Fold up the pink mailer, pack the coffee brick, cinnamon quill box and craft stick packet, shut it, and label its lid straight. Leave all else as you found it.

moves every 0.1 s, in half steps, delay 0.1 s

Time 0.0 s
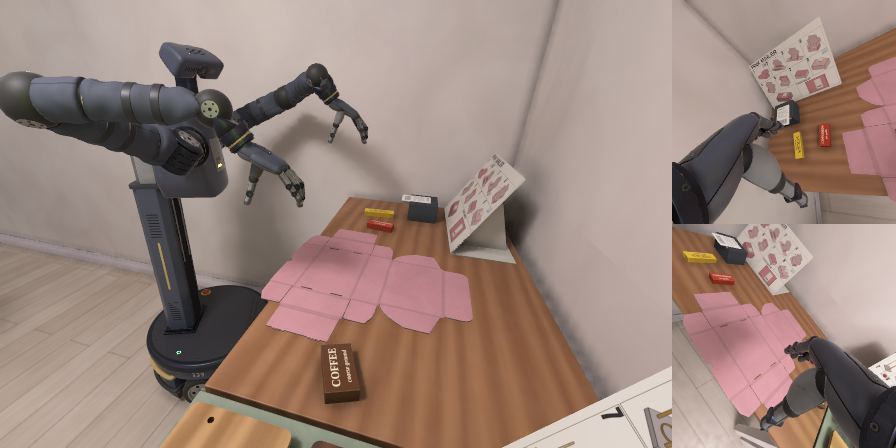C524 R466561411500600500599500511096t515488623i521606624m504606625r487607622l472604602e363510394 L512540511500600500401500489096t515512623i521394624m504394625r487393622l472396602e451510579

hold
R500496500 L500496500
R500484500e500484500 L500484500e500484500
R500468500e500466500 L500468500e500466500
R499454502e500458500 L499454502e500456500
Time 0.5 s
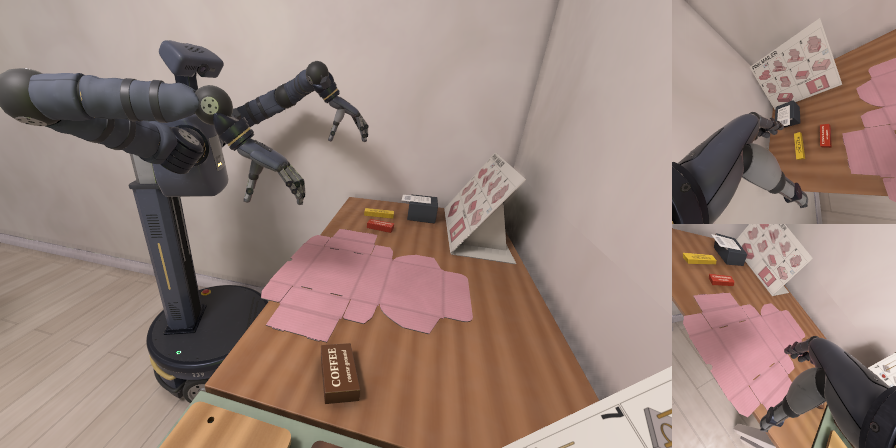C524 R466557411500600500599500511096t515488623i521606624m504606625r487607622l472604602e363506394 L512537511500600500401500489096t515512623i521394624m504394625r487393622l472396602e451506579

R499446502e500458500 L499448502e498454499
R500450500e500458500 L500450500e498456499
R500458500e500458500 L500456500e498458499
R500462500e500460500 L500462500e500460500
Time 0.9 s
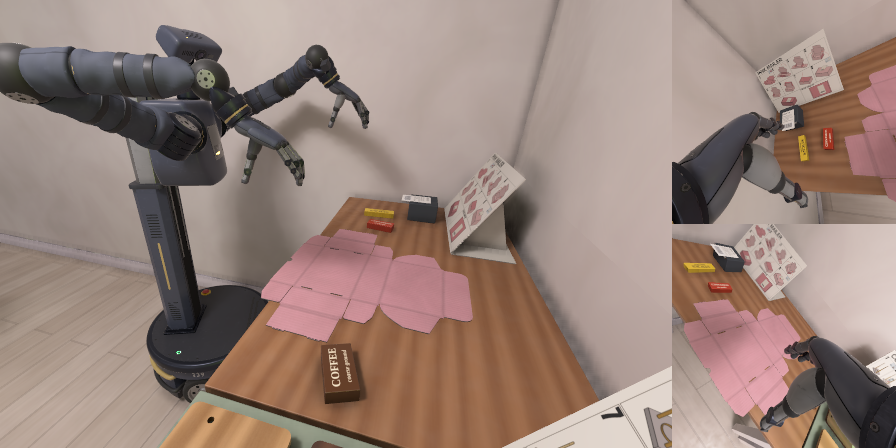C524 R466545411500600500599500511096t515488623i521606624m504606625r487607622l472604602e363497394 L512525511500600500401500489096t515512623i521394624m504394625r487393622l472396602e451496579

R500460500e500460500 L500462500e500460500
R499460502e500460500 L499460502e500460500
R499464502e500460500 L499462502e502462501
R500474500e500460500 L500474500e505466504
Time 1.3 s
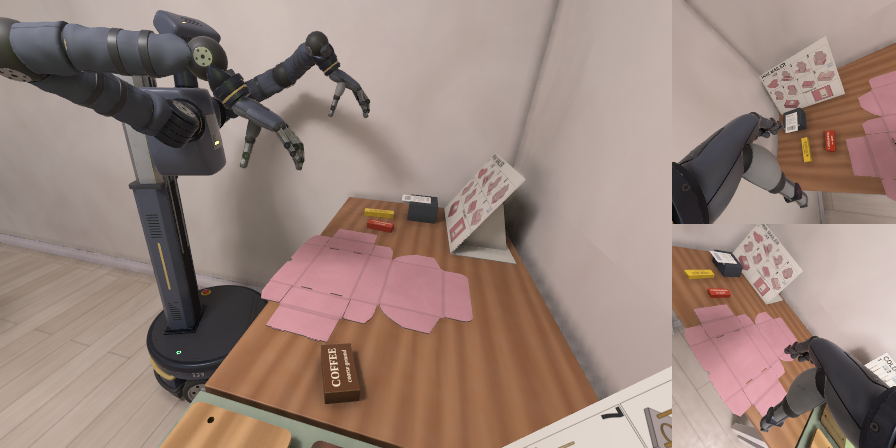C524 R466537411500600500599500511096t515488623i521606624m504606625r487607622l472604602e363488394 L512517511500600500401500489096t515512623i521394624m504394625r487393622l472396602e451487579

L500490500
hold
R500500500
hold
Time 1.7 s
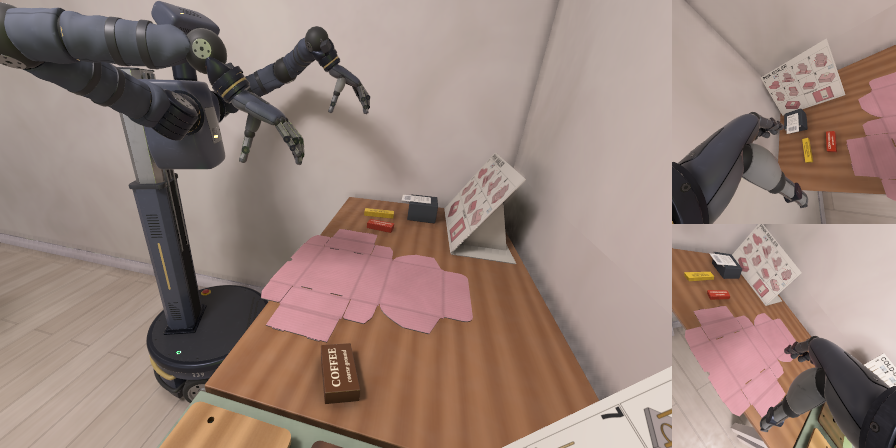C524 R466536411500600500599500511096t515488623i521606624m504606625r487607622l472604602e363485394 L512516511500600500401500489096t515512623i521394624m504394625r487393622l472396602e451485579

hold
B499500499
B494500493
B485500481
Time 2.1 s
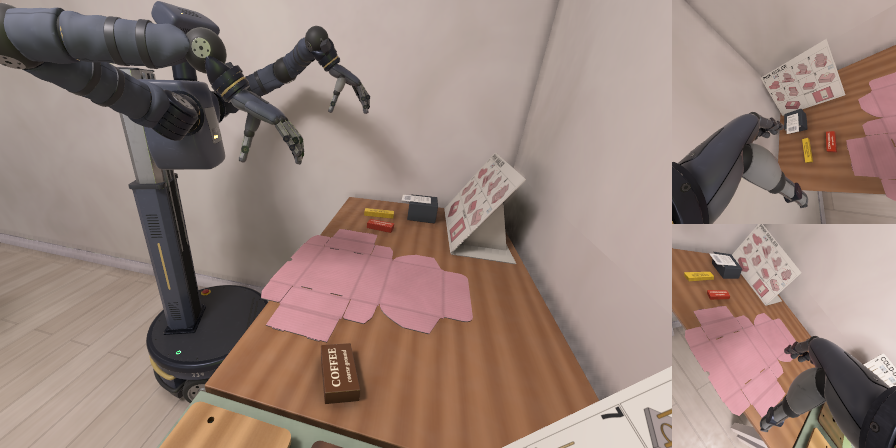C524 R465536410500600500599500510096t515488623i521606624m504606625r487607622l472604602e361485394 L511516510500600500401500490096t515512623i521394624m504394625r487393622l472396602e450485579

L494496498 B474501466
R488496495 B463502453
L487494494 B455502444
B449503438
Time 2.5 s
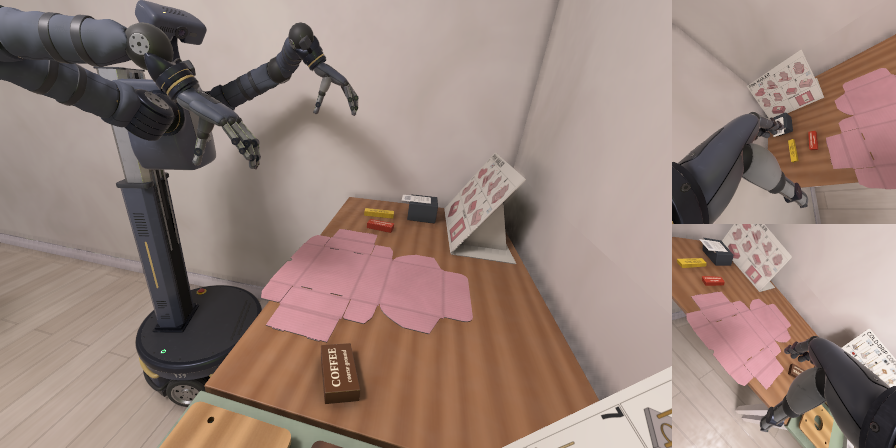C524 R433536396500600500600500497096t515488623i521606624m504606625r487607622l472604602e329485395 L493516489500600500400500503096t515512623i521394624m504394625r487393622l472396602e443485566

R497498503 L499498502 B444503431
B442504428
B442504428
R496498502 B445504432
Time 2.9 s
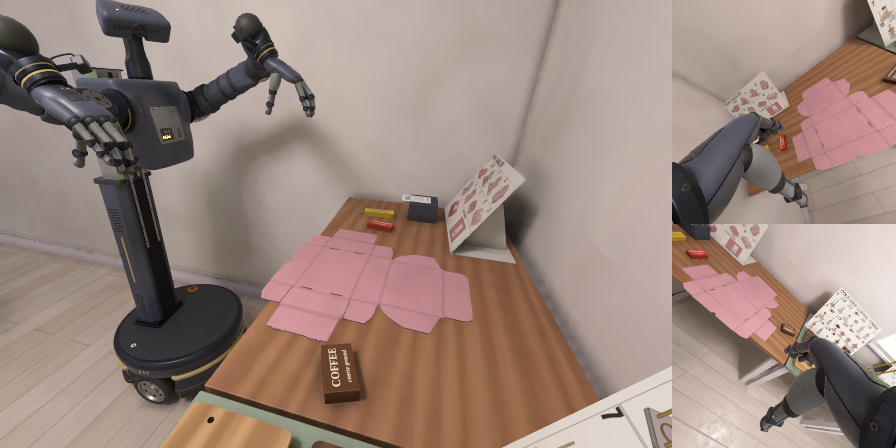C524 R379536384500600500597500475096t515488623i521606624m504606625r487607622l472604602e278485406 L458516461500600500403500525096t515512623i521394624m504394625r487393622l472396602e426485547

B449503438
B455503446
R507500504 B464502456
R507500501 L506502502 B474501469
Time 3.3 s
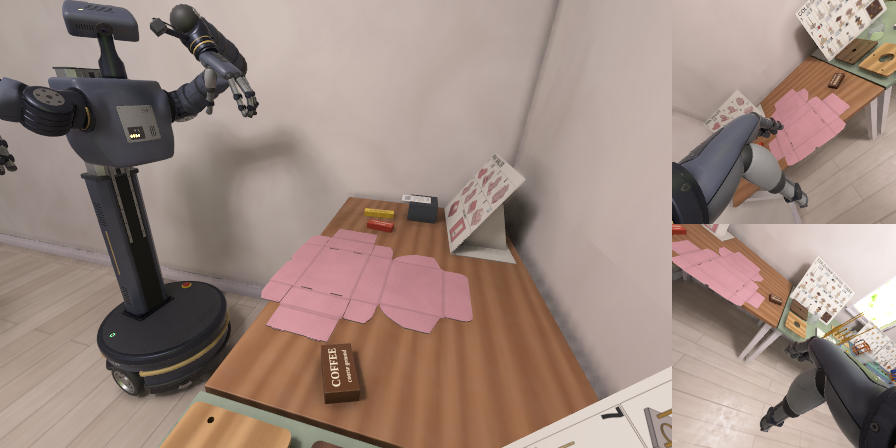C524 R335536384501600500591499459096t515488623i521606624m504606625r487607622l472604602e239485423 L426515446501600500409500542096t515512623i521394624m504394625r487393622l472396602e410485536

B484501483
R511502499 L510504501 B495501493
L510504501 B507501499
B518501499
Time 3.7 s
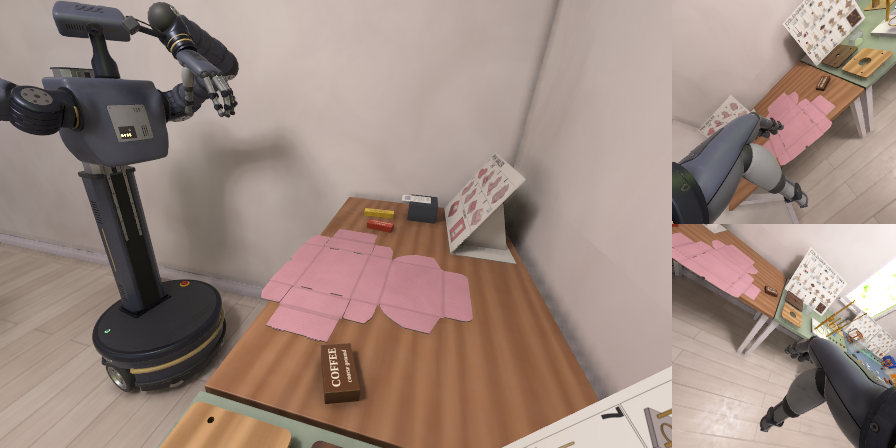C524 R329536385501600500590499456096t515488623i521606624m504606625r487607622l472604602e234485425 L422515445501600500410501544096t515512623i521394624m504394625r487393622l472396602e408485535

L507504498 B527500497
B536500495
B545500496
B552500497
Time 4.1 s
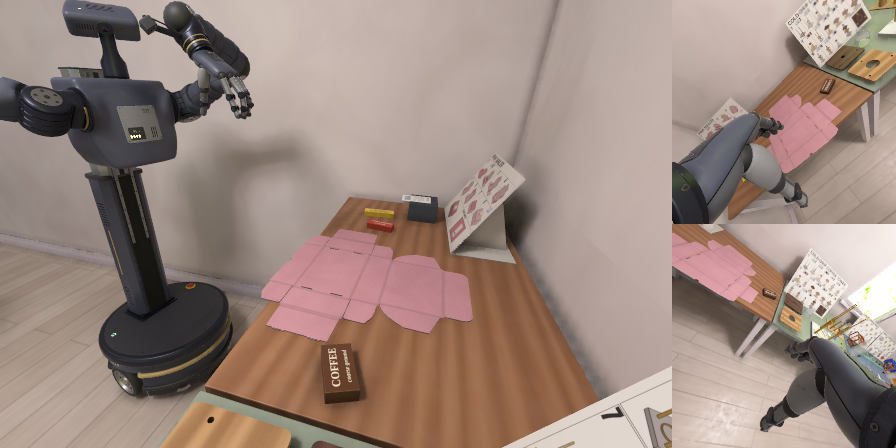C524 R343536378500600500590500456096t515488623i521606624m504606625r487607622l472604602e248485418 L436515438500600500410500544096t515512623i521394624m504394625r487393622l472396602e422485528

R506500500 B558500497
B562500497
B565500498
B566500498
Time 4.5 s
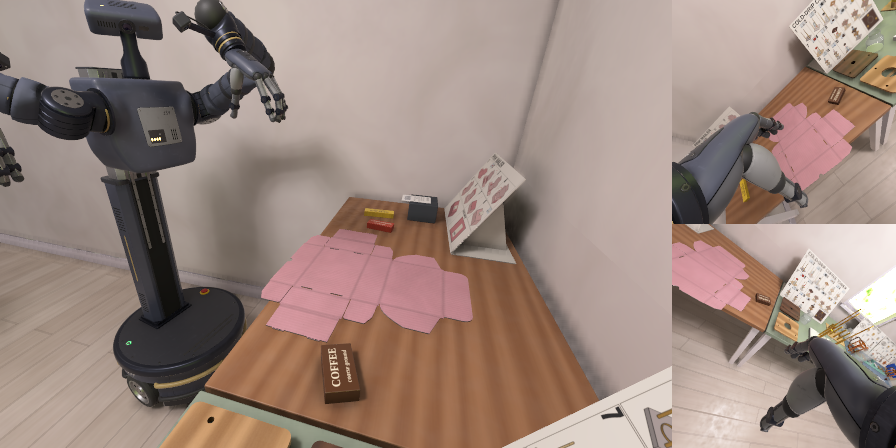C524 R367536365500600500590500456096t515488623i521606624m504606625r487607622l472604602e272485407 L460516425500600500410500544096t515512623i521394624m504394625r487393622l472396602e446485515

B566500498
B564500499
B560500499
B554500499
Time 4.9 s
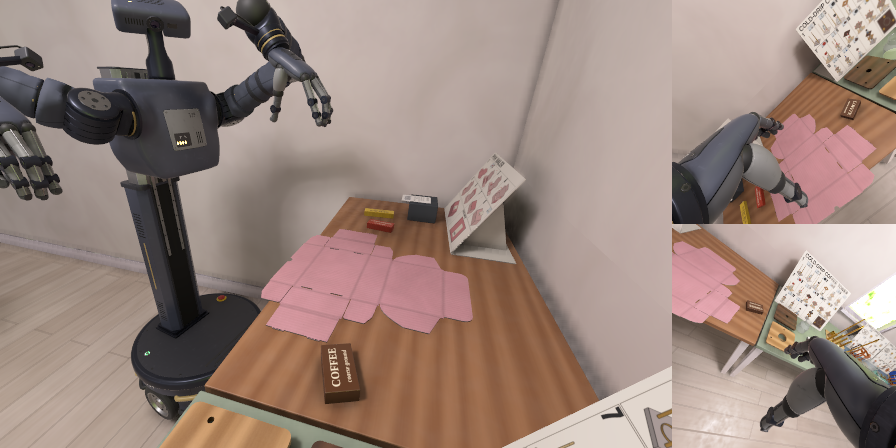C524 R393536353500600500590500456096t515488623i521606624m504606625r487607622l472604602e297485394 L486516412500600500410500545096t515512623i521394624m504394625r487393622l472396602e471485502

B547500499
B539500499
B530500499
B521500499
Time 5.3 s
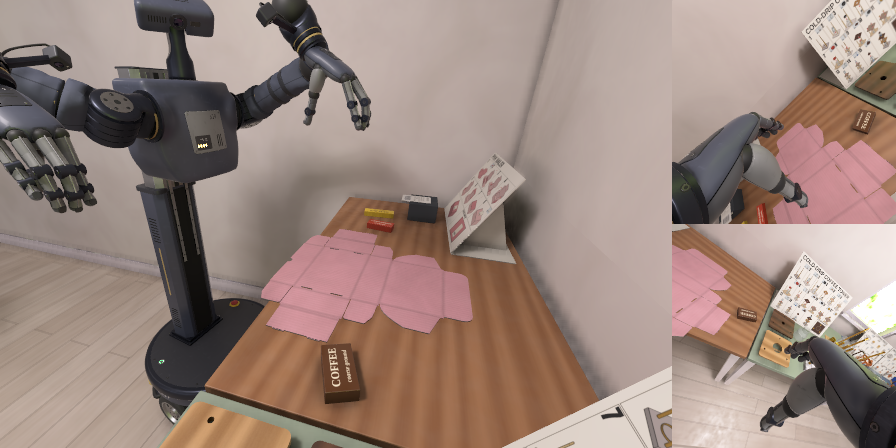C524 R409536344500600500589500455096t515488623i521606624m504606625r487607622l472604602e313485386 L502516404500600500411500545096t515512623i521394624m504394625r487393622l472396602e487485494

B510500499
hold
hold
hold
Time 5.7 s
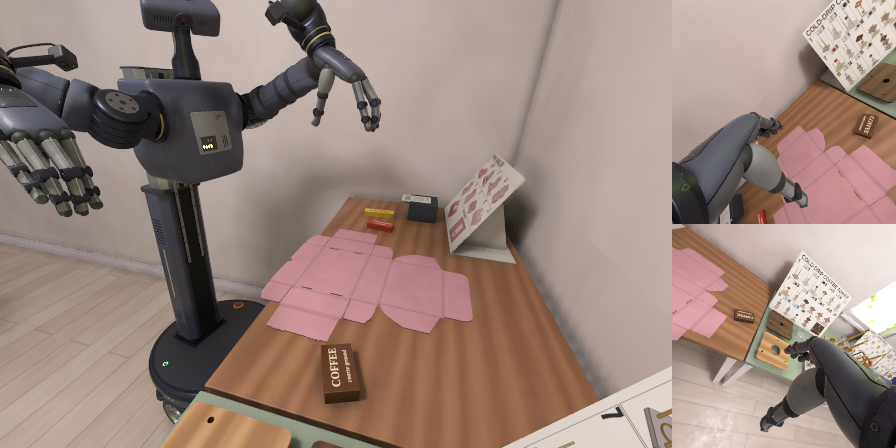C524 R409536343500600500589500455096t515488623i521606624m504606625r487607622l472604602e315485386 L503516402500600500411500545096t515512623i521394624m504394625r487393622l472396602e490485492

hold
L506502500
hold
hold
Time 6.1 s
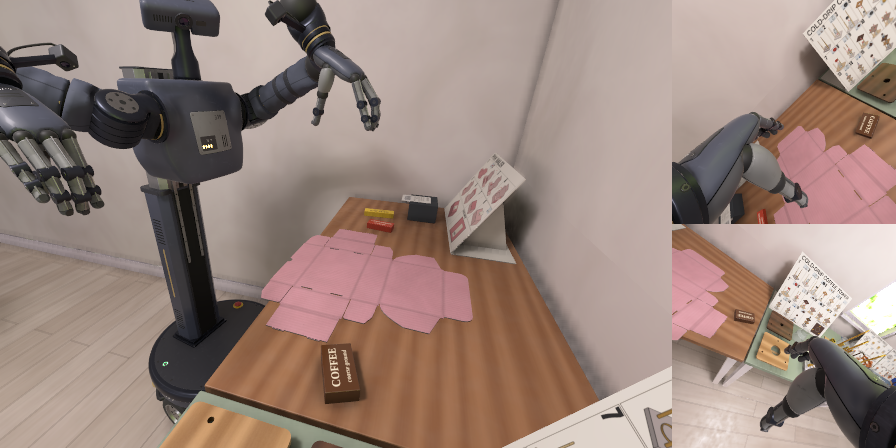C524 R410536343500600500589500455096t515488623i521606624m504606625r487607622l472604602e315485385 L504516402500600500411500545096t515512623i521394624m504394625r487393622l472396602e490485493

hold
hold
hold
Lm500502500
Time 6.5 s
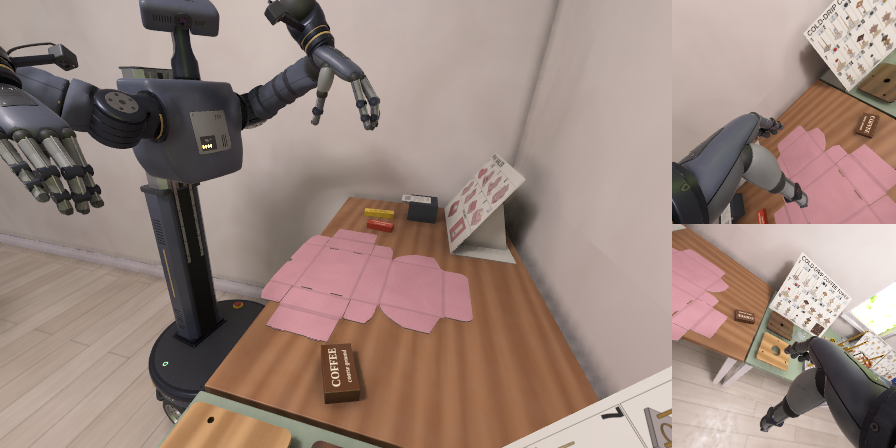C524 R410536343500600500589500455096t515488623i521606624m504606625r487607622l472604602e315485385 L503516403500600500411500545096t515512623i521394624m504394625r487393622l472396602e490485493

Li498500500m500519499r500511501l500502501
Li496500500m500544485r500542494l502524507
Li495500500m502555462r502563467l506554496
Lm502541456r503551448l507561468
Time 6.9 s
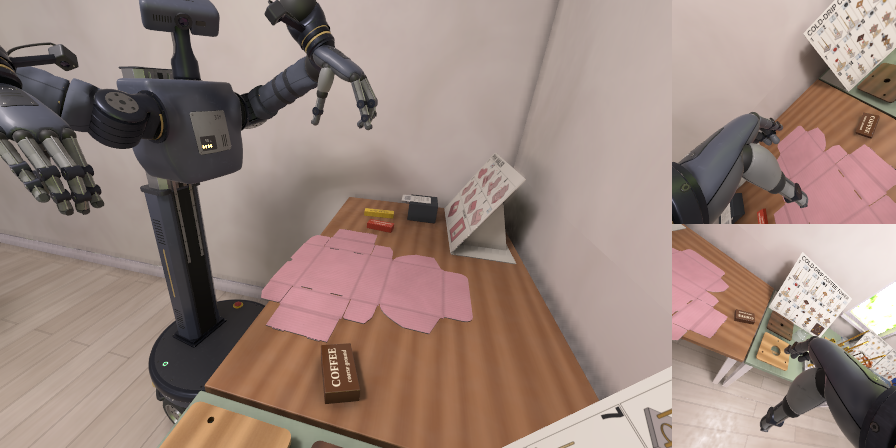C524 R410536344500600500589500455096t515488623i521606624m504606625r487607622l472604602e315485385 L503516403500600500411500545081t515512623i517394624m504439609r488438613l474423609e490485493

Li498500500m502517469r502523457l505538455
Ll501511465
Lm500501494l500500486
Lm500500496r500500498l501500497
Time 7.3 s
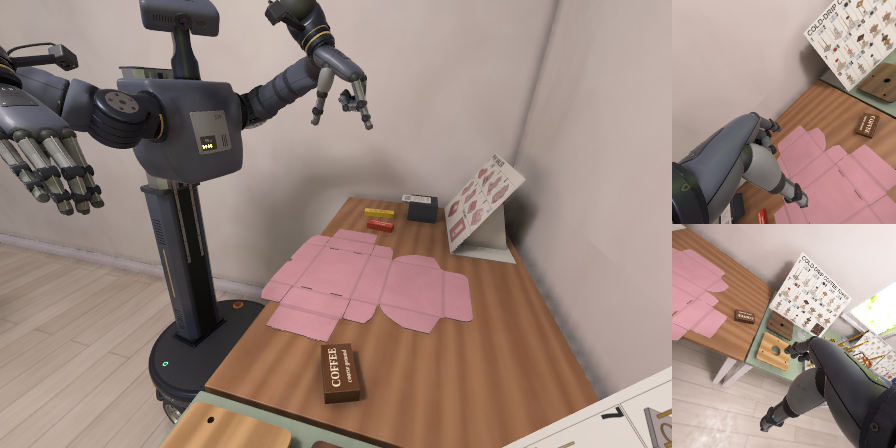C524 R410536344500600500589500455096t515488623i521606624m504606625r487607622l472604602e315485385 L503516403500600500411500545072t515512623i515395624m506456578r490461570l478462563e490485493

Rm500498500 Lm500500497r500500498l501500498
Ri498500500m500481499r500489501l500498501 Lr500500498
Ri496500500m500456485r500458494l502476507 Lr500500498l500500498
Ri495500500m502445462r502437467l506446496 Lr500500498
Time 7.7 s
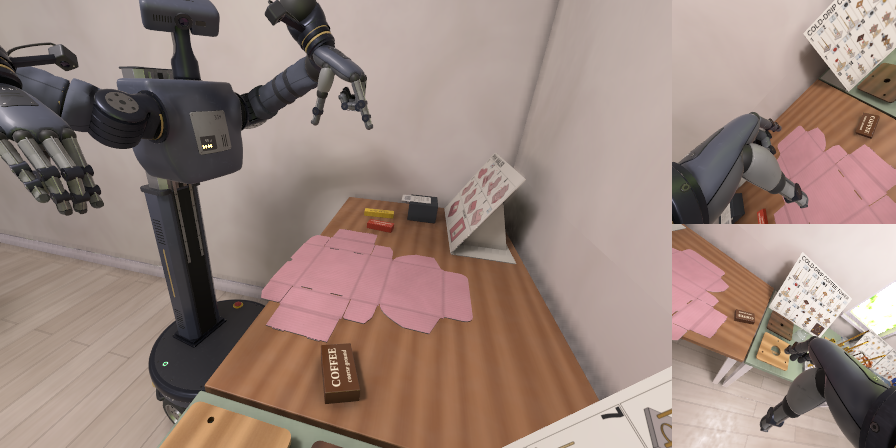C524 R410536343500600500589500455092t515488623i519606624m504584623r487590622l472598605e315485385 L503516403500600500411500545072t515512623i515394624m506456575r490461568l479462561e490485493

Rm502459456r503449448l507439468 Ll500500499
Ri498500500m502483469l504463454 Lr500499499l500499499
Rl502489463 Lr500499499
Rm500499494r500500495l501500487
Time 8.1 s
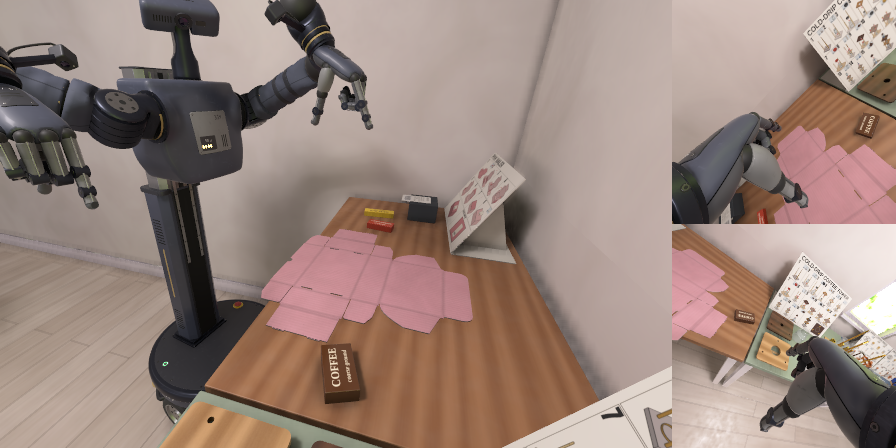C524 R410536344500600500589500455072t515488623i516605624m506544579r490539571l478539565e315485385 L503516403500600500411500545072t515512623i515394624m506456575r490460567l479461560e490485493

Rm500500496r500501495l501500495
Rm500500497r500500498 L500502500
Rr500500498l500500498 L497506495496500505500
Rr500500499l500500499 L490514487492498512500
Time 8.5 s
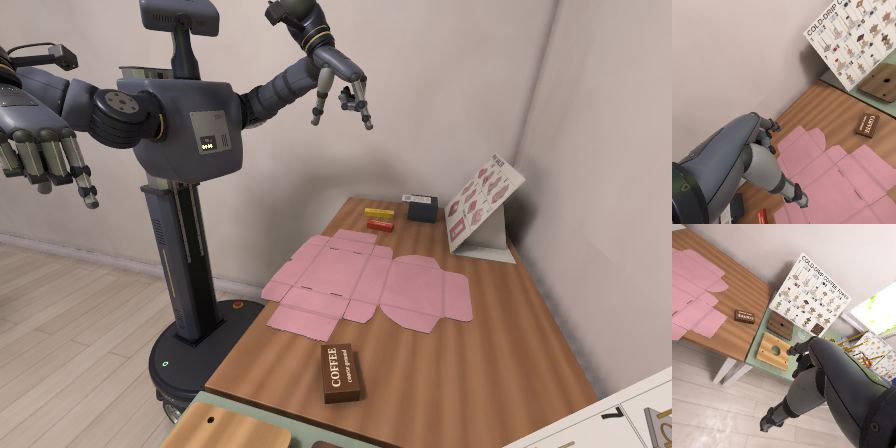C524 R410536344500600500589500455072t515488623i515606624m506544575r490539568l479539560e315485385 L503516402499600499411499545072t515512623i515394624m506456575r490460566l479461560e490486493

L486524480487496521500
Rr500501499 L478534473482494527500e511524499
L471540467477492536500e514530496
L461542459474488546500e515542497
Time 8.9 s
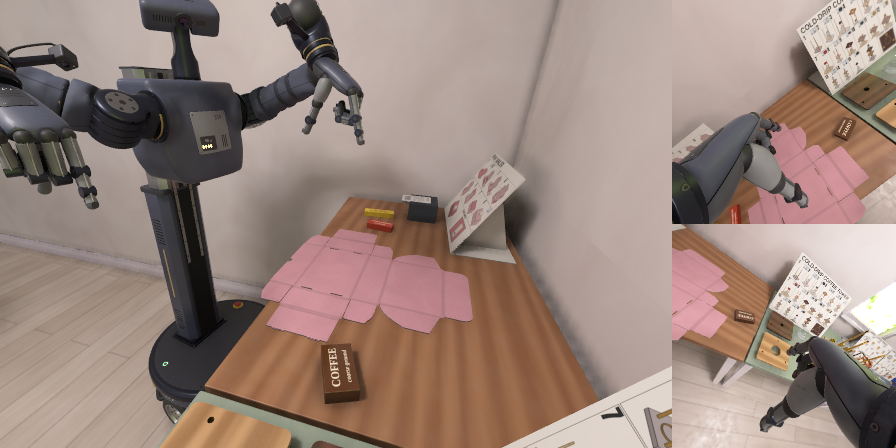C524 R410536343500600500589500455072t515488623i515606624m506544575r490540567l479539560e315485385 L497523395479597486410486542072t515512623i515394624m506456575r490460566l479461560e492491492

L455542451470484556500e517550496
L448540447468482565500e518558497
L441532446467478575500e518568500
L437522448465476583500e519576503
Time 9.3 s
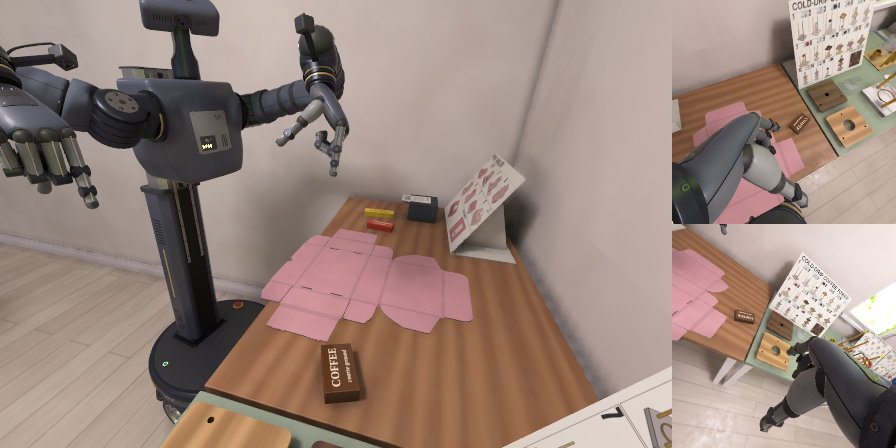C524 R410536343500600500589500455072t515488623i515606624m506544575r490540566l479539560e315485385 L484531383441570460420453537072t515512623i515394624m506456575r490460566l479461560e496504491

L437506451466474589500e516580506
L440490456469474595500e512584510
Re500500500 L446474464469474600500e508586509
L456460475469476603500e504592514
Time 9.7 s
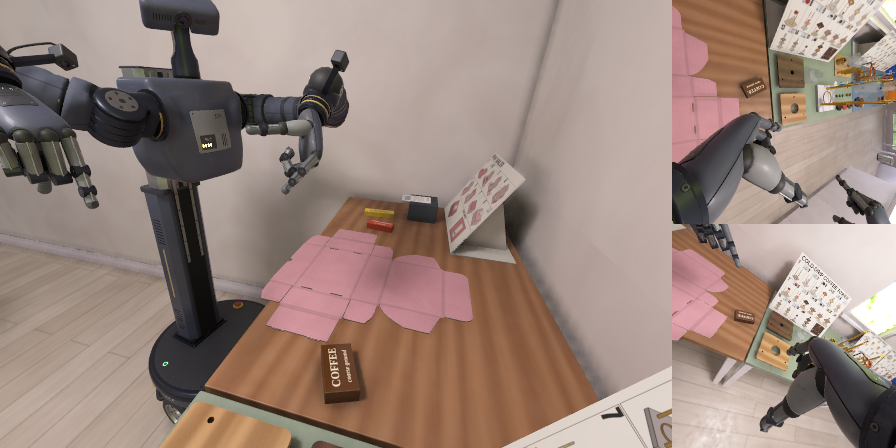C524 R410536343500600500589500455072t515488623i515606624m506544575r490540566l479539560e315485385 L470527372424505435461417540072t515512623i515394624m506456575r490460566l479461560e498522492

L471448488471476604500e500592516
L492438501471476607500e496590520
L513438516474478610500e490592523
L535446530476480614500e483596525
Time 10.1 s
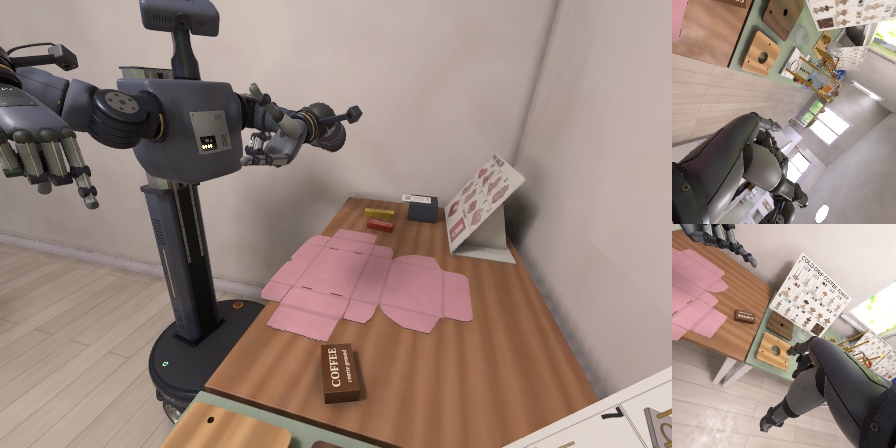C524 R410536343500600500589500455072t515488623i515606624m506544575r490540566l479539560e315485385 L469512371461440430522420556072t515512623i515394624m506456575r490460566l479461560e497541496

L557458541476480617500
L576478550479480616500
L588502560480482618500
L596528569480480618500
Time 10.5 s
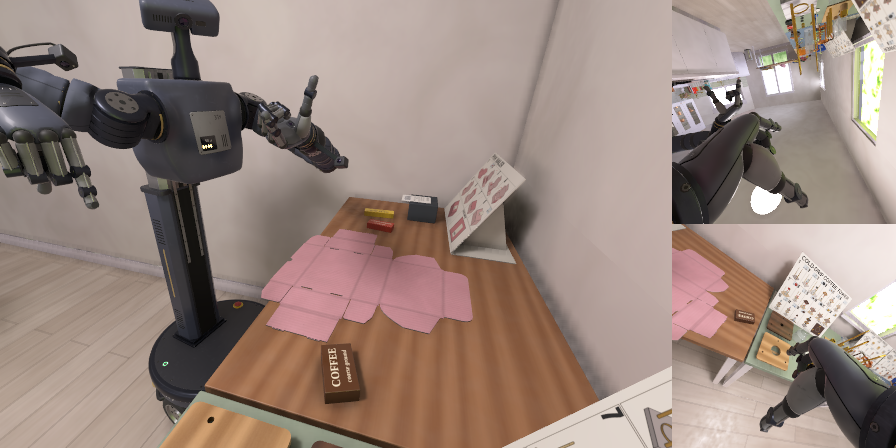C524 R410536343500600500589500455072t515488623i515606624m506544575r490540566l479539560e315485385 L488506382535428440564472571072t515512623i515394624m506456575r490460566l479461560e493560503

L596552575482480616500e452588535
L588574578482480613500e450580536
L577596585483478612500e446576538
L562612588484478608500e444570541
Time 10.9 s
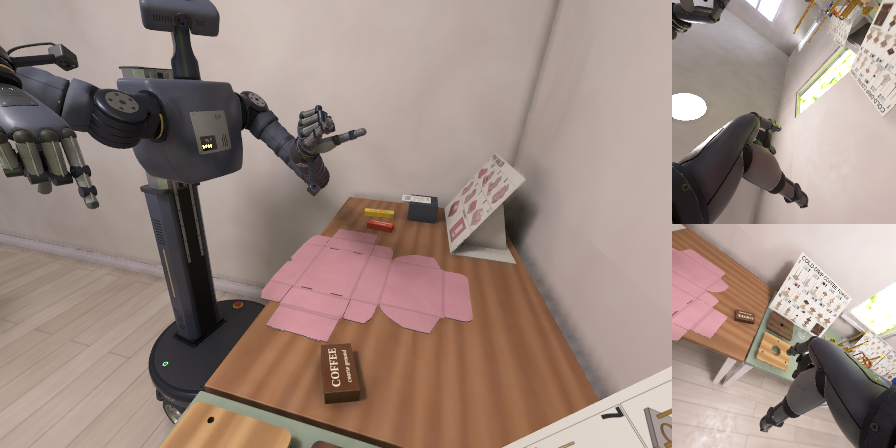C524 R410536343500600500589500455072t515488623i515606624m506544575r490540566l479539560e315485385 L510525400587479456548535580072t515512623i515394624m506456575r490460566l479461560e483577512

L542620589485476603500e442562540
L524624589486476599500e442554540
L505624589490474592500e443548538
L491620587492474586500e445542537
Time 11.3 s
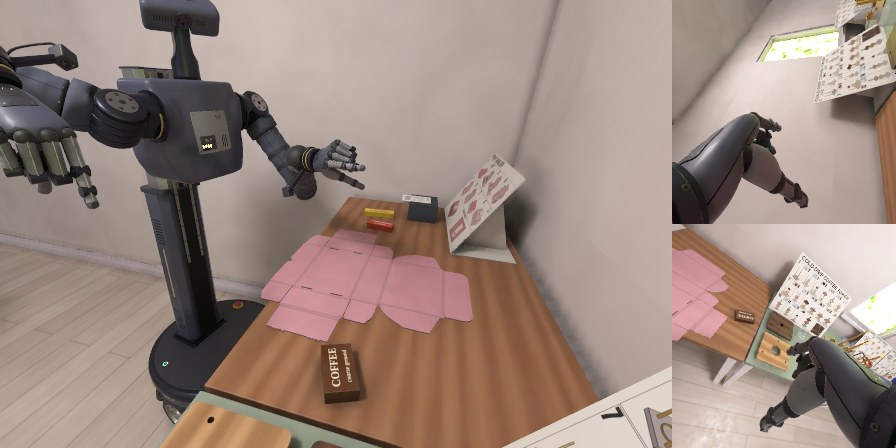C524 R410536344500600500589500455072t515488623i515606624m506544575r490540566l479539560e315485385 L515555419585544471496561579072t515512623i515394624m506456575r490460566l479461560e470589521

L477612585493474579500e447536537
L465600581497474571500e450530534
L458590577499474565500e453524530
L454578572500476558500e457518529
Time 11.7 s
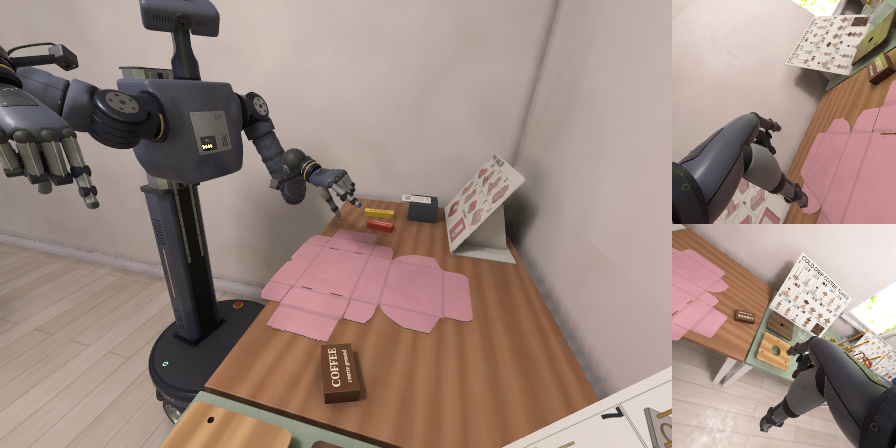C524 R410536344500600500589500455072t515488623i515606624m506544575r490540566l479539560e315485385 L507579438554582482450549571072t515512623i515394624m506456575r490460566l479461560e459596530

L454566566502478549500e461516527
L455554559505480544500e466512521
L457542550504484538500e472508518
L463532542504486530500e476506516
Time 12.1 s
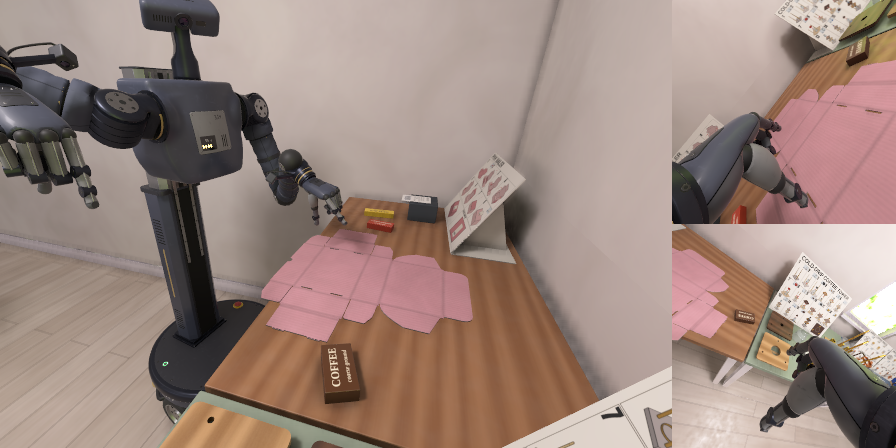C524 R410536344500600500589500455072t515488623i515606624m506544575r490540566l479539560e315485385 L496592451525596489427526563072t515512623i515394624m506456575r490460566l479461560e451599535

L471526533503488524500e481506513
L478518526503492518500e488504508
L486510517502496510500e493502505
L493506508502498504500
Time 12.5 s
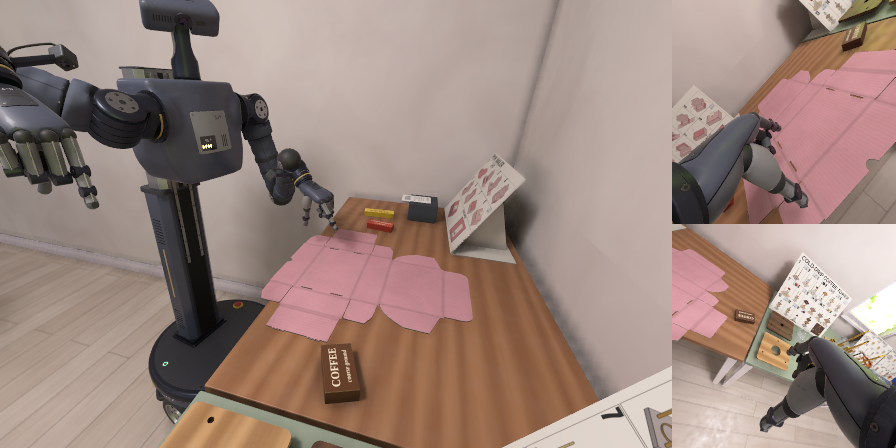C524 R410536344500600500589500455072t515488623i515606624m506544575r490540566l479539560e315485385 L490597457512599491420515558072t515512623i515394624m506456575r490460566l479461560e448600538

hold
hold
R530520526500484500500t500504501i500496501 Lt500496501i500504501
R562540551500466500500t500508502i500492502 Lt500488501i500511501
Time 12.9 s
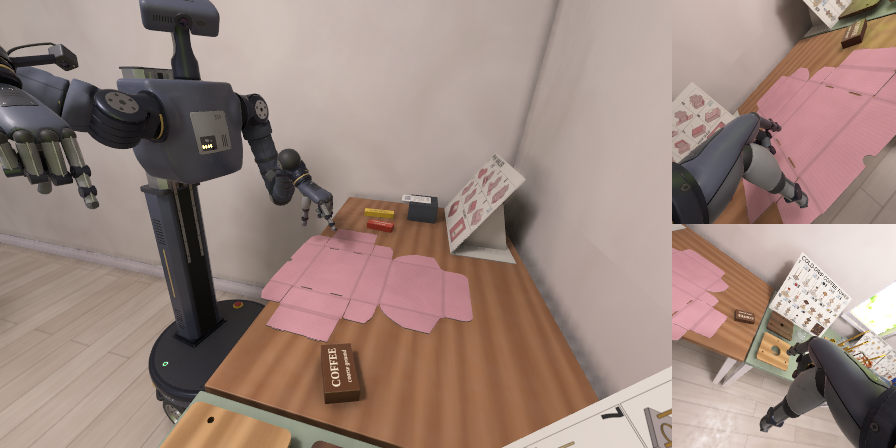C524 R412537346500600500591500460071t515489623i515604624m506544575r490540566l479539560e316486383 L490597457512599492420514558071t515511623i515396624m506456575r490460566l479461560e447600538

R574548558500460500500t500513503i500488503m500500499r500500499l500501499 L501500498i500512501
R574546558500460500500t500504500i500495500l500501500 Lt500489499i500514495
R571546558500460500500t500507501i500492501 Lt500490494i500513487
R570546560501462498500t500519501i500481501m500500497r500500497l500500498 Lt500488487i500506492
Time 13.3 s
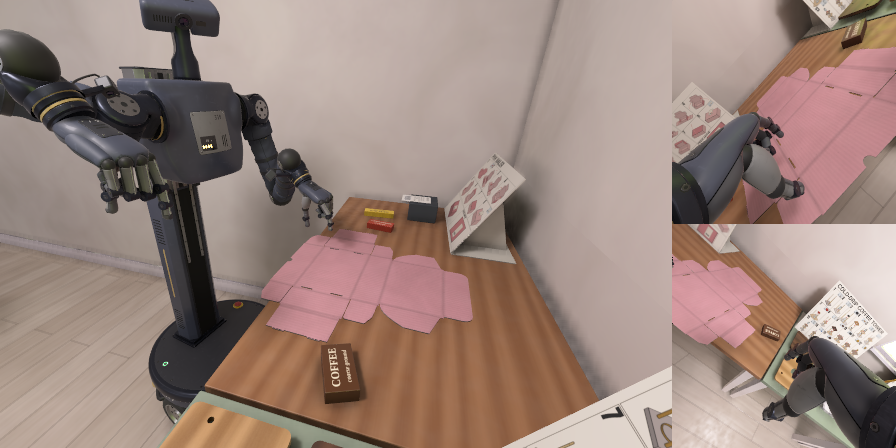C524 R429548359499600500599501490055t515498625i516594626m506544574r490540566l479540559e326495369 L490597457512599492420514558045t515496623i516415620m506456575r490460566l479461560e448600538

R571546558501462498500t500501500i500499500m500500501r499500500l500499500 Lt500495493i500503493
R571546558500460500500t500507500i500493500m500500499r500500499l500500499 Lt500497494i500502495
R568544553500464500500t500489498i500513498m500500502r500500502l500500501 Lt500498498i500503498
R565542550501466498500l500500501e597656464 Lt500499498i500500499
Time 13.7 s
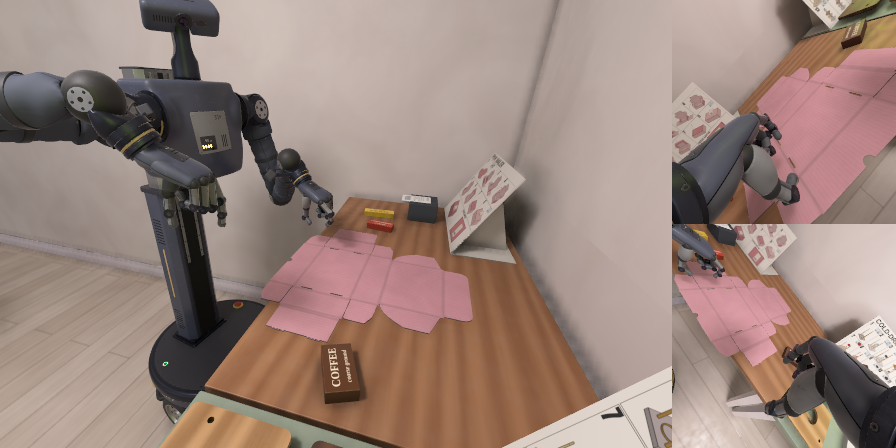C524 R446559373499600500598500522048t515504625i515590626m506544574r490540565l479539559e343523354 L490597457512599492420514558035t516488613i516419612m506456575r490460566l479461560e448600538

R566542555501464498500 Lt500498500i500502500
R570542560498462499500 Lt500495500i501506498m500500498r500500498l500500498
R571544561498460499500 Lt500501500i500500499m500500499r500500499l501500500
R571544561500460500500 Lt500500499i500499500
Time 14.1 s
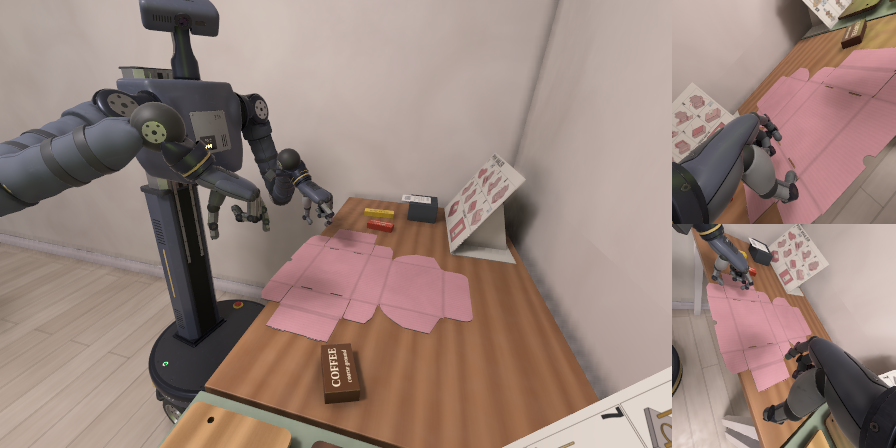C524 R459568384500600500589500546057t515498624i515596625m506544574r490540566l478539560e367547352 L490597457512599492420514558031t515485613i516423611m506456573r490460565l479461559e448600538

R571546561500462500500 Lt500503498i499497500m500500501r500500501l500500501
R571546558498462499500 Lt500500497
R571546558498460499500
R571546558501460498500
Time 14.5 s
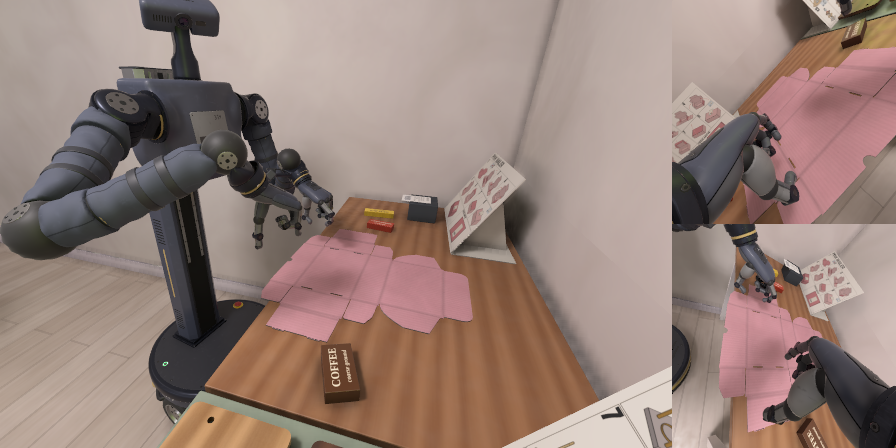C524 R475578397500600499571501571057t515498624i515596625m506544574r490540566l478539560e390558358 L490597457512599492420514558034t516487610i515420611m506456574r490460566l478461560e447600538

R570546560501462498500
R570544560500462500500
R571544558500462500500
R570544557500462497500
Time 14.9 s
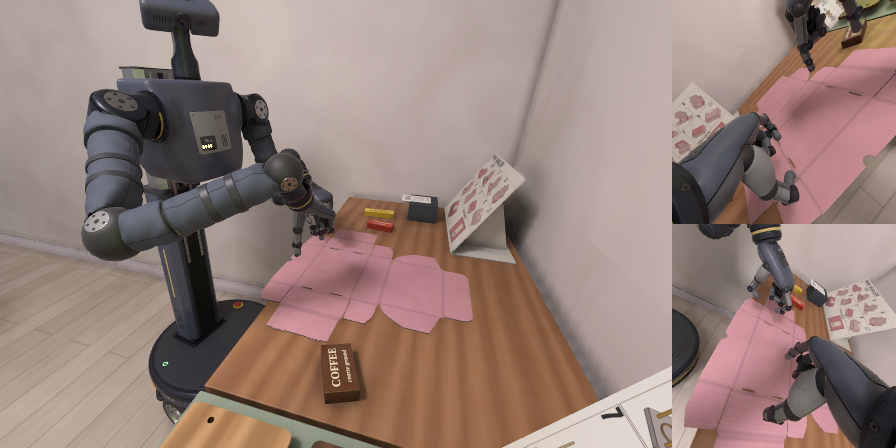C524 R491589410499600500546500589057t515498624i515596625m506544574r490540566l478539560e411562368 L490597457512599492420514558034t516487610i515420611m506456574r490460566l478461560e447600538

R547532540500474497500
R518512516
R502500501
hold
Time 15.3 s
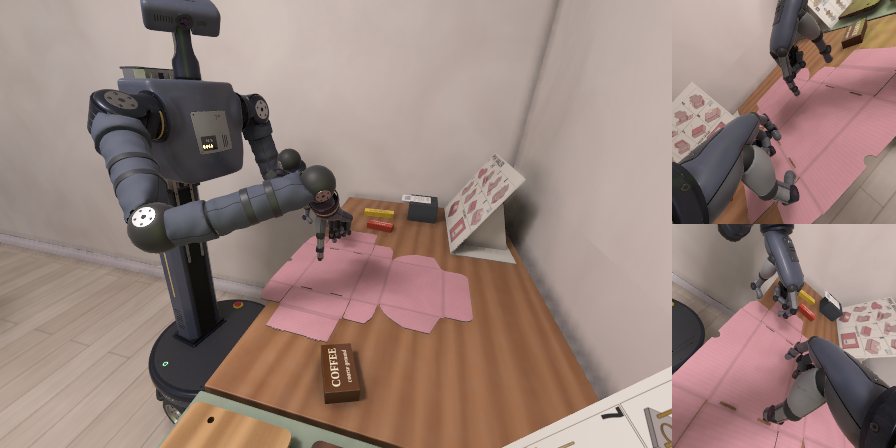C524 R498593416500600500535500593057t515498624i515596625m506544574r490540566l478539560e418563374 L490597457512599492420514558034t516487610i515420611m506456574r490460566l478461560e448600538

R498500499500500500500
R500500500
B500500503
B502500514
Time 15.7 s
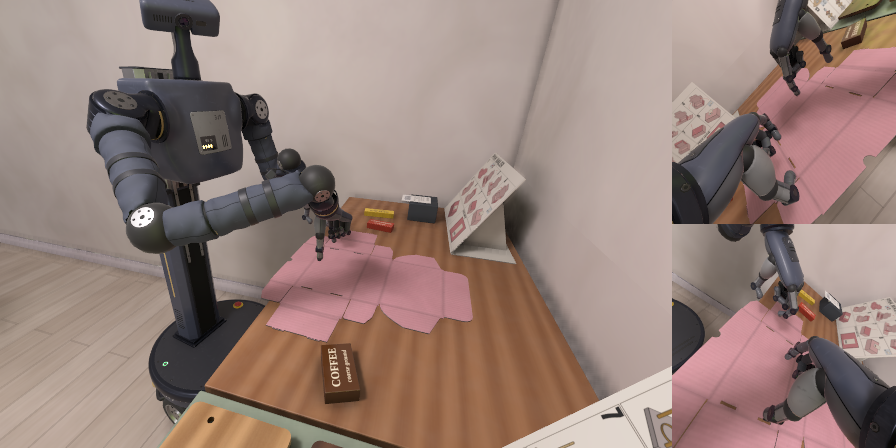C524 R498593416500600500535500594057t515498624i515596625m506544574r490540566l478539560e418563374 L490597457512599492419514557034t516487610i515420611m506456574r490460566l478461560e447600538

B505500532
R503500503 B507500544
L503502503 B507500544
L500500503 B505500532
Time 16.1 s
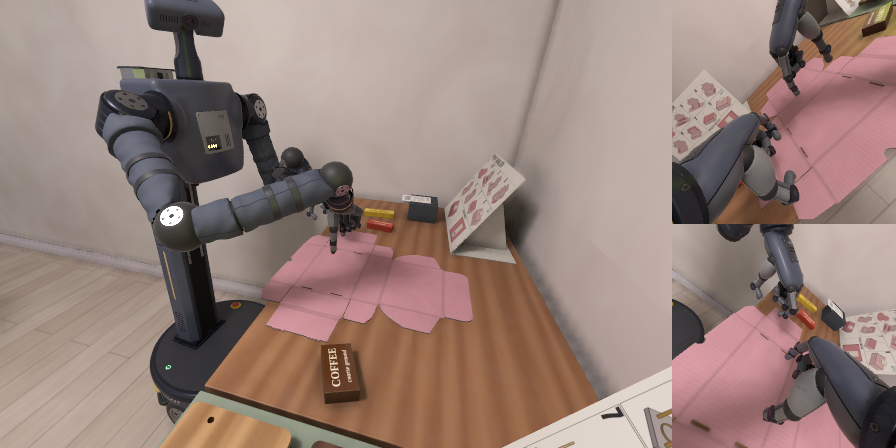C524 R508593428500600500524500597057t515498624i515596625m506544574r490540566l478539560e434563378 L496597469512599493413514548034t516487610i515420611m506456574r490460566l478461560e444600544

hold
R495498496 L495498496
hold
hold
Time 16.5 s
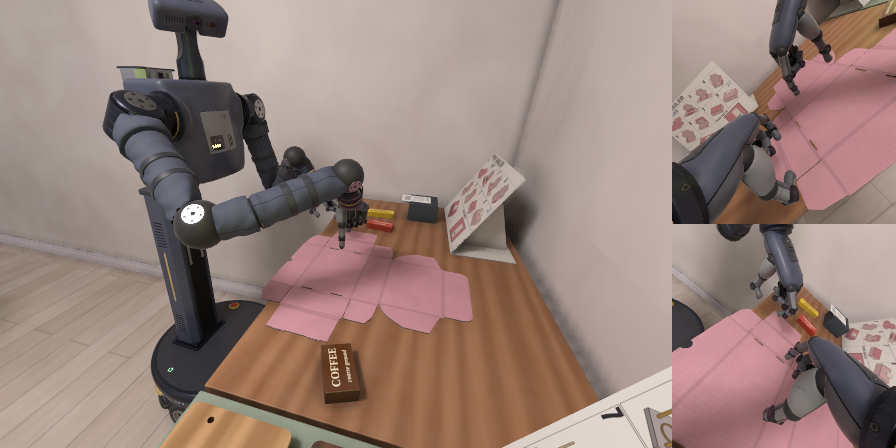C524 R509592431500600500522500598057t515498624i515596625m506544574r490540566l478539560e437563378 L496597471513599494412514546034t516487610i515420611m506456574r490460566l478461560e443600545

hold
hold
hold
R487530481497506500500 L471518478498502496500
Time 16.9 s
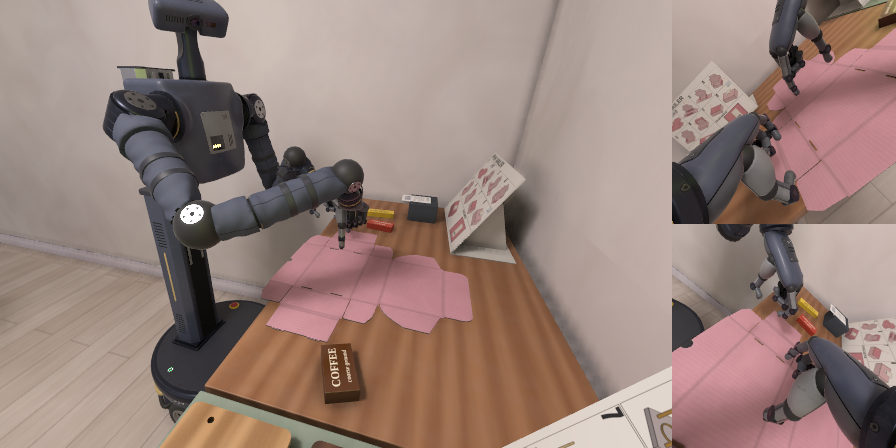C524 R509593431500600500522500598057t515498624i515596625m506544574r490540566l478539560e436563378 L496597471513599494412514546034t516487610i515420611m506456574r490460566l478461560e443600545

R477562462496510502500 L444540455497504492500
R473572458496512502500 L434546445495504490500e446510504
R477566462496512499500 L432544447495504490500e471502512
R485556474497508500500 L435546450494506492500e477502509
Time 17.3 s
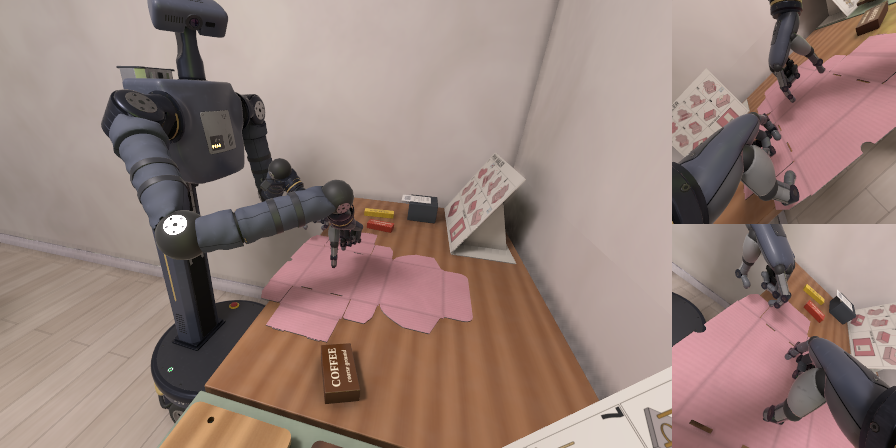C524 R504609421499600496531504595057t515498624i515596625m506544574r490540566l478539560e427568374 L481607458520597490415522548034t516487610i515420611m506456574r490460566l478461560e434602546

R492544485 L441544455494506492500e467506501
R495536493 L462526470e474504496
R498530499
R500530503
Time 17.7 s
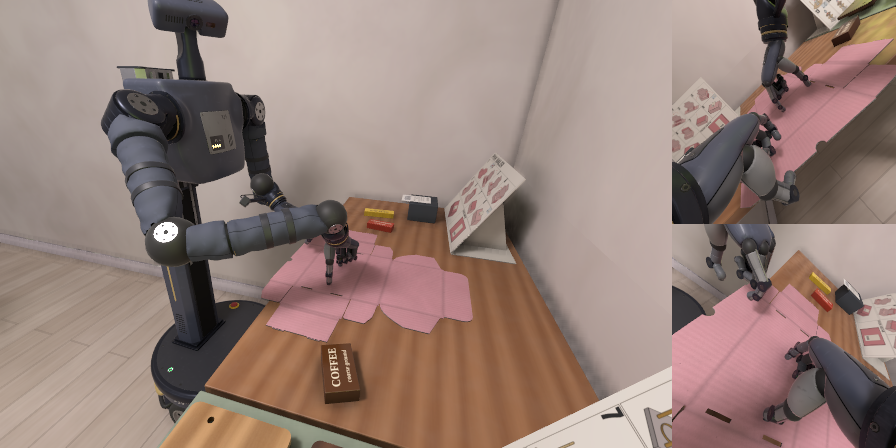C524 R503615420499600497532504595057t515498624i515596625m506544574r490540566l478539560e424571375 L475612453522597487417526549034t516487610i515420611m506456574r490460566l478461560e429602545

R500528503
R498530499i499501500
R498530499495502503500i499502500
hold
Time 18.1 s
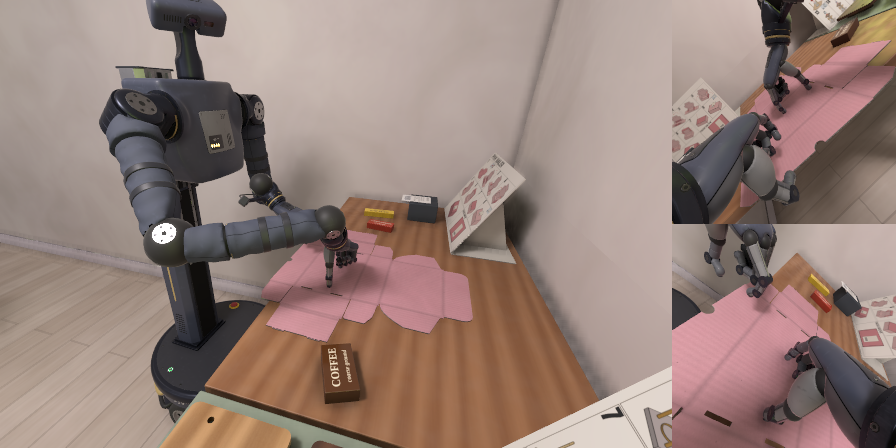C524 R503616420501600500532500595056t515498624i515594625m506544574r490540566l478539560e424571375 L474612453522597487417526550034t516487610i515420611m506456574r490460566l478461560e429602545

Ri499503500
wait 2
L506502500
Ri499504499 L508502499
Rt500499500
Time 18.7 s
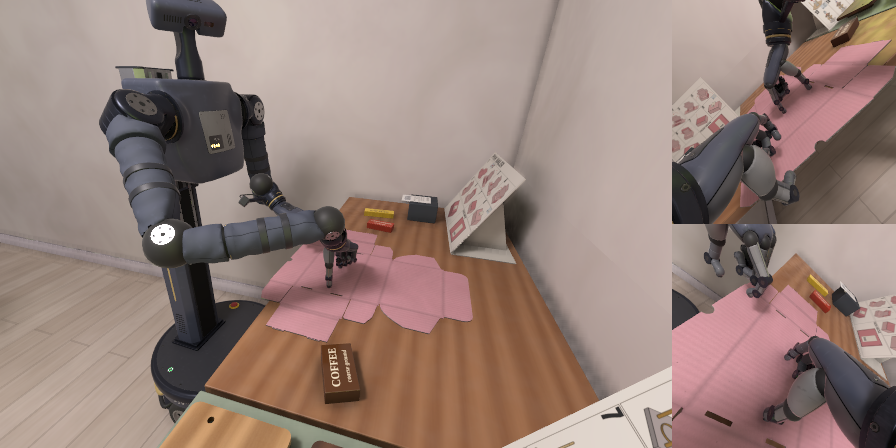C524 R503616420501600500532500595056t515498624i515594626m506544574r490540566l478539560e423572375 L475612453522597487417526550034t516487610i515420611m506456574r490460566l478461560e429602545

L507502501
Ri499505499
Ri498505499
L506508500498500499500
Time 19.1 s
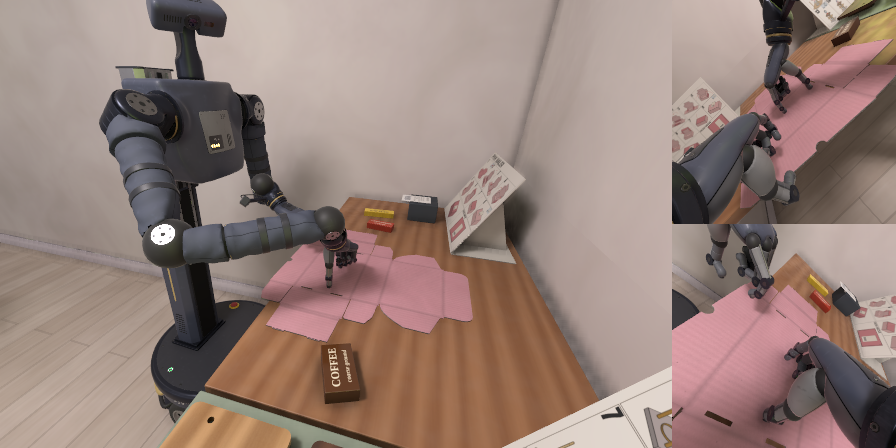C524 R503616420501600500532500595057t515497624i515595626m506544574r490540566l478539560e423571375 L475612453522597487417526550034t516487610i515420611m506456574r490460566l478461560e429602546

R500530500i498505498 L508530499495500493500
L513548498494500489500
R502532501i498505498 L522542495495500490500
L531526492497500495500
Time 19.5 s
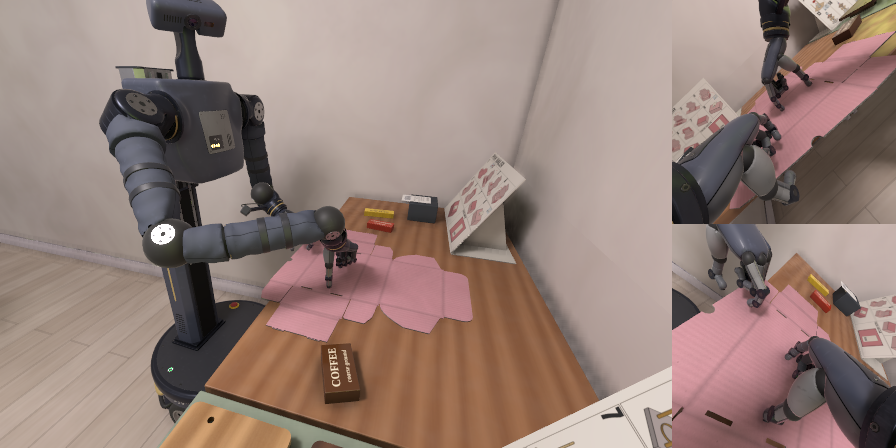C524 R503616420501600500532500595057t515497624i515595625m506544574r490540566l478539560e423571375 L477619453529594484419533549034t516487610i515420611m506456574r490460566l478461560e428602550

Ri498506499 L536510489
R500530500t500501500 L536494489500498503500
Ri498506500 L531476492502494507500e528502471
L524464494506492511500
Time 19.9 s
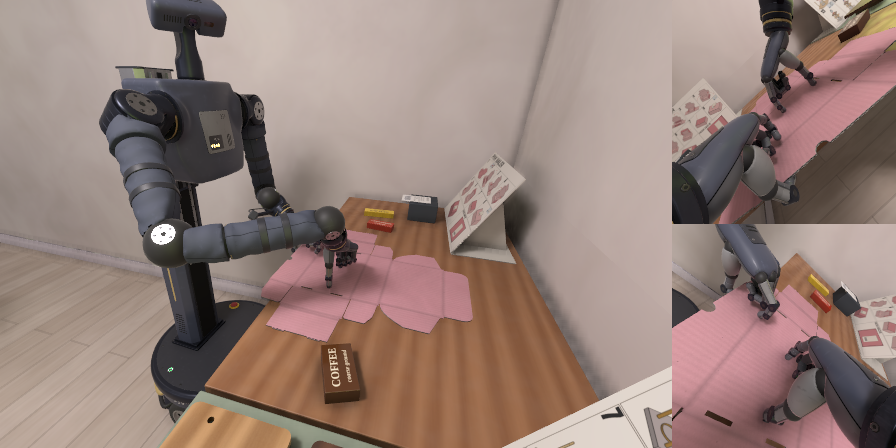C524 R503616420501600500532500595058t515497624i515596625m506544574r490540566l478539560e423572375 L484618451528595484418532547034t516487610i515420611m506456574r490460566l478461560e432602546

L526456494505492512500t500499499
L531456492505492512500
Rt500506501i502493502m500500499 L535460487507492514500e550492454
Rt500511501i503487503m500500497r500500498l501500498 L539466486507492514500t499497498e571484461
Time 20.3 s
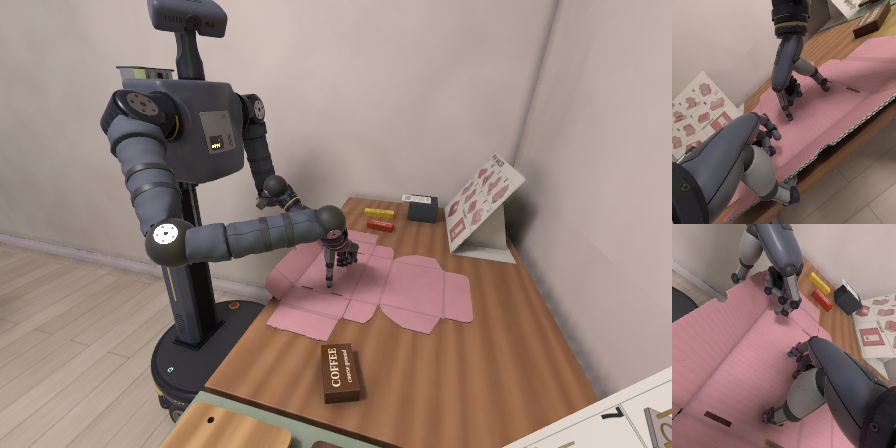C524 R503616421500600498532502595063t515496624i512604624m506544574r490540566l478539560e424572375 L489610450520597490412522543036t516489610i515420611m506456574r490460566l478461560e439602537

Rt500514502i503483504r500500497 L544474485505494512500e573480465
Rm500500497r500500497l501500497 L548482484505494512500e566478467
Rt500513501i502484503m500500497r500500497 L551492483505492512500t500497498e551480465
Rt500515501i502481503m500500497r500500497l501500497 L553502485505492512500t500496498
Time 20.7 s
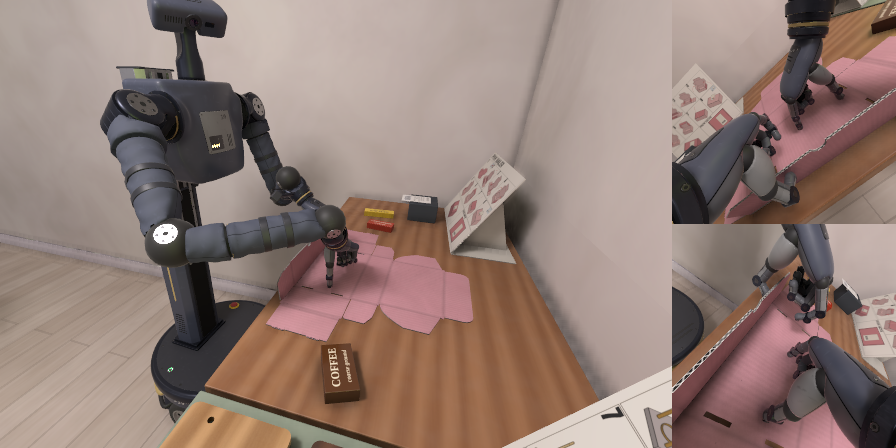C524 R504616421501600498533502594061t515498625i513603624m506544570r490540563l479539557e424572375 L498607447512599495409513539035t516488610i515420611m506456574r490460566l478461560e453597530

Rt501519501i503477503m500500497r500500497 L550512485505492512500
Rt501518501i503478503m500500497r500500497l500500498 L549518486505492512500e535480478
Rt501513501i503481503m500500497r500500497l500500498 L544528488505492512500e542478488
Rt500508501i502485503m500500497l500500498 L532526493503496508500e527486497
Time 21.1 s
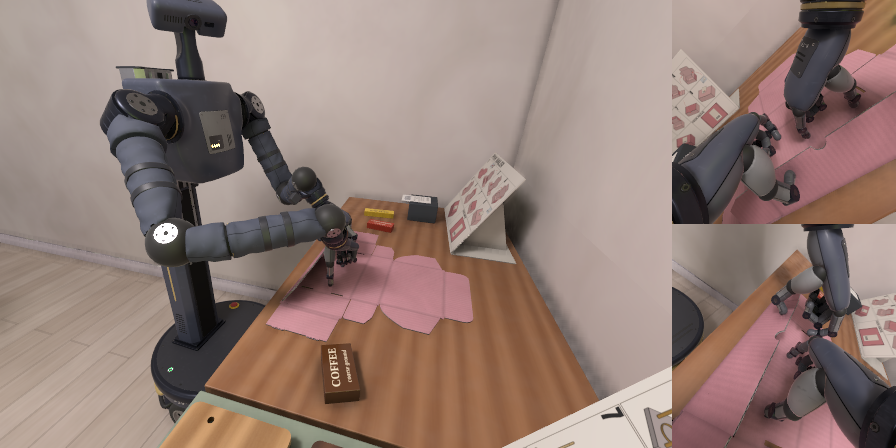C524 R504616421501600498533502594055t515502625i513600624m506544566r490540559l479539554e424571375 L507610445503600499406503534033t516486608i515420611m506456574r490460566l478461560e460593525

Rt500505500i502488502m500500497r500501498l500501498 L492498512498506496500e501502527
Rt500502500i502490502m500501498l500501499 L460478534495516485500
Ri502491502m501500500r499502500l500502500 L446482557493524481500
Rt500501500i502492502m500500502r499502501l500501501 L452498575492528482500e455516617
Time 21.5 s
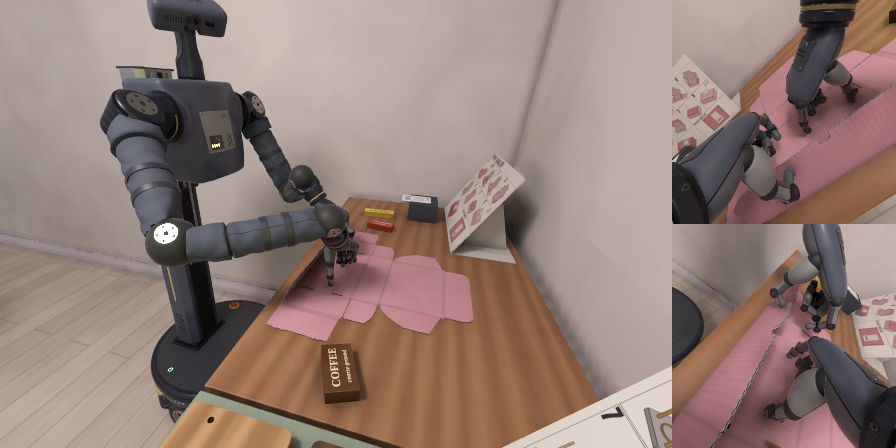C524 R504616421501600498533502594055t515502625i513600624m506545564r490541557l479540552e424571375 L500607451511599495411512543032t516485608i515420611m506456574r490460566l478461560e458595537

Rt500500501i502493501m500499503r500501502l500500502 L466516589492526485500t499500501
Rt500499500i502494501m500500504r500500503l500499502 L478522587492522488500t499501501
Rt500498500m500500504r500499503l501499503 L490516552495512493500t499502501
Ri502495502m500500504r500499503 Lt500502501
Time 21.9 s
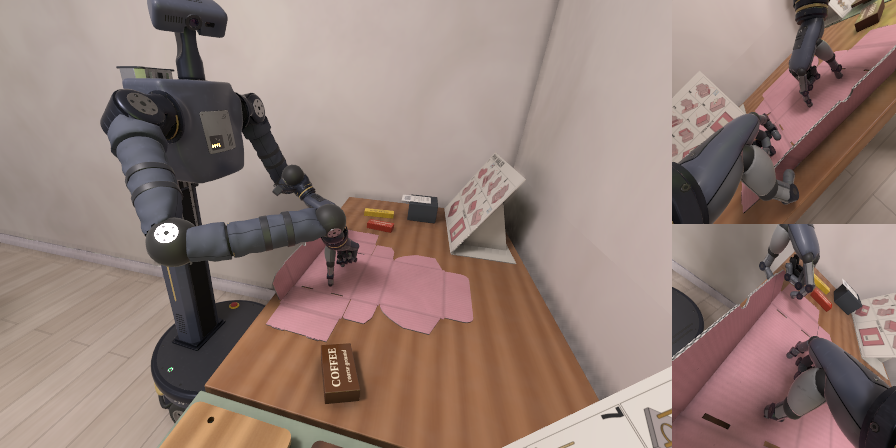C524 R504616421501600498533502594056t515501625i513600624m506544568r490541561l478540555e424571375 L495609468519597487420523555032t515485609i515420611m506456574r490460566l478461560e449594562

Rl500499502 L503502497
Rt500498500m500500502r500500502l500500502
Rm500500502
Rt500499500i502493501m500500501
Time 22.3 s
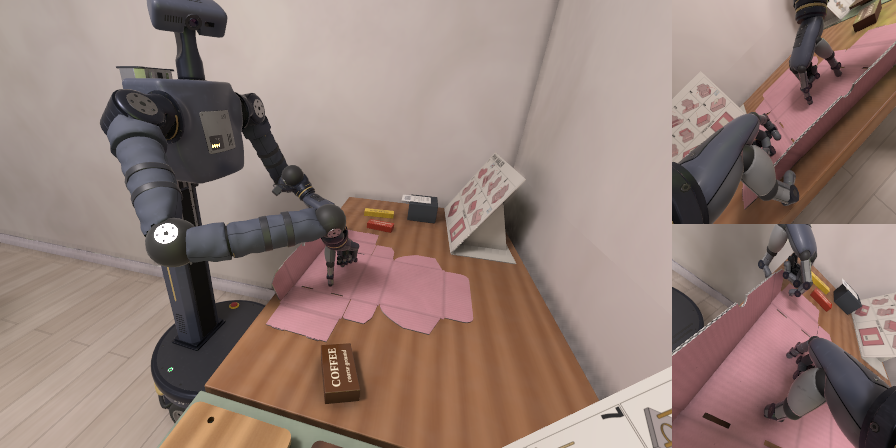C524 R504616421501600498533502594055t515502625i513600625m506544571r490541563l479540557e424571375 L495609468519597487420523555034t515487610i515420611m506456574r490460566l478461560e449594562

Rt500502500i502491501m500500499r500500499l500500499 L503504497
Rt500503500i502490502m500500497r500500497l500500498 L501504496
Rt500502500i502491502m500500497
Rt500501500i502492502l501500498
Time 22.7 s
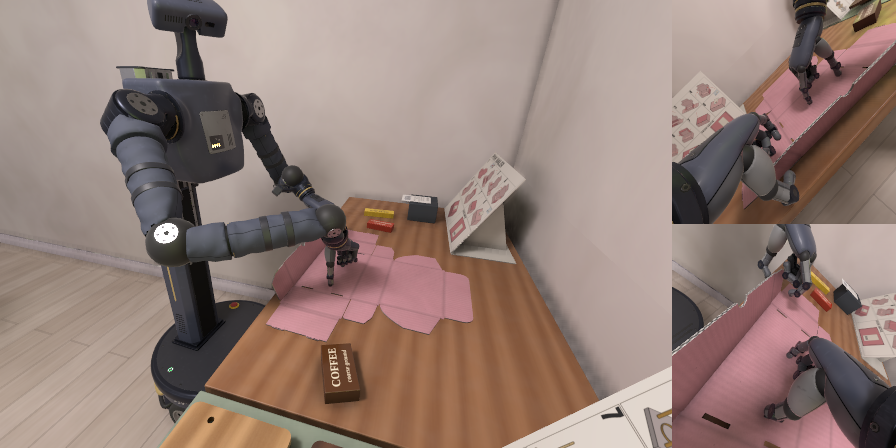C524 R504616421501600498533502594055t515502625i513600624m506544569r490541561l478540556e424571375 L494610467519597487420523555034t515487610i515420611m506456574r490460566l478461560e449594562

Rt500499500i502493502l501500499
Ri502494501m500500501r500500501l500500501
Rt500498500r500500502 L518500510498512499500
Ri502495501m500500502l500500502 L542496525498530496500
Rm500500502r500500502 L555490516498542496500
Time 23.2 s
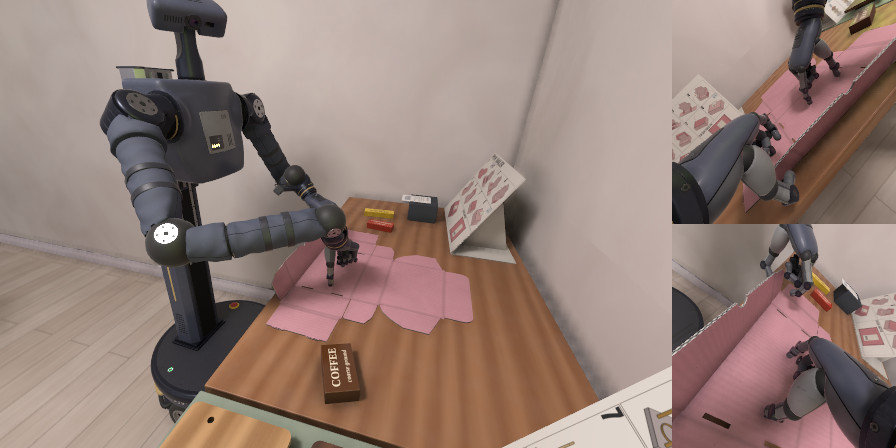C524 R504616421500600498533502594055t515501625i513600624m506544570r490541562l478540556e424571375 L498609470519597484427525563034t515487610i515420611m506456574r490460566l478461560e453589569

Rm500500502l501500501 L551484486498548499500
Rr500500502 L541482464497550500500
Rt500498500m500500501l500500501 L529486457499552502500
Rm500500501 L514488454499552502500
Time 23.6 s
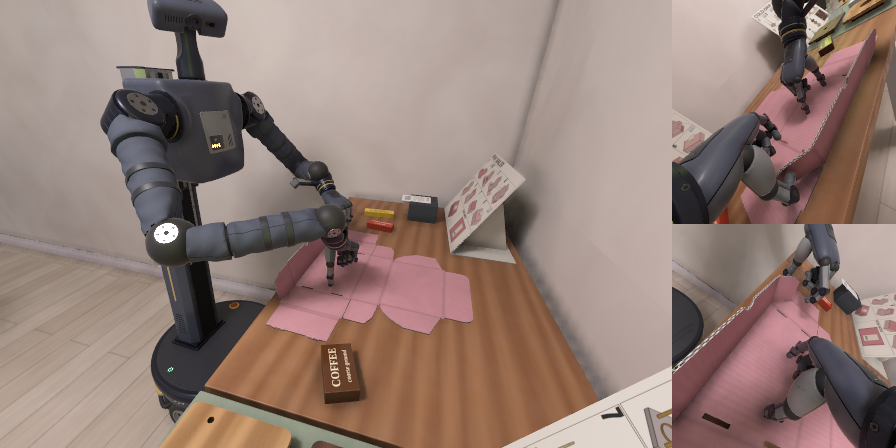C524 R504616421500600498533502594056t515501625i514600624m506544572r490541564l479540558e424571375 L506606464512597478455526586035t516487610i515420611m506456574r490460566l478461560e469578572

Rt500497500 L503488450499552502500t499499499
L490490447500552500500
L479492442500550500500
L466500442499544502500
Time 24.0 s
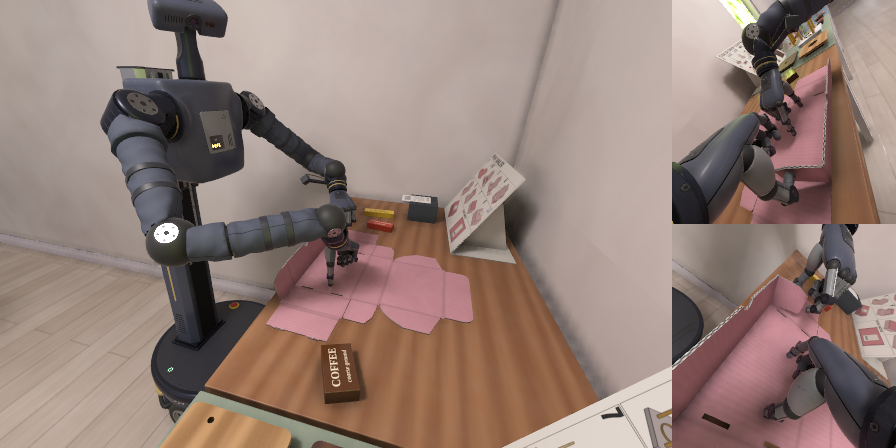C524 R504616421501600498533502594056t515501625i514600624m506544572r490541565l478540558e424571375 L503603453503597475491526596034t515487609i515420611m506456574r490460566l478461560e481571564

L455508448499538502500
Rm500500501 L446514459500530500500t501499500
L441518470502520501500
L475506495
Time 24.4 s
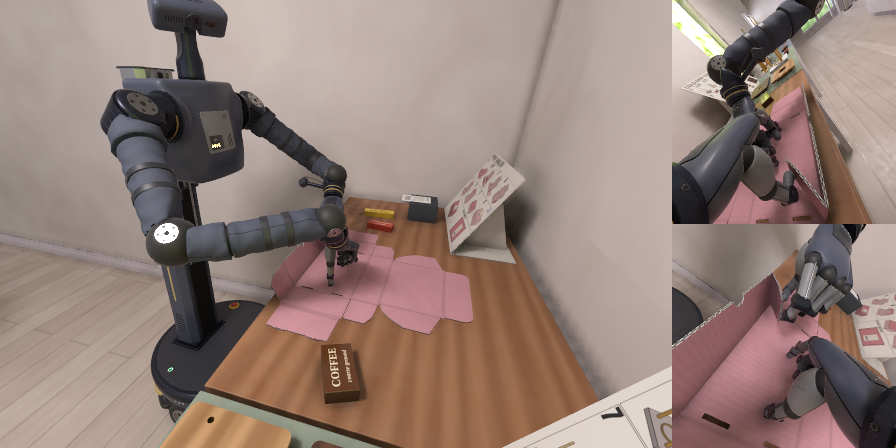C524 R504616421500600498533502594055t515501625i514600624m506544573r490541565l478540558e424571375 L491606444497597475514526596033t515486609i515420611m506456574r490460566l478461560e483572556

L534482524500498500500
L566470552500490500500
L563472570502488501500t500501500
L561478576
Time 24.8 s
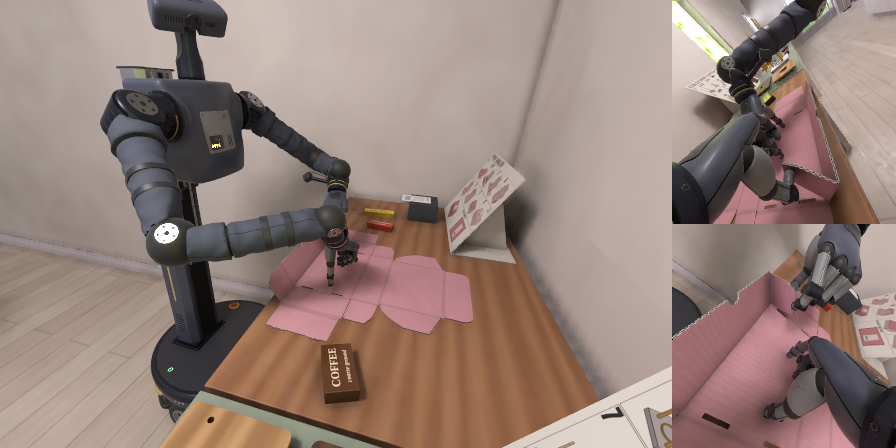C524 R504616421500600498533502594055t515501625i514600624m506544573r490541565l478540558e424571375 L502600457498597475509525596033t515486609i515420611m506456574r490460566l478461560e483567564

L571484571504496501500
L577496564507498501500
L574510561508500499500
L563530562508500499500
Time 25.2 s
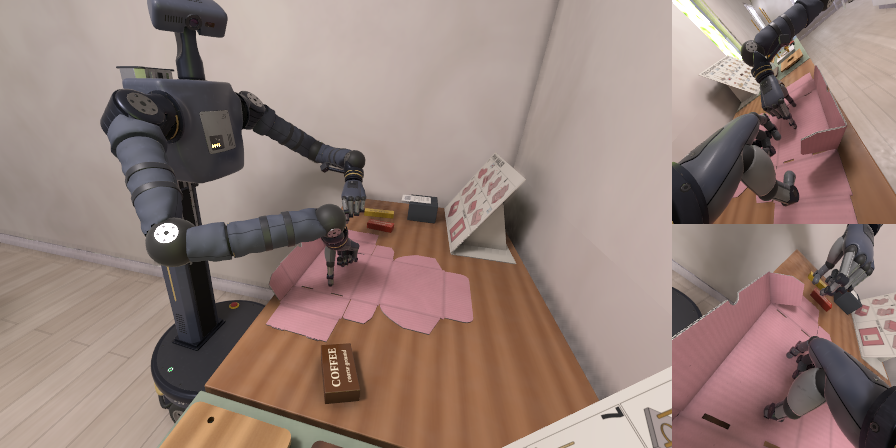C524 R504616421500600498533502594055t515501625i514600624m506544573r490541565l478540558e424571375 L516599470499598478508522597034t515487609i515420611m506456574r490460566l478461560e483562572

L550554564510500501500e493492520
L540570564510500501500
L537572564508500499500
L526554546506500500500
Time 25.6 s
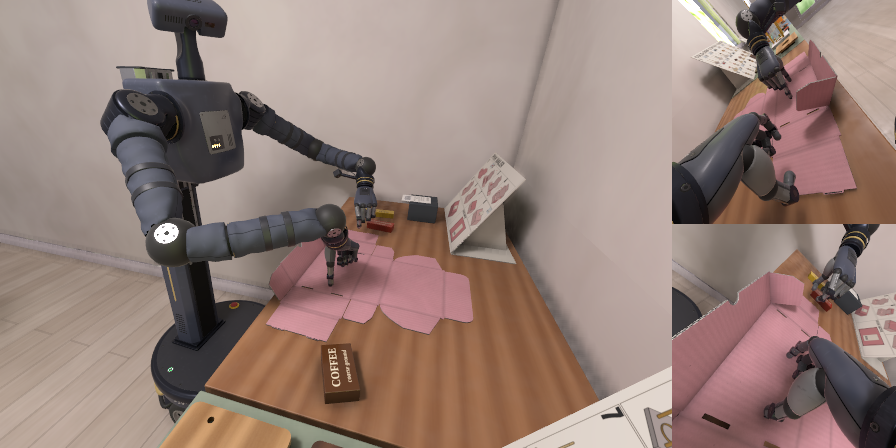C524 R504616421500600498533502594055t515501625i514600624m506544573r490541565l478540558e424571375 L525612485499599485508515598034t515487609i515420611m506456574r490460566l478461560e481562576

L513526519
hold
hold
hold
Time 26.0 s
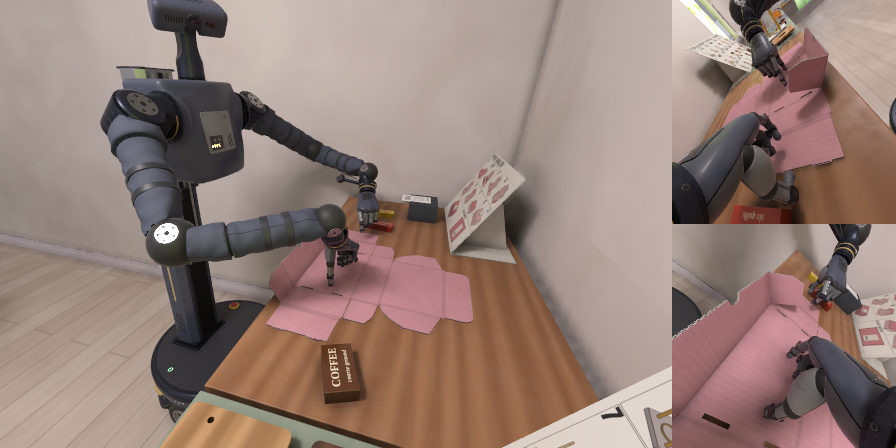C524 R504616421500600498533502594056t515501625i514600624m506544573r490541565l478540558e424571375 L527615488499599486508514599034t515487609i515420611m506456574r490460566l478461560e480563576

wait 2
L504502495
hold
L503502497
hold
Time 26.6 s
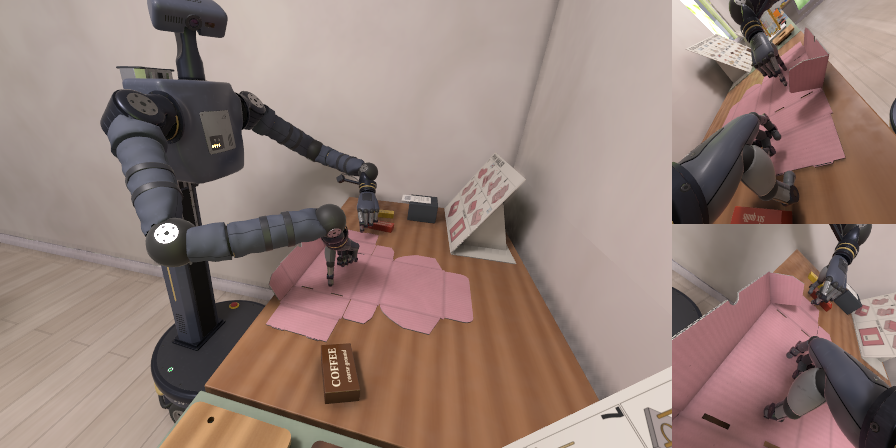C524 R504616421500600498533502594056t515501625i514600624m506544573r490541565l478540558e424571375 L527615488499599486508514599034t515487609i515420611m506456574r490460566l478461560e480563576

hold
L501514496
L498530493
L496530489
L498516487
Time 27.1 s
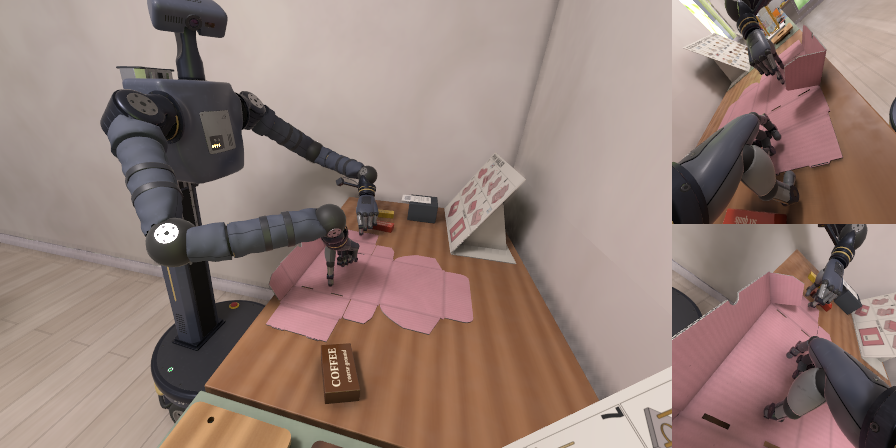C524 R504616421500600498533502594056t515501625i514600624m506544573r490541565l478540558e424571375 L526619486499599486508514599034t515487609i515420611m506456574r490460566l478461560e480565574

L499506486
L497504482t500500501
L497502485
L498500487
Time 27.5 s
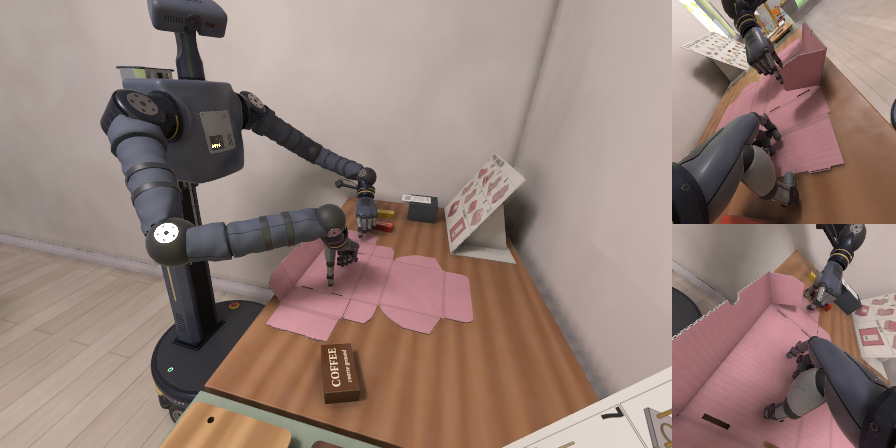C524 R504616421501600498533502594056t515501625i513599624m506544573r490541565l478540558e424571375 L525619485499599486508514599036t514489610i515420611m506456574r490460566l478461560e480565574

L498494487
L499484486t501497500
L497474482t502496499
L495464478t502495498
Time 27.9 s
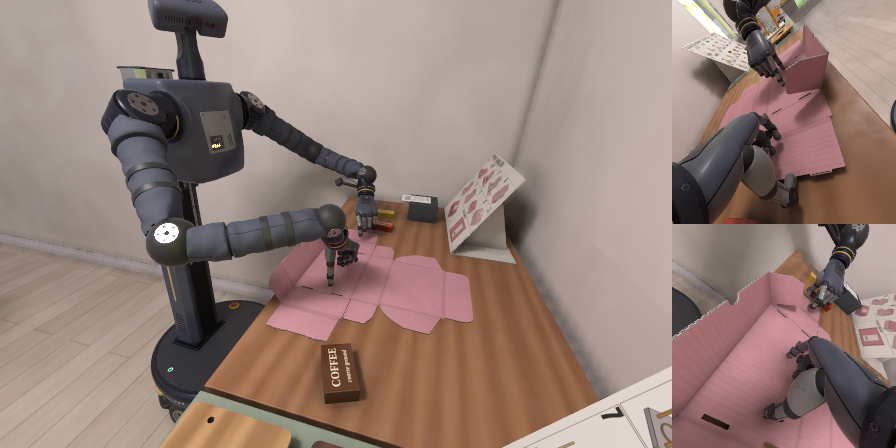C524 R504616421501600498533502594056t515500625i514599624m506544573r490541565l478540558e424571375 L525616484499599486508514599038t514490611i515420611m506456574r490460566l478461560e481564574

L492462472t502494497
L491464468
L497478482t500500499
L502492491t499502501
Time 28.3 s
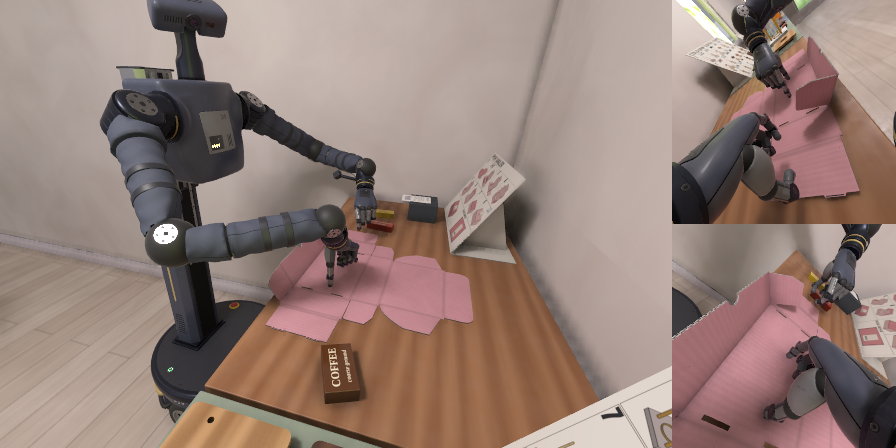C524 R504616421501600498533502594056t515500625i514599624m506544573r490541565l478540558e424571375 L523608479499599486508514599032t516485608i515420611m506456574r490460566l478461560e483562573

hold
hold
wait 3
L504502501
hold
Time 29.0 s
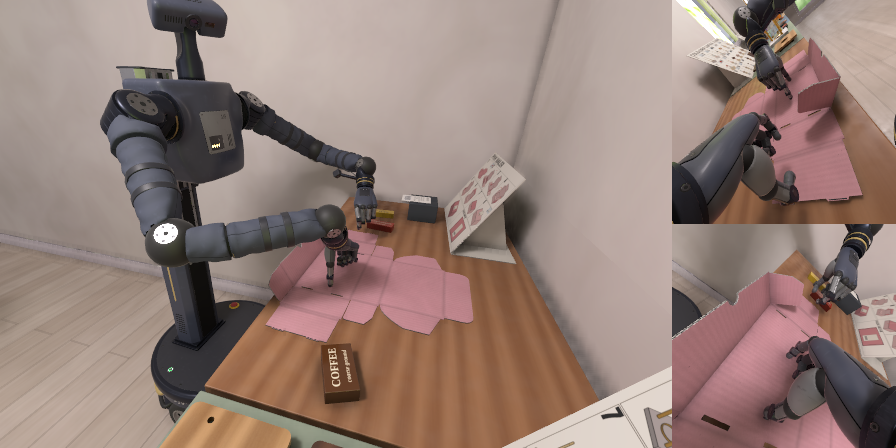C524 R504616421501600498533502594057t515500625i514599624m506544573r490541565l478540558e424571375 L523608479499599486508514599034t515487610i515420611m506456574r490460566l478461560e483562573

hold
L503504503
L512506526
L521512547
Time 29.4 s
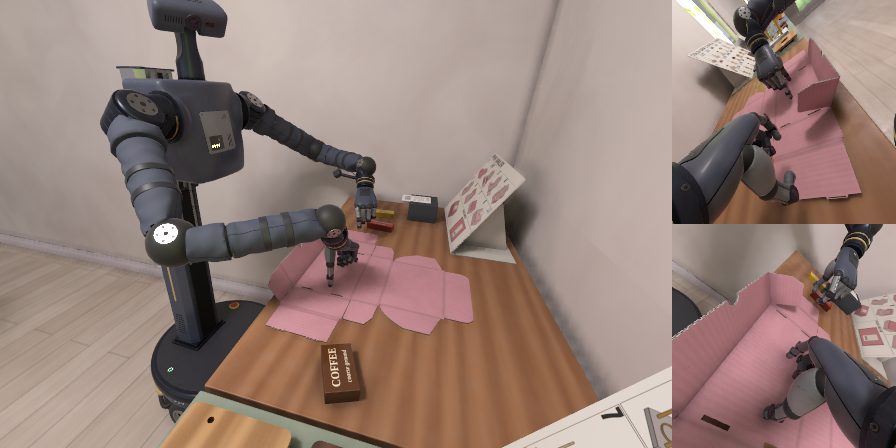C524 R504616421501600498533502594057t515500625i514599624m506544573r490541565l478540558e424571375 L523608480499599486508514599034t515487610i515420611m506456574r490460566l478461560e482562574

L519530540
L511546520
L506534508
hold
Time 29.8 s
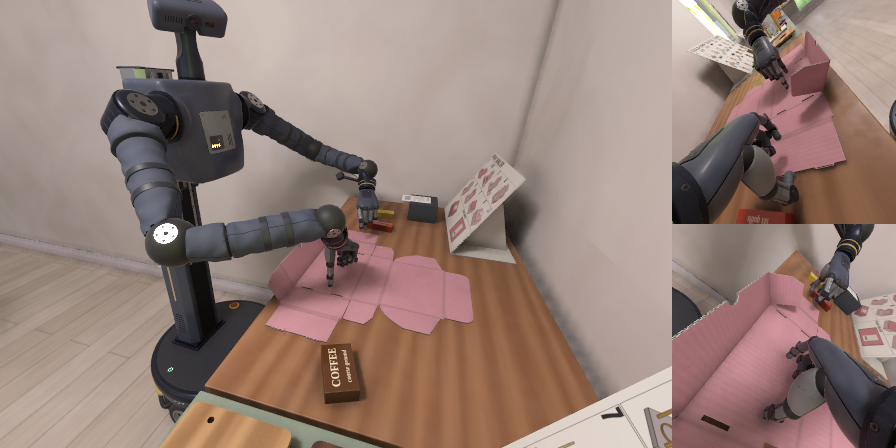C524 R504616421501600498533502594057t515500625i514599624m506544573r490541565l478540558e424571375 L526615488499599486508514599034t515487610i515420611m506456574r490460566l478461560e479563576

hold
L503502497
Le504492501
hold
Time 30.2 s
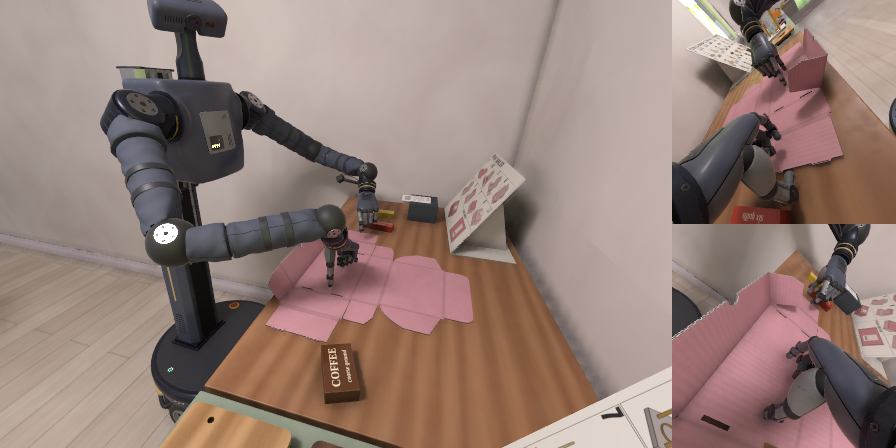C524 R504616421501600498533502594057t515500625i514599624m506544573r490541565l478540558e424571375 L526615488499599486508514599034t515487610i515420611m506456574r490460566l478461560e480563576

L503512497
L500532494
L498534490
L497518485
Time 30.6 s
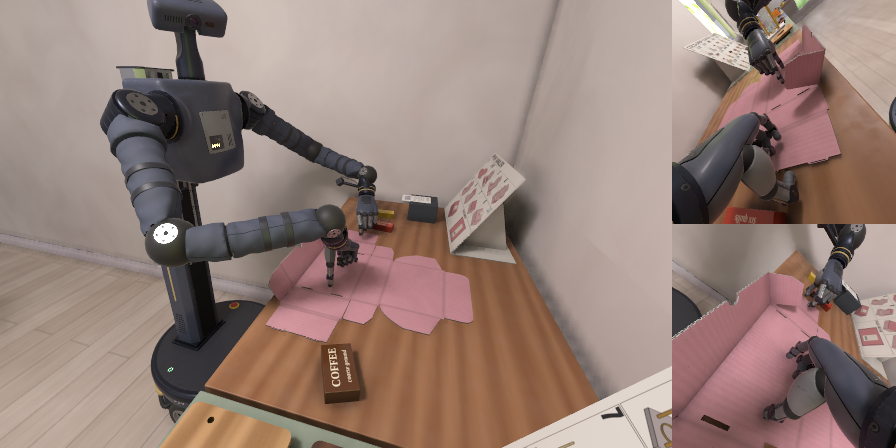C524 R504616421501600498533502594057t515500625i514599624m506544573r490541565l478540558e424571375 L526619487499599486508514599034t515486609i515420611m506456574r490460566l478461560e479564575

L497508485
L496508483
L497506485
L499502489t501500501
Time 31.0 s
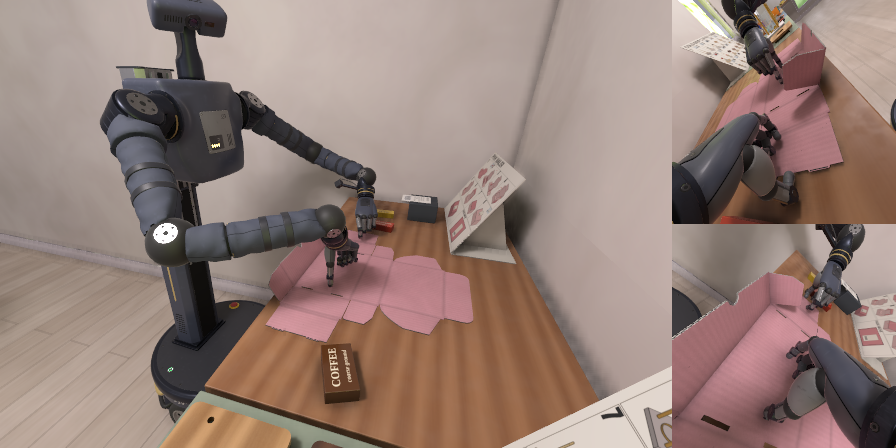C524 R504616421501600498533502594057t515500625i514599624m506544573r490541565l478540558e424571375 L525619485499599486508514599035t514488609i515420611m506456574r490460566l478461560e480564574

L498496490
L498486490t502499500
L498472487500498500500t502498499
L496464480
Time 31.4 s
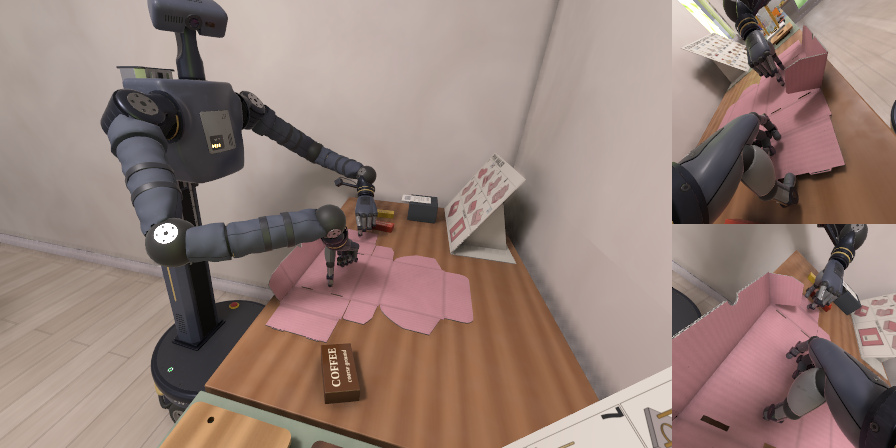C524 R504616421501600498533501594057t515499625i514599624m506544573r490541565l478540558e424571375 L525616484500599486507514599037t514489611i515420611m506456574r490460566l478461560e480563574

L492462475t503496498
L491464468t503495498
L491476471
L493492478t504494497
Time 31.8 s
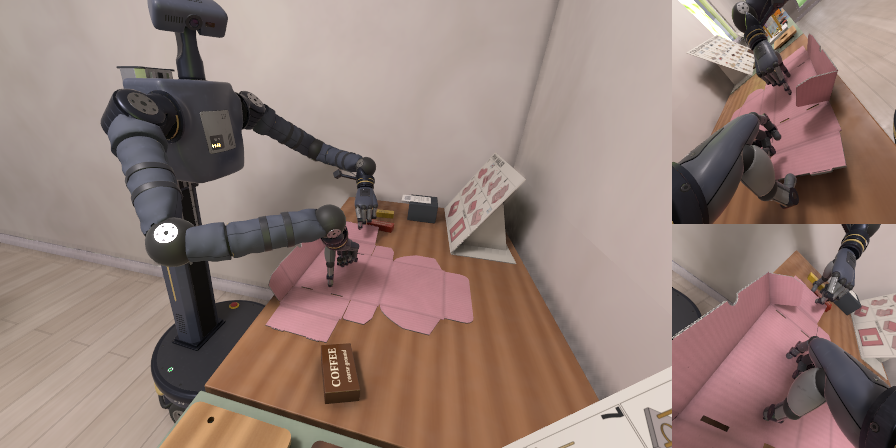C524 R504616421501600498533501594057t515499625i514598624m506544573r490541565l478540558e424571375 L524608481500599487507513599037t514489610i515420611m506456574r490460566l478461560e482561574

Lt504494497
Lt504494498
hold
hold
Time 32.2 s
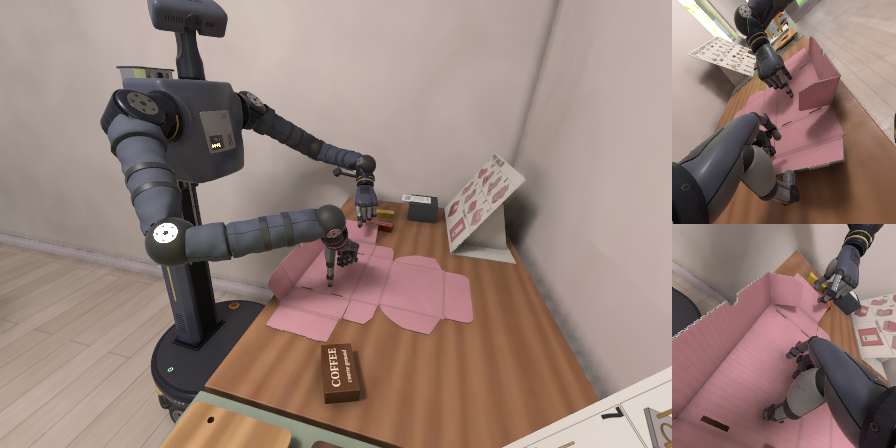C524 R504616421501600498533501594057t515499625i514598624m506544573r490541565l478540558e424571375 L524607480500599487507513599033t516486608i515420611m506456574r490460566l478461560e483561573

L496510489
Lt503497501
L511510494
L541510504
L569508499t501497501
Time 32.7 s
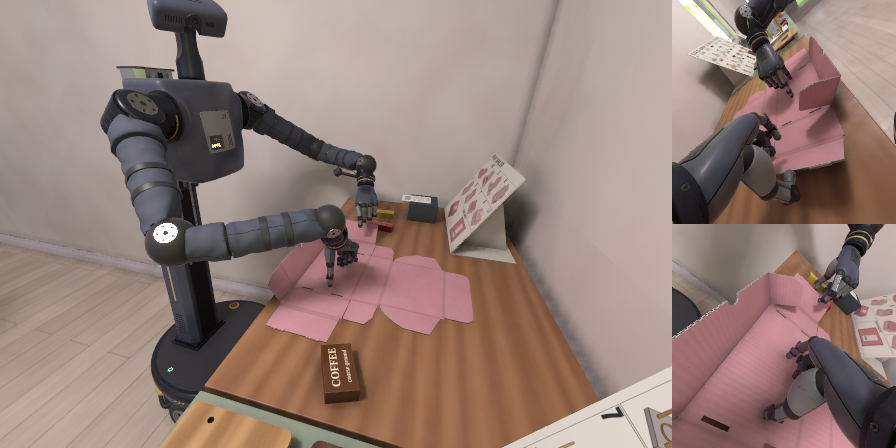C524 R504616421501600498533501594057t515500625i514599624m506544573r490541565l478540558e424571375 L527608481499599487507513599032t519485608i515420611m506456574r490460566l478461560e484561572

L582500475t498501501
L577498450497498500500t497503501
L567502431497494500500
L549516428497492500500t498502500
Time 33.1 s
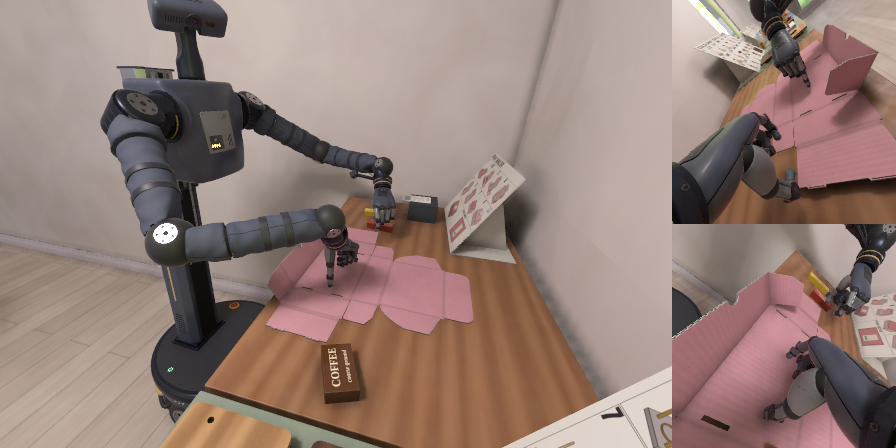C524 R504616421501600498533502594057t515500625i514599624m506544573r490541565l478540558e424571375 L542608474499599485506515599033t517486609i515420611m506456574r490460566l478461560e491561555

L526538433496494499500e511508435
L510554445
L502554464
L499542480
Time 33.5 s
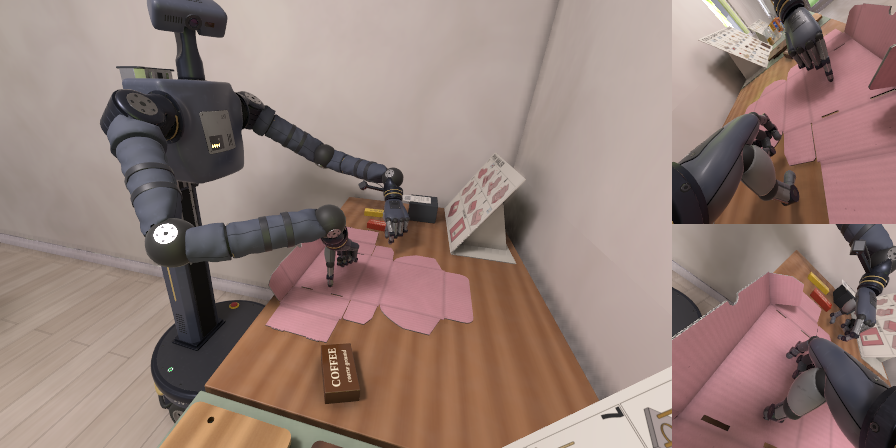C524 R504616421501600498533502594057t515500625i514599624m506544573r490541565l478540558e424571375 L546616460499598482503518598034t515487609i515420611m506456574r490460566l478461560e492564542

L499522486
L497506485
L496506483
L496504486
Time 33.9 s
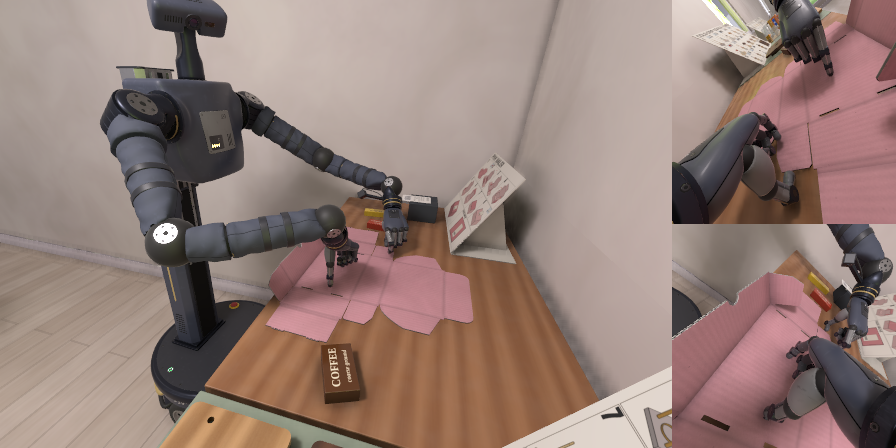C524 R504616421501600498533502594057t515500625i514599624m506544573r490541565l478540558e424571375 L546619457500598483503517598034t515487609i515420611m506456574r490460566l478461560e491565540

L498500490
L499492489
L499478489t502498500
L497466485t502497499
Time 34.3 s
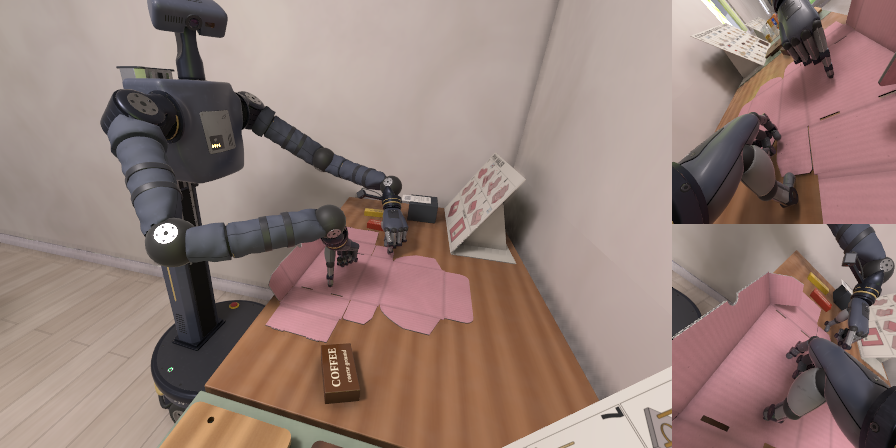C524 R504616421501600498533501594057t515499625i514599624m506544573r490541565l478540558e424571375 L545617457500599483503517599036t514489610i515420611m506456574r490460566l478461560e492564541

L494460476t503496499
L491460468
L489464461t503495498
L485472453t503494498
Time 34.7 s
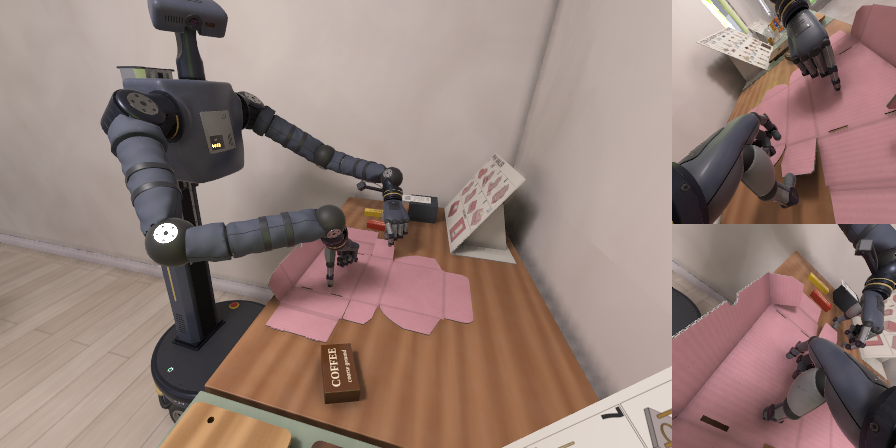C524 R504616421501600498533501594057t515499625i514598624m506544573r490541565l478540558e424571375 L544607453501599483503517599036t515489610i515420611m506456574r490460566l478461560e494561541

L483482449496498502500
L480498443493498502500t503496499e500504482
L479518442487500502500e493516478
L476536439485502503500t502501502e485528471
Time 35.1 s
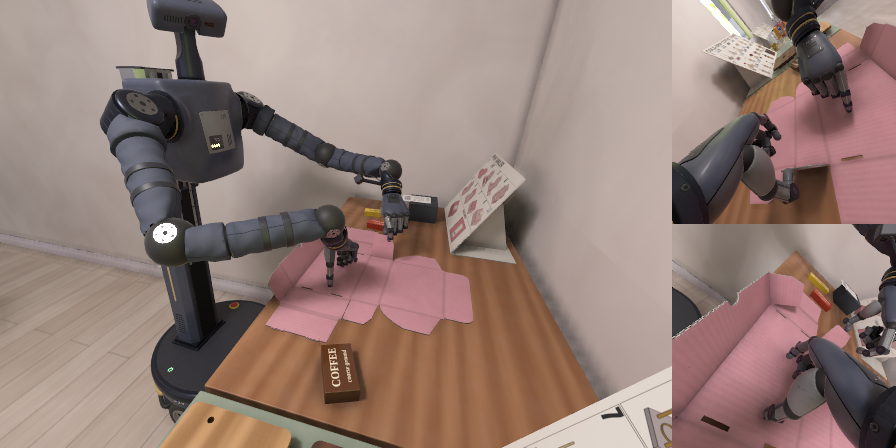C524 R504616421501600498533501594057t515499625i513599624m506544573r490541565l478540558e424572375 L541602443501598479502520598029t516482606i515420611m506456574r490460566l478461560e494560536

L477548438t501504503
L484538439
L488550447t499502501
L493548462500498500500t498501501
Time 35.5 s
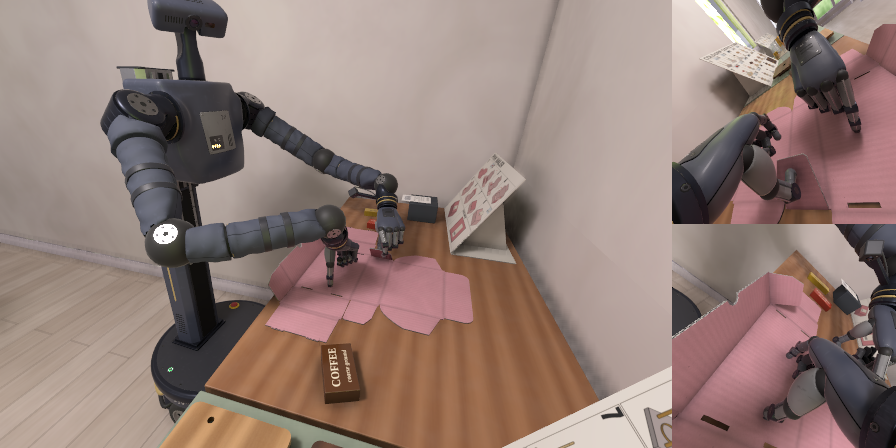C524 R504616421501600498533502594057t515500625i514599624m506544573r490541565l478540558e424572375 L536611430499597474503526597033t518486609i515420611m506456574r490460566l478461560e491565526

L499526480
Lt498501500
L503504500
hold
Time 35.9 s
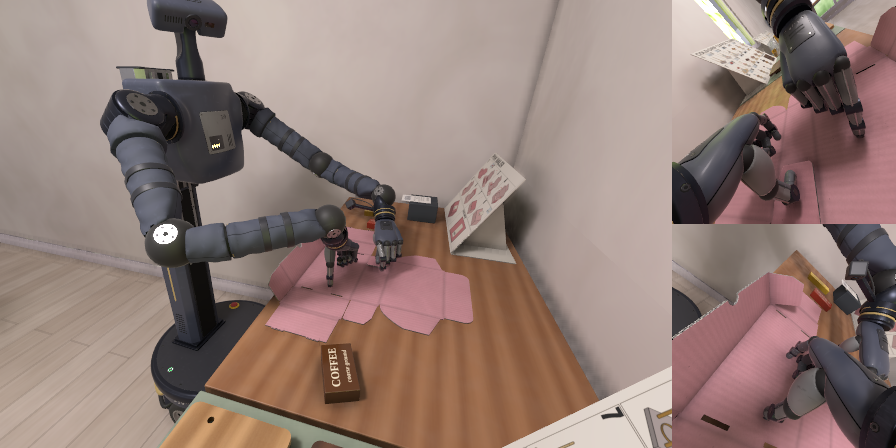C524 R504616421501600498533502594057t515500625i514599624m506544573r490541565l478540558e424572375 L535615427500597474502526597034t516487610i515420611m506456574r490460566l478461560e490566523

hold
Rt500502499 L512472523t499503504i500496505
Rt500510500i501488502m500500499 L519442551t498509513i500488515
Rt501523499i502475502m500500497r500500498l501500499 L524438568500502500500t496516514i500486513
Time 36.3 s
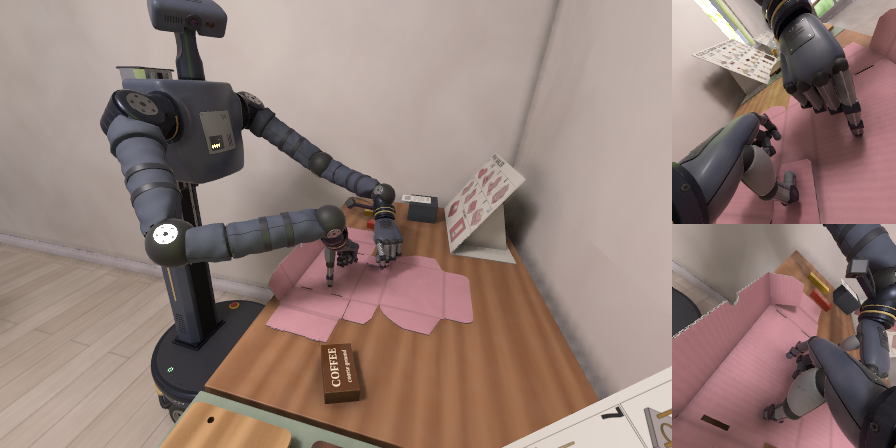C524 R504616421501600498533502594057t515500624i514600624m506544573r490541565l478540558e424572375 L536611431500597474502526597037t515489612i515417614m506456574r490460566l478461560e492565530

Rt501536497i503461500r500500497l501500498 L518450568503504500500t498512509
Rt502540495i504457498m500500497 L504452554507508498500t503506503i500497501
R494526489t502531494i504460496m500500497r500500497l500500498 L486450535511512496500t503501500e516466540
R485490474499510504500t502512497i505465495m500500497r500500497l500500498 L475448526515516495500t502500500
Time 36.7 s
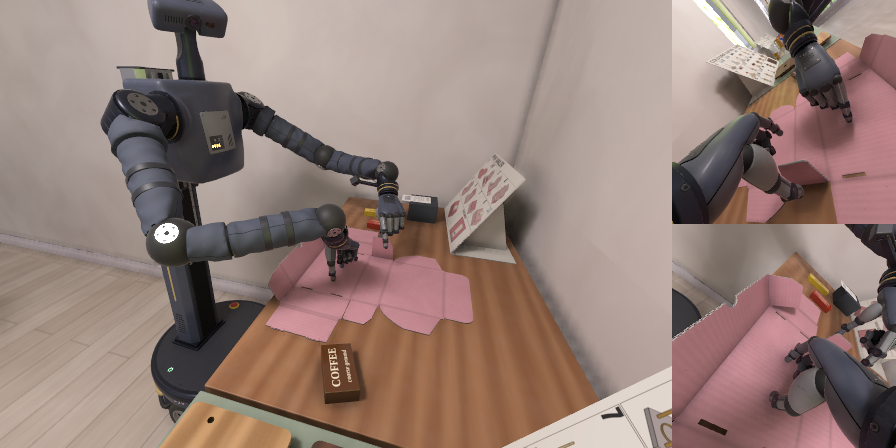C524 R504615422501600499532500595014t516534621i514582626m506544570r490541562l479540556e424572375 L537598445501597477506523597057t514502625i515404625m506456574r490460566l478461560e495559542

R479448466504520501500t501502497m500500497l500500498 L470448522517516496500
R486428477507518495500t501499498i501496499m500500497r500501497l500501498 L468462512511512496500
R491460492t497464503i497535503m500500499r500500499l501500500 L481484507505506497500
R497490500500502500500t497468500i497530496m500500508r500499507l500499506
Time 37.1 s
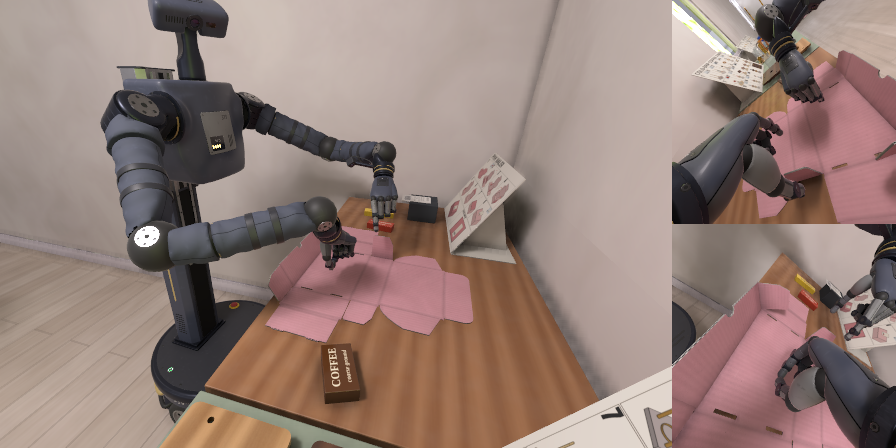C524 R500606417502600503543496590000t518539618i518556622m506544566r490541559l479540554e418569370 L531589448503599486517513598057t515502624i515404625m506456574r490460566l478461560e497554545

Rt498476497
Rt500493494i500504492
Rt500503490i500498492
Rt500507496i500494499
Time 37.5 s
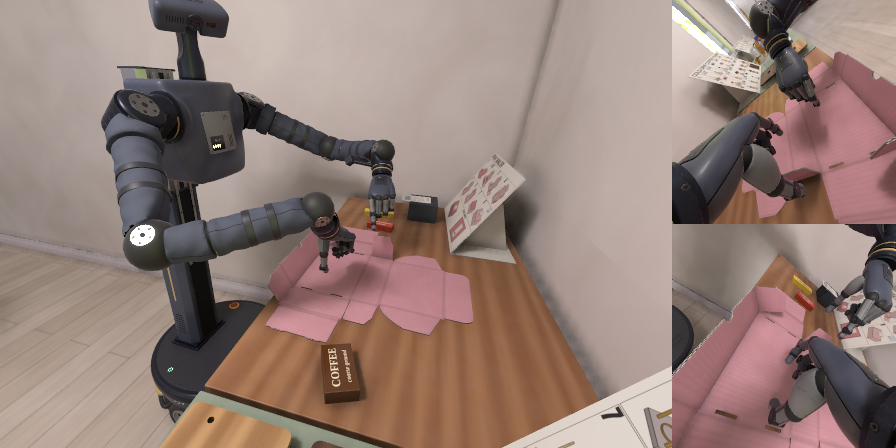C524 R501606416502600503543497590038t515510615i515582615m506544574r490540566l479539560e418569369 L531589449503599487517512598057t515502624i515404625m506456574r490460566l478461560e497554545

Rt500501498i500500499
R500500500t500504498i500498499 L500500500
R495482493503506500500t501509496i501492496m500500497r500501498l500500498 L487496500503504500500
R487456484507514498500t501514495i502486496r500500497l501500497 L469488500507508498500
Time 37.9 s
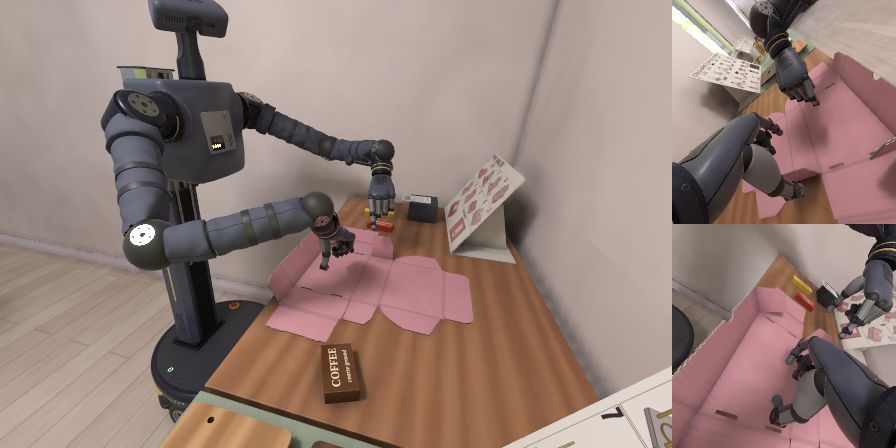C524 R500605417502600503543497590031t515515611i515579613m506544574r490540566l479539560e417569369 L531589449503599487518512598057t515502624i515404625m506456574r490460566l478461560e497554545

R469454465510522495500t500496499i500504499m500499500r500500499l501500499 L447496488510512495500
R449468443509528492500i499508499m500500502r500500502l500500502 L427514471508514494500
R435482428511532491500l500500502 L419530459510514495500
R429492423513536490500 L420538458510512495500
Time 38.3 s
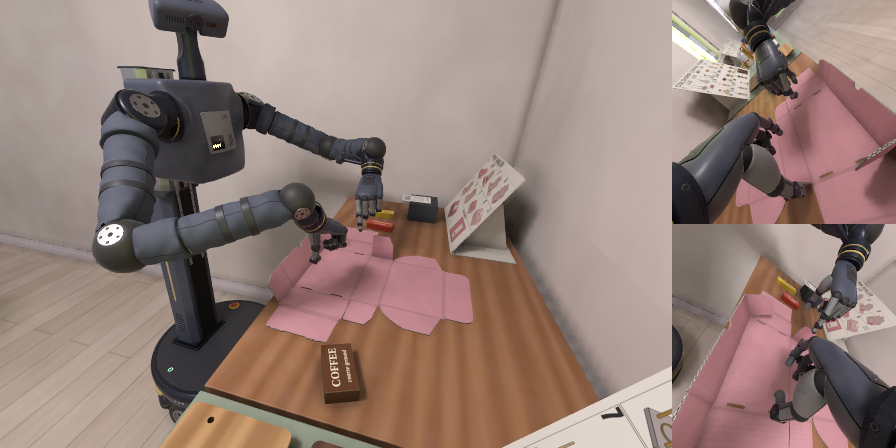C524 R492596407508599509559488580031t516515609i516579611m506543573r491540565l479539559e399566360 L518590445506600493527505596057t515502624i515404625m506456574r490460566l478461560e497555542

R424506432512538492500 L436552464510510495500
R421518448509540492500 L459570470508506497500
R421534472507544492500 L480576477505502497500
R424550490504548493500 L490576484504500498500
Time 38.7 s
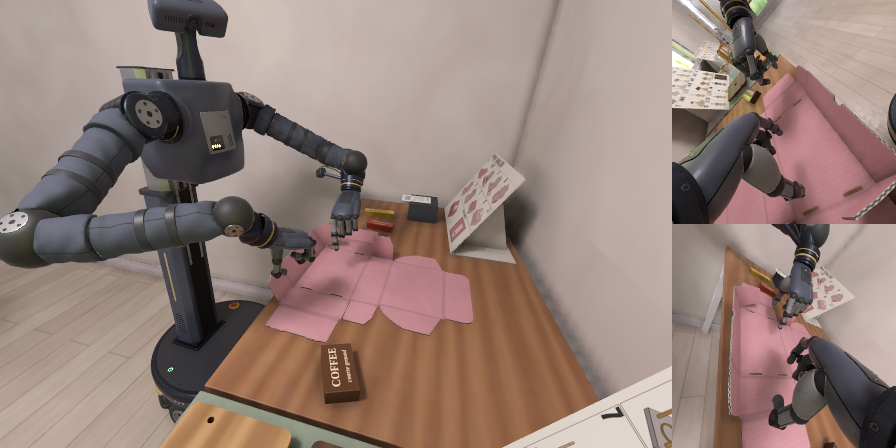C524 R476598394518598513579478557034t515513609i515580610m506544574r490540566l479539560e369553354 L506603437509600500533497594057t515502624i515404625m506456574r490460566l478461560e494561535

R448558503502544494500e438462502 L495562490
R481558507503536497500e464536527 L497548497
R499542504501526498500e478560534 L501538498
R501520498 L500534500
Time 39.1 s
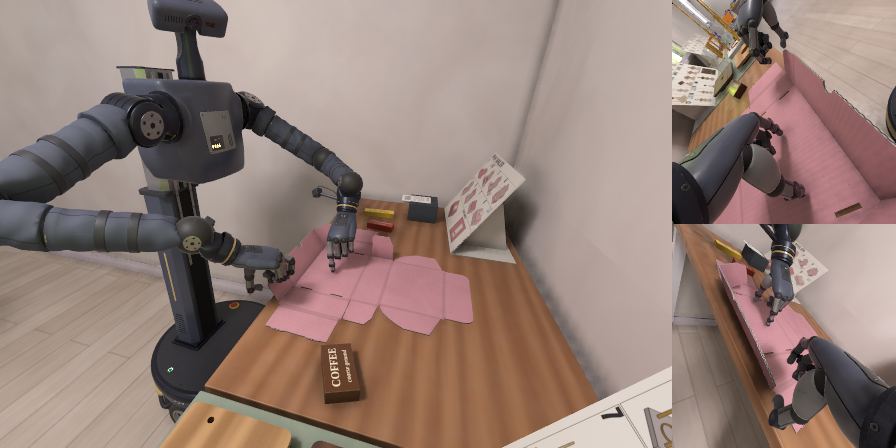C524 R467610394525596509592474530034t515513609i515580610m506544574r490540566l479539560e359555358 L505615435509600501533496594057t515502624i515404625m506456574r490460566l478461560e492565533

R501506498499502502500 L500534503
R503504497 L503534503i501498500
hold
hold
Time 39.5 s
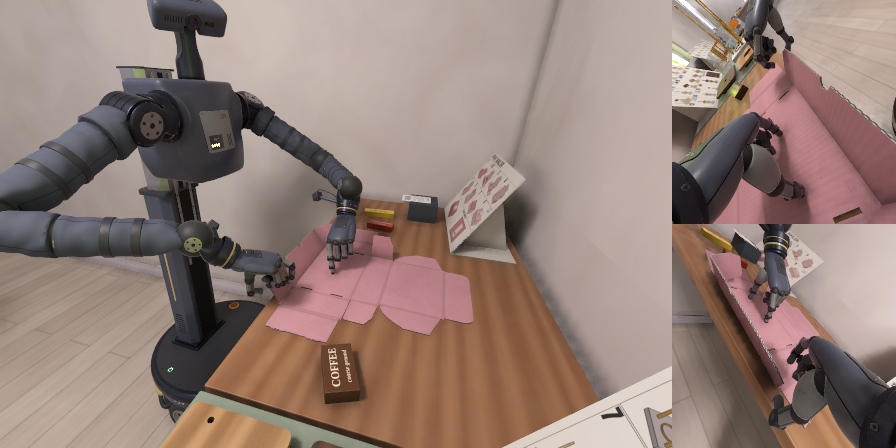C524 R467611394525597507592474528034t515513609i515580610m506544574r490540566l479539560e359556358 L505616435509600497533500594057t515503624i514406625m506456574r490460566l478461560e491566534

Li501497500
hold
Li501496500
R508504494
hold
Li502495499
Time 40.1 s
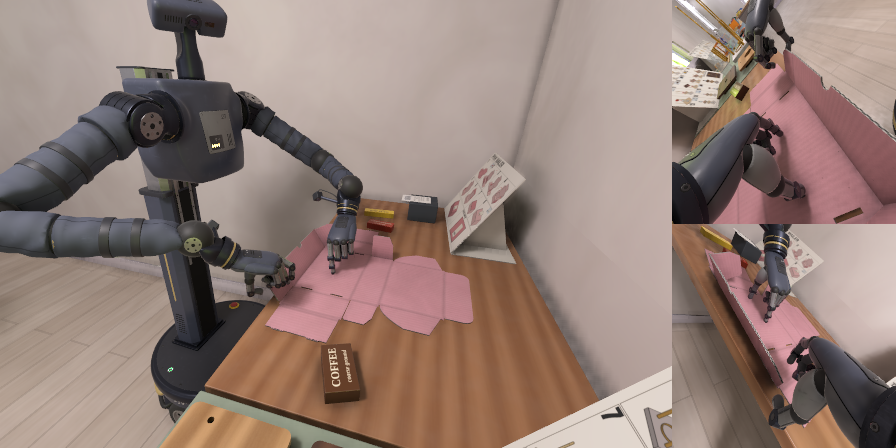C524 R467611394525597507592474528034t515513609i515580610m506544574r490540566l479539560e360556358 L505616435509600497533500594057t516503624i515406626m506456574r490460566l478461560e491566534

Lt499499500
Li502494499
R504504498500502500500 Lt498499500
R511504512502516501500
R519504527502536501500 Li501494499
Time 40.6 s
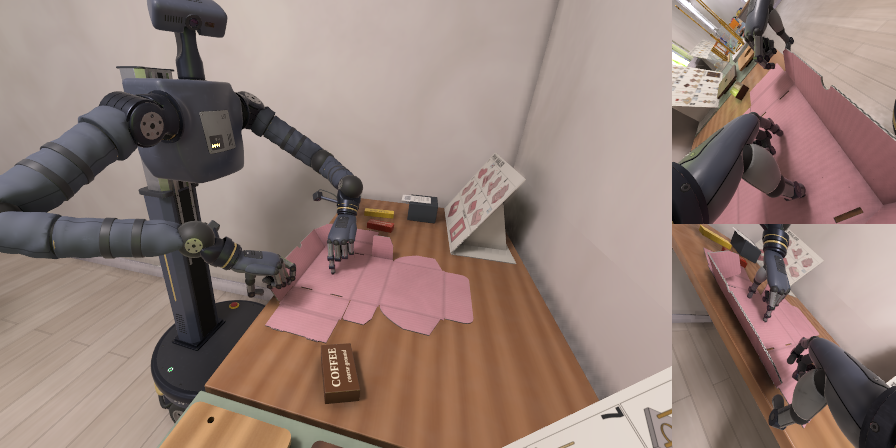C524 R468611394525597506593474526034t515513609i515580610m506544574r490540566l479539560e359561361 L505616435509600497533500594057t516502624i515405626m506456574r490460566l478461560e491566534

R530496526500530500500
R542484515500510500500
R550480509500482500500 Li502494499
R552480507500460500500 Lt499500500
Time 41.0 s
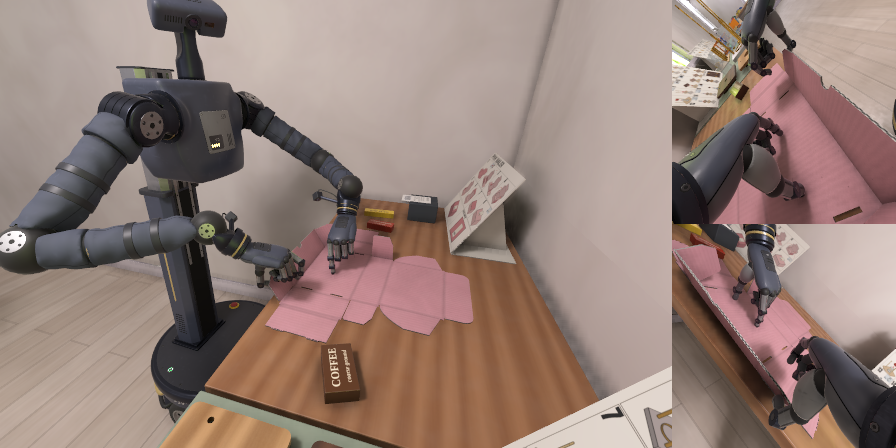C524 R474609400526597504596474513034t515513609i515580610m506544574r490540566l479539560e365573367 L505616435509600497533500595056t515502624i515405625m506456574r490460566l478461560e491566534

R547478509500452500500
R541482517502450501500e566470467 Li501493499
R533484529502450501500
R527486539503450500500
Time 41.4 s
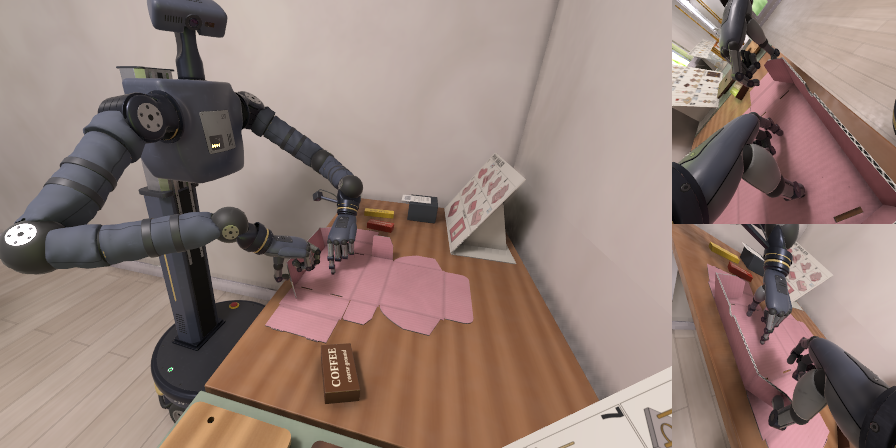C524 R484604405522597513582475551034t515513610i515580610m506544574r490540566l479539560e380566359 L506616435509600497533500594057t515502624i515405625m506456574r490460566l478461560e491566534

R521492549503450500500t500501499
R514496557500452500500
R505504562500458500500 Lt499500500i501492499
R495514564502466501500t500501500
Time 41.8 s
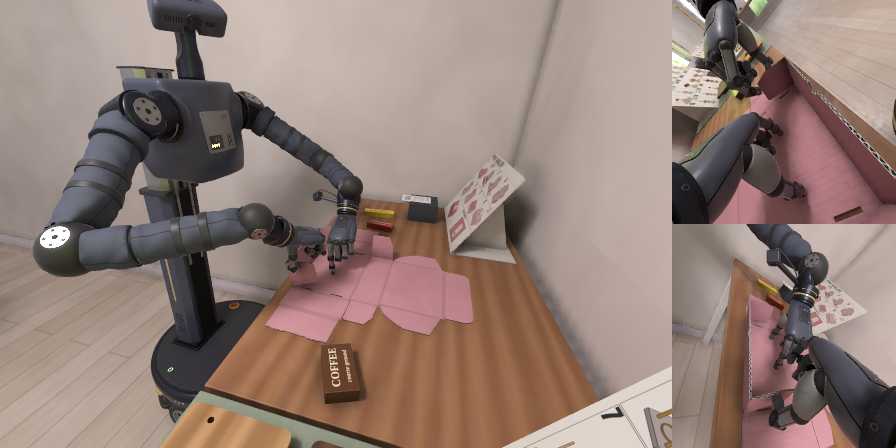C524 R486603418516597520559474576034t515513609i515580610m506544574r490540566l479539560e393569362 L506616435509600497533500594056t515502624i515405626m506456574r490460566l478461560e491566534

R483524559502474501500t500501500 Lt499501500
R475528547502482501500
R489506506502494501500 Lt500496501i500502501
R514476456500506500500 Lt500491501i500509502m500500498r500500498l501500499
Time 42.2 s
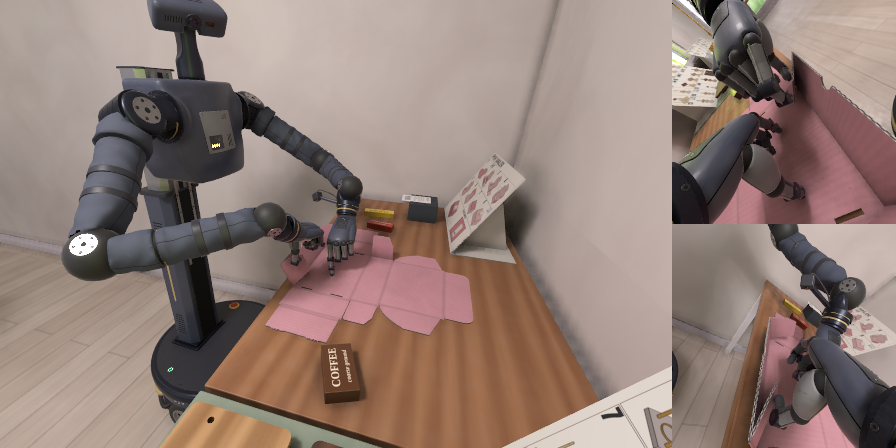C524 R482606428513597522548474584033t515514609i515580610m506544574r490540566l479539560e395572364 L505616435509600498533499594061t515503624i515399625m506456574r490460566l478461560e491566533

R514466425500510500500 Lt501485501i501516502m500500497r500500497l501500497
R498472416502510501500 L502530504t501478501i501523503m500500497
R499482412499508502500 Lt501476501i501525503m500500497r500500497l501500497
R513488411497504503500 Lt501481501i501522503m500500497r500500497
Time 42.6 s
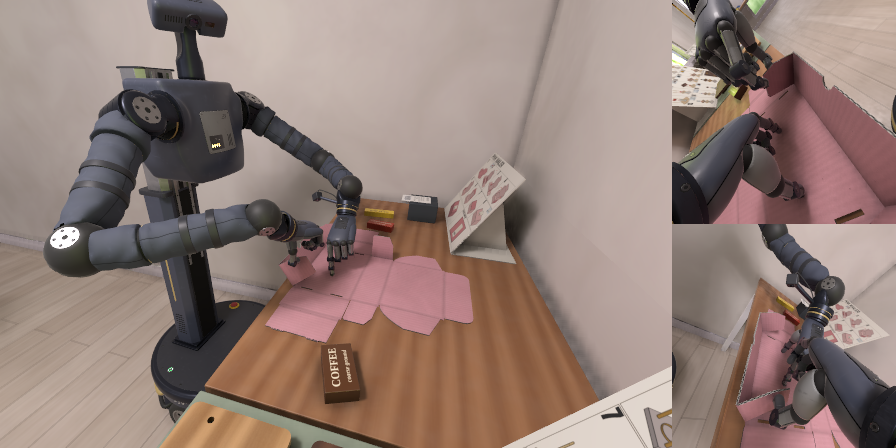C524 R482599412514597521554474580033t515514609i515580610m506544574r490540566l479539560e390565359 L505616435509600498533499594056t513499625i514400625m506456571r490460563l479461557e491565533

R526492414496502505500t500499500 Lt502489501i501517502m500500497l500500498
R533496415495500503500 Lt503495500i502512501m500500497r500500497l500500498
R528510418495500503500 Lt502498500i501509501m500500497l500500498
R518528423495500506500 Lt502500500i501507501m500500497r500499497l500499498
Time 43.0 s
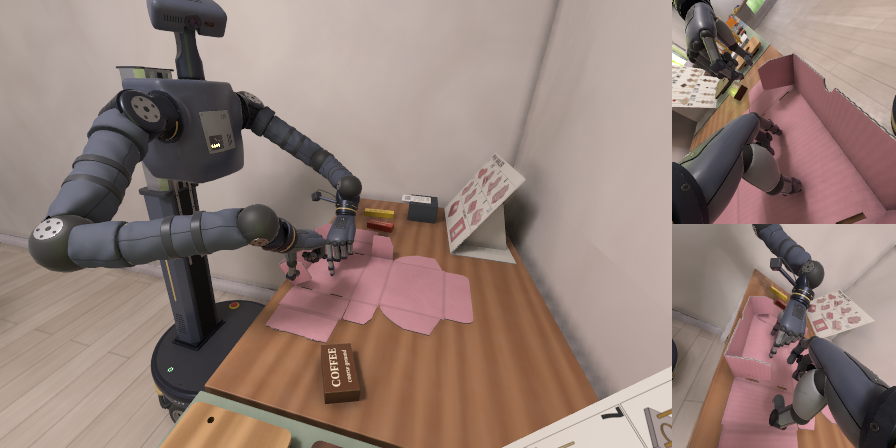C524 R487598393513597518555478581034t515513609i515580610m506544574r490540566l479539560e393563357 L505616434510600498533498594051t513495625i514402625m506456567r490460560l479461554e491565533

R506546429493500505500 Lt502502500r500499499
R495558432493500505500 Lt502503500i501506501m501500500r500498500
R491566434493500505500 Lt502504500i501505501m500500502r500499501l500500501
R491566437493500505500 Lm500500503r500500502l500500502
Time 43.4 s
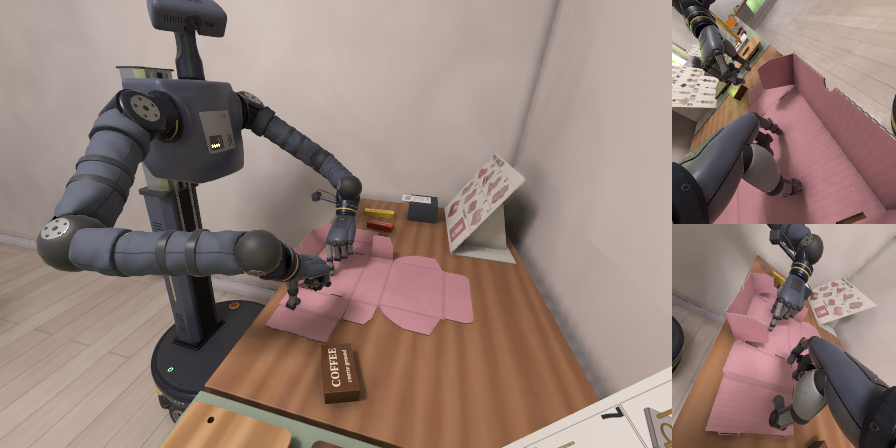C524 R487608377510599514555483581034t515513609i515580610m506544574r490540566l479539560e394564358 L505616434510600498533498594052t513495625i514402625m507456565r490459559l479460553e491565533

R494544458 Lt502505500i501504501m500500504r500500503l500501503
R500518484 Lr500500503l501501503
Li501503501m500500503r500500503
Ll501500502
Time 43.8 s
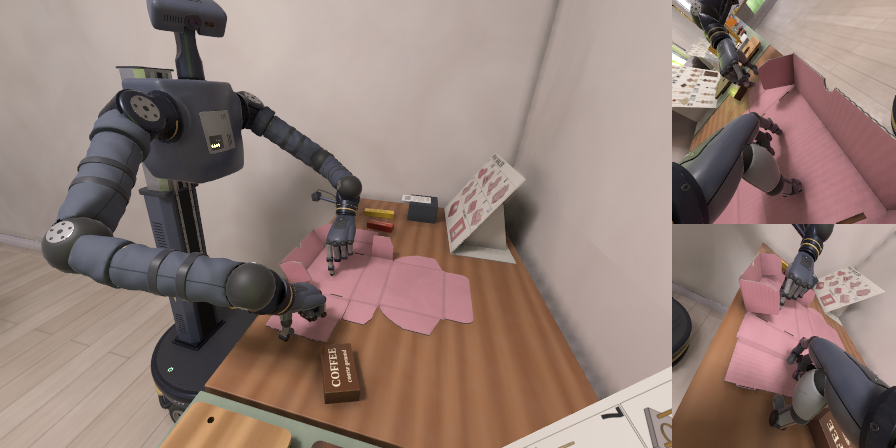C524 R485615370508599512556486582034t515513609i515580610m506544574r490540566l479539560e395564359 L505616434510600498533498594052t513496625i514402625m507456570r490459562l479461556e491565533

Lt502506500m500500502
Lr500500501l500500501
Lm500500501
hold
Lt502504500i501505501
Lt502503500i501506501m500500499r500500499l500500499
Lt502502500m500500498
Li501507501m500500497r500500498l500499498
R504510501 Li501506501r499500498
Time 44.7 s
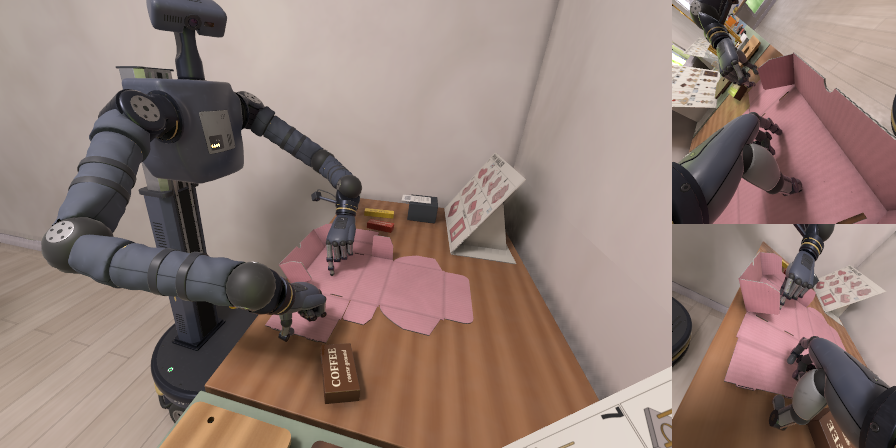C524 R485615370508599512556486582034t515513609i515580610m506544574r490540566l479539560e395564359 L505616434510600499533498594051t513495625i514402625m506456570r490459563l479460557e491565533

R505526504 Lt502503499
R505532507 Lt502504499i501505501
R508520509 Li501504501m500500501
R510508513 Lt502505500r500500501l501501501
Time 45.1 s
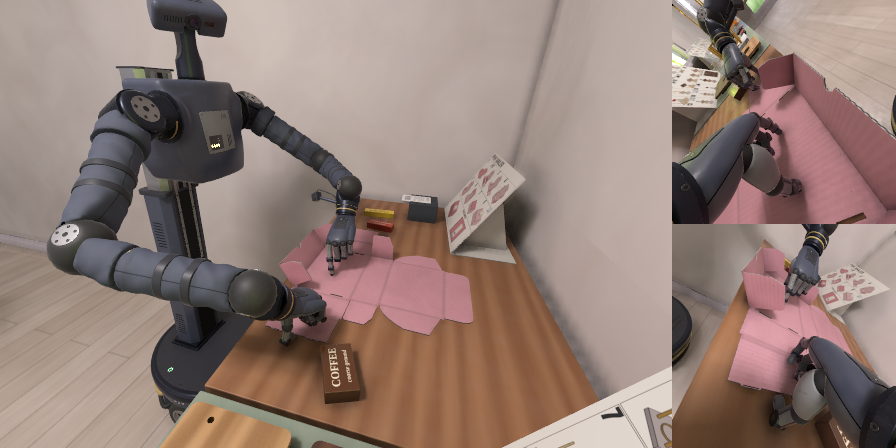C524 R486619372508599511556486582034t515513608i515580610m506544574r490540566l479539560e395566360 L505616434510600498533498594052t513496625i514402625m506456570r490459562l478460556e491565533

R508506515t501500501 Lm500500502
R508504512 Li501504501r500500502
R508502509 Lm500500502l500500501
R508498509 Li501503501
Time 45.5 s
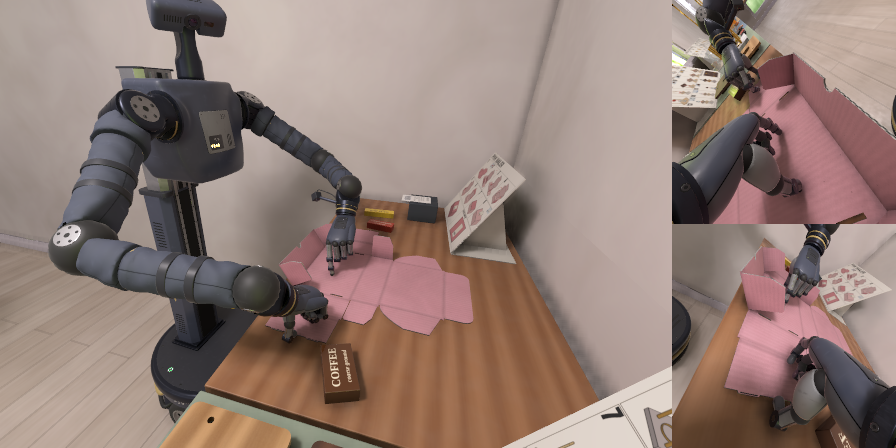C524 R486619373508599511556487582035t514512610i515580610m506544574r490540566l479539560e396566360 L505616434510600498533498594052t513496625i514402625m506456572r490459563l479461557e491565533

R508488509t502502500 Lt502505500r500500501l500500501
R506478511 Lm500500501
R508468515t502504499
R512464523e501486490 Lr500500501
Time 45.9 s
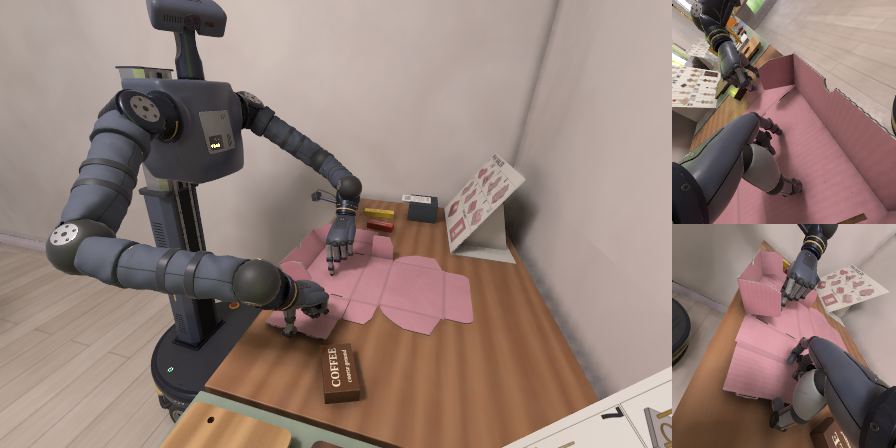C524 R486614374508599511556486582037t514510611i515580610m506544574r490540566l479539560e395565359 L505616434510600498533498594052t513496625i514403625m506456573r490459564l478461558e491565533

R514464530t503505498 Le500500500
R514472530t503506497 Lt502505499
R510490522t503507497 Lt502504499
hold
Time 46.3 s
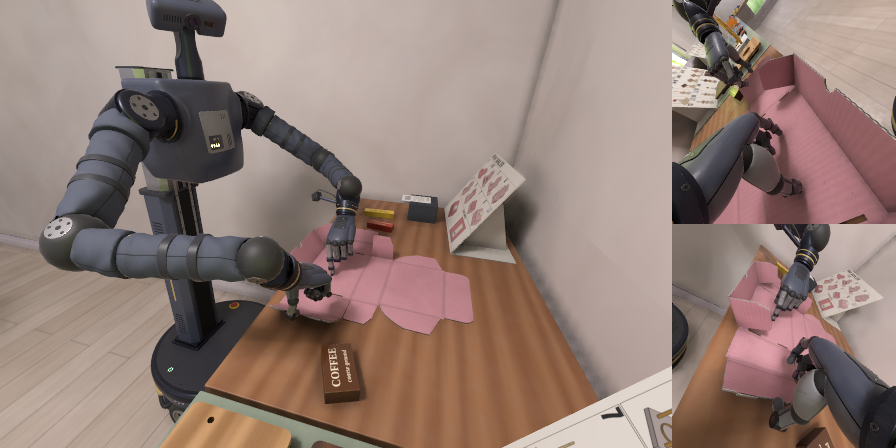C524 R488607377508599510556487582035t515512609i515580610m506544574r490540566l479539560e396562357 L505616434509600498533499594053t513497625i514403625m506456573r490459565l478461558e492565533

Rt504506498
hold
Lt502504500
hold
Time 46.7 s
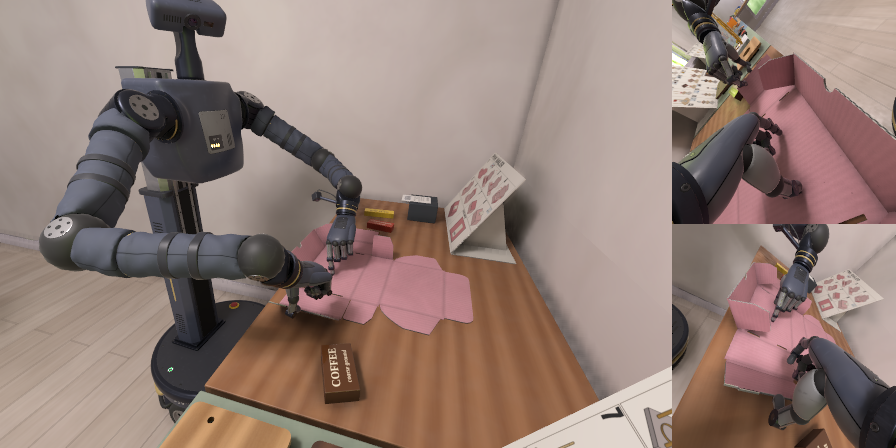C524 R488607377508599510556487582033t516514608i515580610m506544574r490540566l479539560e396562357 L505616434509600498533499594053t513497624i514403625m506456573r490459565l478461558e492565533

Rt503504500
Rt503504501
R507508514
R508504518
R513506506t503504501
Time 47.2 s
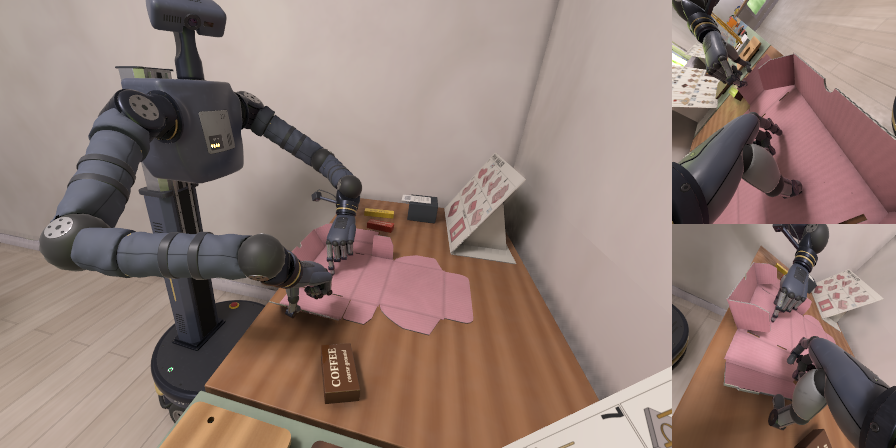C524 R488607378508599510556487582034t516513608i515580610m506544574r490540566l479539560e396562357 L505616434509600498533499594053t513497625i514403625m506456573r490459565l478461558e492565533

R523514470 Ll501500501
R547514451
R576502460t498500500
R594498486501502498500t497497500
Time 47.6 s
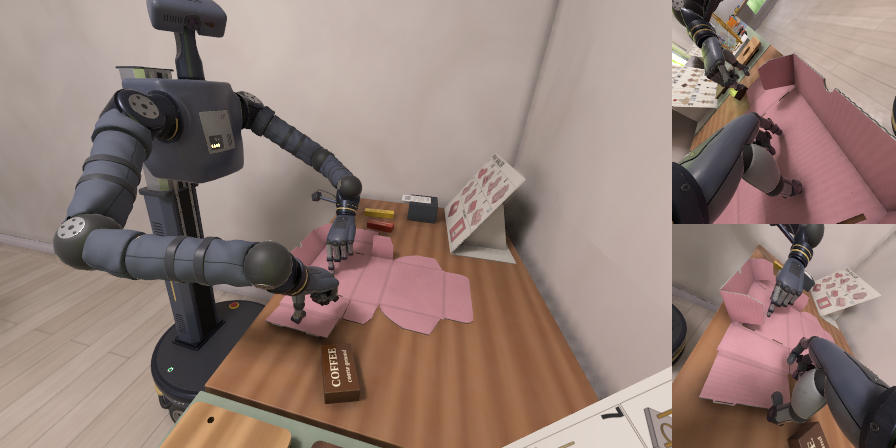C524 R495608372508599512556486582030t519517609i515580610m506544574r490540566l479539560e408563360 L505616434509600498533499594053t513497625i514402625m506456573r490459565l479461559e492565533

R598502508503506497500
R587516525503508497500 L503532508
R568538537501508498500
R545552539
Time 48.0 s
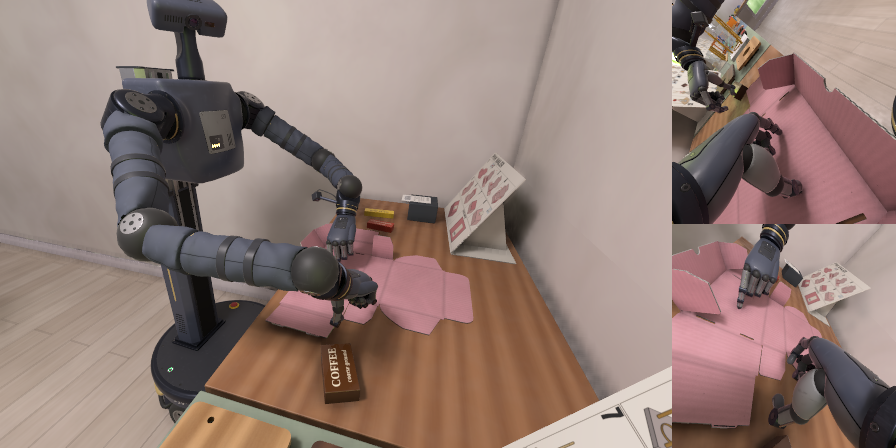C524 R515611376510599514559483579033t516514609i515580610m506544574r490540566l479539560e424563369 L505616434509600498533499594053t513497625i514402625m506456573r490459565l479461559e492565533

R526554528
R514542517
R507524514
R508508512
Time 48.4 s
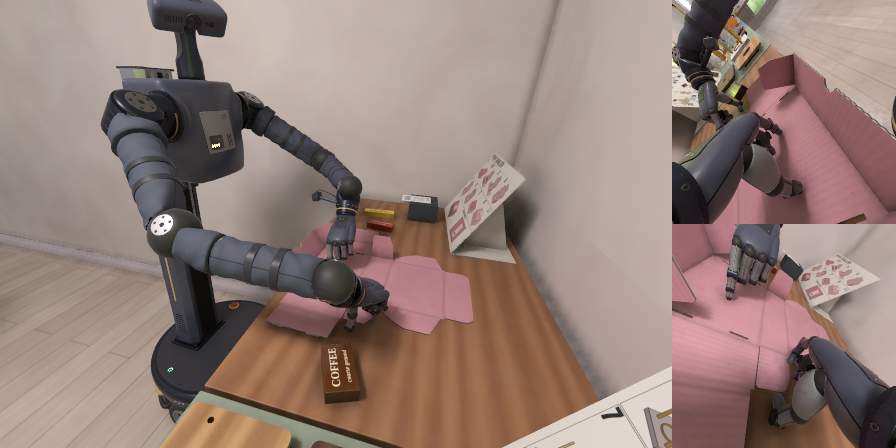C524 R519619381510599514560483578033t516514609i515580610m506544574r490540566l479539560e428566373 L505616434509600498533499594053t513498625i514403625m506456573r490459565l479461559e492565533

R508506512
R508504512t500499501
R505502510 L505532510
R506494508
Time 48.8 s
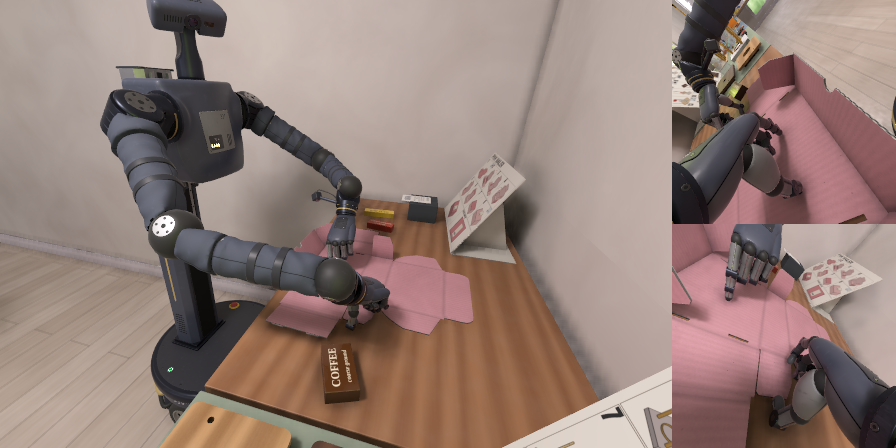C524 R519619383510599513560483578035t514512610i515580610m506544574r490540566l479539560e428566374 L505616434509600498533499594054t513498625i514403625m506456573r490459565l479461559e492565533

R508480509 L503532508508500499500
R510466513t502503499
R510460519
R513460527e498490490 L503532508
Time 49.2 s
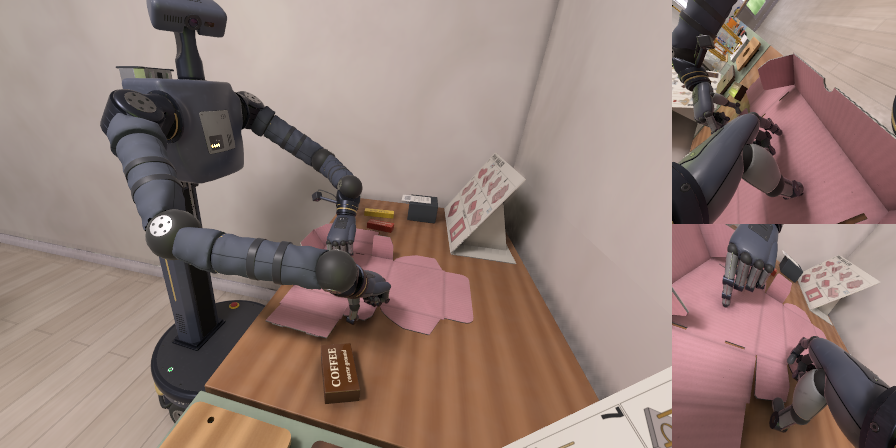C524 R520613384510599513560484578037t514510611i515580610m506544574r490540566l479539560e427565372 L505616434509600498533499594055t514500624i514403625m506456573r490459565l479461559e492565533

R517464536503500500500t503505498e502490494
R519472543
R519484548504500498500t503505498
R520500554508500497500t503504499
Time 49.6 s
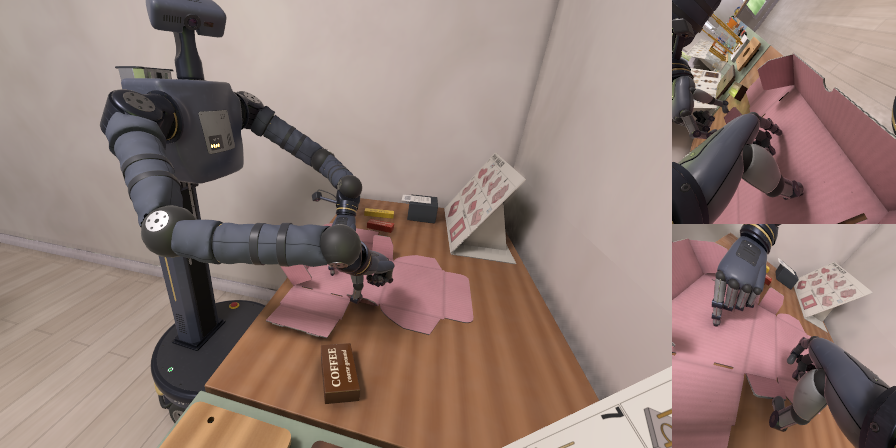C524 R522604390511599513560483578033t515514608i515580610m506544574r490540566l479539560e428563371 L505616434509600498533499594055t514500624i513403625m506456573r490459565l479461559e492565533

R520518559514500493500t503502500
R520536562514500493500
R522552561t501496503
R525542556t500497502
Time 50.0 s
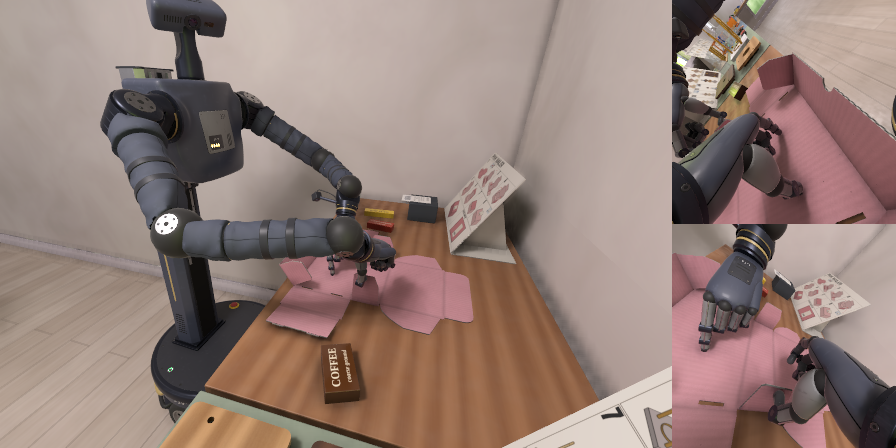C524 R526606403515597520558475577030t518517608i515580610m506544574r490540566l479539560e430568377 L505616435509600498533499594055t514499625i514402625m506456573r490459565l479461559e492565533

R522550548t499497502
R518548531t498498501
R510528513
R506510502t498499500
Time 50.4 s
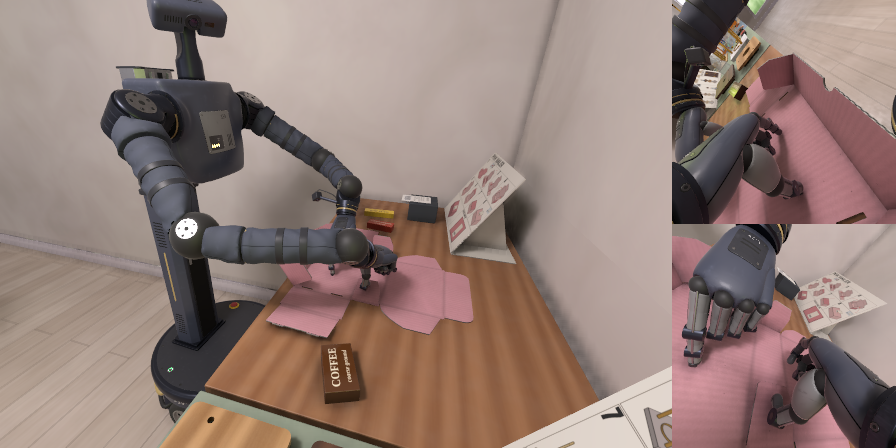C524 R530615413515597521558474577034t517513610i515580610m506544574r490540566l479539560e433571383 L505616435509600498533499594055t514499625i514402625m506456573r490459565l479461559e492565533

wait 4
Rt499500500
R503506497
hold
hold
hold
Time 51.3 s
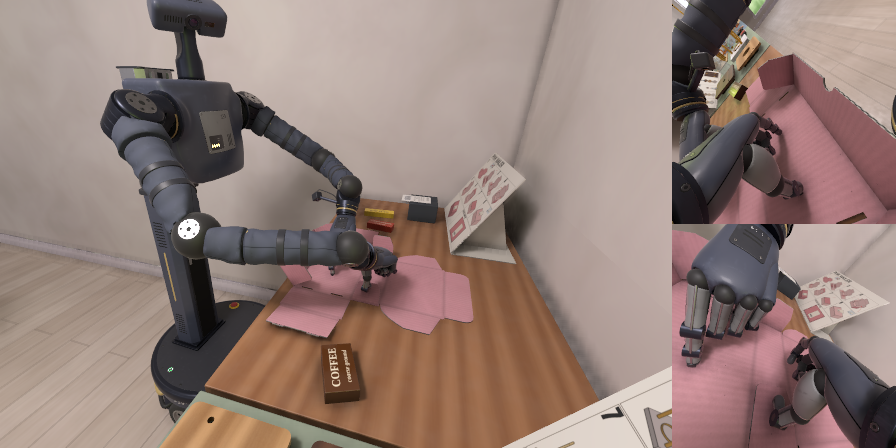C524 R530615413516597520558474577034t515513609i515580610m506544574r490540566l479539560e433571383 L505616435509600498533499594055t514499625i514402625m506456573r490459565l479461559e492565533

R497488485497496500500t502505497i501495497
R492474472492492501500
R491470468489488501500t502505498i501496498
R491476468489486501500t501505499i501495500
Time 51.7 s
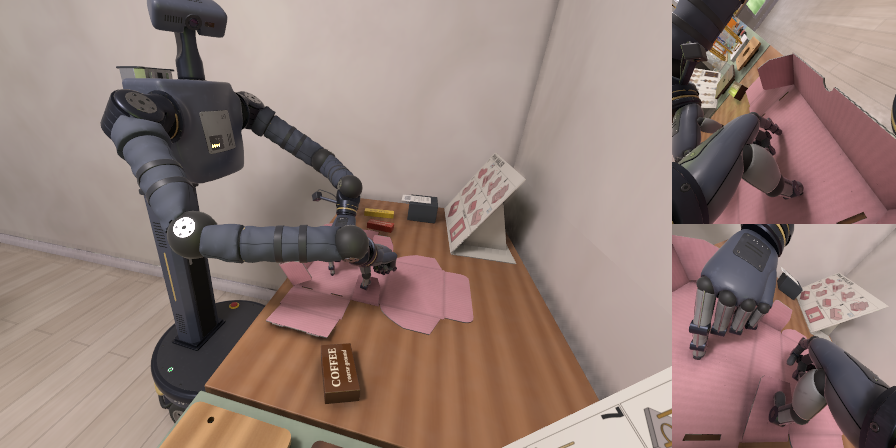C524 R527611408515598516554479581027t516518607i516575607m506544574r490540566l479539560e432568379 L505616435509600498533499594055t514499625i514402625m506456573r490459565l479461559e492565533

R492482464487486502500
R490488462483484504500t500503500i500495500
R492492464483482504500t500502500i500495500
R493498465485484503500i500495500
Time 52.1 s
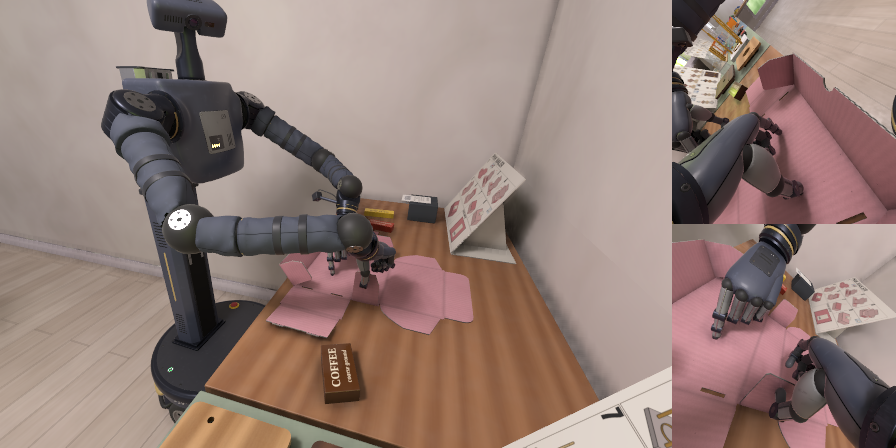C524 R525607400512599506544489589019t517522606i517570608m506544574r490540566l479539560e434563376 L505616435509600498533499594055t514499625i514402625m506456573r490459565l479461559e492565533

R496502470487486502500t500501500i500495500
R498502475490488502500t500503500i500495500
R500504479492490503500t501504500i501495500
R501506480493490502500t501504500i501495500
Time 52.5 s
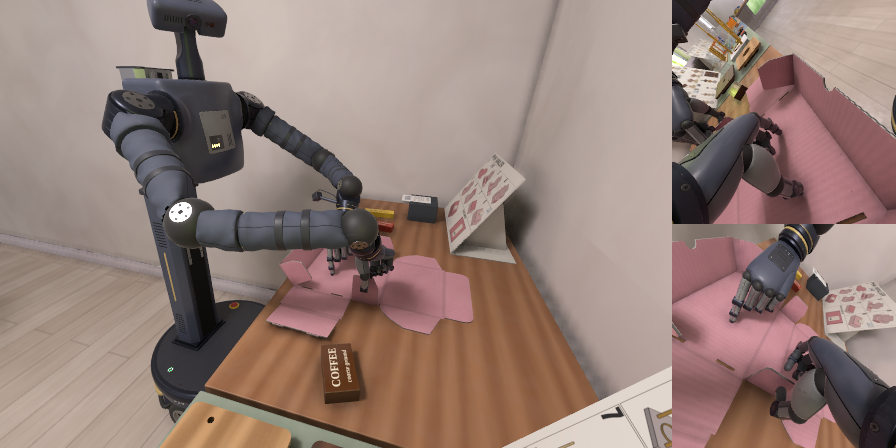C524 R523607394510599498535498594013t517525606i518563608m506544574r490540566l479539560e435560375 L505616435509600498533499594055t514499625i514402625m506456573r490459565l479461559e492565533

R503506487494494500500t501504500i501495500
R504504495t500504500i500495500
Rt500504500i500495500
Rt500504500i501495500
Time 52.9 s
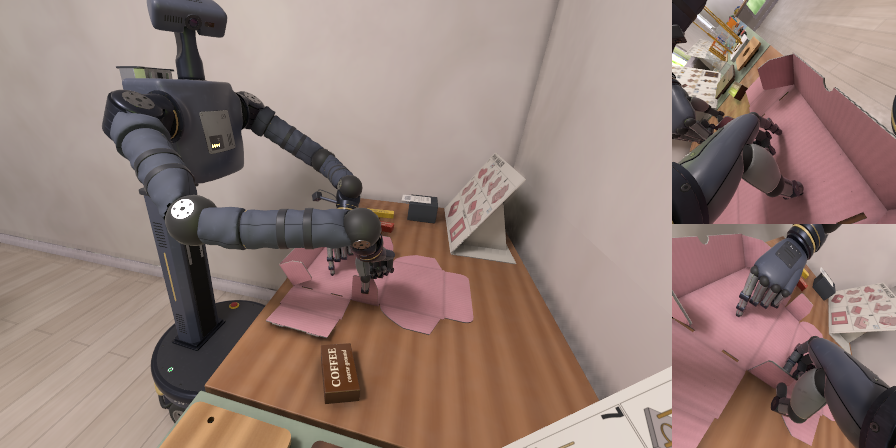C524 R523607393511599496533500594005t518530607i518557608m506544574r490540566l479539560e436559375 L505616435509600498533499594055t514499625i514402625m506456573r490459565l479461559e492565533

Rt500504500i501495500
Rt500504500i501495500
Rt500504500
Rt500504500
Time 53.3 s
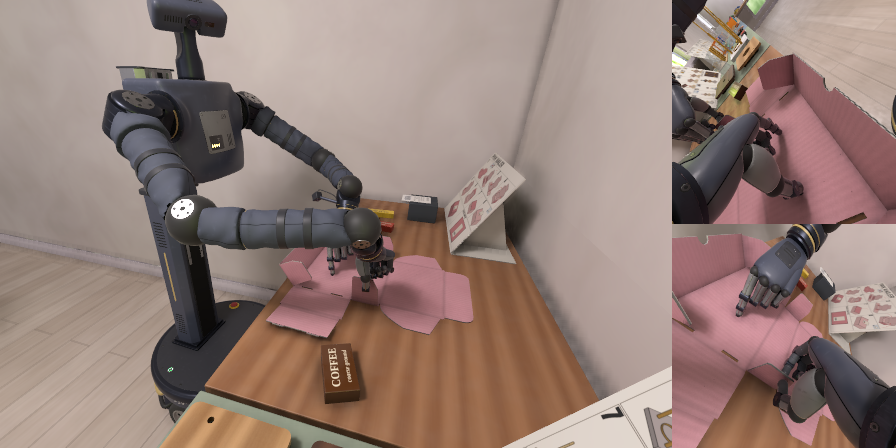C524 R523607393511599496533500594000t518535607i520552608m506544574r490540566l479539560e436559375 L505616435509600498533499594055t514499625i514402625m506456573r490459565l479461559e492565533

Rt500499500
Rt501506496i501493495m500500499r500500499l500500499
Rt502513492i503487491m500500497r500500497l500500497
R502504501t503518488i504483487l501500497
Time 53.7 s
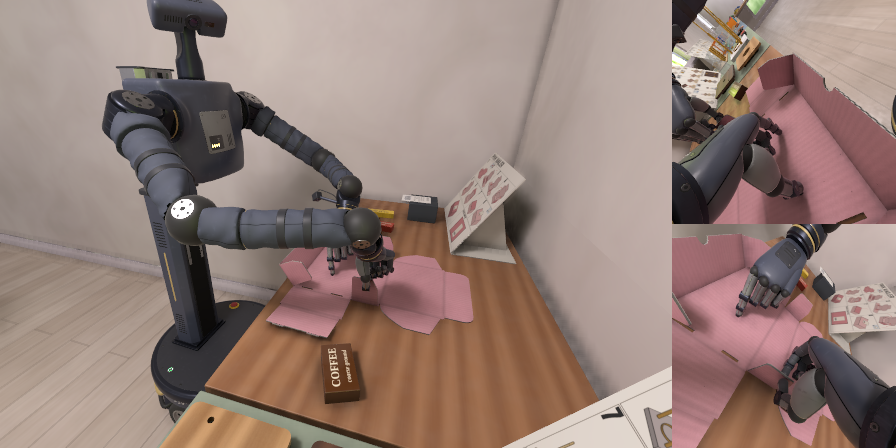C524 R523607393511599496533500594000t518536606i519551608m506544573r491540565l479539558e436559375 L505616435509600498533499594055t514499625i514402625m506456573r490459565l479461559e492565533

R490496505500500497500t502517489m500500497r500500497e480502483
R474488509498500496500t502518489i504483487m500500497r500500497l501501498
R462490510498500493500m500500497l500500498
R460494510498500493500m500500497r499500497l500500498
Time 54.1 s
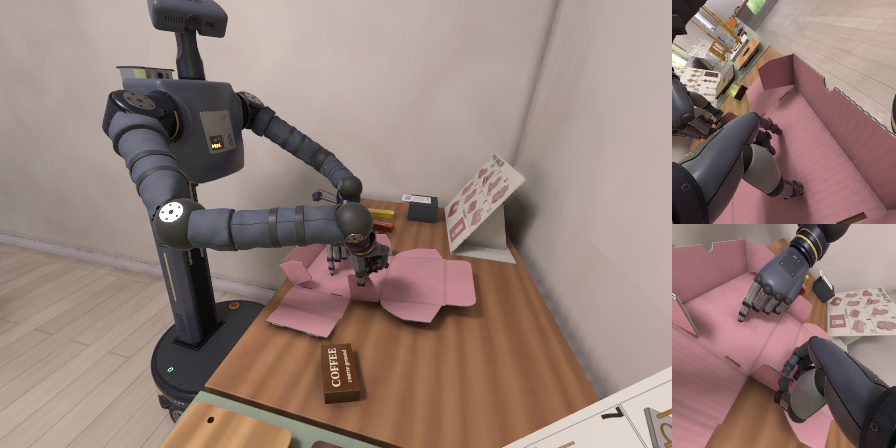C524 R519604395515599495533500594000t517537606i519551608m507544569r491540561l479540555e429561370 L505616434509600498533499594055t514499625i514402625m506456573r490459565l479461559e492565533

R457500513497500495500i504482486m500500497r499500497l500500498
R457506513497500495500
R457514513498498493500m500500497r500501497l500501498
R458520512498500493500
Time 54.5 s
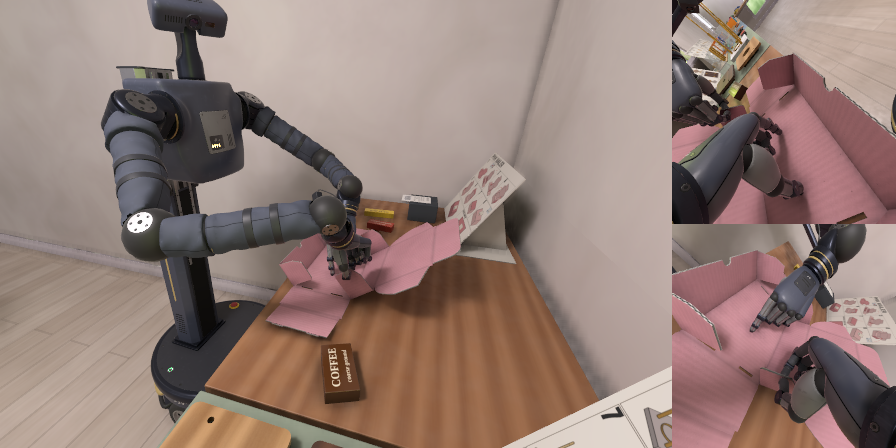C524 R510603398522597493533500595000t517537606i519551608m507544565r490540558l479540553e418564366 L505616435509600498533499594055t514499625i514402625m506456573r490459565l479461559e492565533

R461526511498500496500
R464532511498500496500m500501498r500501499l500501499
R467538508497500495500
R471540506497500495500
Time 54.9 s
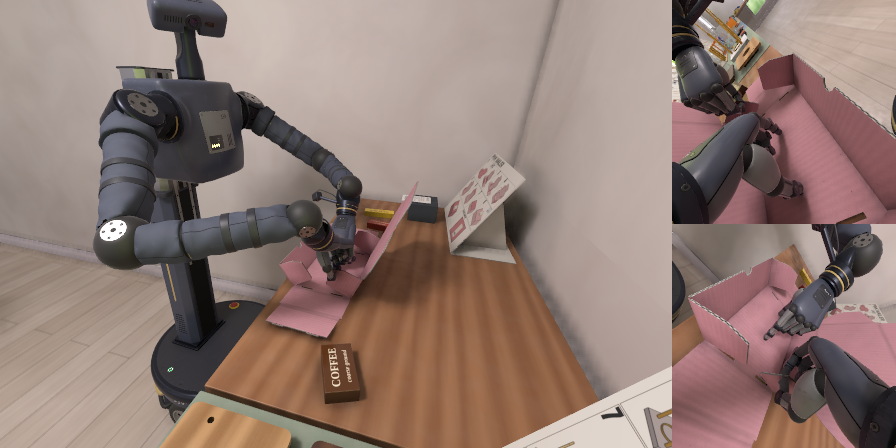C524 R502607401527596491533500594000t517537606i519551608m507545563r490541557l478541551e408566363 L505616435509600498533499594055t514499625i514402625m506456573r490459565l479461559e492565533

R485530503r500502499
R496518499
hold
hold
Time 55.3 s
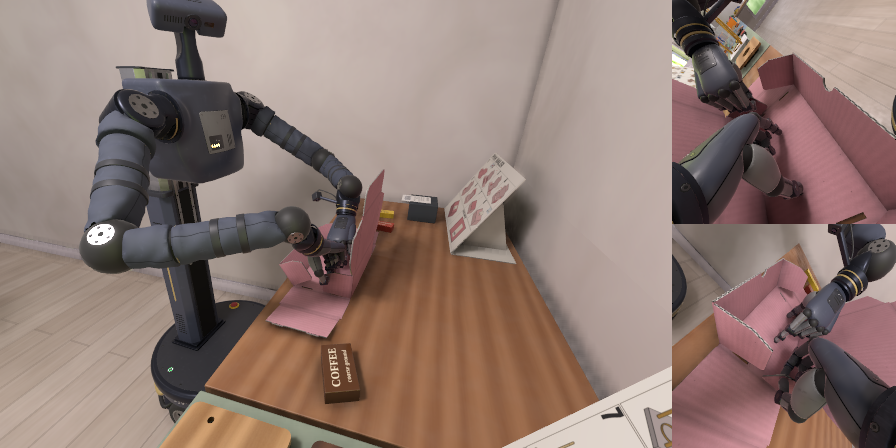C524 R500610401529595490533500594000t517537606i519551608m507545563r490543556l478541551e405567363 L505616435509600498533499594055t514499625i514402625m506456573r490459565l479461559e492565533

R501512496 L501488511502500504500
R501514496 L497444516496500507500t501504500i501501501m500500501
R500512497 L495406512489500506500t501505500i501498500r500500501
R494508500498500499500 L493398518488500508500t500506500i500495500m500500501l500500501
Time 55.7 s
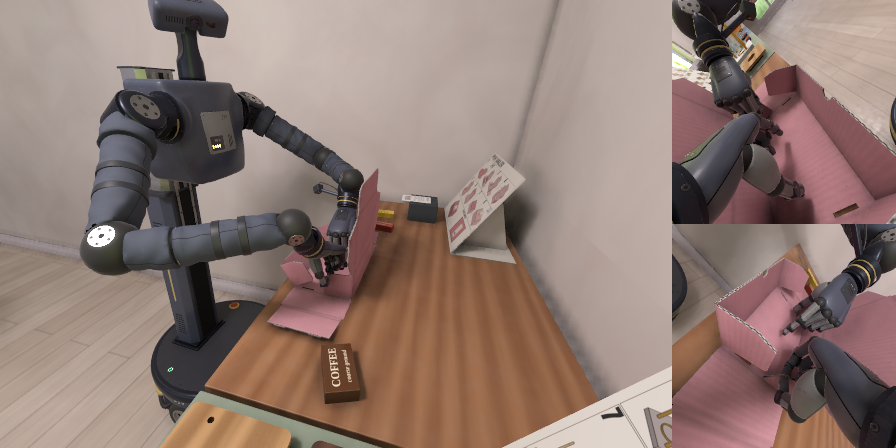C524 R500611401529595491533500594000t517537606i519550608m507545563r490543556l478541551e405568363 L504605437505600494533504594059t515503624i515403626m506456574r490459565l479461559e493562538

R494508500 L493412533483500514500
R496510499 L494428550477502520500t500502500
L494448574473504525500
L497464587472504526500
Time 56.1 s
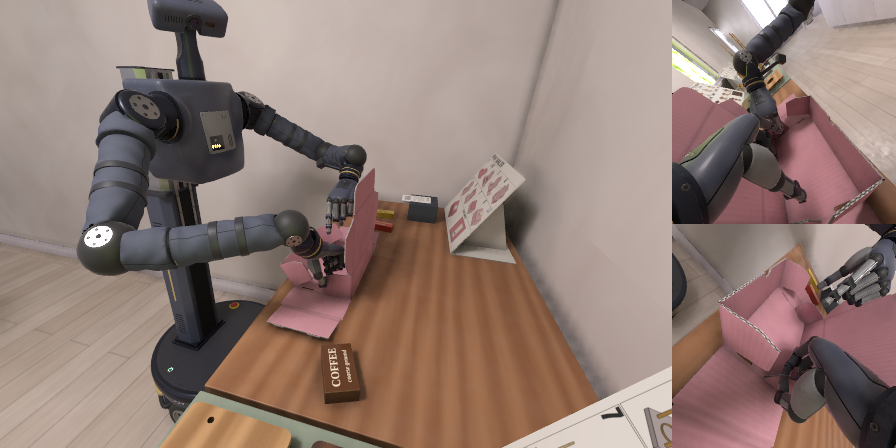C524 R499611401530595490533499594000t517537606i519550608m507545563r490543556l478541551e404568362 L502588447492597477533524591065t515508624i515399625m506456574r490459566l479461560e491561553

L499482557482502518500
L500496518
hold
hold
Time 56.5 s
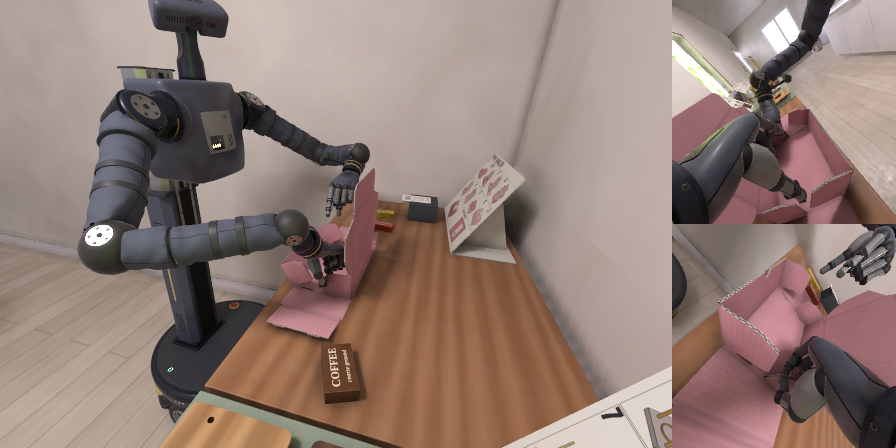C524 R499611401530595490533499594000t517537606i519551608m507545563r490543556l478541551e404568363 L501585454484594469531534589065t515508624i515399625m506456574r490459566l479461560e488563560

hold
hold
L497500500
hold
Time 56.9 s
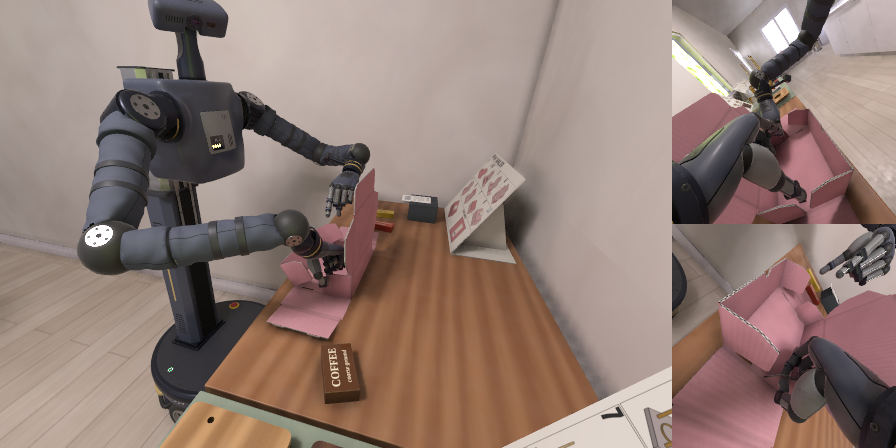C524 R499611401530595490533500594000t517537606i519550608m507545563r490543556l478541551e404568362 L501585454484594470531534589065t515508624i515399625m506456574r490459566l479461560e488563560

hold
L500502500
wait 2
Lt505497501i501497499m500500501
Lt533477500i503488496m499501515r500502506l500500501
Lt556448488i506472486m497471546r499491534l499500516
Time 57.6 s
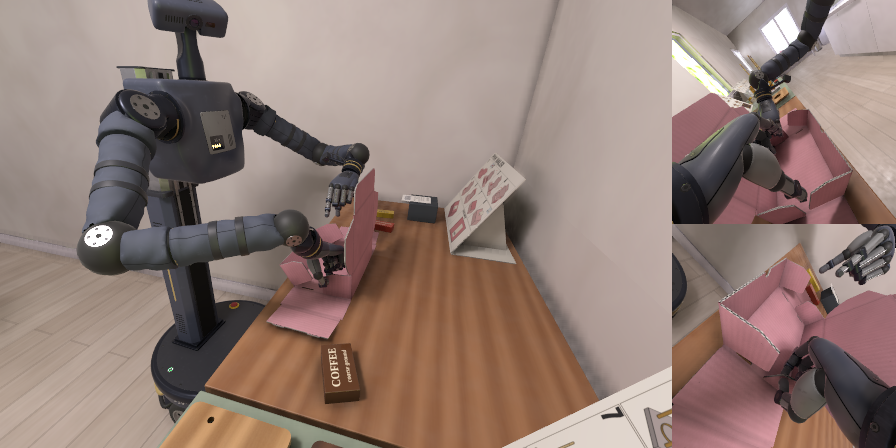C524 R499611401530595490533500594000t517537606i519550608m507545563r490543556l478541551e404568363 L501586455484594470531534589061t525502626i516395624m506457578r490460567l479461560e488563560

Lt552424468i509467479m497419544r494449553l492479540
Lt516416453i509471477m499398513r493404530l483436536
Lt487437462i506483484m501424485r494412501l481421509
Lr498450482l487440485
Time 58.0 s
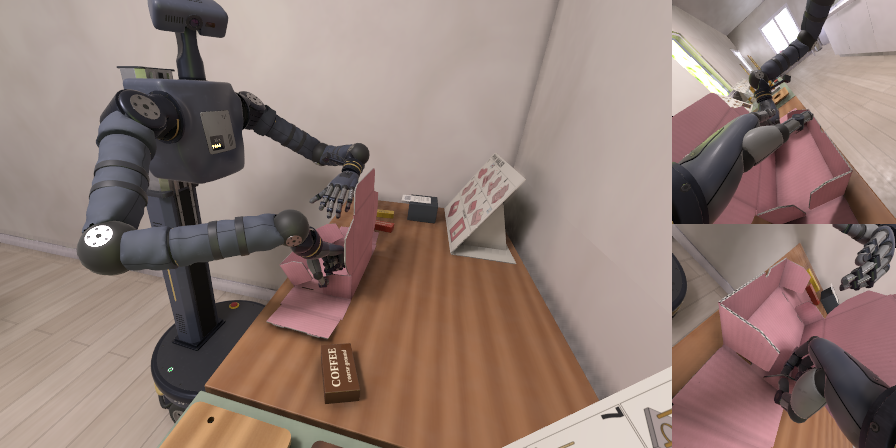C524 R499611401530595490533500594000t517537606i519550608m507545563r490543556l478541551e404568363 L501586455484594470531534589035t572409581i526360601m504359613r483375614l463404603e488563560

Lt486489495i501496495m500490491r500486489
Lt492495498i500497496m500494494r500492492l500492493
L501520508496500505500m500495495r499494493l501497497
L500552524488502511500l501499499e473526522
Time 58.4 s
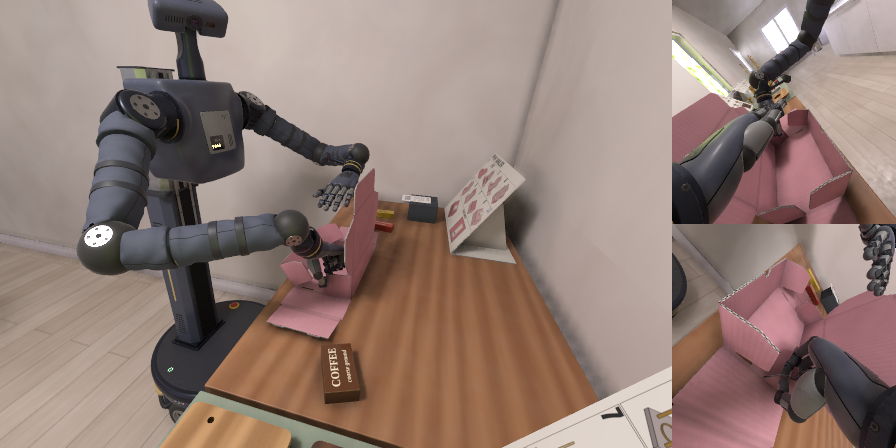C524 R499611401530595490533499594000t517537606i519551608m507545563r490543556l478541551e404568363 L501587455483593469531535588028t557397575i526359600m504348603r483357599l460377585e487564561

L500576534484504513500m500499499
Ri504482485 L500582537483504514500t501500500
L500582531485502514500i501497496
L500582524488502511500
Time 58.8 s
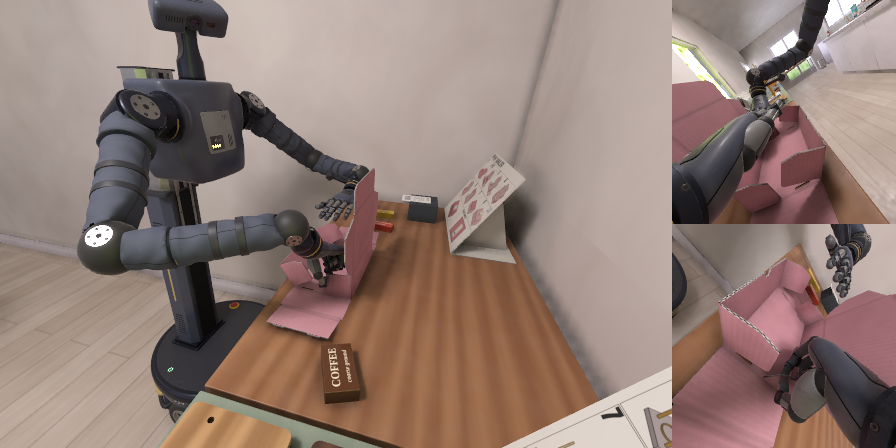C524 R499611401530595490533500594000t517537606i519550608m507545563r490543556l478541551e404568362 L500604462473586458528549582029t557396574i526359601m504347602r482356597l460377585e478573565

L498574517492502506500
L499556507t499500500
L505536497
L516520490
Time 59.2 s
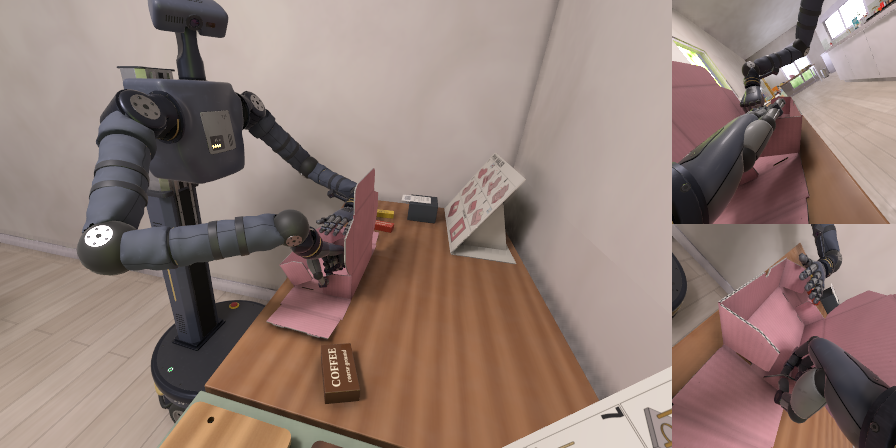C524 R499611401530595490533500594000t517537606i519550608m507545563r490543556l478541551e404568362 L500616464470584455528553580029t556396574i527359600m504347602r482356597l460377585e474578562

L525510487t499500500i500498497
L526510488i500497496
L526510485e518494476
L526512485t501501502
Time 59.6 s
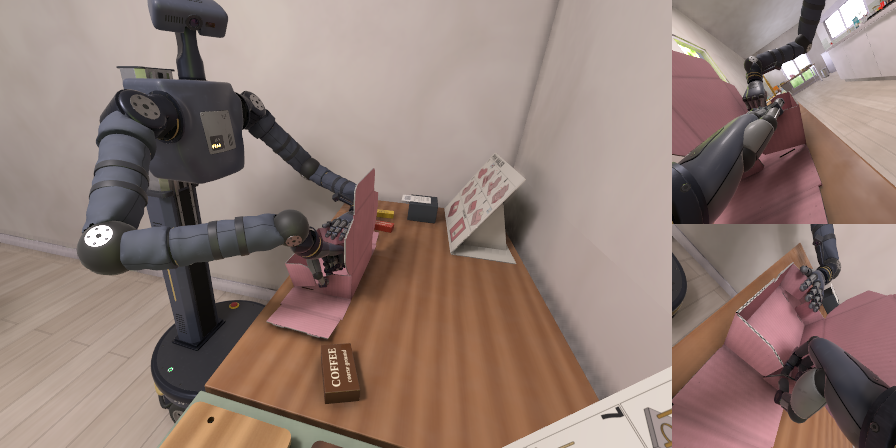C524 R499611401530595490533500594000t517537606i519550608m507545563r490543556l478541551e404568362 L506618462469584455528553580028t555396573i526359600m504347602r482356597l460377585e477578557

L522514487t502501502
L519520490t501501502
L514520493t499501503
Lt501502503
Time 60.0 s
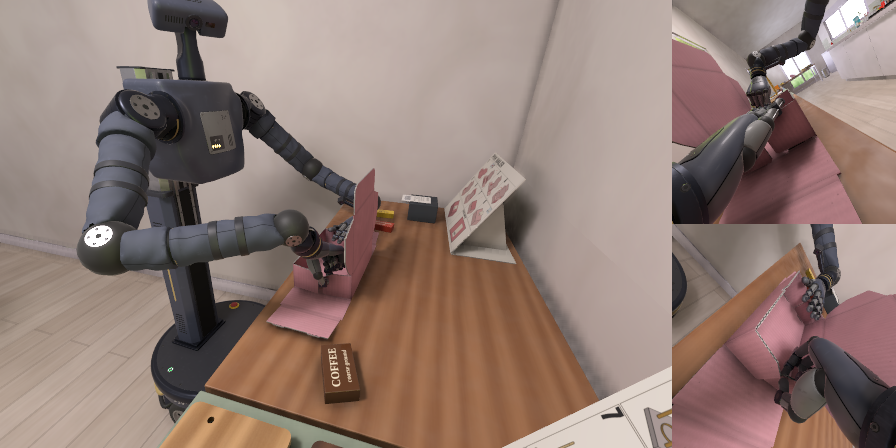C524 R499611401530595490533500594000t517537606i519551608m507545563r490543556l478541551e404568363 L510620459470583454528554579028t555395574i526359600m504347602r482356597l461376584e479578552

Lt501502503
hold
Ll498502502
R501502498500500500500
Ll498502502
hold
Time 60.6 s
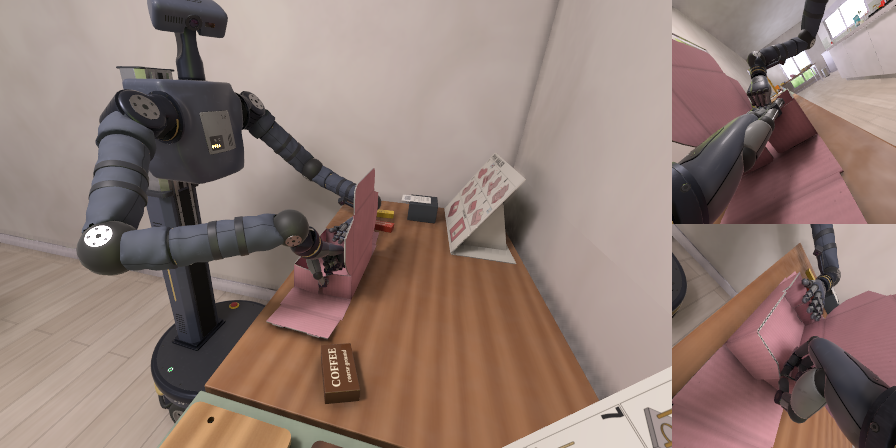C524 R499611401530595490533499594000t517537606i519550608m507545563r490543556l478541551e404568362 L510619459470584454528554579028t556396574i526359600m504347602r482356597l460377585e479578552

hold
R503502500 Lt501503503l499502502
R503502500500500500500
hold
R501502498 Lt500502503l499502502
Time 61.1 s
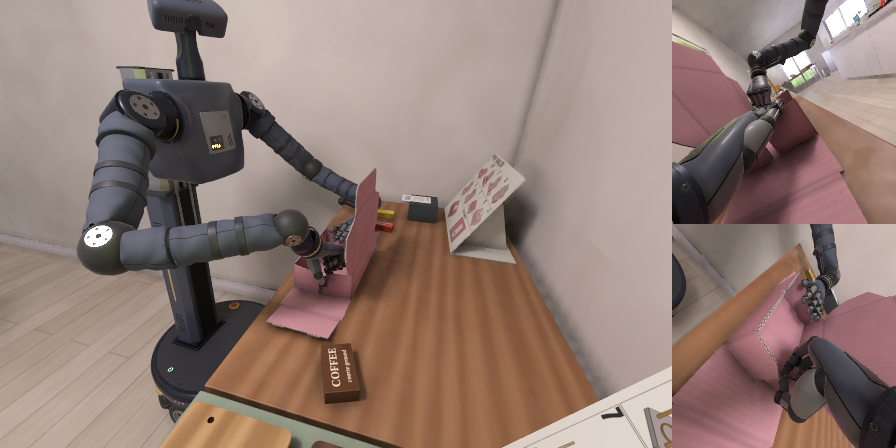C524 R499611401531595490533499594000t517537606i519550608m507545563r490543556l478541551e404568363 L510619459470584454528554579028t554396574i526359600m504347602r482356597l460378585e479578552

Rt502513493i503486489 Lt502502503
Rt501504498i501496497 Lt503503503l499501501
Rt500499500i500501500 Lt502502503
Rt500497500i500502501 Lt501502503l499500501
Rt500496500i499503501
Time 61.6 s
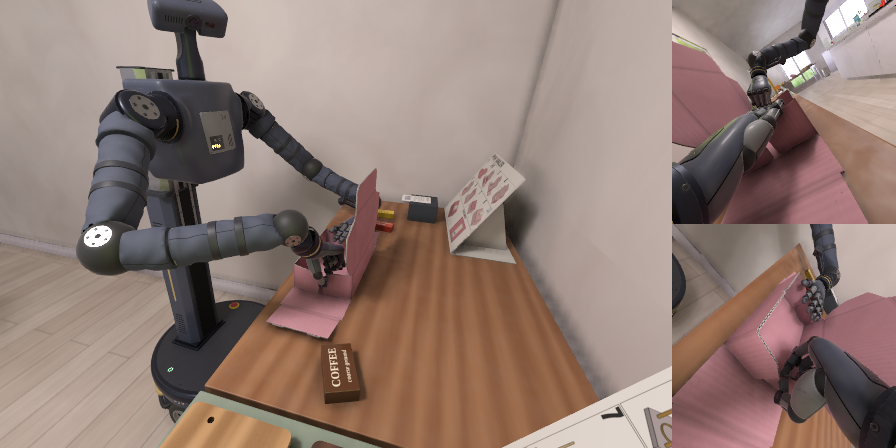C524 R499611401530595490533499594000t517535606i520552609m507545563r490543556l478541551e404568362 L510619459470584454528554579029t555396575i526359600m504347602r482356597l460376584e479578552

Rt500495501i499505500m500500501 Lt502503503
Rt499489501i498516499m500499505r500499502l500499504 Ll499503503
Rt499490501i498516499m500499506r500498506l500499503 Lt502502502l499504504
Rm500500506r500498504l501498506 Lt503502502
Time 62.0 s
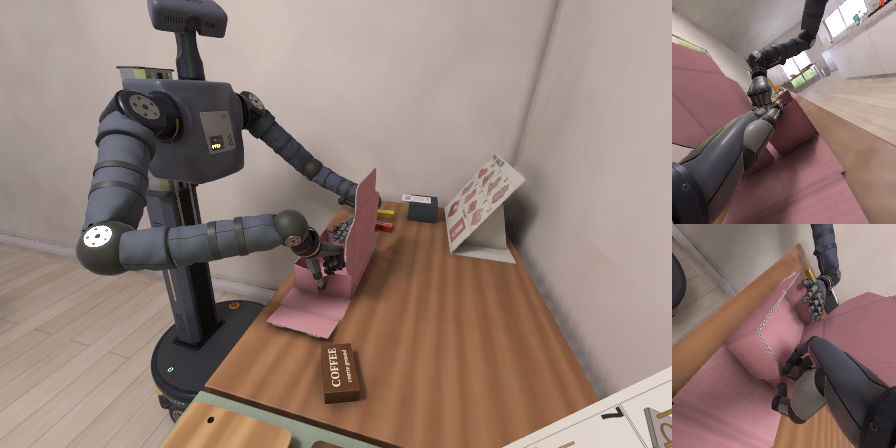C524 R499611401530595490533499594015t517525607i518566608m507544567r490542558l478540554e404568362 L510619459471584454528554579029t555397575i526359600m504347602r482356597l460378586e479578552

Rt500499500m500500506r500498506 Ll499501501
Rt500500499m500500503r500499505l501499504 Lt502502502
Rm499500504
R501498498m499500504 Lt501502502l500500501
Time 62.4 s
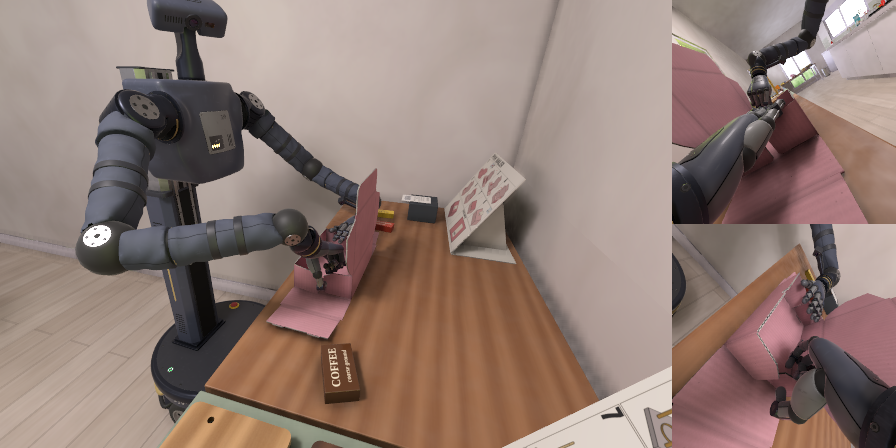C524 R499611401531595490533499594018t517524606i517570608m507544570r490540565l479539559e404568362 L510619459471584454528554579029t556396575i526359600m504347602r482356597l459377585e479578552

R496474499499500504500m499500505r500500501l500500501
R490450497502502504500m500500505 Ll500501501
R483440486506508502500m500500502 Lt501501502
R476444469510514503500m500500499
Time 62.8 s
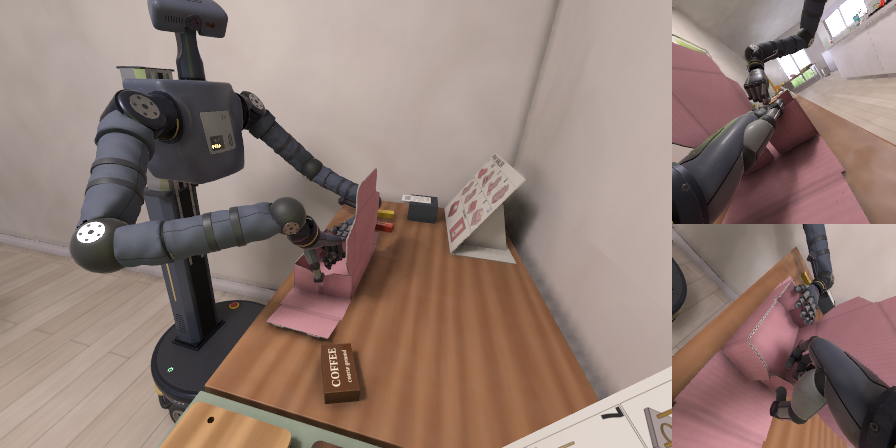C524 R496601400529595491535498593018t517524606i517570608m506544576r490540566l479539560e402564359 L510619459471584454528554579029t555396574i526359600m504347602r482356597l460377585e479578552

R471450448516522503500
R468458433521528503500
R465462427523530504500 Lt501502502
R468466433522528505500 Ll499502502
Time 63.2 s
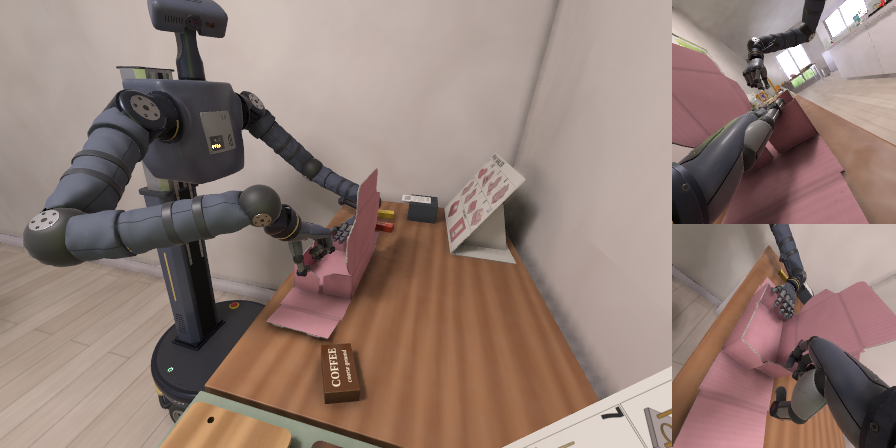C524 R489591387526597499553486584018t517524606i517570608m506544574r490540566l479539560e389557354 L510619459471584454528554579029t556396574i526359600m504347602r482356597l460377584e479578552

R483480462513516503500
Lt501502503
Lt500502503
hold
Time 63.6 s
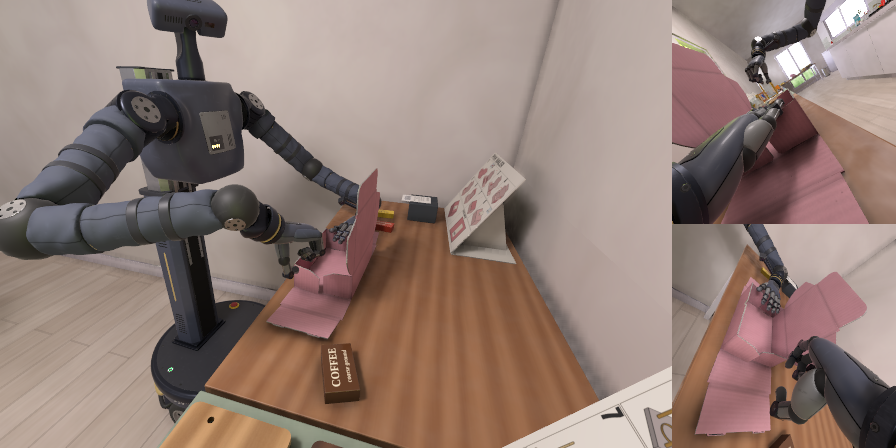C524 R486588382525597503559482579018t517524606i517570608m506544574r490540566l479539560e385554352 L510619459470584454528554579029t555396574i526359600m504347602r482356597l460377585e479578552

Lt501502503l500502502
hold
R500500500 Ll500502502
Ll500502503
Lt500502502
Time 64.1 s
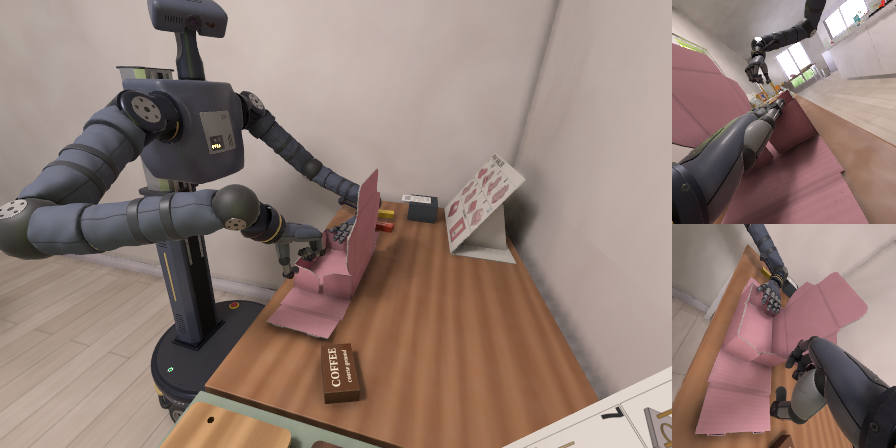C524 R486588382524597503559483579018t517524606i517570608m506544574r490540566l479539560e385554352 L510619459470584454528554579029t556396575i526358600m504347602r482356597l460378586e479578552

Ll500501502
Ll500501501
Lt500501502l499501501
Rt500499502i500502503m500500501 Lt502502502l499501501
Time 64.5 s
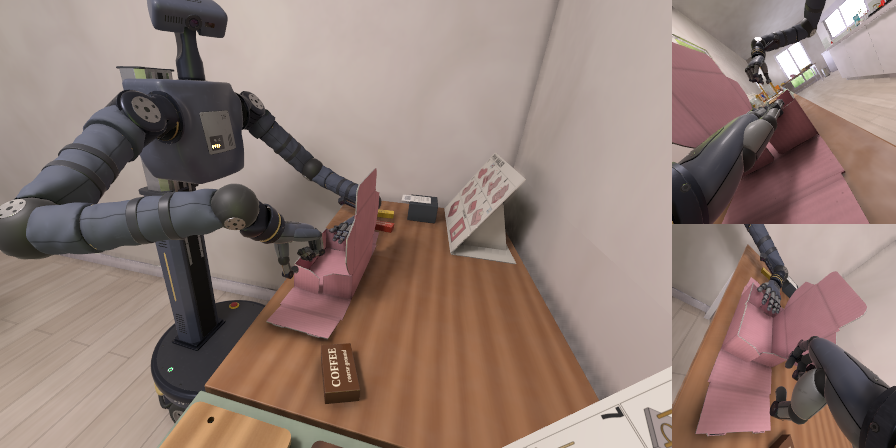C524 R486588382524597503559483579018t517524606i517570608m506544574r490540566l479539560e385554352 L510619459471584454528554579029t554396574i526358600m504347602r482356597l461378586e479578552

Rt501494510i500509512m500501514 Li500499499
Rt501481517i502523517m499511534 Lt501501502l499501501
Rt501472515i503530512m499541546 Lt502502502
Rt499472507i506524504m501555535 Lt501501502i500499498
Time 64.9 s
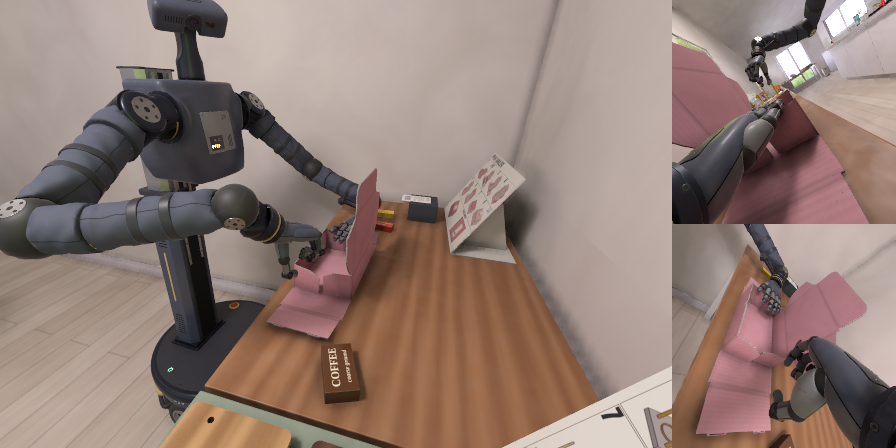C524 R486588382524597503559483579042t518511620i517588624m505548600r490540566l479539560e385554352 L510619459471584454528554579029t555396574i526358599m504347602r482356597l460377585e479578552

Ri506511499m502549515 Lt501502502
Rt498492498i504503499
Rm500511499 Li500500499
Rm500504500 Lt500502502
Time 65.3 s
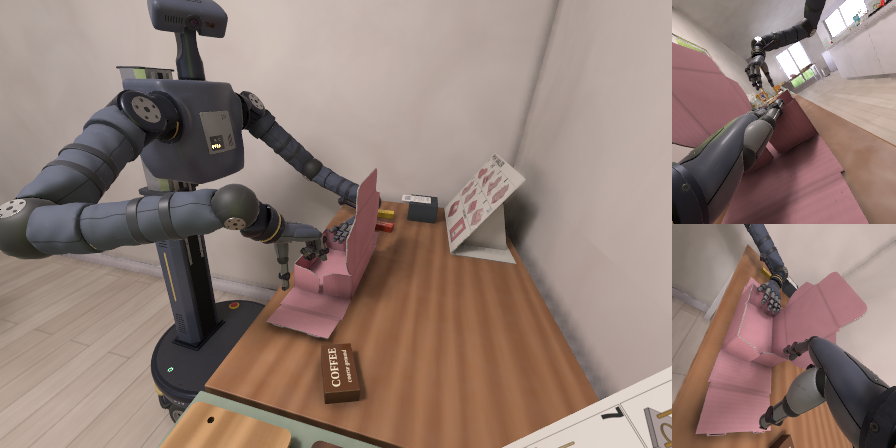C524 R486588382524597503559483579096t516488623i524604625m506605625r490540566l479539560e385554352 L510619459471584454528554579028t555396574i526360601m504347602r482356597l460377585e479578552

Li500499499
Li501496495
Lt501501503
Lt500501503
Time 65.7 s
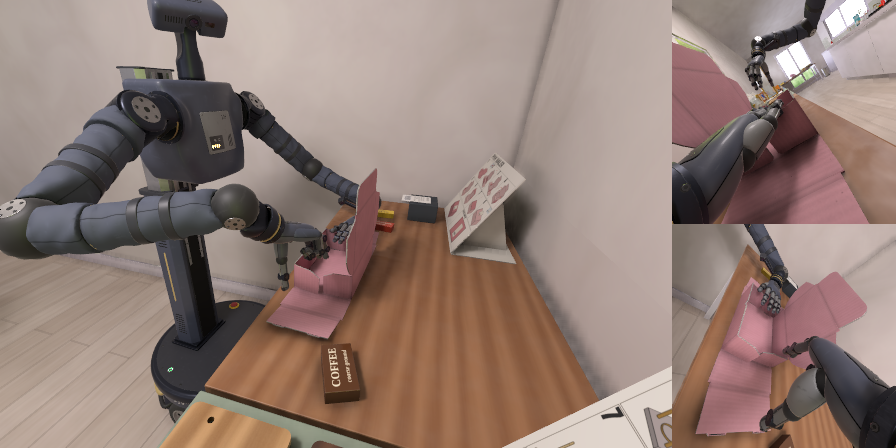C524 R486588382524597503559483579096t516488623i524603625m506607625r490540566l479539560e385554352 L510619459471584454528554579028t553396574i526360601m504347602r482356597l460377585e479578552

Lt499501503i500497496l499502502
Lt497501502
hold
Lt497501503
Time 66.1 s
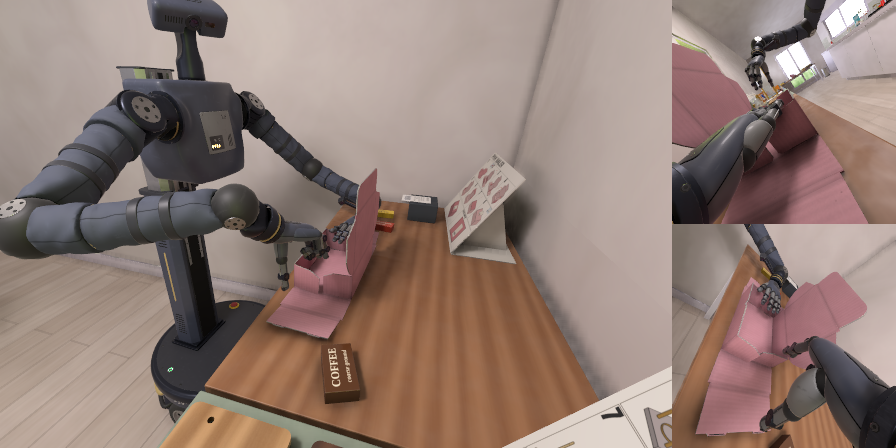C524 R486588382524597503559483579096t516488623i524603625m506607625r490540566l479539560e385554352 L510619459471584454528554579028t553395574i526360601m504347602r482356597l460378585e479578552

Lt499501503
hold
Lt498501502
Lt498501502l500501501
Lt496500503
hold
Ll500501502
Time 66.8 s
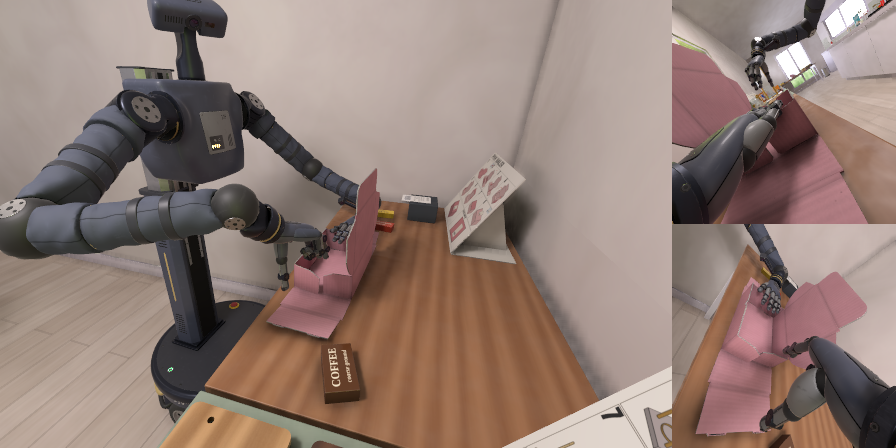C524 R486588382524597503559483579096t516488623i524603625m506607625r490540566l479539560e385554352 L510619459470584454528554579027t553395575i526359601m504347602r482356597l460378585e479578552

Lt499501502
R503502500 Lt498501502l500501502
hold
Lt500502502l500502503
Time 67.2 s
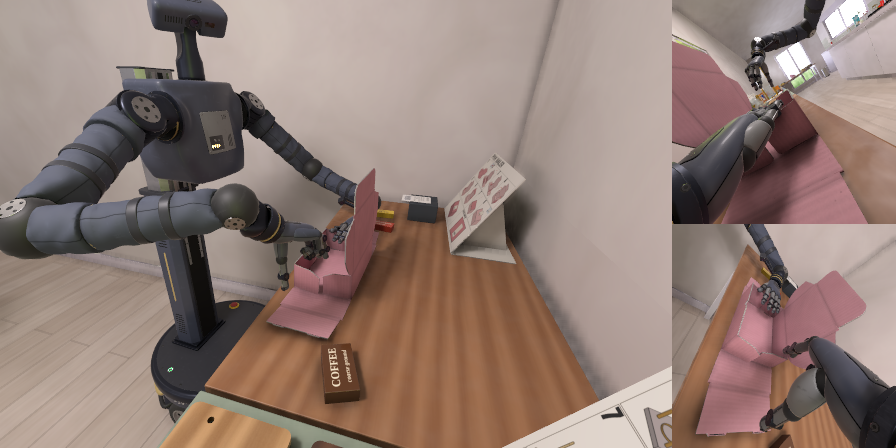C524 R486588382524597503559483579096t516488623i524603625m506607625r490540566l479539560e385554352 L510619459471584453529554579027t552395575i526359601m504347602r482356597l460376584e479578552

Lt500501502l500504504
Lt499501502
Ll499502502
Ll498500499
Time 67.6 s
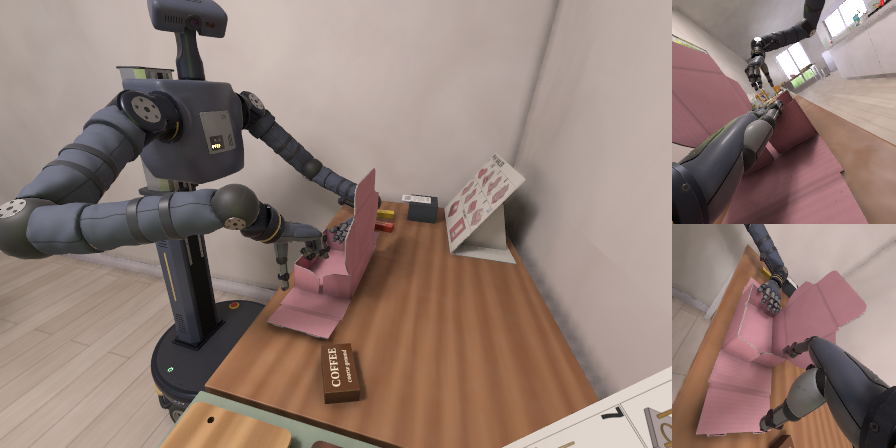C524 R486588382524597503559483579096t516488623i524604625m506607625r490540566l479539560e385554352 L510619459471584454528554579027t552395575i526359601m504347602r482356597l461379587e479578552

Lt500501501l498499499
hold
hold
Ll500501501
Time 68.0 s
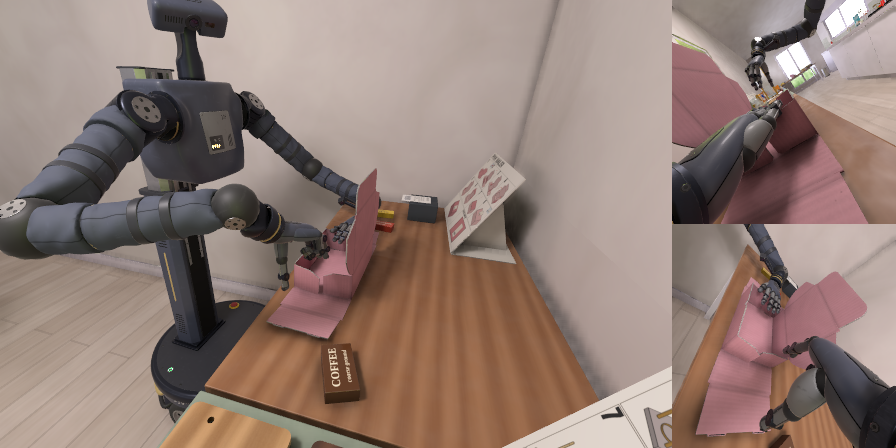C524 R486588382524597503559483579096t516488623i524604625m506607625r490540566l479539560e385554352 L510619459471584454528554579027t552395574i526359601m504347602r482356597l459376584e479578552

Lt500501502l500502502
hold
Ll500502502
Lt499501502
hold
Ll500502502
Lt500501503
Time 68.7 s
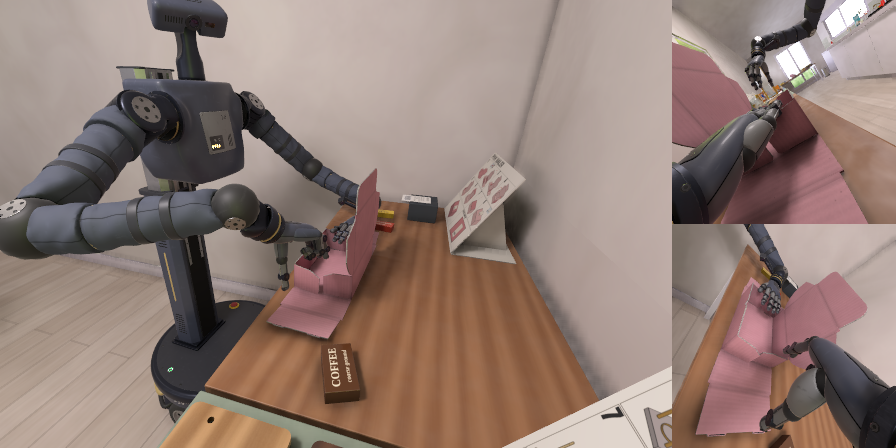C524 R486588382524597503559483579096t516488623i524604625m506607625r490540566l479539560e385554352 L510619459470584454528554579027t551395574i526359600m504347602r482356597l460378585e479578552

hold
Lt499501503
hold
Lt499502502
hold
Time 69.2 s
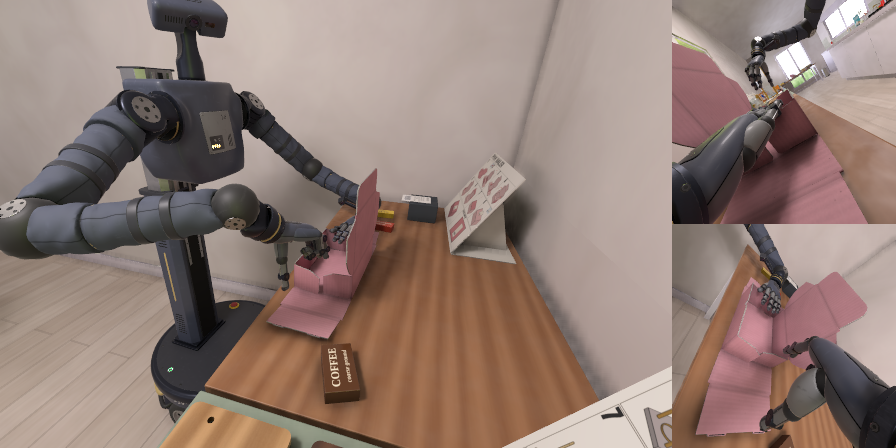C524 R486588382524597503559483579096t516488623i524604625m506607625r490540566l479539560e385554352 L510619459470584454528554579027t552395574i526359600m504347602r482356597l460378586e479578552

Lt499501503
Rt499504501i500498500m500498500 Lt498501503
R502510491502504501500t499516502i500490501m500490500 Lt497501503
R503522479504508501500t500517501i500489500m500488500 Lt499502502
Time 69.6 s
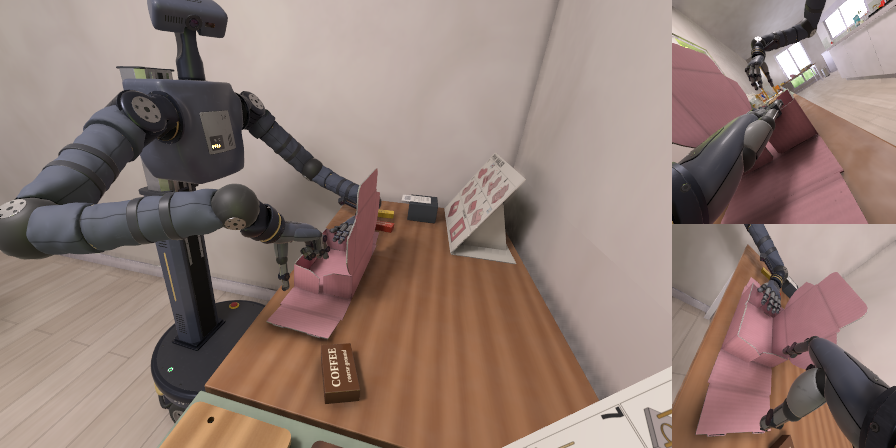C524 R486589382524597503560482578094t515493624i524600626m506603625r490540566l479539560e385554352 L510619459470584454528554579027t551395574i526359600m504347602r482356597l460378585e479578552

R502530470507510501500t500514500m500488500 Lt497501503l499501502
R503532469506510500500t500511500i500492499m500488500
R502532470506510500500t500508500i500489500m500488500 Lt499501503
R502532470506510500500i500499500m500497500 Lt497500502
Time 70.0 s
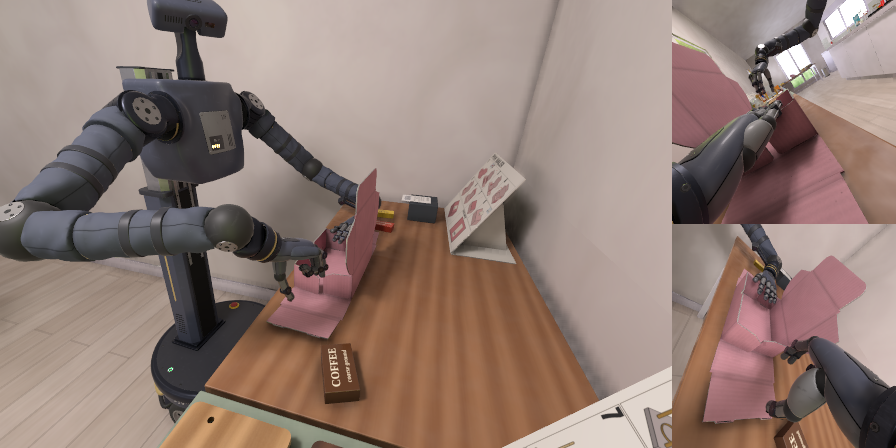C524 R486595375525597506566479572061t515510624i524586625m506587625r490540566l479539560e382556353 L510619459471584454528554579027t551395575i526359600m504347602r482356597l460377585e479578552

R504532471504508501500t501514499i500497500m500497500r500500499l500500499 Lt498500502
R504532474504508501500t500501500i500496500m500495500r499500500l501500500
R503536481504506501500t500508499i500493499m500494499r500500499l500500499 Lt499501502l500501501
R502538486503504500500t499495500i500496500m500497500r500500501 Lt500502502
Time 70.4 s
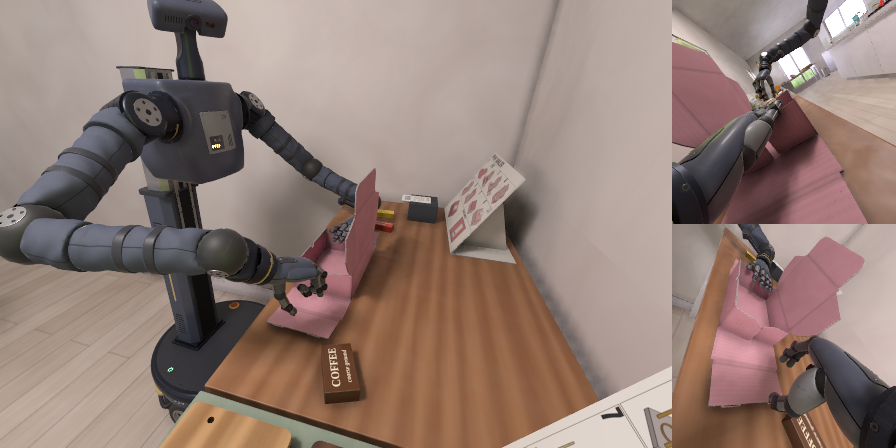C524 R486603370525597508570476567049t515517624i524581625m506581625r490540565l479539559e382558354 L510619459471584453529554579027t552395575i526359600m504347602r482356597l460377586e479578552

R502538491i500499500m500499500l500500501 Lt501502501
R503538497502502501500l500500501 Lt500501502
R504538501 Lt500501502
R503538503
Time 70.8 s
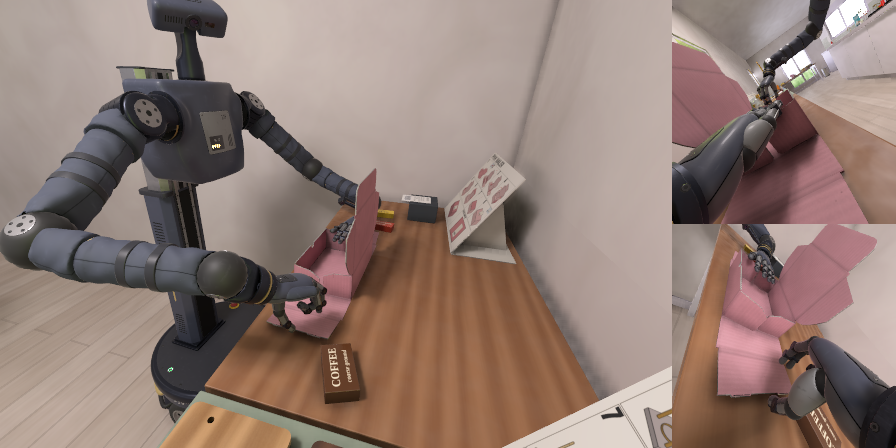C524 R486611369525596509571475566051t515514624i524580625m506580625r490540566l478539560e382562357 L510619459471584454528554579027t552395574i526359600m504347602r482356597l460377585e479578552

R503530505
R505516510 Lt499501502
R505506510e501496498 Ll499501502
R506506511
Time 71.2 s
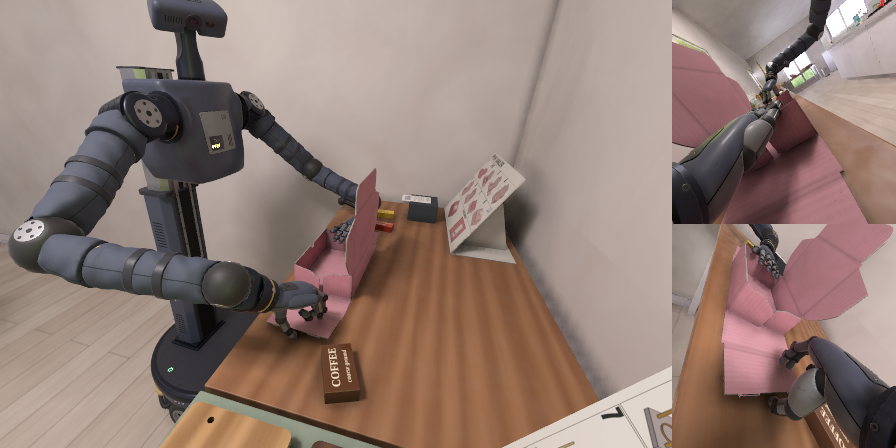C524 R487614371525596509571476566053t513513624i524580625m506580625r490540566l478539560e383563357 L510619459471584454528554579027t551395574i526359600m504347602r482356597l460377585e479578552

R508496512t502501501
R507480516500500500500 Ll499503503
R509464521t503502501 Ll499504504
R512460526 Ll499503503
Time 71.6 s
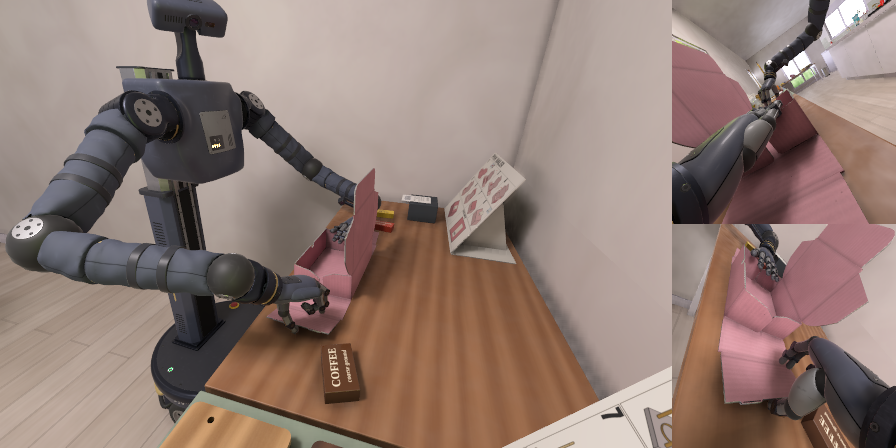C524 R488610374525597508571476566054t514511625i524580625m506580625r490540566l478539560e383562356 L510619459471584454529554579027t551395574i526359600m504347602r482356597l460378586e479578552

R514452533t503504500 Ll499501501
R517442538 Ll499500500
R517438544
R519440548t501504499
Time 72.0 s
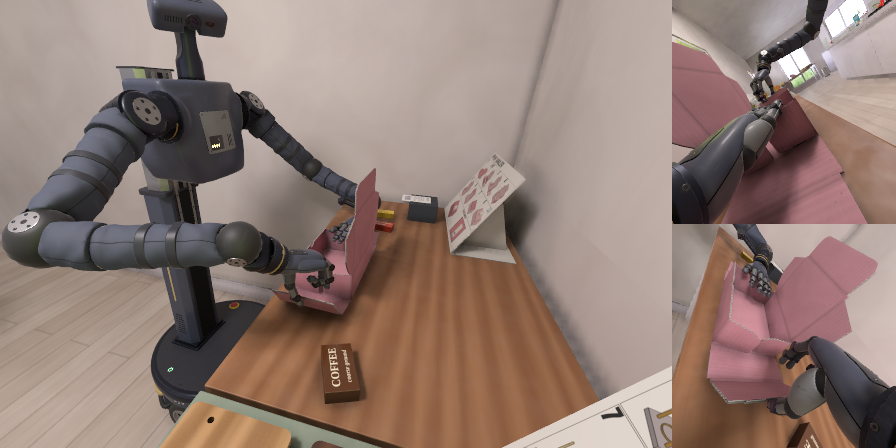C524 R491598382525597508571476566053t515512625i524580625m506580625r490540566l478539560e386559355 L510619459471584454528554579028t553395574i526359600m504347602r482356597l460378586e479578552

R521448552
R523456559
R525464563 Ll501500500
R526470568t501503500
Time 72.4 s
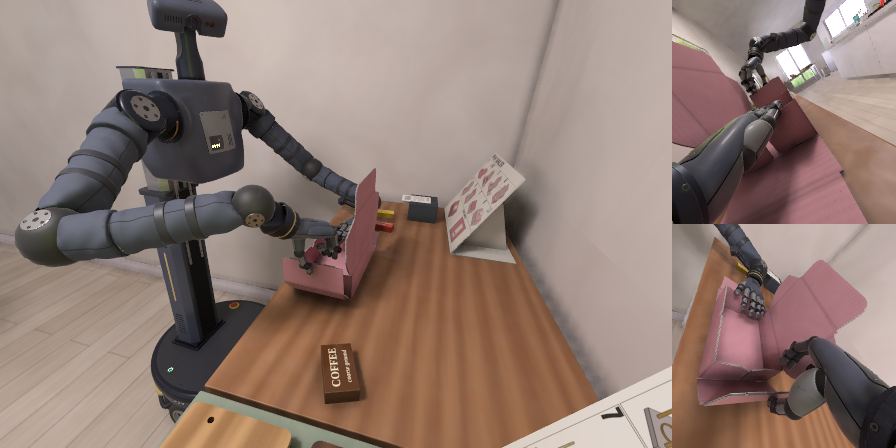C524 R495587395525597508571476566051t516514624i524580625m506580625r490540566l478539560e393559355 L510619459471584454528554579027t551395574i526359600m504347602r482356597l460377585e479578552

R527482570 Ll500501501
R528494572
R526514568
R523532562t500501501
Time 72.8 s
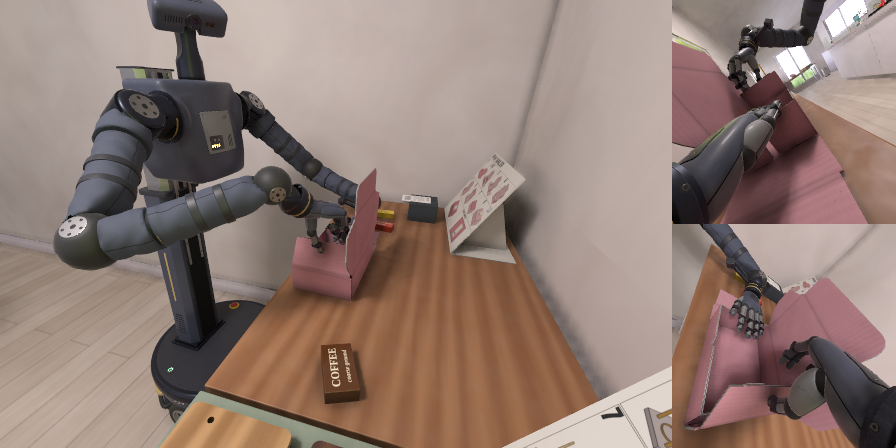C524 R501586410525597508571476566050t516515624i524580625m506580625r490540566l478539560e403564360 L510619459470584454528554579027t551395574i526359600m504347602r482356597l460377585e479578552

R518554547
R512570526 Ll499502502
R505558510t501501500
R502528501t501500500 Li500500499
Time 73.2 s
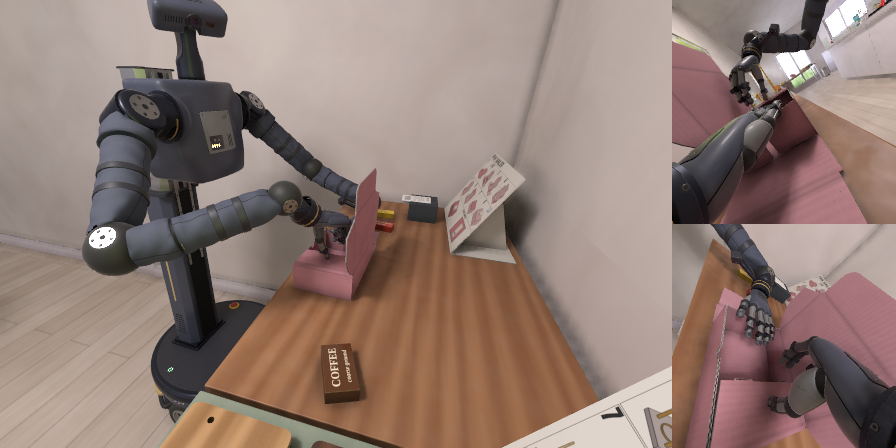C524 R503597417524597508571476566050t515515625i524580625m506580625r490540566l478539560e405570364 L510619459470584454528554579027t551395574i526359600m504347602r482356597l460377585e479578552

hold
Li500500499l500501502
R503506497t501498500 Li501496495
hold
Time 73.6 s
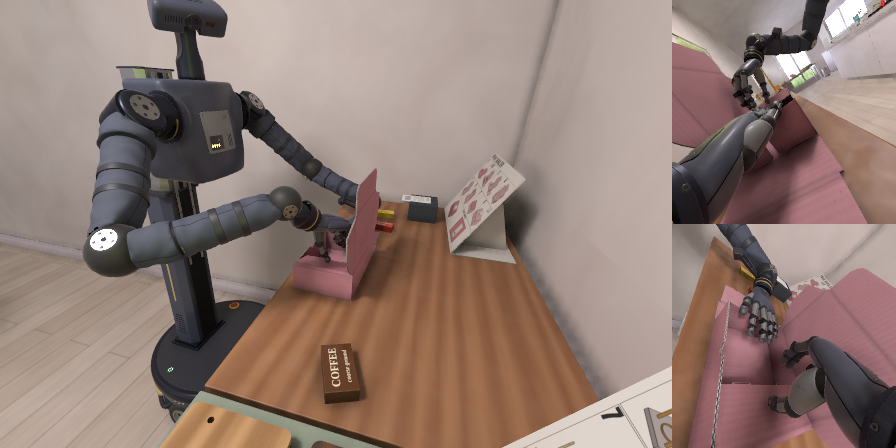C524 R503597418525596508571476566050t515515625i524580625m506580625r490540566l478539560e405570364 L510619459471584454528554579026t551395574i526361603m504347602r482356597l460377585e479578552

Rt500497500
R501504498
R499476492 Li500497496
R496438480t500497500
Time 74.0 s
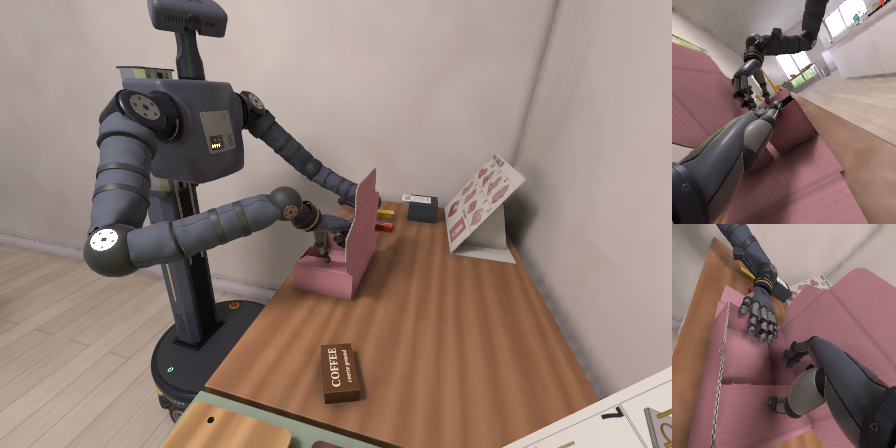C524 R503595417525597509571476566051t515515625i524580625m506580625r490540566l478539560e405569364 L510619459471584454529554579027t551395574i527360601m504347602r482356597l460377585e479578552

R488426456
R478442428
R467464413500502500500
R455484411498506499500t500501500 Ll499503502
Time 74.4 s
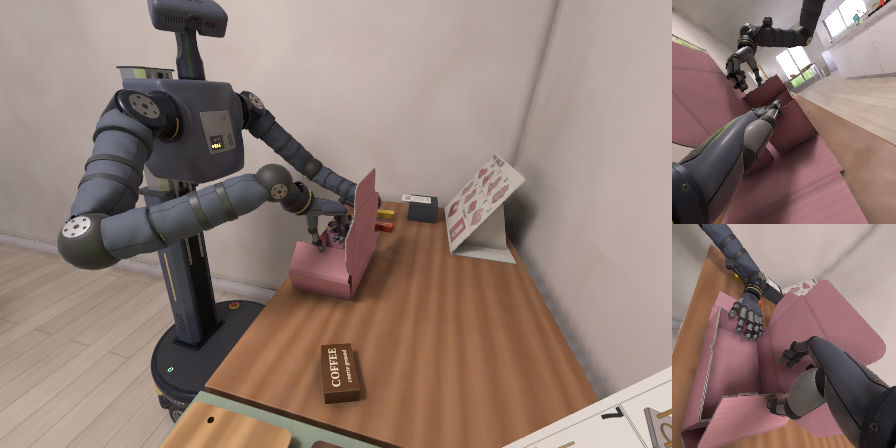C524 R498582403525596508572476566053t515512625i524580625m506580625r490540566l478539560e398560356 L510619459471584454529554579027t551395574i526360601m504347602r482356597l461377585e479578552

R449498412497508497500
R445508413495510496500 Ll498501501
R444514415495510496500t500501500 Ll499502501
R443518416497510497500e418426482 Ll499502502
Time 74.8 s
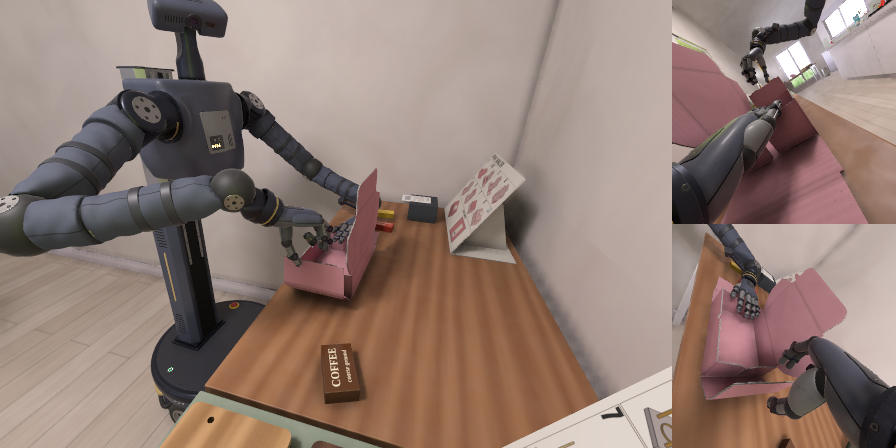C524 R484583382529596503576475560053t515513625i524580625m506580625r490540566l478539560e378549351 L510619459471584454528554579027t551395574i526360601m504347602r482356597l460379586e479578552

R457536437495508496500e438438489 Ll500501501
R475558465497506495500 Ll500501501
R496556499501500493500 Ll500502502
R512538526505492491500 Ll500502502
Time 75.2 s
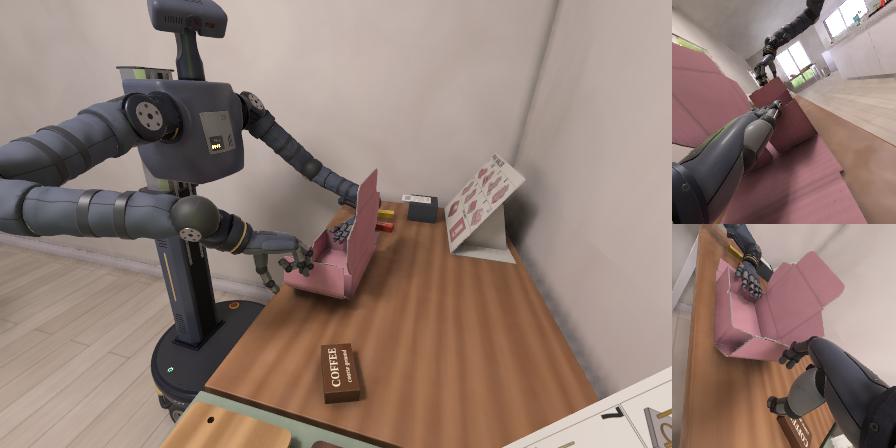C524 R479593376533594501576472559052t515513625i524580625m506580625r490540566l478539560e369542350 L510619459470584454528554579027t551395574i526359601m504347602r482356597l460379586e479578552

R522516545509484492500
R528496556514478493500
R531492559517470496500 Ll500501501
R533500557517464499500 Ll501500501
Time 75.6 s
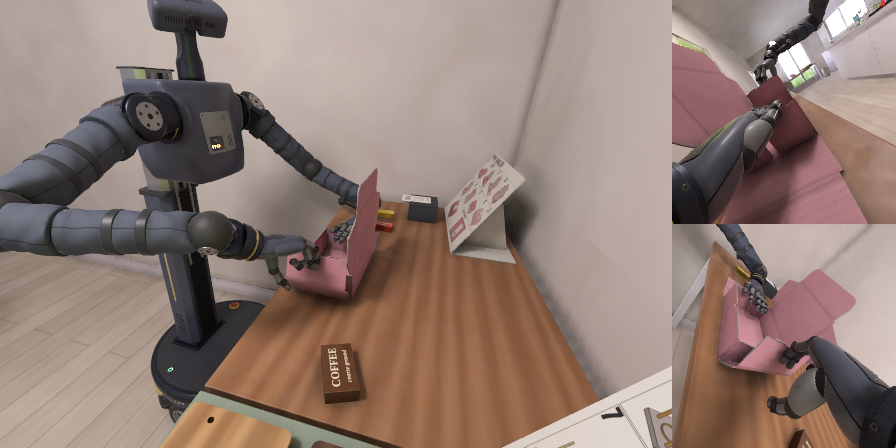C524 R484593388537592516564463567052t515513625i523580625m506580625r490540566l478539560e375555353 L510619459470584454528554579027t551395574i526359601m504347602r482356597l460379586e479578552

R535512554516460500500
R535520551514458502500
R532526549510460503500 Ll500501501
R529530546503462505500i501501500 Ll499500501
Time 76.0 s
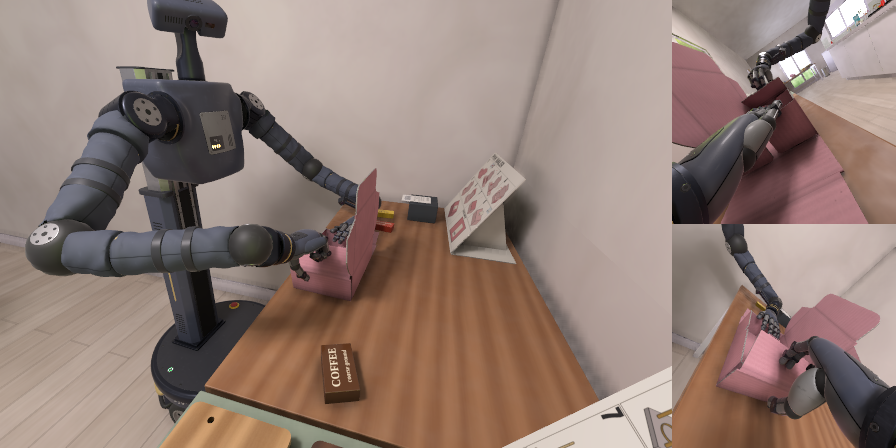C524 R491597400528589536541455579052t515513625i523580625m506580625r490540566l478539560e393568360 L510619459470584454528554579027t551395574i526359601m504347602r482356597l461377585e479578552

R519530540492468509500
R508526531480478511500
R503520521471488512500 Ll499501501
R503518515467494511500 Ll499502502
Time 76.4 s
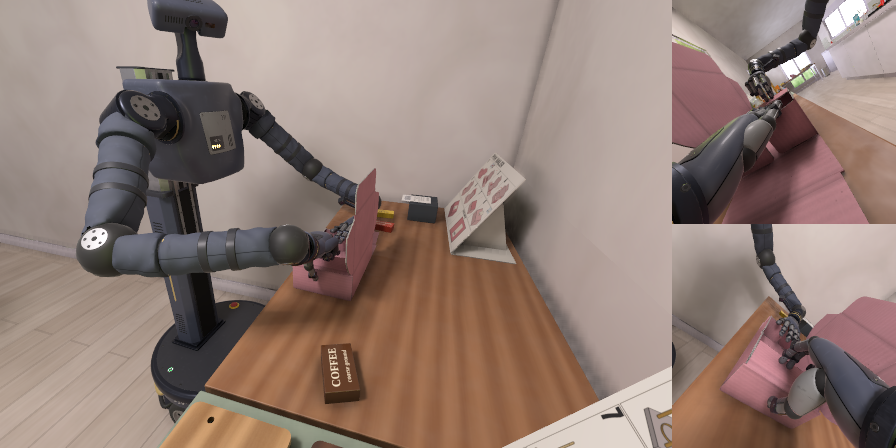C524 R493602407514595528529469591052t515513625i524581625m506580625r490540566l478539560e405568363 L510619459471584454529554579027t551395575i526359601m504347602r482356597l460375583e479578552

R505518512464498511500 Ll499503503
R505516510464500511500
R505512504475502508500m500500501 Ll499502502
R504506501489500504500i499499500
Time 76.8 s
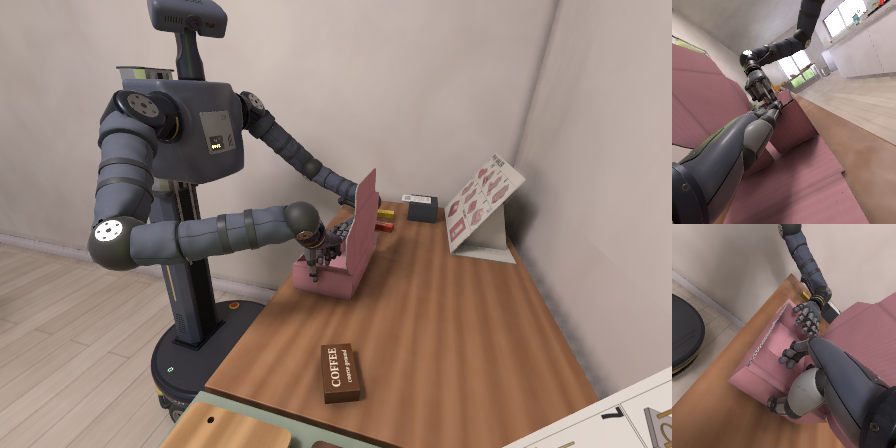C524 R493605408507600504530494595053t515513625i524581625m506581625r490540566l478539560e410565362 L510619459472584453529554579028t551395575i526359601m504347602r482356597l460378586e479578552

Rm500500501
hold
Ll498500500
R501504498t500502500i500498500 Lt500500501l498500499
R503508497t500510500i500490500m500499500
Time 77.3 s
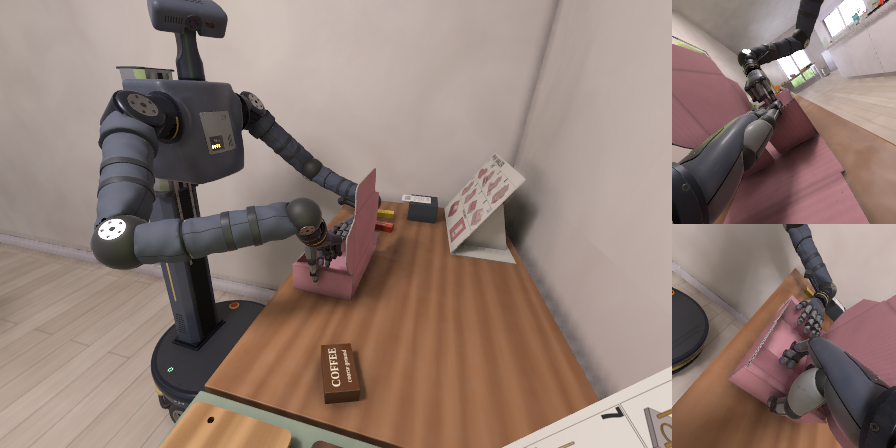C524 R493605408507600504529495596051t515514625i523580625m506581626r490540566l478539560e411565363 L510619459472584453529554579027t552395575i526359600m504347602r482356597l459377585e479578552

R503512497496500502500t500512500i500492501
R503512497492498503500t500501500i500499500m500498499 Lt499501500l500501499
R503508497489498504500t500505499i500498499m500496499r500500499l501500499e511488496 Lt500501500l500501499
R502506494485500505500t501509498i500494499m500492499r500500498l501501498 Lt501501500l500500498
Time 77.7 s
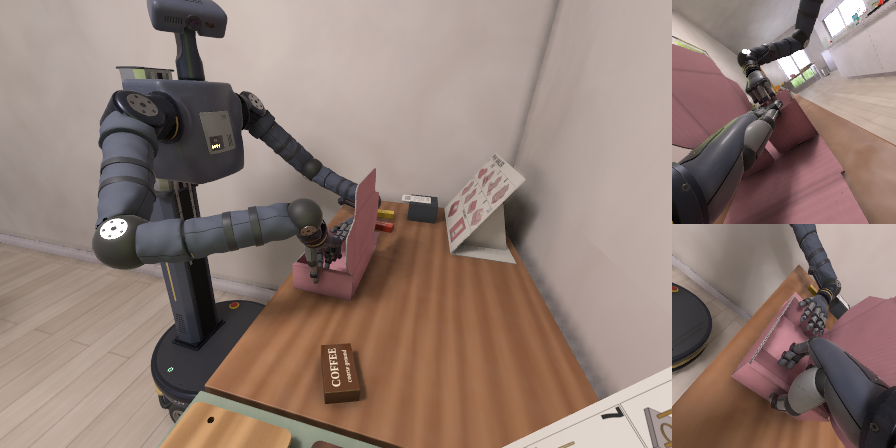C524 R493607407505600498528500596045t515518625i524577625m506578625r490540566l479539560e412564362 L510619459472584453529554579027t551395574i526359600m504347602r482356597l460377585e479578552

R501504493482500506500t500507499m500494500r500500497 Lt501500501l499499497
R501504496482500506500l500500498 Ll499499496
R501502496482500506500t500504499i499495499m500496499r500501498 L499516502t499500501l499499496
R501504496479500506500t500504499i499495499l500500499 L499512502t499501501l499499496
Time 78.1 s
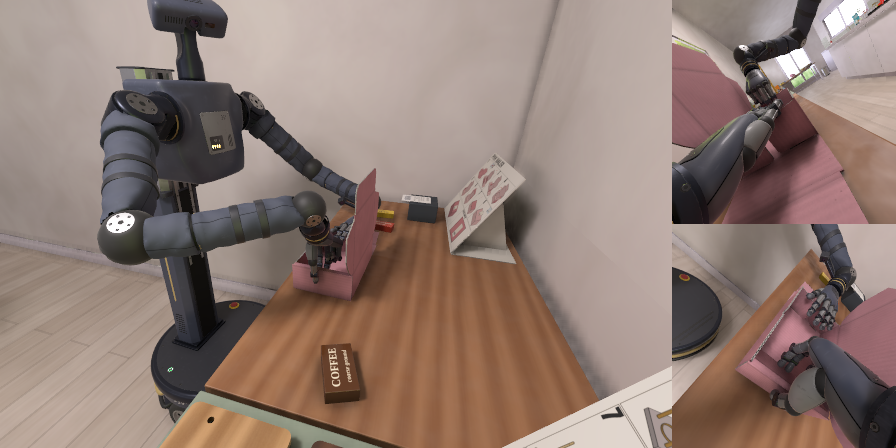C524 R493608406500599483528516595034t516524624i524573625m506573625r490540563l479539557e415562362 L510620459471584454528554580026t552394573i526359600m504347602r482356597l459376581e479578552

R501504496479500506500i499495499m500496499 L497506500l500502500
R501506498479500506500t500503500 L497504500t500502503l500501501
R501506498479500506500i500496500 L500500500t498501503
R500510500483500504500 L500498500t497500502l500500501
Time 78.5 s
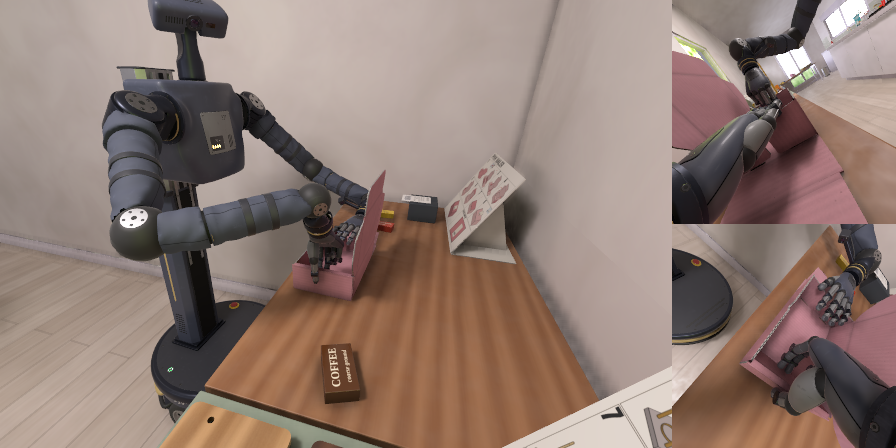C524 R493609405496595468527532591028t516526624i523570625m506570624r490541562l479540557e420560364 L510619459470584455528553580028t551395575i526359600m504347602r482356597l459376581e479578552

R500514500489500504500t500503500i500496500m500498500 L499496502l501500502
R500518500m500498500 L500496500
R498520499t500505499m500498500 Lt502501500l501501502
R498516499t500506499i500497500m500497500l500500499 Lt505501500l501501502
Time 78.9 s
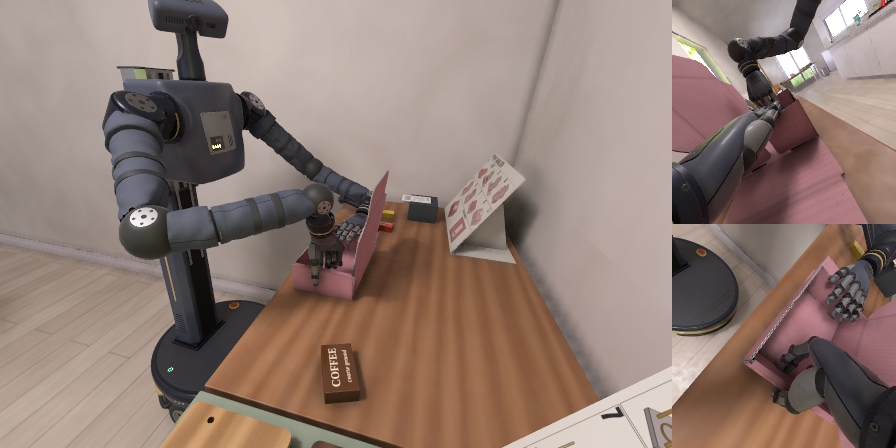C524 R492612405495593465527535590024t516528623i523567625m506568624r490541562l479540557e421561365 L510618459470584455528553580028t550395575i526359600m504347602r482356597l460376583e480577553

Rt500507499i500496500m500497500r500500499 Lt505501499
Rt500507499i500495499m500496500r500500498 Lt504501499l500501502
Rt500508498i500495498m500496499l500501498 Ll500501501
Rt500509498i499495499m500496499r500500497 Ll500501502
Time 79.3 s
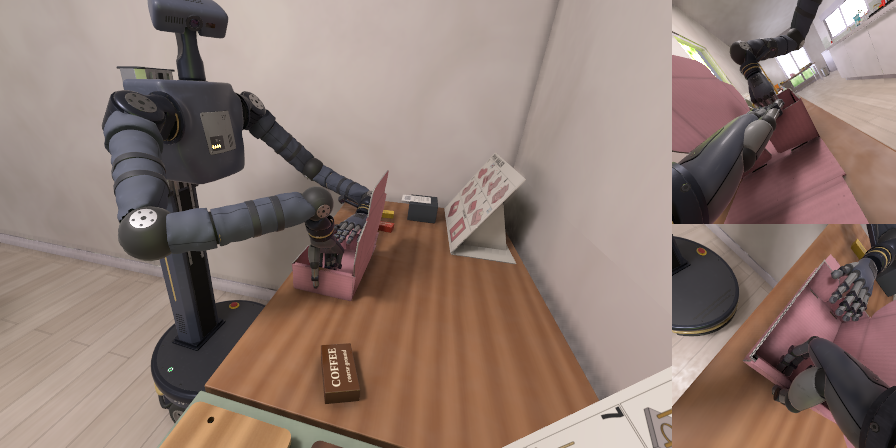C524 R492612405495593465527535590019t516530623i524565625m506564624r490541561l478540555e421561365 L510618459470584455528553580028t555396574i526359600m504347602r482356597l460377584e480577553

Rt500506499i500497499m500498499l501501498
Rt500503500i500499500m500499500r500501497l500501498
Rt500501500m500501500 Ll500501500
Rt500510497i499495499m500497499r499501500 L499504502l500501501
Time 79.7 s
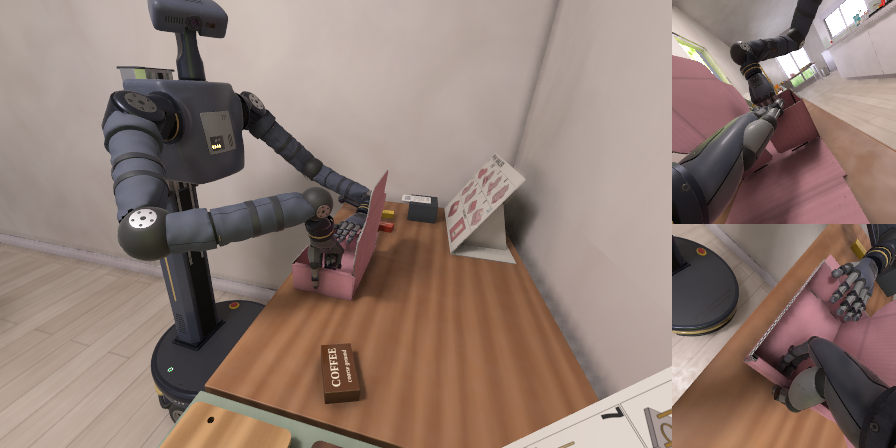C524 R492612405495594465527535590019t515530624i524565625m506564624r490542558l478541553e421561365 L510618459470584455528553580029t556396574i526359600m504347602r482356597l460377585e480577553

R501502498500500500500t501516495i499492498m500494498l501499501
R500502497503500500500t501517495i499491498m500493498 Ll500501501
R500502497504500498500t501517495i499491498m499493498
Rt501517495i499491498m499493498
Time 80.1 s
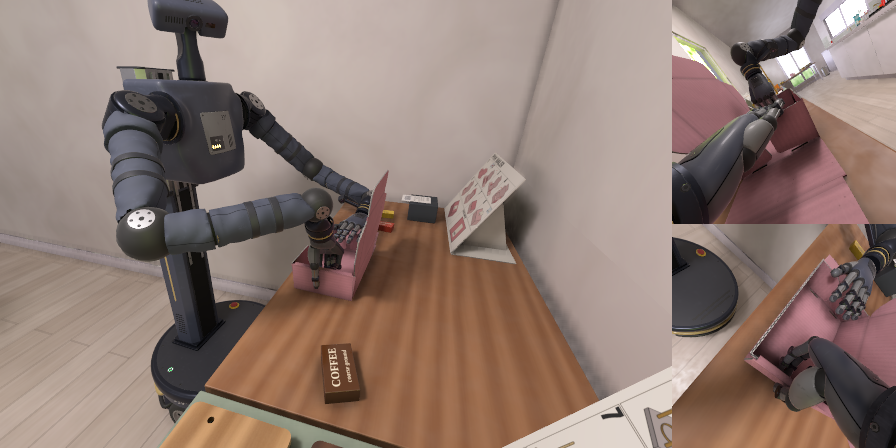C524 R492613404496594467527533590009t515536622i523560624m506559623r490542559l479540554e420561365 L510618459470584455528553580029t556396574i526359600m504347602r482356597l460378585e480577553

R500502500503500500500t502516494i499491497m500494498
R498502499t502518494i499491497m500494498l500500499 Ll500501501
R500502497503500500500t502520492i499492497m500494498r500500499 Lt501500501
R498502496t502522492i499491497l500501499
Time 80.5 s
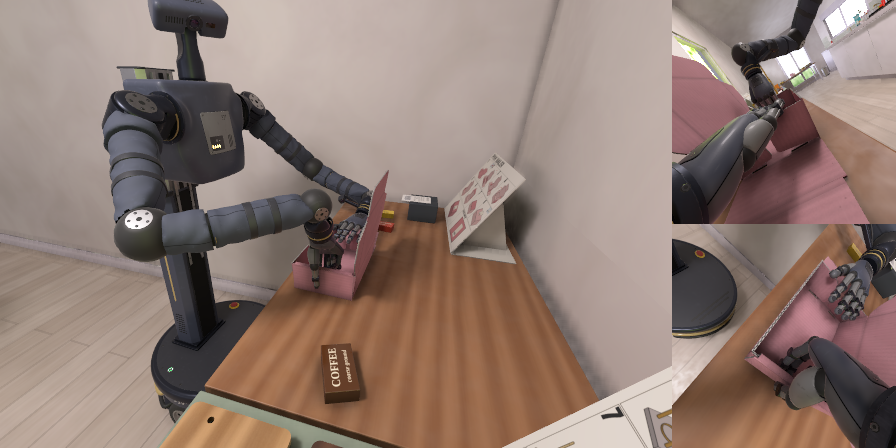C524 R492612404496595468527532591006t515536623i523557624m506557623r490543559l478540553e419561364 L510618459470584455528553580029t556396574i526359600m504347602r482356597l460378586e480577553

Rt502523491i498490497m500493497 Ll500501501
Rt502524490i498490496m500492496
Rt502526489i498488496m499490496
R498506496i498488495r500500498l500500499 Lt499500500
R498508496t503528488 Lt498500500
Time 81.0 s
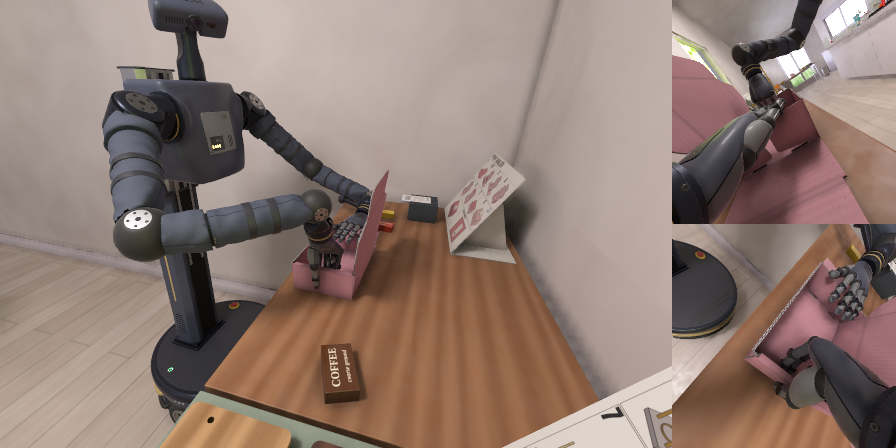C524 R492612404496595468527531591005t515536623i523557624m506556623r490543558l478541552e419562364 L510618459470584455528553580029t557396574i526359600m504347602r482356597l460379586e480577553

R500514494t503529487i498487495m500489495
R500518494 Lt499500501
R500524494t504530486r500500499
R498528493497500503500 Ll501500500
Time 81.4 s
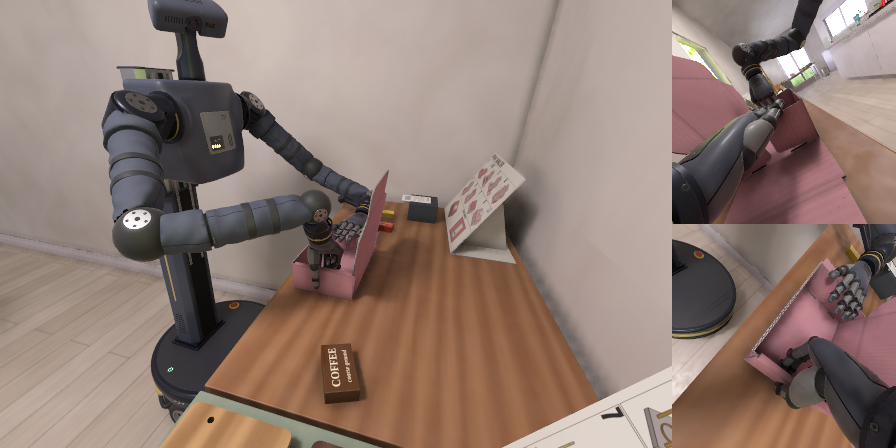C524 R492613404497595469527531591005t516536623i524555624m507556622r490543556l478541551e419562364 L510618460470584455528553580029t555396575i526359600m504347602r482356597l460379586e480577553

R497528492t504531485l500501499 Lt499500500
R497528492 Lt500500499l500499500
Lt501500500
Lt499500500i500500499l500499499
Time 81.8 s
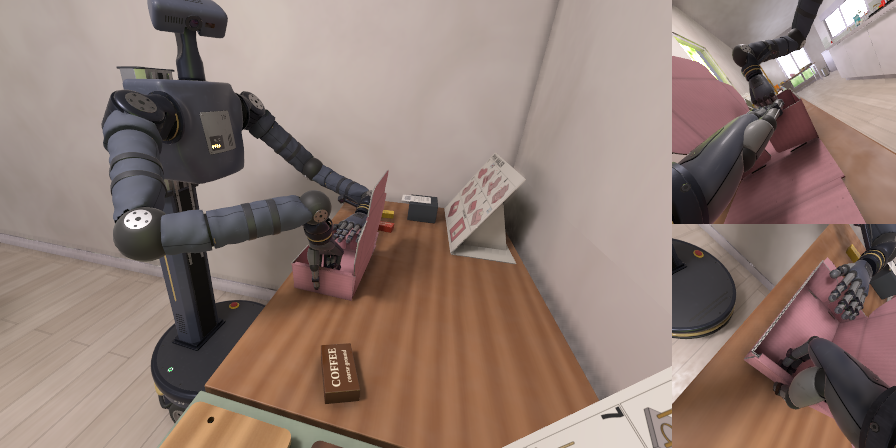C524 R492613404497595469527531591005t516535624i523555624m507555622r490544556l478542551e419562365 L510618460470584455528553580029t555396574i526359600m504347602r482356597l460377585e480577553

Rt503530486 L503504497t500500501l500499498
R497524492t501515494i499495498m499496498 Li500500499
R498520493t500499500i500501500m500501500 Lt501500500i501496495l499500500
R497518495t500499500i500502500m500502500
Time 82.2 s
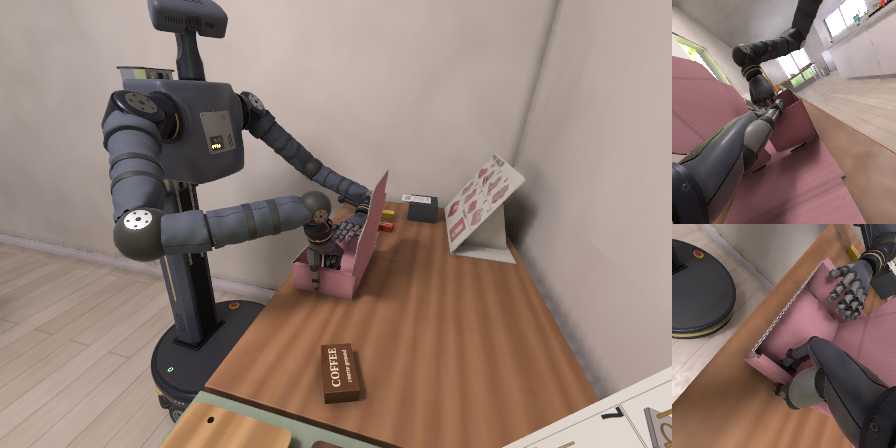C524 R492614404496595468527531591006t515534623i524556624m506555621r490544556l478542551e419562365 L510618459470584455528553580027t556396574i526361603m504347602r482356597l460376583e480577553

R498508496t500498500i500503500m501503501 Lt501501500
R500496500t500497500i500503500m500504501 Lt499500500l500501502
R502492501t500492501i500508501m500509502r500498502l501498502 Lt500500501i500497496
R503490503i500510501m500509502r500499503l500499503 Ll500501501
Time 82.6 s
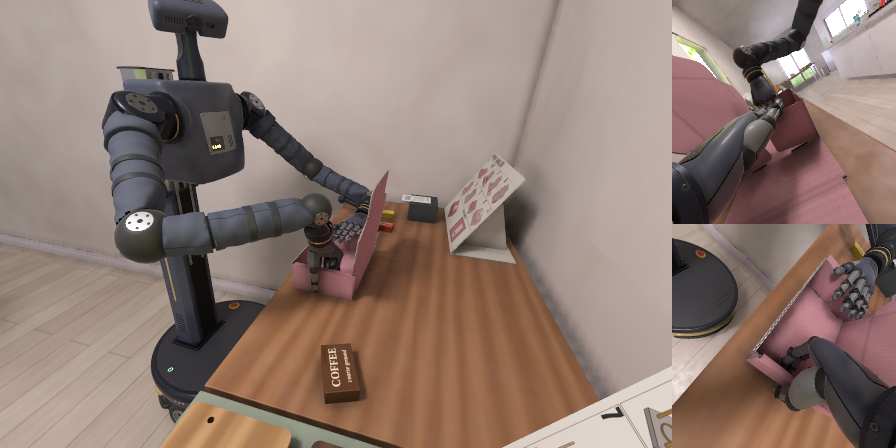C524 R492614404495595468527532591016t515530624i524561624m507561623r490543556l478542551e419562365 L510618459470584455528553580028t556396574i527360601m504347602r482356597l460376584e480577553

R502488504i500507501r500498506l501497504
R500484503m500503502r500500504l501499505 Lt501500500l500501502
R500478500501500498500m500502501r500500504 Lt499500500l500501501
R501478498504500498500r500500502l500500503 Ll500500499
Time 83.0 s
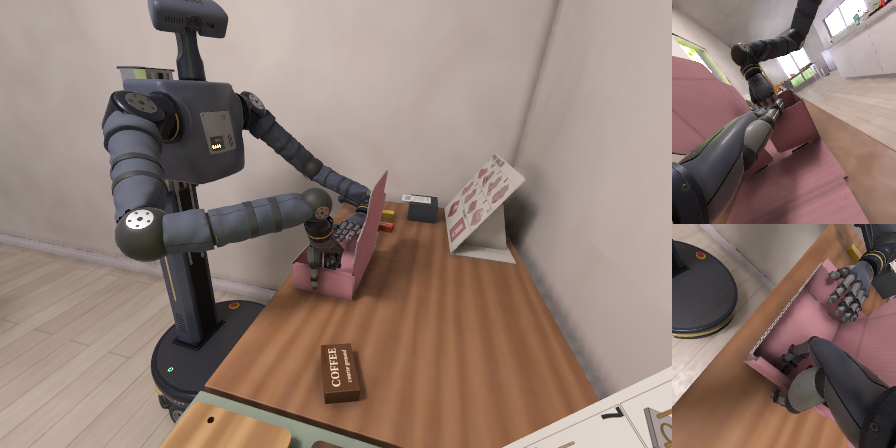C524 R492610405496595468527532591028t515525625i524568625m507568625r490542562l478539557e420561364 L510618459470584455528553580029t557397574i526360601m504347602r482356597l460377586e480577553

R501480498508500497500r500500502l500500502 Lt500500499l500498498
R500486494515500495500r500500502 Lt498499500l500500499
R497494492521500494500l501500502
R497498492526500494500m499500500r500499501 Lt497499501
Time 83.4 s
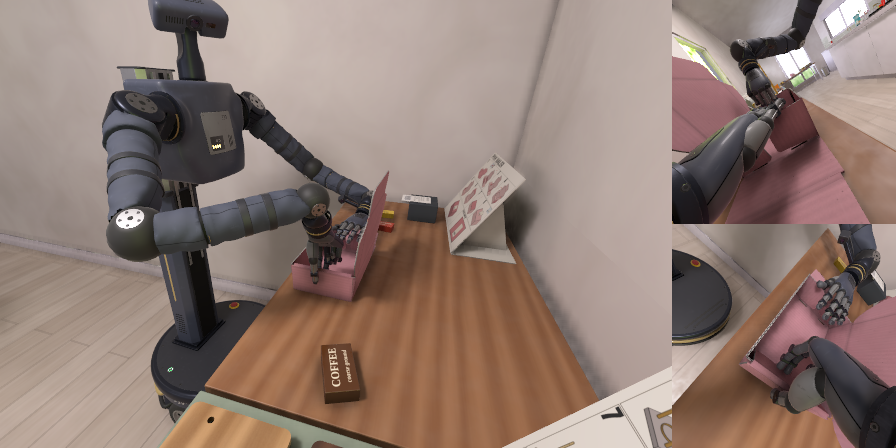C524 R492607404500598479528521594029t515525625i524569625m507569625r490542565l478539559e416561362 L510618459470584455528553580028t556396574i526360601m504347602r482356597l460377585e480577553

R498500490528500492500 Lt500501500l500501502
R499502492521500494500i500499500r500499501 Lt500501500l500501502
R498502496510500498500r500499501
Ll500501501
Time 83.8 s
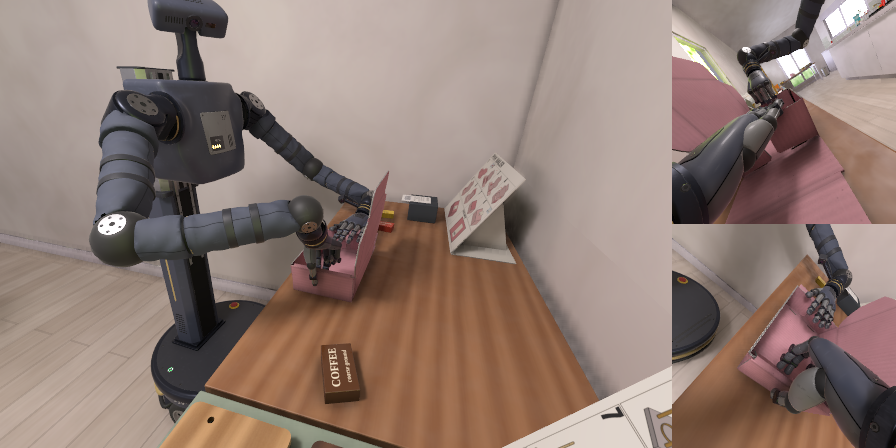C524 R492607403504600494528505596029t515525625i524570625m506569625r490541566l479539560e411562361 L510618459470584455528553580028t555396574i526360601m504347602r482356597l460378586e480577553

hold
Lt501500501
Ri500498500 Ll499500500
Rt500506500i500499500m500495500 Lt499500501
Lt499500501
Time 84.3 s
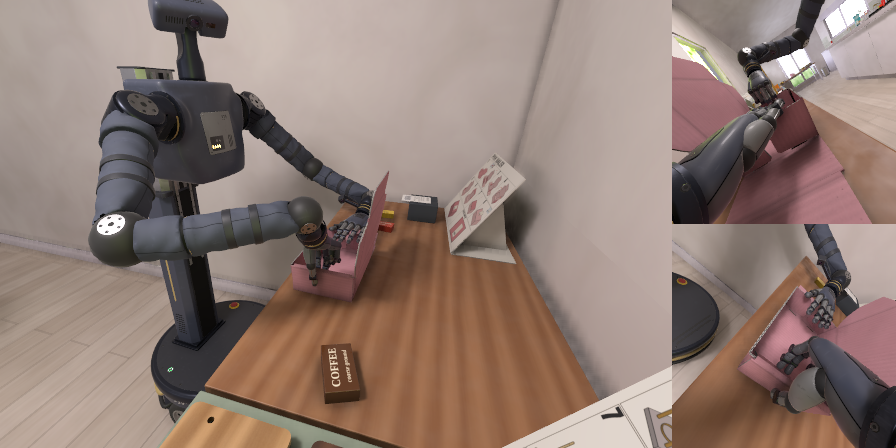C524 R492607403504600494528505596028t515526625i524569626m506568625r490540566l479539560e411562361 L510618459470584455528553580028t556396574i526359601m504347602r482356597l460377585e480577553

R501502498m501500500
Rt500505498i500497499m500497498
R500502500t501513496i499492498m500493497r500500497l500500498
Rt502521493i498488497m499488496
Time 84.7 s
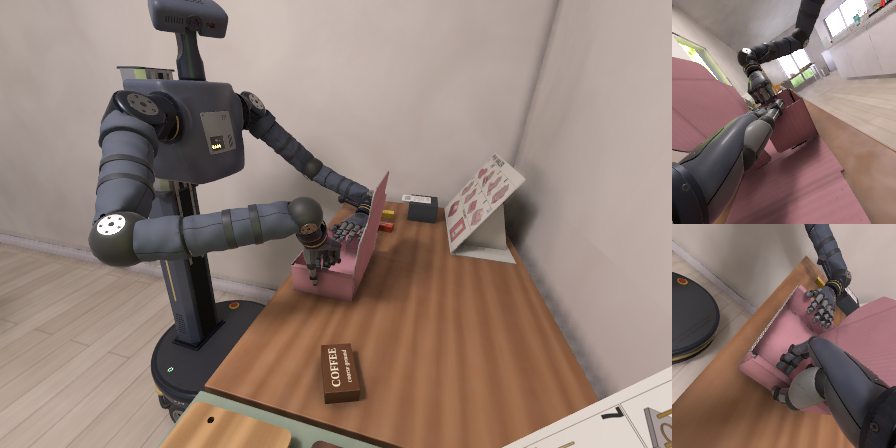C524 R492607403503600494528505596023t516529624i524568625m506567625r490540566l479539560e411562361 L510618459470584455528553580028t556396575i526359601m504347602r482356597l460377585e480577553

Rt502522492r500500497l501500497 Ll501500500
R502500501t501519493i499492498m500492497r500500497l501501497
R502502501t501514495i500493498m500492497r500500497
R500502500i500493498r500500497l500500498
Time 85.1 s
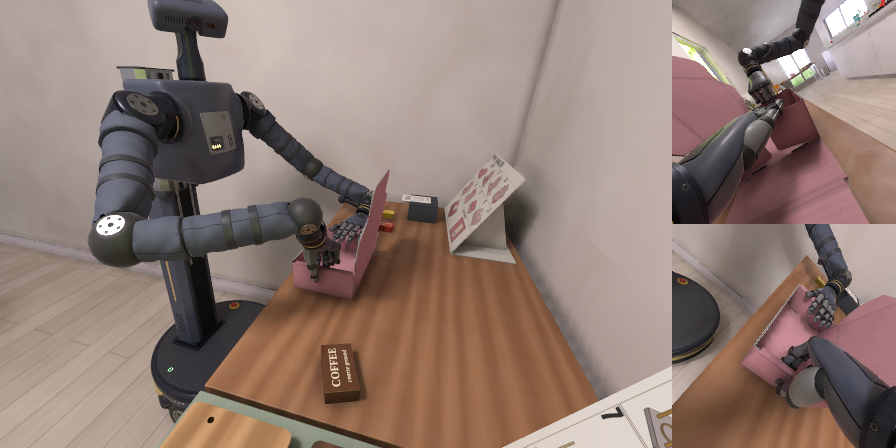C524 R492608403503600494528505596005t516540621i523561624m506560623r490540562l479540556e411562361 L510618459470584455528553580028t555396575i526359601m504347602r482356597l460377585e480577553

R500504500i499492498m499492497r500500497l500500498
R500506500t501514495l500500498 Lt500500499
R500508500i499492498m500491497r500501497l500501498
R500514497t501515494l500501498
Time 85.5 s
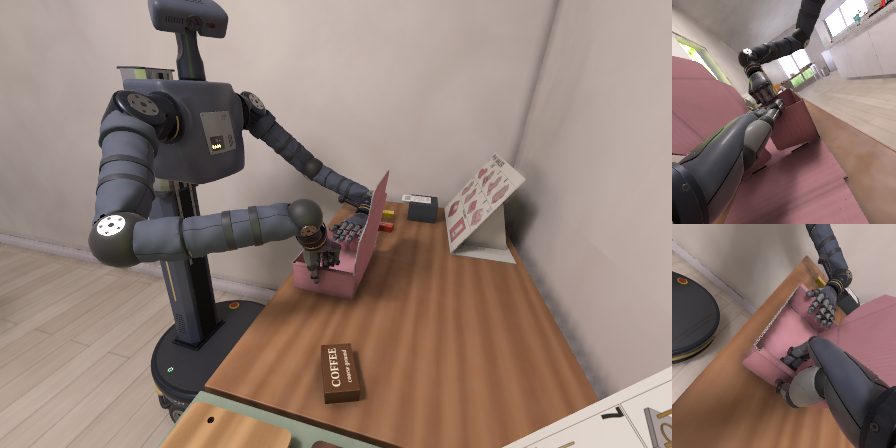C524 R492608403504600494528505596004t516540622i523560624m505559623r490540559l479540553e411563361 L510618459470584455528553580028t555396574i526359601m504347602r482356597l460377585e480577553

R500520497i499492497l500501498 Lt500500501l499501501
R500526497
R498530496t501516494r500501499l500501499
R497532495t502518493i499493498r500502499 Lt500500501
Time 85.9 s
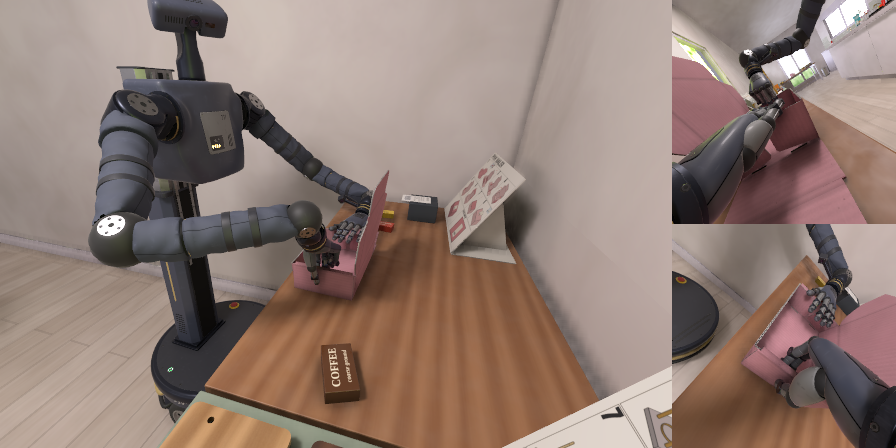C524 R492609403505600494528504596004t516539622i523558623m507558623r490541556l478541551e411563362 L510618459470584455528553580028t555396574i526359601m504347602r482356597l459377585e480577553

R498536493 Lt501501500
R498540493 Lt499500500l501500501
R497542492 Lt496499500
R497542492 Lt494498500
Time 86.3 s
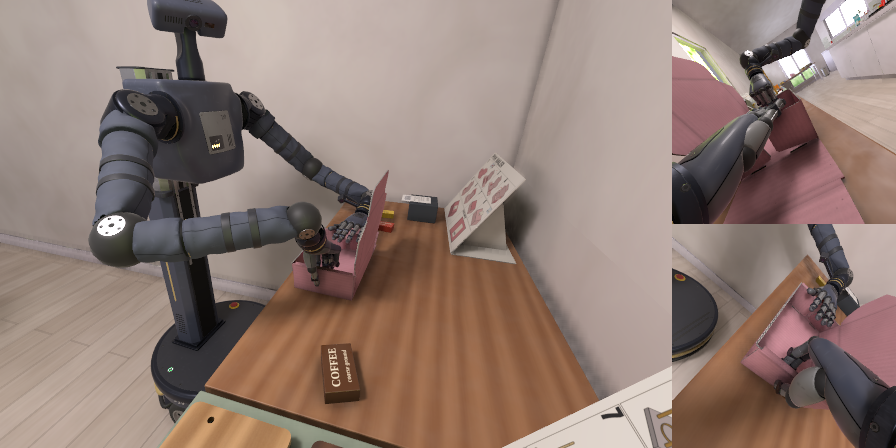C524 R492610403506600493528505596004t516538623i523558624m507557623r490543554l478542551e411564362 L510618460470584455528553580029t556397574i527359601m504347602r482356597l460377585e480577553

Lt497499500l501502503
Lt500499500l501503503
Lt504501500l501503503
Lt503501500
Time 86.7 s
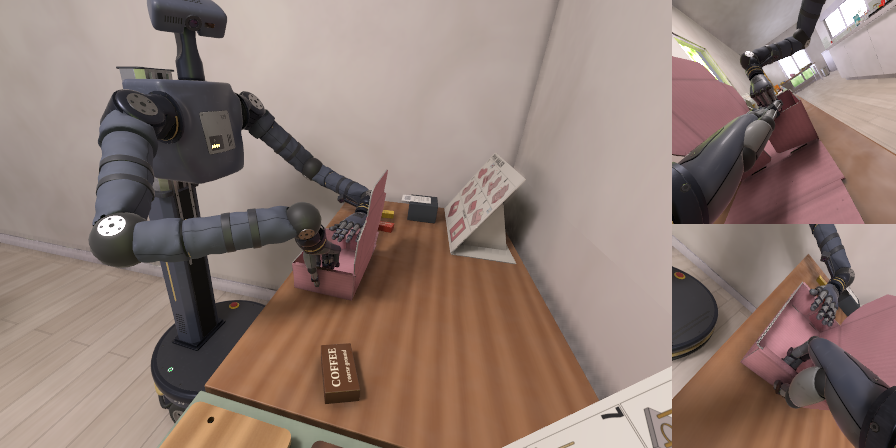C524 R492610404507600493528505596004t516538623i523557624m507557623r490543554l478542551e411564362 L510618460470584455528553580027t553395574i527359601m504347602r482356597l461379588e480577553

Ll500499498
R495538490t501514495i499496499m499496499 Lt501500500l499498497
R495532493t500504499i500499500m500499500r500500501 Ll499497497
R495526493t500499500i500501500m500501500 Ll499498498
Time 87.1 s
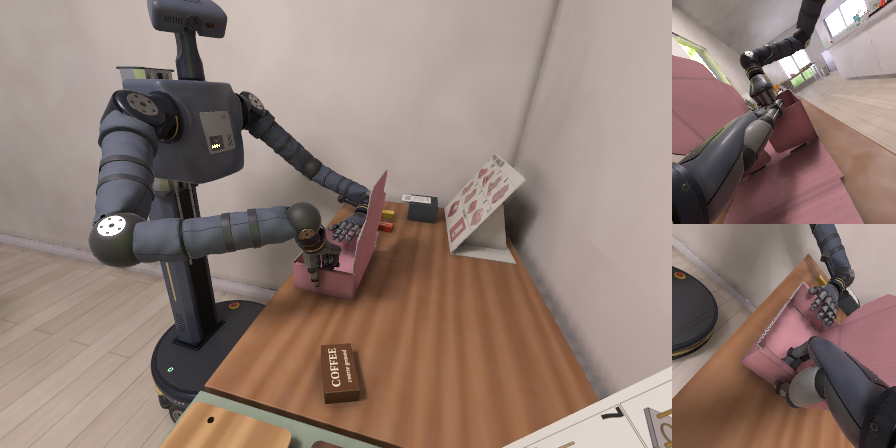C524 R492610404507600493528505596005t516538623i523558624m506557623r490543554l478542551e411564362 L510618460470584455528553580028t556396574i527359601m504347602r482356597l460378586e480577553

R495520493t500498500i500502500m500502500 L503500497t501501500l500499499
R495512493t500498500i500503500m500503500r500500501 L503492500l500500499
R495506493502502504500 L506470505503498500500t500500501l500500499
R497502495503502503500 L510446513505492497500l500500501
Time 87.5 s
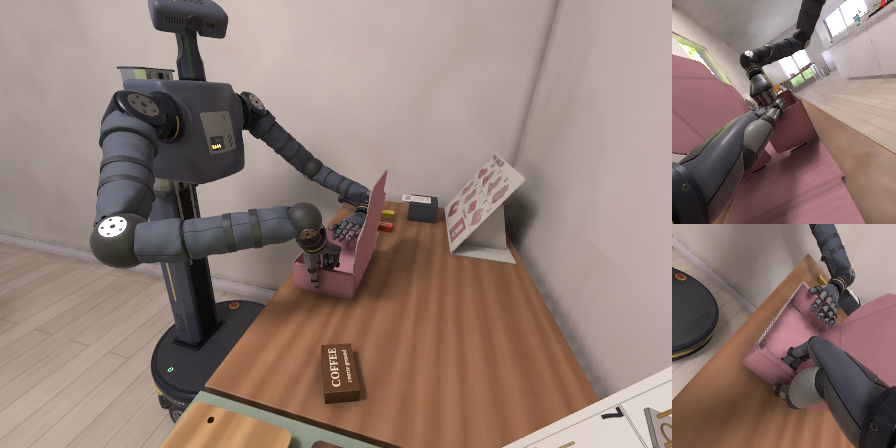C524 R492610403505600493528505596010t516535623i523560624m506559623r490543553l478542551e411564362 L510617460470584455528553580029t556397574i527359600m504347602r482356597l460376584e480577555

R497496497504502501500i500499500 L515430529511480491500
R498492499504502501500 L520422541516468485500l500501502e501448588
R500490500504502501500t500498500m500501500r500499502l500499501 L521418547518462482500l500501500e501436591
R500490500t500496500i500502501m500503501r500499504l500500503 L521416547520462480500l500499499
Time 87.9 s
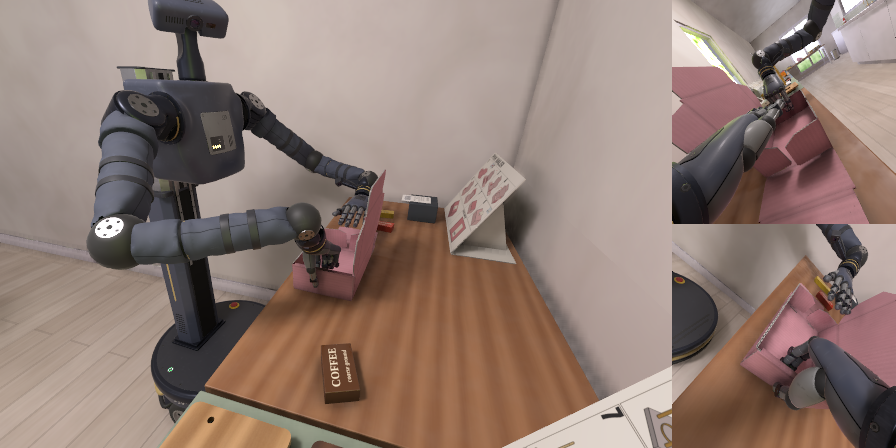C524 R492609403504600496529503596011t516534623i523560624m506560623r490543554l478542551e410563361 L515601467486591460516542589029t556396575i526359600m504347602r482356597l460377585e480566572

Ri500503501r500499503l501498505 L522418545521462481500l500500499
R500498500501500498500t499497501i501503501m500503502r500498506l500499503 L520428538519466484500
Ri501503501r500499504l501498503 L511458520509480489500l500501501
Rl501498503 L503488505
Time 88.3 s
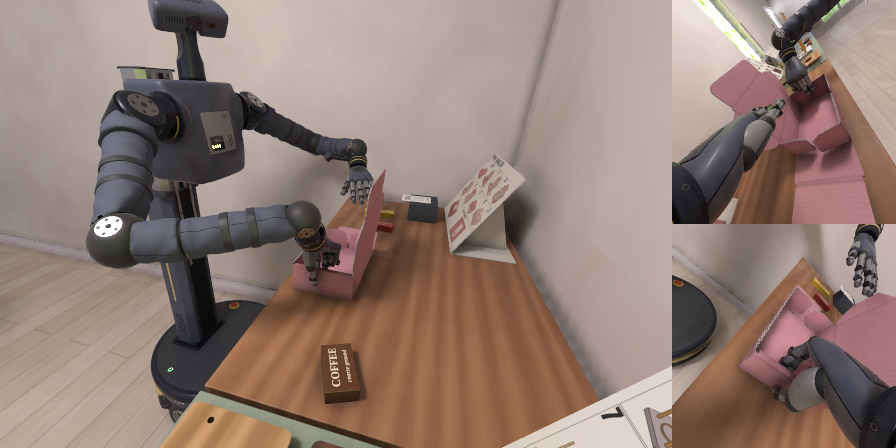C524 R492608403505600497530502595018t515530624i524563625m506564625r491541560l478540555e410563361 L520585476508596472496528596029t556396575i526359600m504347602r482356597l460377585e481554582

Rm500501500r499500502
Rl500500502
Rr500500502
Rr500500502l500501501
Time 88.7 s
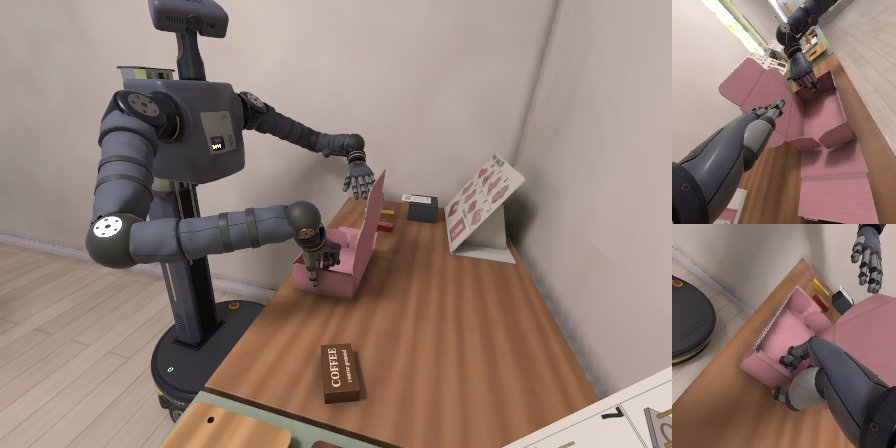C524 R492608403505600497530502595020t515529624i524564626m506565625r490541564l478539559e410563361 L520584477509596473495528596029t556396575i526359600m504347602r482356597l460377585e480554583

R499500502r500500502
R499500502r500500502 L497500500502500501500
hold
hold
hold
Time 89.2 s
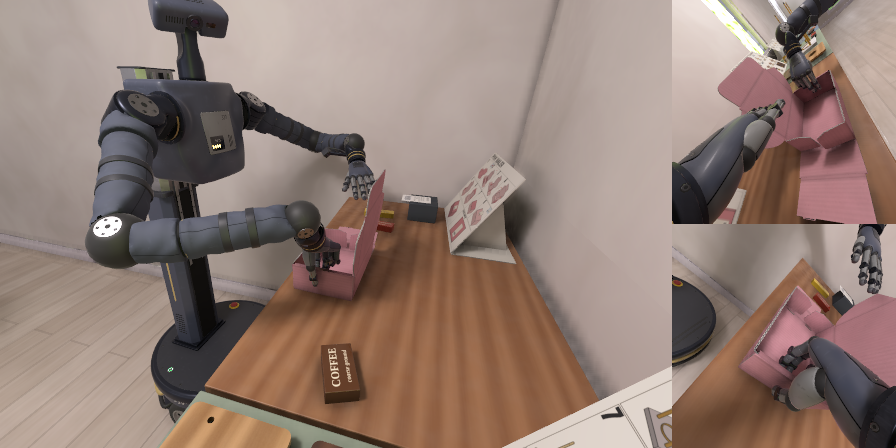C524 R492608403505600497530502596020t515529624i524564626m506565625r490541566l478539559e410563361 L520584477508596473495527596029t556396575i526359600m504347602r482356597l460377585e481554582

Lt504502501i500499499m500501501
Lt520521513i499508508m501508508r501509509l500502503
Lt520550531i499517514m501523517r503553523l502521515
Lt496578545i498527520m502533520r506593501l512564513
Lt452590538i498526516m501533515r507588461l517579482
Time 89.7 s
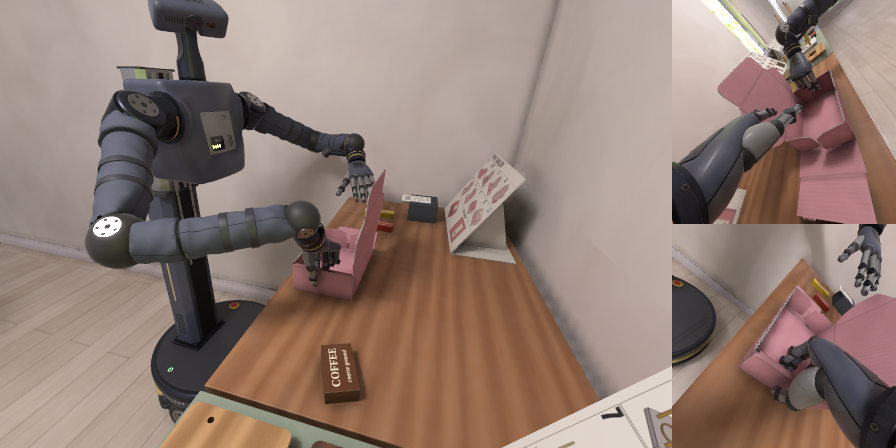C524 R492608403505600497530502595020t515529624i524564626m506565625r490541566l478539559e410563361 L520584477508596473495527596065t570457614i525380618m506375621r487433613l469423604e481554582

Lt442569519m501525507r505549451l513557459
Lt457537503i499510504l510520465
Lt482516497
Rt500501500i500498500 Lt493502499i500502501m500502500r500500494l501500495
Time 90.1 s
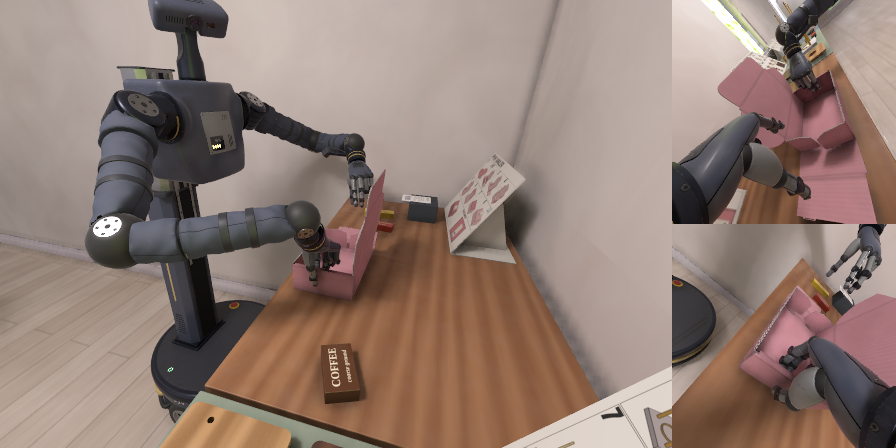C524 R492608403505600497530502595020t515529624i524564626m506565625r490541566l478539559e410563361 L520584477508596473495527596096t518509624i523397625m506393626r490460571l478462563e481554582

R498500499t500505500i500494500m500495500 L505510507500498500500t497490500i500507500m500509500
R500502497500498500500t500505500 L510526516501494498500t498487501i500510500m500512500
R501506496500496500500t500505500i500494500m500495500 L510536522501492498500t500489501i500511500m500511500
R503506497t500505500i500494500m500495500 L512538523501492498500t500495499i500510500m500511500
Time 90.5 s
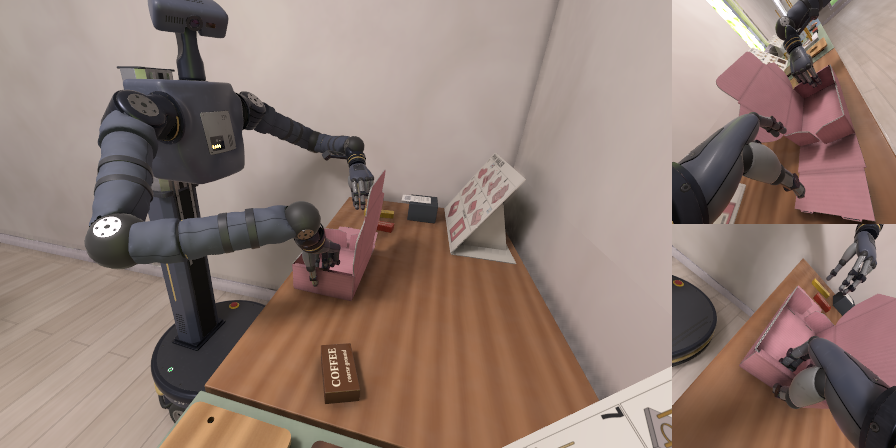C524 R492609403505600497528502596010t515534624i524559626m506560625r490541566l478539559e410563361 L521589480510596474492527596076t515497626i523408626m506405626r490460566l478461560e479555584

R500508497t500505500i500499499m500495500 L513538525503492497500t500497498i500511500m500512500
R500512497t500500499m500495500 L512538523503492497500t500493499i500509500m500512500
R500516497t500505498i499494498m500499499 L511538520504492498500t500491500i500503500m500505500
R500522497t501513495i498490498m499496497r500500499l501500498 L511538518503492500500t500496500i500502500m500504500
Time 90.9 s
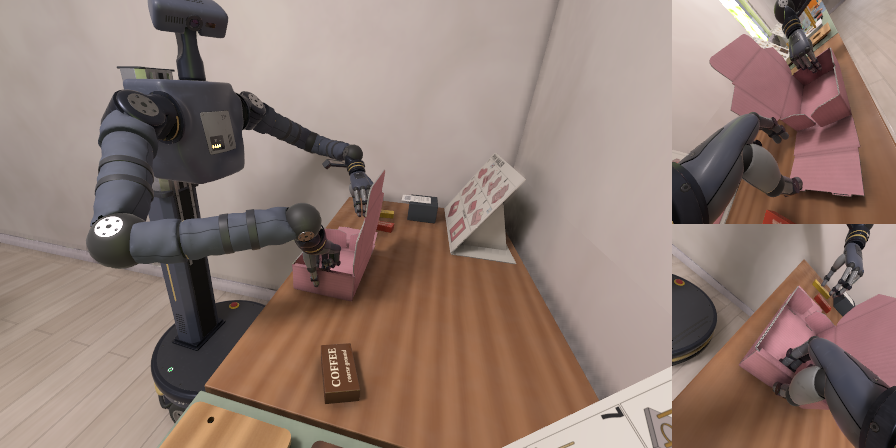C524 R492609403506600497528501596007t515535624i524557625m507557626r490541564l478539559e410564362 L524597485513596477486525596058t515491624i523418626m506418626r490460566l478461560e476556587

R498524496t502521493i497488497m499493496r500500497 L511538515501494498500t500496500
R498528496t502522492r500501498l501500497 L508540509501496498500i500503500m500503500l501500499
R498528496r500501498 L507540504t500491499i500506499m500506499r500500498l501499498
Ri498490496m500494497r500501498l500500498 L503542500t500498500i500501500m500501500r500499500l500500499
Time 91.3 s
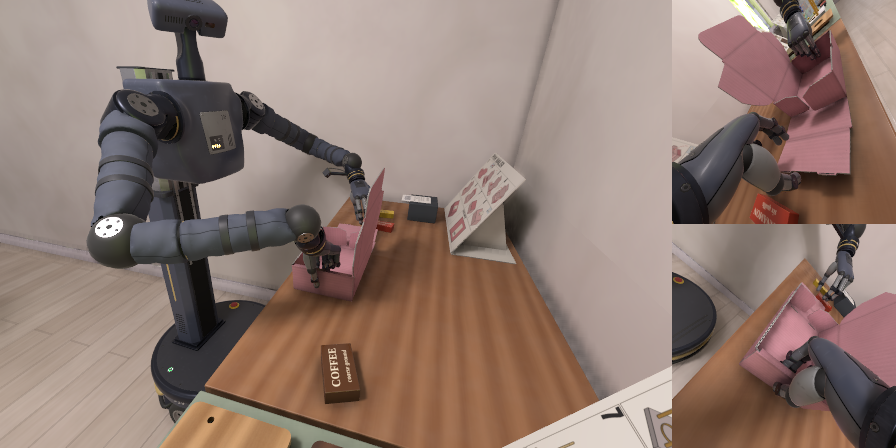C524 R492610403506600497528501596004t516535624i523554626m506554624r490543560l479539556e410564362 L525606488514596478484524596049t515486624i523422626m506421625r490460566l479461559e474558587

R497526497r500501498l500500498 L503540497t500501500i500498500m500498500r500500501
Rr500500498l500501498 L502538494500498500500r500500501l500500501
L501530493
Rr500499498l500501498 L498516490
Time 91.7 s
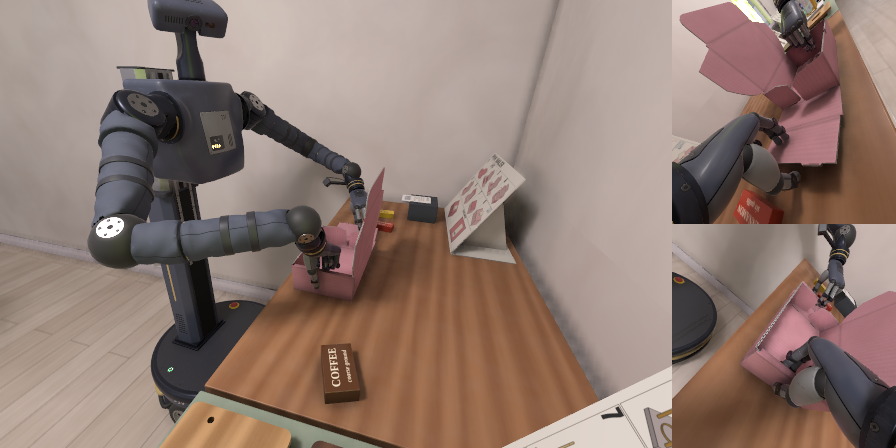C524 R492610403506600497528502596004t516535624i523554625m506554623r490544557l479540554e410564362 L525614487515596478483525595052t515486624i523420626m506420625r490460566l479461559e473561586

L498506487
L497504485
Rt502522492l500501499 L496496483
L496480483
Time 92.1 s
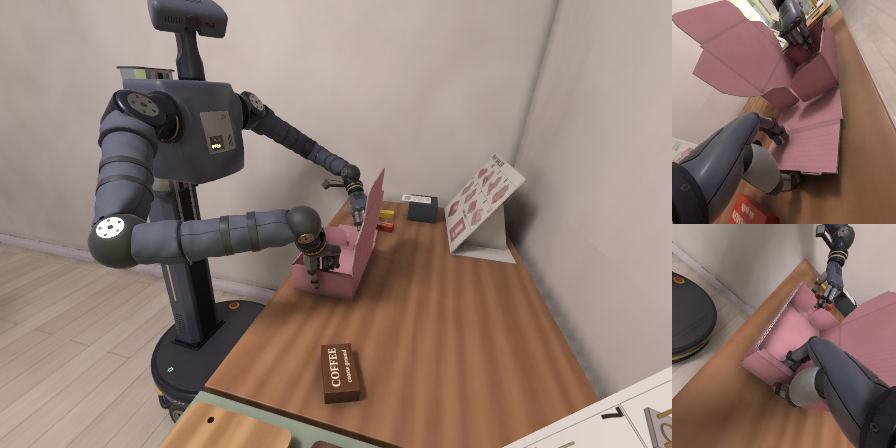C524 R492611403506600497528502596004t515535625i523554625m506554623r490544556l478541552e410564362 L524614485514596478483524595053t515487624i523420626m506420625r490460566l479461560e473562584

L495464478
L495458472
L492452464e520488486
L490440457t502497500
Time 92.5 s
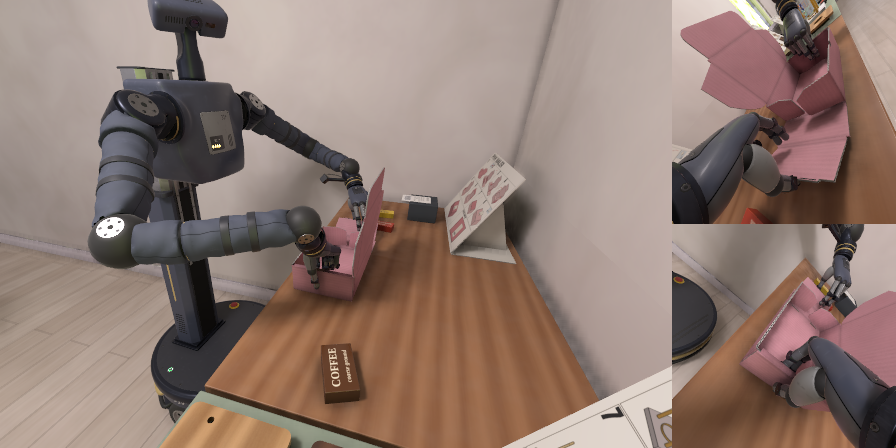C524 R492611403506600496528502596004t515535625i523554625m506554623r490544556l478542552e410564362 L523605479515596478483525595055t514489624i523420626m506420625r490460566l479461560e476561583

L486436451
L485440447t502496501
L483448443
L483454437t502495500
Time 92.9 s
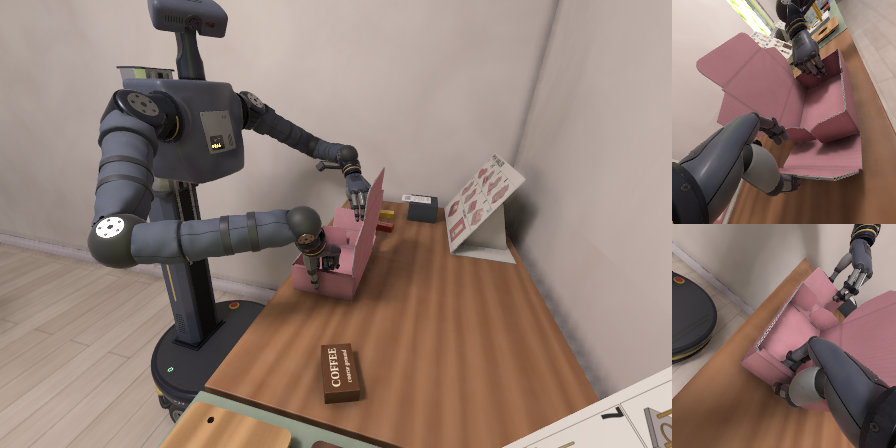C524 R492611403506600497528502596004t515535625i523554625m506554623r490544555l478542551e410564362 L519591469515596478483524595055t514489625i523420626m506420625r490460566l479461560e482560576

L482460432
L480470428t502495500
L479482426
L477496425t501497500
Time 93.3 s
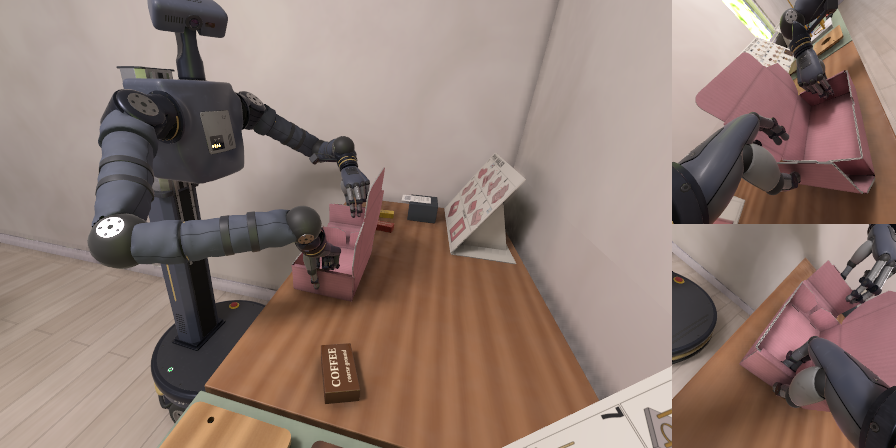C524 R492611403506600496528502596004t515535625i523554625m506554623r490544556l478542551e410564362 L514584452515596478483524595051t516485625i523420626m506420625r490460566l479461560e488562563

L480514428
L482532435
L486552451t501500500
L492568469
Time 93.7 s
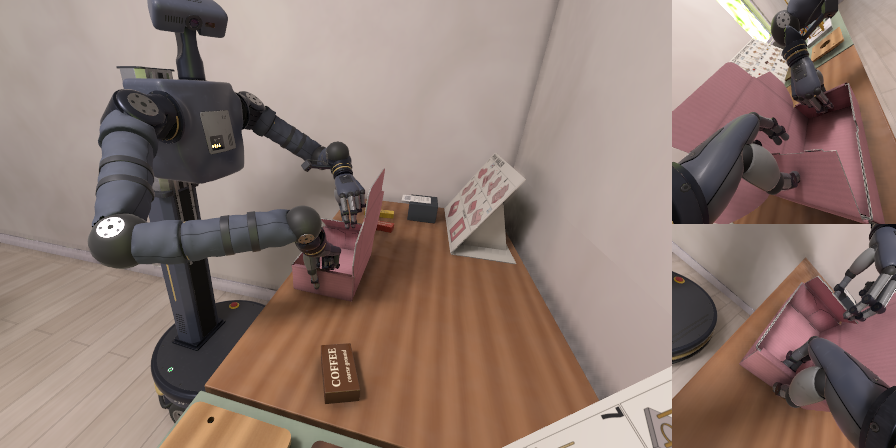C524 R492611403506600496528502596004t515535625i523554625m506554623r490544556l478542551e410564362 L510590441515597478483524595053t514487625i523420626m506420625r490460566l479461560e488567551

L496558483
R497522495502500504500 L499530492
hold
L503506500t501500500
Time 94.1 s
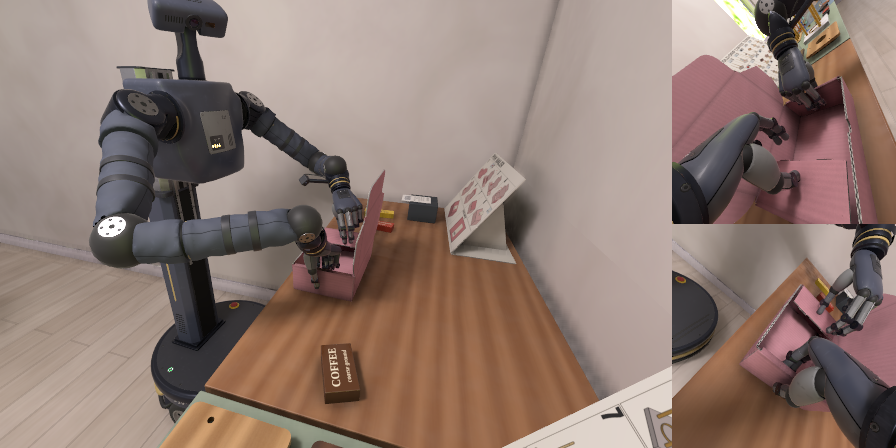C524 R492611403506600496527503596004t515535625i523554625m506553623r490544556l478542551e411564362 L510597439515596478483524595050t516484624i523420626m506420625r490460566l479461560e486570549

Lt501501500
hold
Lt500503500
L505478504
L508438512t500504500
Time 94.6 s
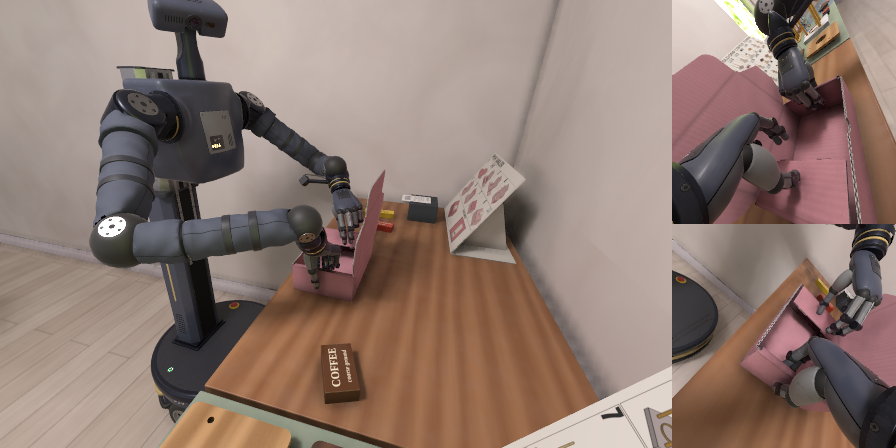C524 R492611403506600496527503596004t515535625i523554625m506553623r490544556l478542551e411564362 L510595439515596478483524595050t516485624i523420626m506420625r490460566l479461560e487570550

L514426536
R497520495 L522440564
L523462586500498500500
L520482596501496498500
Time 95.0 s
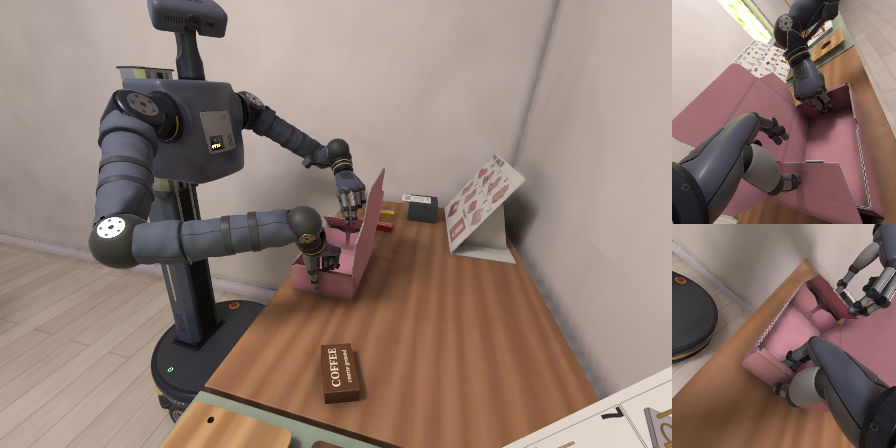C524 R492611403506600496527502596004t515535625i523554625m506554623r490544555l478542551e410564362 L513583450515596478482525595054t515488624i523420626m506419625r490460566l479461560e488562562

L512498600503492497500t500499500
L508508602501490496500
L506514600501490496500e451464597
L506516600502490494500
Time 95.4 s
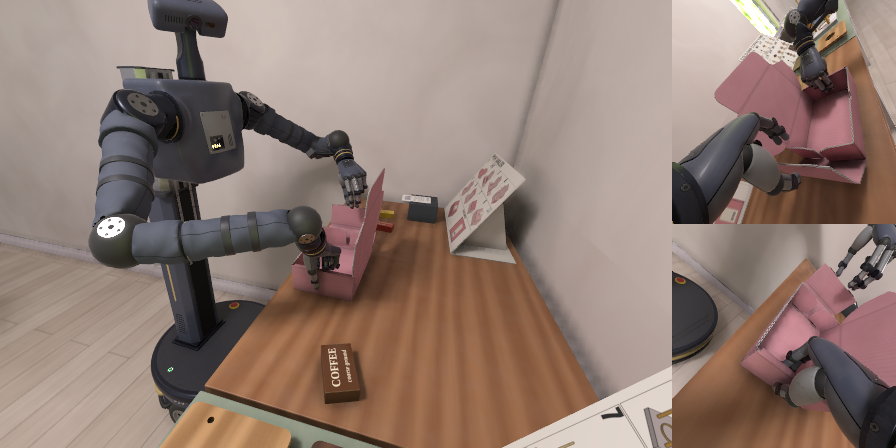C524 R492611403506600496527502596004t515535625i523554625m506553623r490544555l478542551e410564362 L515583476520596480476525594053t516487624i523420626m506419625r490460566l479461560e479556583

L504532578502492494500
L501556545500494494500
L498558506494500495500
L494542474491506495500
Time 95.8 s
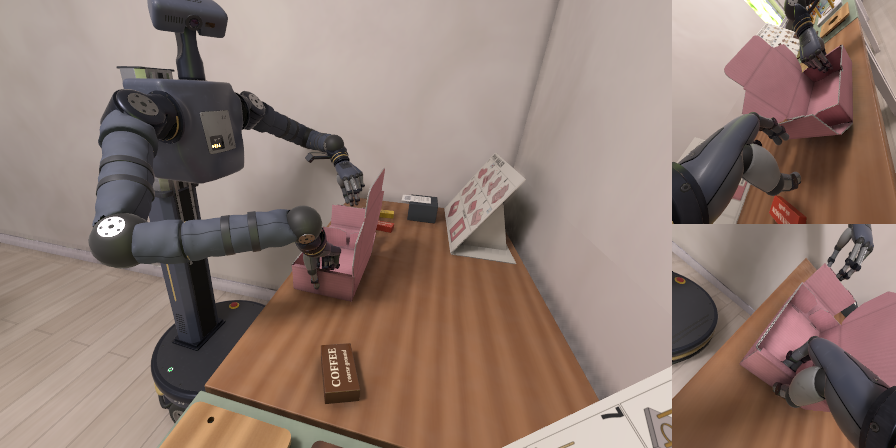C524 R492611403506600496527502596004t515535625i523554625m506553623r490544555l478542551e410564362 L515591487525595480473527593053t516487624i523420626m506419625r490460566l479461560e470553594

L491518450489514498500
L488498437486522504500
L491494434486530507500
L494500434485536508500i501500500
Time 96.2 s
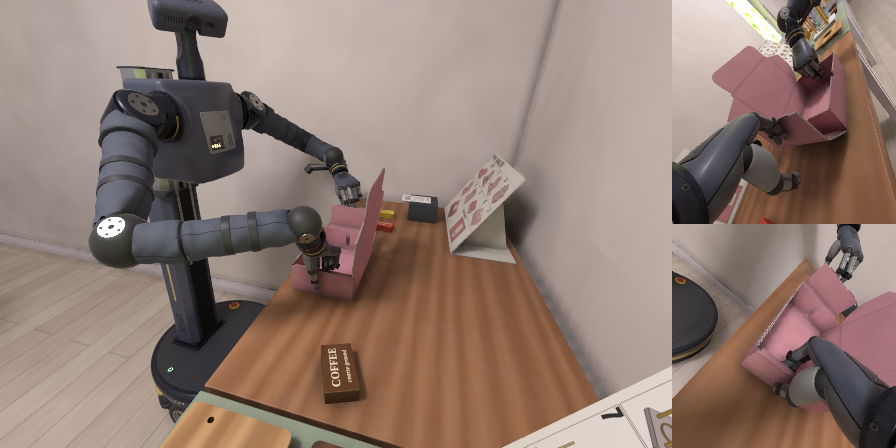C524 R492611403506600496527502596004t515535625i523554625m506553623r490544555l478542551e410564362 L513593476522592468486536592053t516487624i523420626m506419625r490460566l479461560e474557587

L495510435487538510500
L497518436489540509500
L497524439492542509500
L496530444498540509500
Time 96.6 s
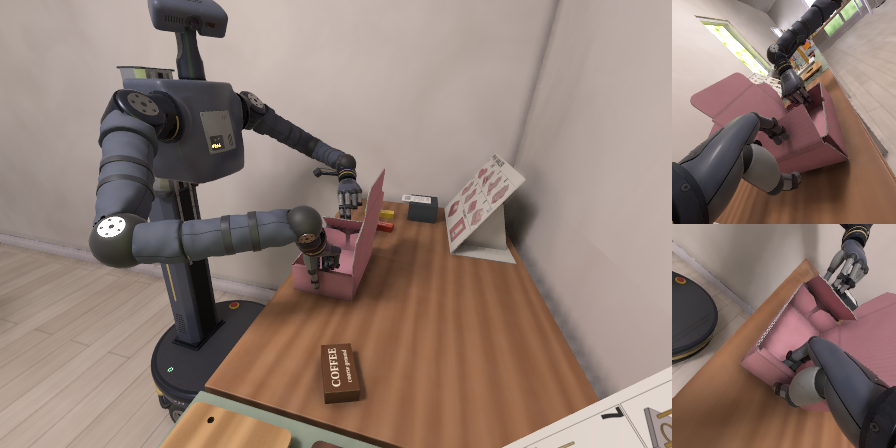C524 R492611403506600496527502596004t515535625i523554625m506553623r490544555l478542551e410564362 L511596462504590456510544589053t516487624i524420625m506419625r490460566l479461560e481564573

L491530455509534502500i500499500
L488526468522524495500
L490520478531514492500
L493518484535506490500
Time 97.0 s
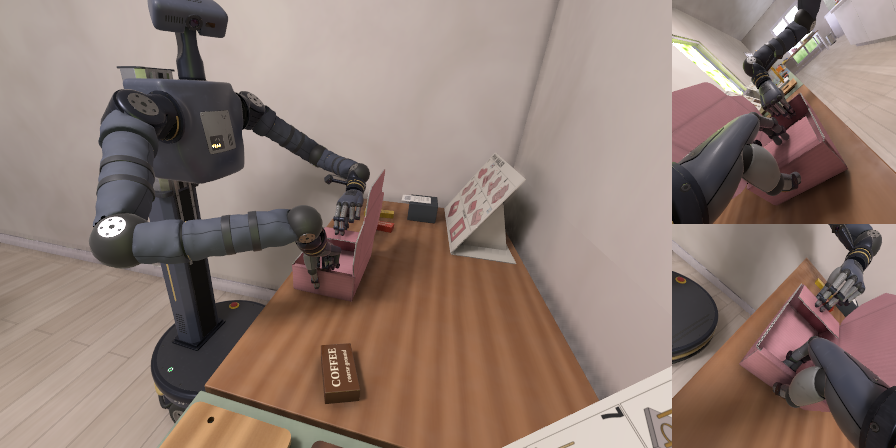C524 R492611403506600496527502596004t515535625i523554625m506553623r490544556l478542551e411564362 L508601454494594465530535589053t516487624i524419625m506419625r490460566l479461560e488564560

L496518486536502486500
L498518487536500486500
L501512493526498491500
L503506497512500495500
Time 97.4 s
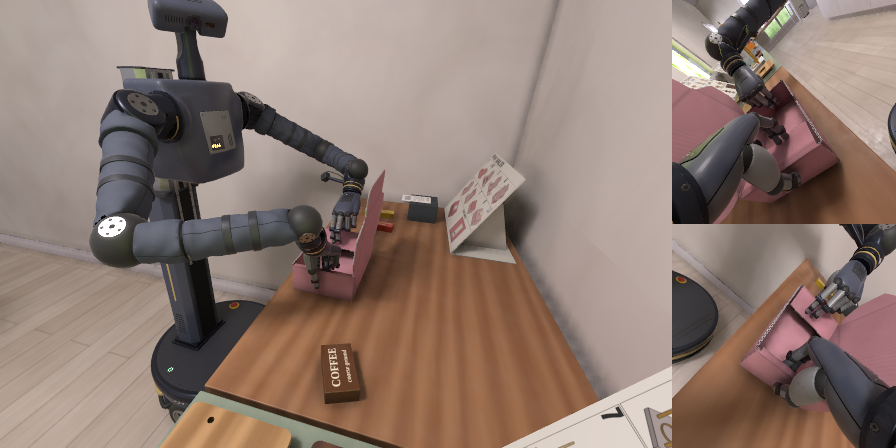C524 R492611403506600496527503596004t515535625i523554625m506553623r490544556l478542551e411564362 L507605452502599490534508594053t516487624i524419625m506419625r490460566l479461560e493558553

hold
Li500501500
Lt499499500
L503506497502500501500t499491500
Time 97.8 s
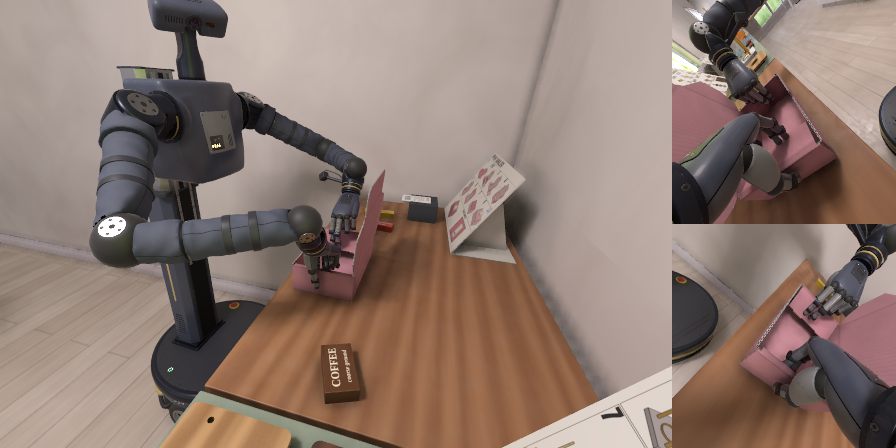C524 R492611403506600496527502596004t515535625i523554625m506553623r490544556l478542551e411564362 L507605452504600493534505594053t516487624i524419625m506419625r490460566l479461560e494558552

L504512498t500488500
L504512501507502498500t500499500m500501500
L503508500514502496500t501496499i499505499m500505499r500500499l500500499
L503506500515500495500t500496499i499507499m500507499r500500498l500500498
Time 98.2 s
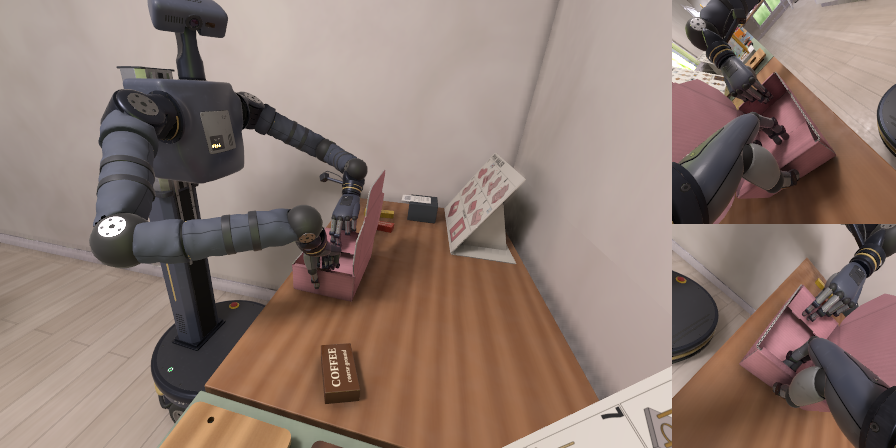C524 R492611403506600496527503596004t515535625i523554625m506553623r490544556l478542551e411564362 L507606453504600497535502594049t515483625i524419625m506419625r490460566l479461560e494557551

L503504503516500493500t500495499r500500497e513480485
L503504503518500494500t500495499i500504500
L505504504518500494500t500496499m500504499l501500499
L505506504519500493500t500496500i500503500
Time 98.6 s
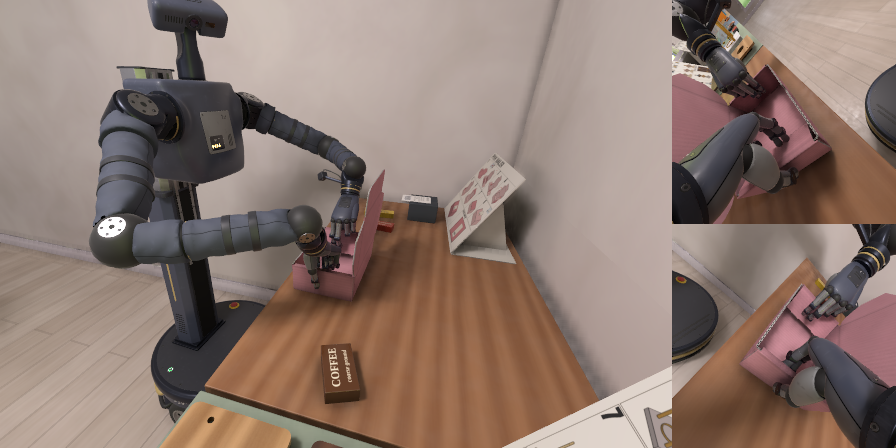C524 R492611403506600496527502596004t515535625i523554625m506553623r490544556l478542551e411564362 L508607454509599509535488593040t515479623i523424625m506423625r490460563l478461558e497553547

L504504501522500493500t500497500
L503506500522500493500t500497500i500504500m500503500
L501508498519500493500i500504500m500504500
L501506498512500495500t500498500i500504500
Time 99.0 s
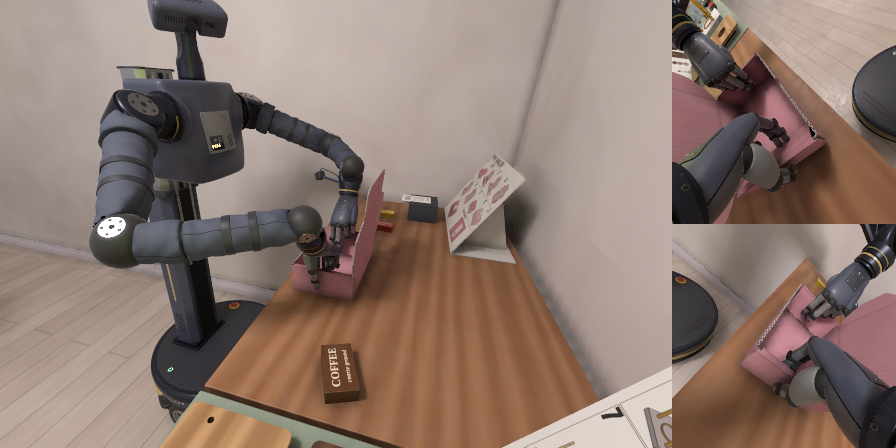C524 R492611403506600496527502596004t515535625i523554625m506553623r490544556l478542551e411564362 L508608455515596524533472590034t515475623i523426625m506426624r490460563l479461557e499551541

Lt500498500i500504500m500503500
Lt500497500m500503500
R501502498500500500500 Li500504500m500503500
Lt500497500m500504500
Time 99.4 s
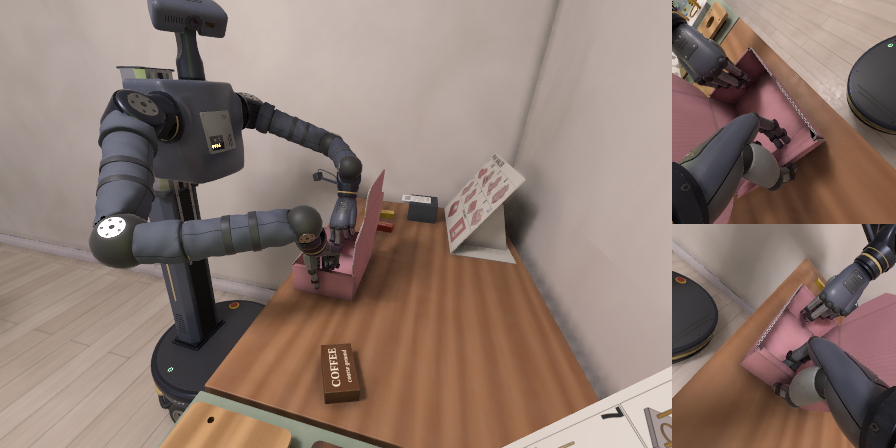C524 R492611403506600496527503596004t515535625i523554625m506554623r490544556l478542551e411564362 L508608455516595528533468589031t515473623i524428625m506428625r490460563l479461557e499550540

L501500498t500496499i500505499
Lt500493499m500504499r500499499
Lt501491498i499505499m500505499l500499499
Lt501490498
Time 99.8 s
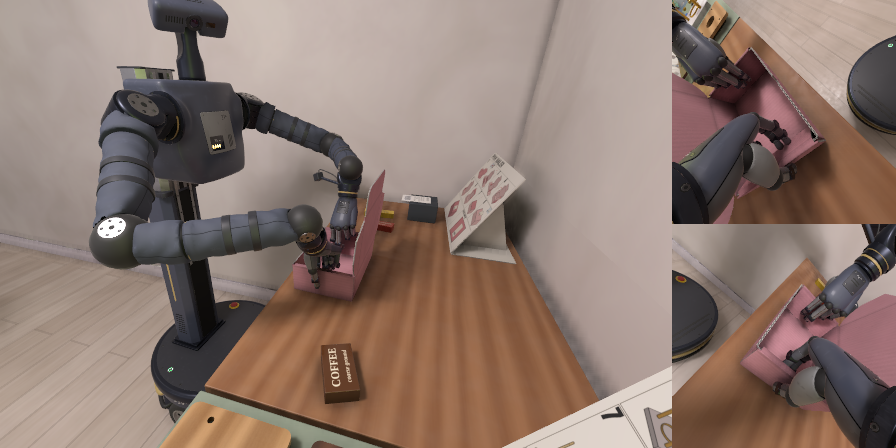C524 R493610403506600496527503596004t516535625i523555626m506554623r490543556l478542551e411564362 L508608455516595528533468589028t515473624i524430625m506430625r490459563l479461557e499550540

Lt501489498i499505500m500505499r500500499l500499499
Lt501488497i500505499r500500498l500500499
R500506497t502526489i497487494m499492496 Lt501487497i500506499m500505499l500500498
R498516496503502503500t503533484i496483492m499488494 L501504496503500500500t501486496i500506498m500506498r500499497
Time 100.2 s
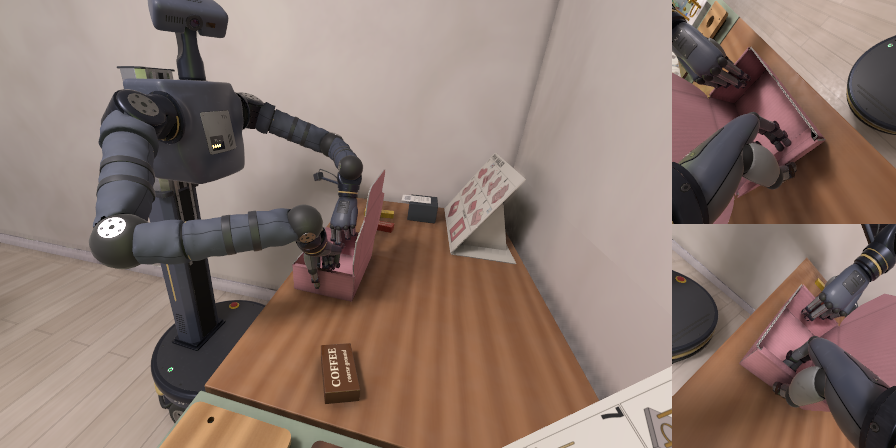C524 R493610403506600496527503596004t516535625i523555626m506554623r490543556l478542551e411564362 L509608455516595528533468589023t516471624i523433625m506433625r490459561l479460555e499550540

R497524495t503534483i497482492m499487493 L503506497504500498500t501488497i500505499m500504499l500499498
R497524495502502504500t504535483 L503512497504500498500t500492498i500502500m500502500r500499497l500499498
R495524493m498489494 L503518497507500498500t500495499i500500501m500501500l500499498
L503524497t500496499i500499500m500500501
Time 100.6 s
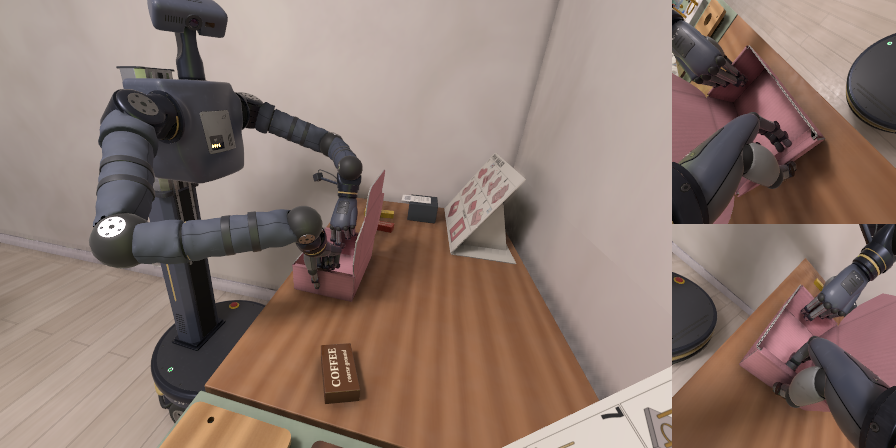C524 R493611403505600497528502596003t515535625i518552625m508553623r490544555l478542551e411564362 L509608455517594530532466588022t516471624i524435625m507435624r490458558l478459553e499550538

L503528500t500497499i500499500m500499500r499500500l501500500
Lt500497500m500500501r499500502l501501502
Lr500501503
Lt500490498i500502500m500503500r500500502
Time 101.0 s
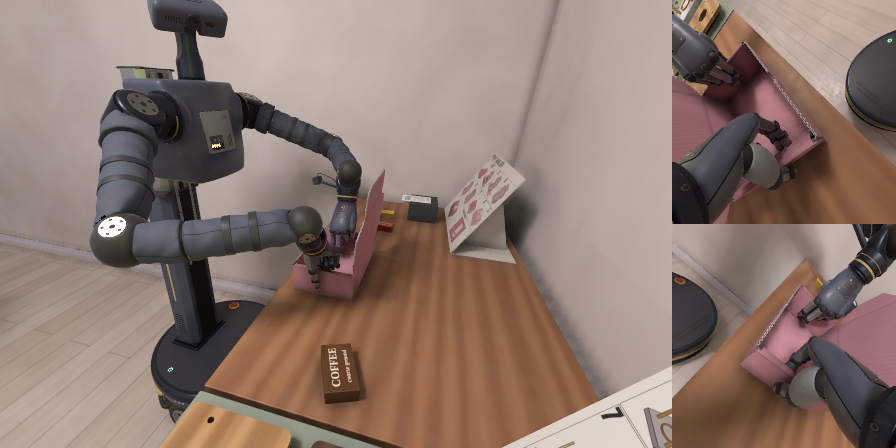C524 R492611403505600497527502596003t515535624i517553625m506553623r490544555l478542551e411564362 L508611455517594530532465588027t515474624i524433625m507432625r490458559l479459553e499551538

L504512501t501488498r500499499l500500499
Lt501485496i499504499m499505498
L503512503502500501500t502475492i499510498m499511496
L505514504t503471489i498513497m499514495r500500499
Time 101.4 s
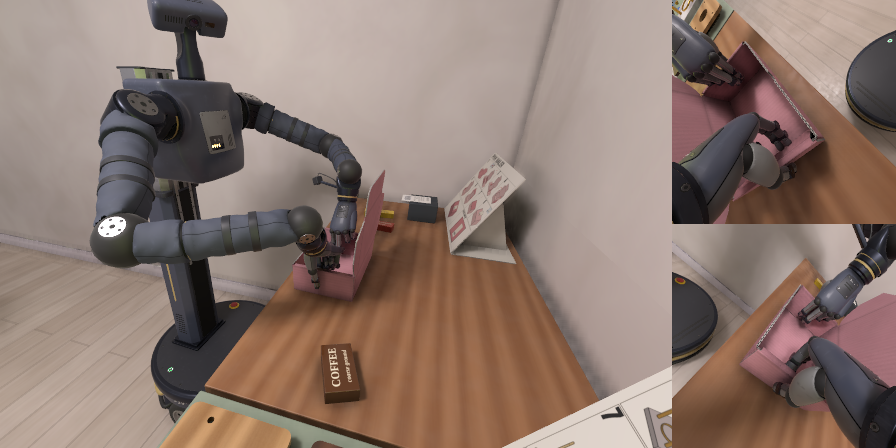C524 R492611403505600497527502596003t515535624i517553625m506553623r490544555l478542551e411564362 L508611455517594530532466588025t515472624i523433625m506432625r490458558l478459553e498551538

L505512504500500500500t503471489l500499499
L505512504500500500500t503471488i499513496m499514494r500500499
L504512501500500500500t504471488i499512496m499513495
L504510498499500502500t504472488i499511496r500499499
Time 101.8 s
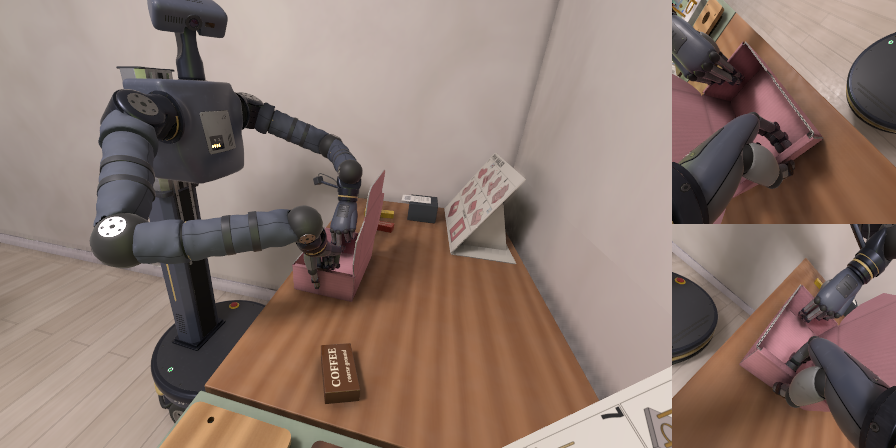C524 R492611403505600496527502596003t515535624i517553625m506553623r490544555l478542551e411564362 L509611456516595528533468589013t515466622i523438624m506438623r490458558l478459552e498552540

L503506497t504473488i499510497m500508497l500500499
Lt504473488i499508498r500500499
L501506496t504472487i499509497m500508497
L501506496499500502500t503472487i498510497
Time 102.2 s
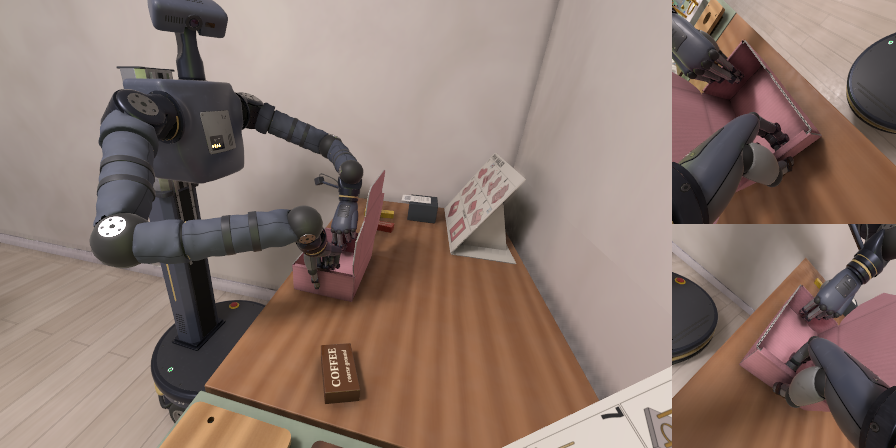C524 R492611403505600496527502596003t515535624i517553625m506553623r490544555l478542551e411564362 L509612457516595528533469589006t516462622i523442624m506442622r490457556l478459551e498552541

L501508496m500509497
hold
L501512496
L500516497503500500500
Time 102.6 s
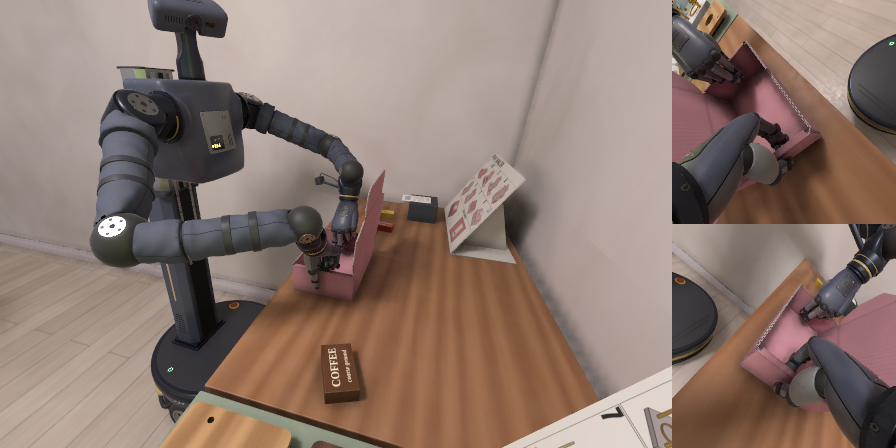C524 R492611403505600496527502596003t515535624i517553625m506553623r490544555l478542551e411564362 L509611457516595526533470589006t516462622i523442624m506442623r490457556l478459551e498552541

L500520497
L501526498
L501530498504500501500
L503532500i499511496m500509496
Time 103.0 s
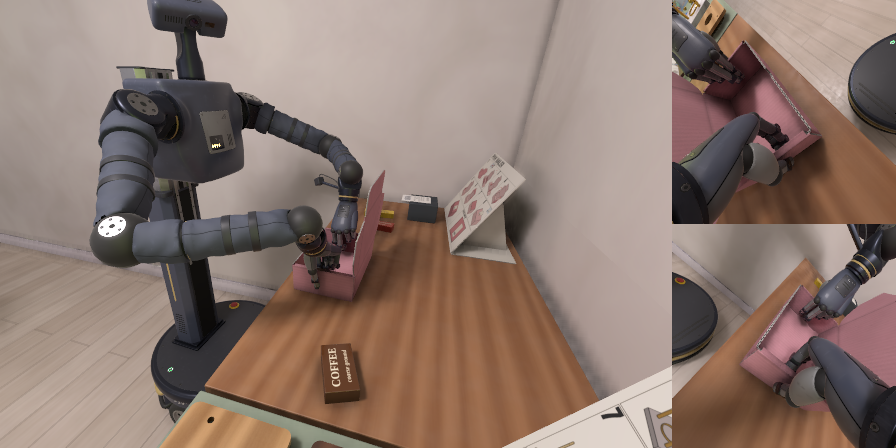C524 R492611403505600496527502596003t515535624i517553625m506553623r490544555l478542551e411564362 L509612457516595526533469589005t516463622i523443623m506443622r490457556l478459551e498553541

hold
L503528503504500501500
hold
hold
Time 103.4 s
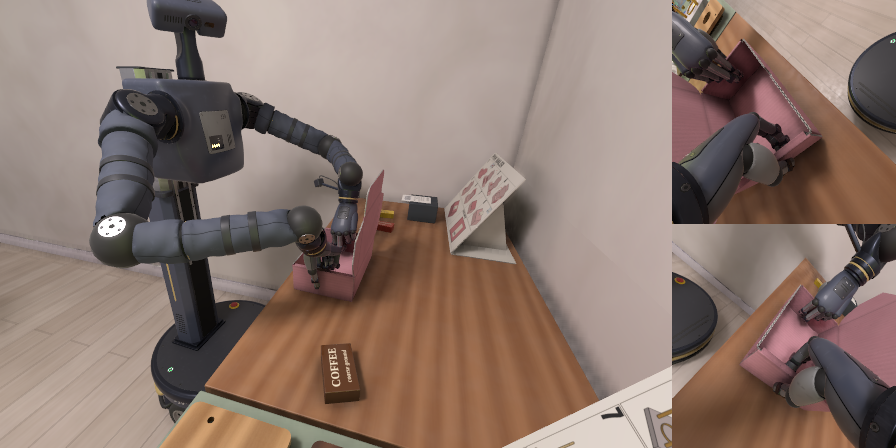C524 R492611403505600496527502596003t515535624i517553625m506553623r490544555l478542551e411564362 L509613456517595527533469589005t516465623i523445623m507445621r490457556l478459551e498553540

R497518495499500504500t503526490i503487495m499492496 L502522501t502479492i498506498m499505499
R497512495t501508498i501497499m500498499 L502520501t500494498i500502499m500502499
R498506496497500503500t500499500i499500500m500501500 L501516498t500501500i500499500m500499500
R498502496497500503500t500497500i498501500m500502500 L501510498t500502500i501498500m501497500
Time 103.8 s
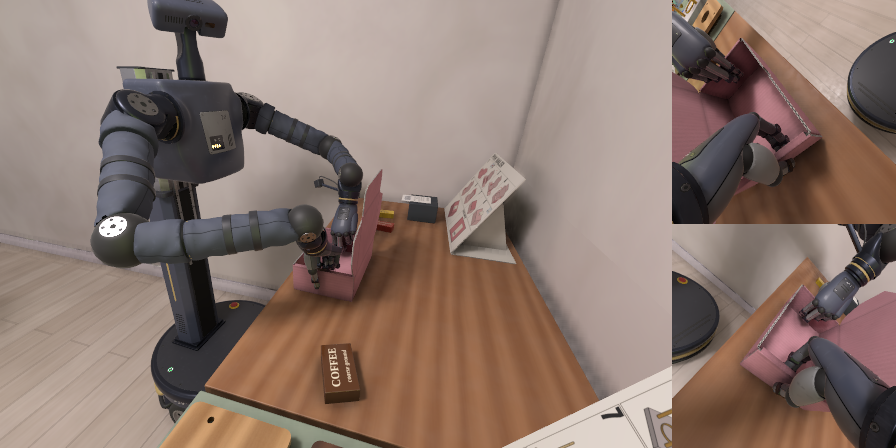C524 R492610403504600495527504596006t515534625i518555626m506555623r490543555l478542551e411564362 L509614456516595528533468589007t516467623i523445623m507445621r490457556l478459551e498553540

R498498496t500496500i499502500m500503500 L500500497t500502500i500496501m500495501
R498494499t500496500i499504500m500504500 L500492497t500504500i500495501m500495501
R500478500503500500500t500490499i500515500m500513501r500497503l500500503 L500488497t500511501i501486502m500489503r500502504l500501501
R500460500507500498500t500483499i501518500m500521501r500498506l501498505 L498486499i500487502m500489503r500501504l501502505
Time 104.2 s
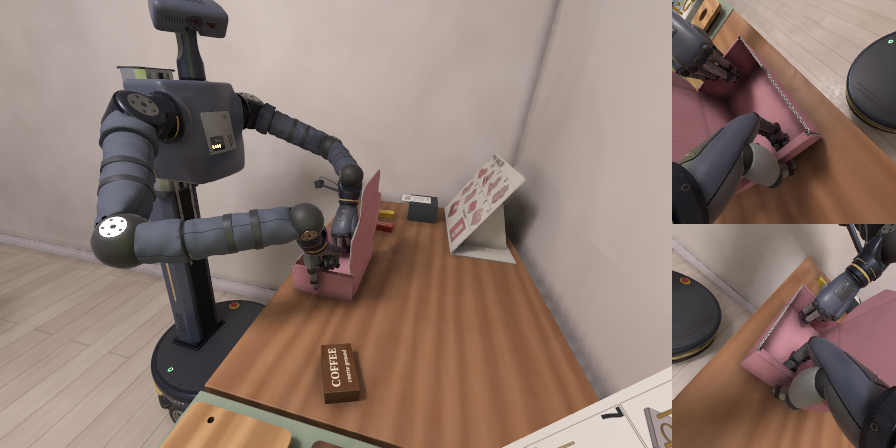C524 R492608402503600495527504596017t515528625i517561626m506561624r490542556l478542552e411563362 L509613455516594529533467589020t516472624i524437624m507438622r490458557l478459551e498553539

R500436497511502496500t500477500i503524500m500525502r500499504l500499503 L498482499i500491501m500491503r500500505l501501504
R498420487512506495500t500475500i502526500m500525501r500500503l501498503 L500476500497500500500t499503500m500495501r500501505l501501503
R493422462509520492500t500478500i503522500m500522501r500500502l501498503 L500466500493500502500r500501505l501502503
R485432437502534491500i503516500m500515500 L500456503488500505500r500502503
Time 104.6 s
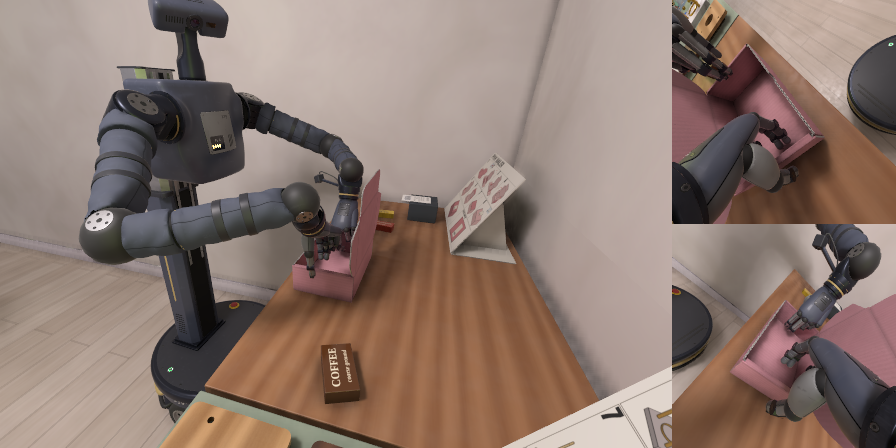C524 R492592399508600502534495594078t515500625i520592626m506592626r490541562l479539557e407558358 L509608455515595526533470590036t515479624i524428625m507428625r490459564l479461556e499551541

R483440425498542493500i503508500r500500502l500500502 L500444506479500509500r500500502l500500502
R484444420497544492500i502503499r500500502 L501436508474498509500
R490456423497544492500r500500502l500501501 L501428520469490505500i500499500r500500501l500499501e492486567
R499472425497542495500i501501499r500500502 L498422533467478501500l500500501
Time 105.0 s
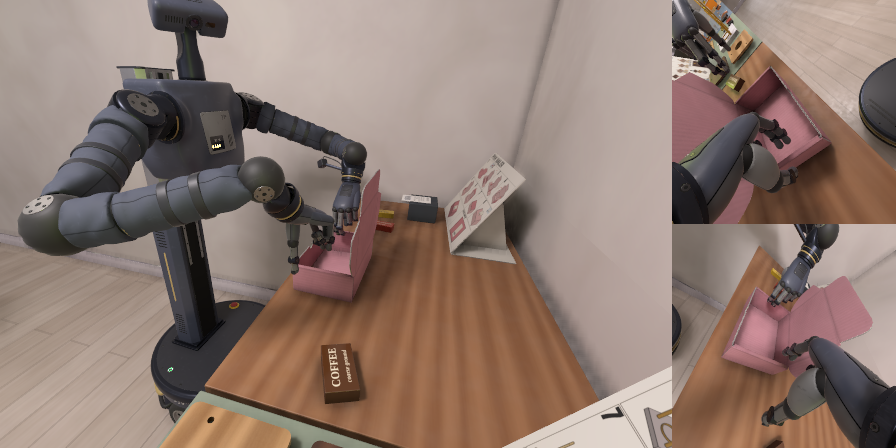C524 R489580381514599497562494578091t515493624i523598627m506600626r490541564l478539559e393550351 L509593457510599508531489595036t515479624i524428625m507428625r490460566l479461558e498549552

R511500425496542499500i501503499 L498428543470470498500l500500501
R521526426497544503500 L495446551471466496500
R531546427499544504500 L494494559473462498500
R539556428497544503500e516512506 L494534559476464500500
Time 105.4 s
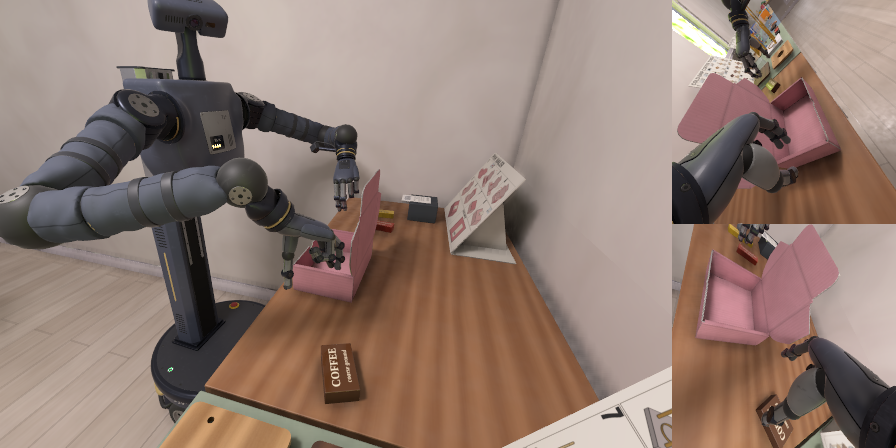C524 R494586362510599490587496550090t515493624i524597627m506600626r490541565l479539559e391549351 L508584469514598486502513599037t515479624i524427625m507428625r490460566l478461559e490548574

R540562429497544503500 L494534537486480501500
R540562426499544504500 L498512511496494499500
R541564425499542504500
R539558430496540505500 L500502497
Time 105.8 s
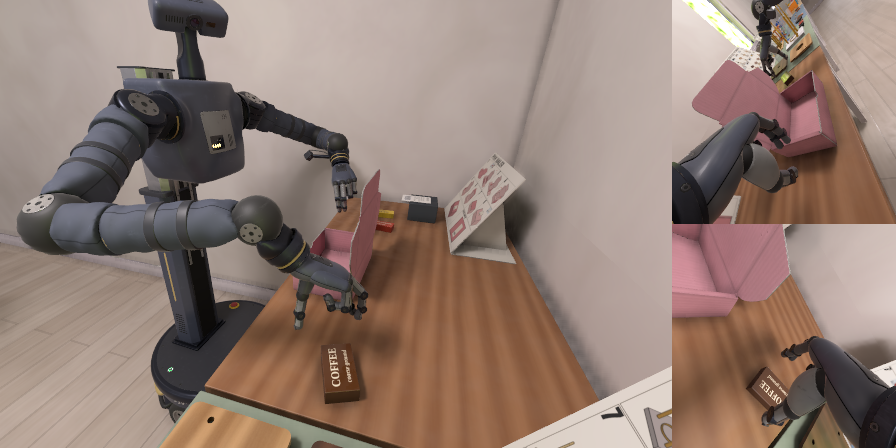C524 R501597347504599488597499522090t515493624i524597627m506600626r490541565l479539559e398553353 L508587472515597483496518598037t515479624i524427625m507428625r490460566l478461559e484549581

R523536461497524503500
R508512491497508500500
hold
R499500502
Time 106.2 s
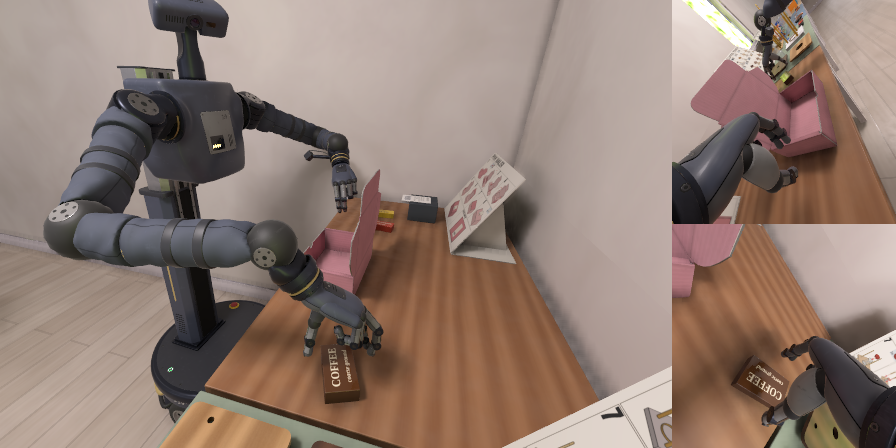C524 R504602342501599487599501511090t515493624i524597627m506600626r490541565l479539559e402555355 L507587472515597483497517598037t515479624i524427625m507428625r490460566l478461559e484549581

R500506500t500505500i500503498m500497499
R501528498t500506500i500503498m500496499
R500552500t500505500i500503498m500495500
R498562499500502500500t500505500i500503498m500494500
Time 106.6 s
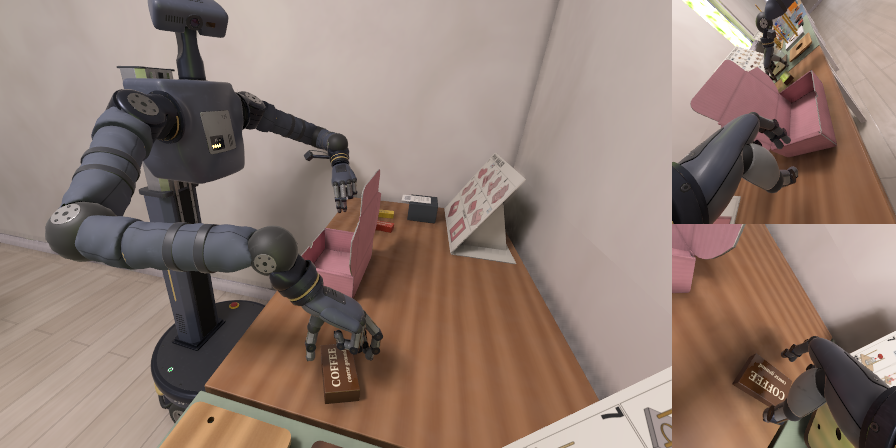C524 R504608342501599486599501512082t515499624i523596627m506596625r490541565l479539559e402557356 L508587472515597483497517598037t515479624i524427625m507428625r490460566l478461559e484549581

R498558499t500505500i500504498m500494500
R499534502t500505500i500504498m500495500
Rt500505500i501509497m500495500
R500500500t500505500m500495500
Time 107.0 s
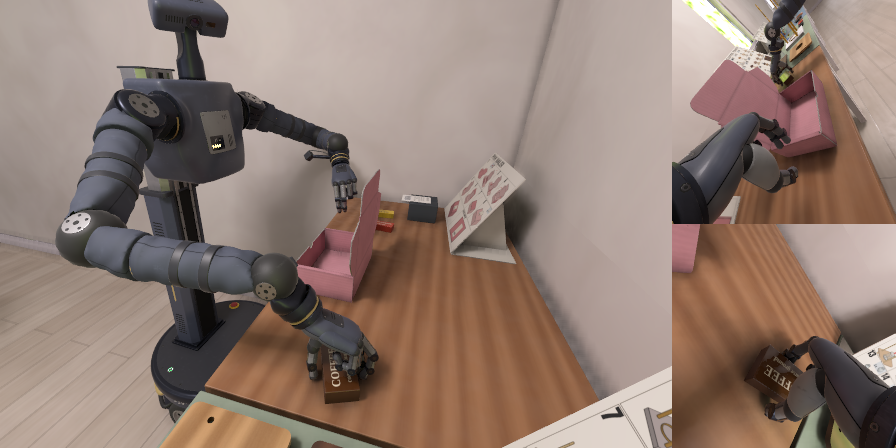C524 R504616342501599487599500511073t515505624i523596627m506589625r490541565l479539559e402560357 L508587472515597483497517598037t515479624i524427625m507428625r490460566l478461559e484549581

Rt500505500m500495500
Rt500505500m500495500
Rt500504500m500495500
Rt500504500i500504499m500495500
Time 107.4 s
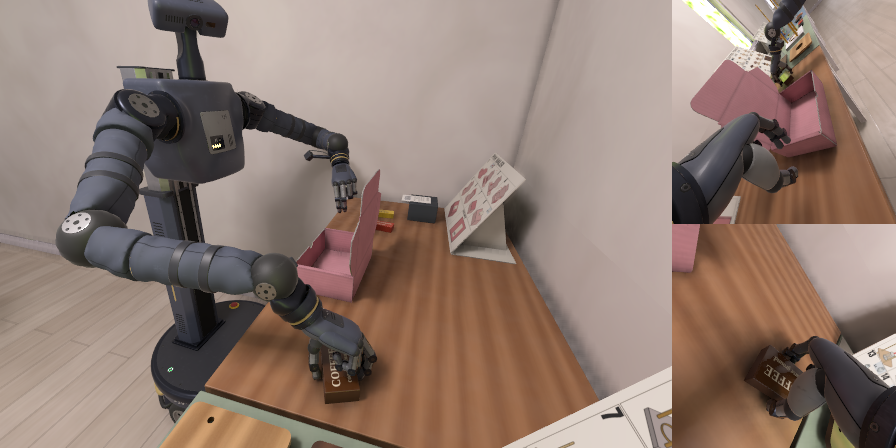C524 R504616342501599486599500511066t515510624i524600626m506583625r490541565l479539559e402560357 L508587472515597483497517598037t515479624i524427625m507428625r490460566l478461559e484549581

Rt500504500m501500500
Rt500500501m501500500
Rt500508500i500497501m500496500r500500499l500500499
Rt501517498i499492502m499490498r500500497l501500497
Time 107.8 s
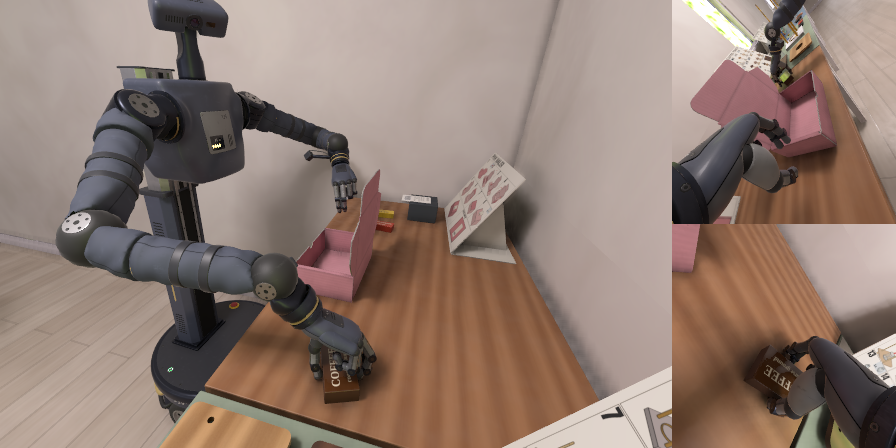C524 R504616342501599486599500511066t515512625i524603625m507582625r490541565l479539559e402560357 L508587472515597483497517598037t515479624i524427625m507428625r490460566l478461559e484549581

Rt501522496i499489503m499488498
Rr500500497
Rt500519497i500493501m500484497r500500497l501500498
Rt500519497m501482496l500500498
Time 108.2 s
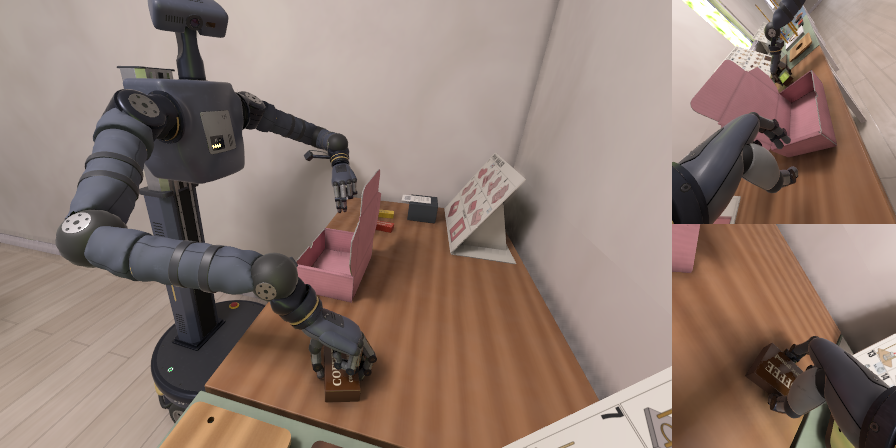C524 R504616342501599486599500511055t516517624i523591628m505584626r490541561l479539556e402560357 L508587472515597483497517598037t515479624i524427625m507428625r490460566l478461559e484549581

R500494500m501481496r500500497l500500498
R500470500t499519496m500480495l500500498
R499440504500498500500i500498500m500481496r500501497l500501498
R487430521498490499500
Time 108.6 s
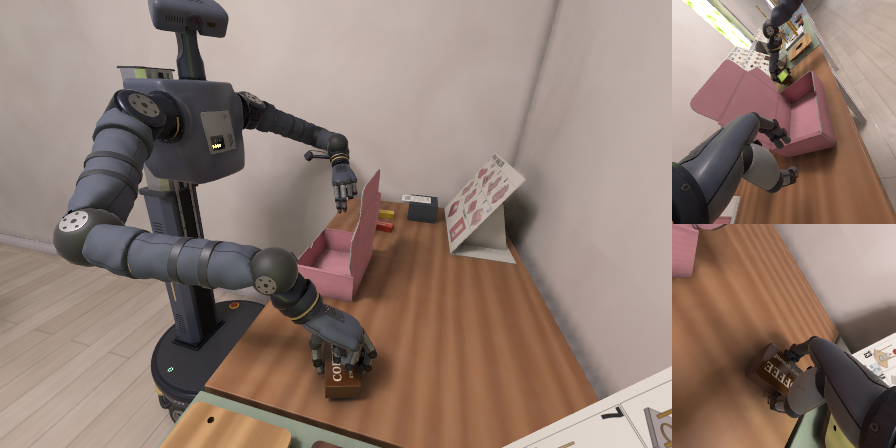C524 R504609342501599486599500511054t517517624i523589628m506584626r490541558l479540553e402558356 L508587471515598483497517598037t515479624i524427625m507428625r490460566l478461559e484549581

R476434540500482497500
R466440561500474497500r499501499l500501498
R458444577497468497500
R454446581497466497500
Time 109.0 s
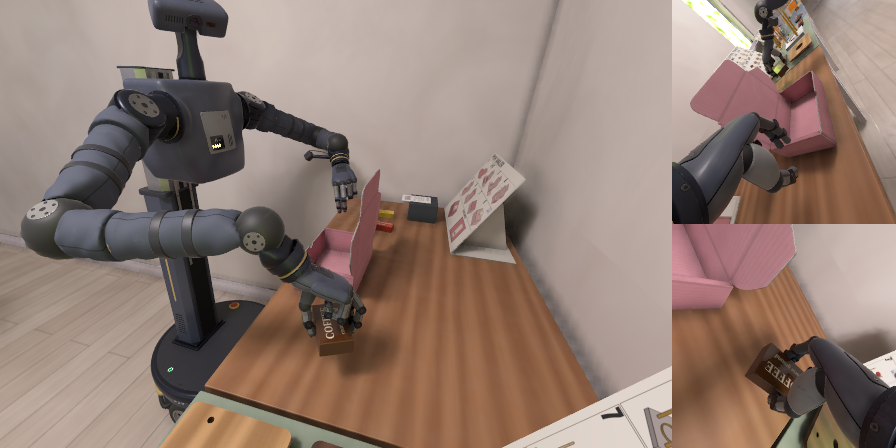C524 R497596355506599485596499529054t517517624i523588628m506584626r490542557l478541551e393553352 L508587472515598483497517598037t515479624i524427625m507428625r490460566l478461559e484549581

R454446581498466496500t498519496r500501499l500501500
R454444581500464497500e465464486
R454446581500464497500
R456448581500466497500
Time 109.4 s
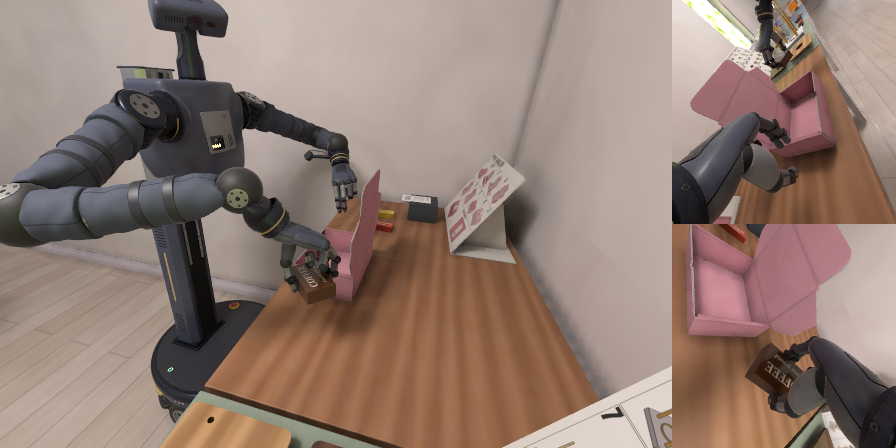C524 R487584373513598485584497554054t516517624i523588628m506584626r490543556l478542551e385545349 L508587472515597483497517598037t515479624i524427625m507428625r490460566l478461559e484549581

R464454582500466497500
R483472581500464500500
R503494579500464503500
R528520577502466504500
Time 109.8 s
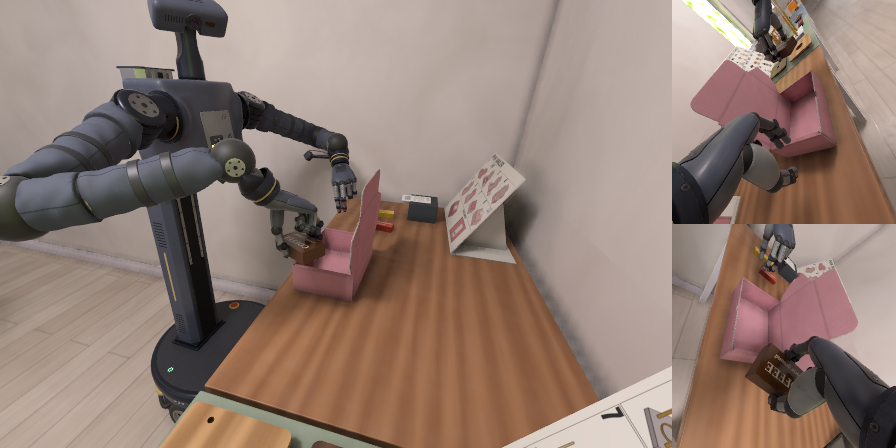C524 R483578391517598488567497574054t516517624i523588628m506584626r490543556l478542551e388546350 L507587472515597483497517598037t515479624i524427625m507428625r490460566l478461559e484549581

R548536576502466504500
R555546577502464507500 L502500501
R557548578502466507500
R558548576500466506500
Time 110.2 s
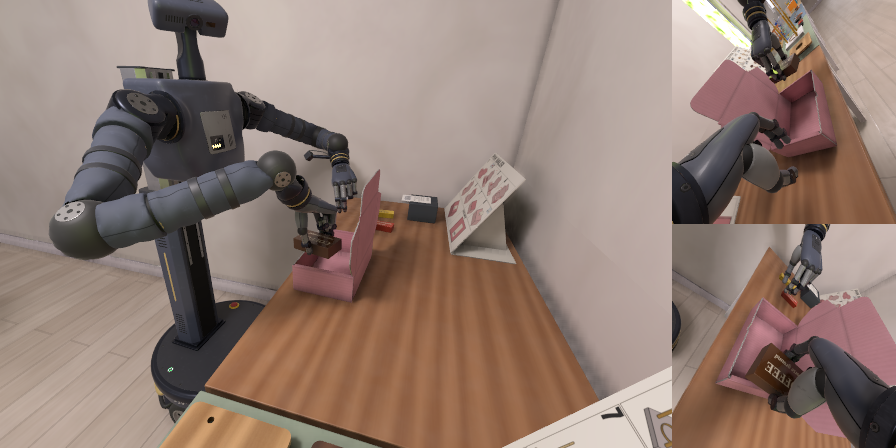C524 R495587408514599494545499589054t516517624i523588628m506584626r490543556l478542551e409557358 L508587472515598483497517598037t515479624i524427625m507428625r490460566l478461559e484549581

R553544570500468506500
R532526543500480503500
hold
hold
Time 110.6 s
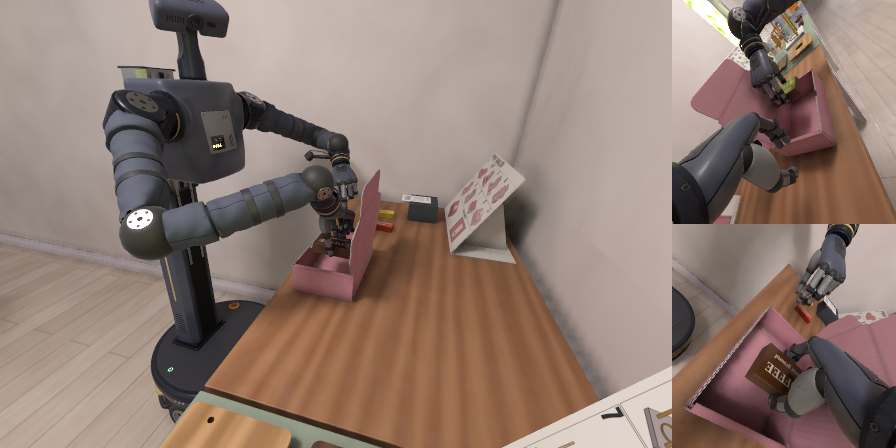C524 R502594418512599496531500595054t516517624i523588628m506584626r490543556l478542551e421561365 L508587472515598483497517598037t515479624i524427625m507428625r490460566l478461559e484549581

R496498499
R500506500
R500534500
R497564500
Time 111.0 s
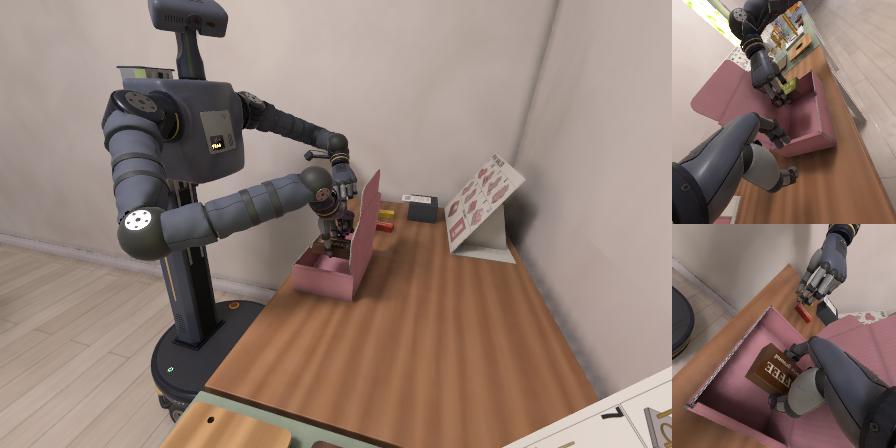C524 R502597418513599496531500595054t516517624i523588628m506584626r490543556l478542551e420562366 L508587472515597483497517598037t515479624i524427625m507428625r490460566l478461559e484549581

R497576500
R498570499
R500556500
R499540502
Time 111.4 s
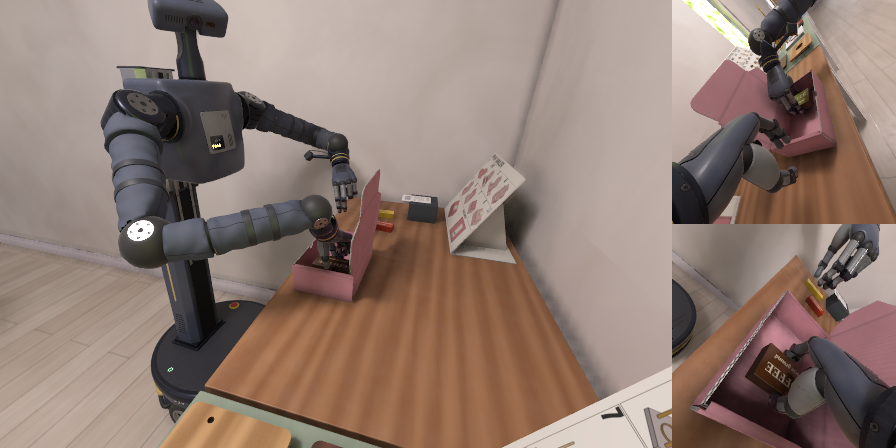C524 R502612417513599496531500595054t516517624i523588628m506584626r490543556l478542551e417568368 L508587472515597483497517598037t515479624i524427625m507428625r490460566l478461559e484549581

R499520502
R498506499
hold
hold
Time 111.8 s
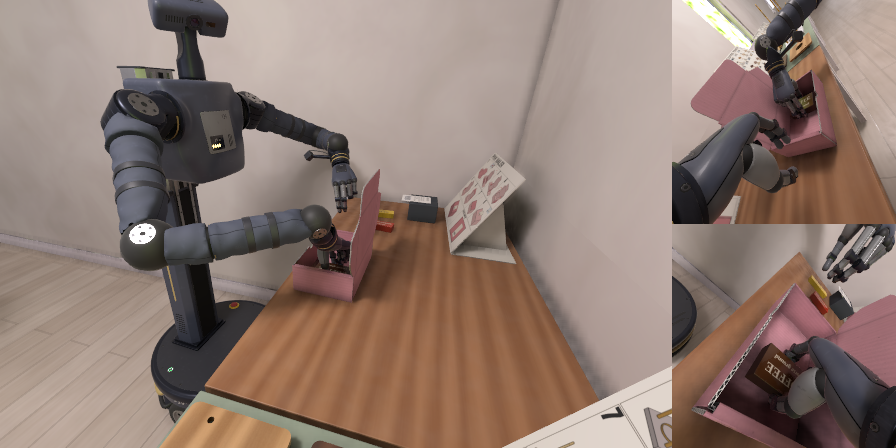C524 R501615417513599496531500595054t516517624i523588628m506584626r490543556l478542551e417569369 L508587472515597483497517598037t515479624i524427625m507428625r490460566l478461559e484549581

R500500500t499514498m500485497 L530512523503510500500t500505500i500495500m499495500
Rt500505499m500495499 L559522545508520499500t500513500i500487500m499486500
Rt500499500i500501500m500501500 L571524556508524499500t500518500i500483500m500482500
R500498500t500498500i500502500m500502500 L571526556508524499500i500487500
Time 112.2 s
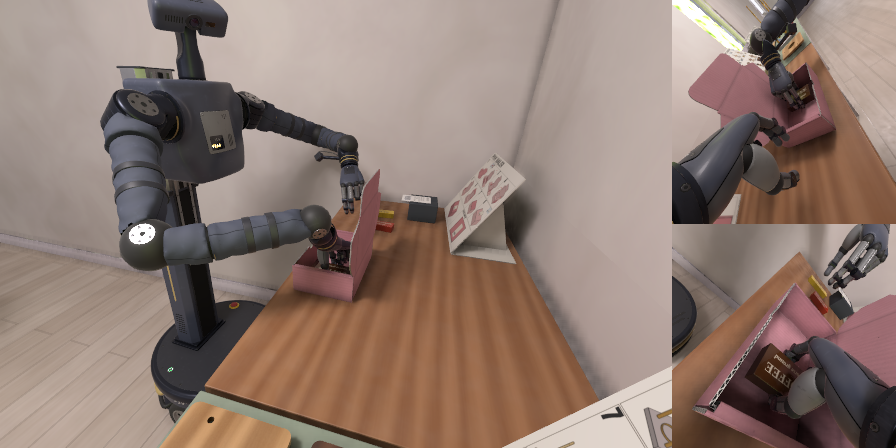C524 R501615417513599496531500595056t516515624i523588628m507585626r490543556l478542551e417569369 L518591480513598486509513599060t515490624i524415625m506416625r490460566l478461559e484547582

R500486500t500497500i500504500m500503500 L569526554508522499500m500493500
R500470500t500497500i500504500m500503500 L568524553510524498500
R500450500i500500501m500503500 L568524553510524498500
R500434500t500491500i500502499m500503500r500499502l501498502e510472482 L568524553508524497500
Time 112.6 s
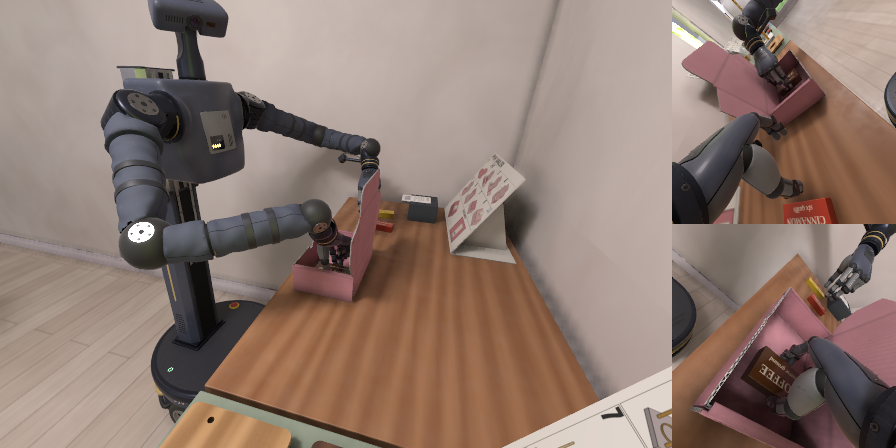C524 R501609417513599496531500595063t516512624i523592628m507588626r490543556l478542551e418567368 L533596492511599490526506596074t515498624i524409625m506409625r490460566l478461559e486548579

R501418498500502500500t499491500i500504498r500498506l500499503 L566526555510524495500
R495414493502504501500r500499505l501498506 L562524551510522495500
R475436468507512498500i501501499r500499503l500500504 L538514530507512498500
R454464440511522496500i501498499r500500502l500500502 L511504509503504500500
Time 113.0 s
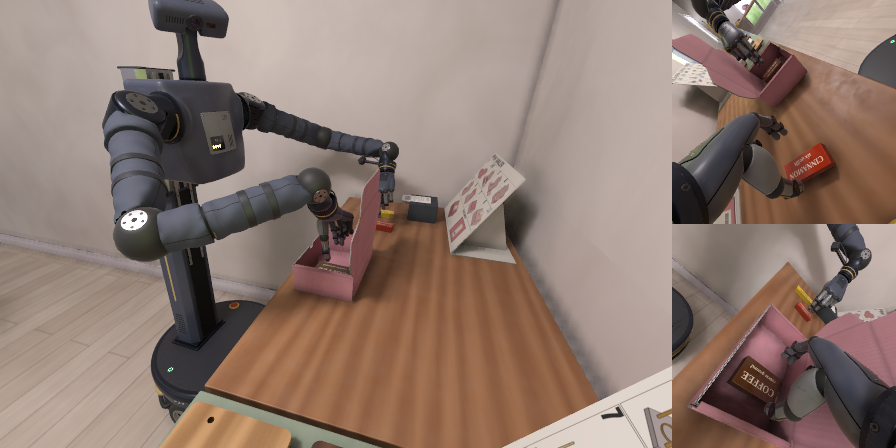C524 R500592415513599497536498593074t515504624i523595626m507590626r490541562l478540556e416560362 L546601502512599494540501591074t515498624i524409625m506409625r490460566l478461559e490548572

R439480421512528495500i500496499r500500502l500500502 L498498499
R434486414514530493500i500496499r500500502
R434490417514530493500i500498500r500500502
R442490424512528492500r500500502l500500501
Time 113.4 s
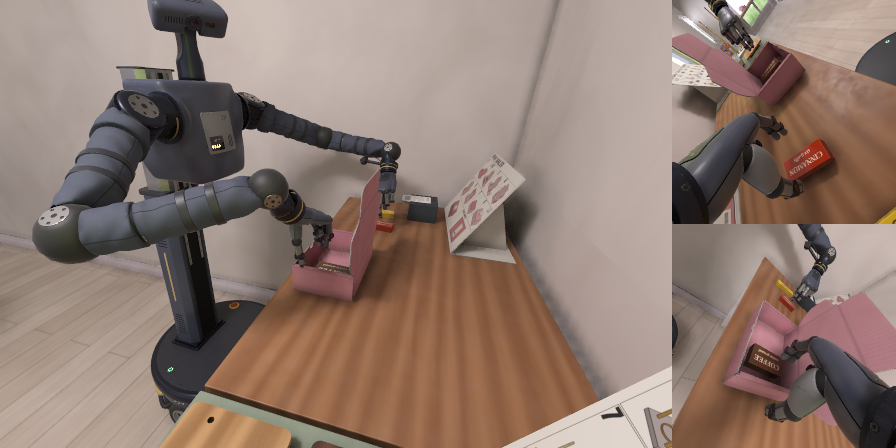C524 R486588397519598504555486582072t515503624i524590625m507590626r490541564l478540558e391554353 L546601502512599494541500591074t515498624i524409625m506409625r490460566l478461559e490548572

R464494453507518495500
R487498484
Rr500499501l501499501
hold
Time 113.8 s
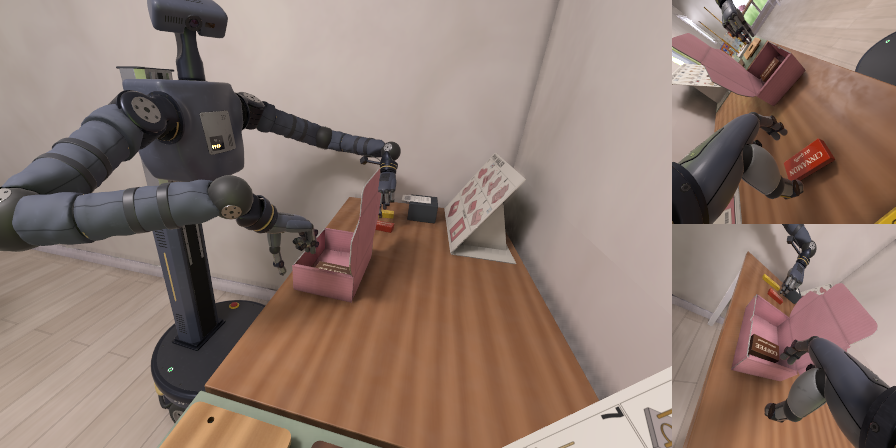C524 R481587391521598505561483577072t515503624i524590626m507590626r490541565l478540559e382549351 L546601502512599494541500591074t515498624i524409625m506409625r490460566l478461559e490548572

hold
hold
L500498500
L502498501
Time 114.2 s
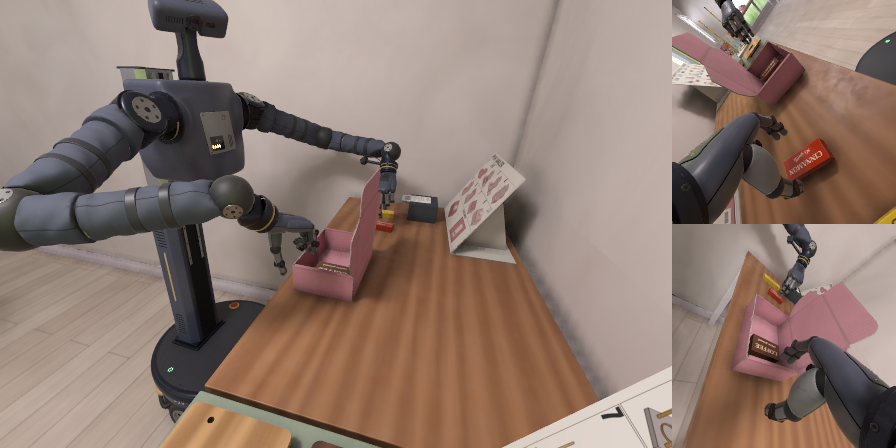C524 R481587391521598505561483577072t515503624i524590626m507590626r490540566l479539560e382549351 L546601502512599494541500591074t515498624i524409625m506409625r490460566l478461559e490548572

hold
hold
hold
L501528498500498500500t500493500i500505500m500505500e500502497
L503556500500496500500
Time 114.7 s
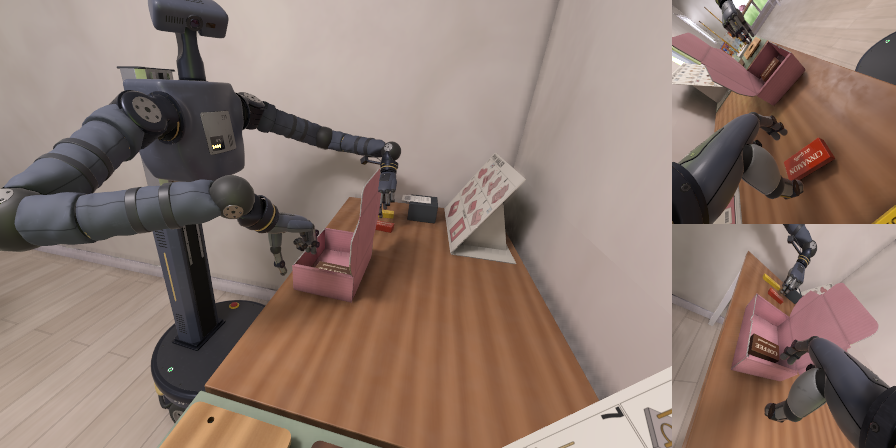C524 R481587391521598505561483577072t515503624i524590626m507590626r490540566l479539560e382549351 L546603502513599494540500592072t515497624i524410625m506410625r490460566l478461559e490548572

L502562501t500493500i500505500m500505500
L502556501t500495500i500505500m500505500
L500532500t500495500i500505500m500505500
L497510500t500496500i500505500m500505500
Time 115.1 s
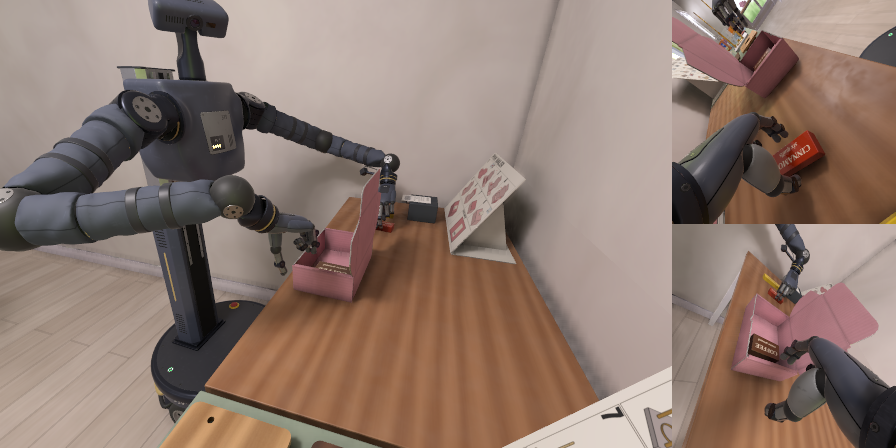C524 R481587391521598505561483577072t515503624i524590626m507590626r490540566l479539560e382549351 L546614502512599494539501592059t515489624i524416625m506416625r490460566l478461559e490553569

Lt500496500i500505500m500505500
L500500500t500496500i500505500m500505500
Lt500496500i500505500m500505500
Lt500496500i500505500m500505500
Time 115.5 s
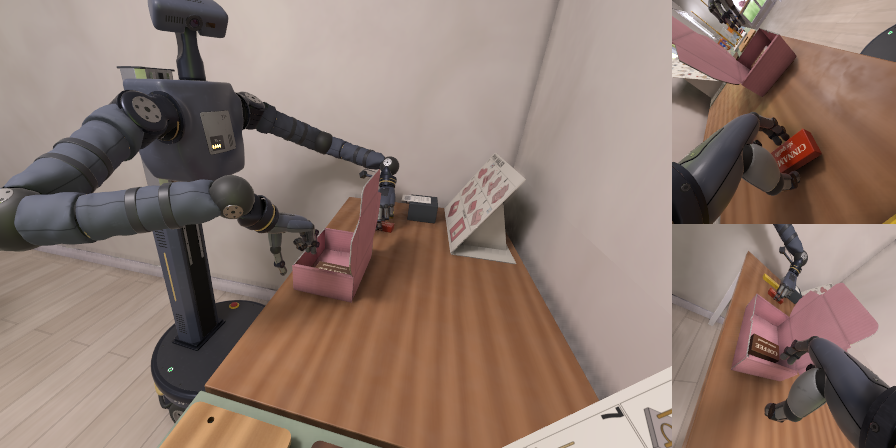C524 R481587391521598505561483577072t515503624i524590626m507590626r490540566l479539560e382549351 L546615502512599494539500592047t515484624i524422625m506422625r490460566l478461559e490553569

Lt500496500i500505500m500505500
Li500505500m500504500
Lt500496500i500505500m500505500
Lt500501500i500505500m500505500
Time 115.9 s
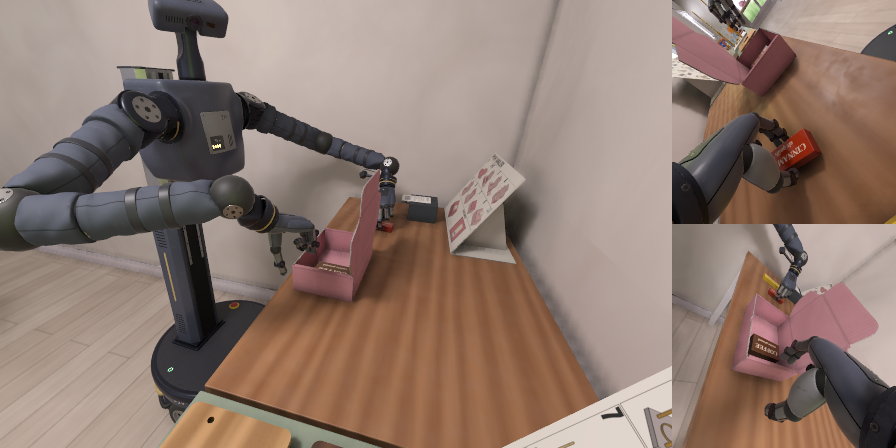C524 R481587391521598505561483577072t515503624i524590626m507590626r490540566l479539560e382549351 L546615502512599494539500592038t515481624i524429626m506428625r490460566l478461559e490553569

Lt500497500i500502500m500501500
Lt501487498i499505499m500504499r500500498l501499499
Lt502477495i499508498m500507497r500500497l501499497
Lt502476494i499510497m500509496
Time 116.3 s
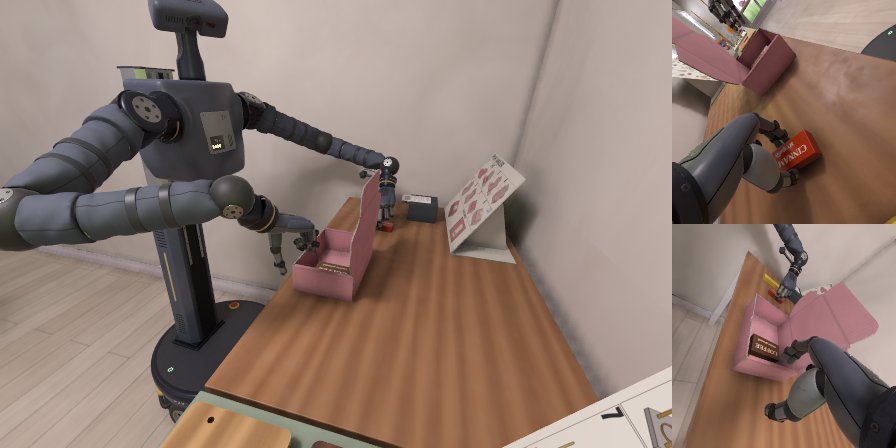C524 R481587391521598505561483577072t515503624i524590626m507590626r490540566l479539560e382549351 L546615502513599494539500592035t515480624i524430626m506429625r490460564l479460558e490553569

Lt502476494i499513497m500512496r500500497l501500498
L500494500r500500497l500500498
L500470500l500500498
L498446499r500500497l500500498
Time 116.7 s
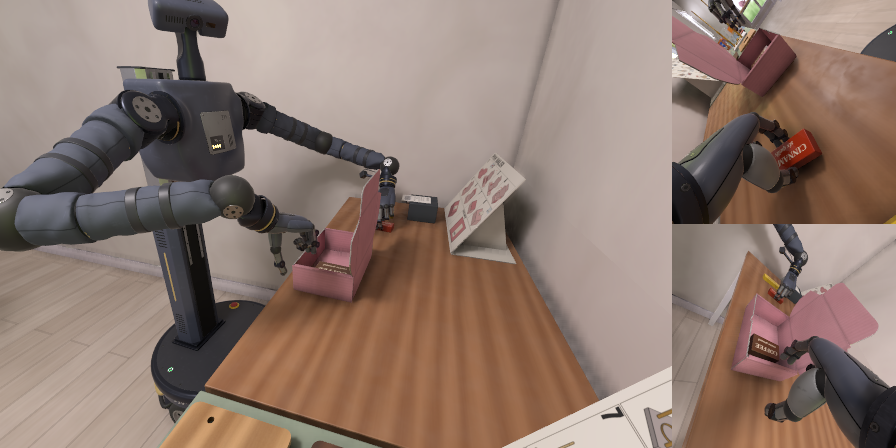C524 R481587391521598505561483577072t515503624i524590626m507590626r490540566l479539560e382549351 L546614502512599494539500592034t515479624i524430626m507430625r490460561l479460555e490552570

L488434490
L477434480500498497500r500499497l500499498
L462434467498498496500
L447436457498498496500e496476523
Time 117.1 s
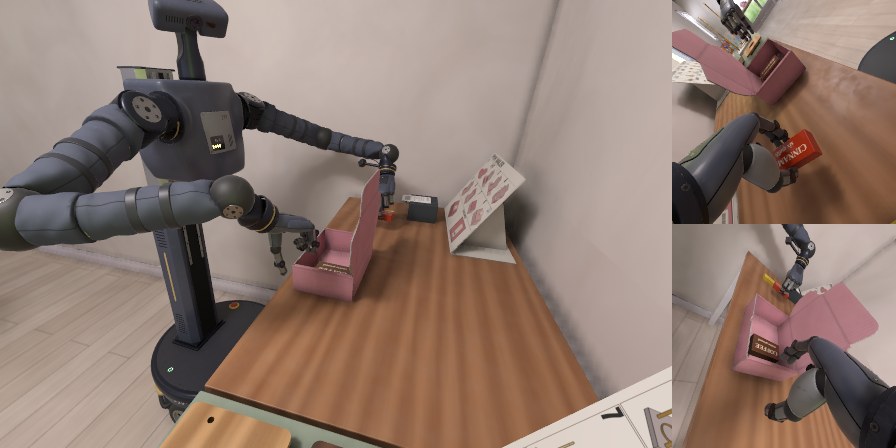C524 R481587391521598505561483577072t515503624i524590626m507590626r490540566l479539560e382549351 L543599499514599494538500592034t515479624i524430626m507430625r491460558l479460553e489547575

L444436452498498496500r499499499l500499498e498474517
L444436452498496496500
L444438452498498496500
L445442450498498496500r500499499
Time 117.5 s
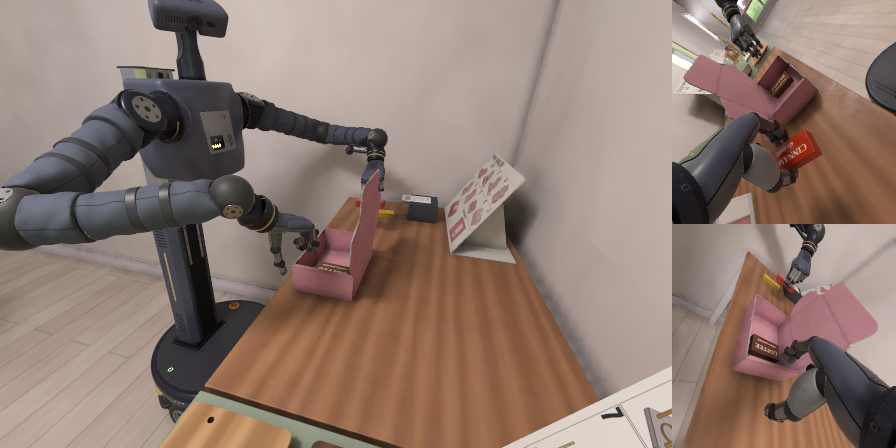C524 R481587391521598505561483577072t515503624i524590626m507590626r490540566l479539560e382549351 L530585488518598494536499593034t515479624i524430626m507430625r490459557l478458551e489542577

L450456441
L455478435497498500500
L463502426499498502500
L471520420500498503500
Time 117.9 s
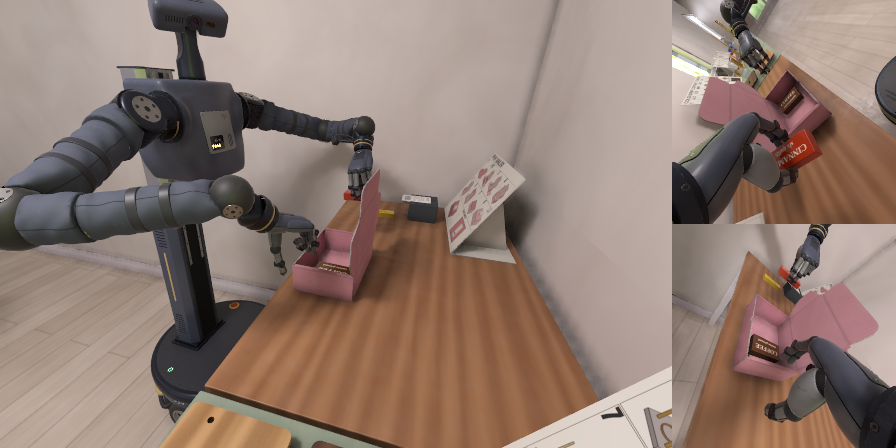C524 R481587391521598505561483577072t515503624i524590626m507590626r490540566l479539560e382549351 L520578475520598493535500594034t515479624i524430626m507430625r490458556l478458551e493542570

L475532415502498504500e525514434
L474538414500498506500
L474536414500496506500
L474536414502496504500
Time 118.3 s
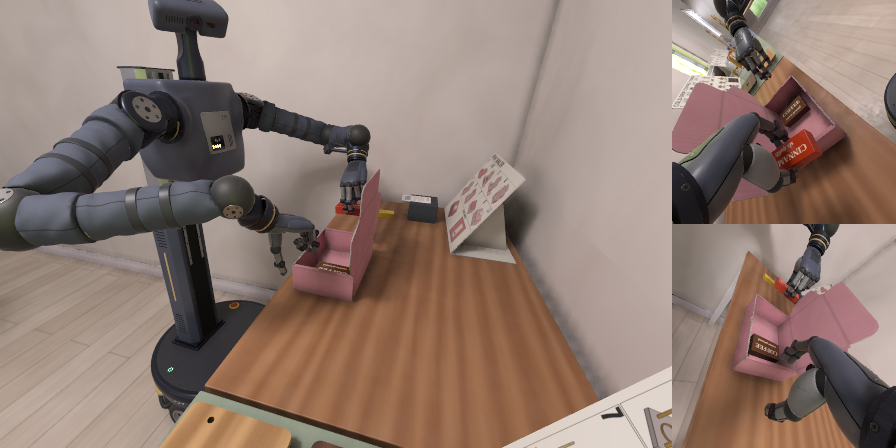C524 R481587391521598505561483577072t515503624i524590626m507590626r490540566l479539560e382549351 L514585456516599494533500594034t515479624i524430626m507430625r490458556l478458551e498547554

L474538414500498503500
L474536420500498503500
L484520452
hold
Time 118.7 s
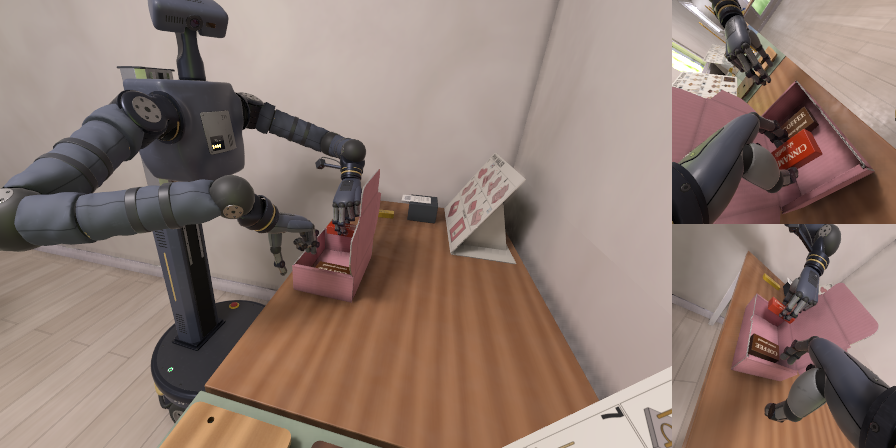C524 R481587390521598505561483577072t515503624i524590626m507590626r490540566l479539560e382549351 L508593438513599496531500595034t515479624i524430626m507430625r490458556l478458551e499551539

hold
L500500503
L500506500t503476494m499511497r500499499
L500534497
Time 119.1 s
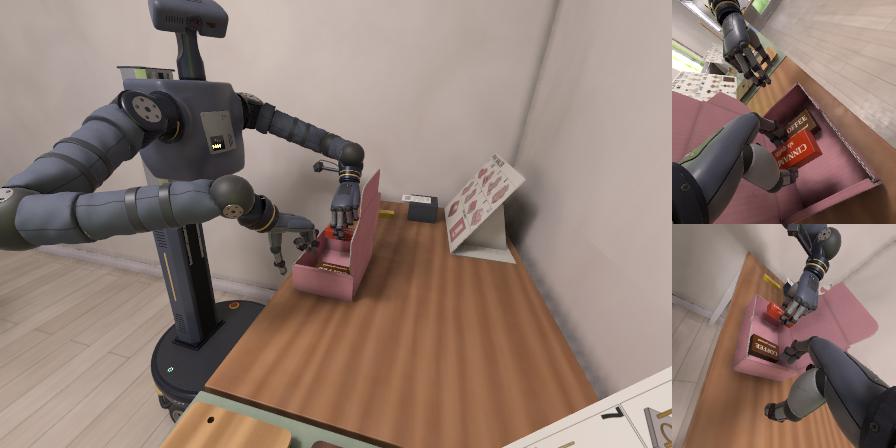C524 R481587391521598505561483577072t515503624i524590626m507590626r490540566l479539560e382549351 L508593438513599496531500595034t515479624i524430626m507430625r490458556l478458551e499551540

L498564496
L498576499e487530497
L500570500e487526497
L500558500e489522498
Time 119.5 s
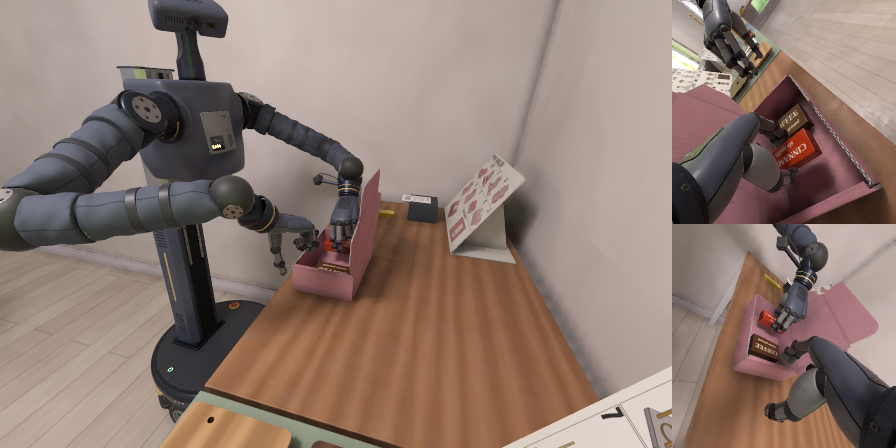C524 R481587391521598505561483577072t515503624i524590626m507590626r490540566l479539560e382549351 L508607437513599496531500595034t515479624i524430626m506430625r490457556l478458551e496557539

L499542502
L499520502
L500506500
hold
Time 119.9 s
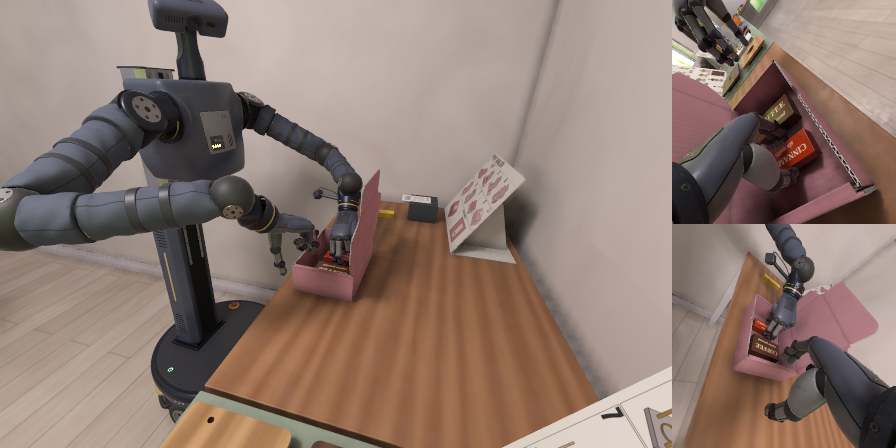C524 R481587391521598505561483577072t515503624i524590626m507590626r490540566l479539560e382549351 L508614437514599496531500595034t516479624i524430626m506430625r490457556l478458551e495560538

hold
R494500482 Lt501488498i499506499m500505499
R486500464 Lt500499500i500500501m500501500
R484500454 Lt500501500i500498500m500499500
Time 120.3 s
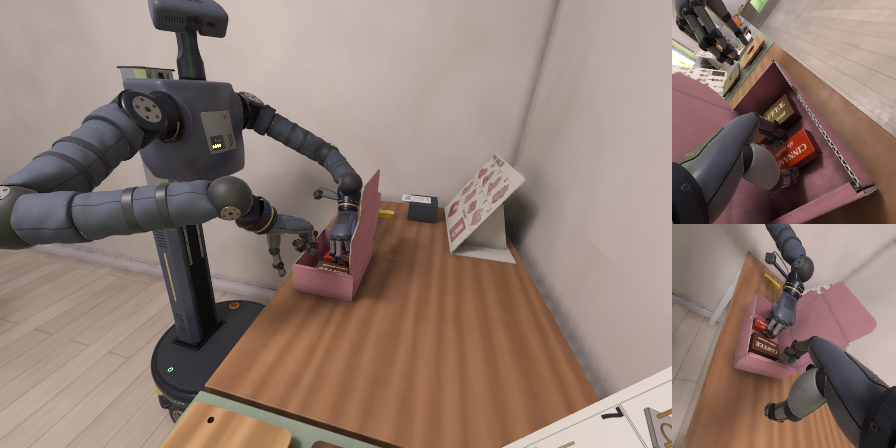C524 R480587387521598505561483577072t515503624i524590626m507590626r490540566l479539560e380548350 L508614437513599495531500595036t515480624i524430626m506429626r490457556l478458551e495560538

R485500456 L500498500t500502500i500497500m500497500
R491500474 L500488500t500503500i500496500m500496500
L500472500t500507500i500491500m500491500r500501502l500501501
L502450501t500514500i500484500m500485500r500502506l501502505
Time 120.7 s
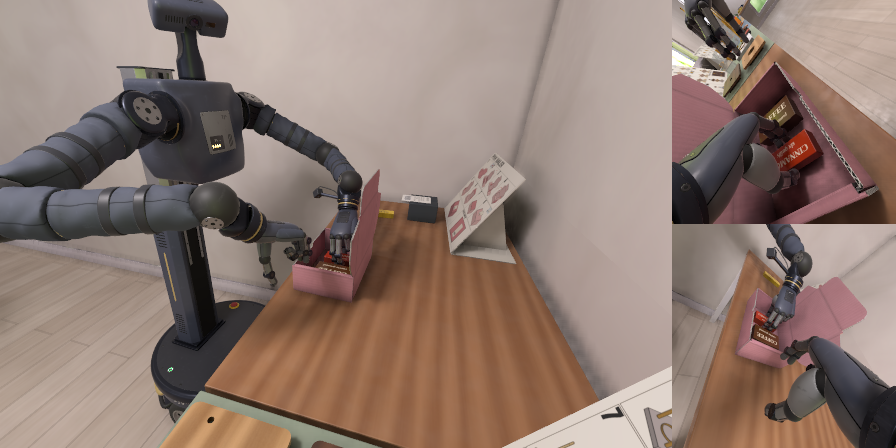C524 R478587381521598505561483577072t515503624i524590626m507590626r490540566l479539560e377545350 L508611437514599496531500595045t515484625i524424626m506424626r490457556l478459551e495558539

R500500500 L500430503i500485499m500485500r500501504l500501504
L502416501r500503504l501502504
L502416507r500501505l500501504
L516446537
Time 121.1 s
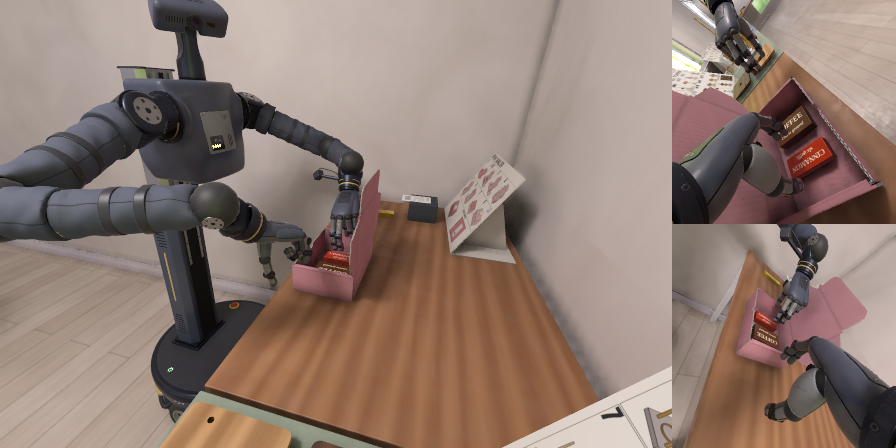C524 R478587381521598505561483577072t515503624i524590626m507590626r490540566l479539560e377545350 L509592439514599495531500595072t515496624i524410625m506409626r490460563l479461557e498551540

L531480571502498501500r500499503l500499503
L538502591r500500502l501500502e490490579
L540510598499496502500e485492582
L540512598e479496580
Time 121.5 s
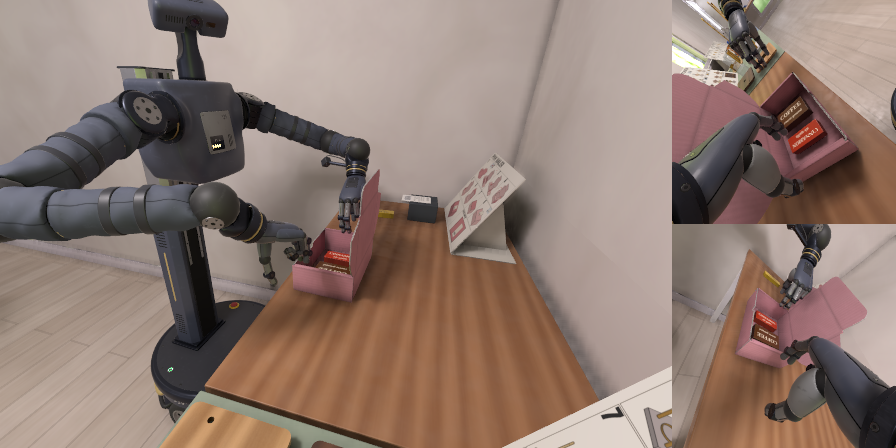C524 R478587381521598505561483577072t515503624i524590626m507590626r490540566l479539560e377545350 L517593459513599496529500596072t515497624i524410625m506409626r490460566l479461560e496549556

L541512596500498500500e477494573
L544512596500496500500
L543512597502496501500
L540512598
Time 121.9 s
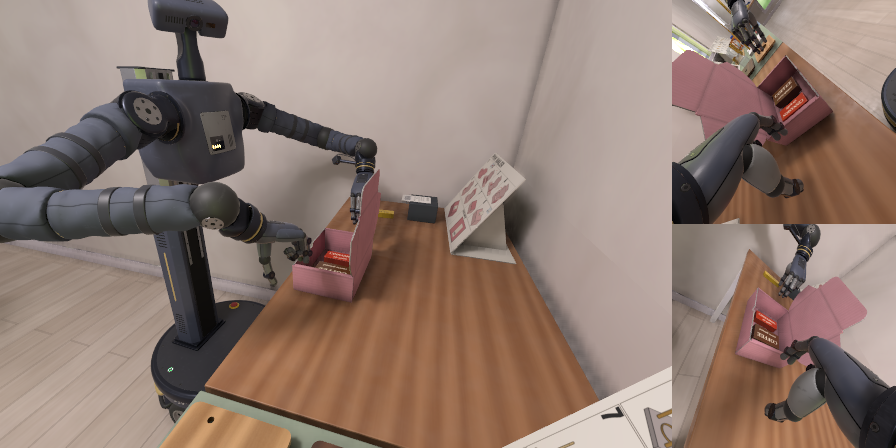C524 R478587381521598505561483577072t515503624i524590626m507590626r490540566l479539560e377545350 L525595478513599496527501596072t515497624i524410625m506409626r490460566l479461560e491548571

L540512598500498500500
L541510596500496500500
L541512596
L543512597503496500500e477486536
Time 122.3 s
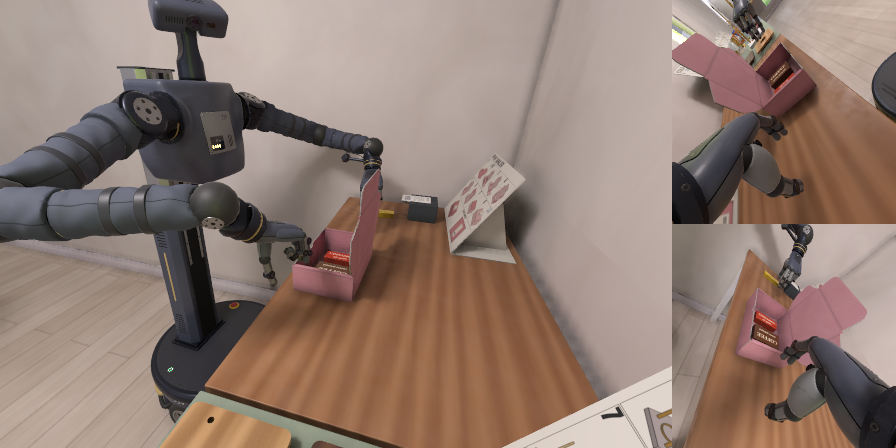C524 R478587381521598505561483577072t515503624i524590626m507590626r490540566l479539560e377545350 L534597500513599496525501597072t515497624i524410625m506409626r490460566l479461560e485546582

L543512597e481482531
L541510596500496500500
L541510596
L540512598500496500500
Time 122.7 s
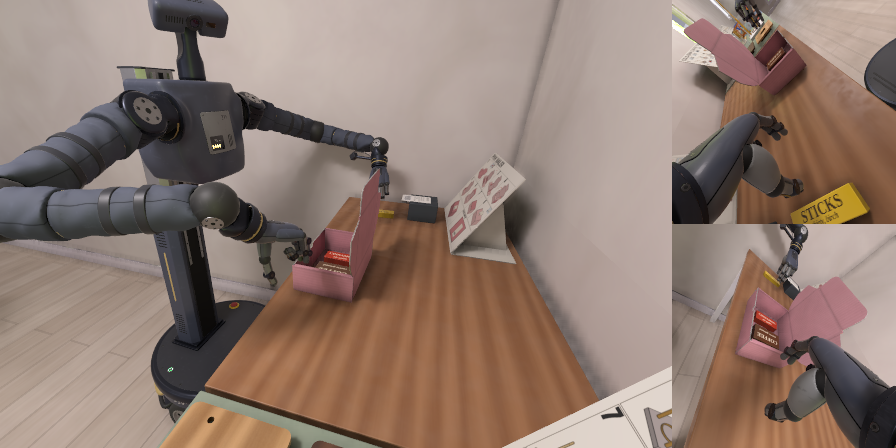C524 R478587381521598505561483577072t515503624i524590626m507590626r490540566l479539560e377545350 L544600521513599496522501597072t515497624i524410625m506409626r490460566l479461560e481544588

L536512589
L524506555
hold
hold
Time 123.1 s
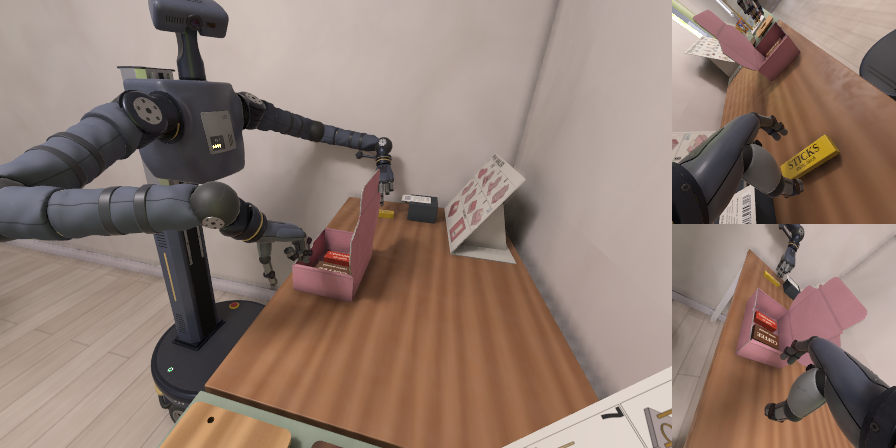C524 R478587381521598505561483577072t515503624i524590626m507590626r490540566l479539560e377545350 L549601534513599496521501598072t515497624i524410625m506409626r490460566l479461560e480544589

L498500499
L499504502t500496500i500505500m500504500
L500528503500498500500t500495500m500505500
L502554501500496500500i500506500
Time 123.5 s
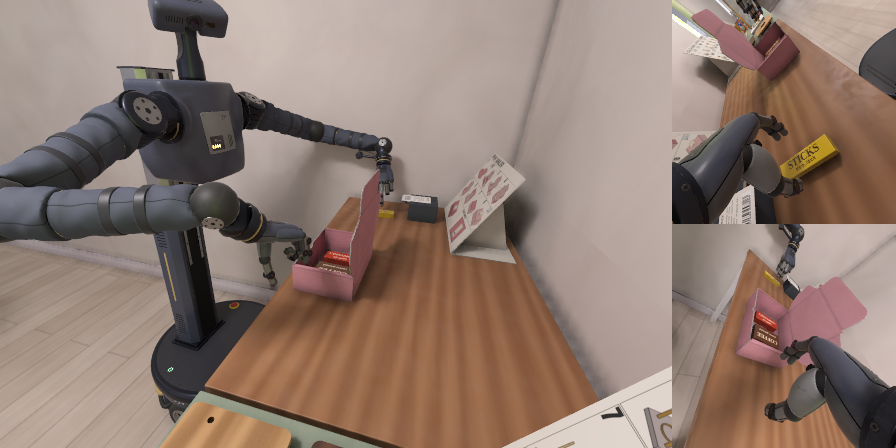C524 R478587381521598505561483577072t515503624i524590626m507590626r490540566l479539560e377545350 L549604534514599497521501598066t515494624i524413625m506413626r490460566l479461560e480545588

L500562500t500496500i500505500m500505500
L500556500501498498500t500496500i500505500m500505500
L500532500t500496500i500505500m500505499
L498510499500500500500t500496500i500505500m500506499
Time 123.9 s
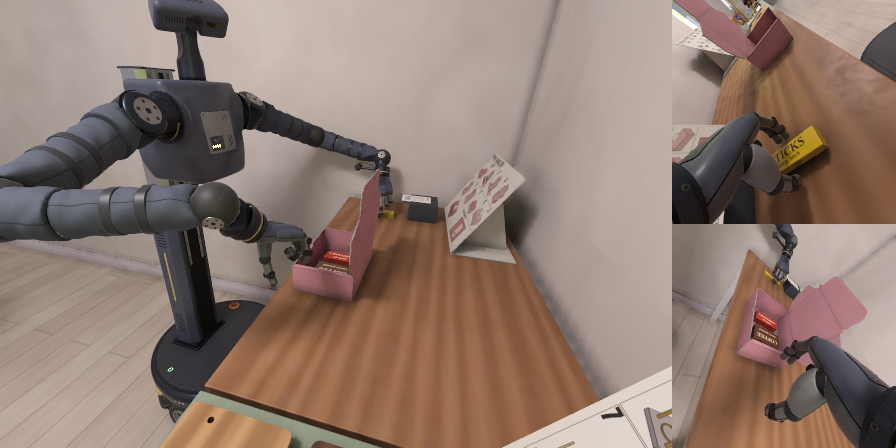C524 R478587381521598505561483577072t515503624i524590626m507590626r490540566l479539560e377545350 L549615534514599497519500598055t516489624i524419625m506418626r490460566l479461560e480549586

Lt499496500i500505500m500505500
Lt499496500i500505500m500505500
Lt500496500i500505500m500505500
Lt500496500i500505500m500505500
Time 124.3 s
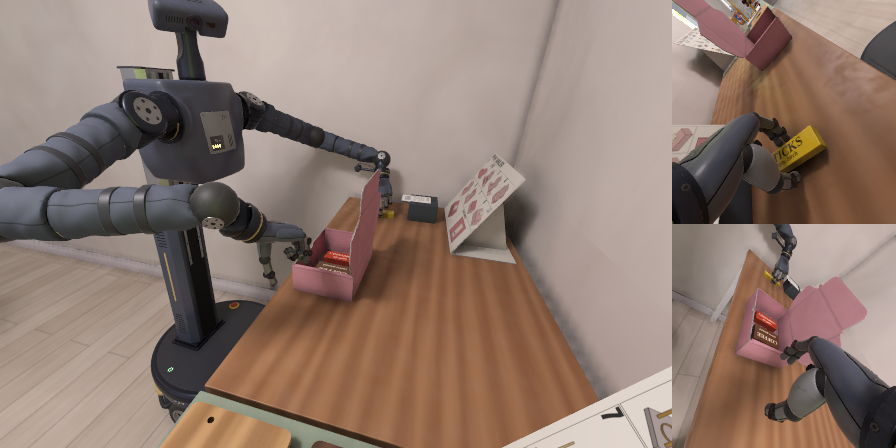C524 R478587381521598505561483577072t515503624i524590626m507590626r490540566l479539560e377545350 L549615534514599497519500598045t515485624i524426625m506425625r490460566l479461560e480550586

Lt500496500i500505500m500505500
Lt500496500i500505500m500505500
Lt500495500i500505500m500505500
Lt500495500i500505500m500505500
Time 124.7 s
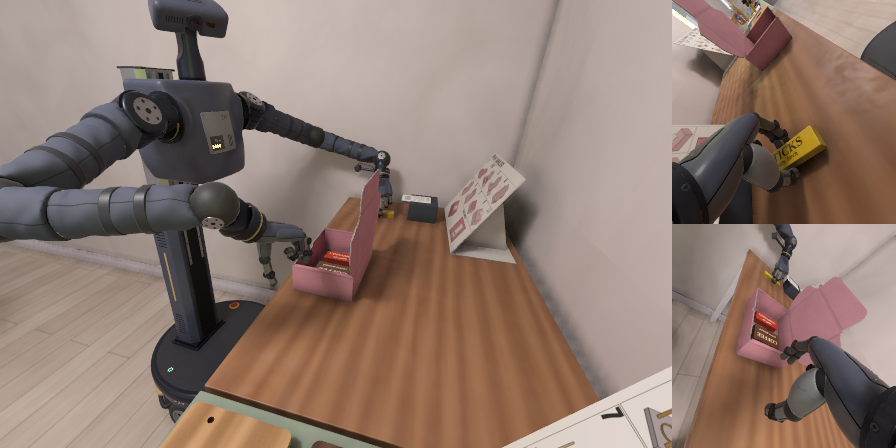C524 R478587381521598505561483577072t515503624i524590626m507590626r490540566l479539560e377545350 L549615534514599497519500598034t515480625i524432625m506431625r490460566l479461560e480549586

Lt500495500i500505500m500505500
Lt500496499i499502499m500502499
Lt501487497i499505498m500505498r500499498l500499498
Lt502478494i498509497m500508496r500500497l500500497
Lt502476493i498511497m499510496
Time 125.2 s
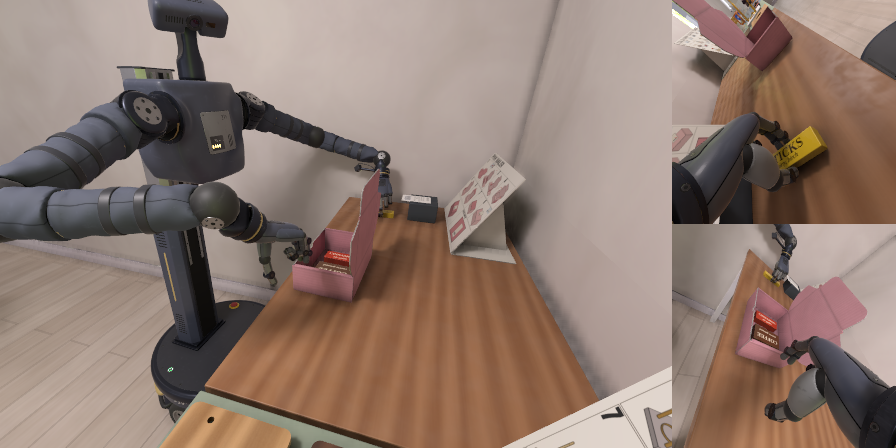C524 R478587381521598505561483577072t515503624i524590626m507590626r490540566l479539560e377545350 L549615534514599497519500598030t515478624i524433625m506433625r490460565l479461559e480549586

Li498512497m499511496r500500497l501500497
Lr500500497
L500494500r500500497l501499498e503490503
L500470500r500500497l500500498
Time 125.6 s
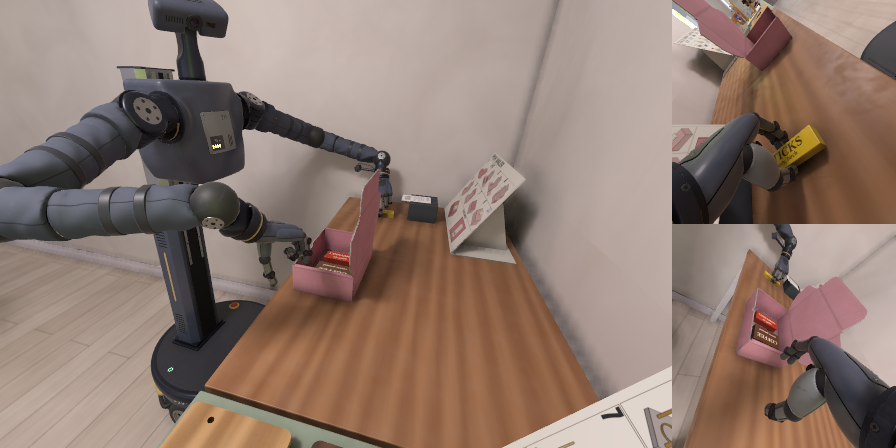C524 R478587381521598505561483577072t515503624i524590626m507590626r490540566l479539560e377545350 L549615534514599497519500598029t515477624i523433625m506433625r490460561l479461555e480549586

L498446499
L489442482t501478494r500499497l500500498
L479450460
L468462439500502500500
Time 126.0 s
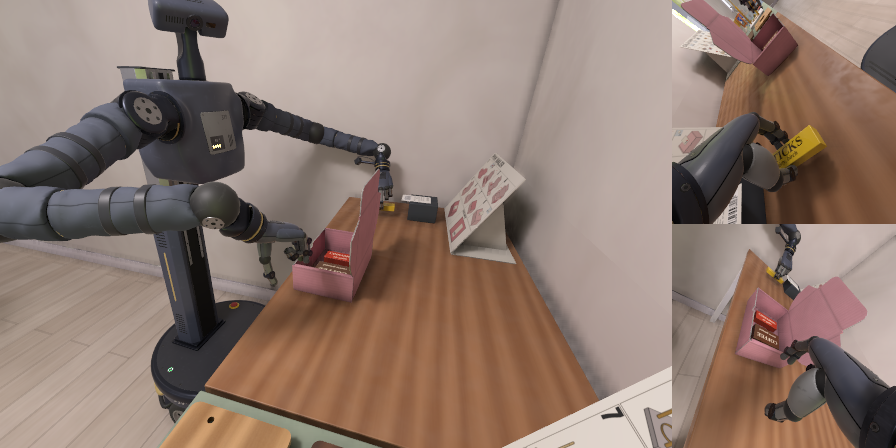C524 R478587381521598505561483577072t515503624i524590626m507590626r490540566l479539560e377545350 L548605531514599497519500598029t515477624i523433625m506433625r491460558l479460553e479544589

L460472421500504500500r499499499l500499499
L457476412
L454476413499504502500e513496488
L454476413r500499499l500499499
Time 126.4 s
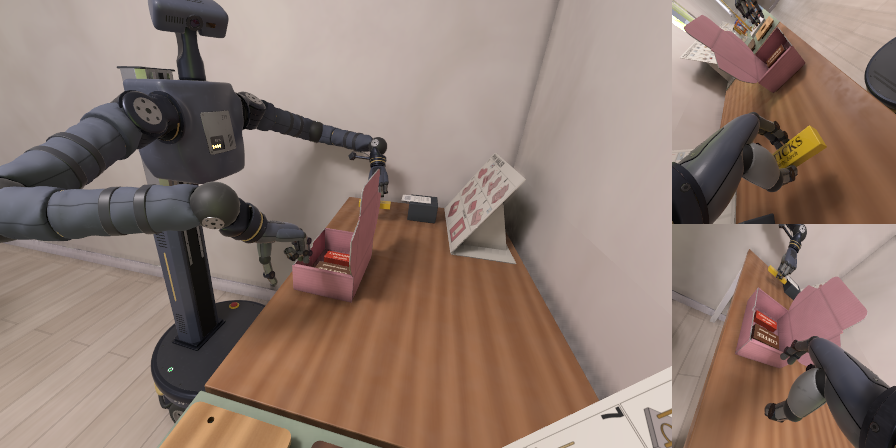C524 R478587381521598505561483577072t515503624i524590626m507590626r490540566l479539560e377545350 L539598514514599497521500598029t515477624i523433625m506433625r490459557l479459552e481544588

L455476414500502500500
L455476414500504500500
L455476414
L457478412500502500500
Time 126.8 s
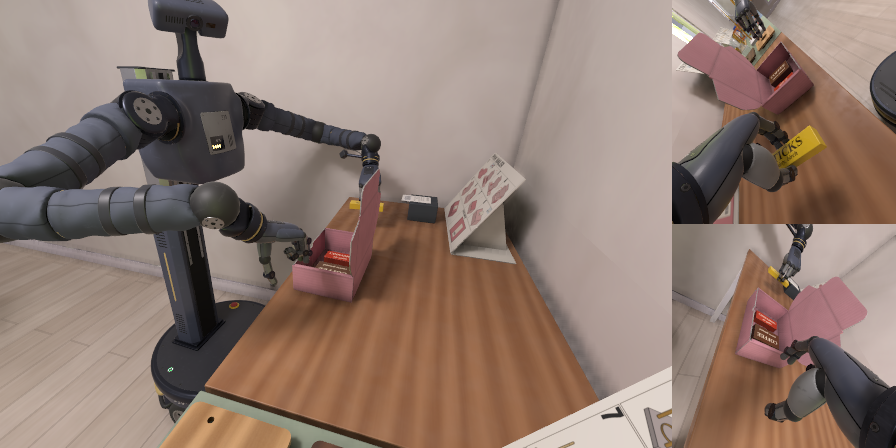C524 R478587381521598505561483577072t515503624i524590626m507590626r490540566l479539560e377545350 L529593495513599497523500597028t515477624i523433625m506433625r490458556l478459551e486545581

L457480412499504502500e529502454
L461482411
L463488408498502499500
L466492405498504499500
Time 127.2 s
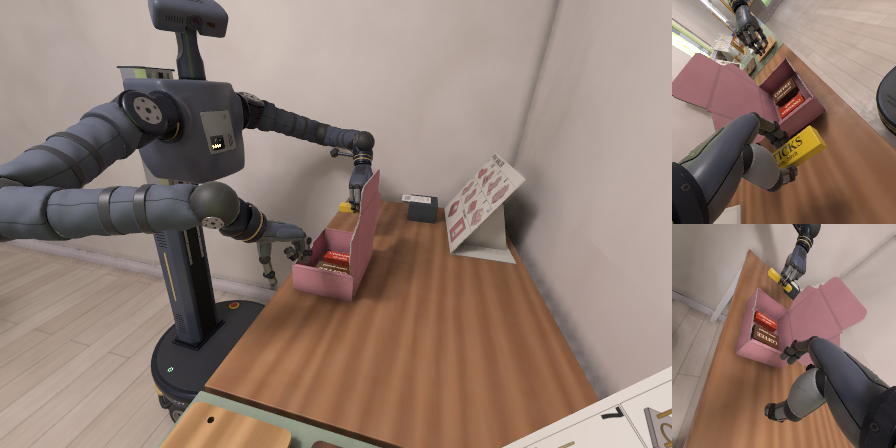C524 R478587381521598505561483577072t515503624i524590626m507590626r490540566l479539560e377545350 L520589475513599496525500597028t515477624i523433625m506433625r490458556l478459551e492546569

L469494404
L472494404500502500500
L470494406500504500500e524500417
L470496406e519498416
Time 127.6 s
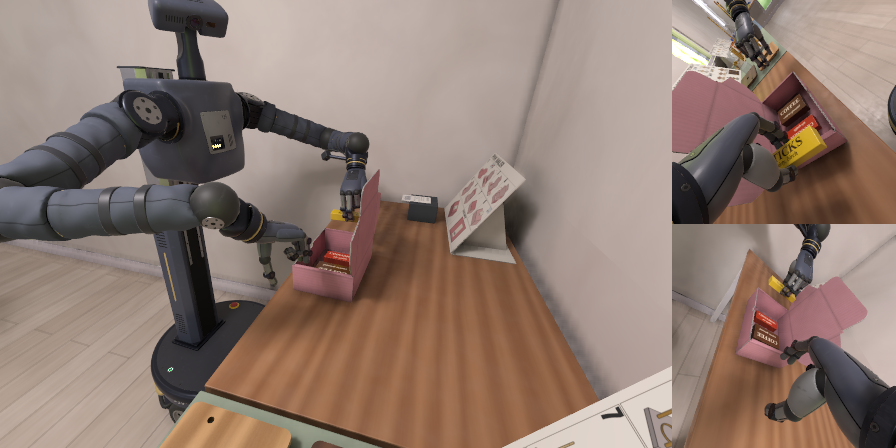C524 R478587381521598505561483577072t515503624i524590626m507590626r490540566l479539560e377545350 L513588453513599496528500596028t515477624i523433625m506433625r490458556l478459551e498548551

L470494406498502499500e513500414
L469494404498502499500e508500412
L469494404498504499500e503496408
L469496404
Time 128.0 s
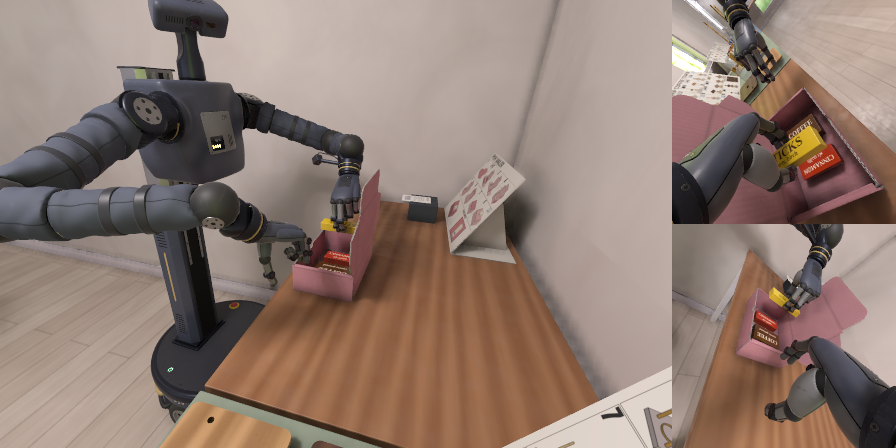C524 R478587381521598505561483577072t515503624i524590626m507590626r490540566l479539560e377545350 L505587429513599496530500595028t515477624i523433625m506433625r490458556l478459551e500547531

L472494413498502499500
L482496447
hold
L502500501
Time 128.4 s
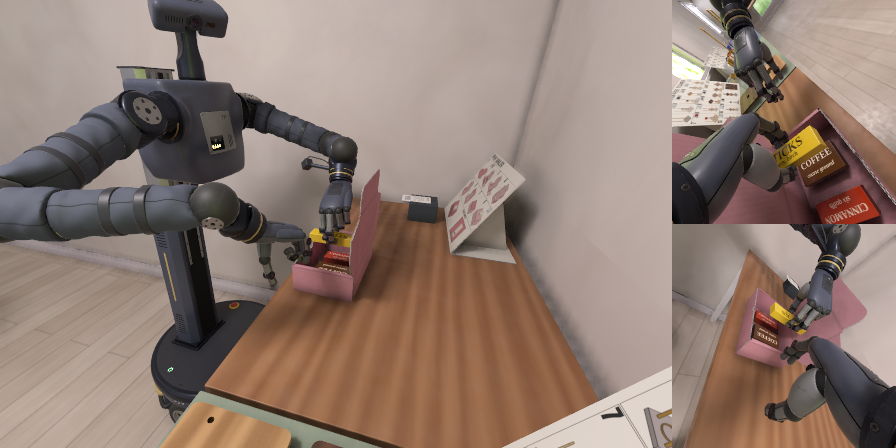C524 R478588380521598505561483577072t515503624i524590626m507590626r490540566l479539560e377545350 L501586417513599496531500595028t515477624i523433625m506433625r490458556l478459551e499547519

hold
L500506500
L498534499
L499564502
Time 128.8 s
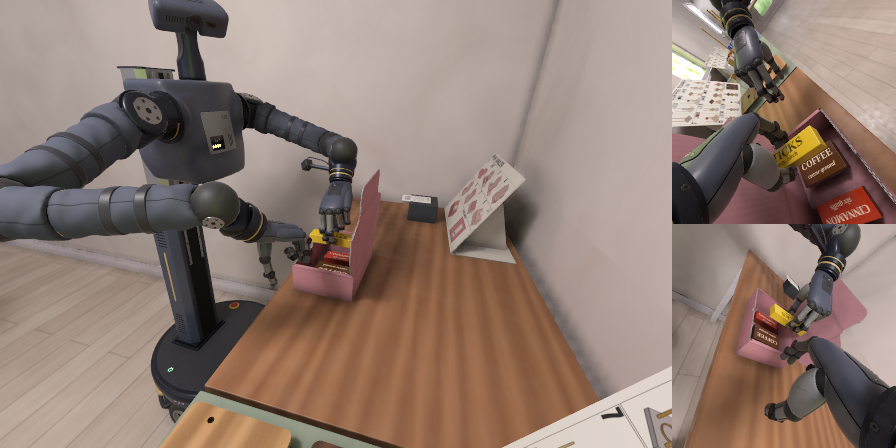C524 R478587381521598505561483577072t515503624i524590626m507590626r490540566l479539560e377545350 L501590417513599495531500595028t515477624i523433625m506433625r490458556l478459551e498549520

L499576502
L502572501
L500556500
L500540500
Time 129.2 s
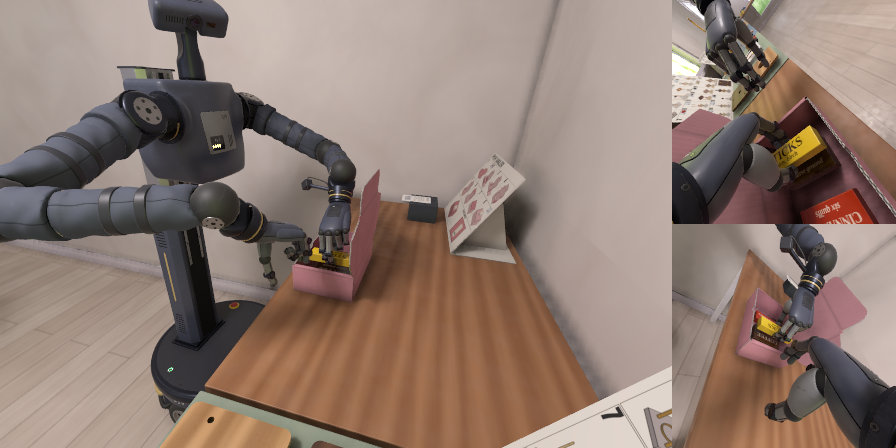C524 R478587381521598505561483577072t515503624i524590626m507590626r490540566l479539560e377545350 L501604417513599495531500595028t515477624i523433625m506433625r490458556l478459551e495556520

L500520500
L499506502
hold
hold
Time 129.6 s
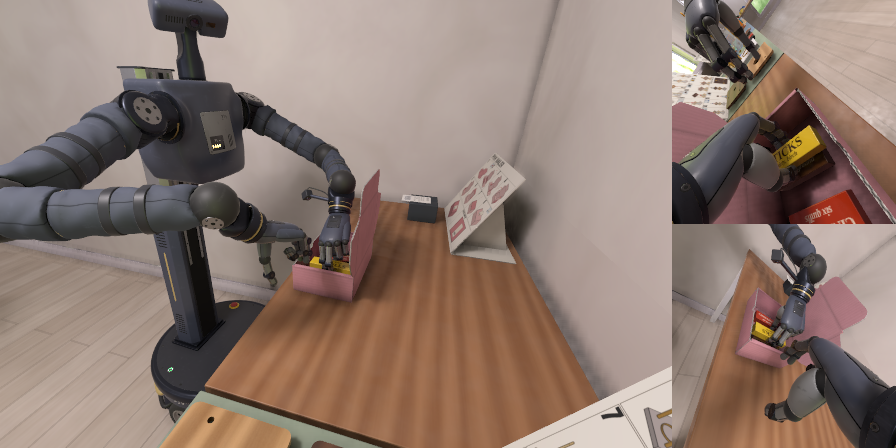C524 R478587381521598505561483577072t515503624i524590626m507590626r490540566l479539560e377545350 L501608417513599495531500595028t515477624i523433625m506433625r490458556l478459551e494558520

R504458495503514484500t500505500i500497500m500496500 Lt500483496i500509497m500509497r500499500
R511414491503528469500t500512500i500489500m500488500 Lt500494499i500503499m500503499
R512400489503532466500t500512500i500489500m500488500 Lt500501500i500499500m500499500r500501500
R513402490503532466500t500511500i500489500m500488500 L500498500t500502500i499497500m500498500r500501500
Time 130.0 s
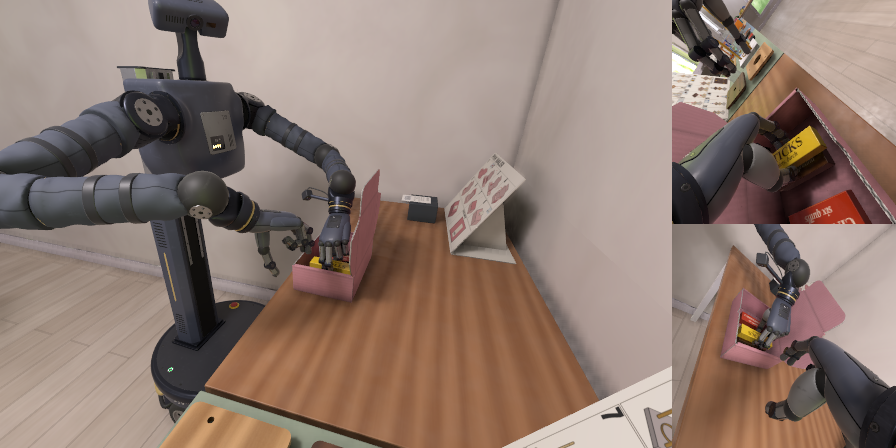C524 R480572379539592502569470566053t515513624i524581626m507581626r490540566l479539560e369534348 L501608417513599495531500595031t514478624i524433625m506432625r490457556l478459551e494558520

R516404490504534464500t500510500i500489500 L503488500t500502500i499496500m500497500
R516408490503532466500t500508500i500494500m500494500 L502474501t500503500i500496500m500496500
R514424496502524473500t500502500i500495500m500495500 L499466502t501510500i500488500m500488500r500500503l500500503e511478499
R511444502504518480500m500499500e495484503 L499464502t501518500i500481500m500480500r500501504l500501503
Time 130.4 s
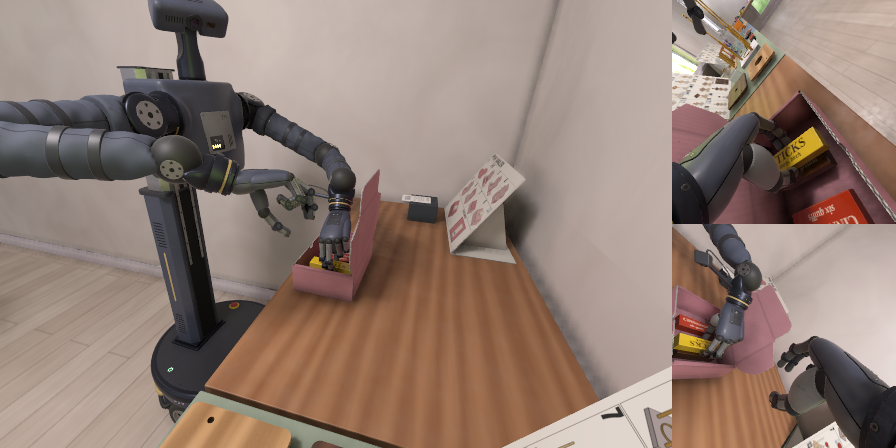C524 R484554376558581493573453550035t515522624i524572626m507573626r490540566l479539560e362516349 L501604417513599495531501595038t514481624i523428625m506428625r490458556l478459551e496555520

R511452502504518483500t500504499i500495499m500497499r500500499l500500499e496512499 L500462500t500514500r500501507l501502506
R521456510505522488500t500501500i500498500r500501500l500501500 L502452501502498501500t500508500l500501504
R536460528510528495500t500506499i500497499m500495499r500500499l500500499 L504430511497494503500i501497500r500501504l500500503
R552468544514532502500t500500501i500502500m500500501r500500501l500500501 L509422529492486503500r500500502l500500502
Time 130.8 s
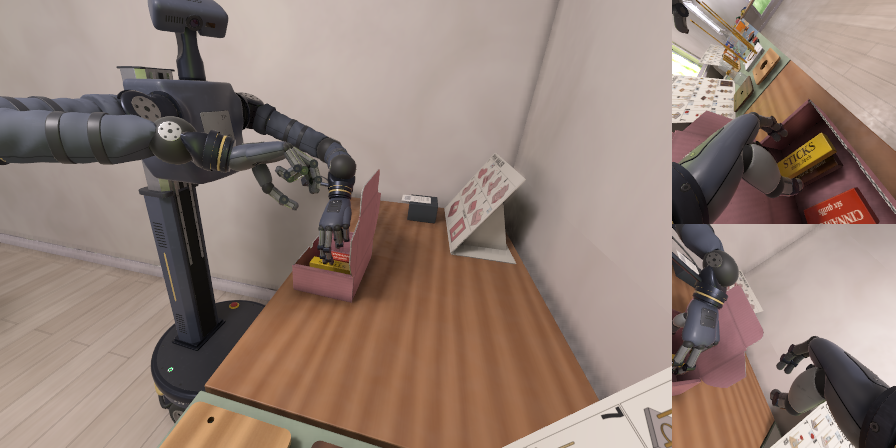C524 R488544378564576486574444537030t515523624i524568625m507569625r490540566l479539559e367525348 L501593417513599495530501595071t515497624i523411625m506410625r490459563l478460557e498550521

R563480559519532511500m500501500e648622500 L518426553484476507500r500500502
R568492571520532520500m500502500e682598519 L524434568478468510500
R571496580520532523500e695568541 L523434575478464510500l500500501
R571498583522532524500e689540560 L521432576478462510500
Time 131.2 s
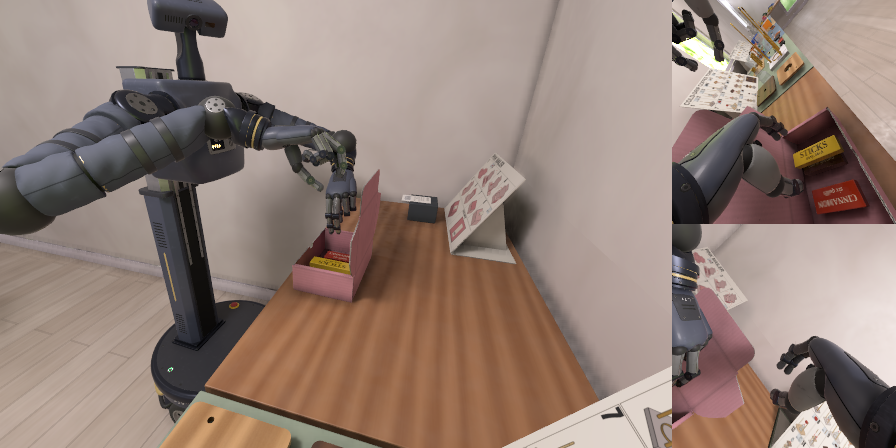C524 R501540392553583484585448509031t515524625i524570625m507570625r490540566l479539560e403546351 L505577429510598484510515598072t515497624i524410625m506410625r490460566l478460559e500548541

R570498581522532524500l500500499e674512573 L520430575477462512500
R570498578522532524500e650482574 L521432574475464510500
R570500578522532524500 L521432574477464509500
R557500565517526520500 L521432574478462510500
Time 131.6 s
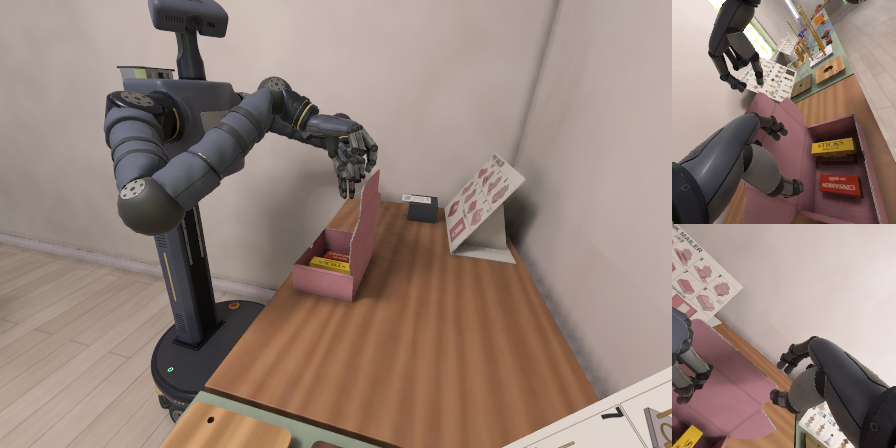C524 R517540409533594489592465480031t515524625i524570625m507570625r490540566l478539559e437545368 L510562445509595469480532592072t515497624i524410625m506410625r490460566l478460559e496547561

R530500536 L521434574477462512500
R506500508502504501500 L521436571477464512500
L519444564478464513500
L522464554480466517500
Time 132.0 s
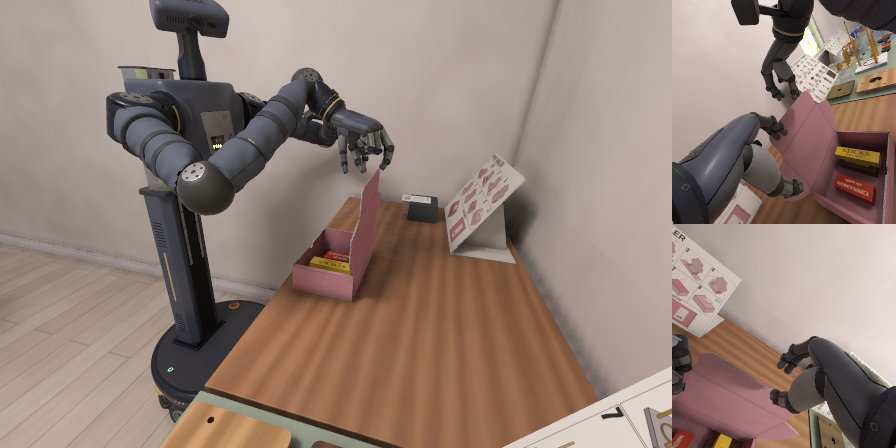C524 R522540416526596492591473469031t515524625i524570625m507570625r490540566l478539559e444543374 L515545462513588454449546573072t515497624i524410625m506410625r490460566l478460559e489545577

L531496540482468524500
L539524525482470530500
L542548512484472534500
L541562504484472537500
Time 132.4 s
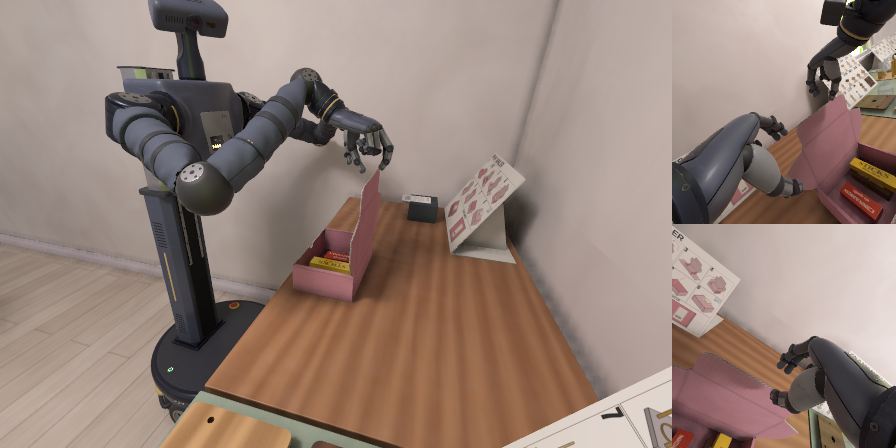C524 R522540416526596492591473469031t515524625i524570625m507570625r490540566l478539559e444543374 L522547469507583445427542554072t515497624i524410625m506410625r490460566l478460559e484549581

L540564503486472538500e490532494
L539566504485474539500e490528494
L541566504483474538500e489530491
L541566504484474537500
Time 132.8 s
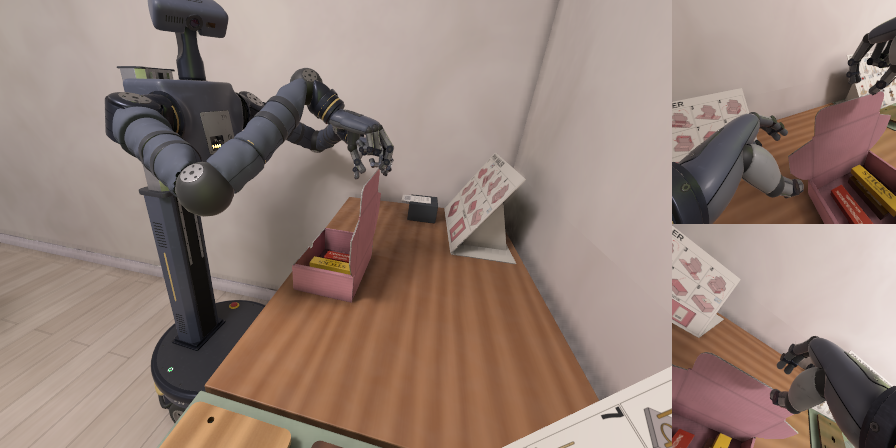C524 R522540416526596492591473469031t515524625i524570625m507570625r490540566l478539559e444543374 L530562469495576436408522533072t515497624i524410625m506410625r490460566l478460559e481556580

L539566504484472537500
L531556503485476532500
L517528502493488518500
L504506501
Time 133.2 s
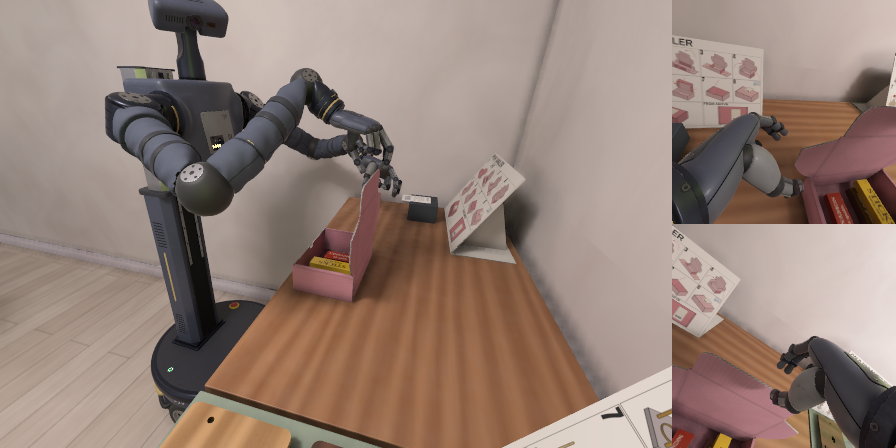C524 R522540416526596492591473469031t515524625i524570625m507570625r490540566l478539559e444543374 L538574469489567426401500515072t515497624i524410625m506410625r490460566l478460559e480562577

hold
hold
R499528502t500507499i500496500m500495500
R499556502
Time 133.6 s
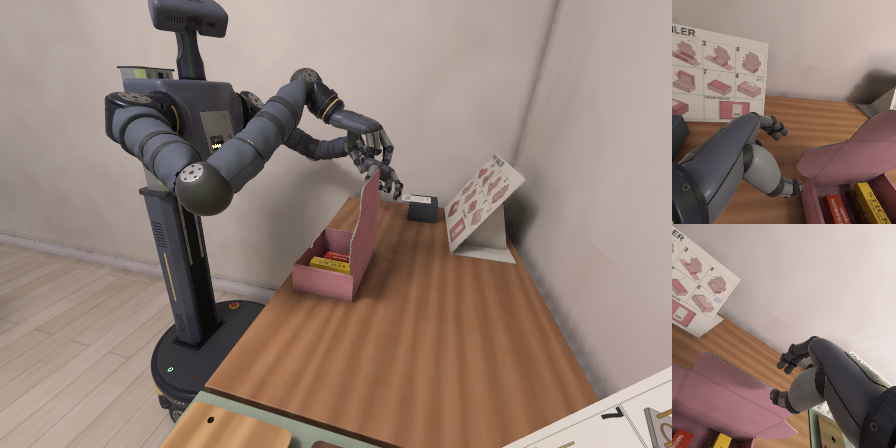C524 R522541416526596492591473469031t515524625i524570625m507570625r490540566l478539559e443545374 L538574469489567426401500514072t515497624i524410625m506410625r490460566l478460559e480562577

R499562502i500496500m500495500
R499554502t500504500i500496500m500495500
R499532502i500496500m500495500
R499510502t500503500i500496500m500495500
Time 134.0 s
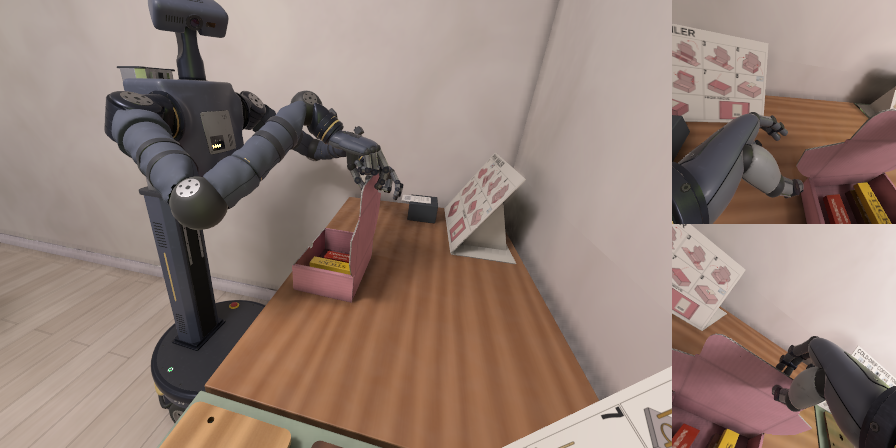C524 R522554416526596492591473469017t515531624i524564625m507563625r490540566l478539559e439551373 L538574469489567426401500514072t515497624i524410625m506410625r490460566l478460559e480562577

Rt500504500i500495500m500495500
Rt500504500i500495500m500495500
Rt500504500i500495500m500495500
Rt500504500i500495500m500495500
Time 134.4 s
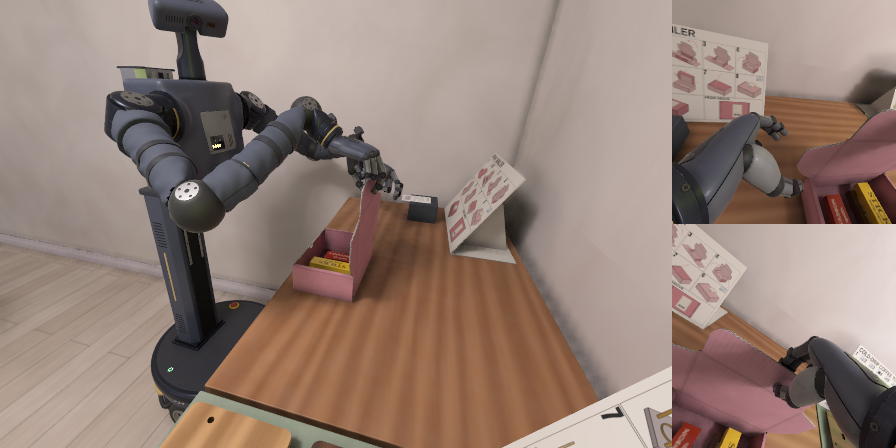C524 R522554416526596492591473469007t515535624i524559625m507556625r490540566l478539559e439551373 L538574469489567426401500514072t515497624i524410625m506410625r490460566l478460559e480562577

Rt500504500i500495500m500495500
R498500499498500499500i500495500
R490502502495500485500t500505498i499498499m499497498
R479504506489500470500t501516494i498494497m499492496r500500497l501500498
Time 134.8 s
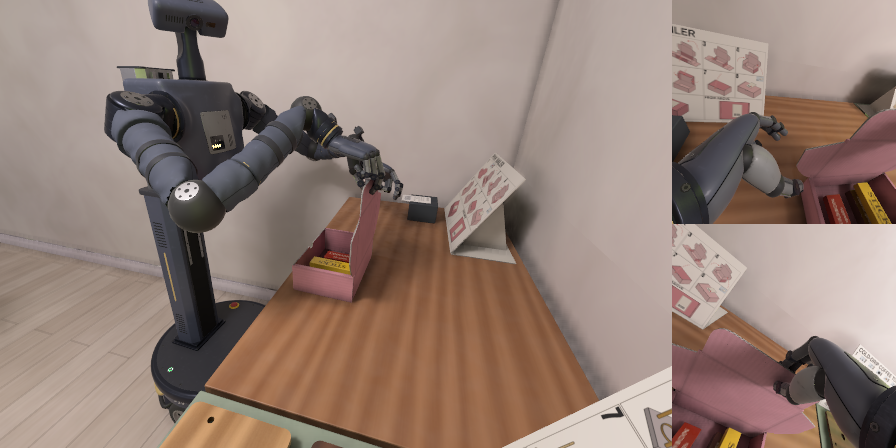C524 R522554416528596491591471470001t515537625i524553626m507553626r490540566l478539559e438552372 L538574469489567426401500514072t515497624i524410625m506410625r490460566l478460559e480562577

R475504508487500463500t503527487i497489494m499487492e462526480
R475506508489500461500t504529486i497487494m499485491r500500497l501501497e460526482
R477506509489500461500i497486494m497485491r500500497
R477506509487500463500m496484491r500500497l501500498
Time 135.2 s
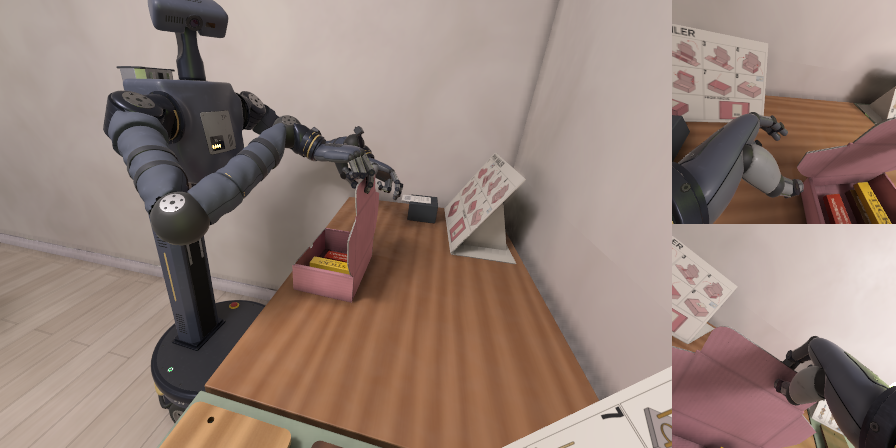C524 R517555418553583483579444473000t515540623i523553625m507553625r490540563l479540557e429559369 L538574469489567426401500514072t515497624i524410625m506410625r490460566l478460559e480562577

R477508509487500463500r500500497l500500498
R478508507487500463500r500500497l500500498
R479510506487500463500
R478512507487500460500r500501497l500501498e462526499
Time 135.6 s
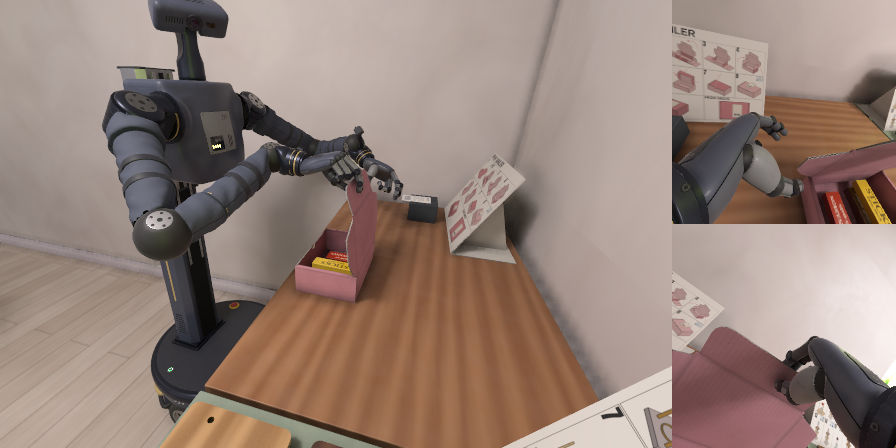C524 R513555419573563476560423480000t515540624i524553625m506553626r490540560l479540554e421566368 L538574469489567426401500514072t515497624i524410625m506410625r490460566l478460559e480562577

R479514506487500460500
R482516506486500461500
R484518507486500461500r499501499l500501498
R485518505487500463500
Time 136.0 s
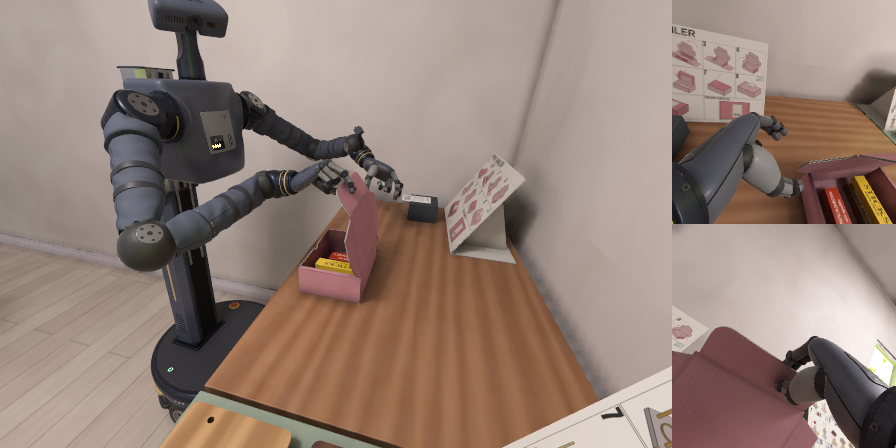C524 R509558421588537471535407488000t515540624i524553625m506553626r490541557l479541552e414572369 L538574469489567426401500514072t515497624i524410625m506410625r490460566l478460559e480562577

R492512503492500475500
Rm498484490r500501499
hold
hold
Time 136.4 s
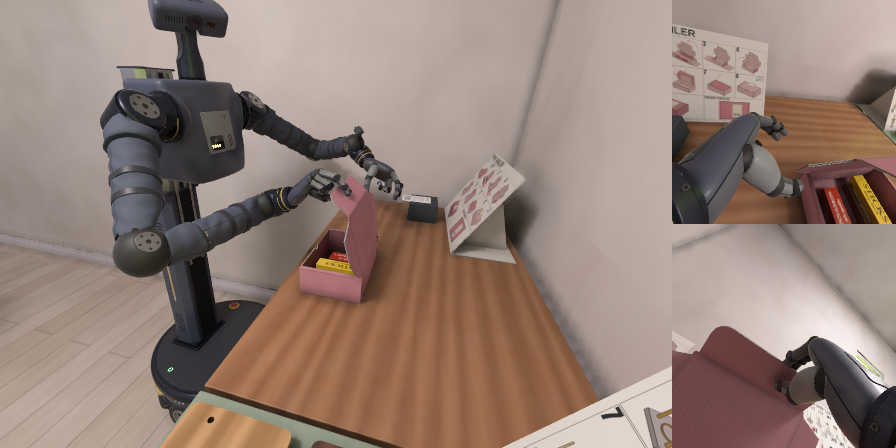C524 R508559421592524470522403492000t515540624i524553625m507553626r490542556l478542551e412573370 L538574469489567426401500514072t515497624i524410625m506410625r490460566l478460559e480562577

hold
hold
R500496500
hold
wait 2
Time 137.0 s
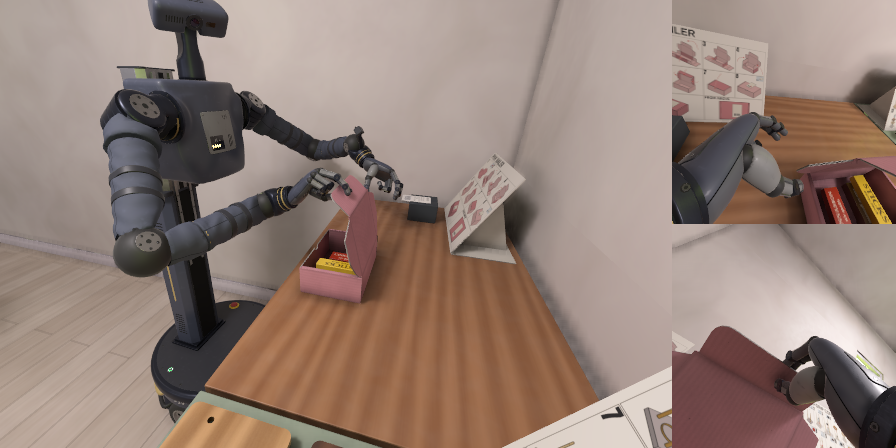C524 R508559421592524470522403492000t515540624i524553625m507553626r490542556l478542551e412573370 L538574469489567426401500514072t515497624i524410625m506410625r490460566l478460559e480562577

R501518498496498486500t503524489i497489495m498485491r500501500e500502500
R503536497491496474500t502521491i498490496m498486492e498508506
R507546495488498471500t502518492i498491496m499487492e500514513
R514552493491498474500t502515494m502487493
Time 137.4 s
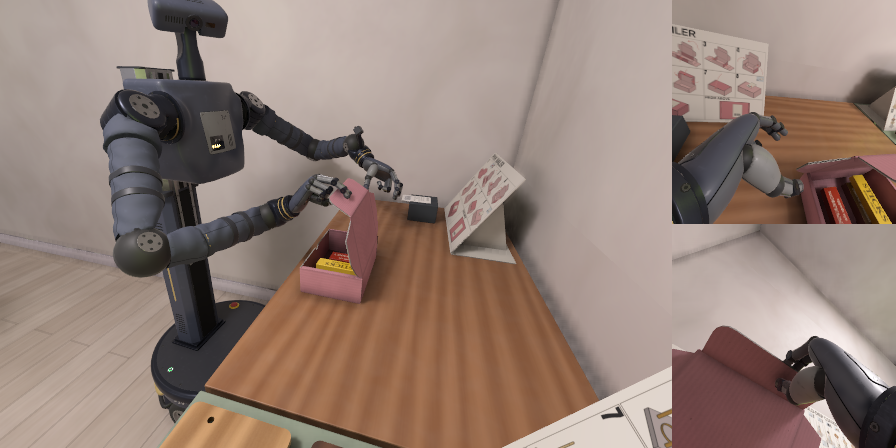C524 R508563421595507470506400498000t515542623i524555625m503554626r490543556l478542551e412575371 L538574470490567426401500514072t515497624i524410625m506410625r490460566l478460559e480562577

R518556492493498478500t502513496
R521552494494500482500t500512496m498487493
R514536496496500489500i497491496
hold
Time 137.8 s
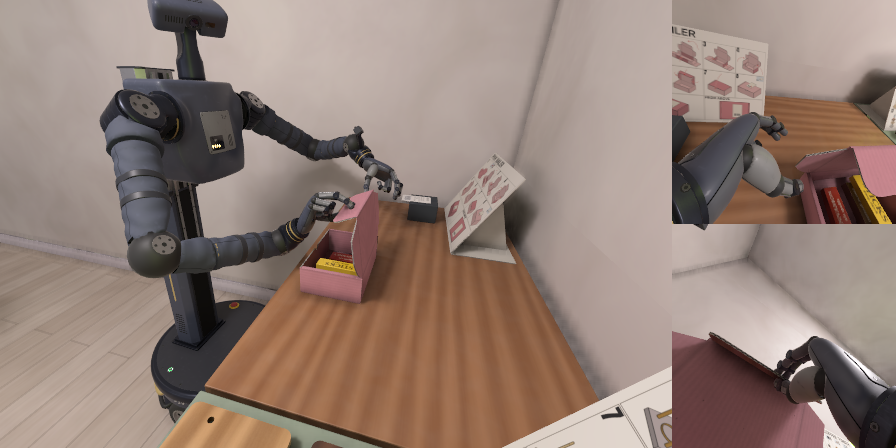C524 R510569420595489471490401502000t516541624i524555625m509556626r490543556l478542551e415578376 L538574470489567426401500514072t515497624i524410625m506410625r490460566l478460559e480562577

R503518500500500506500t500512495
R506516500
R504502498500500500500
hold
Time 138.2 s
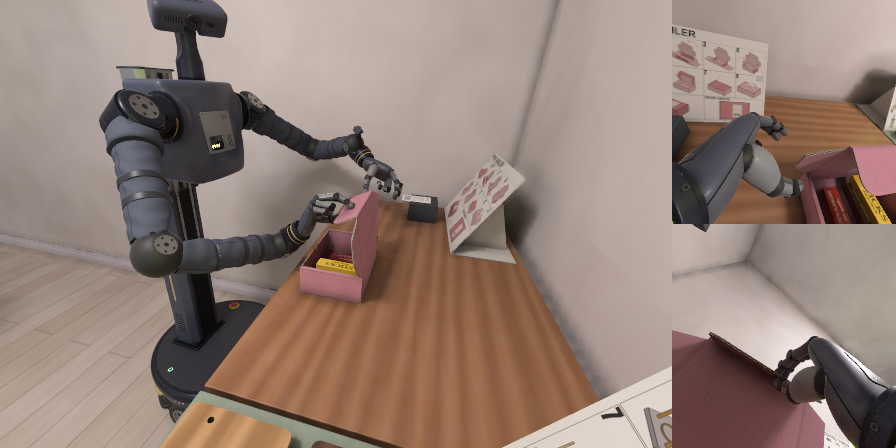C524 R510569420595488471488401502000t516541624i523555625m509556626r490543556l478542551e415578376 L538574469489567426401500514072t515497624i524410625m506410625r490460566l478460559e480562577

Rt501512495i499491497m496484491
hold
hold
R501500498500500500500
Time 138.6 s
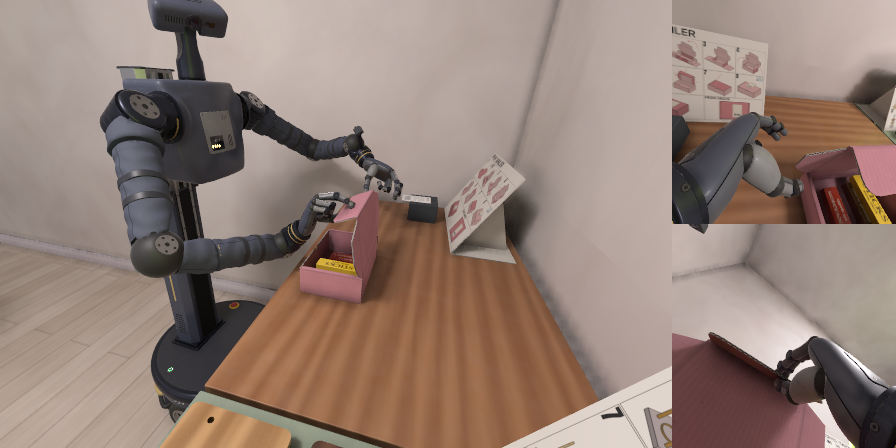C524 R511568420595488471488401502000t516540624i524554625m509555626r490543556l478542551e415578376 L538574469489567426401500514072t515497624i524410625m506410625r490460566l478460559e480562577

hold
Rt502514495i498493498
hold
R500500500500500500500
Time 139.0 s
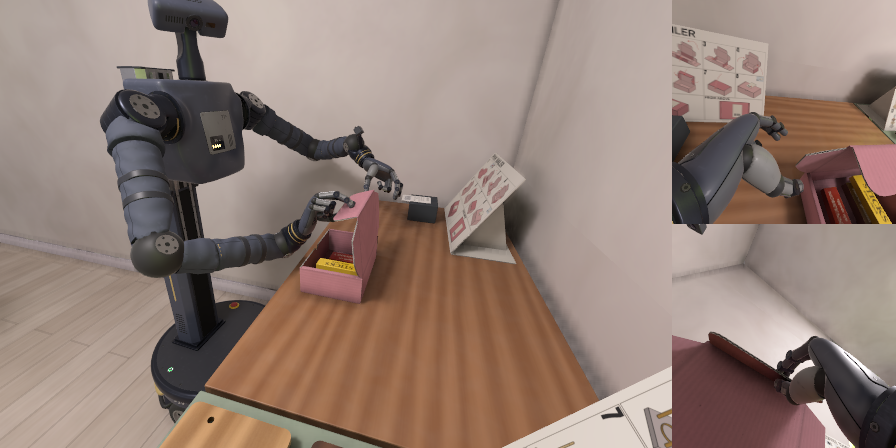C524 R511568420595487472487401503000t516540624i524554625m509554625r490543556l478542551e415578376 L538574469489567426401500514072t515497624i524410625m506410625r490460566l478460559e480562577

hold
hold
hold
Rt502512496i499495498m496487493 L508500499500496500500t500498500i500503500m500503500
Rt501505499i500498499m498495498 L514500499500494500500t500490500i500511500m500511500
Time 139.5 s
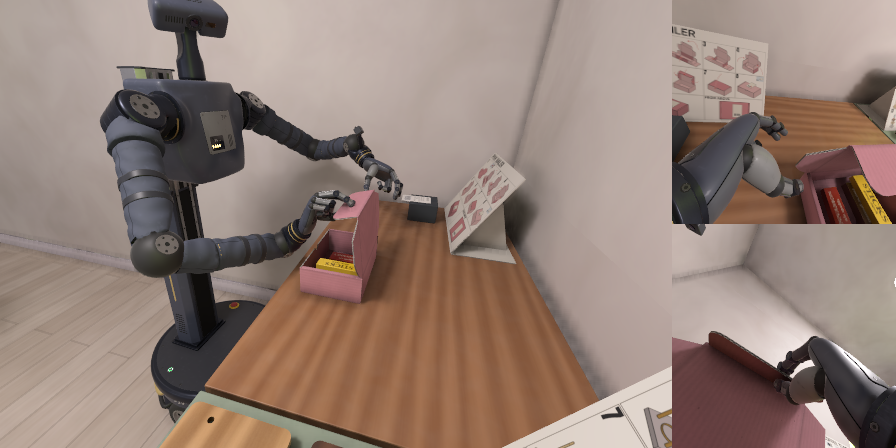C524 R510567420595486472486401503000t516540624i523553625m509553625r490543556l478542551e415577376 L538574469490567426401500514072t515497624i524410625m506410625r490460566l478460559e480562576

Rt500499500i500501500m501500500 Lt500489500i500512500m500512500
Rt500498500i500502500m502502500 Lt500489500i500512500m500512500
Rt500497500i500502500m501502499 Lt500490500i500505500
Rt500495500i500503500m500503499 Lt500491500i500505500m500505500
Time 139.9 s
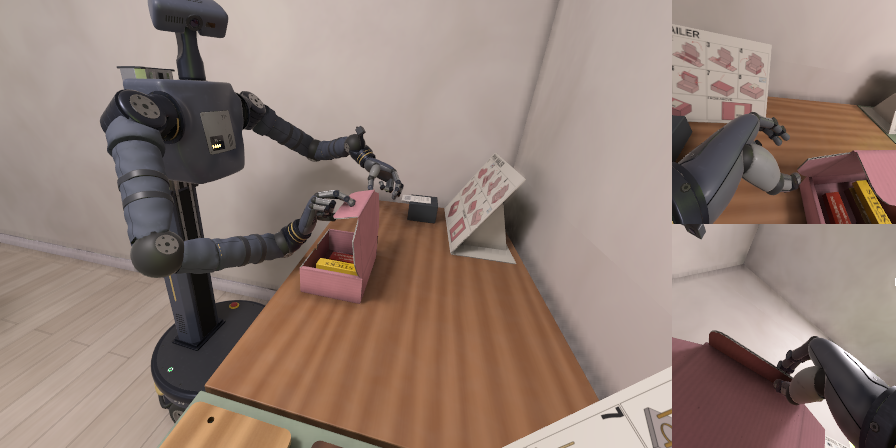C524 R510567420595486472486401503004t515538624i524557626m509558626r490543556l478542551e415578376 L540574469491567426401500512044t515484625i524424625m506424625r490460566l478460559e480562576

Rt500489500i500510499m500510498r500498503l500499503 Lt500497500i500504500m500504500
Rt500486500i500515499m499516498r500497504 Lt500497500
Ri500515498m498515498r500498506l501498506 L500502500t500495499i499503499m500503499
R500502500i498510498m496510499r500500504l500499503 Lt500498500i500501500m500501500
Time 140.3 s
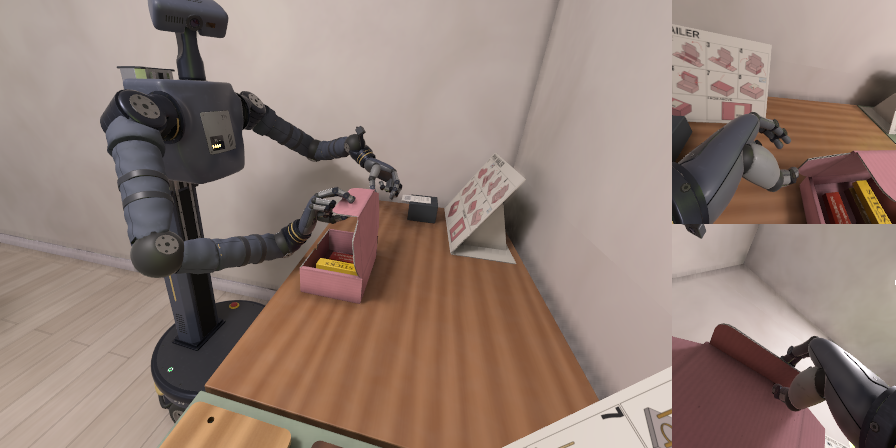C524 R511568420595487472487401503033t515525624i524573625m509574624r490540560l478540554e415578376 L540574469491567426401500512034t515478624i524429625m506429625r490460566l478460559e480562576

Ri498505499r500500503 L502502501
Ri499501500m498498501r500500502l500500502
Ri500499500m500495501r500500502 L500500500
Ri500497500m501494501r500500502
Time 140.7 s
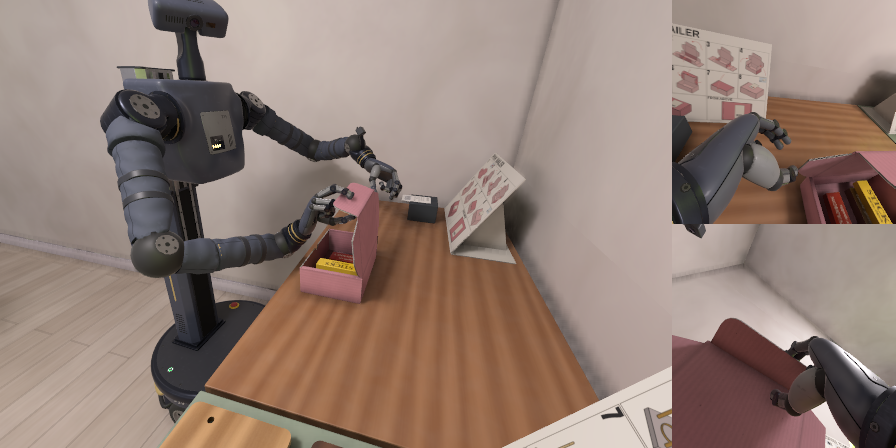C524 R511568420595487472487401503040t515523624i523578624m506577625r490540564l478540557e415578376 L540574469491567426401500512034t515477625i524429625m506429625r490460566l478460559e480562576

Ri500496501m501494501r500500502l501500502
Ri501495501m500494500
Ri501495501m500494499
hold
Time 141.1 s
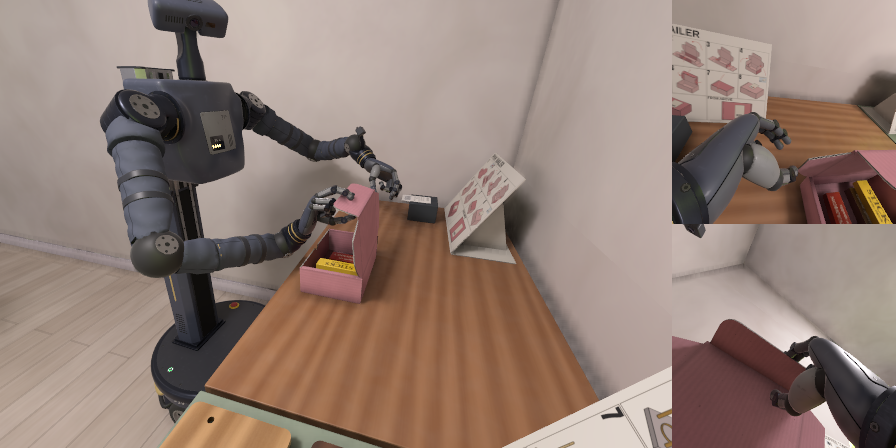C524 R511568420595487472487401503036t515523624i523574625m506573626r490540566l479539559e415578376 L540574469491567426401500512034t515477625i524429625m506429625r490460566l478460559e480562576

Ri500497501m500495499
Ri500497500
hold
hold
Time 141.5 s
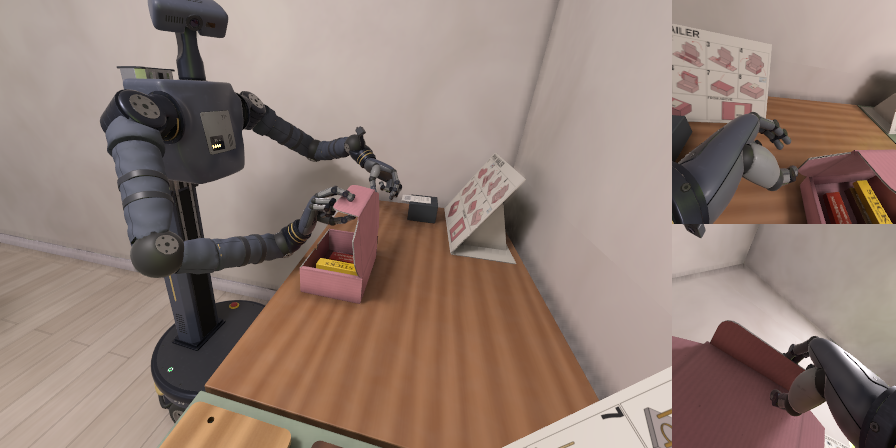C524 R511568420595487472487401503033t515523624i524571626m507571626r490540566l479539559e415578376 L540574469491567426401500512034t515477625i524429625m506429625r490460566l478460559e480562576

hold
R497502500
R480506504501500508500m500498499
R461506506504498517500
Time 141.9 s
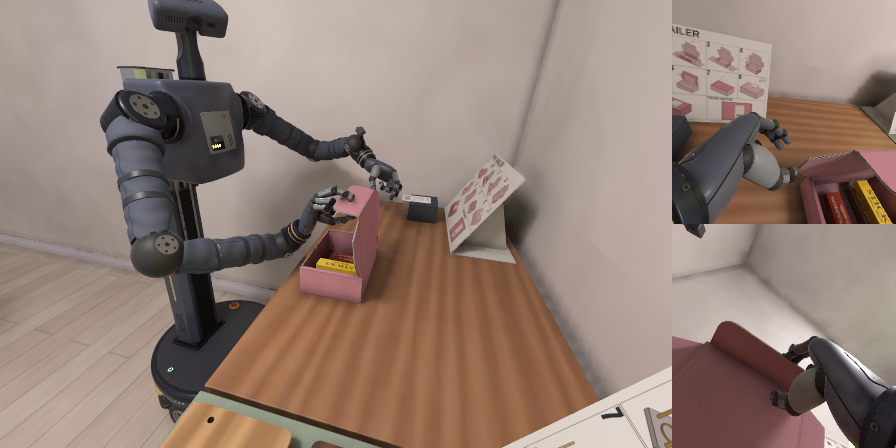C524 R510568420595488471488401502033t515523624i524570626m507570626r490540566l479539559e414578375 L540574469491567426401500512034t515477625i524429625m506429625r490460566l478460559e480562576

R450494494511494528500i500499499 L497500500
R450482478516490537500m499499499
R451478468517488541500i499500500
R455480461520486541500i500501500e438432434
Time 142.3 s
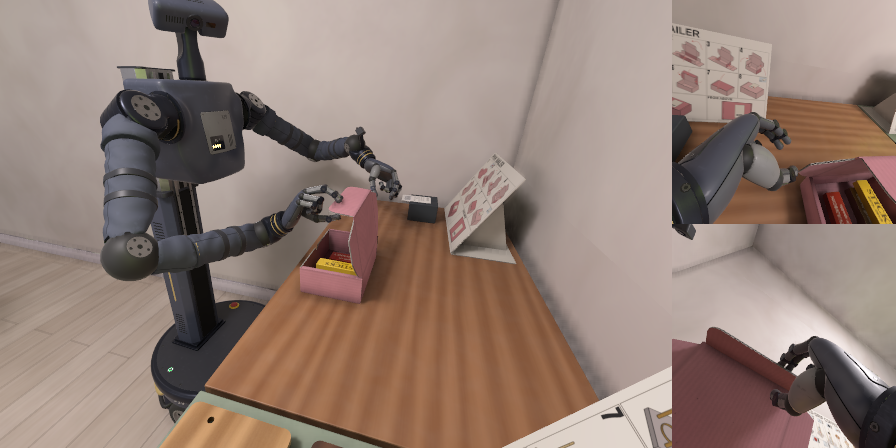C524 R500567418596513477512401494032t515523624i524570625m506570625r490540566l479539559e401571364 L540574469491567426401500512034t515477625i524429625m506429625r490460566l478460559e480562576

R465492449527484539500
R477504438531482537500i500501500m501501500
R485512432534482534500m501502501
R488516429535482533500
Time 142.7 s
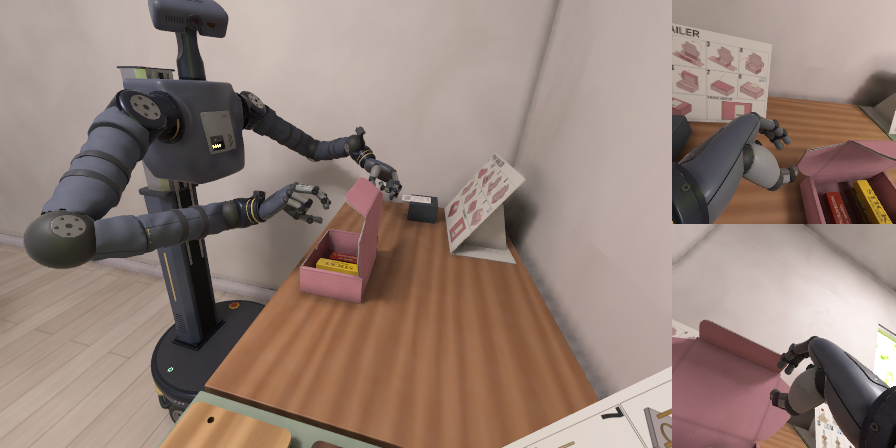C524 R492567406590544495542412477032t515523624i524571625m506570625r490540566l479539559e386552352 L540574469491567426401500512034t515477625i524429625m506429625r490460566l478460559e480562576

R489518427536482531500
R490518426536482531500
R497520424537484534500
R504522422534486534500
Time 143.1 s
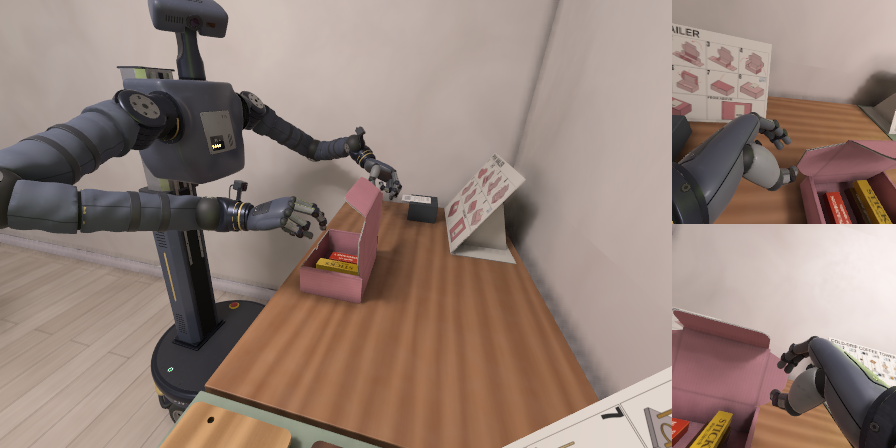C524 R490573391575563522566434463033t515523624i523571625m507571625r490540566l479539559e372534348 L540574469491567426401500512034t515477625i524429625m506429625r490460566l478460559e480562576

R512520431529490530500
R518518442526492528500
R522514453524494524500
R525508471518496518500
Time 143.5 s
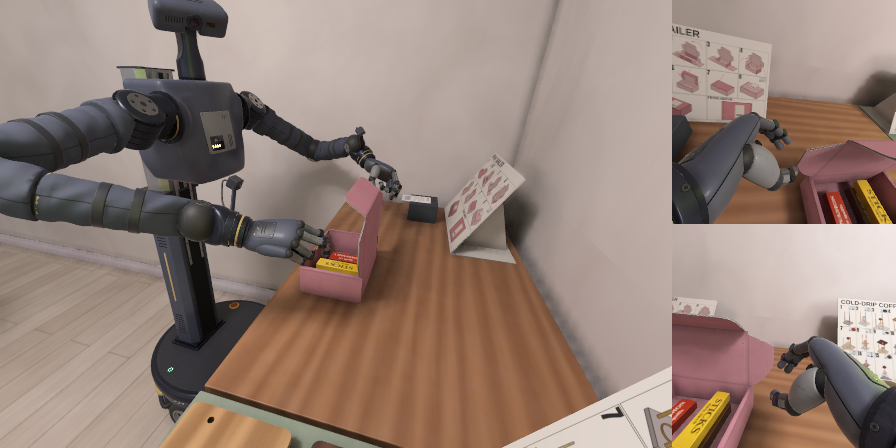C524 R492577377557570542581461456033t515523624i523571625m507571625r490540566l479539559e372530347 L540574469491567426401500512034t515477625i524429625m506429625r490460566l478460559e480562576

R527504487514496515500
R528502492515496513500
R528502495515498513500
R528502492512498513500
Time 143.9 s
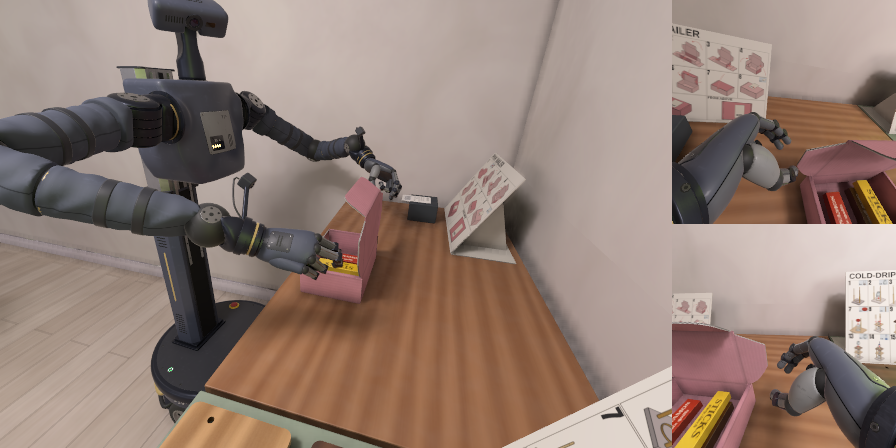C524 R498578374548570553586475455033t515523624i523571625m507571625r490540566l479539559e382523346 L540574469491567426401500512034t515477625i524429625m506429625r490460566l478460559e480562576

R531502492512498513500
R536498492512500513500e574430509
R538498493513500516500e575438514
R536498494514498515500e565454516
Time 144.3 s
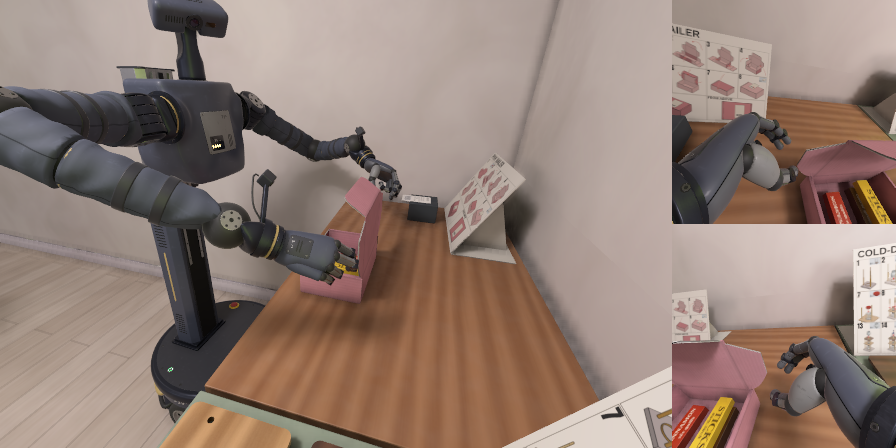C524 R505578373540569561588488454033t515523624i523571625m507571625r490540566l479539559e397509347 L540574469491567426401500512034t515477625i524429625m506429625r490460566l478460559e480562576

R534500497514498515500e558476516
R523502498509500511500e536490510
R508502499e513498503
hold
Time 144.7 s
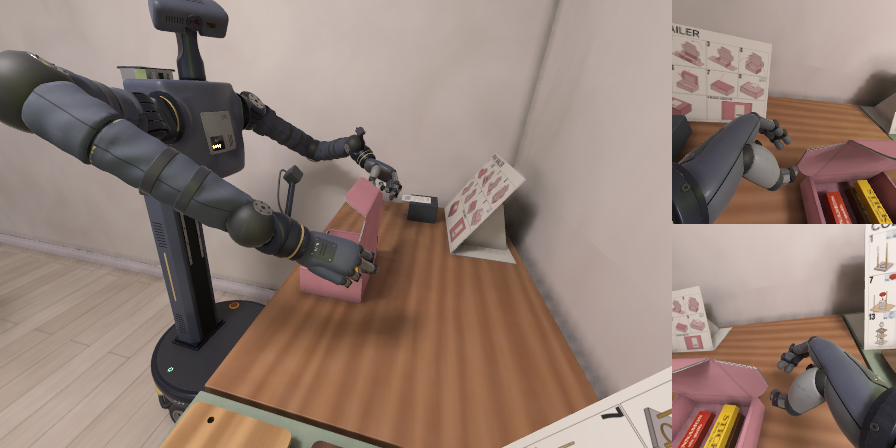C524 R511578372533567567589500455033t515523624i523571625m507571625r490540566l479539559e406505349 L540575469491567426401500512034t515477625i524429625m506429625r490460566l478460559e480562576

hold
L500500500
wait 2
R499500502
hold
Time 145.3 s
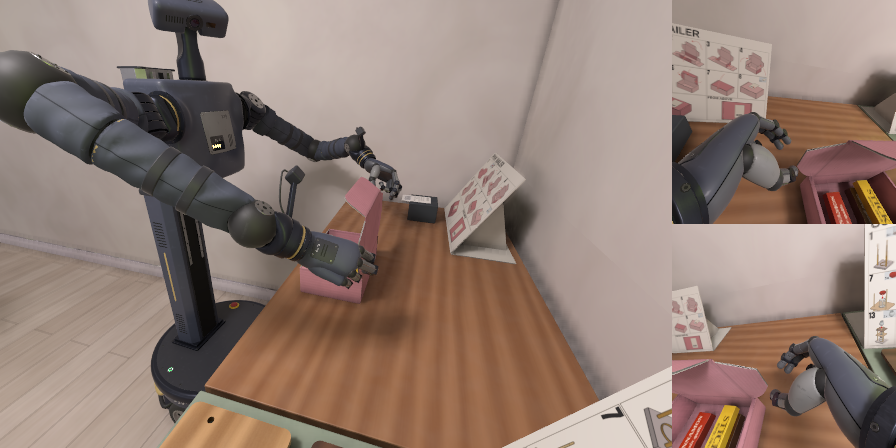C524 R511578373534567566589500455033t515523624i523571625m507571625r490540566l479539559e405506349 L540575469491567426401500512034t515477625i524429625m506429625r490460566l478460559e480562576

hold
R505496515t500501500i500498500m500497500 L495500485500498500500t500497500i500503500m500502500
R509492532500502500500t500504500i500496500m500495500 L491500468500496500500t500495500i500505500m500505500
R511488539500504500500m500495500 L490500462500496500500t500495500i500505500
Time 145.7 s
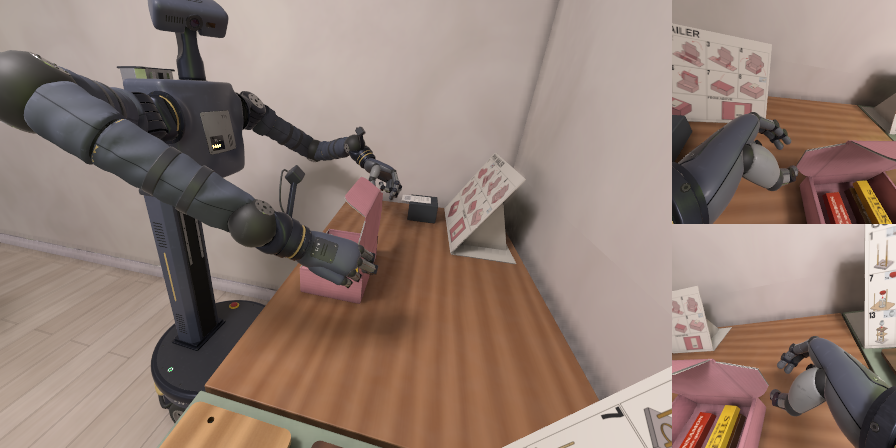C524 R512578375534567566589500455032t515523624i523570625m507570625r490540566l479539559e406505350 L539574467492567426401500511031t515476625i524430625m506430625r490460566l478460559e481564573

R511486539500506500500i500496500m500495500 L489498464500496500500t500495500i500505500m500505500
R511488536t500503500i500496500m500495500 L489498464500496500500t500495500i500505500m500505500
R511488533500504500500i500496500m500495500 L491498468500496500500t500495500i500505500m500505500
R506494521t500503500i500496500m500494500 L496500480t500495500i500506500m500505500
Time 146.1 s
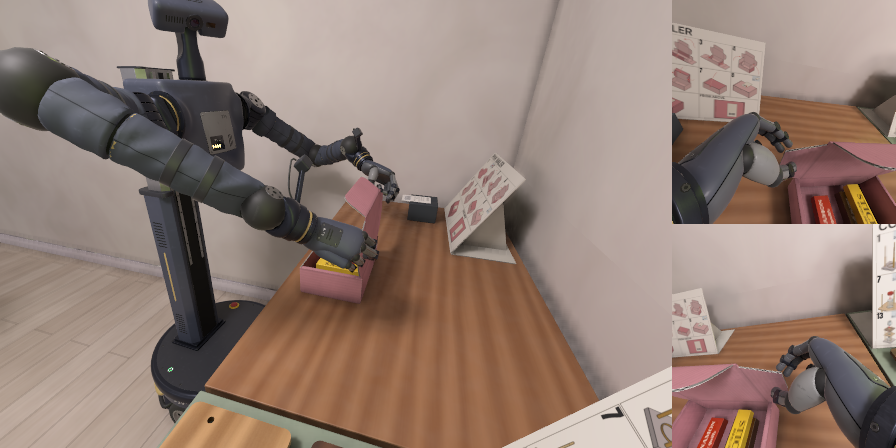C524 R514575383536567565587500451022t515527624i523565625m507563625r490540566l479539559e408504350 L537574459494567426400500508018t515470625i524437626m506437625r490460566l478460559e482567566

Rt500503500i500496500m500494500 L498500493t500495500i500506500m500505500
Rt499503500i500496500m500494499 Lt500495500i500506500m500505500
Rt499503500i500496500m500494499 Lt500495500i500506500m500505500
R500500500t500504500i500496500m500495500 Lt500495500i500506500m500505500
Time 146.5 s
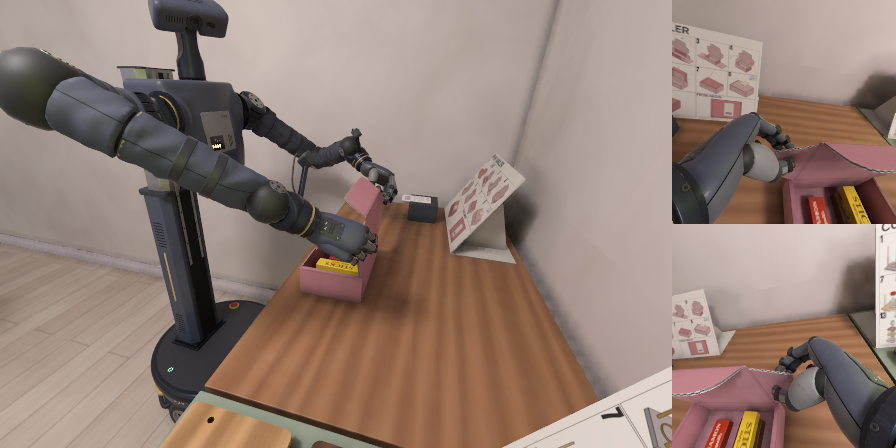C524 R515575385537567565587500451012t515531624i523560625m507556625r490540566l479539559e408504350 L537574457495567426400500507006t515464625i524444626m506443625r490460566l478460559e483568565

Ri500495500m500498500 Lt500498500i499505500m500505500
Rt500504500i500495500m500501500 Lt500493498i499504499m500503499
R499500502500502500500t500504500i500495500 L497500500500496500500t502480492i497509496m499508495r500500498l501500498
R496500505500516500500t500504500i500495500 L493502499500482500500t504468484i496513492m499513491r500500497
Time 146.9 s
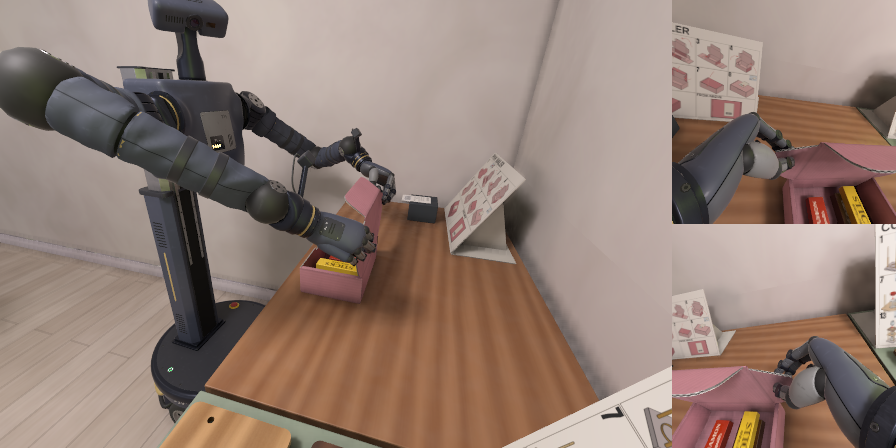C524 R515575385537567565587500450004t515535624i524554625m507554625r490540566l479539559e408505350 L537574457495567426400500507000t515462625i524449626m506446626r490460566l478460559e482568565

R492500506500532500500t500504500 L490502499500468500500t505466482i496515492m499516490l501500497
R489500506500538500500t500504501e471554485 L487500500500462500500i496516492r500500497
R489500506499538502500t501506498i499496498m499495498e482550490 L489500501500460500500i497517492m499517490r500500497l500500498
R489500506499538502500t502518492i497490495m499488494r500500497l500500498e495532496 L490502499500458500500t506469484i496517492m499518490l500500498
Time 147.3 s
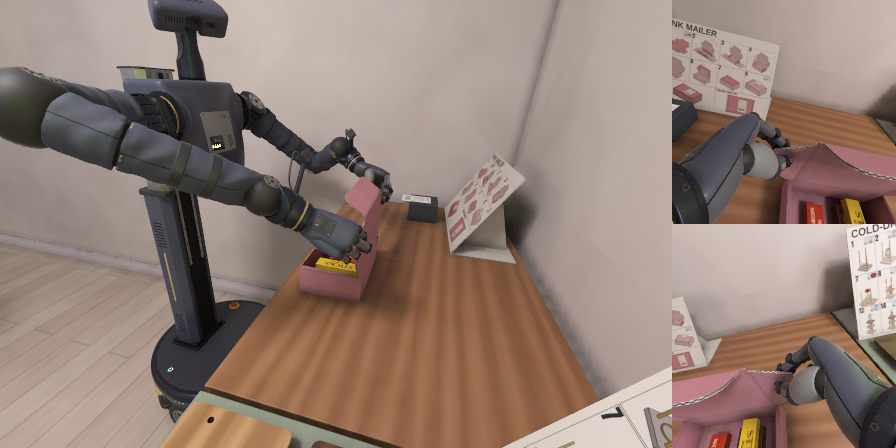C524 R514575386551567554573500432001t515538625i524552626m507556626r490540566l479539559e403514348 L535574457512567427401500483000t514459624i525449625m505445625r490460562l479460556e480575558

R491500508500538500500t504530484i496485492m498482490e511518502 L489500498500458500500t506468483i493513493r500500497l500499498e496524446
R492500506500538497500t505532483i496485493m498482490r500500497l501500497e523518504 L489500498502460501500e497518445
R492500506500540497500m497482490r500500497e529524506 L487500497500460500500t507469483i494514493m497520488r500499497l500499498e496516441
R492500509500540500500t508531484i498485493m497481489r500500497l501500498e539524510 L485502495500460500500
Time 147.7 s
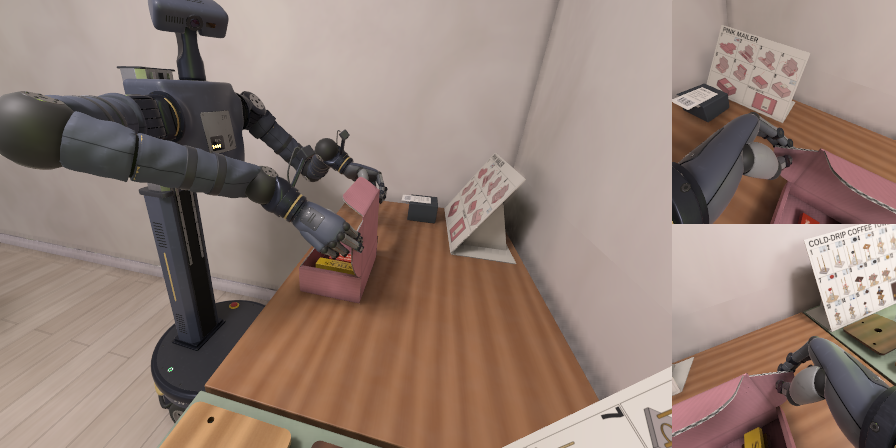C524 R512575387564567537550500414000t512540623i521550625m507555626r490540563l479539557e407519348 L533574458534567434411500454000t513458623i527451624m508443626r491460559l479459554e479580546

R491500511499540502500r500500497l500500498e542524515 L485502495500460500500
R490500512500540500500r500500497l500500498e548530518 L485504495502462501500t513470485i501517493r499499499l500499498
R490502515500536500500e544542519 L484506491502466501500
R489500528500524500500m497480488r500501497l500501498e537544519 L476504482503478500500
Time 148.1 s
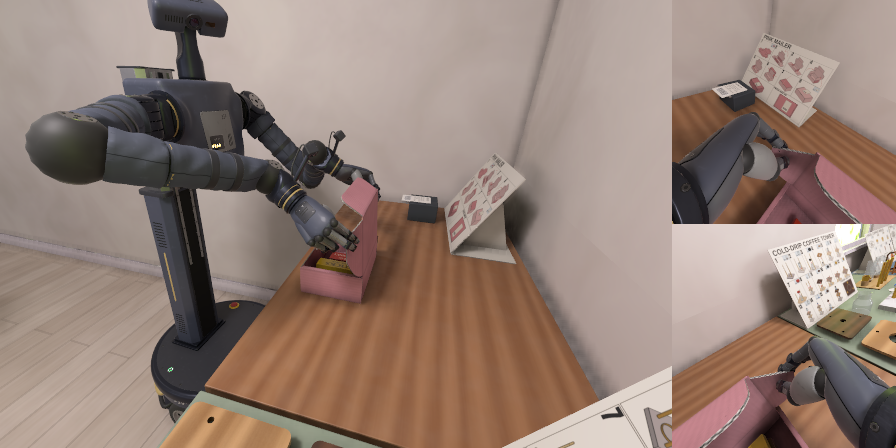C524 R510575389573567517523500403000t512540623i521550625m508556626r490540559l479540554e416526351 L530574457552566446428499430000t510458623i521450625m507444626r490458557l478458551e477582533

R488500542500510500500e529536515 L467504471503490500500t512469484i497514493m497521487r500499499
R496500554500504500500e534540519 L466502457500496500500
R506500558i497482492m498484491r499501499l500501499e540544527 L473502448500498500500t510470484i493517491r500499499
R509502542i497479490m499487493l500501499e529532522 L486500461t506469484i489519491m498517490
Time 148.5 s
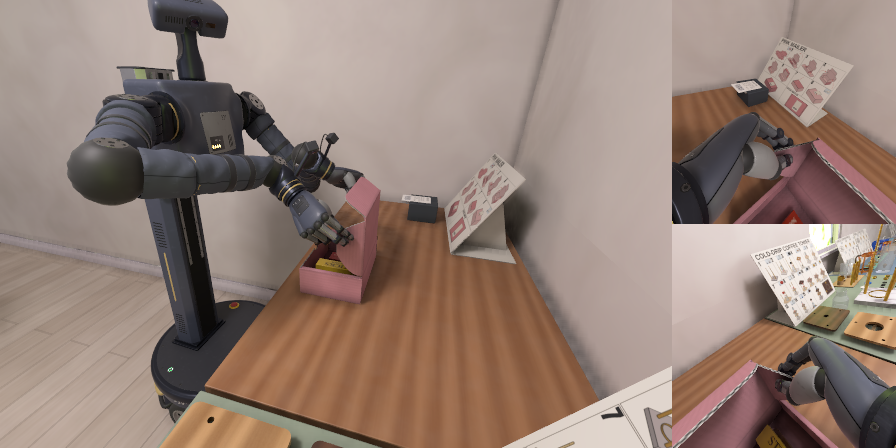C524 R508575396574567509512500401000t517540624i522554626m506551624r490541557l479541552e423535355 L525574451557566452436500424000t517459624i530446626m507448624r490458556l478458551e476582523

R506502526502496501500i496479491r500501499l500501499 L493500478m498513492
Rt500530484r500501499 L492500485499506502500
L493500486t501469484i490526488
R503502518503492497500t497529485i493478490m501489494 L492500485497508500500t500470485m496516491
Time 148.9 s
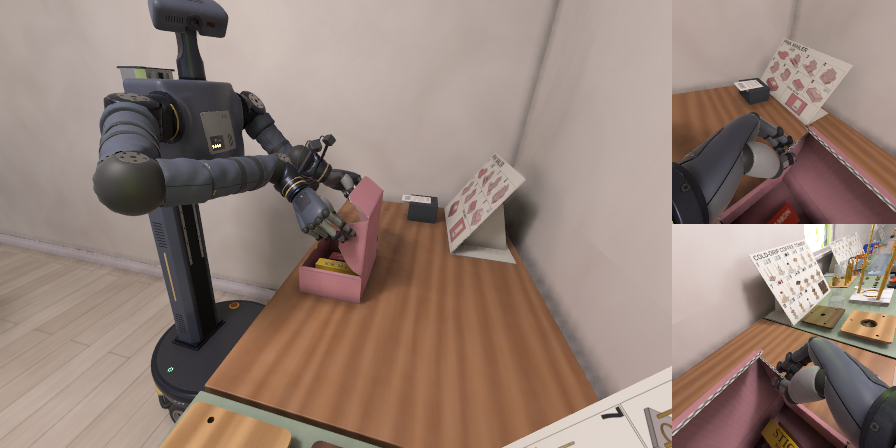C524 R508575398574567506509499400000t521540623i526556627m504550624r490542556l478542551e424536357 L524575450559567454438501422000t521459624i528443627m509447624r490457556l478458551e476582521

R487512521502498486500t497528485i493479490m501490494r500501500e493532505 L478510486491504489500t499471485m496516491
R472522526502502473500t496527486i493479491e482558506 L461522490481500479500
R462530528504502464500t496527486i494478489e469574508 L453530496477500475500t501473486i495522490m498514492
R464536527506502463500e460584513 L454538498475500473500
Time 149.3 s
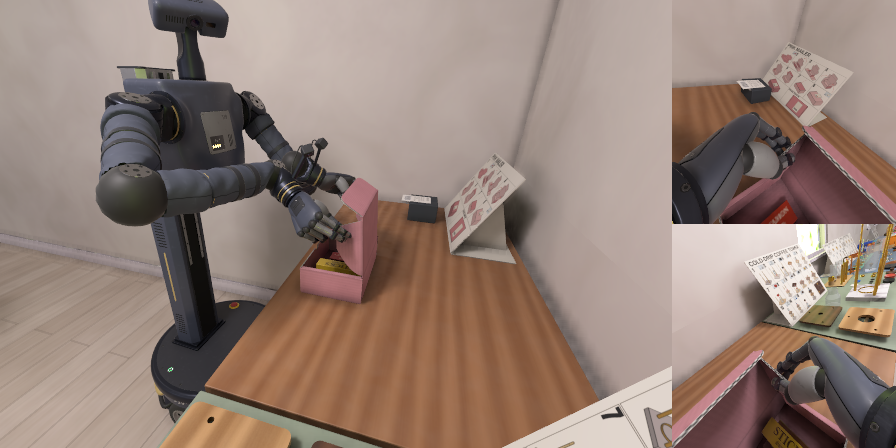C524 R504577400582557503504498400000t520540623i524555627m509553624r490543556l478542551e420547358 L519577450568556452441502419000t518458624i524443627m505447624r490457556l478458551e471587525

R466540524504500464500t496526487i494478490e446596520 L460542497475502473500t500474487m499514492e443542533
R469544524504498464500t496526487i494479491e427608530 L464544498478502473500t498473487i492522490e437542533
R473548522503494469500e411610539 L467546498483504477500i492520491e446532532
R479546519502492473500i494480491e399604550 L474548499486506480500t500474487i492523489e451524532
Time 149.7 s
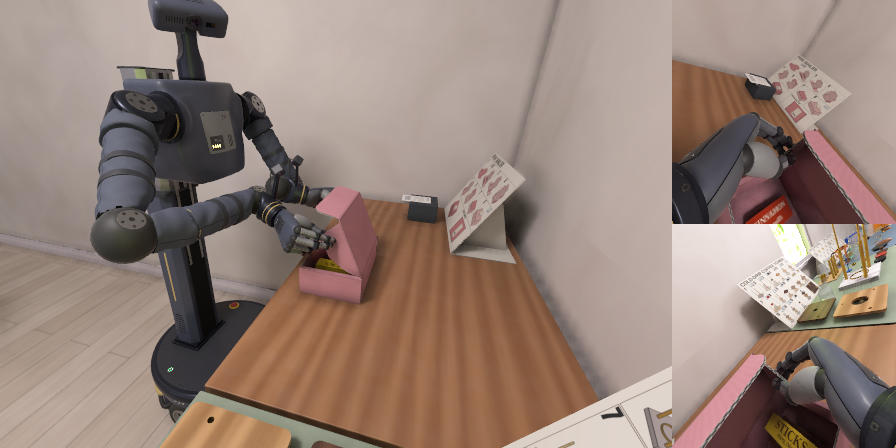C524 R496584402595531499499500400000t518540624i526554626m509553625r490543556l478542551e405570364 L512584452580531448445500416000t518458624i524444627m506446625r490457556l478458551e459595532

R483546517501494474500i493482492e390598566 L480552501486506483500m499515492e455520530
R487548515500494479500e385594588 L482554503487506484500
R487550512499494483500e381586611 L485552503489506485500t498474488i495522490
R491536508e417554584 L490534497494508492500
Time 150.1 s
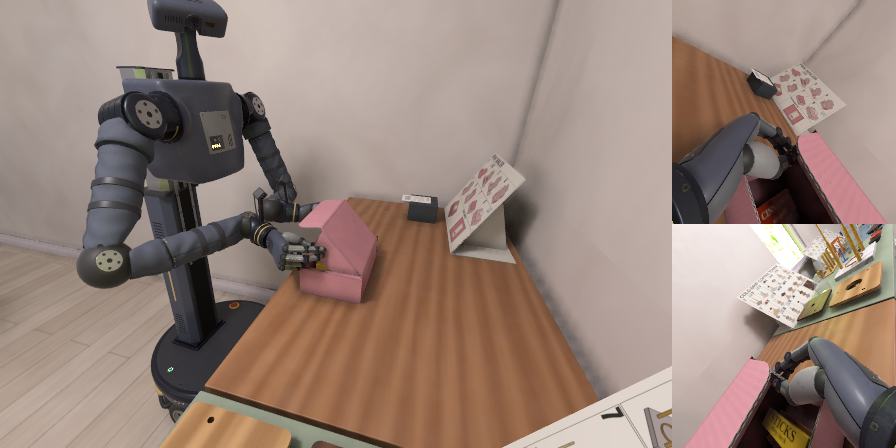C524 R492592403599513500499501400000t517539624i529553626m509553625r490543556l478542551e381590383 L507593454583513446445500416000t520459624i525445626m509445625r490457556l478458551e452598537

R496518507e467518535 L495516493i494520491m496516491
hold
hold
Lt500473487i496520491m503513493
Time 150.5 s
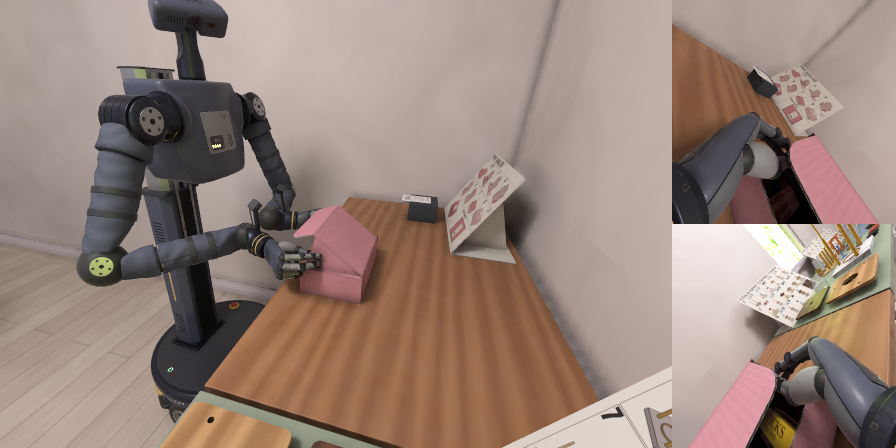C524 R491595403599510500500500400000t517539624i528552626m509553625r490543556l478542551e376592388 L507595454583509444444500417000t517459624i523445626m502447624r490457556l478458551e451598538

L498508493500504503500
hold
Rt500527487i491483492m496488494 Lt497472487i493518492
Rt500521491i492486494m497490495 L498506490t497479491i494514494m496511494
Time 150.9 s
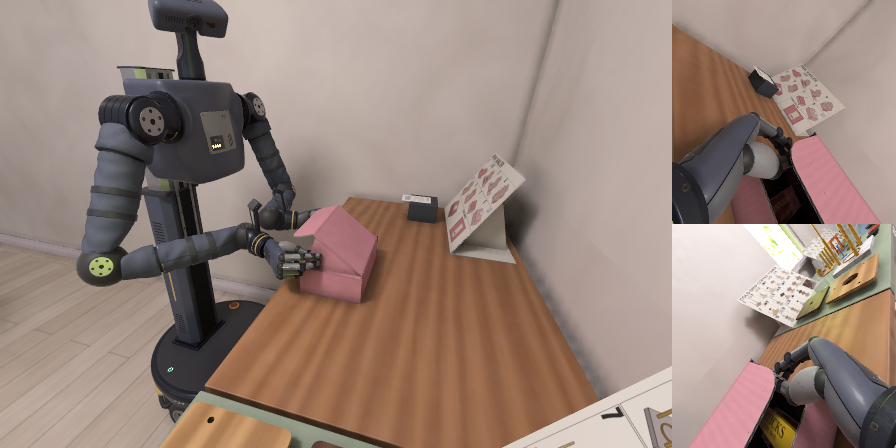C524 R491595403600510500500500400000t517539624i528552626m509553625r490543556l478542551e376592388 L507595455583510445445500417000t519460624i527446626m509446625r490457556l478458551e451598538

R505508510499496502500t500507498i498495499m499497499 Lt499493497i497505498m498504498
Rt501499500i504499500m502500500e496504507 Lt500501500i498499500m501499500
R505508510500494500500t501498500i502502500m501502500 L499508492500504497500t501502500i500498500m501498500
Rt500497500i502504500m501504500e492506512 Lt500503500i500497500m501497500
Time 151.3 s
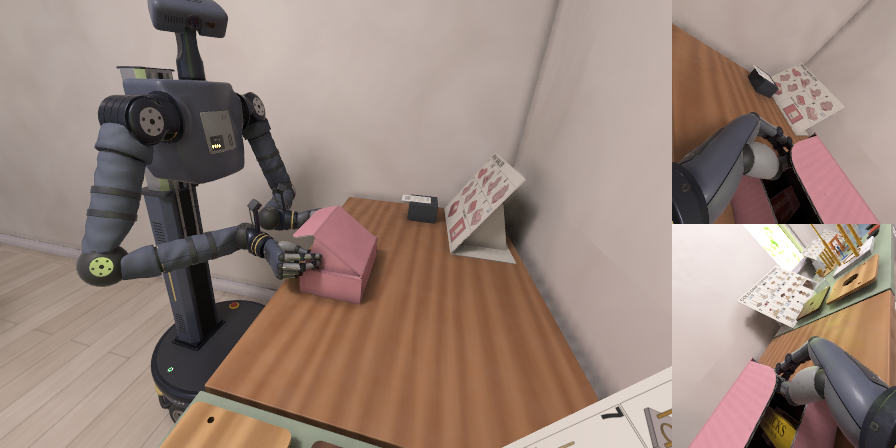C524 R491595403600510500500500400001t517537624i528554627m509554625r490543556l478542551e376593388 L506595454582510444444500417002t518461624i527444626m509445625r490457556l478458551e451598538

Rt500497500i501504499m501505500 Lt500504500i500497499m501496499
R499508507t499487500i500513498m500512500r500498504l501498502e491506513 L497508495t499512500i499489499m500488500r500500503l500502504
R475506510499496504500t498481500i496523495m500518500r500499505l501497503e473496501 L476506506502504504500t498510500i498487499m499488500r500503507l500501503e480506514
R451502511499494510500t498480500i495529496m499519500r500498507l500498505 L456502520505506510500t498507500i497492499m497492501r500503510l501502505e454514529
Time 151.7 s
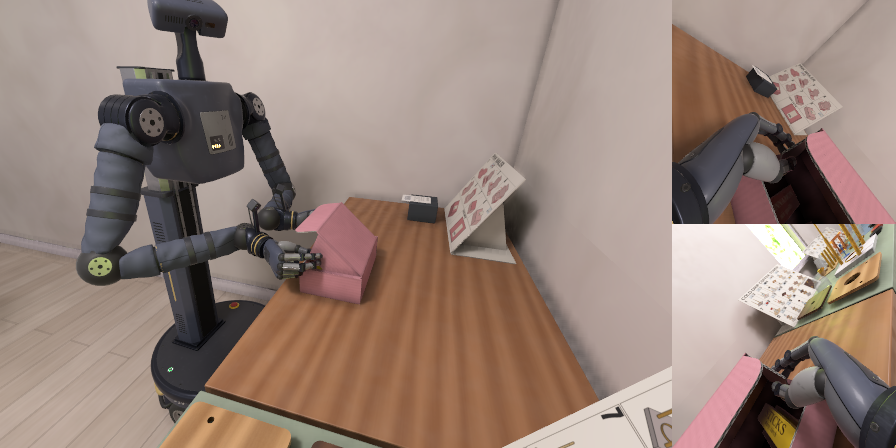C524 R490595403599510501501500400019t517529624i528562626m509563625r490542558l479541552e372593390 L505595454581510443442500418018t518469624i527436626m510436625r490457558l478459553e450599539

R446490501500492516500t499488500i498516499m498514500r500499503 L455492530510508513500t498503500i498499500m497499501r500502506l500501502e457510537
R454486489499490523500i498503502m497507500r500500502l500500503 L467488538514508517500e481500544
R476484464496486536500r500500502 L502484547525512527500i499502500r500500501l500500502e509488550
R498478441494482547500l501500502 L532480551532518536500e534478556
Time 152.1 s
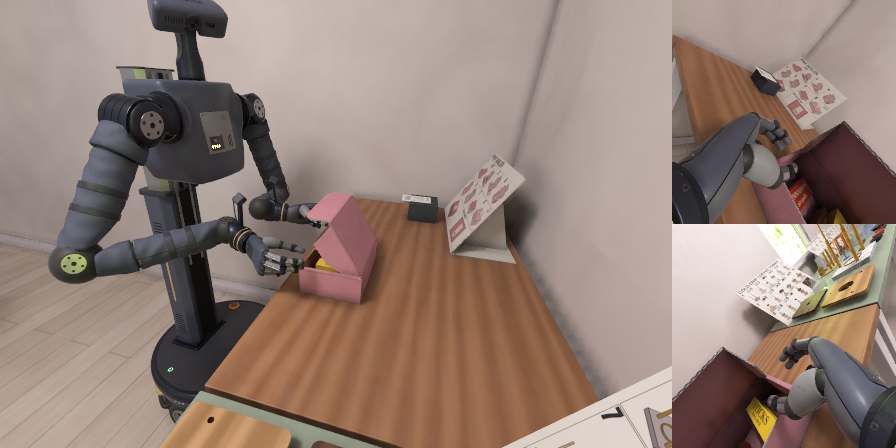C524 R479594402596526508508500400053t515514624i525582625m507580625r490541563l478539557e364584379 L497594462576526440438500422027t516474624i524432625m507432626r490460565l478461556e445599549

R512472439490480552500 L546480548535522536500e549470553
R519466448487478552500r500499501l500500502 L547482540538526530500l501500502e559462548
R527458457485476551500r500499501 L548484530539534523500e563456546
R533454465485474548500 L550488522538538517500e566450546
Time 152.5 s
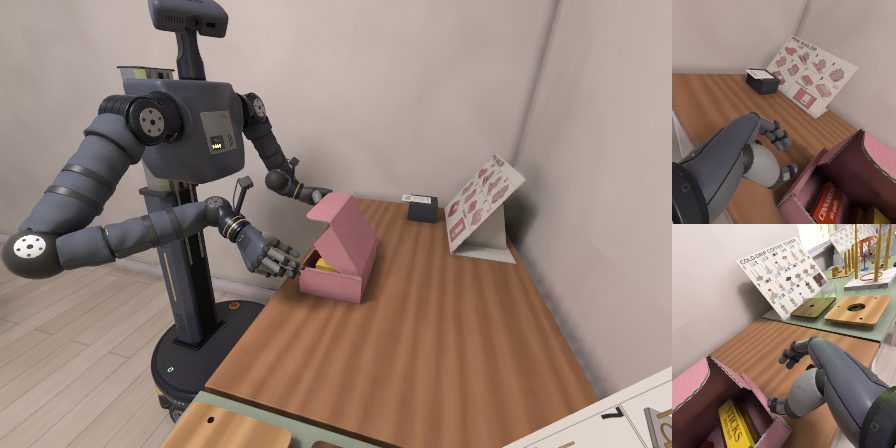C524 R481588390578561518524497403052t515513624i524581625m506580625r490541565l479539559e373566360 L506591472554559440424504435027t516474624i524433625m506432626r490460566l479461558e458591560

R536454470485472548500 L552492516538540514500l500500501e565444540
R536452476482472548500 L552494513538540511500e561440537
R533446489479468543500 L549494508536542510500
R533438505477464536500 L547494504532544506500
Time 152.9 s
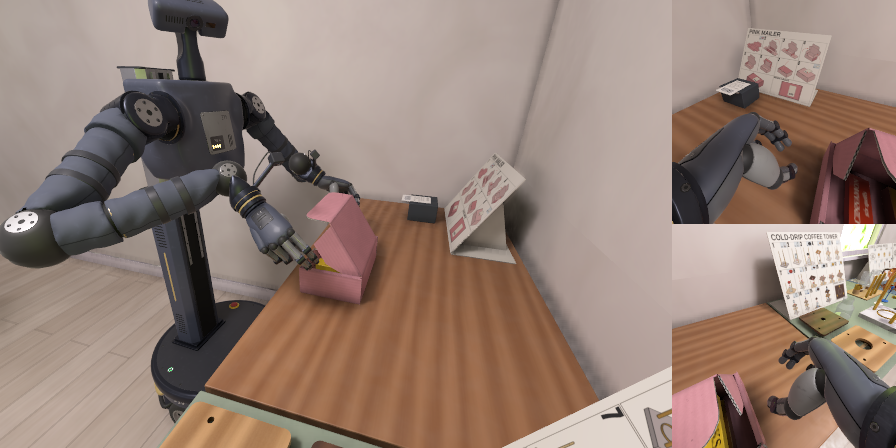C524 R488579384547586521545497411052t515513624i524581625m506580625r490540566l478539560e389557354 L517590475529580447407510464027t516474624i524433625m506432626r490460566l479461559e471578568

R530430520474460530500 L545494497528546501500
R527426536473458525500 L545496491525548495500
R528432548473456519500 L543496484521550491500
R531440556473456516500 L540496479516552490500
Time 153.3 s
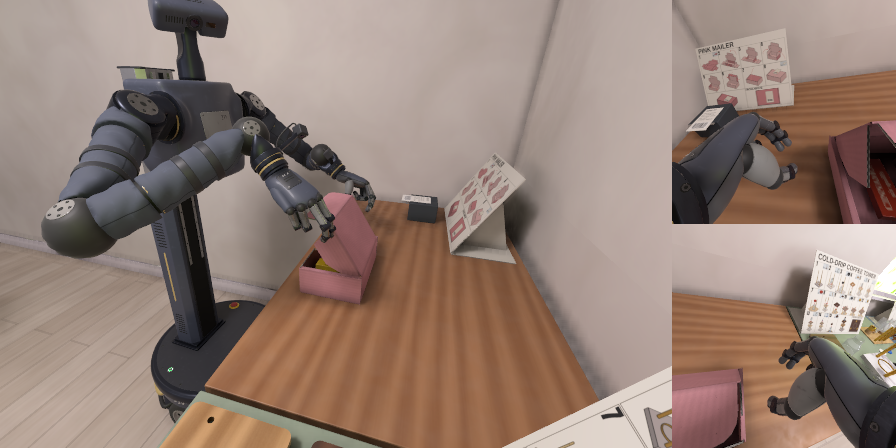C524 R493564389521597513571494429052t515513624i524581625m506580625r490540566l478539560e409552355 L526589474513590458401515501027t516474624i524433625m506432626r490460566l479461559e479568572

R537458571477460509500 L538498477515554489500e529456506
R542478586480462504500 L539498476515554489500e531456500
R544490593483462501500 L538500472513554488500e530460489
R541494596484466500500 L534500466512556489500e531464479
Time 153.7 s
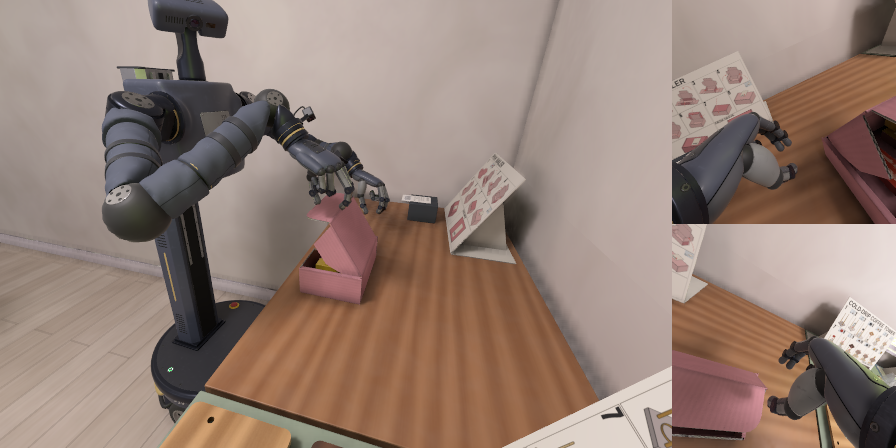C524 R503556408512599500591489460052t515513624i524581625m506580625r490540566l478539560e428548363 L536588468504594467414520548027t516474624i524433625m506432626r490460566l479461559e486558572

R536504597490478499500 L529502457508556491500e533470468
R528512590496488499500 L527506447504556493500
R516510556 L525508440500556494500
R504504517 L524508436497556495500
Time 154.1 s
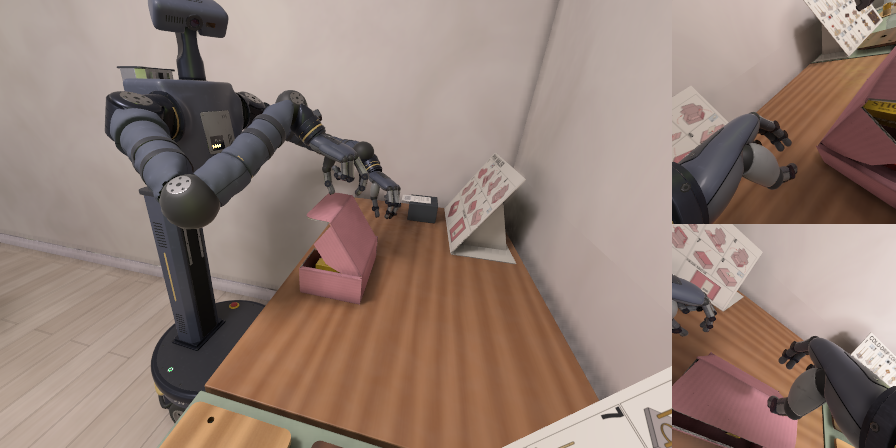C524 R508557425512599496595487471052t515513624i524581625m506580625r490540566l478539560e441549373 L541589459498596471439522576027t516474624i524433625m506432626r490460566l479461559e493552562

L520510430497556495500
L514510428497556495500
L494520427498554496500
L477530425497552497500
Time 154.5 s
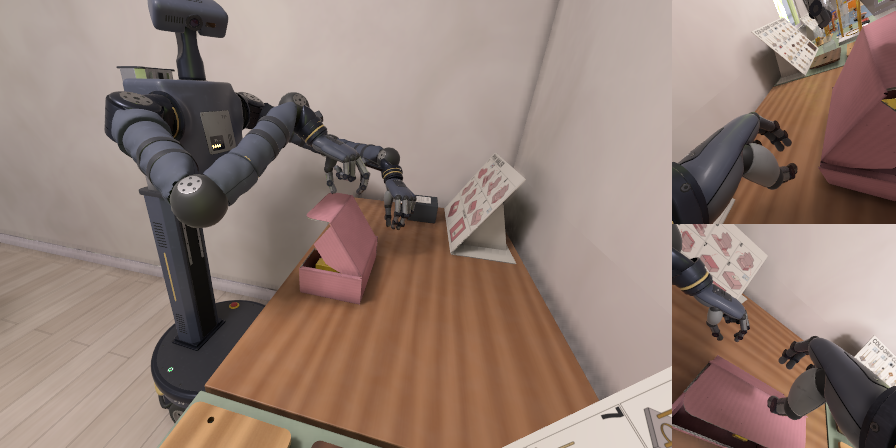C524 R509557426513599496595487471052t515513624i524581625m506580625r490540566l478539560e441549373 L545591444488595472477525594027t516474624i524433625m506432626r490460566l479461559e498554539

L464540422498550499500
L459542425500544497500
L471526454500526497500
L490508487
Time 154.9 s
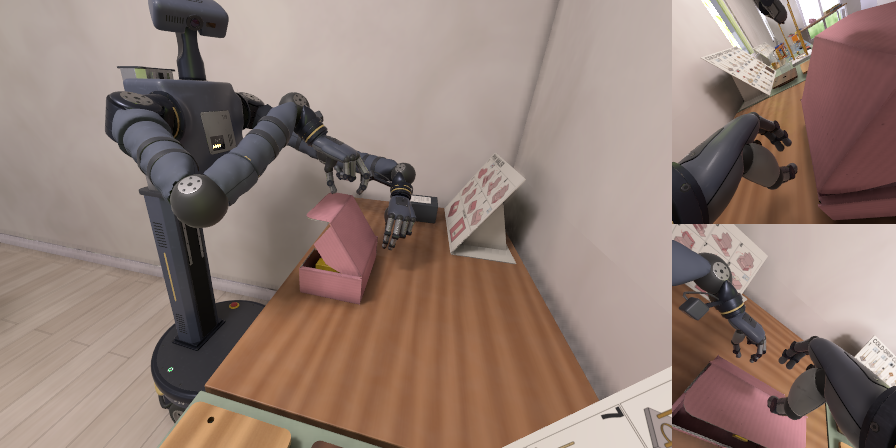C524 R509557426513599496595487471052t515513624i524581625m506580625r490540566l478539560e441549373 L537599428479595476511526596027t516474624i524433625m506432626r490460566l479461559e495553515

R500498506498500499500
hold
R500500500
hold
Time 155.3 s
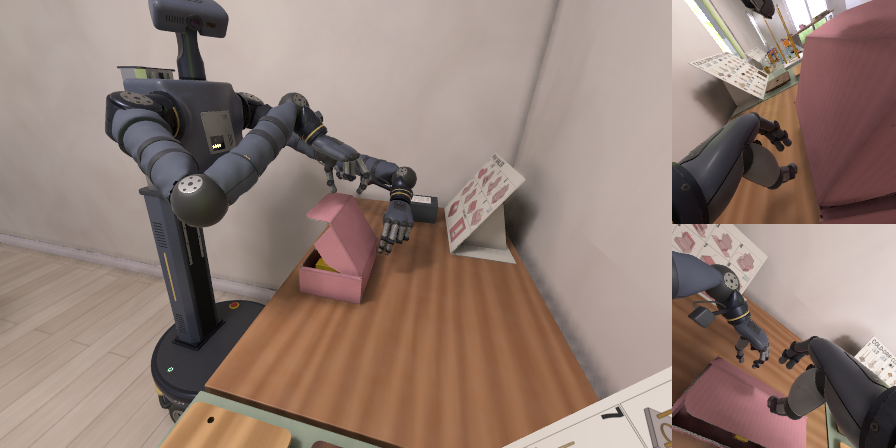C524 R509557426513599495595486471052t515513624i524581625m506580625r490540566l478539560e441549373 L536599428480595476512526596027t516474624i524433625m506432626r490460566l479461559e495553515

hold
R498500499
hold
hold
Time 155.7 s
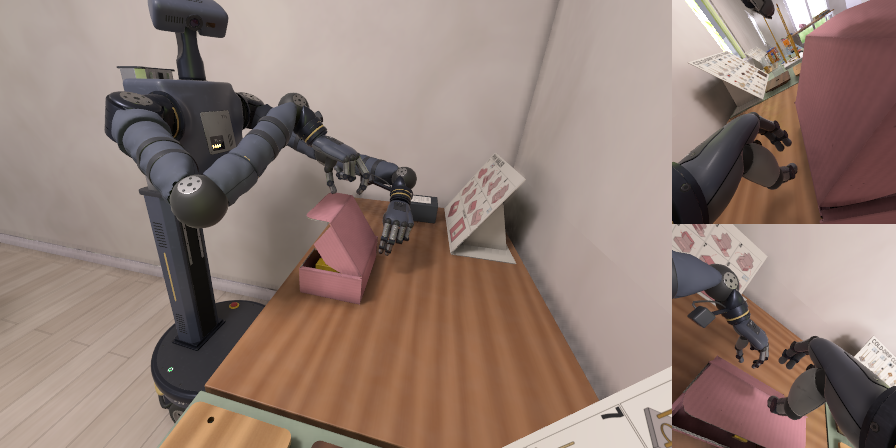C524 R509557426513599496595486471052t515513624i524581625m506580625r490540566l478539560e440549373 L536600428480595477512526596027t516474624i524433625m506432626r490460566l479461559e495553515

hold
R489512504 L490516502e502504510
R478526507 L482530506
R474532509 L484530507
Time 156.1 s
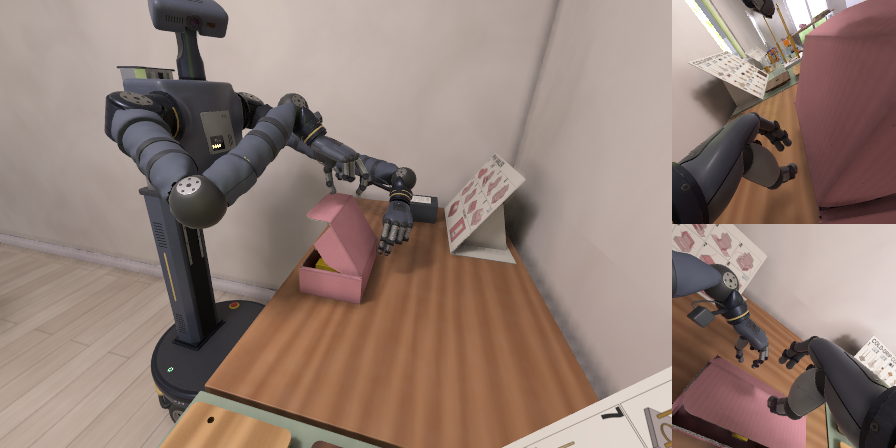C524 R507559426513599496595486471052t515513624i524581625m506580625r490540566l478539560e439551373 L535602428480595477512526596027t516474624i524433625m506432626r490460566l479461559e495554517

R474534506 L485520505
R472540508e481516492 L490510502
R471542509
R471546509 L500500500
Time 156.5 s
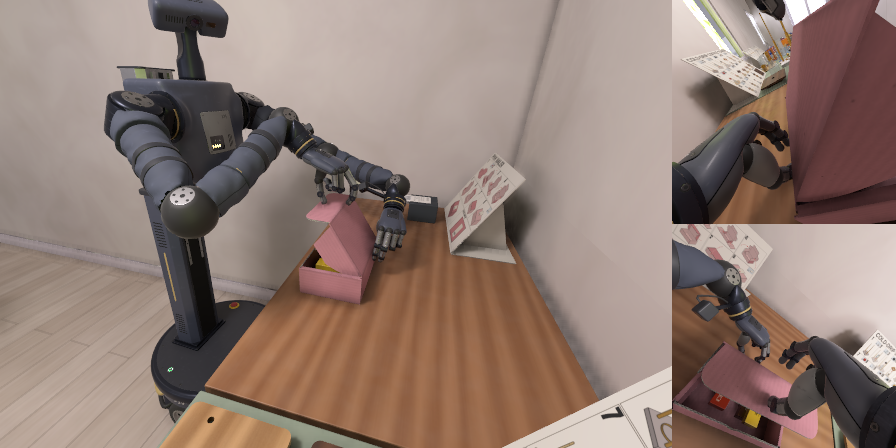C524 R501567428514599495595486471052t515514624i524581625m506580625r490540566l478539560e435555371 L532606429480595477512526596027t516474624i524433625m506432626r490460566l479461559e495557519

R474548509
R475546508498500496500
R476542506496500489500t500499500
R483538504493500478500
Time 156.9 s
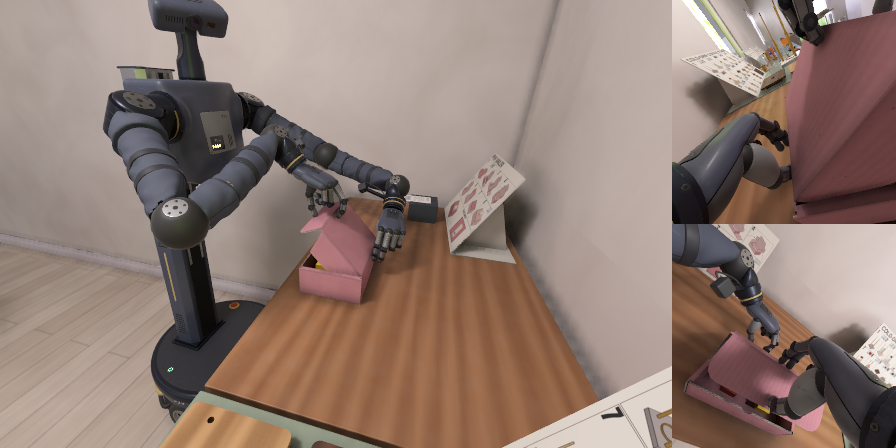C524 R495577430516599495594483471052t515513624i524581625m506581625r490540566l478539560e429561370 L533606429480595477512526596027t516474624i524433625m506432626r490460566l479461559e495557519

R492534503491500468500i500499500
R504530498491500468500
R519528493494500476500
R532526491498500496500t500502500e497498495
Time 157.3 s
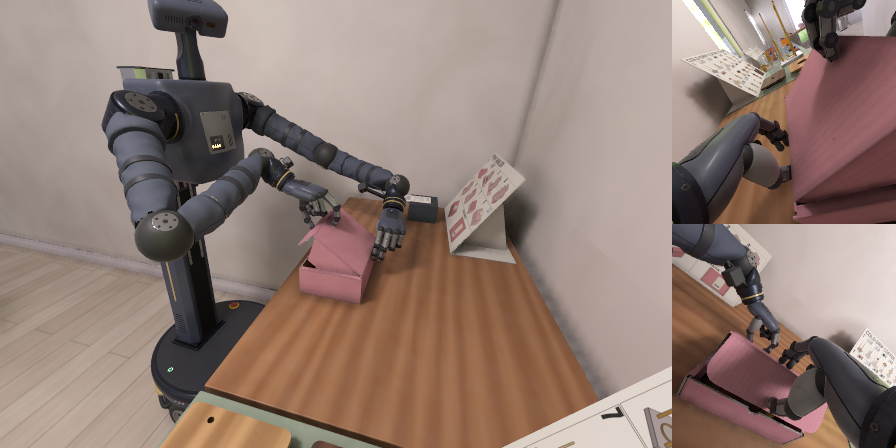C524 R495584430536592489588462473054t515512624i524581625m506581625r490540566l478539560e422566369 L532606429480595477512526596027t516474624i524433625m506432626r490460566l479461559e495557519

R536522489504500511500
R526512491504500511500
Rt500504501
Rt501505500i500498500m500499500
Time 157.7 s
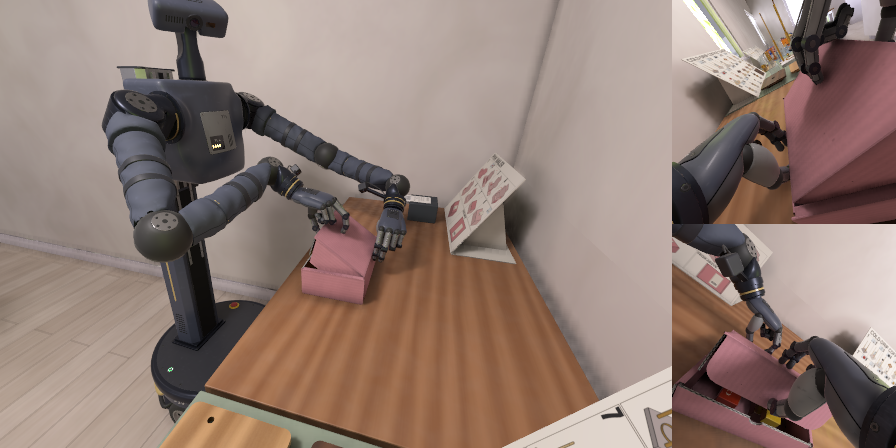C524 R500587428532594490590467472055t514510624i524580625m506580625r490540565l478539560e424564369 L533606429480595477512526596027t515474624i523433625m506432626r490460566l479461559e495556519

Rt501510500i499496500m500497500r500500499l500500498
Rr500500497l501500497
Li501500501
Rt501508499r500500497l501501497
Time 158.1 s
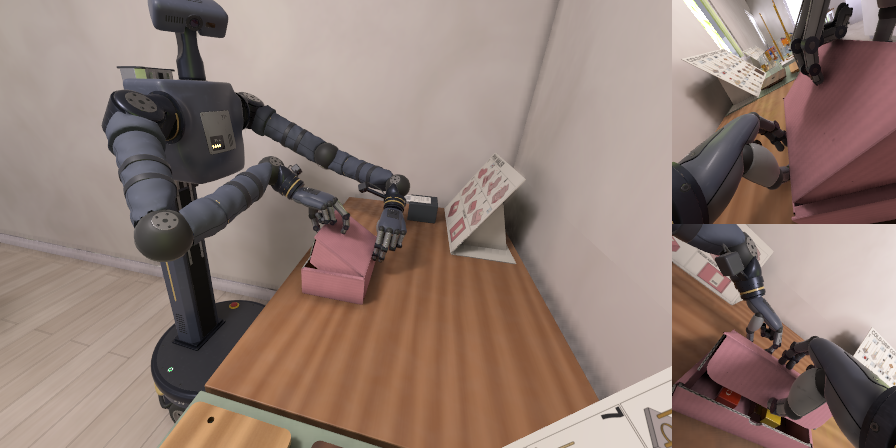C524 R500587428532594490590466473052t514512625i523579625m506579625r490540563l479539557e424564369 L533606429480595477512526596027t515474624i523433625m506432626r490460566l479461559e495556519

Rt501507500i500498500r500500497
R501506498500500497500t501504500i500499500m500499500r499501498
R496522499496498489500t501503500i501500500m500500499
R490536499495496485500t500502500m500501500r500501501
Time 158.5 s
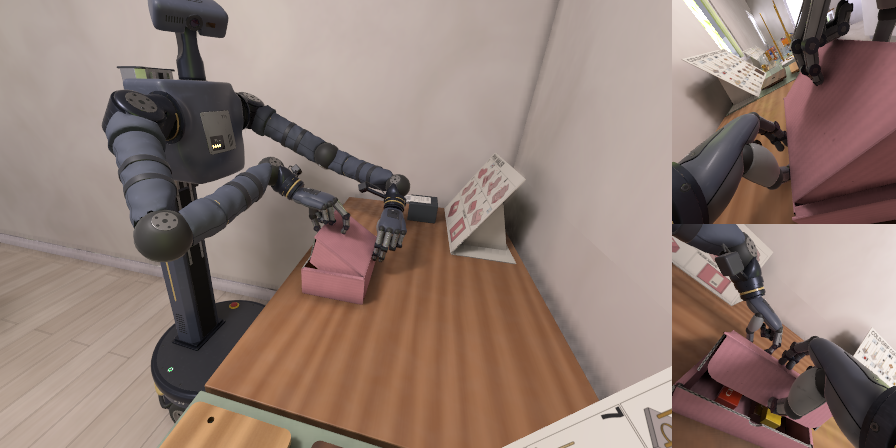C524 R500588428534593490589464473051t514512625i523579625m506579625r490541560l479540555e422565369 L533606429480595476512526596027t515474624i524433626m506432626r490460566l479461559e495556519

R490532499500498500500t500502500r500500502l500500501
R493520499506500521500t499502500l500500502 Li501500499
R496512499508500533500t499507499i499498500m500497500
R498510499511500539500t500510499i499497500m500496500l500500499e526480501
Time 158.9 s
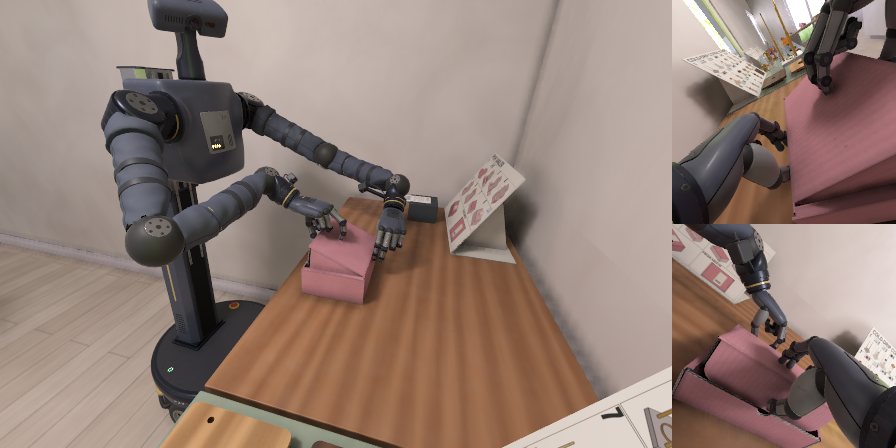C524 R498593428530595492591469474056t514510625i524580625m506581625r490541562l479540556e422566369 L533606429480595476512526596026t515474624i524433625m506432626r490460566l479461559e495556519

R497514500512500542500r500501499
R496516499510500540500t501508500i499496500m500495500r500501498
R497524500510500538500t501508500r500501497l500501498
R500526500510500535500t501505500m500496500
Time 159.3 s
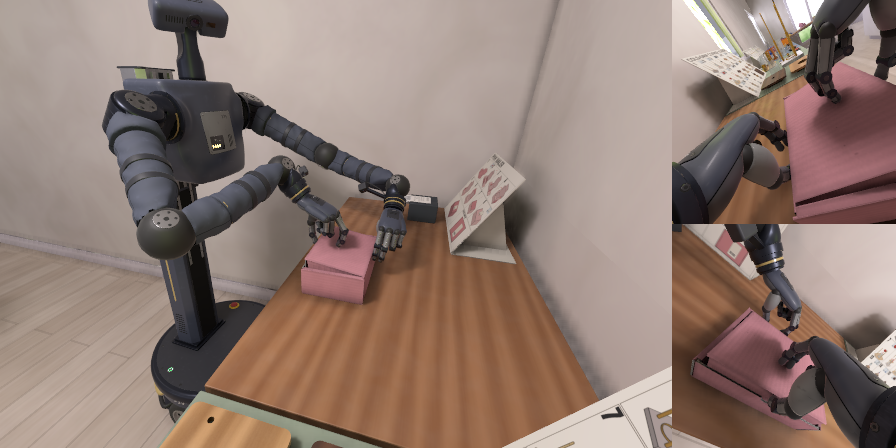C524 R496596428501600499596499473046t515517624i523578626m506578625r490541561l478540555e427563370 L533606429480595477512526596027t515474624i524433625m506432626r490460566l479461559e495557519

R500518500506500521500t500495500i501503500m500503500r500500504l500500503
Rt500493500i501505500r500500504 Li500500501
Ri501506500r500500504
Ri501506500m500503500r500500502l500500502 Li499500500
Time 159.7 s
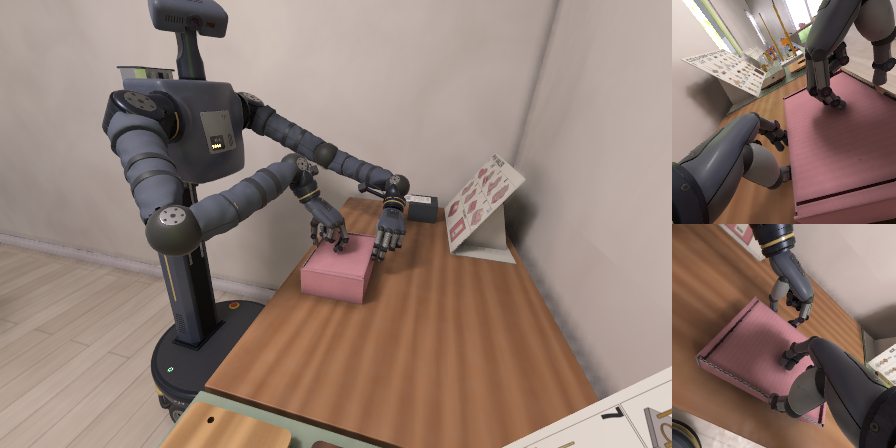C524 R496598429489599503596511473048t515515624i523577625m506578625r490542563l478540557e428563371 L532606429480595477512526596027t515474624i524433626m506432626r490460566l479461559e495557519

Ri501506501m500503501
R503500500500500500500i501506501r500499501
Ri501507501m500503501r500499501l501499501
R503502500
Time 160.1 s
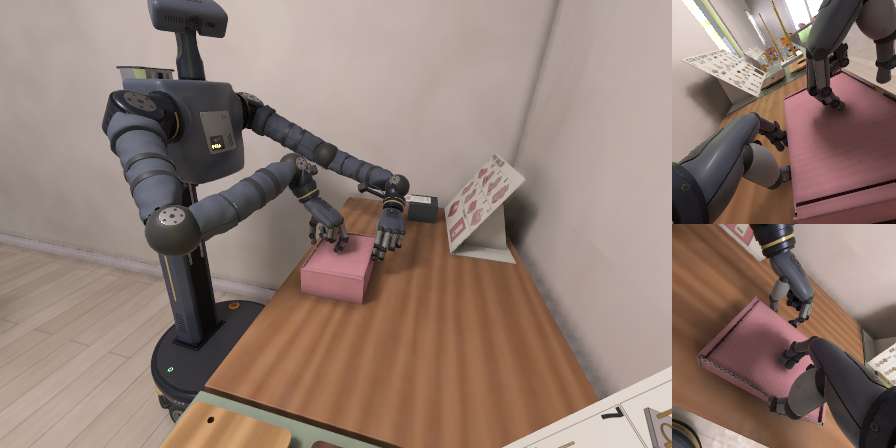C524 R496598429490599503596511473052t515513624i524580625m506580625r490541565l478540559e428563371 L532606429480595477512526596026t515474624i523433625m506432626r490460566l479461559e495557519

Rr500499501
Rr500500501
R500504500
R502510501500500503500
R502514501 L502502501i501500500
R500514503
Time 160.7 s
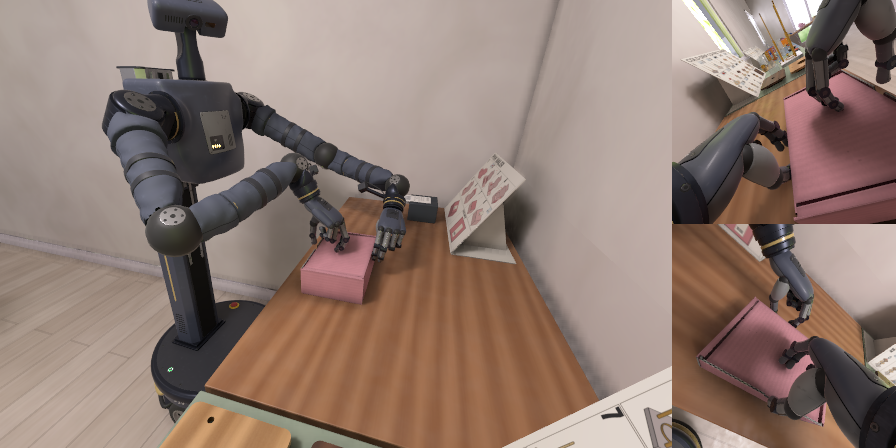C524 R496598429489599504595511472052t515513624i524580625m506580625r490540566l479539559e428563371 L532606429480595477512526596027t515474624i523433625m506432626r490460566l479461559e495557519

Ri501504501
Rm500502501
hold
R499504502499500502500t500505500i501497500m500496500 L506494500t500505500i500494501m500495500
R497478503497500497500i500495500m500495500 L520476496500498500500i500493501
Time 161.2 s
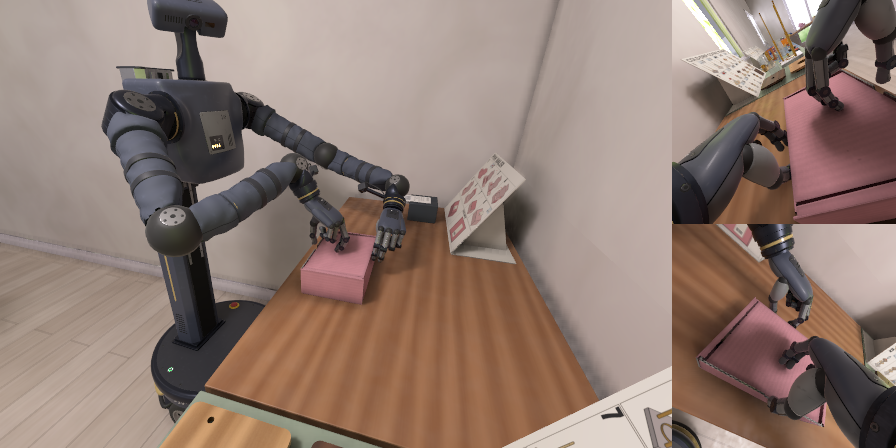C524 R496597429490599503595510472049t515515624i524579626m506579625r490540566l479539559e428563371 L533605429480595477512526596032t515476624i524430626m506430626r490460566l479461559e495556519

R495452496497496492500t500505500i500495500 L531452492500496500500i500494500
R491446477496486489500t500504500i500495500m500495500 L525424495500496500500i500499499
R487458454497474492500t500504500i500495500m500495500 L521418510497492497500
R482472432497462495500 L524450542487478494500
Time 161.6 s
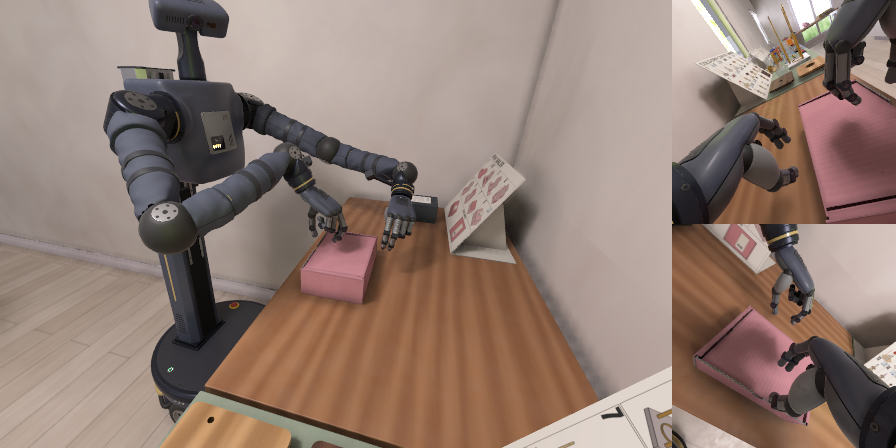C524 R495588424496600500598504482038t515520624i524573626m506573625r490540566l479539559e424558365 L539591429481595475508527596037t515479624i524427625m506427626r490460566l479461559e498550519

R478482418497454497500t500504499i500497499m500498499r500500499 L532488573478466492500i500501500e495538628
R477486414496450499500t500499500i500499500m500499500r499500500 L536506587474458491500e480546636
R478488412496450499500t500502500i500498500m500498500r499500500 L535510588472456489500e465548626
R476488411497450500500t500507499i499496499m500496499r500500498l500500498 L533512587472456489500e456546610
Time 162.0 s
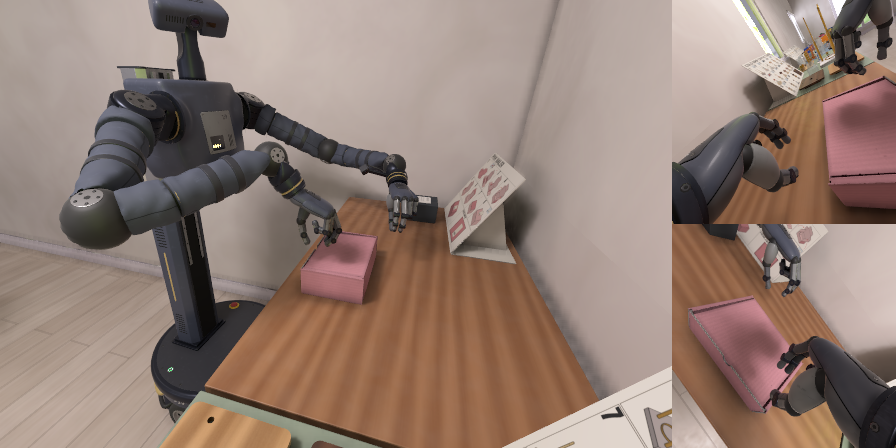C524 R490585405499600495598502519034t515522624i524570625m506571625r490540566l479539559e404548352 L547590445499589455483544588037t515479624i524428625m506427626r490460566l479461559e494559548

R476488408498450499500t500501500i500501500m500501500r501500500l500500499 L535510585474456488500e451538597
R478486409498450496500l500500501 L535512585475456486500e448534585
R476488411497450497500r500500501 L533512584477456483500
R476488411497450497500 L532514583479456482500
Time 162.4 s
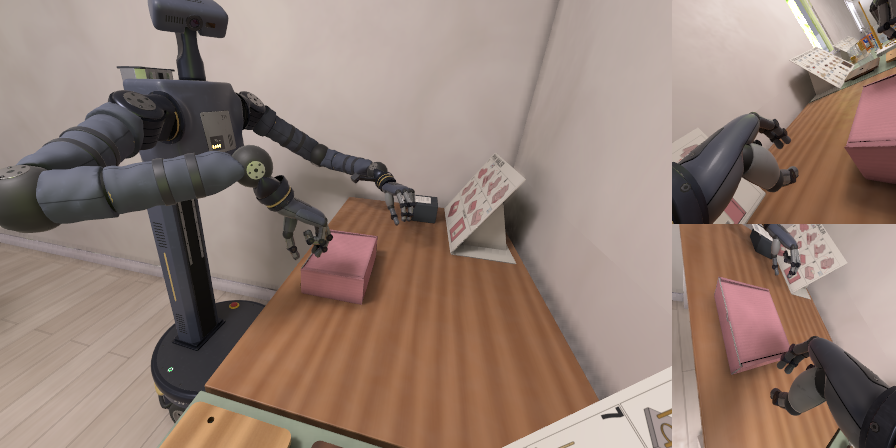C524 R485582385502600493584502554033t515523624i524571625m506571625r490540566l478539560e390539347 L556591464526578443462562569036t515479624i524428625m506427626r490460566l479461559e483566567

R476488411498448496500 L533514581480456480500
R476488411498448496500 L533514578481456479500e466506542
R479490424497456497500 L534512577483456477500e473502532
R488494458498474499500 L534512577484456478500
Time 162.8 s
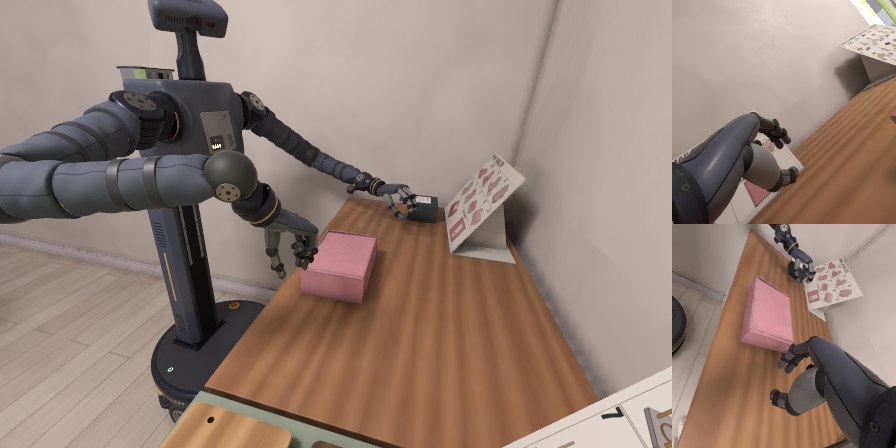C524 R480579364508599494557500582033t515523624i524571625m506571625r490540566l478539560e386536347 L565593483559561448454579541036t515479624i524428625m506427626r490460566l479461559e475569577

L531512569486460483500
R500500500 L516508540491478489500
L505504512
L501502498500498500500
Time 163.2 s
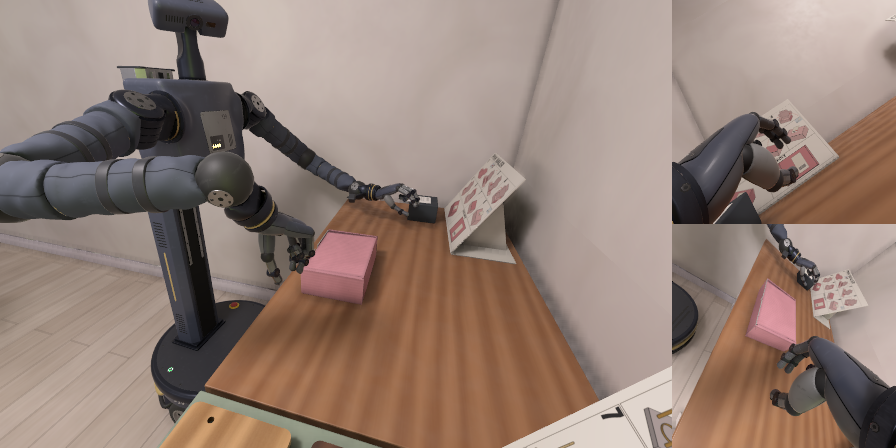C524 R480579364508599494556500583033t515523624i524571625m506571625r490540566l478539560e387536347 L569594491570554453455584530036t515479624i524428625m506427626r490460566l479461559e471572577

hold
hold
B500500502
B501500512
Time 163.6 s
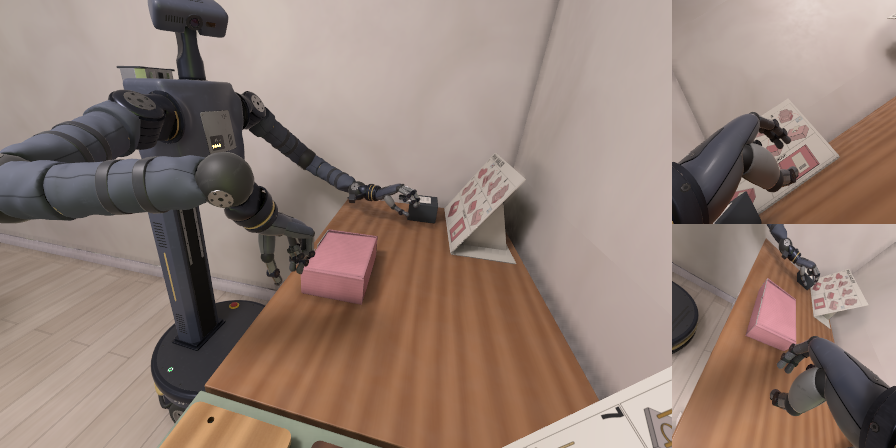C524 R480579365508599494555500583033t515523624i524571625m506571625r490540566l478539560e387536347 L569594492570554454454584529036t515479624i524428625m506427626r490460566l479461559e470572577

B501500530
R503500503 L502502504 B502500547
L502502507500500500500 B503500557
R503500505 L500500506 B503500562
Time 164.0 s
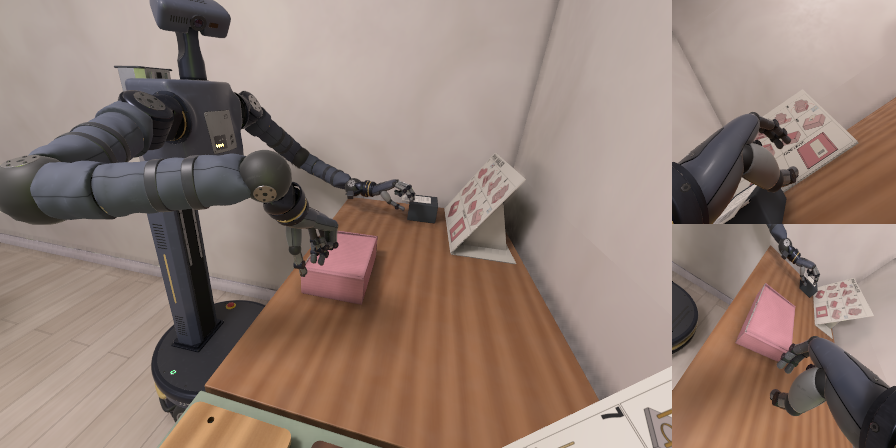C524 R495579377509599495545500589033t515523624i524571625m506571625r490540566l478539560e406536348 L568595514575554463451584523036t515479624i524428625m506427626r490460566l479461559e459572587

R502500501 B503500561
B503500553
B502500539
L500500497 B501500523
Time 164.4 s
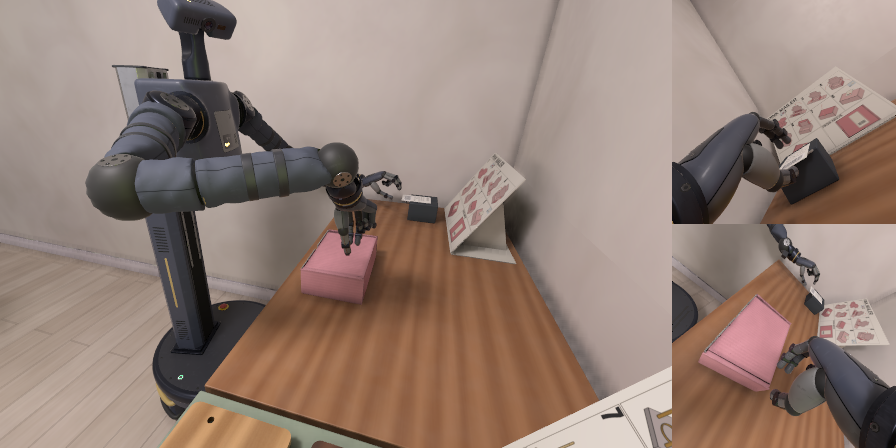C524 R513579396509600496530501595033t515523624i524571625m506571625r490540566l478539560e429536353 L562595543580554476448584515036t515479624i524428625m506427626r490460566l479461559e443572597

R497500497
R497500495 L500498494
hold
hold
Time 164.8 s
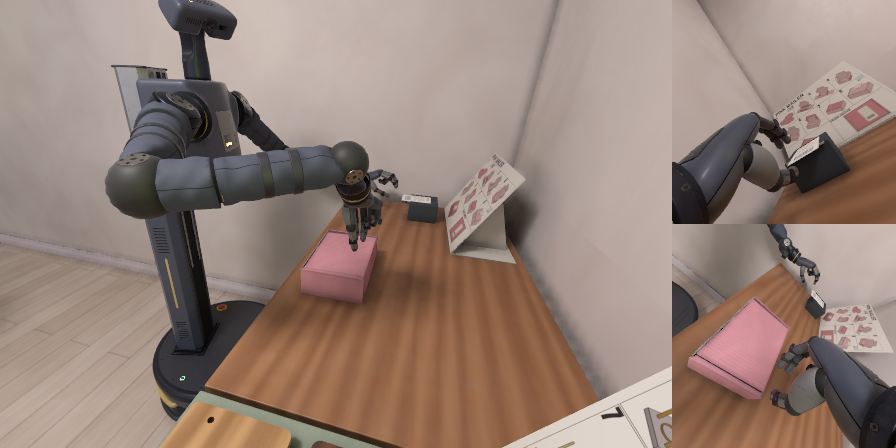C524 R514579397509599497529500596033t515523624i524571625m506571625r490540566l478539560e431536353 L561594544581554477448584515036t515479624i524428625m506427626r490460566l479461559e442572598

hold
hold
L500500500
hold
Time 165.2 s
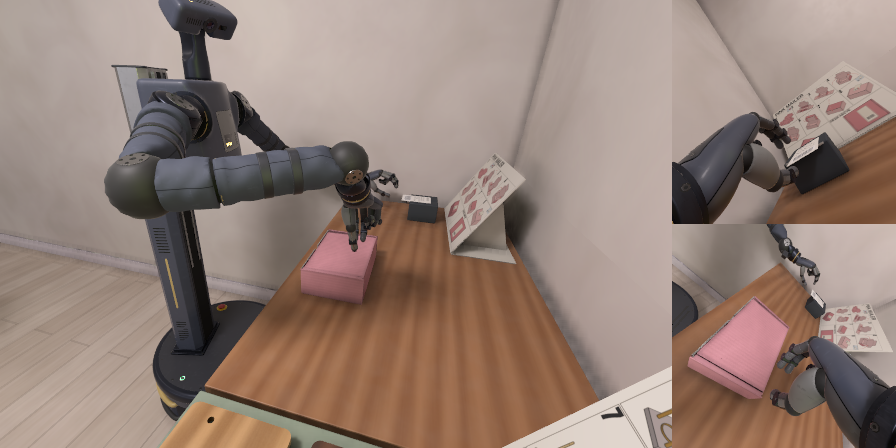C524 R514579397509599497529500596033t515523624i524571625m506571625r490540566l478539560e431536353 L561594544581554477448584515036t515479624i524428625m506427626r490460566l479461559e442572597

hold
hold
Le505492504
Le514478512
Le520466517
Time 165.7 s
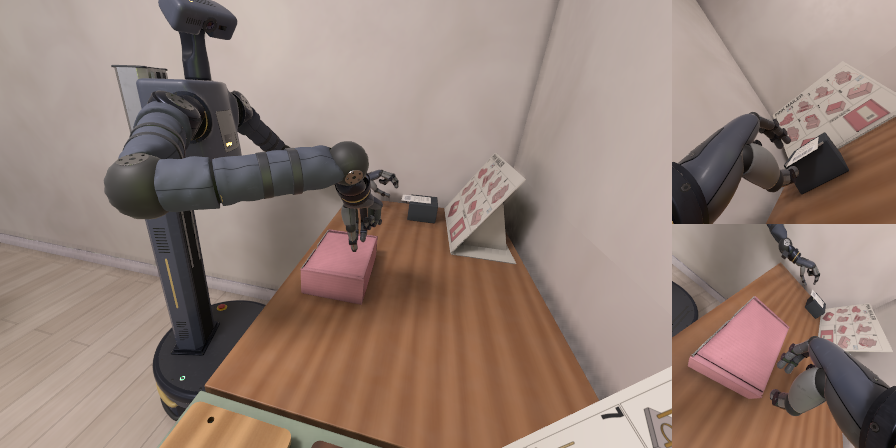C524 R514579397509599497529500596033t515523624i524571625m506571625r490540566l478539560e431536353 L561595544581554477448584515036t515479624i524428625m506427626r490460566l479461559e443570599

Le523462517
Le524462515
Le524462512
Le523464510
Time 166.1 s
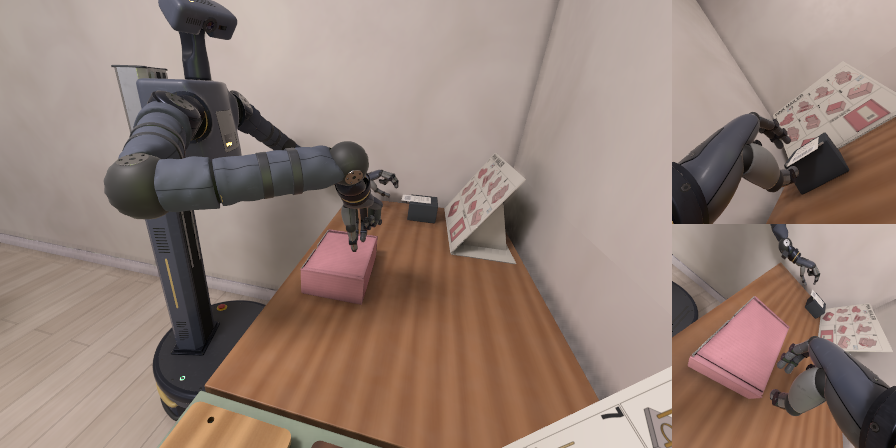C524 R514579397509599497529501596033t515523624i524571625m506571625r490540566l478539560e431536353 L561595544581554477448584515036t515479624i524428625m506427626r490460566l479461559e448562602

Le523464507
Le523464504
Le523464504
Le521466503
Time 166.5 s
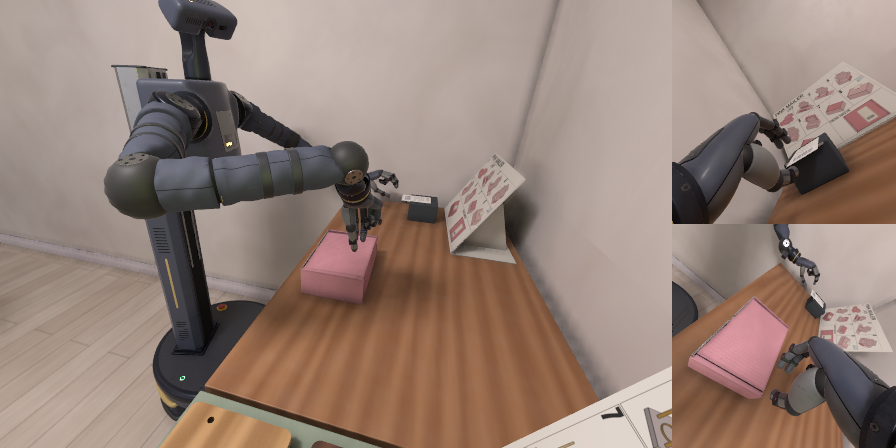C524 R514579397509599497529501596033t515523624i524571625m506571625r490540566l478539560e431536353 L561594544581554477448584514036t515479624i524428625m506427626r490460566l479461559e453554603

L504504498t500495500i500504500m500506499e522474495
L516518493498500493500e528502477
L530532486496502486500t500495500i500504500m500506500e531528458
L537530482496502489500t500496500i500504500m500505500e533530452
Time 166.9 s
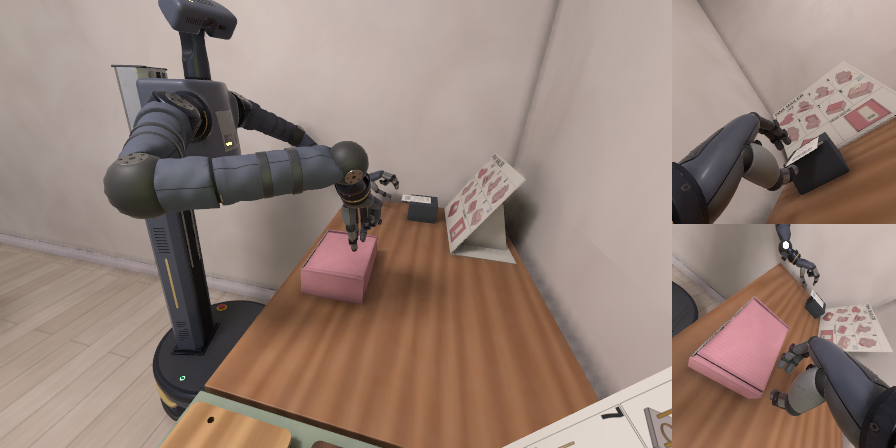C524 R514579397510599497529501596033t515523624i524571625m506571625r490540566l478539560e431536353 L564597543583551476451586514028t515475624i524431625m506433625r490460566l479461559e459554598

L540518484498500493500t500496500i500504500m500505500e529520457
L540508487t500496500i500504500m500505500
L536502489t500496500i500505500m500505500
L522500493t500496500i500505500m500505500
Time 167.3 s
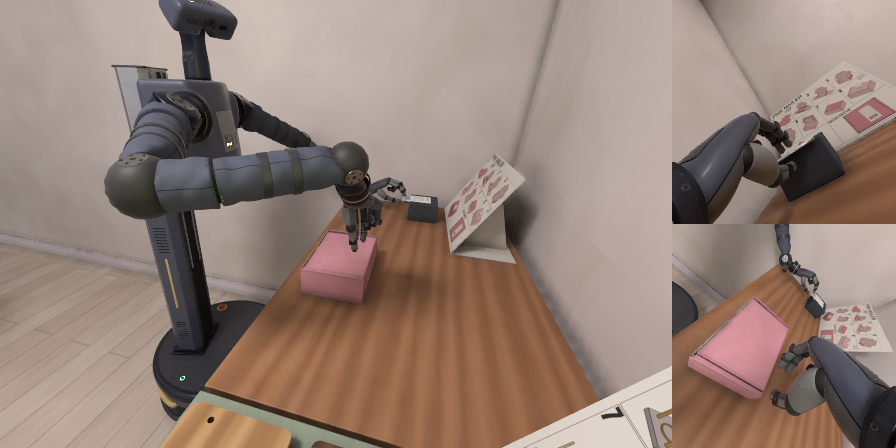C524 R514579397509599497529501596033t515523624i524571625m506571625r490540566l478539560e431536353 L573601540585547475455588513018t515470624i524436625m506438625r490460566l479461559e465557589

Lt500496500i500505500m500505500
Lt500496500i500505500m500505500
Lt499496500i500505500m500505500
Lt499495500i500505500m500505500
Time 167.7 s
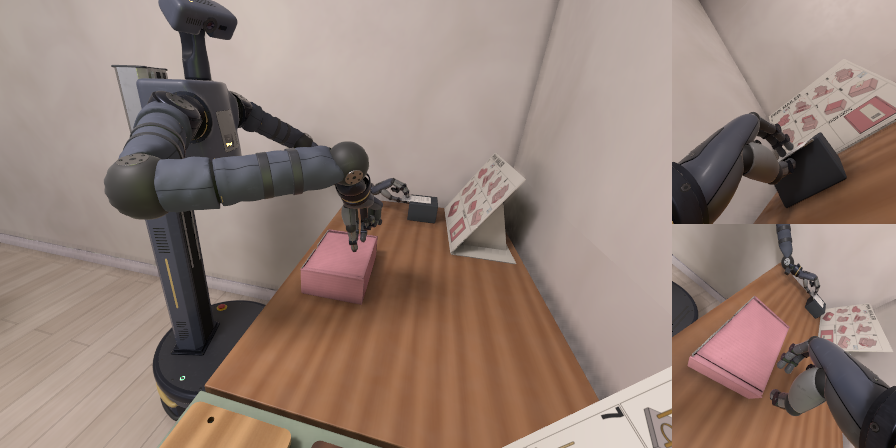C524 R514579397509599497529501596033t515523624i524571625m506571625r490540566l478539560e431536353 L575601539585547475455588513007t516465624i524442625m507444626r490460566l479461559e466557589

Lt500495500i499505500m500500499
Lt500495500i499505500
Lt500494500i499501500
Lt501495498i499503498m499505499
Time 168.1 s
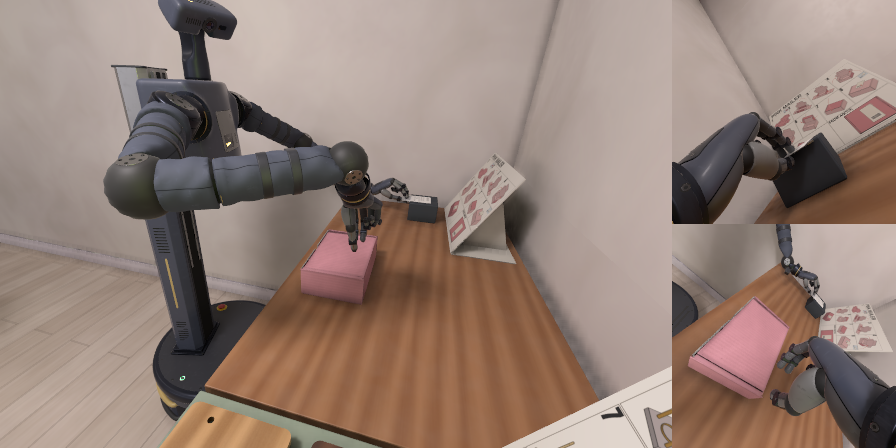C524 R514579397510599497529500596033t515523624i524571625m506571625r490540566l478539560e431536353 L574600540585547475455588513003t515462625i524445626m507444625r490460566l479461559e466557589

Lt501490496i499507497m499507498r500500497l500500498
Lt502486494i498510496m499509497
L499498502r500500497l501500497
L492480503r500500497
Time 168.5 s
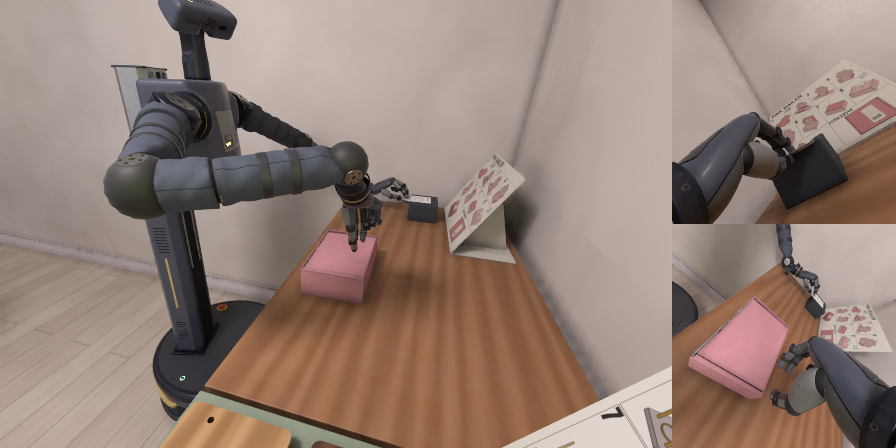C524 R514579397510599497529500596033t515523624i524571625m506571625r490540566l478539560e431536353 L574600539585546475455589513000t515459624i524446625m506446625r490460563l478461558e466557589

L485460505t501488496l501499498
L476438506r500500497l500500498
L479422506r500500497l500500498
L490414502i499506498l500500498e487456536
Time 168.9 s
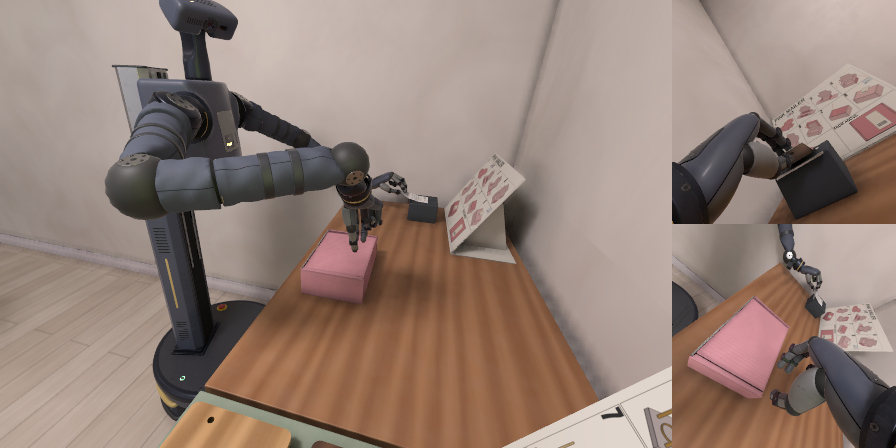C524 R514579397509599497529500596033t515523624i524571625m506571625r490540566l478539560e431536353 L571590541585547476455588513000t515459624i523448625m506448625r490460560l479460555e461552597

L495416490r500499497l500499498e492458528
L485440466e497476513
L469466441e503494500
L457486424m500507496r500499499l500499498e509506489
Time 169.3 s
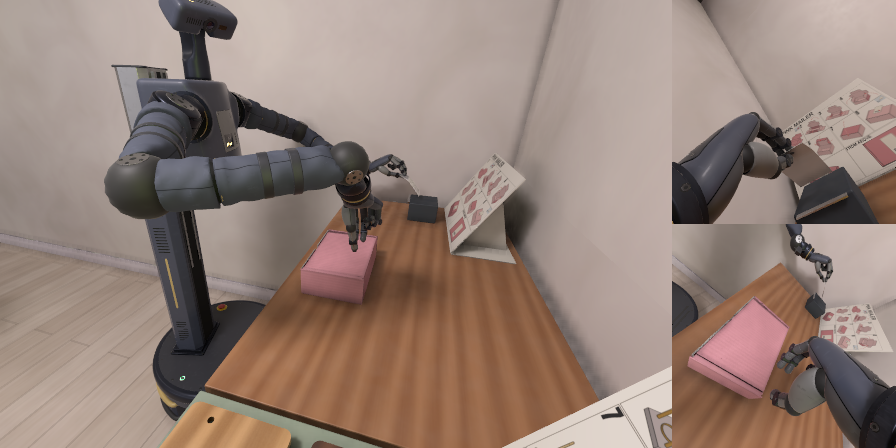C524 R514579397509599497529500596033t515523624i524571625m506571625r490540566l478539560e431536353 L568575536585547475455588513000t515459624i524448625m506448625r490459557l478459552e461546601

L451498413497498500500e515514479
L449504409
L448504407r499499499
L448504407
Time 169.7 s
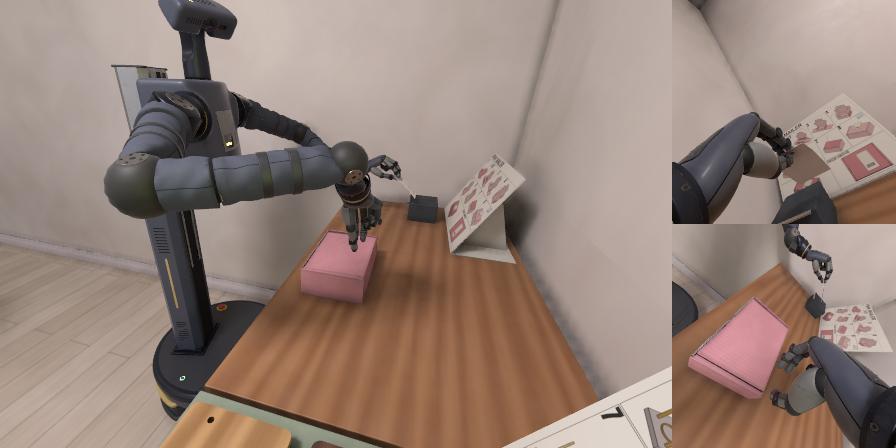C524 R514579397509599497529501596033t515523624i524571625m506571625r490540566l478539560e431536353 L557574516585547476454588511000t515459624i524448625m507448625r490458556l478458551e464550595

L448504410
L448504410499498502500e526526451
L448502410497498500500e528526443
L449502409
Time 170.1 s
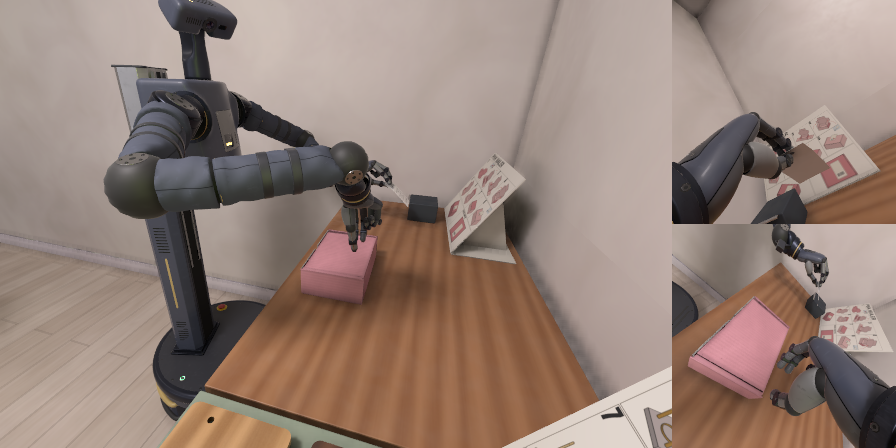C524 R514579397509599497529501596033t515523624i524571625m506571625r490540566l478539560e431536353 L545575496585547476454588510000t515459624i524448625m507448625r490458556l478458551e470556584

L448504410
L448502410499500502500
L448502410e515532421
L448502410497498500500e512530415
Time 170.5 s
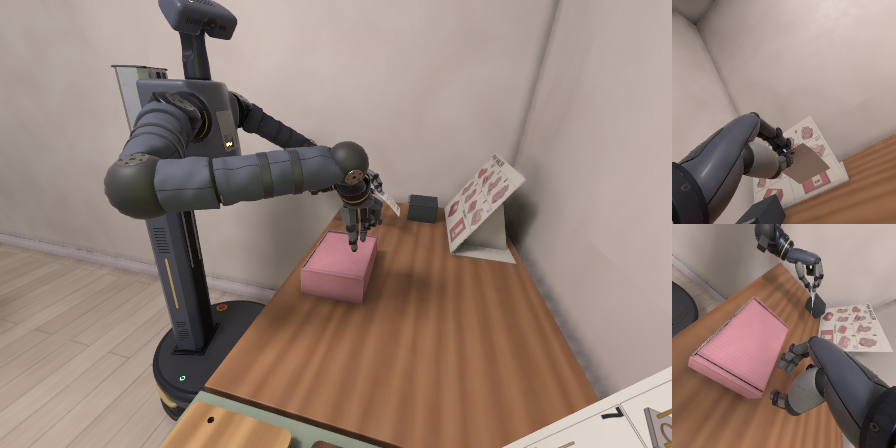C524 R514579397509599497529501596033t515523624i524571625m506571625r490540566l478539560e431536353 L534575476585547476454588509000t515459624i524448625m507448625r490458556l478458551e474564568

L448504410e505530412
L448502410t500489496r500499500e500528411
L448502410e495526408
L448504410e489524406
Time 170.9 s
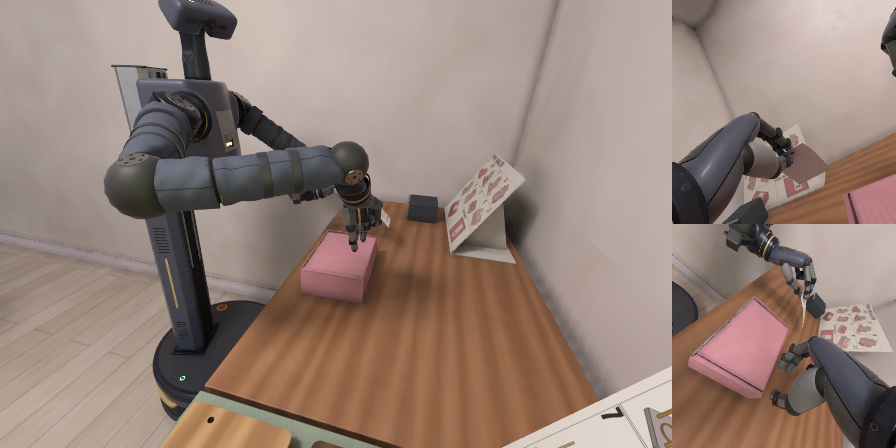C524 R514579397509599497529501596033t515523624i524571625m506571625r490540566l478539560e431536353 L522576456585547476454588508000t515459624i524448625m507448625r490457556l478458551e474571548

L448502410499498502500e484520405
L448502410e470526406
L448502410e463522408
L448502410498500499500e465512406
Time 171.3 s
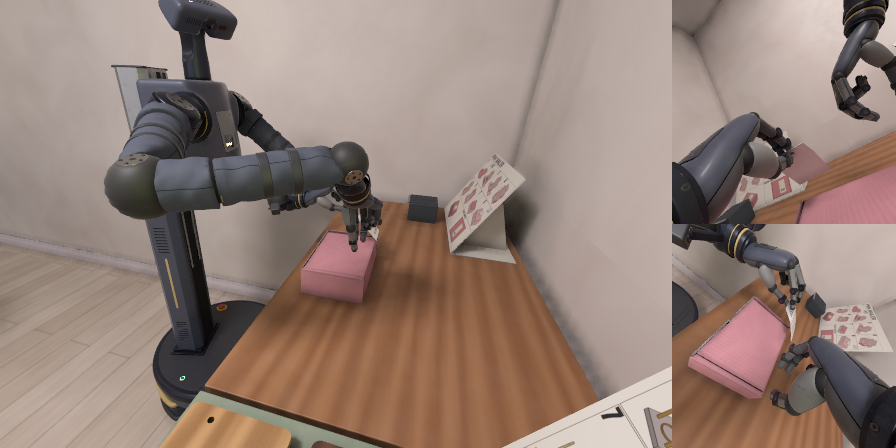C524 R514579397509599497529501596033t515523624i524571625m506571625r490540566l478539560e431536353 L511577436585547477453588507000t515459624i524448625m507448625r490457556l478458551e468576527

L453502420497500500500e475496415
L471502454e488490450
hold
L500500503
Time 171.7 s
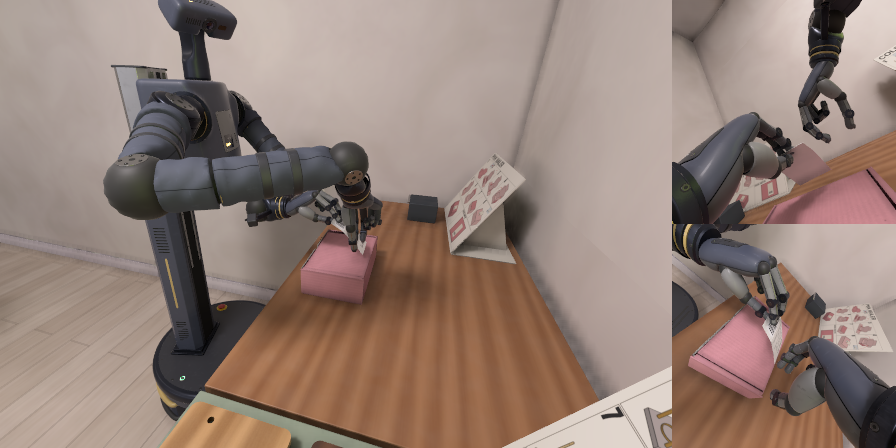C524 R514579397510599497529500596033t515523624i524571625m506571625r490540566l478539560e431536353 L502577422585547477453588506000t515459624i524448625m507448625r490457556l478458551e464575515

hold
hold
hold
Le512486495
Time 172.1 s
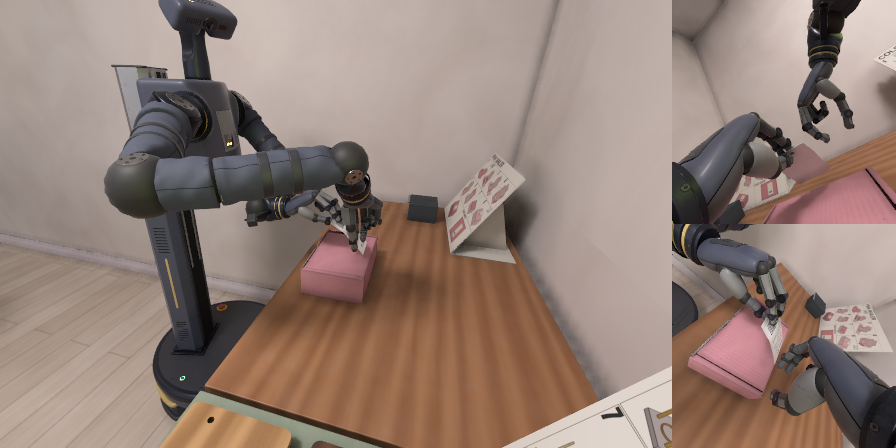C524 R514579397509599497529500596033t515523624i524571625m506571625r490540566l478539560e431536353 L503577422585547476453588506000t515459624i524448625m507448625r490457556l478458551e464575515

L500500500e528466489
Le534452485
Le533446483
Le530444481
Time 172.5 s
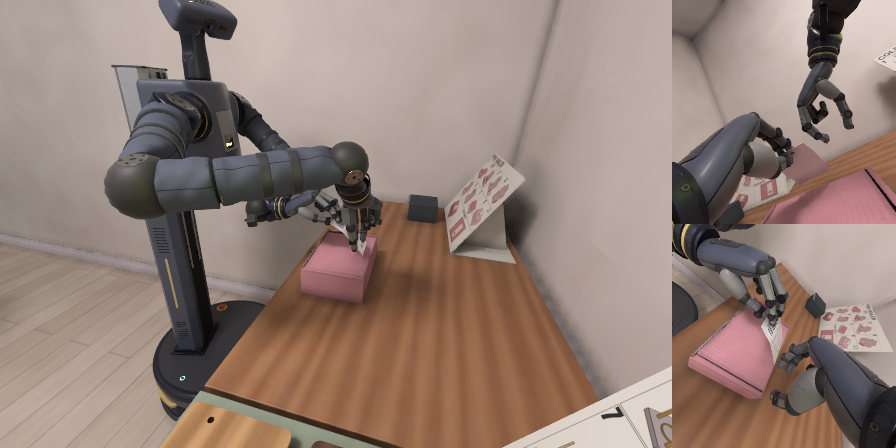C524 R514579397509599497529500596033t515523624i524571625m506571625r490540566l478539560e431536353 L503577422585547476453588506000t515459624i524448625m507448625r490457556l478458551e471565513

Le523450483
Lt499490496m499507496
hold
hold
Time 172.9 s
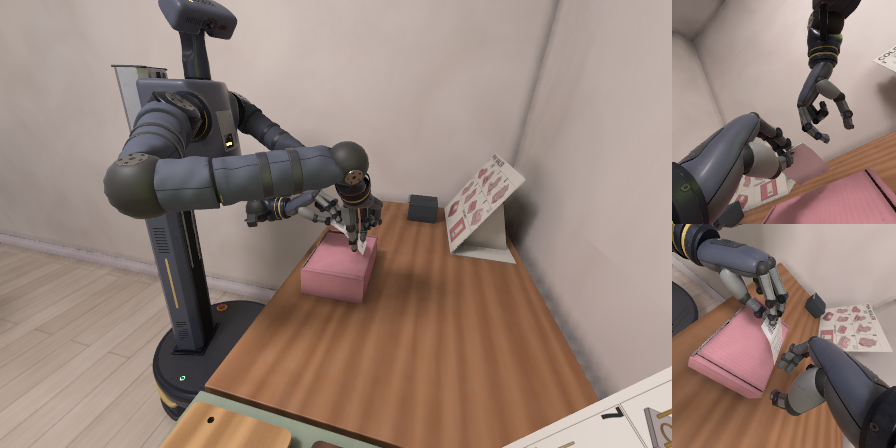C524 R514579397509599497529500596033t515523624i524571625m506571625r490540566l478539560e431536353 L503577422585547476453588506000t515459624i524448625m506448625r490457556l478458551e474559510

hold
R502500504 L502500504 B500500499
R503500505 L503500505500498500500 B500500496
R505500507500498500500 L503498505 B500500492
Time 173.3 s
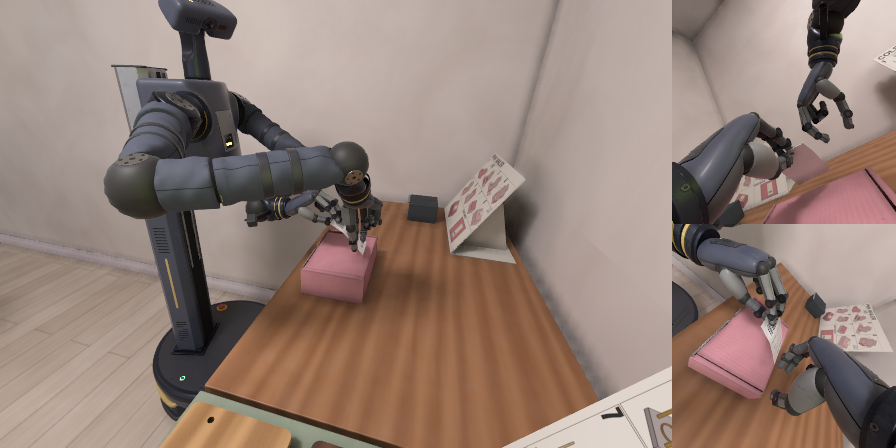C524 R514579397509599497529500596033t515523624i524571625m506571625r490540566l478539560e431536353 L503577423585547476453588506000t515459624i524448625m506448625r490457556l478458551e474559511

R506498508 L502498507500498500500 B500500488
R506498511500498500500 L505500510 B500500485
R510500516500496500500 L508500515500496500500 B500500482
R516500522500494500500 L511500520500494500500e508494507 B500500480
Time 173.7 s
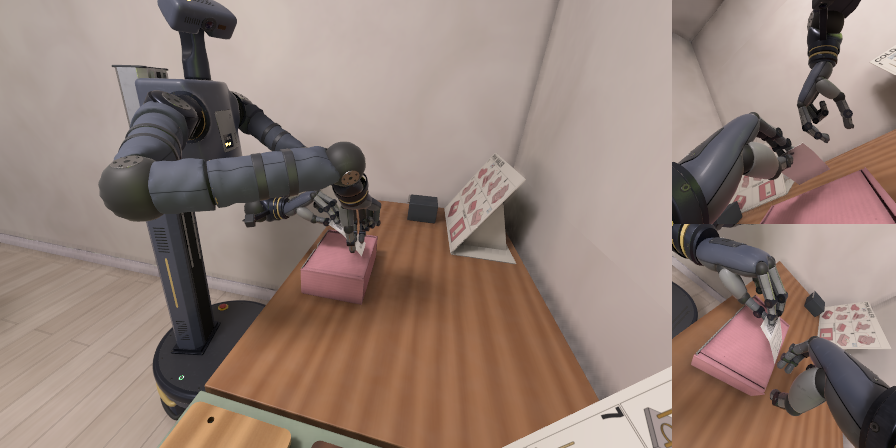C524 R512579394509599496531500595033t515523624i524571625m506571625r490540566l478539560e427537352 L501577420584547474453588507000t515459624i524448625m506448625r490457556l478458551e476559508

R519500527500494500500 L514500523500494500500 B500500479
R522500530500494500500 L515500526500494500500 B500500479
R524500531500492500500 L516500527500492500500 B500500479
R522500532500492500500 L518500528500492500500 B500500480
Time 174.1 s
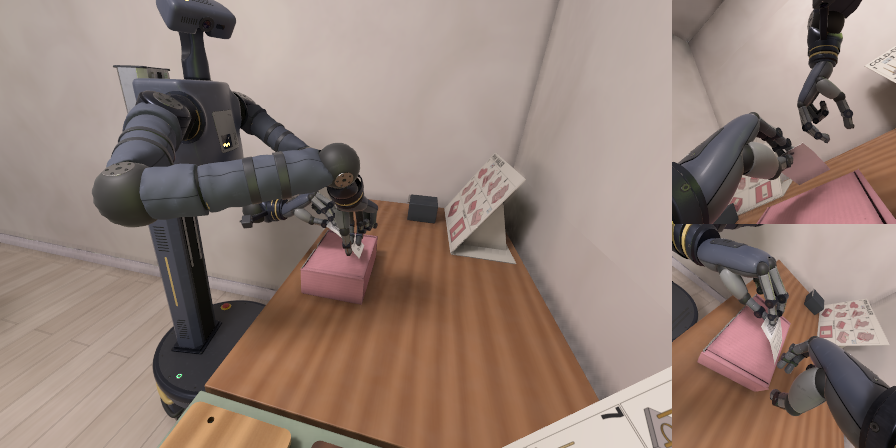C524 R511579392509600496532500595033t515523624i524571625m506571625r490540566l478539560e426540353 L500577418584547473453588508000t515459624i524448625m506448625r490457556l478458551e479559505

R522500532500494500500 L518500528500492500500 B500500481
R522498532500494500500 L515498529501492498500 B500500483
R522498530500492500500 L515500526501492498500 B500500486
R519500527500494500500 L514500523498494499500e509494511 B500500489
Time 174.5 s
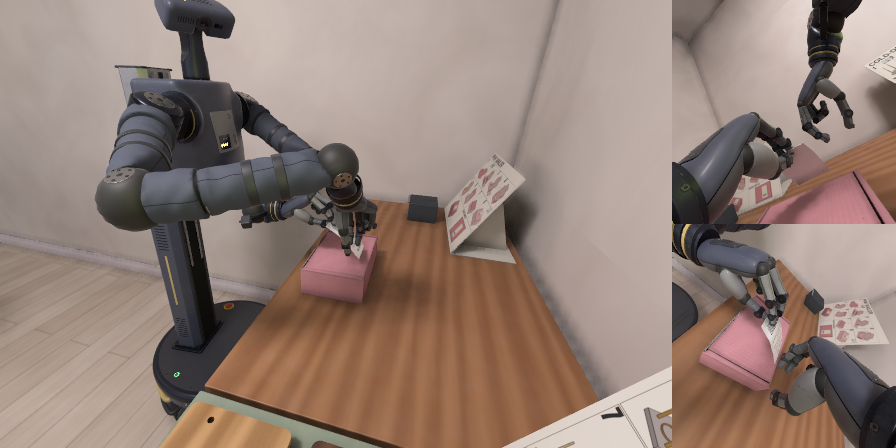C524 R511579392509600497532500595033t515523624i524571625m506571625r490540566l478539560e426542354 L500577418584547474453588508000t515459624i524448625m506448625r490457556l478458551e482559504

R517500523498496499500 L513500522500494500500 B500500493
R514500517498496499500 L510498516500496500500 B500500496
R511500515500496500500 L507500514
R507500514 L506500511500498500500
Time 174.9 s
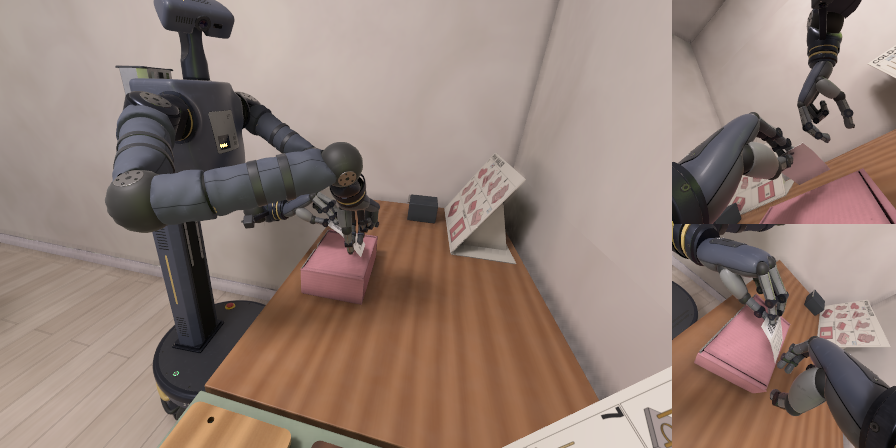C524 R513579395509599496530501595033t515523624i524571625m506571625r490540566l478539560e429543356 L502577421585547475453588507000t515459624i524448625m506448625r490457556l478458551e484558505

R505500510500498500500 L506500508500496500500
L502500504
R502498501
hold
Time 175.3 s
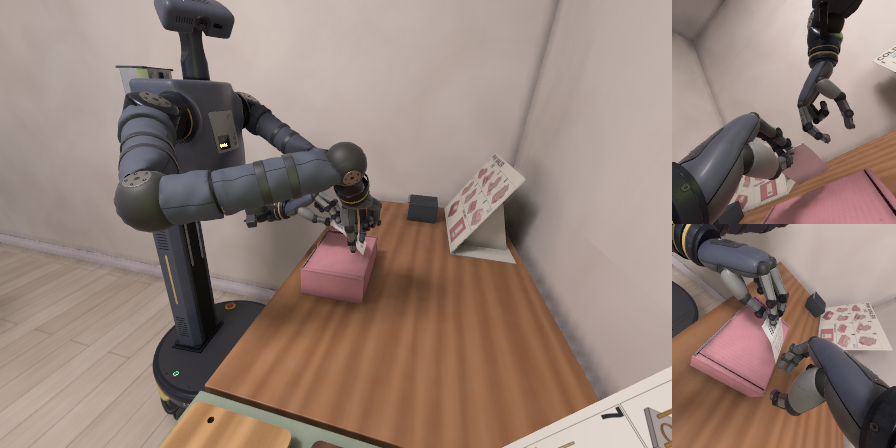C524 R513579396509600496529501596033t515523624i524571625m506571625r490540566l478539560e430543357 L502577422585547476453588506000t515459624i524448625m506448625r490457556l478458551e484559506

hold
R500500503 L500504500
R503506515 L500524503503506500500e495518515
R506514529 L498542506504510498500e491536529
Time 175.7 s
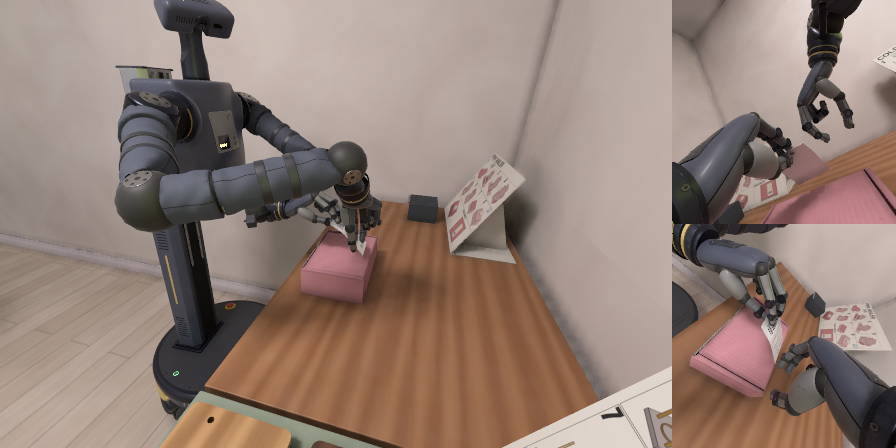C524 R514579397509599497529501596033t515523624i524571625m506571625r490540566l478539560e430543357 L502580422585547475453588508000t515459624i524448625m506448625r490457556l478458551e483560507

R510516538 L493546508503508500500e485544527
R510516538 L489542506502506501500e479544521
R508518536500498500500 L486534504e476542516
R507520535 L486530504e473540513
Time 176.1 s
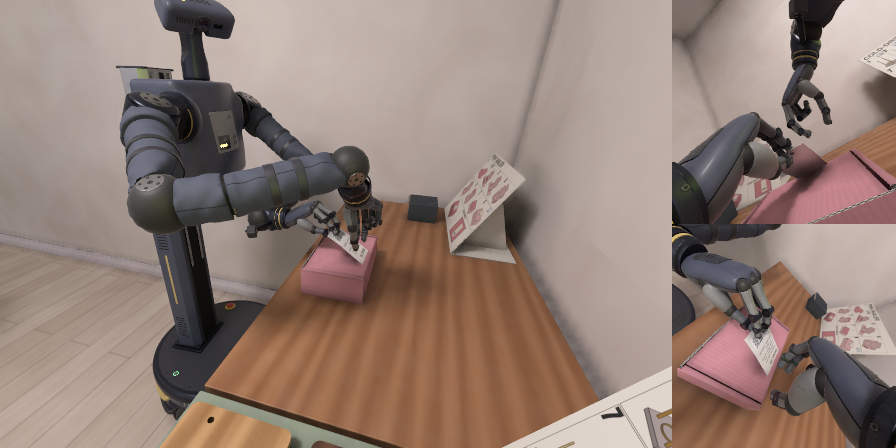C524 R516583405509600496529501596033t515523624i524571625m506571625r490540566l478539560e434546360 L501588423583548472454588511000t515459624i524448625m506448625r490457556l478458551e479570512

R506524536502500504500 L486530504e471540512
R503528537502500507500 L488528505498500499500e472534511
R501534535502500510500 L492516503e484520507
R501538530502500510500 Le495508503
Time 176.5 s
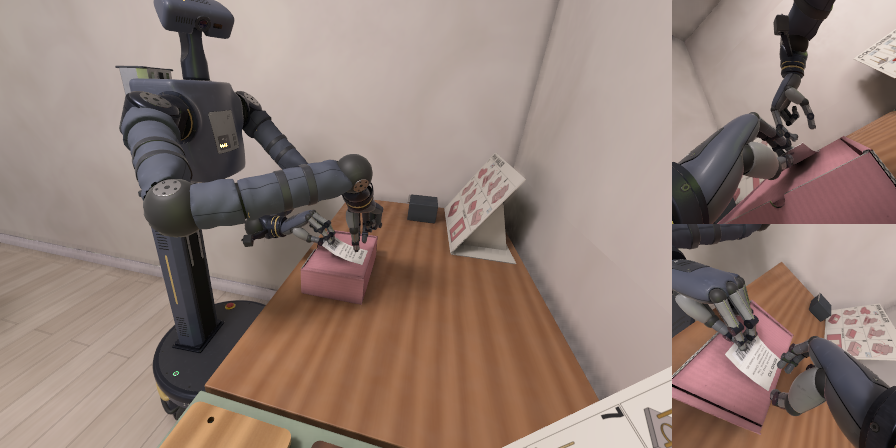C524 R517588413505600497528501596033t515523624i524571625m506571625r490540566l478539560e438549363 L498594424584547472454588511000t515459624i524448625m506448625r490457556l478458551e473577514

R502538523503500508500
R500536516
R499534507502500501500
R500530503
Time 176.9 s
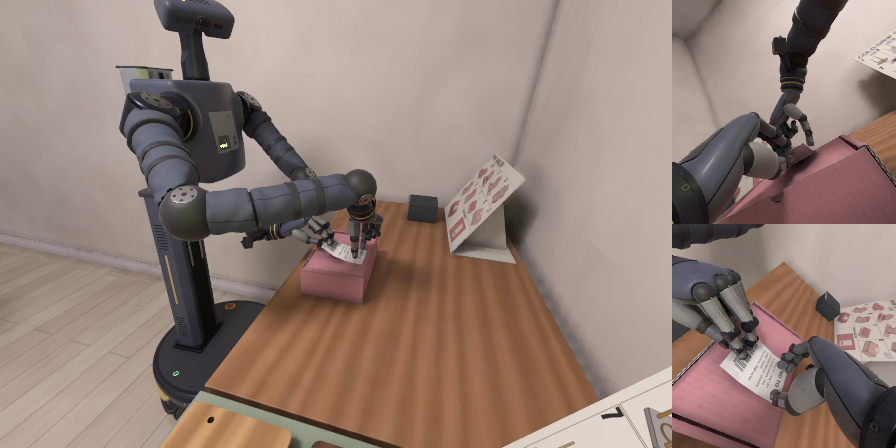C524 R517597417500600499529501596033t515523624i524571625m506571625r490540566l478539560e439553366 L498594424584547472454588511000t515459624i524448625m506448625r490457556l478458551e473577514

R499518502
R498516499499500502500
R498516499
hold
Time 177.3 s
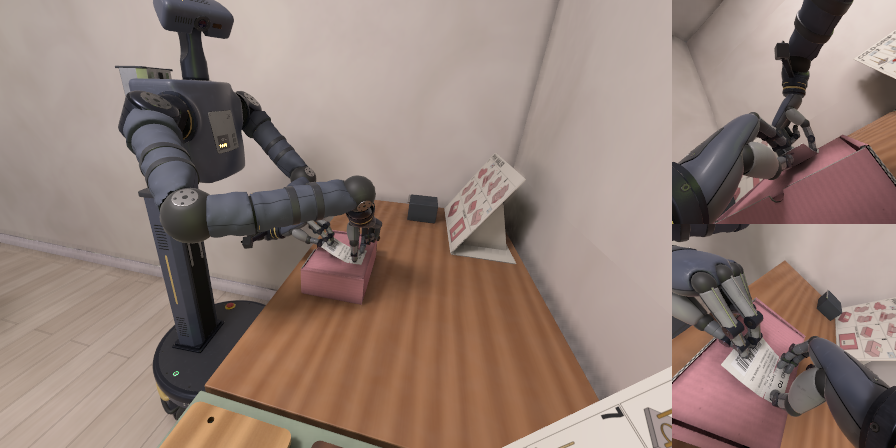C524 R517598417500600500529500596033t516522624i524570625m506571625r490540566l478539560e439553366 L498594424584547472454588511000t515459624i524448625m506448625r490457556l478458551e473577514

Rt499500501 Lt499492497i499504498m500506497
Ri500502501m501501502 Lt500497499i500501499m500502499
Lt500501500i500499500m500499500e493508505
Lt500502500i500498500m500498500
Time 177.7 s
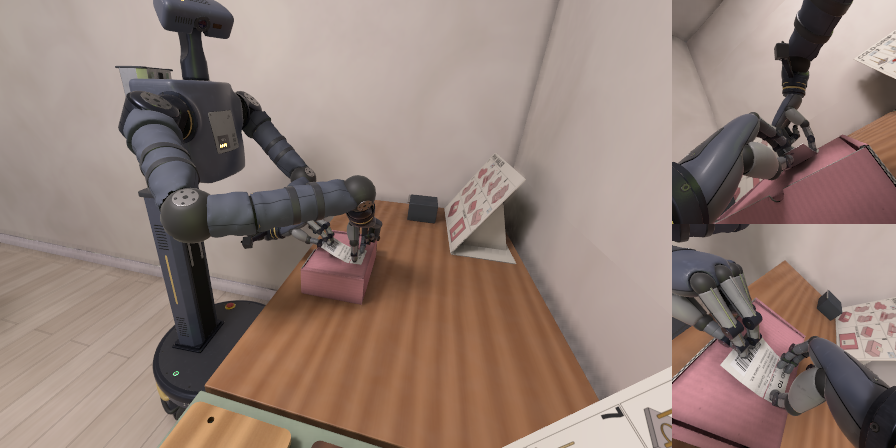C524 R517598417501600499529500596033t516522625i524571625m506571625r490540566l478539560e440553366 L498594424584547472454588511000t514460624i524448625m507448625r490457556l478458551e473578515

Rm500502501 Lt500503500i500496500m500496500
Rt498501500i500502500 Lt500504500i500495500m500495500
Lt500512500i500488501m500489501r500502503l500501504
Rm500503501 Lt501513500m500490501r500501503l500501503
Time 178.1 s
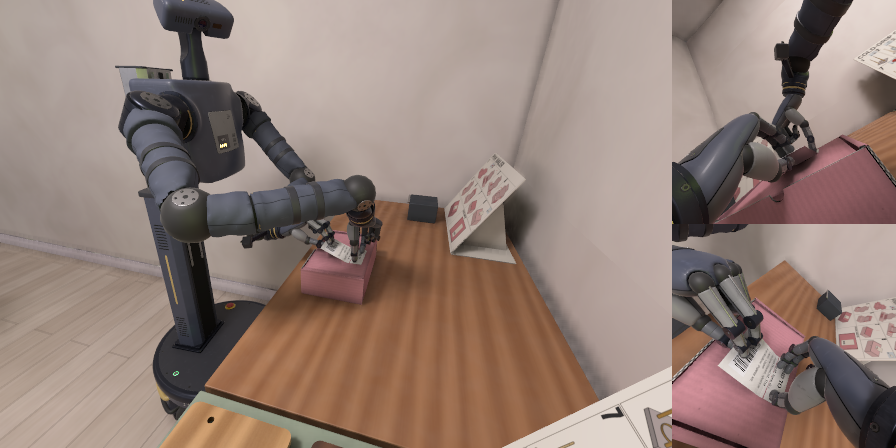C524 R517598417501600499529500596033t516522625i524571626m506570625r490540566l478539560e439553366 L497594424584547472454588511007t514465624i524444625m507443625r490457556l478458551e473578515

Lt501511499r500502507l501502505
Lt501507499i500497500r500500504l500500503
Rt498500499 Lr500500504l500500503
Lt500501500r500500502l500500502
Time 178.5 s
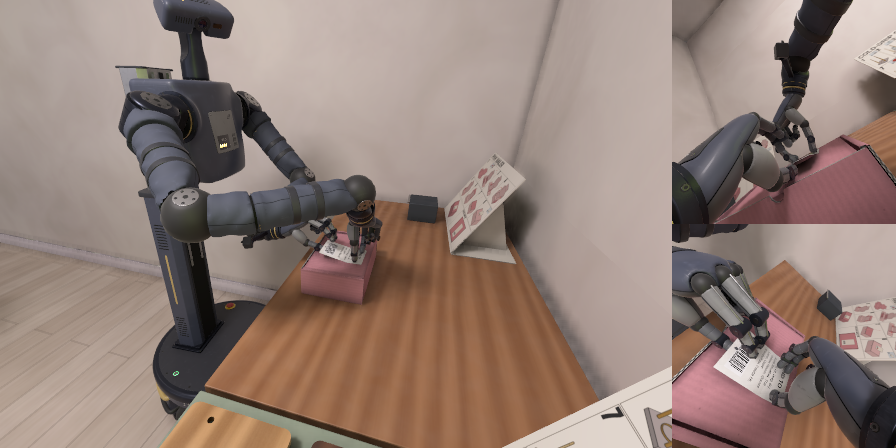C524 R517598417500600499529501596034t516522625i524572625m506571625r490540566l478539560e439553366 L498594424584547472454588510028t515478624i524434626m507434626r490459562l478460556e473578515

Rt497500499 L496500499t500499500r500500502
Rm500504502 L483500504t500498500r500500502l501500501e485516508
Rt498501500 L469500508t500498500r500500501l501500501e473528513
Ri500501500m500504502 L460500510t501498500r500501501e467532514
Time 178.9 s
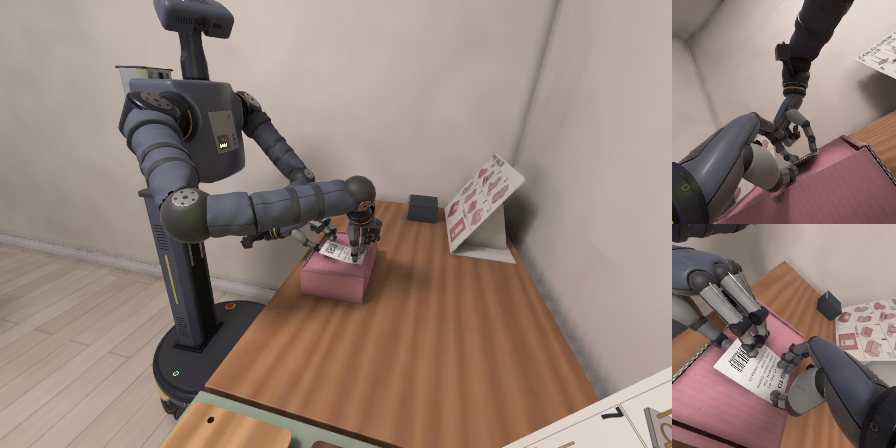C524 R517598418500600500529500596033t514522624i524571625m506570625r490540566l478539560e439553366 L496594424584547472454588511028t515476624i524434626m507434626r490459565l478460558e470581516

L455498509t501498500r500501501l500501501e464534514
Rm500504502 L455498509t501498500e463534513
Rt498499501 L464498514502500501500t500497500e463532518
Ri500499500 L484496531e477524539
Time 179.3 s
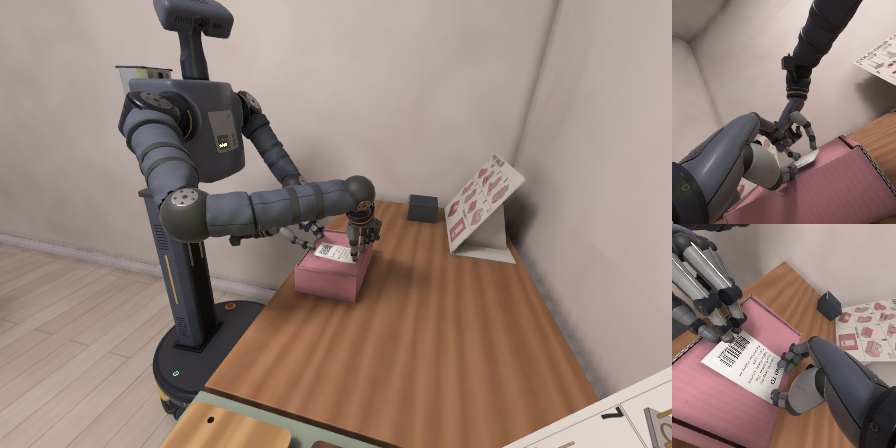C524 R516598418501600500529500596033t515524624i524572625m506571625r490540566l478539560e439553366 L487594427584547472454588511025t516474624i524434626m507434626r490460566l478461559e462588520

R500514497t499498501 L500492552502502501500
R495500503 L512488569504502501500
R485486511t499497500 L517484575504502501500
R467486514 L517482578504502501500e526486577
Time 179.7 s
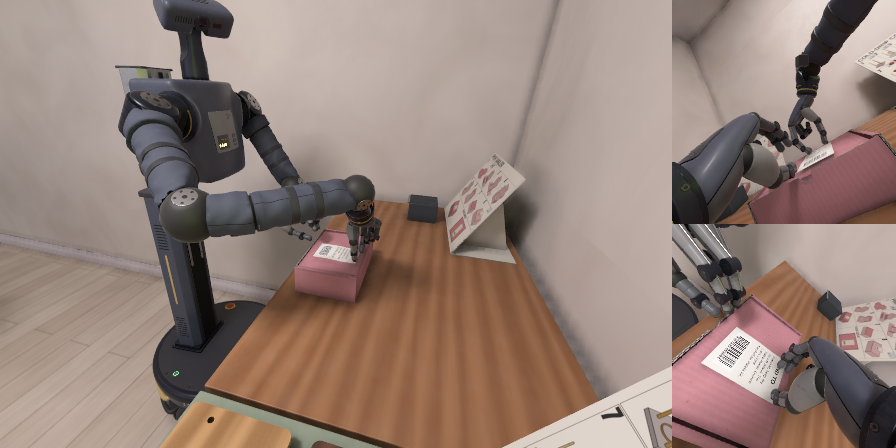C524 R516597418500600499529501596035t514523625i524571625m506573626r490540566l478539560e439553366 L487591439583548472453587514023t515472624i524434626m507434626r490460566l478461559e464589535

R454496513t501500500m500498499 L513482574504502501500e524482573
R465514510 L506488545
R483524504m500497499 L504498514
R486504504 L503502500
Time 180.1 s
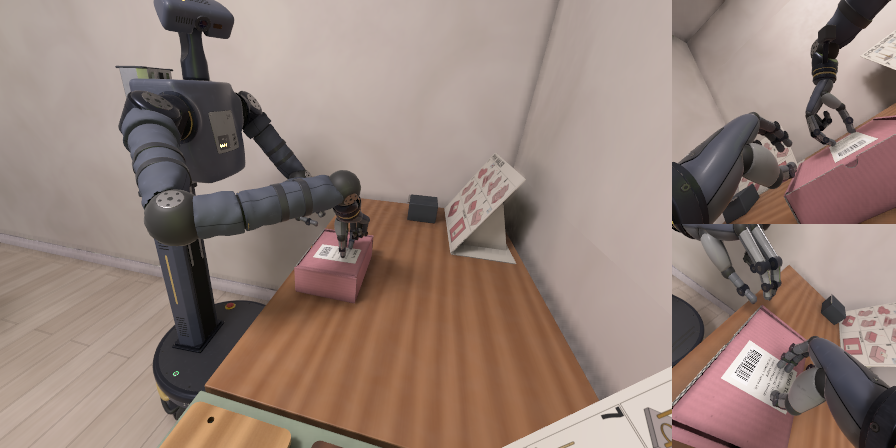C524 R508598421500600499529501596035t515522625i524571625m506572626r490540566l478539560e434554363 L489588452582550472453587516023t515472624i524434626m507434626r490460566l478461559e467586545

R476484503
R464484508
R454496513
R465516510
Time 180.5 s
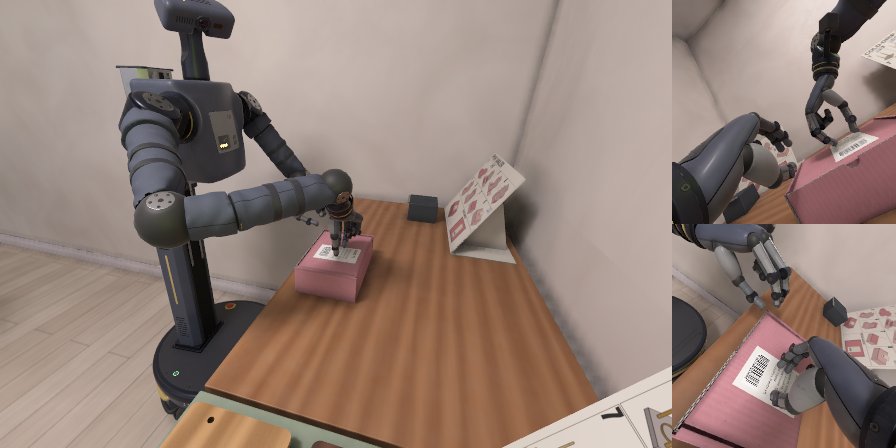C524 R502596422500600499529501596034t515522625i524571625m506571626r490540566l478539560e429553360 L489588452582550472453587516023t515472624i524434626m507434626r490460566l478461559e467587545

R485528505
R496520502
hold
hold
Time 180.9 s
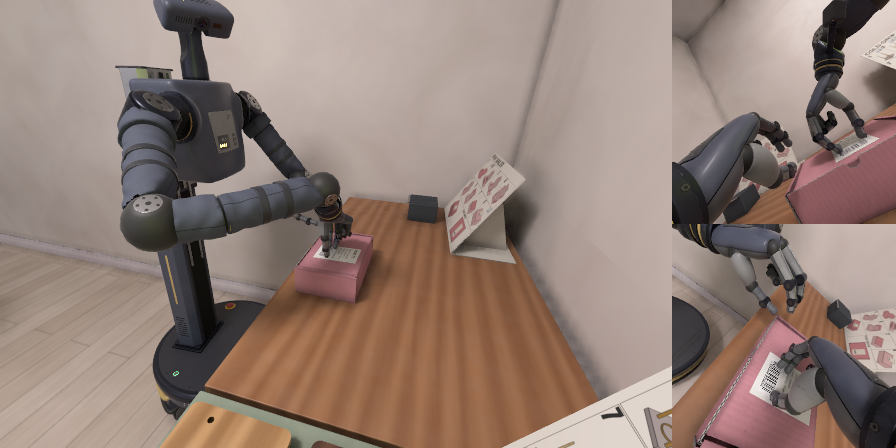C524 R499598424501600499529501596034t515522625i524571625m506570625r490540566l478539560e427554360 L489588452582550472453587516023t515472624i524434626m507434626r490460566l478461559e467587545

R498512499m500502500
R497510500
R495496503 L502494507500502503500
R489484506502502501500t501501499m500502501e497486492 L503488515500504503500
R482484508 L501484520502504501500
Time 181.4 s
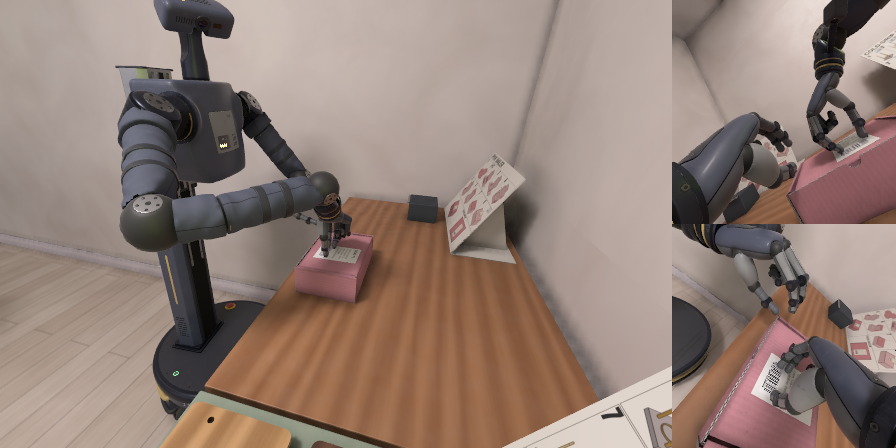C524 R498597424500600499529501596034t515523624i524571625m506572625r490540566l478539560e427552359 L490587453581551471452586517023t515472624i524434626m507434626r490460566l478461559e468586547

R474498509500502500500t501500500m500499500 L500484521502504501500
R479514506t500499500m500499500 L500486521500504503500
R490524502 L501486520500504503500
R497518500 L503486518502504501500
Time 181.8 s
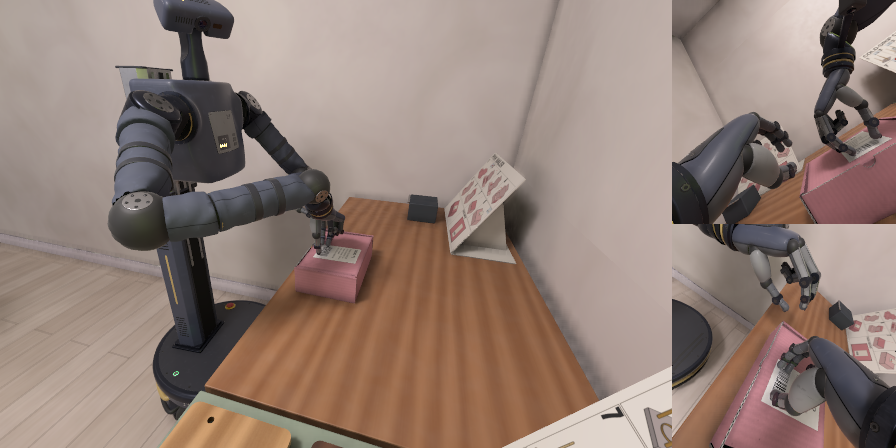C524 R493599426500600500530500595034t515522624i524571625m506571625r490540566l478539560e424552358 L489583458579552469451585519023t515472624i524434626m507434626r490460566l478461559e469584553

L503488518502504501500
R500510497 L501492511
Rt500505500i500498500m500499500r500500499l501500499
Rt501508499i500497500m500497500r500500497l501500497
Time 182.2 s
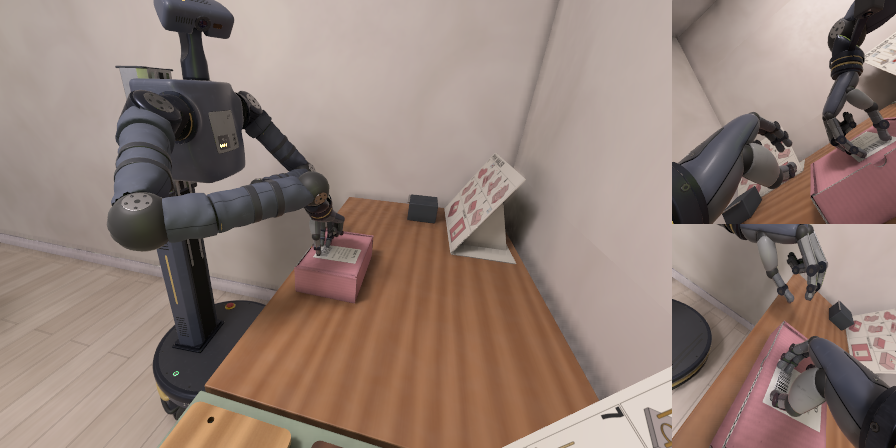C524 R493599426500600500530500595034t515522624i524571625m506571625r490540566l479539560e424553357 L489582460578553468451585521023t515472624i524434626m507434626r490460566l478461559e470582556

Rt501508499
Rr500500497l501500497
Rt500501500m501500500r500500497l500500498
R500496497t499486501i500510500m500512501r500500502l500500502 L503498503t500509500i500492500m500491500
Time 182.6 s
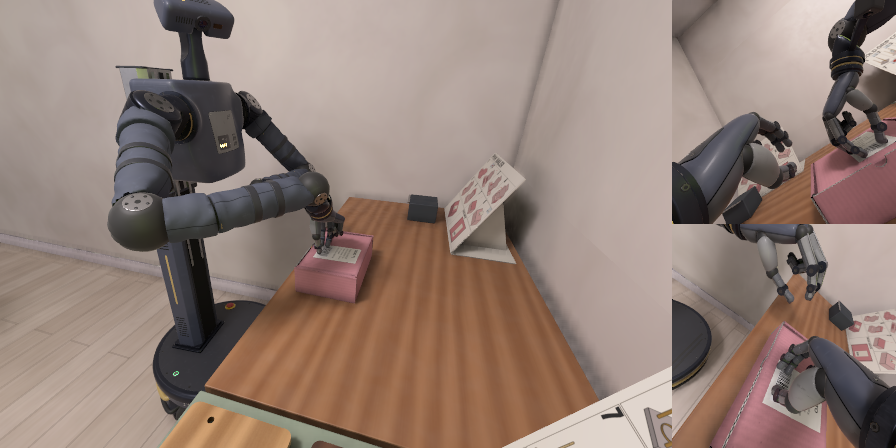C524 R494599426500600500530500595024t516529623i524569625m506568624r490540562l479539556e424553358 L490582460578553468451585520023t515472624i524434626m507434626r490460566l478461559e470582556

R500470497t499477501i500522500m500522501r500500502l500500502 L509490511500502500500t500517500i500483500m500483500
R496444486501504498500t499472501i500528499m500528500l500499502 L513484519t500524500i500477500m500478500e513480525
R490434465504510495500t500480500i500518500m500518500r500500502l500500502 L512482523500502500500t500523500i500478500m500478500
R483436446507514492500i500507500m500508500 L509482521
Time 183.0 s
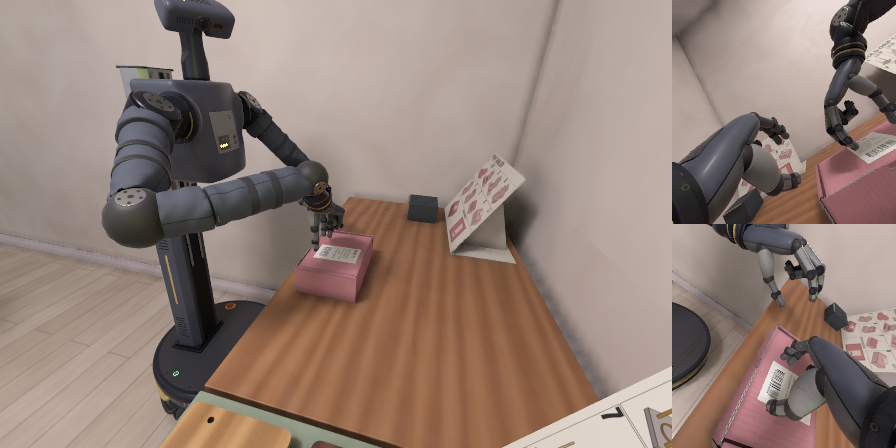C524 R493589422501600501534499594079t515502625i524596625m507595625r490540564l479539558e421548354 L492579464578553467451585521070t515495625i524410626m507411626r490460566l478461559e472579561

R479436432509520489500m500501500 L510484519500502500500t500507500
R479436426510522488500i500499500m500499500 L513484519500504500500
R479438426510522488500 L511484520
R484452444508516491500 L508486518
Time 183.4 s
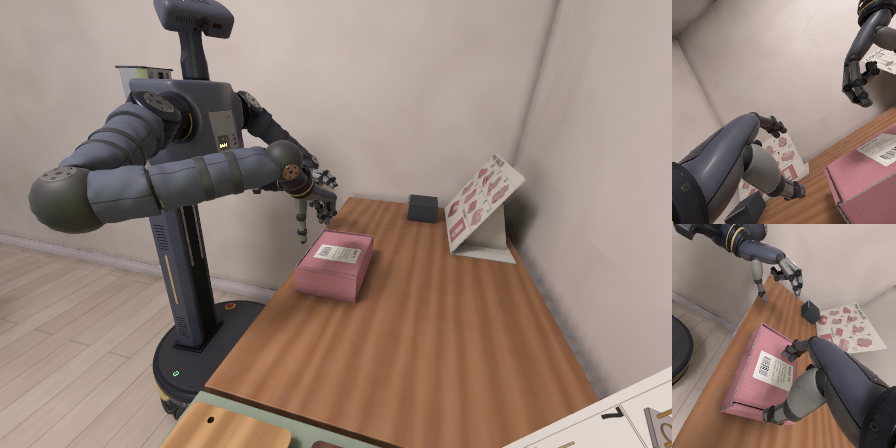C524 R488573405513599508549487586083t515498624i524596625m506596625r490540566l479539560e403537347 L494575469577553465452585522084t515502624i524404626m507404626r490460566l478461559e473575567

R494478474
hold
R503502500
hold
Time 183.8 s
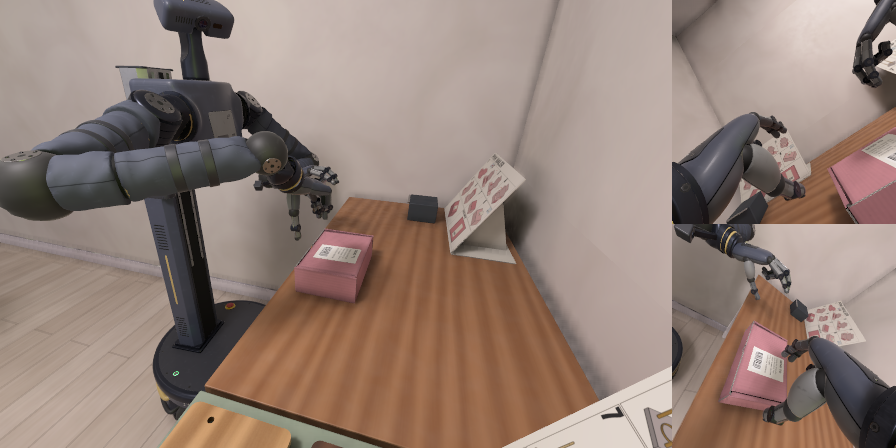C524 R488572403513599509550486586083t515498624i524596625m506596625r490540566l479539560e399535347 L495575469577553465452585522083t515502624i524404626m507404626r490460566l478461559e473574568

hold
hold
hold
hold
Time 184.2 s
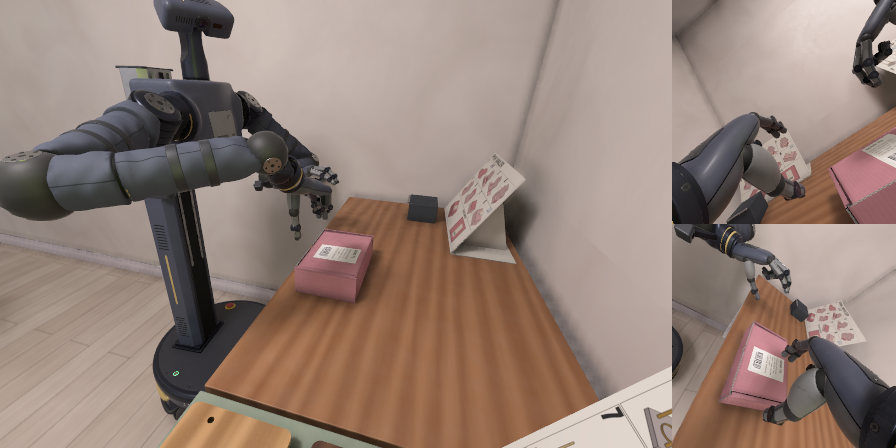C524 R488572403513599508550486586083t515498624i524596625m506596625r490540566l479539560e399535347 L495575469577553465452585522083t515502624i524404626m507404626r490460566l478461559e473574568

hold
hold
hold
hold
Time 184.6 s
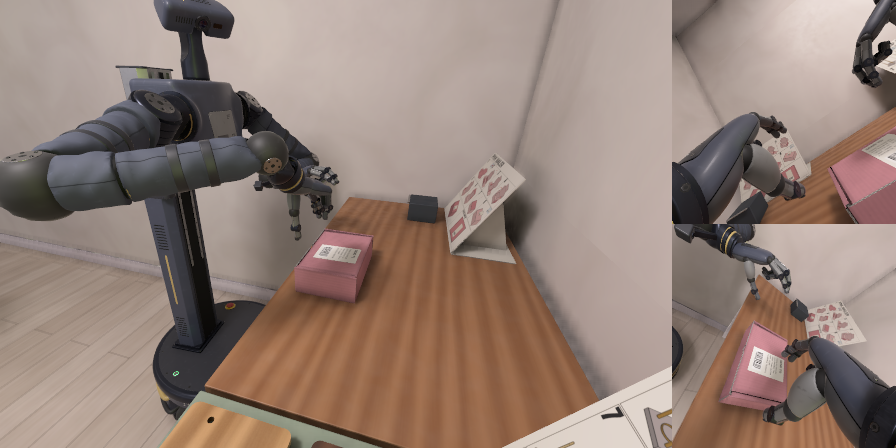C524 R488572403513599508550486586083t515498624i524596625m506596625r490540566l479539560e399535347 L495575469577553465452585522083t515502625i524404626m507404626r490460566l478461559e473574568

hold
hold
hold
hold
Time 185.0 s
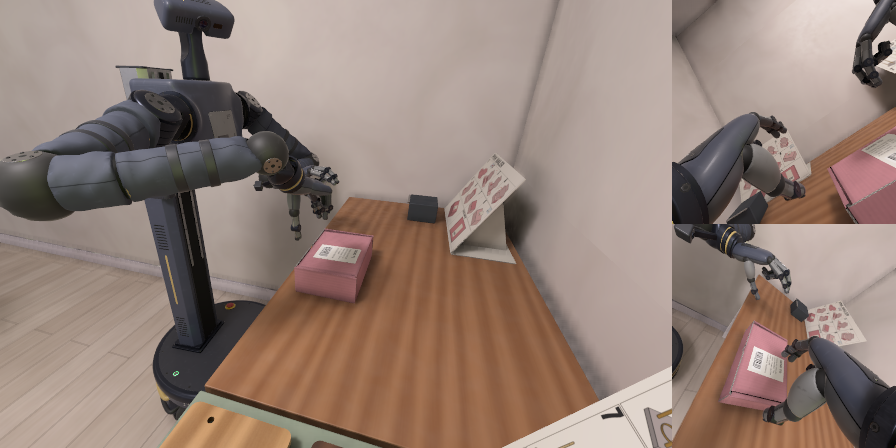C524 R488572403513599508550486586083t515498624i524596625m506596625r490540566l479539560e399535347 L495575469577553465452585522083t515502625i524404626m507404626r490460566l478461559e473574568

done
